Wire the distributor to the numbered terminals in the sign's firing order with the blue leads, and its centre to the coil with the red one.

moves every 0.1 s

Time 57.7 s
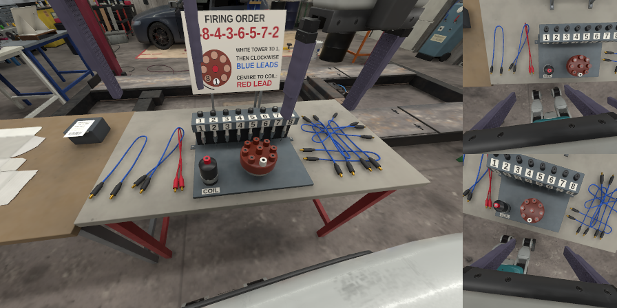C548 R547543315500600500597500524128e610485275 L473532316500600500597500525128e427480259 E486547

hold
B500500498
B499500492
B498500484
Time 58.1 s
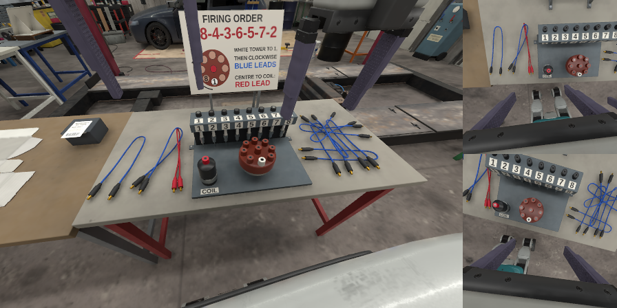C548 R547543315500600500597500524128e610485276 L473533316500600500597500525128e427480258 E486547

B497500475
L501500500 B496500468
R501500500 B495500460
B495500453
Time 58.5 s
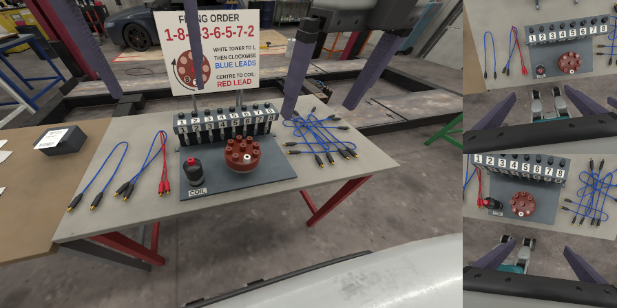C548 R547543315500600500597500524128e609485277 L473533316500600500597500525128e426480257 E486547

B494500447
L501500500 B493501441
R501500499 B492501436
B492501431
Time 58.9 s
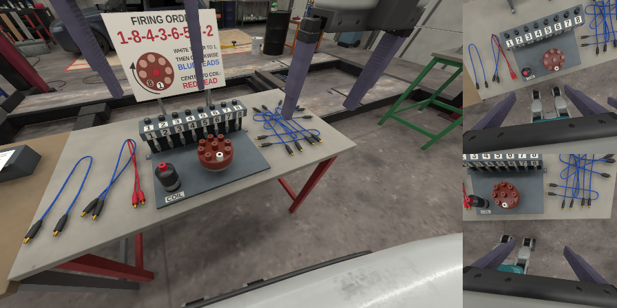C548 R548543315500600500597500524128e609485278 L474533316500600500597500525128e426480257 E486547

B492500427
B491500423
B491501420
B490501419
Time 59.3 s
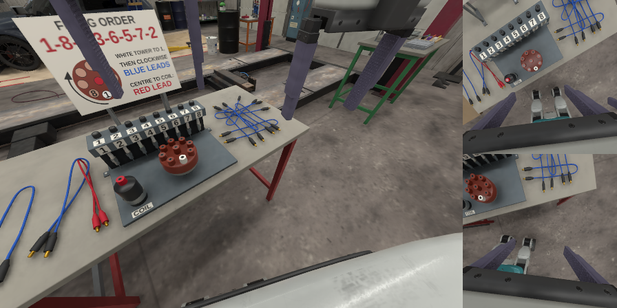C548 R548543315500600500597500524128e608485279 L474533316500600500597500525128e426481257 E486547

L500499500 B490501418
B490501418
B491501418
B491500420
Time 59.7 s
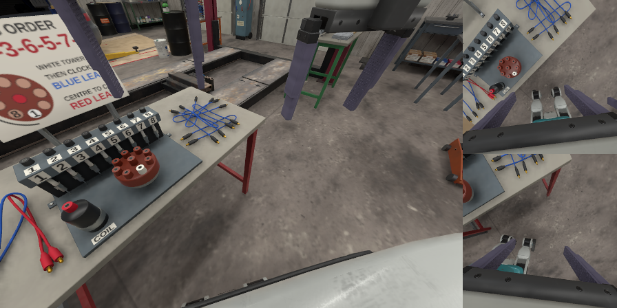C548 R548543315500600500597500524128e610485275 L474532316500600500597500525128e427480259 E486547

B491500422
B491501425
B492501429
B493501434
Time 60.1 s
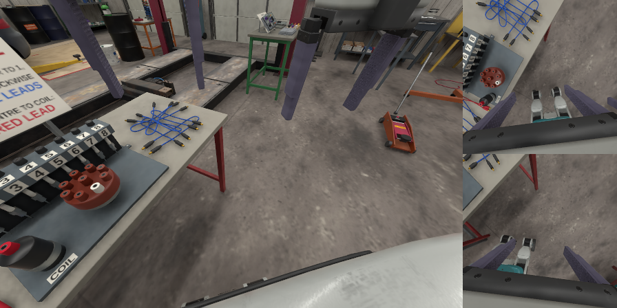C548 R548543315500600500597500524128e609485278 L474532316500600500597500525128e426481257 E486547

B493500439
B493500445
B494500451
R499500500 L499500499 B495500458
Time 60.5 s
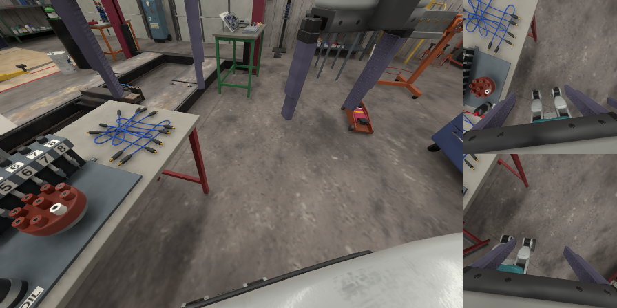C548 R548543315500600500597500524128e609485277 L474532316500600500597500525128e426481258 E486547

B496500465
B497500472
B498500480
L499500500 B499500489
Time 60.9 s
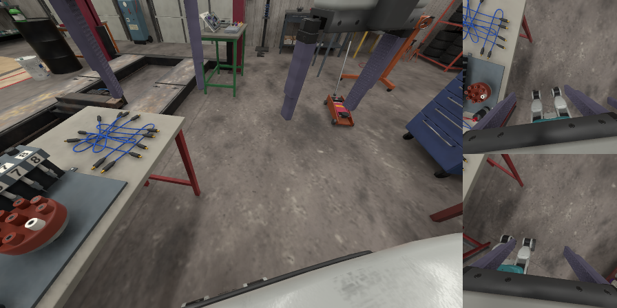C548 R547543315500600500597500524128e610485276 L474532316500600500597500525128e427480259 E486547

R499500501 B501500496
B508500500
B519500501
B532500500
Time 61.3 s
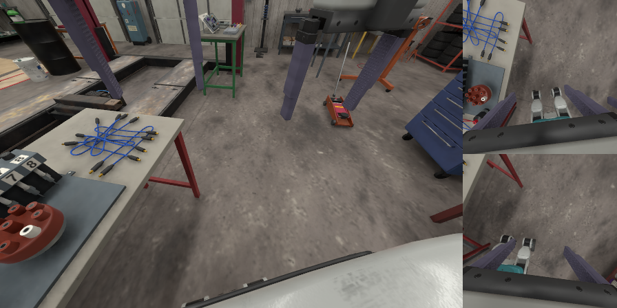C547 R547543316500600500597500524128e610485276 L473532316500600501597500525128e427481259 E486547

R499501502 L499502503 B543500500
B552500500
B558500500
B562500500
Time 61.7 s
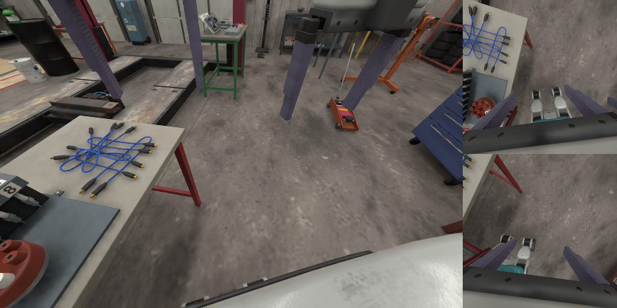C548 R547543315500600500597500524128e611485272 L473533316500600500597500525128e428481255 E486547

B564500500
B564500500
B561500500
B555500500
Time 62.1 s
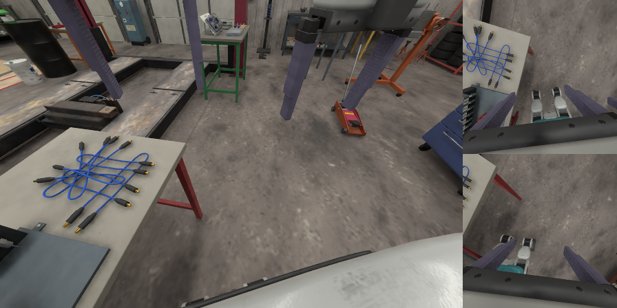C548 R547543315500600500597500524128e611485272 L473533316500600500597500525128e428480255 E486547

B548500500
B539500500
B528500500
B515500500
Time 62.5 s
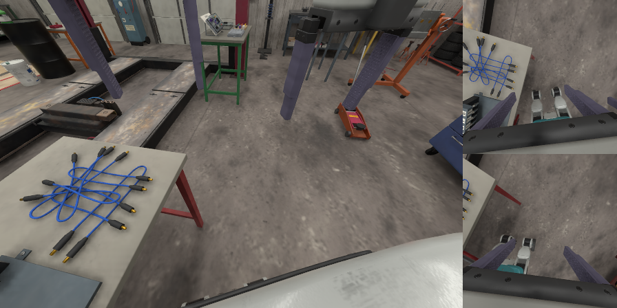C548 R547543315500600500597500524128e610485274 L473533316500600500597500525128e427480257 E486548

B505500501
B500500506
B499500514
B499500523
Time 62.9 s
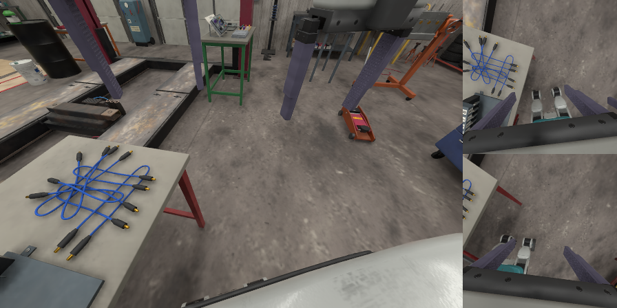C548 R547543315500600500597500524128e610485274 L473533316500600500597500525128e427481260 E486547

R499500501 B500500531
B501500539
L499500500 B501500547
B500500553
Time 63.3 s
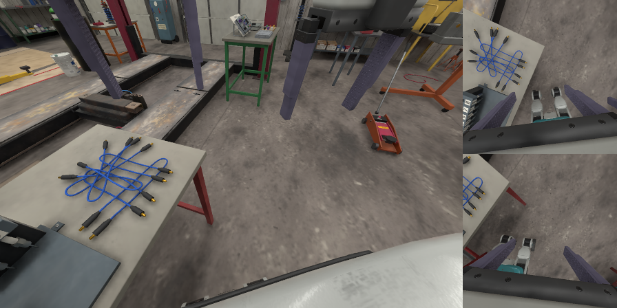C548 R547543316500600500597500524128e611485273 L473533316500600500597500525128e428480260 E486547

R499500500 B500500559
L499499499 B500500565
B500500570
B500500574
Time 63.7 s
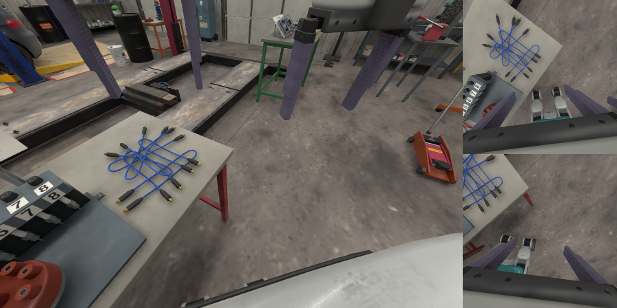C548 R547543316500600500597500524128e611485272 L473532316500600500597500525128e428480261 E486547

B500500577
B500500580
B500500581
B500500582
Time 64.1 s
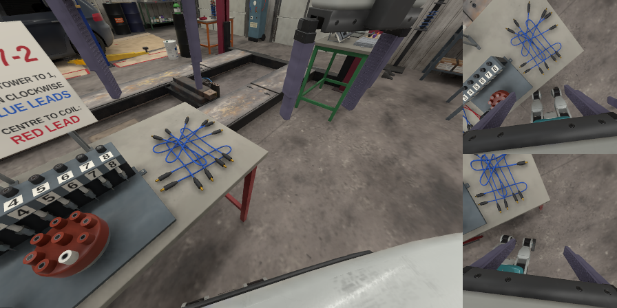C548 R547543316500600500597500524128e611485272 L473532316500600500597500525128e428480261 E486547

B500500582
B500500581
B500500578
B500500575
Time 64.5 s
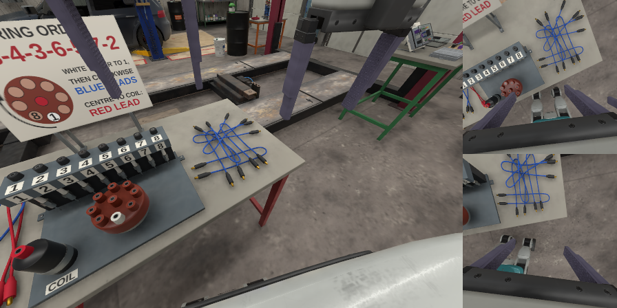C548 R547543316500600500597500524128e611485272 L473532316500600500597500525128e428480261 E486547

B500500572
B500500568
B500500563
B500500557
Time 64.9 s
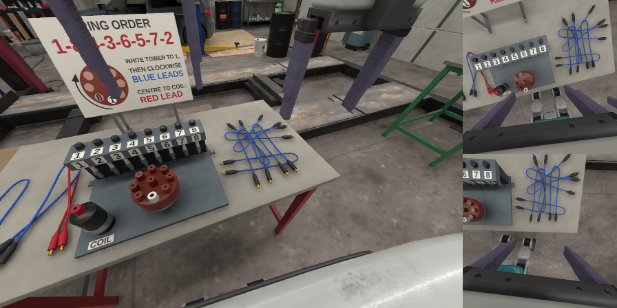C548 R547543316500600500597500524128e611485273 L473532316500600500597500525128e428480260 E486547

B500500550
L501500500 B500500543
B500500535
R501500500 B500500528
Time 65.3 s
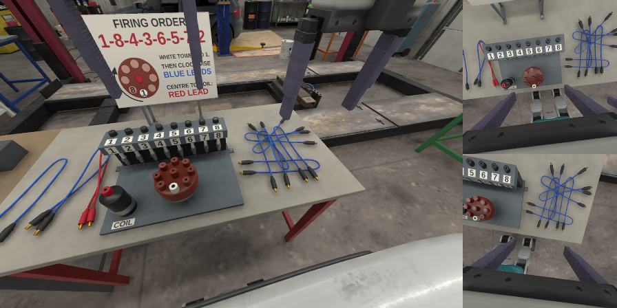C548 R547543316500600500597500524128e610485274 L473532316500600500597500525128e427480259 E486547

B500500520
B500500511
R501500500 L501500500
hold
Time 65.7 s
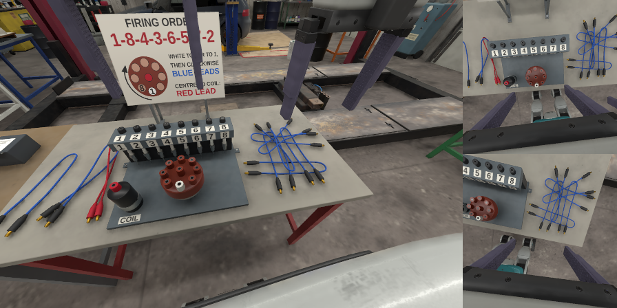C548 R547543316500600500597500524128e610485275 L473532316500600500597500525128e427480259 E486547

hold
hold
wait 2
L502500500500500499500
L506501500500501497500
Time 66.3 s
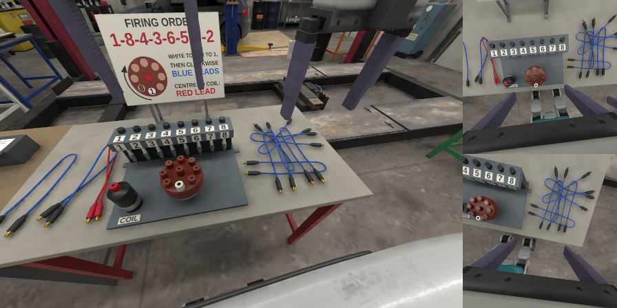C548 R547543316500600500597500524128e610485275 L474532316501600500597499524128e427481259 E486547

L510502500500501495500
L515503500500501492500e497501499
L520503501500502490500e496500498
L524502500501502488500e494501499
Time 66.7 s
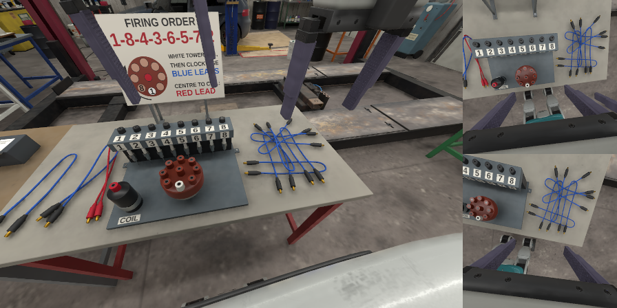C548 R547543316500600500597500524128e610485275 L480533316511599500597489522128e425481259 E486547

L529501500500502485500e492503499
L532499499500501482500e491504500
L535495500500500480500e489504499
L538491500500499478500e489504499
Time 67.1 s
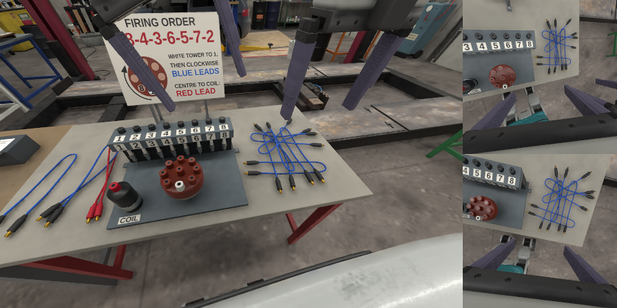C548 R547543316500600500597500524128e610485275 L496532316540592501590461521128e422483259 E486547

L540486500500498477500e489505499
L540481502500497475500e487506499
L538475504499495473500e486507499
L535470507498492472500e485507498
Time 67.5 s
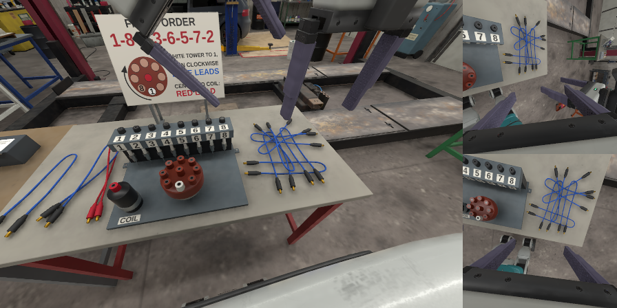C548 R547543316500600500597500524128e610485275 L513523317571570504567430526128e417485258 E486547

L530465511498490471500e485508497
L524461516497487471500e484508497
L515460522495484471500e484509497
L505460528494482472500e484509497
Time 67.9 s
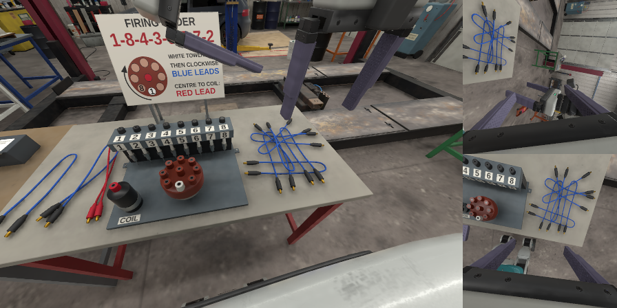C548 R547543316500600500597500524128e610485275 L522506325592535519525412541128e411488257 E486547

L495464535492479473500e484510497
L484470540490476474500e483511496
L474480543487474476500e484511496
L470489544483473478500e487510498
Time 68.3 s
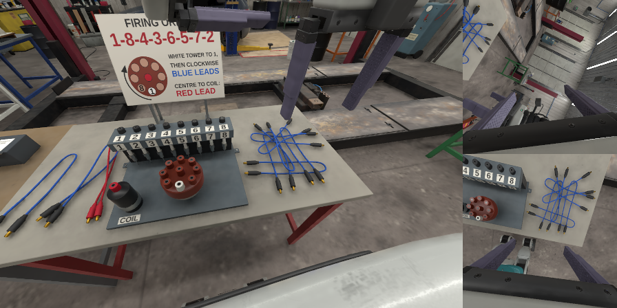C548 R547543316500600500597500524128e610485275 L514495343587506549474421555128e404492255 E486547

L472500543478473478500e493510503
L475511539473474478500
L477527533468475480500
L477540525466475482500e503508509
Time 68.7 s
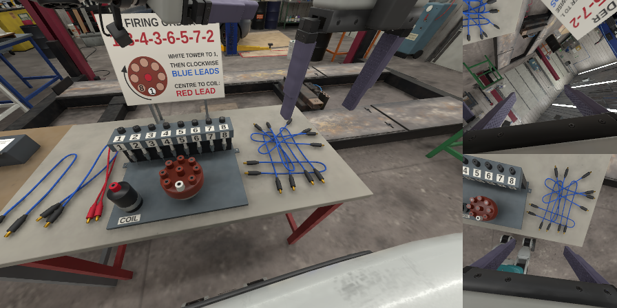C548 R547543316500600500597500524128e610485275 L503503358564510576432462562128e403495257 E486547

L475553515464475485500e501511510
L462562507461473484500e496511505
L427555506458465475500
L392541505459457464500
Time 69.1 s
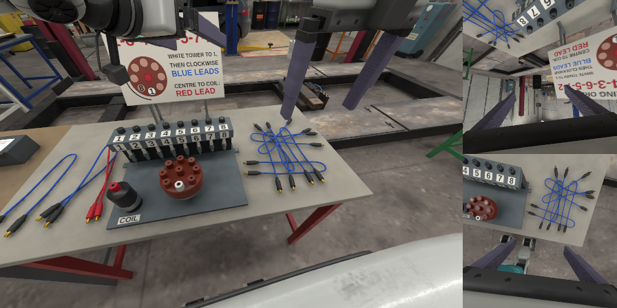C548 R547543316500600500597500524128e610485275 L478526362534543584406521528128e399501258 E486547

L379532497464454459500e462516468
L385532484467454459500e464517464
L399533471470456460500e469517463
L413533461472458461500e473518463
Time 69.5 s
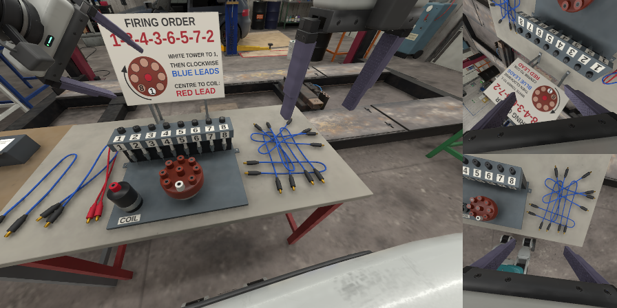C548 R547543316500600500597500524128e610485275 L431541353515567573446567450128e384509243 E486547

L424530454473460464500e477517462
L433522449476466470500e481515462
L442512447479473475500e485513462
L452506445482478478500
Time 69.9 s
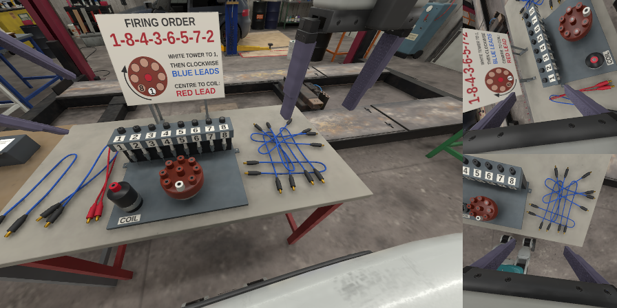C548 R547543316500600500597500524128e610485275 L404549330519582555508554416128e375516226 E486547

L462503445484481480500
L471501447485485480500
L478501451487488481500
L483500455489490483500
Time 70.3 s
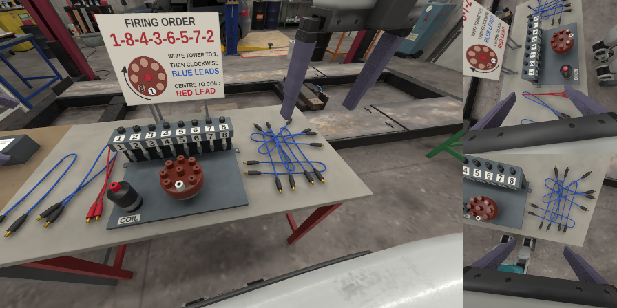C548 R547543316500600500597500524128e610485275 L393550307533584543540529413128e372523211 E486547

L488498459490492484500
L492497463492494485500
L494498468493496487500
L496498473494497490500
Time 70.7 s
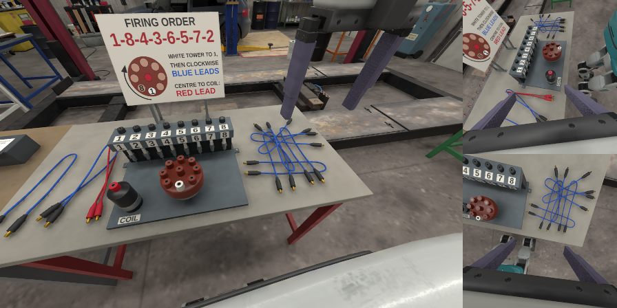C548 R547543316500600500597500524128e610485275 L390549291548580537551509415128e371529202 E486547

L497498478496498492500
L498499483497498493500
L499499489497499495500
L500499494
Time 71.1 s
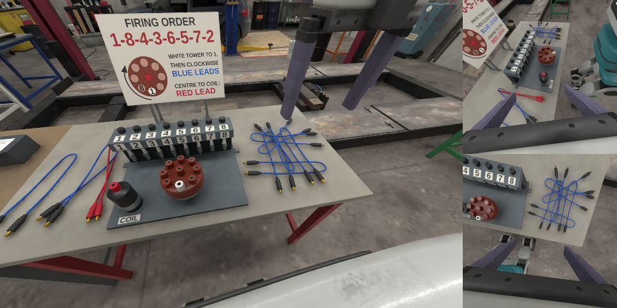C548 R547543316500600500597500524128e610485275 L390548285554577534554500416128e371532198 E486547

hold
L500500500500500500500
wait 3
R502499502
R505498505501501501500
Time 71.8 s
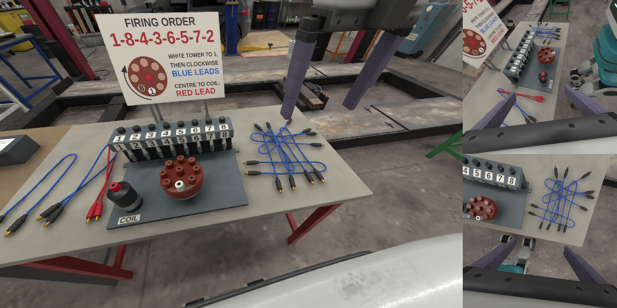C548 R547542316500600500597500524128e610485275 L390548285554577534554500416128e371532198 E486547

R509496508503501502500e507501494
R512495510504501502500e508501491
R516494513504502502500e510503490
R520492516505502503500e512505488
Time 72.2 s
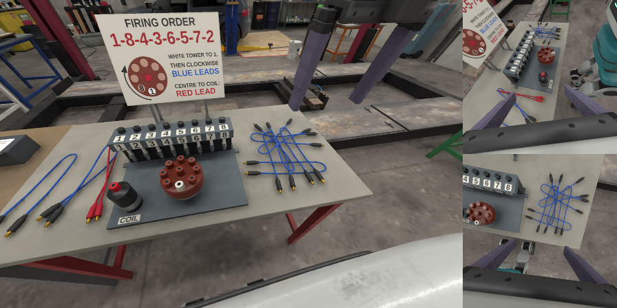C548 R553540320497600505598502522128e614486272 L390548285554577534554500416128e371532198 E486547

R524491518506502503500e515506486 L500500500
R529491519507503504500e517508485
R533491520508503504500e518510483
R537491520508503504500e519513482
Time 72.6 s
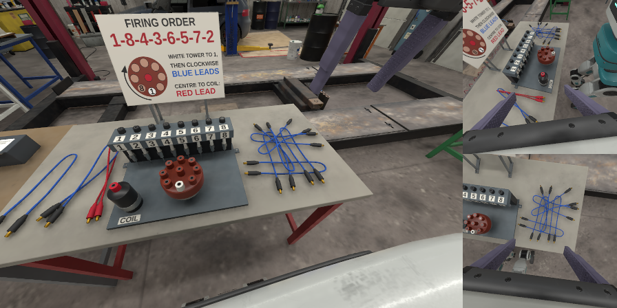C548 R565537329491598515598506519128e621490266 L390549285554577534554500416128e371532198 E486547

R540492520509502504500e519516483
R543495520509502504500e519518483
R546498519509502504500e519521484
R547502518508502504500e519525485
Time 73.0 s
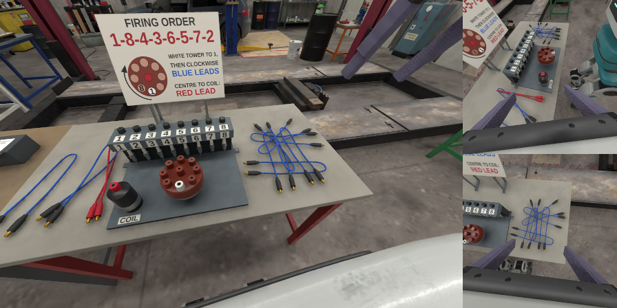C548 R583534337484595528598511517128e630498258 L390548285554577534554500416128e371532198 E486547

R547507518508501504500e518528488
R546512518508499503500e516530490
R543518518508498502500e514532495
R538523518507497501500e512534499
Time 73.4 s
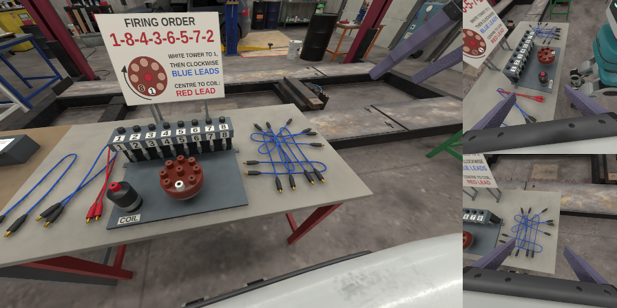C548 R603539345478589539597515520128e637512254 L389548285554577534554500416128e371532198 E486547

R532527520507496501500e510537502
R526532522506494500500
R517535525506492499500e503533513
R508536527506490497500e500532517
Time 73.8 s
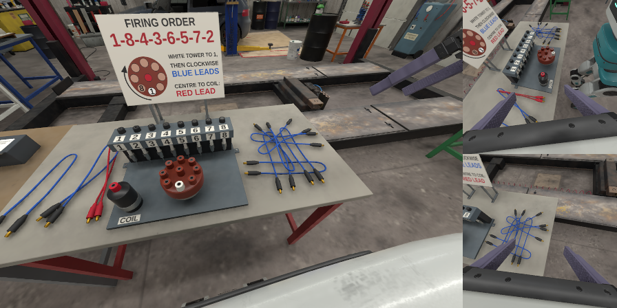C548 R614553355473585545594514531128e640528257 L390549285554577534554500416128e371532198 E486547

R500535529506488495500e496531522
R492533532505486494500e492528527 Le500500500
R483529534506485492500e490521530
R475524538507483490500e486517532
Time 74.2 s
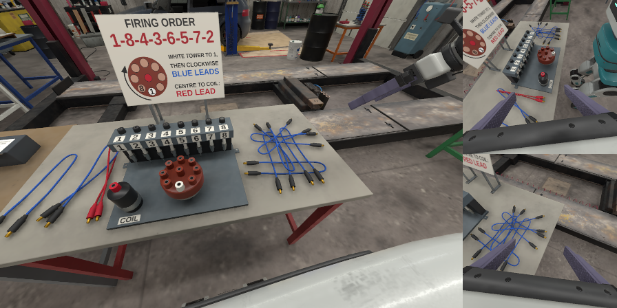C548 R611567369470584546586503550128e637540268 L389549285554577534554500416128e371533198 E486547

R470519538507481488500e482512536
R468511538508481486500e480506535
R466505537509480483500e479499533
R464500535509479481500e477493533
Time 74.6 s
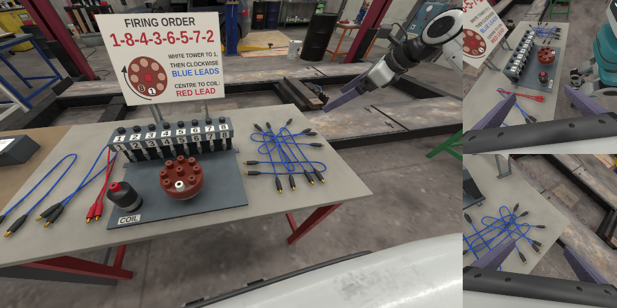C548 R597573385474584547566480573128e628543284 L390548285554577534554500416128e371533198 E486547

R465497531507479479500e475489531
R468497526505479477500e474485529
R473499520503480475500e474482526 Le499500500
R480501514501481475500e475482521
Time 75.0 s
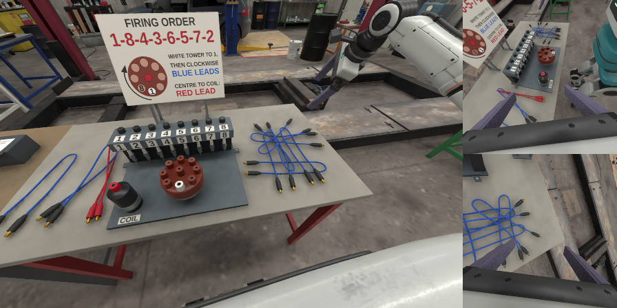C548 R584572396485587548533459585128e616536297 L390548285554577534554500416128e371533198 E486547

R488504507498483474500e476481517 Le500499499
R495505502495485474500e476482516
R500504500494486475500e477483514
R506502498493488476500e479484511
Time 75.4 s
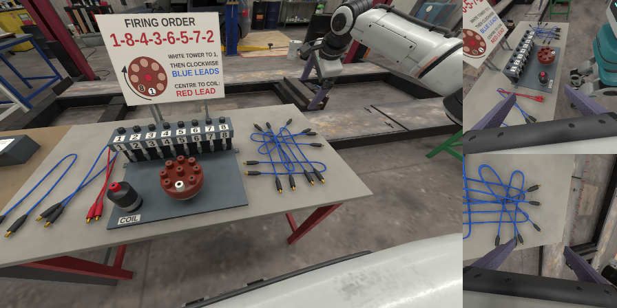C548 R580573399512590542489459591128e605528305 L390549285554577534554500416128e371533198 E486547

R509498496493490477500e482483507
R512495496494491478500e483484507
R513491497494493479500e483486506
R513489497494495481500e484486504
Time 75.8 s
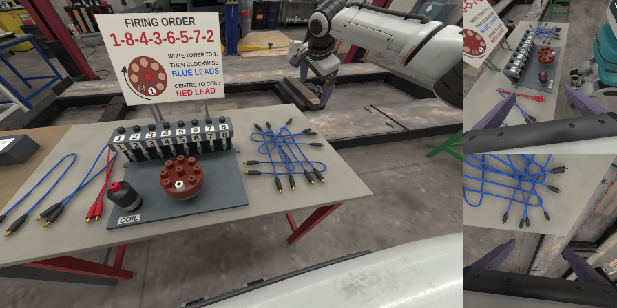C548 R585571397536586537465476591128e598522308 L390548285554577534554500416128e371533198 E486547

R512487498495495483500e486489504
R512486498496496485500e488490503
R511486498496497487500e489490502
R510486498497498488500e490491502
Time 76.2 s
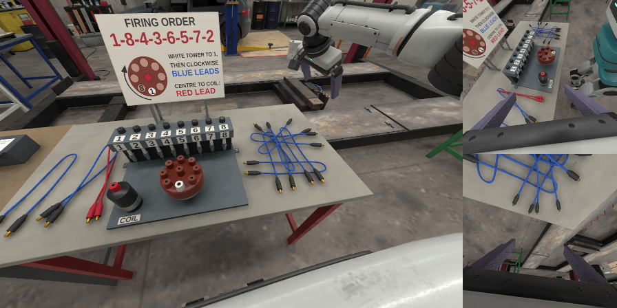C548 R590565396553578534456492589128e592517309 L390549285554577534554500416128e371533198 E486547

R507488499498499491500e492493501
R506491499498499493500
R504493499498499495500
R502496499
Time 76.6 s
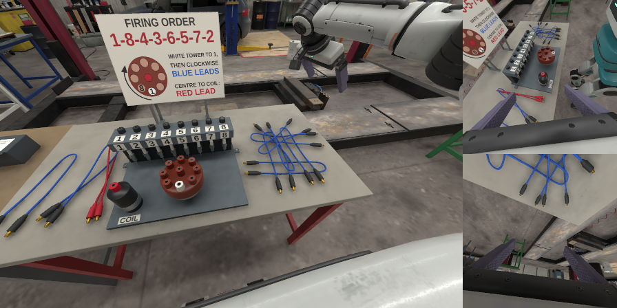C548 R593561396561572533453499588128e589515309 L390549285554577534554500416128e371533198 E486547

hold
hold
R500501500500500500460
R500504500500500500460
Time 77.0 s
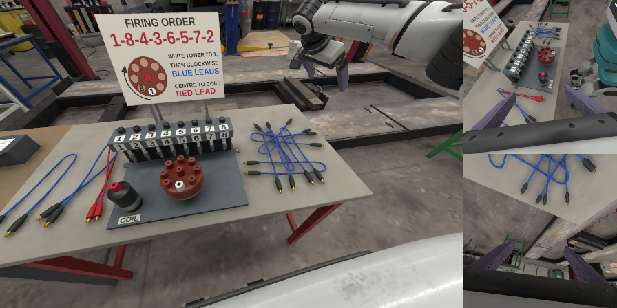C548 R593561396562572532453500588128e590514309 L390549285554577534554500416128e371533198 E486547

R500509500500500500460
R500518500
R500526500
R500535501500500500460
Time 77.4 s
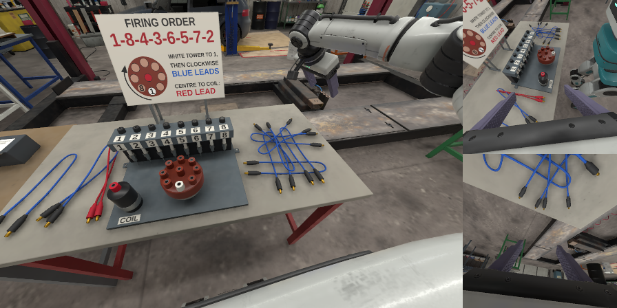C548 R593570396562572532453500588088e591518310 L390549285554577534554500416128e371533198 E486547

R500542501500501500460
R500548500500500500460
R500550500500500500460e498519504
R500549500500500500460
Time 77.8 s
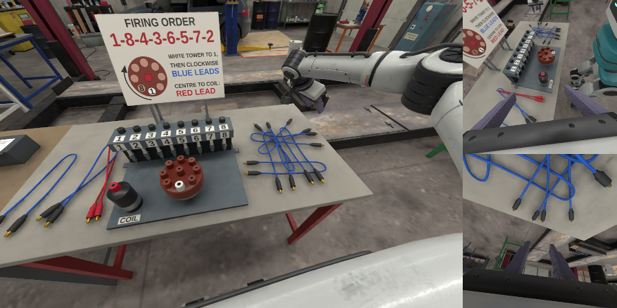C548 R593591396562571532454500589048e590526311 L390549285554577534554500416128e371533198 E486547

R500545500501500500476
R500538500
R500530500
R500519500
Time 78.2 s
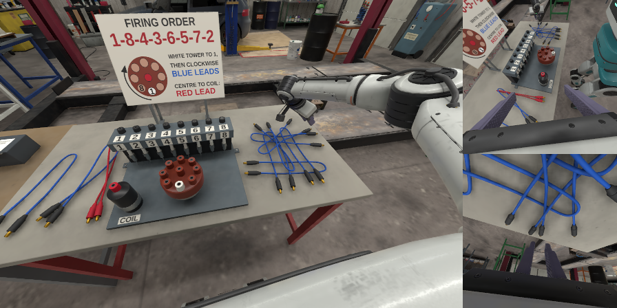C548 R593606396562571532454500589026e588534313 L390549285554577534554500416128e371533198 E486547

R500511500
R500505500
hold
hold
R501504502
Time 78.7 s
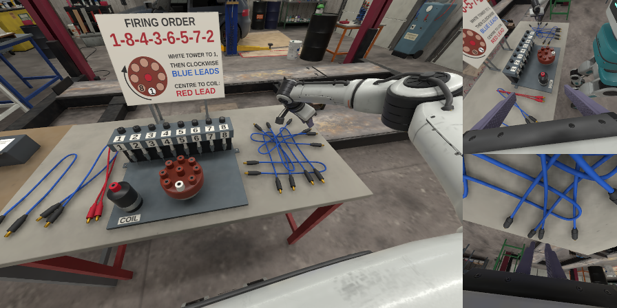C548 R593608396562571533454500589026e588536313 L390549285554577534554500416128e371533198 E486547

R503509503
R504516505499500500500
R505520507
R505521506
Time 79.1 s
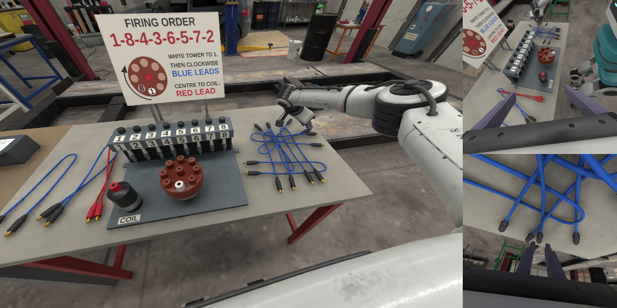C548 R595613398562572532454500589026e585541314 L390548285554577534554500416128e371533198 E486547

R506517504500499500500
R505511502
R503507502
R501502501
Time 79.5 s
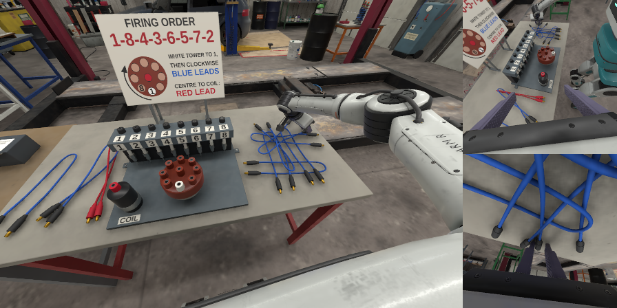C548 R597620399562572532454501589026e584544314 L390548285554577534554500416128e371533198 E486547

hold
hold
R500500500500500500474
hold
hold
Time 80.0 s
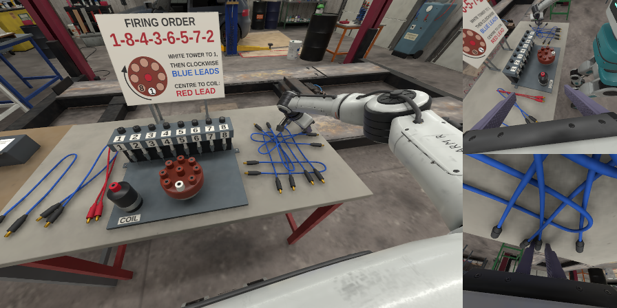C548 R597620399562572532453500588021e584544314 L390549285554577534554500416128e371533198 E486547

hold
hold
hold
R500497500
R500494500500501501500
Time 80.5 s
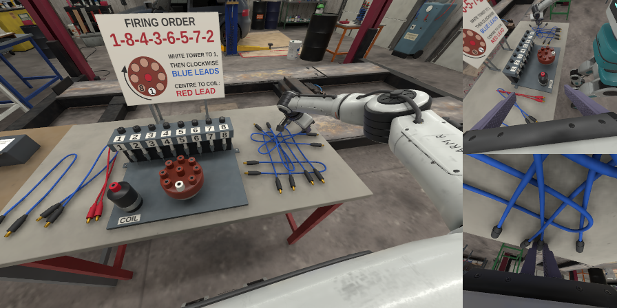C548 R597620399562572532453501588015e584544314 L390549285554577534554500416128e371533198 E486547

R499488499501502502500e503488500
R498483498501504504500e505486499
R496477497501506506500
R495473496502507508500
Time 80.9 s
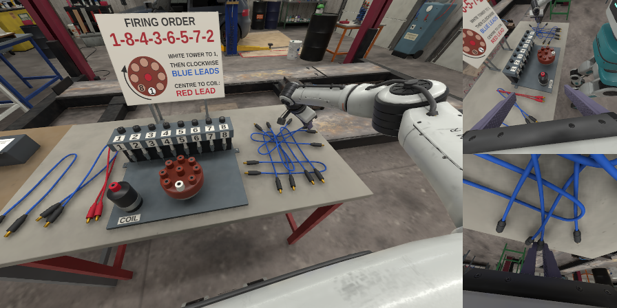C548 R596612398559575530458497591015e586539313 L390548285554577534554500416128e371533198 E486547

R495469495503509510500
R494467495503511512500
R493466495503512513500
R492467495503513514500
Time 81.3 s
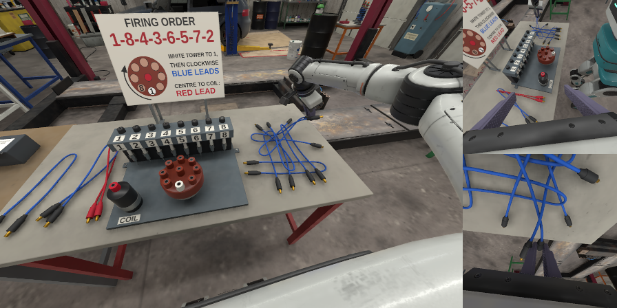C548 R594600397552582526472488595015e591531312 L390548285554577534554500416128e371533198 E486547

R492467494503513514500
R492467494503513513500e505482495
R491467495504512513500
R491466495504512514500
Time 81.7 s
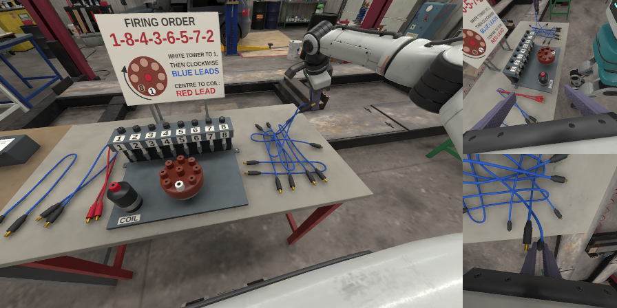C548 R590584394537590522497478598015e594524310 L390548285554577534554500416128e371533198 E486547

R492466495503513514500
R492467495503513514500
R491468494503512513500
R492467493504512513500
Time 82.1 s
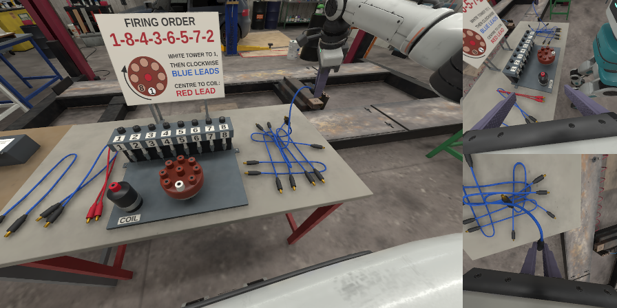C548 R586569391521595521520475595015e596519308 L390548285554577534554500416128e371533198 E486547

R493467491504513514500
R493468490503513514500
R493468489503512513500e512488489
R493468487503512513500
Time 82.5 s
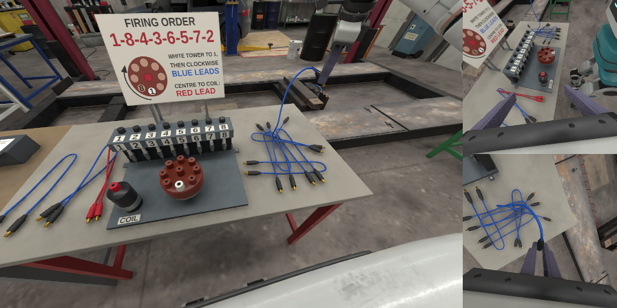C548 R583555387506597524542476587015e601515304 L390548285554577534554500416128e371533198 E486547

R494468486503512514500
R494469486503512514500
R494468486504513514500
R493468486504513514500
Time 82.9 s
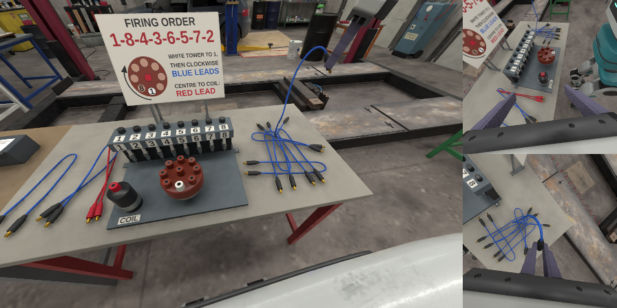C548 R580541381491595529563483576015e608512299 L390549285554577534554500416128e371533198 E486547

R494467486503512514500
R494467486503512514500
R494467486504512514500e514495486
R494467486504512513500
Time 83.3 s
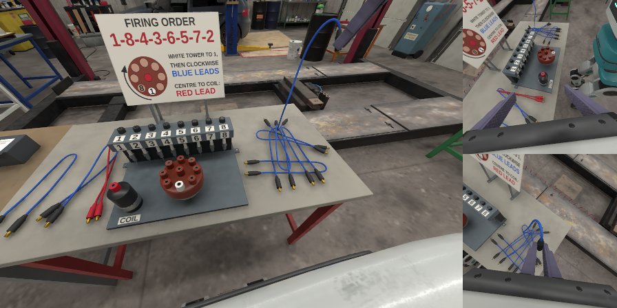C548 R578527375478590537578493562015e614511293 L390549285554577534554500416128e371533198 E486547

R494467486503512514500
R494467487503512514500
R495467487504512514500
R495466487504512513500
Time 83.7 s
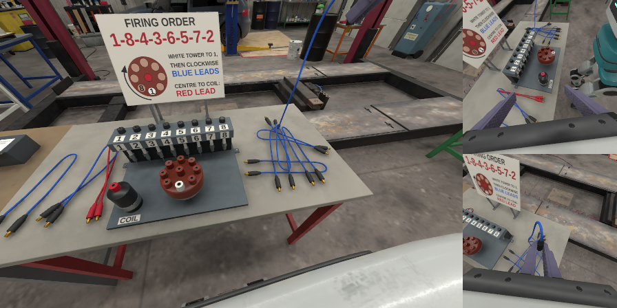C548 R576514370469583546587506548015e618510288 L390549285554577534554500416128e371533198 E486547

R495466487503512514500
R495467487503512514500e507496489
R496469488504511513500e507496489
R497472489504510511500e506497491
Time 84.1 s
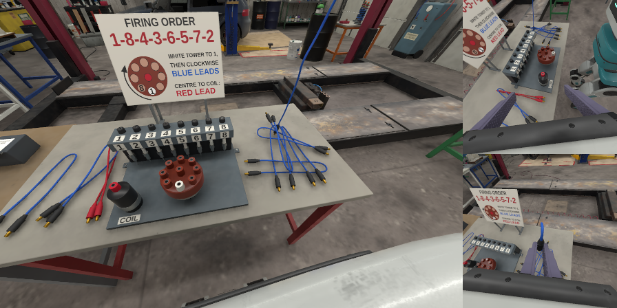C548 R573498363462573557592524531015e621508284 L390548285554577534554500416128e371533198 E486547

R497477491503508509500
R498482494502507507500
R499489496501504505500
R499493497501502503500
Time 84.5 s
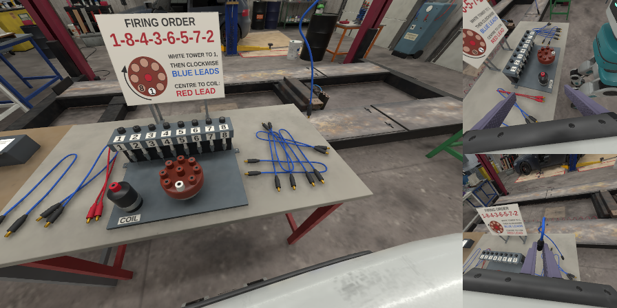C548 R572490360460566563592533522015e622507282 L390549285554577534554500416128e371533198 E486547

hold
R500499500
R500500500500500500500
R500500500
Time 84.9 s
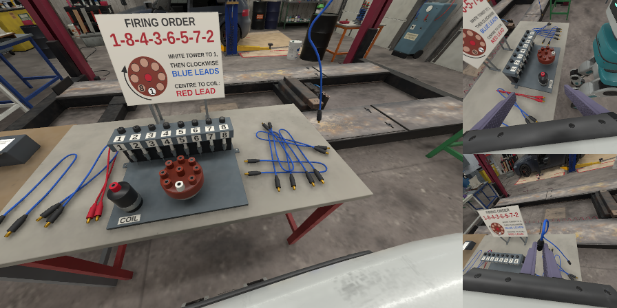C548 R572489360460566564591535521015e622507282 L390549285554577534554500416128e371533198 E486547

hold
hold
R498501498
R495503494499499499500
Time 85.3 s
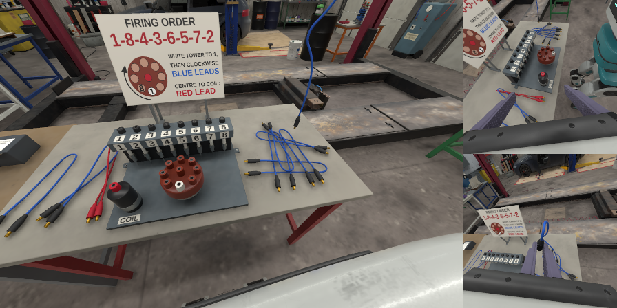C548 R572489360460566564591535521015e623507282 L390549285554577534554500416128e371533198 E486547

R490506488498498499500
R485509483498497499500
R480514476497497499500
R475517469495495498500
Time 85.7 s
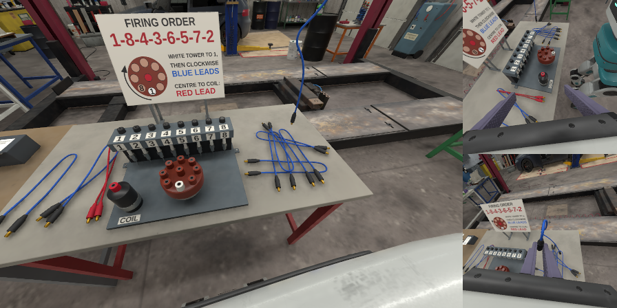C548 R566493352459568561591534523015e624509281 L390549285554577534554500416128e371533198 E486547

R470519464494494497500
R467521461494494497500e502500497
R467523461494494498500e502499497
R467523462494494498500
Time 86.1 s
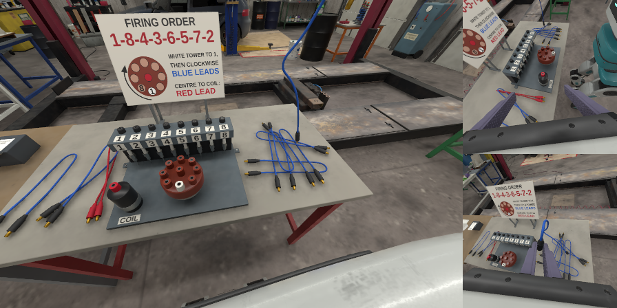C548 R553503336458575551591532528015e625510280 L390549285554577534554500416128e371533198 E486547

R467524466495494498500
R467525471496495498500
R468527477497496499500
R469529482498497499500
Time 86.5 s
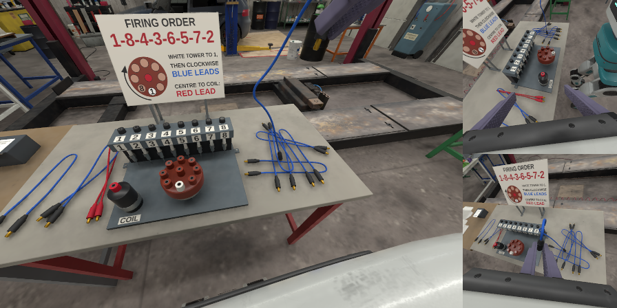C548 R538514323457579544590531532015e624510282 L390549285554577534554500416128e371533198 E486547

R468531488499497499500
R466532493501497499500e492497508
R464532495503497499500
R462531496504497499500
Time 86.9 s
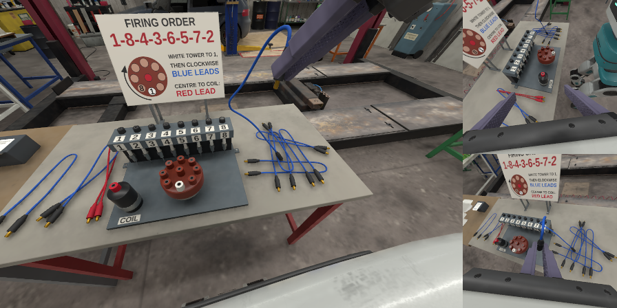C548 R526526319457579543589529535015e620508286 L390549285554577534554500416128e371533198 E486547

R459531497505496498500
R457530498506495497500
R456530498507494497500e466490522
R455530498507494497500e462489521
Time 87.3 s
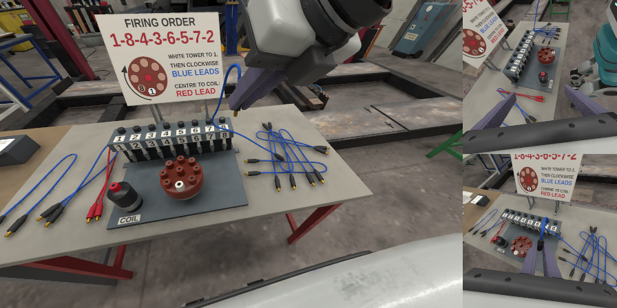C548 R505542318458577547587521544015e607504296 L390549285554577534554500416128e371533198 E486547

R455530498507494497500e457491521
R455530498507494497500e453494521
R455530499507494497500e450497519
R455530499507494497500e448500517
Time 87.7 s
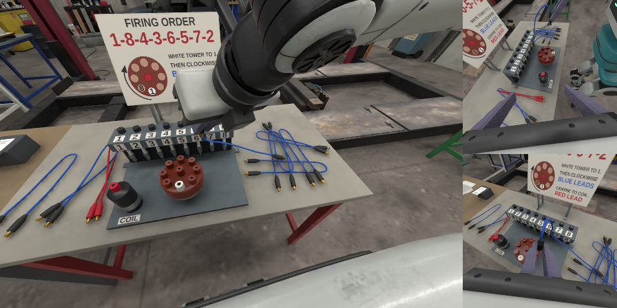C548 R485555316457575551584511554015e586501304 L390548285554577534554500416128e371533198 E486547

R457530500507495498500e449505514
R459530502507495498500e451509511
R464530505506496498500e457511508
R469529508504497498500
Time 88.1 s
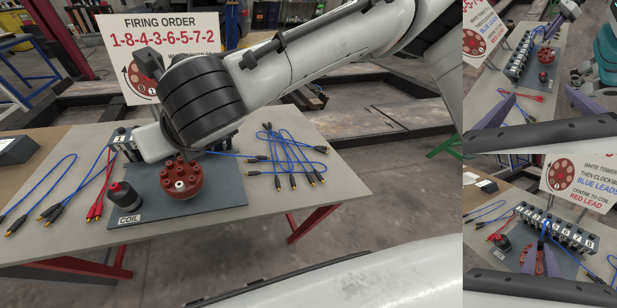C548 R468569316456572554580503560015e564504309 L390549285554577534554500416128e371533198 E486547

R476526510503498499500
R482523511502499500500
R489518510
R493513508501499500500
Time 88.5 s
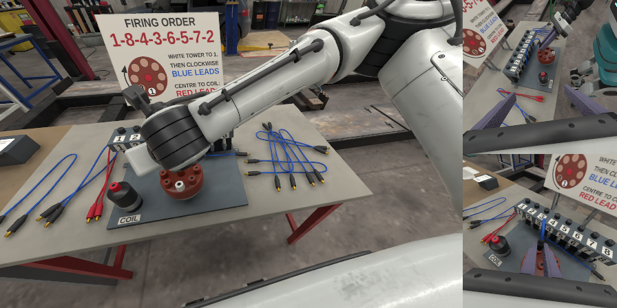C548 R459579320456571555579501562015e555511311 L390549285554577534554500416128e371533198 E486547

R497508505
R499504502
R500501501
hold
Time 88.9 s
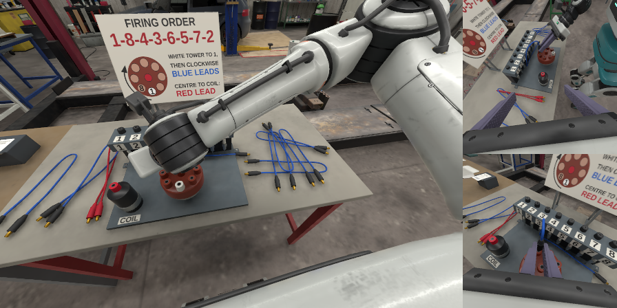C548 R458582321456570555578500562015e555513312 L390549285554577534554500416128e371533198 E486547

hold
hold
R500497500
R501492500500501500500
R504485499499501500500e504488496
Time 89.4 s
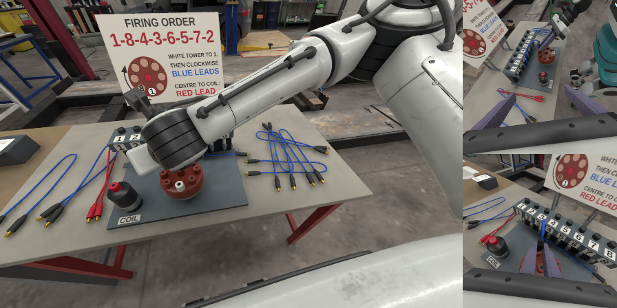C548 R458580321456570556578500562015e555512312 L390549285554577534554500416128e371533198 E486547

R508479497499501499500
R512471495498502499500
R516464494497502499500
R521458493497503498500
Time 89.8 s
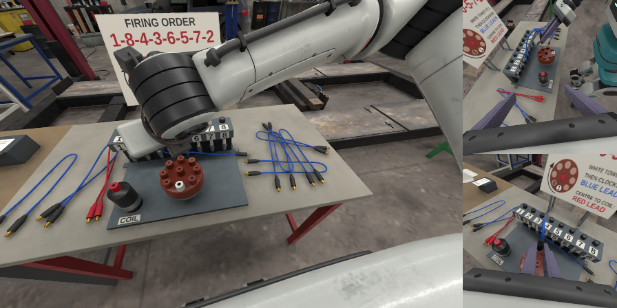C548 R464568320458573555580501560015e561504309 L390549285554577534554500416128e371533198 E486547

R524454491497503497500e522475487
R526454490496504497500e523474485
R528454491496504498500
R531455491496504498500
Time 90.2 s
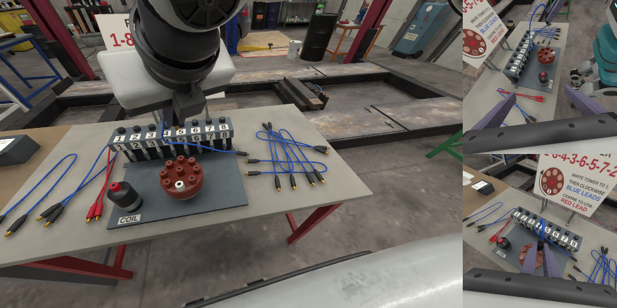C548 R477545315464577552583502555015e571494304 L390548285554577534554500416128e371533198 E486547

R533457491496504497500
R535459491496504497500
R536460491496504497500
R538460492496504497500
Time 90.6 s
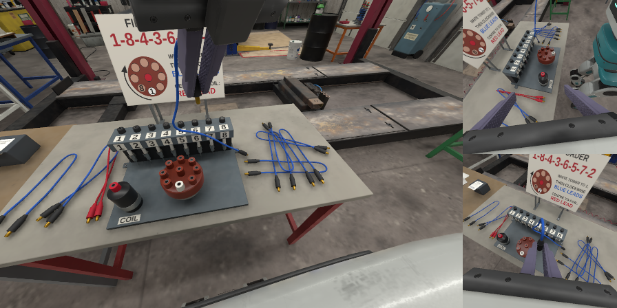C548 R492527311470582549586502551015e582489298 L390549285554577534554500416128e371533198 E486547

R539460492496504497500e523490483
R539461491496504498500e521490483
R539462491496505498500e518491484
R539464492495505497500e517489480
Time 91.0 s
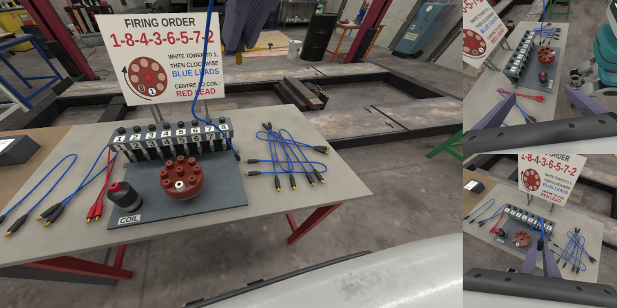C548 R507513308474585546589502546015e592486291 L390549285554577534554500416128e371533198 E486547

R539468493495504497500e518489477
R540477493496504497500e520496482
R542488493497504497500e523501484
R541501494497504497500e527505484
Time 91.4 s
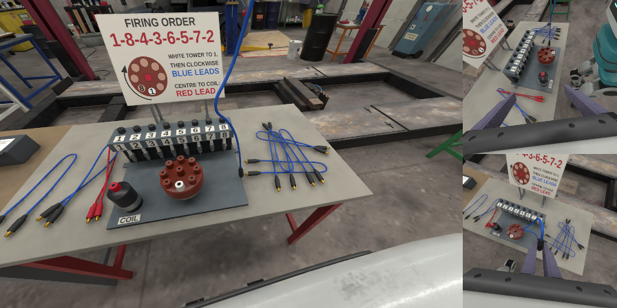C548 R527502304481589541592501540015e601483283 L390549285554577534554500416128e371533198 E486547

R538511495496504498500e527511489
R530522496496503498500e524516495
R520530496497503498500
R507533496498502498500
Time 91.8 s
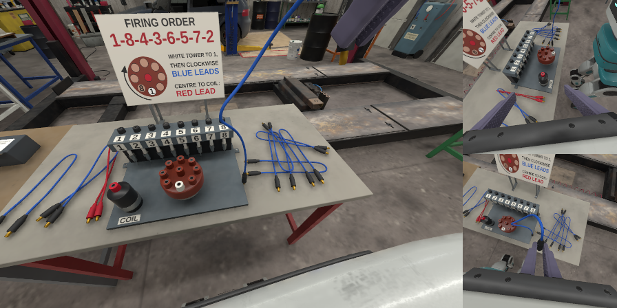C548 R538513302485591538593500536015e612490279 L389549285554577534554500416128e371533198 E486547

R495533496
R481533498500499500500
R471533500501498501500
R463532503503496503500
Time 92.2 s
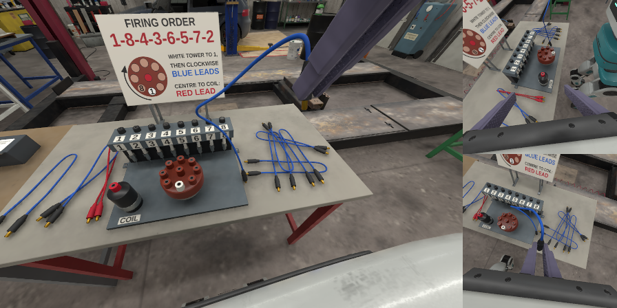C548 R529528302485591539593500537015e610492283 L390549285554577534554500416128e371533198 E486547

R460531506504494504500e484498512
R457530508505492504500e480500517
R455529510506491505500e476504522
R453530512506491505500e475505522
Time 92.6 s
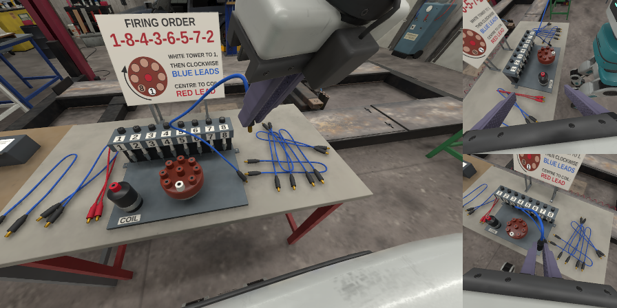C548 R510541305475587543588502548015e601492291 L390549285554577534554500416128e371533198 E486547

R453530512507491505500e473504520
R452529512507490505500e471506520
R452528512507490505500e470508520
R453529513507490506500e470510518
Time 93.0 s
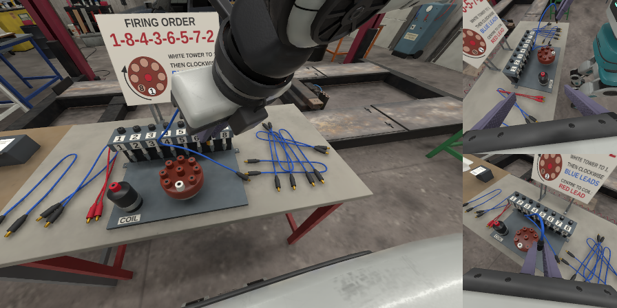C548 R490554310463581547580502560015e588494300 L390549285554577534554500416128e371533198 E486547

R453529512507490506500
R455528512507491505500
R457528513506492504500
R461529514505493504500
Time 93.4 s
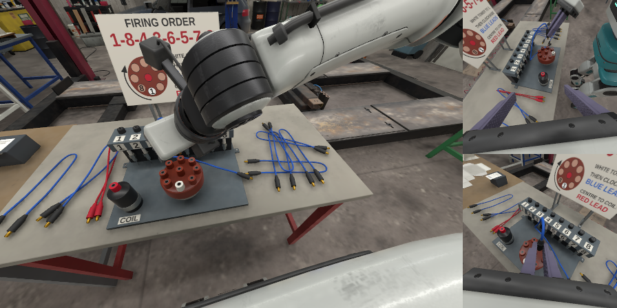C548 R471567315452574547571501570015e574501307 L390549285554577534554500416128e371533198 E486547

R466529515504495503500
R473526514503497503500e478518509
R480522513503498502500
R487517510
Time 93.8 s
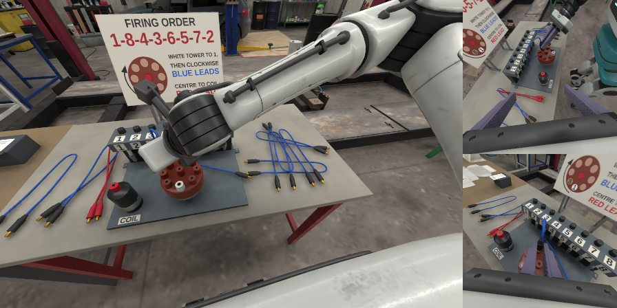C548 R461577319448571548568500573015e564509311 L390549285554577534554500416128e371533198 E486547

R492513507
R496508505
R498504503
hold
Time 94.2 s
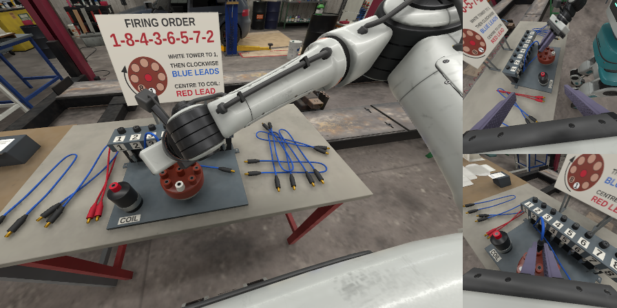C548 R458582322448570548568500573015e561512312 L390549285554577534554500416128e371533198 E486547

hold
hold
R501497500
R502493499
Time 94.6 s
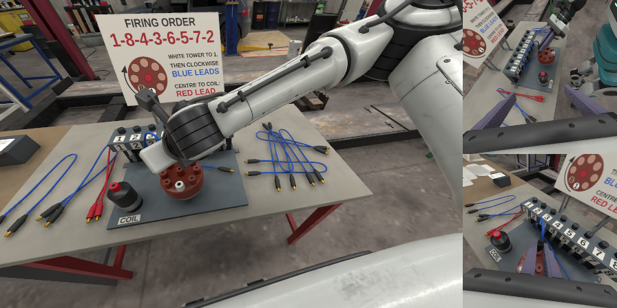C548 R458581322448570548568500573015e562512312 L390549285554577534554500416128e371533198 E486547

R506487498499499499500
R511481497
R517474496498498498500e520480491
R523469494497498496500
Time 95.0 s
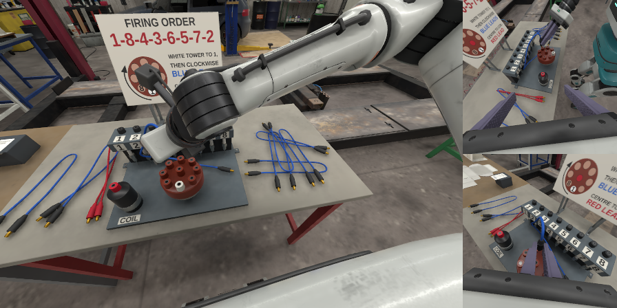C548 R464571320449573546566500575015e568506310 L390549285554577534554500416128e371533198 E486547

R529465492497498495500
R534463490497497495500
R537463490496497495500
R538463489495497495500
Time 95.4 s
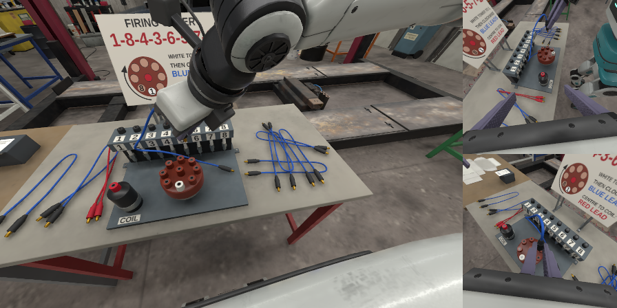C548 R479555316452578540563500577015e583499304 L390549285554577534554500416128e371533198 E486547

R539462489496497494500
R539462490496497494500
R539462490495497494500e528494482
R539463490495497494500e525494482
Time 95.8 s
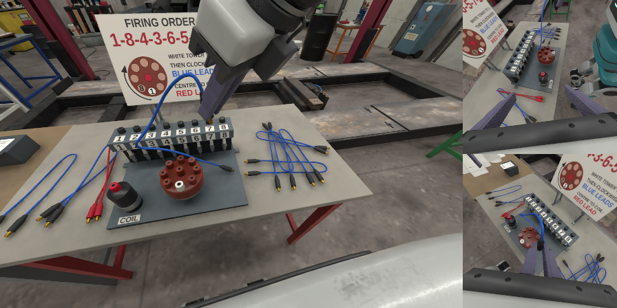C548 R494541312456584533560499580015e597496297 L390549285554577534554500416128e371533198 E486547

R540463489496497494500
R540463489496497494500
R539462490496497494500
R538464490496497494500
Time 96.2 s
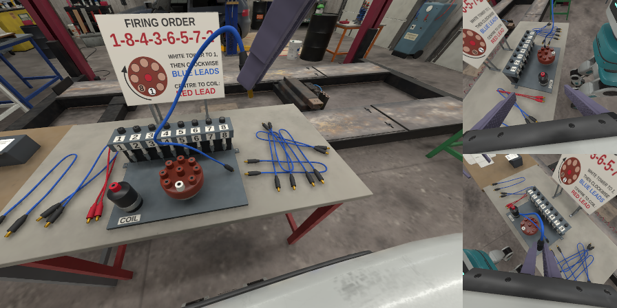C548 R513522306462589525555500584015e606495290 L390549285554577534554500416128e371533198 E486547

R534471490496497494500
R528478492497498495500
R518490493497499496500
R508500494498500497500e502498496
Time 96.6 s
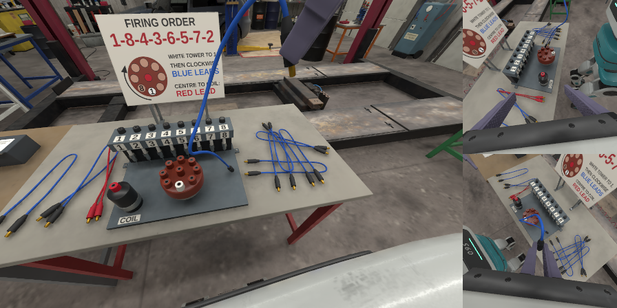C548 R523515303467592520552500585015e608494287 L390549285554577534554500416128e371533198 E486547

R496512498500502499500e501499498
R485522502501504501500
R476530506503506502500
R470533509504509503500
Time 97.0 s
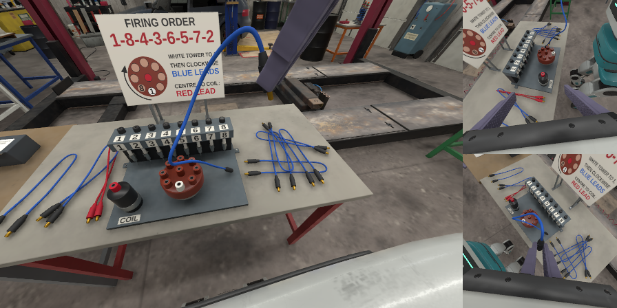C548 R516525304468592525559498581015e607494288 L389549285554577534554500416128e371533198 E486547

R465533512505511504500
R462533515506513505500
R460533516507514506500e471489509
R459533515507514506500e465487509
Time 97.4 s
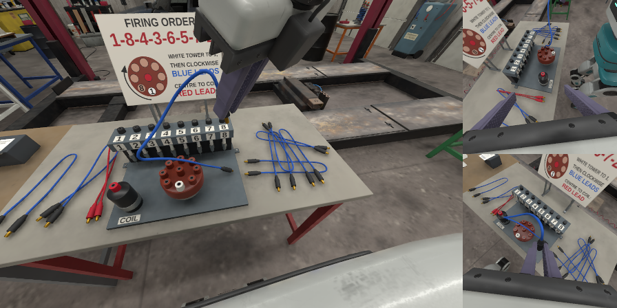C548 R500540310469587539574496568015e597491293 L390549285554577534554500416128e371533198 E486547

R459533513507514506500e457487509
R459533511507515506500
R458531509507515506500
R457530507507514506500
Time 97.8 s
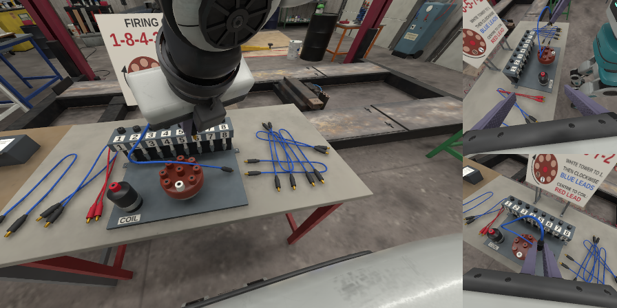C548 R482554314473580554587496549015e575486296 L390549285554577534554500416128e371533198 E486547

R457531505507514505500
R459531504507514505500
R464531506506512505500e440508495
R469531508505509504500e450513495
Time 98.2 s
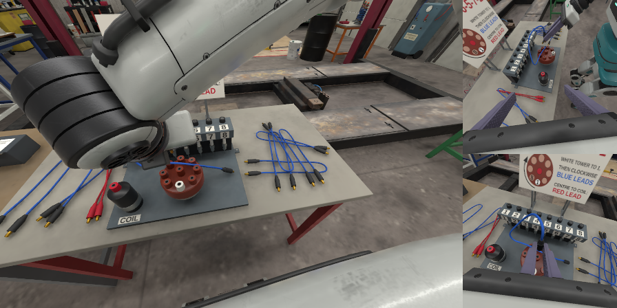C548 R467567316479574564594498533015e546487296 L390549285554577534554500416128e372533198 E486547

R477529509504507503500
R483526510502505502500
R489521510501503502500
R495517508
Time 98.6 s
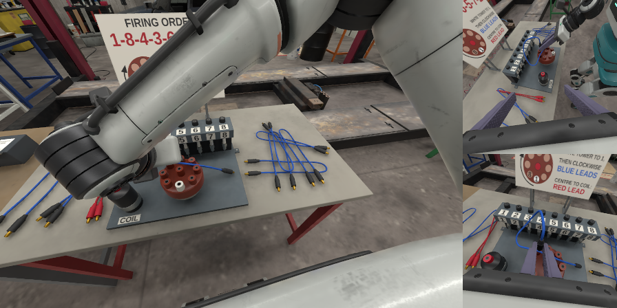C548 R459579320482571569597500525015e533494296 L390549285554577534554500416128e371533198 E486547

R498511505
R499506503
hold
R500501501
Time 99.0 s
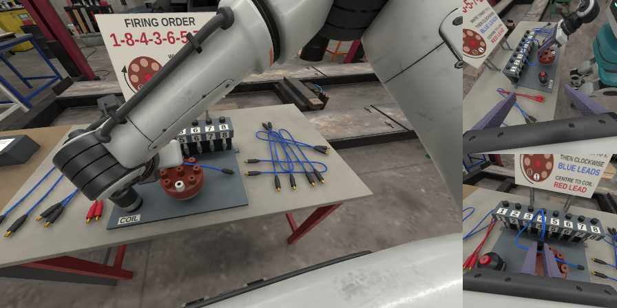C548 R458582321482570569597500526015e532497297 L390549285554577534554500416128e371533198 E486547

hold
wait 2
R498500497
R496500494
R493499492
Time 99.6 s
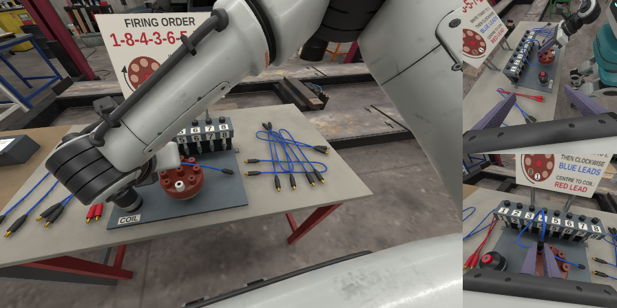C548 R457582320482570569597500525015e531497296 L390549285554577534554500416128e371533198 E486547

R492500491
R493503493e490500494
R495506495
R497508498
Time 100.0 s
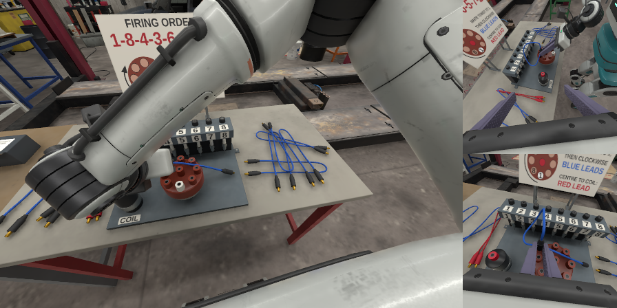C548 R454583317482570569597500525015e527497294 L390549285554577534554500416128e371533198 E486547

R498510502
R498507507
R498503511
R498500513
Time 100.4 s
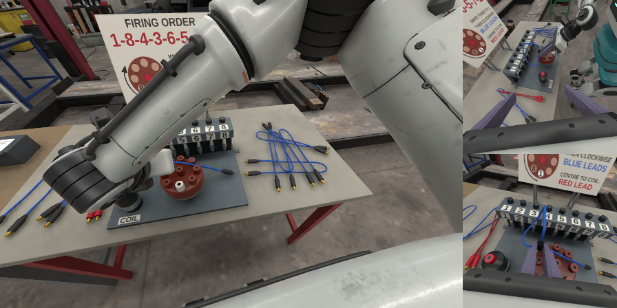C548 R453586320482570569597500526015e527500295 L390549285554577534554500416128e371533198 E486547

R498500513
R498500513
R498500512
R499497510
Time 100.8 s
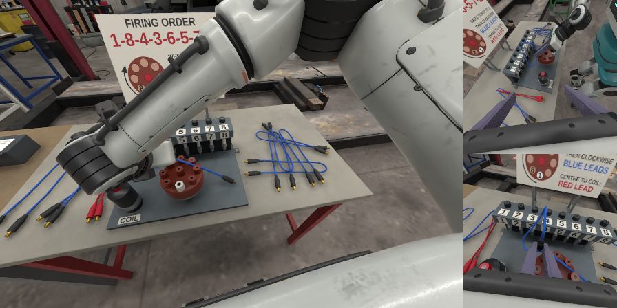C548 R452586326482570569597500525015e528501297 L390549285554577534554500416128e371533198 E486547

R500494506
R502491502
R503490499
R505493496e504492497
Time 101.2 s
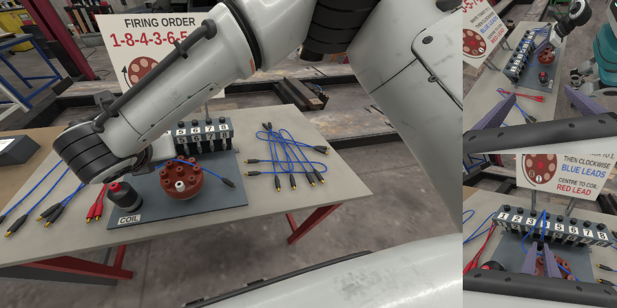C548 R453582326482570569597500526015e530499297 L390549285554577534554500416128e371533198 E486547

R507497493
R509499491
R509500491
R507500493
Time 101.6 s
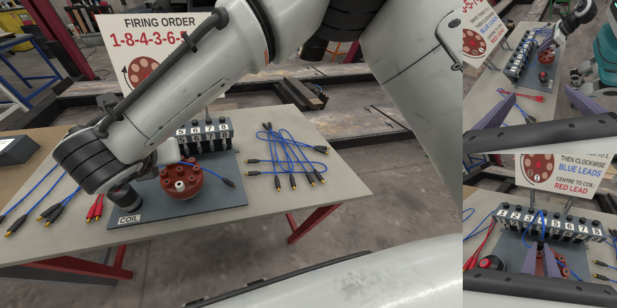C548 R457581323481570569597500526015e532497296 L390549285554577534554500416128e371533198 E486547

R504500495
R502501497
R501501498
R501500499
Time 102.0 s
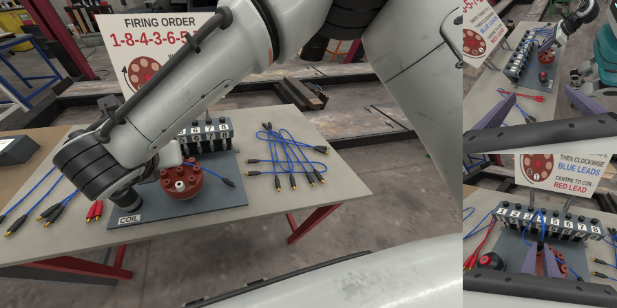C548 R458582321482570569597500525015e532496296 L390549285554577534554500416128e371533198 E486547

hold
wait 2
R500503501501500500500
R499505501
R499508501501500500500
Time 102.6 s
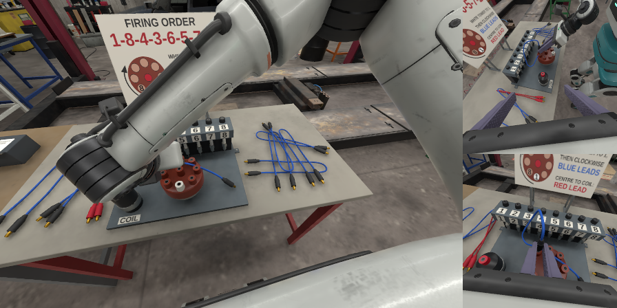C548 R458582322482570569597500526015e531497296 L390549285554577534554500416128e371533198 E486547

R500510500
R500511500
R500512500499500499500
R501514500498500499500e496505501
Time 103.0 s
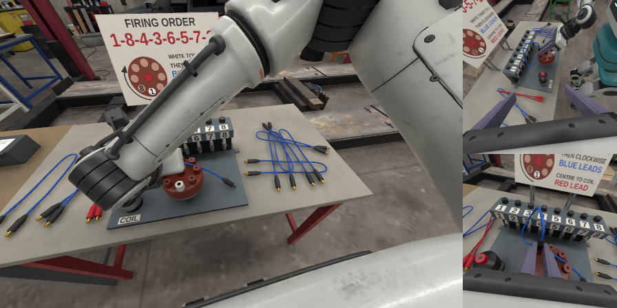C548 R458586322482569570597500525015e529499297 L390549285554577534554500416128e371533198 E486547

R501516500e496505501
R501517500497500499500
R501515500
R501515499
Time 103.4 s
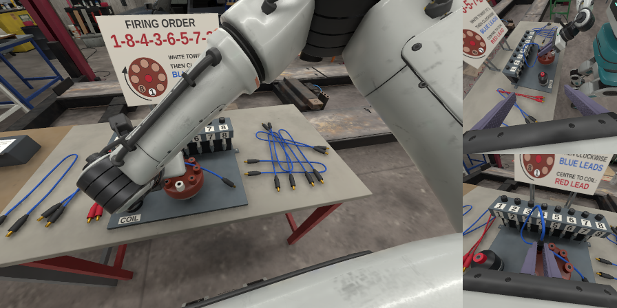C547 R457588322481569570597500526015e528500297 L389549285554577535554500416128e371533198 E486547

hold
hold
R501511500
R501507500497500499500
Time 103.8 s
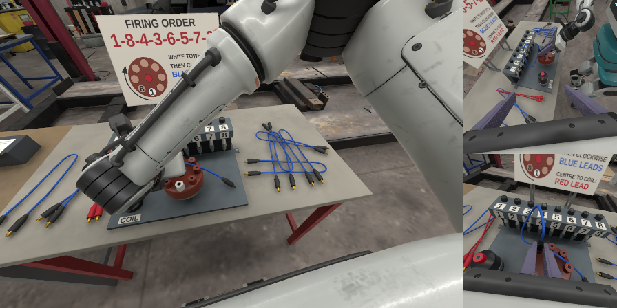C548 R458588322481569570597500525015e528500297 L389549285554577534554500416128e371533198 E486547

R500503500498500499500
R500499500499500499500
hold
R500498500500500500500
hold
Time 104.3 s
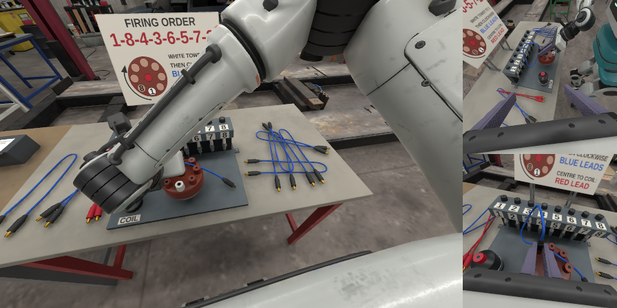C548 R458588322482569570597500526015e529500297 L390549285554577534554500416128e371533198 E486547

hold
R500500500500500500500
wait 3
R500500500500500500510
R500500500500500500508
hold
hold
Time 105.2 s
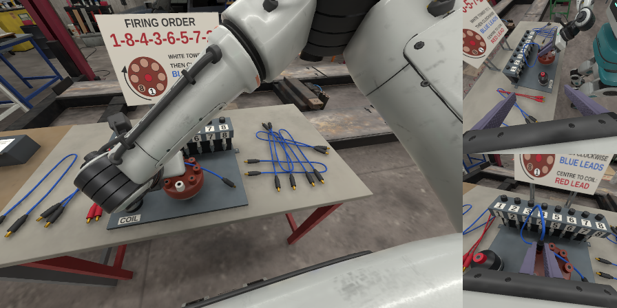C548 R458588322482569570597500526018e529500297 L390549285554577534554500416128e371533198 E486547

hold
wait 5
R500499499
R501496496
R503492493
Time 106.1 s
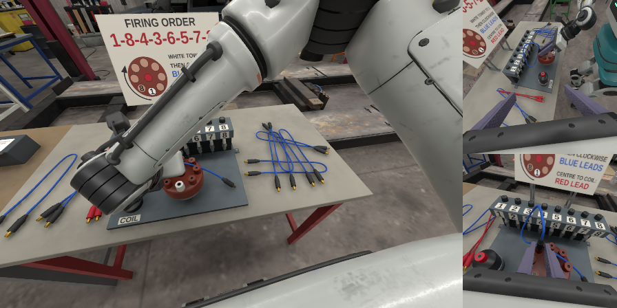C548 R458587321482569570597500526023e529499296 L390549285554577534554500416128e371533198 E486547

R505488490500499499500
R508486489499497498500
R511484489497495497500
R514484490496493496500
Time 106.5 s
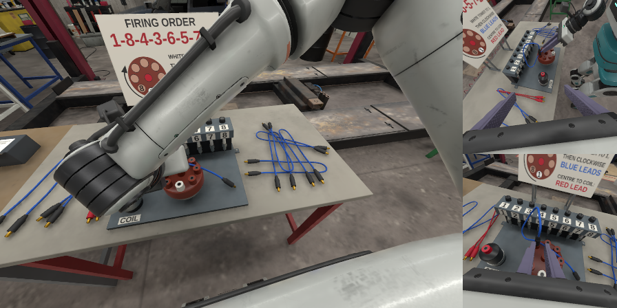C548 R462580316480572567595497531023e534495296 L390549285554577534554500416128e371533198 E486547

R518486494495490494500
R520488499493488493500
R522489502492487492500e540493507
R523490503492487491500e539495505
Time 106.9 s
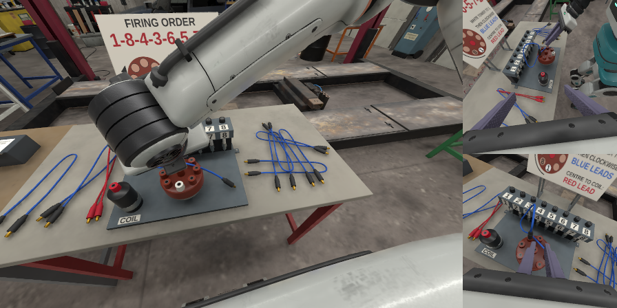C548 R471575316477580555587491549023e550491299 L390549285554577534554500416128e371533198 E486547

R522490503493486491500e538499505
R522491503493486492500e537502505
R523491503492486492500
R523491502492486491500
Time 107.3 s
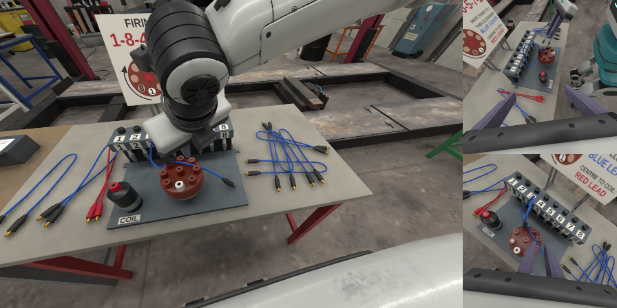C548 R481571317477589540573488567023e566491302 L390548285554577534554500416128e371533198 E486547

R523491503493486491500
R522495503493486491500
R521502502492486492500
R520511502493486492500
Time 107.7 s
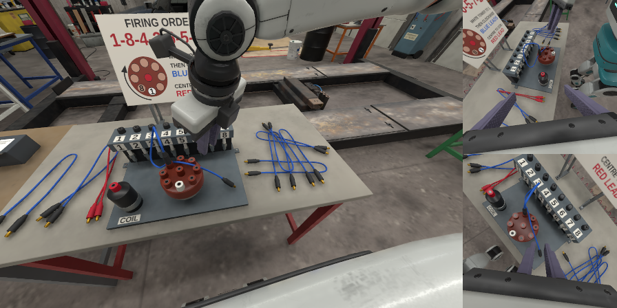C548 R489569318481594527558489581023e577496304 L390549285554577534554500416128e371533198 E486547

R519521502493486491500
R516529501493486491500e501516509
R515536501493486491500e498518510
R515540501493487492500e497520510
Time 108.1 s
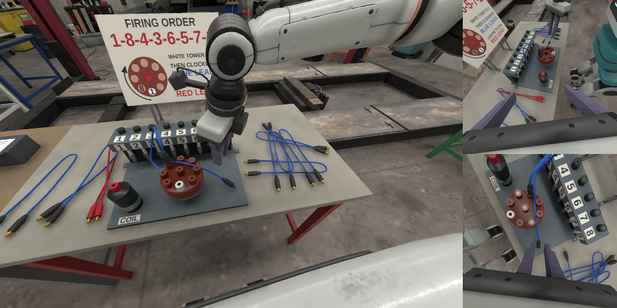C548 R498584318490599512536492593023e579503308 L390549285554577534554500416128e371533198 E486547

R514540501493487492500
R512536501494488493500
R510530501495490494500
R508523500496493495500
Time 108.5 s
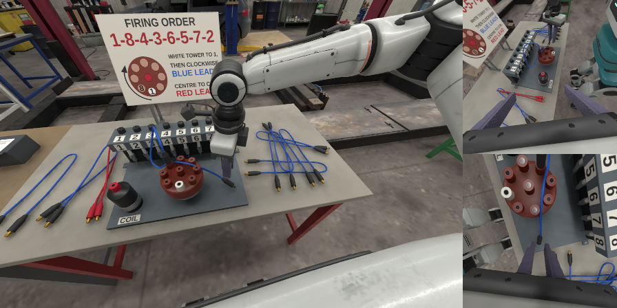C548 R503598319499600502519498598023e576512311 L390549285554577534554500416128e371533198 E486547

R505514500498495497500
R503507500
R502503500500499499500
hold
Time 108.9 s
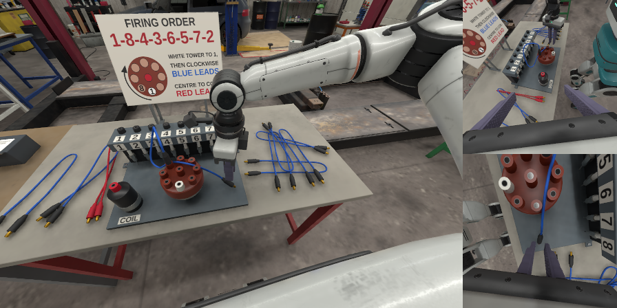C548 R504601319502600501516499599023e575515312 L390549285554577534554500416128e371533198 E486547

hold
R500505500499500500503
R500511500
R500518500e498506502
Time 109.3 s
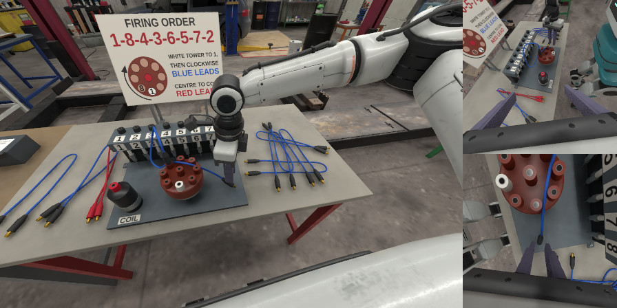C548 R504604319502600500515500599026e575516313 L390549285554577534554500416128e371533198 E486547

R500522499e498509503
R500522499e498510503
R501519500e498508502
R500513500e499504501
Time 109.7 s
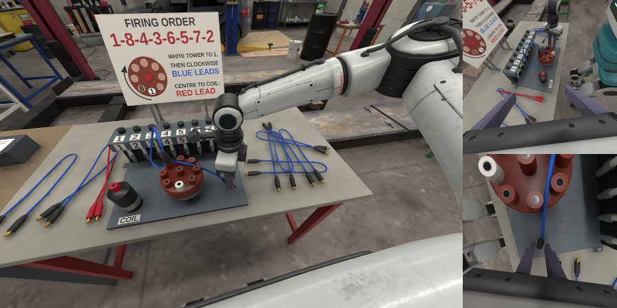C548 R504613318502600500516500599026e574520314 L390549285554577534554500416128e371533198 E486547

R500507500
R500503500
hold
hold
hold
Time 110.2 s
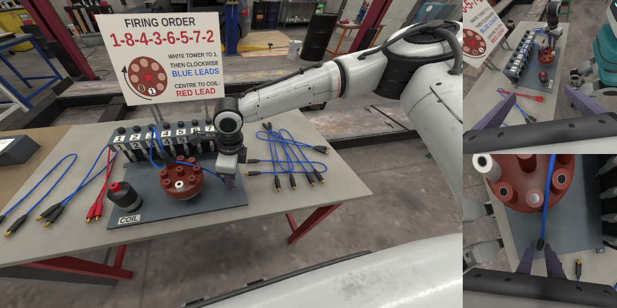C548 R504615318502600500516500599026e573520314 L390549285554577534554500416128e371533198 E486547

R500500500499500500474
hold
hold
hold
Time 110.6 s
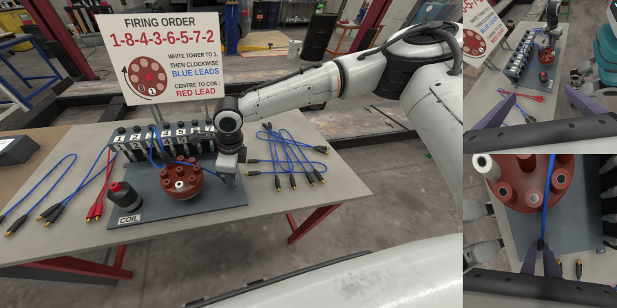C548 R504615318502600499516501599016e573521314 L390549285554577534554500416128e371533198 E486547

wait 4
R500496500
R501492501501501501500
R503486503501502502500
R505480505502503503500
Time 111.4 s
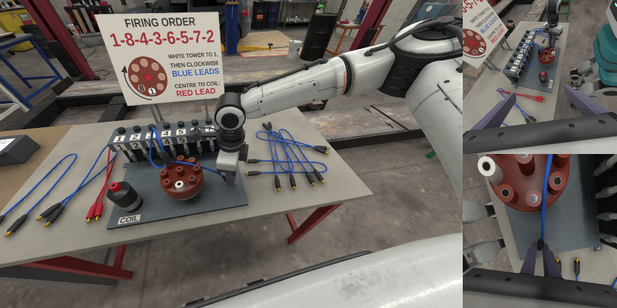C548 R505611319500600500517500599016e576519314 L390549285554577534554500416128e371533198 E486547

R508471507503504504500
R511464510503506505500
R514458514504508506500e531482486
R515455516505509507500e533482483
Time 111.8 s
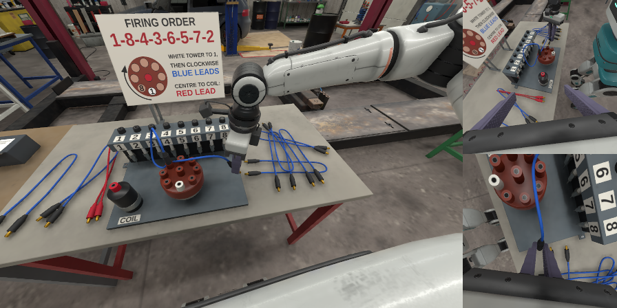C548 R509599323494600504524497597016e587513309 L390549285554577534554500416128e371533198 E486547

R511454517506510508500e530485483
R506455517506510508500e523487485
R497455517506510509500e513487488
R489456517506511509500e504486491
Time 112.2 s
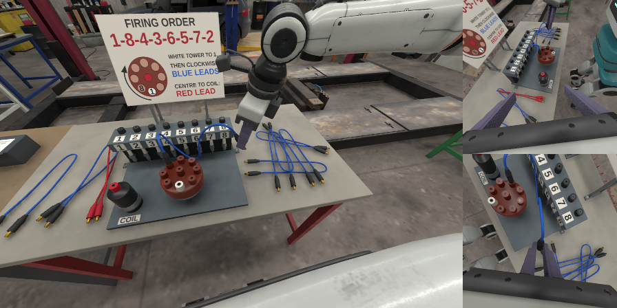C548 R512576331482597516541492591016e597507303 L390549285554577534554500416128e371533198 E486547

R479457517506511509500e494485495
R472458516506510509500e487484498
R467459516506510509500e481483500
R465459516506510509500e478483500
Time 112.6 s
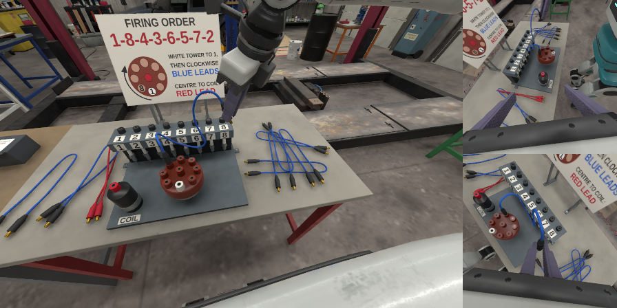C548 R501558338473592528556491582016e592500301 L390549285554577534554500416128e371533198 E486547

R464458516506510509500e476483499
R464459516507510509500e475484497
R464464515507510509500e474485497
R464471513506509509500e473487498
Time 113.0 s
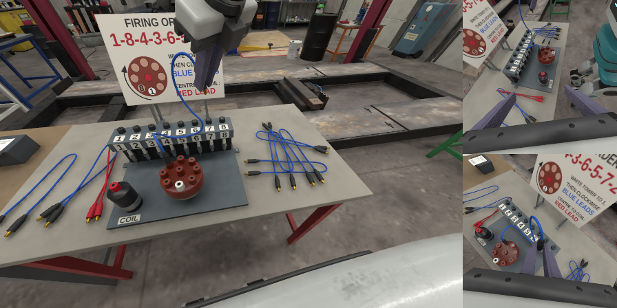C548 R485540345467585541569493572016e580492301 L390549285554577534554500416128e371533198 E486547

R463482511505508508500e473490498
R463494509505508507500
R462507506505507506500
R461518503504506506500
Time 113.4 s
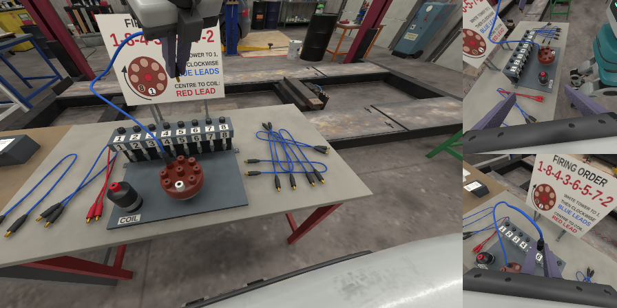C548 R471536348464579550577495564016e567489300 L390549285554577534554500416128e371533198 E486547

R461528501503505506500
R461533500503504505500e465507502
R462535500503504504500
R465535502503503504500
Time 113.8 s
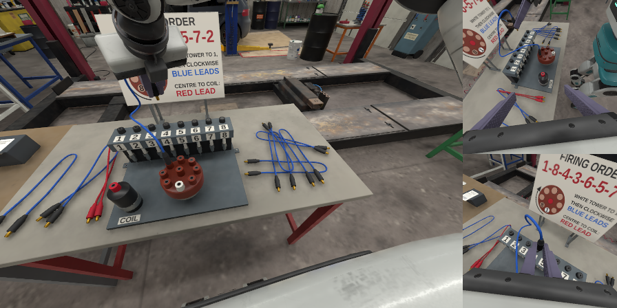C548 R452551349463573557582498557016e551493301 L390549285554577534554500416128e371533198 E486547

R469534505502503503500
R474532508502502502500
R480528509501501502500
R485524509501501502500e484514501
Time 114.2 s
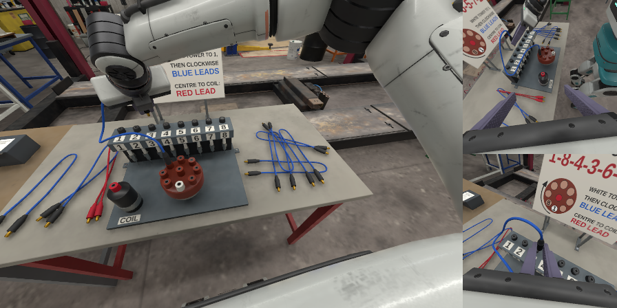C548 R440565351462571560584500554016e539502303 L390549285554577534554500416128e371533198 E486547

R491518509
R495513507
R498508504
R499503502
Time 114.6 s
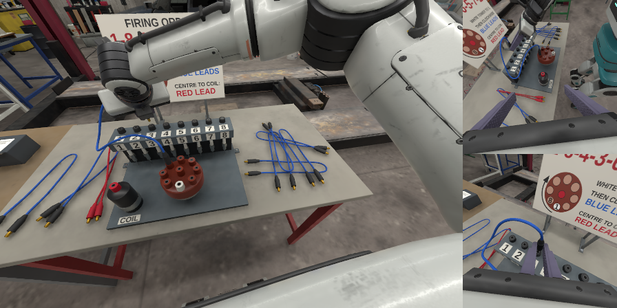C548 R437571354462570560585500553016e535506303 L390549285554577534554500416128e371533198 E486547

R500501500
R500501500
hold
hold
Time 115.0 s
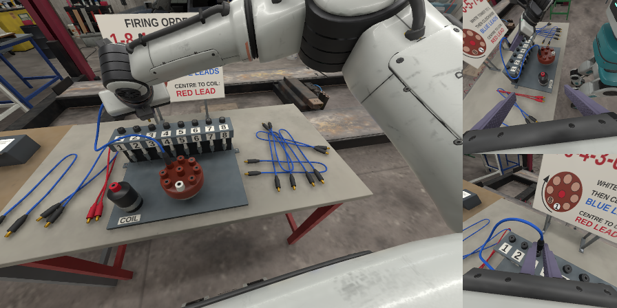C548 R437571355462570560585500553016e535506303 L390549285554577534554500416128e371533198 E486547

hold
hold
R500502499
R499505499
R499509499
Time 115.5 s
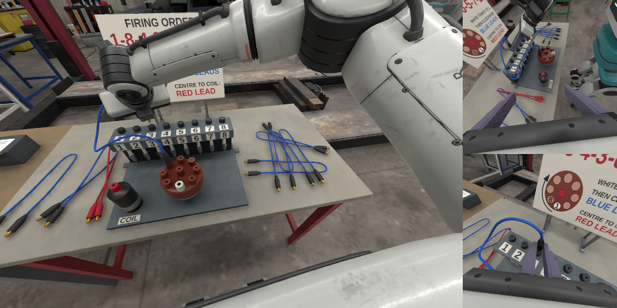C548 R437572354462570560585500553016e534506303 L390549285554577534554500416128e371533198 E486547

R499510499500500501500
R500510499
R500511500499500500500
R500512500
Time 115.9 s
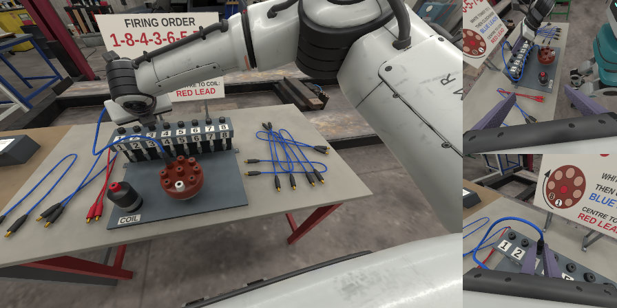C548 R436576354461570560585501553016e534508304 L390549285554577534554500416128e371533198 E486547

R500515499498500499500
R500517499
R500520499498500498500e495506500
R500520499497500498500
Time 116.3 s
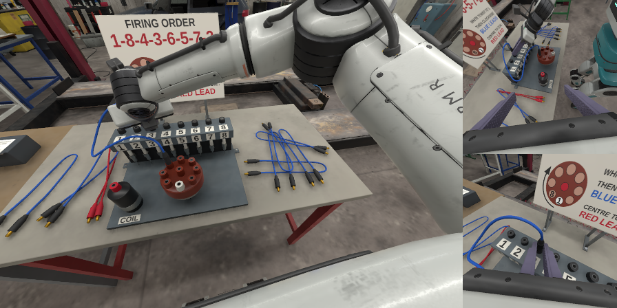C548 R436579355461569561585501553016e533510305 L389549285554577534554500416128e371533198 E486547

R501521499
hold
R501521499
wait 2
R501519499
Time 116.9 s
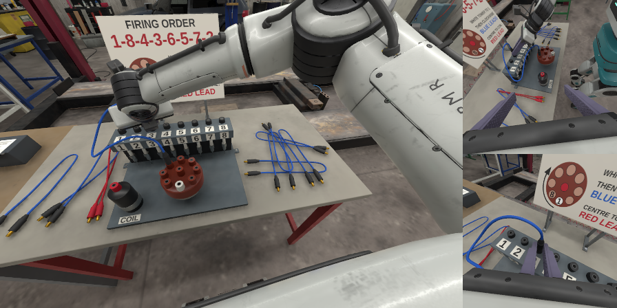C547 R436579355461569561585501553015e533510305 L389549285554577535554500416128e371533198 E486547

R501515499496500498500
R500510499497500498500
R500504499498500499500
R500500499
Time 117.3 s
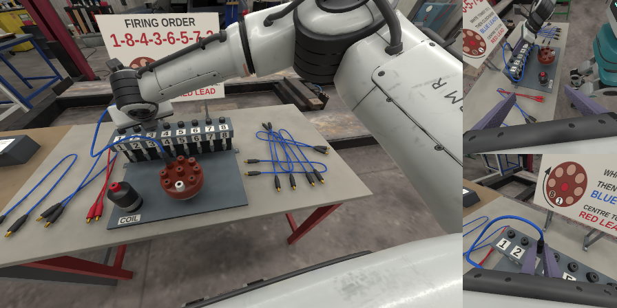C548 R436579354461569561585501553015e534509304 L390549285554577534554500416128e371533198 E486547

R500498500499500499500
hold
R500497500
hold
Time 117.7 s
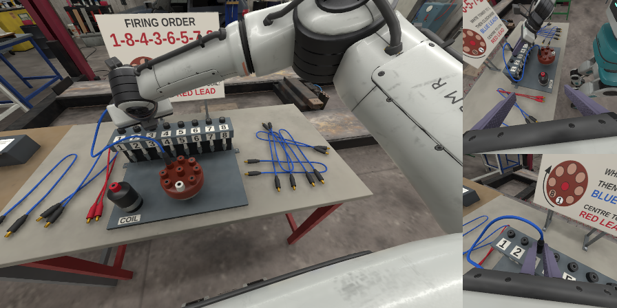C548 R436579354462570560585500553015e534509304 L390549285554577534554500416128e371533198 E486547

hold
R500500500
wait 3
R500500500500500500510
R500500500500500500507
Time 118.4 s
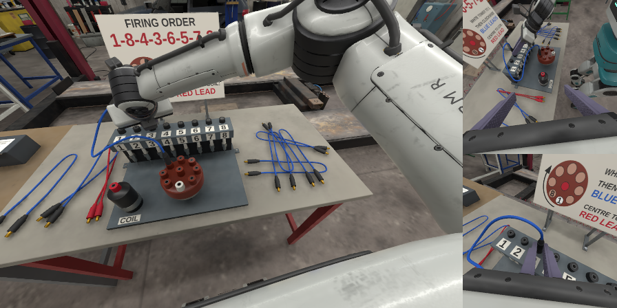C548 R436579354462570560585500553015e534510304 L390549285554577534554500416128e371533198 E486547

hold
hold
hold
hold
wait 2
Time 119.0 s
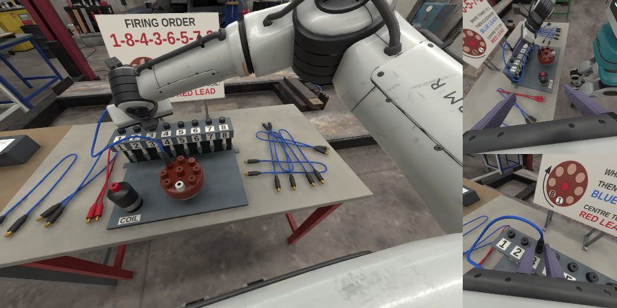C548 R436579354462570560585500553022e534510304 L390549285554577534554500416128e371533198 E486547

R501499499
R502495496
R505490493500500501500
R510487490499501501500
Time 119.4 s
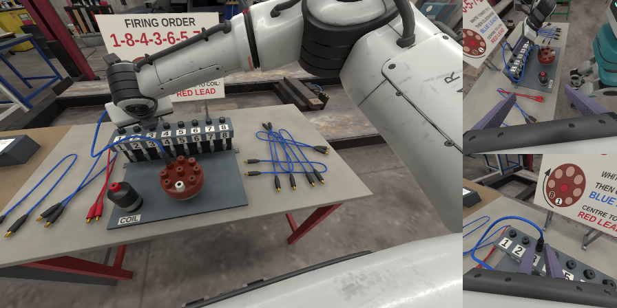C548 R438576352461570560585501553022e535508304 L390549285554577534554500416128e371533198 E486547

R515486489497503502500
R519486489495506503500
R524489491492508504500
R526493494490510505500e523490502
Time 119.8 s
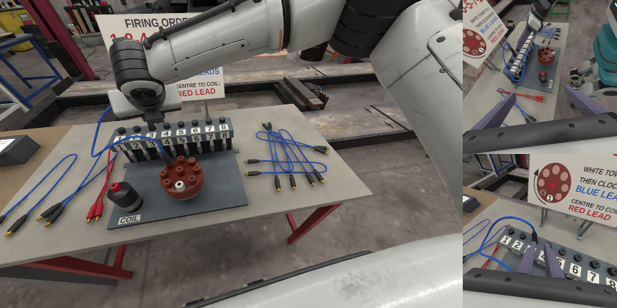C548 R447570348463573557589510544022e543503305 L390549285554577534554500416128e371533198 E486547

R529496498488512505500
R529497500488512506500
R529499500487513507500
R529500500487513506500
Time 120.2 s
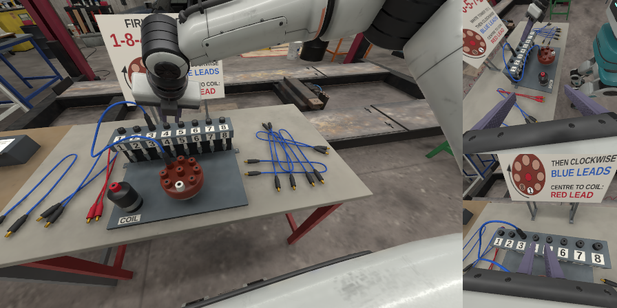C548 R460569348466580550594526523022e555501307 L390549285554577534554500416128e371533198 E486547

R528499500487513506500e526500502
R529498500487513506500e527500501
R529498501488513507500e529502501
R529498500488513507500e529503501
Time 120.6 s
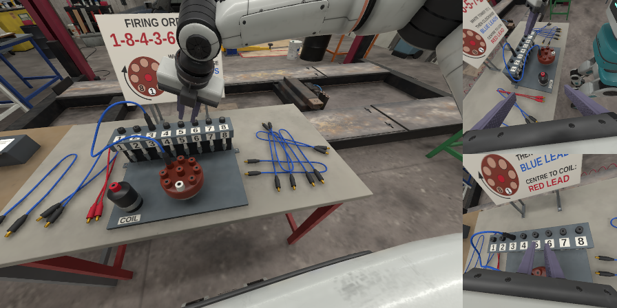C548 R472568348466585541593537499022e567501308 L390549285554577534554500416128e371533198 E486547

R528498500487513506500e528504500
R528498500487512506500e527505499
R528499500487512506500
R528498500488513506500
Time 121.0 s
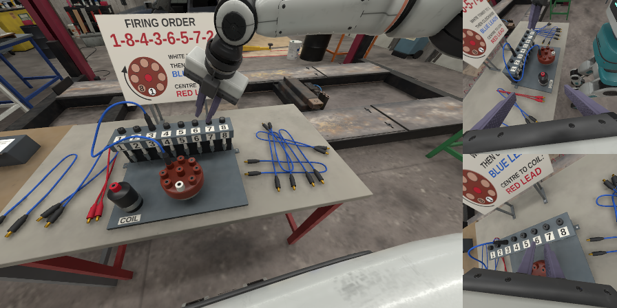C548 R485568348465588531586543474022e580504308 L390549285554577534554500416128e371533198 E486547

R528497500488513507500
R528497500487513507500
R528498500487513506500
R528497500488513506500
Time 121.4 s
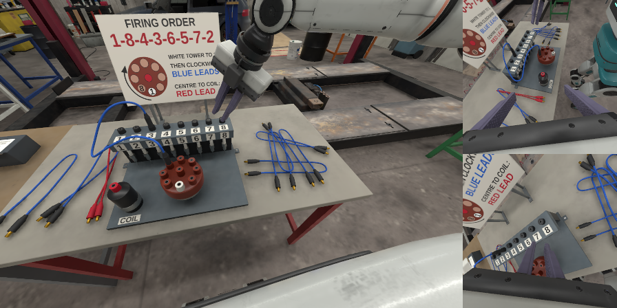C548 R497566348461590521574544449022e592508306 L390549285554577534554500416128e371533198 E486547

R528497500488513506500
R527497500487512507500e523507491
R527499500487512507500
R526502500488513506500
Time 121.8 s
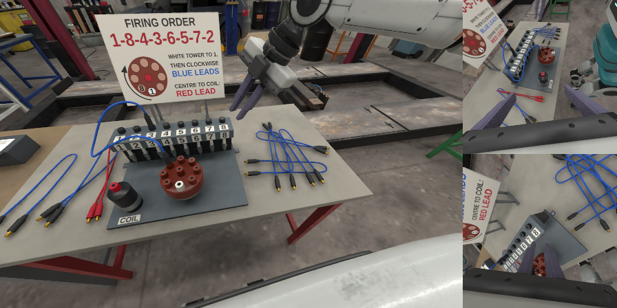C548 R509565348455588512558539428022e603511302 L390549285554577534554500416128e371533198 E486547

R524508500488513506500
R521517500487513506500
R519526501487513507500
R517535501488513507500
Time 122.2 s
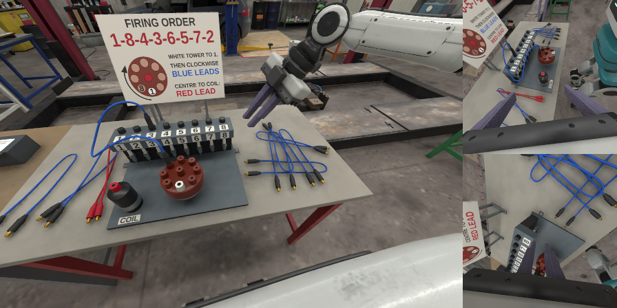C548 R518574348448585505538529412022e611518298 L390549285554577534554500416128e371533198 E486547

R515541500488513506500e514520494
R513544500488513506500e512519494
R513544500488512507500e511520494
R513544500488512507500e509521495
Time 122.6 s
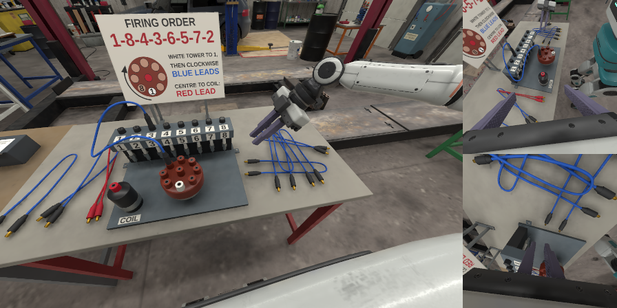C548 R524593348440580500518514403022e617527296 L390549285554577534554500416128e371533198 E486547

R513540501489512506500e507520496
R510533501491510505500e505517497
R508525500493507504500e502510498
R505517500496505502500e501505499
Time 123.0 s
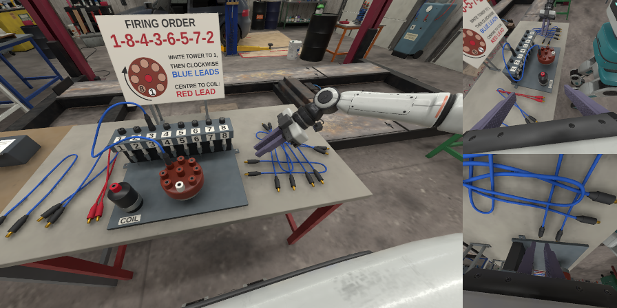C548 R528606348435576498505502400022e619535294 L389549285554577534554500416128e371533198 E486547

R503508501498503501500e501506500
R501503500e500504500
hold
hold
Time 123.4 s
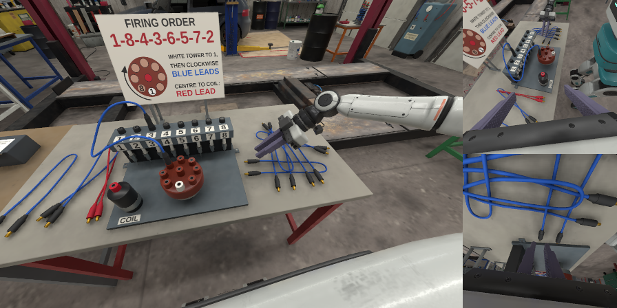C548 R529608348434575499503501400022e619536294 L390549285554577534554500416128e371533198 E486547

hold
hold
R498504499499500500504
R496510499
R493517500
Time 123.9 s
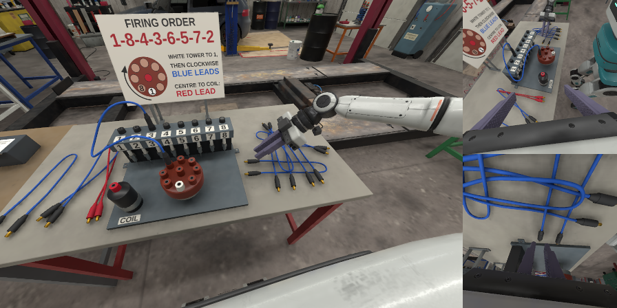C548 R528610348434575498503500400026e619537295 L390549285554577534554500416128e371533198 E486547

R491520500
R491520500
R493518500
R495512500
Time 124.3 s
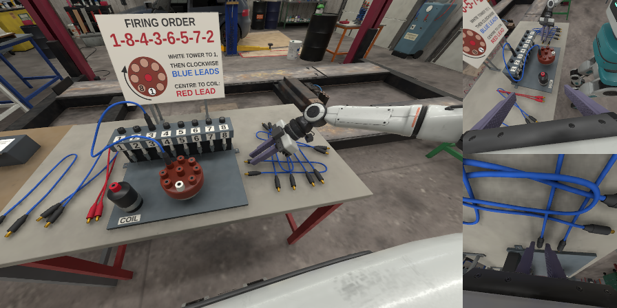C548 R524618348434575498503500400026e616540298 L390549285554577534554500416128e371533198 E486547

R498506501500501499500
R499502500
R499501499500500500500
R500500500
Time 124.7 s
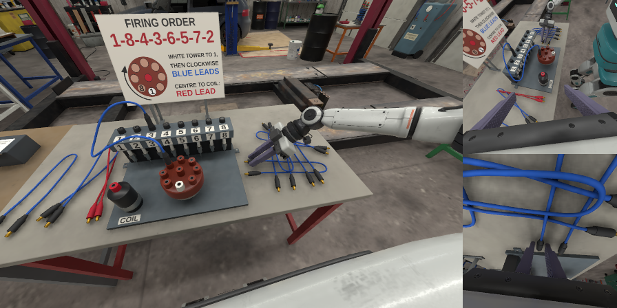C548 R523620348435576498502500400026e615541298 L390549285554577534554500416128e371533198 E486547

hold
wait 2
R500500500500500500474
hold
hold
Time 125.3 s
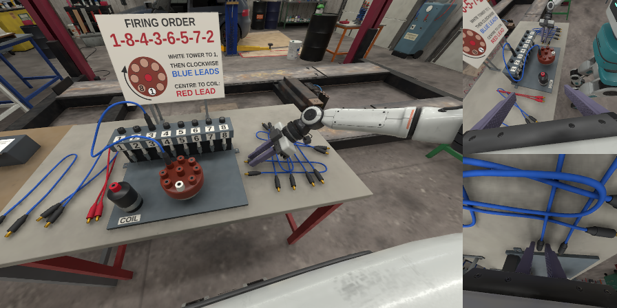C548 R523620348434576498502500400021e615541298 L390549285554577534554500416128e371533198 E486547

hold
hold
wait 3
R500497500
R501493500
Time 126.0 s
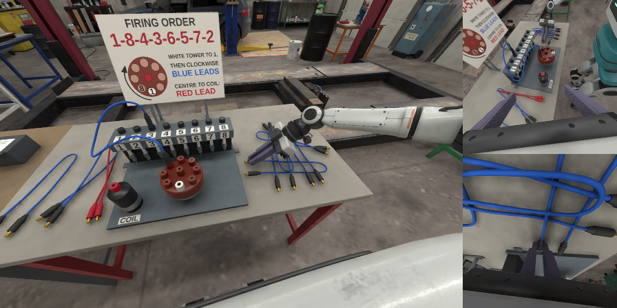C548 R523619348434576498502500400015e615541298 L390549285554577534554500416128e371533198 E486547

R502487500502498499500
R503481500504497498500e504487498
R504473499506495497500
R506467499508493496500
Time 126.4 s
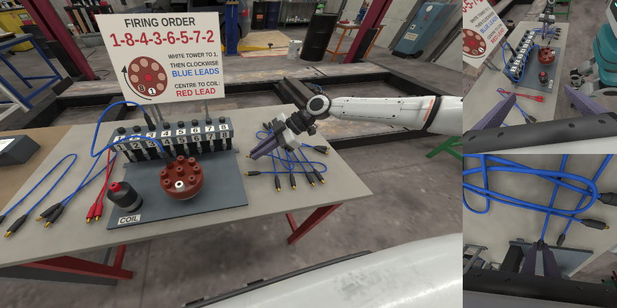C548 R525611348436577500507505400015e617536296 L390549285554577534554500416128e371533198 E486547

R508463499510491495500
R510460499512490495500
R511459499513489494500
R511459499513489493500e507482490
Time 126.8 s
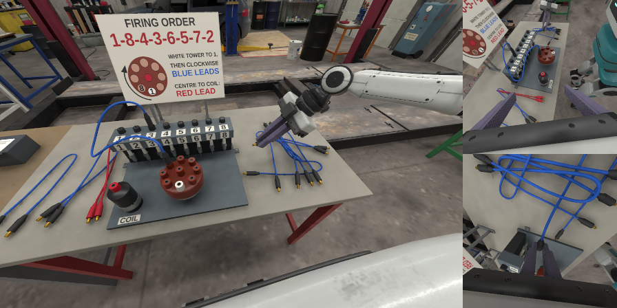C548 R529592348443582506524524406015e621529292 L390549285554577534554500416128e371533198 E486547

R510459500513488494500
R510459500513488494500
R511459499513489494500
R511459498514489493500
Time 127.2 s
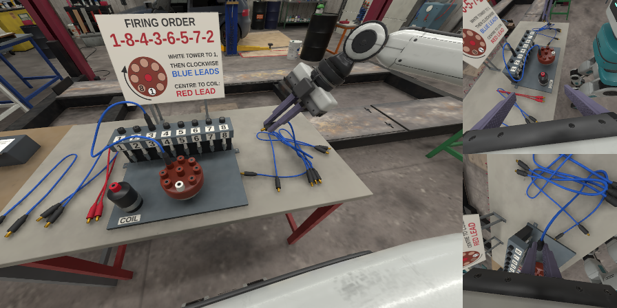C548 R534574347449585514542539418015e624524288 L390549285554577534554500416128e371533198 E486547

R511459497514489493500
R511460496513488493500
R512460494513488494500e505488489
R512461491513489494500e506490488
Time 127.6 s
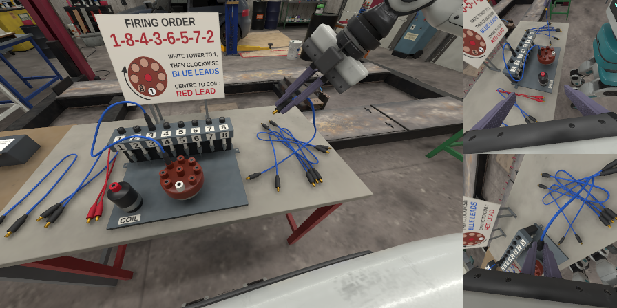C548 R539556345454585524559550436015e626519284 L390549285554577534554500416128e371533198 E486547

R513461489513489494500
R513462488513489493500
R513462487514489493500
R513462487514489494500
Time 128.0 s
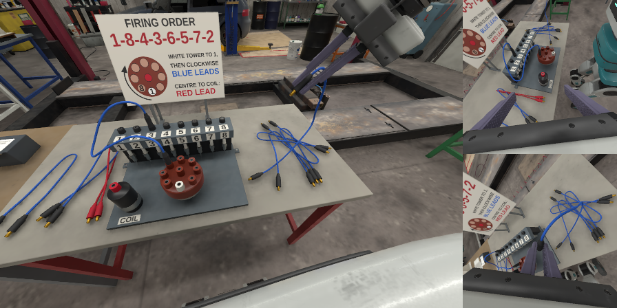C548 R545540340457584534573554459015e629517279 L390549285554577534554500416128e371533198 E486547

R513462487513488494500
R513461487513488494500
R512461487513489494500
R512461487513489493500e503492491
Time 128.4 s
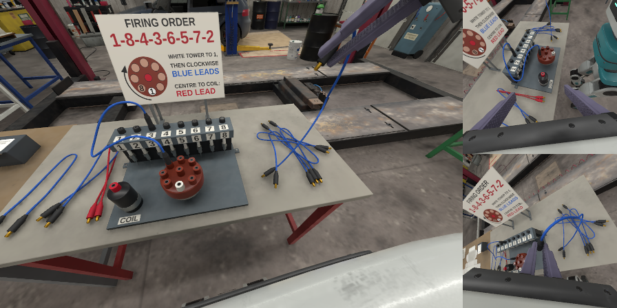C548 R551523334458580543583553483015e630516275 L390549285554577534554500416128e371533198 E486547

R513461487514489493500
R513461486514489494500
R512462487513489494500
R512462487513489494500
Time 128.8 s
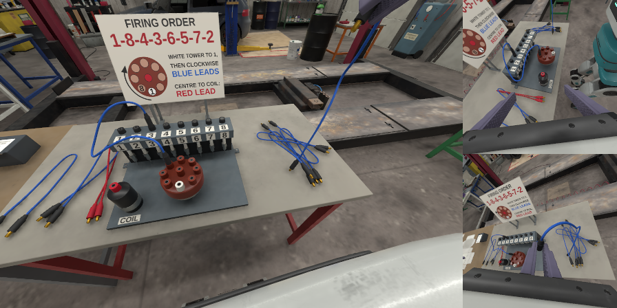C548 R556508329457574551588547505015e631513272 L390549285554577534554500416128e371533198 E486547

R511463488513490494500
R510467489512491495500
R508473491509493496500
R506479493507494496500e499493496
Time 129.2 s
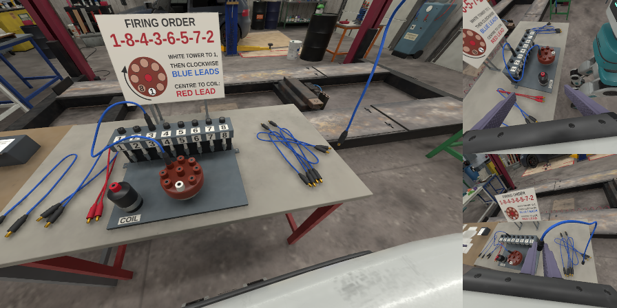C548 R561492323455568558589537527015e630510271 L390549285554577534554500416128e371533198 E486547

R504486495505496497500e500495495
R502492497503498499500
R501497499
hold
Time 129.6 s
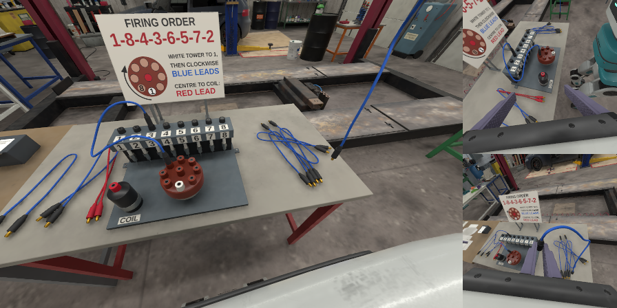C548 R562489322454567559589534531015e630508270 L390549285554577534554500416128e371533198 E486547

hold
hold
R499502499500499499500
R497504498499497499500
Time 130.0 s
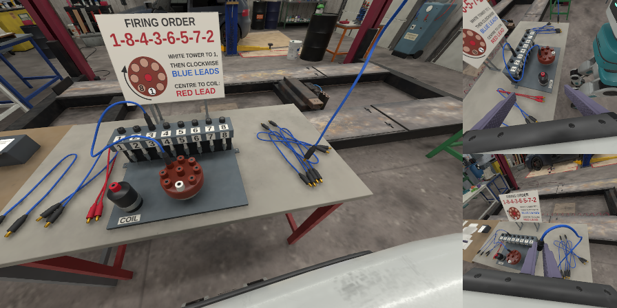C548 R561489322454567558589534531015e630508270 L390549285554577534554500416128e371533198 E486547

R495508496498495498500
R493513493498493498500
R490518490497489497500
R487521488495487496500
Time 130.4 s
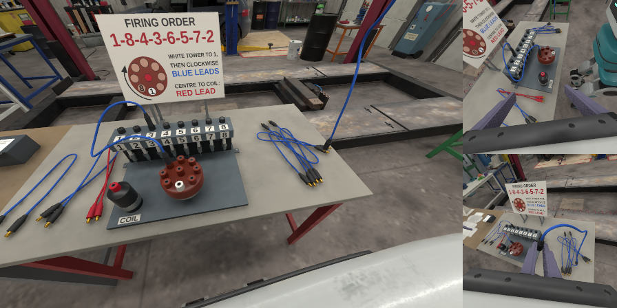C548 R558496319449571549585532542015e631510271 L390549285554577534554500416128e371533198 E486547

R484525486494485496500
R483528486495485496500
R482529486495486496500
R481530487496488496500
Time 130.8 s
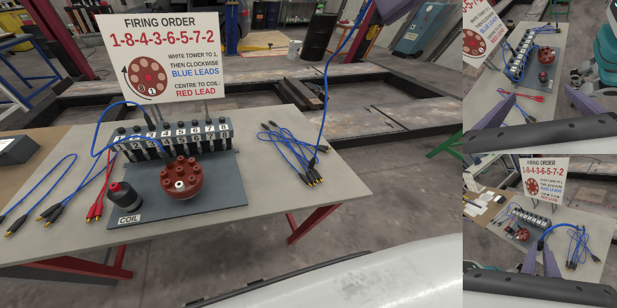C548 R550508312446578532577531556015e631513272 L390549285554577534554500416128e371533198 E486547

R478531489497491497500
R475531491498494498500e502504500
R472531493499496499500
R468530495501498500500
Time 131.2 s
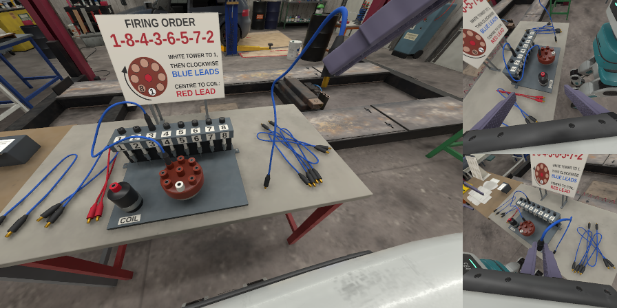C548 R538523309446580525572530562015e631515273 L390549285554577534554500416128e371533198 E486547

R464530497503500500500
R462529498504500499500
R459528499505500499500
R456528500506500499500e480481518
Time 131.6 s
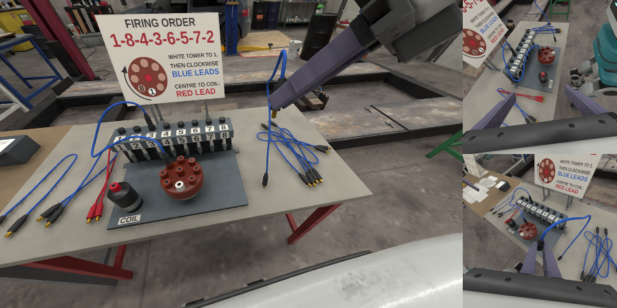C548 R524534308447579529573525564015e627512279 L390549285554577534554500416128e371533198 E486547

R454527500506500499500
R454526500507501499500
R453527500507501499500
R453526500507500499500
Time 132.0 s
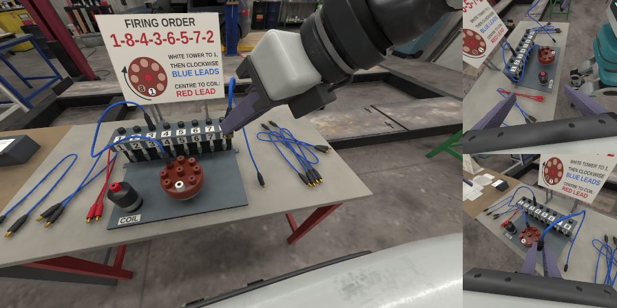C548 R501548307449577538574516565015e612502290 L390549285554577534554500416128e371533198 E486547

R453526500507500499500e447476523
R453526501507500499500e441478520
R453525501507500499500
R454526501507501499500
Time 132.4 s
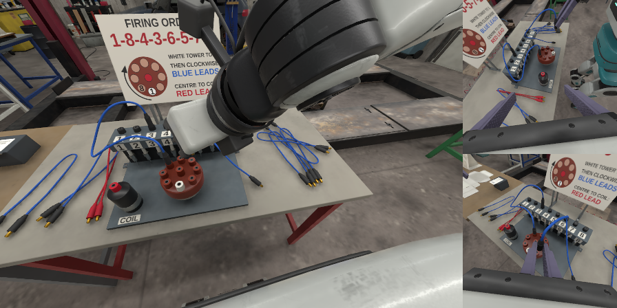C548 R481559307451575545574508566015e587493299 L390549285554577534554500416128e371533198 E486547

R455526503507501499500
R458526504506500499500
R463527506505500499500e448507506
R468527509504501500500
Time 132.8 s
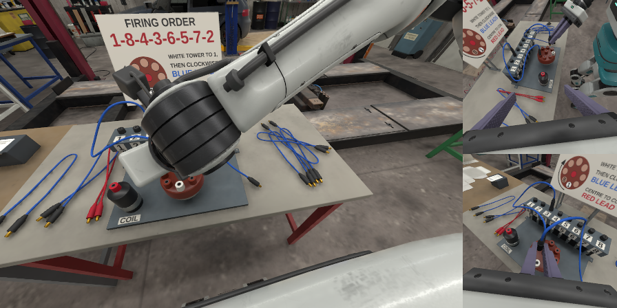C548 R464572308453572551575501567015e561494303 L390549285554577534554500416128e371533198 E486547

R475524510503501500500
R482521511503500500500
R488516510
R493512507
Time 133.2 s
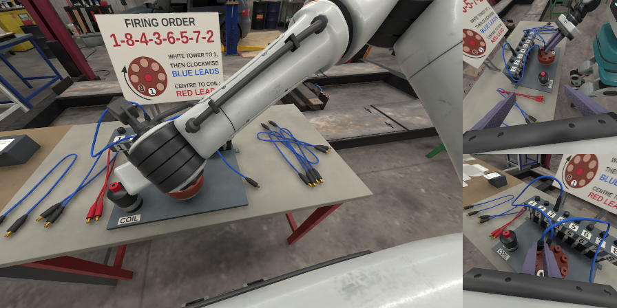C548 R457580312453571553575499566015e550500306 L390549285554577534554500416128e371533198 E486547

R496507504
R499504502
hold
hold
hold
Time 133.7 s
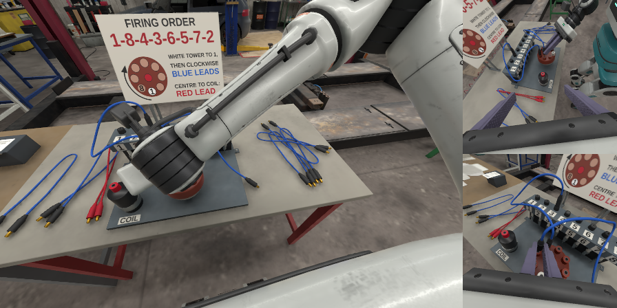C548 R456582313453571553575499566015e549502306 L390549285554577534554500416128e371533198 E486547

R499502501
R498505501500500501500
R498508500
R499509500e495503500
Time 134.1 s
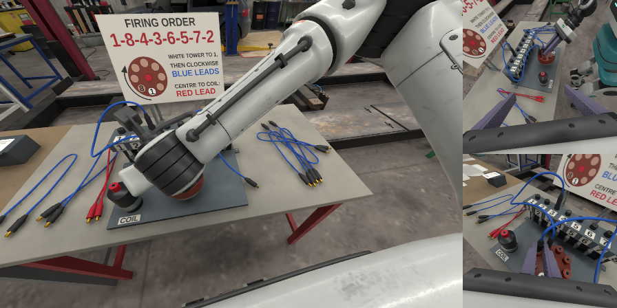C548 R456584313453570553575500566015e548503307 L390549285554577534554500416128e371533198 E486547

R500511500
R500512500500500499500
R500515501499500499500
R500515500498500499500
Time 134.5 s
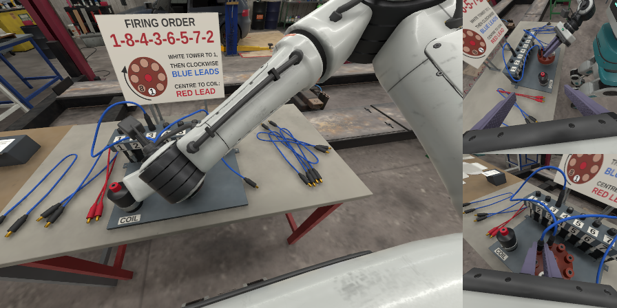C548 R456587313453570553575500566015e547505307 L389549285554577534554500416128e371533198 E486547

R500517501
R500515500498500498500
R500516501
hold
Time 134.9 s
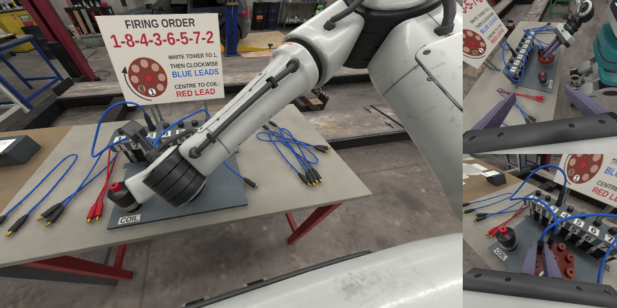C548 R455588314452569554575500566015e546507308 L389549285554577535554500416128e371533198 E486547

hold
hold
R500511500
R500506501498500498500
R500502501499500499500
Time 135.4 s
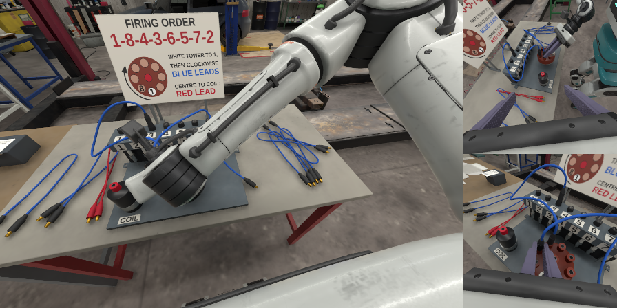C548 R456588313452570554575500566015e546506308 L389549285554577534554500416128e371533198 E486547

R500499501500500500500
R500498501e500495498
hold
hold
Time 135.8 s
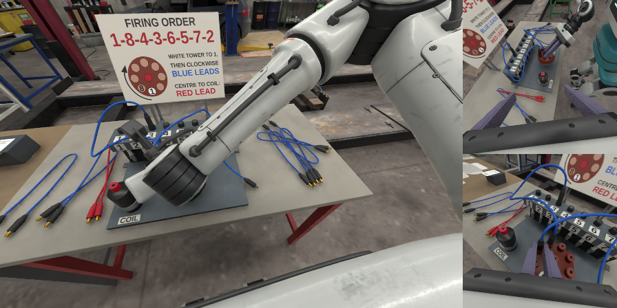C548 R456588313452570554575500566015e547505307 L390549285554577534554500416128e371533198 E486547

R500500500500500500500
hold
hold
hold
R500500500500500500510
R500500500500500500508
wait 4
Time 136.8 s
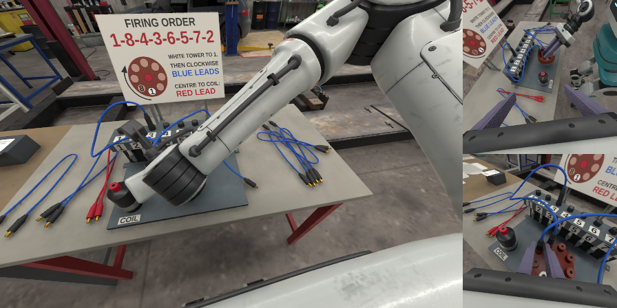C548 R456588313452570553575500566023e547505307 L390549285554577534554500416128e371533198 E486547

hold
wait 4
R502497498
R504493496
R509490494500500499500
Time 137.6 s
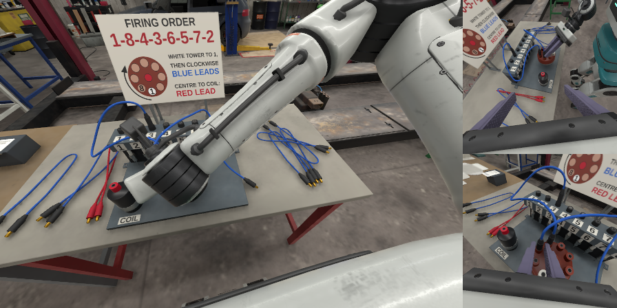C548 R457586312453570553575500566023e547504307 L390549285554577534554500416128e371533198 E486547

R515488493499499498500
R523489493498498495500
R531492495496497492500e528483495
R538497499495496489500
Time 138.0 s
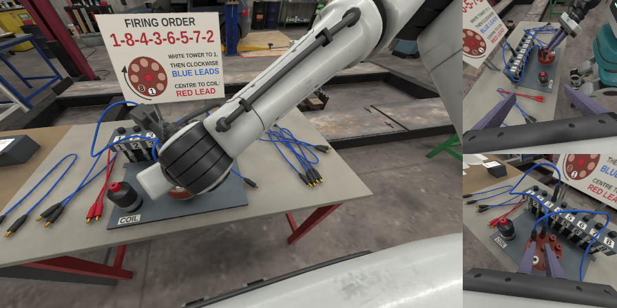C548 R468582309457576549572496569023e556498306 L390549285554577534554500416128e371533198 E486547

R543502504493494486500
R545507507492494484500
R546508509492494484500
R547508509492493483500e531500496
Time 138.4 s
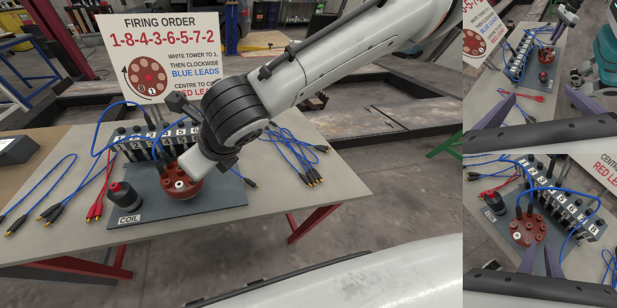C548 R488585313472589536563489577023e573496305 L390549285554577534554500416128e371533198 E486547

R547509509493493483500e526501496
R546513509493494484500e521505498
R544518509493494485500
R542524508493494485500
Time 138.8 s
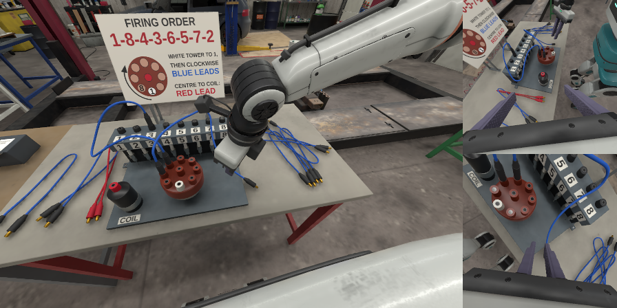C548 R508591317491597524552484584023e584499304 L390548285554577534554500416128e371533198 E486547

R539529508494495486500
R532530507496496489500
R526527505497497491500e500510505
R518519503498498494500e499505503
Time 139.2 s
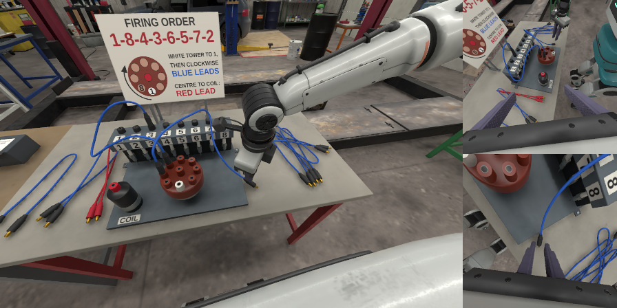C548 R521603319505598517545482588023e586505306 L390548285554577534554500416128e371533198 E486547

R510511502499499497500
R505505501
R502502501500500499500
hold
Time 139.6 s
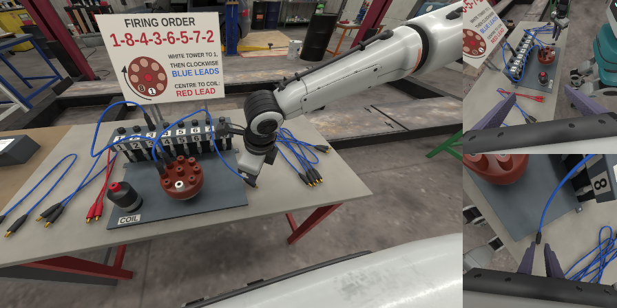C548 R523605320507598517544482588023e586506307 L390549285554577534554500416128e371533198 E486547

hold
R500505500499500500503
R499511500
R499519501
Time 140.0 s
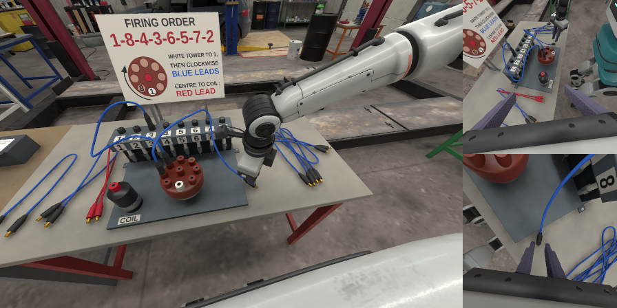C548 R523609320507598516543483588026e585507308 L390549285554577534554500416128e371533198 E486547

R499523503
R499523503
R500519502
R501513502
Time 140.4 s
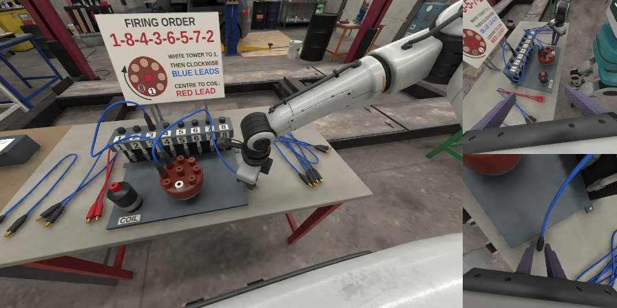C548 R523617321507598516543483588026e583513310 L390549285554577534554500416128e371533198 E486547

R501507502
Re502505501
hold
R500500500
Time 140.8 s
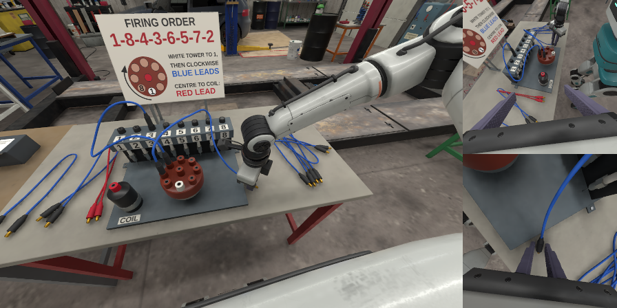C548 R523619321507598516544483588026e583515311 L390549285554577534554500416128e371533198 E486547

hold
R500500500500500500474
hold
hold
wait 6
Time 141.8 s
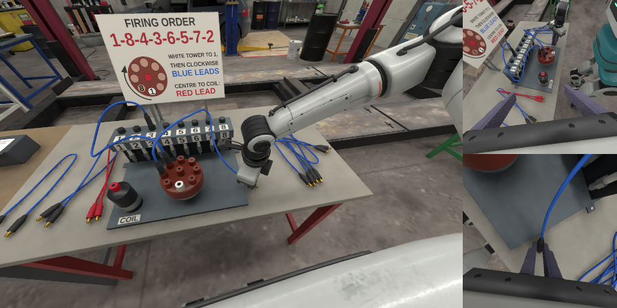C548 R523619321507598516544483588016e583515311 L390549285554577534554500416128e371533198 E486547

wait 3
R499497500
R499493500
R496488501501500502500
R492482503502501504500
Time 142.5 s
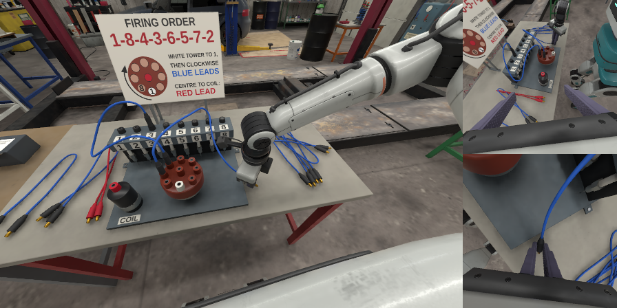C548 R522616321506598517544482588016e584513310 L390549285554577534554500416128e371533198 E486547

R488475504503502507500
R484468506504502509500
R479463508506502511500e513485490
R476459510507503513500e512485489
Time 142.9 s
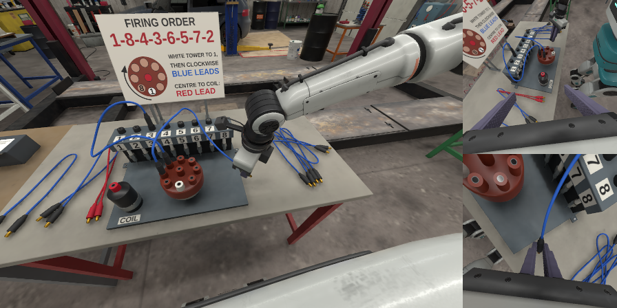C548 R515603324493597523549483586016e589508307 L390549285554577534554500416128e371533198 E486547

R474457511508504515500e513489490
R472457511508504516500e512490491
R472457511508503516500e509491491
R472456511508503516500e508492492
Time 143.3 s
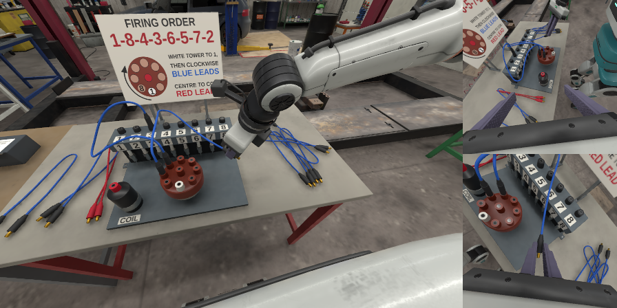C548 R505586328476591534556485581015e594503303 L390549285554577534554500416128e371533198 E486547

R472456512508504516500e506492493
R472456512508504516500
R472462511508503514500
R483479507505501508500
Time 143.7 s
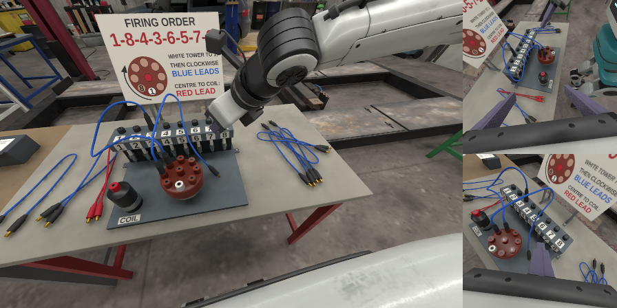C548 R493567333458578546564490576000e595500301 L390549285554577534554500416128e371533198 E486547

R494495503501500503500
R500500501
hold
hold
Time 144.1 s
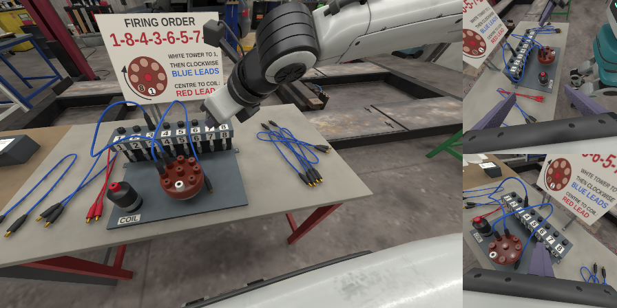C548 R490564334454575548565491576000e595501301 L390548285554577534554500416128e371533198 E486547

R500500500
hold
hold
R500502499499499500526
R501504497497499500500
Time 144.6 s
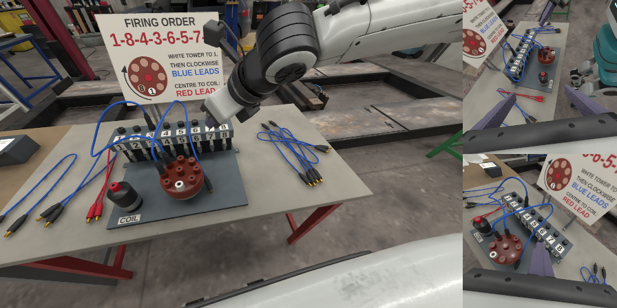C548 R490564334454576547564491576000e595501301 L390548285554577534554500416128e371533198 E486547

R501507495495497501500
R502510492493495501500
R503514490489494501500
R503518488487493502500
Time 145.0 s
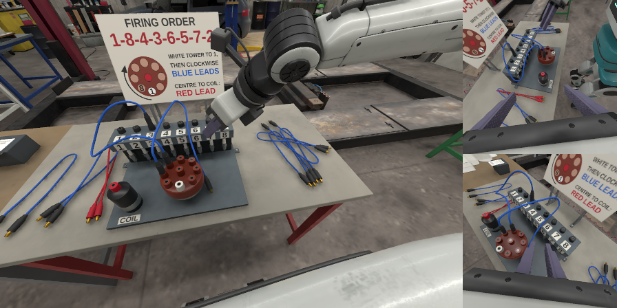C548 R491568331451580535559501581026e598505301 L390548285554577534554500416128e371533198 E486547

R503522487486492502500
R503525487485491502500
R502527488485491502500
R502530490485491502500e502525507
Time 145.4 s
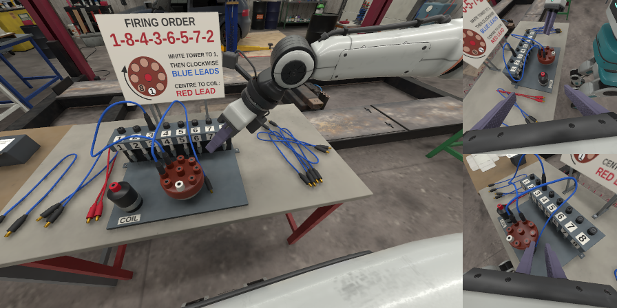C548 R492577326446583514550518585026e602515304 L390548285554577534554500416128e371533198 E486547

R502533491485491502500e499527508
R501535492485491502500e498528508
R501534493486491502500
R501532494487492502500
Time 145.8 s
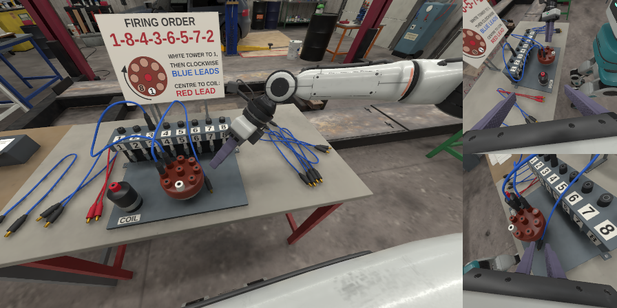C548 R493594322443581484536542584026e601527307 L390548285554577534554500416128e371533198 E486547

R501526494489493502500
R501520495492494501500
R500513497495496501500
R500508499
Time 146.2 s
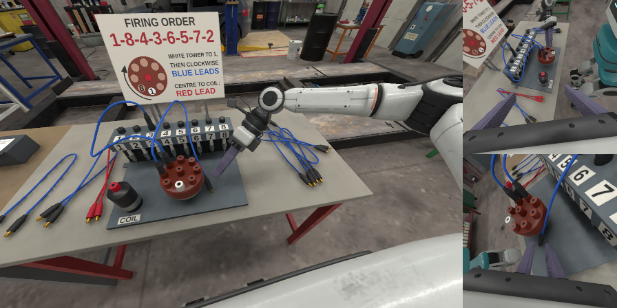C548 R493603320444576468527553580026e597536309 L390548285554577534554500416128e371533198 E486547

R501504500499500500500
hold
hold
hold
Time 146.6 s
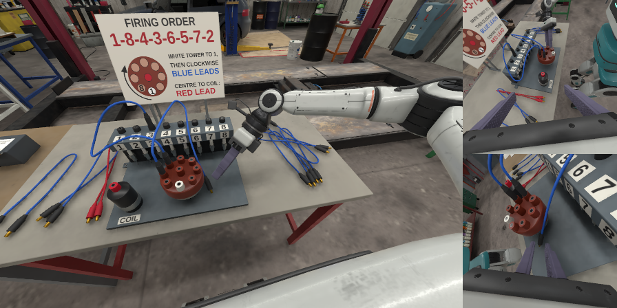C548 R493604320444576468527554580026e597537309 L390548285554577534554500416128e371533198 E486547

R497504499
R495509497
R491514495
R488517493e488505505
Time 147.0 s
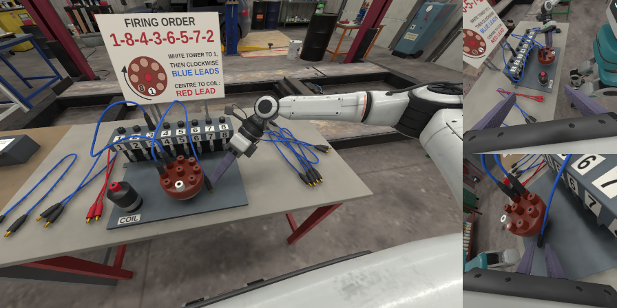C548 R491607319444576468527554580026e595539310 L390548285554577534554500416128e371533198 E486547

R489518493e488503505
R491515495500500500500e492504503
R494509497e494505502
R496505498
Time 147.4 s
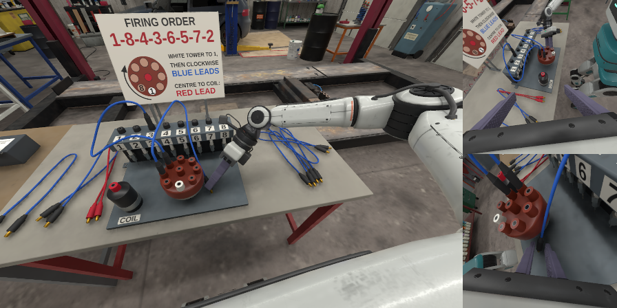C548 R487613316444576467527554579026e592541312 L390548285554577534554500416128e371533198 E486547

hold
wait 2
R500500500500500500474
R500500500
hold
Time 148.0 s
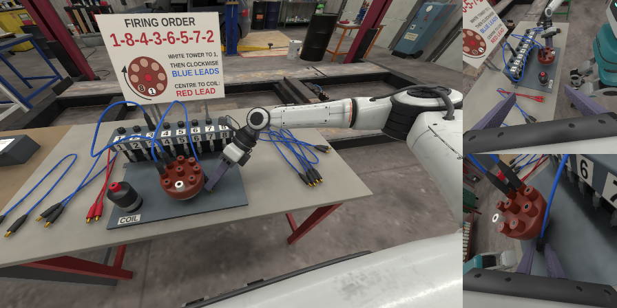C548 R486614316444576467527554580018e591541312 L390549285554577534554500416128e371533198 E486547

hold
hold
hold
R503498501
R506496501
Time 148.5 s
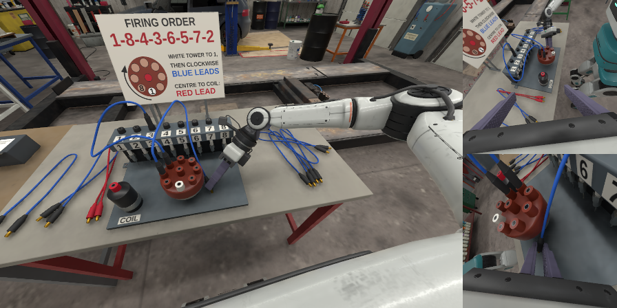C548 R487614316444576467527554579015e592541312 L390549285554577534554500416128e371533198 E486547

R508490502501500500500
R510484504502500501500
R511475506504501502500
R510468508506501503500
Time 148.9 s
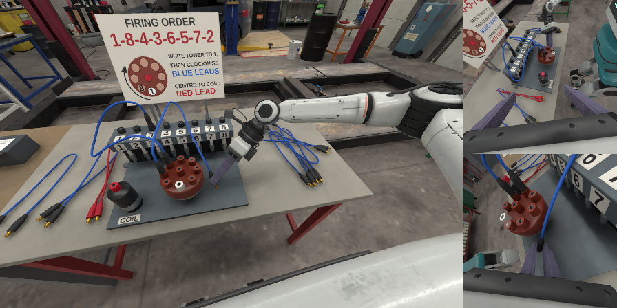C548 R490609317443576469527553581015e597538309 L390549285554577534554500416128e371533198 E486547

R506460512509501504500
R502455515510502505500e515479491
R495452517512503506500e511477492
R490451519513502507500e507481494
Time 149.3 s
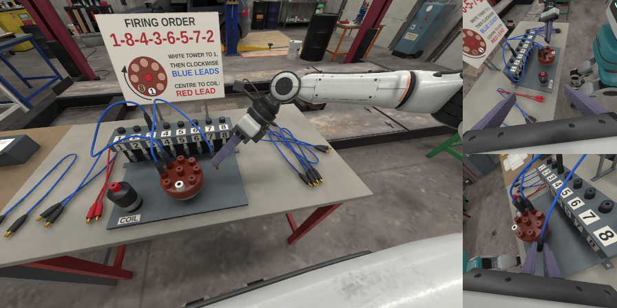C548 R492591323437576482526543587015e604529306 L390549285554577534554500416128e371533198 E486547

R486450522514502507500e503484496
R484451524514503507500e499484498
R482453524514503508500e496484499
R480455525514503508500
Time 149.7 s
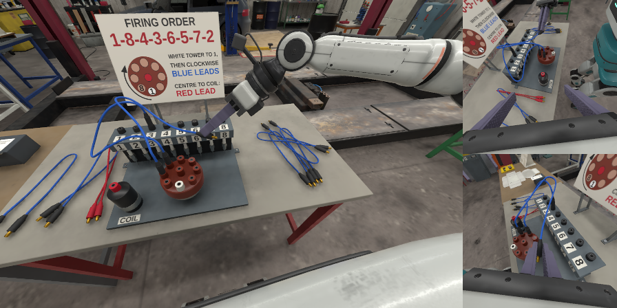C548 R485567334428569502526524593000e603522305 L390548285554577534554500416128e371533198 E486547

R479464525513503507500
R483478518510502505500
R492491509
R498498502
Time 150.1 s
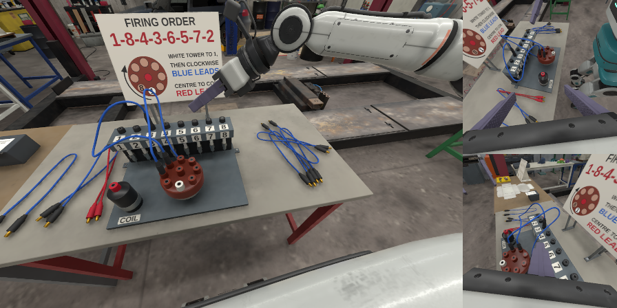C548 R478556341424563513527513595000e600519306 L390548285554577534554500416128e371533198 E486547

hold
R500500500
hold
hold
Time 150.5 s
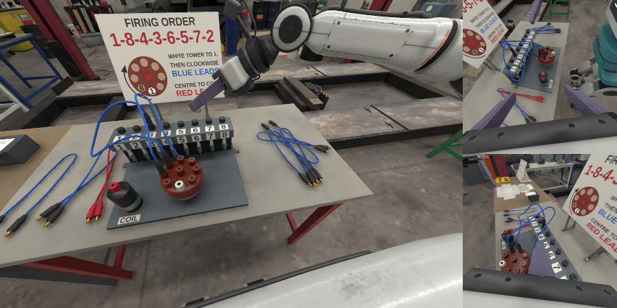C548 R478556342423563513527513595000e600519306 L390548285554577534554500416128e371533198 E486547

hold
hold
R498505499499500498522
R494510497498501496500
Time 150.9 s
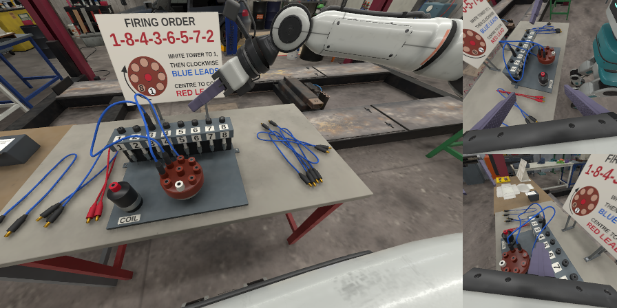C548 R478557341424564513527513595000e599519306 L390548285554577534554500416128e371533198 E486547

R488519495496501492500
R484527493494502489500
R481534491493502487500
R480537491493502486500e457493511
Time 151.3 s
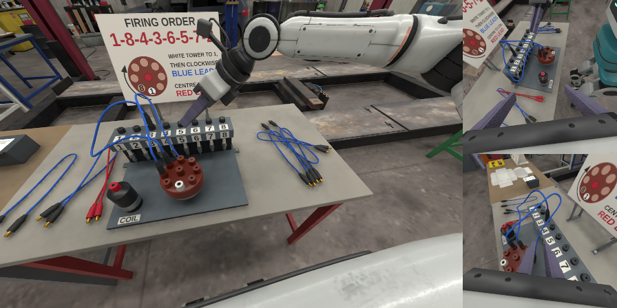C548 R471567338435575509532516593022e587516310 L390548285554577534554500416128e371533198 E486547

R481540492494502488500e459497509
R483540495495501491500e465506508
R486537497497501495500e474512507
R487532499e483512505
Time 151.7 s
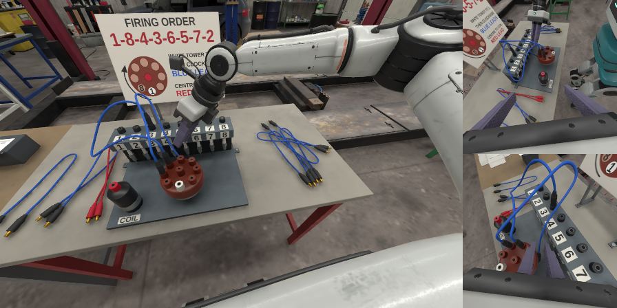C548 R464584336447584504536519591022e572518314 L390548285554577534554500416128e371533198 E486547

R488527500e486512504
R488521502e487511503
R490516502e489508502
R492512501
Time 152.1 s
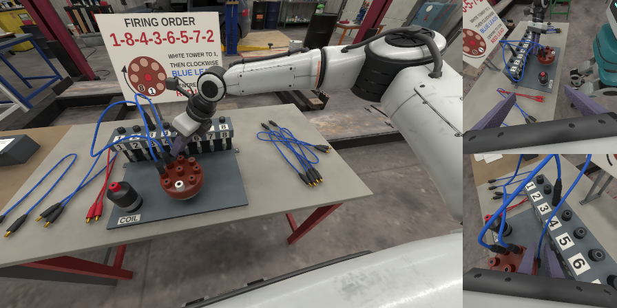C548 R459595336447584504536519591022e566523315 L390548285554577534554500416128e371533198 E486547

R495507500
R497504500
hold
hold
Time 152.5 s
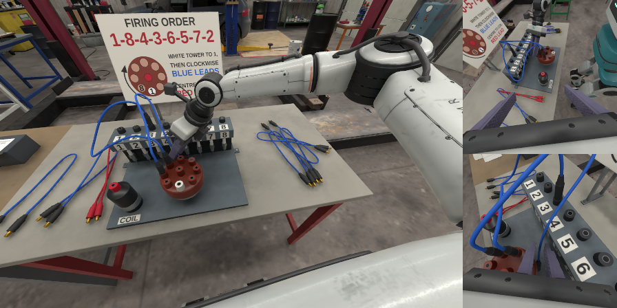C548 R457597336446584504536518591022e565524315 L390548285554577534554500416128e371533198 E486547

hold
R500500500500500500478
hold
hold
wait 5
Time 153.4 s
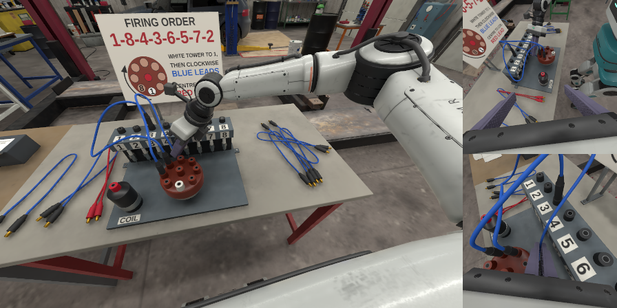C548 R457597336446584504536518591005e565524315 L390548285554577534554500416128e371533198 E486547

R504499500
R508499501
R514498503
R519498503
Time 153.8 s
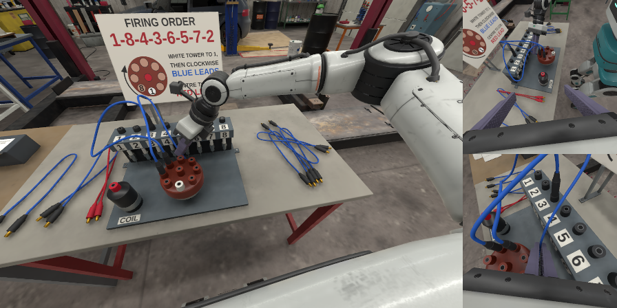C548 R461596337446584504536518591005e568524315 L390548285554577534554500416128e371533198 E486547

R523496504
R526496504e522496497
R529496502500499498500
R531496498499499497500
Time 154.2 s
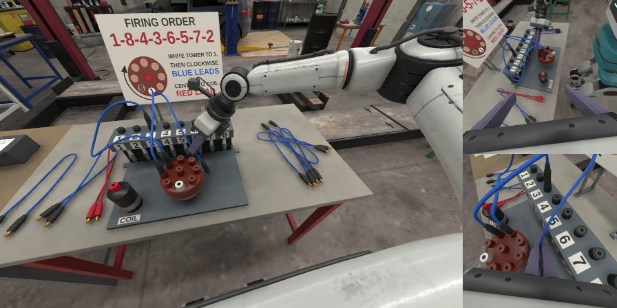C548 R474594338447585504536518592005e578522314 L390548285554577534554500416128e371533198 E486547

R534496492499499495500
R536497487499498493500
R537500484498498491500e521488491
R537504483498498491500
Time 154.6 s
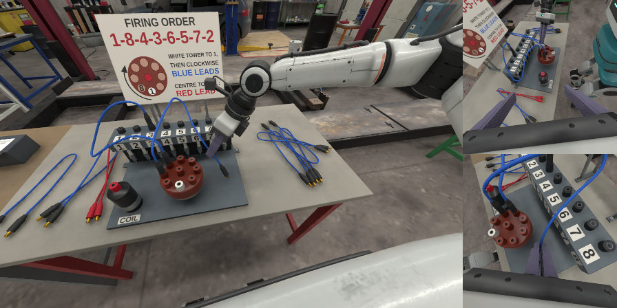C548 R487594334455589502536516592005e588519311 L390548285554577534554500416128e371533198 E486547

R535508484498498490500
R532512486498498490500
R525514489498498492500
R519515492499499494500
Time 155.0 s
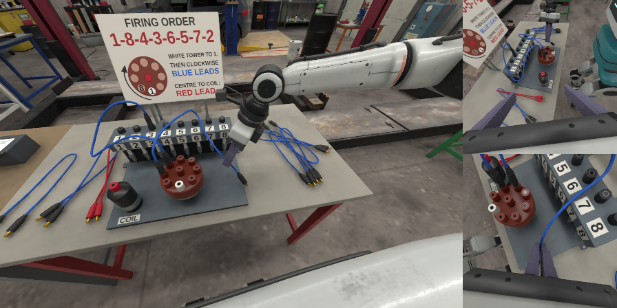C548 R501598328467594499535514593005e594518308 L390548285554577534554500416128e371533198 E486547

R513515494
R508513497500500498500
R504510499
R501506499
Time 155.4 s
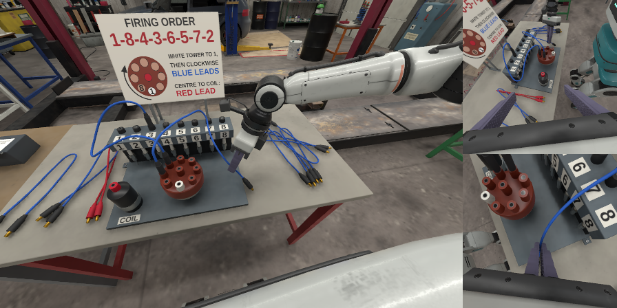C548 R505604326471596498535513593005e595520308 L390548285554577534554500416128e371533198 E486547

hold
R500501500
hold
hold
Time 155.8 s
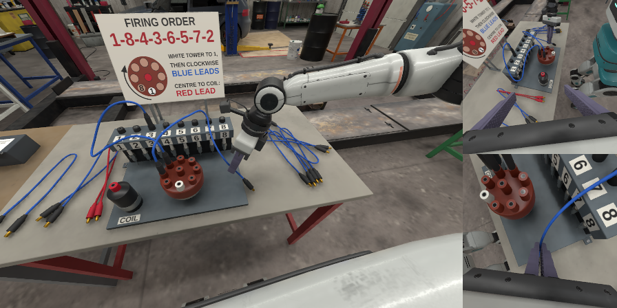C548 R505605326471596498535513593005e595520308 L390548285554577534554500416128e371533198 E486547

hold
R500499500500500500521
Re500496499
hold
hold
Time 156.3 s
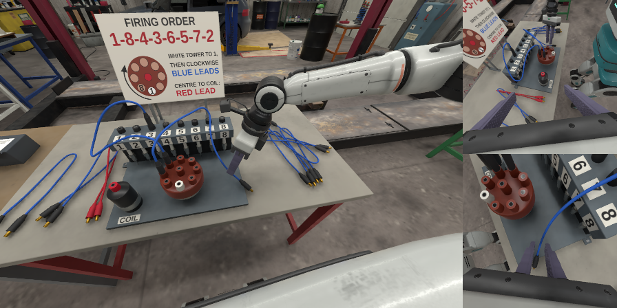C548 R505604326470596498535512593026e595519308 L390548285554577534554500416128e371533198 E486547

hold
hold
R500501500
R501501499
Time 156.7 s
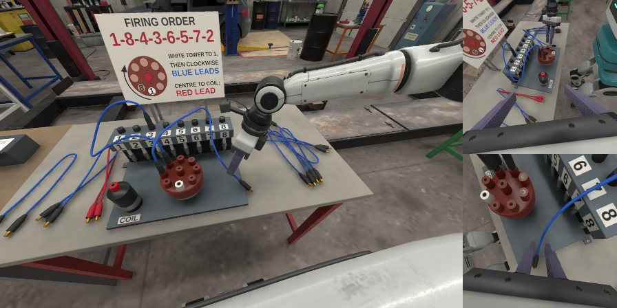C548 R505604326470596498535513593026e595519308 L390548285554577534554500416128e371533198 E486547

R504502498499500498500
R507503497498500495500
R510505496498500492500
R513507494497500489500
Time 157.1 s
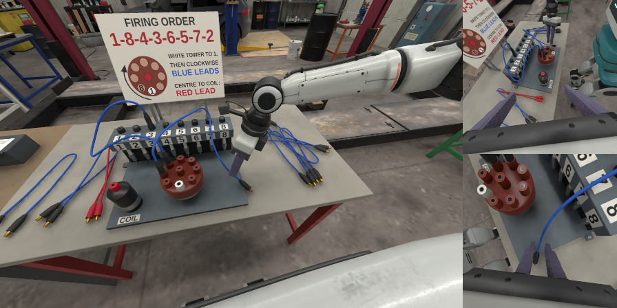C548 R508606324477597496536512592026e593518309 L390548285554577534554500416128e371533198 E486547

R515507494497499488500
R514506494497500489500
R511505495497500492500
R507503497498500495500
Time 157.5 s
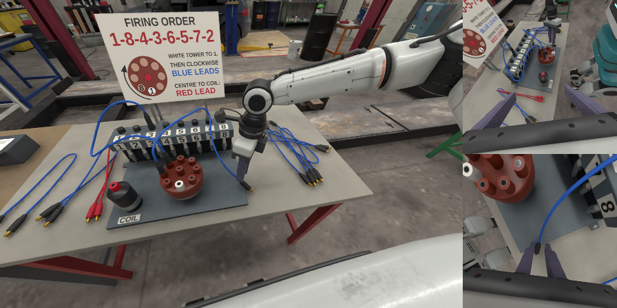C548 R514608322492599492538511592026e588517310 L390548285554577534554500416128e371533198 E486547

R503502498
R501501499500500499500
R501500500500500499500
hold
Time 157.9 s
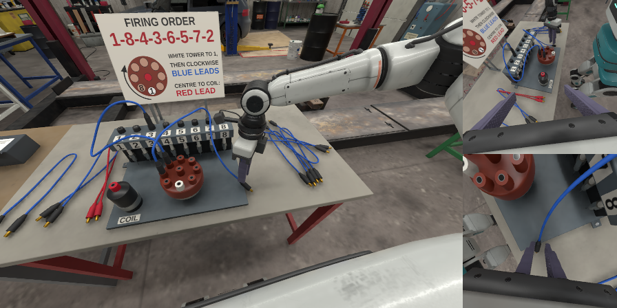C548 R515609322495599491538510592026e587517311 L390548285554577534554500416128e371533198 E486547

hold
hold
R500503498
R501507497499501500500
R504512495499502500500
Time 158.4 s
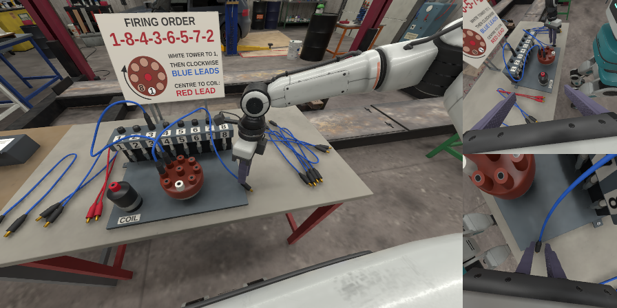C548 R515610321495599491538510592026e587518311 L390548285554577534554500416128e371533198 E486547

R506516493499502501500e504504500
R507515493499502501500
R507512495
R504508497
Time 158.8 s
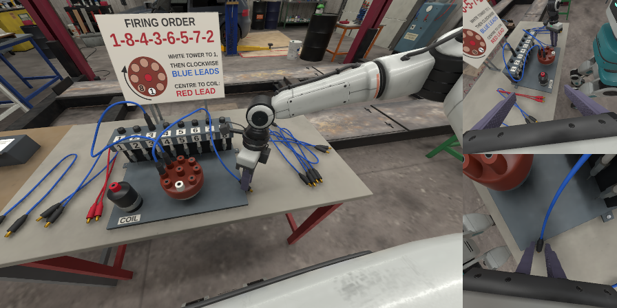C548 R518617318494599489541512590026e589520311 L390549285554577534554500416128e371533198 E486547

R503505498
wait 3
R500500500500500500474
hold
hold
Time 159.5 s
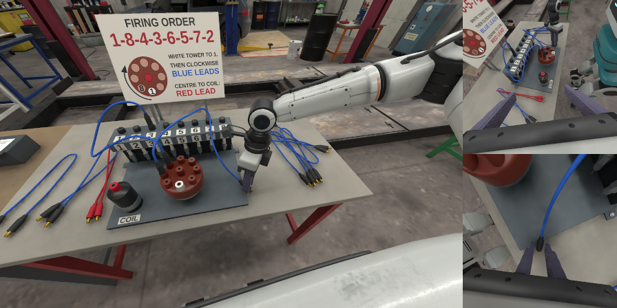C548 R519618318494599489541512590026e590521311 L390549285554577534554500416128e371533198 E486547

hold
hold
hold
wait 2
R499496500
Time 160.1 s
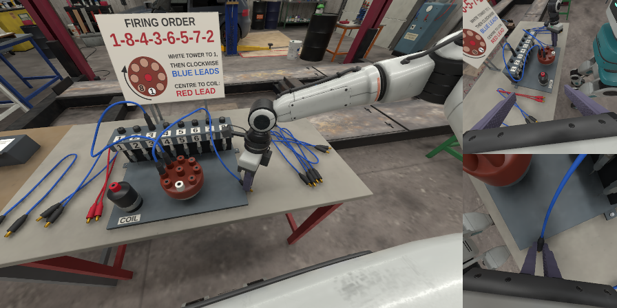C548 R519618318494599489541512590015e590521311 L390549285554577534554500416128e371533198 E486547

R498492501
R496486503501500502500
R492479506502500504500
R487470509503500506500
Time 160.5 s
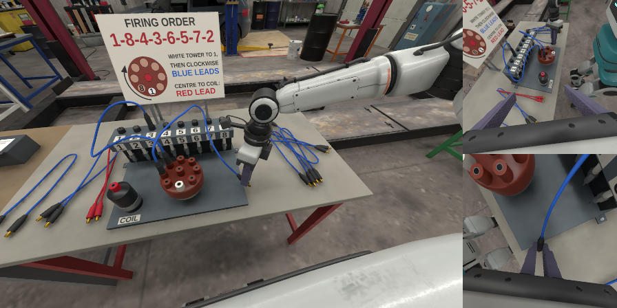C548 R516610320490599491540512591015e591519310 L390549285554577534554500416128e371533198 E486547

R482464512505500508500e507486493
R477458515506500511500e508485492
R474454517507500512500e508488493
R473453519508500513500e508489493
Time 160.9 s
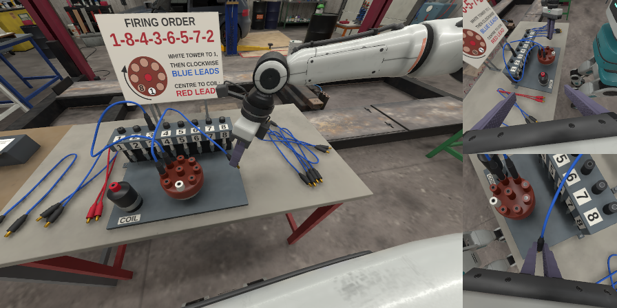C548 R507594325476597499539510592015e594513307 L390548285554577534554500416128e371533198 E486547

R472453520508500514500e505490494
R471452520508500514500
R471452520508500514500
R471453520509500514500
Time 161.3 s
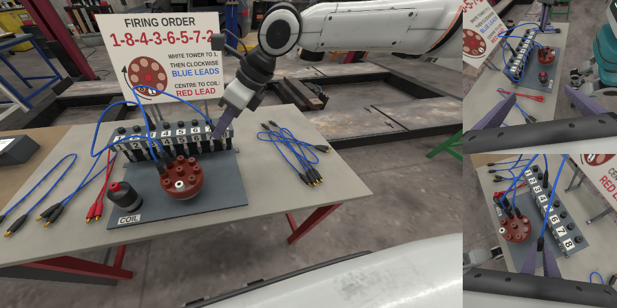C548 R493571335455588512537506593015e595509305 L390549285554577534554500416128e371533198 E486547

R471455519509500514500e498493498
R470463518508500513500e494494500
R468472519507501512500
R467487519506501511500
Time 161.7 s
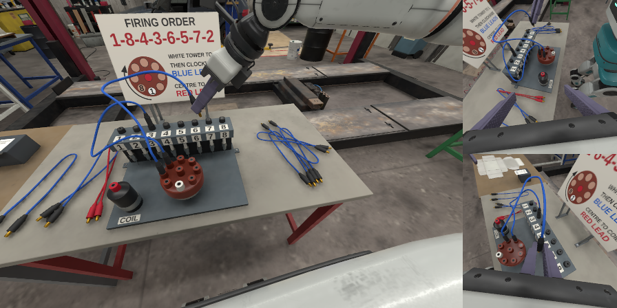C548 R479556343440577522537503593015e593507305 L390548285554577534554500416128e371533198 E486547

R465499519506500510500
R464511518505500509500
R463520517504500507500e474511512
R463524516503500505500e470510511
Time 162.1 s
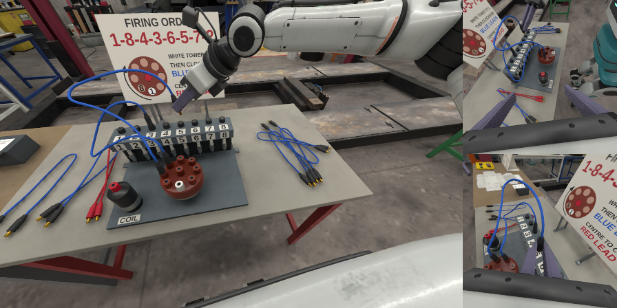C548 R463562351431568526536501593015e583512310 L390548285554577534554500416128e371533198 E486547

R465524515502500503500
R470521513501501502500
R475516511501501501500
R481512507
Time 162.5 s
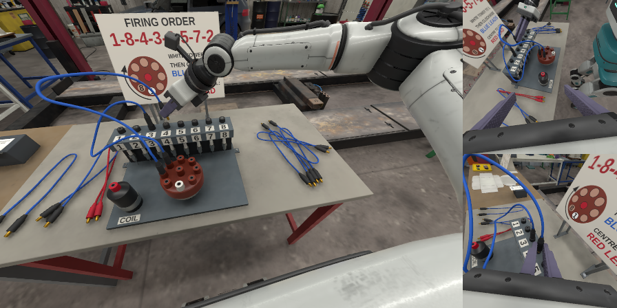C548 R451569356430566527536501593015e570517314 L390548285554577534554500416128e371533198 E486547

R487508505
R493505503
R497502502
hold
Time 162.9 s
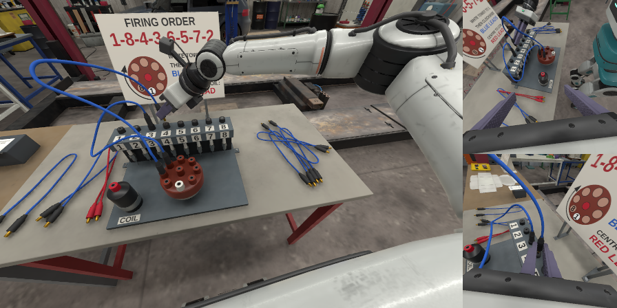C548 R448571357430566527537500593015e566519314 L390548285554577534554500416128e371533198 E486547

R500501499
R500501499
hold
hold
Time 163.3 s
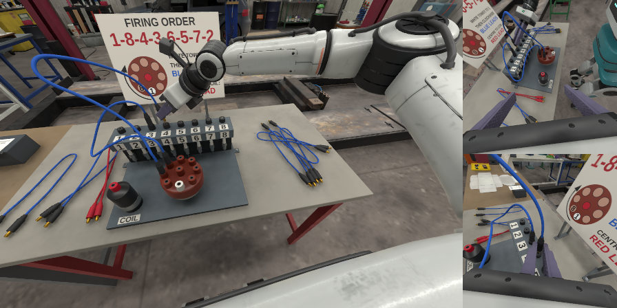C548 R448571357430566527537500593015e566519314 L390548285554577534554500416128e371533198 E486547

R501501500502500504500
R501503500504500508500
R502504499504500510500
R502505498504500510500e513505500
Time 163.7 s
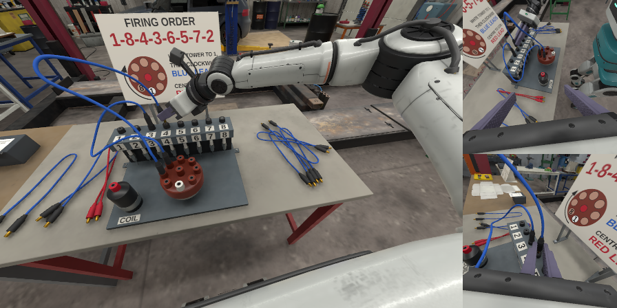C548 R448573357424557530537500593015e570520314 L390548285554577534554500416128e371533198 E486547

R501508498502499507500e507503500
R500510498e501505501
R500512500500500499500
R500515499
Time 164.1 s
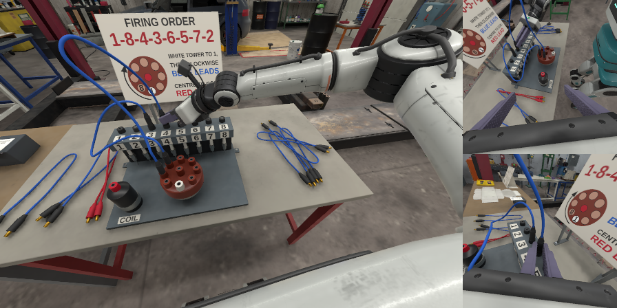C548 R448576356420552531536499593015e572522315 L389548285554577534554500416128e371533198 E486547

R501518499499500497500
R501521499
R501523499498500496500
R501522499
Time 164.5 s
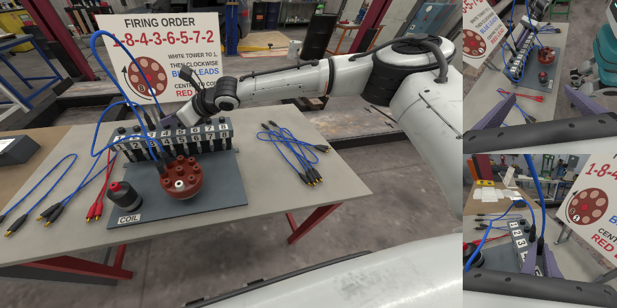C548 R448578357420551531536499593015e572524316 L389548285554577535554500416128e371533199 E486547

hold
R501522499497501495500
hold
hold
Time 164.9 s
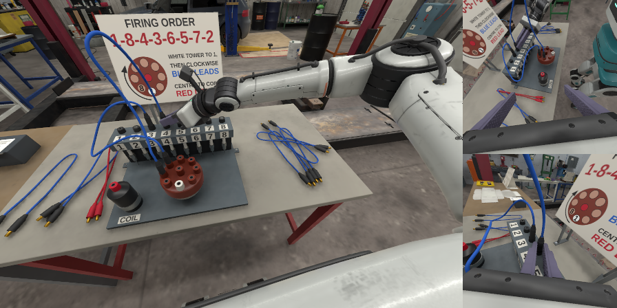C548 R448578357419550531536499593015e572525316 L389548285554577535554500416128e371533199 E486547

hold
R501520499
R501516499498500495500
R501510499498500496500
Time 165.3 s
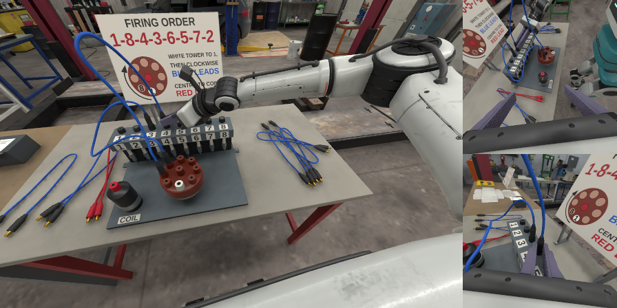C548 R448578357419550531536499593015e572525315 L389548285554577534554500416128e371533198 E486547

R501504499498500498500
R500501499
R500498499500501499500
hold
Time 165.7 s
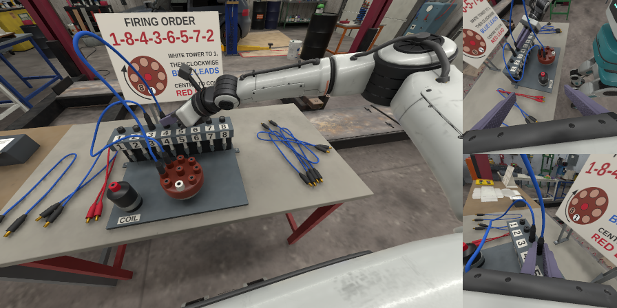C548 R449577356420551532537499593015e572524315 L390548285554577534554500416128e371533198 E486547

hold
hold
R501498499500499500510
R501498499500499500508
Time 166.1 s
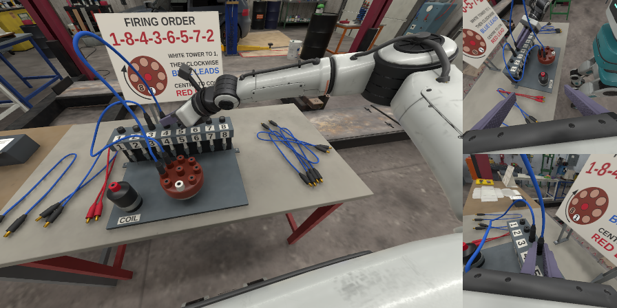C548 R449577356420552531536500593015e572524315 L390548285554577534554500416128e371532198 E486547

hold
hold
hold
hold
hold
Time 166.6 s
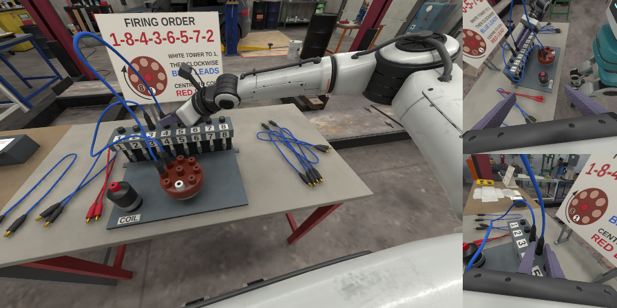C548 R449577356420551531536499593023e573524315 L390548285554577534554500416128e371533198 E486547

hold
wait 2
R501499500
R505497498
R511493497499501501500
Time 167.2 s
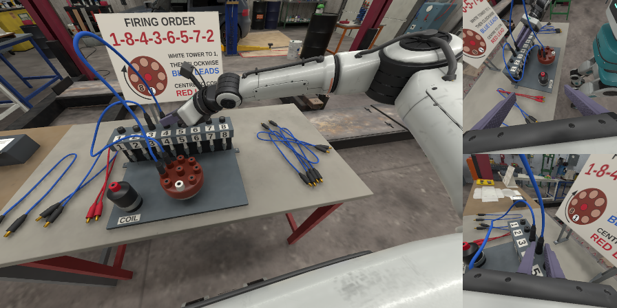C548 R450576356420552531536500593023e574523315 L390548285554577534554500416128e371533198 E486547

R517487497498502502500
R524482500497503502500e526489493
R531477503495505504500e530488491
R534474508493507506500
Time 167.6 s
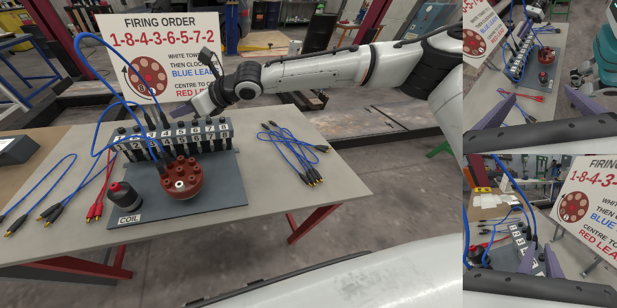C548 R462568356420549533542507590023e584520312 L390549285554577534554500416128e371533198 E486547

R535473514491510508500
R535472518489511509500
R536471520488511509500
R535472520489512509500
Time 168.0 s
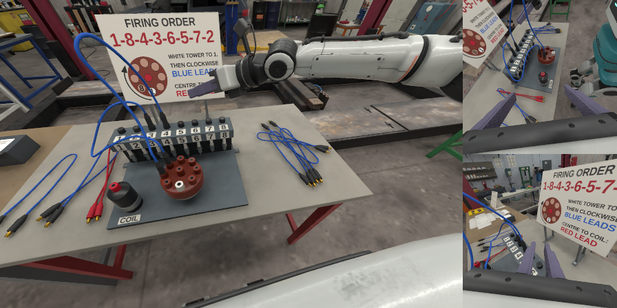C548 R477555364419545539554528580023e598520307 L390549285554577534554500416128e371533198 E486547

R533477520489512509500e521499488
R530482519489512509500e519498488
R529488518489512509500e516500490
R526495515488512510500e514502491
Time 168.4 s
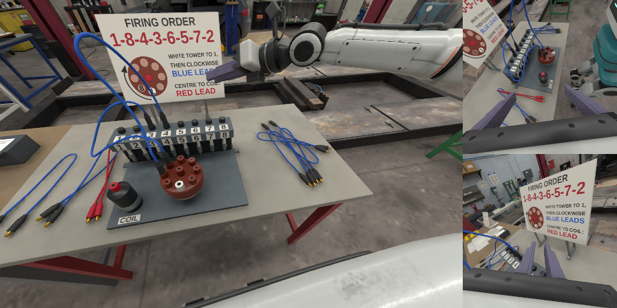C548 R489548371421541546561545565023e607519302 L390548285554577534554500416128e371533198 E486547

R524500514488512510500
R522503514489512509500
R522504514489512509500
R522505513489512509500
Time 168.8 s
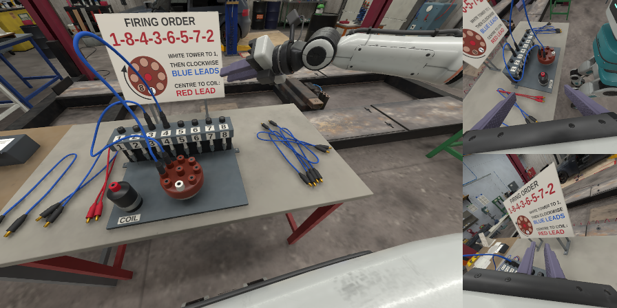C548 R500549378425539554563566540023e612520299 L390548285554577534554500416128e371533198 E486547

R522505513489512509500
R522505513489512510500
R522506513489512510500
R522506513489512509500e506500495
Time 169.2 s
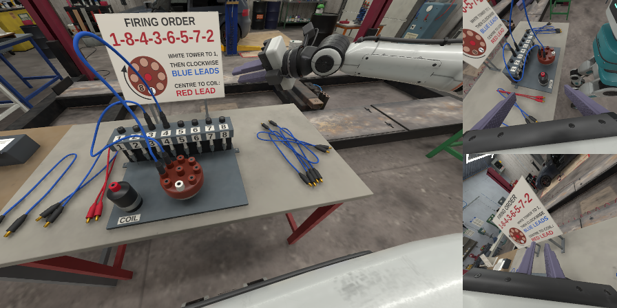C548 R510552384430538560557580517023e615522296 L390548285554577534554500416128e371533198 E486547

R523505513488512509500
R523504513488513509500
R523506513488513509500
R517504510492509507500
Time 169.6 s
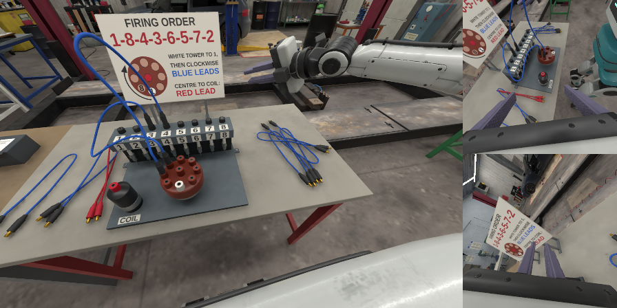C548 R520554390436540566547588492023e618523294 L390549285554577534554500416128e371533198 E486547

R508502504496504504500
R502500501499501501500
hold
hold
R509502505495505504500
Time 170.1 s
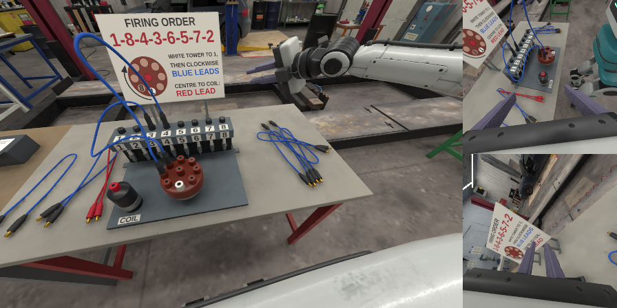C548 R521554390437540566545589490023e618524294 L390549285554577534554500416128e371533198 E486547

R519505511491510508500
R523506513489512509500
R522506512488512509500
R522506512488512510500e502500498
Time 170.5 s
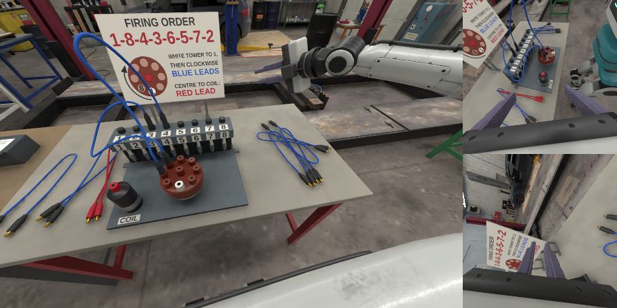C548 R528556394442542569533590472023e619525293 L390548285554577534554500416128e371533198 E486547

R523506512489512510500e501499499
R523506512489513509500e501500499
R522507511489513509500
R521508511489512509500
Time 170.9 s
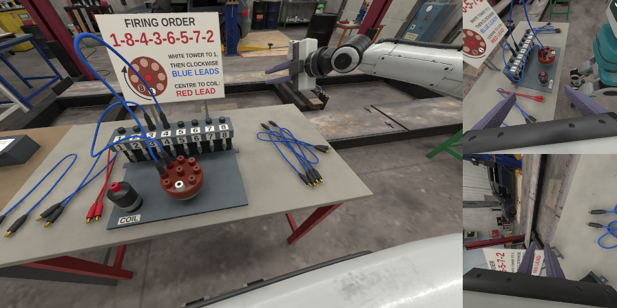C548 R538559400449547572512587452023e620525293 L390549285554577534554500416128e371533198 E486547

R519511510489512509500
R515515508489512509500
R513518507489512509500
R510521505489512510500e496500504
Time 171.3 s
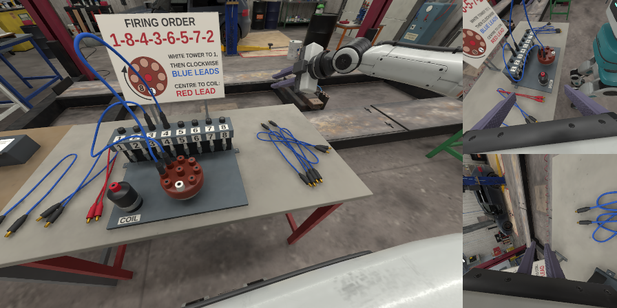C548 R546565404456553572488576436023e619527294 L390549285554577534554500416128e371533198 E486547

R509524504488512510500e495500505
R508524503488512509500e495502505
R508525503489512509500e495502505
R508525503489512509500e495503505
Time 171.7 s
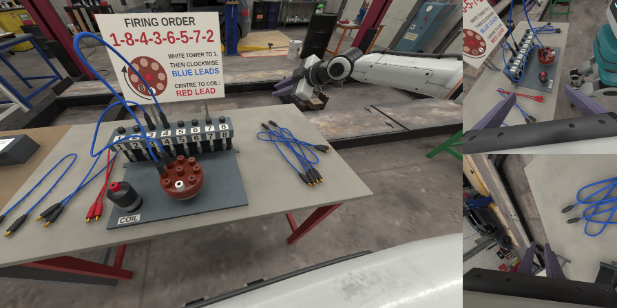C548 R550576406460560570465561428023e617527296 L390548285554577534554500416128e371533198 E486547

R507524503489512509500
R507525502489512509500
R508525503489512509500
R508524503489512509500
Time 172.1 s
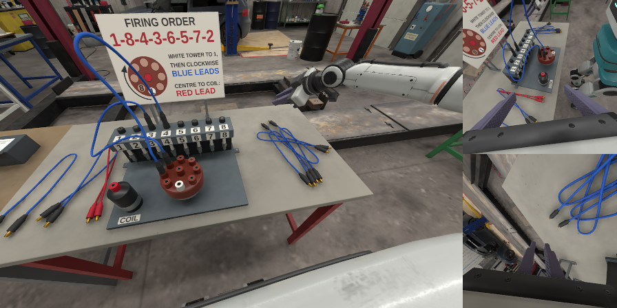C548 R553587407464566566445542428023e614529298 L390548285554577534554500416128e371533198 E486547

R507524503489512509500
R507524502488512509500
R506525502488512510500
R507524503489512509500
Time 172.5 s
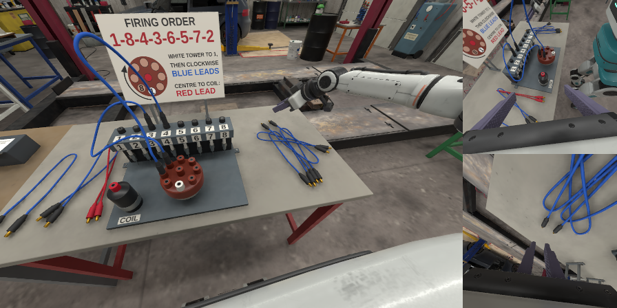C548 R556598408466572560428520434023e611533301 L390548285554577534554500416128e371533198 E486547

R507523503490511508500
R505519502492509507500
R504516501493508506500
R503510501495505504500
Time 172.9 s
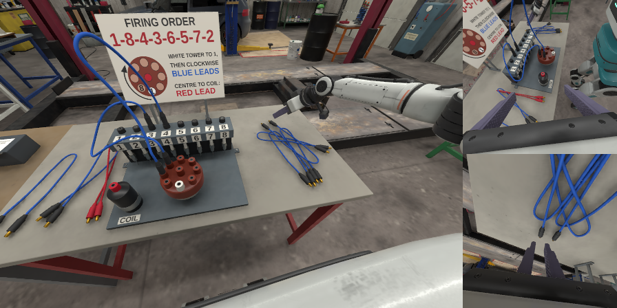C548 R558606409466576555418505443023e608537304 L390548285554577534554500416128e371533198 E486547

R502505501497503502500
R501502500
R500501500e499497501
Re500497499
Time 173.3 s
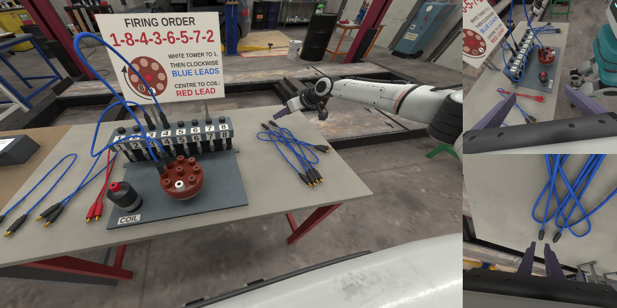C548 R559608409466577553416500446023e607538304 L390548285554577534554500416128e371533198 E486547

hold
hold
R500500500500500501500
R500500500
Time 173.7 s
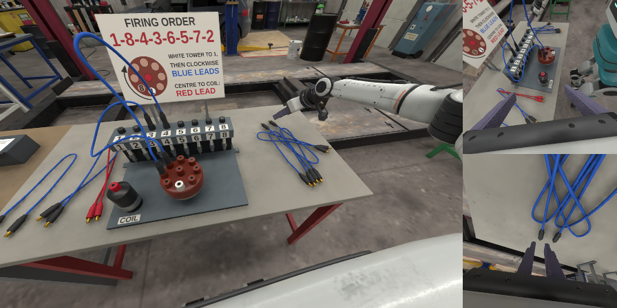C548 R559608409465577554416500446023e607538304 L390548285554577534554500416128e371533198 E486547

hold
R500500500500500500503
R499504501
R498509503
R496516505501500499500
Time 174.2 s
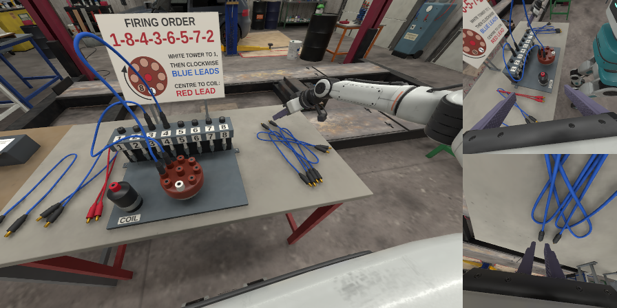C548 R559610410465577553416499446023e606539305 L390548285554577534554500416128e371533198 E486547

R495521507
R495521507
R496517506
R498511504
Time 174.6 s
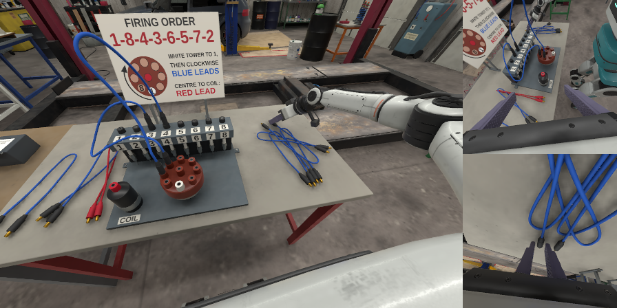C548 R557618412466577554416500446026e601544307 L390548285554577534554500416128e371533198 E486547

R499506502
R499502501
R500501500
hold
hold
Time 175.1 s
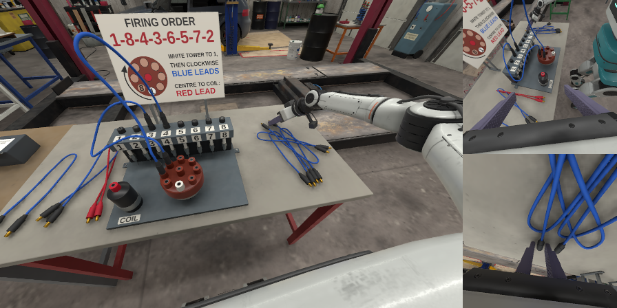C548 R556620413466577554416500446026e600545308 L390548285554577534554500416128e371533198 E486547

R500500500500500500474
hold
hold
hold
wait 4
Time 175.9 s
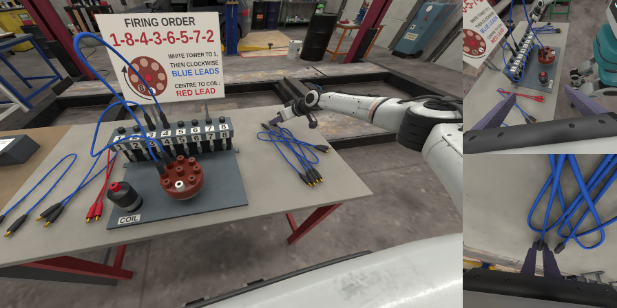C548 R556620413466577554416500446015e600545308 L390548285554577534554500416128e371533198 E486547

R500497500
R500494500
R501488499501498498500
R501484498502496497500
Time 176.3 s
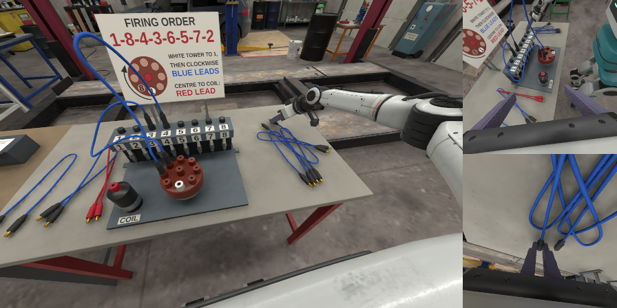C548 R557616413466577555417503444015e601544307 L390548285554577534554500416128e371533198 E486547

R500478497503494496500e508483496
R500474495504493494500e509480497
R500469494505490492500
R499468493506488491500
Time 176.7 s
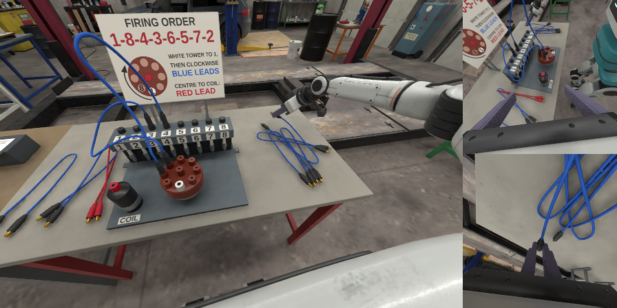C548 R557604411467576556425515435015e605536305 L390548285554577534554500416128e371533198 E486547

R500468493507487491500
R500468493507487490500
R499468493507487490500
R499468493507487490500
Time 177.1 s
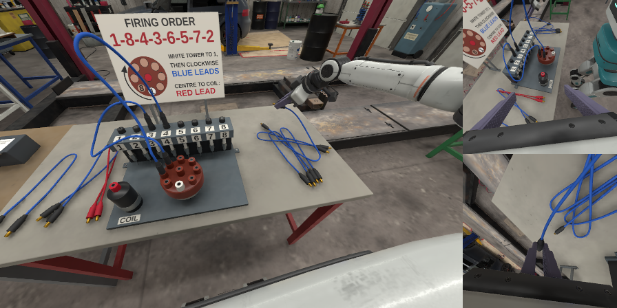C548 R556590407467575557443533425015e610530302 L390548285554577534554500416128e371533198 E486547

R500468492507487489500
R500468492507487489500
R499468492507486490500e506486493
R499468493507486490500
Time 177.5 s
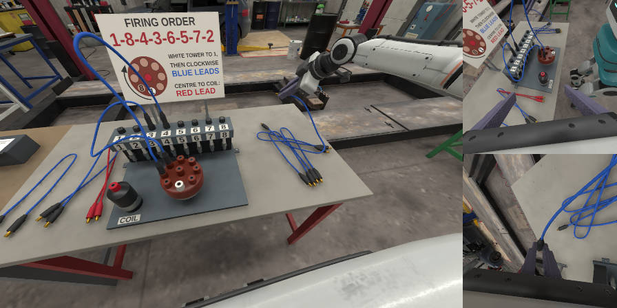C548 R556576404467573559466549420015e614525298 L390548285554577534554500416128e371533198 E486547

R500468492507487490500
R500469492507487490500
R500469491507487489500
R500470489507487489500
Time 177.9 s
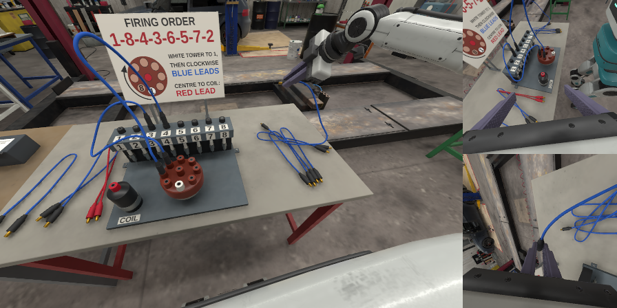C548 R556562400467572561490562422015e616521295 L390548285554577534554500416128e371533198 E486547

R502470488507487490500
R503471487507487490500
R502471485507486490500
R502471484507487489500e507492490
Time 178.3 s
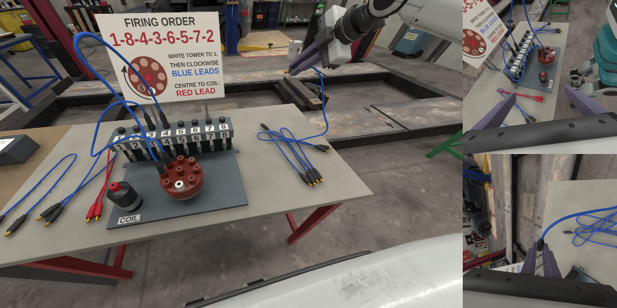C548 R557549394465570562516570430015e620519291 L390548285554577534554500416128e371533198 E486547

R502472483507487489500e507491489
R503472483507487490500
R504472484507487490500
R503472484507487489500
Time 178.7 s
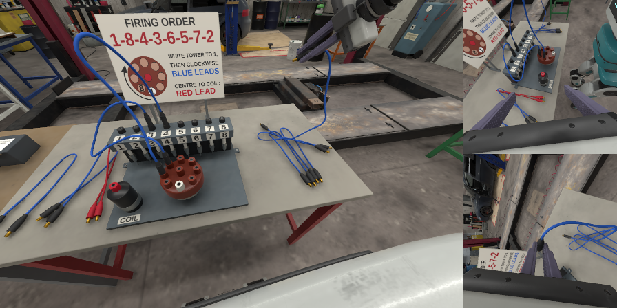C548 R559539388464569563537572442015e623517286 L390548285554577534554500416128e371533198 E486547

R503472484507486489500
R502472483507486490500
R503472483507487490500
R503472484507487489500
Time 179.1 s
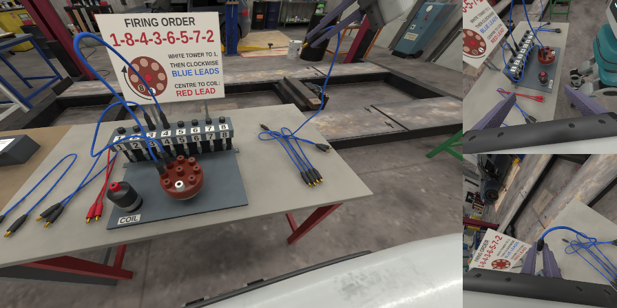C548 R560525379462568563561570462015e625515284 L390548285554577534554500416128e371533198 E486547

R503471484507487489500
R502472484507487489500e501491493
R503472483507487490500
R503471483507487490500
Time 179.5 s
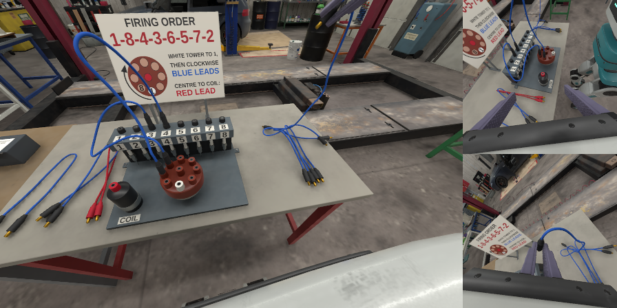C548 R562512372460567562577562483015e625512281 L390548285554577534554500416128e371533198 E486547

R503472484508487489500
R503472484508487489500
R502472483507487489500
R502472483507487490500
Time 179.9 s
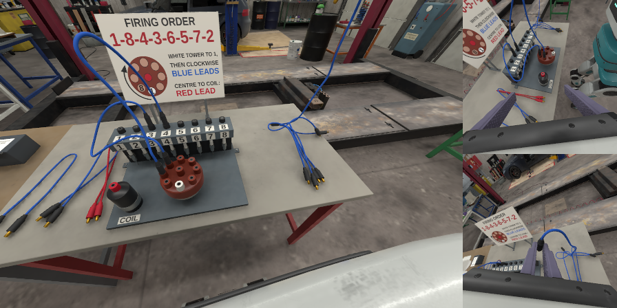C548 R563500365458567562587549506015e624508280 L390548285554577534554500416128e371533198 E486547

R502474485507488491500
R503476486506489491500
R502481489505491492500
R501486491504493495500
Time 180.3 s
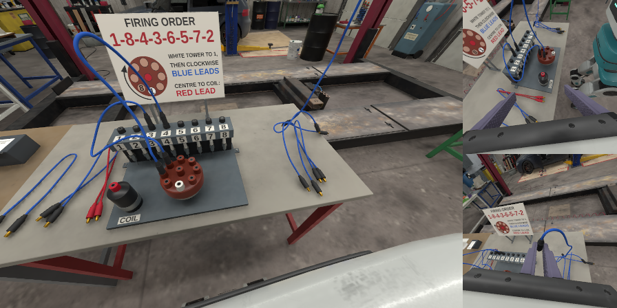C548 R564491359456566561590537523015e622504280 L390548285554577534554500416128e371533198 E486547

R501491494503496497500e499493497
R501494497502498498500
R500497499501499499500
hold
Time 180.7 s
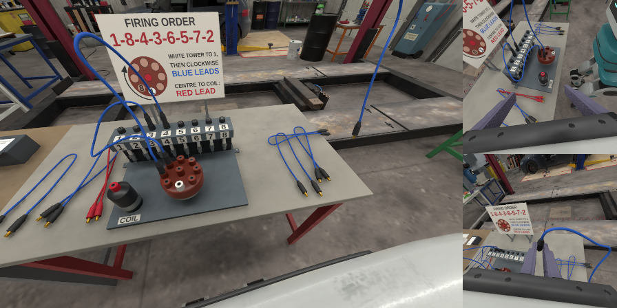C548 R564489358456566561590535527015e622503279 L390548285554577534554500416128e371533198 E486547

hold
hold
hold
R499502497500500498500
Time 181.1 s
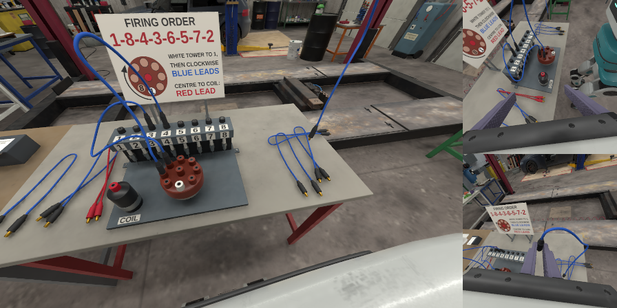C548 R564489358456566561590535527015e622503279 L390548285554577534554500416128e371533198 E486547

R498504492499499497500
R496507484498499496500
R493511476496498494500
R491516468495497491500
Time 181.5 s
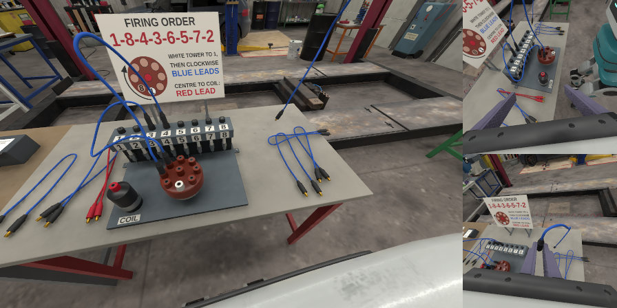C548 R562493350460572557592528528015e622503278 L390548285554577534554500416128e371533198 E486547

R488520461493496489500
R486522455492496487500
R486523451492496486500e497490495
R485525451492496486500e497490495
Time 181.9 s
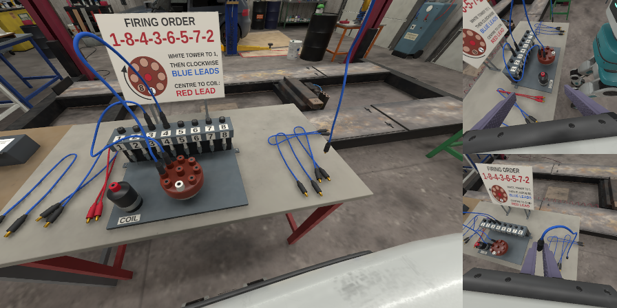C548 R556503330473584547594513531015e622500277 L390548285554577534554500416128e371533198 E486547

R484526454492496487500e495490498
R482526460493496489500
R480528467494497492500
R477530475496497494500
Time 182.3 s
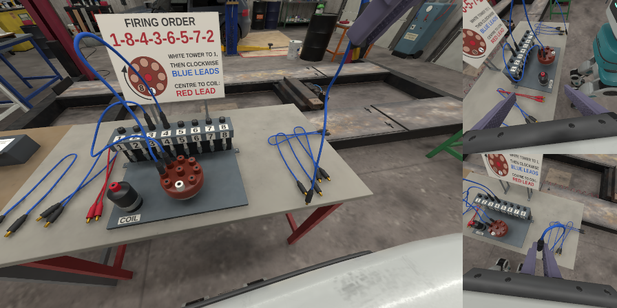C548 R548515314485591539594501534015e620497277 L390548285554577534554500416128e371533198 E486547

R473531483
R469532491500497499500
R466534498501496501500e492498509
R463534503503494503500e492500510
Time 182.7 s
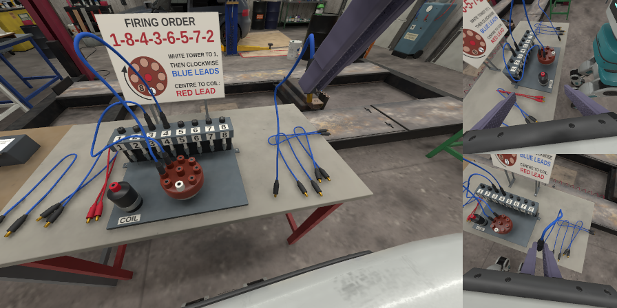C548 R534529310484591539592499539015e616495280 L390548285554577534554500416128e371533198 E486547

R460534505505492504500e491502513
R457534507506491505500e488502515
R456533509507490506500
R455533509508489506500
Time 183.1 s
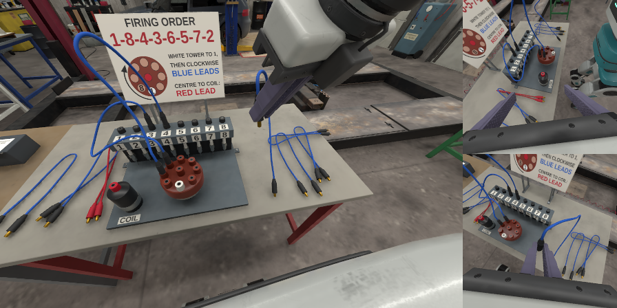C548 R516544313473585544586501551015e610495287 L390548285554577534554500416128e371533198 E486547

R455533510508489506500
R454533510508489506500
R454533509507489506500e474507522
R456533509507489505500
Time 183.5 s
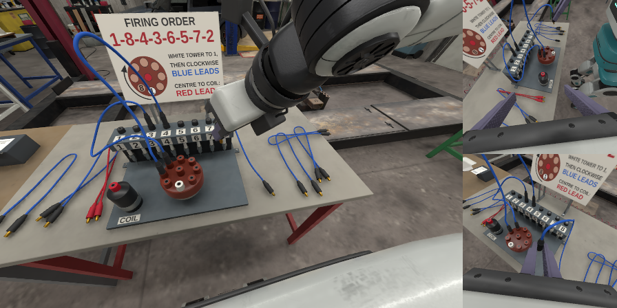C548 R496559317459578547576501564015e599498297 L390548285554577534554500416128e371533198 E486547

R459533510507490505500
R462532512506492505500
R467531513505494504500
R474528513504496503500
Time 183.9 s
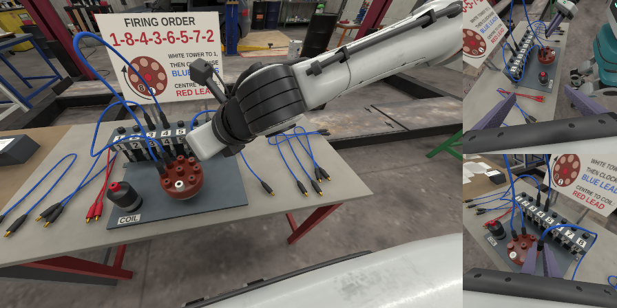C548 R481573321450572547569500573015e586505306 L390548285554577534554500416128e371533198 E486547

R480524512503497502500e483516512
R487518510e487509507
R493514507e491508505
R497508505
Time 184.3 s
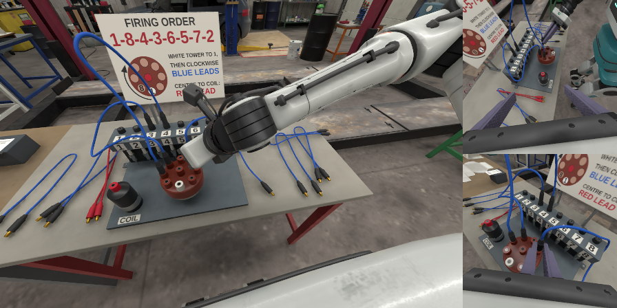C548 R475581324448571548567500574015e580511310 L390548285554577534554500416128e371533198 E486547

R499504503
hold
hold
R500500500
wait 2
R498502501502500501500
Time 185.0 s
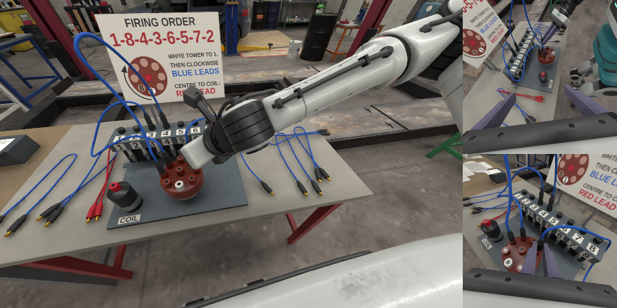C548 R475582325448571548568500574015e580512311 L390548285554577534554500416128e371533198 E486547

R497504501504500503500
R498506500504500503500
R499508500503500502500
R499511500
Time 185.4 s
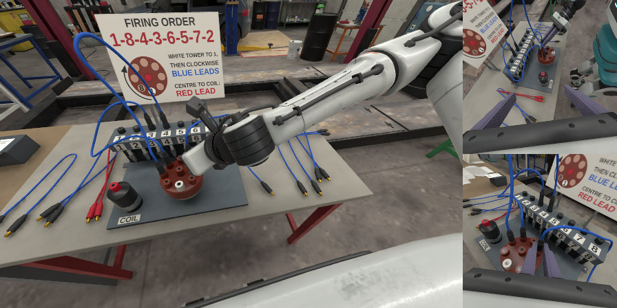C548 R474584325445566551568499574015e579516312 L390548285554577534554500416128e371533198 E486547

R500512500499500499500
R501514500
R501516500
R501517500498500498500
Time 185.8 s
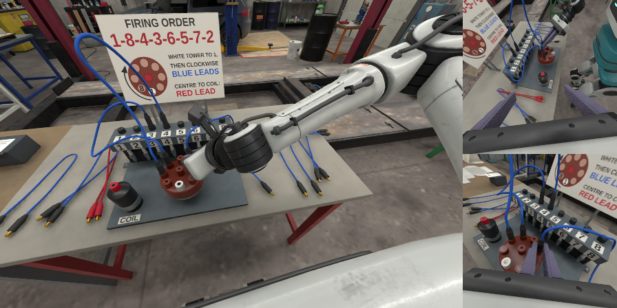C548 R474587325445565552567498574015e578519313 L389548285554577534554500416128e371533198 E486547

R501517500
Re495501501
hold
hold
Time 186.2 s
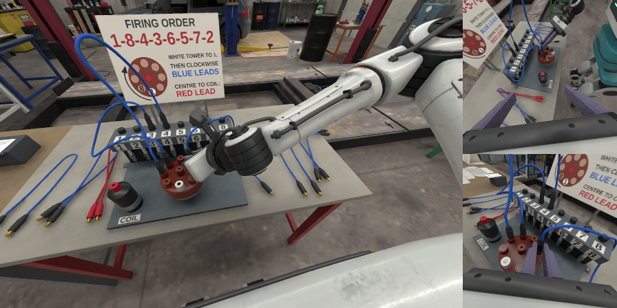C548 R474588325444565552567499574015e578519314 L389549285554577534554500416128e371533198 E486547

R501511500
R500507500498500498500
R500503500499500499500
R500499500
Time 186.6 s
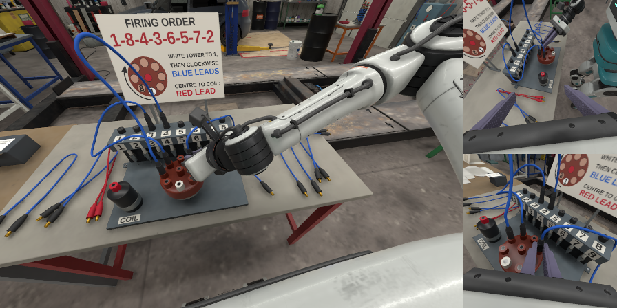C548 R474588325444565552567499574015e579519313 L390549285554577534554500416128e371533198 E486547

R500498500500500499500
hold
hold
R500498500500500500510
R500498500500500500508
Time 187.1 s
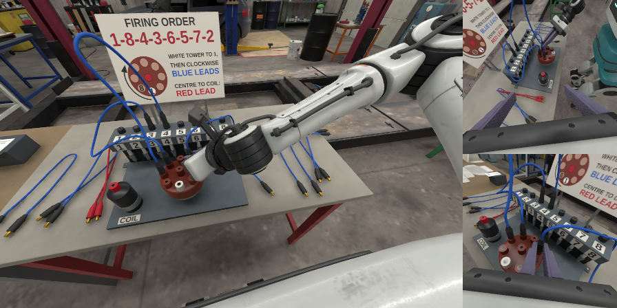C548 R474588325445566552567498574015e578518313 L390548285554577534554500416128e371533198 E486547

hold
hold
hold
hold
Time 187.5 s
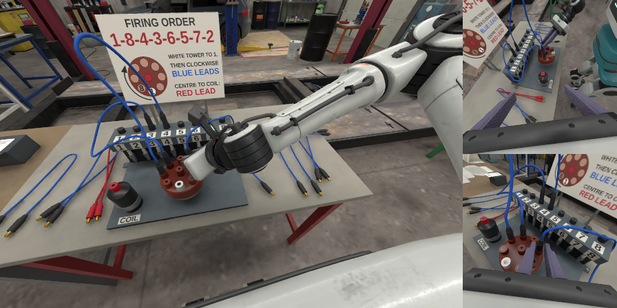C548 R474587325445566552567498574023e579518313 L390549285554577534554500416128e371533198 E486547

hold
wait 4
R502498498
R505495495
R510491493499500500500
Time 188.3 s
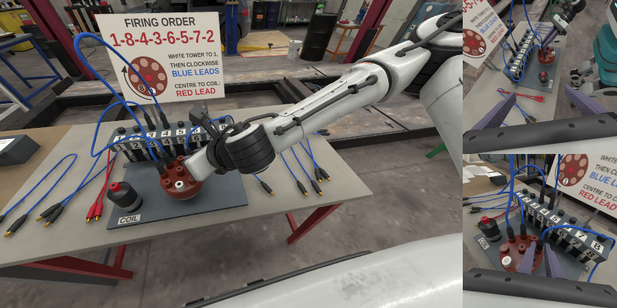C548 R475586324445566552567498574023e579517313 L390549285554577534554500416128e371533198 E486547

R515490491498501498500
R520491491496501496500e514482491
R524494491493501493500
R527500494490501491500
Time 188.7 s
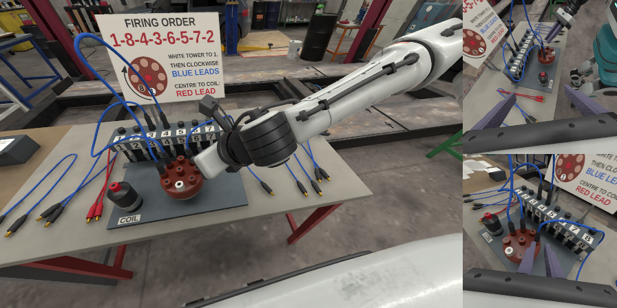C548 R484583320450572548568499573023e586511309 L390549285554577534554500416128e371533198 E486547

R529505497488502489500
R529508499487502488500
R529509499486502487500
R529510499486502487500
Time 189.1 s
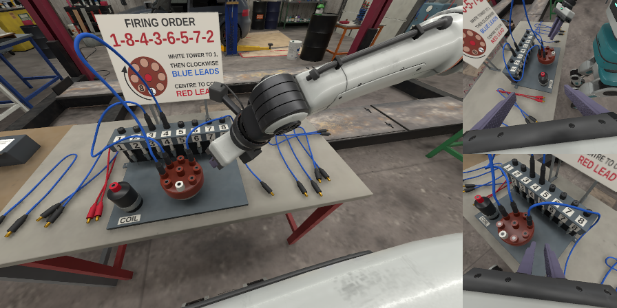C548 R496586319465587534570501571023e592507305 L390549285554577534554500416128e371533198 E486547

R530510499486502487500
R530509498486502487500e502499498
R530509498487502487500e500499499
R529508498487502487500e498503502
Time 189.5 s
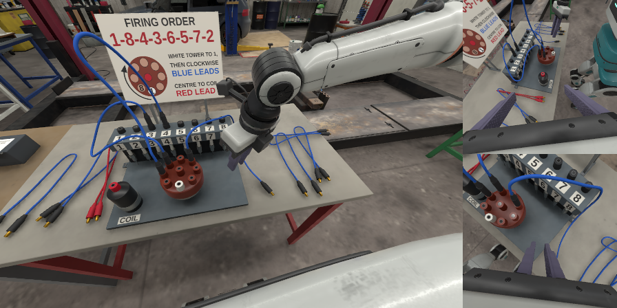C548 R509589319483597516572501569023e594507304 L390548285554577534554500416128e371533198 E486547

R530509498486502487500e497504503
R530513498486502487500e495506505
R530517499487502487500e494508506
R530522499487501488500e493511507
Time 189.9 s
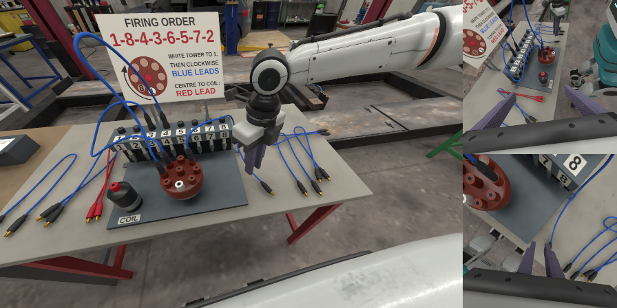C548 R522595318502600495574501567023e592510306 L390548285554577534554500416128e371533198 E486547

R529524499488501488500
R525523499490502490500
R520520499492502492500
R514513500495501494500
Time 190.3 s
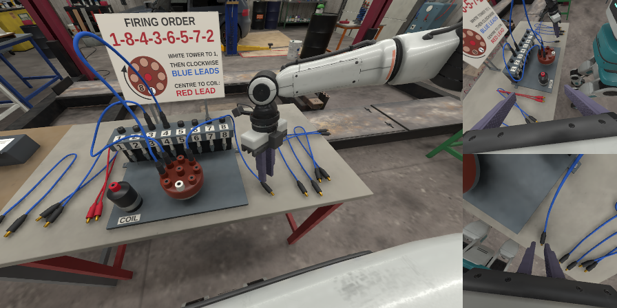C548 R533604318517596479576501565023e590515309 L390548285554577534554500416128e371533198 E486547

R507507501497500497500
R503504500
R502502500500500499500
hold
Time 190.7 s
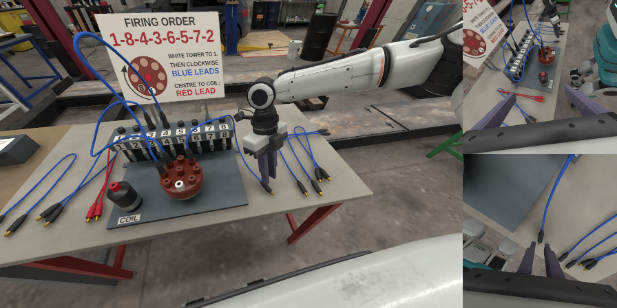C548 R535606318520595476576500565023e589517310 L390548285554577534554500416128e371533198 E486547

hold
hold
R500505499500500500503
R501511499
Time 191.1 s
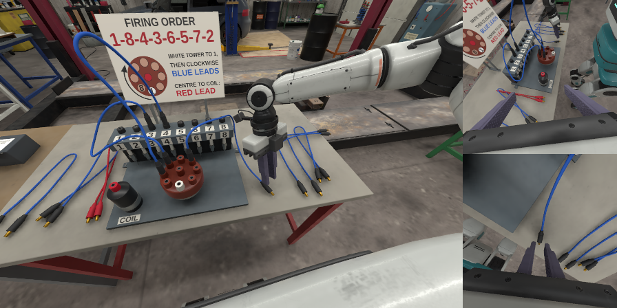C548 R536608318520595476576500565023e589517310 L390548285554577534554500416128e371533198 E486547

R502519498500501500500
R502524498
R503524497500501500500e498510503
R503520498e498506502
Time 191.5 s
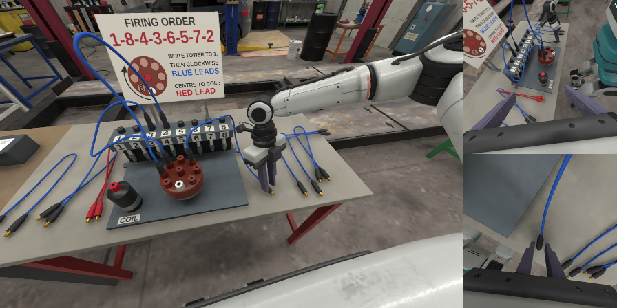C548 R537618317520595476577500564026e588522311 L390548285554577534554500416128e371533198 E486547

R501513498
R500507499
hold
R500501500
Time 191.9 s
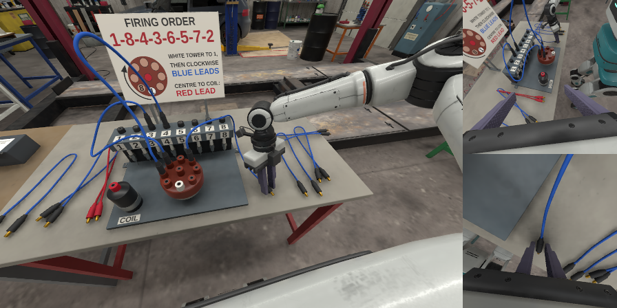C548 R537620316520595476577500564026e588523312 L390548285554577534554500416128e371533198 E486547

hold
hold
R500500500500500500474
hold
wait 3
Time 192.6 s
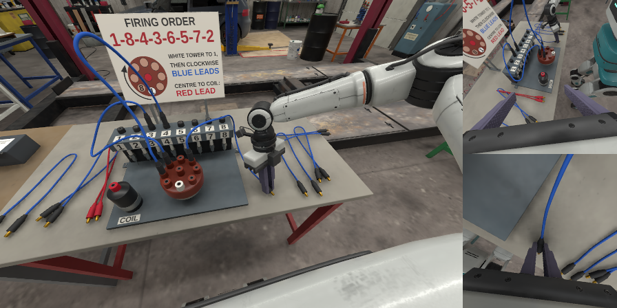C548 R537620316520595476577500564015e588523312 L390548285554577534554500416128e371533198 E486547

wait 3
R500496500
R499492501
R496485502502499502500
R492479504504499504500
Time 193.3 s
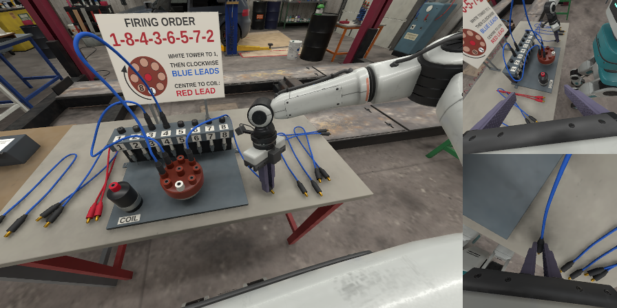C548 R536617317519596477577500564015e589521311 L390548285554577534554500416128e371533198 E486547

R487470507506499506500
R482463509507498508500
R477457511509497511500e510479490
R474454513510497512500e511477488
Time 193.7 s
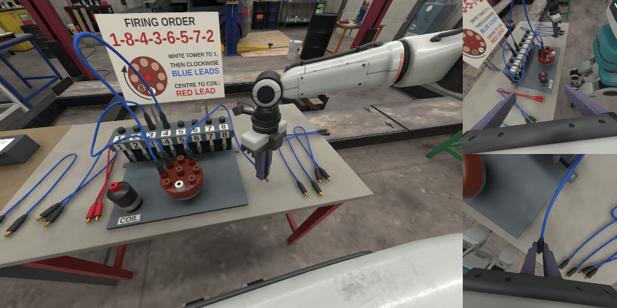C548 R529602320507599489575502567015e593514307 L390548285554577534554500416128e371533198 E486547

R473452514511497513500
R471452514512497513500
R471451514512497514500
R471451514512497514500e507486490
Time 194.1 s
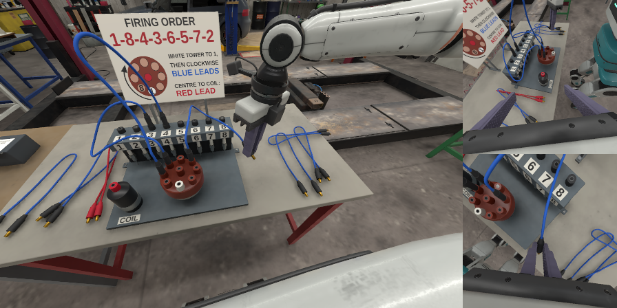C548 R518583326490599504571504570015e597507303 L390548285554577534554500416128e371533198 E486547

R471451514512497514500e506486490
R471451514513497513500e504488492
R471450514513497514500e503491493
R471449514512496514500e502492494
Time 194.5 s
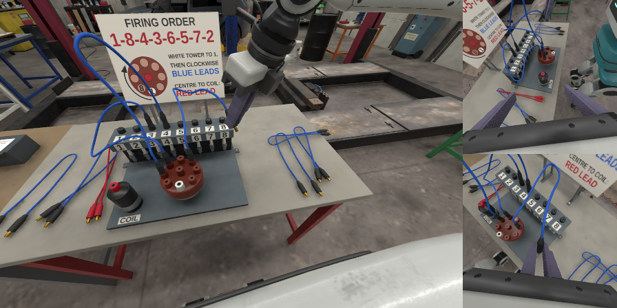C548 R505561332470593521567505574015e599502299 L390548285554577534554500416128e371533198 E486547

R472449514512496514500e501493495
R471450514512497514500e499493496
R472453513513497514500e499494497
R475458513512497513500e500497498
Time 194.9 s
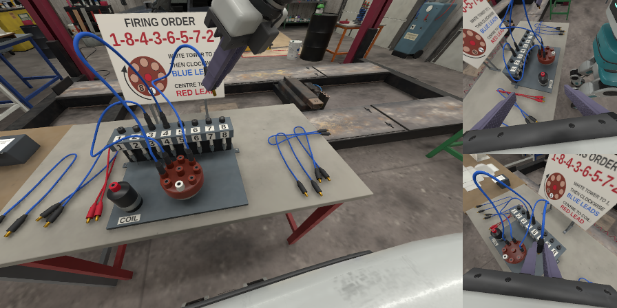C548 R491537338448578536561504579015e598498298 L390548285554577534554500416128e371533198 E486547

R479472511511497512500
R482488510510498511500
R487507509509498510500
R491523507508498509500
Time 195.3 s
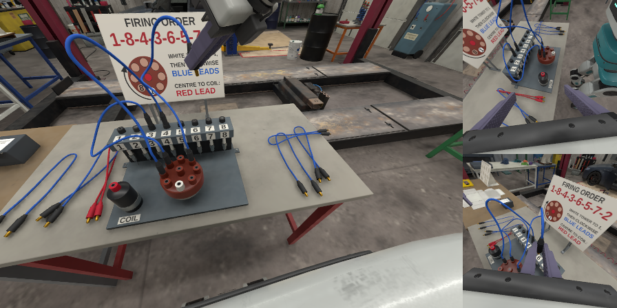C548 R483531343435562545558502582015e600501298 L390548285554577534554500416128e371533198 E486547

R494536507506498508500
R494543507505498506500e506523508
R491543508504499504500e499520510
R487540510503499503500
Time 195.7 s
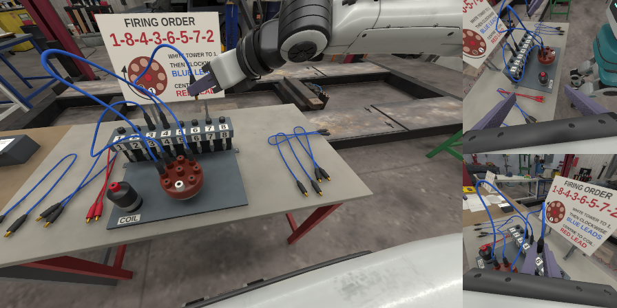C548 R480548346429552547556501583015e602510302 L390548285554577534554500416128e371533198 E486547

R482535513502499502500
R478529516
R475525517501500501500
R474522518
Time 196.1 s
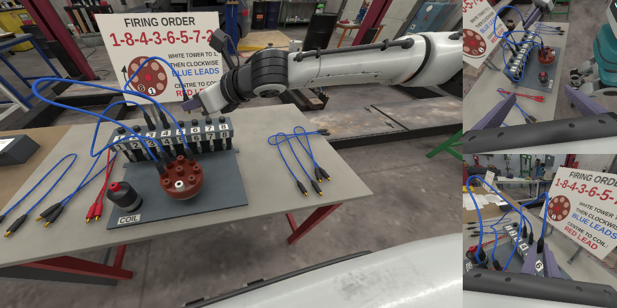C548 R470561352427549547555500584015e593519309 L390548285554577534554500416128e371533198 E486547

R476519517
R480516514e477508509
R485513510
R490510507
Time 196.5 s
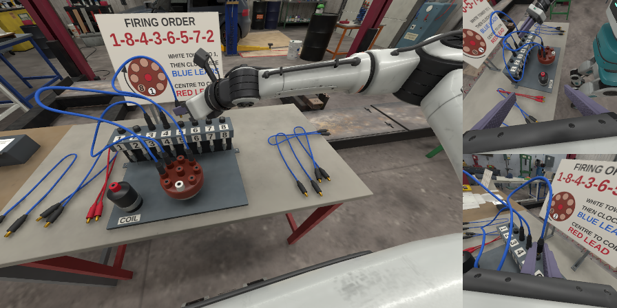C548 R461569358427549548555500584015e584523313 L390548285554577534554500416128e371533198 E486547

R495506504
R498503501
hold
hold
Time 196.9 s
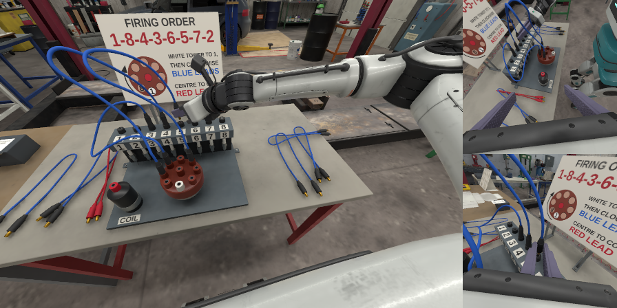C548 R460571359427549548555500584015e582525314 L390549285554577534554500416128e371533198 E486547

hold
hold
hold
hold
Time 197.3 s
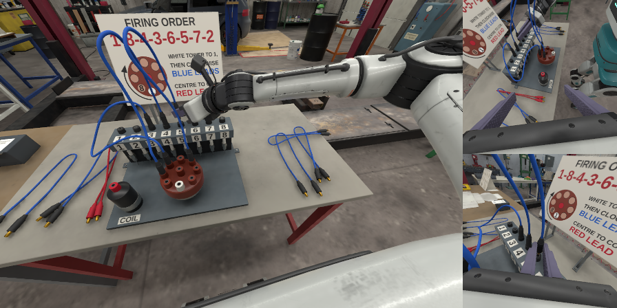C548 R460571359427549548555500584015e582525314 L390549285554577534554500416128e371533198 E486547

hold
hold
hold
hold
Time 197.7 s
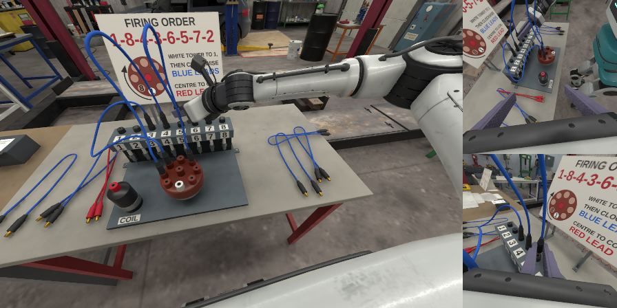C548 R460571359427549548555500584015e582525314 L390549285554577534554500416128e371533198 E486547

hold
hold
hold
hold
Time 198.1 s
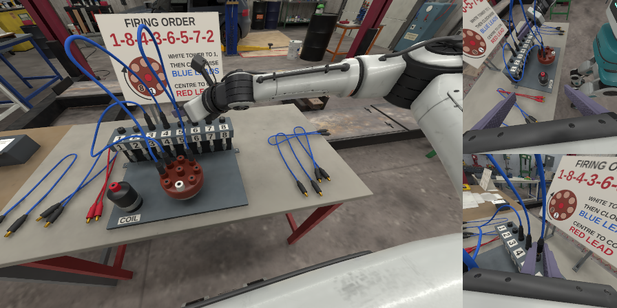C548 R460571359427549548555500584015e582525314 L390548285554577534554500416128e371533198 E486547

hold
hold
hold
R499502500
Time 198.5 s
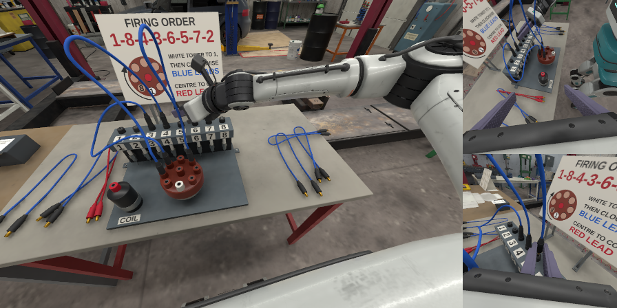C548 R460571359427549548555500584015e582525314 L390548285554577534554500416128e371533198 E486547

R499505500
R499508500501500501500
R499509501
R500510500
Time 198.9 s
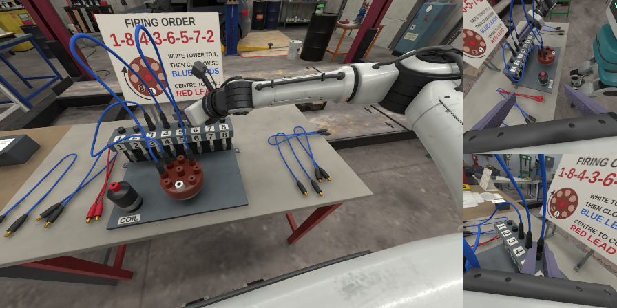C548 R459574359427548548555500584015e582528314 L390548285554577534554500416128e371533198 E486547

R500510500500500499500
R500513500499500498500
R500516500
R501517500498501498500
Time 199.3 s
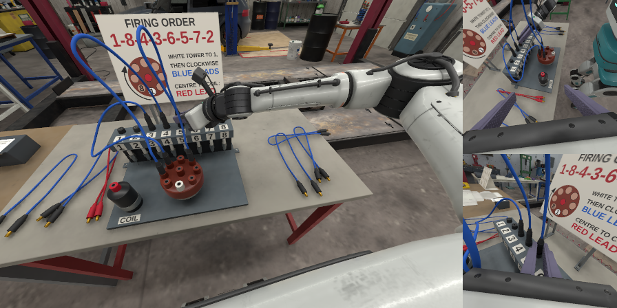C548 R459577360427548548555499584015e581531315 L389548285554577534554500416128e371533198 E486547

R501521500
R501521500497500497500
R501522500
hold
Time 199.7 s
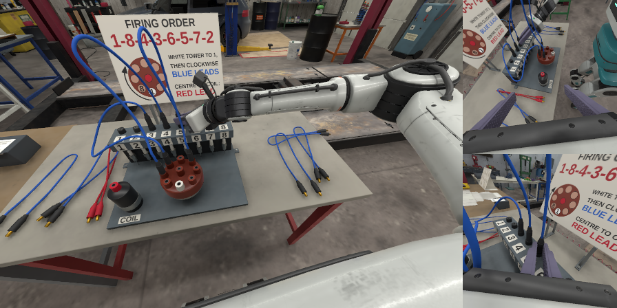C547 R459578360426547549555500584015e581533315 L389548285554577535554500416128e371533198 E486547

hold
hold
R501519500
R501516500497501497500e494496501
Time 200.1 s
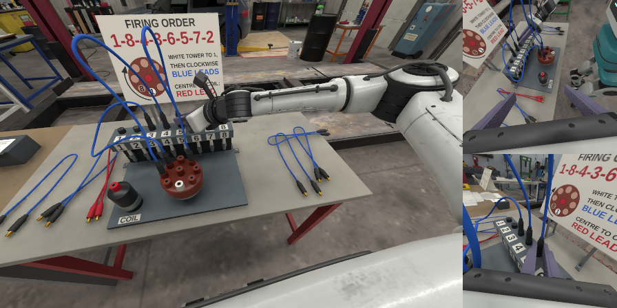C547 R459578360426547549555500584015e581533315 L389548285554577535554500416128e371533198 E486547

R501510500498501498500e498494500
R500504500499500498500e499496500
R500500500499500499500e499497500
R500498500
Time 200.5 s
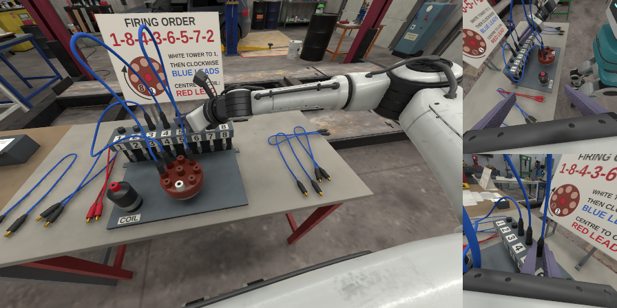C548 R459578359426547548555500584015e582531314 L390548285554577534554500416128e371533198 E486547

R500497500
hold
hold
hold
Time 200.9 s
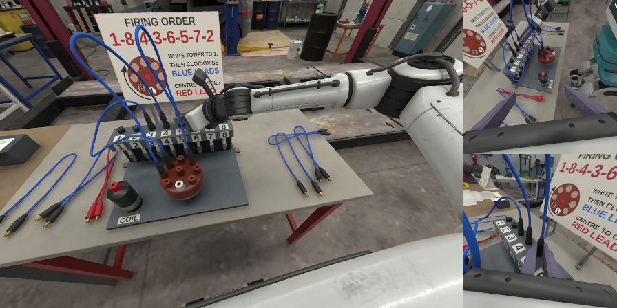C548 R459578359427548548555500583015e581530314 L390548285554577534554500416128e371533198 E486547

hold
hold
R500500500500500500500
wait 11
R500500500500500500510
R500500500500500500508
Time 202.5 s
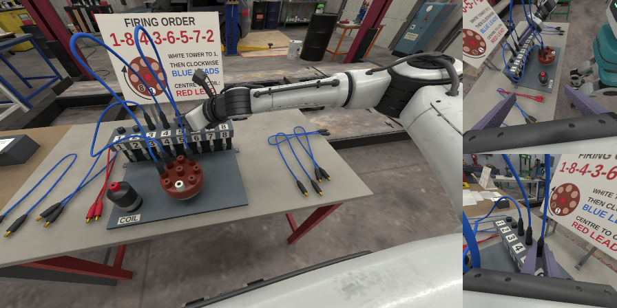C548 R459578359427548548555500584015e581530314 L390548285554577534554500416128e371533198 E486547

hold
hold
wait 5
R503497498
R507494496501500501500
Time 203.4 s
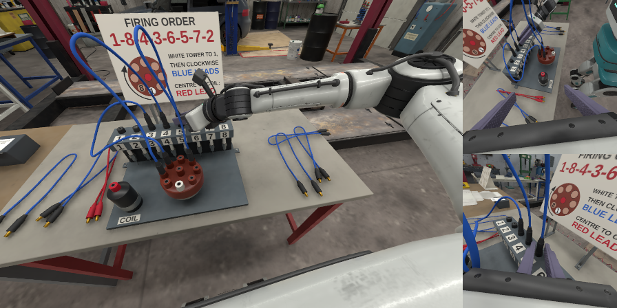C548 R460577359427548548555500584023e582530314 L390548285554577534554500416128e371533198 E486547

R514492494501500500500
R521492493500499498500
R531493496499498494500
R541496498498497491500
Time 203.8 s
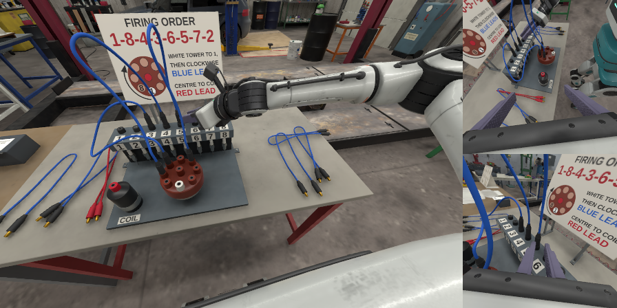C548 R469574357428551547554498584023e590525311 L390548285554577534554500416128e371533198 E486547

R548499503497495487500
R552503509497494484500
R553504513497494483500
R554506513496494483500e517493488
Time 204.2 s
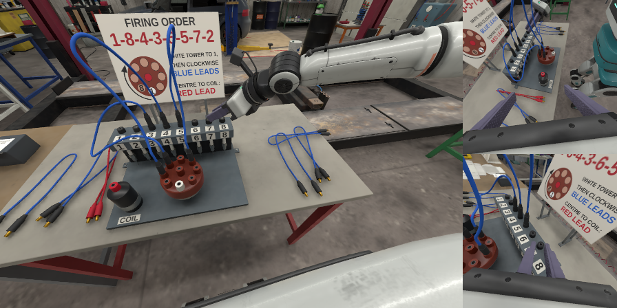C548 R491574360437567540546490588023e600512303 L390548285554577534554500416128e371533198 E486547

R555507513496493482500e515499491
R555507512496493482500e511500493
R555506513496493482500
R556505513497493482500
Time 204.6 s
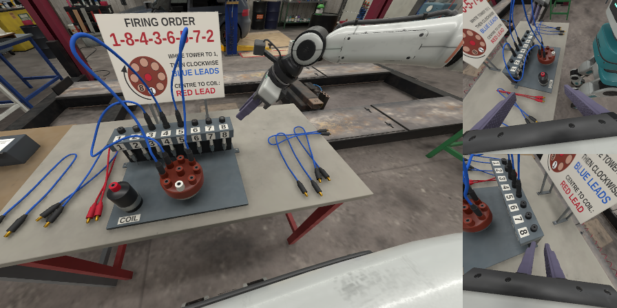C548 R515577366453583530534485593023e606512300 L390548285554577534554500416128e371533198 E486547

R556505514497494482500
R556506514497494482500e497495500
R556506514497494482500e495494501
R557504514497494482500e493496504
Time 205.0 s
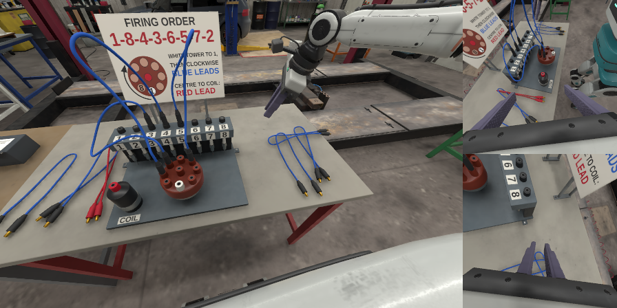C548 R540579372474594522520483596023e606512300 L390548285554577534554500416128e371533198 E486547

R557504515497494482500e492498505
R557504515497493482500e490498506
R557505514497493481500e489499506
R557503515497494481500e490504507
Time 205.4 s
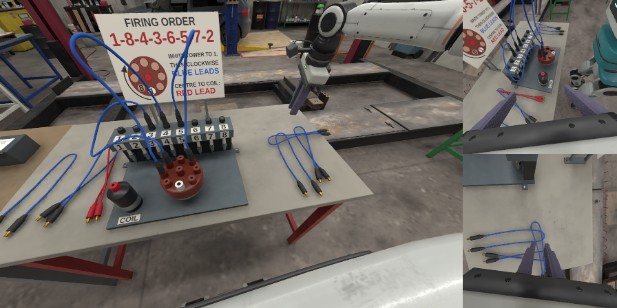C548 R562581378494598517507484598023e603511302 L390548285554577534554500416128e371533198 E486547

R557503515497494482500e491508508
R557503515497494482500
R554507514497494483500
R550512514498494483500
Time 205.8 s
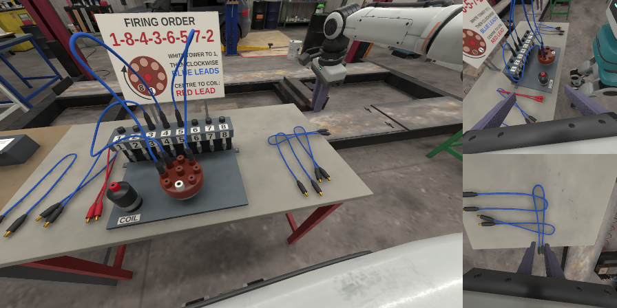C548 R589583385522597512493490599023e598515305 L390548285554577534554500416128e371533198 E486547

R545521513498495484500
R540528512498495486500
R534535510499495488500e498527507
R528539508499496489500
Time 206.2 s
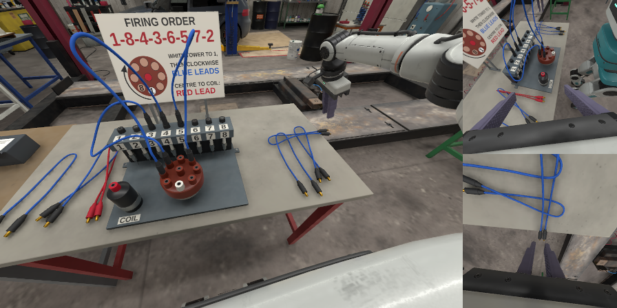C548 R607594390540591511483495598023e595524309 L390548285554577534554500416128e371533198 E486547

R523537506499497491500
R517530506500497493500
R511520504500498495500
R506512502
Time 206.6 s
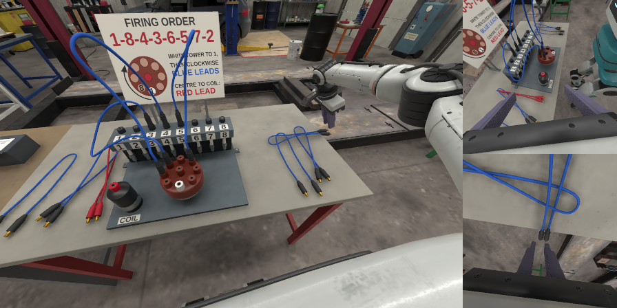C548 R615608392550586511479499598023e592533312 L390548285554577534554500416128e371533198 E486547

R503505501
R502502501500500499500
hold
hold
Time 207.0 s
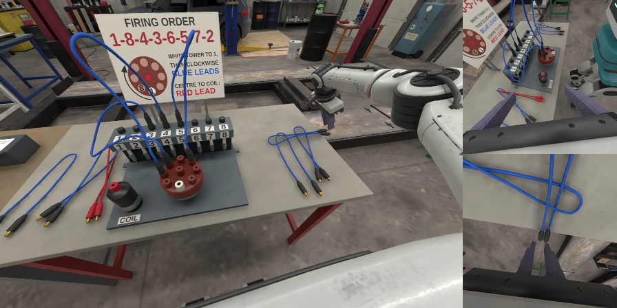C548 R616609392551585511479500598023e591535312 L390548285554577534554500416128e371533198 E486547

hold
R506503500500500500503
R512508501
R520514501
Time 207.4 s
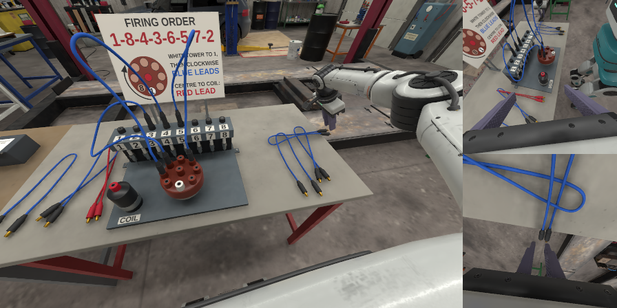C548 R619611393551585511479500598026e591536312 L390548285554577534554500416128e371533198 E486547

R524517502
R523517502
R517517502
R509515501
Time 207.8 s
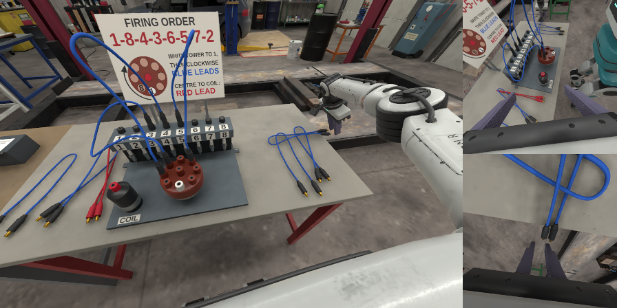C548 R628618393551585511479500598026e588544313 L390548285554577534554500416128e371533198 E486547

R504513500
R501509498
R501505495
R502502493
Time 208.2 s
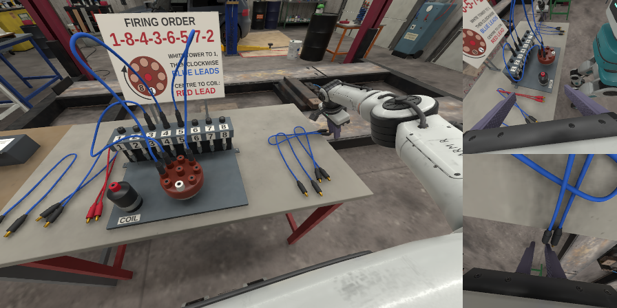C548 R629622392551585511479500598026e589546312 L390548285554577534554500416128e371533198 E486547

R502501492
R502500490
R502500490
R502500490
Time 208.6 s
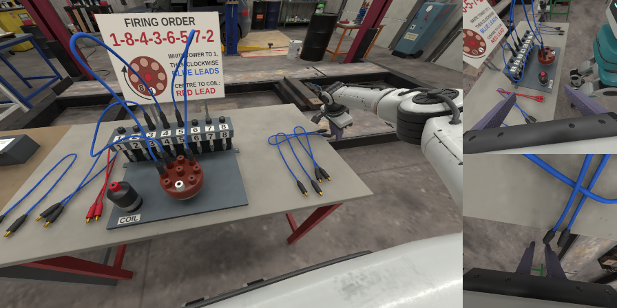C548 R630623388551585512479499598026e598541309 L390548285554577534554500416128e371533198 E486547

R502498491
R501494494
R498488498
R490484501
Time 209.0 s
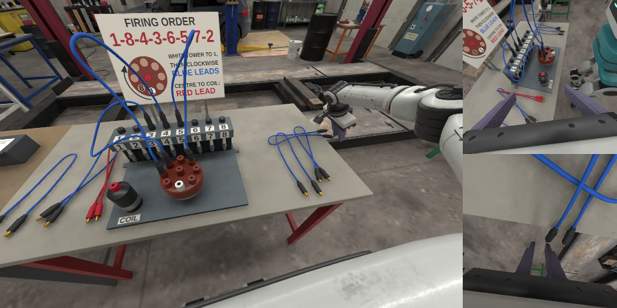C548 R630620386551585512479500598026e602538307 L390548285554577534554500416128e371533198 E486547

R482481504
R476481505
R474482505
R479487504
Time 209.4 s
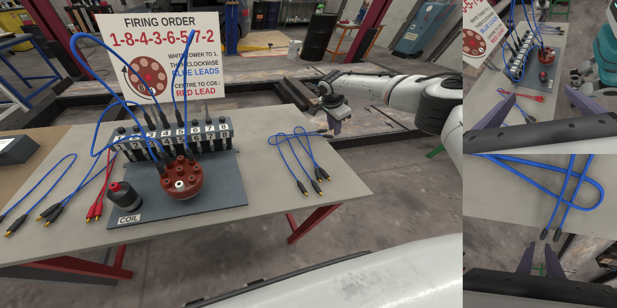C548 R621612387551585512479500598026e599534308 L390548285554577534554500416128e371533198 E486547

R486491503
R493496502
R497499501
R499500500
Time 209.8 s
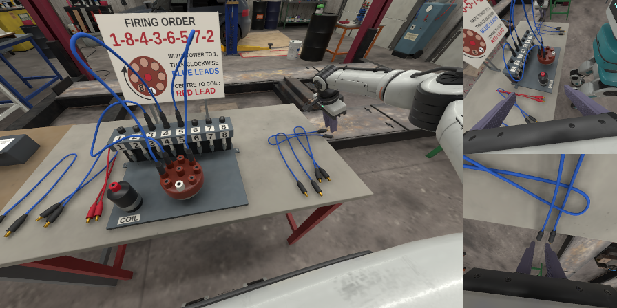C548 R617609388551585511479500598026e597533309 L390548285554577534554500416128e371533198 E486547

hold
hold
R501505499500502500500
R503510499500504500500
R505517499500507500500
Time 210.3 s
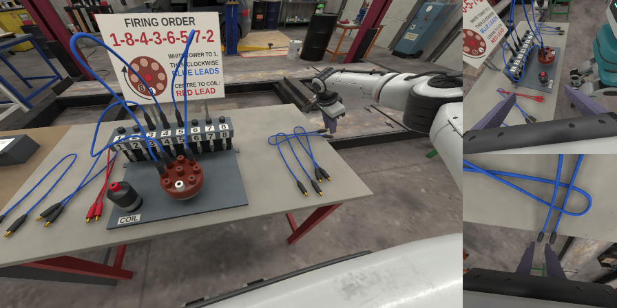C548 R617612388551585509483500599026e596535310 L390548285554577534554500416128e371533198 E486547

R507521500500509500500
R507521500500506499500
R505518500500502499500
R504512501
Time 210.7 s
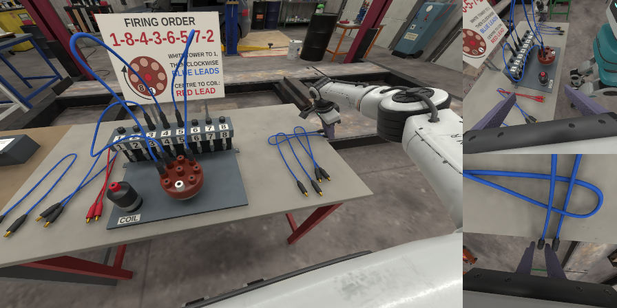C548 R620621388553585505490500600026e589543312 L390548285554577534554500416128e371533198 E486547

R502507501
hold
hold
hold
R500500500500500500474
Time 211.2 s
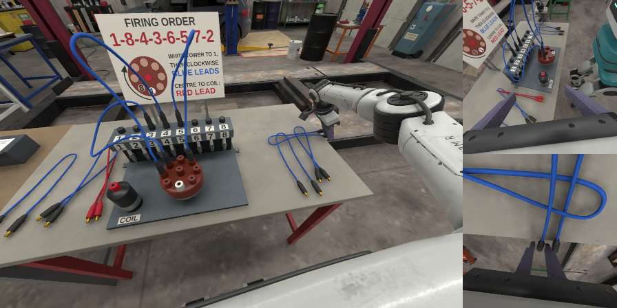C548 R620622388553585505490500600026e588544312 L390548285554577534554500416128e371533198 E486547

hold
R500500500
hold
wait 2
R500497500
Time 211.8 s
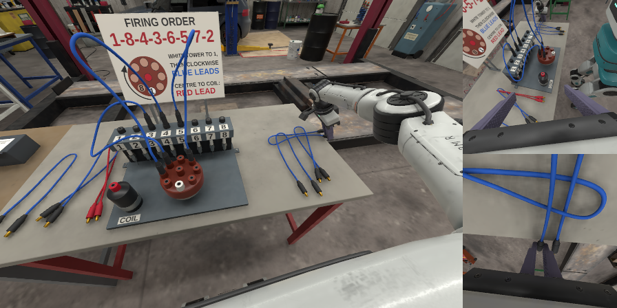C548 R620622388553585505490500600016e588544312 L390548285554577534554500416128e371533198 E486547

R499493500500501501500
R497487501501502503500
R495482502502503504500
R491476502503505506500
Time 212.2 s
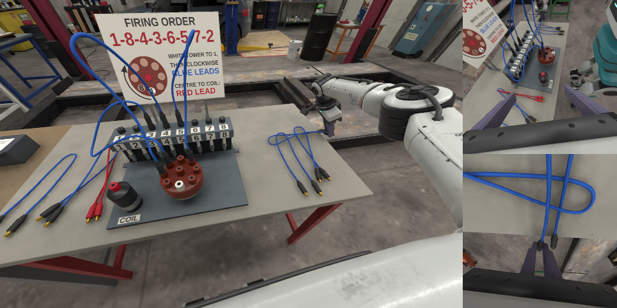C548 R619617389550587505493498600016e590541312 L390548285554577534554500416128e371533198 E486547

R487471503504507508500
R485467503504509511500
R482465504505510512500
R480464506506511513500e499478498
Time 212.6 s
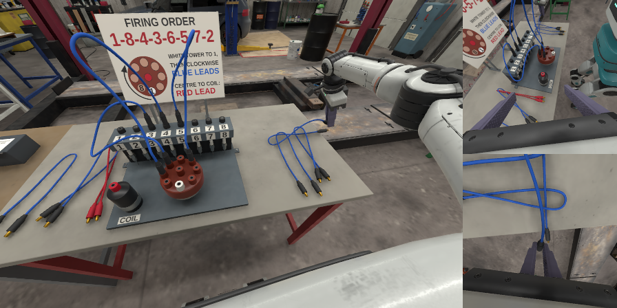C548 R612603390537593506506491599016e592534311 L390548285554577534554500416128e371533198 E486547

R480464506506512514500e496479499
R480463506506512514500e497485499
R479464506506511514500e499486498
R480464506506511513500
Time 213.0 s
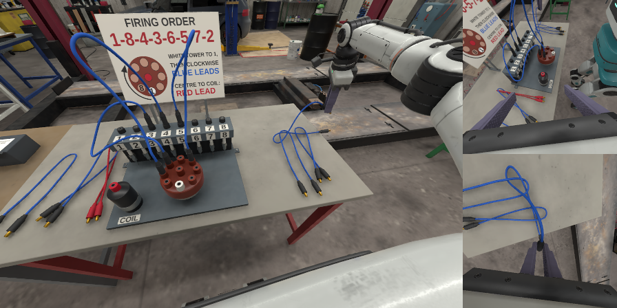C548 R604587393518598510526486595016e591526311 L390548285554577534554500416128e371533198 E486547

R480463507506511514500
R480463507507512514500
R480464505507512514500
R481463503506511514500
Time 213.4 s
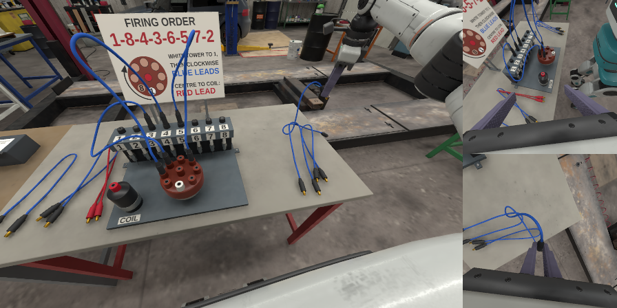C548 R595571396500598518546484588016e592519310 L390549285554577534554500416128e371533198 E486547

R482462501506511514500
R483462498506511514500
R485462495507511514500e529488482
R486461492507511514500e530490480
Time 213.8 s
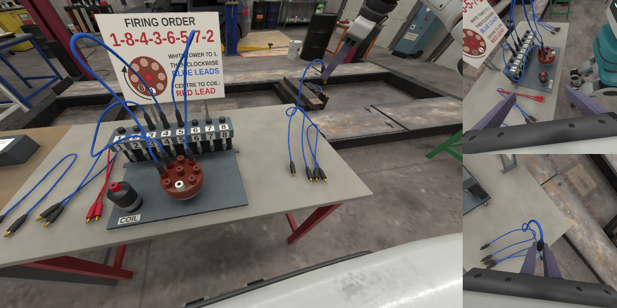C548 R587554395484594529563487577016e600514304 L390548285554577534554500416128e371533198 E486547

R486461490506511514500e527493480
R486461490506511514500e524495481
R486461491506511515500e521496482
R487460491506511515500
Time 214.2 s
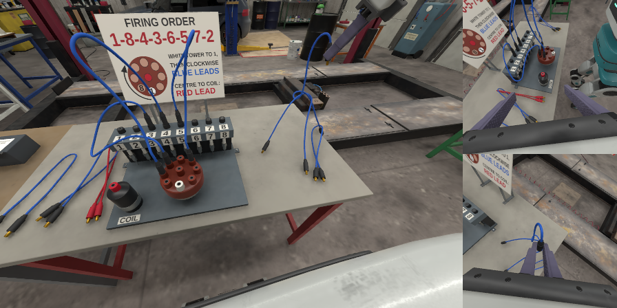C548 R581537391471586541577495564016e611511296 L390548285554577534554500416128e371533198 E486547

R487460490507511514500
R487460490507511514500
R487460490506511514500
R488460490506511514500
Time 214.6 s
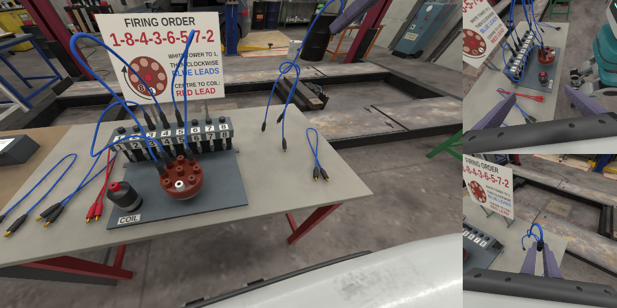C548 R576519386463575555586506550016e618511289 L390548285554577534554500416128e371533198 E486547

R488459491507511514500
R489459491507511514500e509497488
R489460490506511514500e508495487
R490463491506511513500
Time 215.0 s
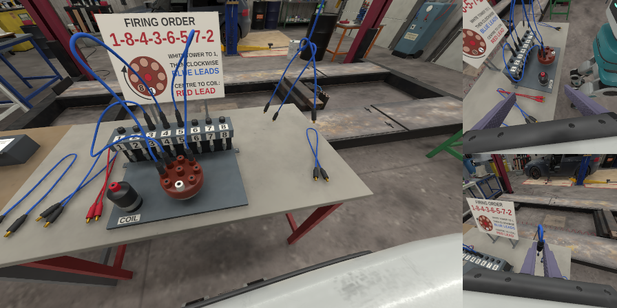C548 R571502382459560568591521536016e622510284 L390548285554577534554500416128e371533198 E486547

R491466492505510512500
R492472493505507510500
R494478495504505507500
R497485497503504505500
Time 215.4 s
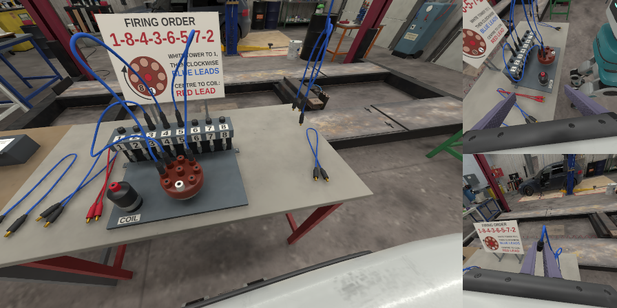C548 R568489379460549577591532526016e623509282 L390548285554577534554500416128e371533198 E486547

R497491498502502503500
R499496499
hold
R500500500500500500500
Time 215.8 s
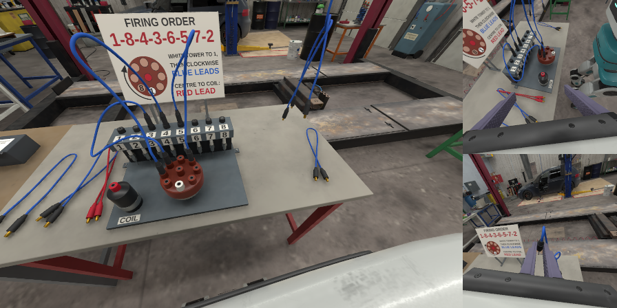C548 R567487378460547579590534525016e623509281 L390548285554577534554500416128e371533198 E486547

hold
hold
hold
R500541500
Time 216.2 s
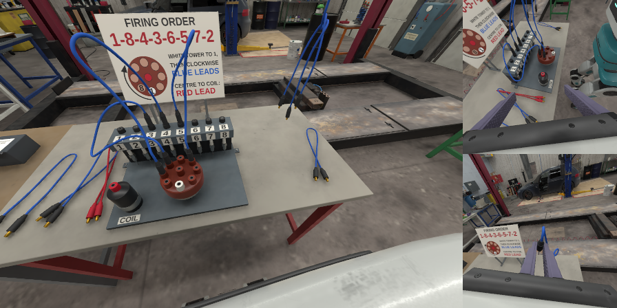C548 R567487378460547579590534525016e623509281 L390548285554577534554500416128e371533198 E486547

R500568500
R502516500e507507493
R501439500e478463512
R497438497
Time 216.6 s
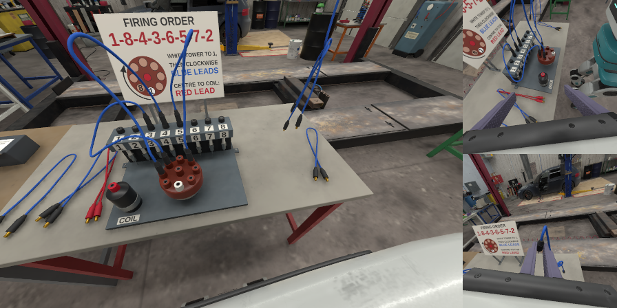C548 R567490379459547578590535526016e625510280 L389548285554577534554500416128e371533198 E486547

R497514498
R502541502
R504490502
R500432499e471460512
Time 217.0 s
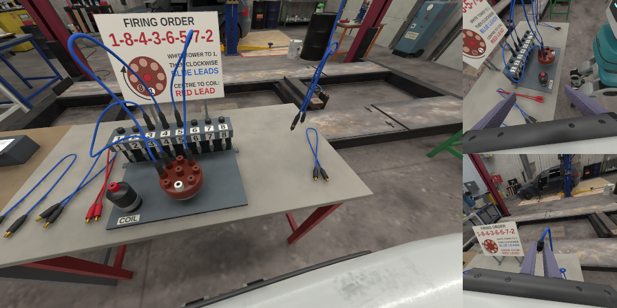C548 R567491379460547579590535525016e624511280 L389548284554577534554500416128e370533197 E486547

R495444497
R498513499
R504554502
R504514501500500501500
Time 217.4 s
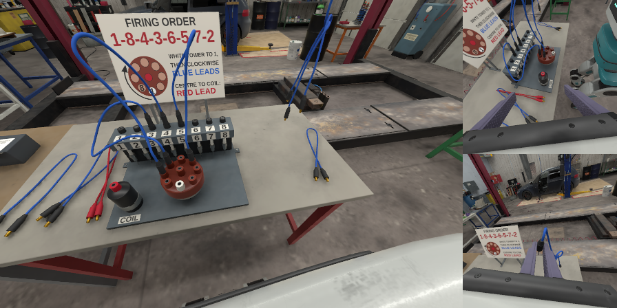C548 R567488379461547579591534525016e624509281 L389548284554577534554500416128e371533198 E486547

R499455499e479470506
R495427497e461450509
R498442498e465460506
R501474500
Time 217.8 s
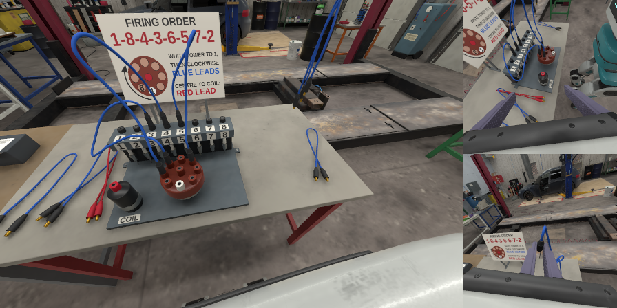C548 R567468378460548578590535526016e612494284 L390548285554577534554500416128e372533198 E486547

R502494501
hold
R500500500
hold
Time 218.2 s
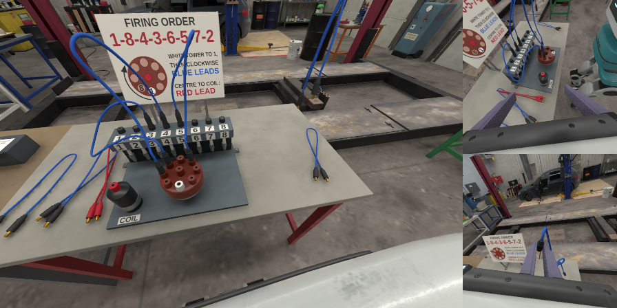C548 R567464378460547579591534525016e611493284 L390548285554577534554500416128e371533198 E486547

hold
hold
hold
hold
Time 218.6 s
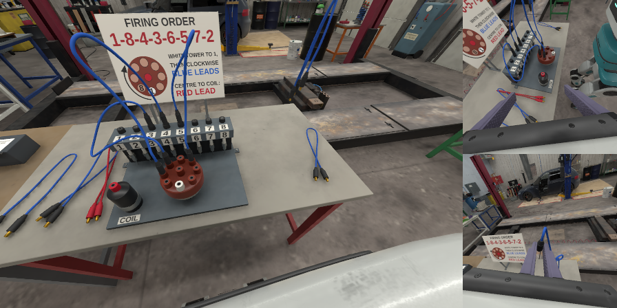C548 R567465378460547579591534525016e611493284 L390548285554577534554500416128e371533198 E486547

hold
hold
hold
hold
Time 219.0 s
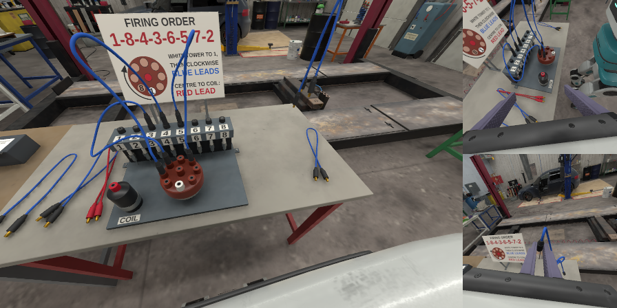C548 R567465378460547579591534525016e611493284 L390548285554577534554500416128e371533198 E486547

hold
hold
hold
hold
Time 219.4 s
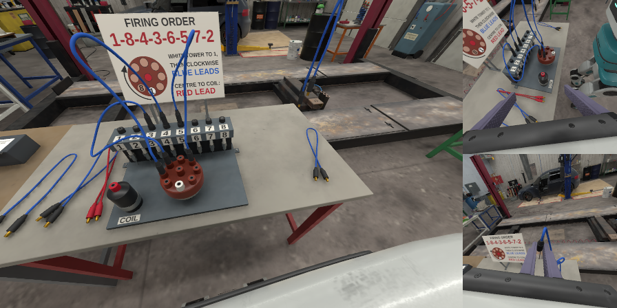C548 R567465378460547579591534525016e611493284 L390548285554577534554500416128e371533198 E486547

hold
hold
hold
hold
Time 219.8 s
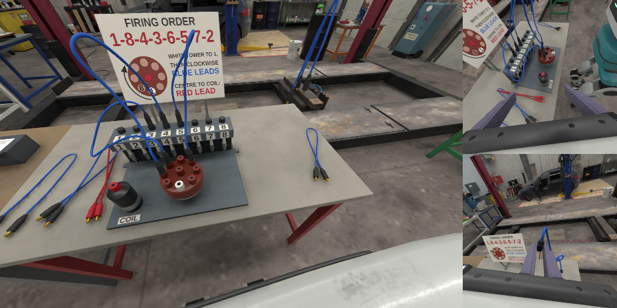C548 R567465378460547579591534525016e611493284 L390548285554577534554500416128e371533198 E486547

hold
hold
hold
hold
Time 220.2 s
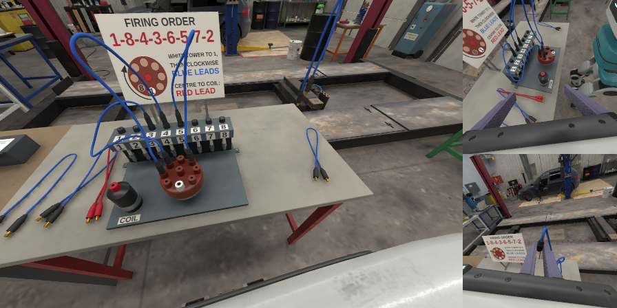C548 R567465378460547579591534525016e611493284 L390548285554577534554500416128e371533198 E486547

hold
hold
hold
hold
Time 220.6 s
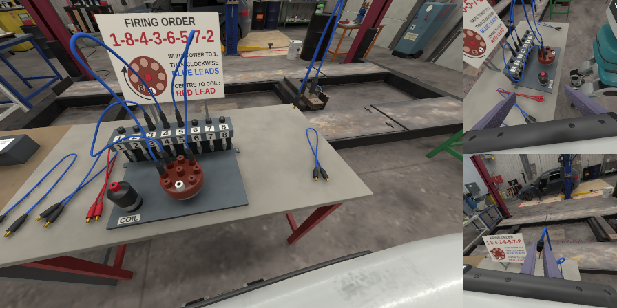C548 R567465378460547579591534525016e611493284 L390548285554577534554500416128e371533198 E486547

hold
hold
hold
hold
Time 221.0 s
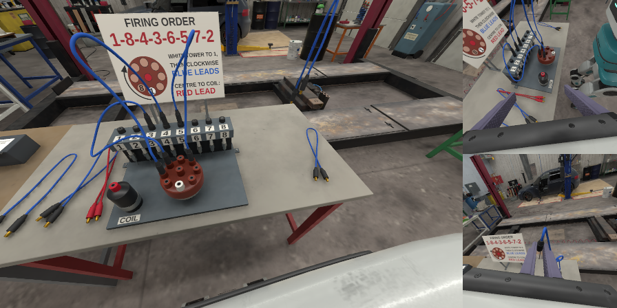C548 R567465378460547579591534525016e611493284 L390548285554577534554500416128e371533198 E486547

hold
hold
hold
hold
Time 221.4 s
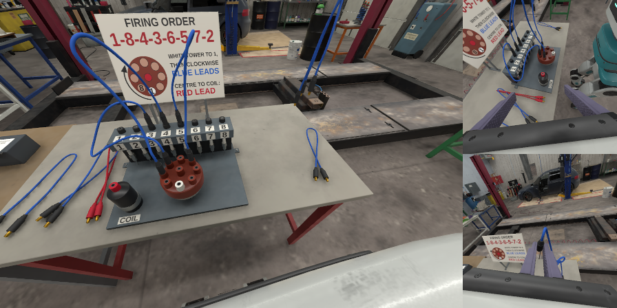C548 R567465378460547579591534525016e611493284 L390548285554577534554500416128e371533198 E486547

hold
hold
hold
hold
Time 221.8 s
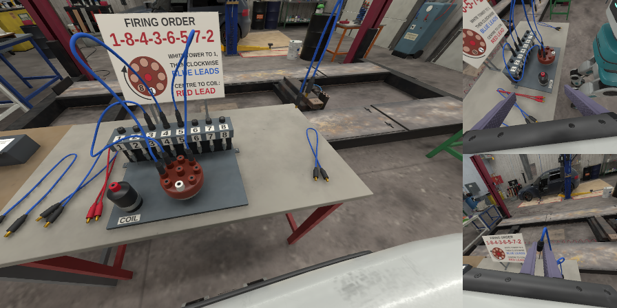C548 R567465378460547579591534525016e611493284 L390548285554577534554500416128e371533198 E486547

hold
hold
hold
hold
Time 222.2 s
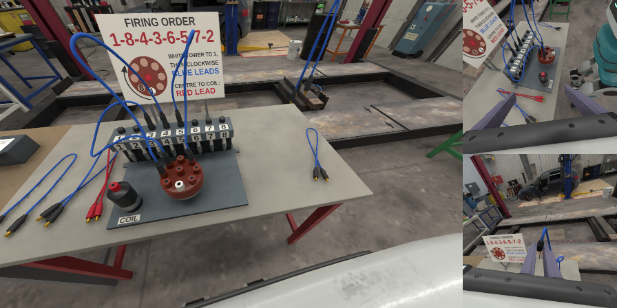C548 R567465378460547579591534525016e611493284 L390548285554577534554500416128e371533198 E486547

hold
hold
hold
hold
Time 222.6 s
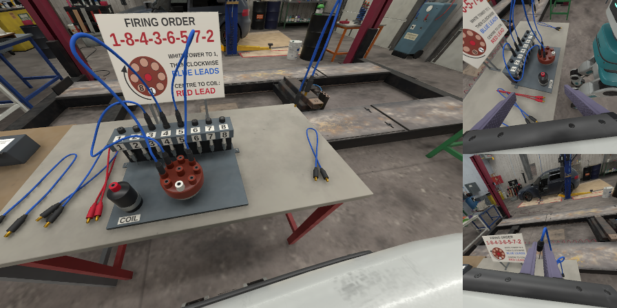C548 R567465378460547579591534525016e611493284 L390548285554577534554500416128e371533198 E486547

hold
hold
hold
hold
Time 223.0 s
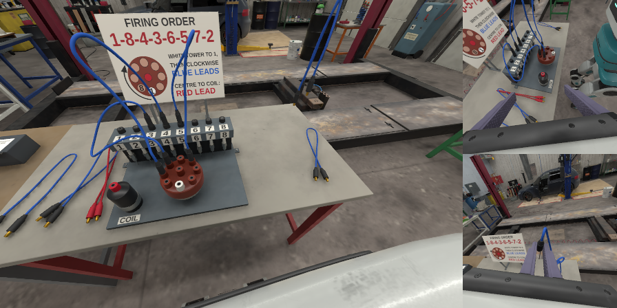C548 R567465378460547579591534525016e611493284 L390548285554577534554500416128e371533198 E486547

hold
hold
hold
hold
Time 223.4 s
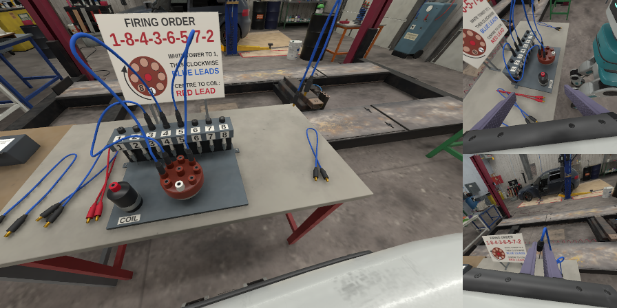C548 R567465378460547579591534525016e611493284 L390548285554577534554500416128e371533198 E486547

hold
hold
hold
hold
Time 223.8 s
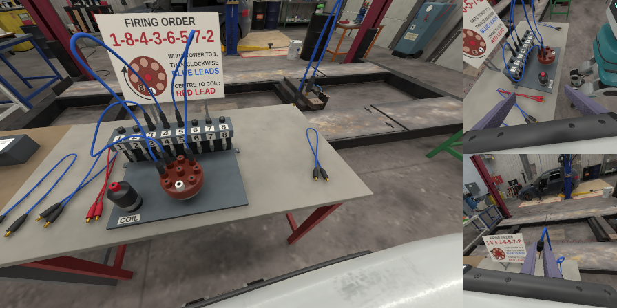C548 R567465378460547579591534525016e611493284 L390548285554577534554500416128e371533198 E486547

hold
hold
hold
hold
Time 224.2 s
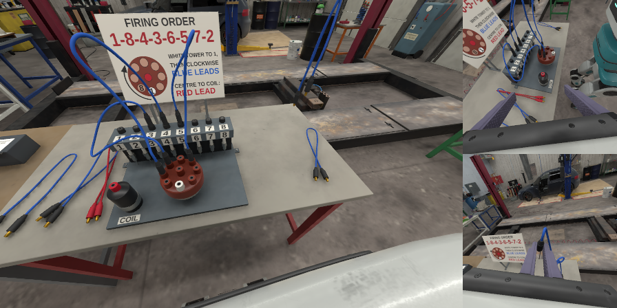C548 R567465378460547579591534525016e611493284 L390548285554577534554500416128e371533198 E486547

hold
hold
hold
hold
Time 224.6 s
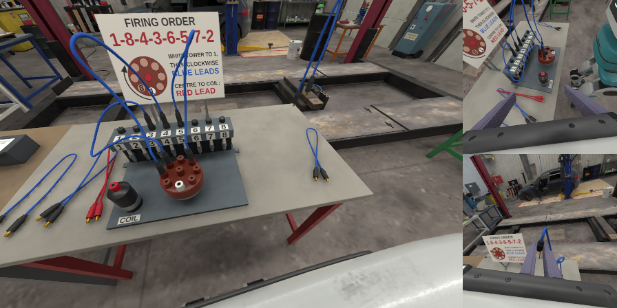C548 R567465378460547579591534525016e611493284 L390548285554577534554500416128e371533198 E486547

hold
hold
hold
R500501498
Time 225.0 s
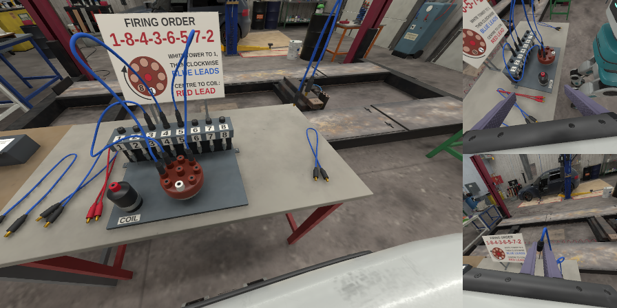C548 R567465378460547579591534525016e611493284 L390548285554577534554500416128e371533198 E486547

R499504494499499499500
R499508489497498498500
R498512483496497497500
R496516477495496496500
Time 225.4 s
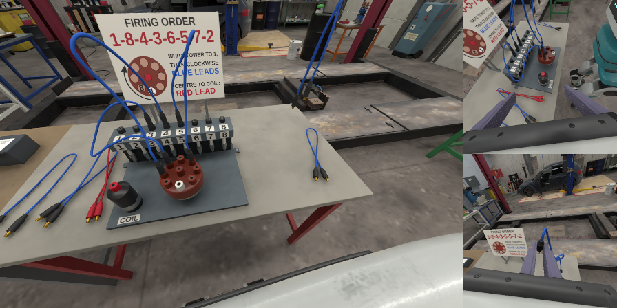C548 R566469373460552575591532526016e613495283 L390548285554577534554500416128e371533198 E486547

R496520472494496495500
R496525466492495493500
R496528461491494493500
R495529458490493493500e512506490
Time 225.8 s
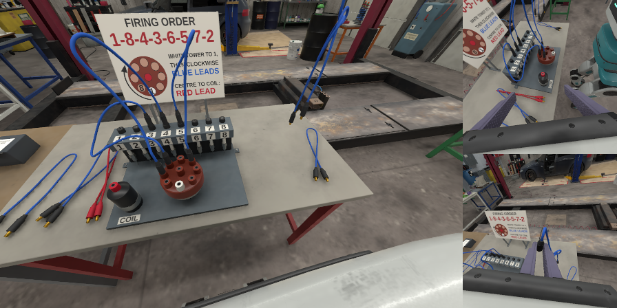C548 R565479360460562567592527529016e618498281 L390548285554577534554500416128e371533198 E486547

R495530457490493492500e511506490
R495531457490493492500e509506493
R495531457489493492500e508506494
R495531457489493492500
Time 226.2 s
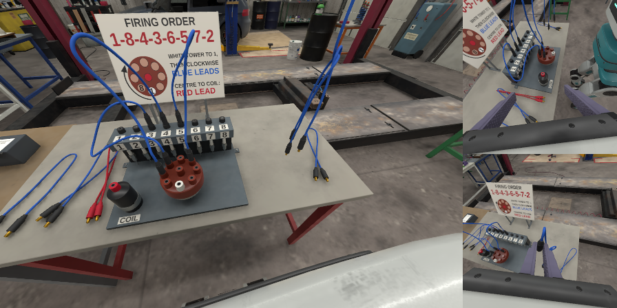C548 R563494338463577551591520536016e623502277 L390548285554577534554500416128e371533198 E486547

R495530458490494492500
R495530462491494493500
R495531468491495494500
R496532475493496495500
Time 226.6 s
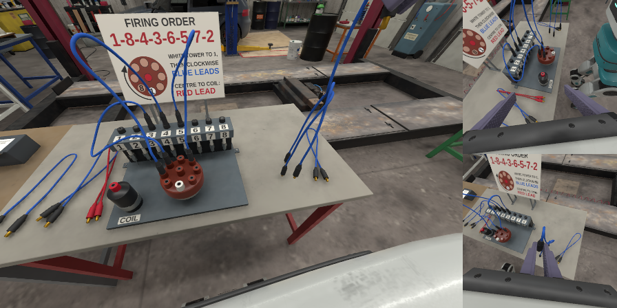C548 R561507323468587539590515540016e626505275 L390548285554577534554500416128e371533198 E486547

R496532482494496496500
R496533490495497497500
R495535498497498498500e507512496
R495535506498499498500
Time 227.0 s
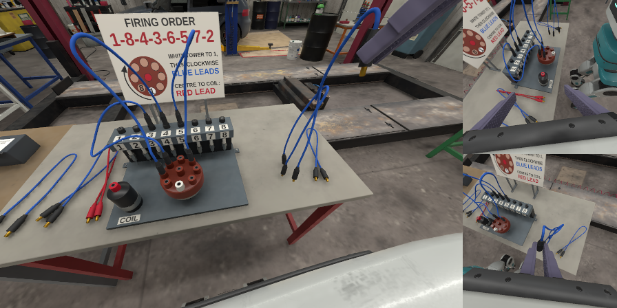C548 R559520319471590533589514543016e629511274 L390548285554577534554500416128e371533198 E486547

R495534513498500498500
R494534518497501497500
R494534522496501496500
R494533524495501496500
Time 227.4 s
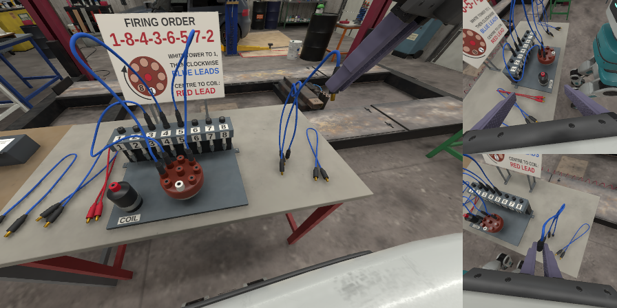C548 R556537328476593527590511541016e629514277 L390548285554577534554500416128e371533198 E486547

R493532526495501495500
R493531528494502494500
R493531529494502493500e481492521
R493531529494502493500e479492521
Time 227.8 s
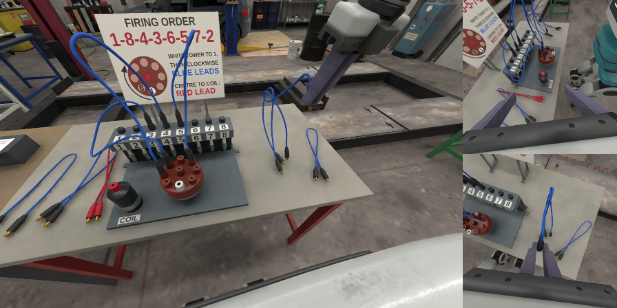C548 R553551340486597518592506538016e622512286 L390548285554577534554500416128e371533198 E486547

R494531528494502494500
R494532527494502494500
R494532524493502494500
R493532521492502495500
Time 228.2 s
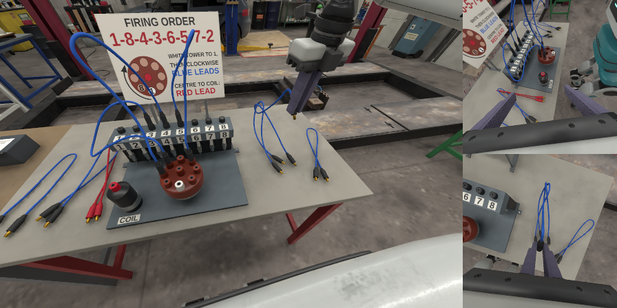C548 R550565351495600507594502535016e611511296 L390548285554577534554500416128e371533198 E486547

R493532519492502495500
R494533516491503495500
R494532513491504496500e472507518
R495529510492503497500
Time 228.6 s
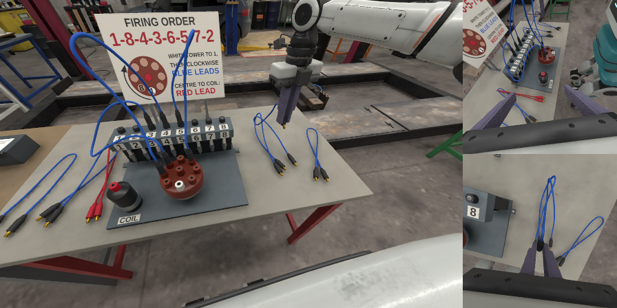C548 R547580358502600493595500530016e598515306 L390548285554577534554500416128e371533198 E486547

R496524507493502498500
R497520505494502498500
R497515504496502498500
R498510503497501499500
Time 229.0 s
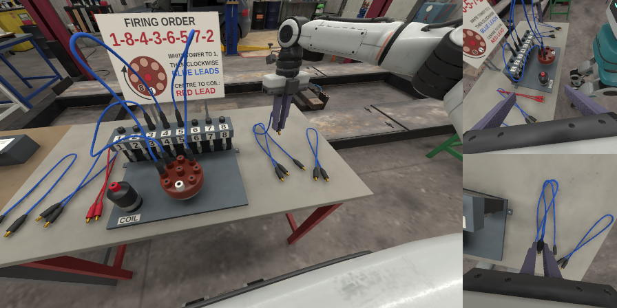C548 R546588360505599484596500528016e589519310 L390548285554577534554500416128e371533198 E486547

R499506502
R499503501499501500500
hold
hold
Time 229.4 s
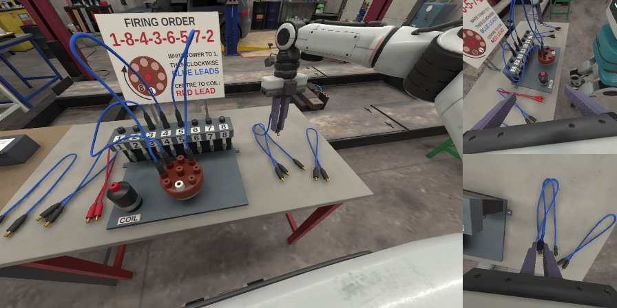C548 R546589360504598483596500527016e587520311 L390548285554577534554500416128e371533198 E486547

hold
hold
R498500502500499500500
R495499504501497500500
R489498508502494500500
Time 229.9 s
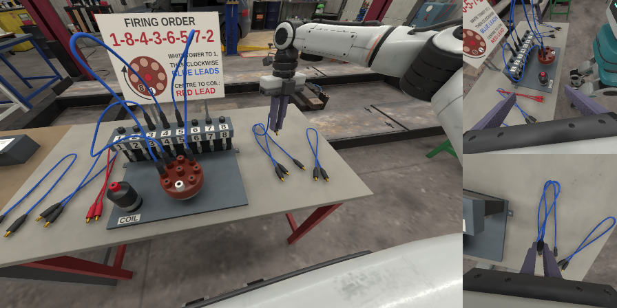C548 R545589361505599483596500529016e586520312 L390548285554577534554500416128e371533198 E486547

R483497512502491501500
R477497516503488501500
R474495520504486502500
R473492522505485502500
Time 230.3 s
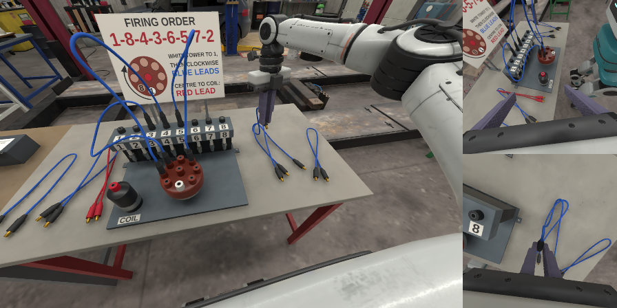C548 R534587369505599489588501547016e575521314 L390548285554577534554500416128e371533198 E486547

R474488522506487503500
R477483522507489504500
R481478521508491505500
R484473520510493506500e495486497
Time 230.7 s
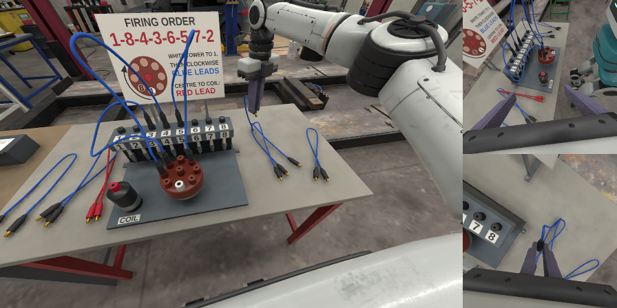C548 R524579378500600500579500561016e564520314 L390548285554577534554500416128e371533198 E486547

R488469520510496508500e502484496
R492465516509497508500
R497463513509498508500
R502460509508500508500
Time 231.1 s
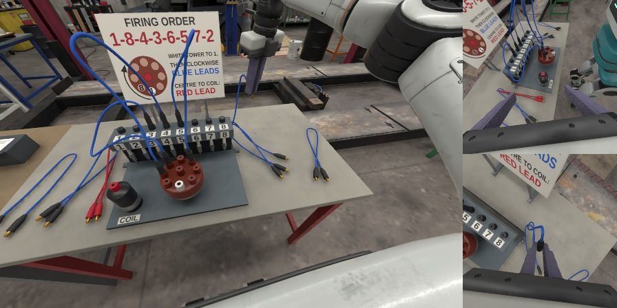C548 R522563384488598514577501564016e567513313 L390548285554577534554500416128e371533198 E486547

R507458505507502508500
R510455502507502508500
R513454500506503508500e525482489
R515453499505503509500e522482488
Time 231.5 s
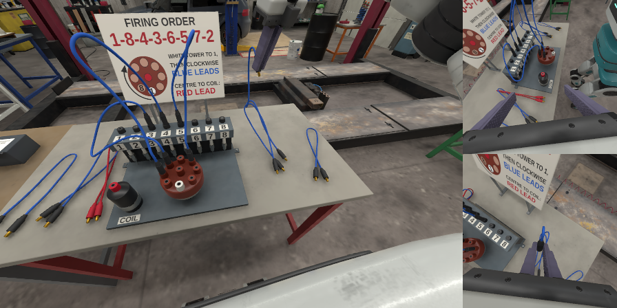C548 R527544385477594524579504561016e577506309 L390548285554577534554500416128e371533198 E486547

R515454498505503509500
R515456495505504508500
R516457491505505507500
R518459487504505508500
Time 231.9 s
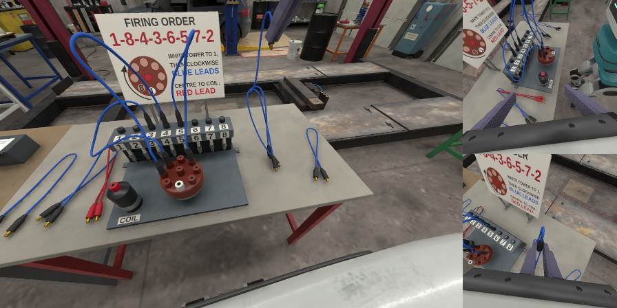C548 R534524382468589533582509557016e587500304 L390548285554577534554500416128e371533198 E486547

R519461482503505508500
R520463478501506508500e526490482
R520465475501507508500e527491480
R520466473501507508500e526494481
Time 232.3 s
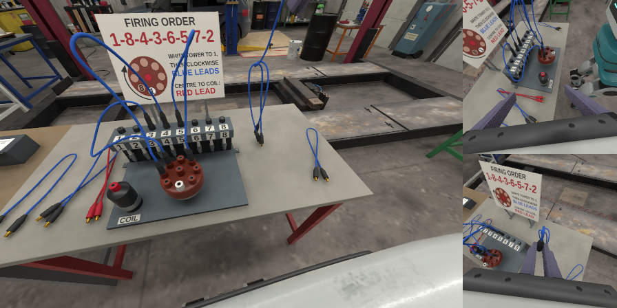C548 R542508373460583539585518549016e599497296 L390548285554577534554500416128e371533198 E486547

R520466473501507508500e523496482
R520467475500507507500e518495482
R520468476501506507500
R517472479501505506500
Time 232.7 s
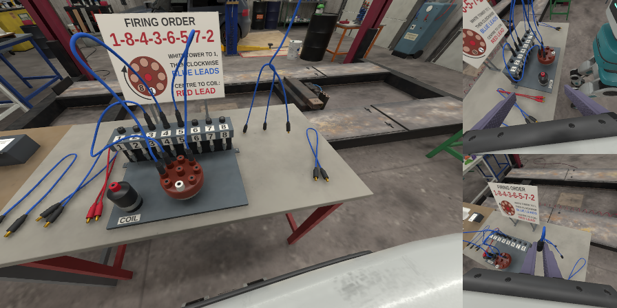C548 R551494362456578544587527540016e608495288 L390548285554577534554500416128e371533198 E486547

R513478483500504505500
R508486489500503503500
R504492494
R502496497500501501500
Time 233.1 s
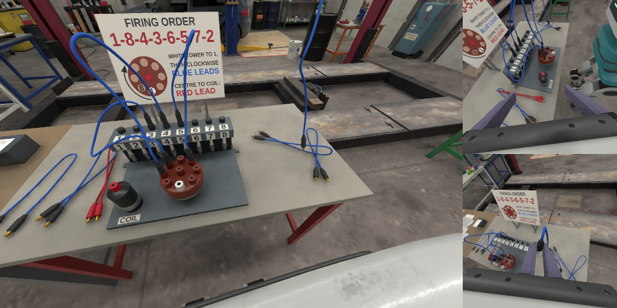C548 R554488357454576546588530537016e611494285 L390548285554577534554500416128e371533198 E486547

hold
hold
hold
hold
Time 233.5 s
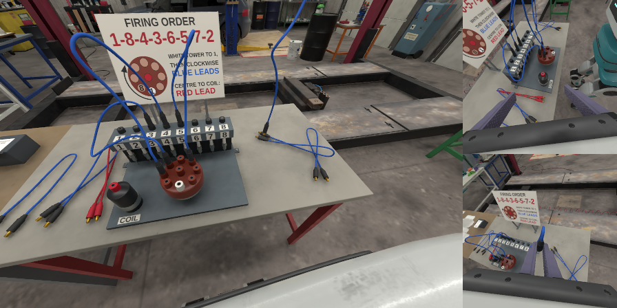C548 R554488357454576546588531537016e611494285 L390548285554577534554500416128e371533198 E486547

hold
hold
hold
R500502497500500499500
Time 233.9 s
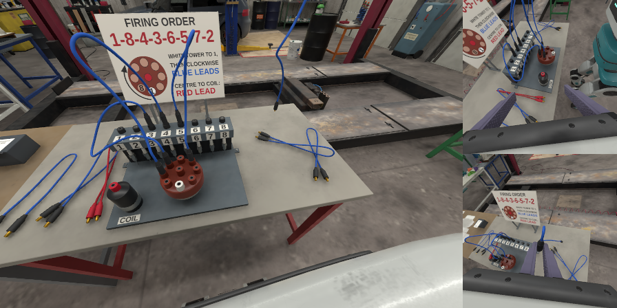C548 R555488357454576546588531537016e611494285 L390548285554577534554500416128e371533198 E486547

R500504493500500498500
R499507486499500497500
R497510478499499495500
R496514470498499493500
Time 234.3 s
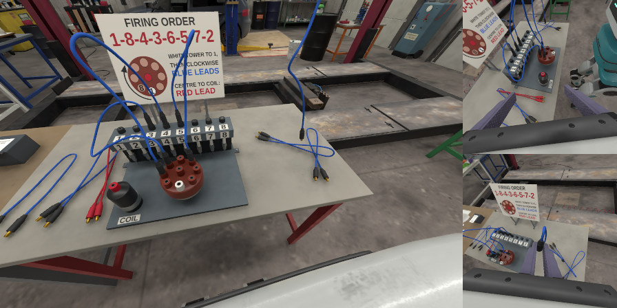C548 R554492350459579545589526537016e614495283 L390548285554577534554500416128e371533198 E486547

R496517463497500492500e510501489
R496520457496500491500e510500488
R495522453496499490500e508500490
R494523452496499489500e506499491
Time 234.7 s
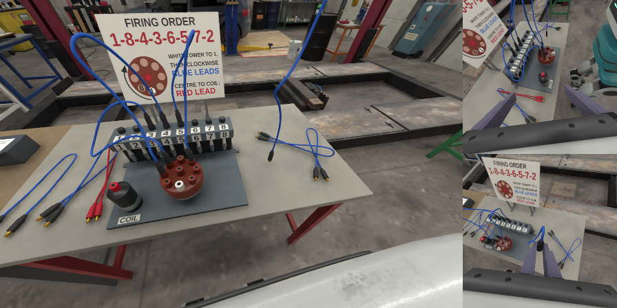C548 R552501331471586542592514536016e618496278 L390548285554577534554500416128e371533198 E486547

R494523453496500489500
R492524457496500490500
R489525463497499492500
R485527470497499494500
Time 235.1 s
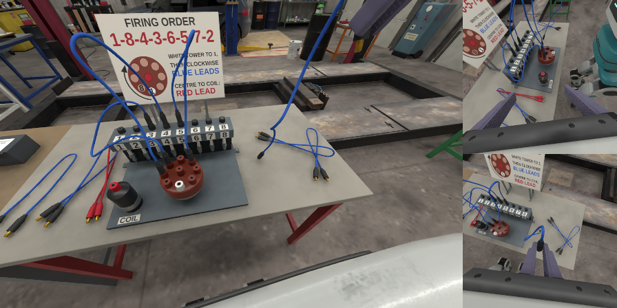C548 R548512313483591538593502536016e619495276 L390548285554577534554500416128e371533198 E486547

R481528476498500496500
R475530485499500498500e493494503
R471530492500500499500e490492505
R467530498502501501500e486492509
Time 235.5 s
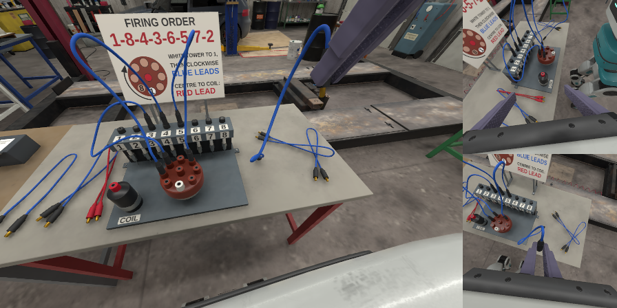C548 R537525307487591538594499535016e616493278 L390548285554577534554500416128e371533198 E486547

R463530502503501502500e482491511
R460529504504501502500
R458528506506502502500
R457527508507503502500
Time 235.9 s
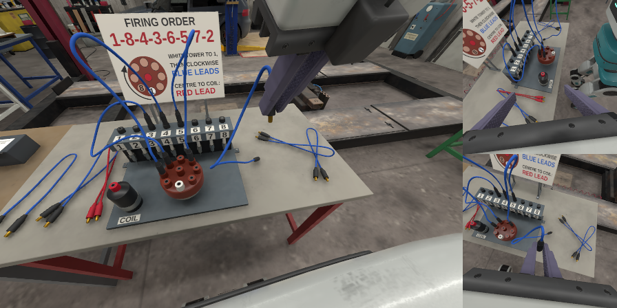C548 R519538309487588545595498532016e605487283 L390548285554577534554500416128e371533198 E486547

R456527509507503503500
R455527509507502503500e456486513
R455527509507502503500e452487511
R455526510507502503500e448491510
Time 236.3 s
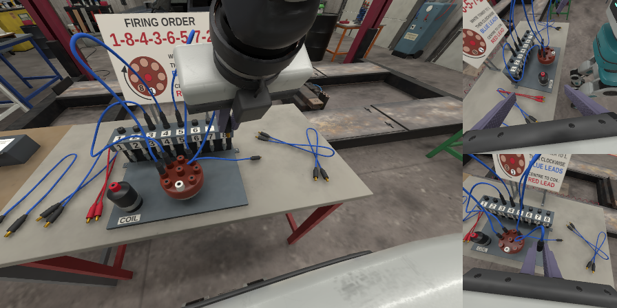C548 R500550313486583554596498527016e585481289 L390548285554577534554500416128e371533198 E486547

R454526510507502503500
R454527510507503503500
R455527510507503503500
R458526511507502503500
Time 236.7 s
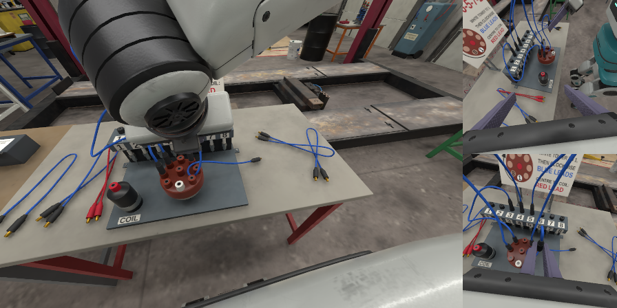C548 R481563317486577563597499523016e560481292 L390548285554577534554500416128e371533198 E486547

R463526512507502503500
R469527514506502502500e459513501
R474527516504501501500e466515501
R481524515502500501500
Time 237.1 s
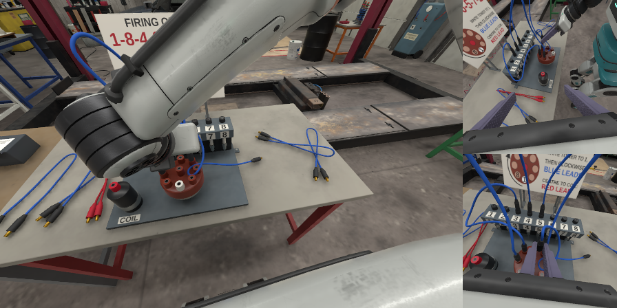C548 R469574322487572568598499520016e541487293 L390548285554577534554500416128e371533198 E486547

R488521514502500501500
R494516511
R498512508
R499507505
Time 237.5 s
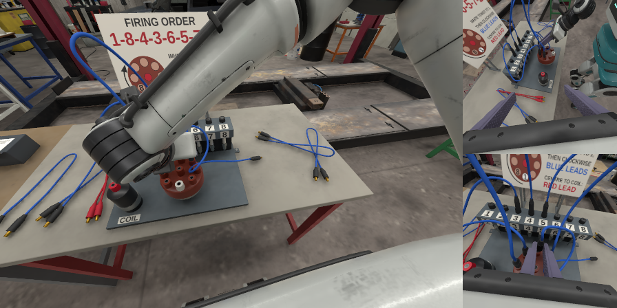C548 R466581327486571570598499520016e536492295 L390548285554577534554500416128e371533198 E486547

R500504503
R500502501
hold
hold
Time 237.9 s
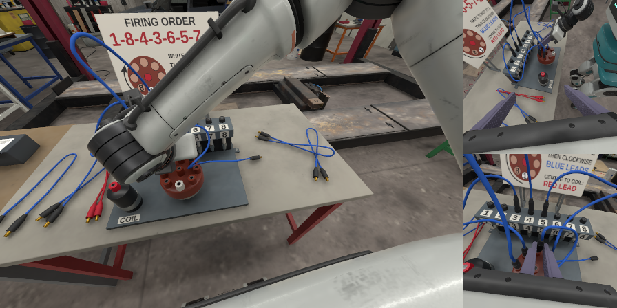C548 R466582327486571569598499520016e536492296 L390548285554577534554500416128e371533198 E486547

hold
hold
hold
hold
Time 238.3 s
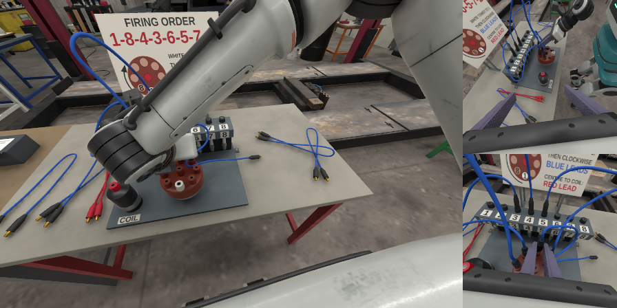C548 R466582327486571569598499520016e536492296 L390548285554577534554500416128e371533198 E486547

hold
hold
hold
hold
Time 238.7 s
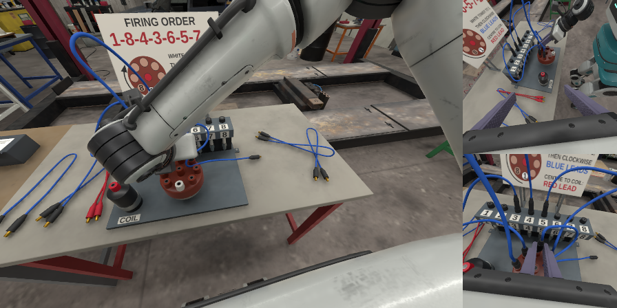C548 R466581327486571569598499520016e536492296 L390548285554577534554500416128e371533198 E486547

hold
hold
hold
R498502500500500501500
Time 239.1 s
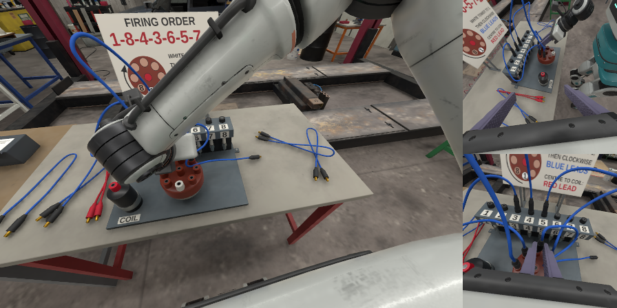C548 R466581327486571570598500520016e536492296 L390548285554577534554500416128e371533198 E486547

R497504501501500501500
R498507501
R499509500
R500511500
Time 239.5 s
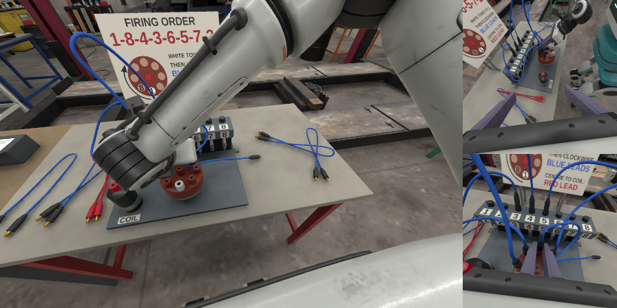C548 R465584327486570570598500520016e534494296 L390548285554577534554500416128e371533198 E486547

R500513500499500500500
R500515499e496505502
R500516499498500499500e495505501
R500517499497499499500
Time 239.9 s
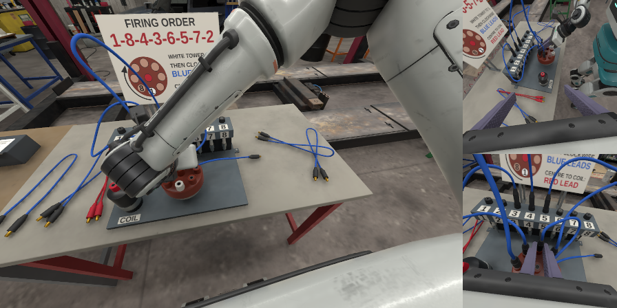C548 R465588328486569571598500519016e532496297 L389548285554577534554500416128e371533198 E486547

R500515499
R500516499
hold
hold
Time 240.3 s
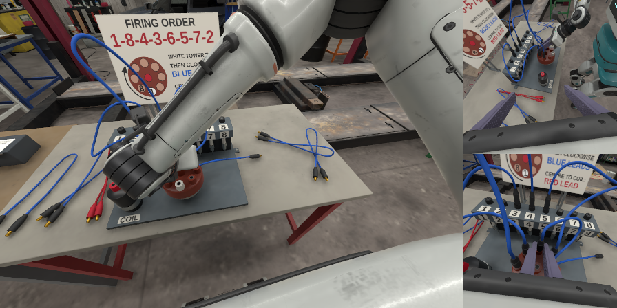C548 R465588328485568572598500520016e532496297 L389548285554577535554500416128e371533199 E486547

R500515499495500499500
hold
hold
hold
R500511499496499499500
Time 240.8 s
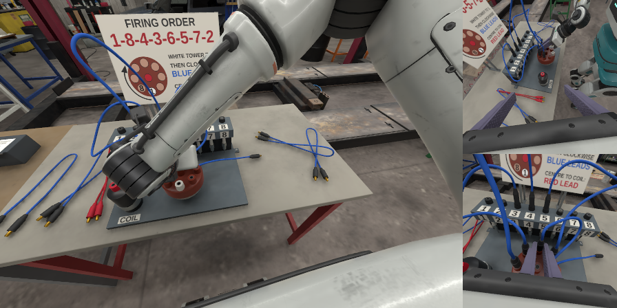C548 R465588328486568571598500520016e532496297 L389548285554577535554500416128e371533199 E486547

R500507499497499499500
R500502500498500500500
R500499500499500500500
R500498500
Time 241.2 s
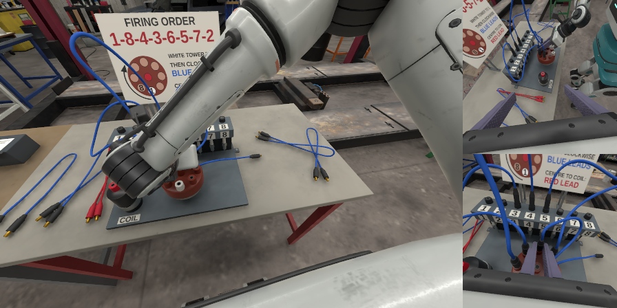C548 R465588327485569571598500520016e533496296 L390548285554577534554500416128e371533198 E486547

hold
hold
R500500500
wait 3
R500500500500500500510
R500500500500500500507
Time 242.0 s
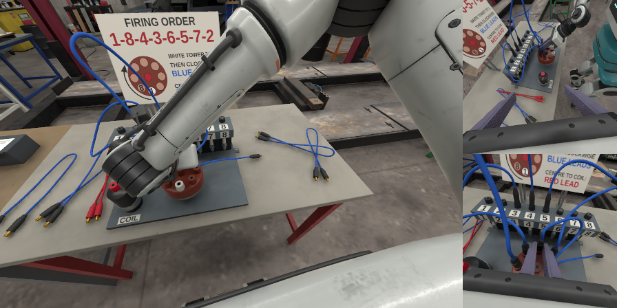C548 R465588327485569570598500520016e533496297 L390548285554577534554500416128e371533198 E486547

hold
hold
hold
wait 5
R500499498
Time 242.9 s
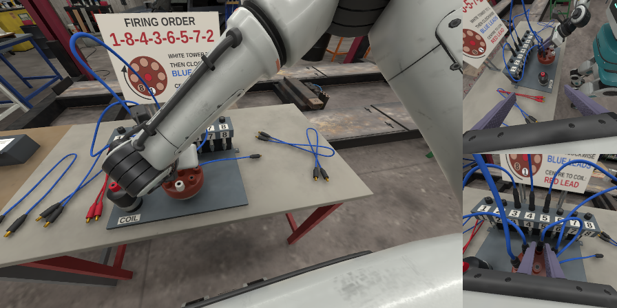C548 R465588327485569571598500520023e533496297 L390548285554577534554500416128e371533198 E486547

R501495496
R502490492
R504485487500499499500
R508482484500498498500
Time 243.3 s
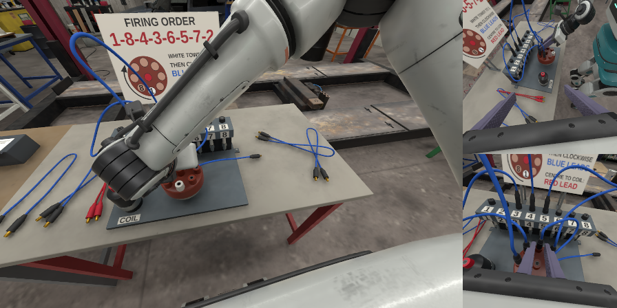C548 R466584324485569570598500521023e534493295 L390548285554577534554500416128e371533198 E486547

R515479483500496497500
R522477486498494495500
R529478491497491493500e539480497
R535482497497488491500e547483498
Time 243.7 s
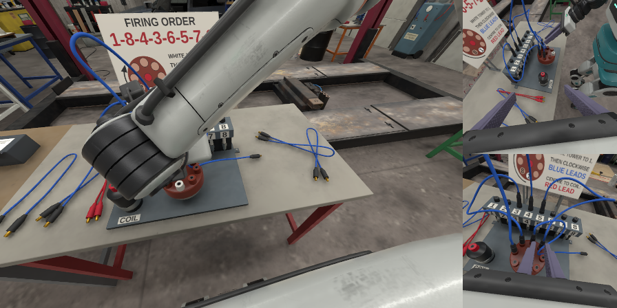C548 R476574318484572568595493530023e546485294 L390548285554577534554500416128e371533198 E486547

R537487502497486490500
R535492506496486489500
R532498509496486489500
R528504510496486488500
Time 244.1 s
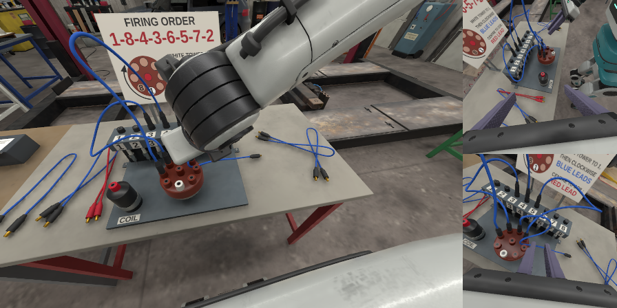C548 R491570320481578560584482550023e568483295 L390548285554577534554500416128e371533198 E486547

R524509512496486488500
R522512512496485489500e526509503
R522512513497485489500
R522512513497485489500
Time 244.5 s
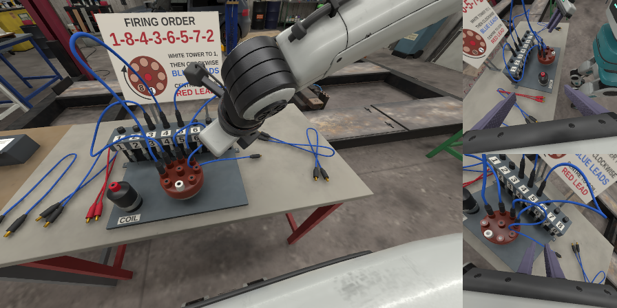C548 R500574324482583552569473567023e581488297 L390548285554577534554500416128e371533198 E486547

R521513513496486488500
R522513514497486488500
R522513514497485489500
R522512514497485489500
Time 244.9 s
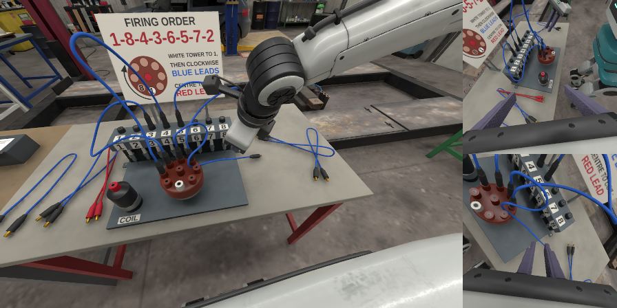C548 R510580331487589543545467583023e589493298 L390548285554577534554500416128e371533198 E486547

R521513513496485489500
R519515513496485489500e505507502
R518516513497485488500
R515517514497485488500
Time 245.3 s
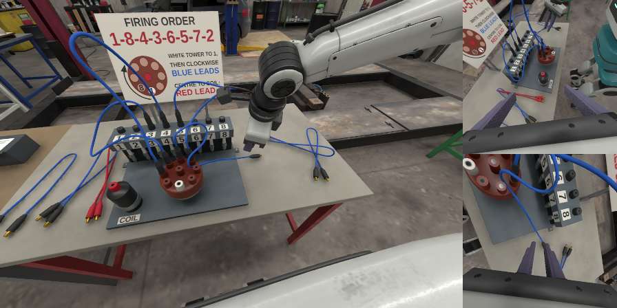C548 R519586337493593536519466592023e592497299 L390548285554577534554500416128e371533198 E486547

R512520514497485489500
R511522514497485489500e496519513
R510522514497486489500e495521514
R510522514497486489500e491516511
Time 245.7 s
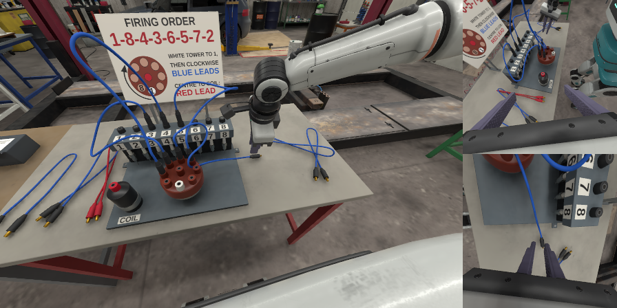C548 R524596343502595530493470595023e590504305 L390548285554577534554500416128e371533198 E486547

R509522514497485489500e488511509
R508520512497487490500e489511509
R507516511497489492500e493516509
R505513509498492494500e497516507
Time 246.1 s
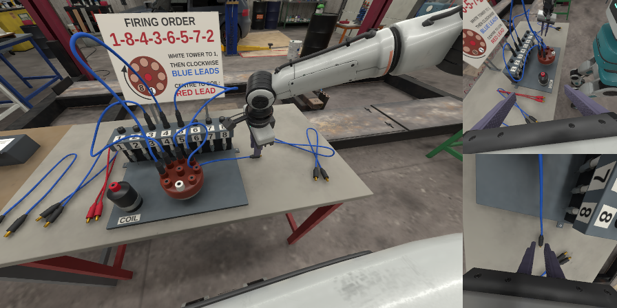C548 R527605349510596526470478593023e586510309 L390548285554577534554500416128e371533198 E486547

R503508505499495497500
R502504502500497498500
hold
R501501501
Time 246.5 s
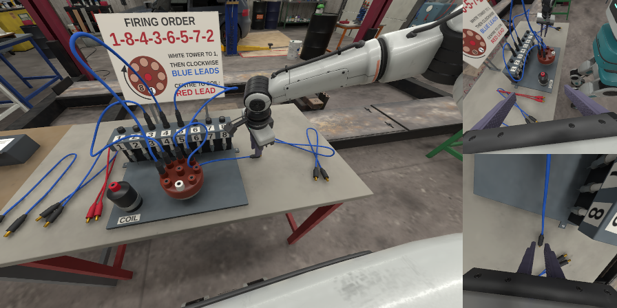C548 R528607350513596526464480591023e585513310 L390548285554577534554500416128e371533198 E486547

R500500501
hold
hold
R501504501500500500503
R502510503
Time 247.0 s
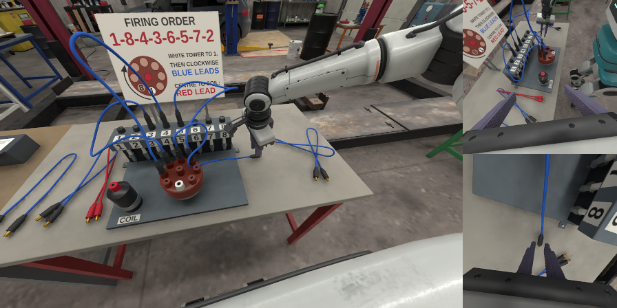C548 R528607350513596526464480591023e585513310 L390548285554577534554500416128e371533198 E486547

R503517506
R503521507
R503521507
R503518505
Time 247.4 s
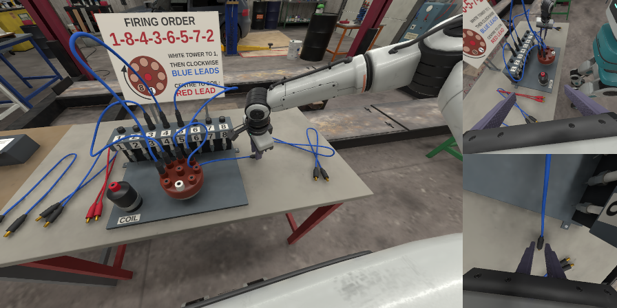C548 R530616353513596526464480591026e584518312 L390548285554577534554500416128e371533198 E486547

R502512504e501513503
R501507502e503512502
R500503501500500500500e502507501
hold
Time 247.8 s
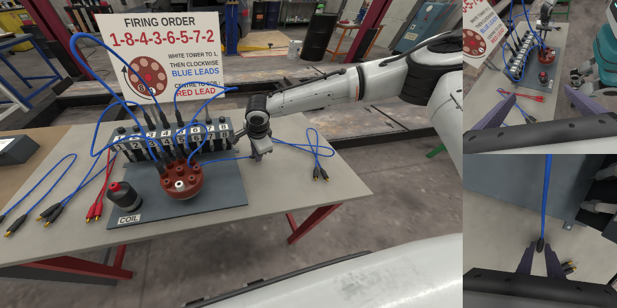C548 R530620354513596526464480591026e585522312 L390548285554577534554500416128e371533198 E486547

hold
hold
R500500499500500500474
hold
hold
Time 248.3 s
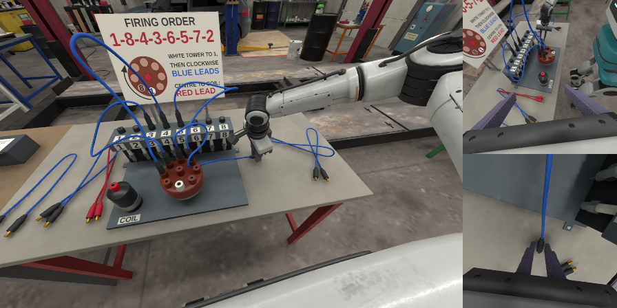C548 R530620354513596526464480591016e585522312 L390548285554577534554500416128e371533198 E486547

hold
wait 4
R500495500
R501489500499500501500
R502482499497502503500
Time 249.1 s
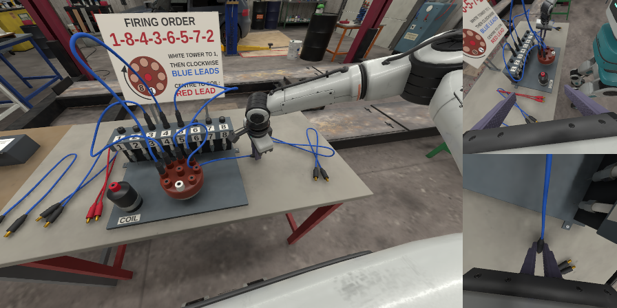C548 R531617354512596525464481591016e586522312 L390548285554577534554500416128e371533198 E486547

R503478497495505506500
R504476496494508509500
R505478495492510512500
R506478495491510513500
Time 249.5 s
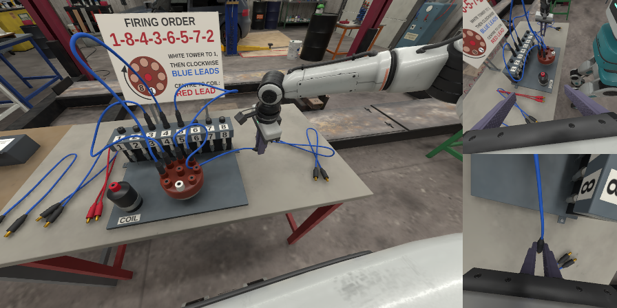C548 R532608352502599515477485596016e595520308 L390548285554577534554500416128e371533198 E486547

R506478495491510513500
R505479495491510513500
R504479495491511513500e520500488
R501478497494512513500
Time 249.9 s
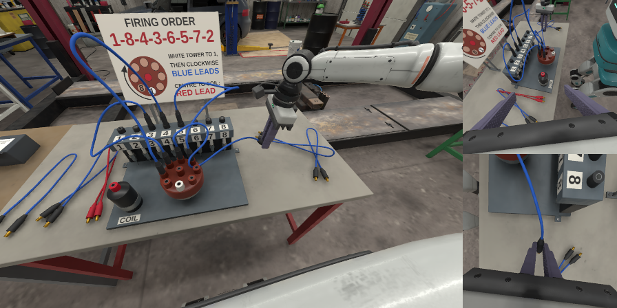C548 R535598350484599503494496600016e605520303 L390548285554577534554500416128e371533198 E486547

R498477499497512512500
R495478500500513512500
R492478501502514512500
R491477502502514512500
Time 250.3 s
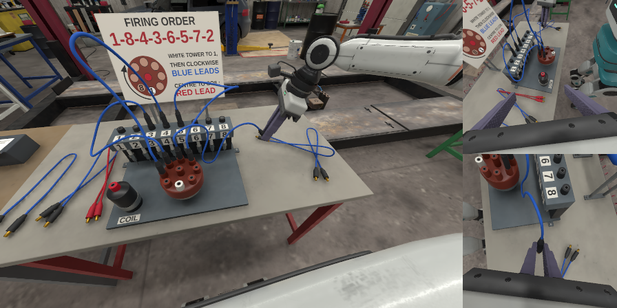C548 R533588350467594507515498599016e613521298 L390548285554577534554500416128e371533198 E486547

R491477503502514512500
R491477503503514512500
R491477504503515512500e514499486
R487480506504515510500e508496491
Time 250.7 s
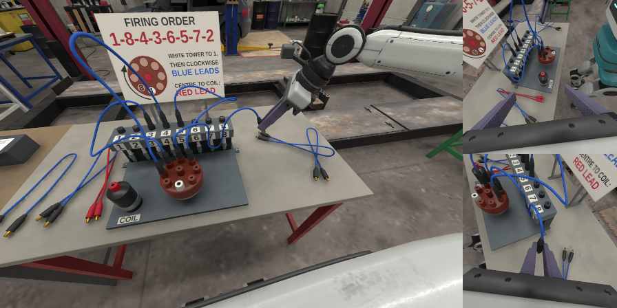C548 R529578352453586520537498593016e619521292 L390548285554577534554500416128e371533198 E486547

R481484509505514508500e500494498
R473489514508514505500
R466493518509515502500
R462495520509515501500
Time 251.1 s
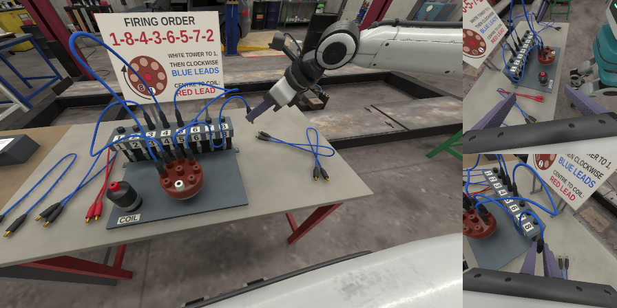C548 R518573357453579539556493582016e615516295 L390548285554577534554500416128e371532198 E486547

R462493520510515501500
R467487516509513502500
R472480510507511503500
R479470503505507506500e483484503
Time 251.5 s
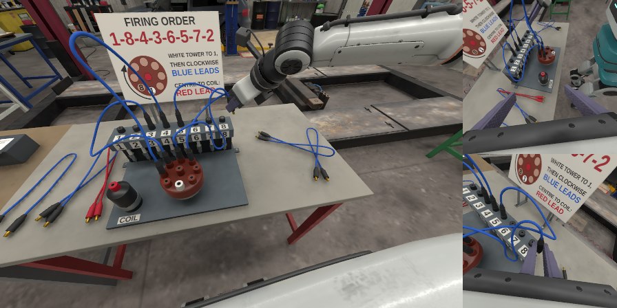C548 R503567364461572557571485569016e600510303 L390548285554577534554500416128e371532198 E486547

R484462497504504507500
R485459491502503509500
R482460487501502510500
R479462485500502509500
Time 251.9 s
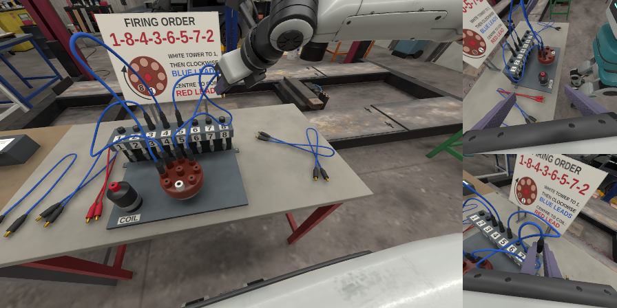C548 R495550361455565562576491564016e598504301 L390548285554577534554500416128e371533198 E486547

R477464484499501509500e491485496
R474466483501501508500e487484497
R471470482502501507500e482485499
R468475482503500505500
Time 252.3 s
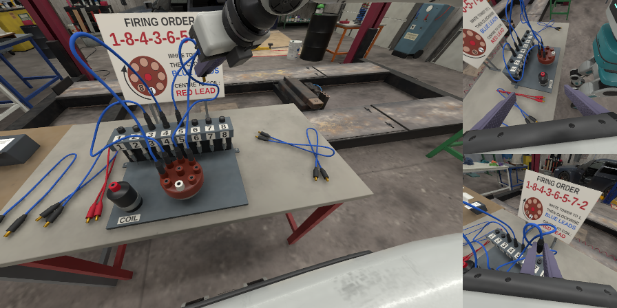C548 R484536353450559563578500563016e593498300 L390548285554577534554500416128e371533198 E486547

R466479483504499504500
R466486484
R467491486502500501500
R470495489e471490500
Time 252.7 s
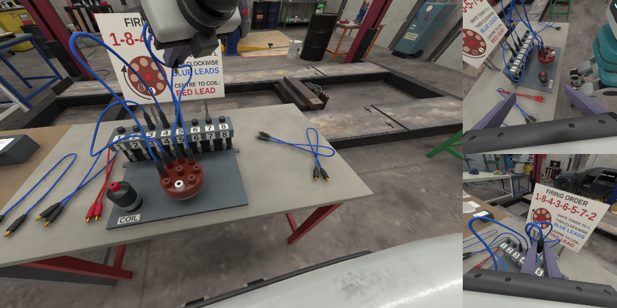C548 R470529346447554565578500563016e580493301 L390548285554577534554500416128e371532198 E486547

R477497492501498501500e480494500
R493497498500495501500e501501501
R511497504500493501500
R525497508500491500500
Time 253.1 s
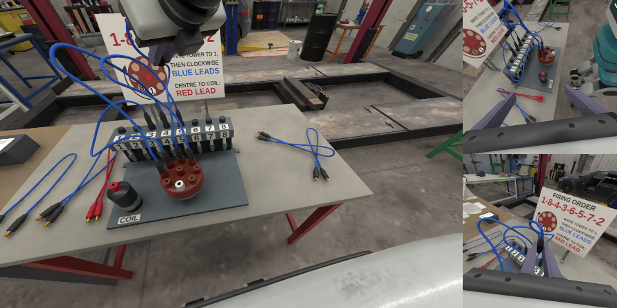C548 R465528344444554563575500566016e580493301 L390548285554577534554500416128e372533198 E486547

R529497508500490500500
R523498506500493500500
R514499504500496500500
R506499502
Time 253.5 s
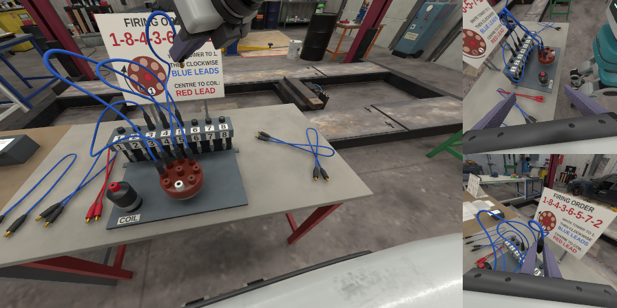C548 R476527348437553556566500575016e592498300 L390548285554577534554500416128e371533198 E486547

R502500501
R501500501
hold
hold
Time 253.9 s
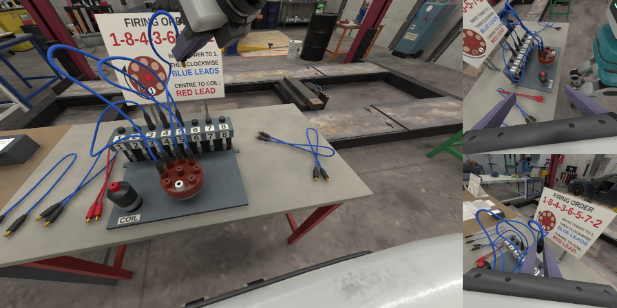C548 R476527348437553556566500575016e593499300 L390548285554577534554500416128e371533198 E486547

hold
hold
R501503501500499500500
R503506502499498500500
R505512505499497500500
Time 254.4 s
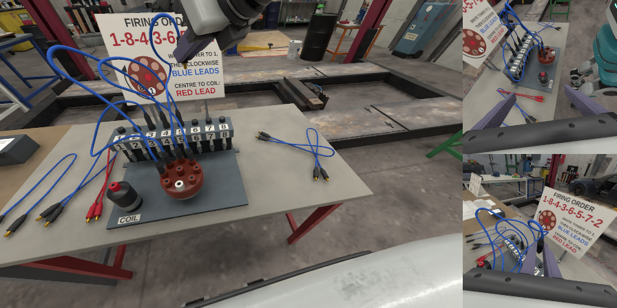C548 R477528348436554555565500576016e594500301 L390548285554577534554500416128e371533198 E486547

R507517508500495500500
R509525511500493500500e514517502
R510531512500493500500
R509537512500492500500
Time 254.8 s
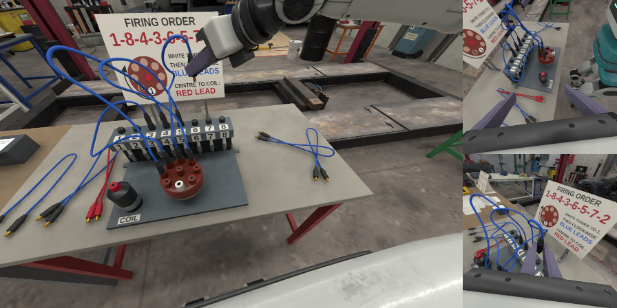C548 R480538353431554549558500581016e599507302 L390548285554577534554500416128e371533198 E486547

R506542511500492500500
R501543510500493500500
R496541508500494500500e498519507
R490537507500496500500e492513508
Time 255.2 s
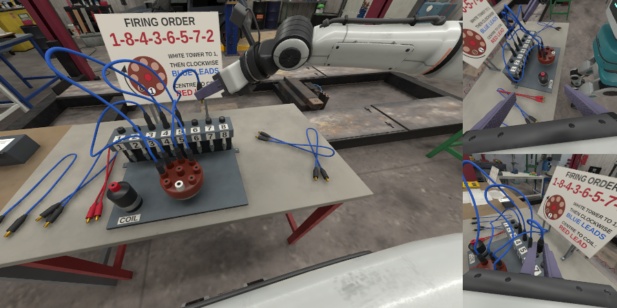C548 R481557357426554541549500587015e602518305 L390548285554577534554500416128e371533198 E486547

R485532507500497500500
R484525506500498500500
R486519506
R489513505
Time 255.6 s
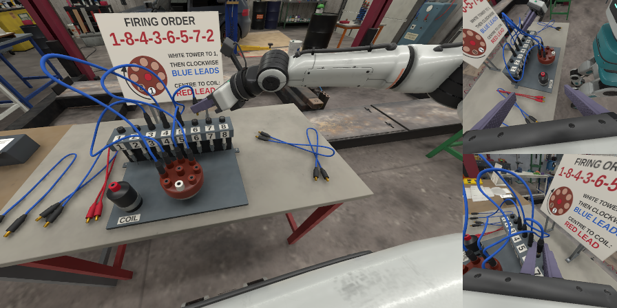C548 R475568360425554538546500589015e596522309 L390548285554577534554500416128e371533198 E486547

R490509504
R494505503
hold
R500501500
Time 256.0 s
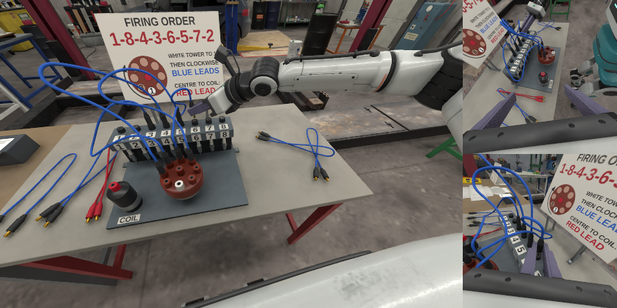C548 R472570361425554538546500589015e593524310 L390548285554577534554500416128e371533198 E486547

hold
hold
hold
hold
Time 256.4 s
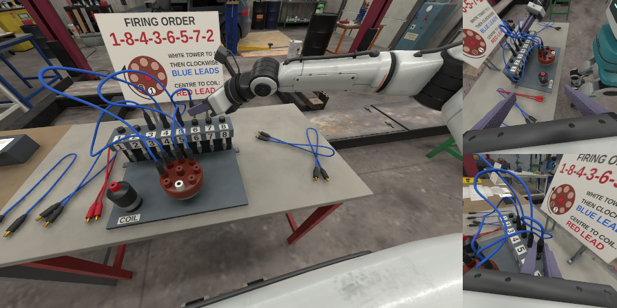C548 R472571361425554538546500589015e593524310 L390548285554577534554500416128e371533198 E486547

hold
hold
hold
hold
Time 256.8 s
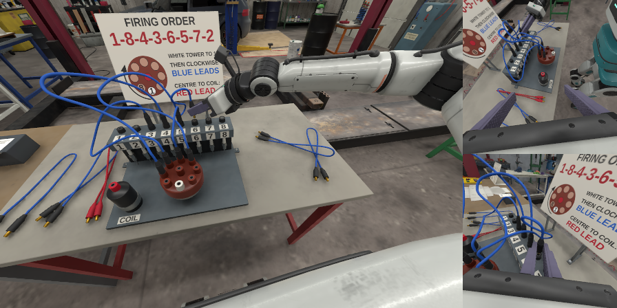C548 R472571361425554538546500589015e593524310 L390548285554577534554500416128e371533198 E486547

hold
R499502501
R499505501501499500500
R499508500501499501500
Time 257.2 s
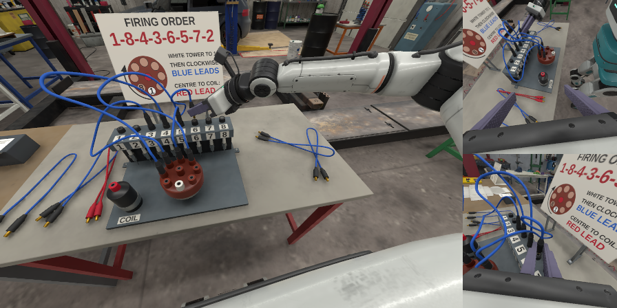C548 R472572361425554538545500589015e593524310 L390548285554577534554500416128e371533198 E486547

R499509500
R499509500
R499511500500500499500
R500513500499501498500
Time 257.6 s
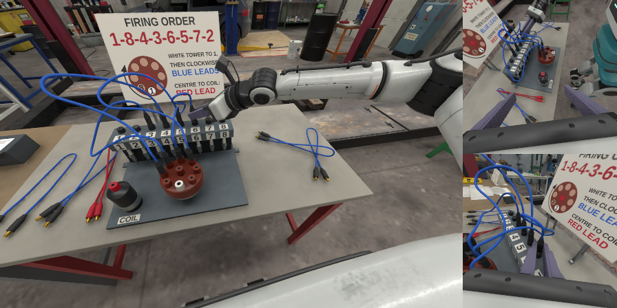C548 R471575361424552539545500589015e592527311 L390548285554577534554500416128e371533198 E486547

R501515500e495501502
R501517500498500498500
R501521500498500497500
R501523500498500496500
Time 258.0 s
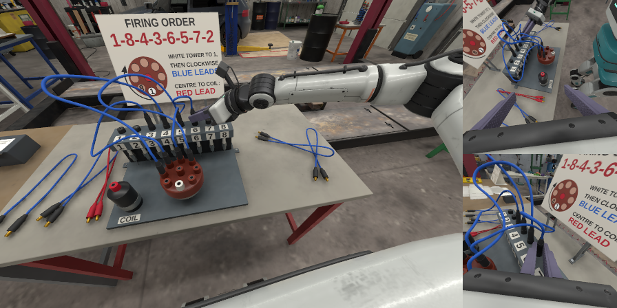C548 R471578362424552539545500589016e592528311 L389548285554577534554500416128e371533198 E486547

R501521500
R501522500
hold
R501522500497500495500
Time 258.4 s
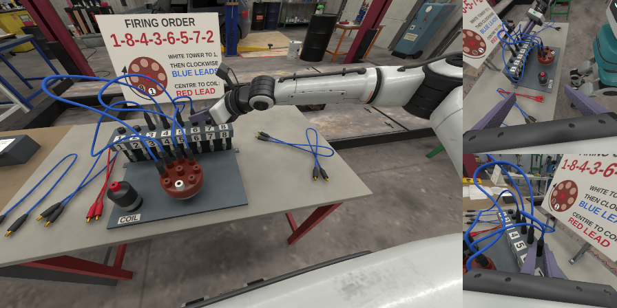C547 R471578362424551539545500589015e592529312 L389548285554577535554500416128e371533199 E486547

hold
hold
R501519500
R501516500498501496500
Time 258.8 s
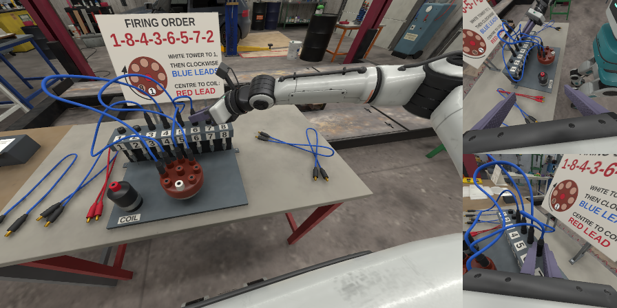C548 R471578362424552539545500589015e592528312 L389548285554577535554500416128e371533199 E486547

R501510500498501497500
R501504500499500498500
R500501500499500499500
R500498500
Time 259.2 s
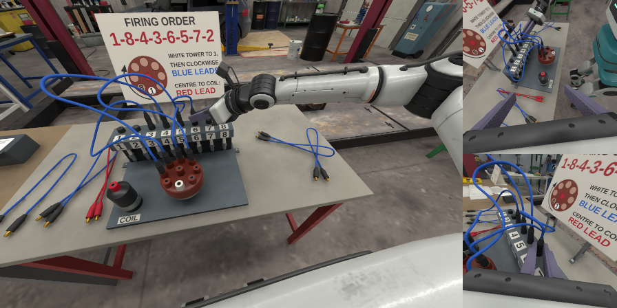C548 R471577361424552539546500589015e593528311 L390548285554577534554500416128e371533198 E486547

hold
hold
R500498500501500500510 L501501501499499500460
R500498500501500500507 L502502502498497501460
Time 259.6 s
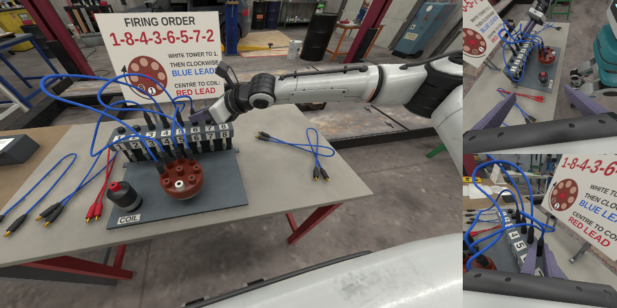C548 R471577361424553539546500589015e592528311 L390548285554577534555499416128e371532198 E486547

L503505504496495502460
L505506507494493502500
L507508510491490503460
R501501499 L508510511490487504460
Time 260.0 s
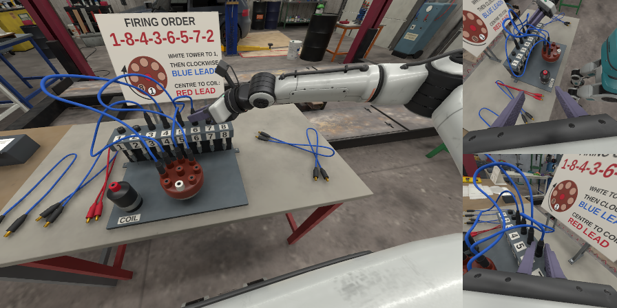C548 R471577361424552539546499589022e592528311 L392551288546583532565493424070e371531201 E486547

R504499498 L508511512489486504460
R507496496 L508511512489486504466
R513492493 L508511512489486504500
R520488490 L508512511488486504500
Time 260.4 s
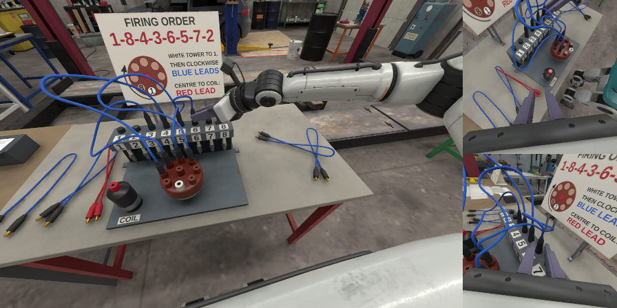C548 R475575360424552539546499589022e596527309 L395556293536589527578487439026e371528207 E486547

R528484485499499499500 L508514510488486504500
R534483480498498498500 L507517509489486504500
R539483477499496497500 L505521507489486504500
R542484475498495495500 L504524505489486504500
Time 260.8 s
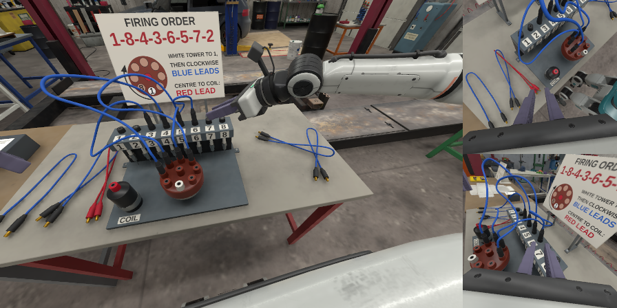C548 R491567351425555536543499591022e610523301 L398564297525596515591482463026e371526216 E486547

R544485474498495494500e535496469 L503528503488486504500
R544486473498495494500 L502531501488485504500e502498513
R544487472497494494500 L501532500489485504500e502498512
R545487472497494494500 L501532500489486504500e503500516
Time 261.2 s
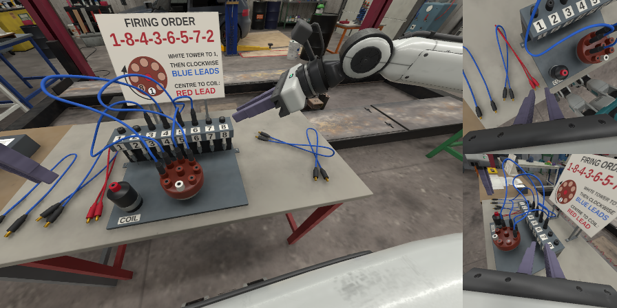C548 R508561341427562530537499593022e625524287 L399576298518598504597483485026e372525223 E486547

R545488473498494494500 L501533501488486504500e504501519
R545487473498494494500 L501533501489486504500
R545486472497494494500 L501533500489486504500
R545487472497495494500 L502532500489486504500
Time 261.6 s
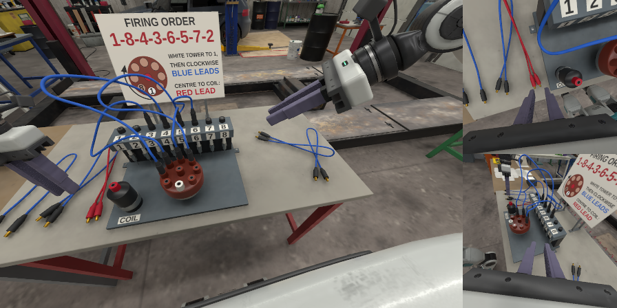C548 R531554327431569521528498596022e635529272 L400592298512599488599489511026e374526231 E486547

R544487474497495494500 L502531500489487504500
R542487475497494494500 L502529500489487504500
R536489479498495494500 L502525500491489503500
R529492484498496495500 L502520501493491503500
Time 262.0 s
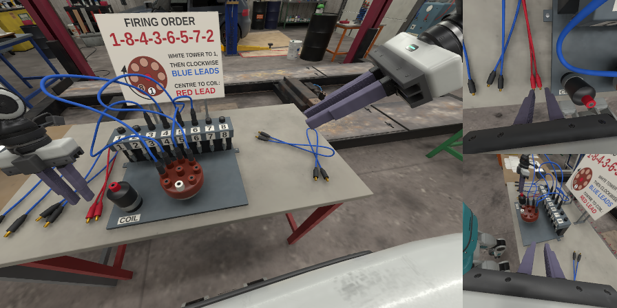C548 R547549318436575515521499598022e639533262 L401604298510596475595498530026e378529241 E486547

R520495489 L501513500496494502500
R512497493 L500507500498497501500e503498506
R505499496499499499500 L500503500e501497501
R501499499
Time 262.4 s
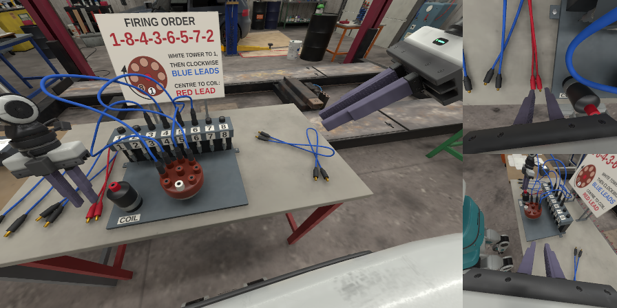C548 R552548315437576513519500598022e640535260 L401607298510595472594500534026e379529244 E486547

L500501500500500500500
hold
hold
L498503495500501500500
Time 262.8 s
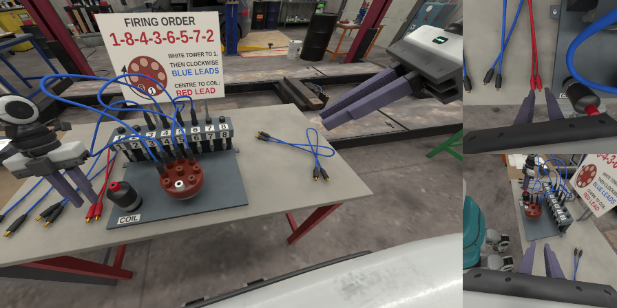C548 R552548315437576512519500598022e640535260 L401607298510595472594500534026e379530244 E486547

L496507488500503500500
L493512479500506500500
L492515474500508500500
L492516475500507500500
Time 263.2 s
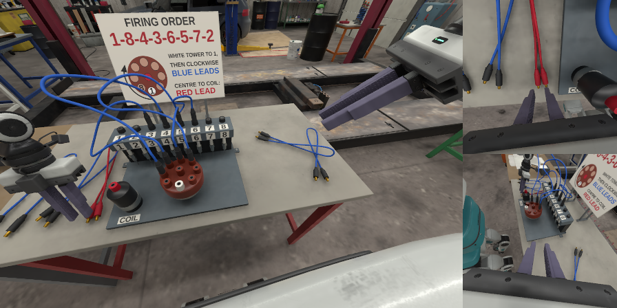C548 R552548315437576512519500598022e640535260 L398613288507596471597500525026e376531238 E486547

L494516480500506500500
L497515488
L498513495
L497510499
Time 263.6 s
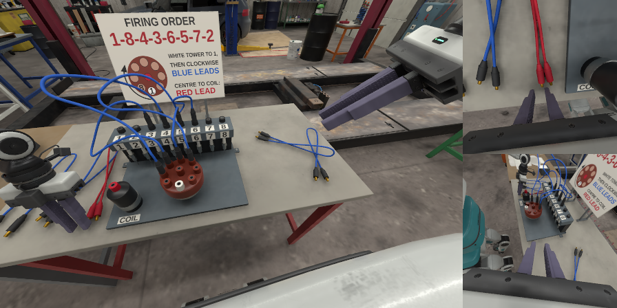C548 R552548315437576512519500598022e640535260 L397618284506596471598500521026e374534233 E486547

L495506499
L493503499
L491501499
L490500498
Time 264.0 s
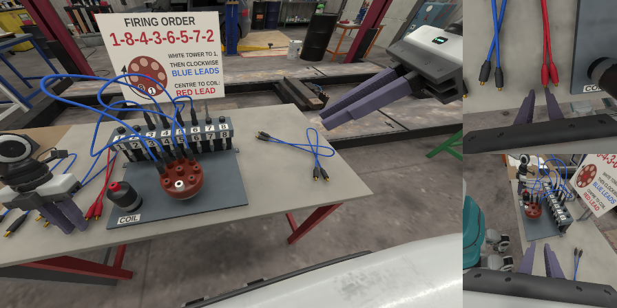C548 R552548315437576512519500598022e640535260 L393620283506595471598500522026e374535233 E486547

L490500498
L491498498
L493495499
L499489502
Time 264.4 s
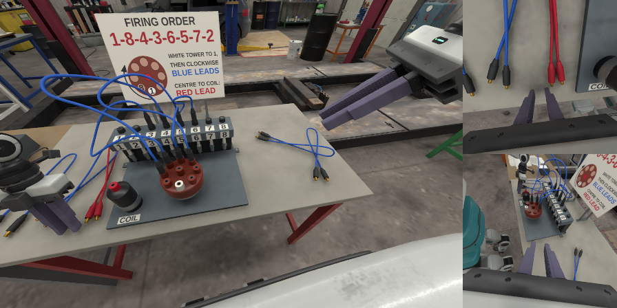C548 R552548315437576512519500598022e640535260 L390619283506595471598500522026e373535231 E486547

L505485507e502492505
L510484515
L514484522
L517485526
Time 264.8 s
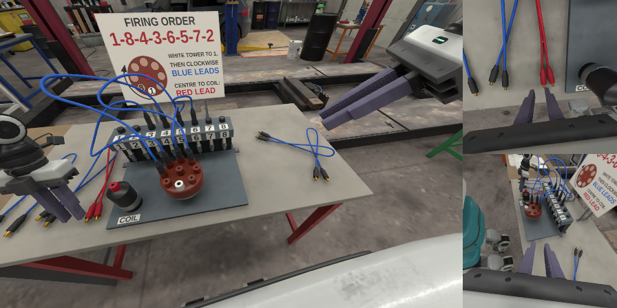C548 R552548315437576512519500598022e640535260 L394612290506596471598500522026e375532236 E486547

L517486526
L513489519
L509493512
R500500500 L505496507
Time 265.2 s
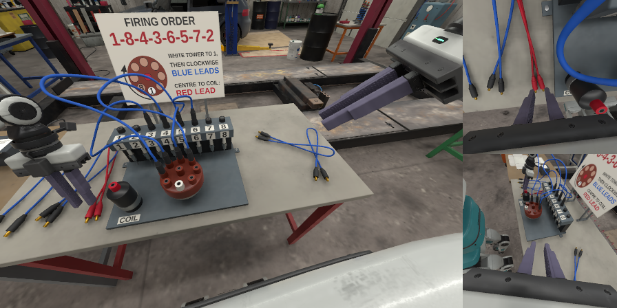C548 R552548315437576512519500598022e640535260 L399608297506595471598500522026e379530244 E486547

hold
L500500501
hold
hold
L498503495500501500500
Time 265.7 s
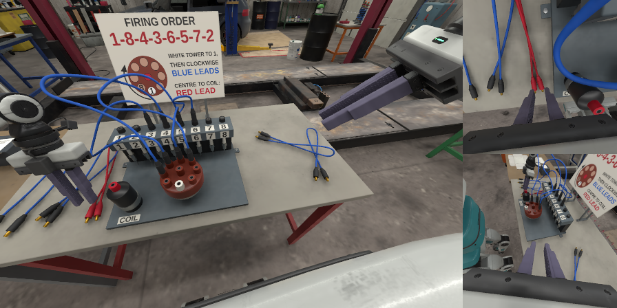C548 R552548315437576512519500598022e640535260 L400607298506596471598500521026e380530245 E486547

L496507488
L494511480500502499500
L493514475499503499500
L493516476499503500500e492503481
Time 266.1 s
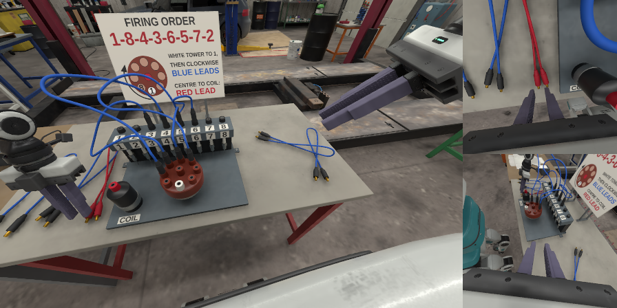C548 R552548315437576512519500598022e640535260 L397613289506595470598500518026e376532239 E486547

L494515479500502500500e493503482
L496514487e496504490
L498513494e499504498
L496511498
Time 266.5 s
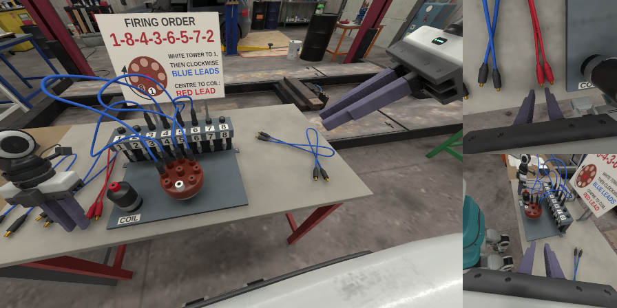C548 R552548315437576512519500598022e640535260 L396619284505595470599500517026e375533234 E486547

L493508499
L488504498
L484502498
L482500497
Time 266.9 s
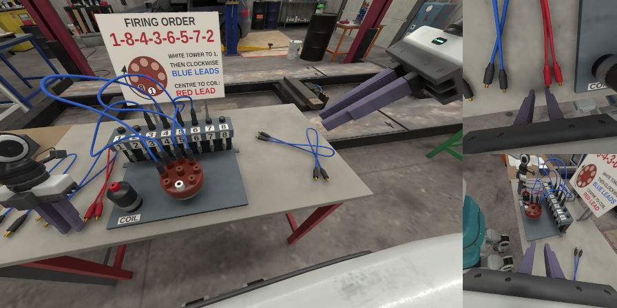C548 R552548315437576512519500598022e640535260 L390620283506595470599500517026e374534233 E486547

L482500497
L483499497
L486497498
L493491500
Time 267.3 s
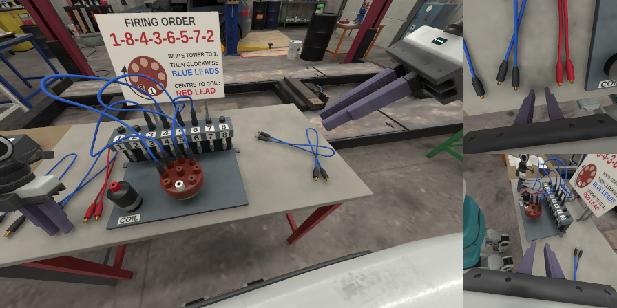C548 R552548315437576512519500598022e640535260 L384620282506595470599499517026e373535230 E486547

L501486504
L510485510
L517486517
L521487520e508491522
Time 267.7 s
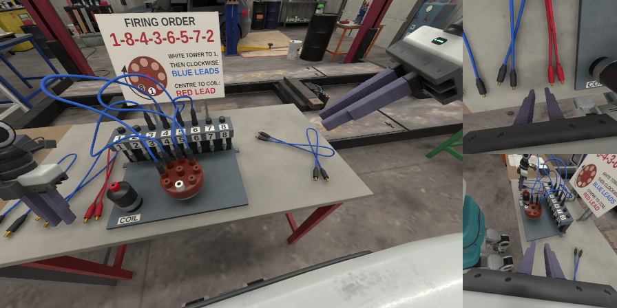C548 R552548315437576512519500598022e640535260 L388613287505595470599500517026e374533233 E486547

L523488521
L523488522
L522489521
L517492516
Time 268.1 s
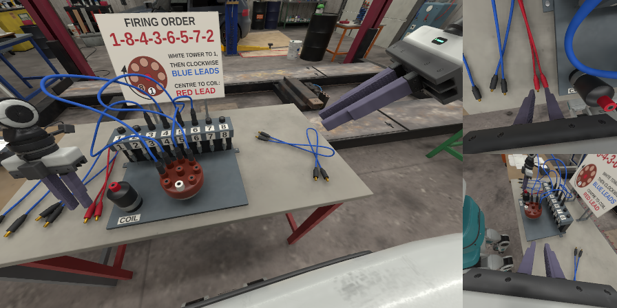C548 R552548315437576512519500598022e640535260 L398608297505595470599500517026e379530243 E486547

L511495509
L506498505
L502499503
hold
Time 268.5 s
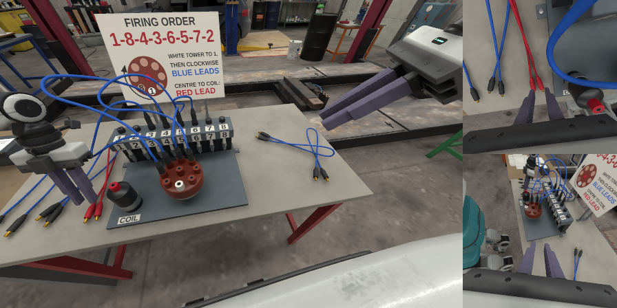C548 R552548315437576512519500598022e640535260 L400607299505595470599500517026e380530246 E486547

L500500500
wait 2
L502505499500497500500
L503511498500493500500
L504518497500490500500
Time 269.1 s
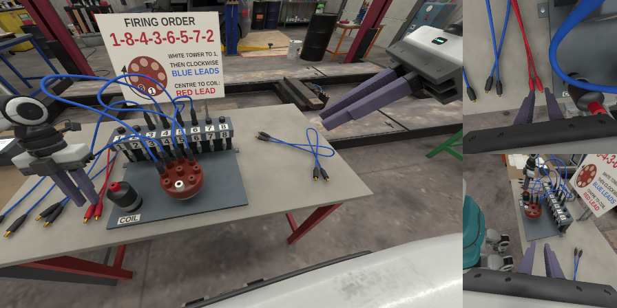C548 R552548315437576512519500598022e640535260 L401609298507595470598500522026e380531246 E486547

L505523497501488500500
L504523496501491501500
L502519497
L502513498500499500500
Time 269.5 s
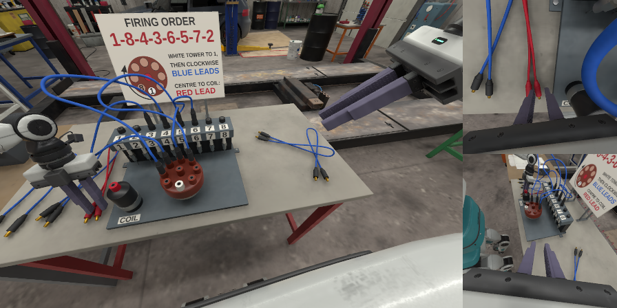C548 R552548315437576512519500598022e639535261 L402617297509596473594500533026e379534245 E486547

L500513498
L499511498
hold
hold
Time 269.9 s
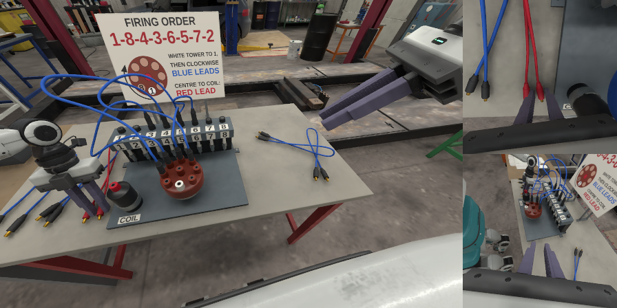C548 R552548315437576512519500598022e640535260 L403621296510596472594500534026e379535245 E486547

hold
L500499500500500500474
hold
hold
hold
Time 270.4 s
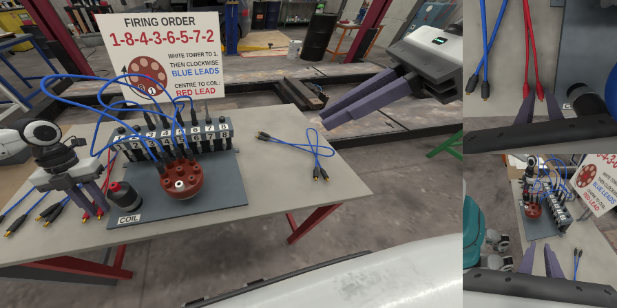C548 R552548315437576512519500598022e640535260 L403621296510596472594500534026e379535245 E486547

hold
hold
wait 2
L499497501
L499493501501500500500e500494500
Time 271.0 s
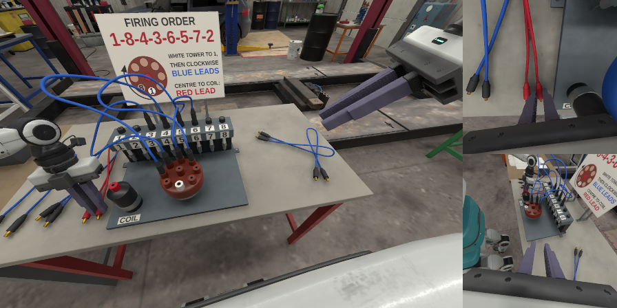C548 R552548315437576512519500598022e640535260 L402620297510596472594500534015e379535245 E486547

L498487504503500500500
L496481506505499500500
L493472510507499501500
L489466514510498502500
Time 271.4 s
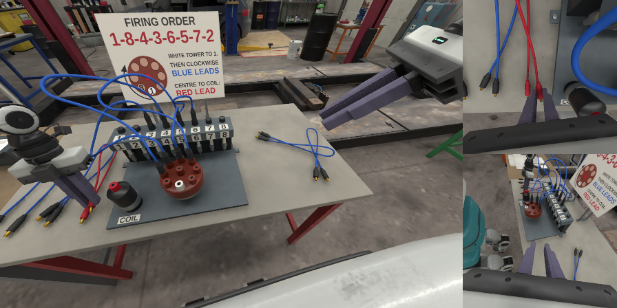C548 R552548315437576512519500598022e640535260 L400610300509598481594498535015e378531241 E486547

L487460518513498502500
L485456520515498502500
L484454523517498502500e495485480
L483453524518497502500
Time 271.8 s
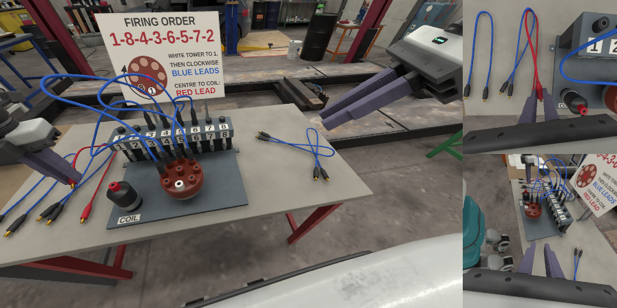C548 R552548315437576512519500598022e640535260 L393590309506600505593492537015e375526233 E486547

L482453524518497502500
L482452524518497503500
L483451522518497503500
L485450519518497503500
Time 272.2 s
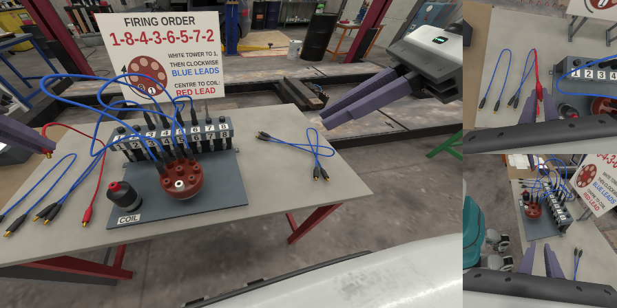C548 R552548315437576512519500598022e640535260 L386569319501595532591486538015e373523226 E486547

L486449515519497503500
L487448512519497503500e497497481
L489447509518498502500e498496482
L491446506518498502500e499496484
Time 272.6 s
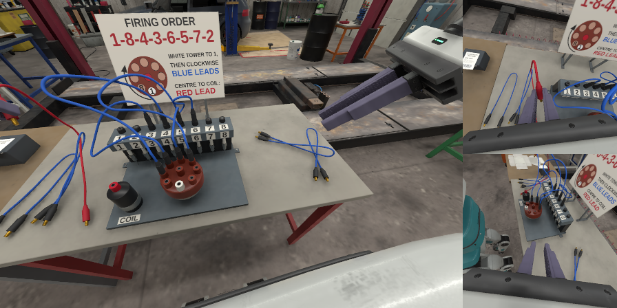C548 R552548315437576512519500598022e640535260 L380546324496582557591479537015e372521219 E486547

L491445504518497502500
L491444502518497503500
L491444502518497503500
L492444502519497503500
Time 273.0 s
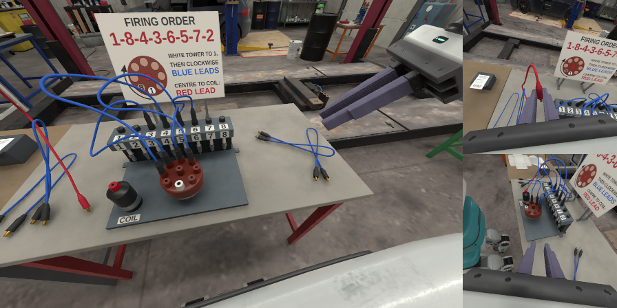C548 R552548315437576512519500598022e640535260 L377521325490564576590473534015e372521213 E486547

L492443501519497502500
L492443501518498502500
L492447501517498503500e501495494
L493454500515497503500
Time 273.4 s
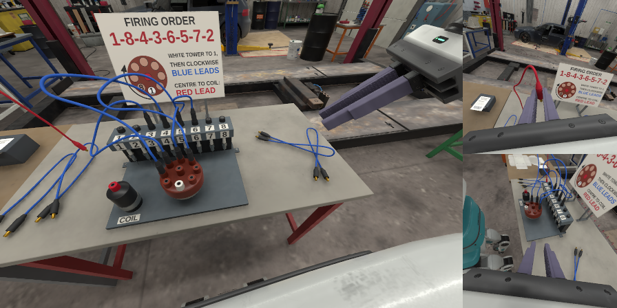C548 R552548315437576512519500598022e640535260 L373498325485542590590468530015e372520210 E486547

L494462500513498502500
L496470500510499501500
L496480500506499501500
L498488500504499501500
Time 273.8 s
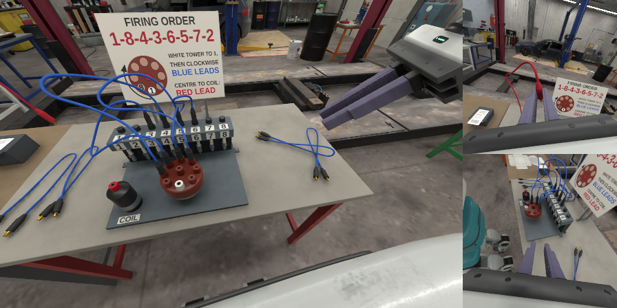C548 R552548315437576512519500598022e640535260 L371486325483530594590466527015e372519209 E486547

L500495500
L500499500501500500500
hold
hold
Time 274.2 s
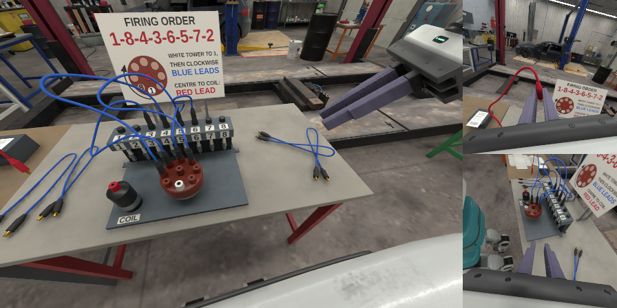C548 R552548315437576512519500598022e640535260 L371485325483529594590465527015e372519209 E486547

hold
hold
hold
hold
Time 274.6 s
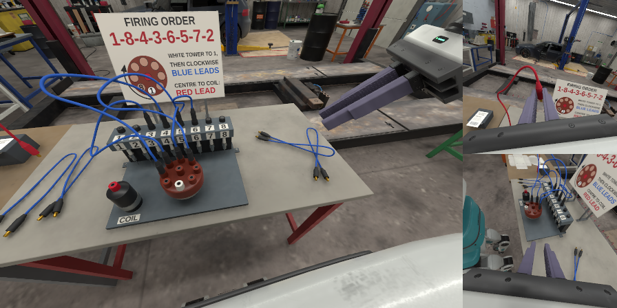C548 R552548315437576512519500598022e640535260 L371485325483529594590465527015e372519209 E486547

hold
hold
hold
hold
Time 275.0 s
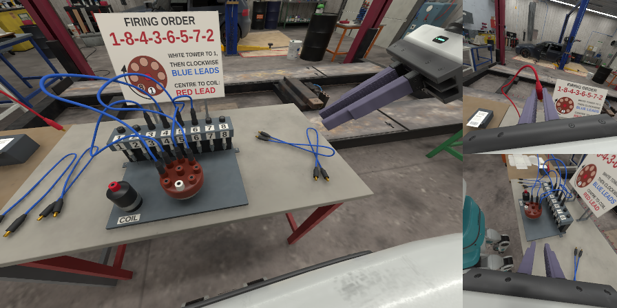C548 R552548315437576512519500598022e640535260 L371485325483529594590465527015e372519209 E486547

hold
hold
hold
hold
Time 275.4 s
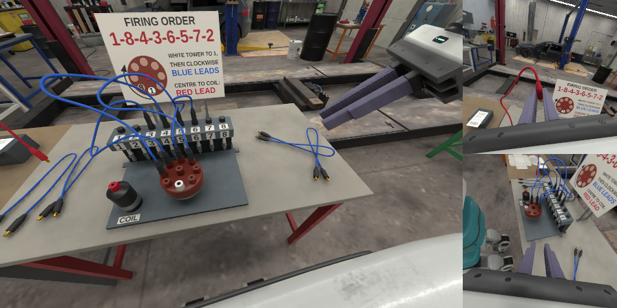C548 R552548315437576512519500598022e640535260 L371485325483529594590465527015e372519209 E486547

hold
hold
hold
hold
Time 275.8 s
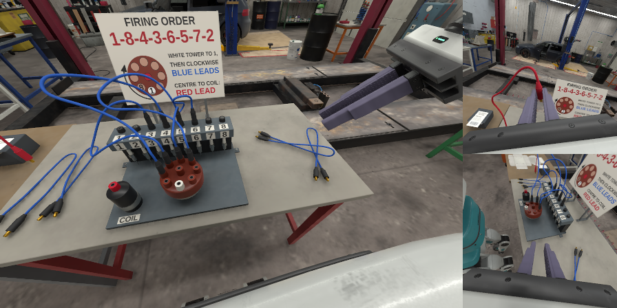C548 R552548315437576512519500598022e640535260 L371485325483529594590465527015e372519209 E486547

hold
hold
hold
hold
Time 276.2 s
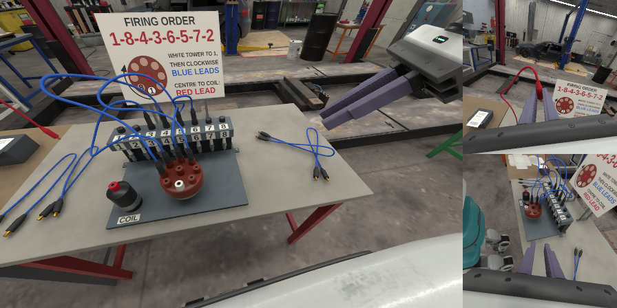C548 R552548315437576512519500598022e640535260 L371485325483529594590465527015e372519209 E486547

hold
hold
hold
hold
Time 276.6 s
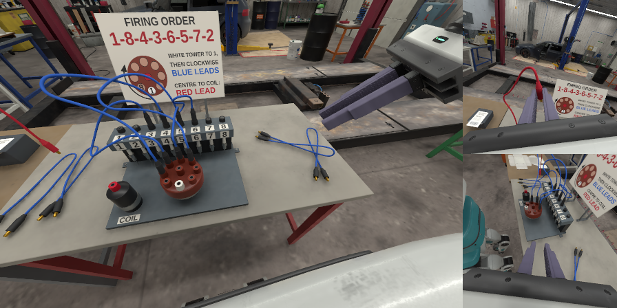C548 R552548315437576512519500598022e640535260 L371485325483529594590465527015e372519209 E486547

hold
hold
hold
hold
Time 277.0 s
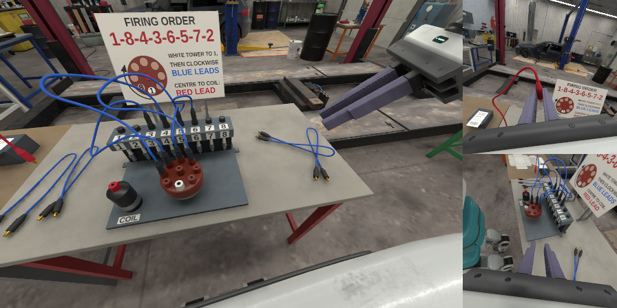C548 R552548315437576512519500598022e640535260 L371485325483529594590465527015e372519209 E486547

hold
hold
L501501497
L502503493501501500500
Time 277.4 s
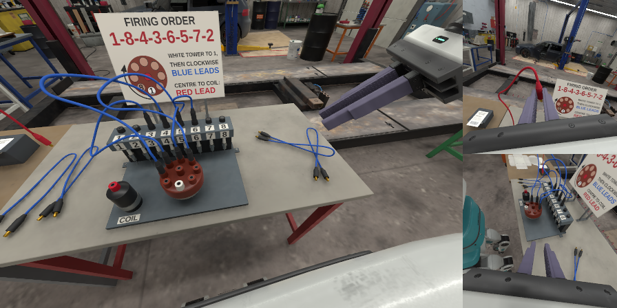C548 R552548315437576512519500598022e640535260 L372486324483529594590465527015e372520209 E486547

L503507487502503500500
L504511481502504500500
L506514473503505500500
L508517467503506500500
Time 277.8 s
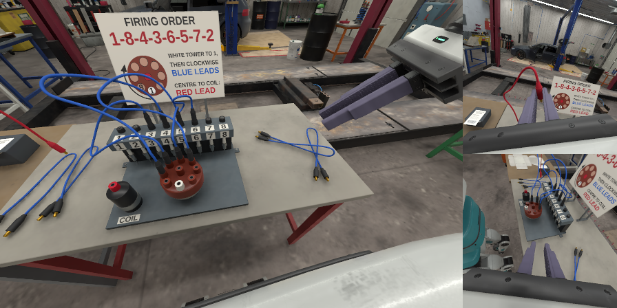C548 R552548315437576512519500598022e640535260 L374491314489525596591464520015e372527200 E486547

L509521461504508500500
L510523459504508499500
L512525462504508499500
L515526468503507500500e515536468
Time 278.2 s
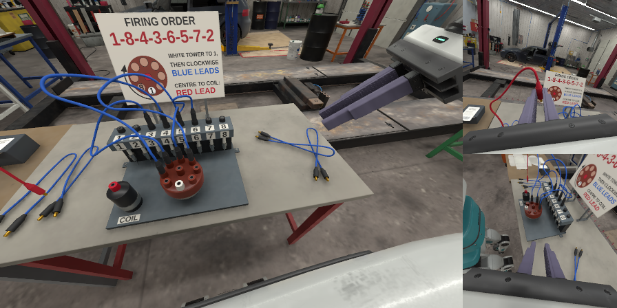C548 R552548315437576512519500598022e640535261 L379502298499518598593463508015e375543183 E486547

L517528476502506500500
L520529484502505500500
L523533492501504501500
L525534497500504502500
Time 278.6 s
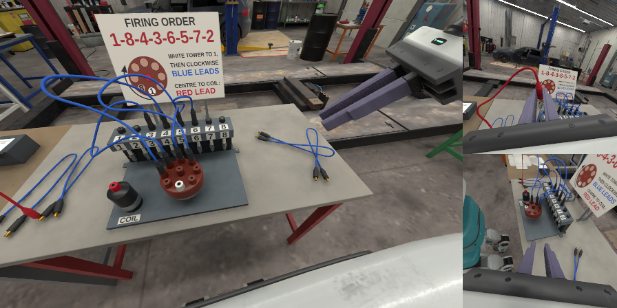C548 R552548315437576512519500598022e640535260 L386513292505515599593463501015e383556172 E486547

L526537501499506504500e513517488
L527540503499508505500e513517489
L527542503499510507500e514516489
L526544502499512509500e514514490
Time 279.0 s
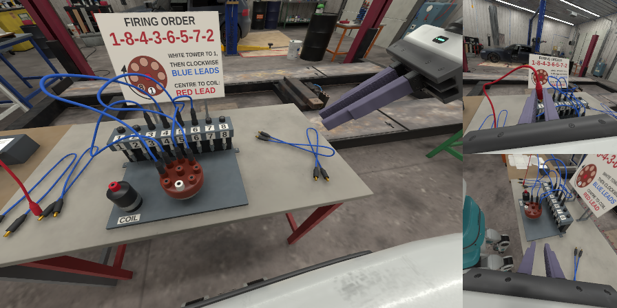C548 R552548315437576512519500598022e640535260 L400533293517517597595472489015e389563166 E486547

L526546502499513510500e513514492
L526548502498514510500e510513496
L526548501498515511500e507511499
L525547501499515511500e505509500
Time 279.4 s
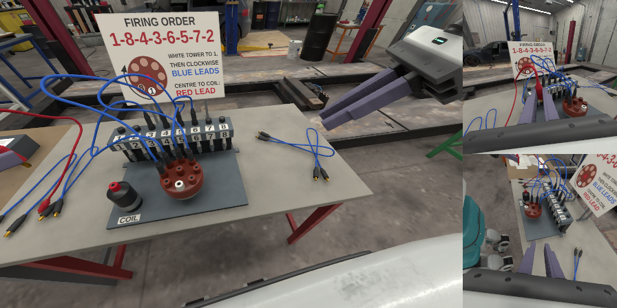C548 R552548315437576512519500598022e640535260 L411554294534523591594487469015e394569164 E486547

L524545503499513510500e501506502
L524543505499512509500e497502505
L522538508499510508500e492498509
L520533511499508506500e488494512
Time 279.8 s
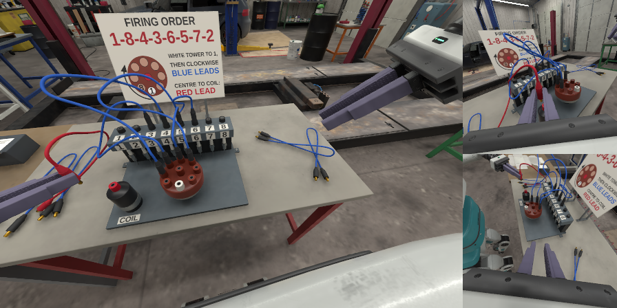C548 R552548315437576512519500598022e640535260 L421571297546528584588497453015e393571166 E486547

L517527513499505505500e484487512
L513520513499503503500e482481512
L509514511e483480511
L506509509e487485509
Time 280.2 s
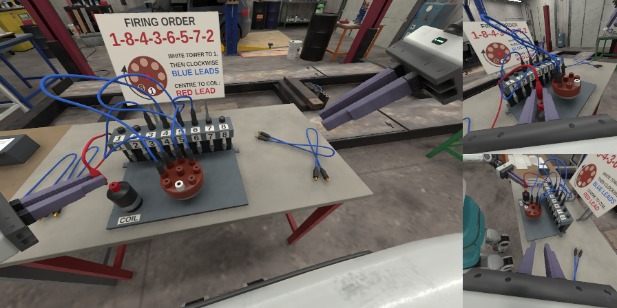C548 R552548315437576512519500598022e640535260 L426580302548531582586500450015e386564171 E486547

L503505505e493491506
L501502502e496492502
Le497492501
hold
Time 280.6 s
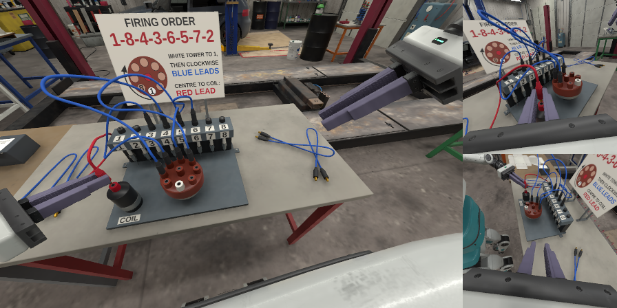C548 R552548315437576512519500598022e640535260 L427581303548531582586500450015e384560173 E486547

hold
L500500500
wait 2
L500502500501500500500e499497500
L500504500502500499500e499496500
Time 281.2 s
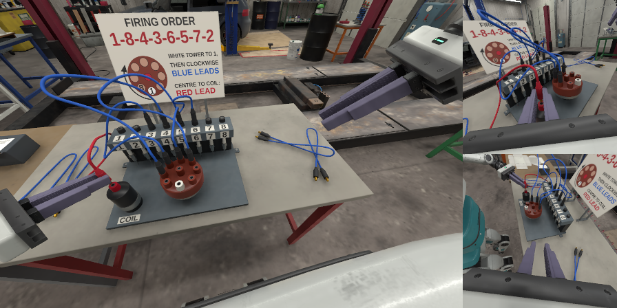C548 R552548315437576512519500598022e640535260 L427581303548530582586500450015e383559173 E486547

L500506501
L500509500
L500511500e498496502
L500511500499500501500
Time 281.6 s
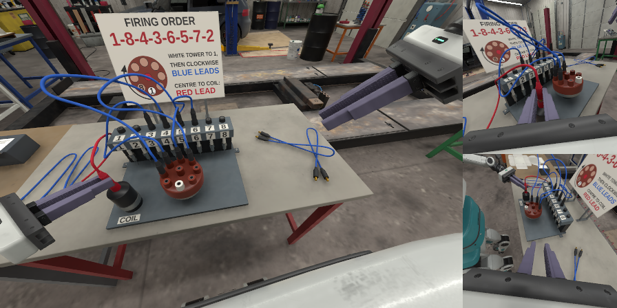C548 R552548315437576512519500598022e640535261 L427585303548529583587500450015e383558173 E486547

L500514499e495490505
L500515500497500501500e493487506
L500516500e493488507
L500514499496501501500e494490506
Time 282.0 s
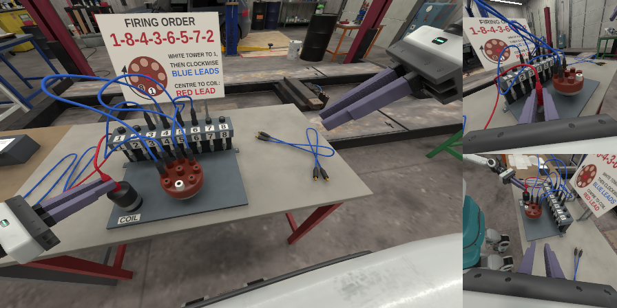C548 R552548315437576513519500598022e639535261 L427587303548529583587501450015e381555175 E486547

hold
hold
L500510500497501501500
L500506500498501500500
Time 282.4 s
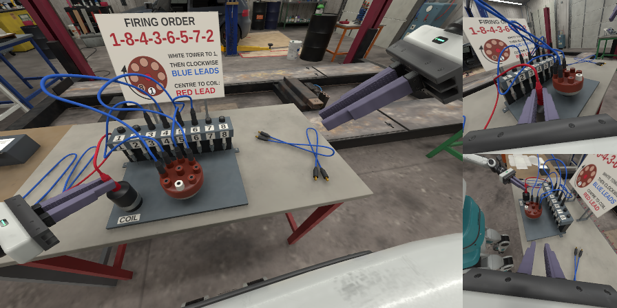C548 R552548315437576513519500598022e639535261 L427586303548529583586500450015e381555175 E486547

L500502500499500500500e498494501
L500499500500500500500e498493501
L501498500
hold
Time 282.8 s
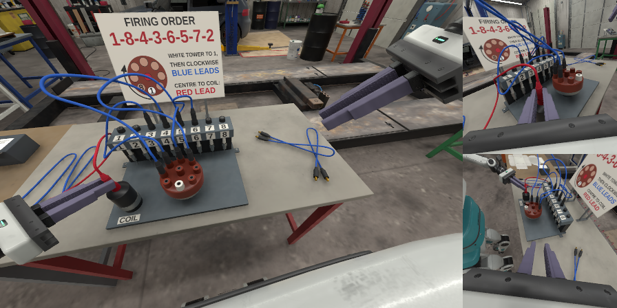C548 R552548315437576512519500598022e640535260 L427586303548529583586500450015e381553174 E486547

hold
L500498500501500499510
L500498500501500499508
hold
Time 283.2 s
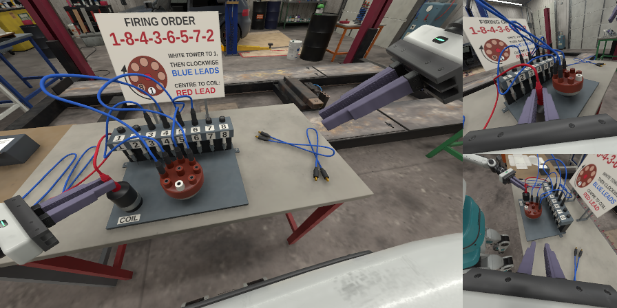C548 R552548315437576512519500598022e640535260 L427587303548528583586500450015e381554174 E486547

hold
hold
hold
hold
hold
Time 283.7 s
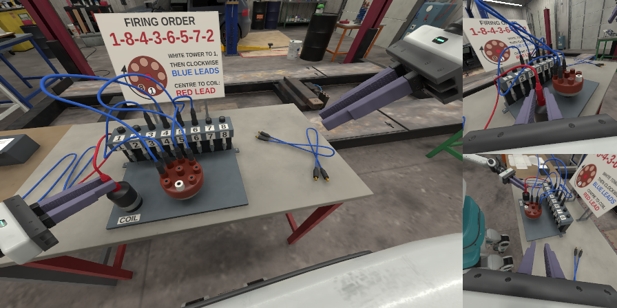C548 R552548315437576512519500598022e640535260 L427586303548528583586500450023e381554174 E486547

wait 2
L499499498
L497498495
L494497491499500501500
L490495487498501502500
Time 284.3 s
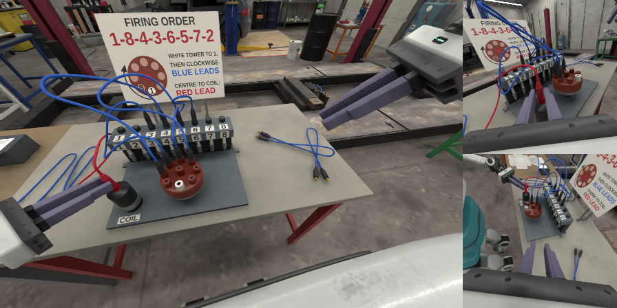C548 R552548315437576512519500598022e640535260 L425585301548529583586500450023e383554171 E486547

L486493486497501503500
L481492487495500506500
L479492491492501509500
L478493497489501511500
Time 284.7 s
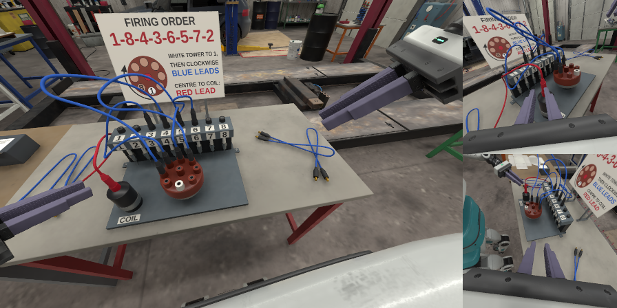C548 R552548315437576512519500598022e640535260 L418582295546539580586504449023e385551167 E486547

L477493503488501512500
L476493506488501513500
L476493506488501514500
L476493505487501514500
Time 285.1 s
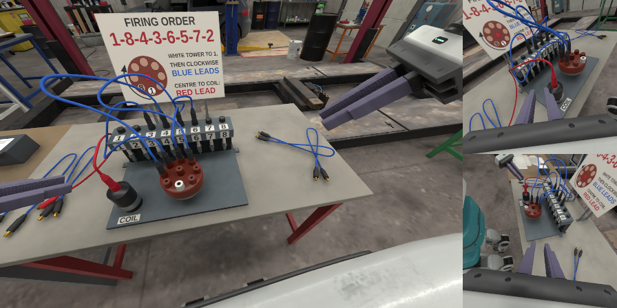C548 R552548315437576512519500598022e640535260 L407579297537561569583510446023e379543175 E486547

L476492505487501514500
L476491505488501514500
L475491505488501514500
L475492505487501514500
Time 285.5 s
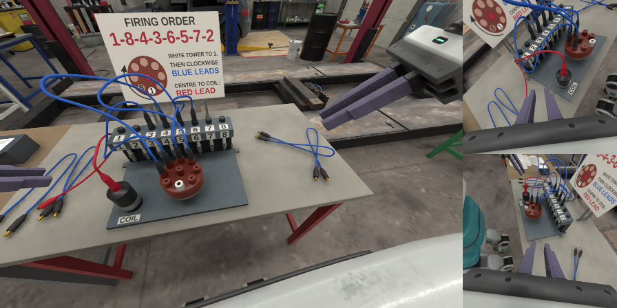C548 R552548315437576512519500598022e640535260 L396575299524580555580517442023e373538189 E486547

L475492505487501513500
L475491504487501513500
L475493503487501514500
L476497504487501515500
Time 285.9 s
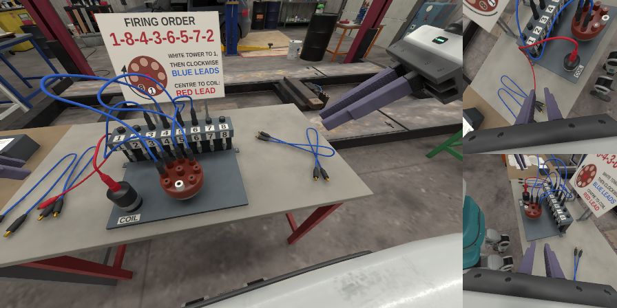C548 R552548315437576513519500598022e640535260 L385571301507592538575520437023e371532204 E486547

L477504504487501514500
L478513503487501514500e502488527
L480523502488502514500
L482531501488502514500
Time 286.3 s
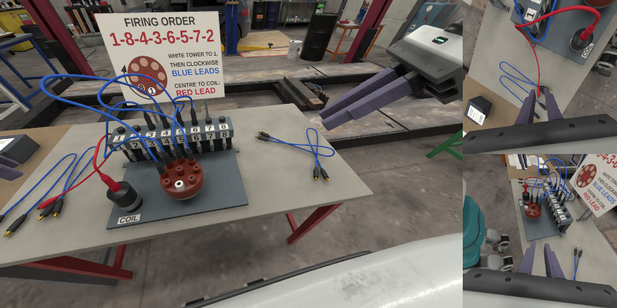C548 R552548315437576513519500598022e640535260 L376576302488597519569522431023e371527217 E486547

L483537501487501514500
L483539501487501514500
L484539501488501514500
L484538501488501514500e508504530
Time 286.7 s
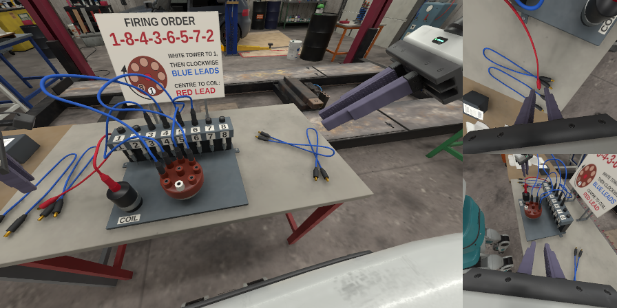C548 R552548315437576512519500598022e640535260 L368593302468595500563521426023e373529229 E486547

L486534501490501512500e508504527
L488527501492501510500
L491520501494501507500
L495512501496501504500
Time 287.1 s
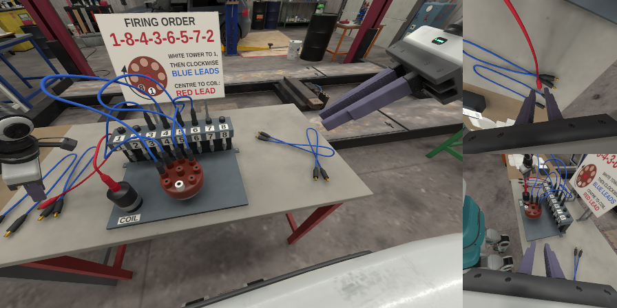C548 R552548315437576512519500598022e640535260 L363606303454588488559520422023e377531239 E486547

L498506501498500502500
L499503500
L500501500500500501500
hold
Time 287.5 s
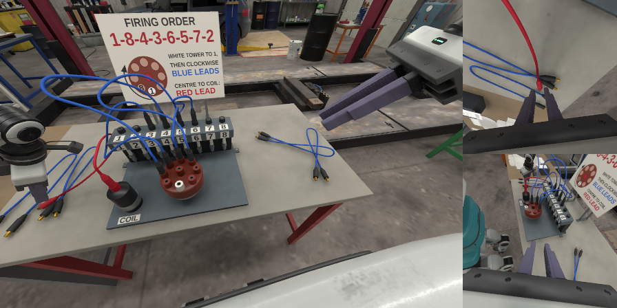C548 R552548315437576512519500598022e640535260 L362607303452587486559520421023e377532241 E486547

L500500500
hold
hold
L497504500500500499503
L494509500
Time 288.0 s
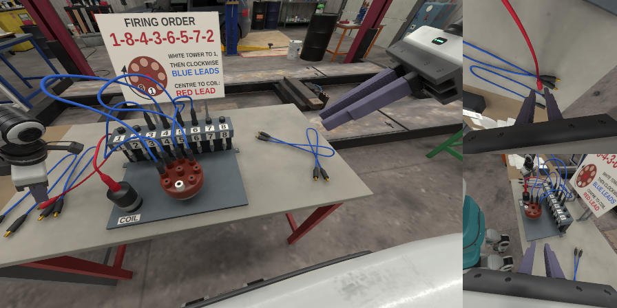C548 R552548315437576512519500598022e640535260 L362607303452587487558520421023e377532241 E486547

L490515500
L488519500
L489519500
L491516499
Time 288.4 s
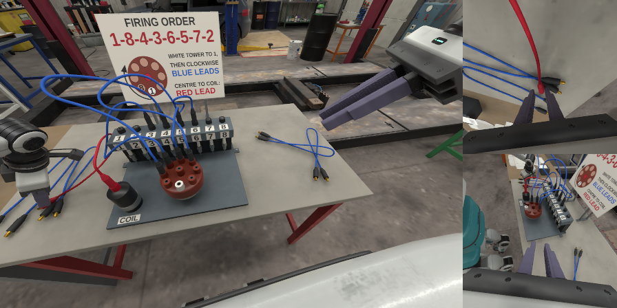C548 R552548315437576512519500598022e640535260 L358614303453587486559519421026e377535241 E486547

L494511499
L494513498
L494514499
hold
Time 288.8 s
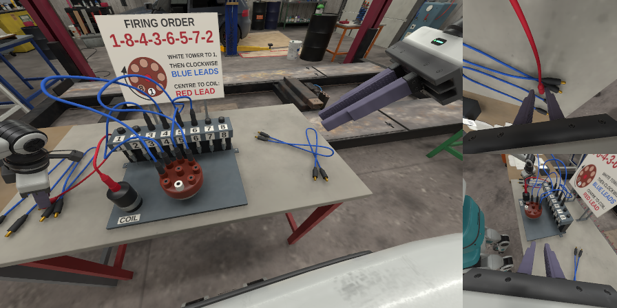C548 R552548315437576513519500598022e639535261 L356616303453587486559518421027e376536242 E486547

hold
hold
L494511501
L495508501
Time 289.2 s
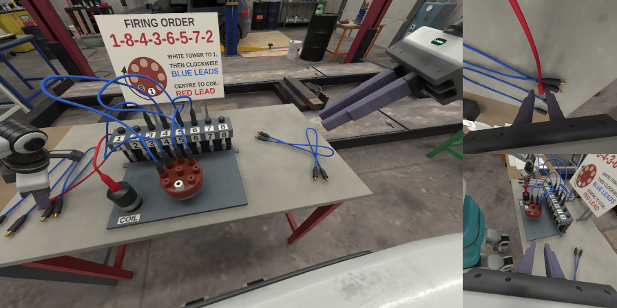C548 R552548315437576513519500598022e639535261 L357616303454587485559518421027e377536242 E486547

L498503502
L500498502
L504491502
L507484502e501490502
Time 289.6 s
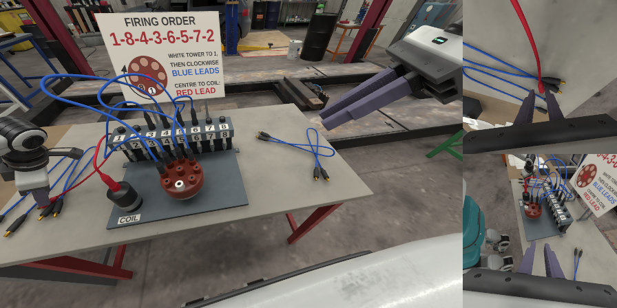C548 R552548315437577512519500598022e640535260 L358614303453587486559519421026e377535241 E486547

L508483503e501490501
L507486503
L505491501
L503494501
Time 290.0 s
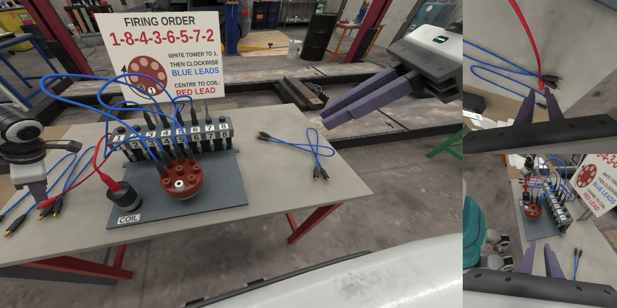C548 R552548315437576512519500598022e640535260 L361607304453587487558520421026e378531242 E486547

hold
L501499500
hold
L500500500
L499501500499500500500
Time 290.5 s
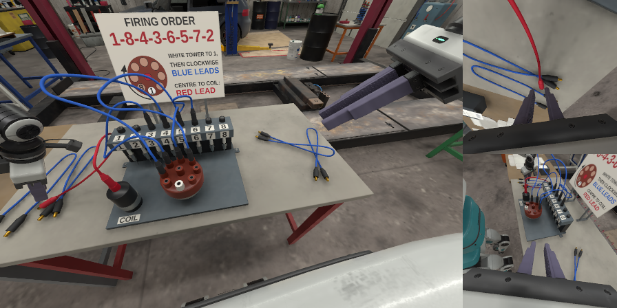C548 R552548315437576512519500598022e640535260 L361607304453587487558520421026e378531242 E486547

L496503498497501499500
L491506495495502497500
L486510493492503494500
L483512491489504493500
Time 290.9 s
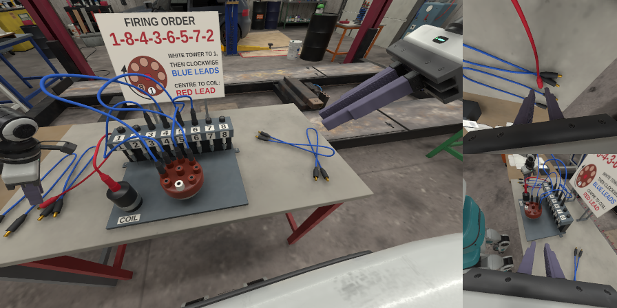C548 R552548315437576512519500598022e640535260 L357610302458588479557508418026e378532243 E486547

L486513493491503495500
L491513495495502497500
L496513497498501499500
L499512500
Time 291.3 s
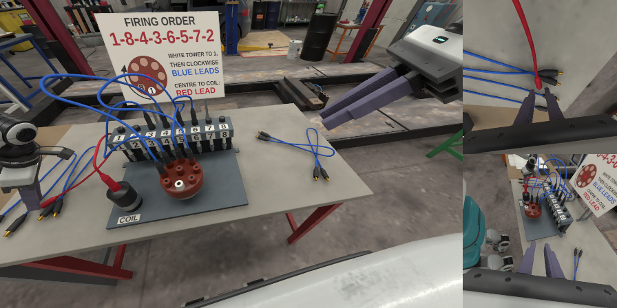C548 R552548315437576512519500598022e640535260 L353616300461588474555500416026e379535245 E486547

L500511502
L500509504
L502505507
L503502510
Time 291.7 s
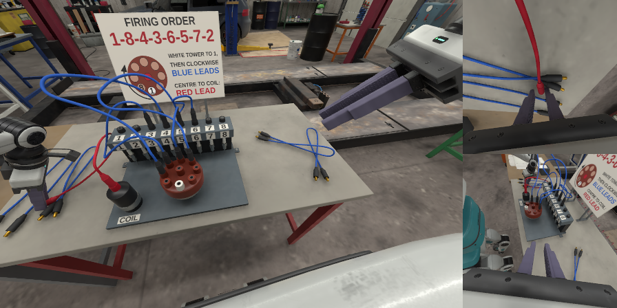C548 R552548315437576512519500598022e640535260 L354619301460588474555500416026e380537247 E486547

L503499510
L503499507
hold
hold
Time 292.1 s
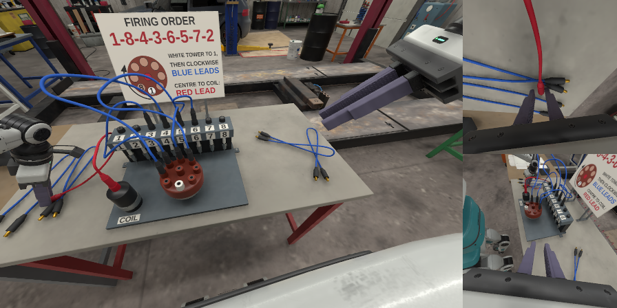C548 R552548315437576512519500598022e640535260 L355619305460588474555500416026e382537250 E486547

hold
L499500500500500500474
hold
hold
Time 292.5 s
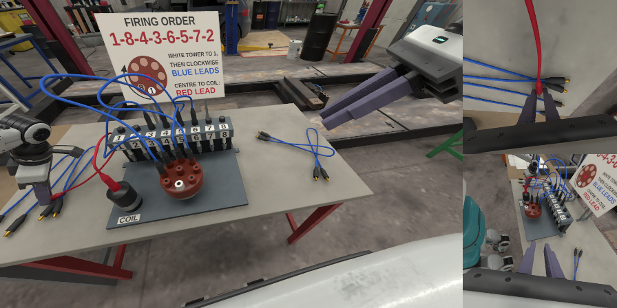C548 R552548315437576512519500598022e640535260 L355619305460588474555500416015e382537250 E486547

hold
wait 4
L499500500
L497500500
L494499499
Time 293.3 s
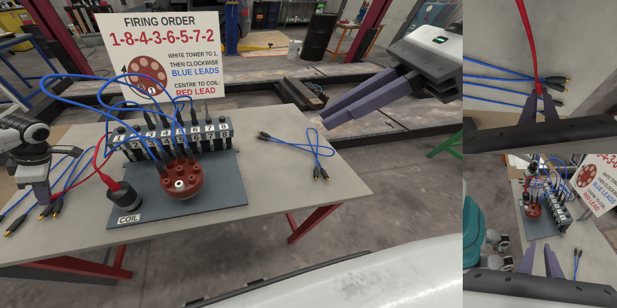C548 R552548315437576512519500598022e640535260 L354619304460588474555500416015e382537250 E486547

L493499499
L494500499
L496501499
hold
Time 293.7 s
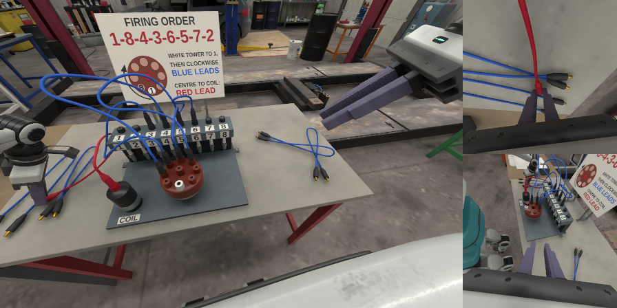C548 R552548315437576512519500598022e640535260 L351619304460588474555500416015e382538249 E486547

hold
hold
L500500500500500500511
hold
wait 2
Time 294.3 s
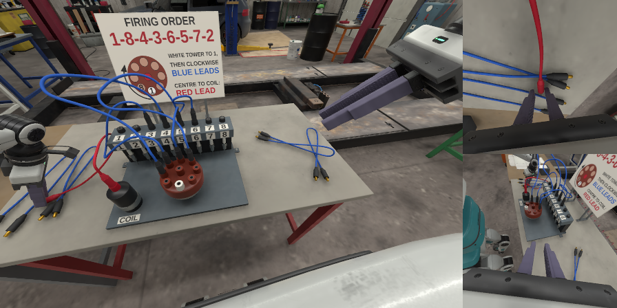C548 R552548315437576512519500598022e640535260 L351619304460588474555500416026e382538249 E486547

hold
hold
hold
hold
L502500499499504501500
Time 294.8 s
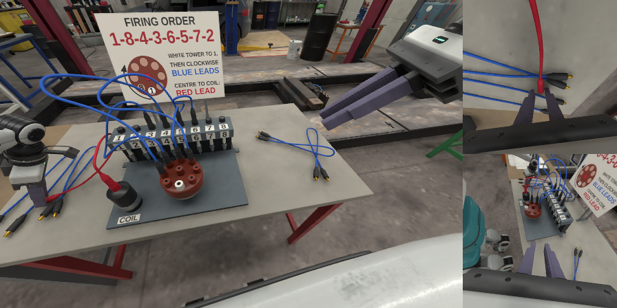C548 R552548315437576512519500598022e640535260 L351619304460588474554500416026e382538249 E486547

L503500499499507502500e497496498
L505501501499507502500
L507501503499506502500
L507501503499504501500
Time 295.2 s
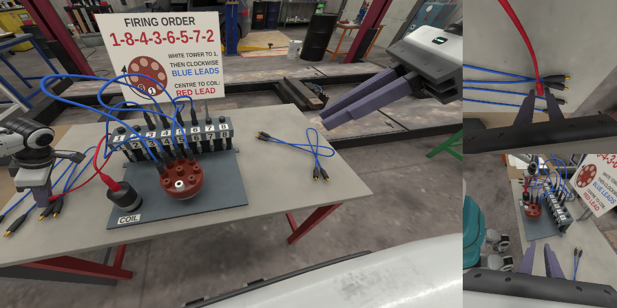C548 R552548315437576512519500598022e640535260 L354619304455586477545500411026e381537249 E486547

L505500502
L503500501
hold
hold
hold
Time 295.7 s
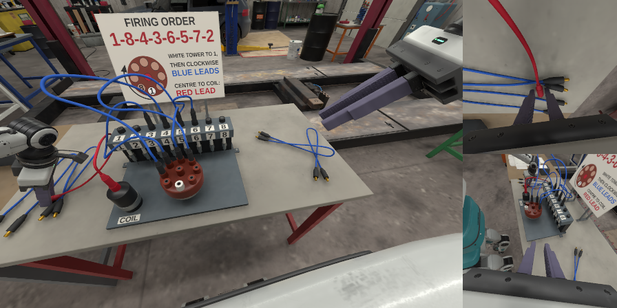C548 R552548315437576512519500598022e640535260 L355619305455586477545500411026e381537249 E486547

L500500500500500500474
hold
hold
hold
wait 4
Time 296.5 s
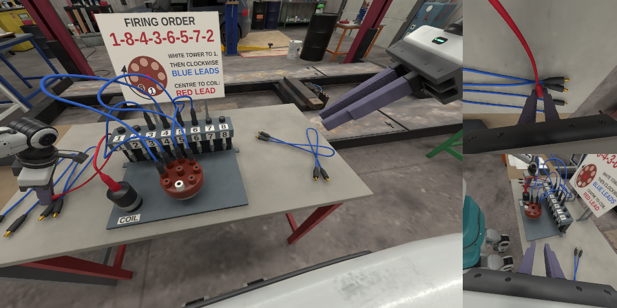C548 R552548315437576512519500598022e640535260 L355619305455586477545500411016e381537249 E486547

L500497500
L500494500501499500500
L502488499502498500500
L505483498504496500500
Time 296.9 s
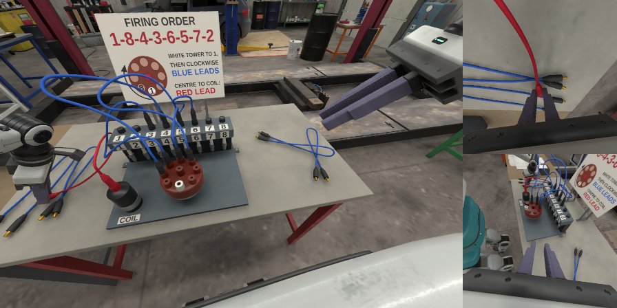C548 R552548315437576512519500598022e640535260 L356615305455587478547502412016e381536248 E486547

L507477498506494499500
L509473496508492499500
L512470495510490499500
L514469495511488498500e492487479
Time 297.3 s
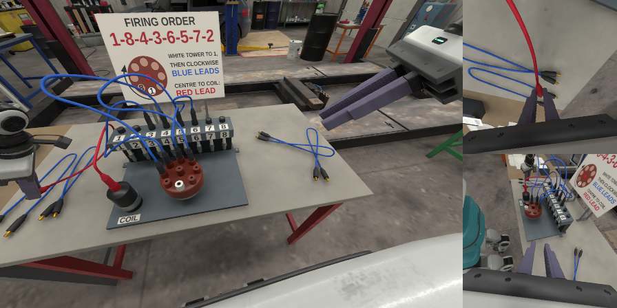C548 R552548315437576512519500598022e640535260 L359605303458589484556511418016e377531241 E486547

L515468495512487498500e493488480
L515468494513487498500e493490478
L516468494513487498500
L515468494513486498500
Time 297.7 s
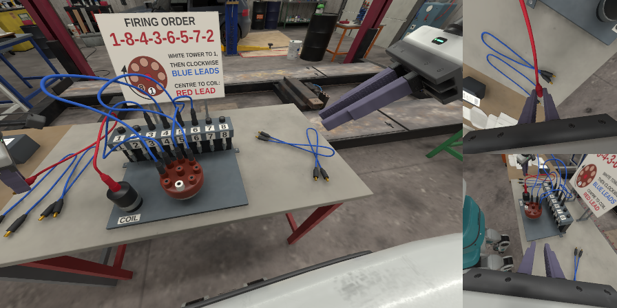C548 R552548315437576512519500598022e640535260 L367589301463593496573526436016e374527231 E486547

L515468495513486498500
L515468495513487498500
L516469495513487498500
L517471495513487498500
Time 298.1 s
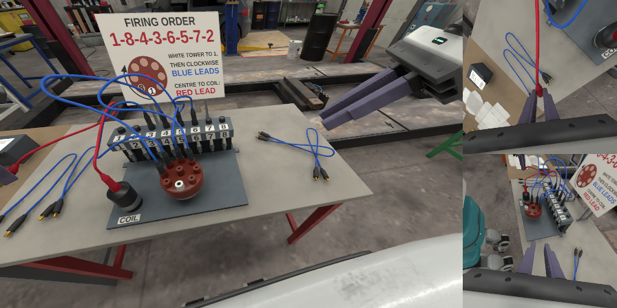C548 R552548315437576512519500598022e640535260 L374575298465593508584535459016e373525224 E486547

L520473496512487498500
L522476496513487498500
L526480497513487498500
L529483497513486498500e501492498
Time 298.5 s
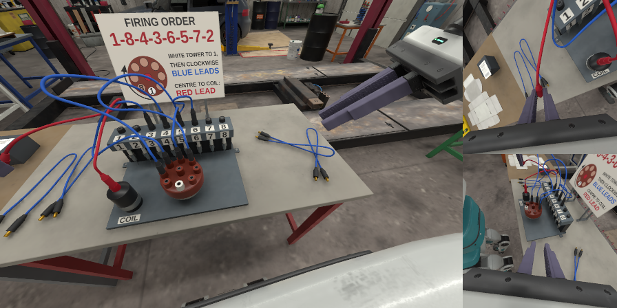C548 R552548315437576512519500598022e640535260 L384565297464591520591539484016e372524220 E486547

L531485498513486498500
L533487498513487498500
L534488497513487498500
L534488497513487498500
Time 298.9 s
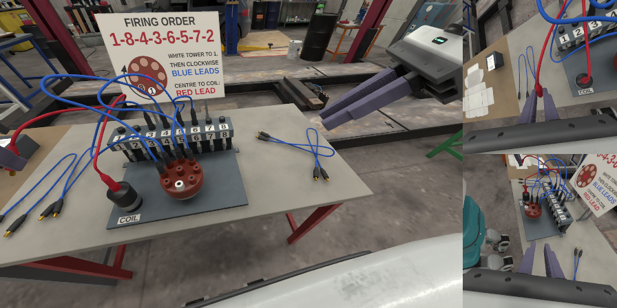C548 R552548315437576512519500598022e640535260 L399559296461587530592538510016e373520223 E486547

L533487498513487498500
L533488498513487498500e509482517
L535490498513487497500e513474517
L536492500513487497500e518467519
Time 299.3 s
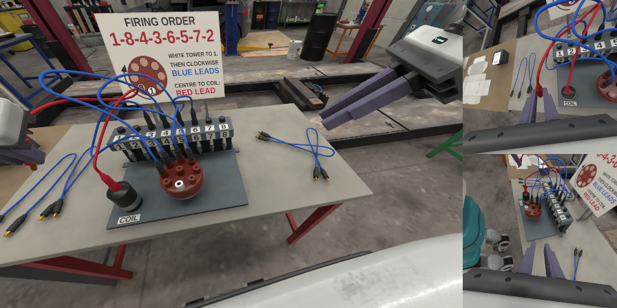C548 R552548315437577512519500598022e640535260 L414554295456581539589531535016e378512230 E486547

L538496502512488498500e525463524
L541501505512489498500e533459527
L544506508511489498500e543457530
L546509510510490498500e550465536
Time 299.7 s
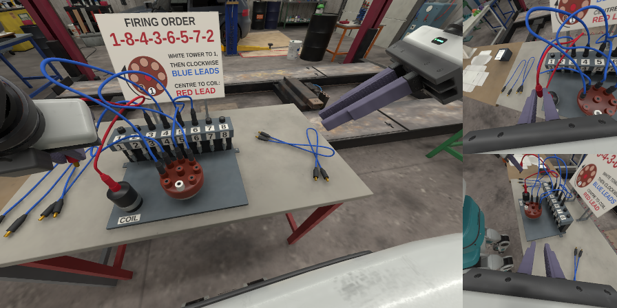C548 R552548315437577512519500598022e640535260 L432555298450574545581522554016e392494243 E486547

L548513512509491498500e553479542
L549516514509491498500e560482539
L550517514510491498500e566484533
L549516514510492498500e565493529
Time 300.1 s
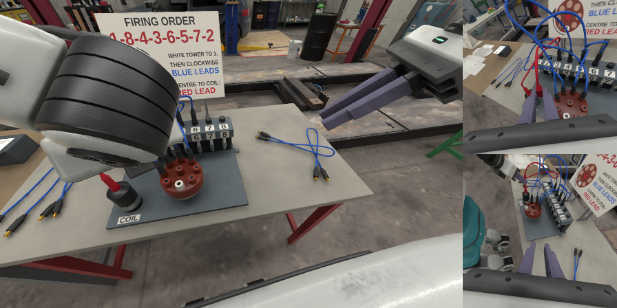C548 R552548315437577512519500598022e639535260 L453562303445568547573512568016e419485259 E486547

L545517514509493498500e558503527
L539519514508493498500e551510523
L530520515507494499500
L520521515505496499500
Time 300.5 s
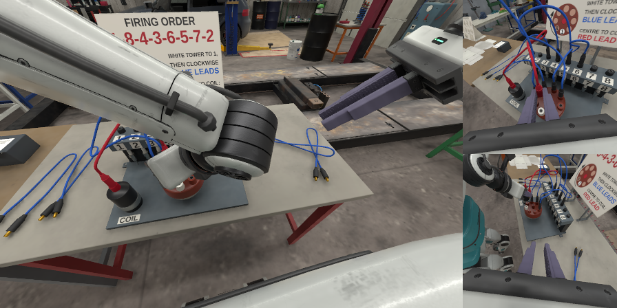C548 R552548315437577512519500598022e639535260 L468571310440564549565503576016e442488270 E486547

L509520513504498499500
L501519511502499499500
L497516508
L495512506500500500500
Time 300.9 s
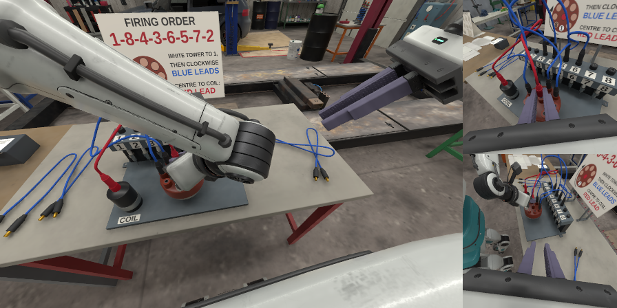C548 R552548315437576512519500598022e640535260 L469578314440563549564500577016e447494274 E486547

L495507504
L498504502
hold
L500501500
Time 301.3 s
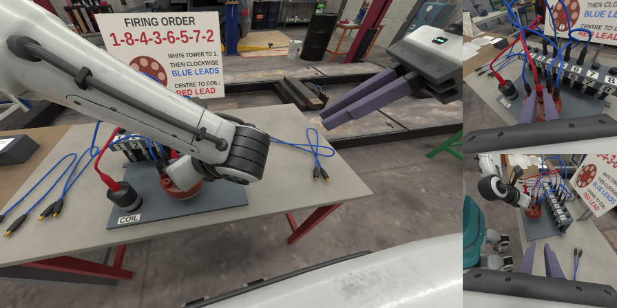C548 R552548315437576512519500598022e640535260 L468580315440563549564500577016e447495275 E486547

hold
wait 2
L500502500501500500500
L499504500501500499500
L499506500
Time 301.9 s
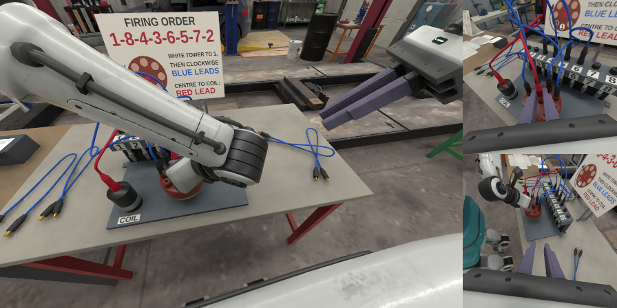C548 R552548315437576512519500598022e640535260 L468581315441563550563499577016e446496275 E486547

L499508500
L500511500500500499500
L500512500499500499500
L500513499
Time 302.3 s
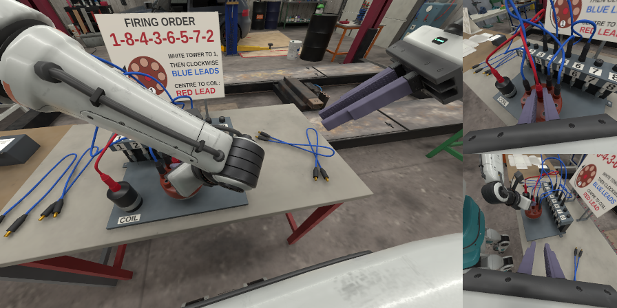C548 R552548315437576513519500598022e640535261 L467585315441563550563499577016e447498277 E486547

L500514499498500498500
L500515499
L500514499
L500515499
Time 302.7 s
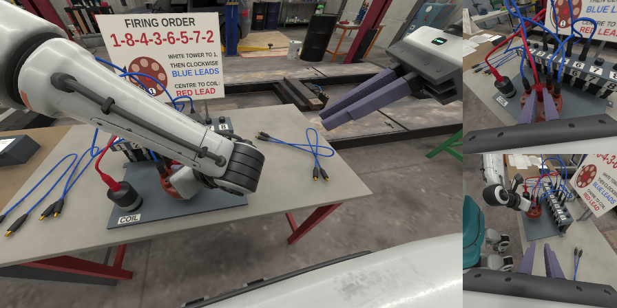C548 R552548315437576513519500598022e639535261 L467586316440562550563498577016e447499278 E486547

Le498503501
hold
hold
L500509499
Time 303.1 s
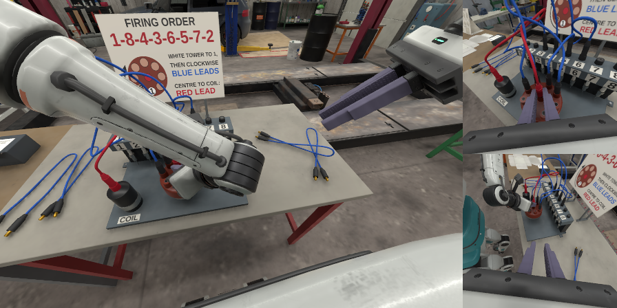C548 R552548315437576513519500598022e639535261 L467586316440562550563498577016e448499278 E486547

L500506499498500498500
L500502500499500500500
L500499500
L500498500
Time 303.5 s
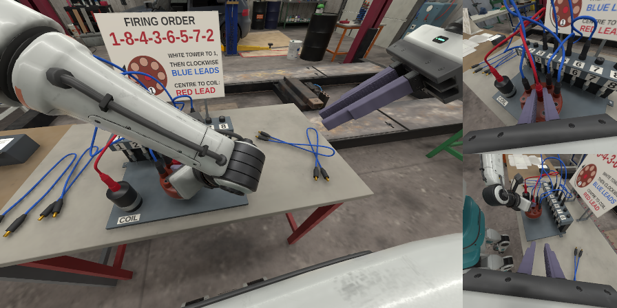C548 R552548315437576512519500598022e640535260 L468586315441563550563499577016e448498277 E486547

L500498500500500500500
hold
hold
L500500500500500500500
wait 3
R500501501499501500504 L500500500500500500510
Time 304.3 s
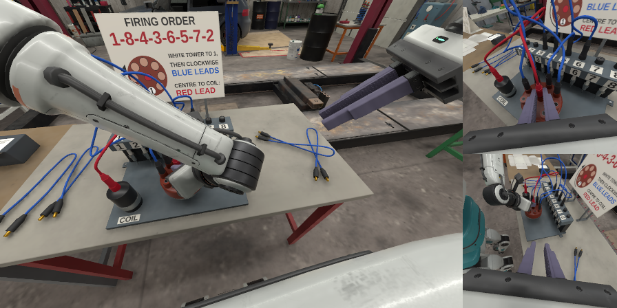C548 R552548315437576512519500598022e640535260 L468586315441564549563499577016e447498277 E486547

R500501503498503501500 L500500500500500500507
R499501506496505502500
R499502508493506502500
R498502511490508503500
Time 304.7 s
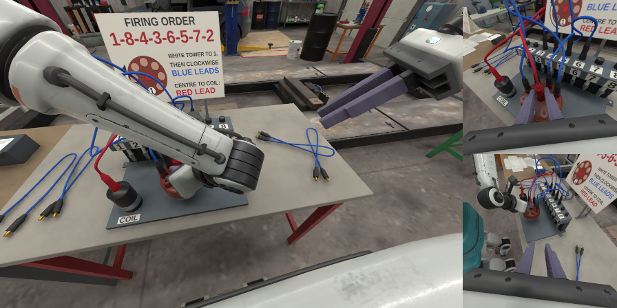C548 R552548317436576512524505597026e639534262 L467586315441564550563499577024e447498277 E486547

R498502513488511504500 L501500499
R498503515488512504500 L502497497
R498503515488512505500 L505492495501500501500
R498503515487512505500 L508487492501501501500
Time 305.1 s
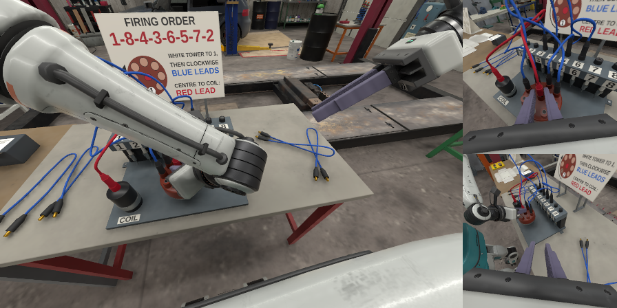C548 R551549323433574509540526588026e638532265 L469584314441563550563499577023e448497276 E486547

R498503515487512505500 L511483489500502500500
R497502515487512504500 L508477489499504500500
R497502516487513504500 L501472490499507500500
R498502516487513505500 L491469494499511500500
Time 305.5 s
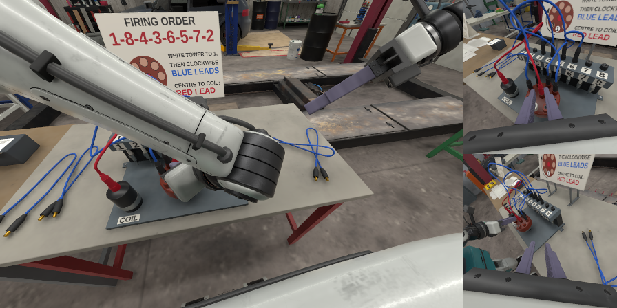C548 R549550330430571507553546571026e637531268 L472575310444563554569499573023e446491272 E486547

R498503515487512505500 L482468498498514501500
R498503515487512504500 L476468502498517501500e446481471
R498502516487512504500 L472468504498518501500e437486464
R497502516487512504500 L470467504498518501500e432495460
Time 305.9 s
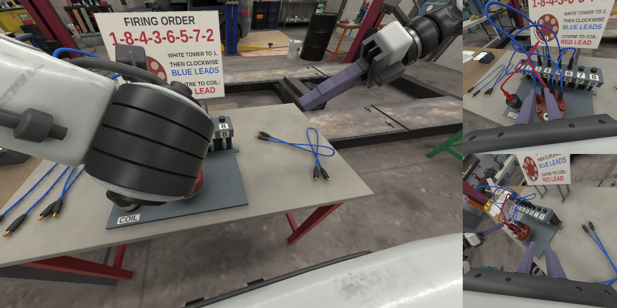C548 R549551337426567506560562550026e635530272 L462560310458565564584501554023e423483260 E486547

R497503516488512505500 L470467504497518501500e431504456
R498503516488513505500 L470468504497518501500e434513452
R499502516487513504500 L470468503498519501500e439523449
R498502516487512504500 L470467503498519501500e447530449
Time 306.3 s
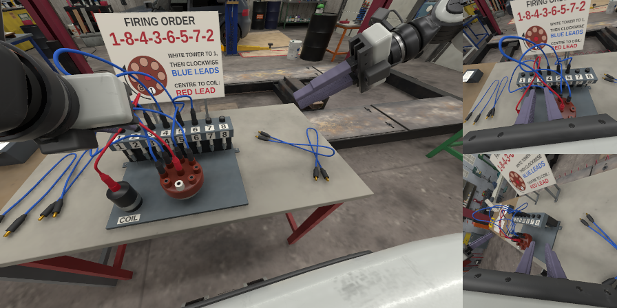C548 R548552343423563508563573528026e633529275 L451548311475567570595503531023e394489239 E486547

R497503516487512505500 L469468503498518501500e457533453
R498503516487512505500 L470469503498518501500e466533458
R499502516487512504500 L470471502498519501500
R498502516487512504500 L468478500498519501500
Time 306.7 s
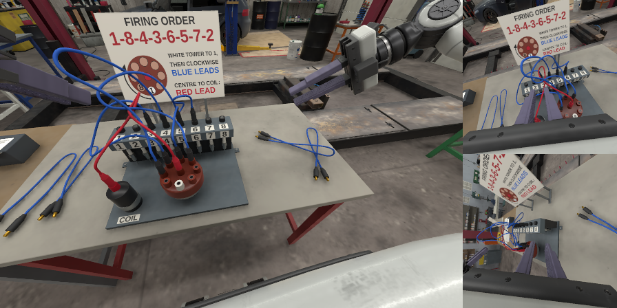C548 R547553351420560509560580498026e631529278 L436532312498569572600504499023e379504220 E486547

R498503517487513505500 L466486498498519501500
R498503517487513505500e496496506 L464495495498519501500
R499503516487512504500 L462503493498519501500
R499503515488512504500 L460510492498519501500
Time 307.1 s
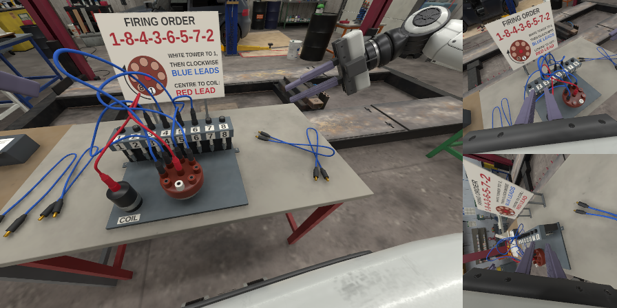C548 R546555358418556513551581471026e629528281 L420529310518572568596504471023e373518209 E486547

R498507515487512505500 L460514491498519502500
R499510514487512505500 L461515490498518502500
R499514513487513504500 L462515488498518501500
R499519511487513504500 L465516483498519501500
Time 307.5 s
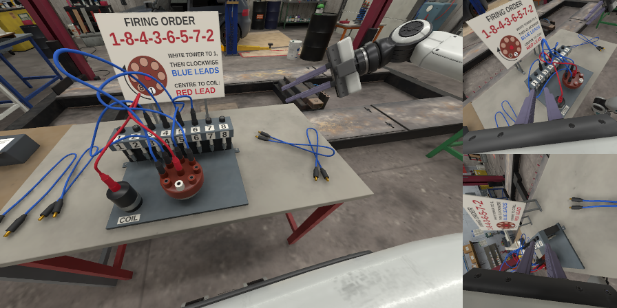C548 R545559364417554517538575446026e628529283 L403536305535574558584503445023e371526203 E486547

R499522509487512505500 L470517477498519501500
R500524508487512505500 L477517472498518502500
R500525509487512504500 L482517468497518502500
R499525508487512504500 L487515469498515501500
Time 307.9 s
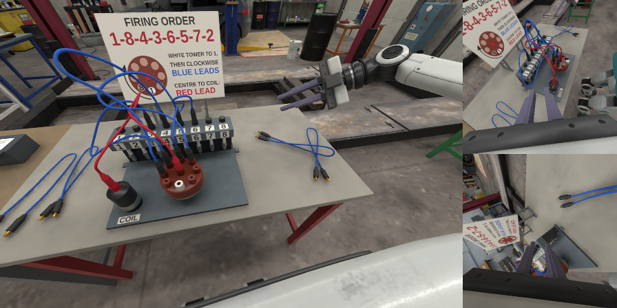C548 R545569368417552521522564427026e628531284 L392543293549576544565502424023e371530200 E486547

R499526508487512505500 L492513474498512501500
R500526508487512505500 L496509481499508501500
R501525509487513504500 L498505489499505500500
R500525509488513504500e499511503 L499503495
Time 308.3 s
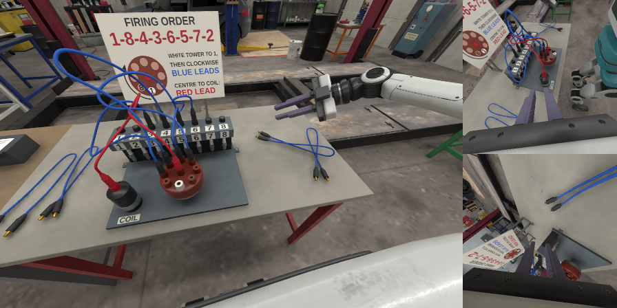C548 R545581372418551526503549413026e627534285 L390547285554576536554501416023e371532197 E486547

R499526508488512504500e498516503 Le500501501
R500526508487512504500e497516503
R500525509487512505500e496512504
R500526508487512505500e496512504
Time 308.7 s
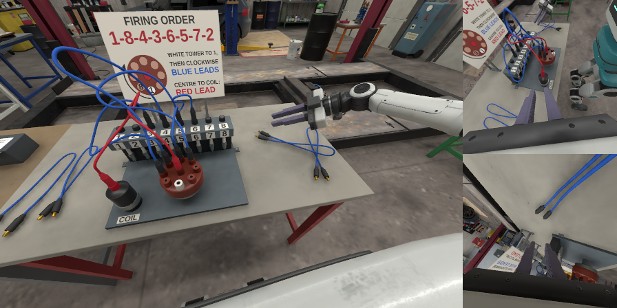C548 R544591376420552531483530406026e626540287 L390547284554576535554501416023e371532198 E486547

R500526508487512504500e495514505
R500525508487512504500e496515502
R500524508488512504500e495513504
R501521506490510503500e496510503
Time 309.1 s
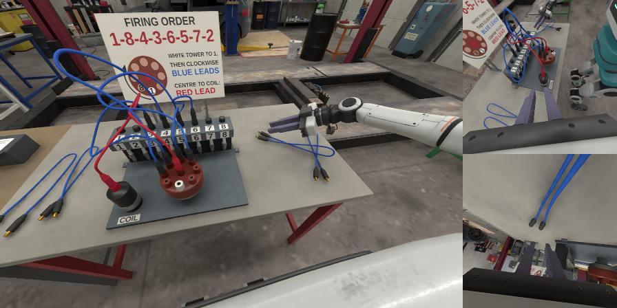C548 R544603379423553535465510407026e624546289 L390547284554577535554501416023e371532197 E486547

R500515505492508503500
R500510503495505502500
R500506502497503501500
R500504501e499505500
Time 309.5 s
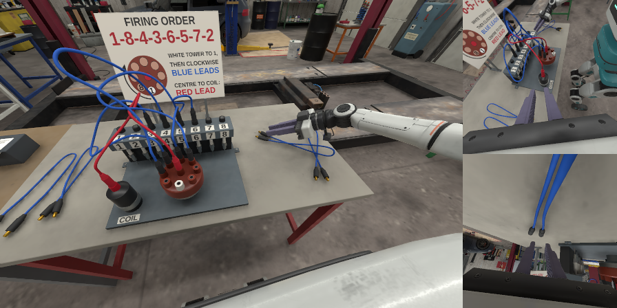C548 R544608381424554537457501410026e622548290 L390547284554576535554501416023e371532198 E486547

Re500506498
hold
hold
hold
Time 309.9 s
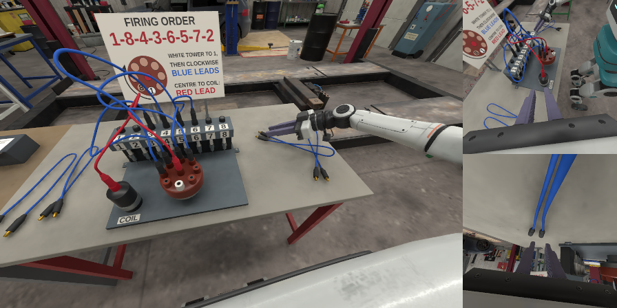C548 R544608381424554537457500410026e622550289 L390547284554576535554501416023e371532198 E486547

R497503501
R494508501
R491514502
R489518503
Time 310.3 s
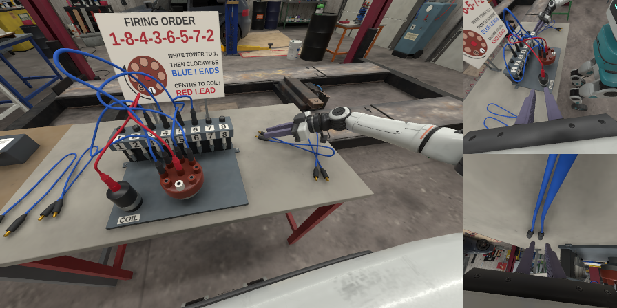C548 R542612381424554536457500410026e621552291 L390547284554576535554501416023e371532198 E486547

R488517504
R491515503
R494510502e494510503
R497506501
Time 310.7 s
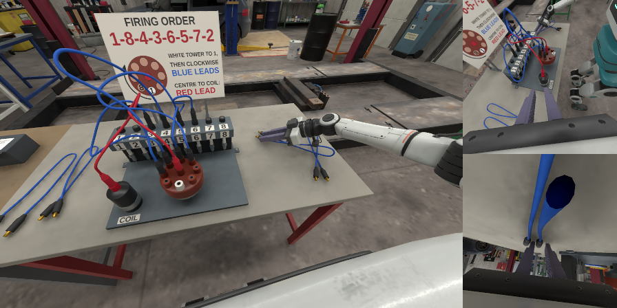C548 R538618382424554536457500410026e617556293 L390547284554577535554501416023e371532197 E486547

R499502501
hold
hold
R500500500500500500474
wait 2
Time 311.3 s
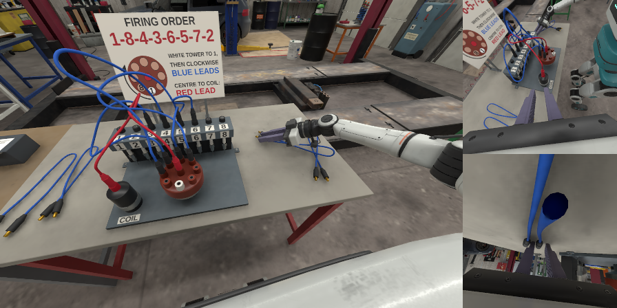C548 R538619383424554537457501410026e617557293 L390547284554576535554501416023e371532197 E486547

hold
hold
hold
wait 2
R500497500
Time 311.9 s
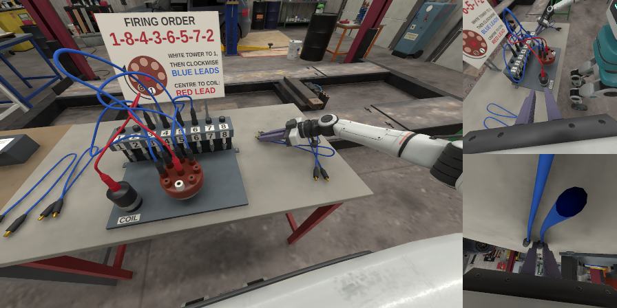C548 R538619383424554537457501410015e617557293 L390547284554576535554501416023e371532197 E486547

R501493500500499500500
R503487499501497499500
R506483498502496498500
R508476496503493496500
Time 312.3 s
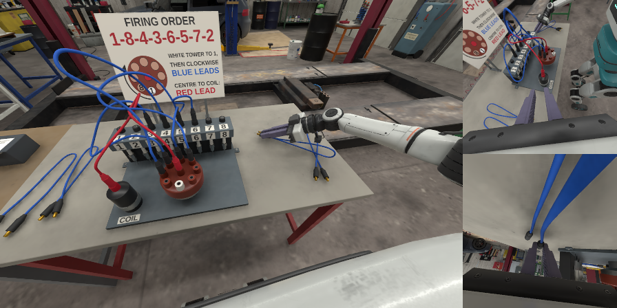C548 R539612382424555534461503408015e618554293 L390547284554576535554501416023e371532197 E486547

R510471494504490495500
R514467493506488494500
R517466491507486493500
R518466491507485492500
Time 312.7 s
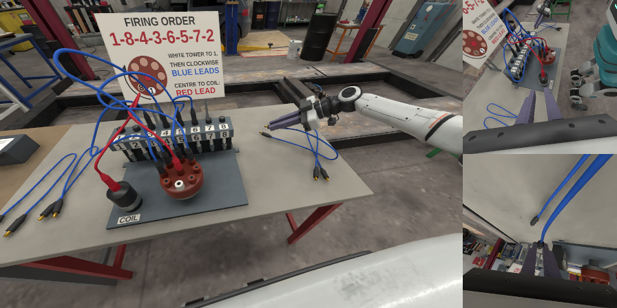C548 R546598379424560525480515403015e621548291 L390547284554576535554501416023e371532198 E486547

R518466491507485492500
R519465491507485492500
R520466491507485492500
R519466491507484492500e498483503
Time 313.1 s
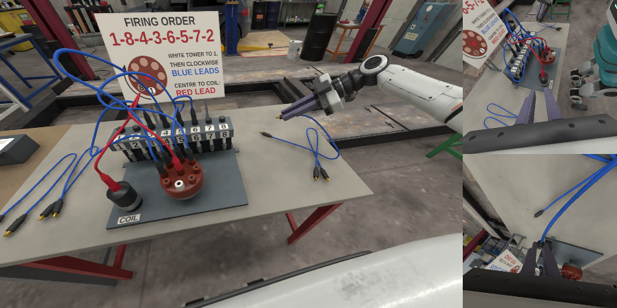C548 R553585375426566516502526403015e622542291 L390547284554576535554501416023e371532197 E486547

R518466491507484492500
R518466491507485491500
R519466492507485491500
R520466492507484492500
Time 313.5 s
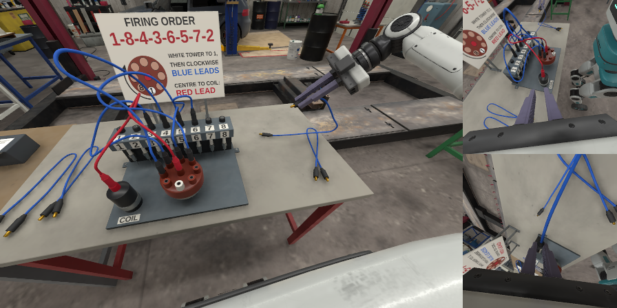C548 R563568371433574507531535412015e620535294 L390547284554576535554501416023e371532198 E486547

R520466491507484492500
R519467491508485491500
R517467490508485491500
R514469488507485492500
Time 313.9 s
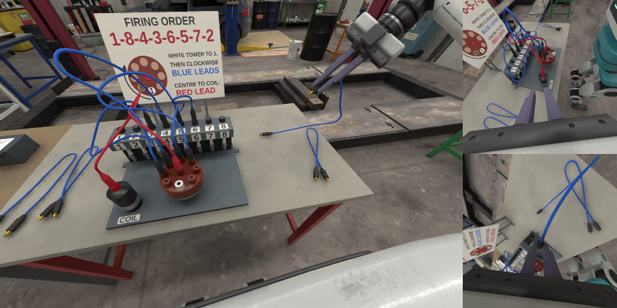C548 R571553367442582501554540426015e616527296 L390547284554577535554501416023e371532198 E486547

R510471485507485492500
R504474481507485491500e499483497
R498476477507484491500e502485493
R493478473507484492500
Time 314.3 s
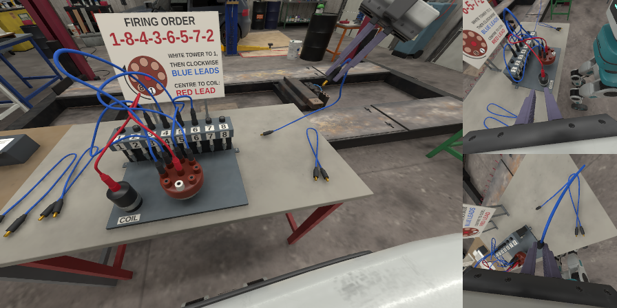C548 R572542358453588498575539446015e616520295 L390547284554576535554501416023e371532198 E486547

R490480470507485492500
R488481468507485492500
R487482468507485492500e505491491
R486482468507484492500e503486491
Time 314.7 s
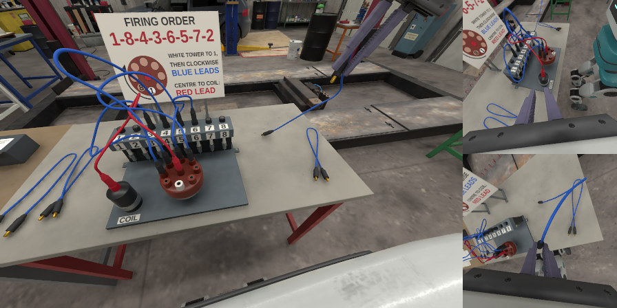C548 R567534344465594500589533469015e618517292 L390547284554577535554501416023e371532197 E486547

R485481468507484492500e501483491
R486481469507485492500e500480491
R487483471506486493500e500479489
R492489482503491496500e500486492
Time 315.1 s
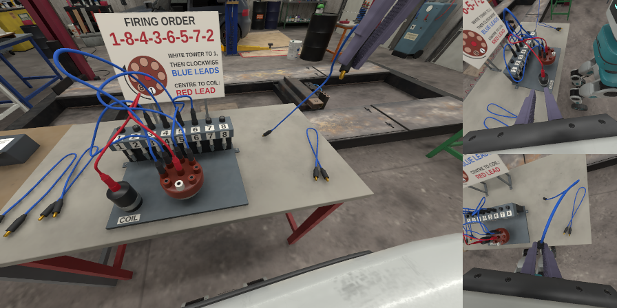C548 R561526331476597503597524492015e619508287 L390547285554576535554501416023e371532198 E486547

hold
hold
R500501501500500500500 L500500500
hold
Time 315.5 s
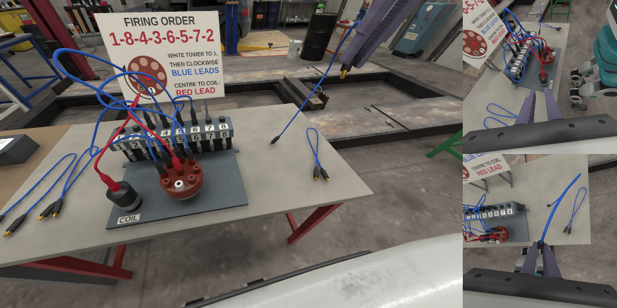C548 R561526331476597503597524493015e618507287 L390547284554577535554501416023e371532197 E486547

hold
R495491487503494497500e499490494
R489483474507487493500e497480489
R485479468508484491500e495475487
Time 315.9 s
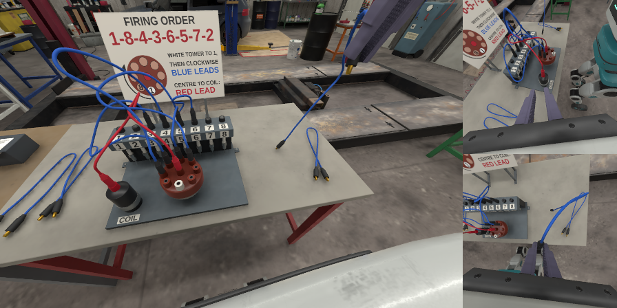C548 R558521324482598507598518507015e618503284 L390547284554577535554501416023e371532198 E486547

R485481468507485492500e494475487
R485485471506486493500e493478488
R484490474506487494500e492482492
R481497478505489494500e492487496
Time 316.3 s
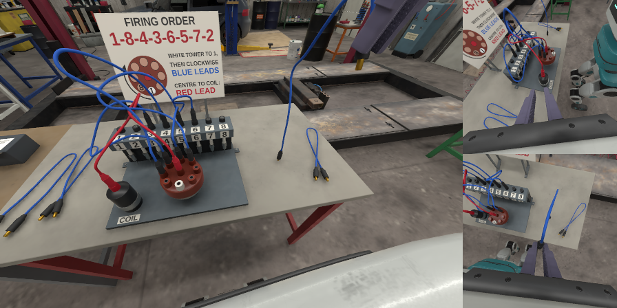C548 R551516311491599514596505528015e615493280 L390547284554576535554501416023e371532198 E486547

R479505481504492496500
R475514486503495498500
R472521491502497499500
R468527496502500500500
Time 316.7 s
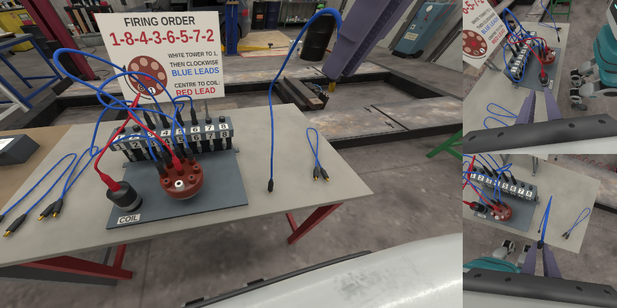C548 R540523306494598518594500534015e611490281 L390547284554577535554501416023e371532198 E486547

R464531499504503501500
R462533501505504502500e482492508
R460532502506505502500e478489508
R458532503507506502500e471487509
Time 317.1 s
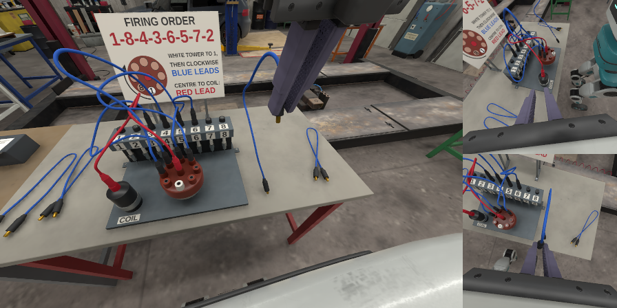C548 R523537306494596526596498528015e602486285 L390547284554577535554501416023e371532198 E486547

R456532505508507503500
R455531506509507503500
R455531506509507503500
R455531505509507503500
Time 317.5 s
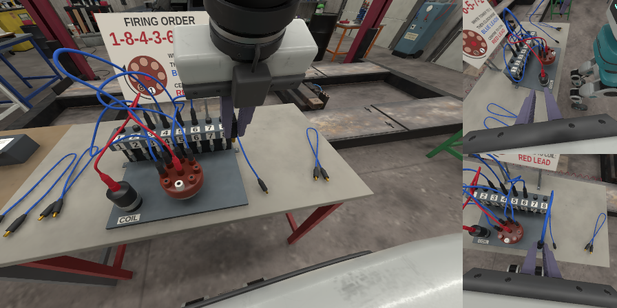C548 R504551308495592539598498517015e584481289 L390547284554577535554501416023e371532197 E486547

R456531505509507502500e445490503
R458530507508506502500e445494500
R462530508508505502500
R469531510507505502500
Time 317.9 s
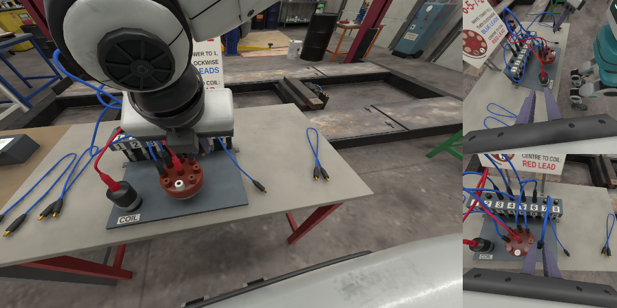C548 R487565310497587549600498508015e560478290 L390547284554577535554501416023e371532198 E486547

R476531511505504502500
R483529512503502502500
R489525511502501502500
R495520509501501501500e488507503
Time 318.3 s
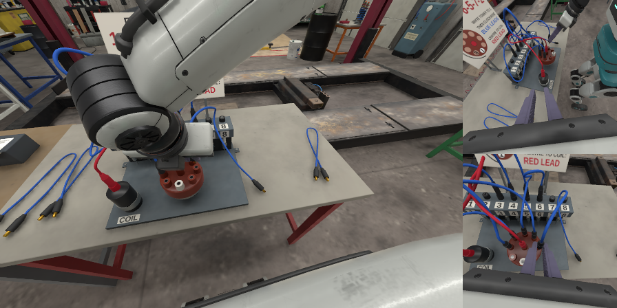C548 R480577315497585553600500505015e547483292 L390547284554577535554501416023e371532197 E486547

R499515507
R500508504501500500500
R500504502
hold
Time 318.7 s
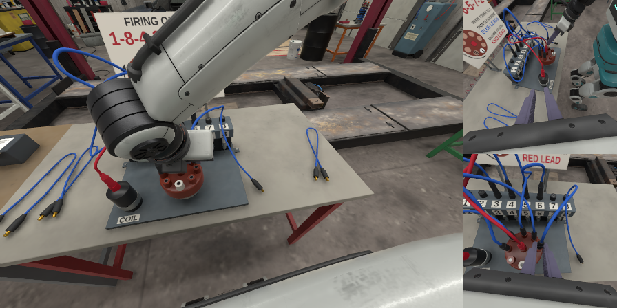C548 R480580317497584554600500504015e545485293 L390547284554576535554501416023e371532198 E486547

hold
R500500500
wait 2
R500502500
R499505500501500499500
R499508500
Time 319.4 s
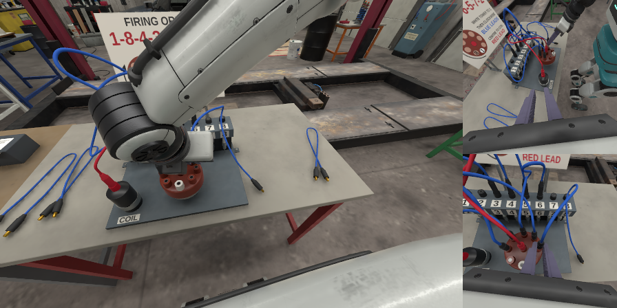C548 R480581317498584554600500504015e544485293 L390547284554576535554501416023e371532198 E486547

R499509500
R500511499499500500500
R500512499
R500513499
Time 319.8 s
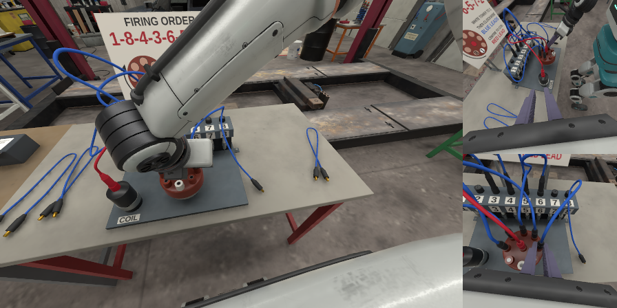C548 R479586317498584554600499504015e541487294 L390547284554577535554501416023e371532198 E486547

R500514499498500500500
R500515499
R500514499
R500513499497499499500
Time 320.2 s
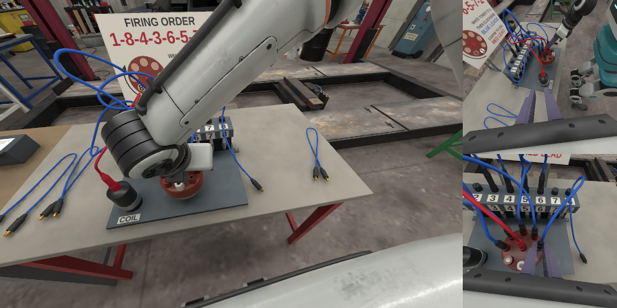C548 R479587317498583555600500504015e540488295 L390547284554576535554501416023e371532198 E486547

hold
hold
hold
R500510499497499500500
R500506499
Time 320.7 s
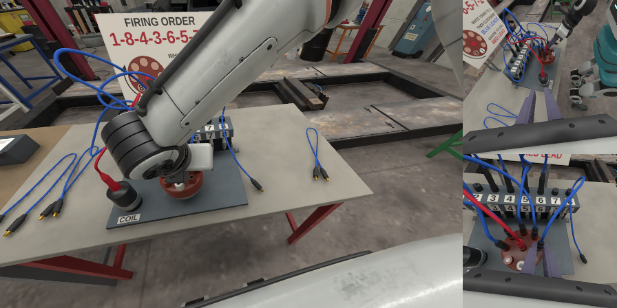C548 R479587317498583555600500504015e540488294 L390547284554576535554501416023e371532198 E486547

R500502499498500499500
R500499500499500499500
R500498500
hold
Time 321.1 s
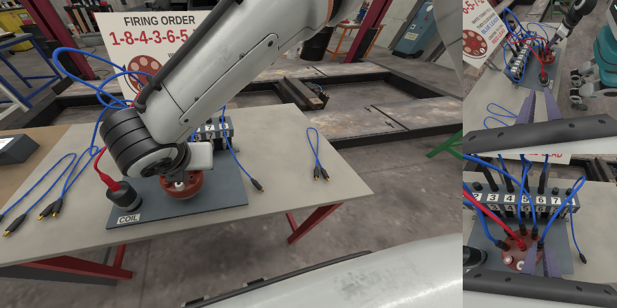C548 R479587317499584554600499504015e541488294 L390547284554576535554501416023e371532197 E486547

hold
hold
R500500500
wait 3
R500500500500500500510
R500500500500500500508
hold
hold
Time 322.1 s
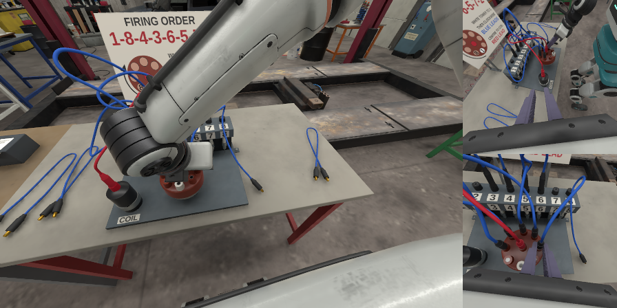C548 R479587317499584554600499504015e541488294 L390547284554576535554501416023e371532198 E486547

hold
hold
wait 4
R500499499
R500495497
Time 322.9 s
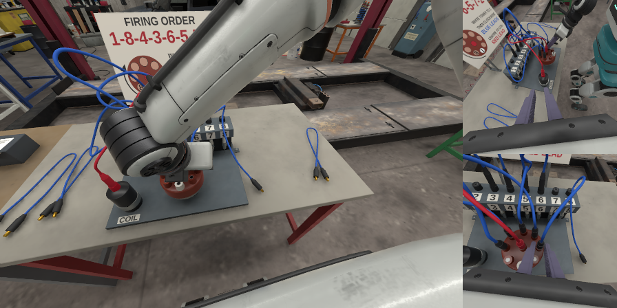C548 R479587316499584554600499504023e541488294 L390547284554576535554501416023e371532198 E486547

R501490494
R503487492499499500500
R506487491498497498500
R511489491496495497500
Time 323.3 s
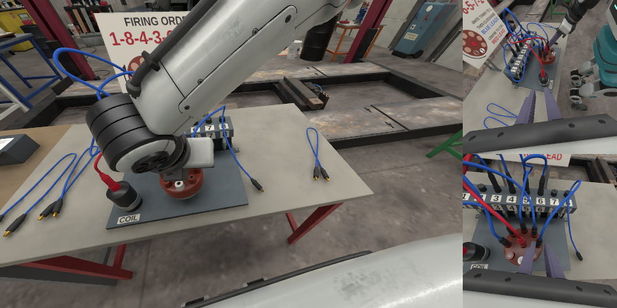C548 R481582313498585553600498506023e544485293 L390547284554576535554501416023e371532198 E486547

R516494493494493495500
R521501497491491494500
R523507501490489493500
R526510503489488491500
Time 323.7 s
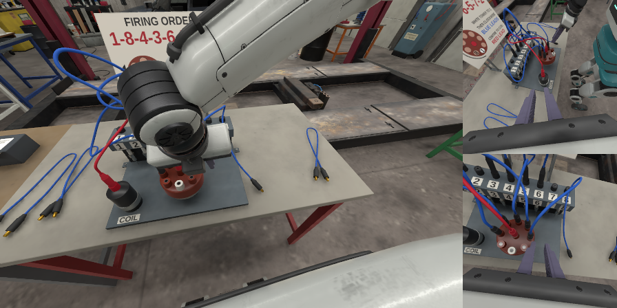C548 R489582312499591542598491520023e555487297 L390547284554576535554501416023e371532198 E486547

R527511504489488491500e526511511
R527511505489489492500e525512510
R528512504489488491500e523514510
R528511504489488491500e520514509
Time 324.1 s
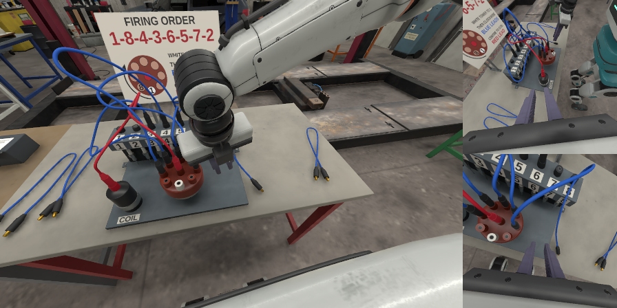C548 R501586314505596527590484540023e566492302 L390547284554576535554501416023e371532198 E486547

R528512504489488491500e518514509
R528515505489488491500e516515509
R529519505489488491500e513516508
R529523504489488492500
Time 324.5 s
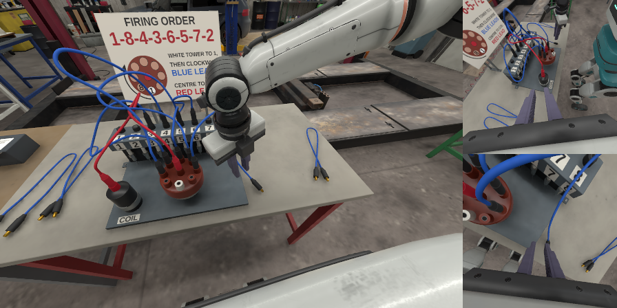C548 R512592315513598514581481556023e574499306 L390547284554576535554501416023e371532198 E486547

R527524504490489493500
R523523504492491494500
R518519504494493495500
R511512503497496497500
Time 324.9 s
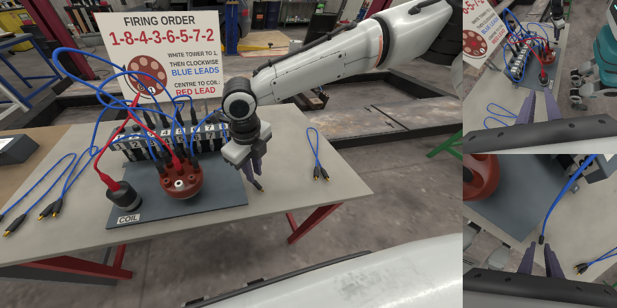C548 R524603317522597502568483571023e577507309 L390547284554576535554501416023e371532198 E486547

R506507501499498498500
R502503500499499499500
hold
R500500500
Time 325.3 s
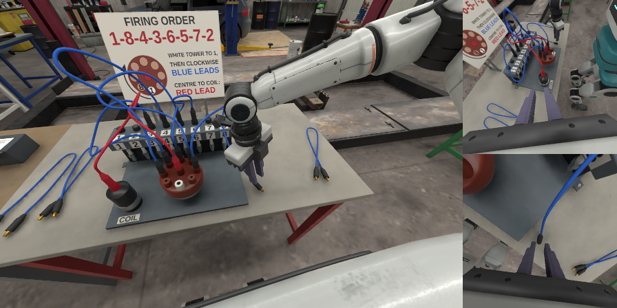C548 R525605318524597500566483573023e577508310 L390547284554576535554501416023e371532198 E486547

hold
hold
R501504500500500500503
R502510500
R503517500
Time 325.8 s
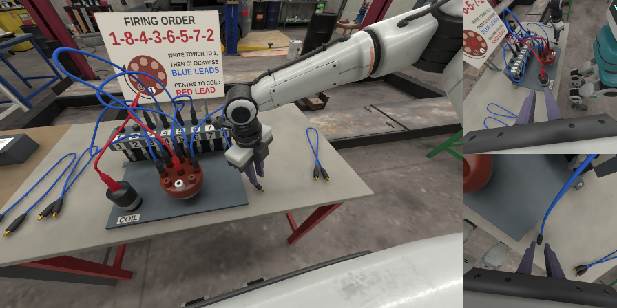C548 R526606318524597501566483573024e577509310 L390547284554576535554501416023e371532198 E486547

R505522500e496507503
R505522500500500499500e496506503
R504518500e498510504
R502512500e500506502
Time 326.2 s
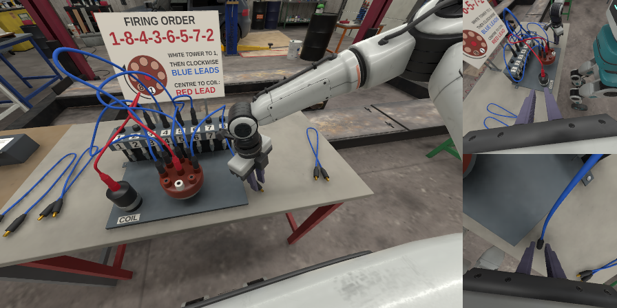C548 R528616318525597500566483573026e576513312 L390547284554576535554501416023e372532198 E486547

R502507500e500503501
hold
hold
hold
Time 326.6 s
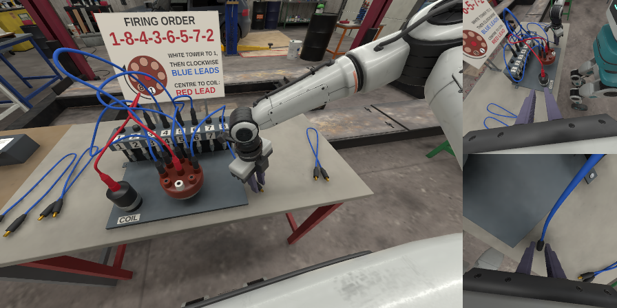C548 R528617318525597500566483573026e576514312 L390547284554576535554501416023e371532198 E486547

hold
R500500500500500500474
hold
hold
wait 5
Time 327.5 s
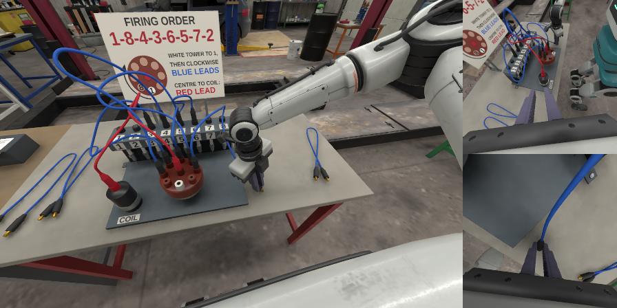C548 R528617318525597500566483573015e576514312 L390547284554576535554501416023e371532198 E486547

R500497501
R500492501501500501500
R501485504501499503500
R503479507501497504500
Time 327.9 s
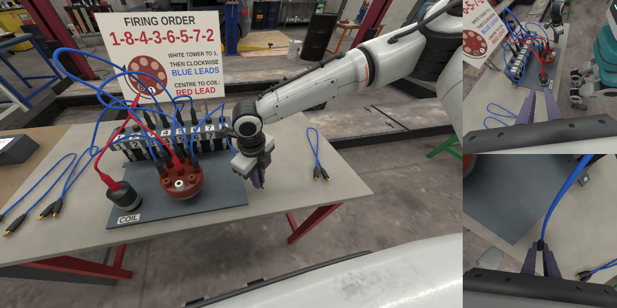C548 R529613319522598502566484573015e579512311 L390547284554576535554501416023e371532198 E486547

R505471512502496506500
R506464516503495509500
R508458519504493512500e543488478
R509454523505492513500e546491475
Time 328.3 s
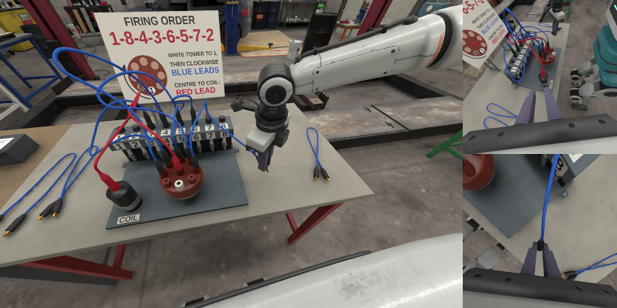C548 R531596326506599508561490579015e594507304 L390547284554576535554501416023e371532198 E486547

R508452525505491514500e544498475
R506453527505491515500e537503477
R502454528505491515500e528505481
R497455529505491515500e519506487
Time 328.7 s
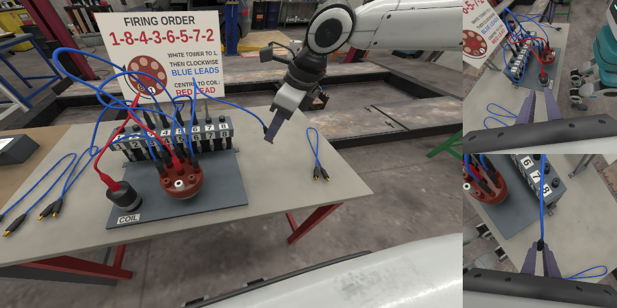C548 R533575338482597514551497586015e611507294 L390547284554576535554501416023e371532198 E486547

R490456531505491515500e510504493
R485458532506491515500
R480459533506491515500
R477462532505492515500
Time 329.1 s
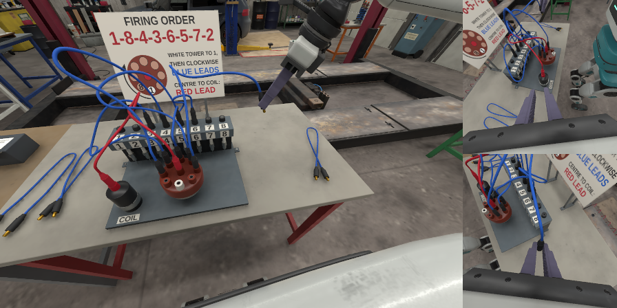C548 R526557352459589517539500592015e612509294 L390547284554576535554501416023e371532198 E486547

R473469529505492514500
R469478525505493513500
R465490518505494512500e487504512
R462501512504494511500e487506512
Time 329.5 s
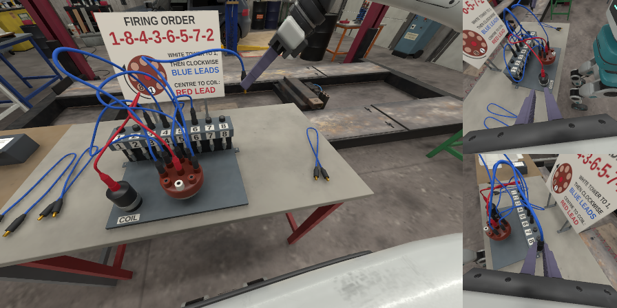C548 R512549361441579517529501596015e606511299 L390547284554577535554501416023e371532198 E486547

R460513506503495509500e487511513
R459522502503496507500e487513513
R461527501502497506500e486512512
R464528500501498505500
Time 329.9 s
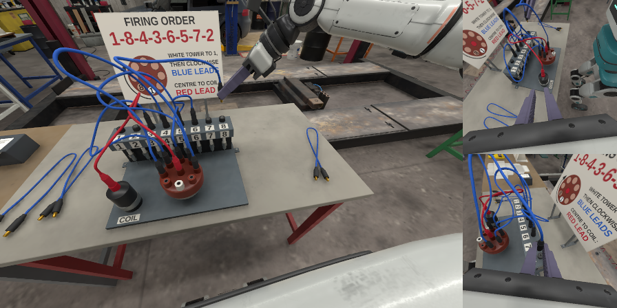C548 R494559363433572516523500597015e600515305 L390547284554577535554501416023e371532198 E486547

R471527501501499503500
R478524502501499502500
R485519502
R490514502
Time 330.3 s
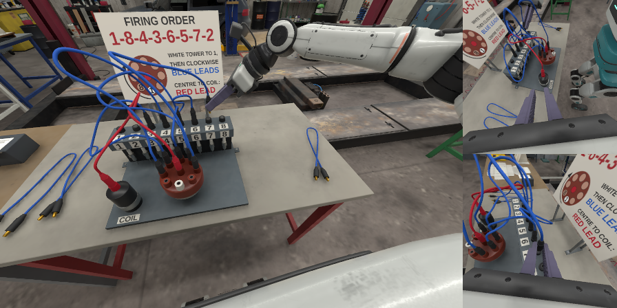C548 R485569363430570515522500598015e594520309 L390547284554577535554501416023e371532198 E486547

R495508501
R499504500
hold
R500501500
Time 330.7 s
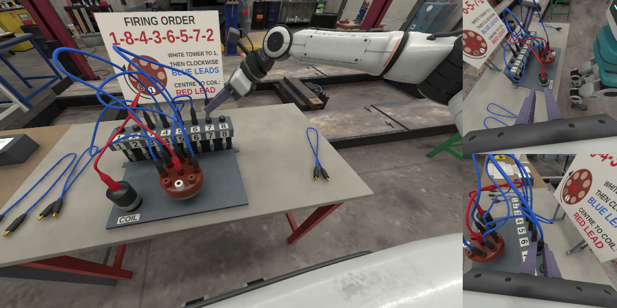C548 R485570363431570516522500598015e593521310 L390547284554576535554501416023e371532198 E486547

hold
hold
hold
R500502500
R499504500
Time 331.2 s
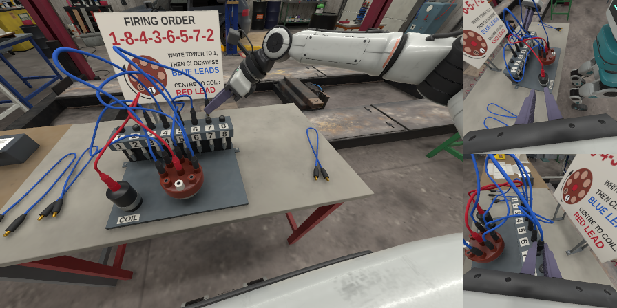C548 R484571363431570516522500598015e593521310 L390547284554576535554501416023e371532198 E486547

R499507500
R499509500
R499510499500500499500
R500511499e498500501
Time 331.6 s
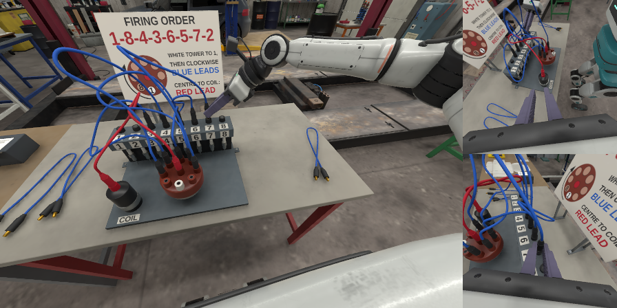C548 R484575363431571516522500598015e592523310 L390547284554577535554501416023e371532198 E486547

R501512500500500499500e498500501
R501514500500500498500
R501517500
R501520500499500497500
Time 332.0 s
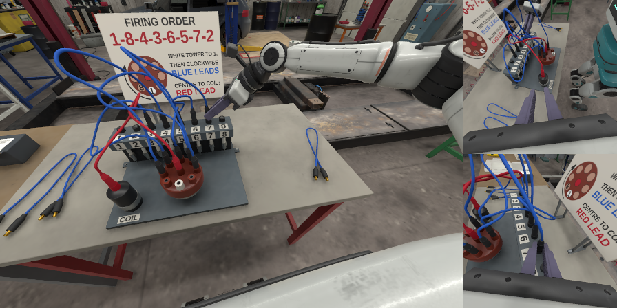C548 R484577364431570517522499597015e592523311 L390547284554576535554501416023e371532198 E486547

R501521500498500497500
R501520500
R501521500
hold
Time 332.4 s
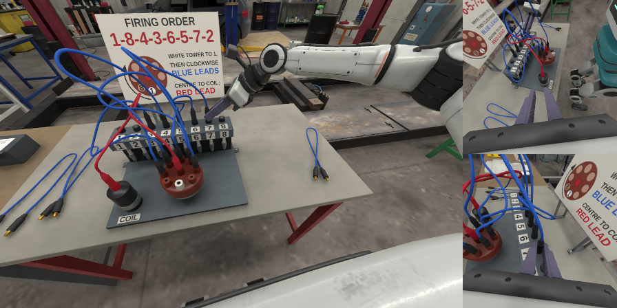C547 R484577364430570517522499597015e592524311 L390547285554576535554501416023e371532198 E486547

hold
R501518500
R501515500
R501509500499500497500
R501503500499500498500
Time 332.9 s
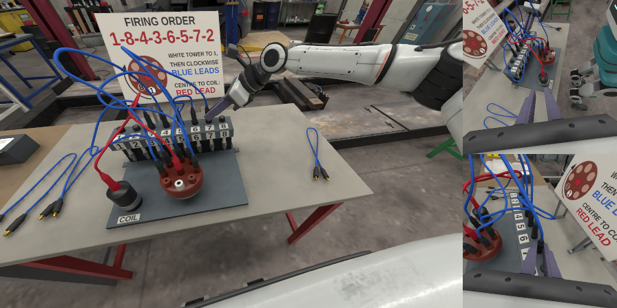C548 R484577364430570516522499597015e593524310 L390547284554576535554501416023e371532198 E486547

R500500500499500499500
R500497500
R500497500500500500500
hold
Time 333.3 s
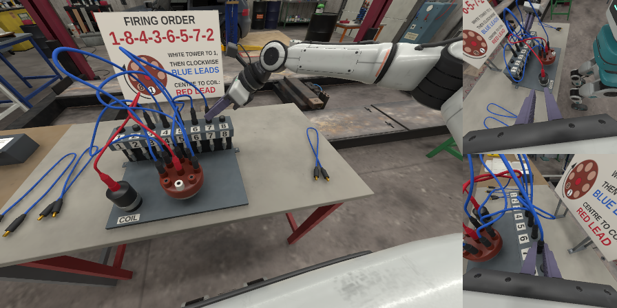C548 R484577363431571516522500598015e593524310 L390547284554576535554501416023e371532198 E486547

hold
hold
hold
R500500500500500500500
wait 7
R500500500500500500510
R500500500500500500508
hold
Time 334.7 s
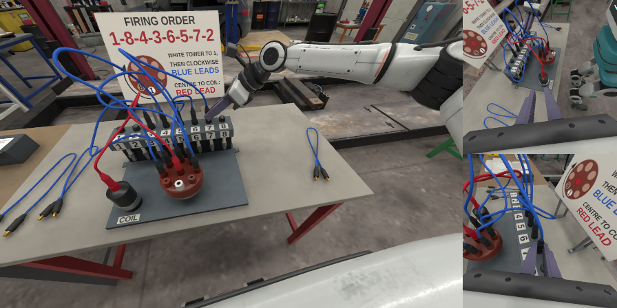C548 R484577363431571516522500598015e592524310 L390547284554576535554501416023e371532198 E486547

hold
hold
hold
hold
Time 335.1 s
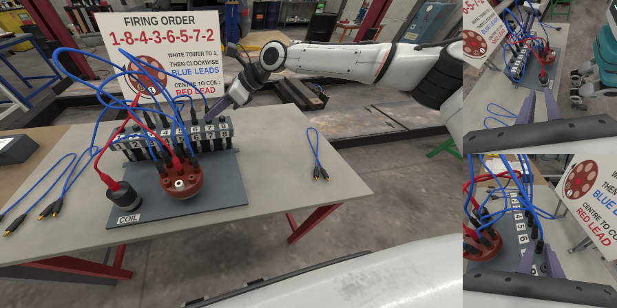C548 R484577363431571516522500598025e592524310 L390547284554576535554501416023e371532198 E486547

hold
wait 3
R503496499
R506492499
R512488498
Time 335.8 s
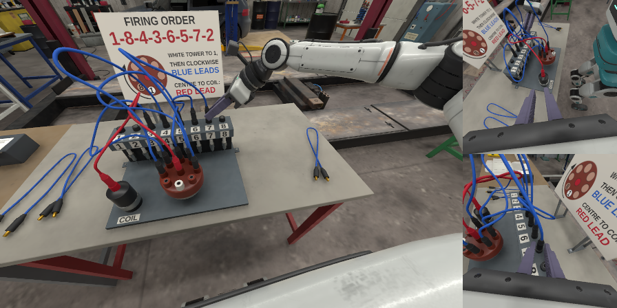C548 R485576363431571516522500598023e593523310 L390547284554576535554501416023e371532198 E486547

R517487496498502500500
R524486494495504498500
R529487494493505496500
R531490494491507495500e514487489
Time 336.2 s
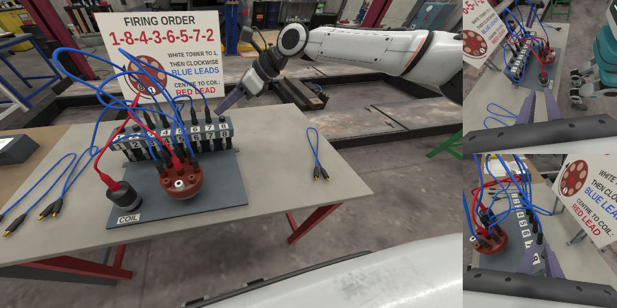C548 R495570361434573515527505596023e600520306 L390547284554576535554501416023e371532198 E486547

R532495493489509494500
R532497492487510493500
R533499492487511493500
R532499493487511493500
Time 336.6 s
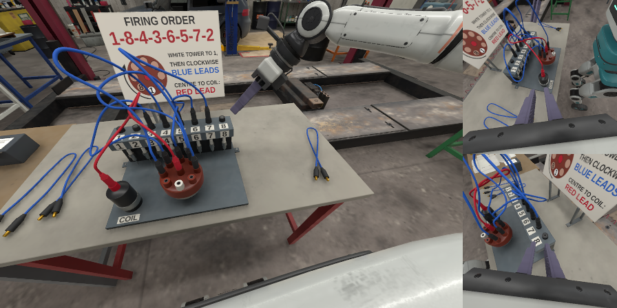C548 R509568358443582511542518589023e605516302 L390547284554576535554501416023e371532198 E486547

R532499492486511493500
R532499492486511493500e504491494
R533499492487511492500
R533499492487511492500
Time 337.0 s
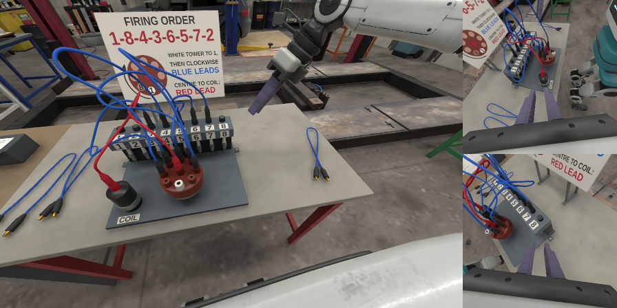C548 R524567354453588502559529575023e607513299 L390547284554576535554501416023e371532198 E486547

R532499492486511493500
R532498492486511493500
R532498491487511493500
R532498491487511493500e501494497
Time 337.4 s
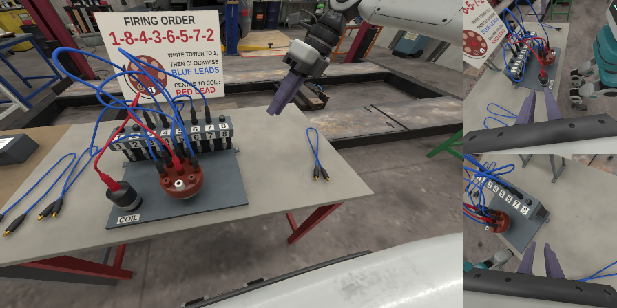C548 R538567351462592491574536557023e609512298 L390547284554576535554501416023e371532198 E486547

R532497491487511492500
R532497492487511492500
R531498492487511493500
R532498491486510493500
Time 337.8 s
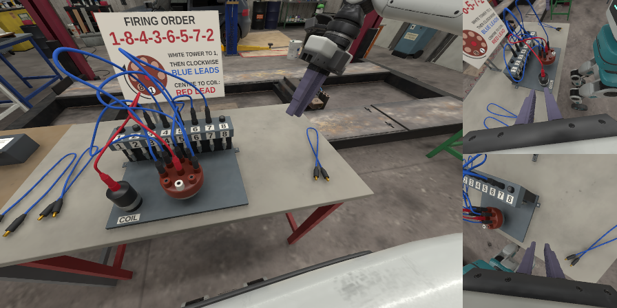C548 R552565347470593479586536536023e610511297 L390547284554576535554501416023e371532198 E486547

R532497491486510493500
R530499491487511493500
R529502491487511492500e498499501
R528509492487511492500e497502503
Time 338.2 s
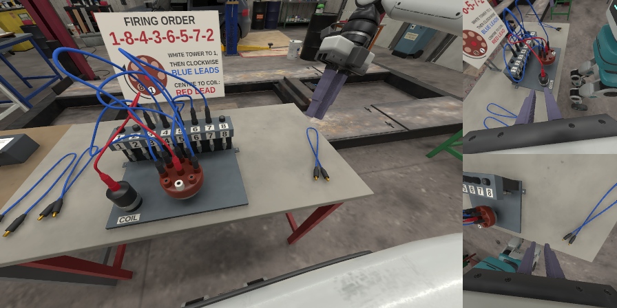C548 R565565343475590465594532514023e609511297 L390547284554576535554501416023e371532198 E486547

R525517493487511493500e497507505
R522529493486511493500
R519538493486511493500
R517544494487511493500
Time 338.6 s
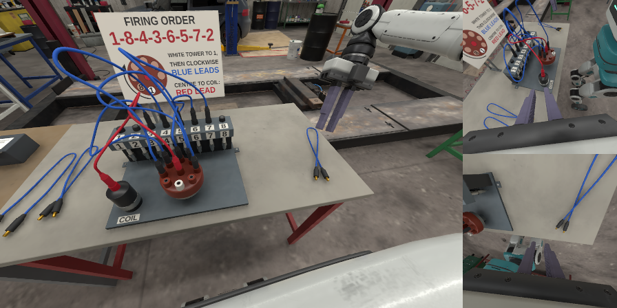C548 R574574341476585452597524494023e608517300 L390547284554576535554501416023e371532198 E486547

R517546495488511493500
R516546495488510493500
R514545495488510493500
R512539496490509494500
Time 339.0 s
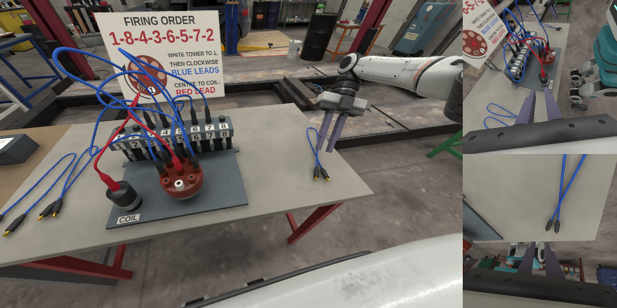C548 R582596338476575439596509473023e603529306 L390547284554577535554501416023e371532198 E486547

R510531497492507495500
R507520498495504497500
R503512499497502498500
R501505500
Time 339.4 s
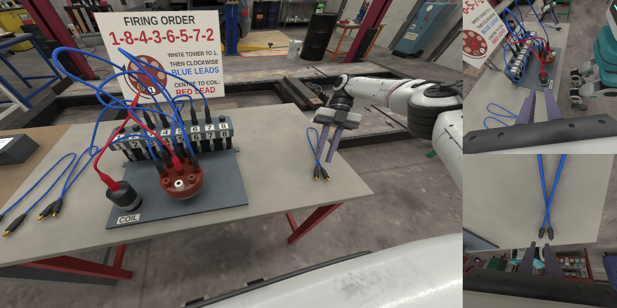C548 R585606337475571434594502466023e598538309 L390547284554577535554501416023e371532198 E486547

R501502500
hold
hold
hold
R499504498500501499503
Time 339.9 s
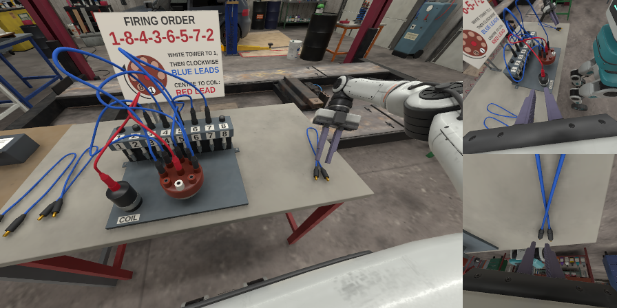C548 R585607337475571434594501465023e598539309 L390547284554576535554501416023e371532198 E486547

R497509496
R495516494
R494521492
R495521492499500500500
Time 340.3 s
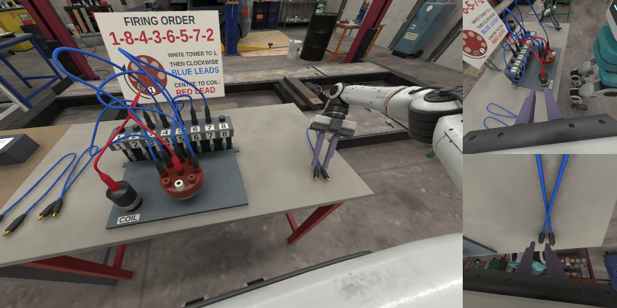C548 R583613334475571434594500465026e600540308 L390547284554576535554501416023e371532198 E486547

R497518493
R498512495
R500506497
R500502499
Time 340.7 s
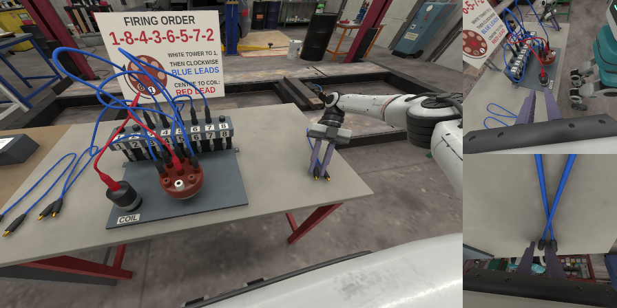C548 R583619332475570433594500465026e601542307 L390547284554576535554501416023e371532198 E486547

R500501500
hold
hold
R500500500500500500474
hold
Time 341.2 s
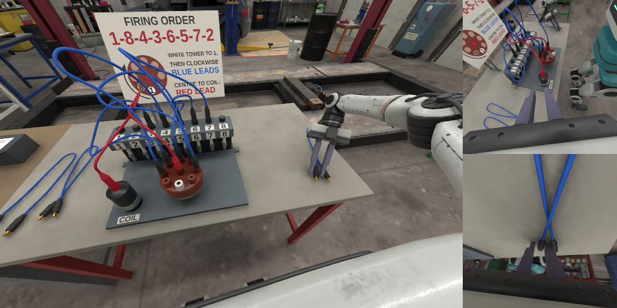C548 R583619332475570434593500464024e601542307 L390547284554576535554501416023e371532198 E486547

hold
hold
hold
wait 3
R500497500
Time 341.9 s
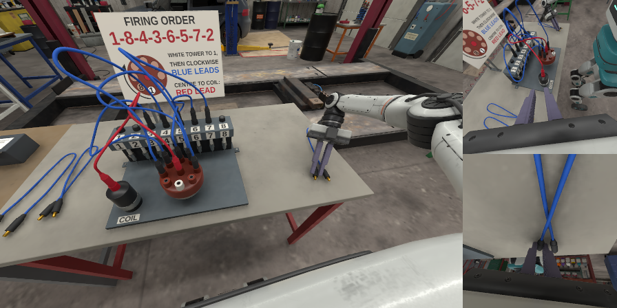C548 R583619332475570434593500464015e601542307 L390547284554576535554501416023e371532198 E486547

R500493501501499500500
R499486502503498500500
R499479503505498501500
R499471506507497502500
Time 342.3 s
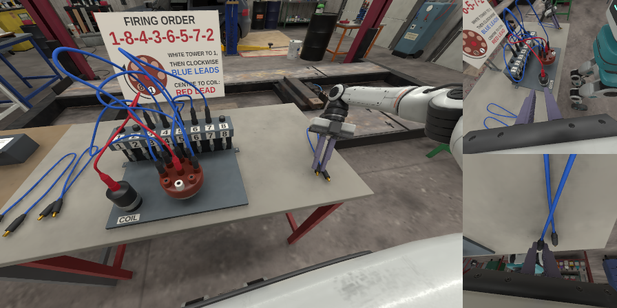C548 R582613333476573436594502467015e605538305 L390547284554576535554501416023e371532198 E486547

R499464508509495502500
R498457510511493502500
R497453512513493502500
R497451513515492503500
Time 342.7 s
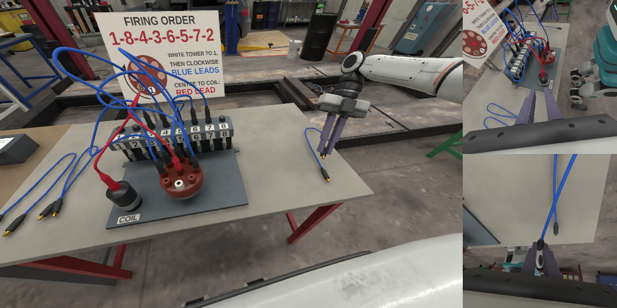C548 R581593338479584450597510478015e611527300 L390547284554576535554501416023e371532198 E486547

R497451513515492503500e511475485
R496451513515492503500e508476486
R495452513516491503500e507481488
R491456509516491503500e508484487
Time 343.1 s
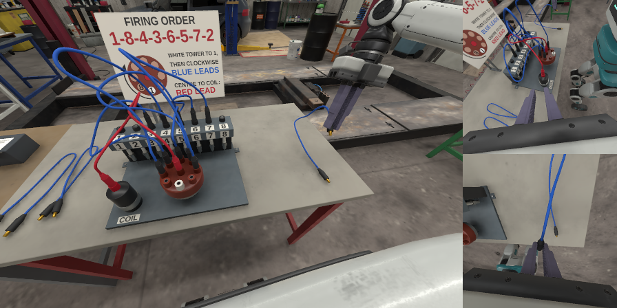C548 R579571343481593469598518494015e616517294 L390547284554576535554501416023e371532198 E486547

R486461503516491503500
R480467496516491503500
R474472490515492503500
R468479484515492503500
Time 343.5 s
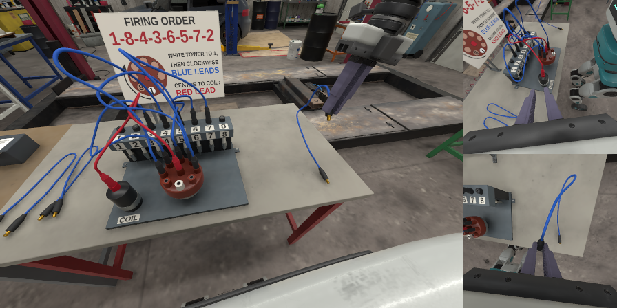C548 R570558341480597489597521512015e621513287 L390547284554576535554501416023e371532198 E486547

R463484479515491504500
R460487475515491504500e512500484
R458488473515492504500e508497487
R457488472516492504500e505496490
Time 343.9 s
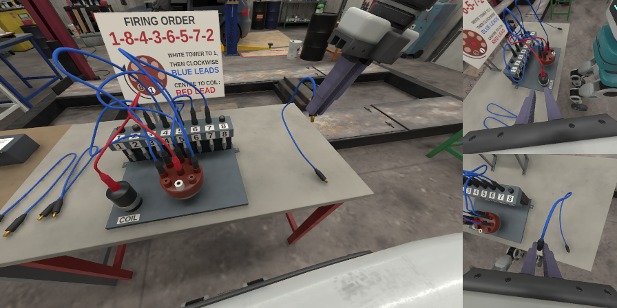C548 R555553331476597508594521528015e625513281 L390547284554576535554501416023e371532198 E486547

R457488472516491504500
R457490473515491503500
R456492475513492503500
R455496478512492503500
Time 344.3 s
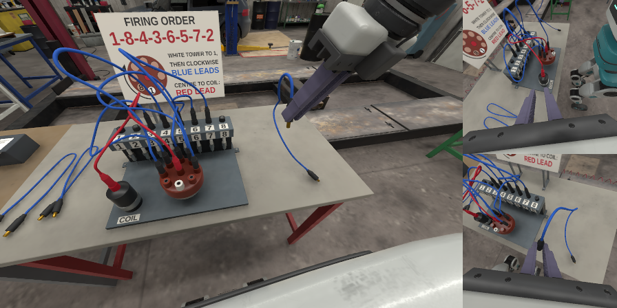C548 R534548318469591528588516545015e625509280 L390547284554577535554501416023e371532198 E486547

R454501479512493503500e485480507
R453507482511494503500e479477510
R452511484509495503500e472476514
R451515486507495502500e464476518
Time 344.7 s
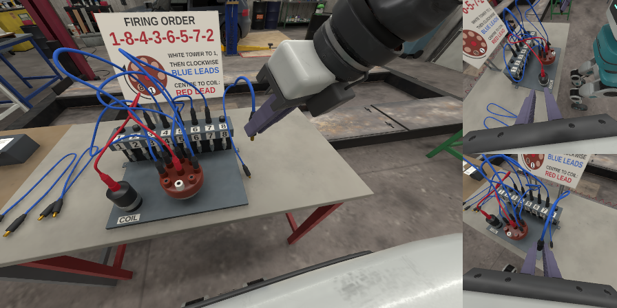C548 R513551310464584539583511554015e615499285 L390547284554577535554501416023e371532198 E486547

R451518488507495502500e456475519
R451520488507496502500
R451519488507496502500
R450519489507496502500
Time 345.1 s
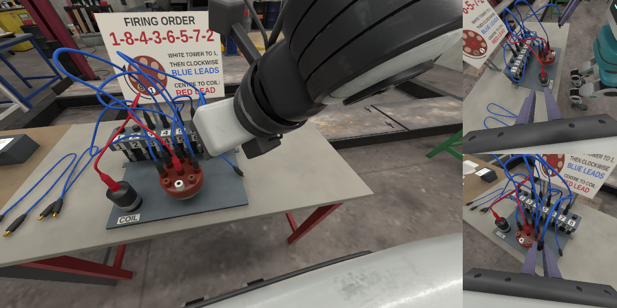C548 R492560305459579546579506560015e593489293 L390547284554577535554501416023e371532198 E486547

R450519490507496502500
R453521491507496502500e437493508
R456521494506497502500e441498505
R462522498505497502500
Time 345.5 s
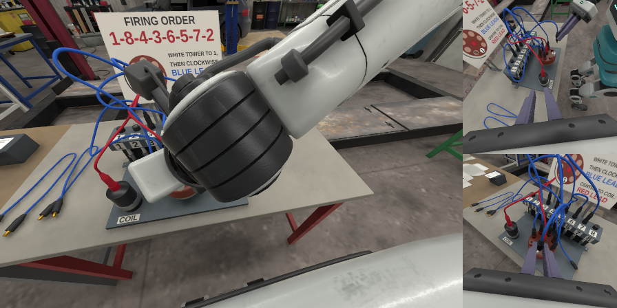C548 R473568301455574551576501565015e566485297 L390547284554577535554501416023e371532198 E486547

R467523502504498501500
R475523506503499501500
R482520507502499501500
R489516507
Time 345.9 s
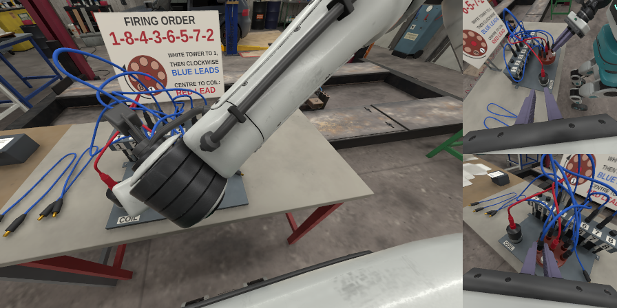C548 R463578303453571553575500567015e551490299 L390547284554577535554501416023e372532198 E486547

R494513506
R497508504
R499504502e497500499
hold
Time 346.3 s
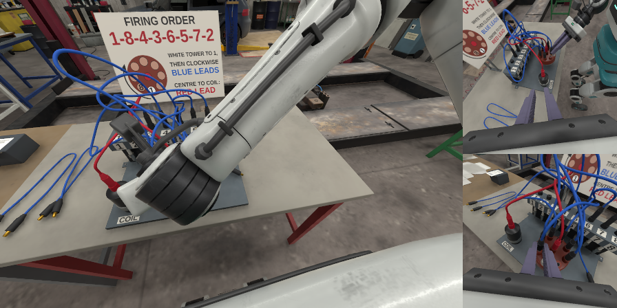C548 R461581304453571553575500566015e548493301 L390547284554577535554501416023e371532198 E486547

hold
R500500500
hold
hold
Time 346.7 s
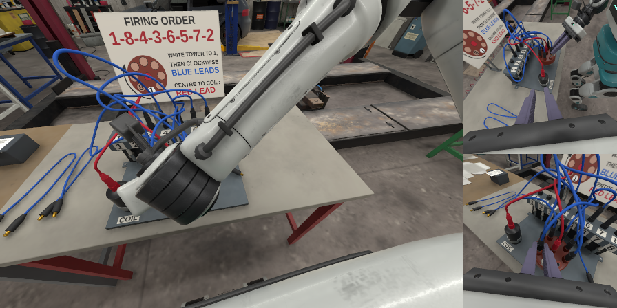C548 R461581304453571553575500566015e548493300 L390547284554576535554501416023e371532198 E486547

hold
hold
R499502501
R499504502501500500500
R499507502
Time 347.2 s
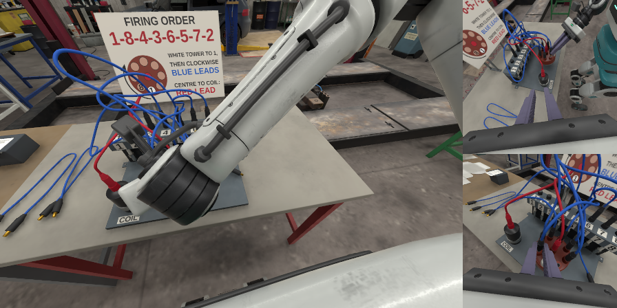C548 R461582305453571553575499566015e547493301 L390547284554576535554501416023e371532198 E486547

R499509501
R500510500
R501511500500500499500
R500513500499500499500
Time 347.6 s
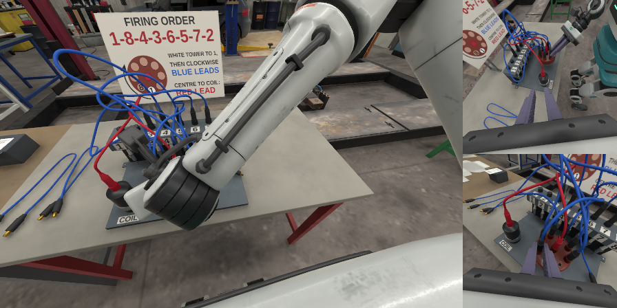C548 R461586305453570554575499566015e545496302 L390547284554577535554501416023e371532198 E486547

R500514500498500499500
R501515499498500498500
R501514499
hold
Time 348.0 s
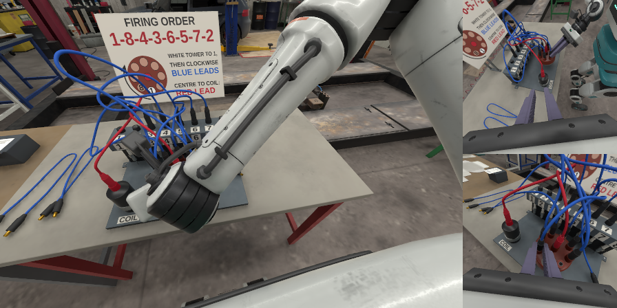C548 R461587306453570554575499566015e544498303 L390547284554577535554501416023e371532198 E486547

hold
R501513499497499497500
R501512500
R500508500498499498500
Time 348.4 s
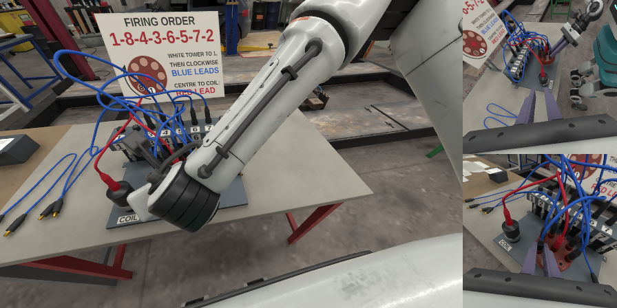C548 R461587306453570554575499566015e544498303 L390547284554576535554501416023e371532198 E486547

R500505500499500499500e499498499
R500501500e499496497
R500499500500500500500
R500498500
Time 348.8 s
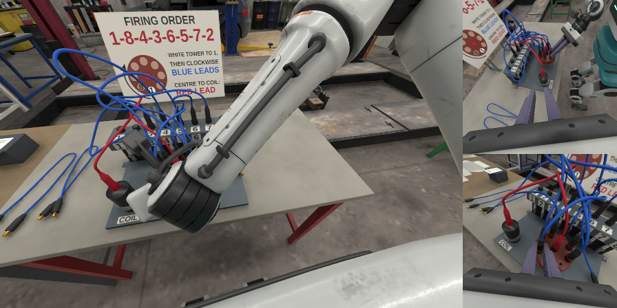C548 R461587305453570554575499566015e545497302 L390547284554576535554501416023e371532198 E486547

hold
hold
R500500500
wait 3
R500500500500500500510
R500500500500500500508
hold
hold
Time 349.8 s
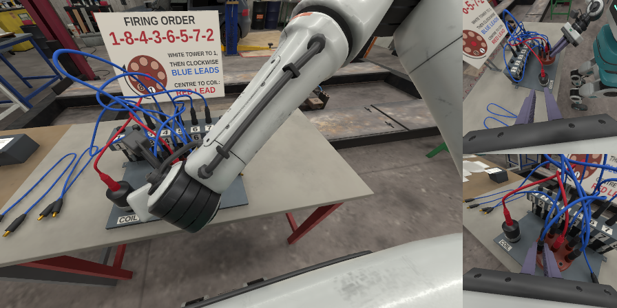C548 R461587305453570554575499566015e545497302 L390547284554576535554501416023e371532198 E486547

hold
hold
hold
hold
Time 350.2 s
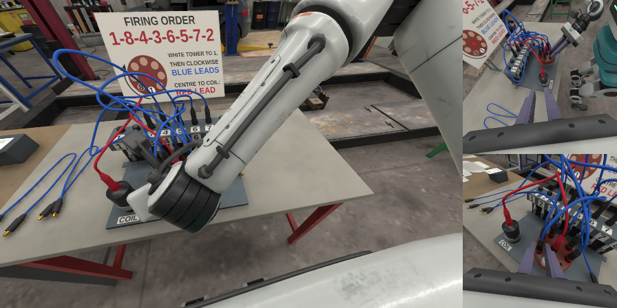C548 R461587305453570554575499566023e545497302 L390547284554576535554501416023e371532198 E486547

hold
hold
R501499499
R502496497
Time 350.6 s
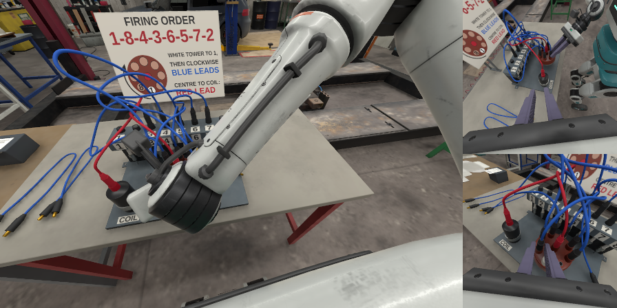C548 R461587305453570554575499566023e545497302 L390547284554576535554501416023e371532198 E486547

R505492495500500499500
R510490494500499498500
R514489495499499497500
R519491498498498494500
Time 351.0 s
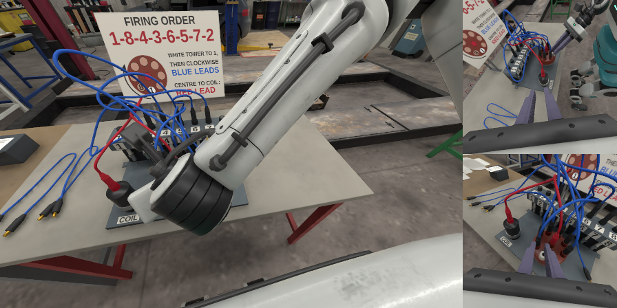C548 R465583303454571553574498567023e549493301 L390547284554576535554501416023e371532198 E486547

R523494502498497491500
R527500508497496487500e523488495
R529505514497496485500e522491496
R530507518497496484500e520496498
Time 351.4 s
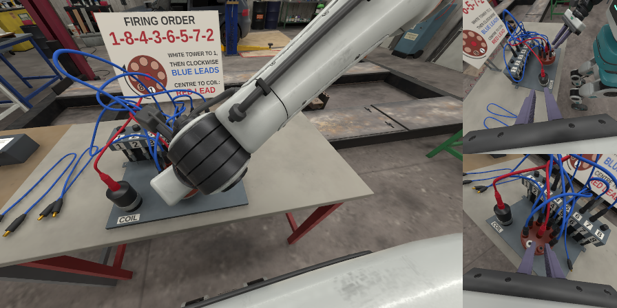C548 R478583307467582547568486572023e559488299 L390547284554576535554501416023e371532198 E486547

R531509520496495482500e517500501
R530510521496495482500e513502503
R530511520496495482500e509504504
R531514520496495482500e505506505
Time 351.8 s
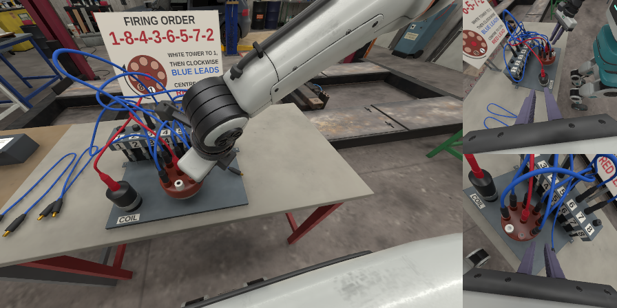C548 R491587316487591540557474578023e565489300 L390547284554576535554501416023e371532198 E486547

R531517520497495483500e501508506
R530522520497495484500e498510508
R528525519497495485500
R523525516498496488500
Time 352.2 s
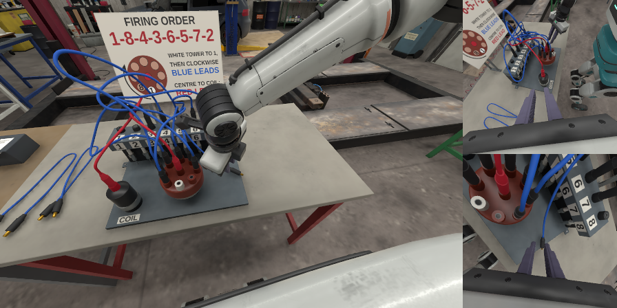C548 R504597324505594535544466583023e565494304 L390547284554577535554501416023e371532198 E486547

R517521512499498491500
R511514507499498494500
R506507504500499496500
R503503502
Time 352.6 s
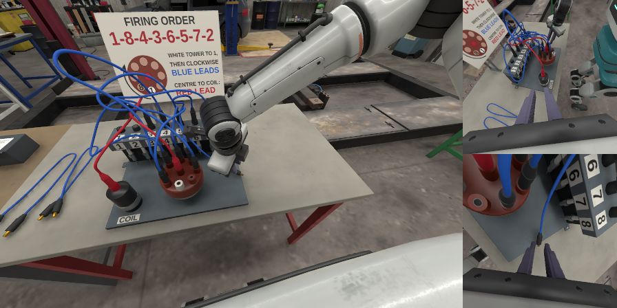C548 R508602327512593534539464585023e563498306 L390547284554577535554501416023e371532198 E486547

R501502501
hold
hold
R500504501500499500503
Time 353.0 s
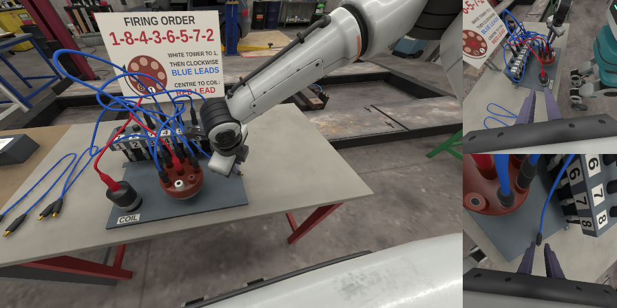C548 R508603328512593534539464585023e562498306 L390547284554576535554501416023e371532198 E486547

R501510503
R501517505500499499500
R501521506
R502522506500499500500e502521510
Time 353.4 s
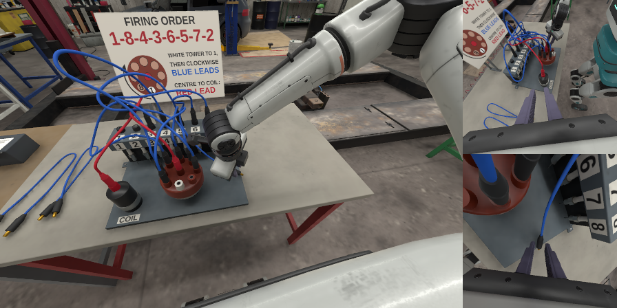C548 R509611330513593534537463585026e561502308 L390547284554576535554501416023e372532198 E486547

R502518506e504520509
R502512505
R501506502
R500502501
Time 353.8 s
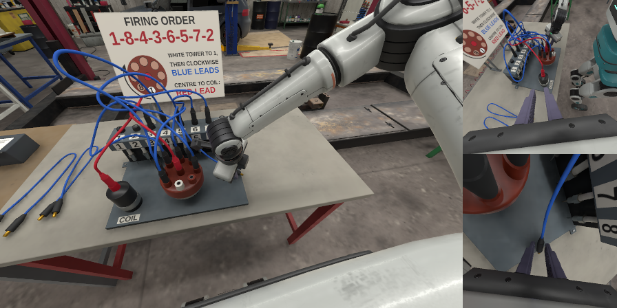C548 R510615331512593534537463585026e562508311 L390547284554576535554501416023e371532198 E486547

R500501500
hold
hold
R500500500500500500474
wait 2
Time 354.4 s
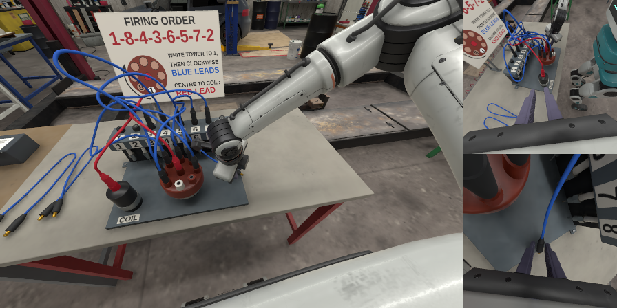C548 R510616331512593535537463585018e562508311 L390547284554576535554501416023e371532198 E486547

hold
hold
hold
hold
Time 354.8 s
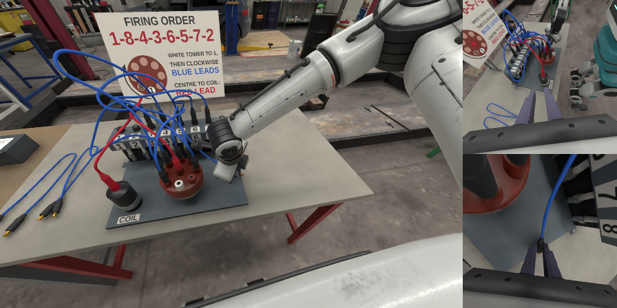C548 R510616331512593535537463585016e562508311 L390547284554576535554501416023e371532198 E486547

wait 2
R501497500
R502493500500499500500
R506487500500498502500
R511482499500498504500
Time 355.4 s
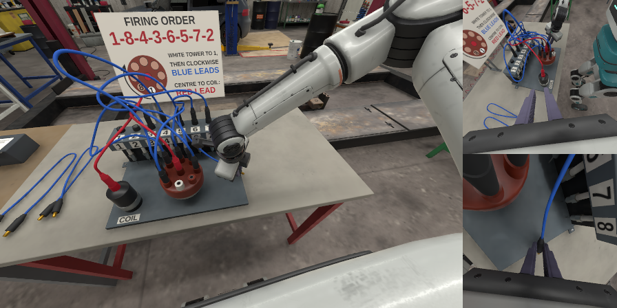C548 R511613331511593535536464586016e565506310 L390547284554576535554501416023e372532198 E486547

R518477499499497507500e549496493
R524472500499495509500e566500488
R531469500498494512500e578500477
R536467498498493513500
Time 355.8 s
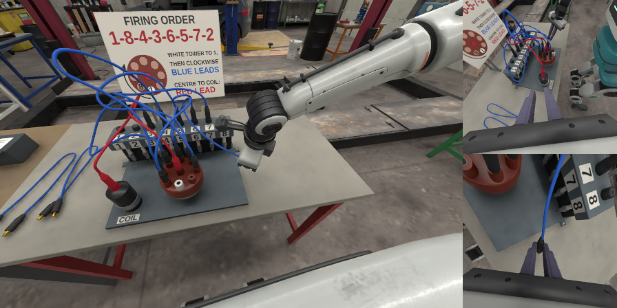C548 R521601331495594534535470589016e592505304 L390547284554576535554501416023e371532198 E486547

R538466498498493514500
R537466499498493515500
R531466503498492515500e562539451
R524464508498492515500e542538460
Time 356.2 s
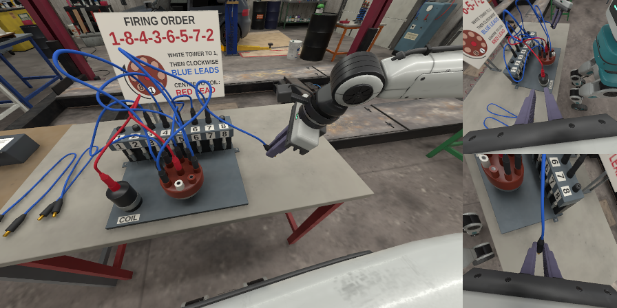C548 R536585331470591529530480593016e625516283 L390547284554576535554501416023e371532198 E486547

R515463515498493514500e524524473
R505462520498492514500e510511488
R495461526499492515500e499499501
R488460531499492515500
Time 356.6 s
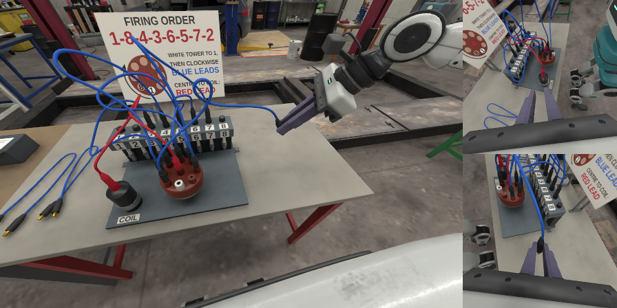C548 R539569339447582521522489597016e631522277 L390547284554576535554501416023e371532198 E486547

R483459534499492515500
R480461534498493515500
R478467532499493515500
R476475529499494514500
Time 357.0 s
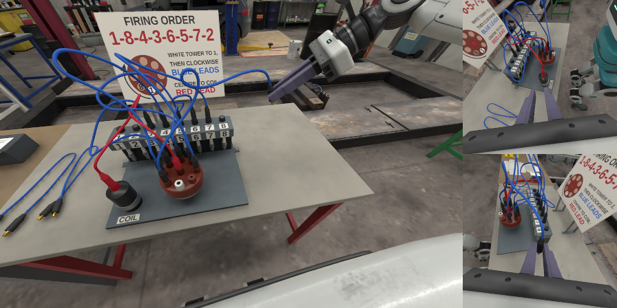C548 R530552354429569511511496599016e623518287 L390547284554577535554501416023e371532198 E486547

R472488525499495513500
R468501521499495511500
R465514516500496509500e481517522
R463522511500497508500e482529522
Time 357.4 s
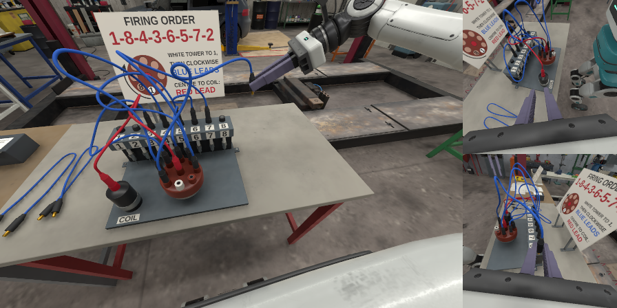C548 R517552363418557504504499600016e613522298 L390547284554577535554501416023e371532198 E486547

R464528507500498506500e483530519
R466530506500499505500e483521515
R470526504500499503500e484519512
R475522502e486518510
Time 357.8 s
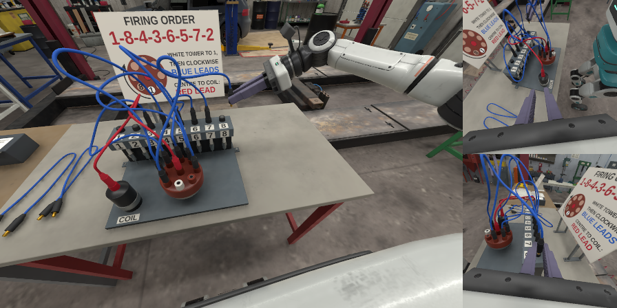C548 R503562365414551501501499600016e605532305 L390547284554577535554501416023e371532198 E486547

R482516501500500501500e490513507
R488512500e493507504
R494507500e496502502
R497504500
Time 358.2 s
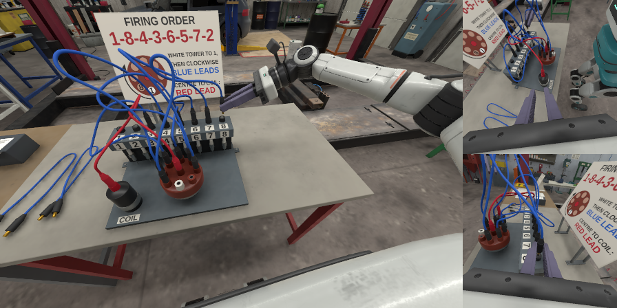C548 R496569365413550501501499600016e602536307 L390547284554577535554501416023e371532198 E486547

hold
hold
hold
hold
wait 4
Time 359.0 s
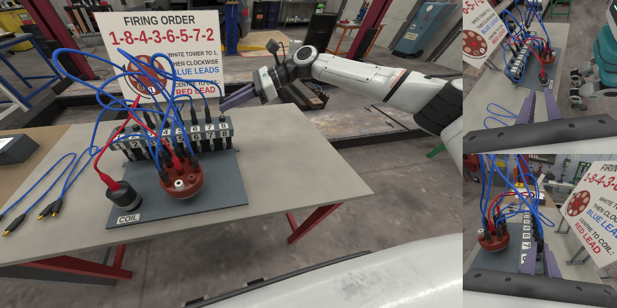C548 R496569365413550501501499600016e602536307 L390547284554576535554501416023e371532198 E486547

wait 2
R500501500
R499503500499500501500
R499505500499500502500
R499507500500500502500
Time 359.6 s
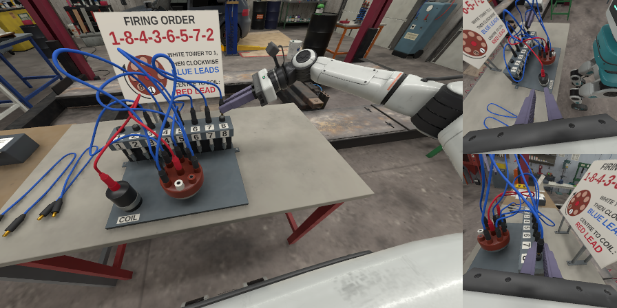C548 R495571365413549500500500600016e602537307 L390547284554576535554501416023e371532198 E486547

R500508501500500502500
R500509500
R500510500500500500500
R500512500500500498500
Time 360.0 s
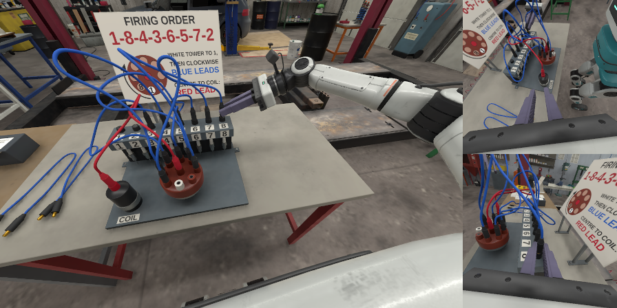C548 R495574366412547501500500600016e602540307 L390547284554576535554501416023e371532198 E486547

R501515500
R501517500499500498500
R501521500499500497500
R501521500499500496500
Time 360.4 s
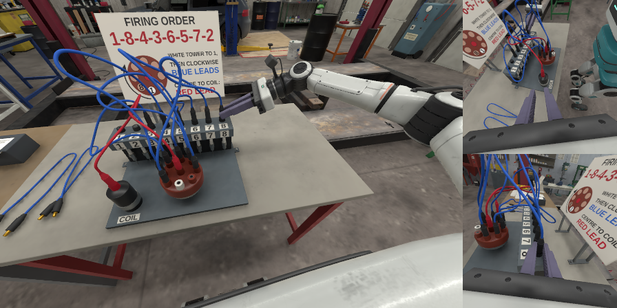C548 R495577366412547501501499600016e602542308 L390547284554576535554501416023e371532198 E486547

R501521500
hold
hold
R501519500
R501516500499500496500
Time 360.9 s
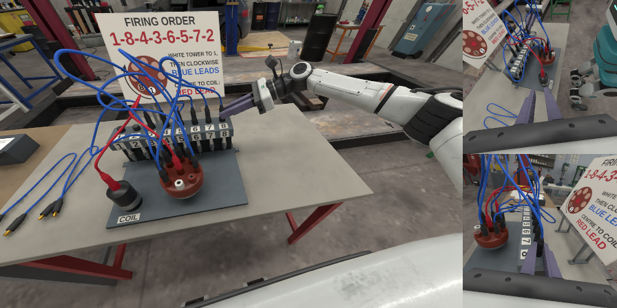C547 R495577366412547501501499600016e602542308 L390547284554576535554501416023e371532198 E486547

R501510500499500498500
R501504499e501495500
R501501500499500499500e500496500
R500498500e499496501
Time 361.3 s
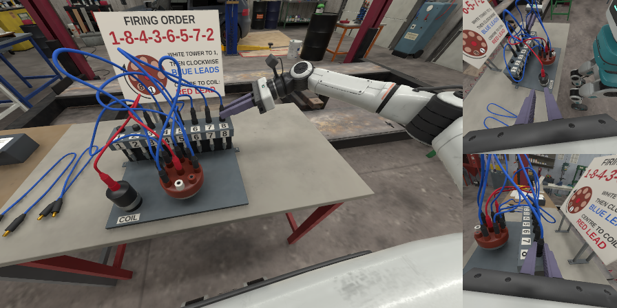C548 R495577365412547501501500600016e602542307 L390547284554576535554501416023e372532198 E486547

R500498500500500500500
hold
hold
hold
R500500500500500500500
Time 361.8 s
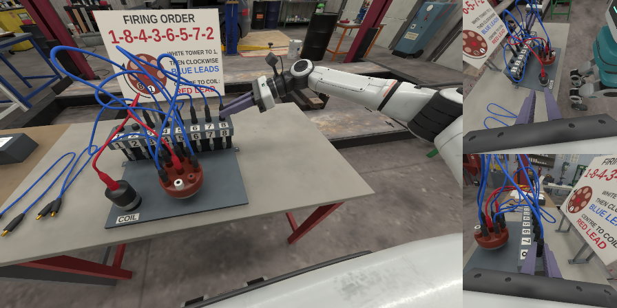C548 R495576366412547501501500600016e602540307 L390546284554576535554501416023e371532198 E486547

hold
hold
hold
R500500500500500500510
R500500500500500500507
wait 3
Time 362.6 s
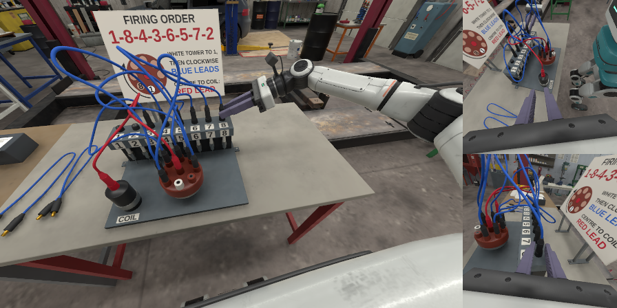C548 R495575366412547501501500600023e602540307 L390546284554576535554501416023e371532198 E486547

hold
hold
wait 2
R503498499
R507495499
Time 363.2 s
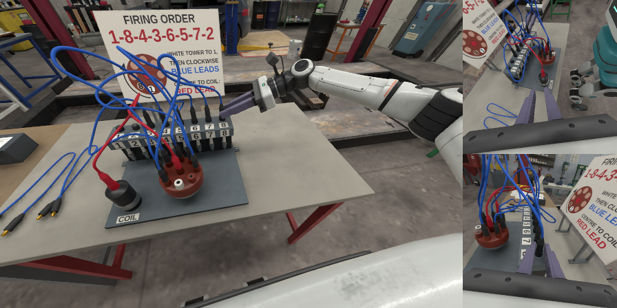C548 R495575365412547501501500600023e602540307 L390546284554576535554501416023e371532198 E486547

R514491499e509504494
R520488497
R528486493499500499500
R533483487499501497500
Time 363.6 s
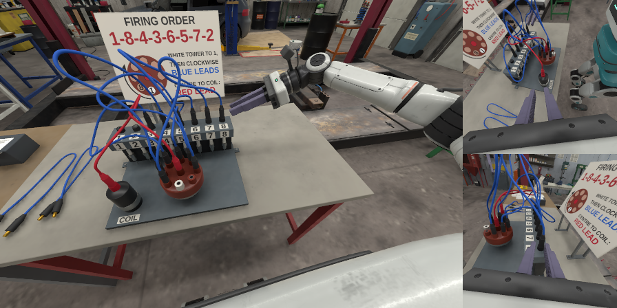C548 R506571363413549501501501600023e608541303 L390547284554577535554501416023e371532197 E486547

R535481479500502496500
R535482472500503494500
R534483467499503493500
R533483463498503492500
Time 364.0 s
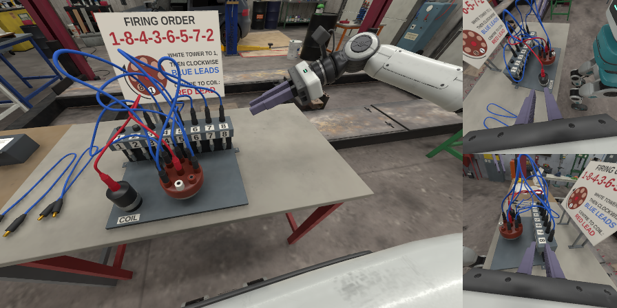C548 R521563351418556505507500600023e622536291 L390547284554576535554501416023e371532198 E486547

R533484462498503492500
R533484461499503492500
R533484461499503491500
R532483461498504491500
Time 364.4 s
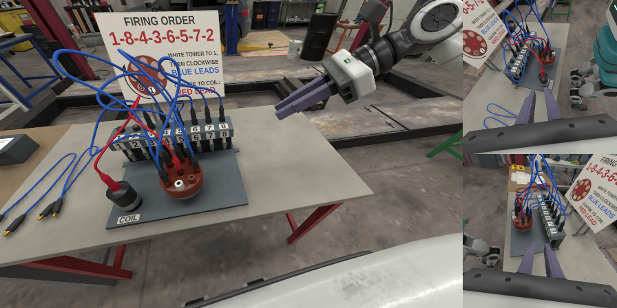C548 R536555334426566509513500599023e633533276 L390547284554576535554501416023e371532198 E486547

R532483462498504492500
R531484464498503492500
R527486468498502493500
R522489474499501494500
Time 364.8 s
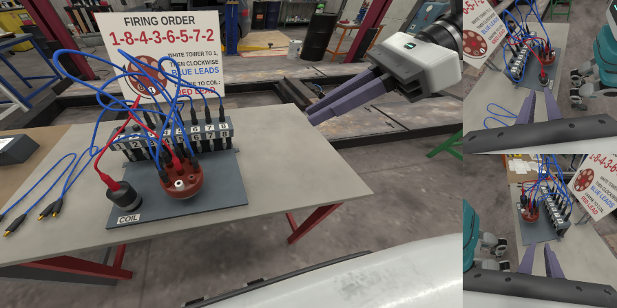C548 R548549319434574512518500598023e638534264 L390547284554576535554501416023e371532198 E486547

R515492482499501496500e502505492
R509495489
R504498495499500499500
hold
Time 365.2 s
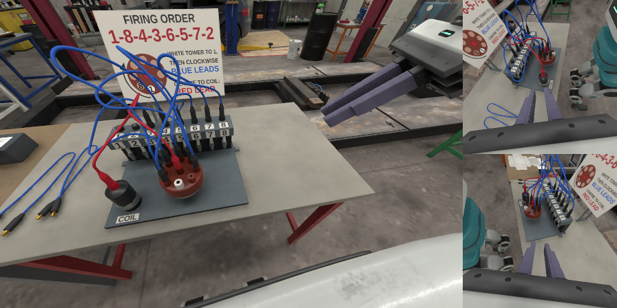C548 R552546315436576513520500598023e639534261 L390545284554576535554501416023e371532198 E486547

hold
hold
B499500497
R500500500 B495500485
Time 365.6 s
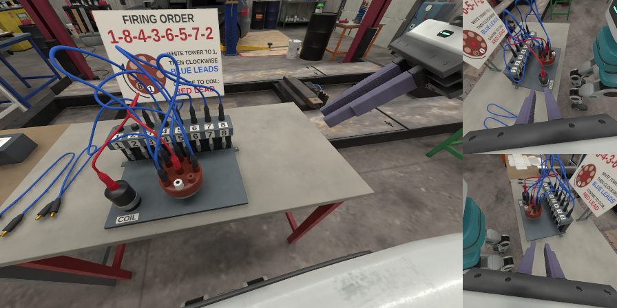C548 R552546315437576512519500598023e639534262 L390546284554576535554501416023e372532197 E486547

B489500467
L501499500 B483501451
R502499499 L502499500 B480501443
B480501443
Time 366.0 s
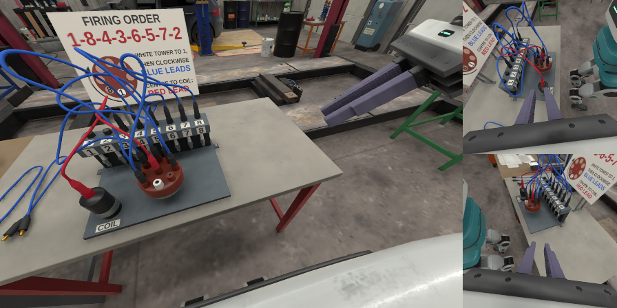C548 R552546315436576512519500598023e638534265 L390546285554576535554501416023e371532196 E486547

R500500500 B483501451
B489501466
B495500485
R498501501 L498501500
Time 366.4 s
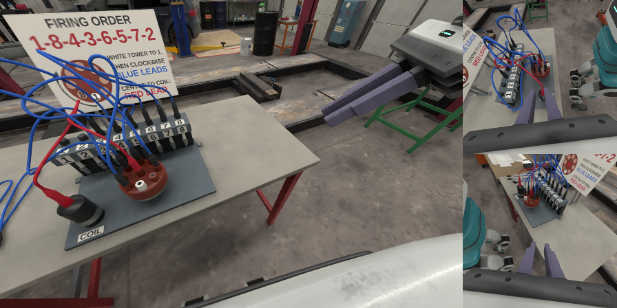C548 R552546315436576513519500598023e639534261 L390546285554577535554501416023e371532198 E486547

hold
hold
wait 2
E506499
E527495
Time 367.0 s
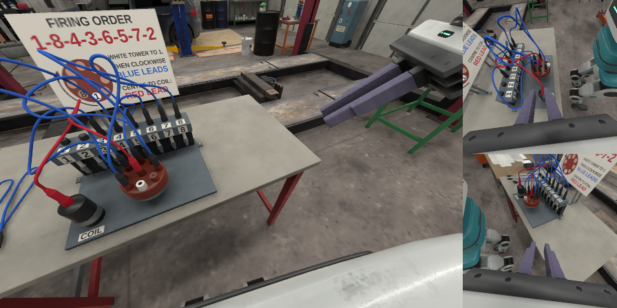C548 R553546315437576513520500598023e640534260 L390546285554576535554501416023e371532199 E487547

E559490
E593485
E619480
E632478
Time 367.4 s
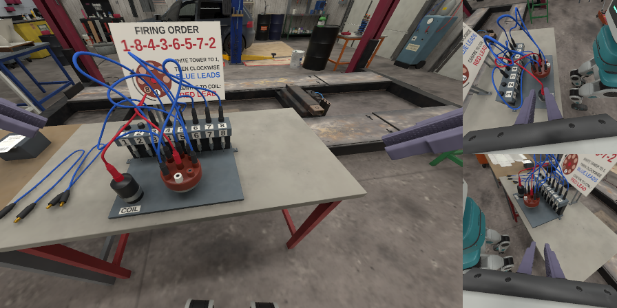C544 R578547294444576533551500586023e642535214 L415547319563576515523501403023e369533243 E506544

E630478
E612481
E581486
hold
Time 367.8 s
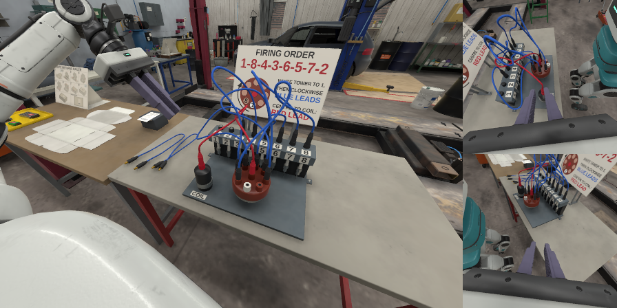C539 R601549250467576556586500551023e618537149 L470549351562576483473501404023e393535307 E535539

hold
hold
hold
hold
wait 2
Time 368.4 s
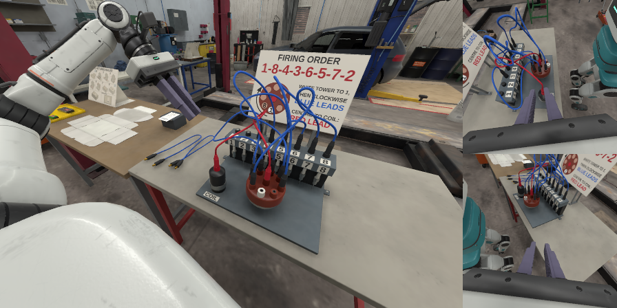C539 R602549243471576558589500545023e613537141 L478549353561576479467501406023e399535314 E539539

L498502501500499501504
L496504503499498503500
L492508505498496505500
L489512508498493508500
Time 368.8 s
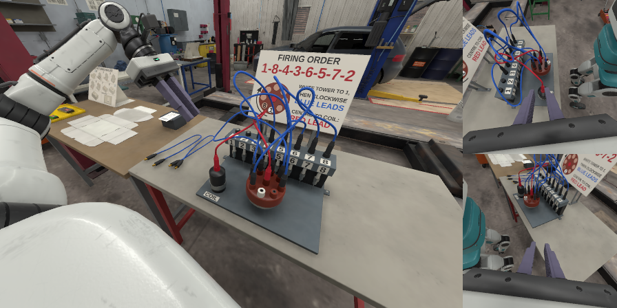C539 R602549243471576558589500545023e613537141 L477551354558579480470498405027e399535314 E539539

L484516510497491511500
L481518512497489513500
L479520513497488514500
L478521513496488514500
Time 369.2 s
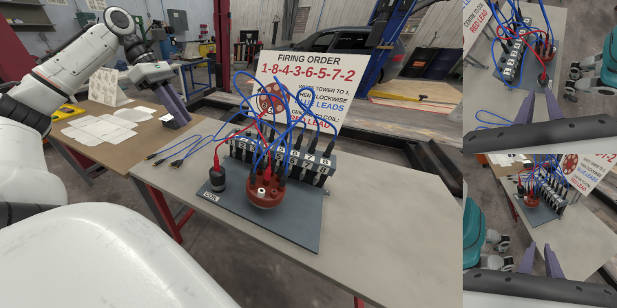C539 R602549243471576558589500545023e613537141 L469559359546587484486489402027e400535315 E539539

L478521514496488514500
L478520514496488515500
L478520513496488515500
L478520512497488515500
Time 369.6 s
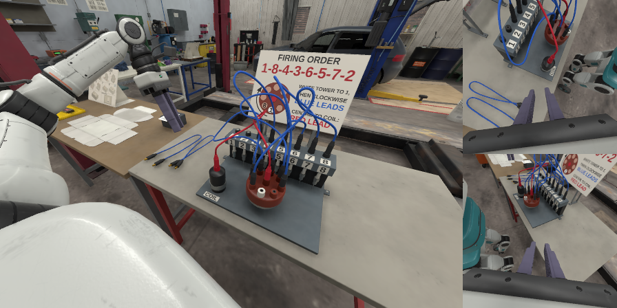C539 R602549243471576558589500545023e613537141 L459568365529594485508482402027e402534317 E539539

L477520512497488515500
L478519513496488514500
L478519512496488514500
L478520512497488515500
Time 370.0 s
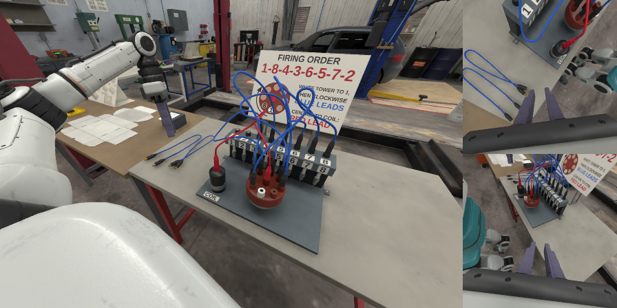C539 R602549243471576558589500545023e613537141 L449576370511598483530480407027e405533320 E539539

L478519512497488515500
L478519512496488514500e513494509
L478520512496488514500e515494510
L478521512497488515500e516497510
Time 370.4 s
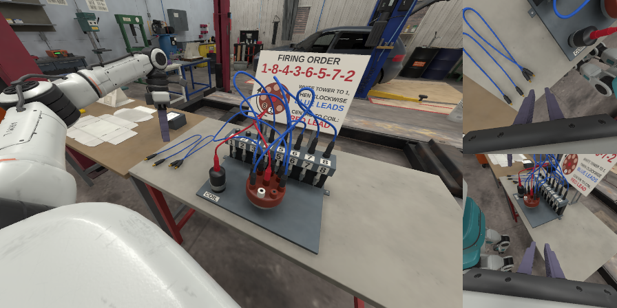C539 R602550243471576558589500545023e613537141 L440584374496597478548482414027e411531324 E539539

L477525512497488515500e519499512
L476528513497489514500e522503514
L475532514497489514500e526507514
L476534513497489513500
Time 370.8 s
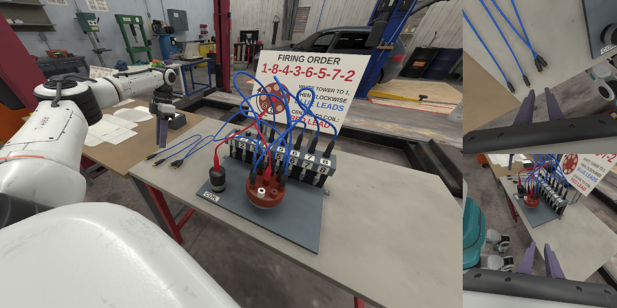C539 R602550243471576558589500545023e613537141 L430595380479593470565490425027e421532330 E539539

L479530512498490512500
L484524509498493510500
L489516506499496506500
L494509504500497503500
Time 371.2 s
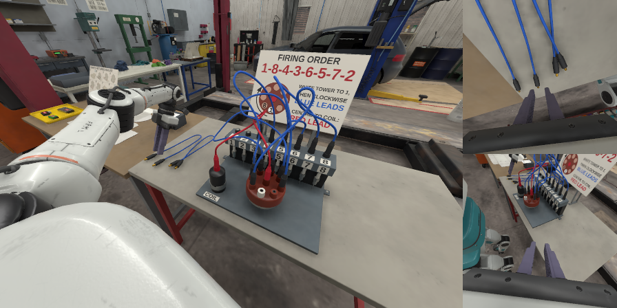C539 R602550243471576558589500545023e613537141 L421608384469587462576499435027e435539336 E539539

L497504503
L499502502500500501500
hold
hold
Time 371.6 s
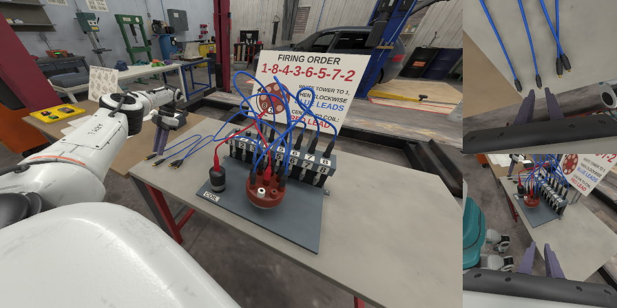C539 R602549243471576558589500545023e613537141 L421609385468586461577500436027e438541337 E539539

hold
L499504500
L498510499
L496517497501500500500
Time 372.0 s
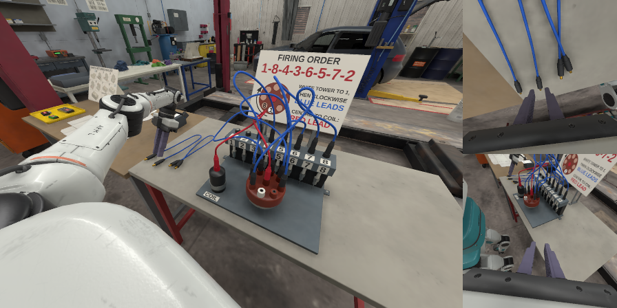C539 R602550243471576558589500545023e613537141 L420612384468587461577500436027e438542336 E539539

L495522495
L495522495
L497518497
L498512498
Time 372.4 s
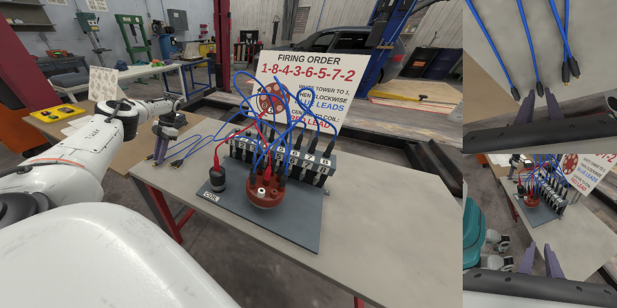C539 R602549243471576558589500545023e613537141 L418621383468587462577500436027e434545335 E539539

L499507499
hold
L500500500
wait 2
L500500500500500500474
hold
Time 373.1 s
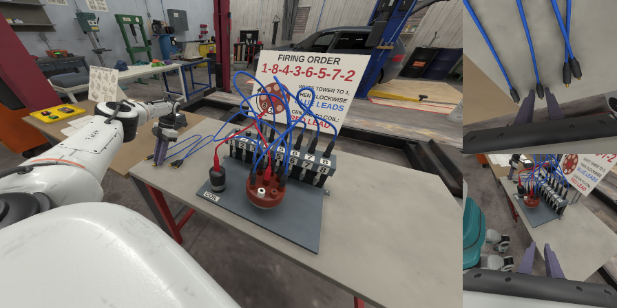C539 R602549243471576558589500545023e613537141 L418622382468587462577500436027e434545335 E539539

hold
hold
hold
hold
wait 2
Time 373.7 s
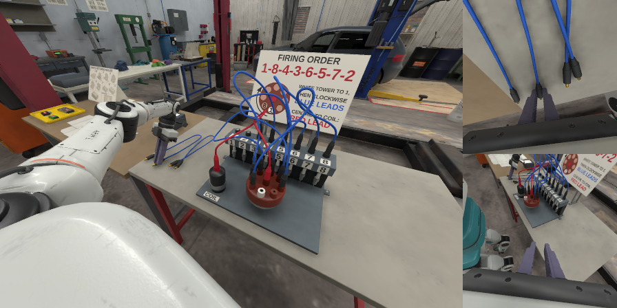C539 R602549243471576558589500545023e613537141 L418622382468587462577500436015e434545335 E539539

L500497500
L500493501
L501487502502500499500
L503481504505501497500
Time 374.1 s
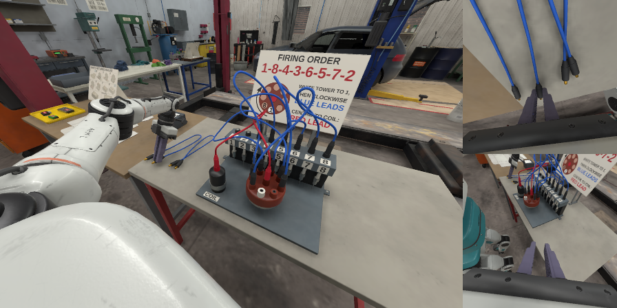C539 R602550243471576558589500545023e613537141 L418619383468587463577501436015e432543335 E539539

L503472506507502495500
L504466508509502494500e472478488
L506461510511502493500e471479485
L508457512513502493500
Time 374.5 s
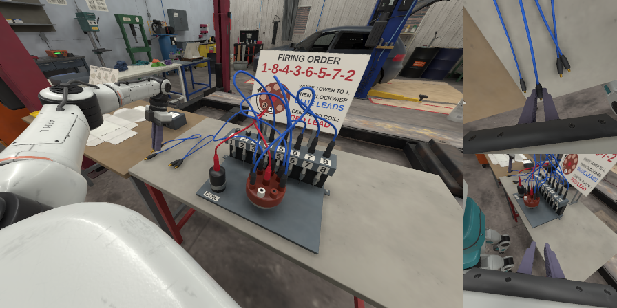C539 R602549243471576558589500545023e613537141 L420602387476595479575504434015e419534329 E539539

L508455513514503492500
L508454514515503491500
L508454515516503491500
L508454515516503491500
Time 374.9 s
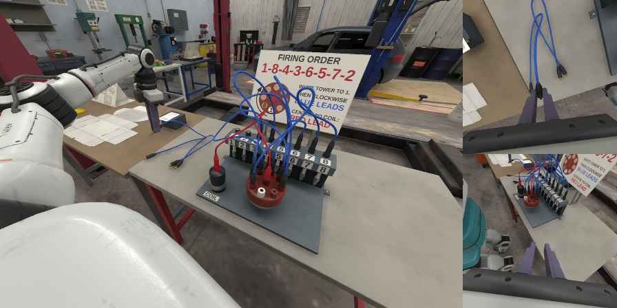C539 R602549243471576558589500545023e613537141 L424582393488599504573511432015e409531322 E539539

L509454514515503491500
L509453514515503491500
L509453512516503491500
L508453508516503491500
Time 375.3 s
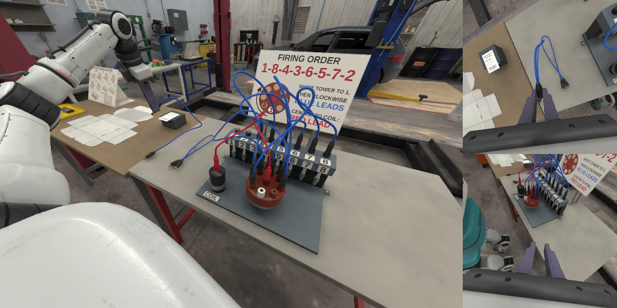C539 R602549243471576558589500545023e613537141 L428561399503596527571517432015e404531318 E539539

L507454503516503491500
L507455498516503491500
L507455492516504491500
L506455487515504491500
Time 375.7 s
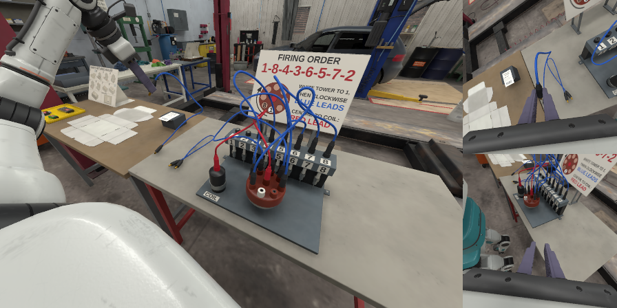C539 R602549243471576558589500545023e613537141 L431541397517585549571525433015e399534314 E539539

L505456483515503491500
L505457480515503491500
L505456478516504491500
L506456478516504491500
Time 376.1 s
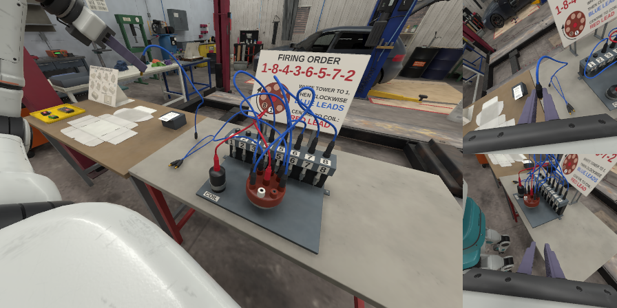C539 R602549243471576558589500545023e613537141 L433524389528571565571530436015e394539309 E539539

L506456478515503490500
L505456478515503490500
L504458479514504492500
L503462481513503493500
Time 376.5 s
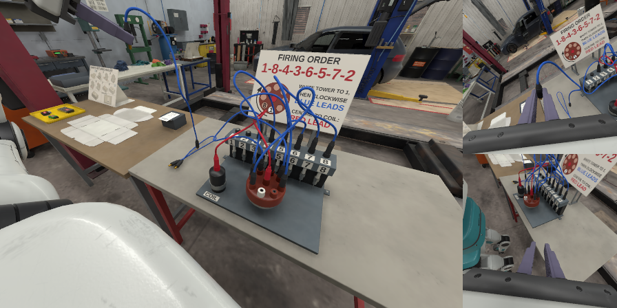C539 R602549243471576558589500545023e613537141 L435503379541548578572535441015e392541306 E539539

L503470485511502494500
L503477488508502495500
L502485493505502496500
L501491496503501498500
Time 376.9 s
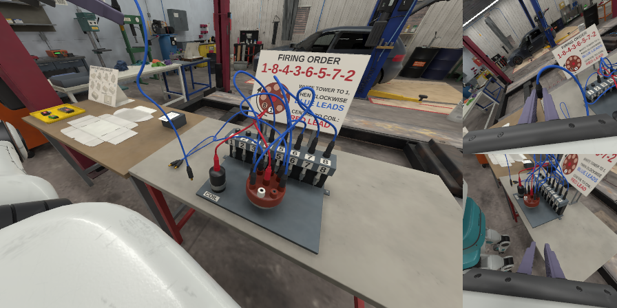C539 R602549243471576558589500545023e613537141 L436494374545537581573537443015e392542306 E539539

L500496498502500499500
L500498499
hold
hold
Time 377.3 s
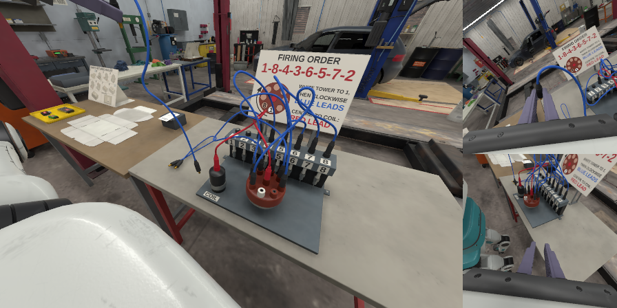C539 R602549243471576558589500545023e613537141 L436493374545535582573537443015e391542305 E539539

hold
hold
hold
hold
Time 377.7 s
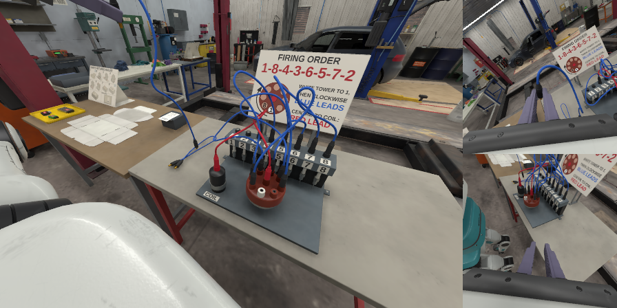C539 R602549243471576558589500545023e613537141 L436493374545535582573537443015e391542305 E539539

hold
hold
hold
hold
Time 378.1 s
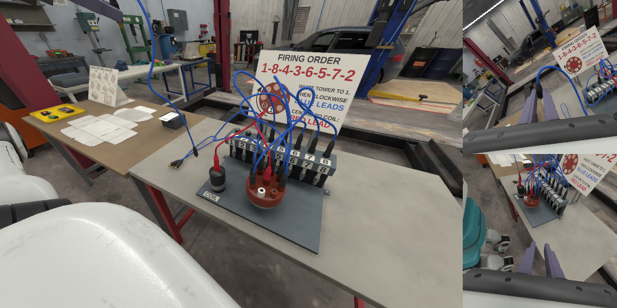C539 R602549243471576558589500545023e613537141 L436493374545535582573537443015e391542305 E539539

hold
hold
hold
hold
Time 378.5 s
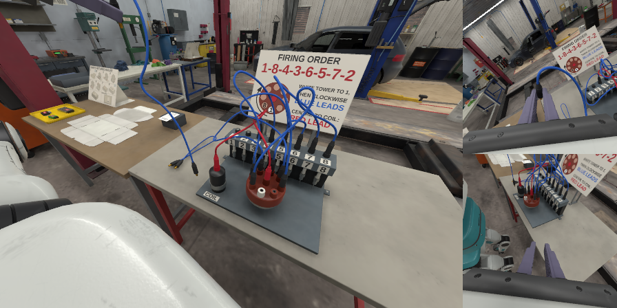C539 R602549243471576558589500545023e613537141 L436493374545535582573537443015e391542305 E539539

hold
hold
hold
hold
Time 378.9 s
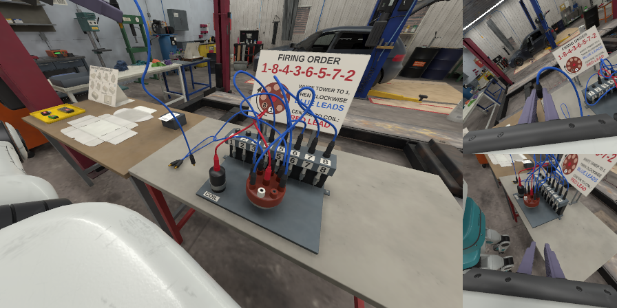C539 R602549243471576558589500545023e613537141 L436493374545535582573537443015e391542305 E539539

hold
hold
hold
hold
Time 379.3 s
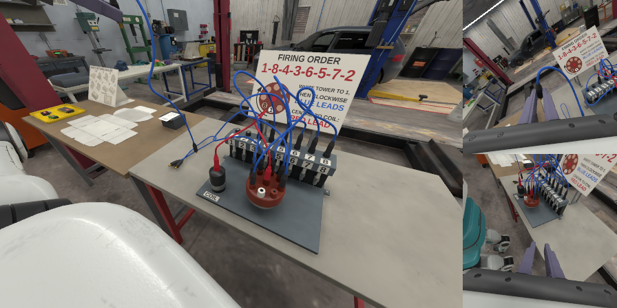C539 R602549243471576558589500545023e613537141 L436493374545535582573537443015e391542305 E539539

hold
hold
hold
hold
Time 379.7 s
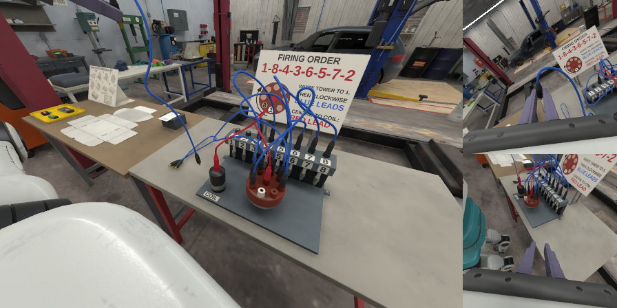C539 R602549243471576558589500545023e613537141 L436493374545535582573537443015e391542305 E539539

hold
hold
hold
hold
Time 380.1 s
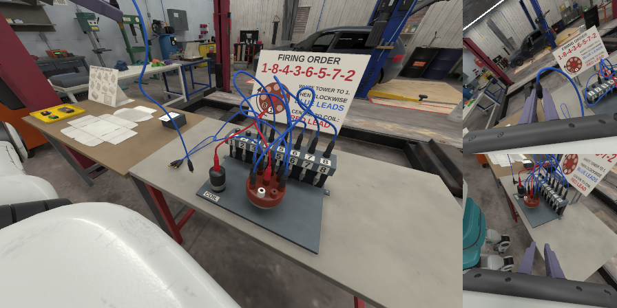C539 R602549243471576558589500545023e613537141 L436493374545535582573537443015e391542305 E539539

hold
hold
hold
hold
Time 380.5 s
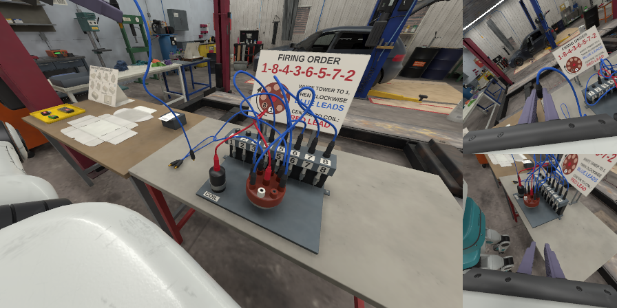C539 R602549243471576558589500545023e613537141 L436493374545535582573537443015e391542305 E539539

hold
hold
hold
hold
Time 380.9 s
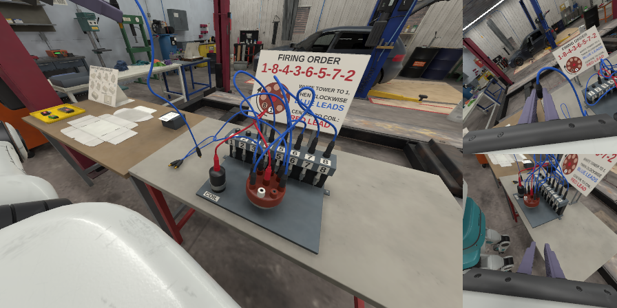C539 R602549243471576558589500545023e613537141 L436493374545535582573537443015e391542305 E539539

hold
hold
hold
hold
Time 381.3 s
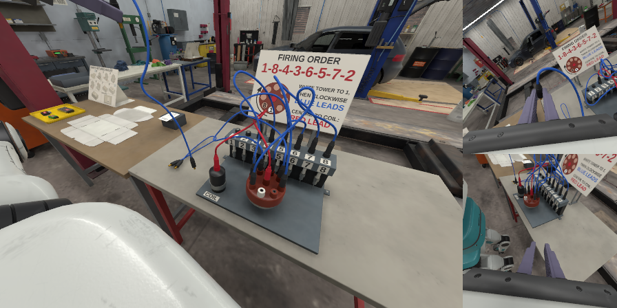C539 R602549243471576558589500545023e613537141 L436493374545535582573537443015e391542305 E539539

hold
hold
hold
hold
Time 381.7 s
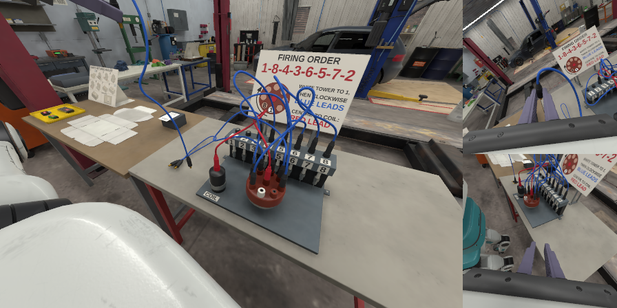C539 R602549243471576558589500545023e613537141 L436493374545535582573537443015e391542305 E539539

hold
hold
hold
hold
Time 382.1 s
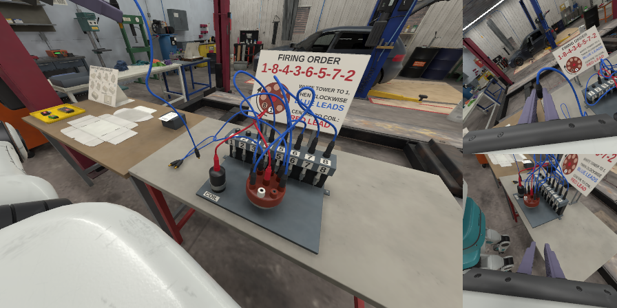C539 R602549243471576558589500545023e613537141 L436493374545535582573537443015e391542305 E539539

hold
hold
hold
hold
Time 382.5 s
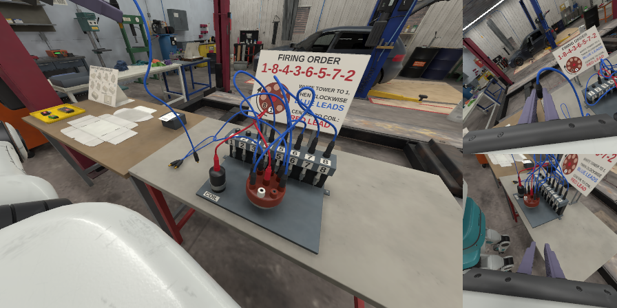C539 R602549243471576558589500545023e613537141 L436493374545535582573537443015e391542305 E539539

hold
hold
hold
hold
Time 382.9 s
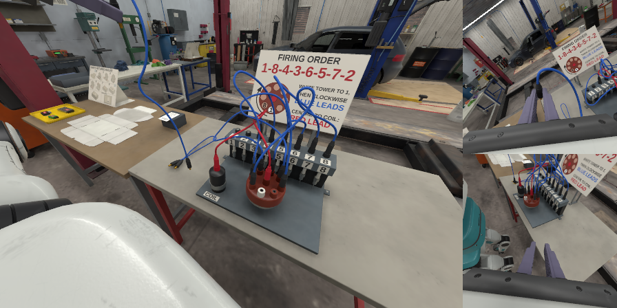C539 R602549243471576558589500545023e613537141 L436493374545535582573537443015e391542305 E539539

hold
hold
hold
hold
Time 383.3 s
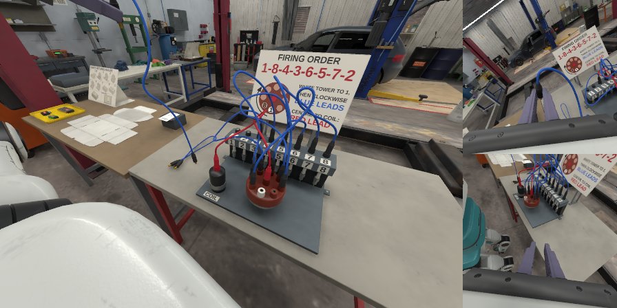C539 R602549243471576558589500545023e613537141 L436493374545535582573537443015e391542305 E539539

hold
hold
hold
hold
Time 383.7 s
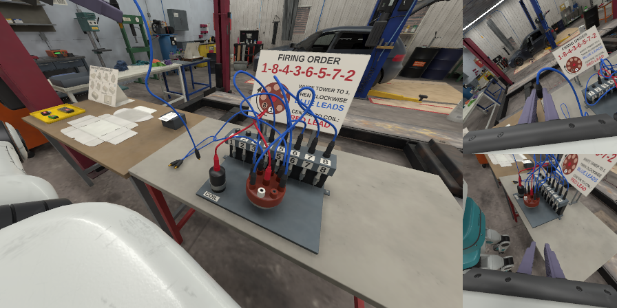C539 R602549243471576558589500545023e613537141 L436493374545535582573537443015e391542305 E539539

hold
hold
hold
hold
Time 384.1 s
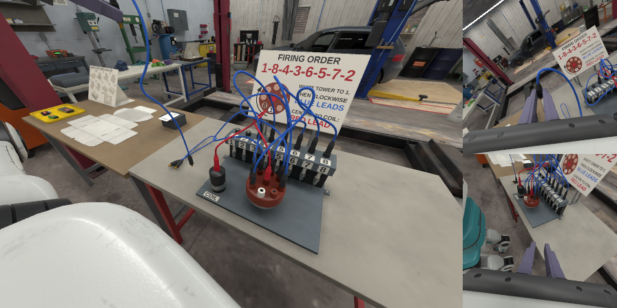C539 R602549243471576558589500545023e613537141 L436493374545535582573537443015e391542305 E539539

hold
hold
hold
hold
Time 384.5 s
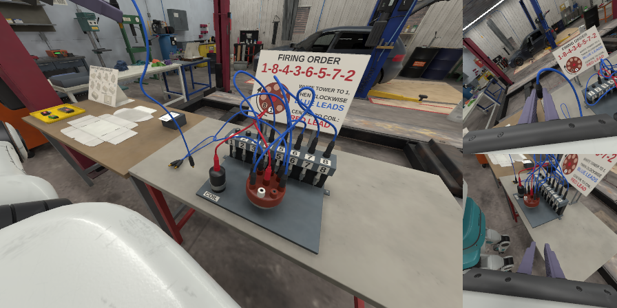C539 R602549243471576558589500545023e613537141 L436493374545535582573537443015e391542305 E539539

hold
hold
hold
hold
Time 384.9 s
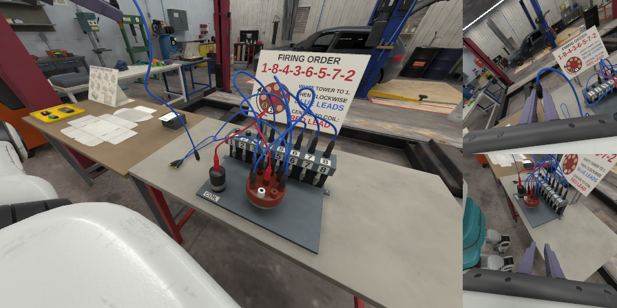C539 R602549243471576558589500545023e613537141 L436493374545535582573537443015e391542305 E539539

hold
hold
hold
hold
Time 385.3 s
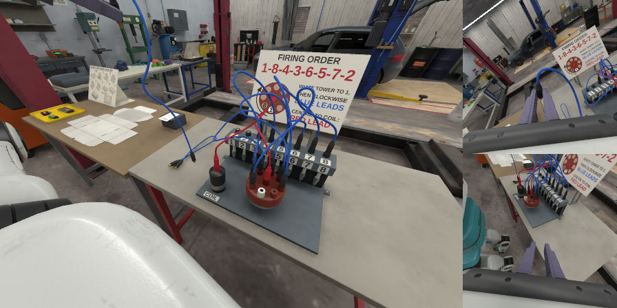C539 R602549243471576558589500545023e613537141 L436493374545535582573537443015e391542305 E539539

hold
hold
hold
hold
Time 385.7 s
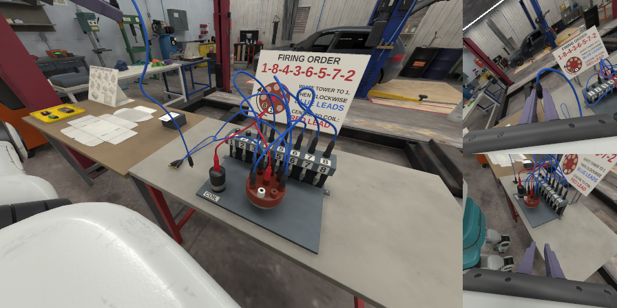C539 R602549243471576558589500545023e613537141 L436493374545535582573537443015e391542305 E539539

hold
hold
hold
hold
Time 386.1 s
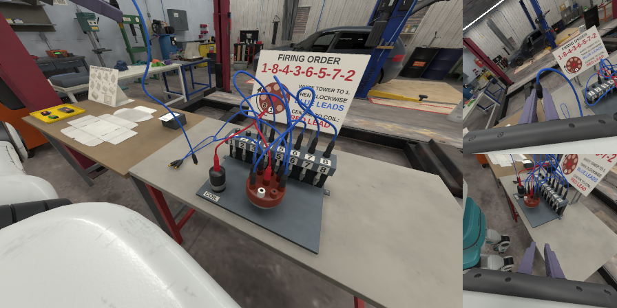C539 R602549243471576558589500545023e613537141 L436493374545535582573537443015e391542305 E539539

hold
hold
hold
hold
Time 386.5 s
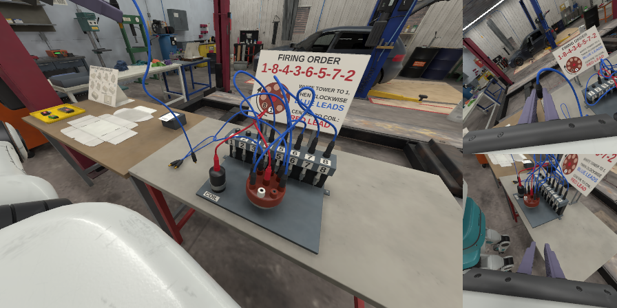C539 R602549243471576558589500545023e613537141 L436493374545535582573537443015e391542305 E539539

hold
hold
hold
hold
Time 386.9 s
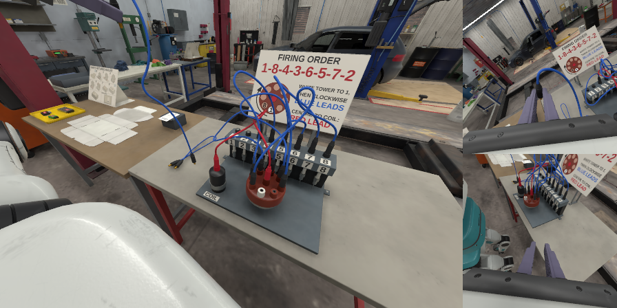C539 R602549243471576558589500545023e613537141 L436493374545535582573537443015e391542305 E539539

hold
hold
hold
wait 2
L499501498
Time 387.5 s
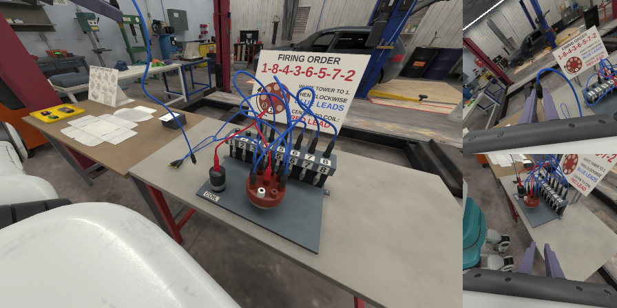C539 R602549243471576558589500545023e613537141 L436493374545535582573537443015e391542305 E539539

L497502495
L494505490
L491507485
L489511480
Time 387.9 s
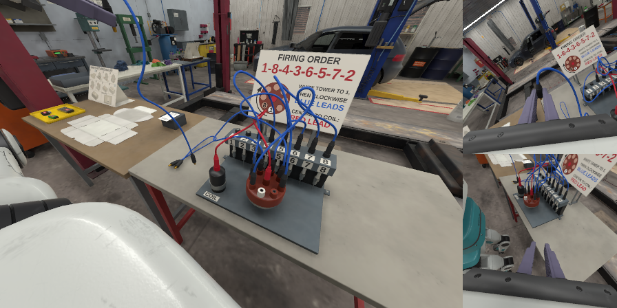C539 R602549243471576558589500545023e613537141 L433496368545535582574537444015e390545304 E539539

L489514477499501499500
L494517475496500499500
L499518474493499498500
L508520475491499497500e495505490
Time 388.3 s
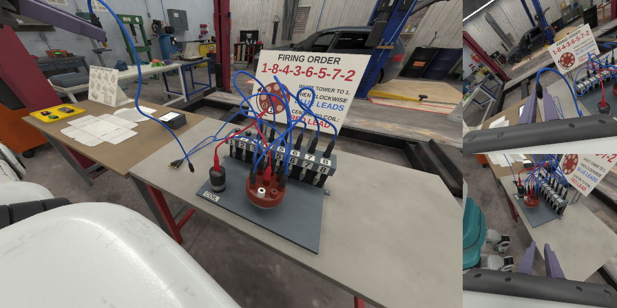C539 R602549243471576558589500545023e613537141 L431503357546538580575532442015e389551300 E539539

L516521477489499496500e496502492
L524522481487499495500e499499498
L530522484485499493500
L533522487484499492500
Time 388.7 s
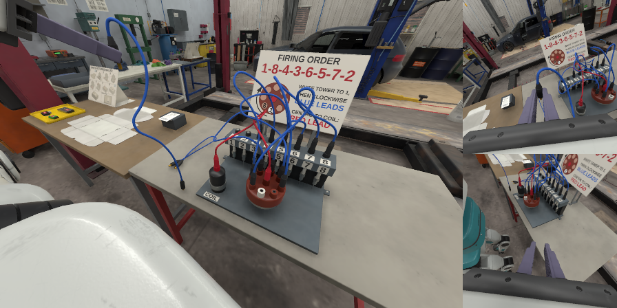C539 R602550243471576558589500545023e613537141 L440512350547548574578516440015e388551298 E539539

L535521490484498491500
L536520492485498490500
L537519494485498489500
L537518495485498490500
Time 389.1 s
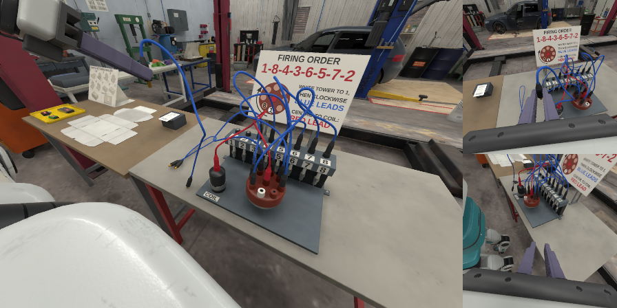C539 R602550243471576558589500545023e613537141 L458522346553558562581487443015e387550298 E539539

L537518494486497491500
L537519492488495494500
L536520489489493498500
L535519487491492503500
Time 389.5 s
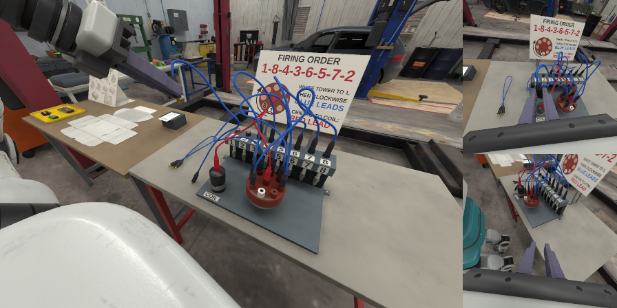C539 R602550243471576558589500545023e613537141 L474531343551565556584473454015e389544302 E539539

L535520485493491507500
L534520483494489510500
L533520481494488512500e546452539
L534521481495489512500e554450533
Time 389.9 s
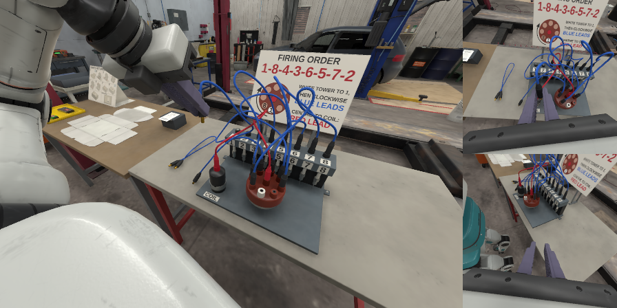C539 R602550243471576558589500545023e613537141 L489539335530577556594484471015e404527318 E539539

L534520481497489512500e559452527
L534522481499490510500e560454517
L535522482502491507500e557452504
L537523482505493504500e556450493
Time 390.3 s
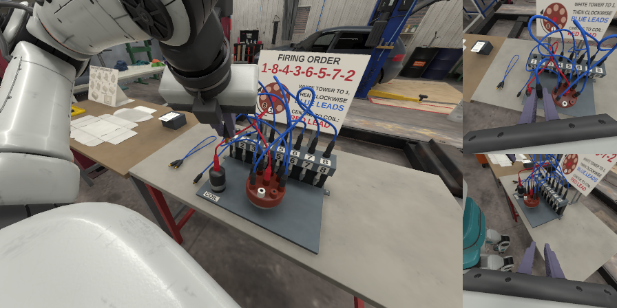C539 R602549243471576558589500545023e613537141 L504549327510580560599498486015e430506326 E539539

L538525483508494502500e560450484
L538527485511495500500e569458479
L538527485514496499500e578473479
L538528485514497498500e582482472
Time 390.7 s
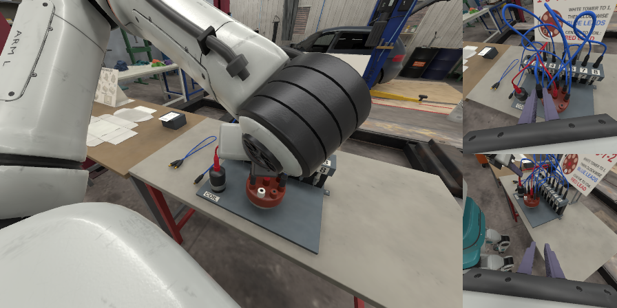C539 R602550243471576558589500545023e613537141 L520561321503567574600502494015e461488318 E539539

L536528486513497498500e579490465
L531528490512497498500e570502468
L526529493510498498500
L519528497507499499500
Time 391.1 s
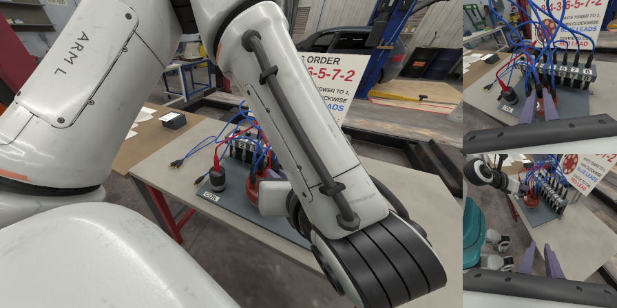C539 R602550243471576558589500545023e613537141 L533573318500553585600500500015e492488305 E539539

L513525500505500499500
L507520502
L503515503501500500500
L501509503
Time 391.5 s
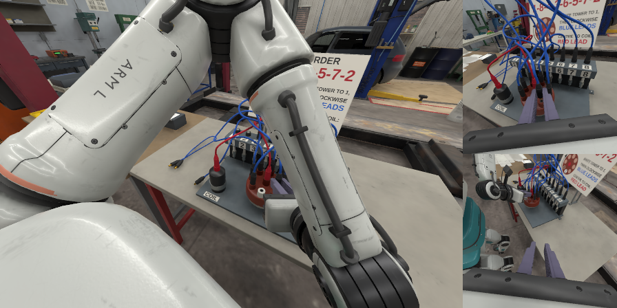C539 R602549243471576558589500545023e613537141 L536581319500549587600500500015e502495302 E539539

L500505501
hold
hold
L500500500
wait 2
L500502501
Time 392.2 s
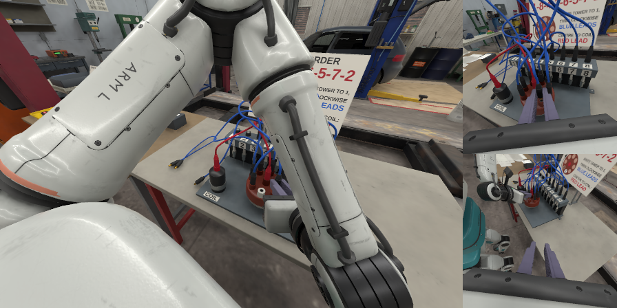C539 R602549243471576558589500545023e613537141 L536582319500549587600500500015e503496303 E539539

L500505502
L500508502501500500500
L500509501
L500511501
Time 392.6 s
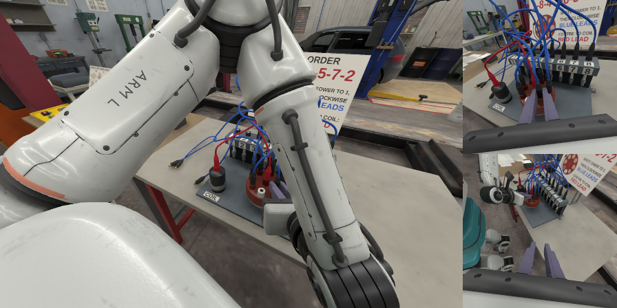C539 R602550243471576558589500545023e613537141 L536586320500549587600500500015e505498303 E539539

L500512500498500500500
L500513499
L500515499497500500500
L500516499496501501500e502505501
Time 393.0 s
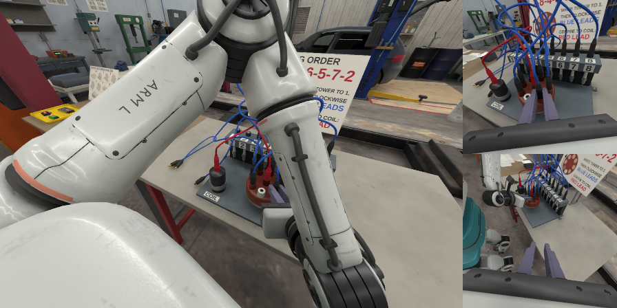C539 R602550243471576558589500545023e613537141 L536589320500548588600499501015e507501303 E539539

L500514499
hold
L500514499
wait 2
L500510500495500500500
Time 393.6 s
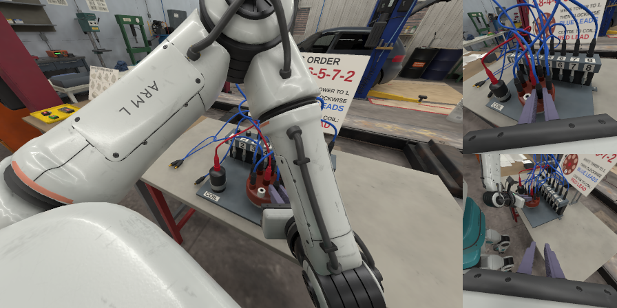C539 R602549243471576558589500545023e613537141 L536589320500547588600500500015e508501302 E539539

L500506500497500500500
L500502500498500500500
L500499500499500500500
L500498500
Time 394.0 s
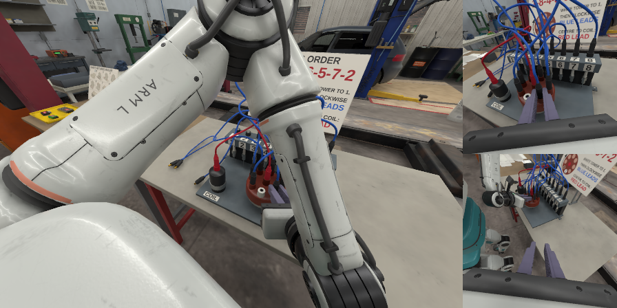C539 R602549243471576558589500545023e613537141 L536589320500548588600500500015e507500302 E539539

hold
hold
L500500500
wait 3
L500500500500500500510
L500500500500500500508
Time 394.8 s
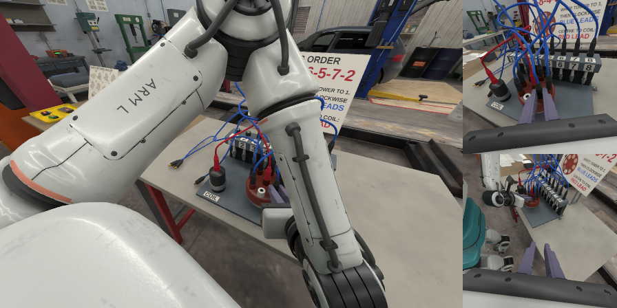C539 R602549243471576558589500545023e613537141 L536589320500549587600500500015e507500302 E539539

hold
hold
hold
hold
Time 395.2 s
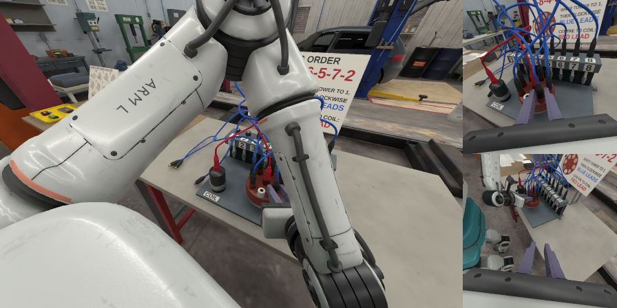C539 R602549243471576558589500545023e613537141 L536589320500548587600500500023e507500302 E539539

hold
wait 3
L500499498
L500496495
L499492492
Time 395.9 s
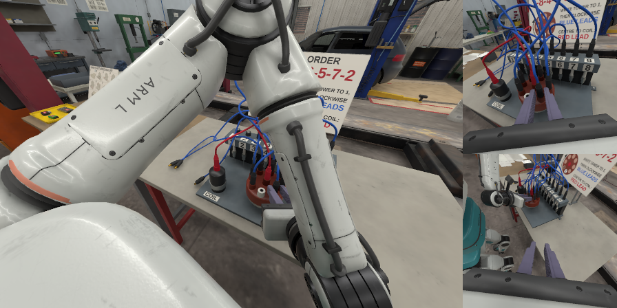C539 R602549243471576558589500545023e613537141 L536587318500549587600499500023e507500302 E539539

L497488489500501501500
L494482489499503502500
L490474492497505502500
L485468499496506503500
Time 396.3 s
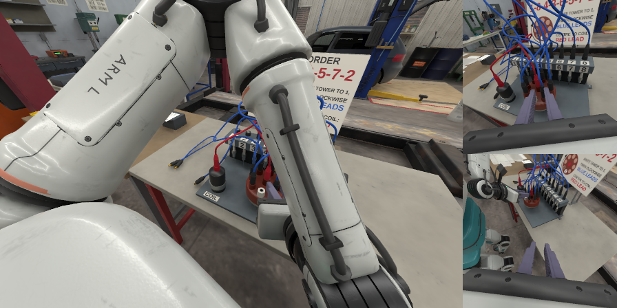C539 R602549243471576558589500545023e613537141 L532578314504551586600502494023e502494302 E539539

L480464509495508505500
L477463516494510506500
L476465519493511506500
L475469521493512507500e413495522
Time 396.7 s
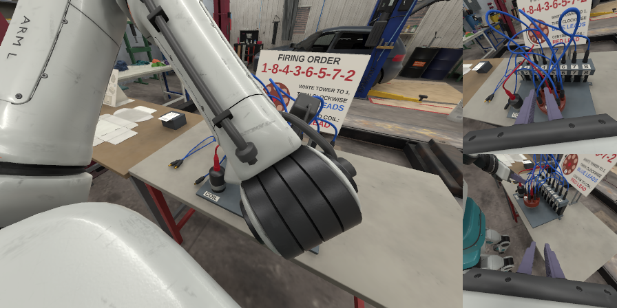C539 R602549243471576558589500545023e613537141 L522563321512560579597509478023e472484312 E539539

L474477522493513507500
L474486521492513507500
L475495521492513508500
L474501520492514508500
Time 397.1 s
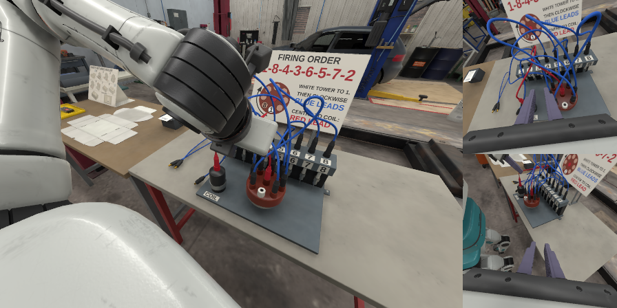C539 R602549243471576558589500545023e613537141 L511557330521571567589515457023e436493319 E539539

L474504520492515508500
L473506520492515508500
L473506521492514508500
L474506520492514509500
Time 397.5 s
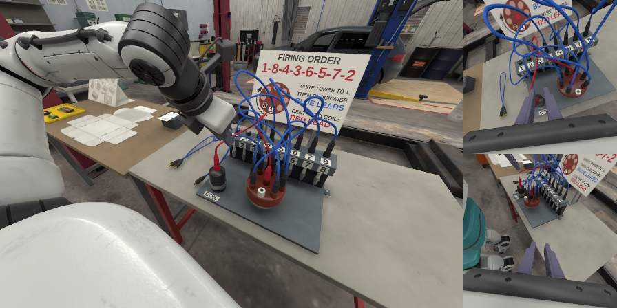C539 R602549243471576558589500545023e613537141 L501559338525581554577517439023e412514320 E539539

L474506520492515509500
L474507519491515509500
L475510517491515508500
L478515514492515508500
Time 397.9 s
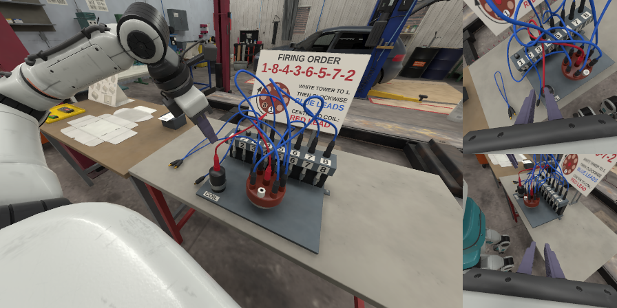C539 R602549243471576558589500545023e613537141 L489564346525591533556514419023e402528316 E539539

L482521511492514508500
L485526509492514509500
L487530506492515509500
L489533505492515508500
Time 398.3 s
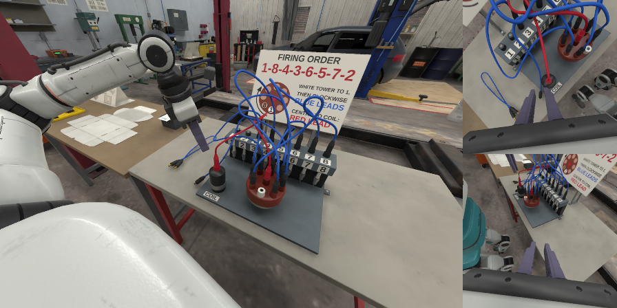C539 R602549243471576558589500545023e613537141 L482575350519597516535509407023e401532316 E539539

L489534504491515508500
L489534504491515508500
L489534505492515508500
L489533505492514507500
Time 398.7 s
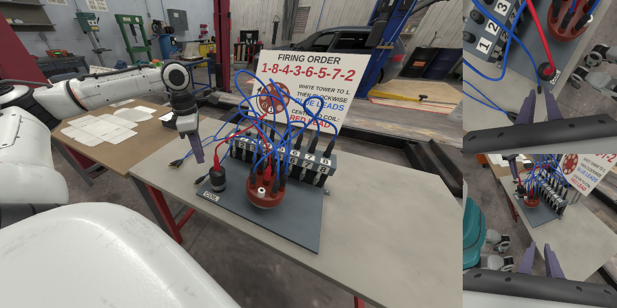C539 R602549243471576558589500545023e613537141 L477591352509600499513498401023e404532318 E539539

L489532505492514507500
L490529504493513507500
L491525504494511506500
L493518503495508504500
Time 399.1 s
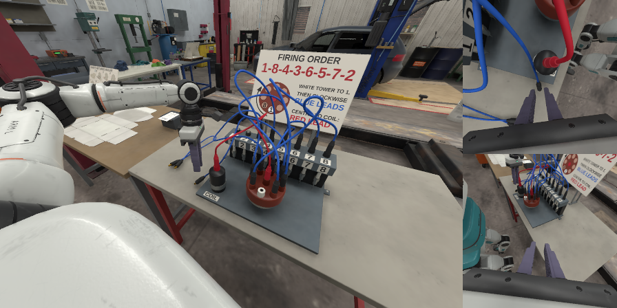C539 R602549243471576558589500545023e613537141 L473603353499599487496487401023e409531323 E539539

L496511502497505503500
L498506501499503502500
L499503500
hold
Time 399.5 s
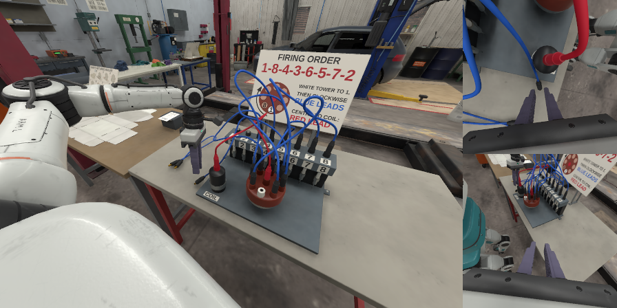C539 R602549243471576558589500545023e613537141 L472605354496599485492485402023e411530324 E539539

L500500500500500500500
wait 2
L500505500500500500503
L500511499
L499518498
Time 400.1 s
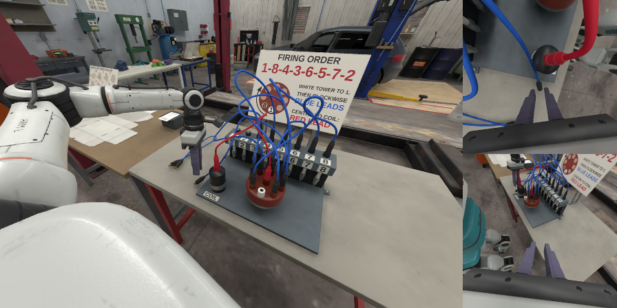C539 R602549243471576558589500545023e613537141 L472607353495599485492485402026e412531325 E539539

L499522497
L499522497
L499519498
L500513499
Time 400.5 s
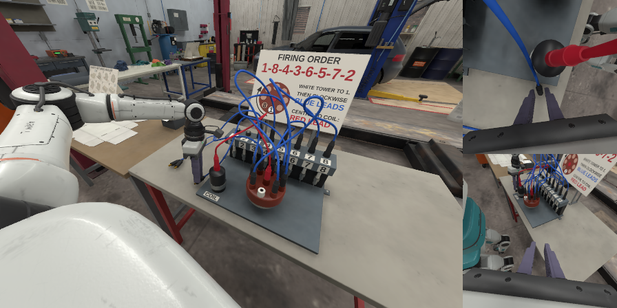C539 R602549243471576558589500545023e613537141 L472616352495599485492484402026e412533325 E539539

L500507499
L500503499
hold
hold
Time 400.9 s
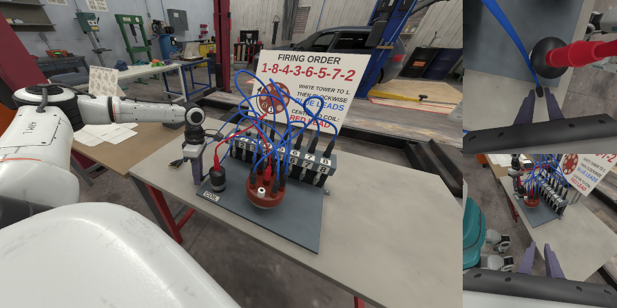C539 R602549243471576558589500545023e613537141 L472618352496599485492485402026e412533325 E539539

hold
L500500500500500499474
hold
hold
hold
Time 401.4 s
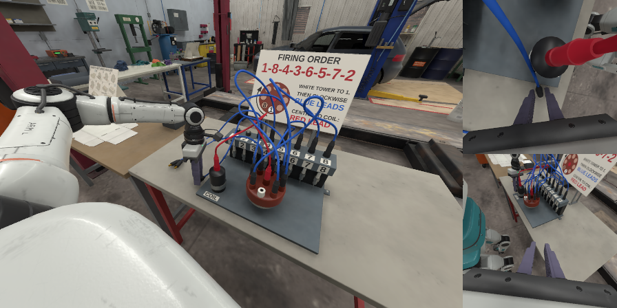C539 R602549243471576558589500545023e613537141 L472619352496599485492485402026e411534325 E539539

hold
hold
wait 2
L499497501
L499492501
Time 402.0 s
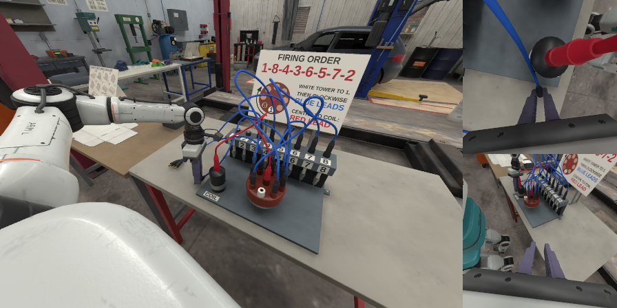C539 R602549243471576558589500545023e613537141 L472618352496599485492485402016e411534325 E539539

L497485502500500499500
L494479504500500497500
L491470506500500496500
L487463508501500495500
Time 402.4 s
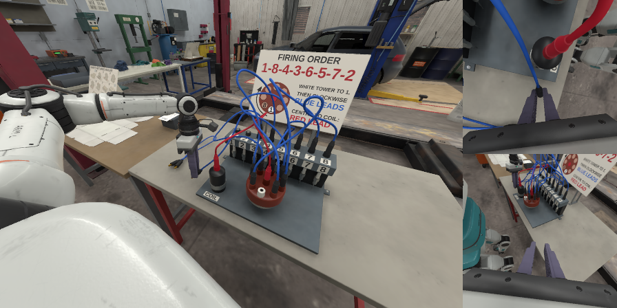C539 R602549243471576558589500545023e613537141 L469609354500599485491485401016e407534322 E539539

L484457510501500493500
L482454513500500491500
L484454515500500491500
L489455517500500491500
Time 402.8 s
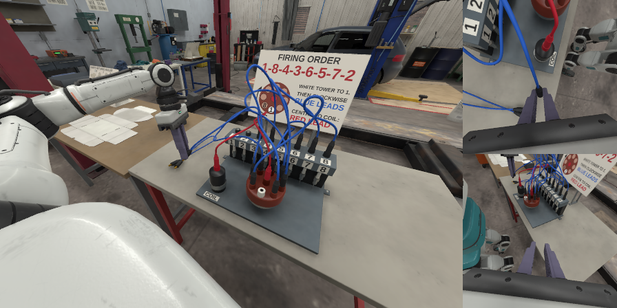C539 R602549243471576558589500545023e613537141 L462589359513598487490488401016e401536316 E539539

L497456521500500491500
L504457525501500491500
L512459528501499491500
L518461530501499491500
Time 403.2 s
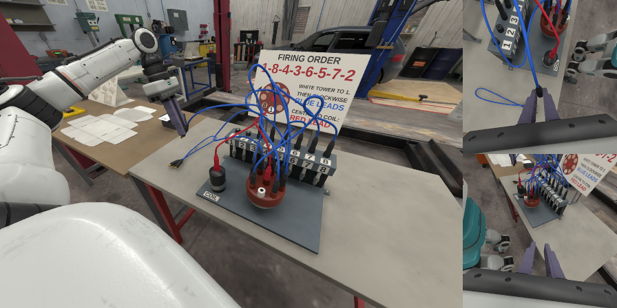C539 R602549243471576558589500545023e613537141 L463570370527595487488490401016e405531319 E539539

L523462532501500491500e529475517
L526463533501499490500e532473515
L530467532502499490500e535478515
L532473529502499490500e536483514
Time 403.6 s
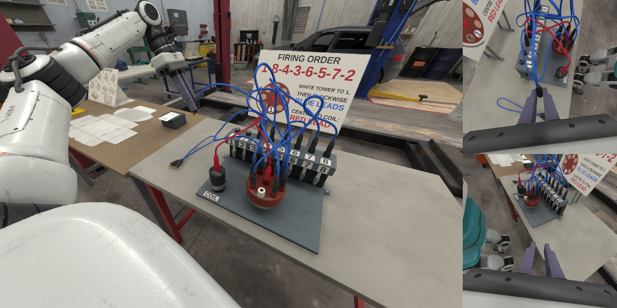C539 R602549243471576558589500545023e613537141 L474554383541591488487493401016e419520327 E539539

L537482526501499490500
L541489524501499490500
L546497520501499490500
L549504516501499490500
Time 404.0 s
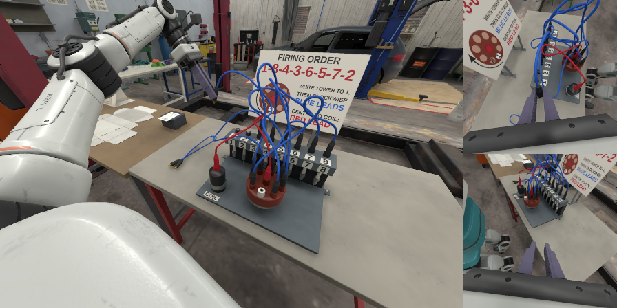C539 R602549243471576558589500545023e613537141 L489549393552585489487495401016e436517333 E539539

L549511512501499491500
L547517508501499491500
L541523503501499492500
L534527498501499492500
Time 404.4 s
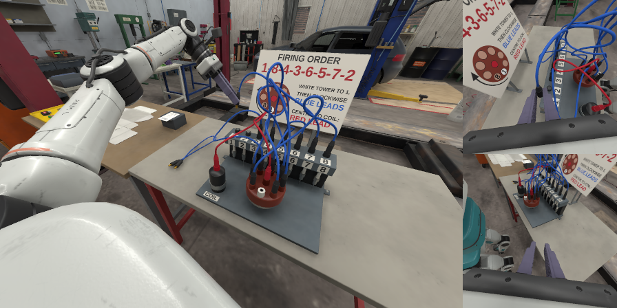C539 R602549243471576558589500545023e613537141 L512556397564576491487498401016e443523335 E539539

L526528491500499494500e482516500
L518528485500500495500e477512497
L511525482
L506520482500500498500
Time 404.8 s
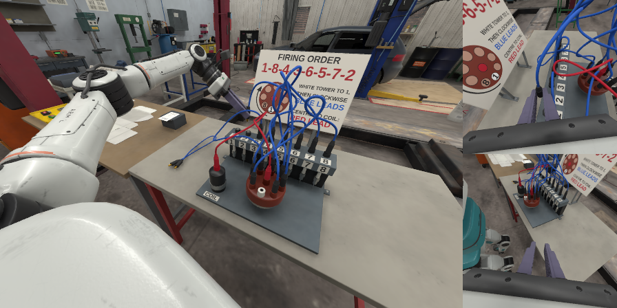C539 R602549243471576558589500545023e613537141 L521568392569572491488500401016e434529335 E539539

L503513484
L501508486
L500504491
L500502497
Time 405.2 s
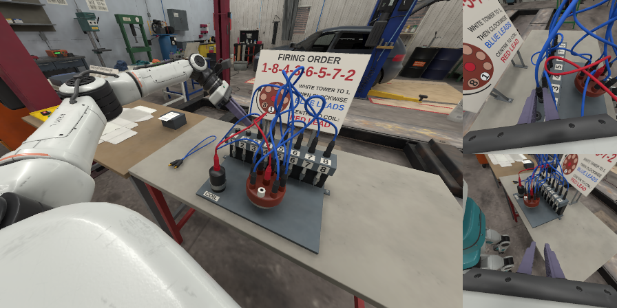C539 R602549243471576558589500545023e613537141 L522572386570571492488500401016e428531333 E539539

L500501499
hold
hold
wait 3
L500502500500500499500
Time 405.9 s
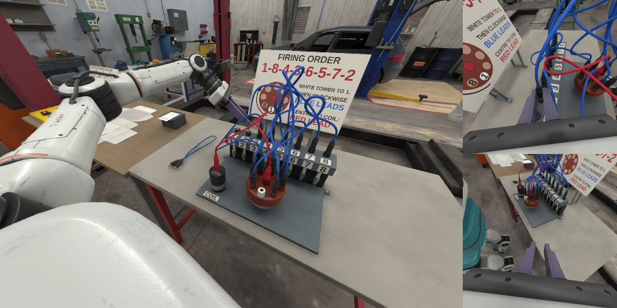C539 R602549243471576558589500545023e613537141 L522572386570571491488500401016e428531333 E539539

L500504501500500498500
L500507501
L500508501500500499500
L500509500
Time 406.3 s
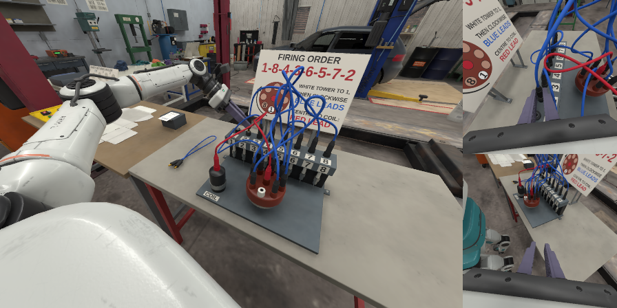C539 R602549243471576558589500545023e613537141 L522575386571570491488500401016e428533333 E539539

L499511500501500500500
L499513500501500502500
L500515500
L500517500
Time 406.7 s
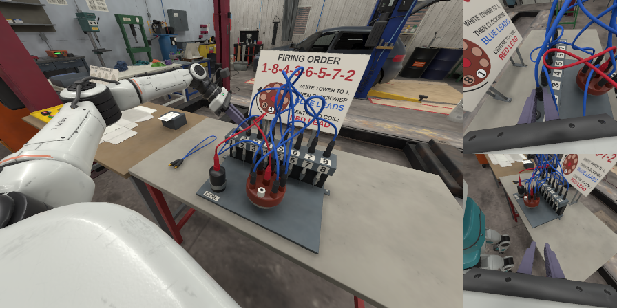C539 R602549243471576558589500545023e613537141 L522578387571570492488501401016e427534333 E539539

L499520501500500503500
L500519501
L499521501
hold
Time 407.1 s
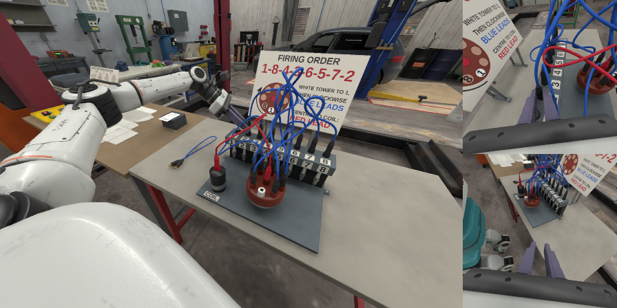C539 R602549243471576558589500545023e613537142 L522579387572569492488502401016e427535334 E539539

hold
L499518500
L499515500499500504500
L500509500499500503500
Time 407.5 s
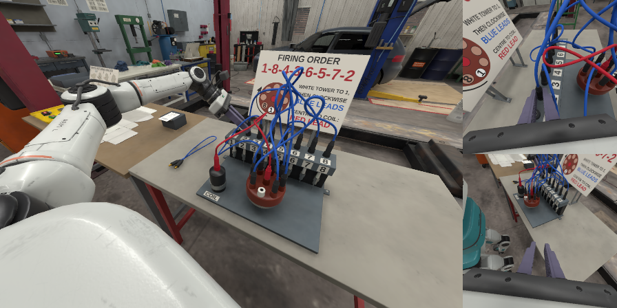C539 R602549243471576558589500545023e613537142 L522579387572569492488502401016e427535334 E539539

L500504500500500502500
L500500500500500501500
L500498500
hold
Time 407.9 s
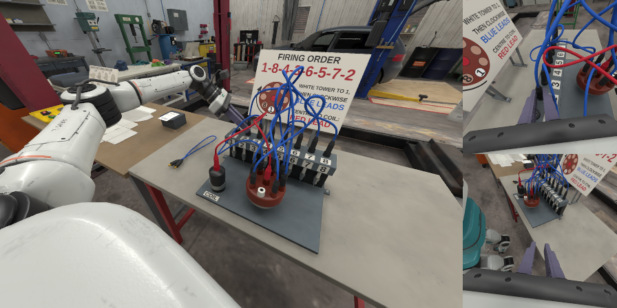C539 R602549243471576558589500545023e613537141 L522579386572569492488501401016e427535333 E539539

L500497500500500500500
hold
hold
L500500500
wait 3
L500500500500500500510
L500500500500500500507
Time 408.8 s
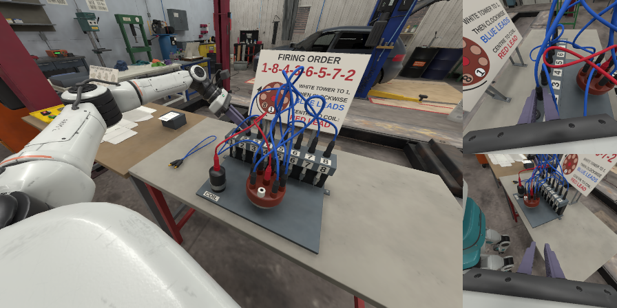C539 R602549243471576558589500545023e613537141 L522579386572569492488501401016e427535333 E539539

hold
hold
hold
hold
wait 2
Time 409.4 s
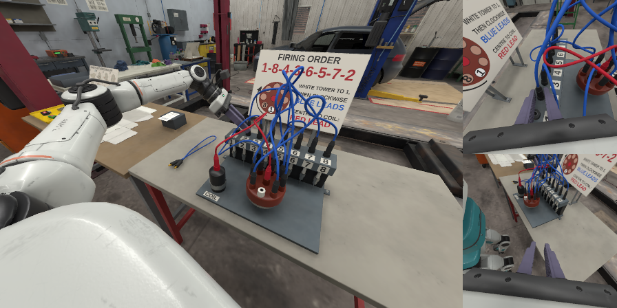C539 R602549243471576558589500545023e613537141 L522579386572569492488501401023e427535333 E539539

L498499500
L496495500
L492490501
L486485502500500501500
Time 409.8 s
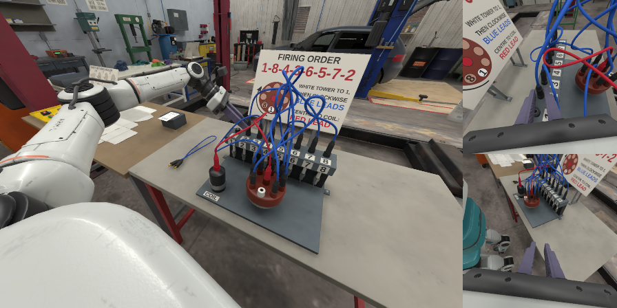C539 R602549243471576558589500545023e613537141 L519576387571569492488501401023e426534333 E539539

L479479502499498502500
L472472502498497504500
L467467501497496506500
L464466501496495509500
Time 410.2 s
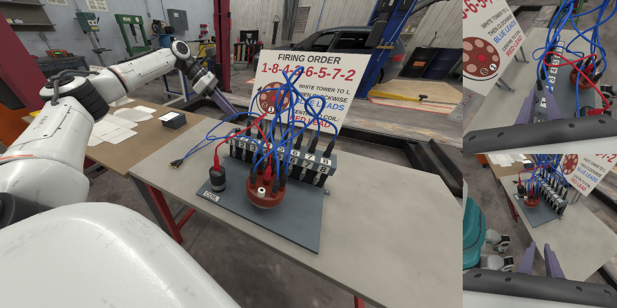C539 R602549243471576558589500545023e613537141 L507563387567574493493497400023e422531330 E539539

L463470501496493511500
L464478500495492512500
L464488500494492513500e501485497
L465500500494492514500e501487497
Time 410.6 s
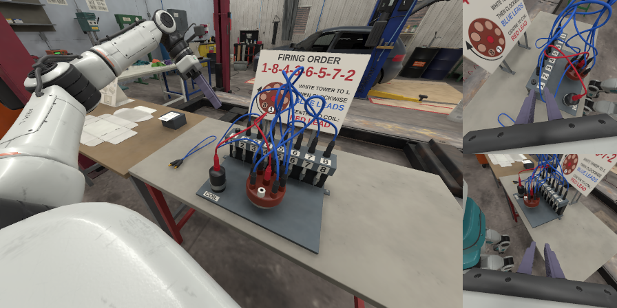C539 R602549243471576558589500545023e613537141 L491555387553584494507489401023e422524329 E539539

L466509500494491514500
L466516500494491515500
L465519500494491515500
L465519499494490515500
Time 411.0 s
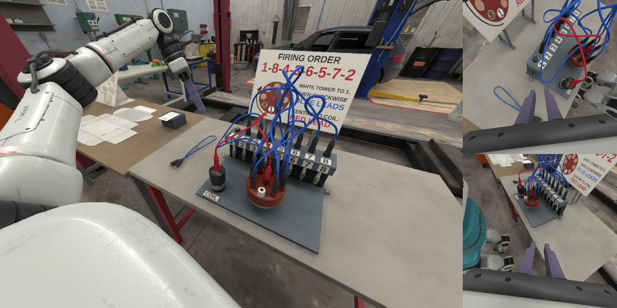C539 R602549243471576558589500545023e613537141 L477560387537593492521484404023e421523328 E539539

L465520499494490515500
L467520499494491515500
L469522498494491515500
L472524498494490515500
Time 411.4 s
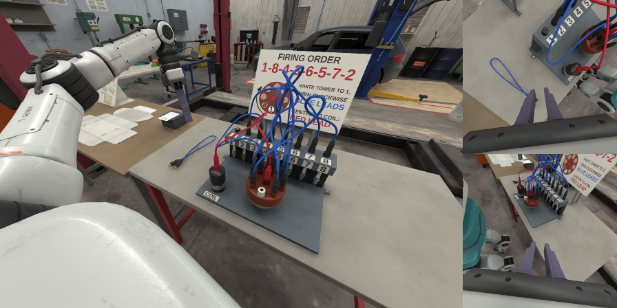C539 R602549243471576558589500545023e613537141 L461571386515598487541482411023e421523329 E539539

L474527499494490515500
L478529499494491515500
L482531498494491515500e513503507
L483532498494490515500e515504507
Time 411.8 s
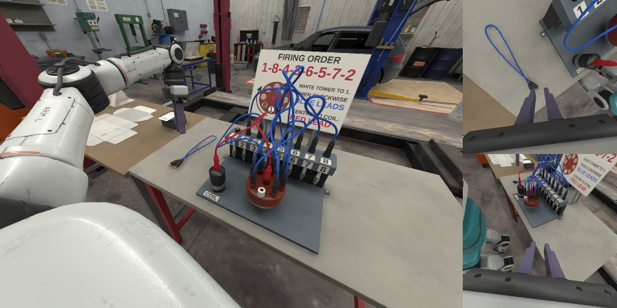C539 R602549243471576558589500545023e613537141 L452584385495597478558485420023e425525331 E539539

L484532498494490514500e518508509
L484532498494490514500e520512509
L484531498494491515500e525512509
L485531498494491514500
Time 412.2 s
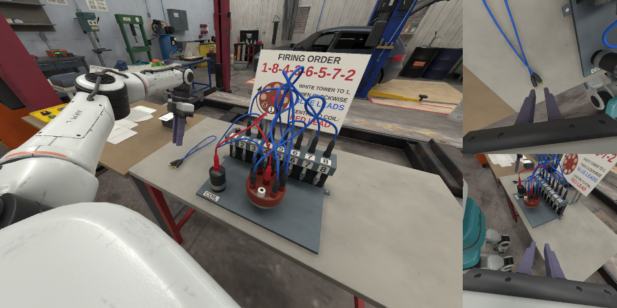C539 R602549243471576558589500545023e613537141 L445598384479592467571491431023e434530335 E539539

L487528498495492513500
L488523499496493511500
L491517499497495508500
L495511499498497505500
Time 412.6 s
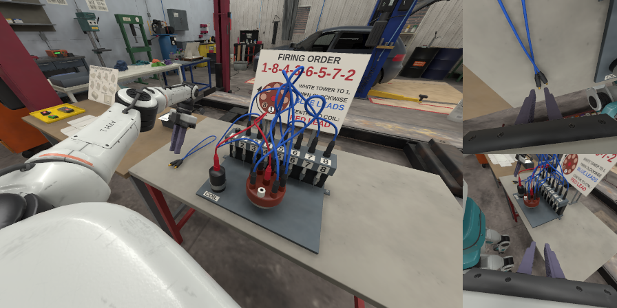C539 R602549243471576558589500545023e613537141 L440607383470586458579498438023e447539338 E539539

L497506500499498503500
hold
L500501501
hold
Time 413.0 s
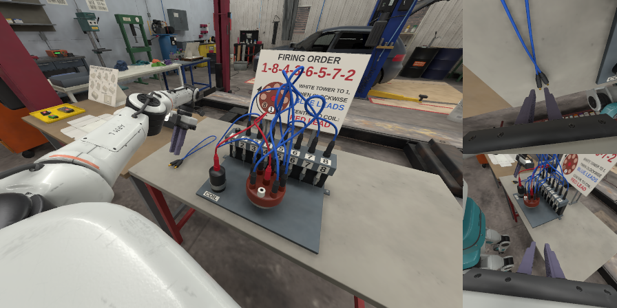C539 R602549243471576558589500545023e613537141 L440608384469585458579499439023e451542338 E539539

hold
L500503496500497501503
L501507491500493501500
L502511484500489500500
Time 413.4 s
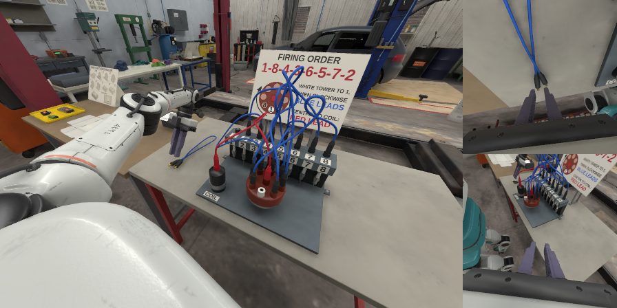C539 R602549243471576558589500545023e613537141 L440610381471585456583500445024e448541338 E539539

L503514478501485500500
L503516477501484500500
L503517480500485500500
L502516487499490500500
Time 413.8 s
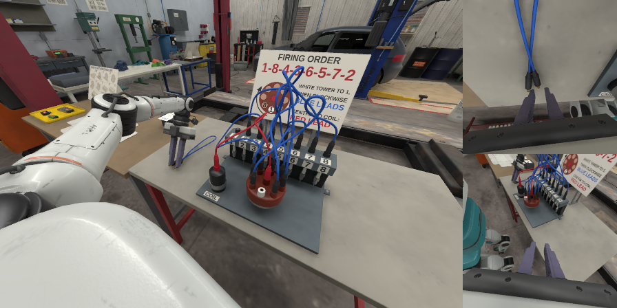C539 R602549243471576558589500545023e613537141 L442616373480585451593501463026e435541336 E539539

L501513493500495500500
L501509497
L500506499
L500503501
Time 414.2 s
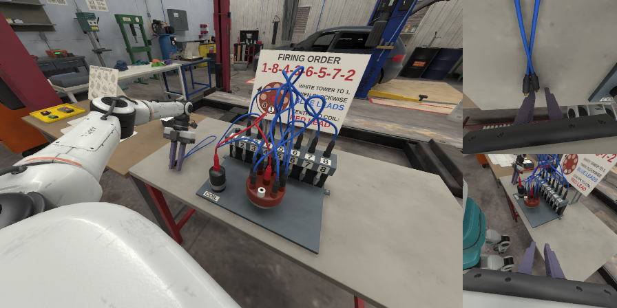C539 R602549243471576558589500545023e613537141 L442621371482585450594501467026e433543335 E539539

hold
hold
hold
L500500500500500500474
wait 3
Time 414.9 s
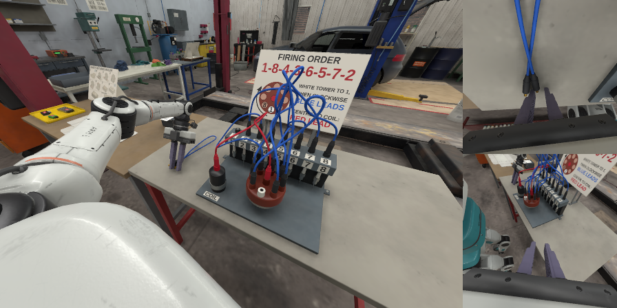C539 R602549243471576558589500545023e613537141 L442621371482585450594501467024e433543335 E539539

hold
hold
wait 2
L500496500
L499491500
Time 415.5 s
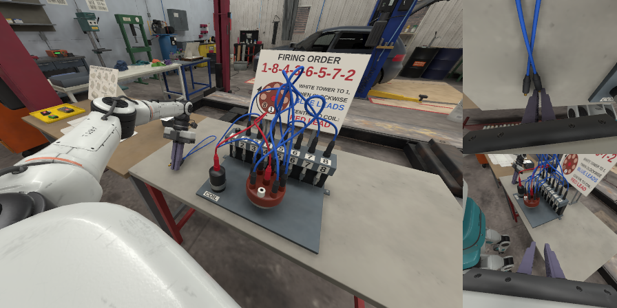C539 R602549243471576558589500545023e613537141 L442620371482585450594501467007e433542335 E539539

L497485501499501499500
L492483503499503499500e498491500
L484487506500506499500e499493500
L476492508500510500500e499495500
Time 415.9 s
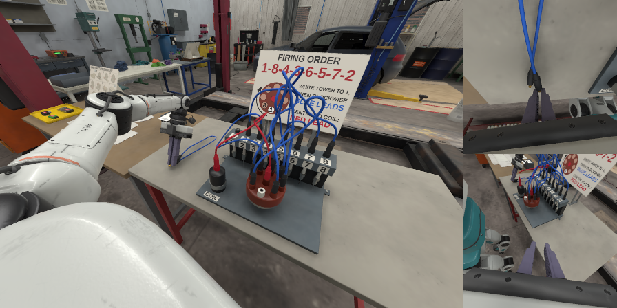C539 R602549243471576558589500545023e613537141 L438614372481585451593499462007e432540335 E539539

L470497510500512500500
L467501512500513500500
L469505511500512501500
L475507509500511501500
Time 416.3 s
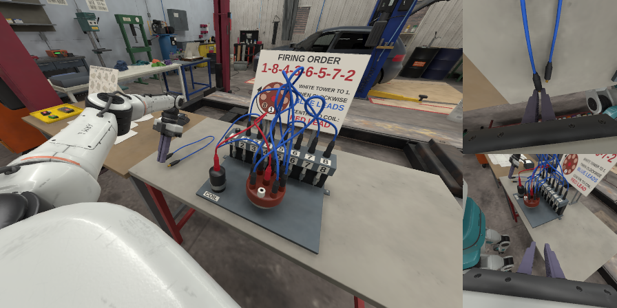C539 R602549243471576558589500545023e613537141 L425614377472585455584499446007e432540335 E539539

L483511506500507500500
L491514504501504500500
L497513502
L499509500
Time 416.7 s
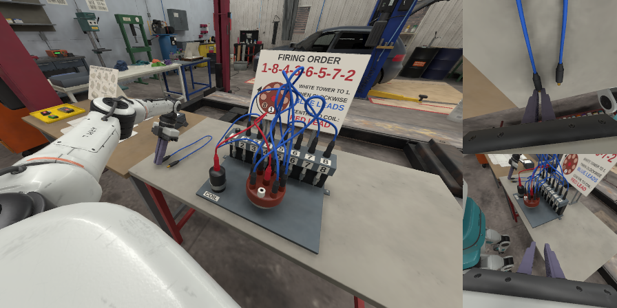C539 R602549243471576558589500545023e613537141 L420620378468585458580500440007e432543335 E539539

L500504500
hold
hold
L500500500500500500519
hold
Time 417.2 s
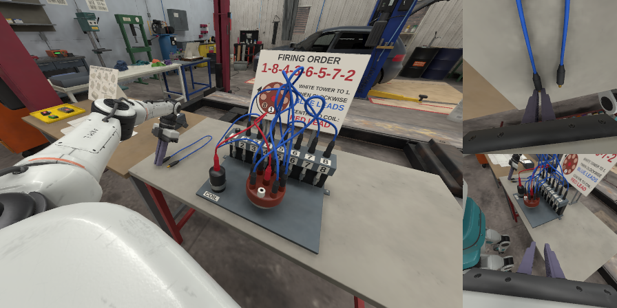C539 R602549243471576558589500545023e613537141 L420621379469585458580500440007e432544335 E539539

hold
hold
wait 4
L500499500
L500495500
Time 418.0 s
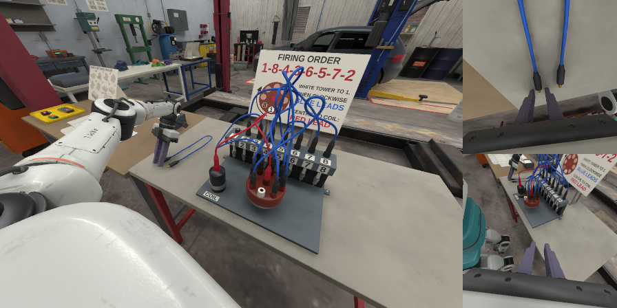C539 R602549243471576558589500545023e613537141 L420621379469585458580500440026e432544335 E539539

L502491500
L507486502
L514482504
L523484506500500501500
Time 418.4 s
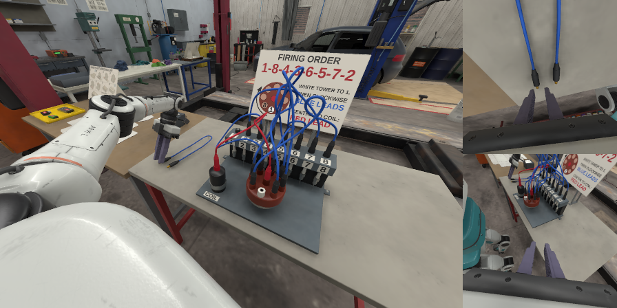C539 R602549243471576558589500545023e613537141 L423615379469585458580500440026e433541335 E539539

L530487507
L533490508
L531491507
L523493505
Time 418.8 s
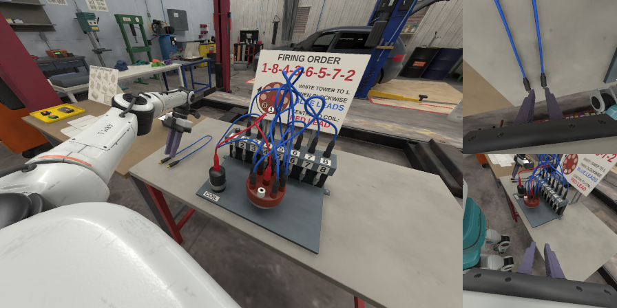C539 R602549243471576558589500545023e613537141 L436610383468585458580500440026e446541338 E539539

L514496503
L507498502
hold
hold
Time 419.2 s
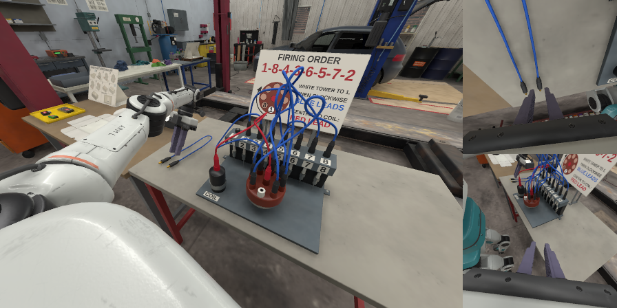C539 R602549243471576558589500545023e613537141 L440609384468585458580500440026e452543338 E539539

L500500500
hold
hold
L499503499
L497506497
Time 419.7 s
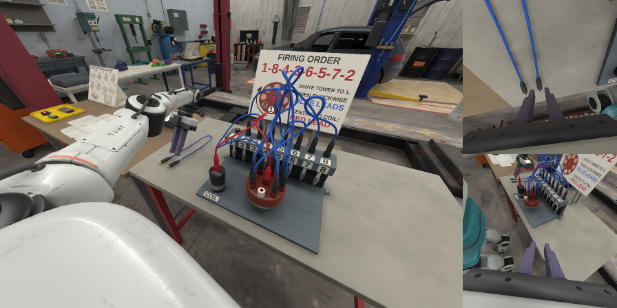C539 R602549243471576558589500545023e613537141 L440609383468585458580500440026e451543338 E539539

L494511495500501500500
L494516493
L494518492499501499500e484498497
L495518493e489500497
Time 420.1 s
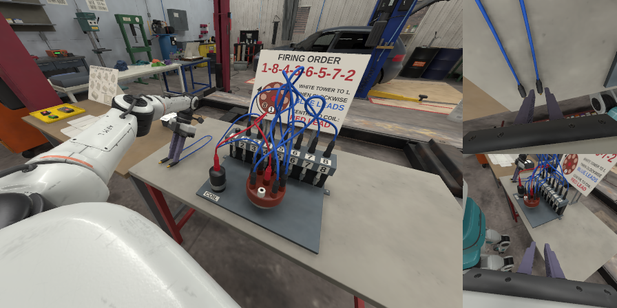C539 R602549243471576558589500545023e613537141 L437616380467585458579500439026e443542337 E539539

L496515495500501500500
L497513497
L499508498
L499504499
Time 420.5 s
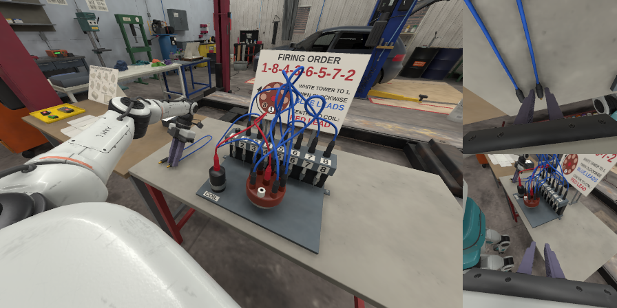C539 R602549243471576558589500545023e613537141 L436621379467585458578500438026e441543337 E539539

hold
hold
hold
L500500500500500500474
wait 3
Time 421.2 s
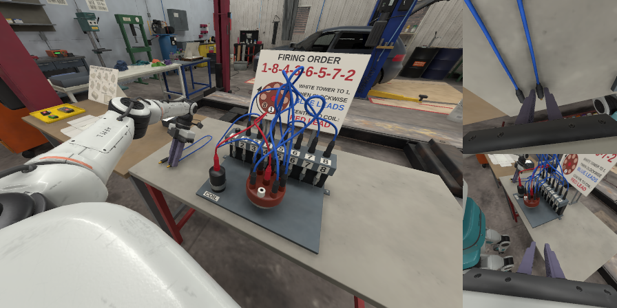C539 R602549243471576558589500545023e613537141 L436621379467585458578500438015e441544337 E539539

hold
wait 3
L501497500
L501493500501500499500
L501487502503500498500
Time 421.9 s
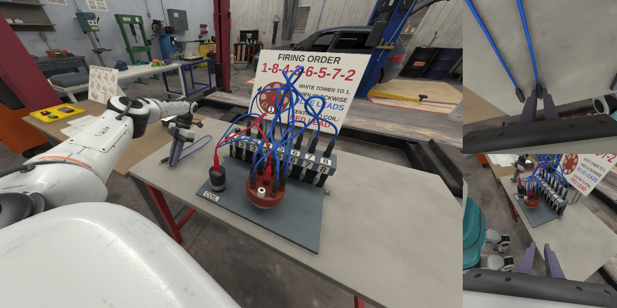C539 R602549243471576558589500545023e613537141 L436620379467585458578500438015e440542337 E539539

L501481504504500497500
L502473506506501496500
L504467508509501494500
L505462510512501492500
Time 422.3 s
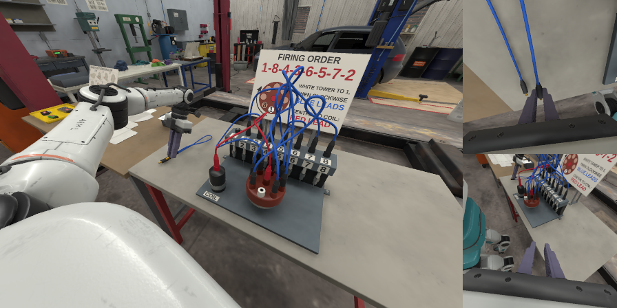C539 R602549243471576558589500545023e613537141 L437609382472591468578501437015e430535334 E539539

L505458512513502491500
L506457513514502491500
L506457514515502491500e474487484
L506457514515502490500
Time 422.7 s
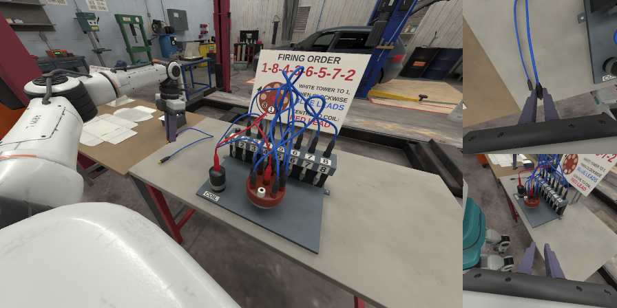C539 R602549243471576558589500545023e613537141 L440590387485598490576505435015e417528327 E539539

L507456514515503490500
L507456514515503490500
L506455514516502490500
L506455513516502490500
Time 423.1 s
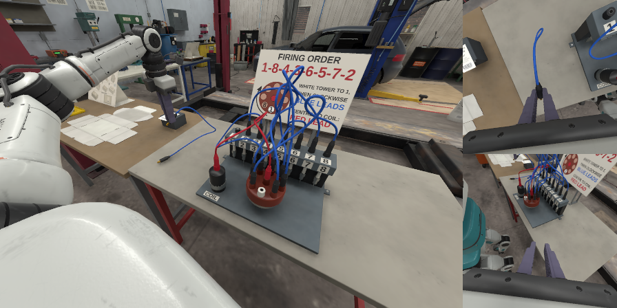C539 R602549243471576558589500545023e613537141 L443570393500599513575509434015e409528322 E539539

L506455511515502491500
L504456507515502491500
L502457501516503490500
L499458495516503490500
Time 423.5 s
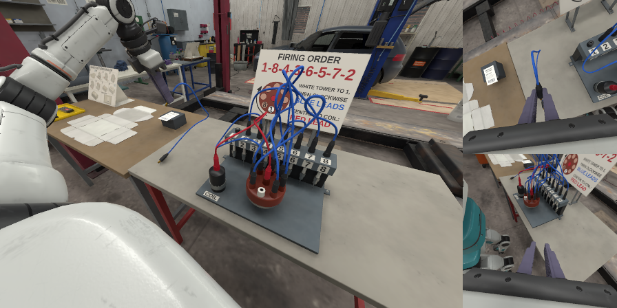C539 R602549243471576558589500545023e613537141 L444551396514592536574514434015e403530317 E539539

L497458490516502490500
L495459485515502490500
L494460481515503490500
L493460478515503490500
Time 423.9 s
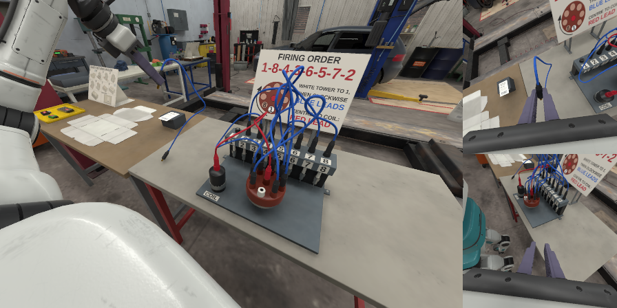C539 R602549243471576558589500545023e613537141 L442533390529578556574519436015e396537311 E539539

L493460478515502490500
L493460478515502490500
L493460478515503490500
L494462477514503490500
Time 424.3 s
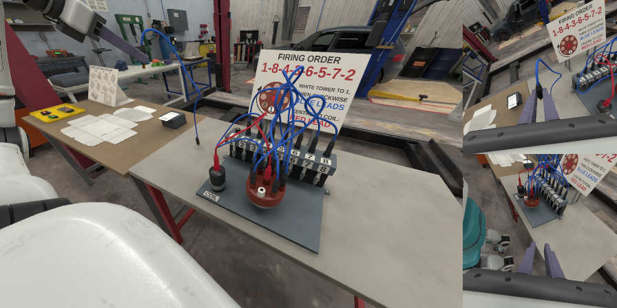C539 R602549243471576558589500545023e613537141 L439515380541557571575523438015e392544306 E539539

L495466476512503491500
L498475474508502492500
L502486472504503492500
L507498471499503493500e495507491
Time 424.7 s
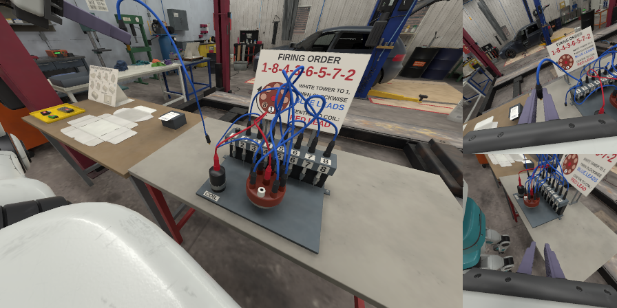C539 R602549243471576558589500545023e613537141 L438504369550542576576521438015e390548303 E539539

L512508470494503495500e496505493
L519518471489504497500e497505495
L522522474488504497500e499504497
L515516484492503499500e500502499
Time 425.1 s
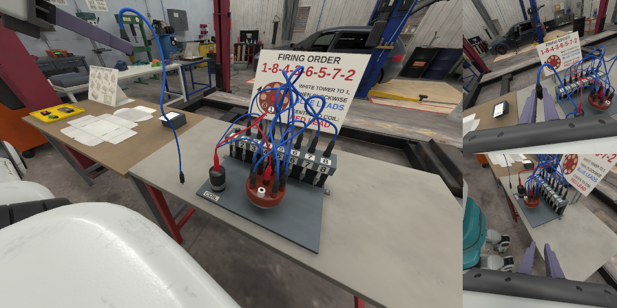C539 R602549243471576558589500545023e613537141 L446510356556548568574508433015e389550301 E539539

L505506494
L501501499499501500500
hold
L500500501
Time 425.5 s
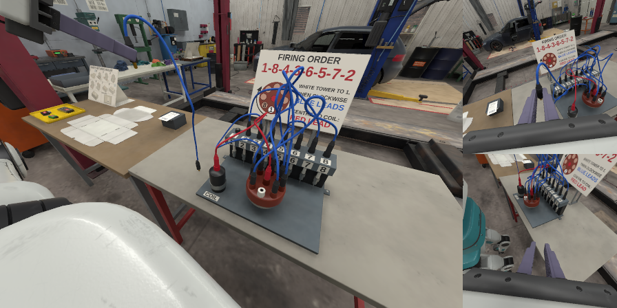C539 R602549243471576558589500545023e613537141 L447512355557549565573506432015e389551301 E539539

L508506496497501499500
L523518487492502498500
L536525482489503498500
L541527483488503499500
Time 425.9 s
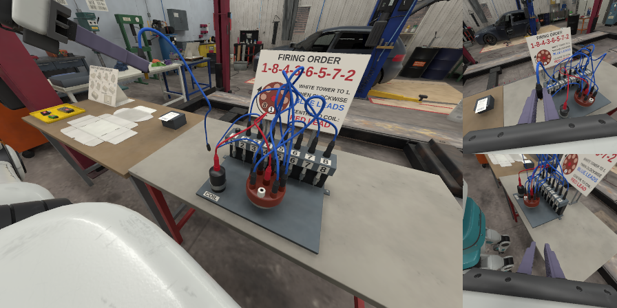C539 R602549243471576558589500545023e613537141 L456519350560555559571498430015e389551300 E539539

L541525485488501500500
L538524485490498501500
L534522486491494502500
L531519487492490503500
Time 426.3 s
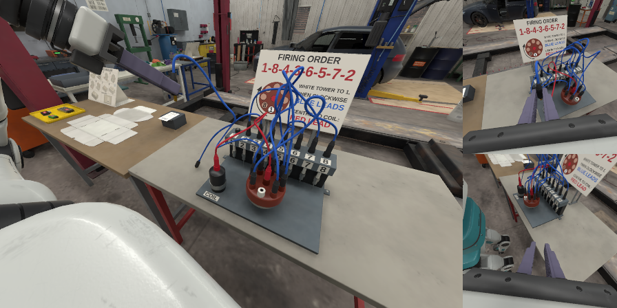C539 R602549243471576558589500545023e613537141 L473529344557564552574488434015e390546303 E539539

L528518487493487505500
L525517487495485506500
L523516487495484506500
L522515487494484506500e533460527
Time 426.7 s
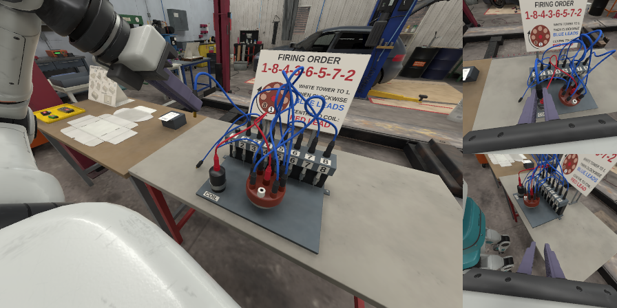C539 R602549243471576558589500545023e613537141 L484537339539573556588490453015e399532314 E539539

L523516486494484506500e538457524
L523516486495484506500
L524517486497485505500
L526519485500486504500e550462512
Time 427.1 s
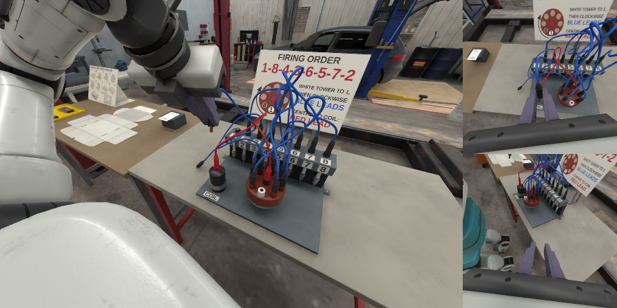C539 R602549243471576558589500545023e613537141 L493543333520579558596496473015e417514324 E539539

L528521485504487503500e551455502
L530523484507489501500e553450491
L531525484510490500500e562448482
L532527484513491499500e576455476
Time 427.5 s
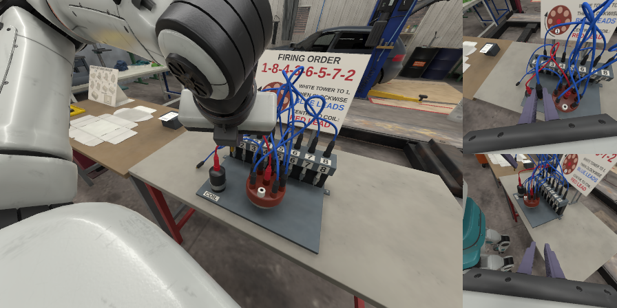C539 R602549243471576558589500545023e613537141 L507554326503573568600502494015e443492321 E539539

L533528484514492499500e586466469
L532528485514493499500e589480464
L529529488513494499500e583497467
L524530491511495499500
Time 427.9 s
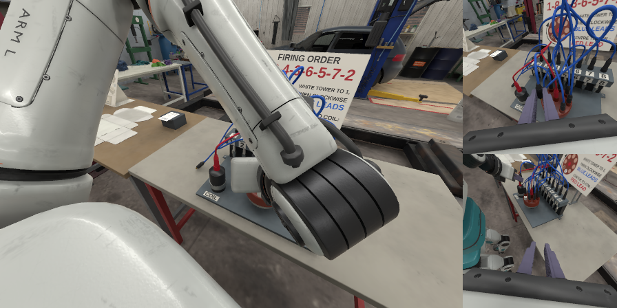C539 R602549243471576558589500545023e613537141 L520567321494557582600501506015e481483307 E539539

L518528495509497499500
L513526498506498500500
L508521501504499500500
L503517503
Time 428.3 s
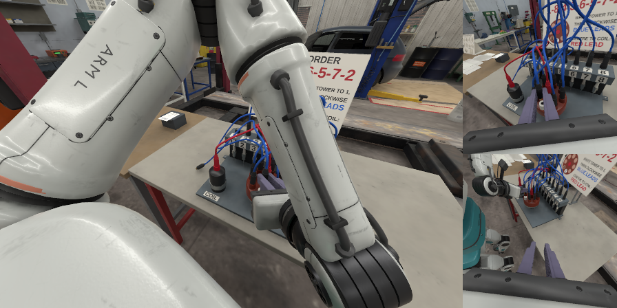C539 R602549243471576558589500545023e613537141 L527578320490547588599500511015e500492301 E539539

L501512503
L500507501
hold
L500501500
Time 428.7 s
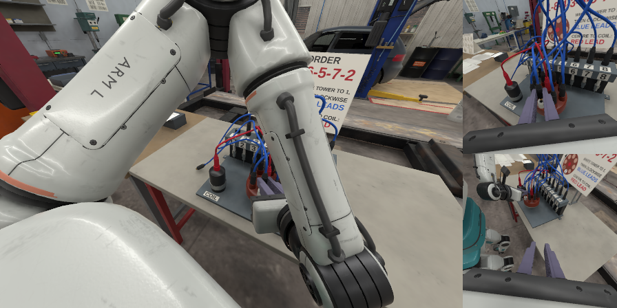C539 R602549243471576558589500545023e613537141 L527582320491547588599500510015e502494301 E539539

hold
hold
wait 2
L500502500
L499504501501499500500
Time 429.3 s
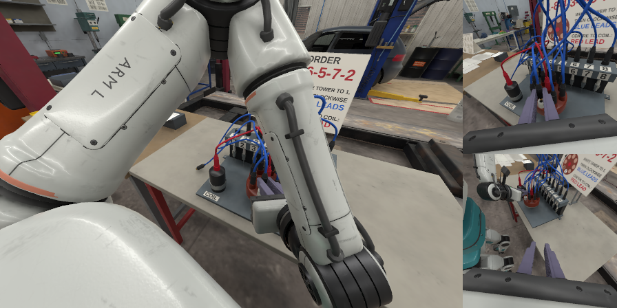C539 R602549243471576558589500545023e613537141 L527582320491547588599500510015e502494302 E539539

L499507501
L500509500501500500500
L500511500500501500500
L500511500498500499500
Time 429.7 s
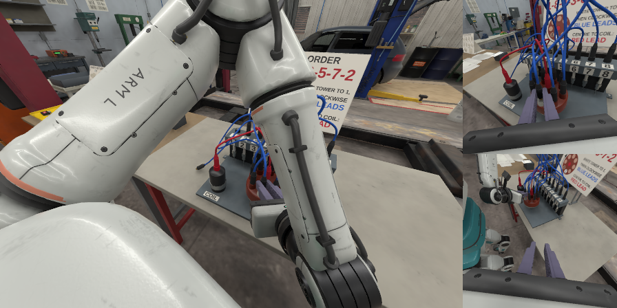C539 R602549243471576558589500545023e613537141 L527585321491546588599500511015e505497301 E539539

L500513499
L500515499497500500500
L500515499
L500513499496501500500
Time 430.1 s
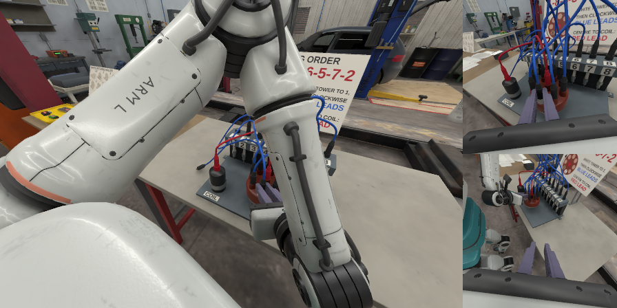C539 R602549243471576558589500545023e613537141 L527588321490546588599499511015e507499302 E539539

hold
hold
L500513499
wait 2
L500509499496500500500
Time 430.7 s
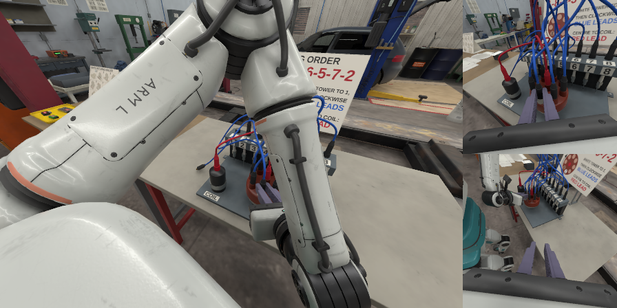C539 R602549243471576558589500545023e613537141 L527588321491545589599499511015e507500302 E539539

L500505499497500500500
L500502499498500500500e498496498
L500498499499500500500
hold
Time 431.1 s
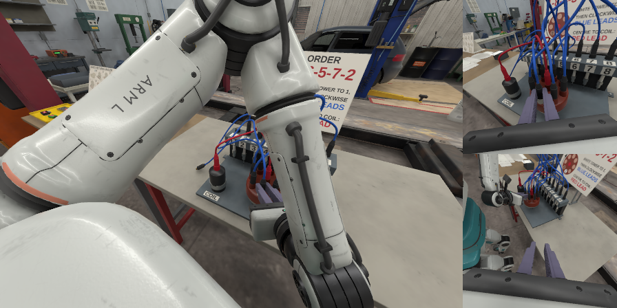C539 R602549243471576558589500545023e613537141 L527588321490546588599499511015e507498300 E539539

L500497499500500500500
hold
hold
L500500499500500500500
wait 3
L500500499500500500510
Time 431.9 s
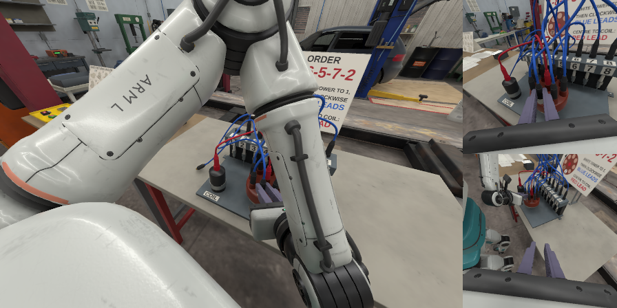C539 R602549243471576558589500545023e613537141 L527588321490546588599499511015e507498301 E539539

L500500499500500500508
hold
hold
hold
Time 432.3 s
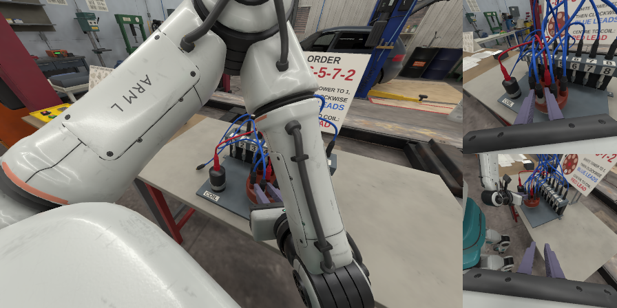C539 R602549243471576558589500545023e613537141 L527588321490546588599499511023e507498301 E539539

hold
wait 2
L500499499
L500496496
L500492492501501500500
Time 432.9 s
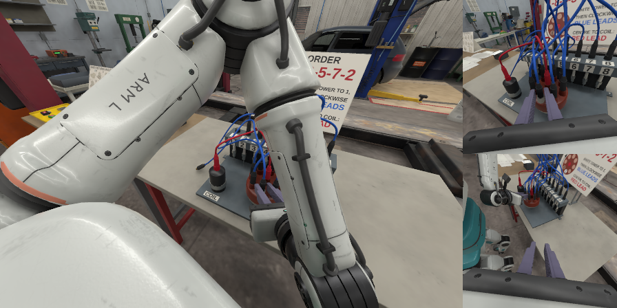C539 R602549243471576558589500545023e613537141 L527587320491547588599499511023e507498300 E539539

L499488489500501501500
L497483489498502502500
L494475494497504504500
L490469502496507505500e465467498
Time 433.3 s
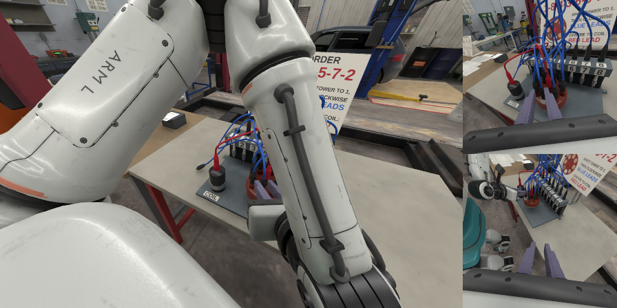C539 R602549243471576558589500545023e613537141 L525578316493549587600504506023e502492300 E539539

L485465512495509507500e447461503
L482462519494510508500e432470515
L480463524493510509500e422482523
L480468526493511509500e421496526
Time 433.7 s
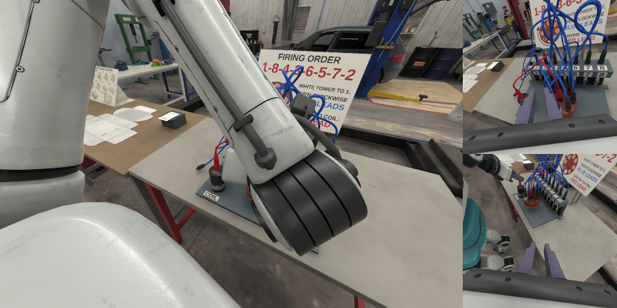C539 R602549243471576558589500545023e613537141 L518563323500556583599514491023e473479305 E539539

L481474526493512510500e425510527
L481482525493512510500
L480491525493512510500
L480498524493513511500
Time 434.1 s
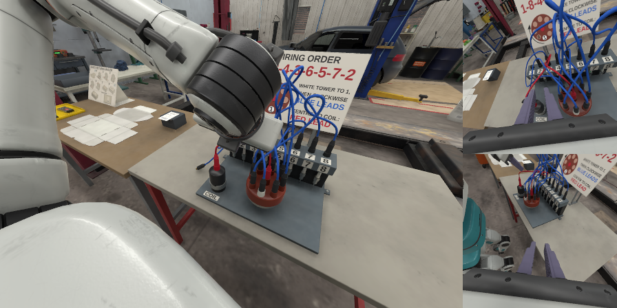C539 R602549243471576558589500545023e613537141 L509555334506566575592525471023e442486315 E539539

L481502523493513511500
L481503523493513511500
L481503523492513511500e462539511
L480504524492513511500e468541510
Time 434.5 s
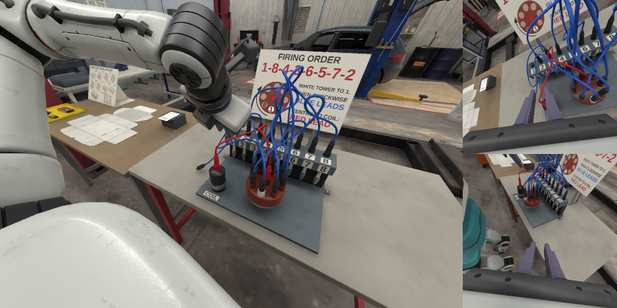C539 R602549243471576558589500545023e613537141 L500556345509577563578534447023e422501320 E539539

L480505524492513511500
L480503523493514511500
L480503522493514511500
L480505522492513511500
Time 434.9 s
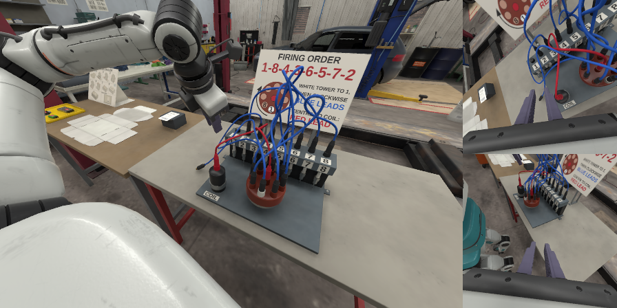C539 R602549243471576558589500545023e613537141 L491558355508585552559537429023e412514320 E539539

L482508520492513511500
L484513517493513511500
L487518514493513511500
L489523511492513510500
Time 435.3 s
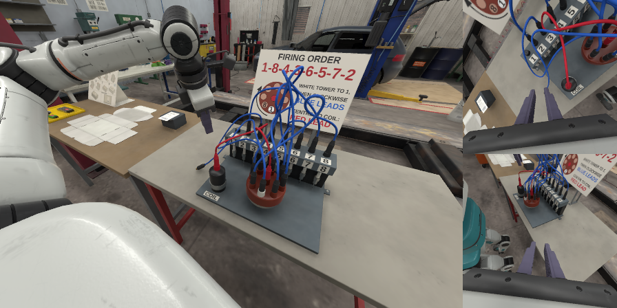C539 R602549243471576558589500545023e613537141 L484565362503592539538535414023e410518320 E539539

L491527508492513510500e501502502
L491530506492513511500
L492529506493514511500
L492531506492514510500e508508508
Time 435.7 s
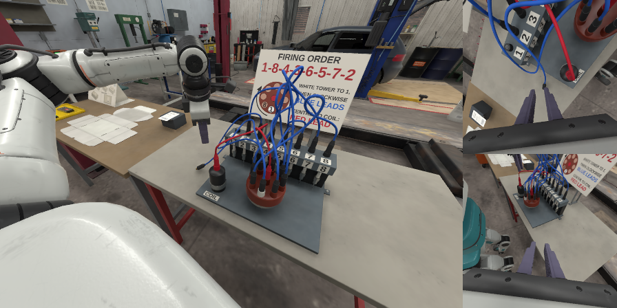C539 R602549243471576558589500545023e613537141 L481576365496596529517529406023e412519322 E539539

L492531506492513510500
L492530506492513510500
L492530506493513510500
L491530507493513510500e514509510
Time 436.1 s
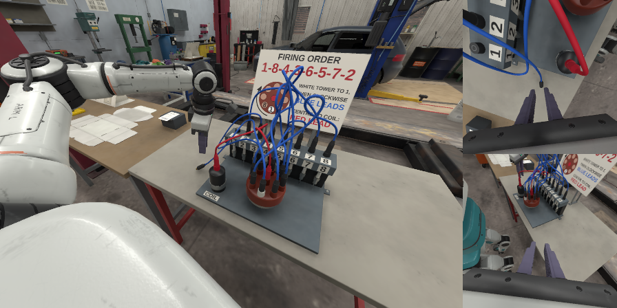C539 R602549243471576558589500545023e613537141 L477591368484597517491516402023e417521326 E539539

L491529507492513510500
L492526506493512509500
L494522505495510508500
L496516503496507506500
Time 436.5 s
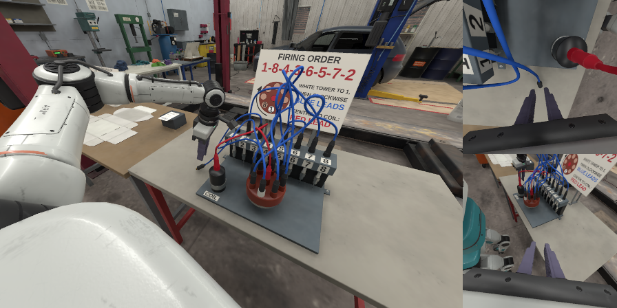C539 R602549243471576558589500545023e613537141 L473602370473596511473504404023e424524330 E539539

L497510502497504503500
L498506501499503502500
hold
L500501500
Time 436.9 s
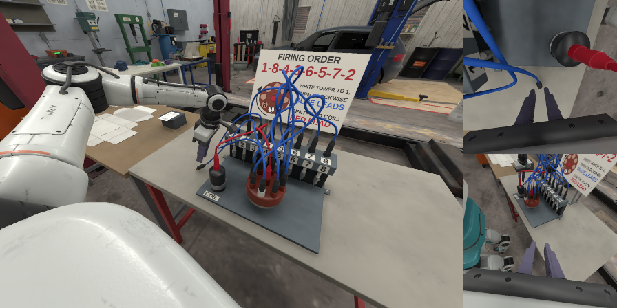C539 R602549243471576558589500545023e613537141 L473604371471595510470501405023e426525331 E539539

hold
L500500500499500500500
hold
L500500500500500500500
L499502500500500500503
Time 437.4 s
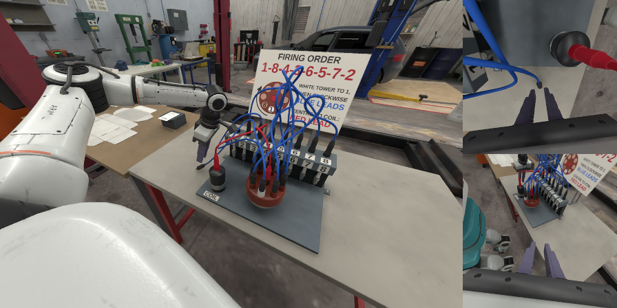C539 R602549243471576558589500545023e613537141 L473604371471595510470500405023e426525331 E539539

L498506501
L497512501
L495520502500499500500e497512501
L494524502
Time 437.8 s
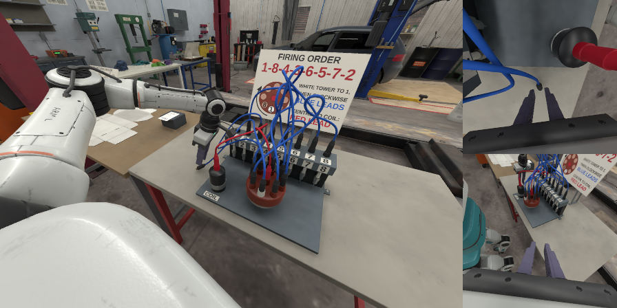C539 R602549243471576558589500545023e613537141 L472608371471595509470500405026e426528332 E539539

L493522502
L495517502500500499500
L497511501
L499506500
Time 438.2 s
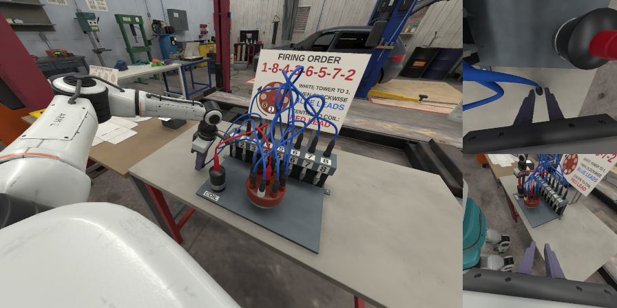C539 R602549243471576558589500545023e613537141 L469617372472596509471500404026e425531332 E539539

L500502500
hold
hold
L500500500500500500474
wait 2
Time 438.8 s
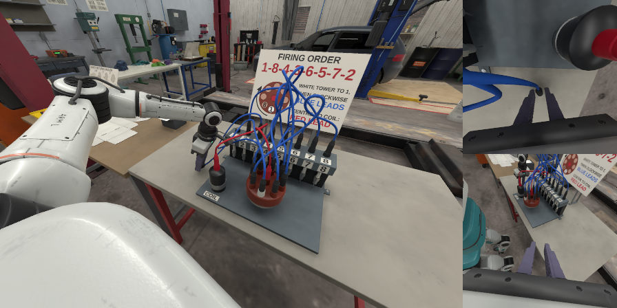C539 R602549243471576558589500545023e613537141 L469618372472596509471500404018e425531332 E539539

hold
hold
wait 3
L500496500
L499492501
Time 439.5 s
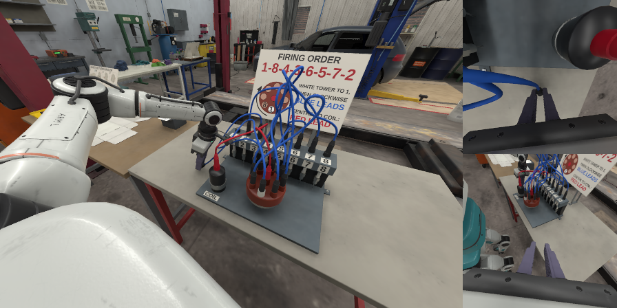C539 R602549243471576558589500545023e613537141 L469617372472596509471500404016e425531332 E539539

L498485502499500498500
L496478503498499496500
L494469506498498493500
L493461508498498491500
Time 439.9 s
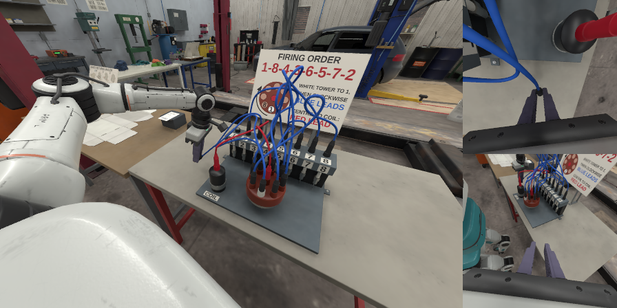C539 R602549243471576558589500545023e613537141 L468608373478597507472500404016e420530329 E539539

L491455509497498489500
L490451511497498487500e481496488
L492451513497498486500e488492491
L497452514496498486500
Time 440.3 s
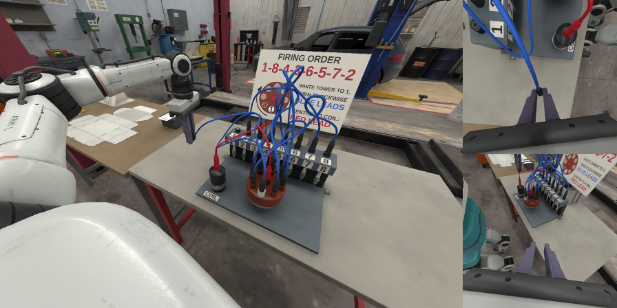C539 R602549243471576558589500545023e613537141 L464584379500600501475501403016e412528324 E539539

L505453515496498486500
L513454517497497486500
L522456519497497486500
L528458520497498486500
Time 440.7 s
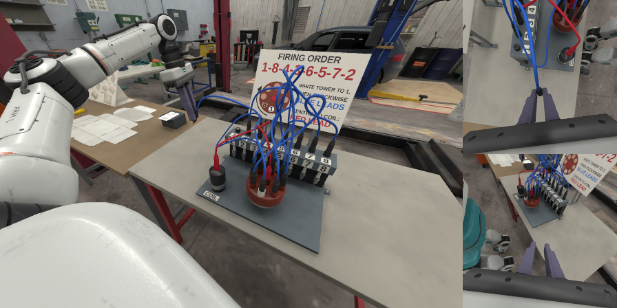C539 R602548243471576558589500545023e613537141 L471564386522598496479501402016e418522327 E539539

L533462519497498486500
L536467518497497486500
L538477515497497487500
L539489510498498488500e524494506
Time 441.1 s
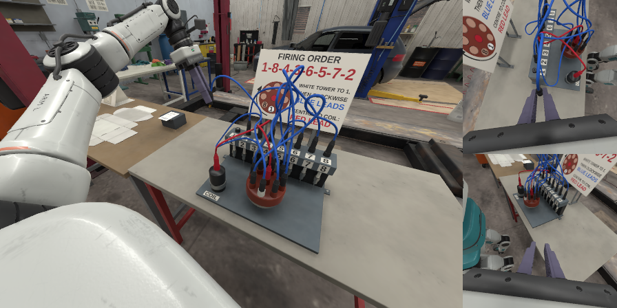C539 R602548243471576558589500545023e613537141 L486552393541591492482500402016e433517332 E539539

L538502505498498490500e512502503
L537512502499498492500
L536524498499499494500
L532530496499499495500
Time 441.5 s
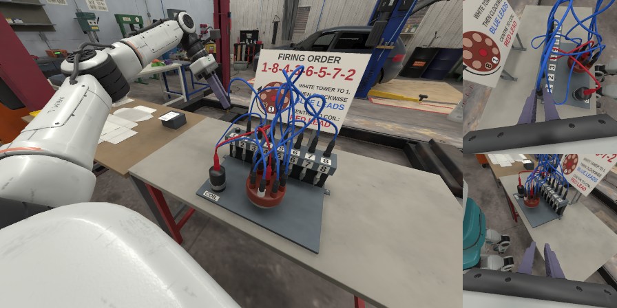C539 R602549243471576558589500545023e613537141 L503559393550586491484500401016e437520334 E539539

L525530496499499496500
L518527497
L513521498
L508516499
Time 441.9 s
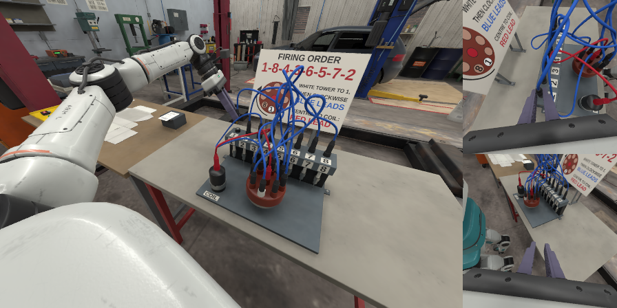C539 R602549243471576558589500545023e613537141 L510569392553584491484500401016e436525335 E539539

L503509499
L501504500
L500501500
hold
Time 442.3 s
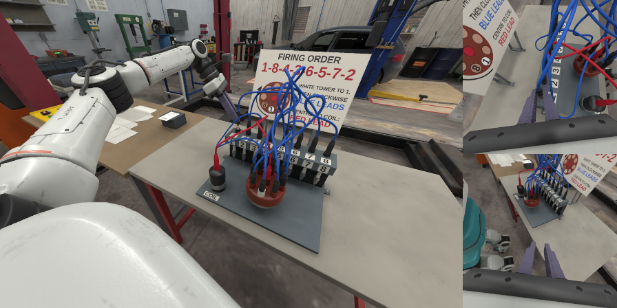C539 R602549243471576558589500545023e613537141 L511572392553584491484500401016e436527335 E539539

hold
hold
hold
L500500500
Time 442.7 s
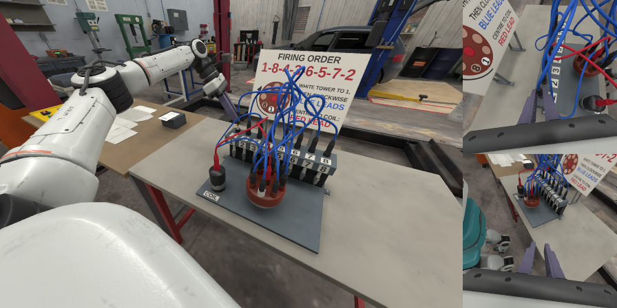C539 R602549243471576558589500545023e613537141 L511572392553585491484500401016e436527335 E539539

hold
L500502500
L500504499500500499500
L500506499
L500508500500500499500
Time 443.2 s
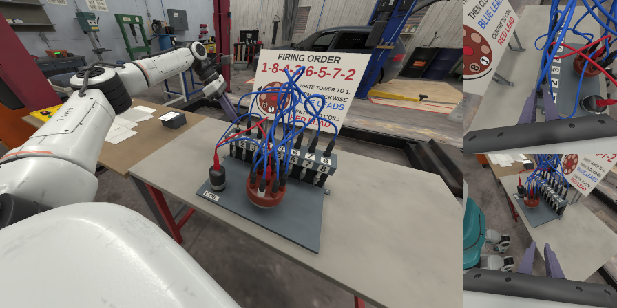C539 R602549243471576558589500545023e613537141 L511573392553584491485500401016e435527335 E539539

L500509500e497500499
L500510500
L500510500501500501500
L499514500
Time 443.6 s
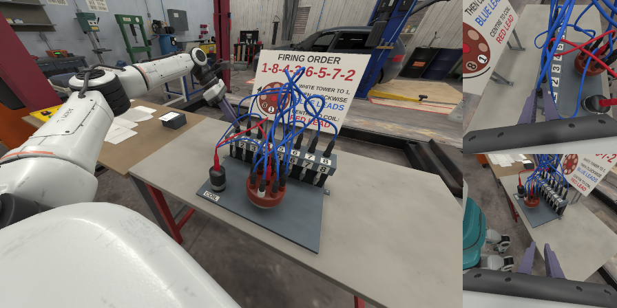C539 R602549243471576558589500545023e613537141 L511577392554584492484501401016e434528335 E539539

L499516500
L499519500499500502500
L499520500499500503500
L499520500
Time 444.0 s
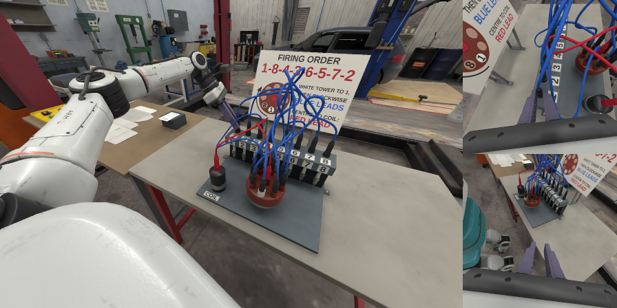C539 R602549243471576558589500545023e613537142 L511579393555583493485501401016e433529335 E539539

L499521500
hold
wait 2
L499519500
L499517500
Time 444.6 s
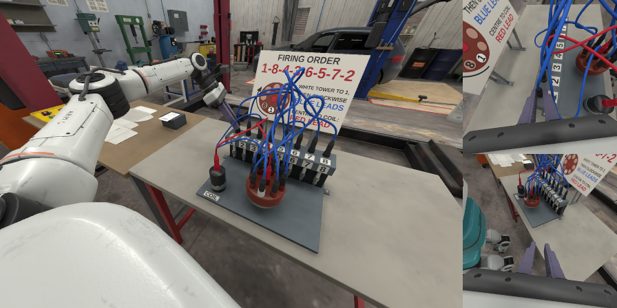C539 R602549243471576558589500545023e613537142 L511579393555583493485502401016e433530335 E539539

L499514500
L499509500499500503500
L499504500499500502500
L500501500
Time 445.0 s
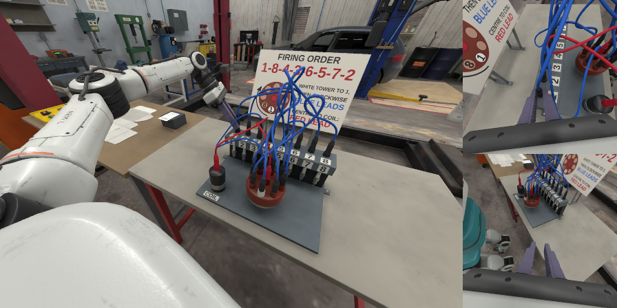C539 R602549243471576558589500545023e613537141 L511579392555583492485501401016e433530335 E539539

L500499500
L500498500
L500498500500500500500
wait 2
L499498500500500500510
L499498500500500500507
hold
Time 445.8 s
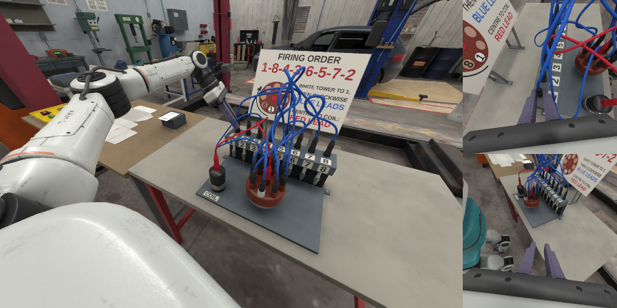C539 R602549243471576558589500545023e613537141 L511579392554584492485500401016e434529335 E539539

hold
hold
hold
L500502500
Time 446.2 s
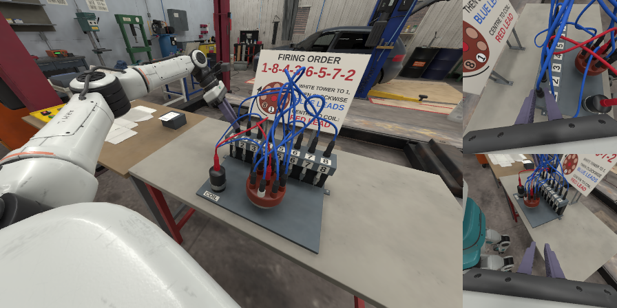C539 R602549243471576558589500545023e613537141 L511578392554584492485500401023e434529335 E539539

hold
hold
hold
L499499500
L497495500
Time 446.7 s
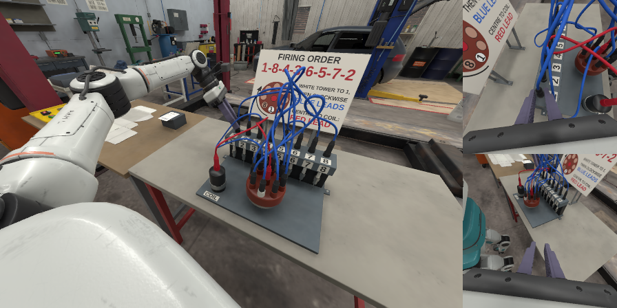C539 R602549243471576558589500545023e613537141 L510578392554584492485500401023e434529335 E539539

L492488501
L487481502
L483474503
L479467503e498486497
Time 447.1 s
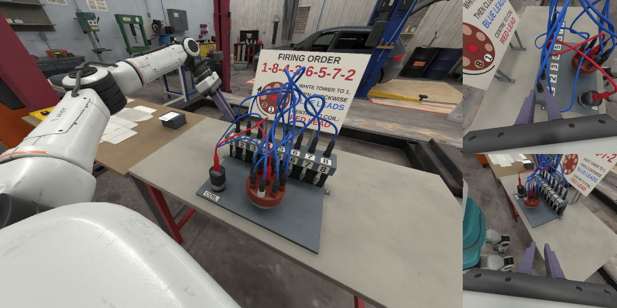C539 R602549243471576558589500545023e613537141 L504569393554584492485500401023e432527334 E539539

L476462504e500483496
L475460504
L477465504
L481471503
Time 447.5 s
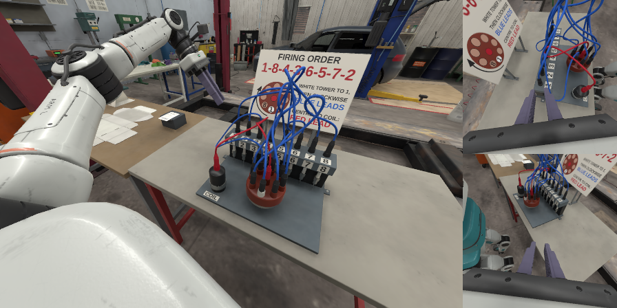C539 R602549243471576558589500545023e613537141 L495554395554584492485500401023e434520333 E539539

L487479502
L491486501
L496493500
L499498500
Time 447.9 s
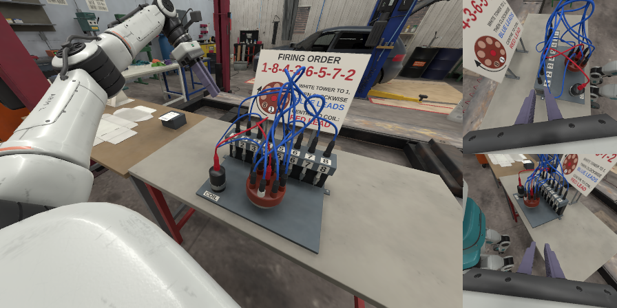C539 R602549243471576558589500545023e613537141 L491547395554584492485500401023e436517332 E539539

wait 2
R500500500500500500540 L500500500500500500540
R500500500500500500540 L500500500500500500540
R500500500500500500540 L500500500500500500540
R500500500500500500537 L500500500500500500535
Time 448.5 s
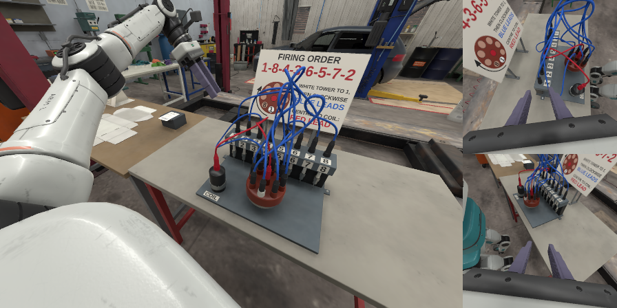C539 R602549243471576558589500545054e613537141 L490547395554584492485500401056e436517332 E539539

hold
hold
hold
hold
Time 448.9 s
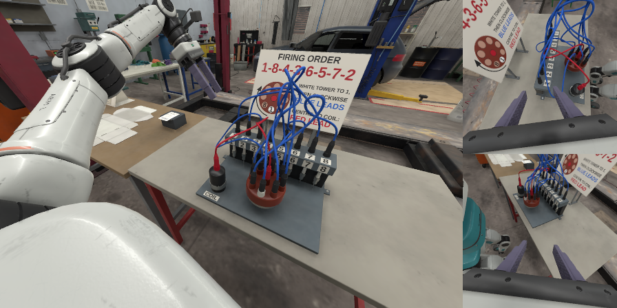C539 R602549243471576558589500545070e613537141 L490547395554584492485500401070e436517332 E539539

hold
hold
hold
hold
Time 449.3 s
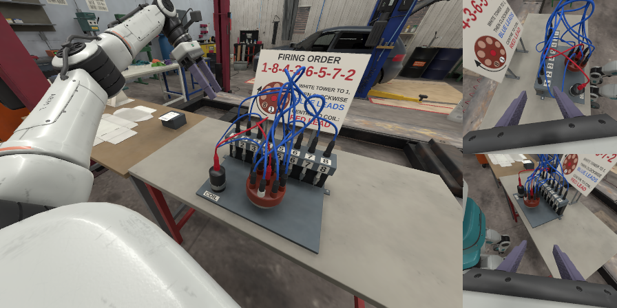C539 R602549243471576558589500545070e613537141 L490547395554584492485500401070e436517332 E539539

hold
hold
hold
hold
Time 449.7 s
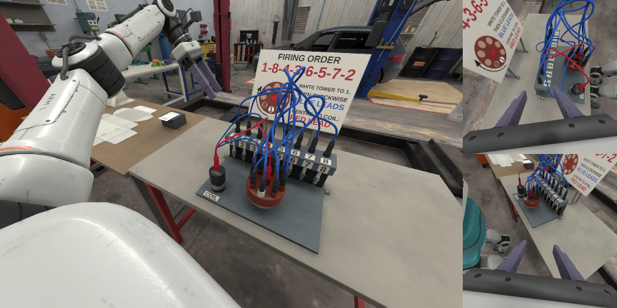C539 R602549243471576558589500545070e613537141 L490547395554584492485500401070e436517332 E539539

done
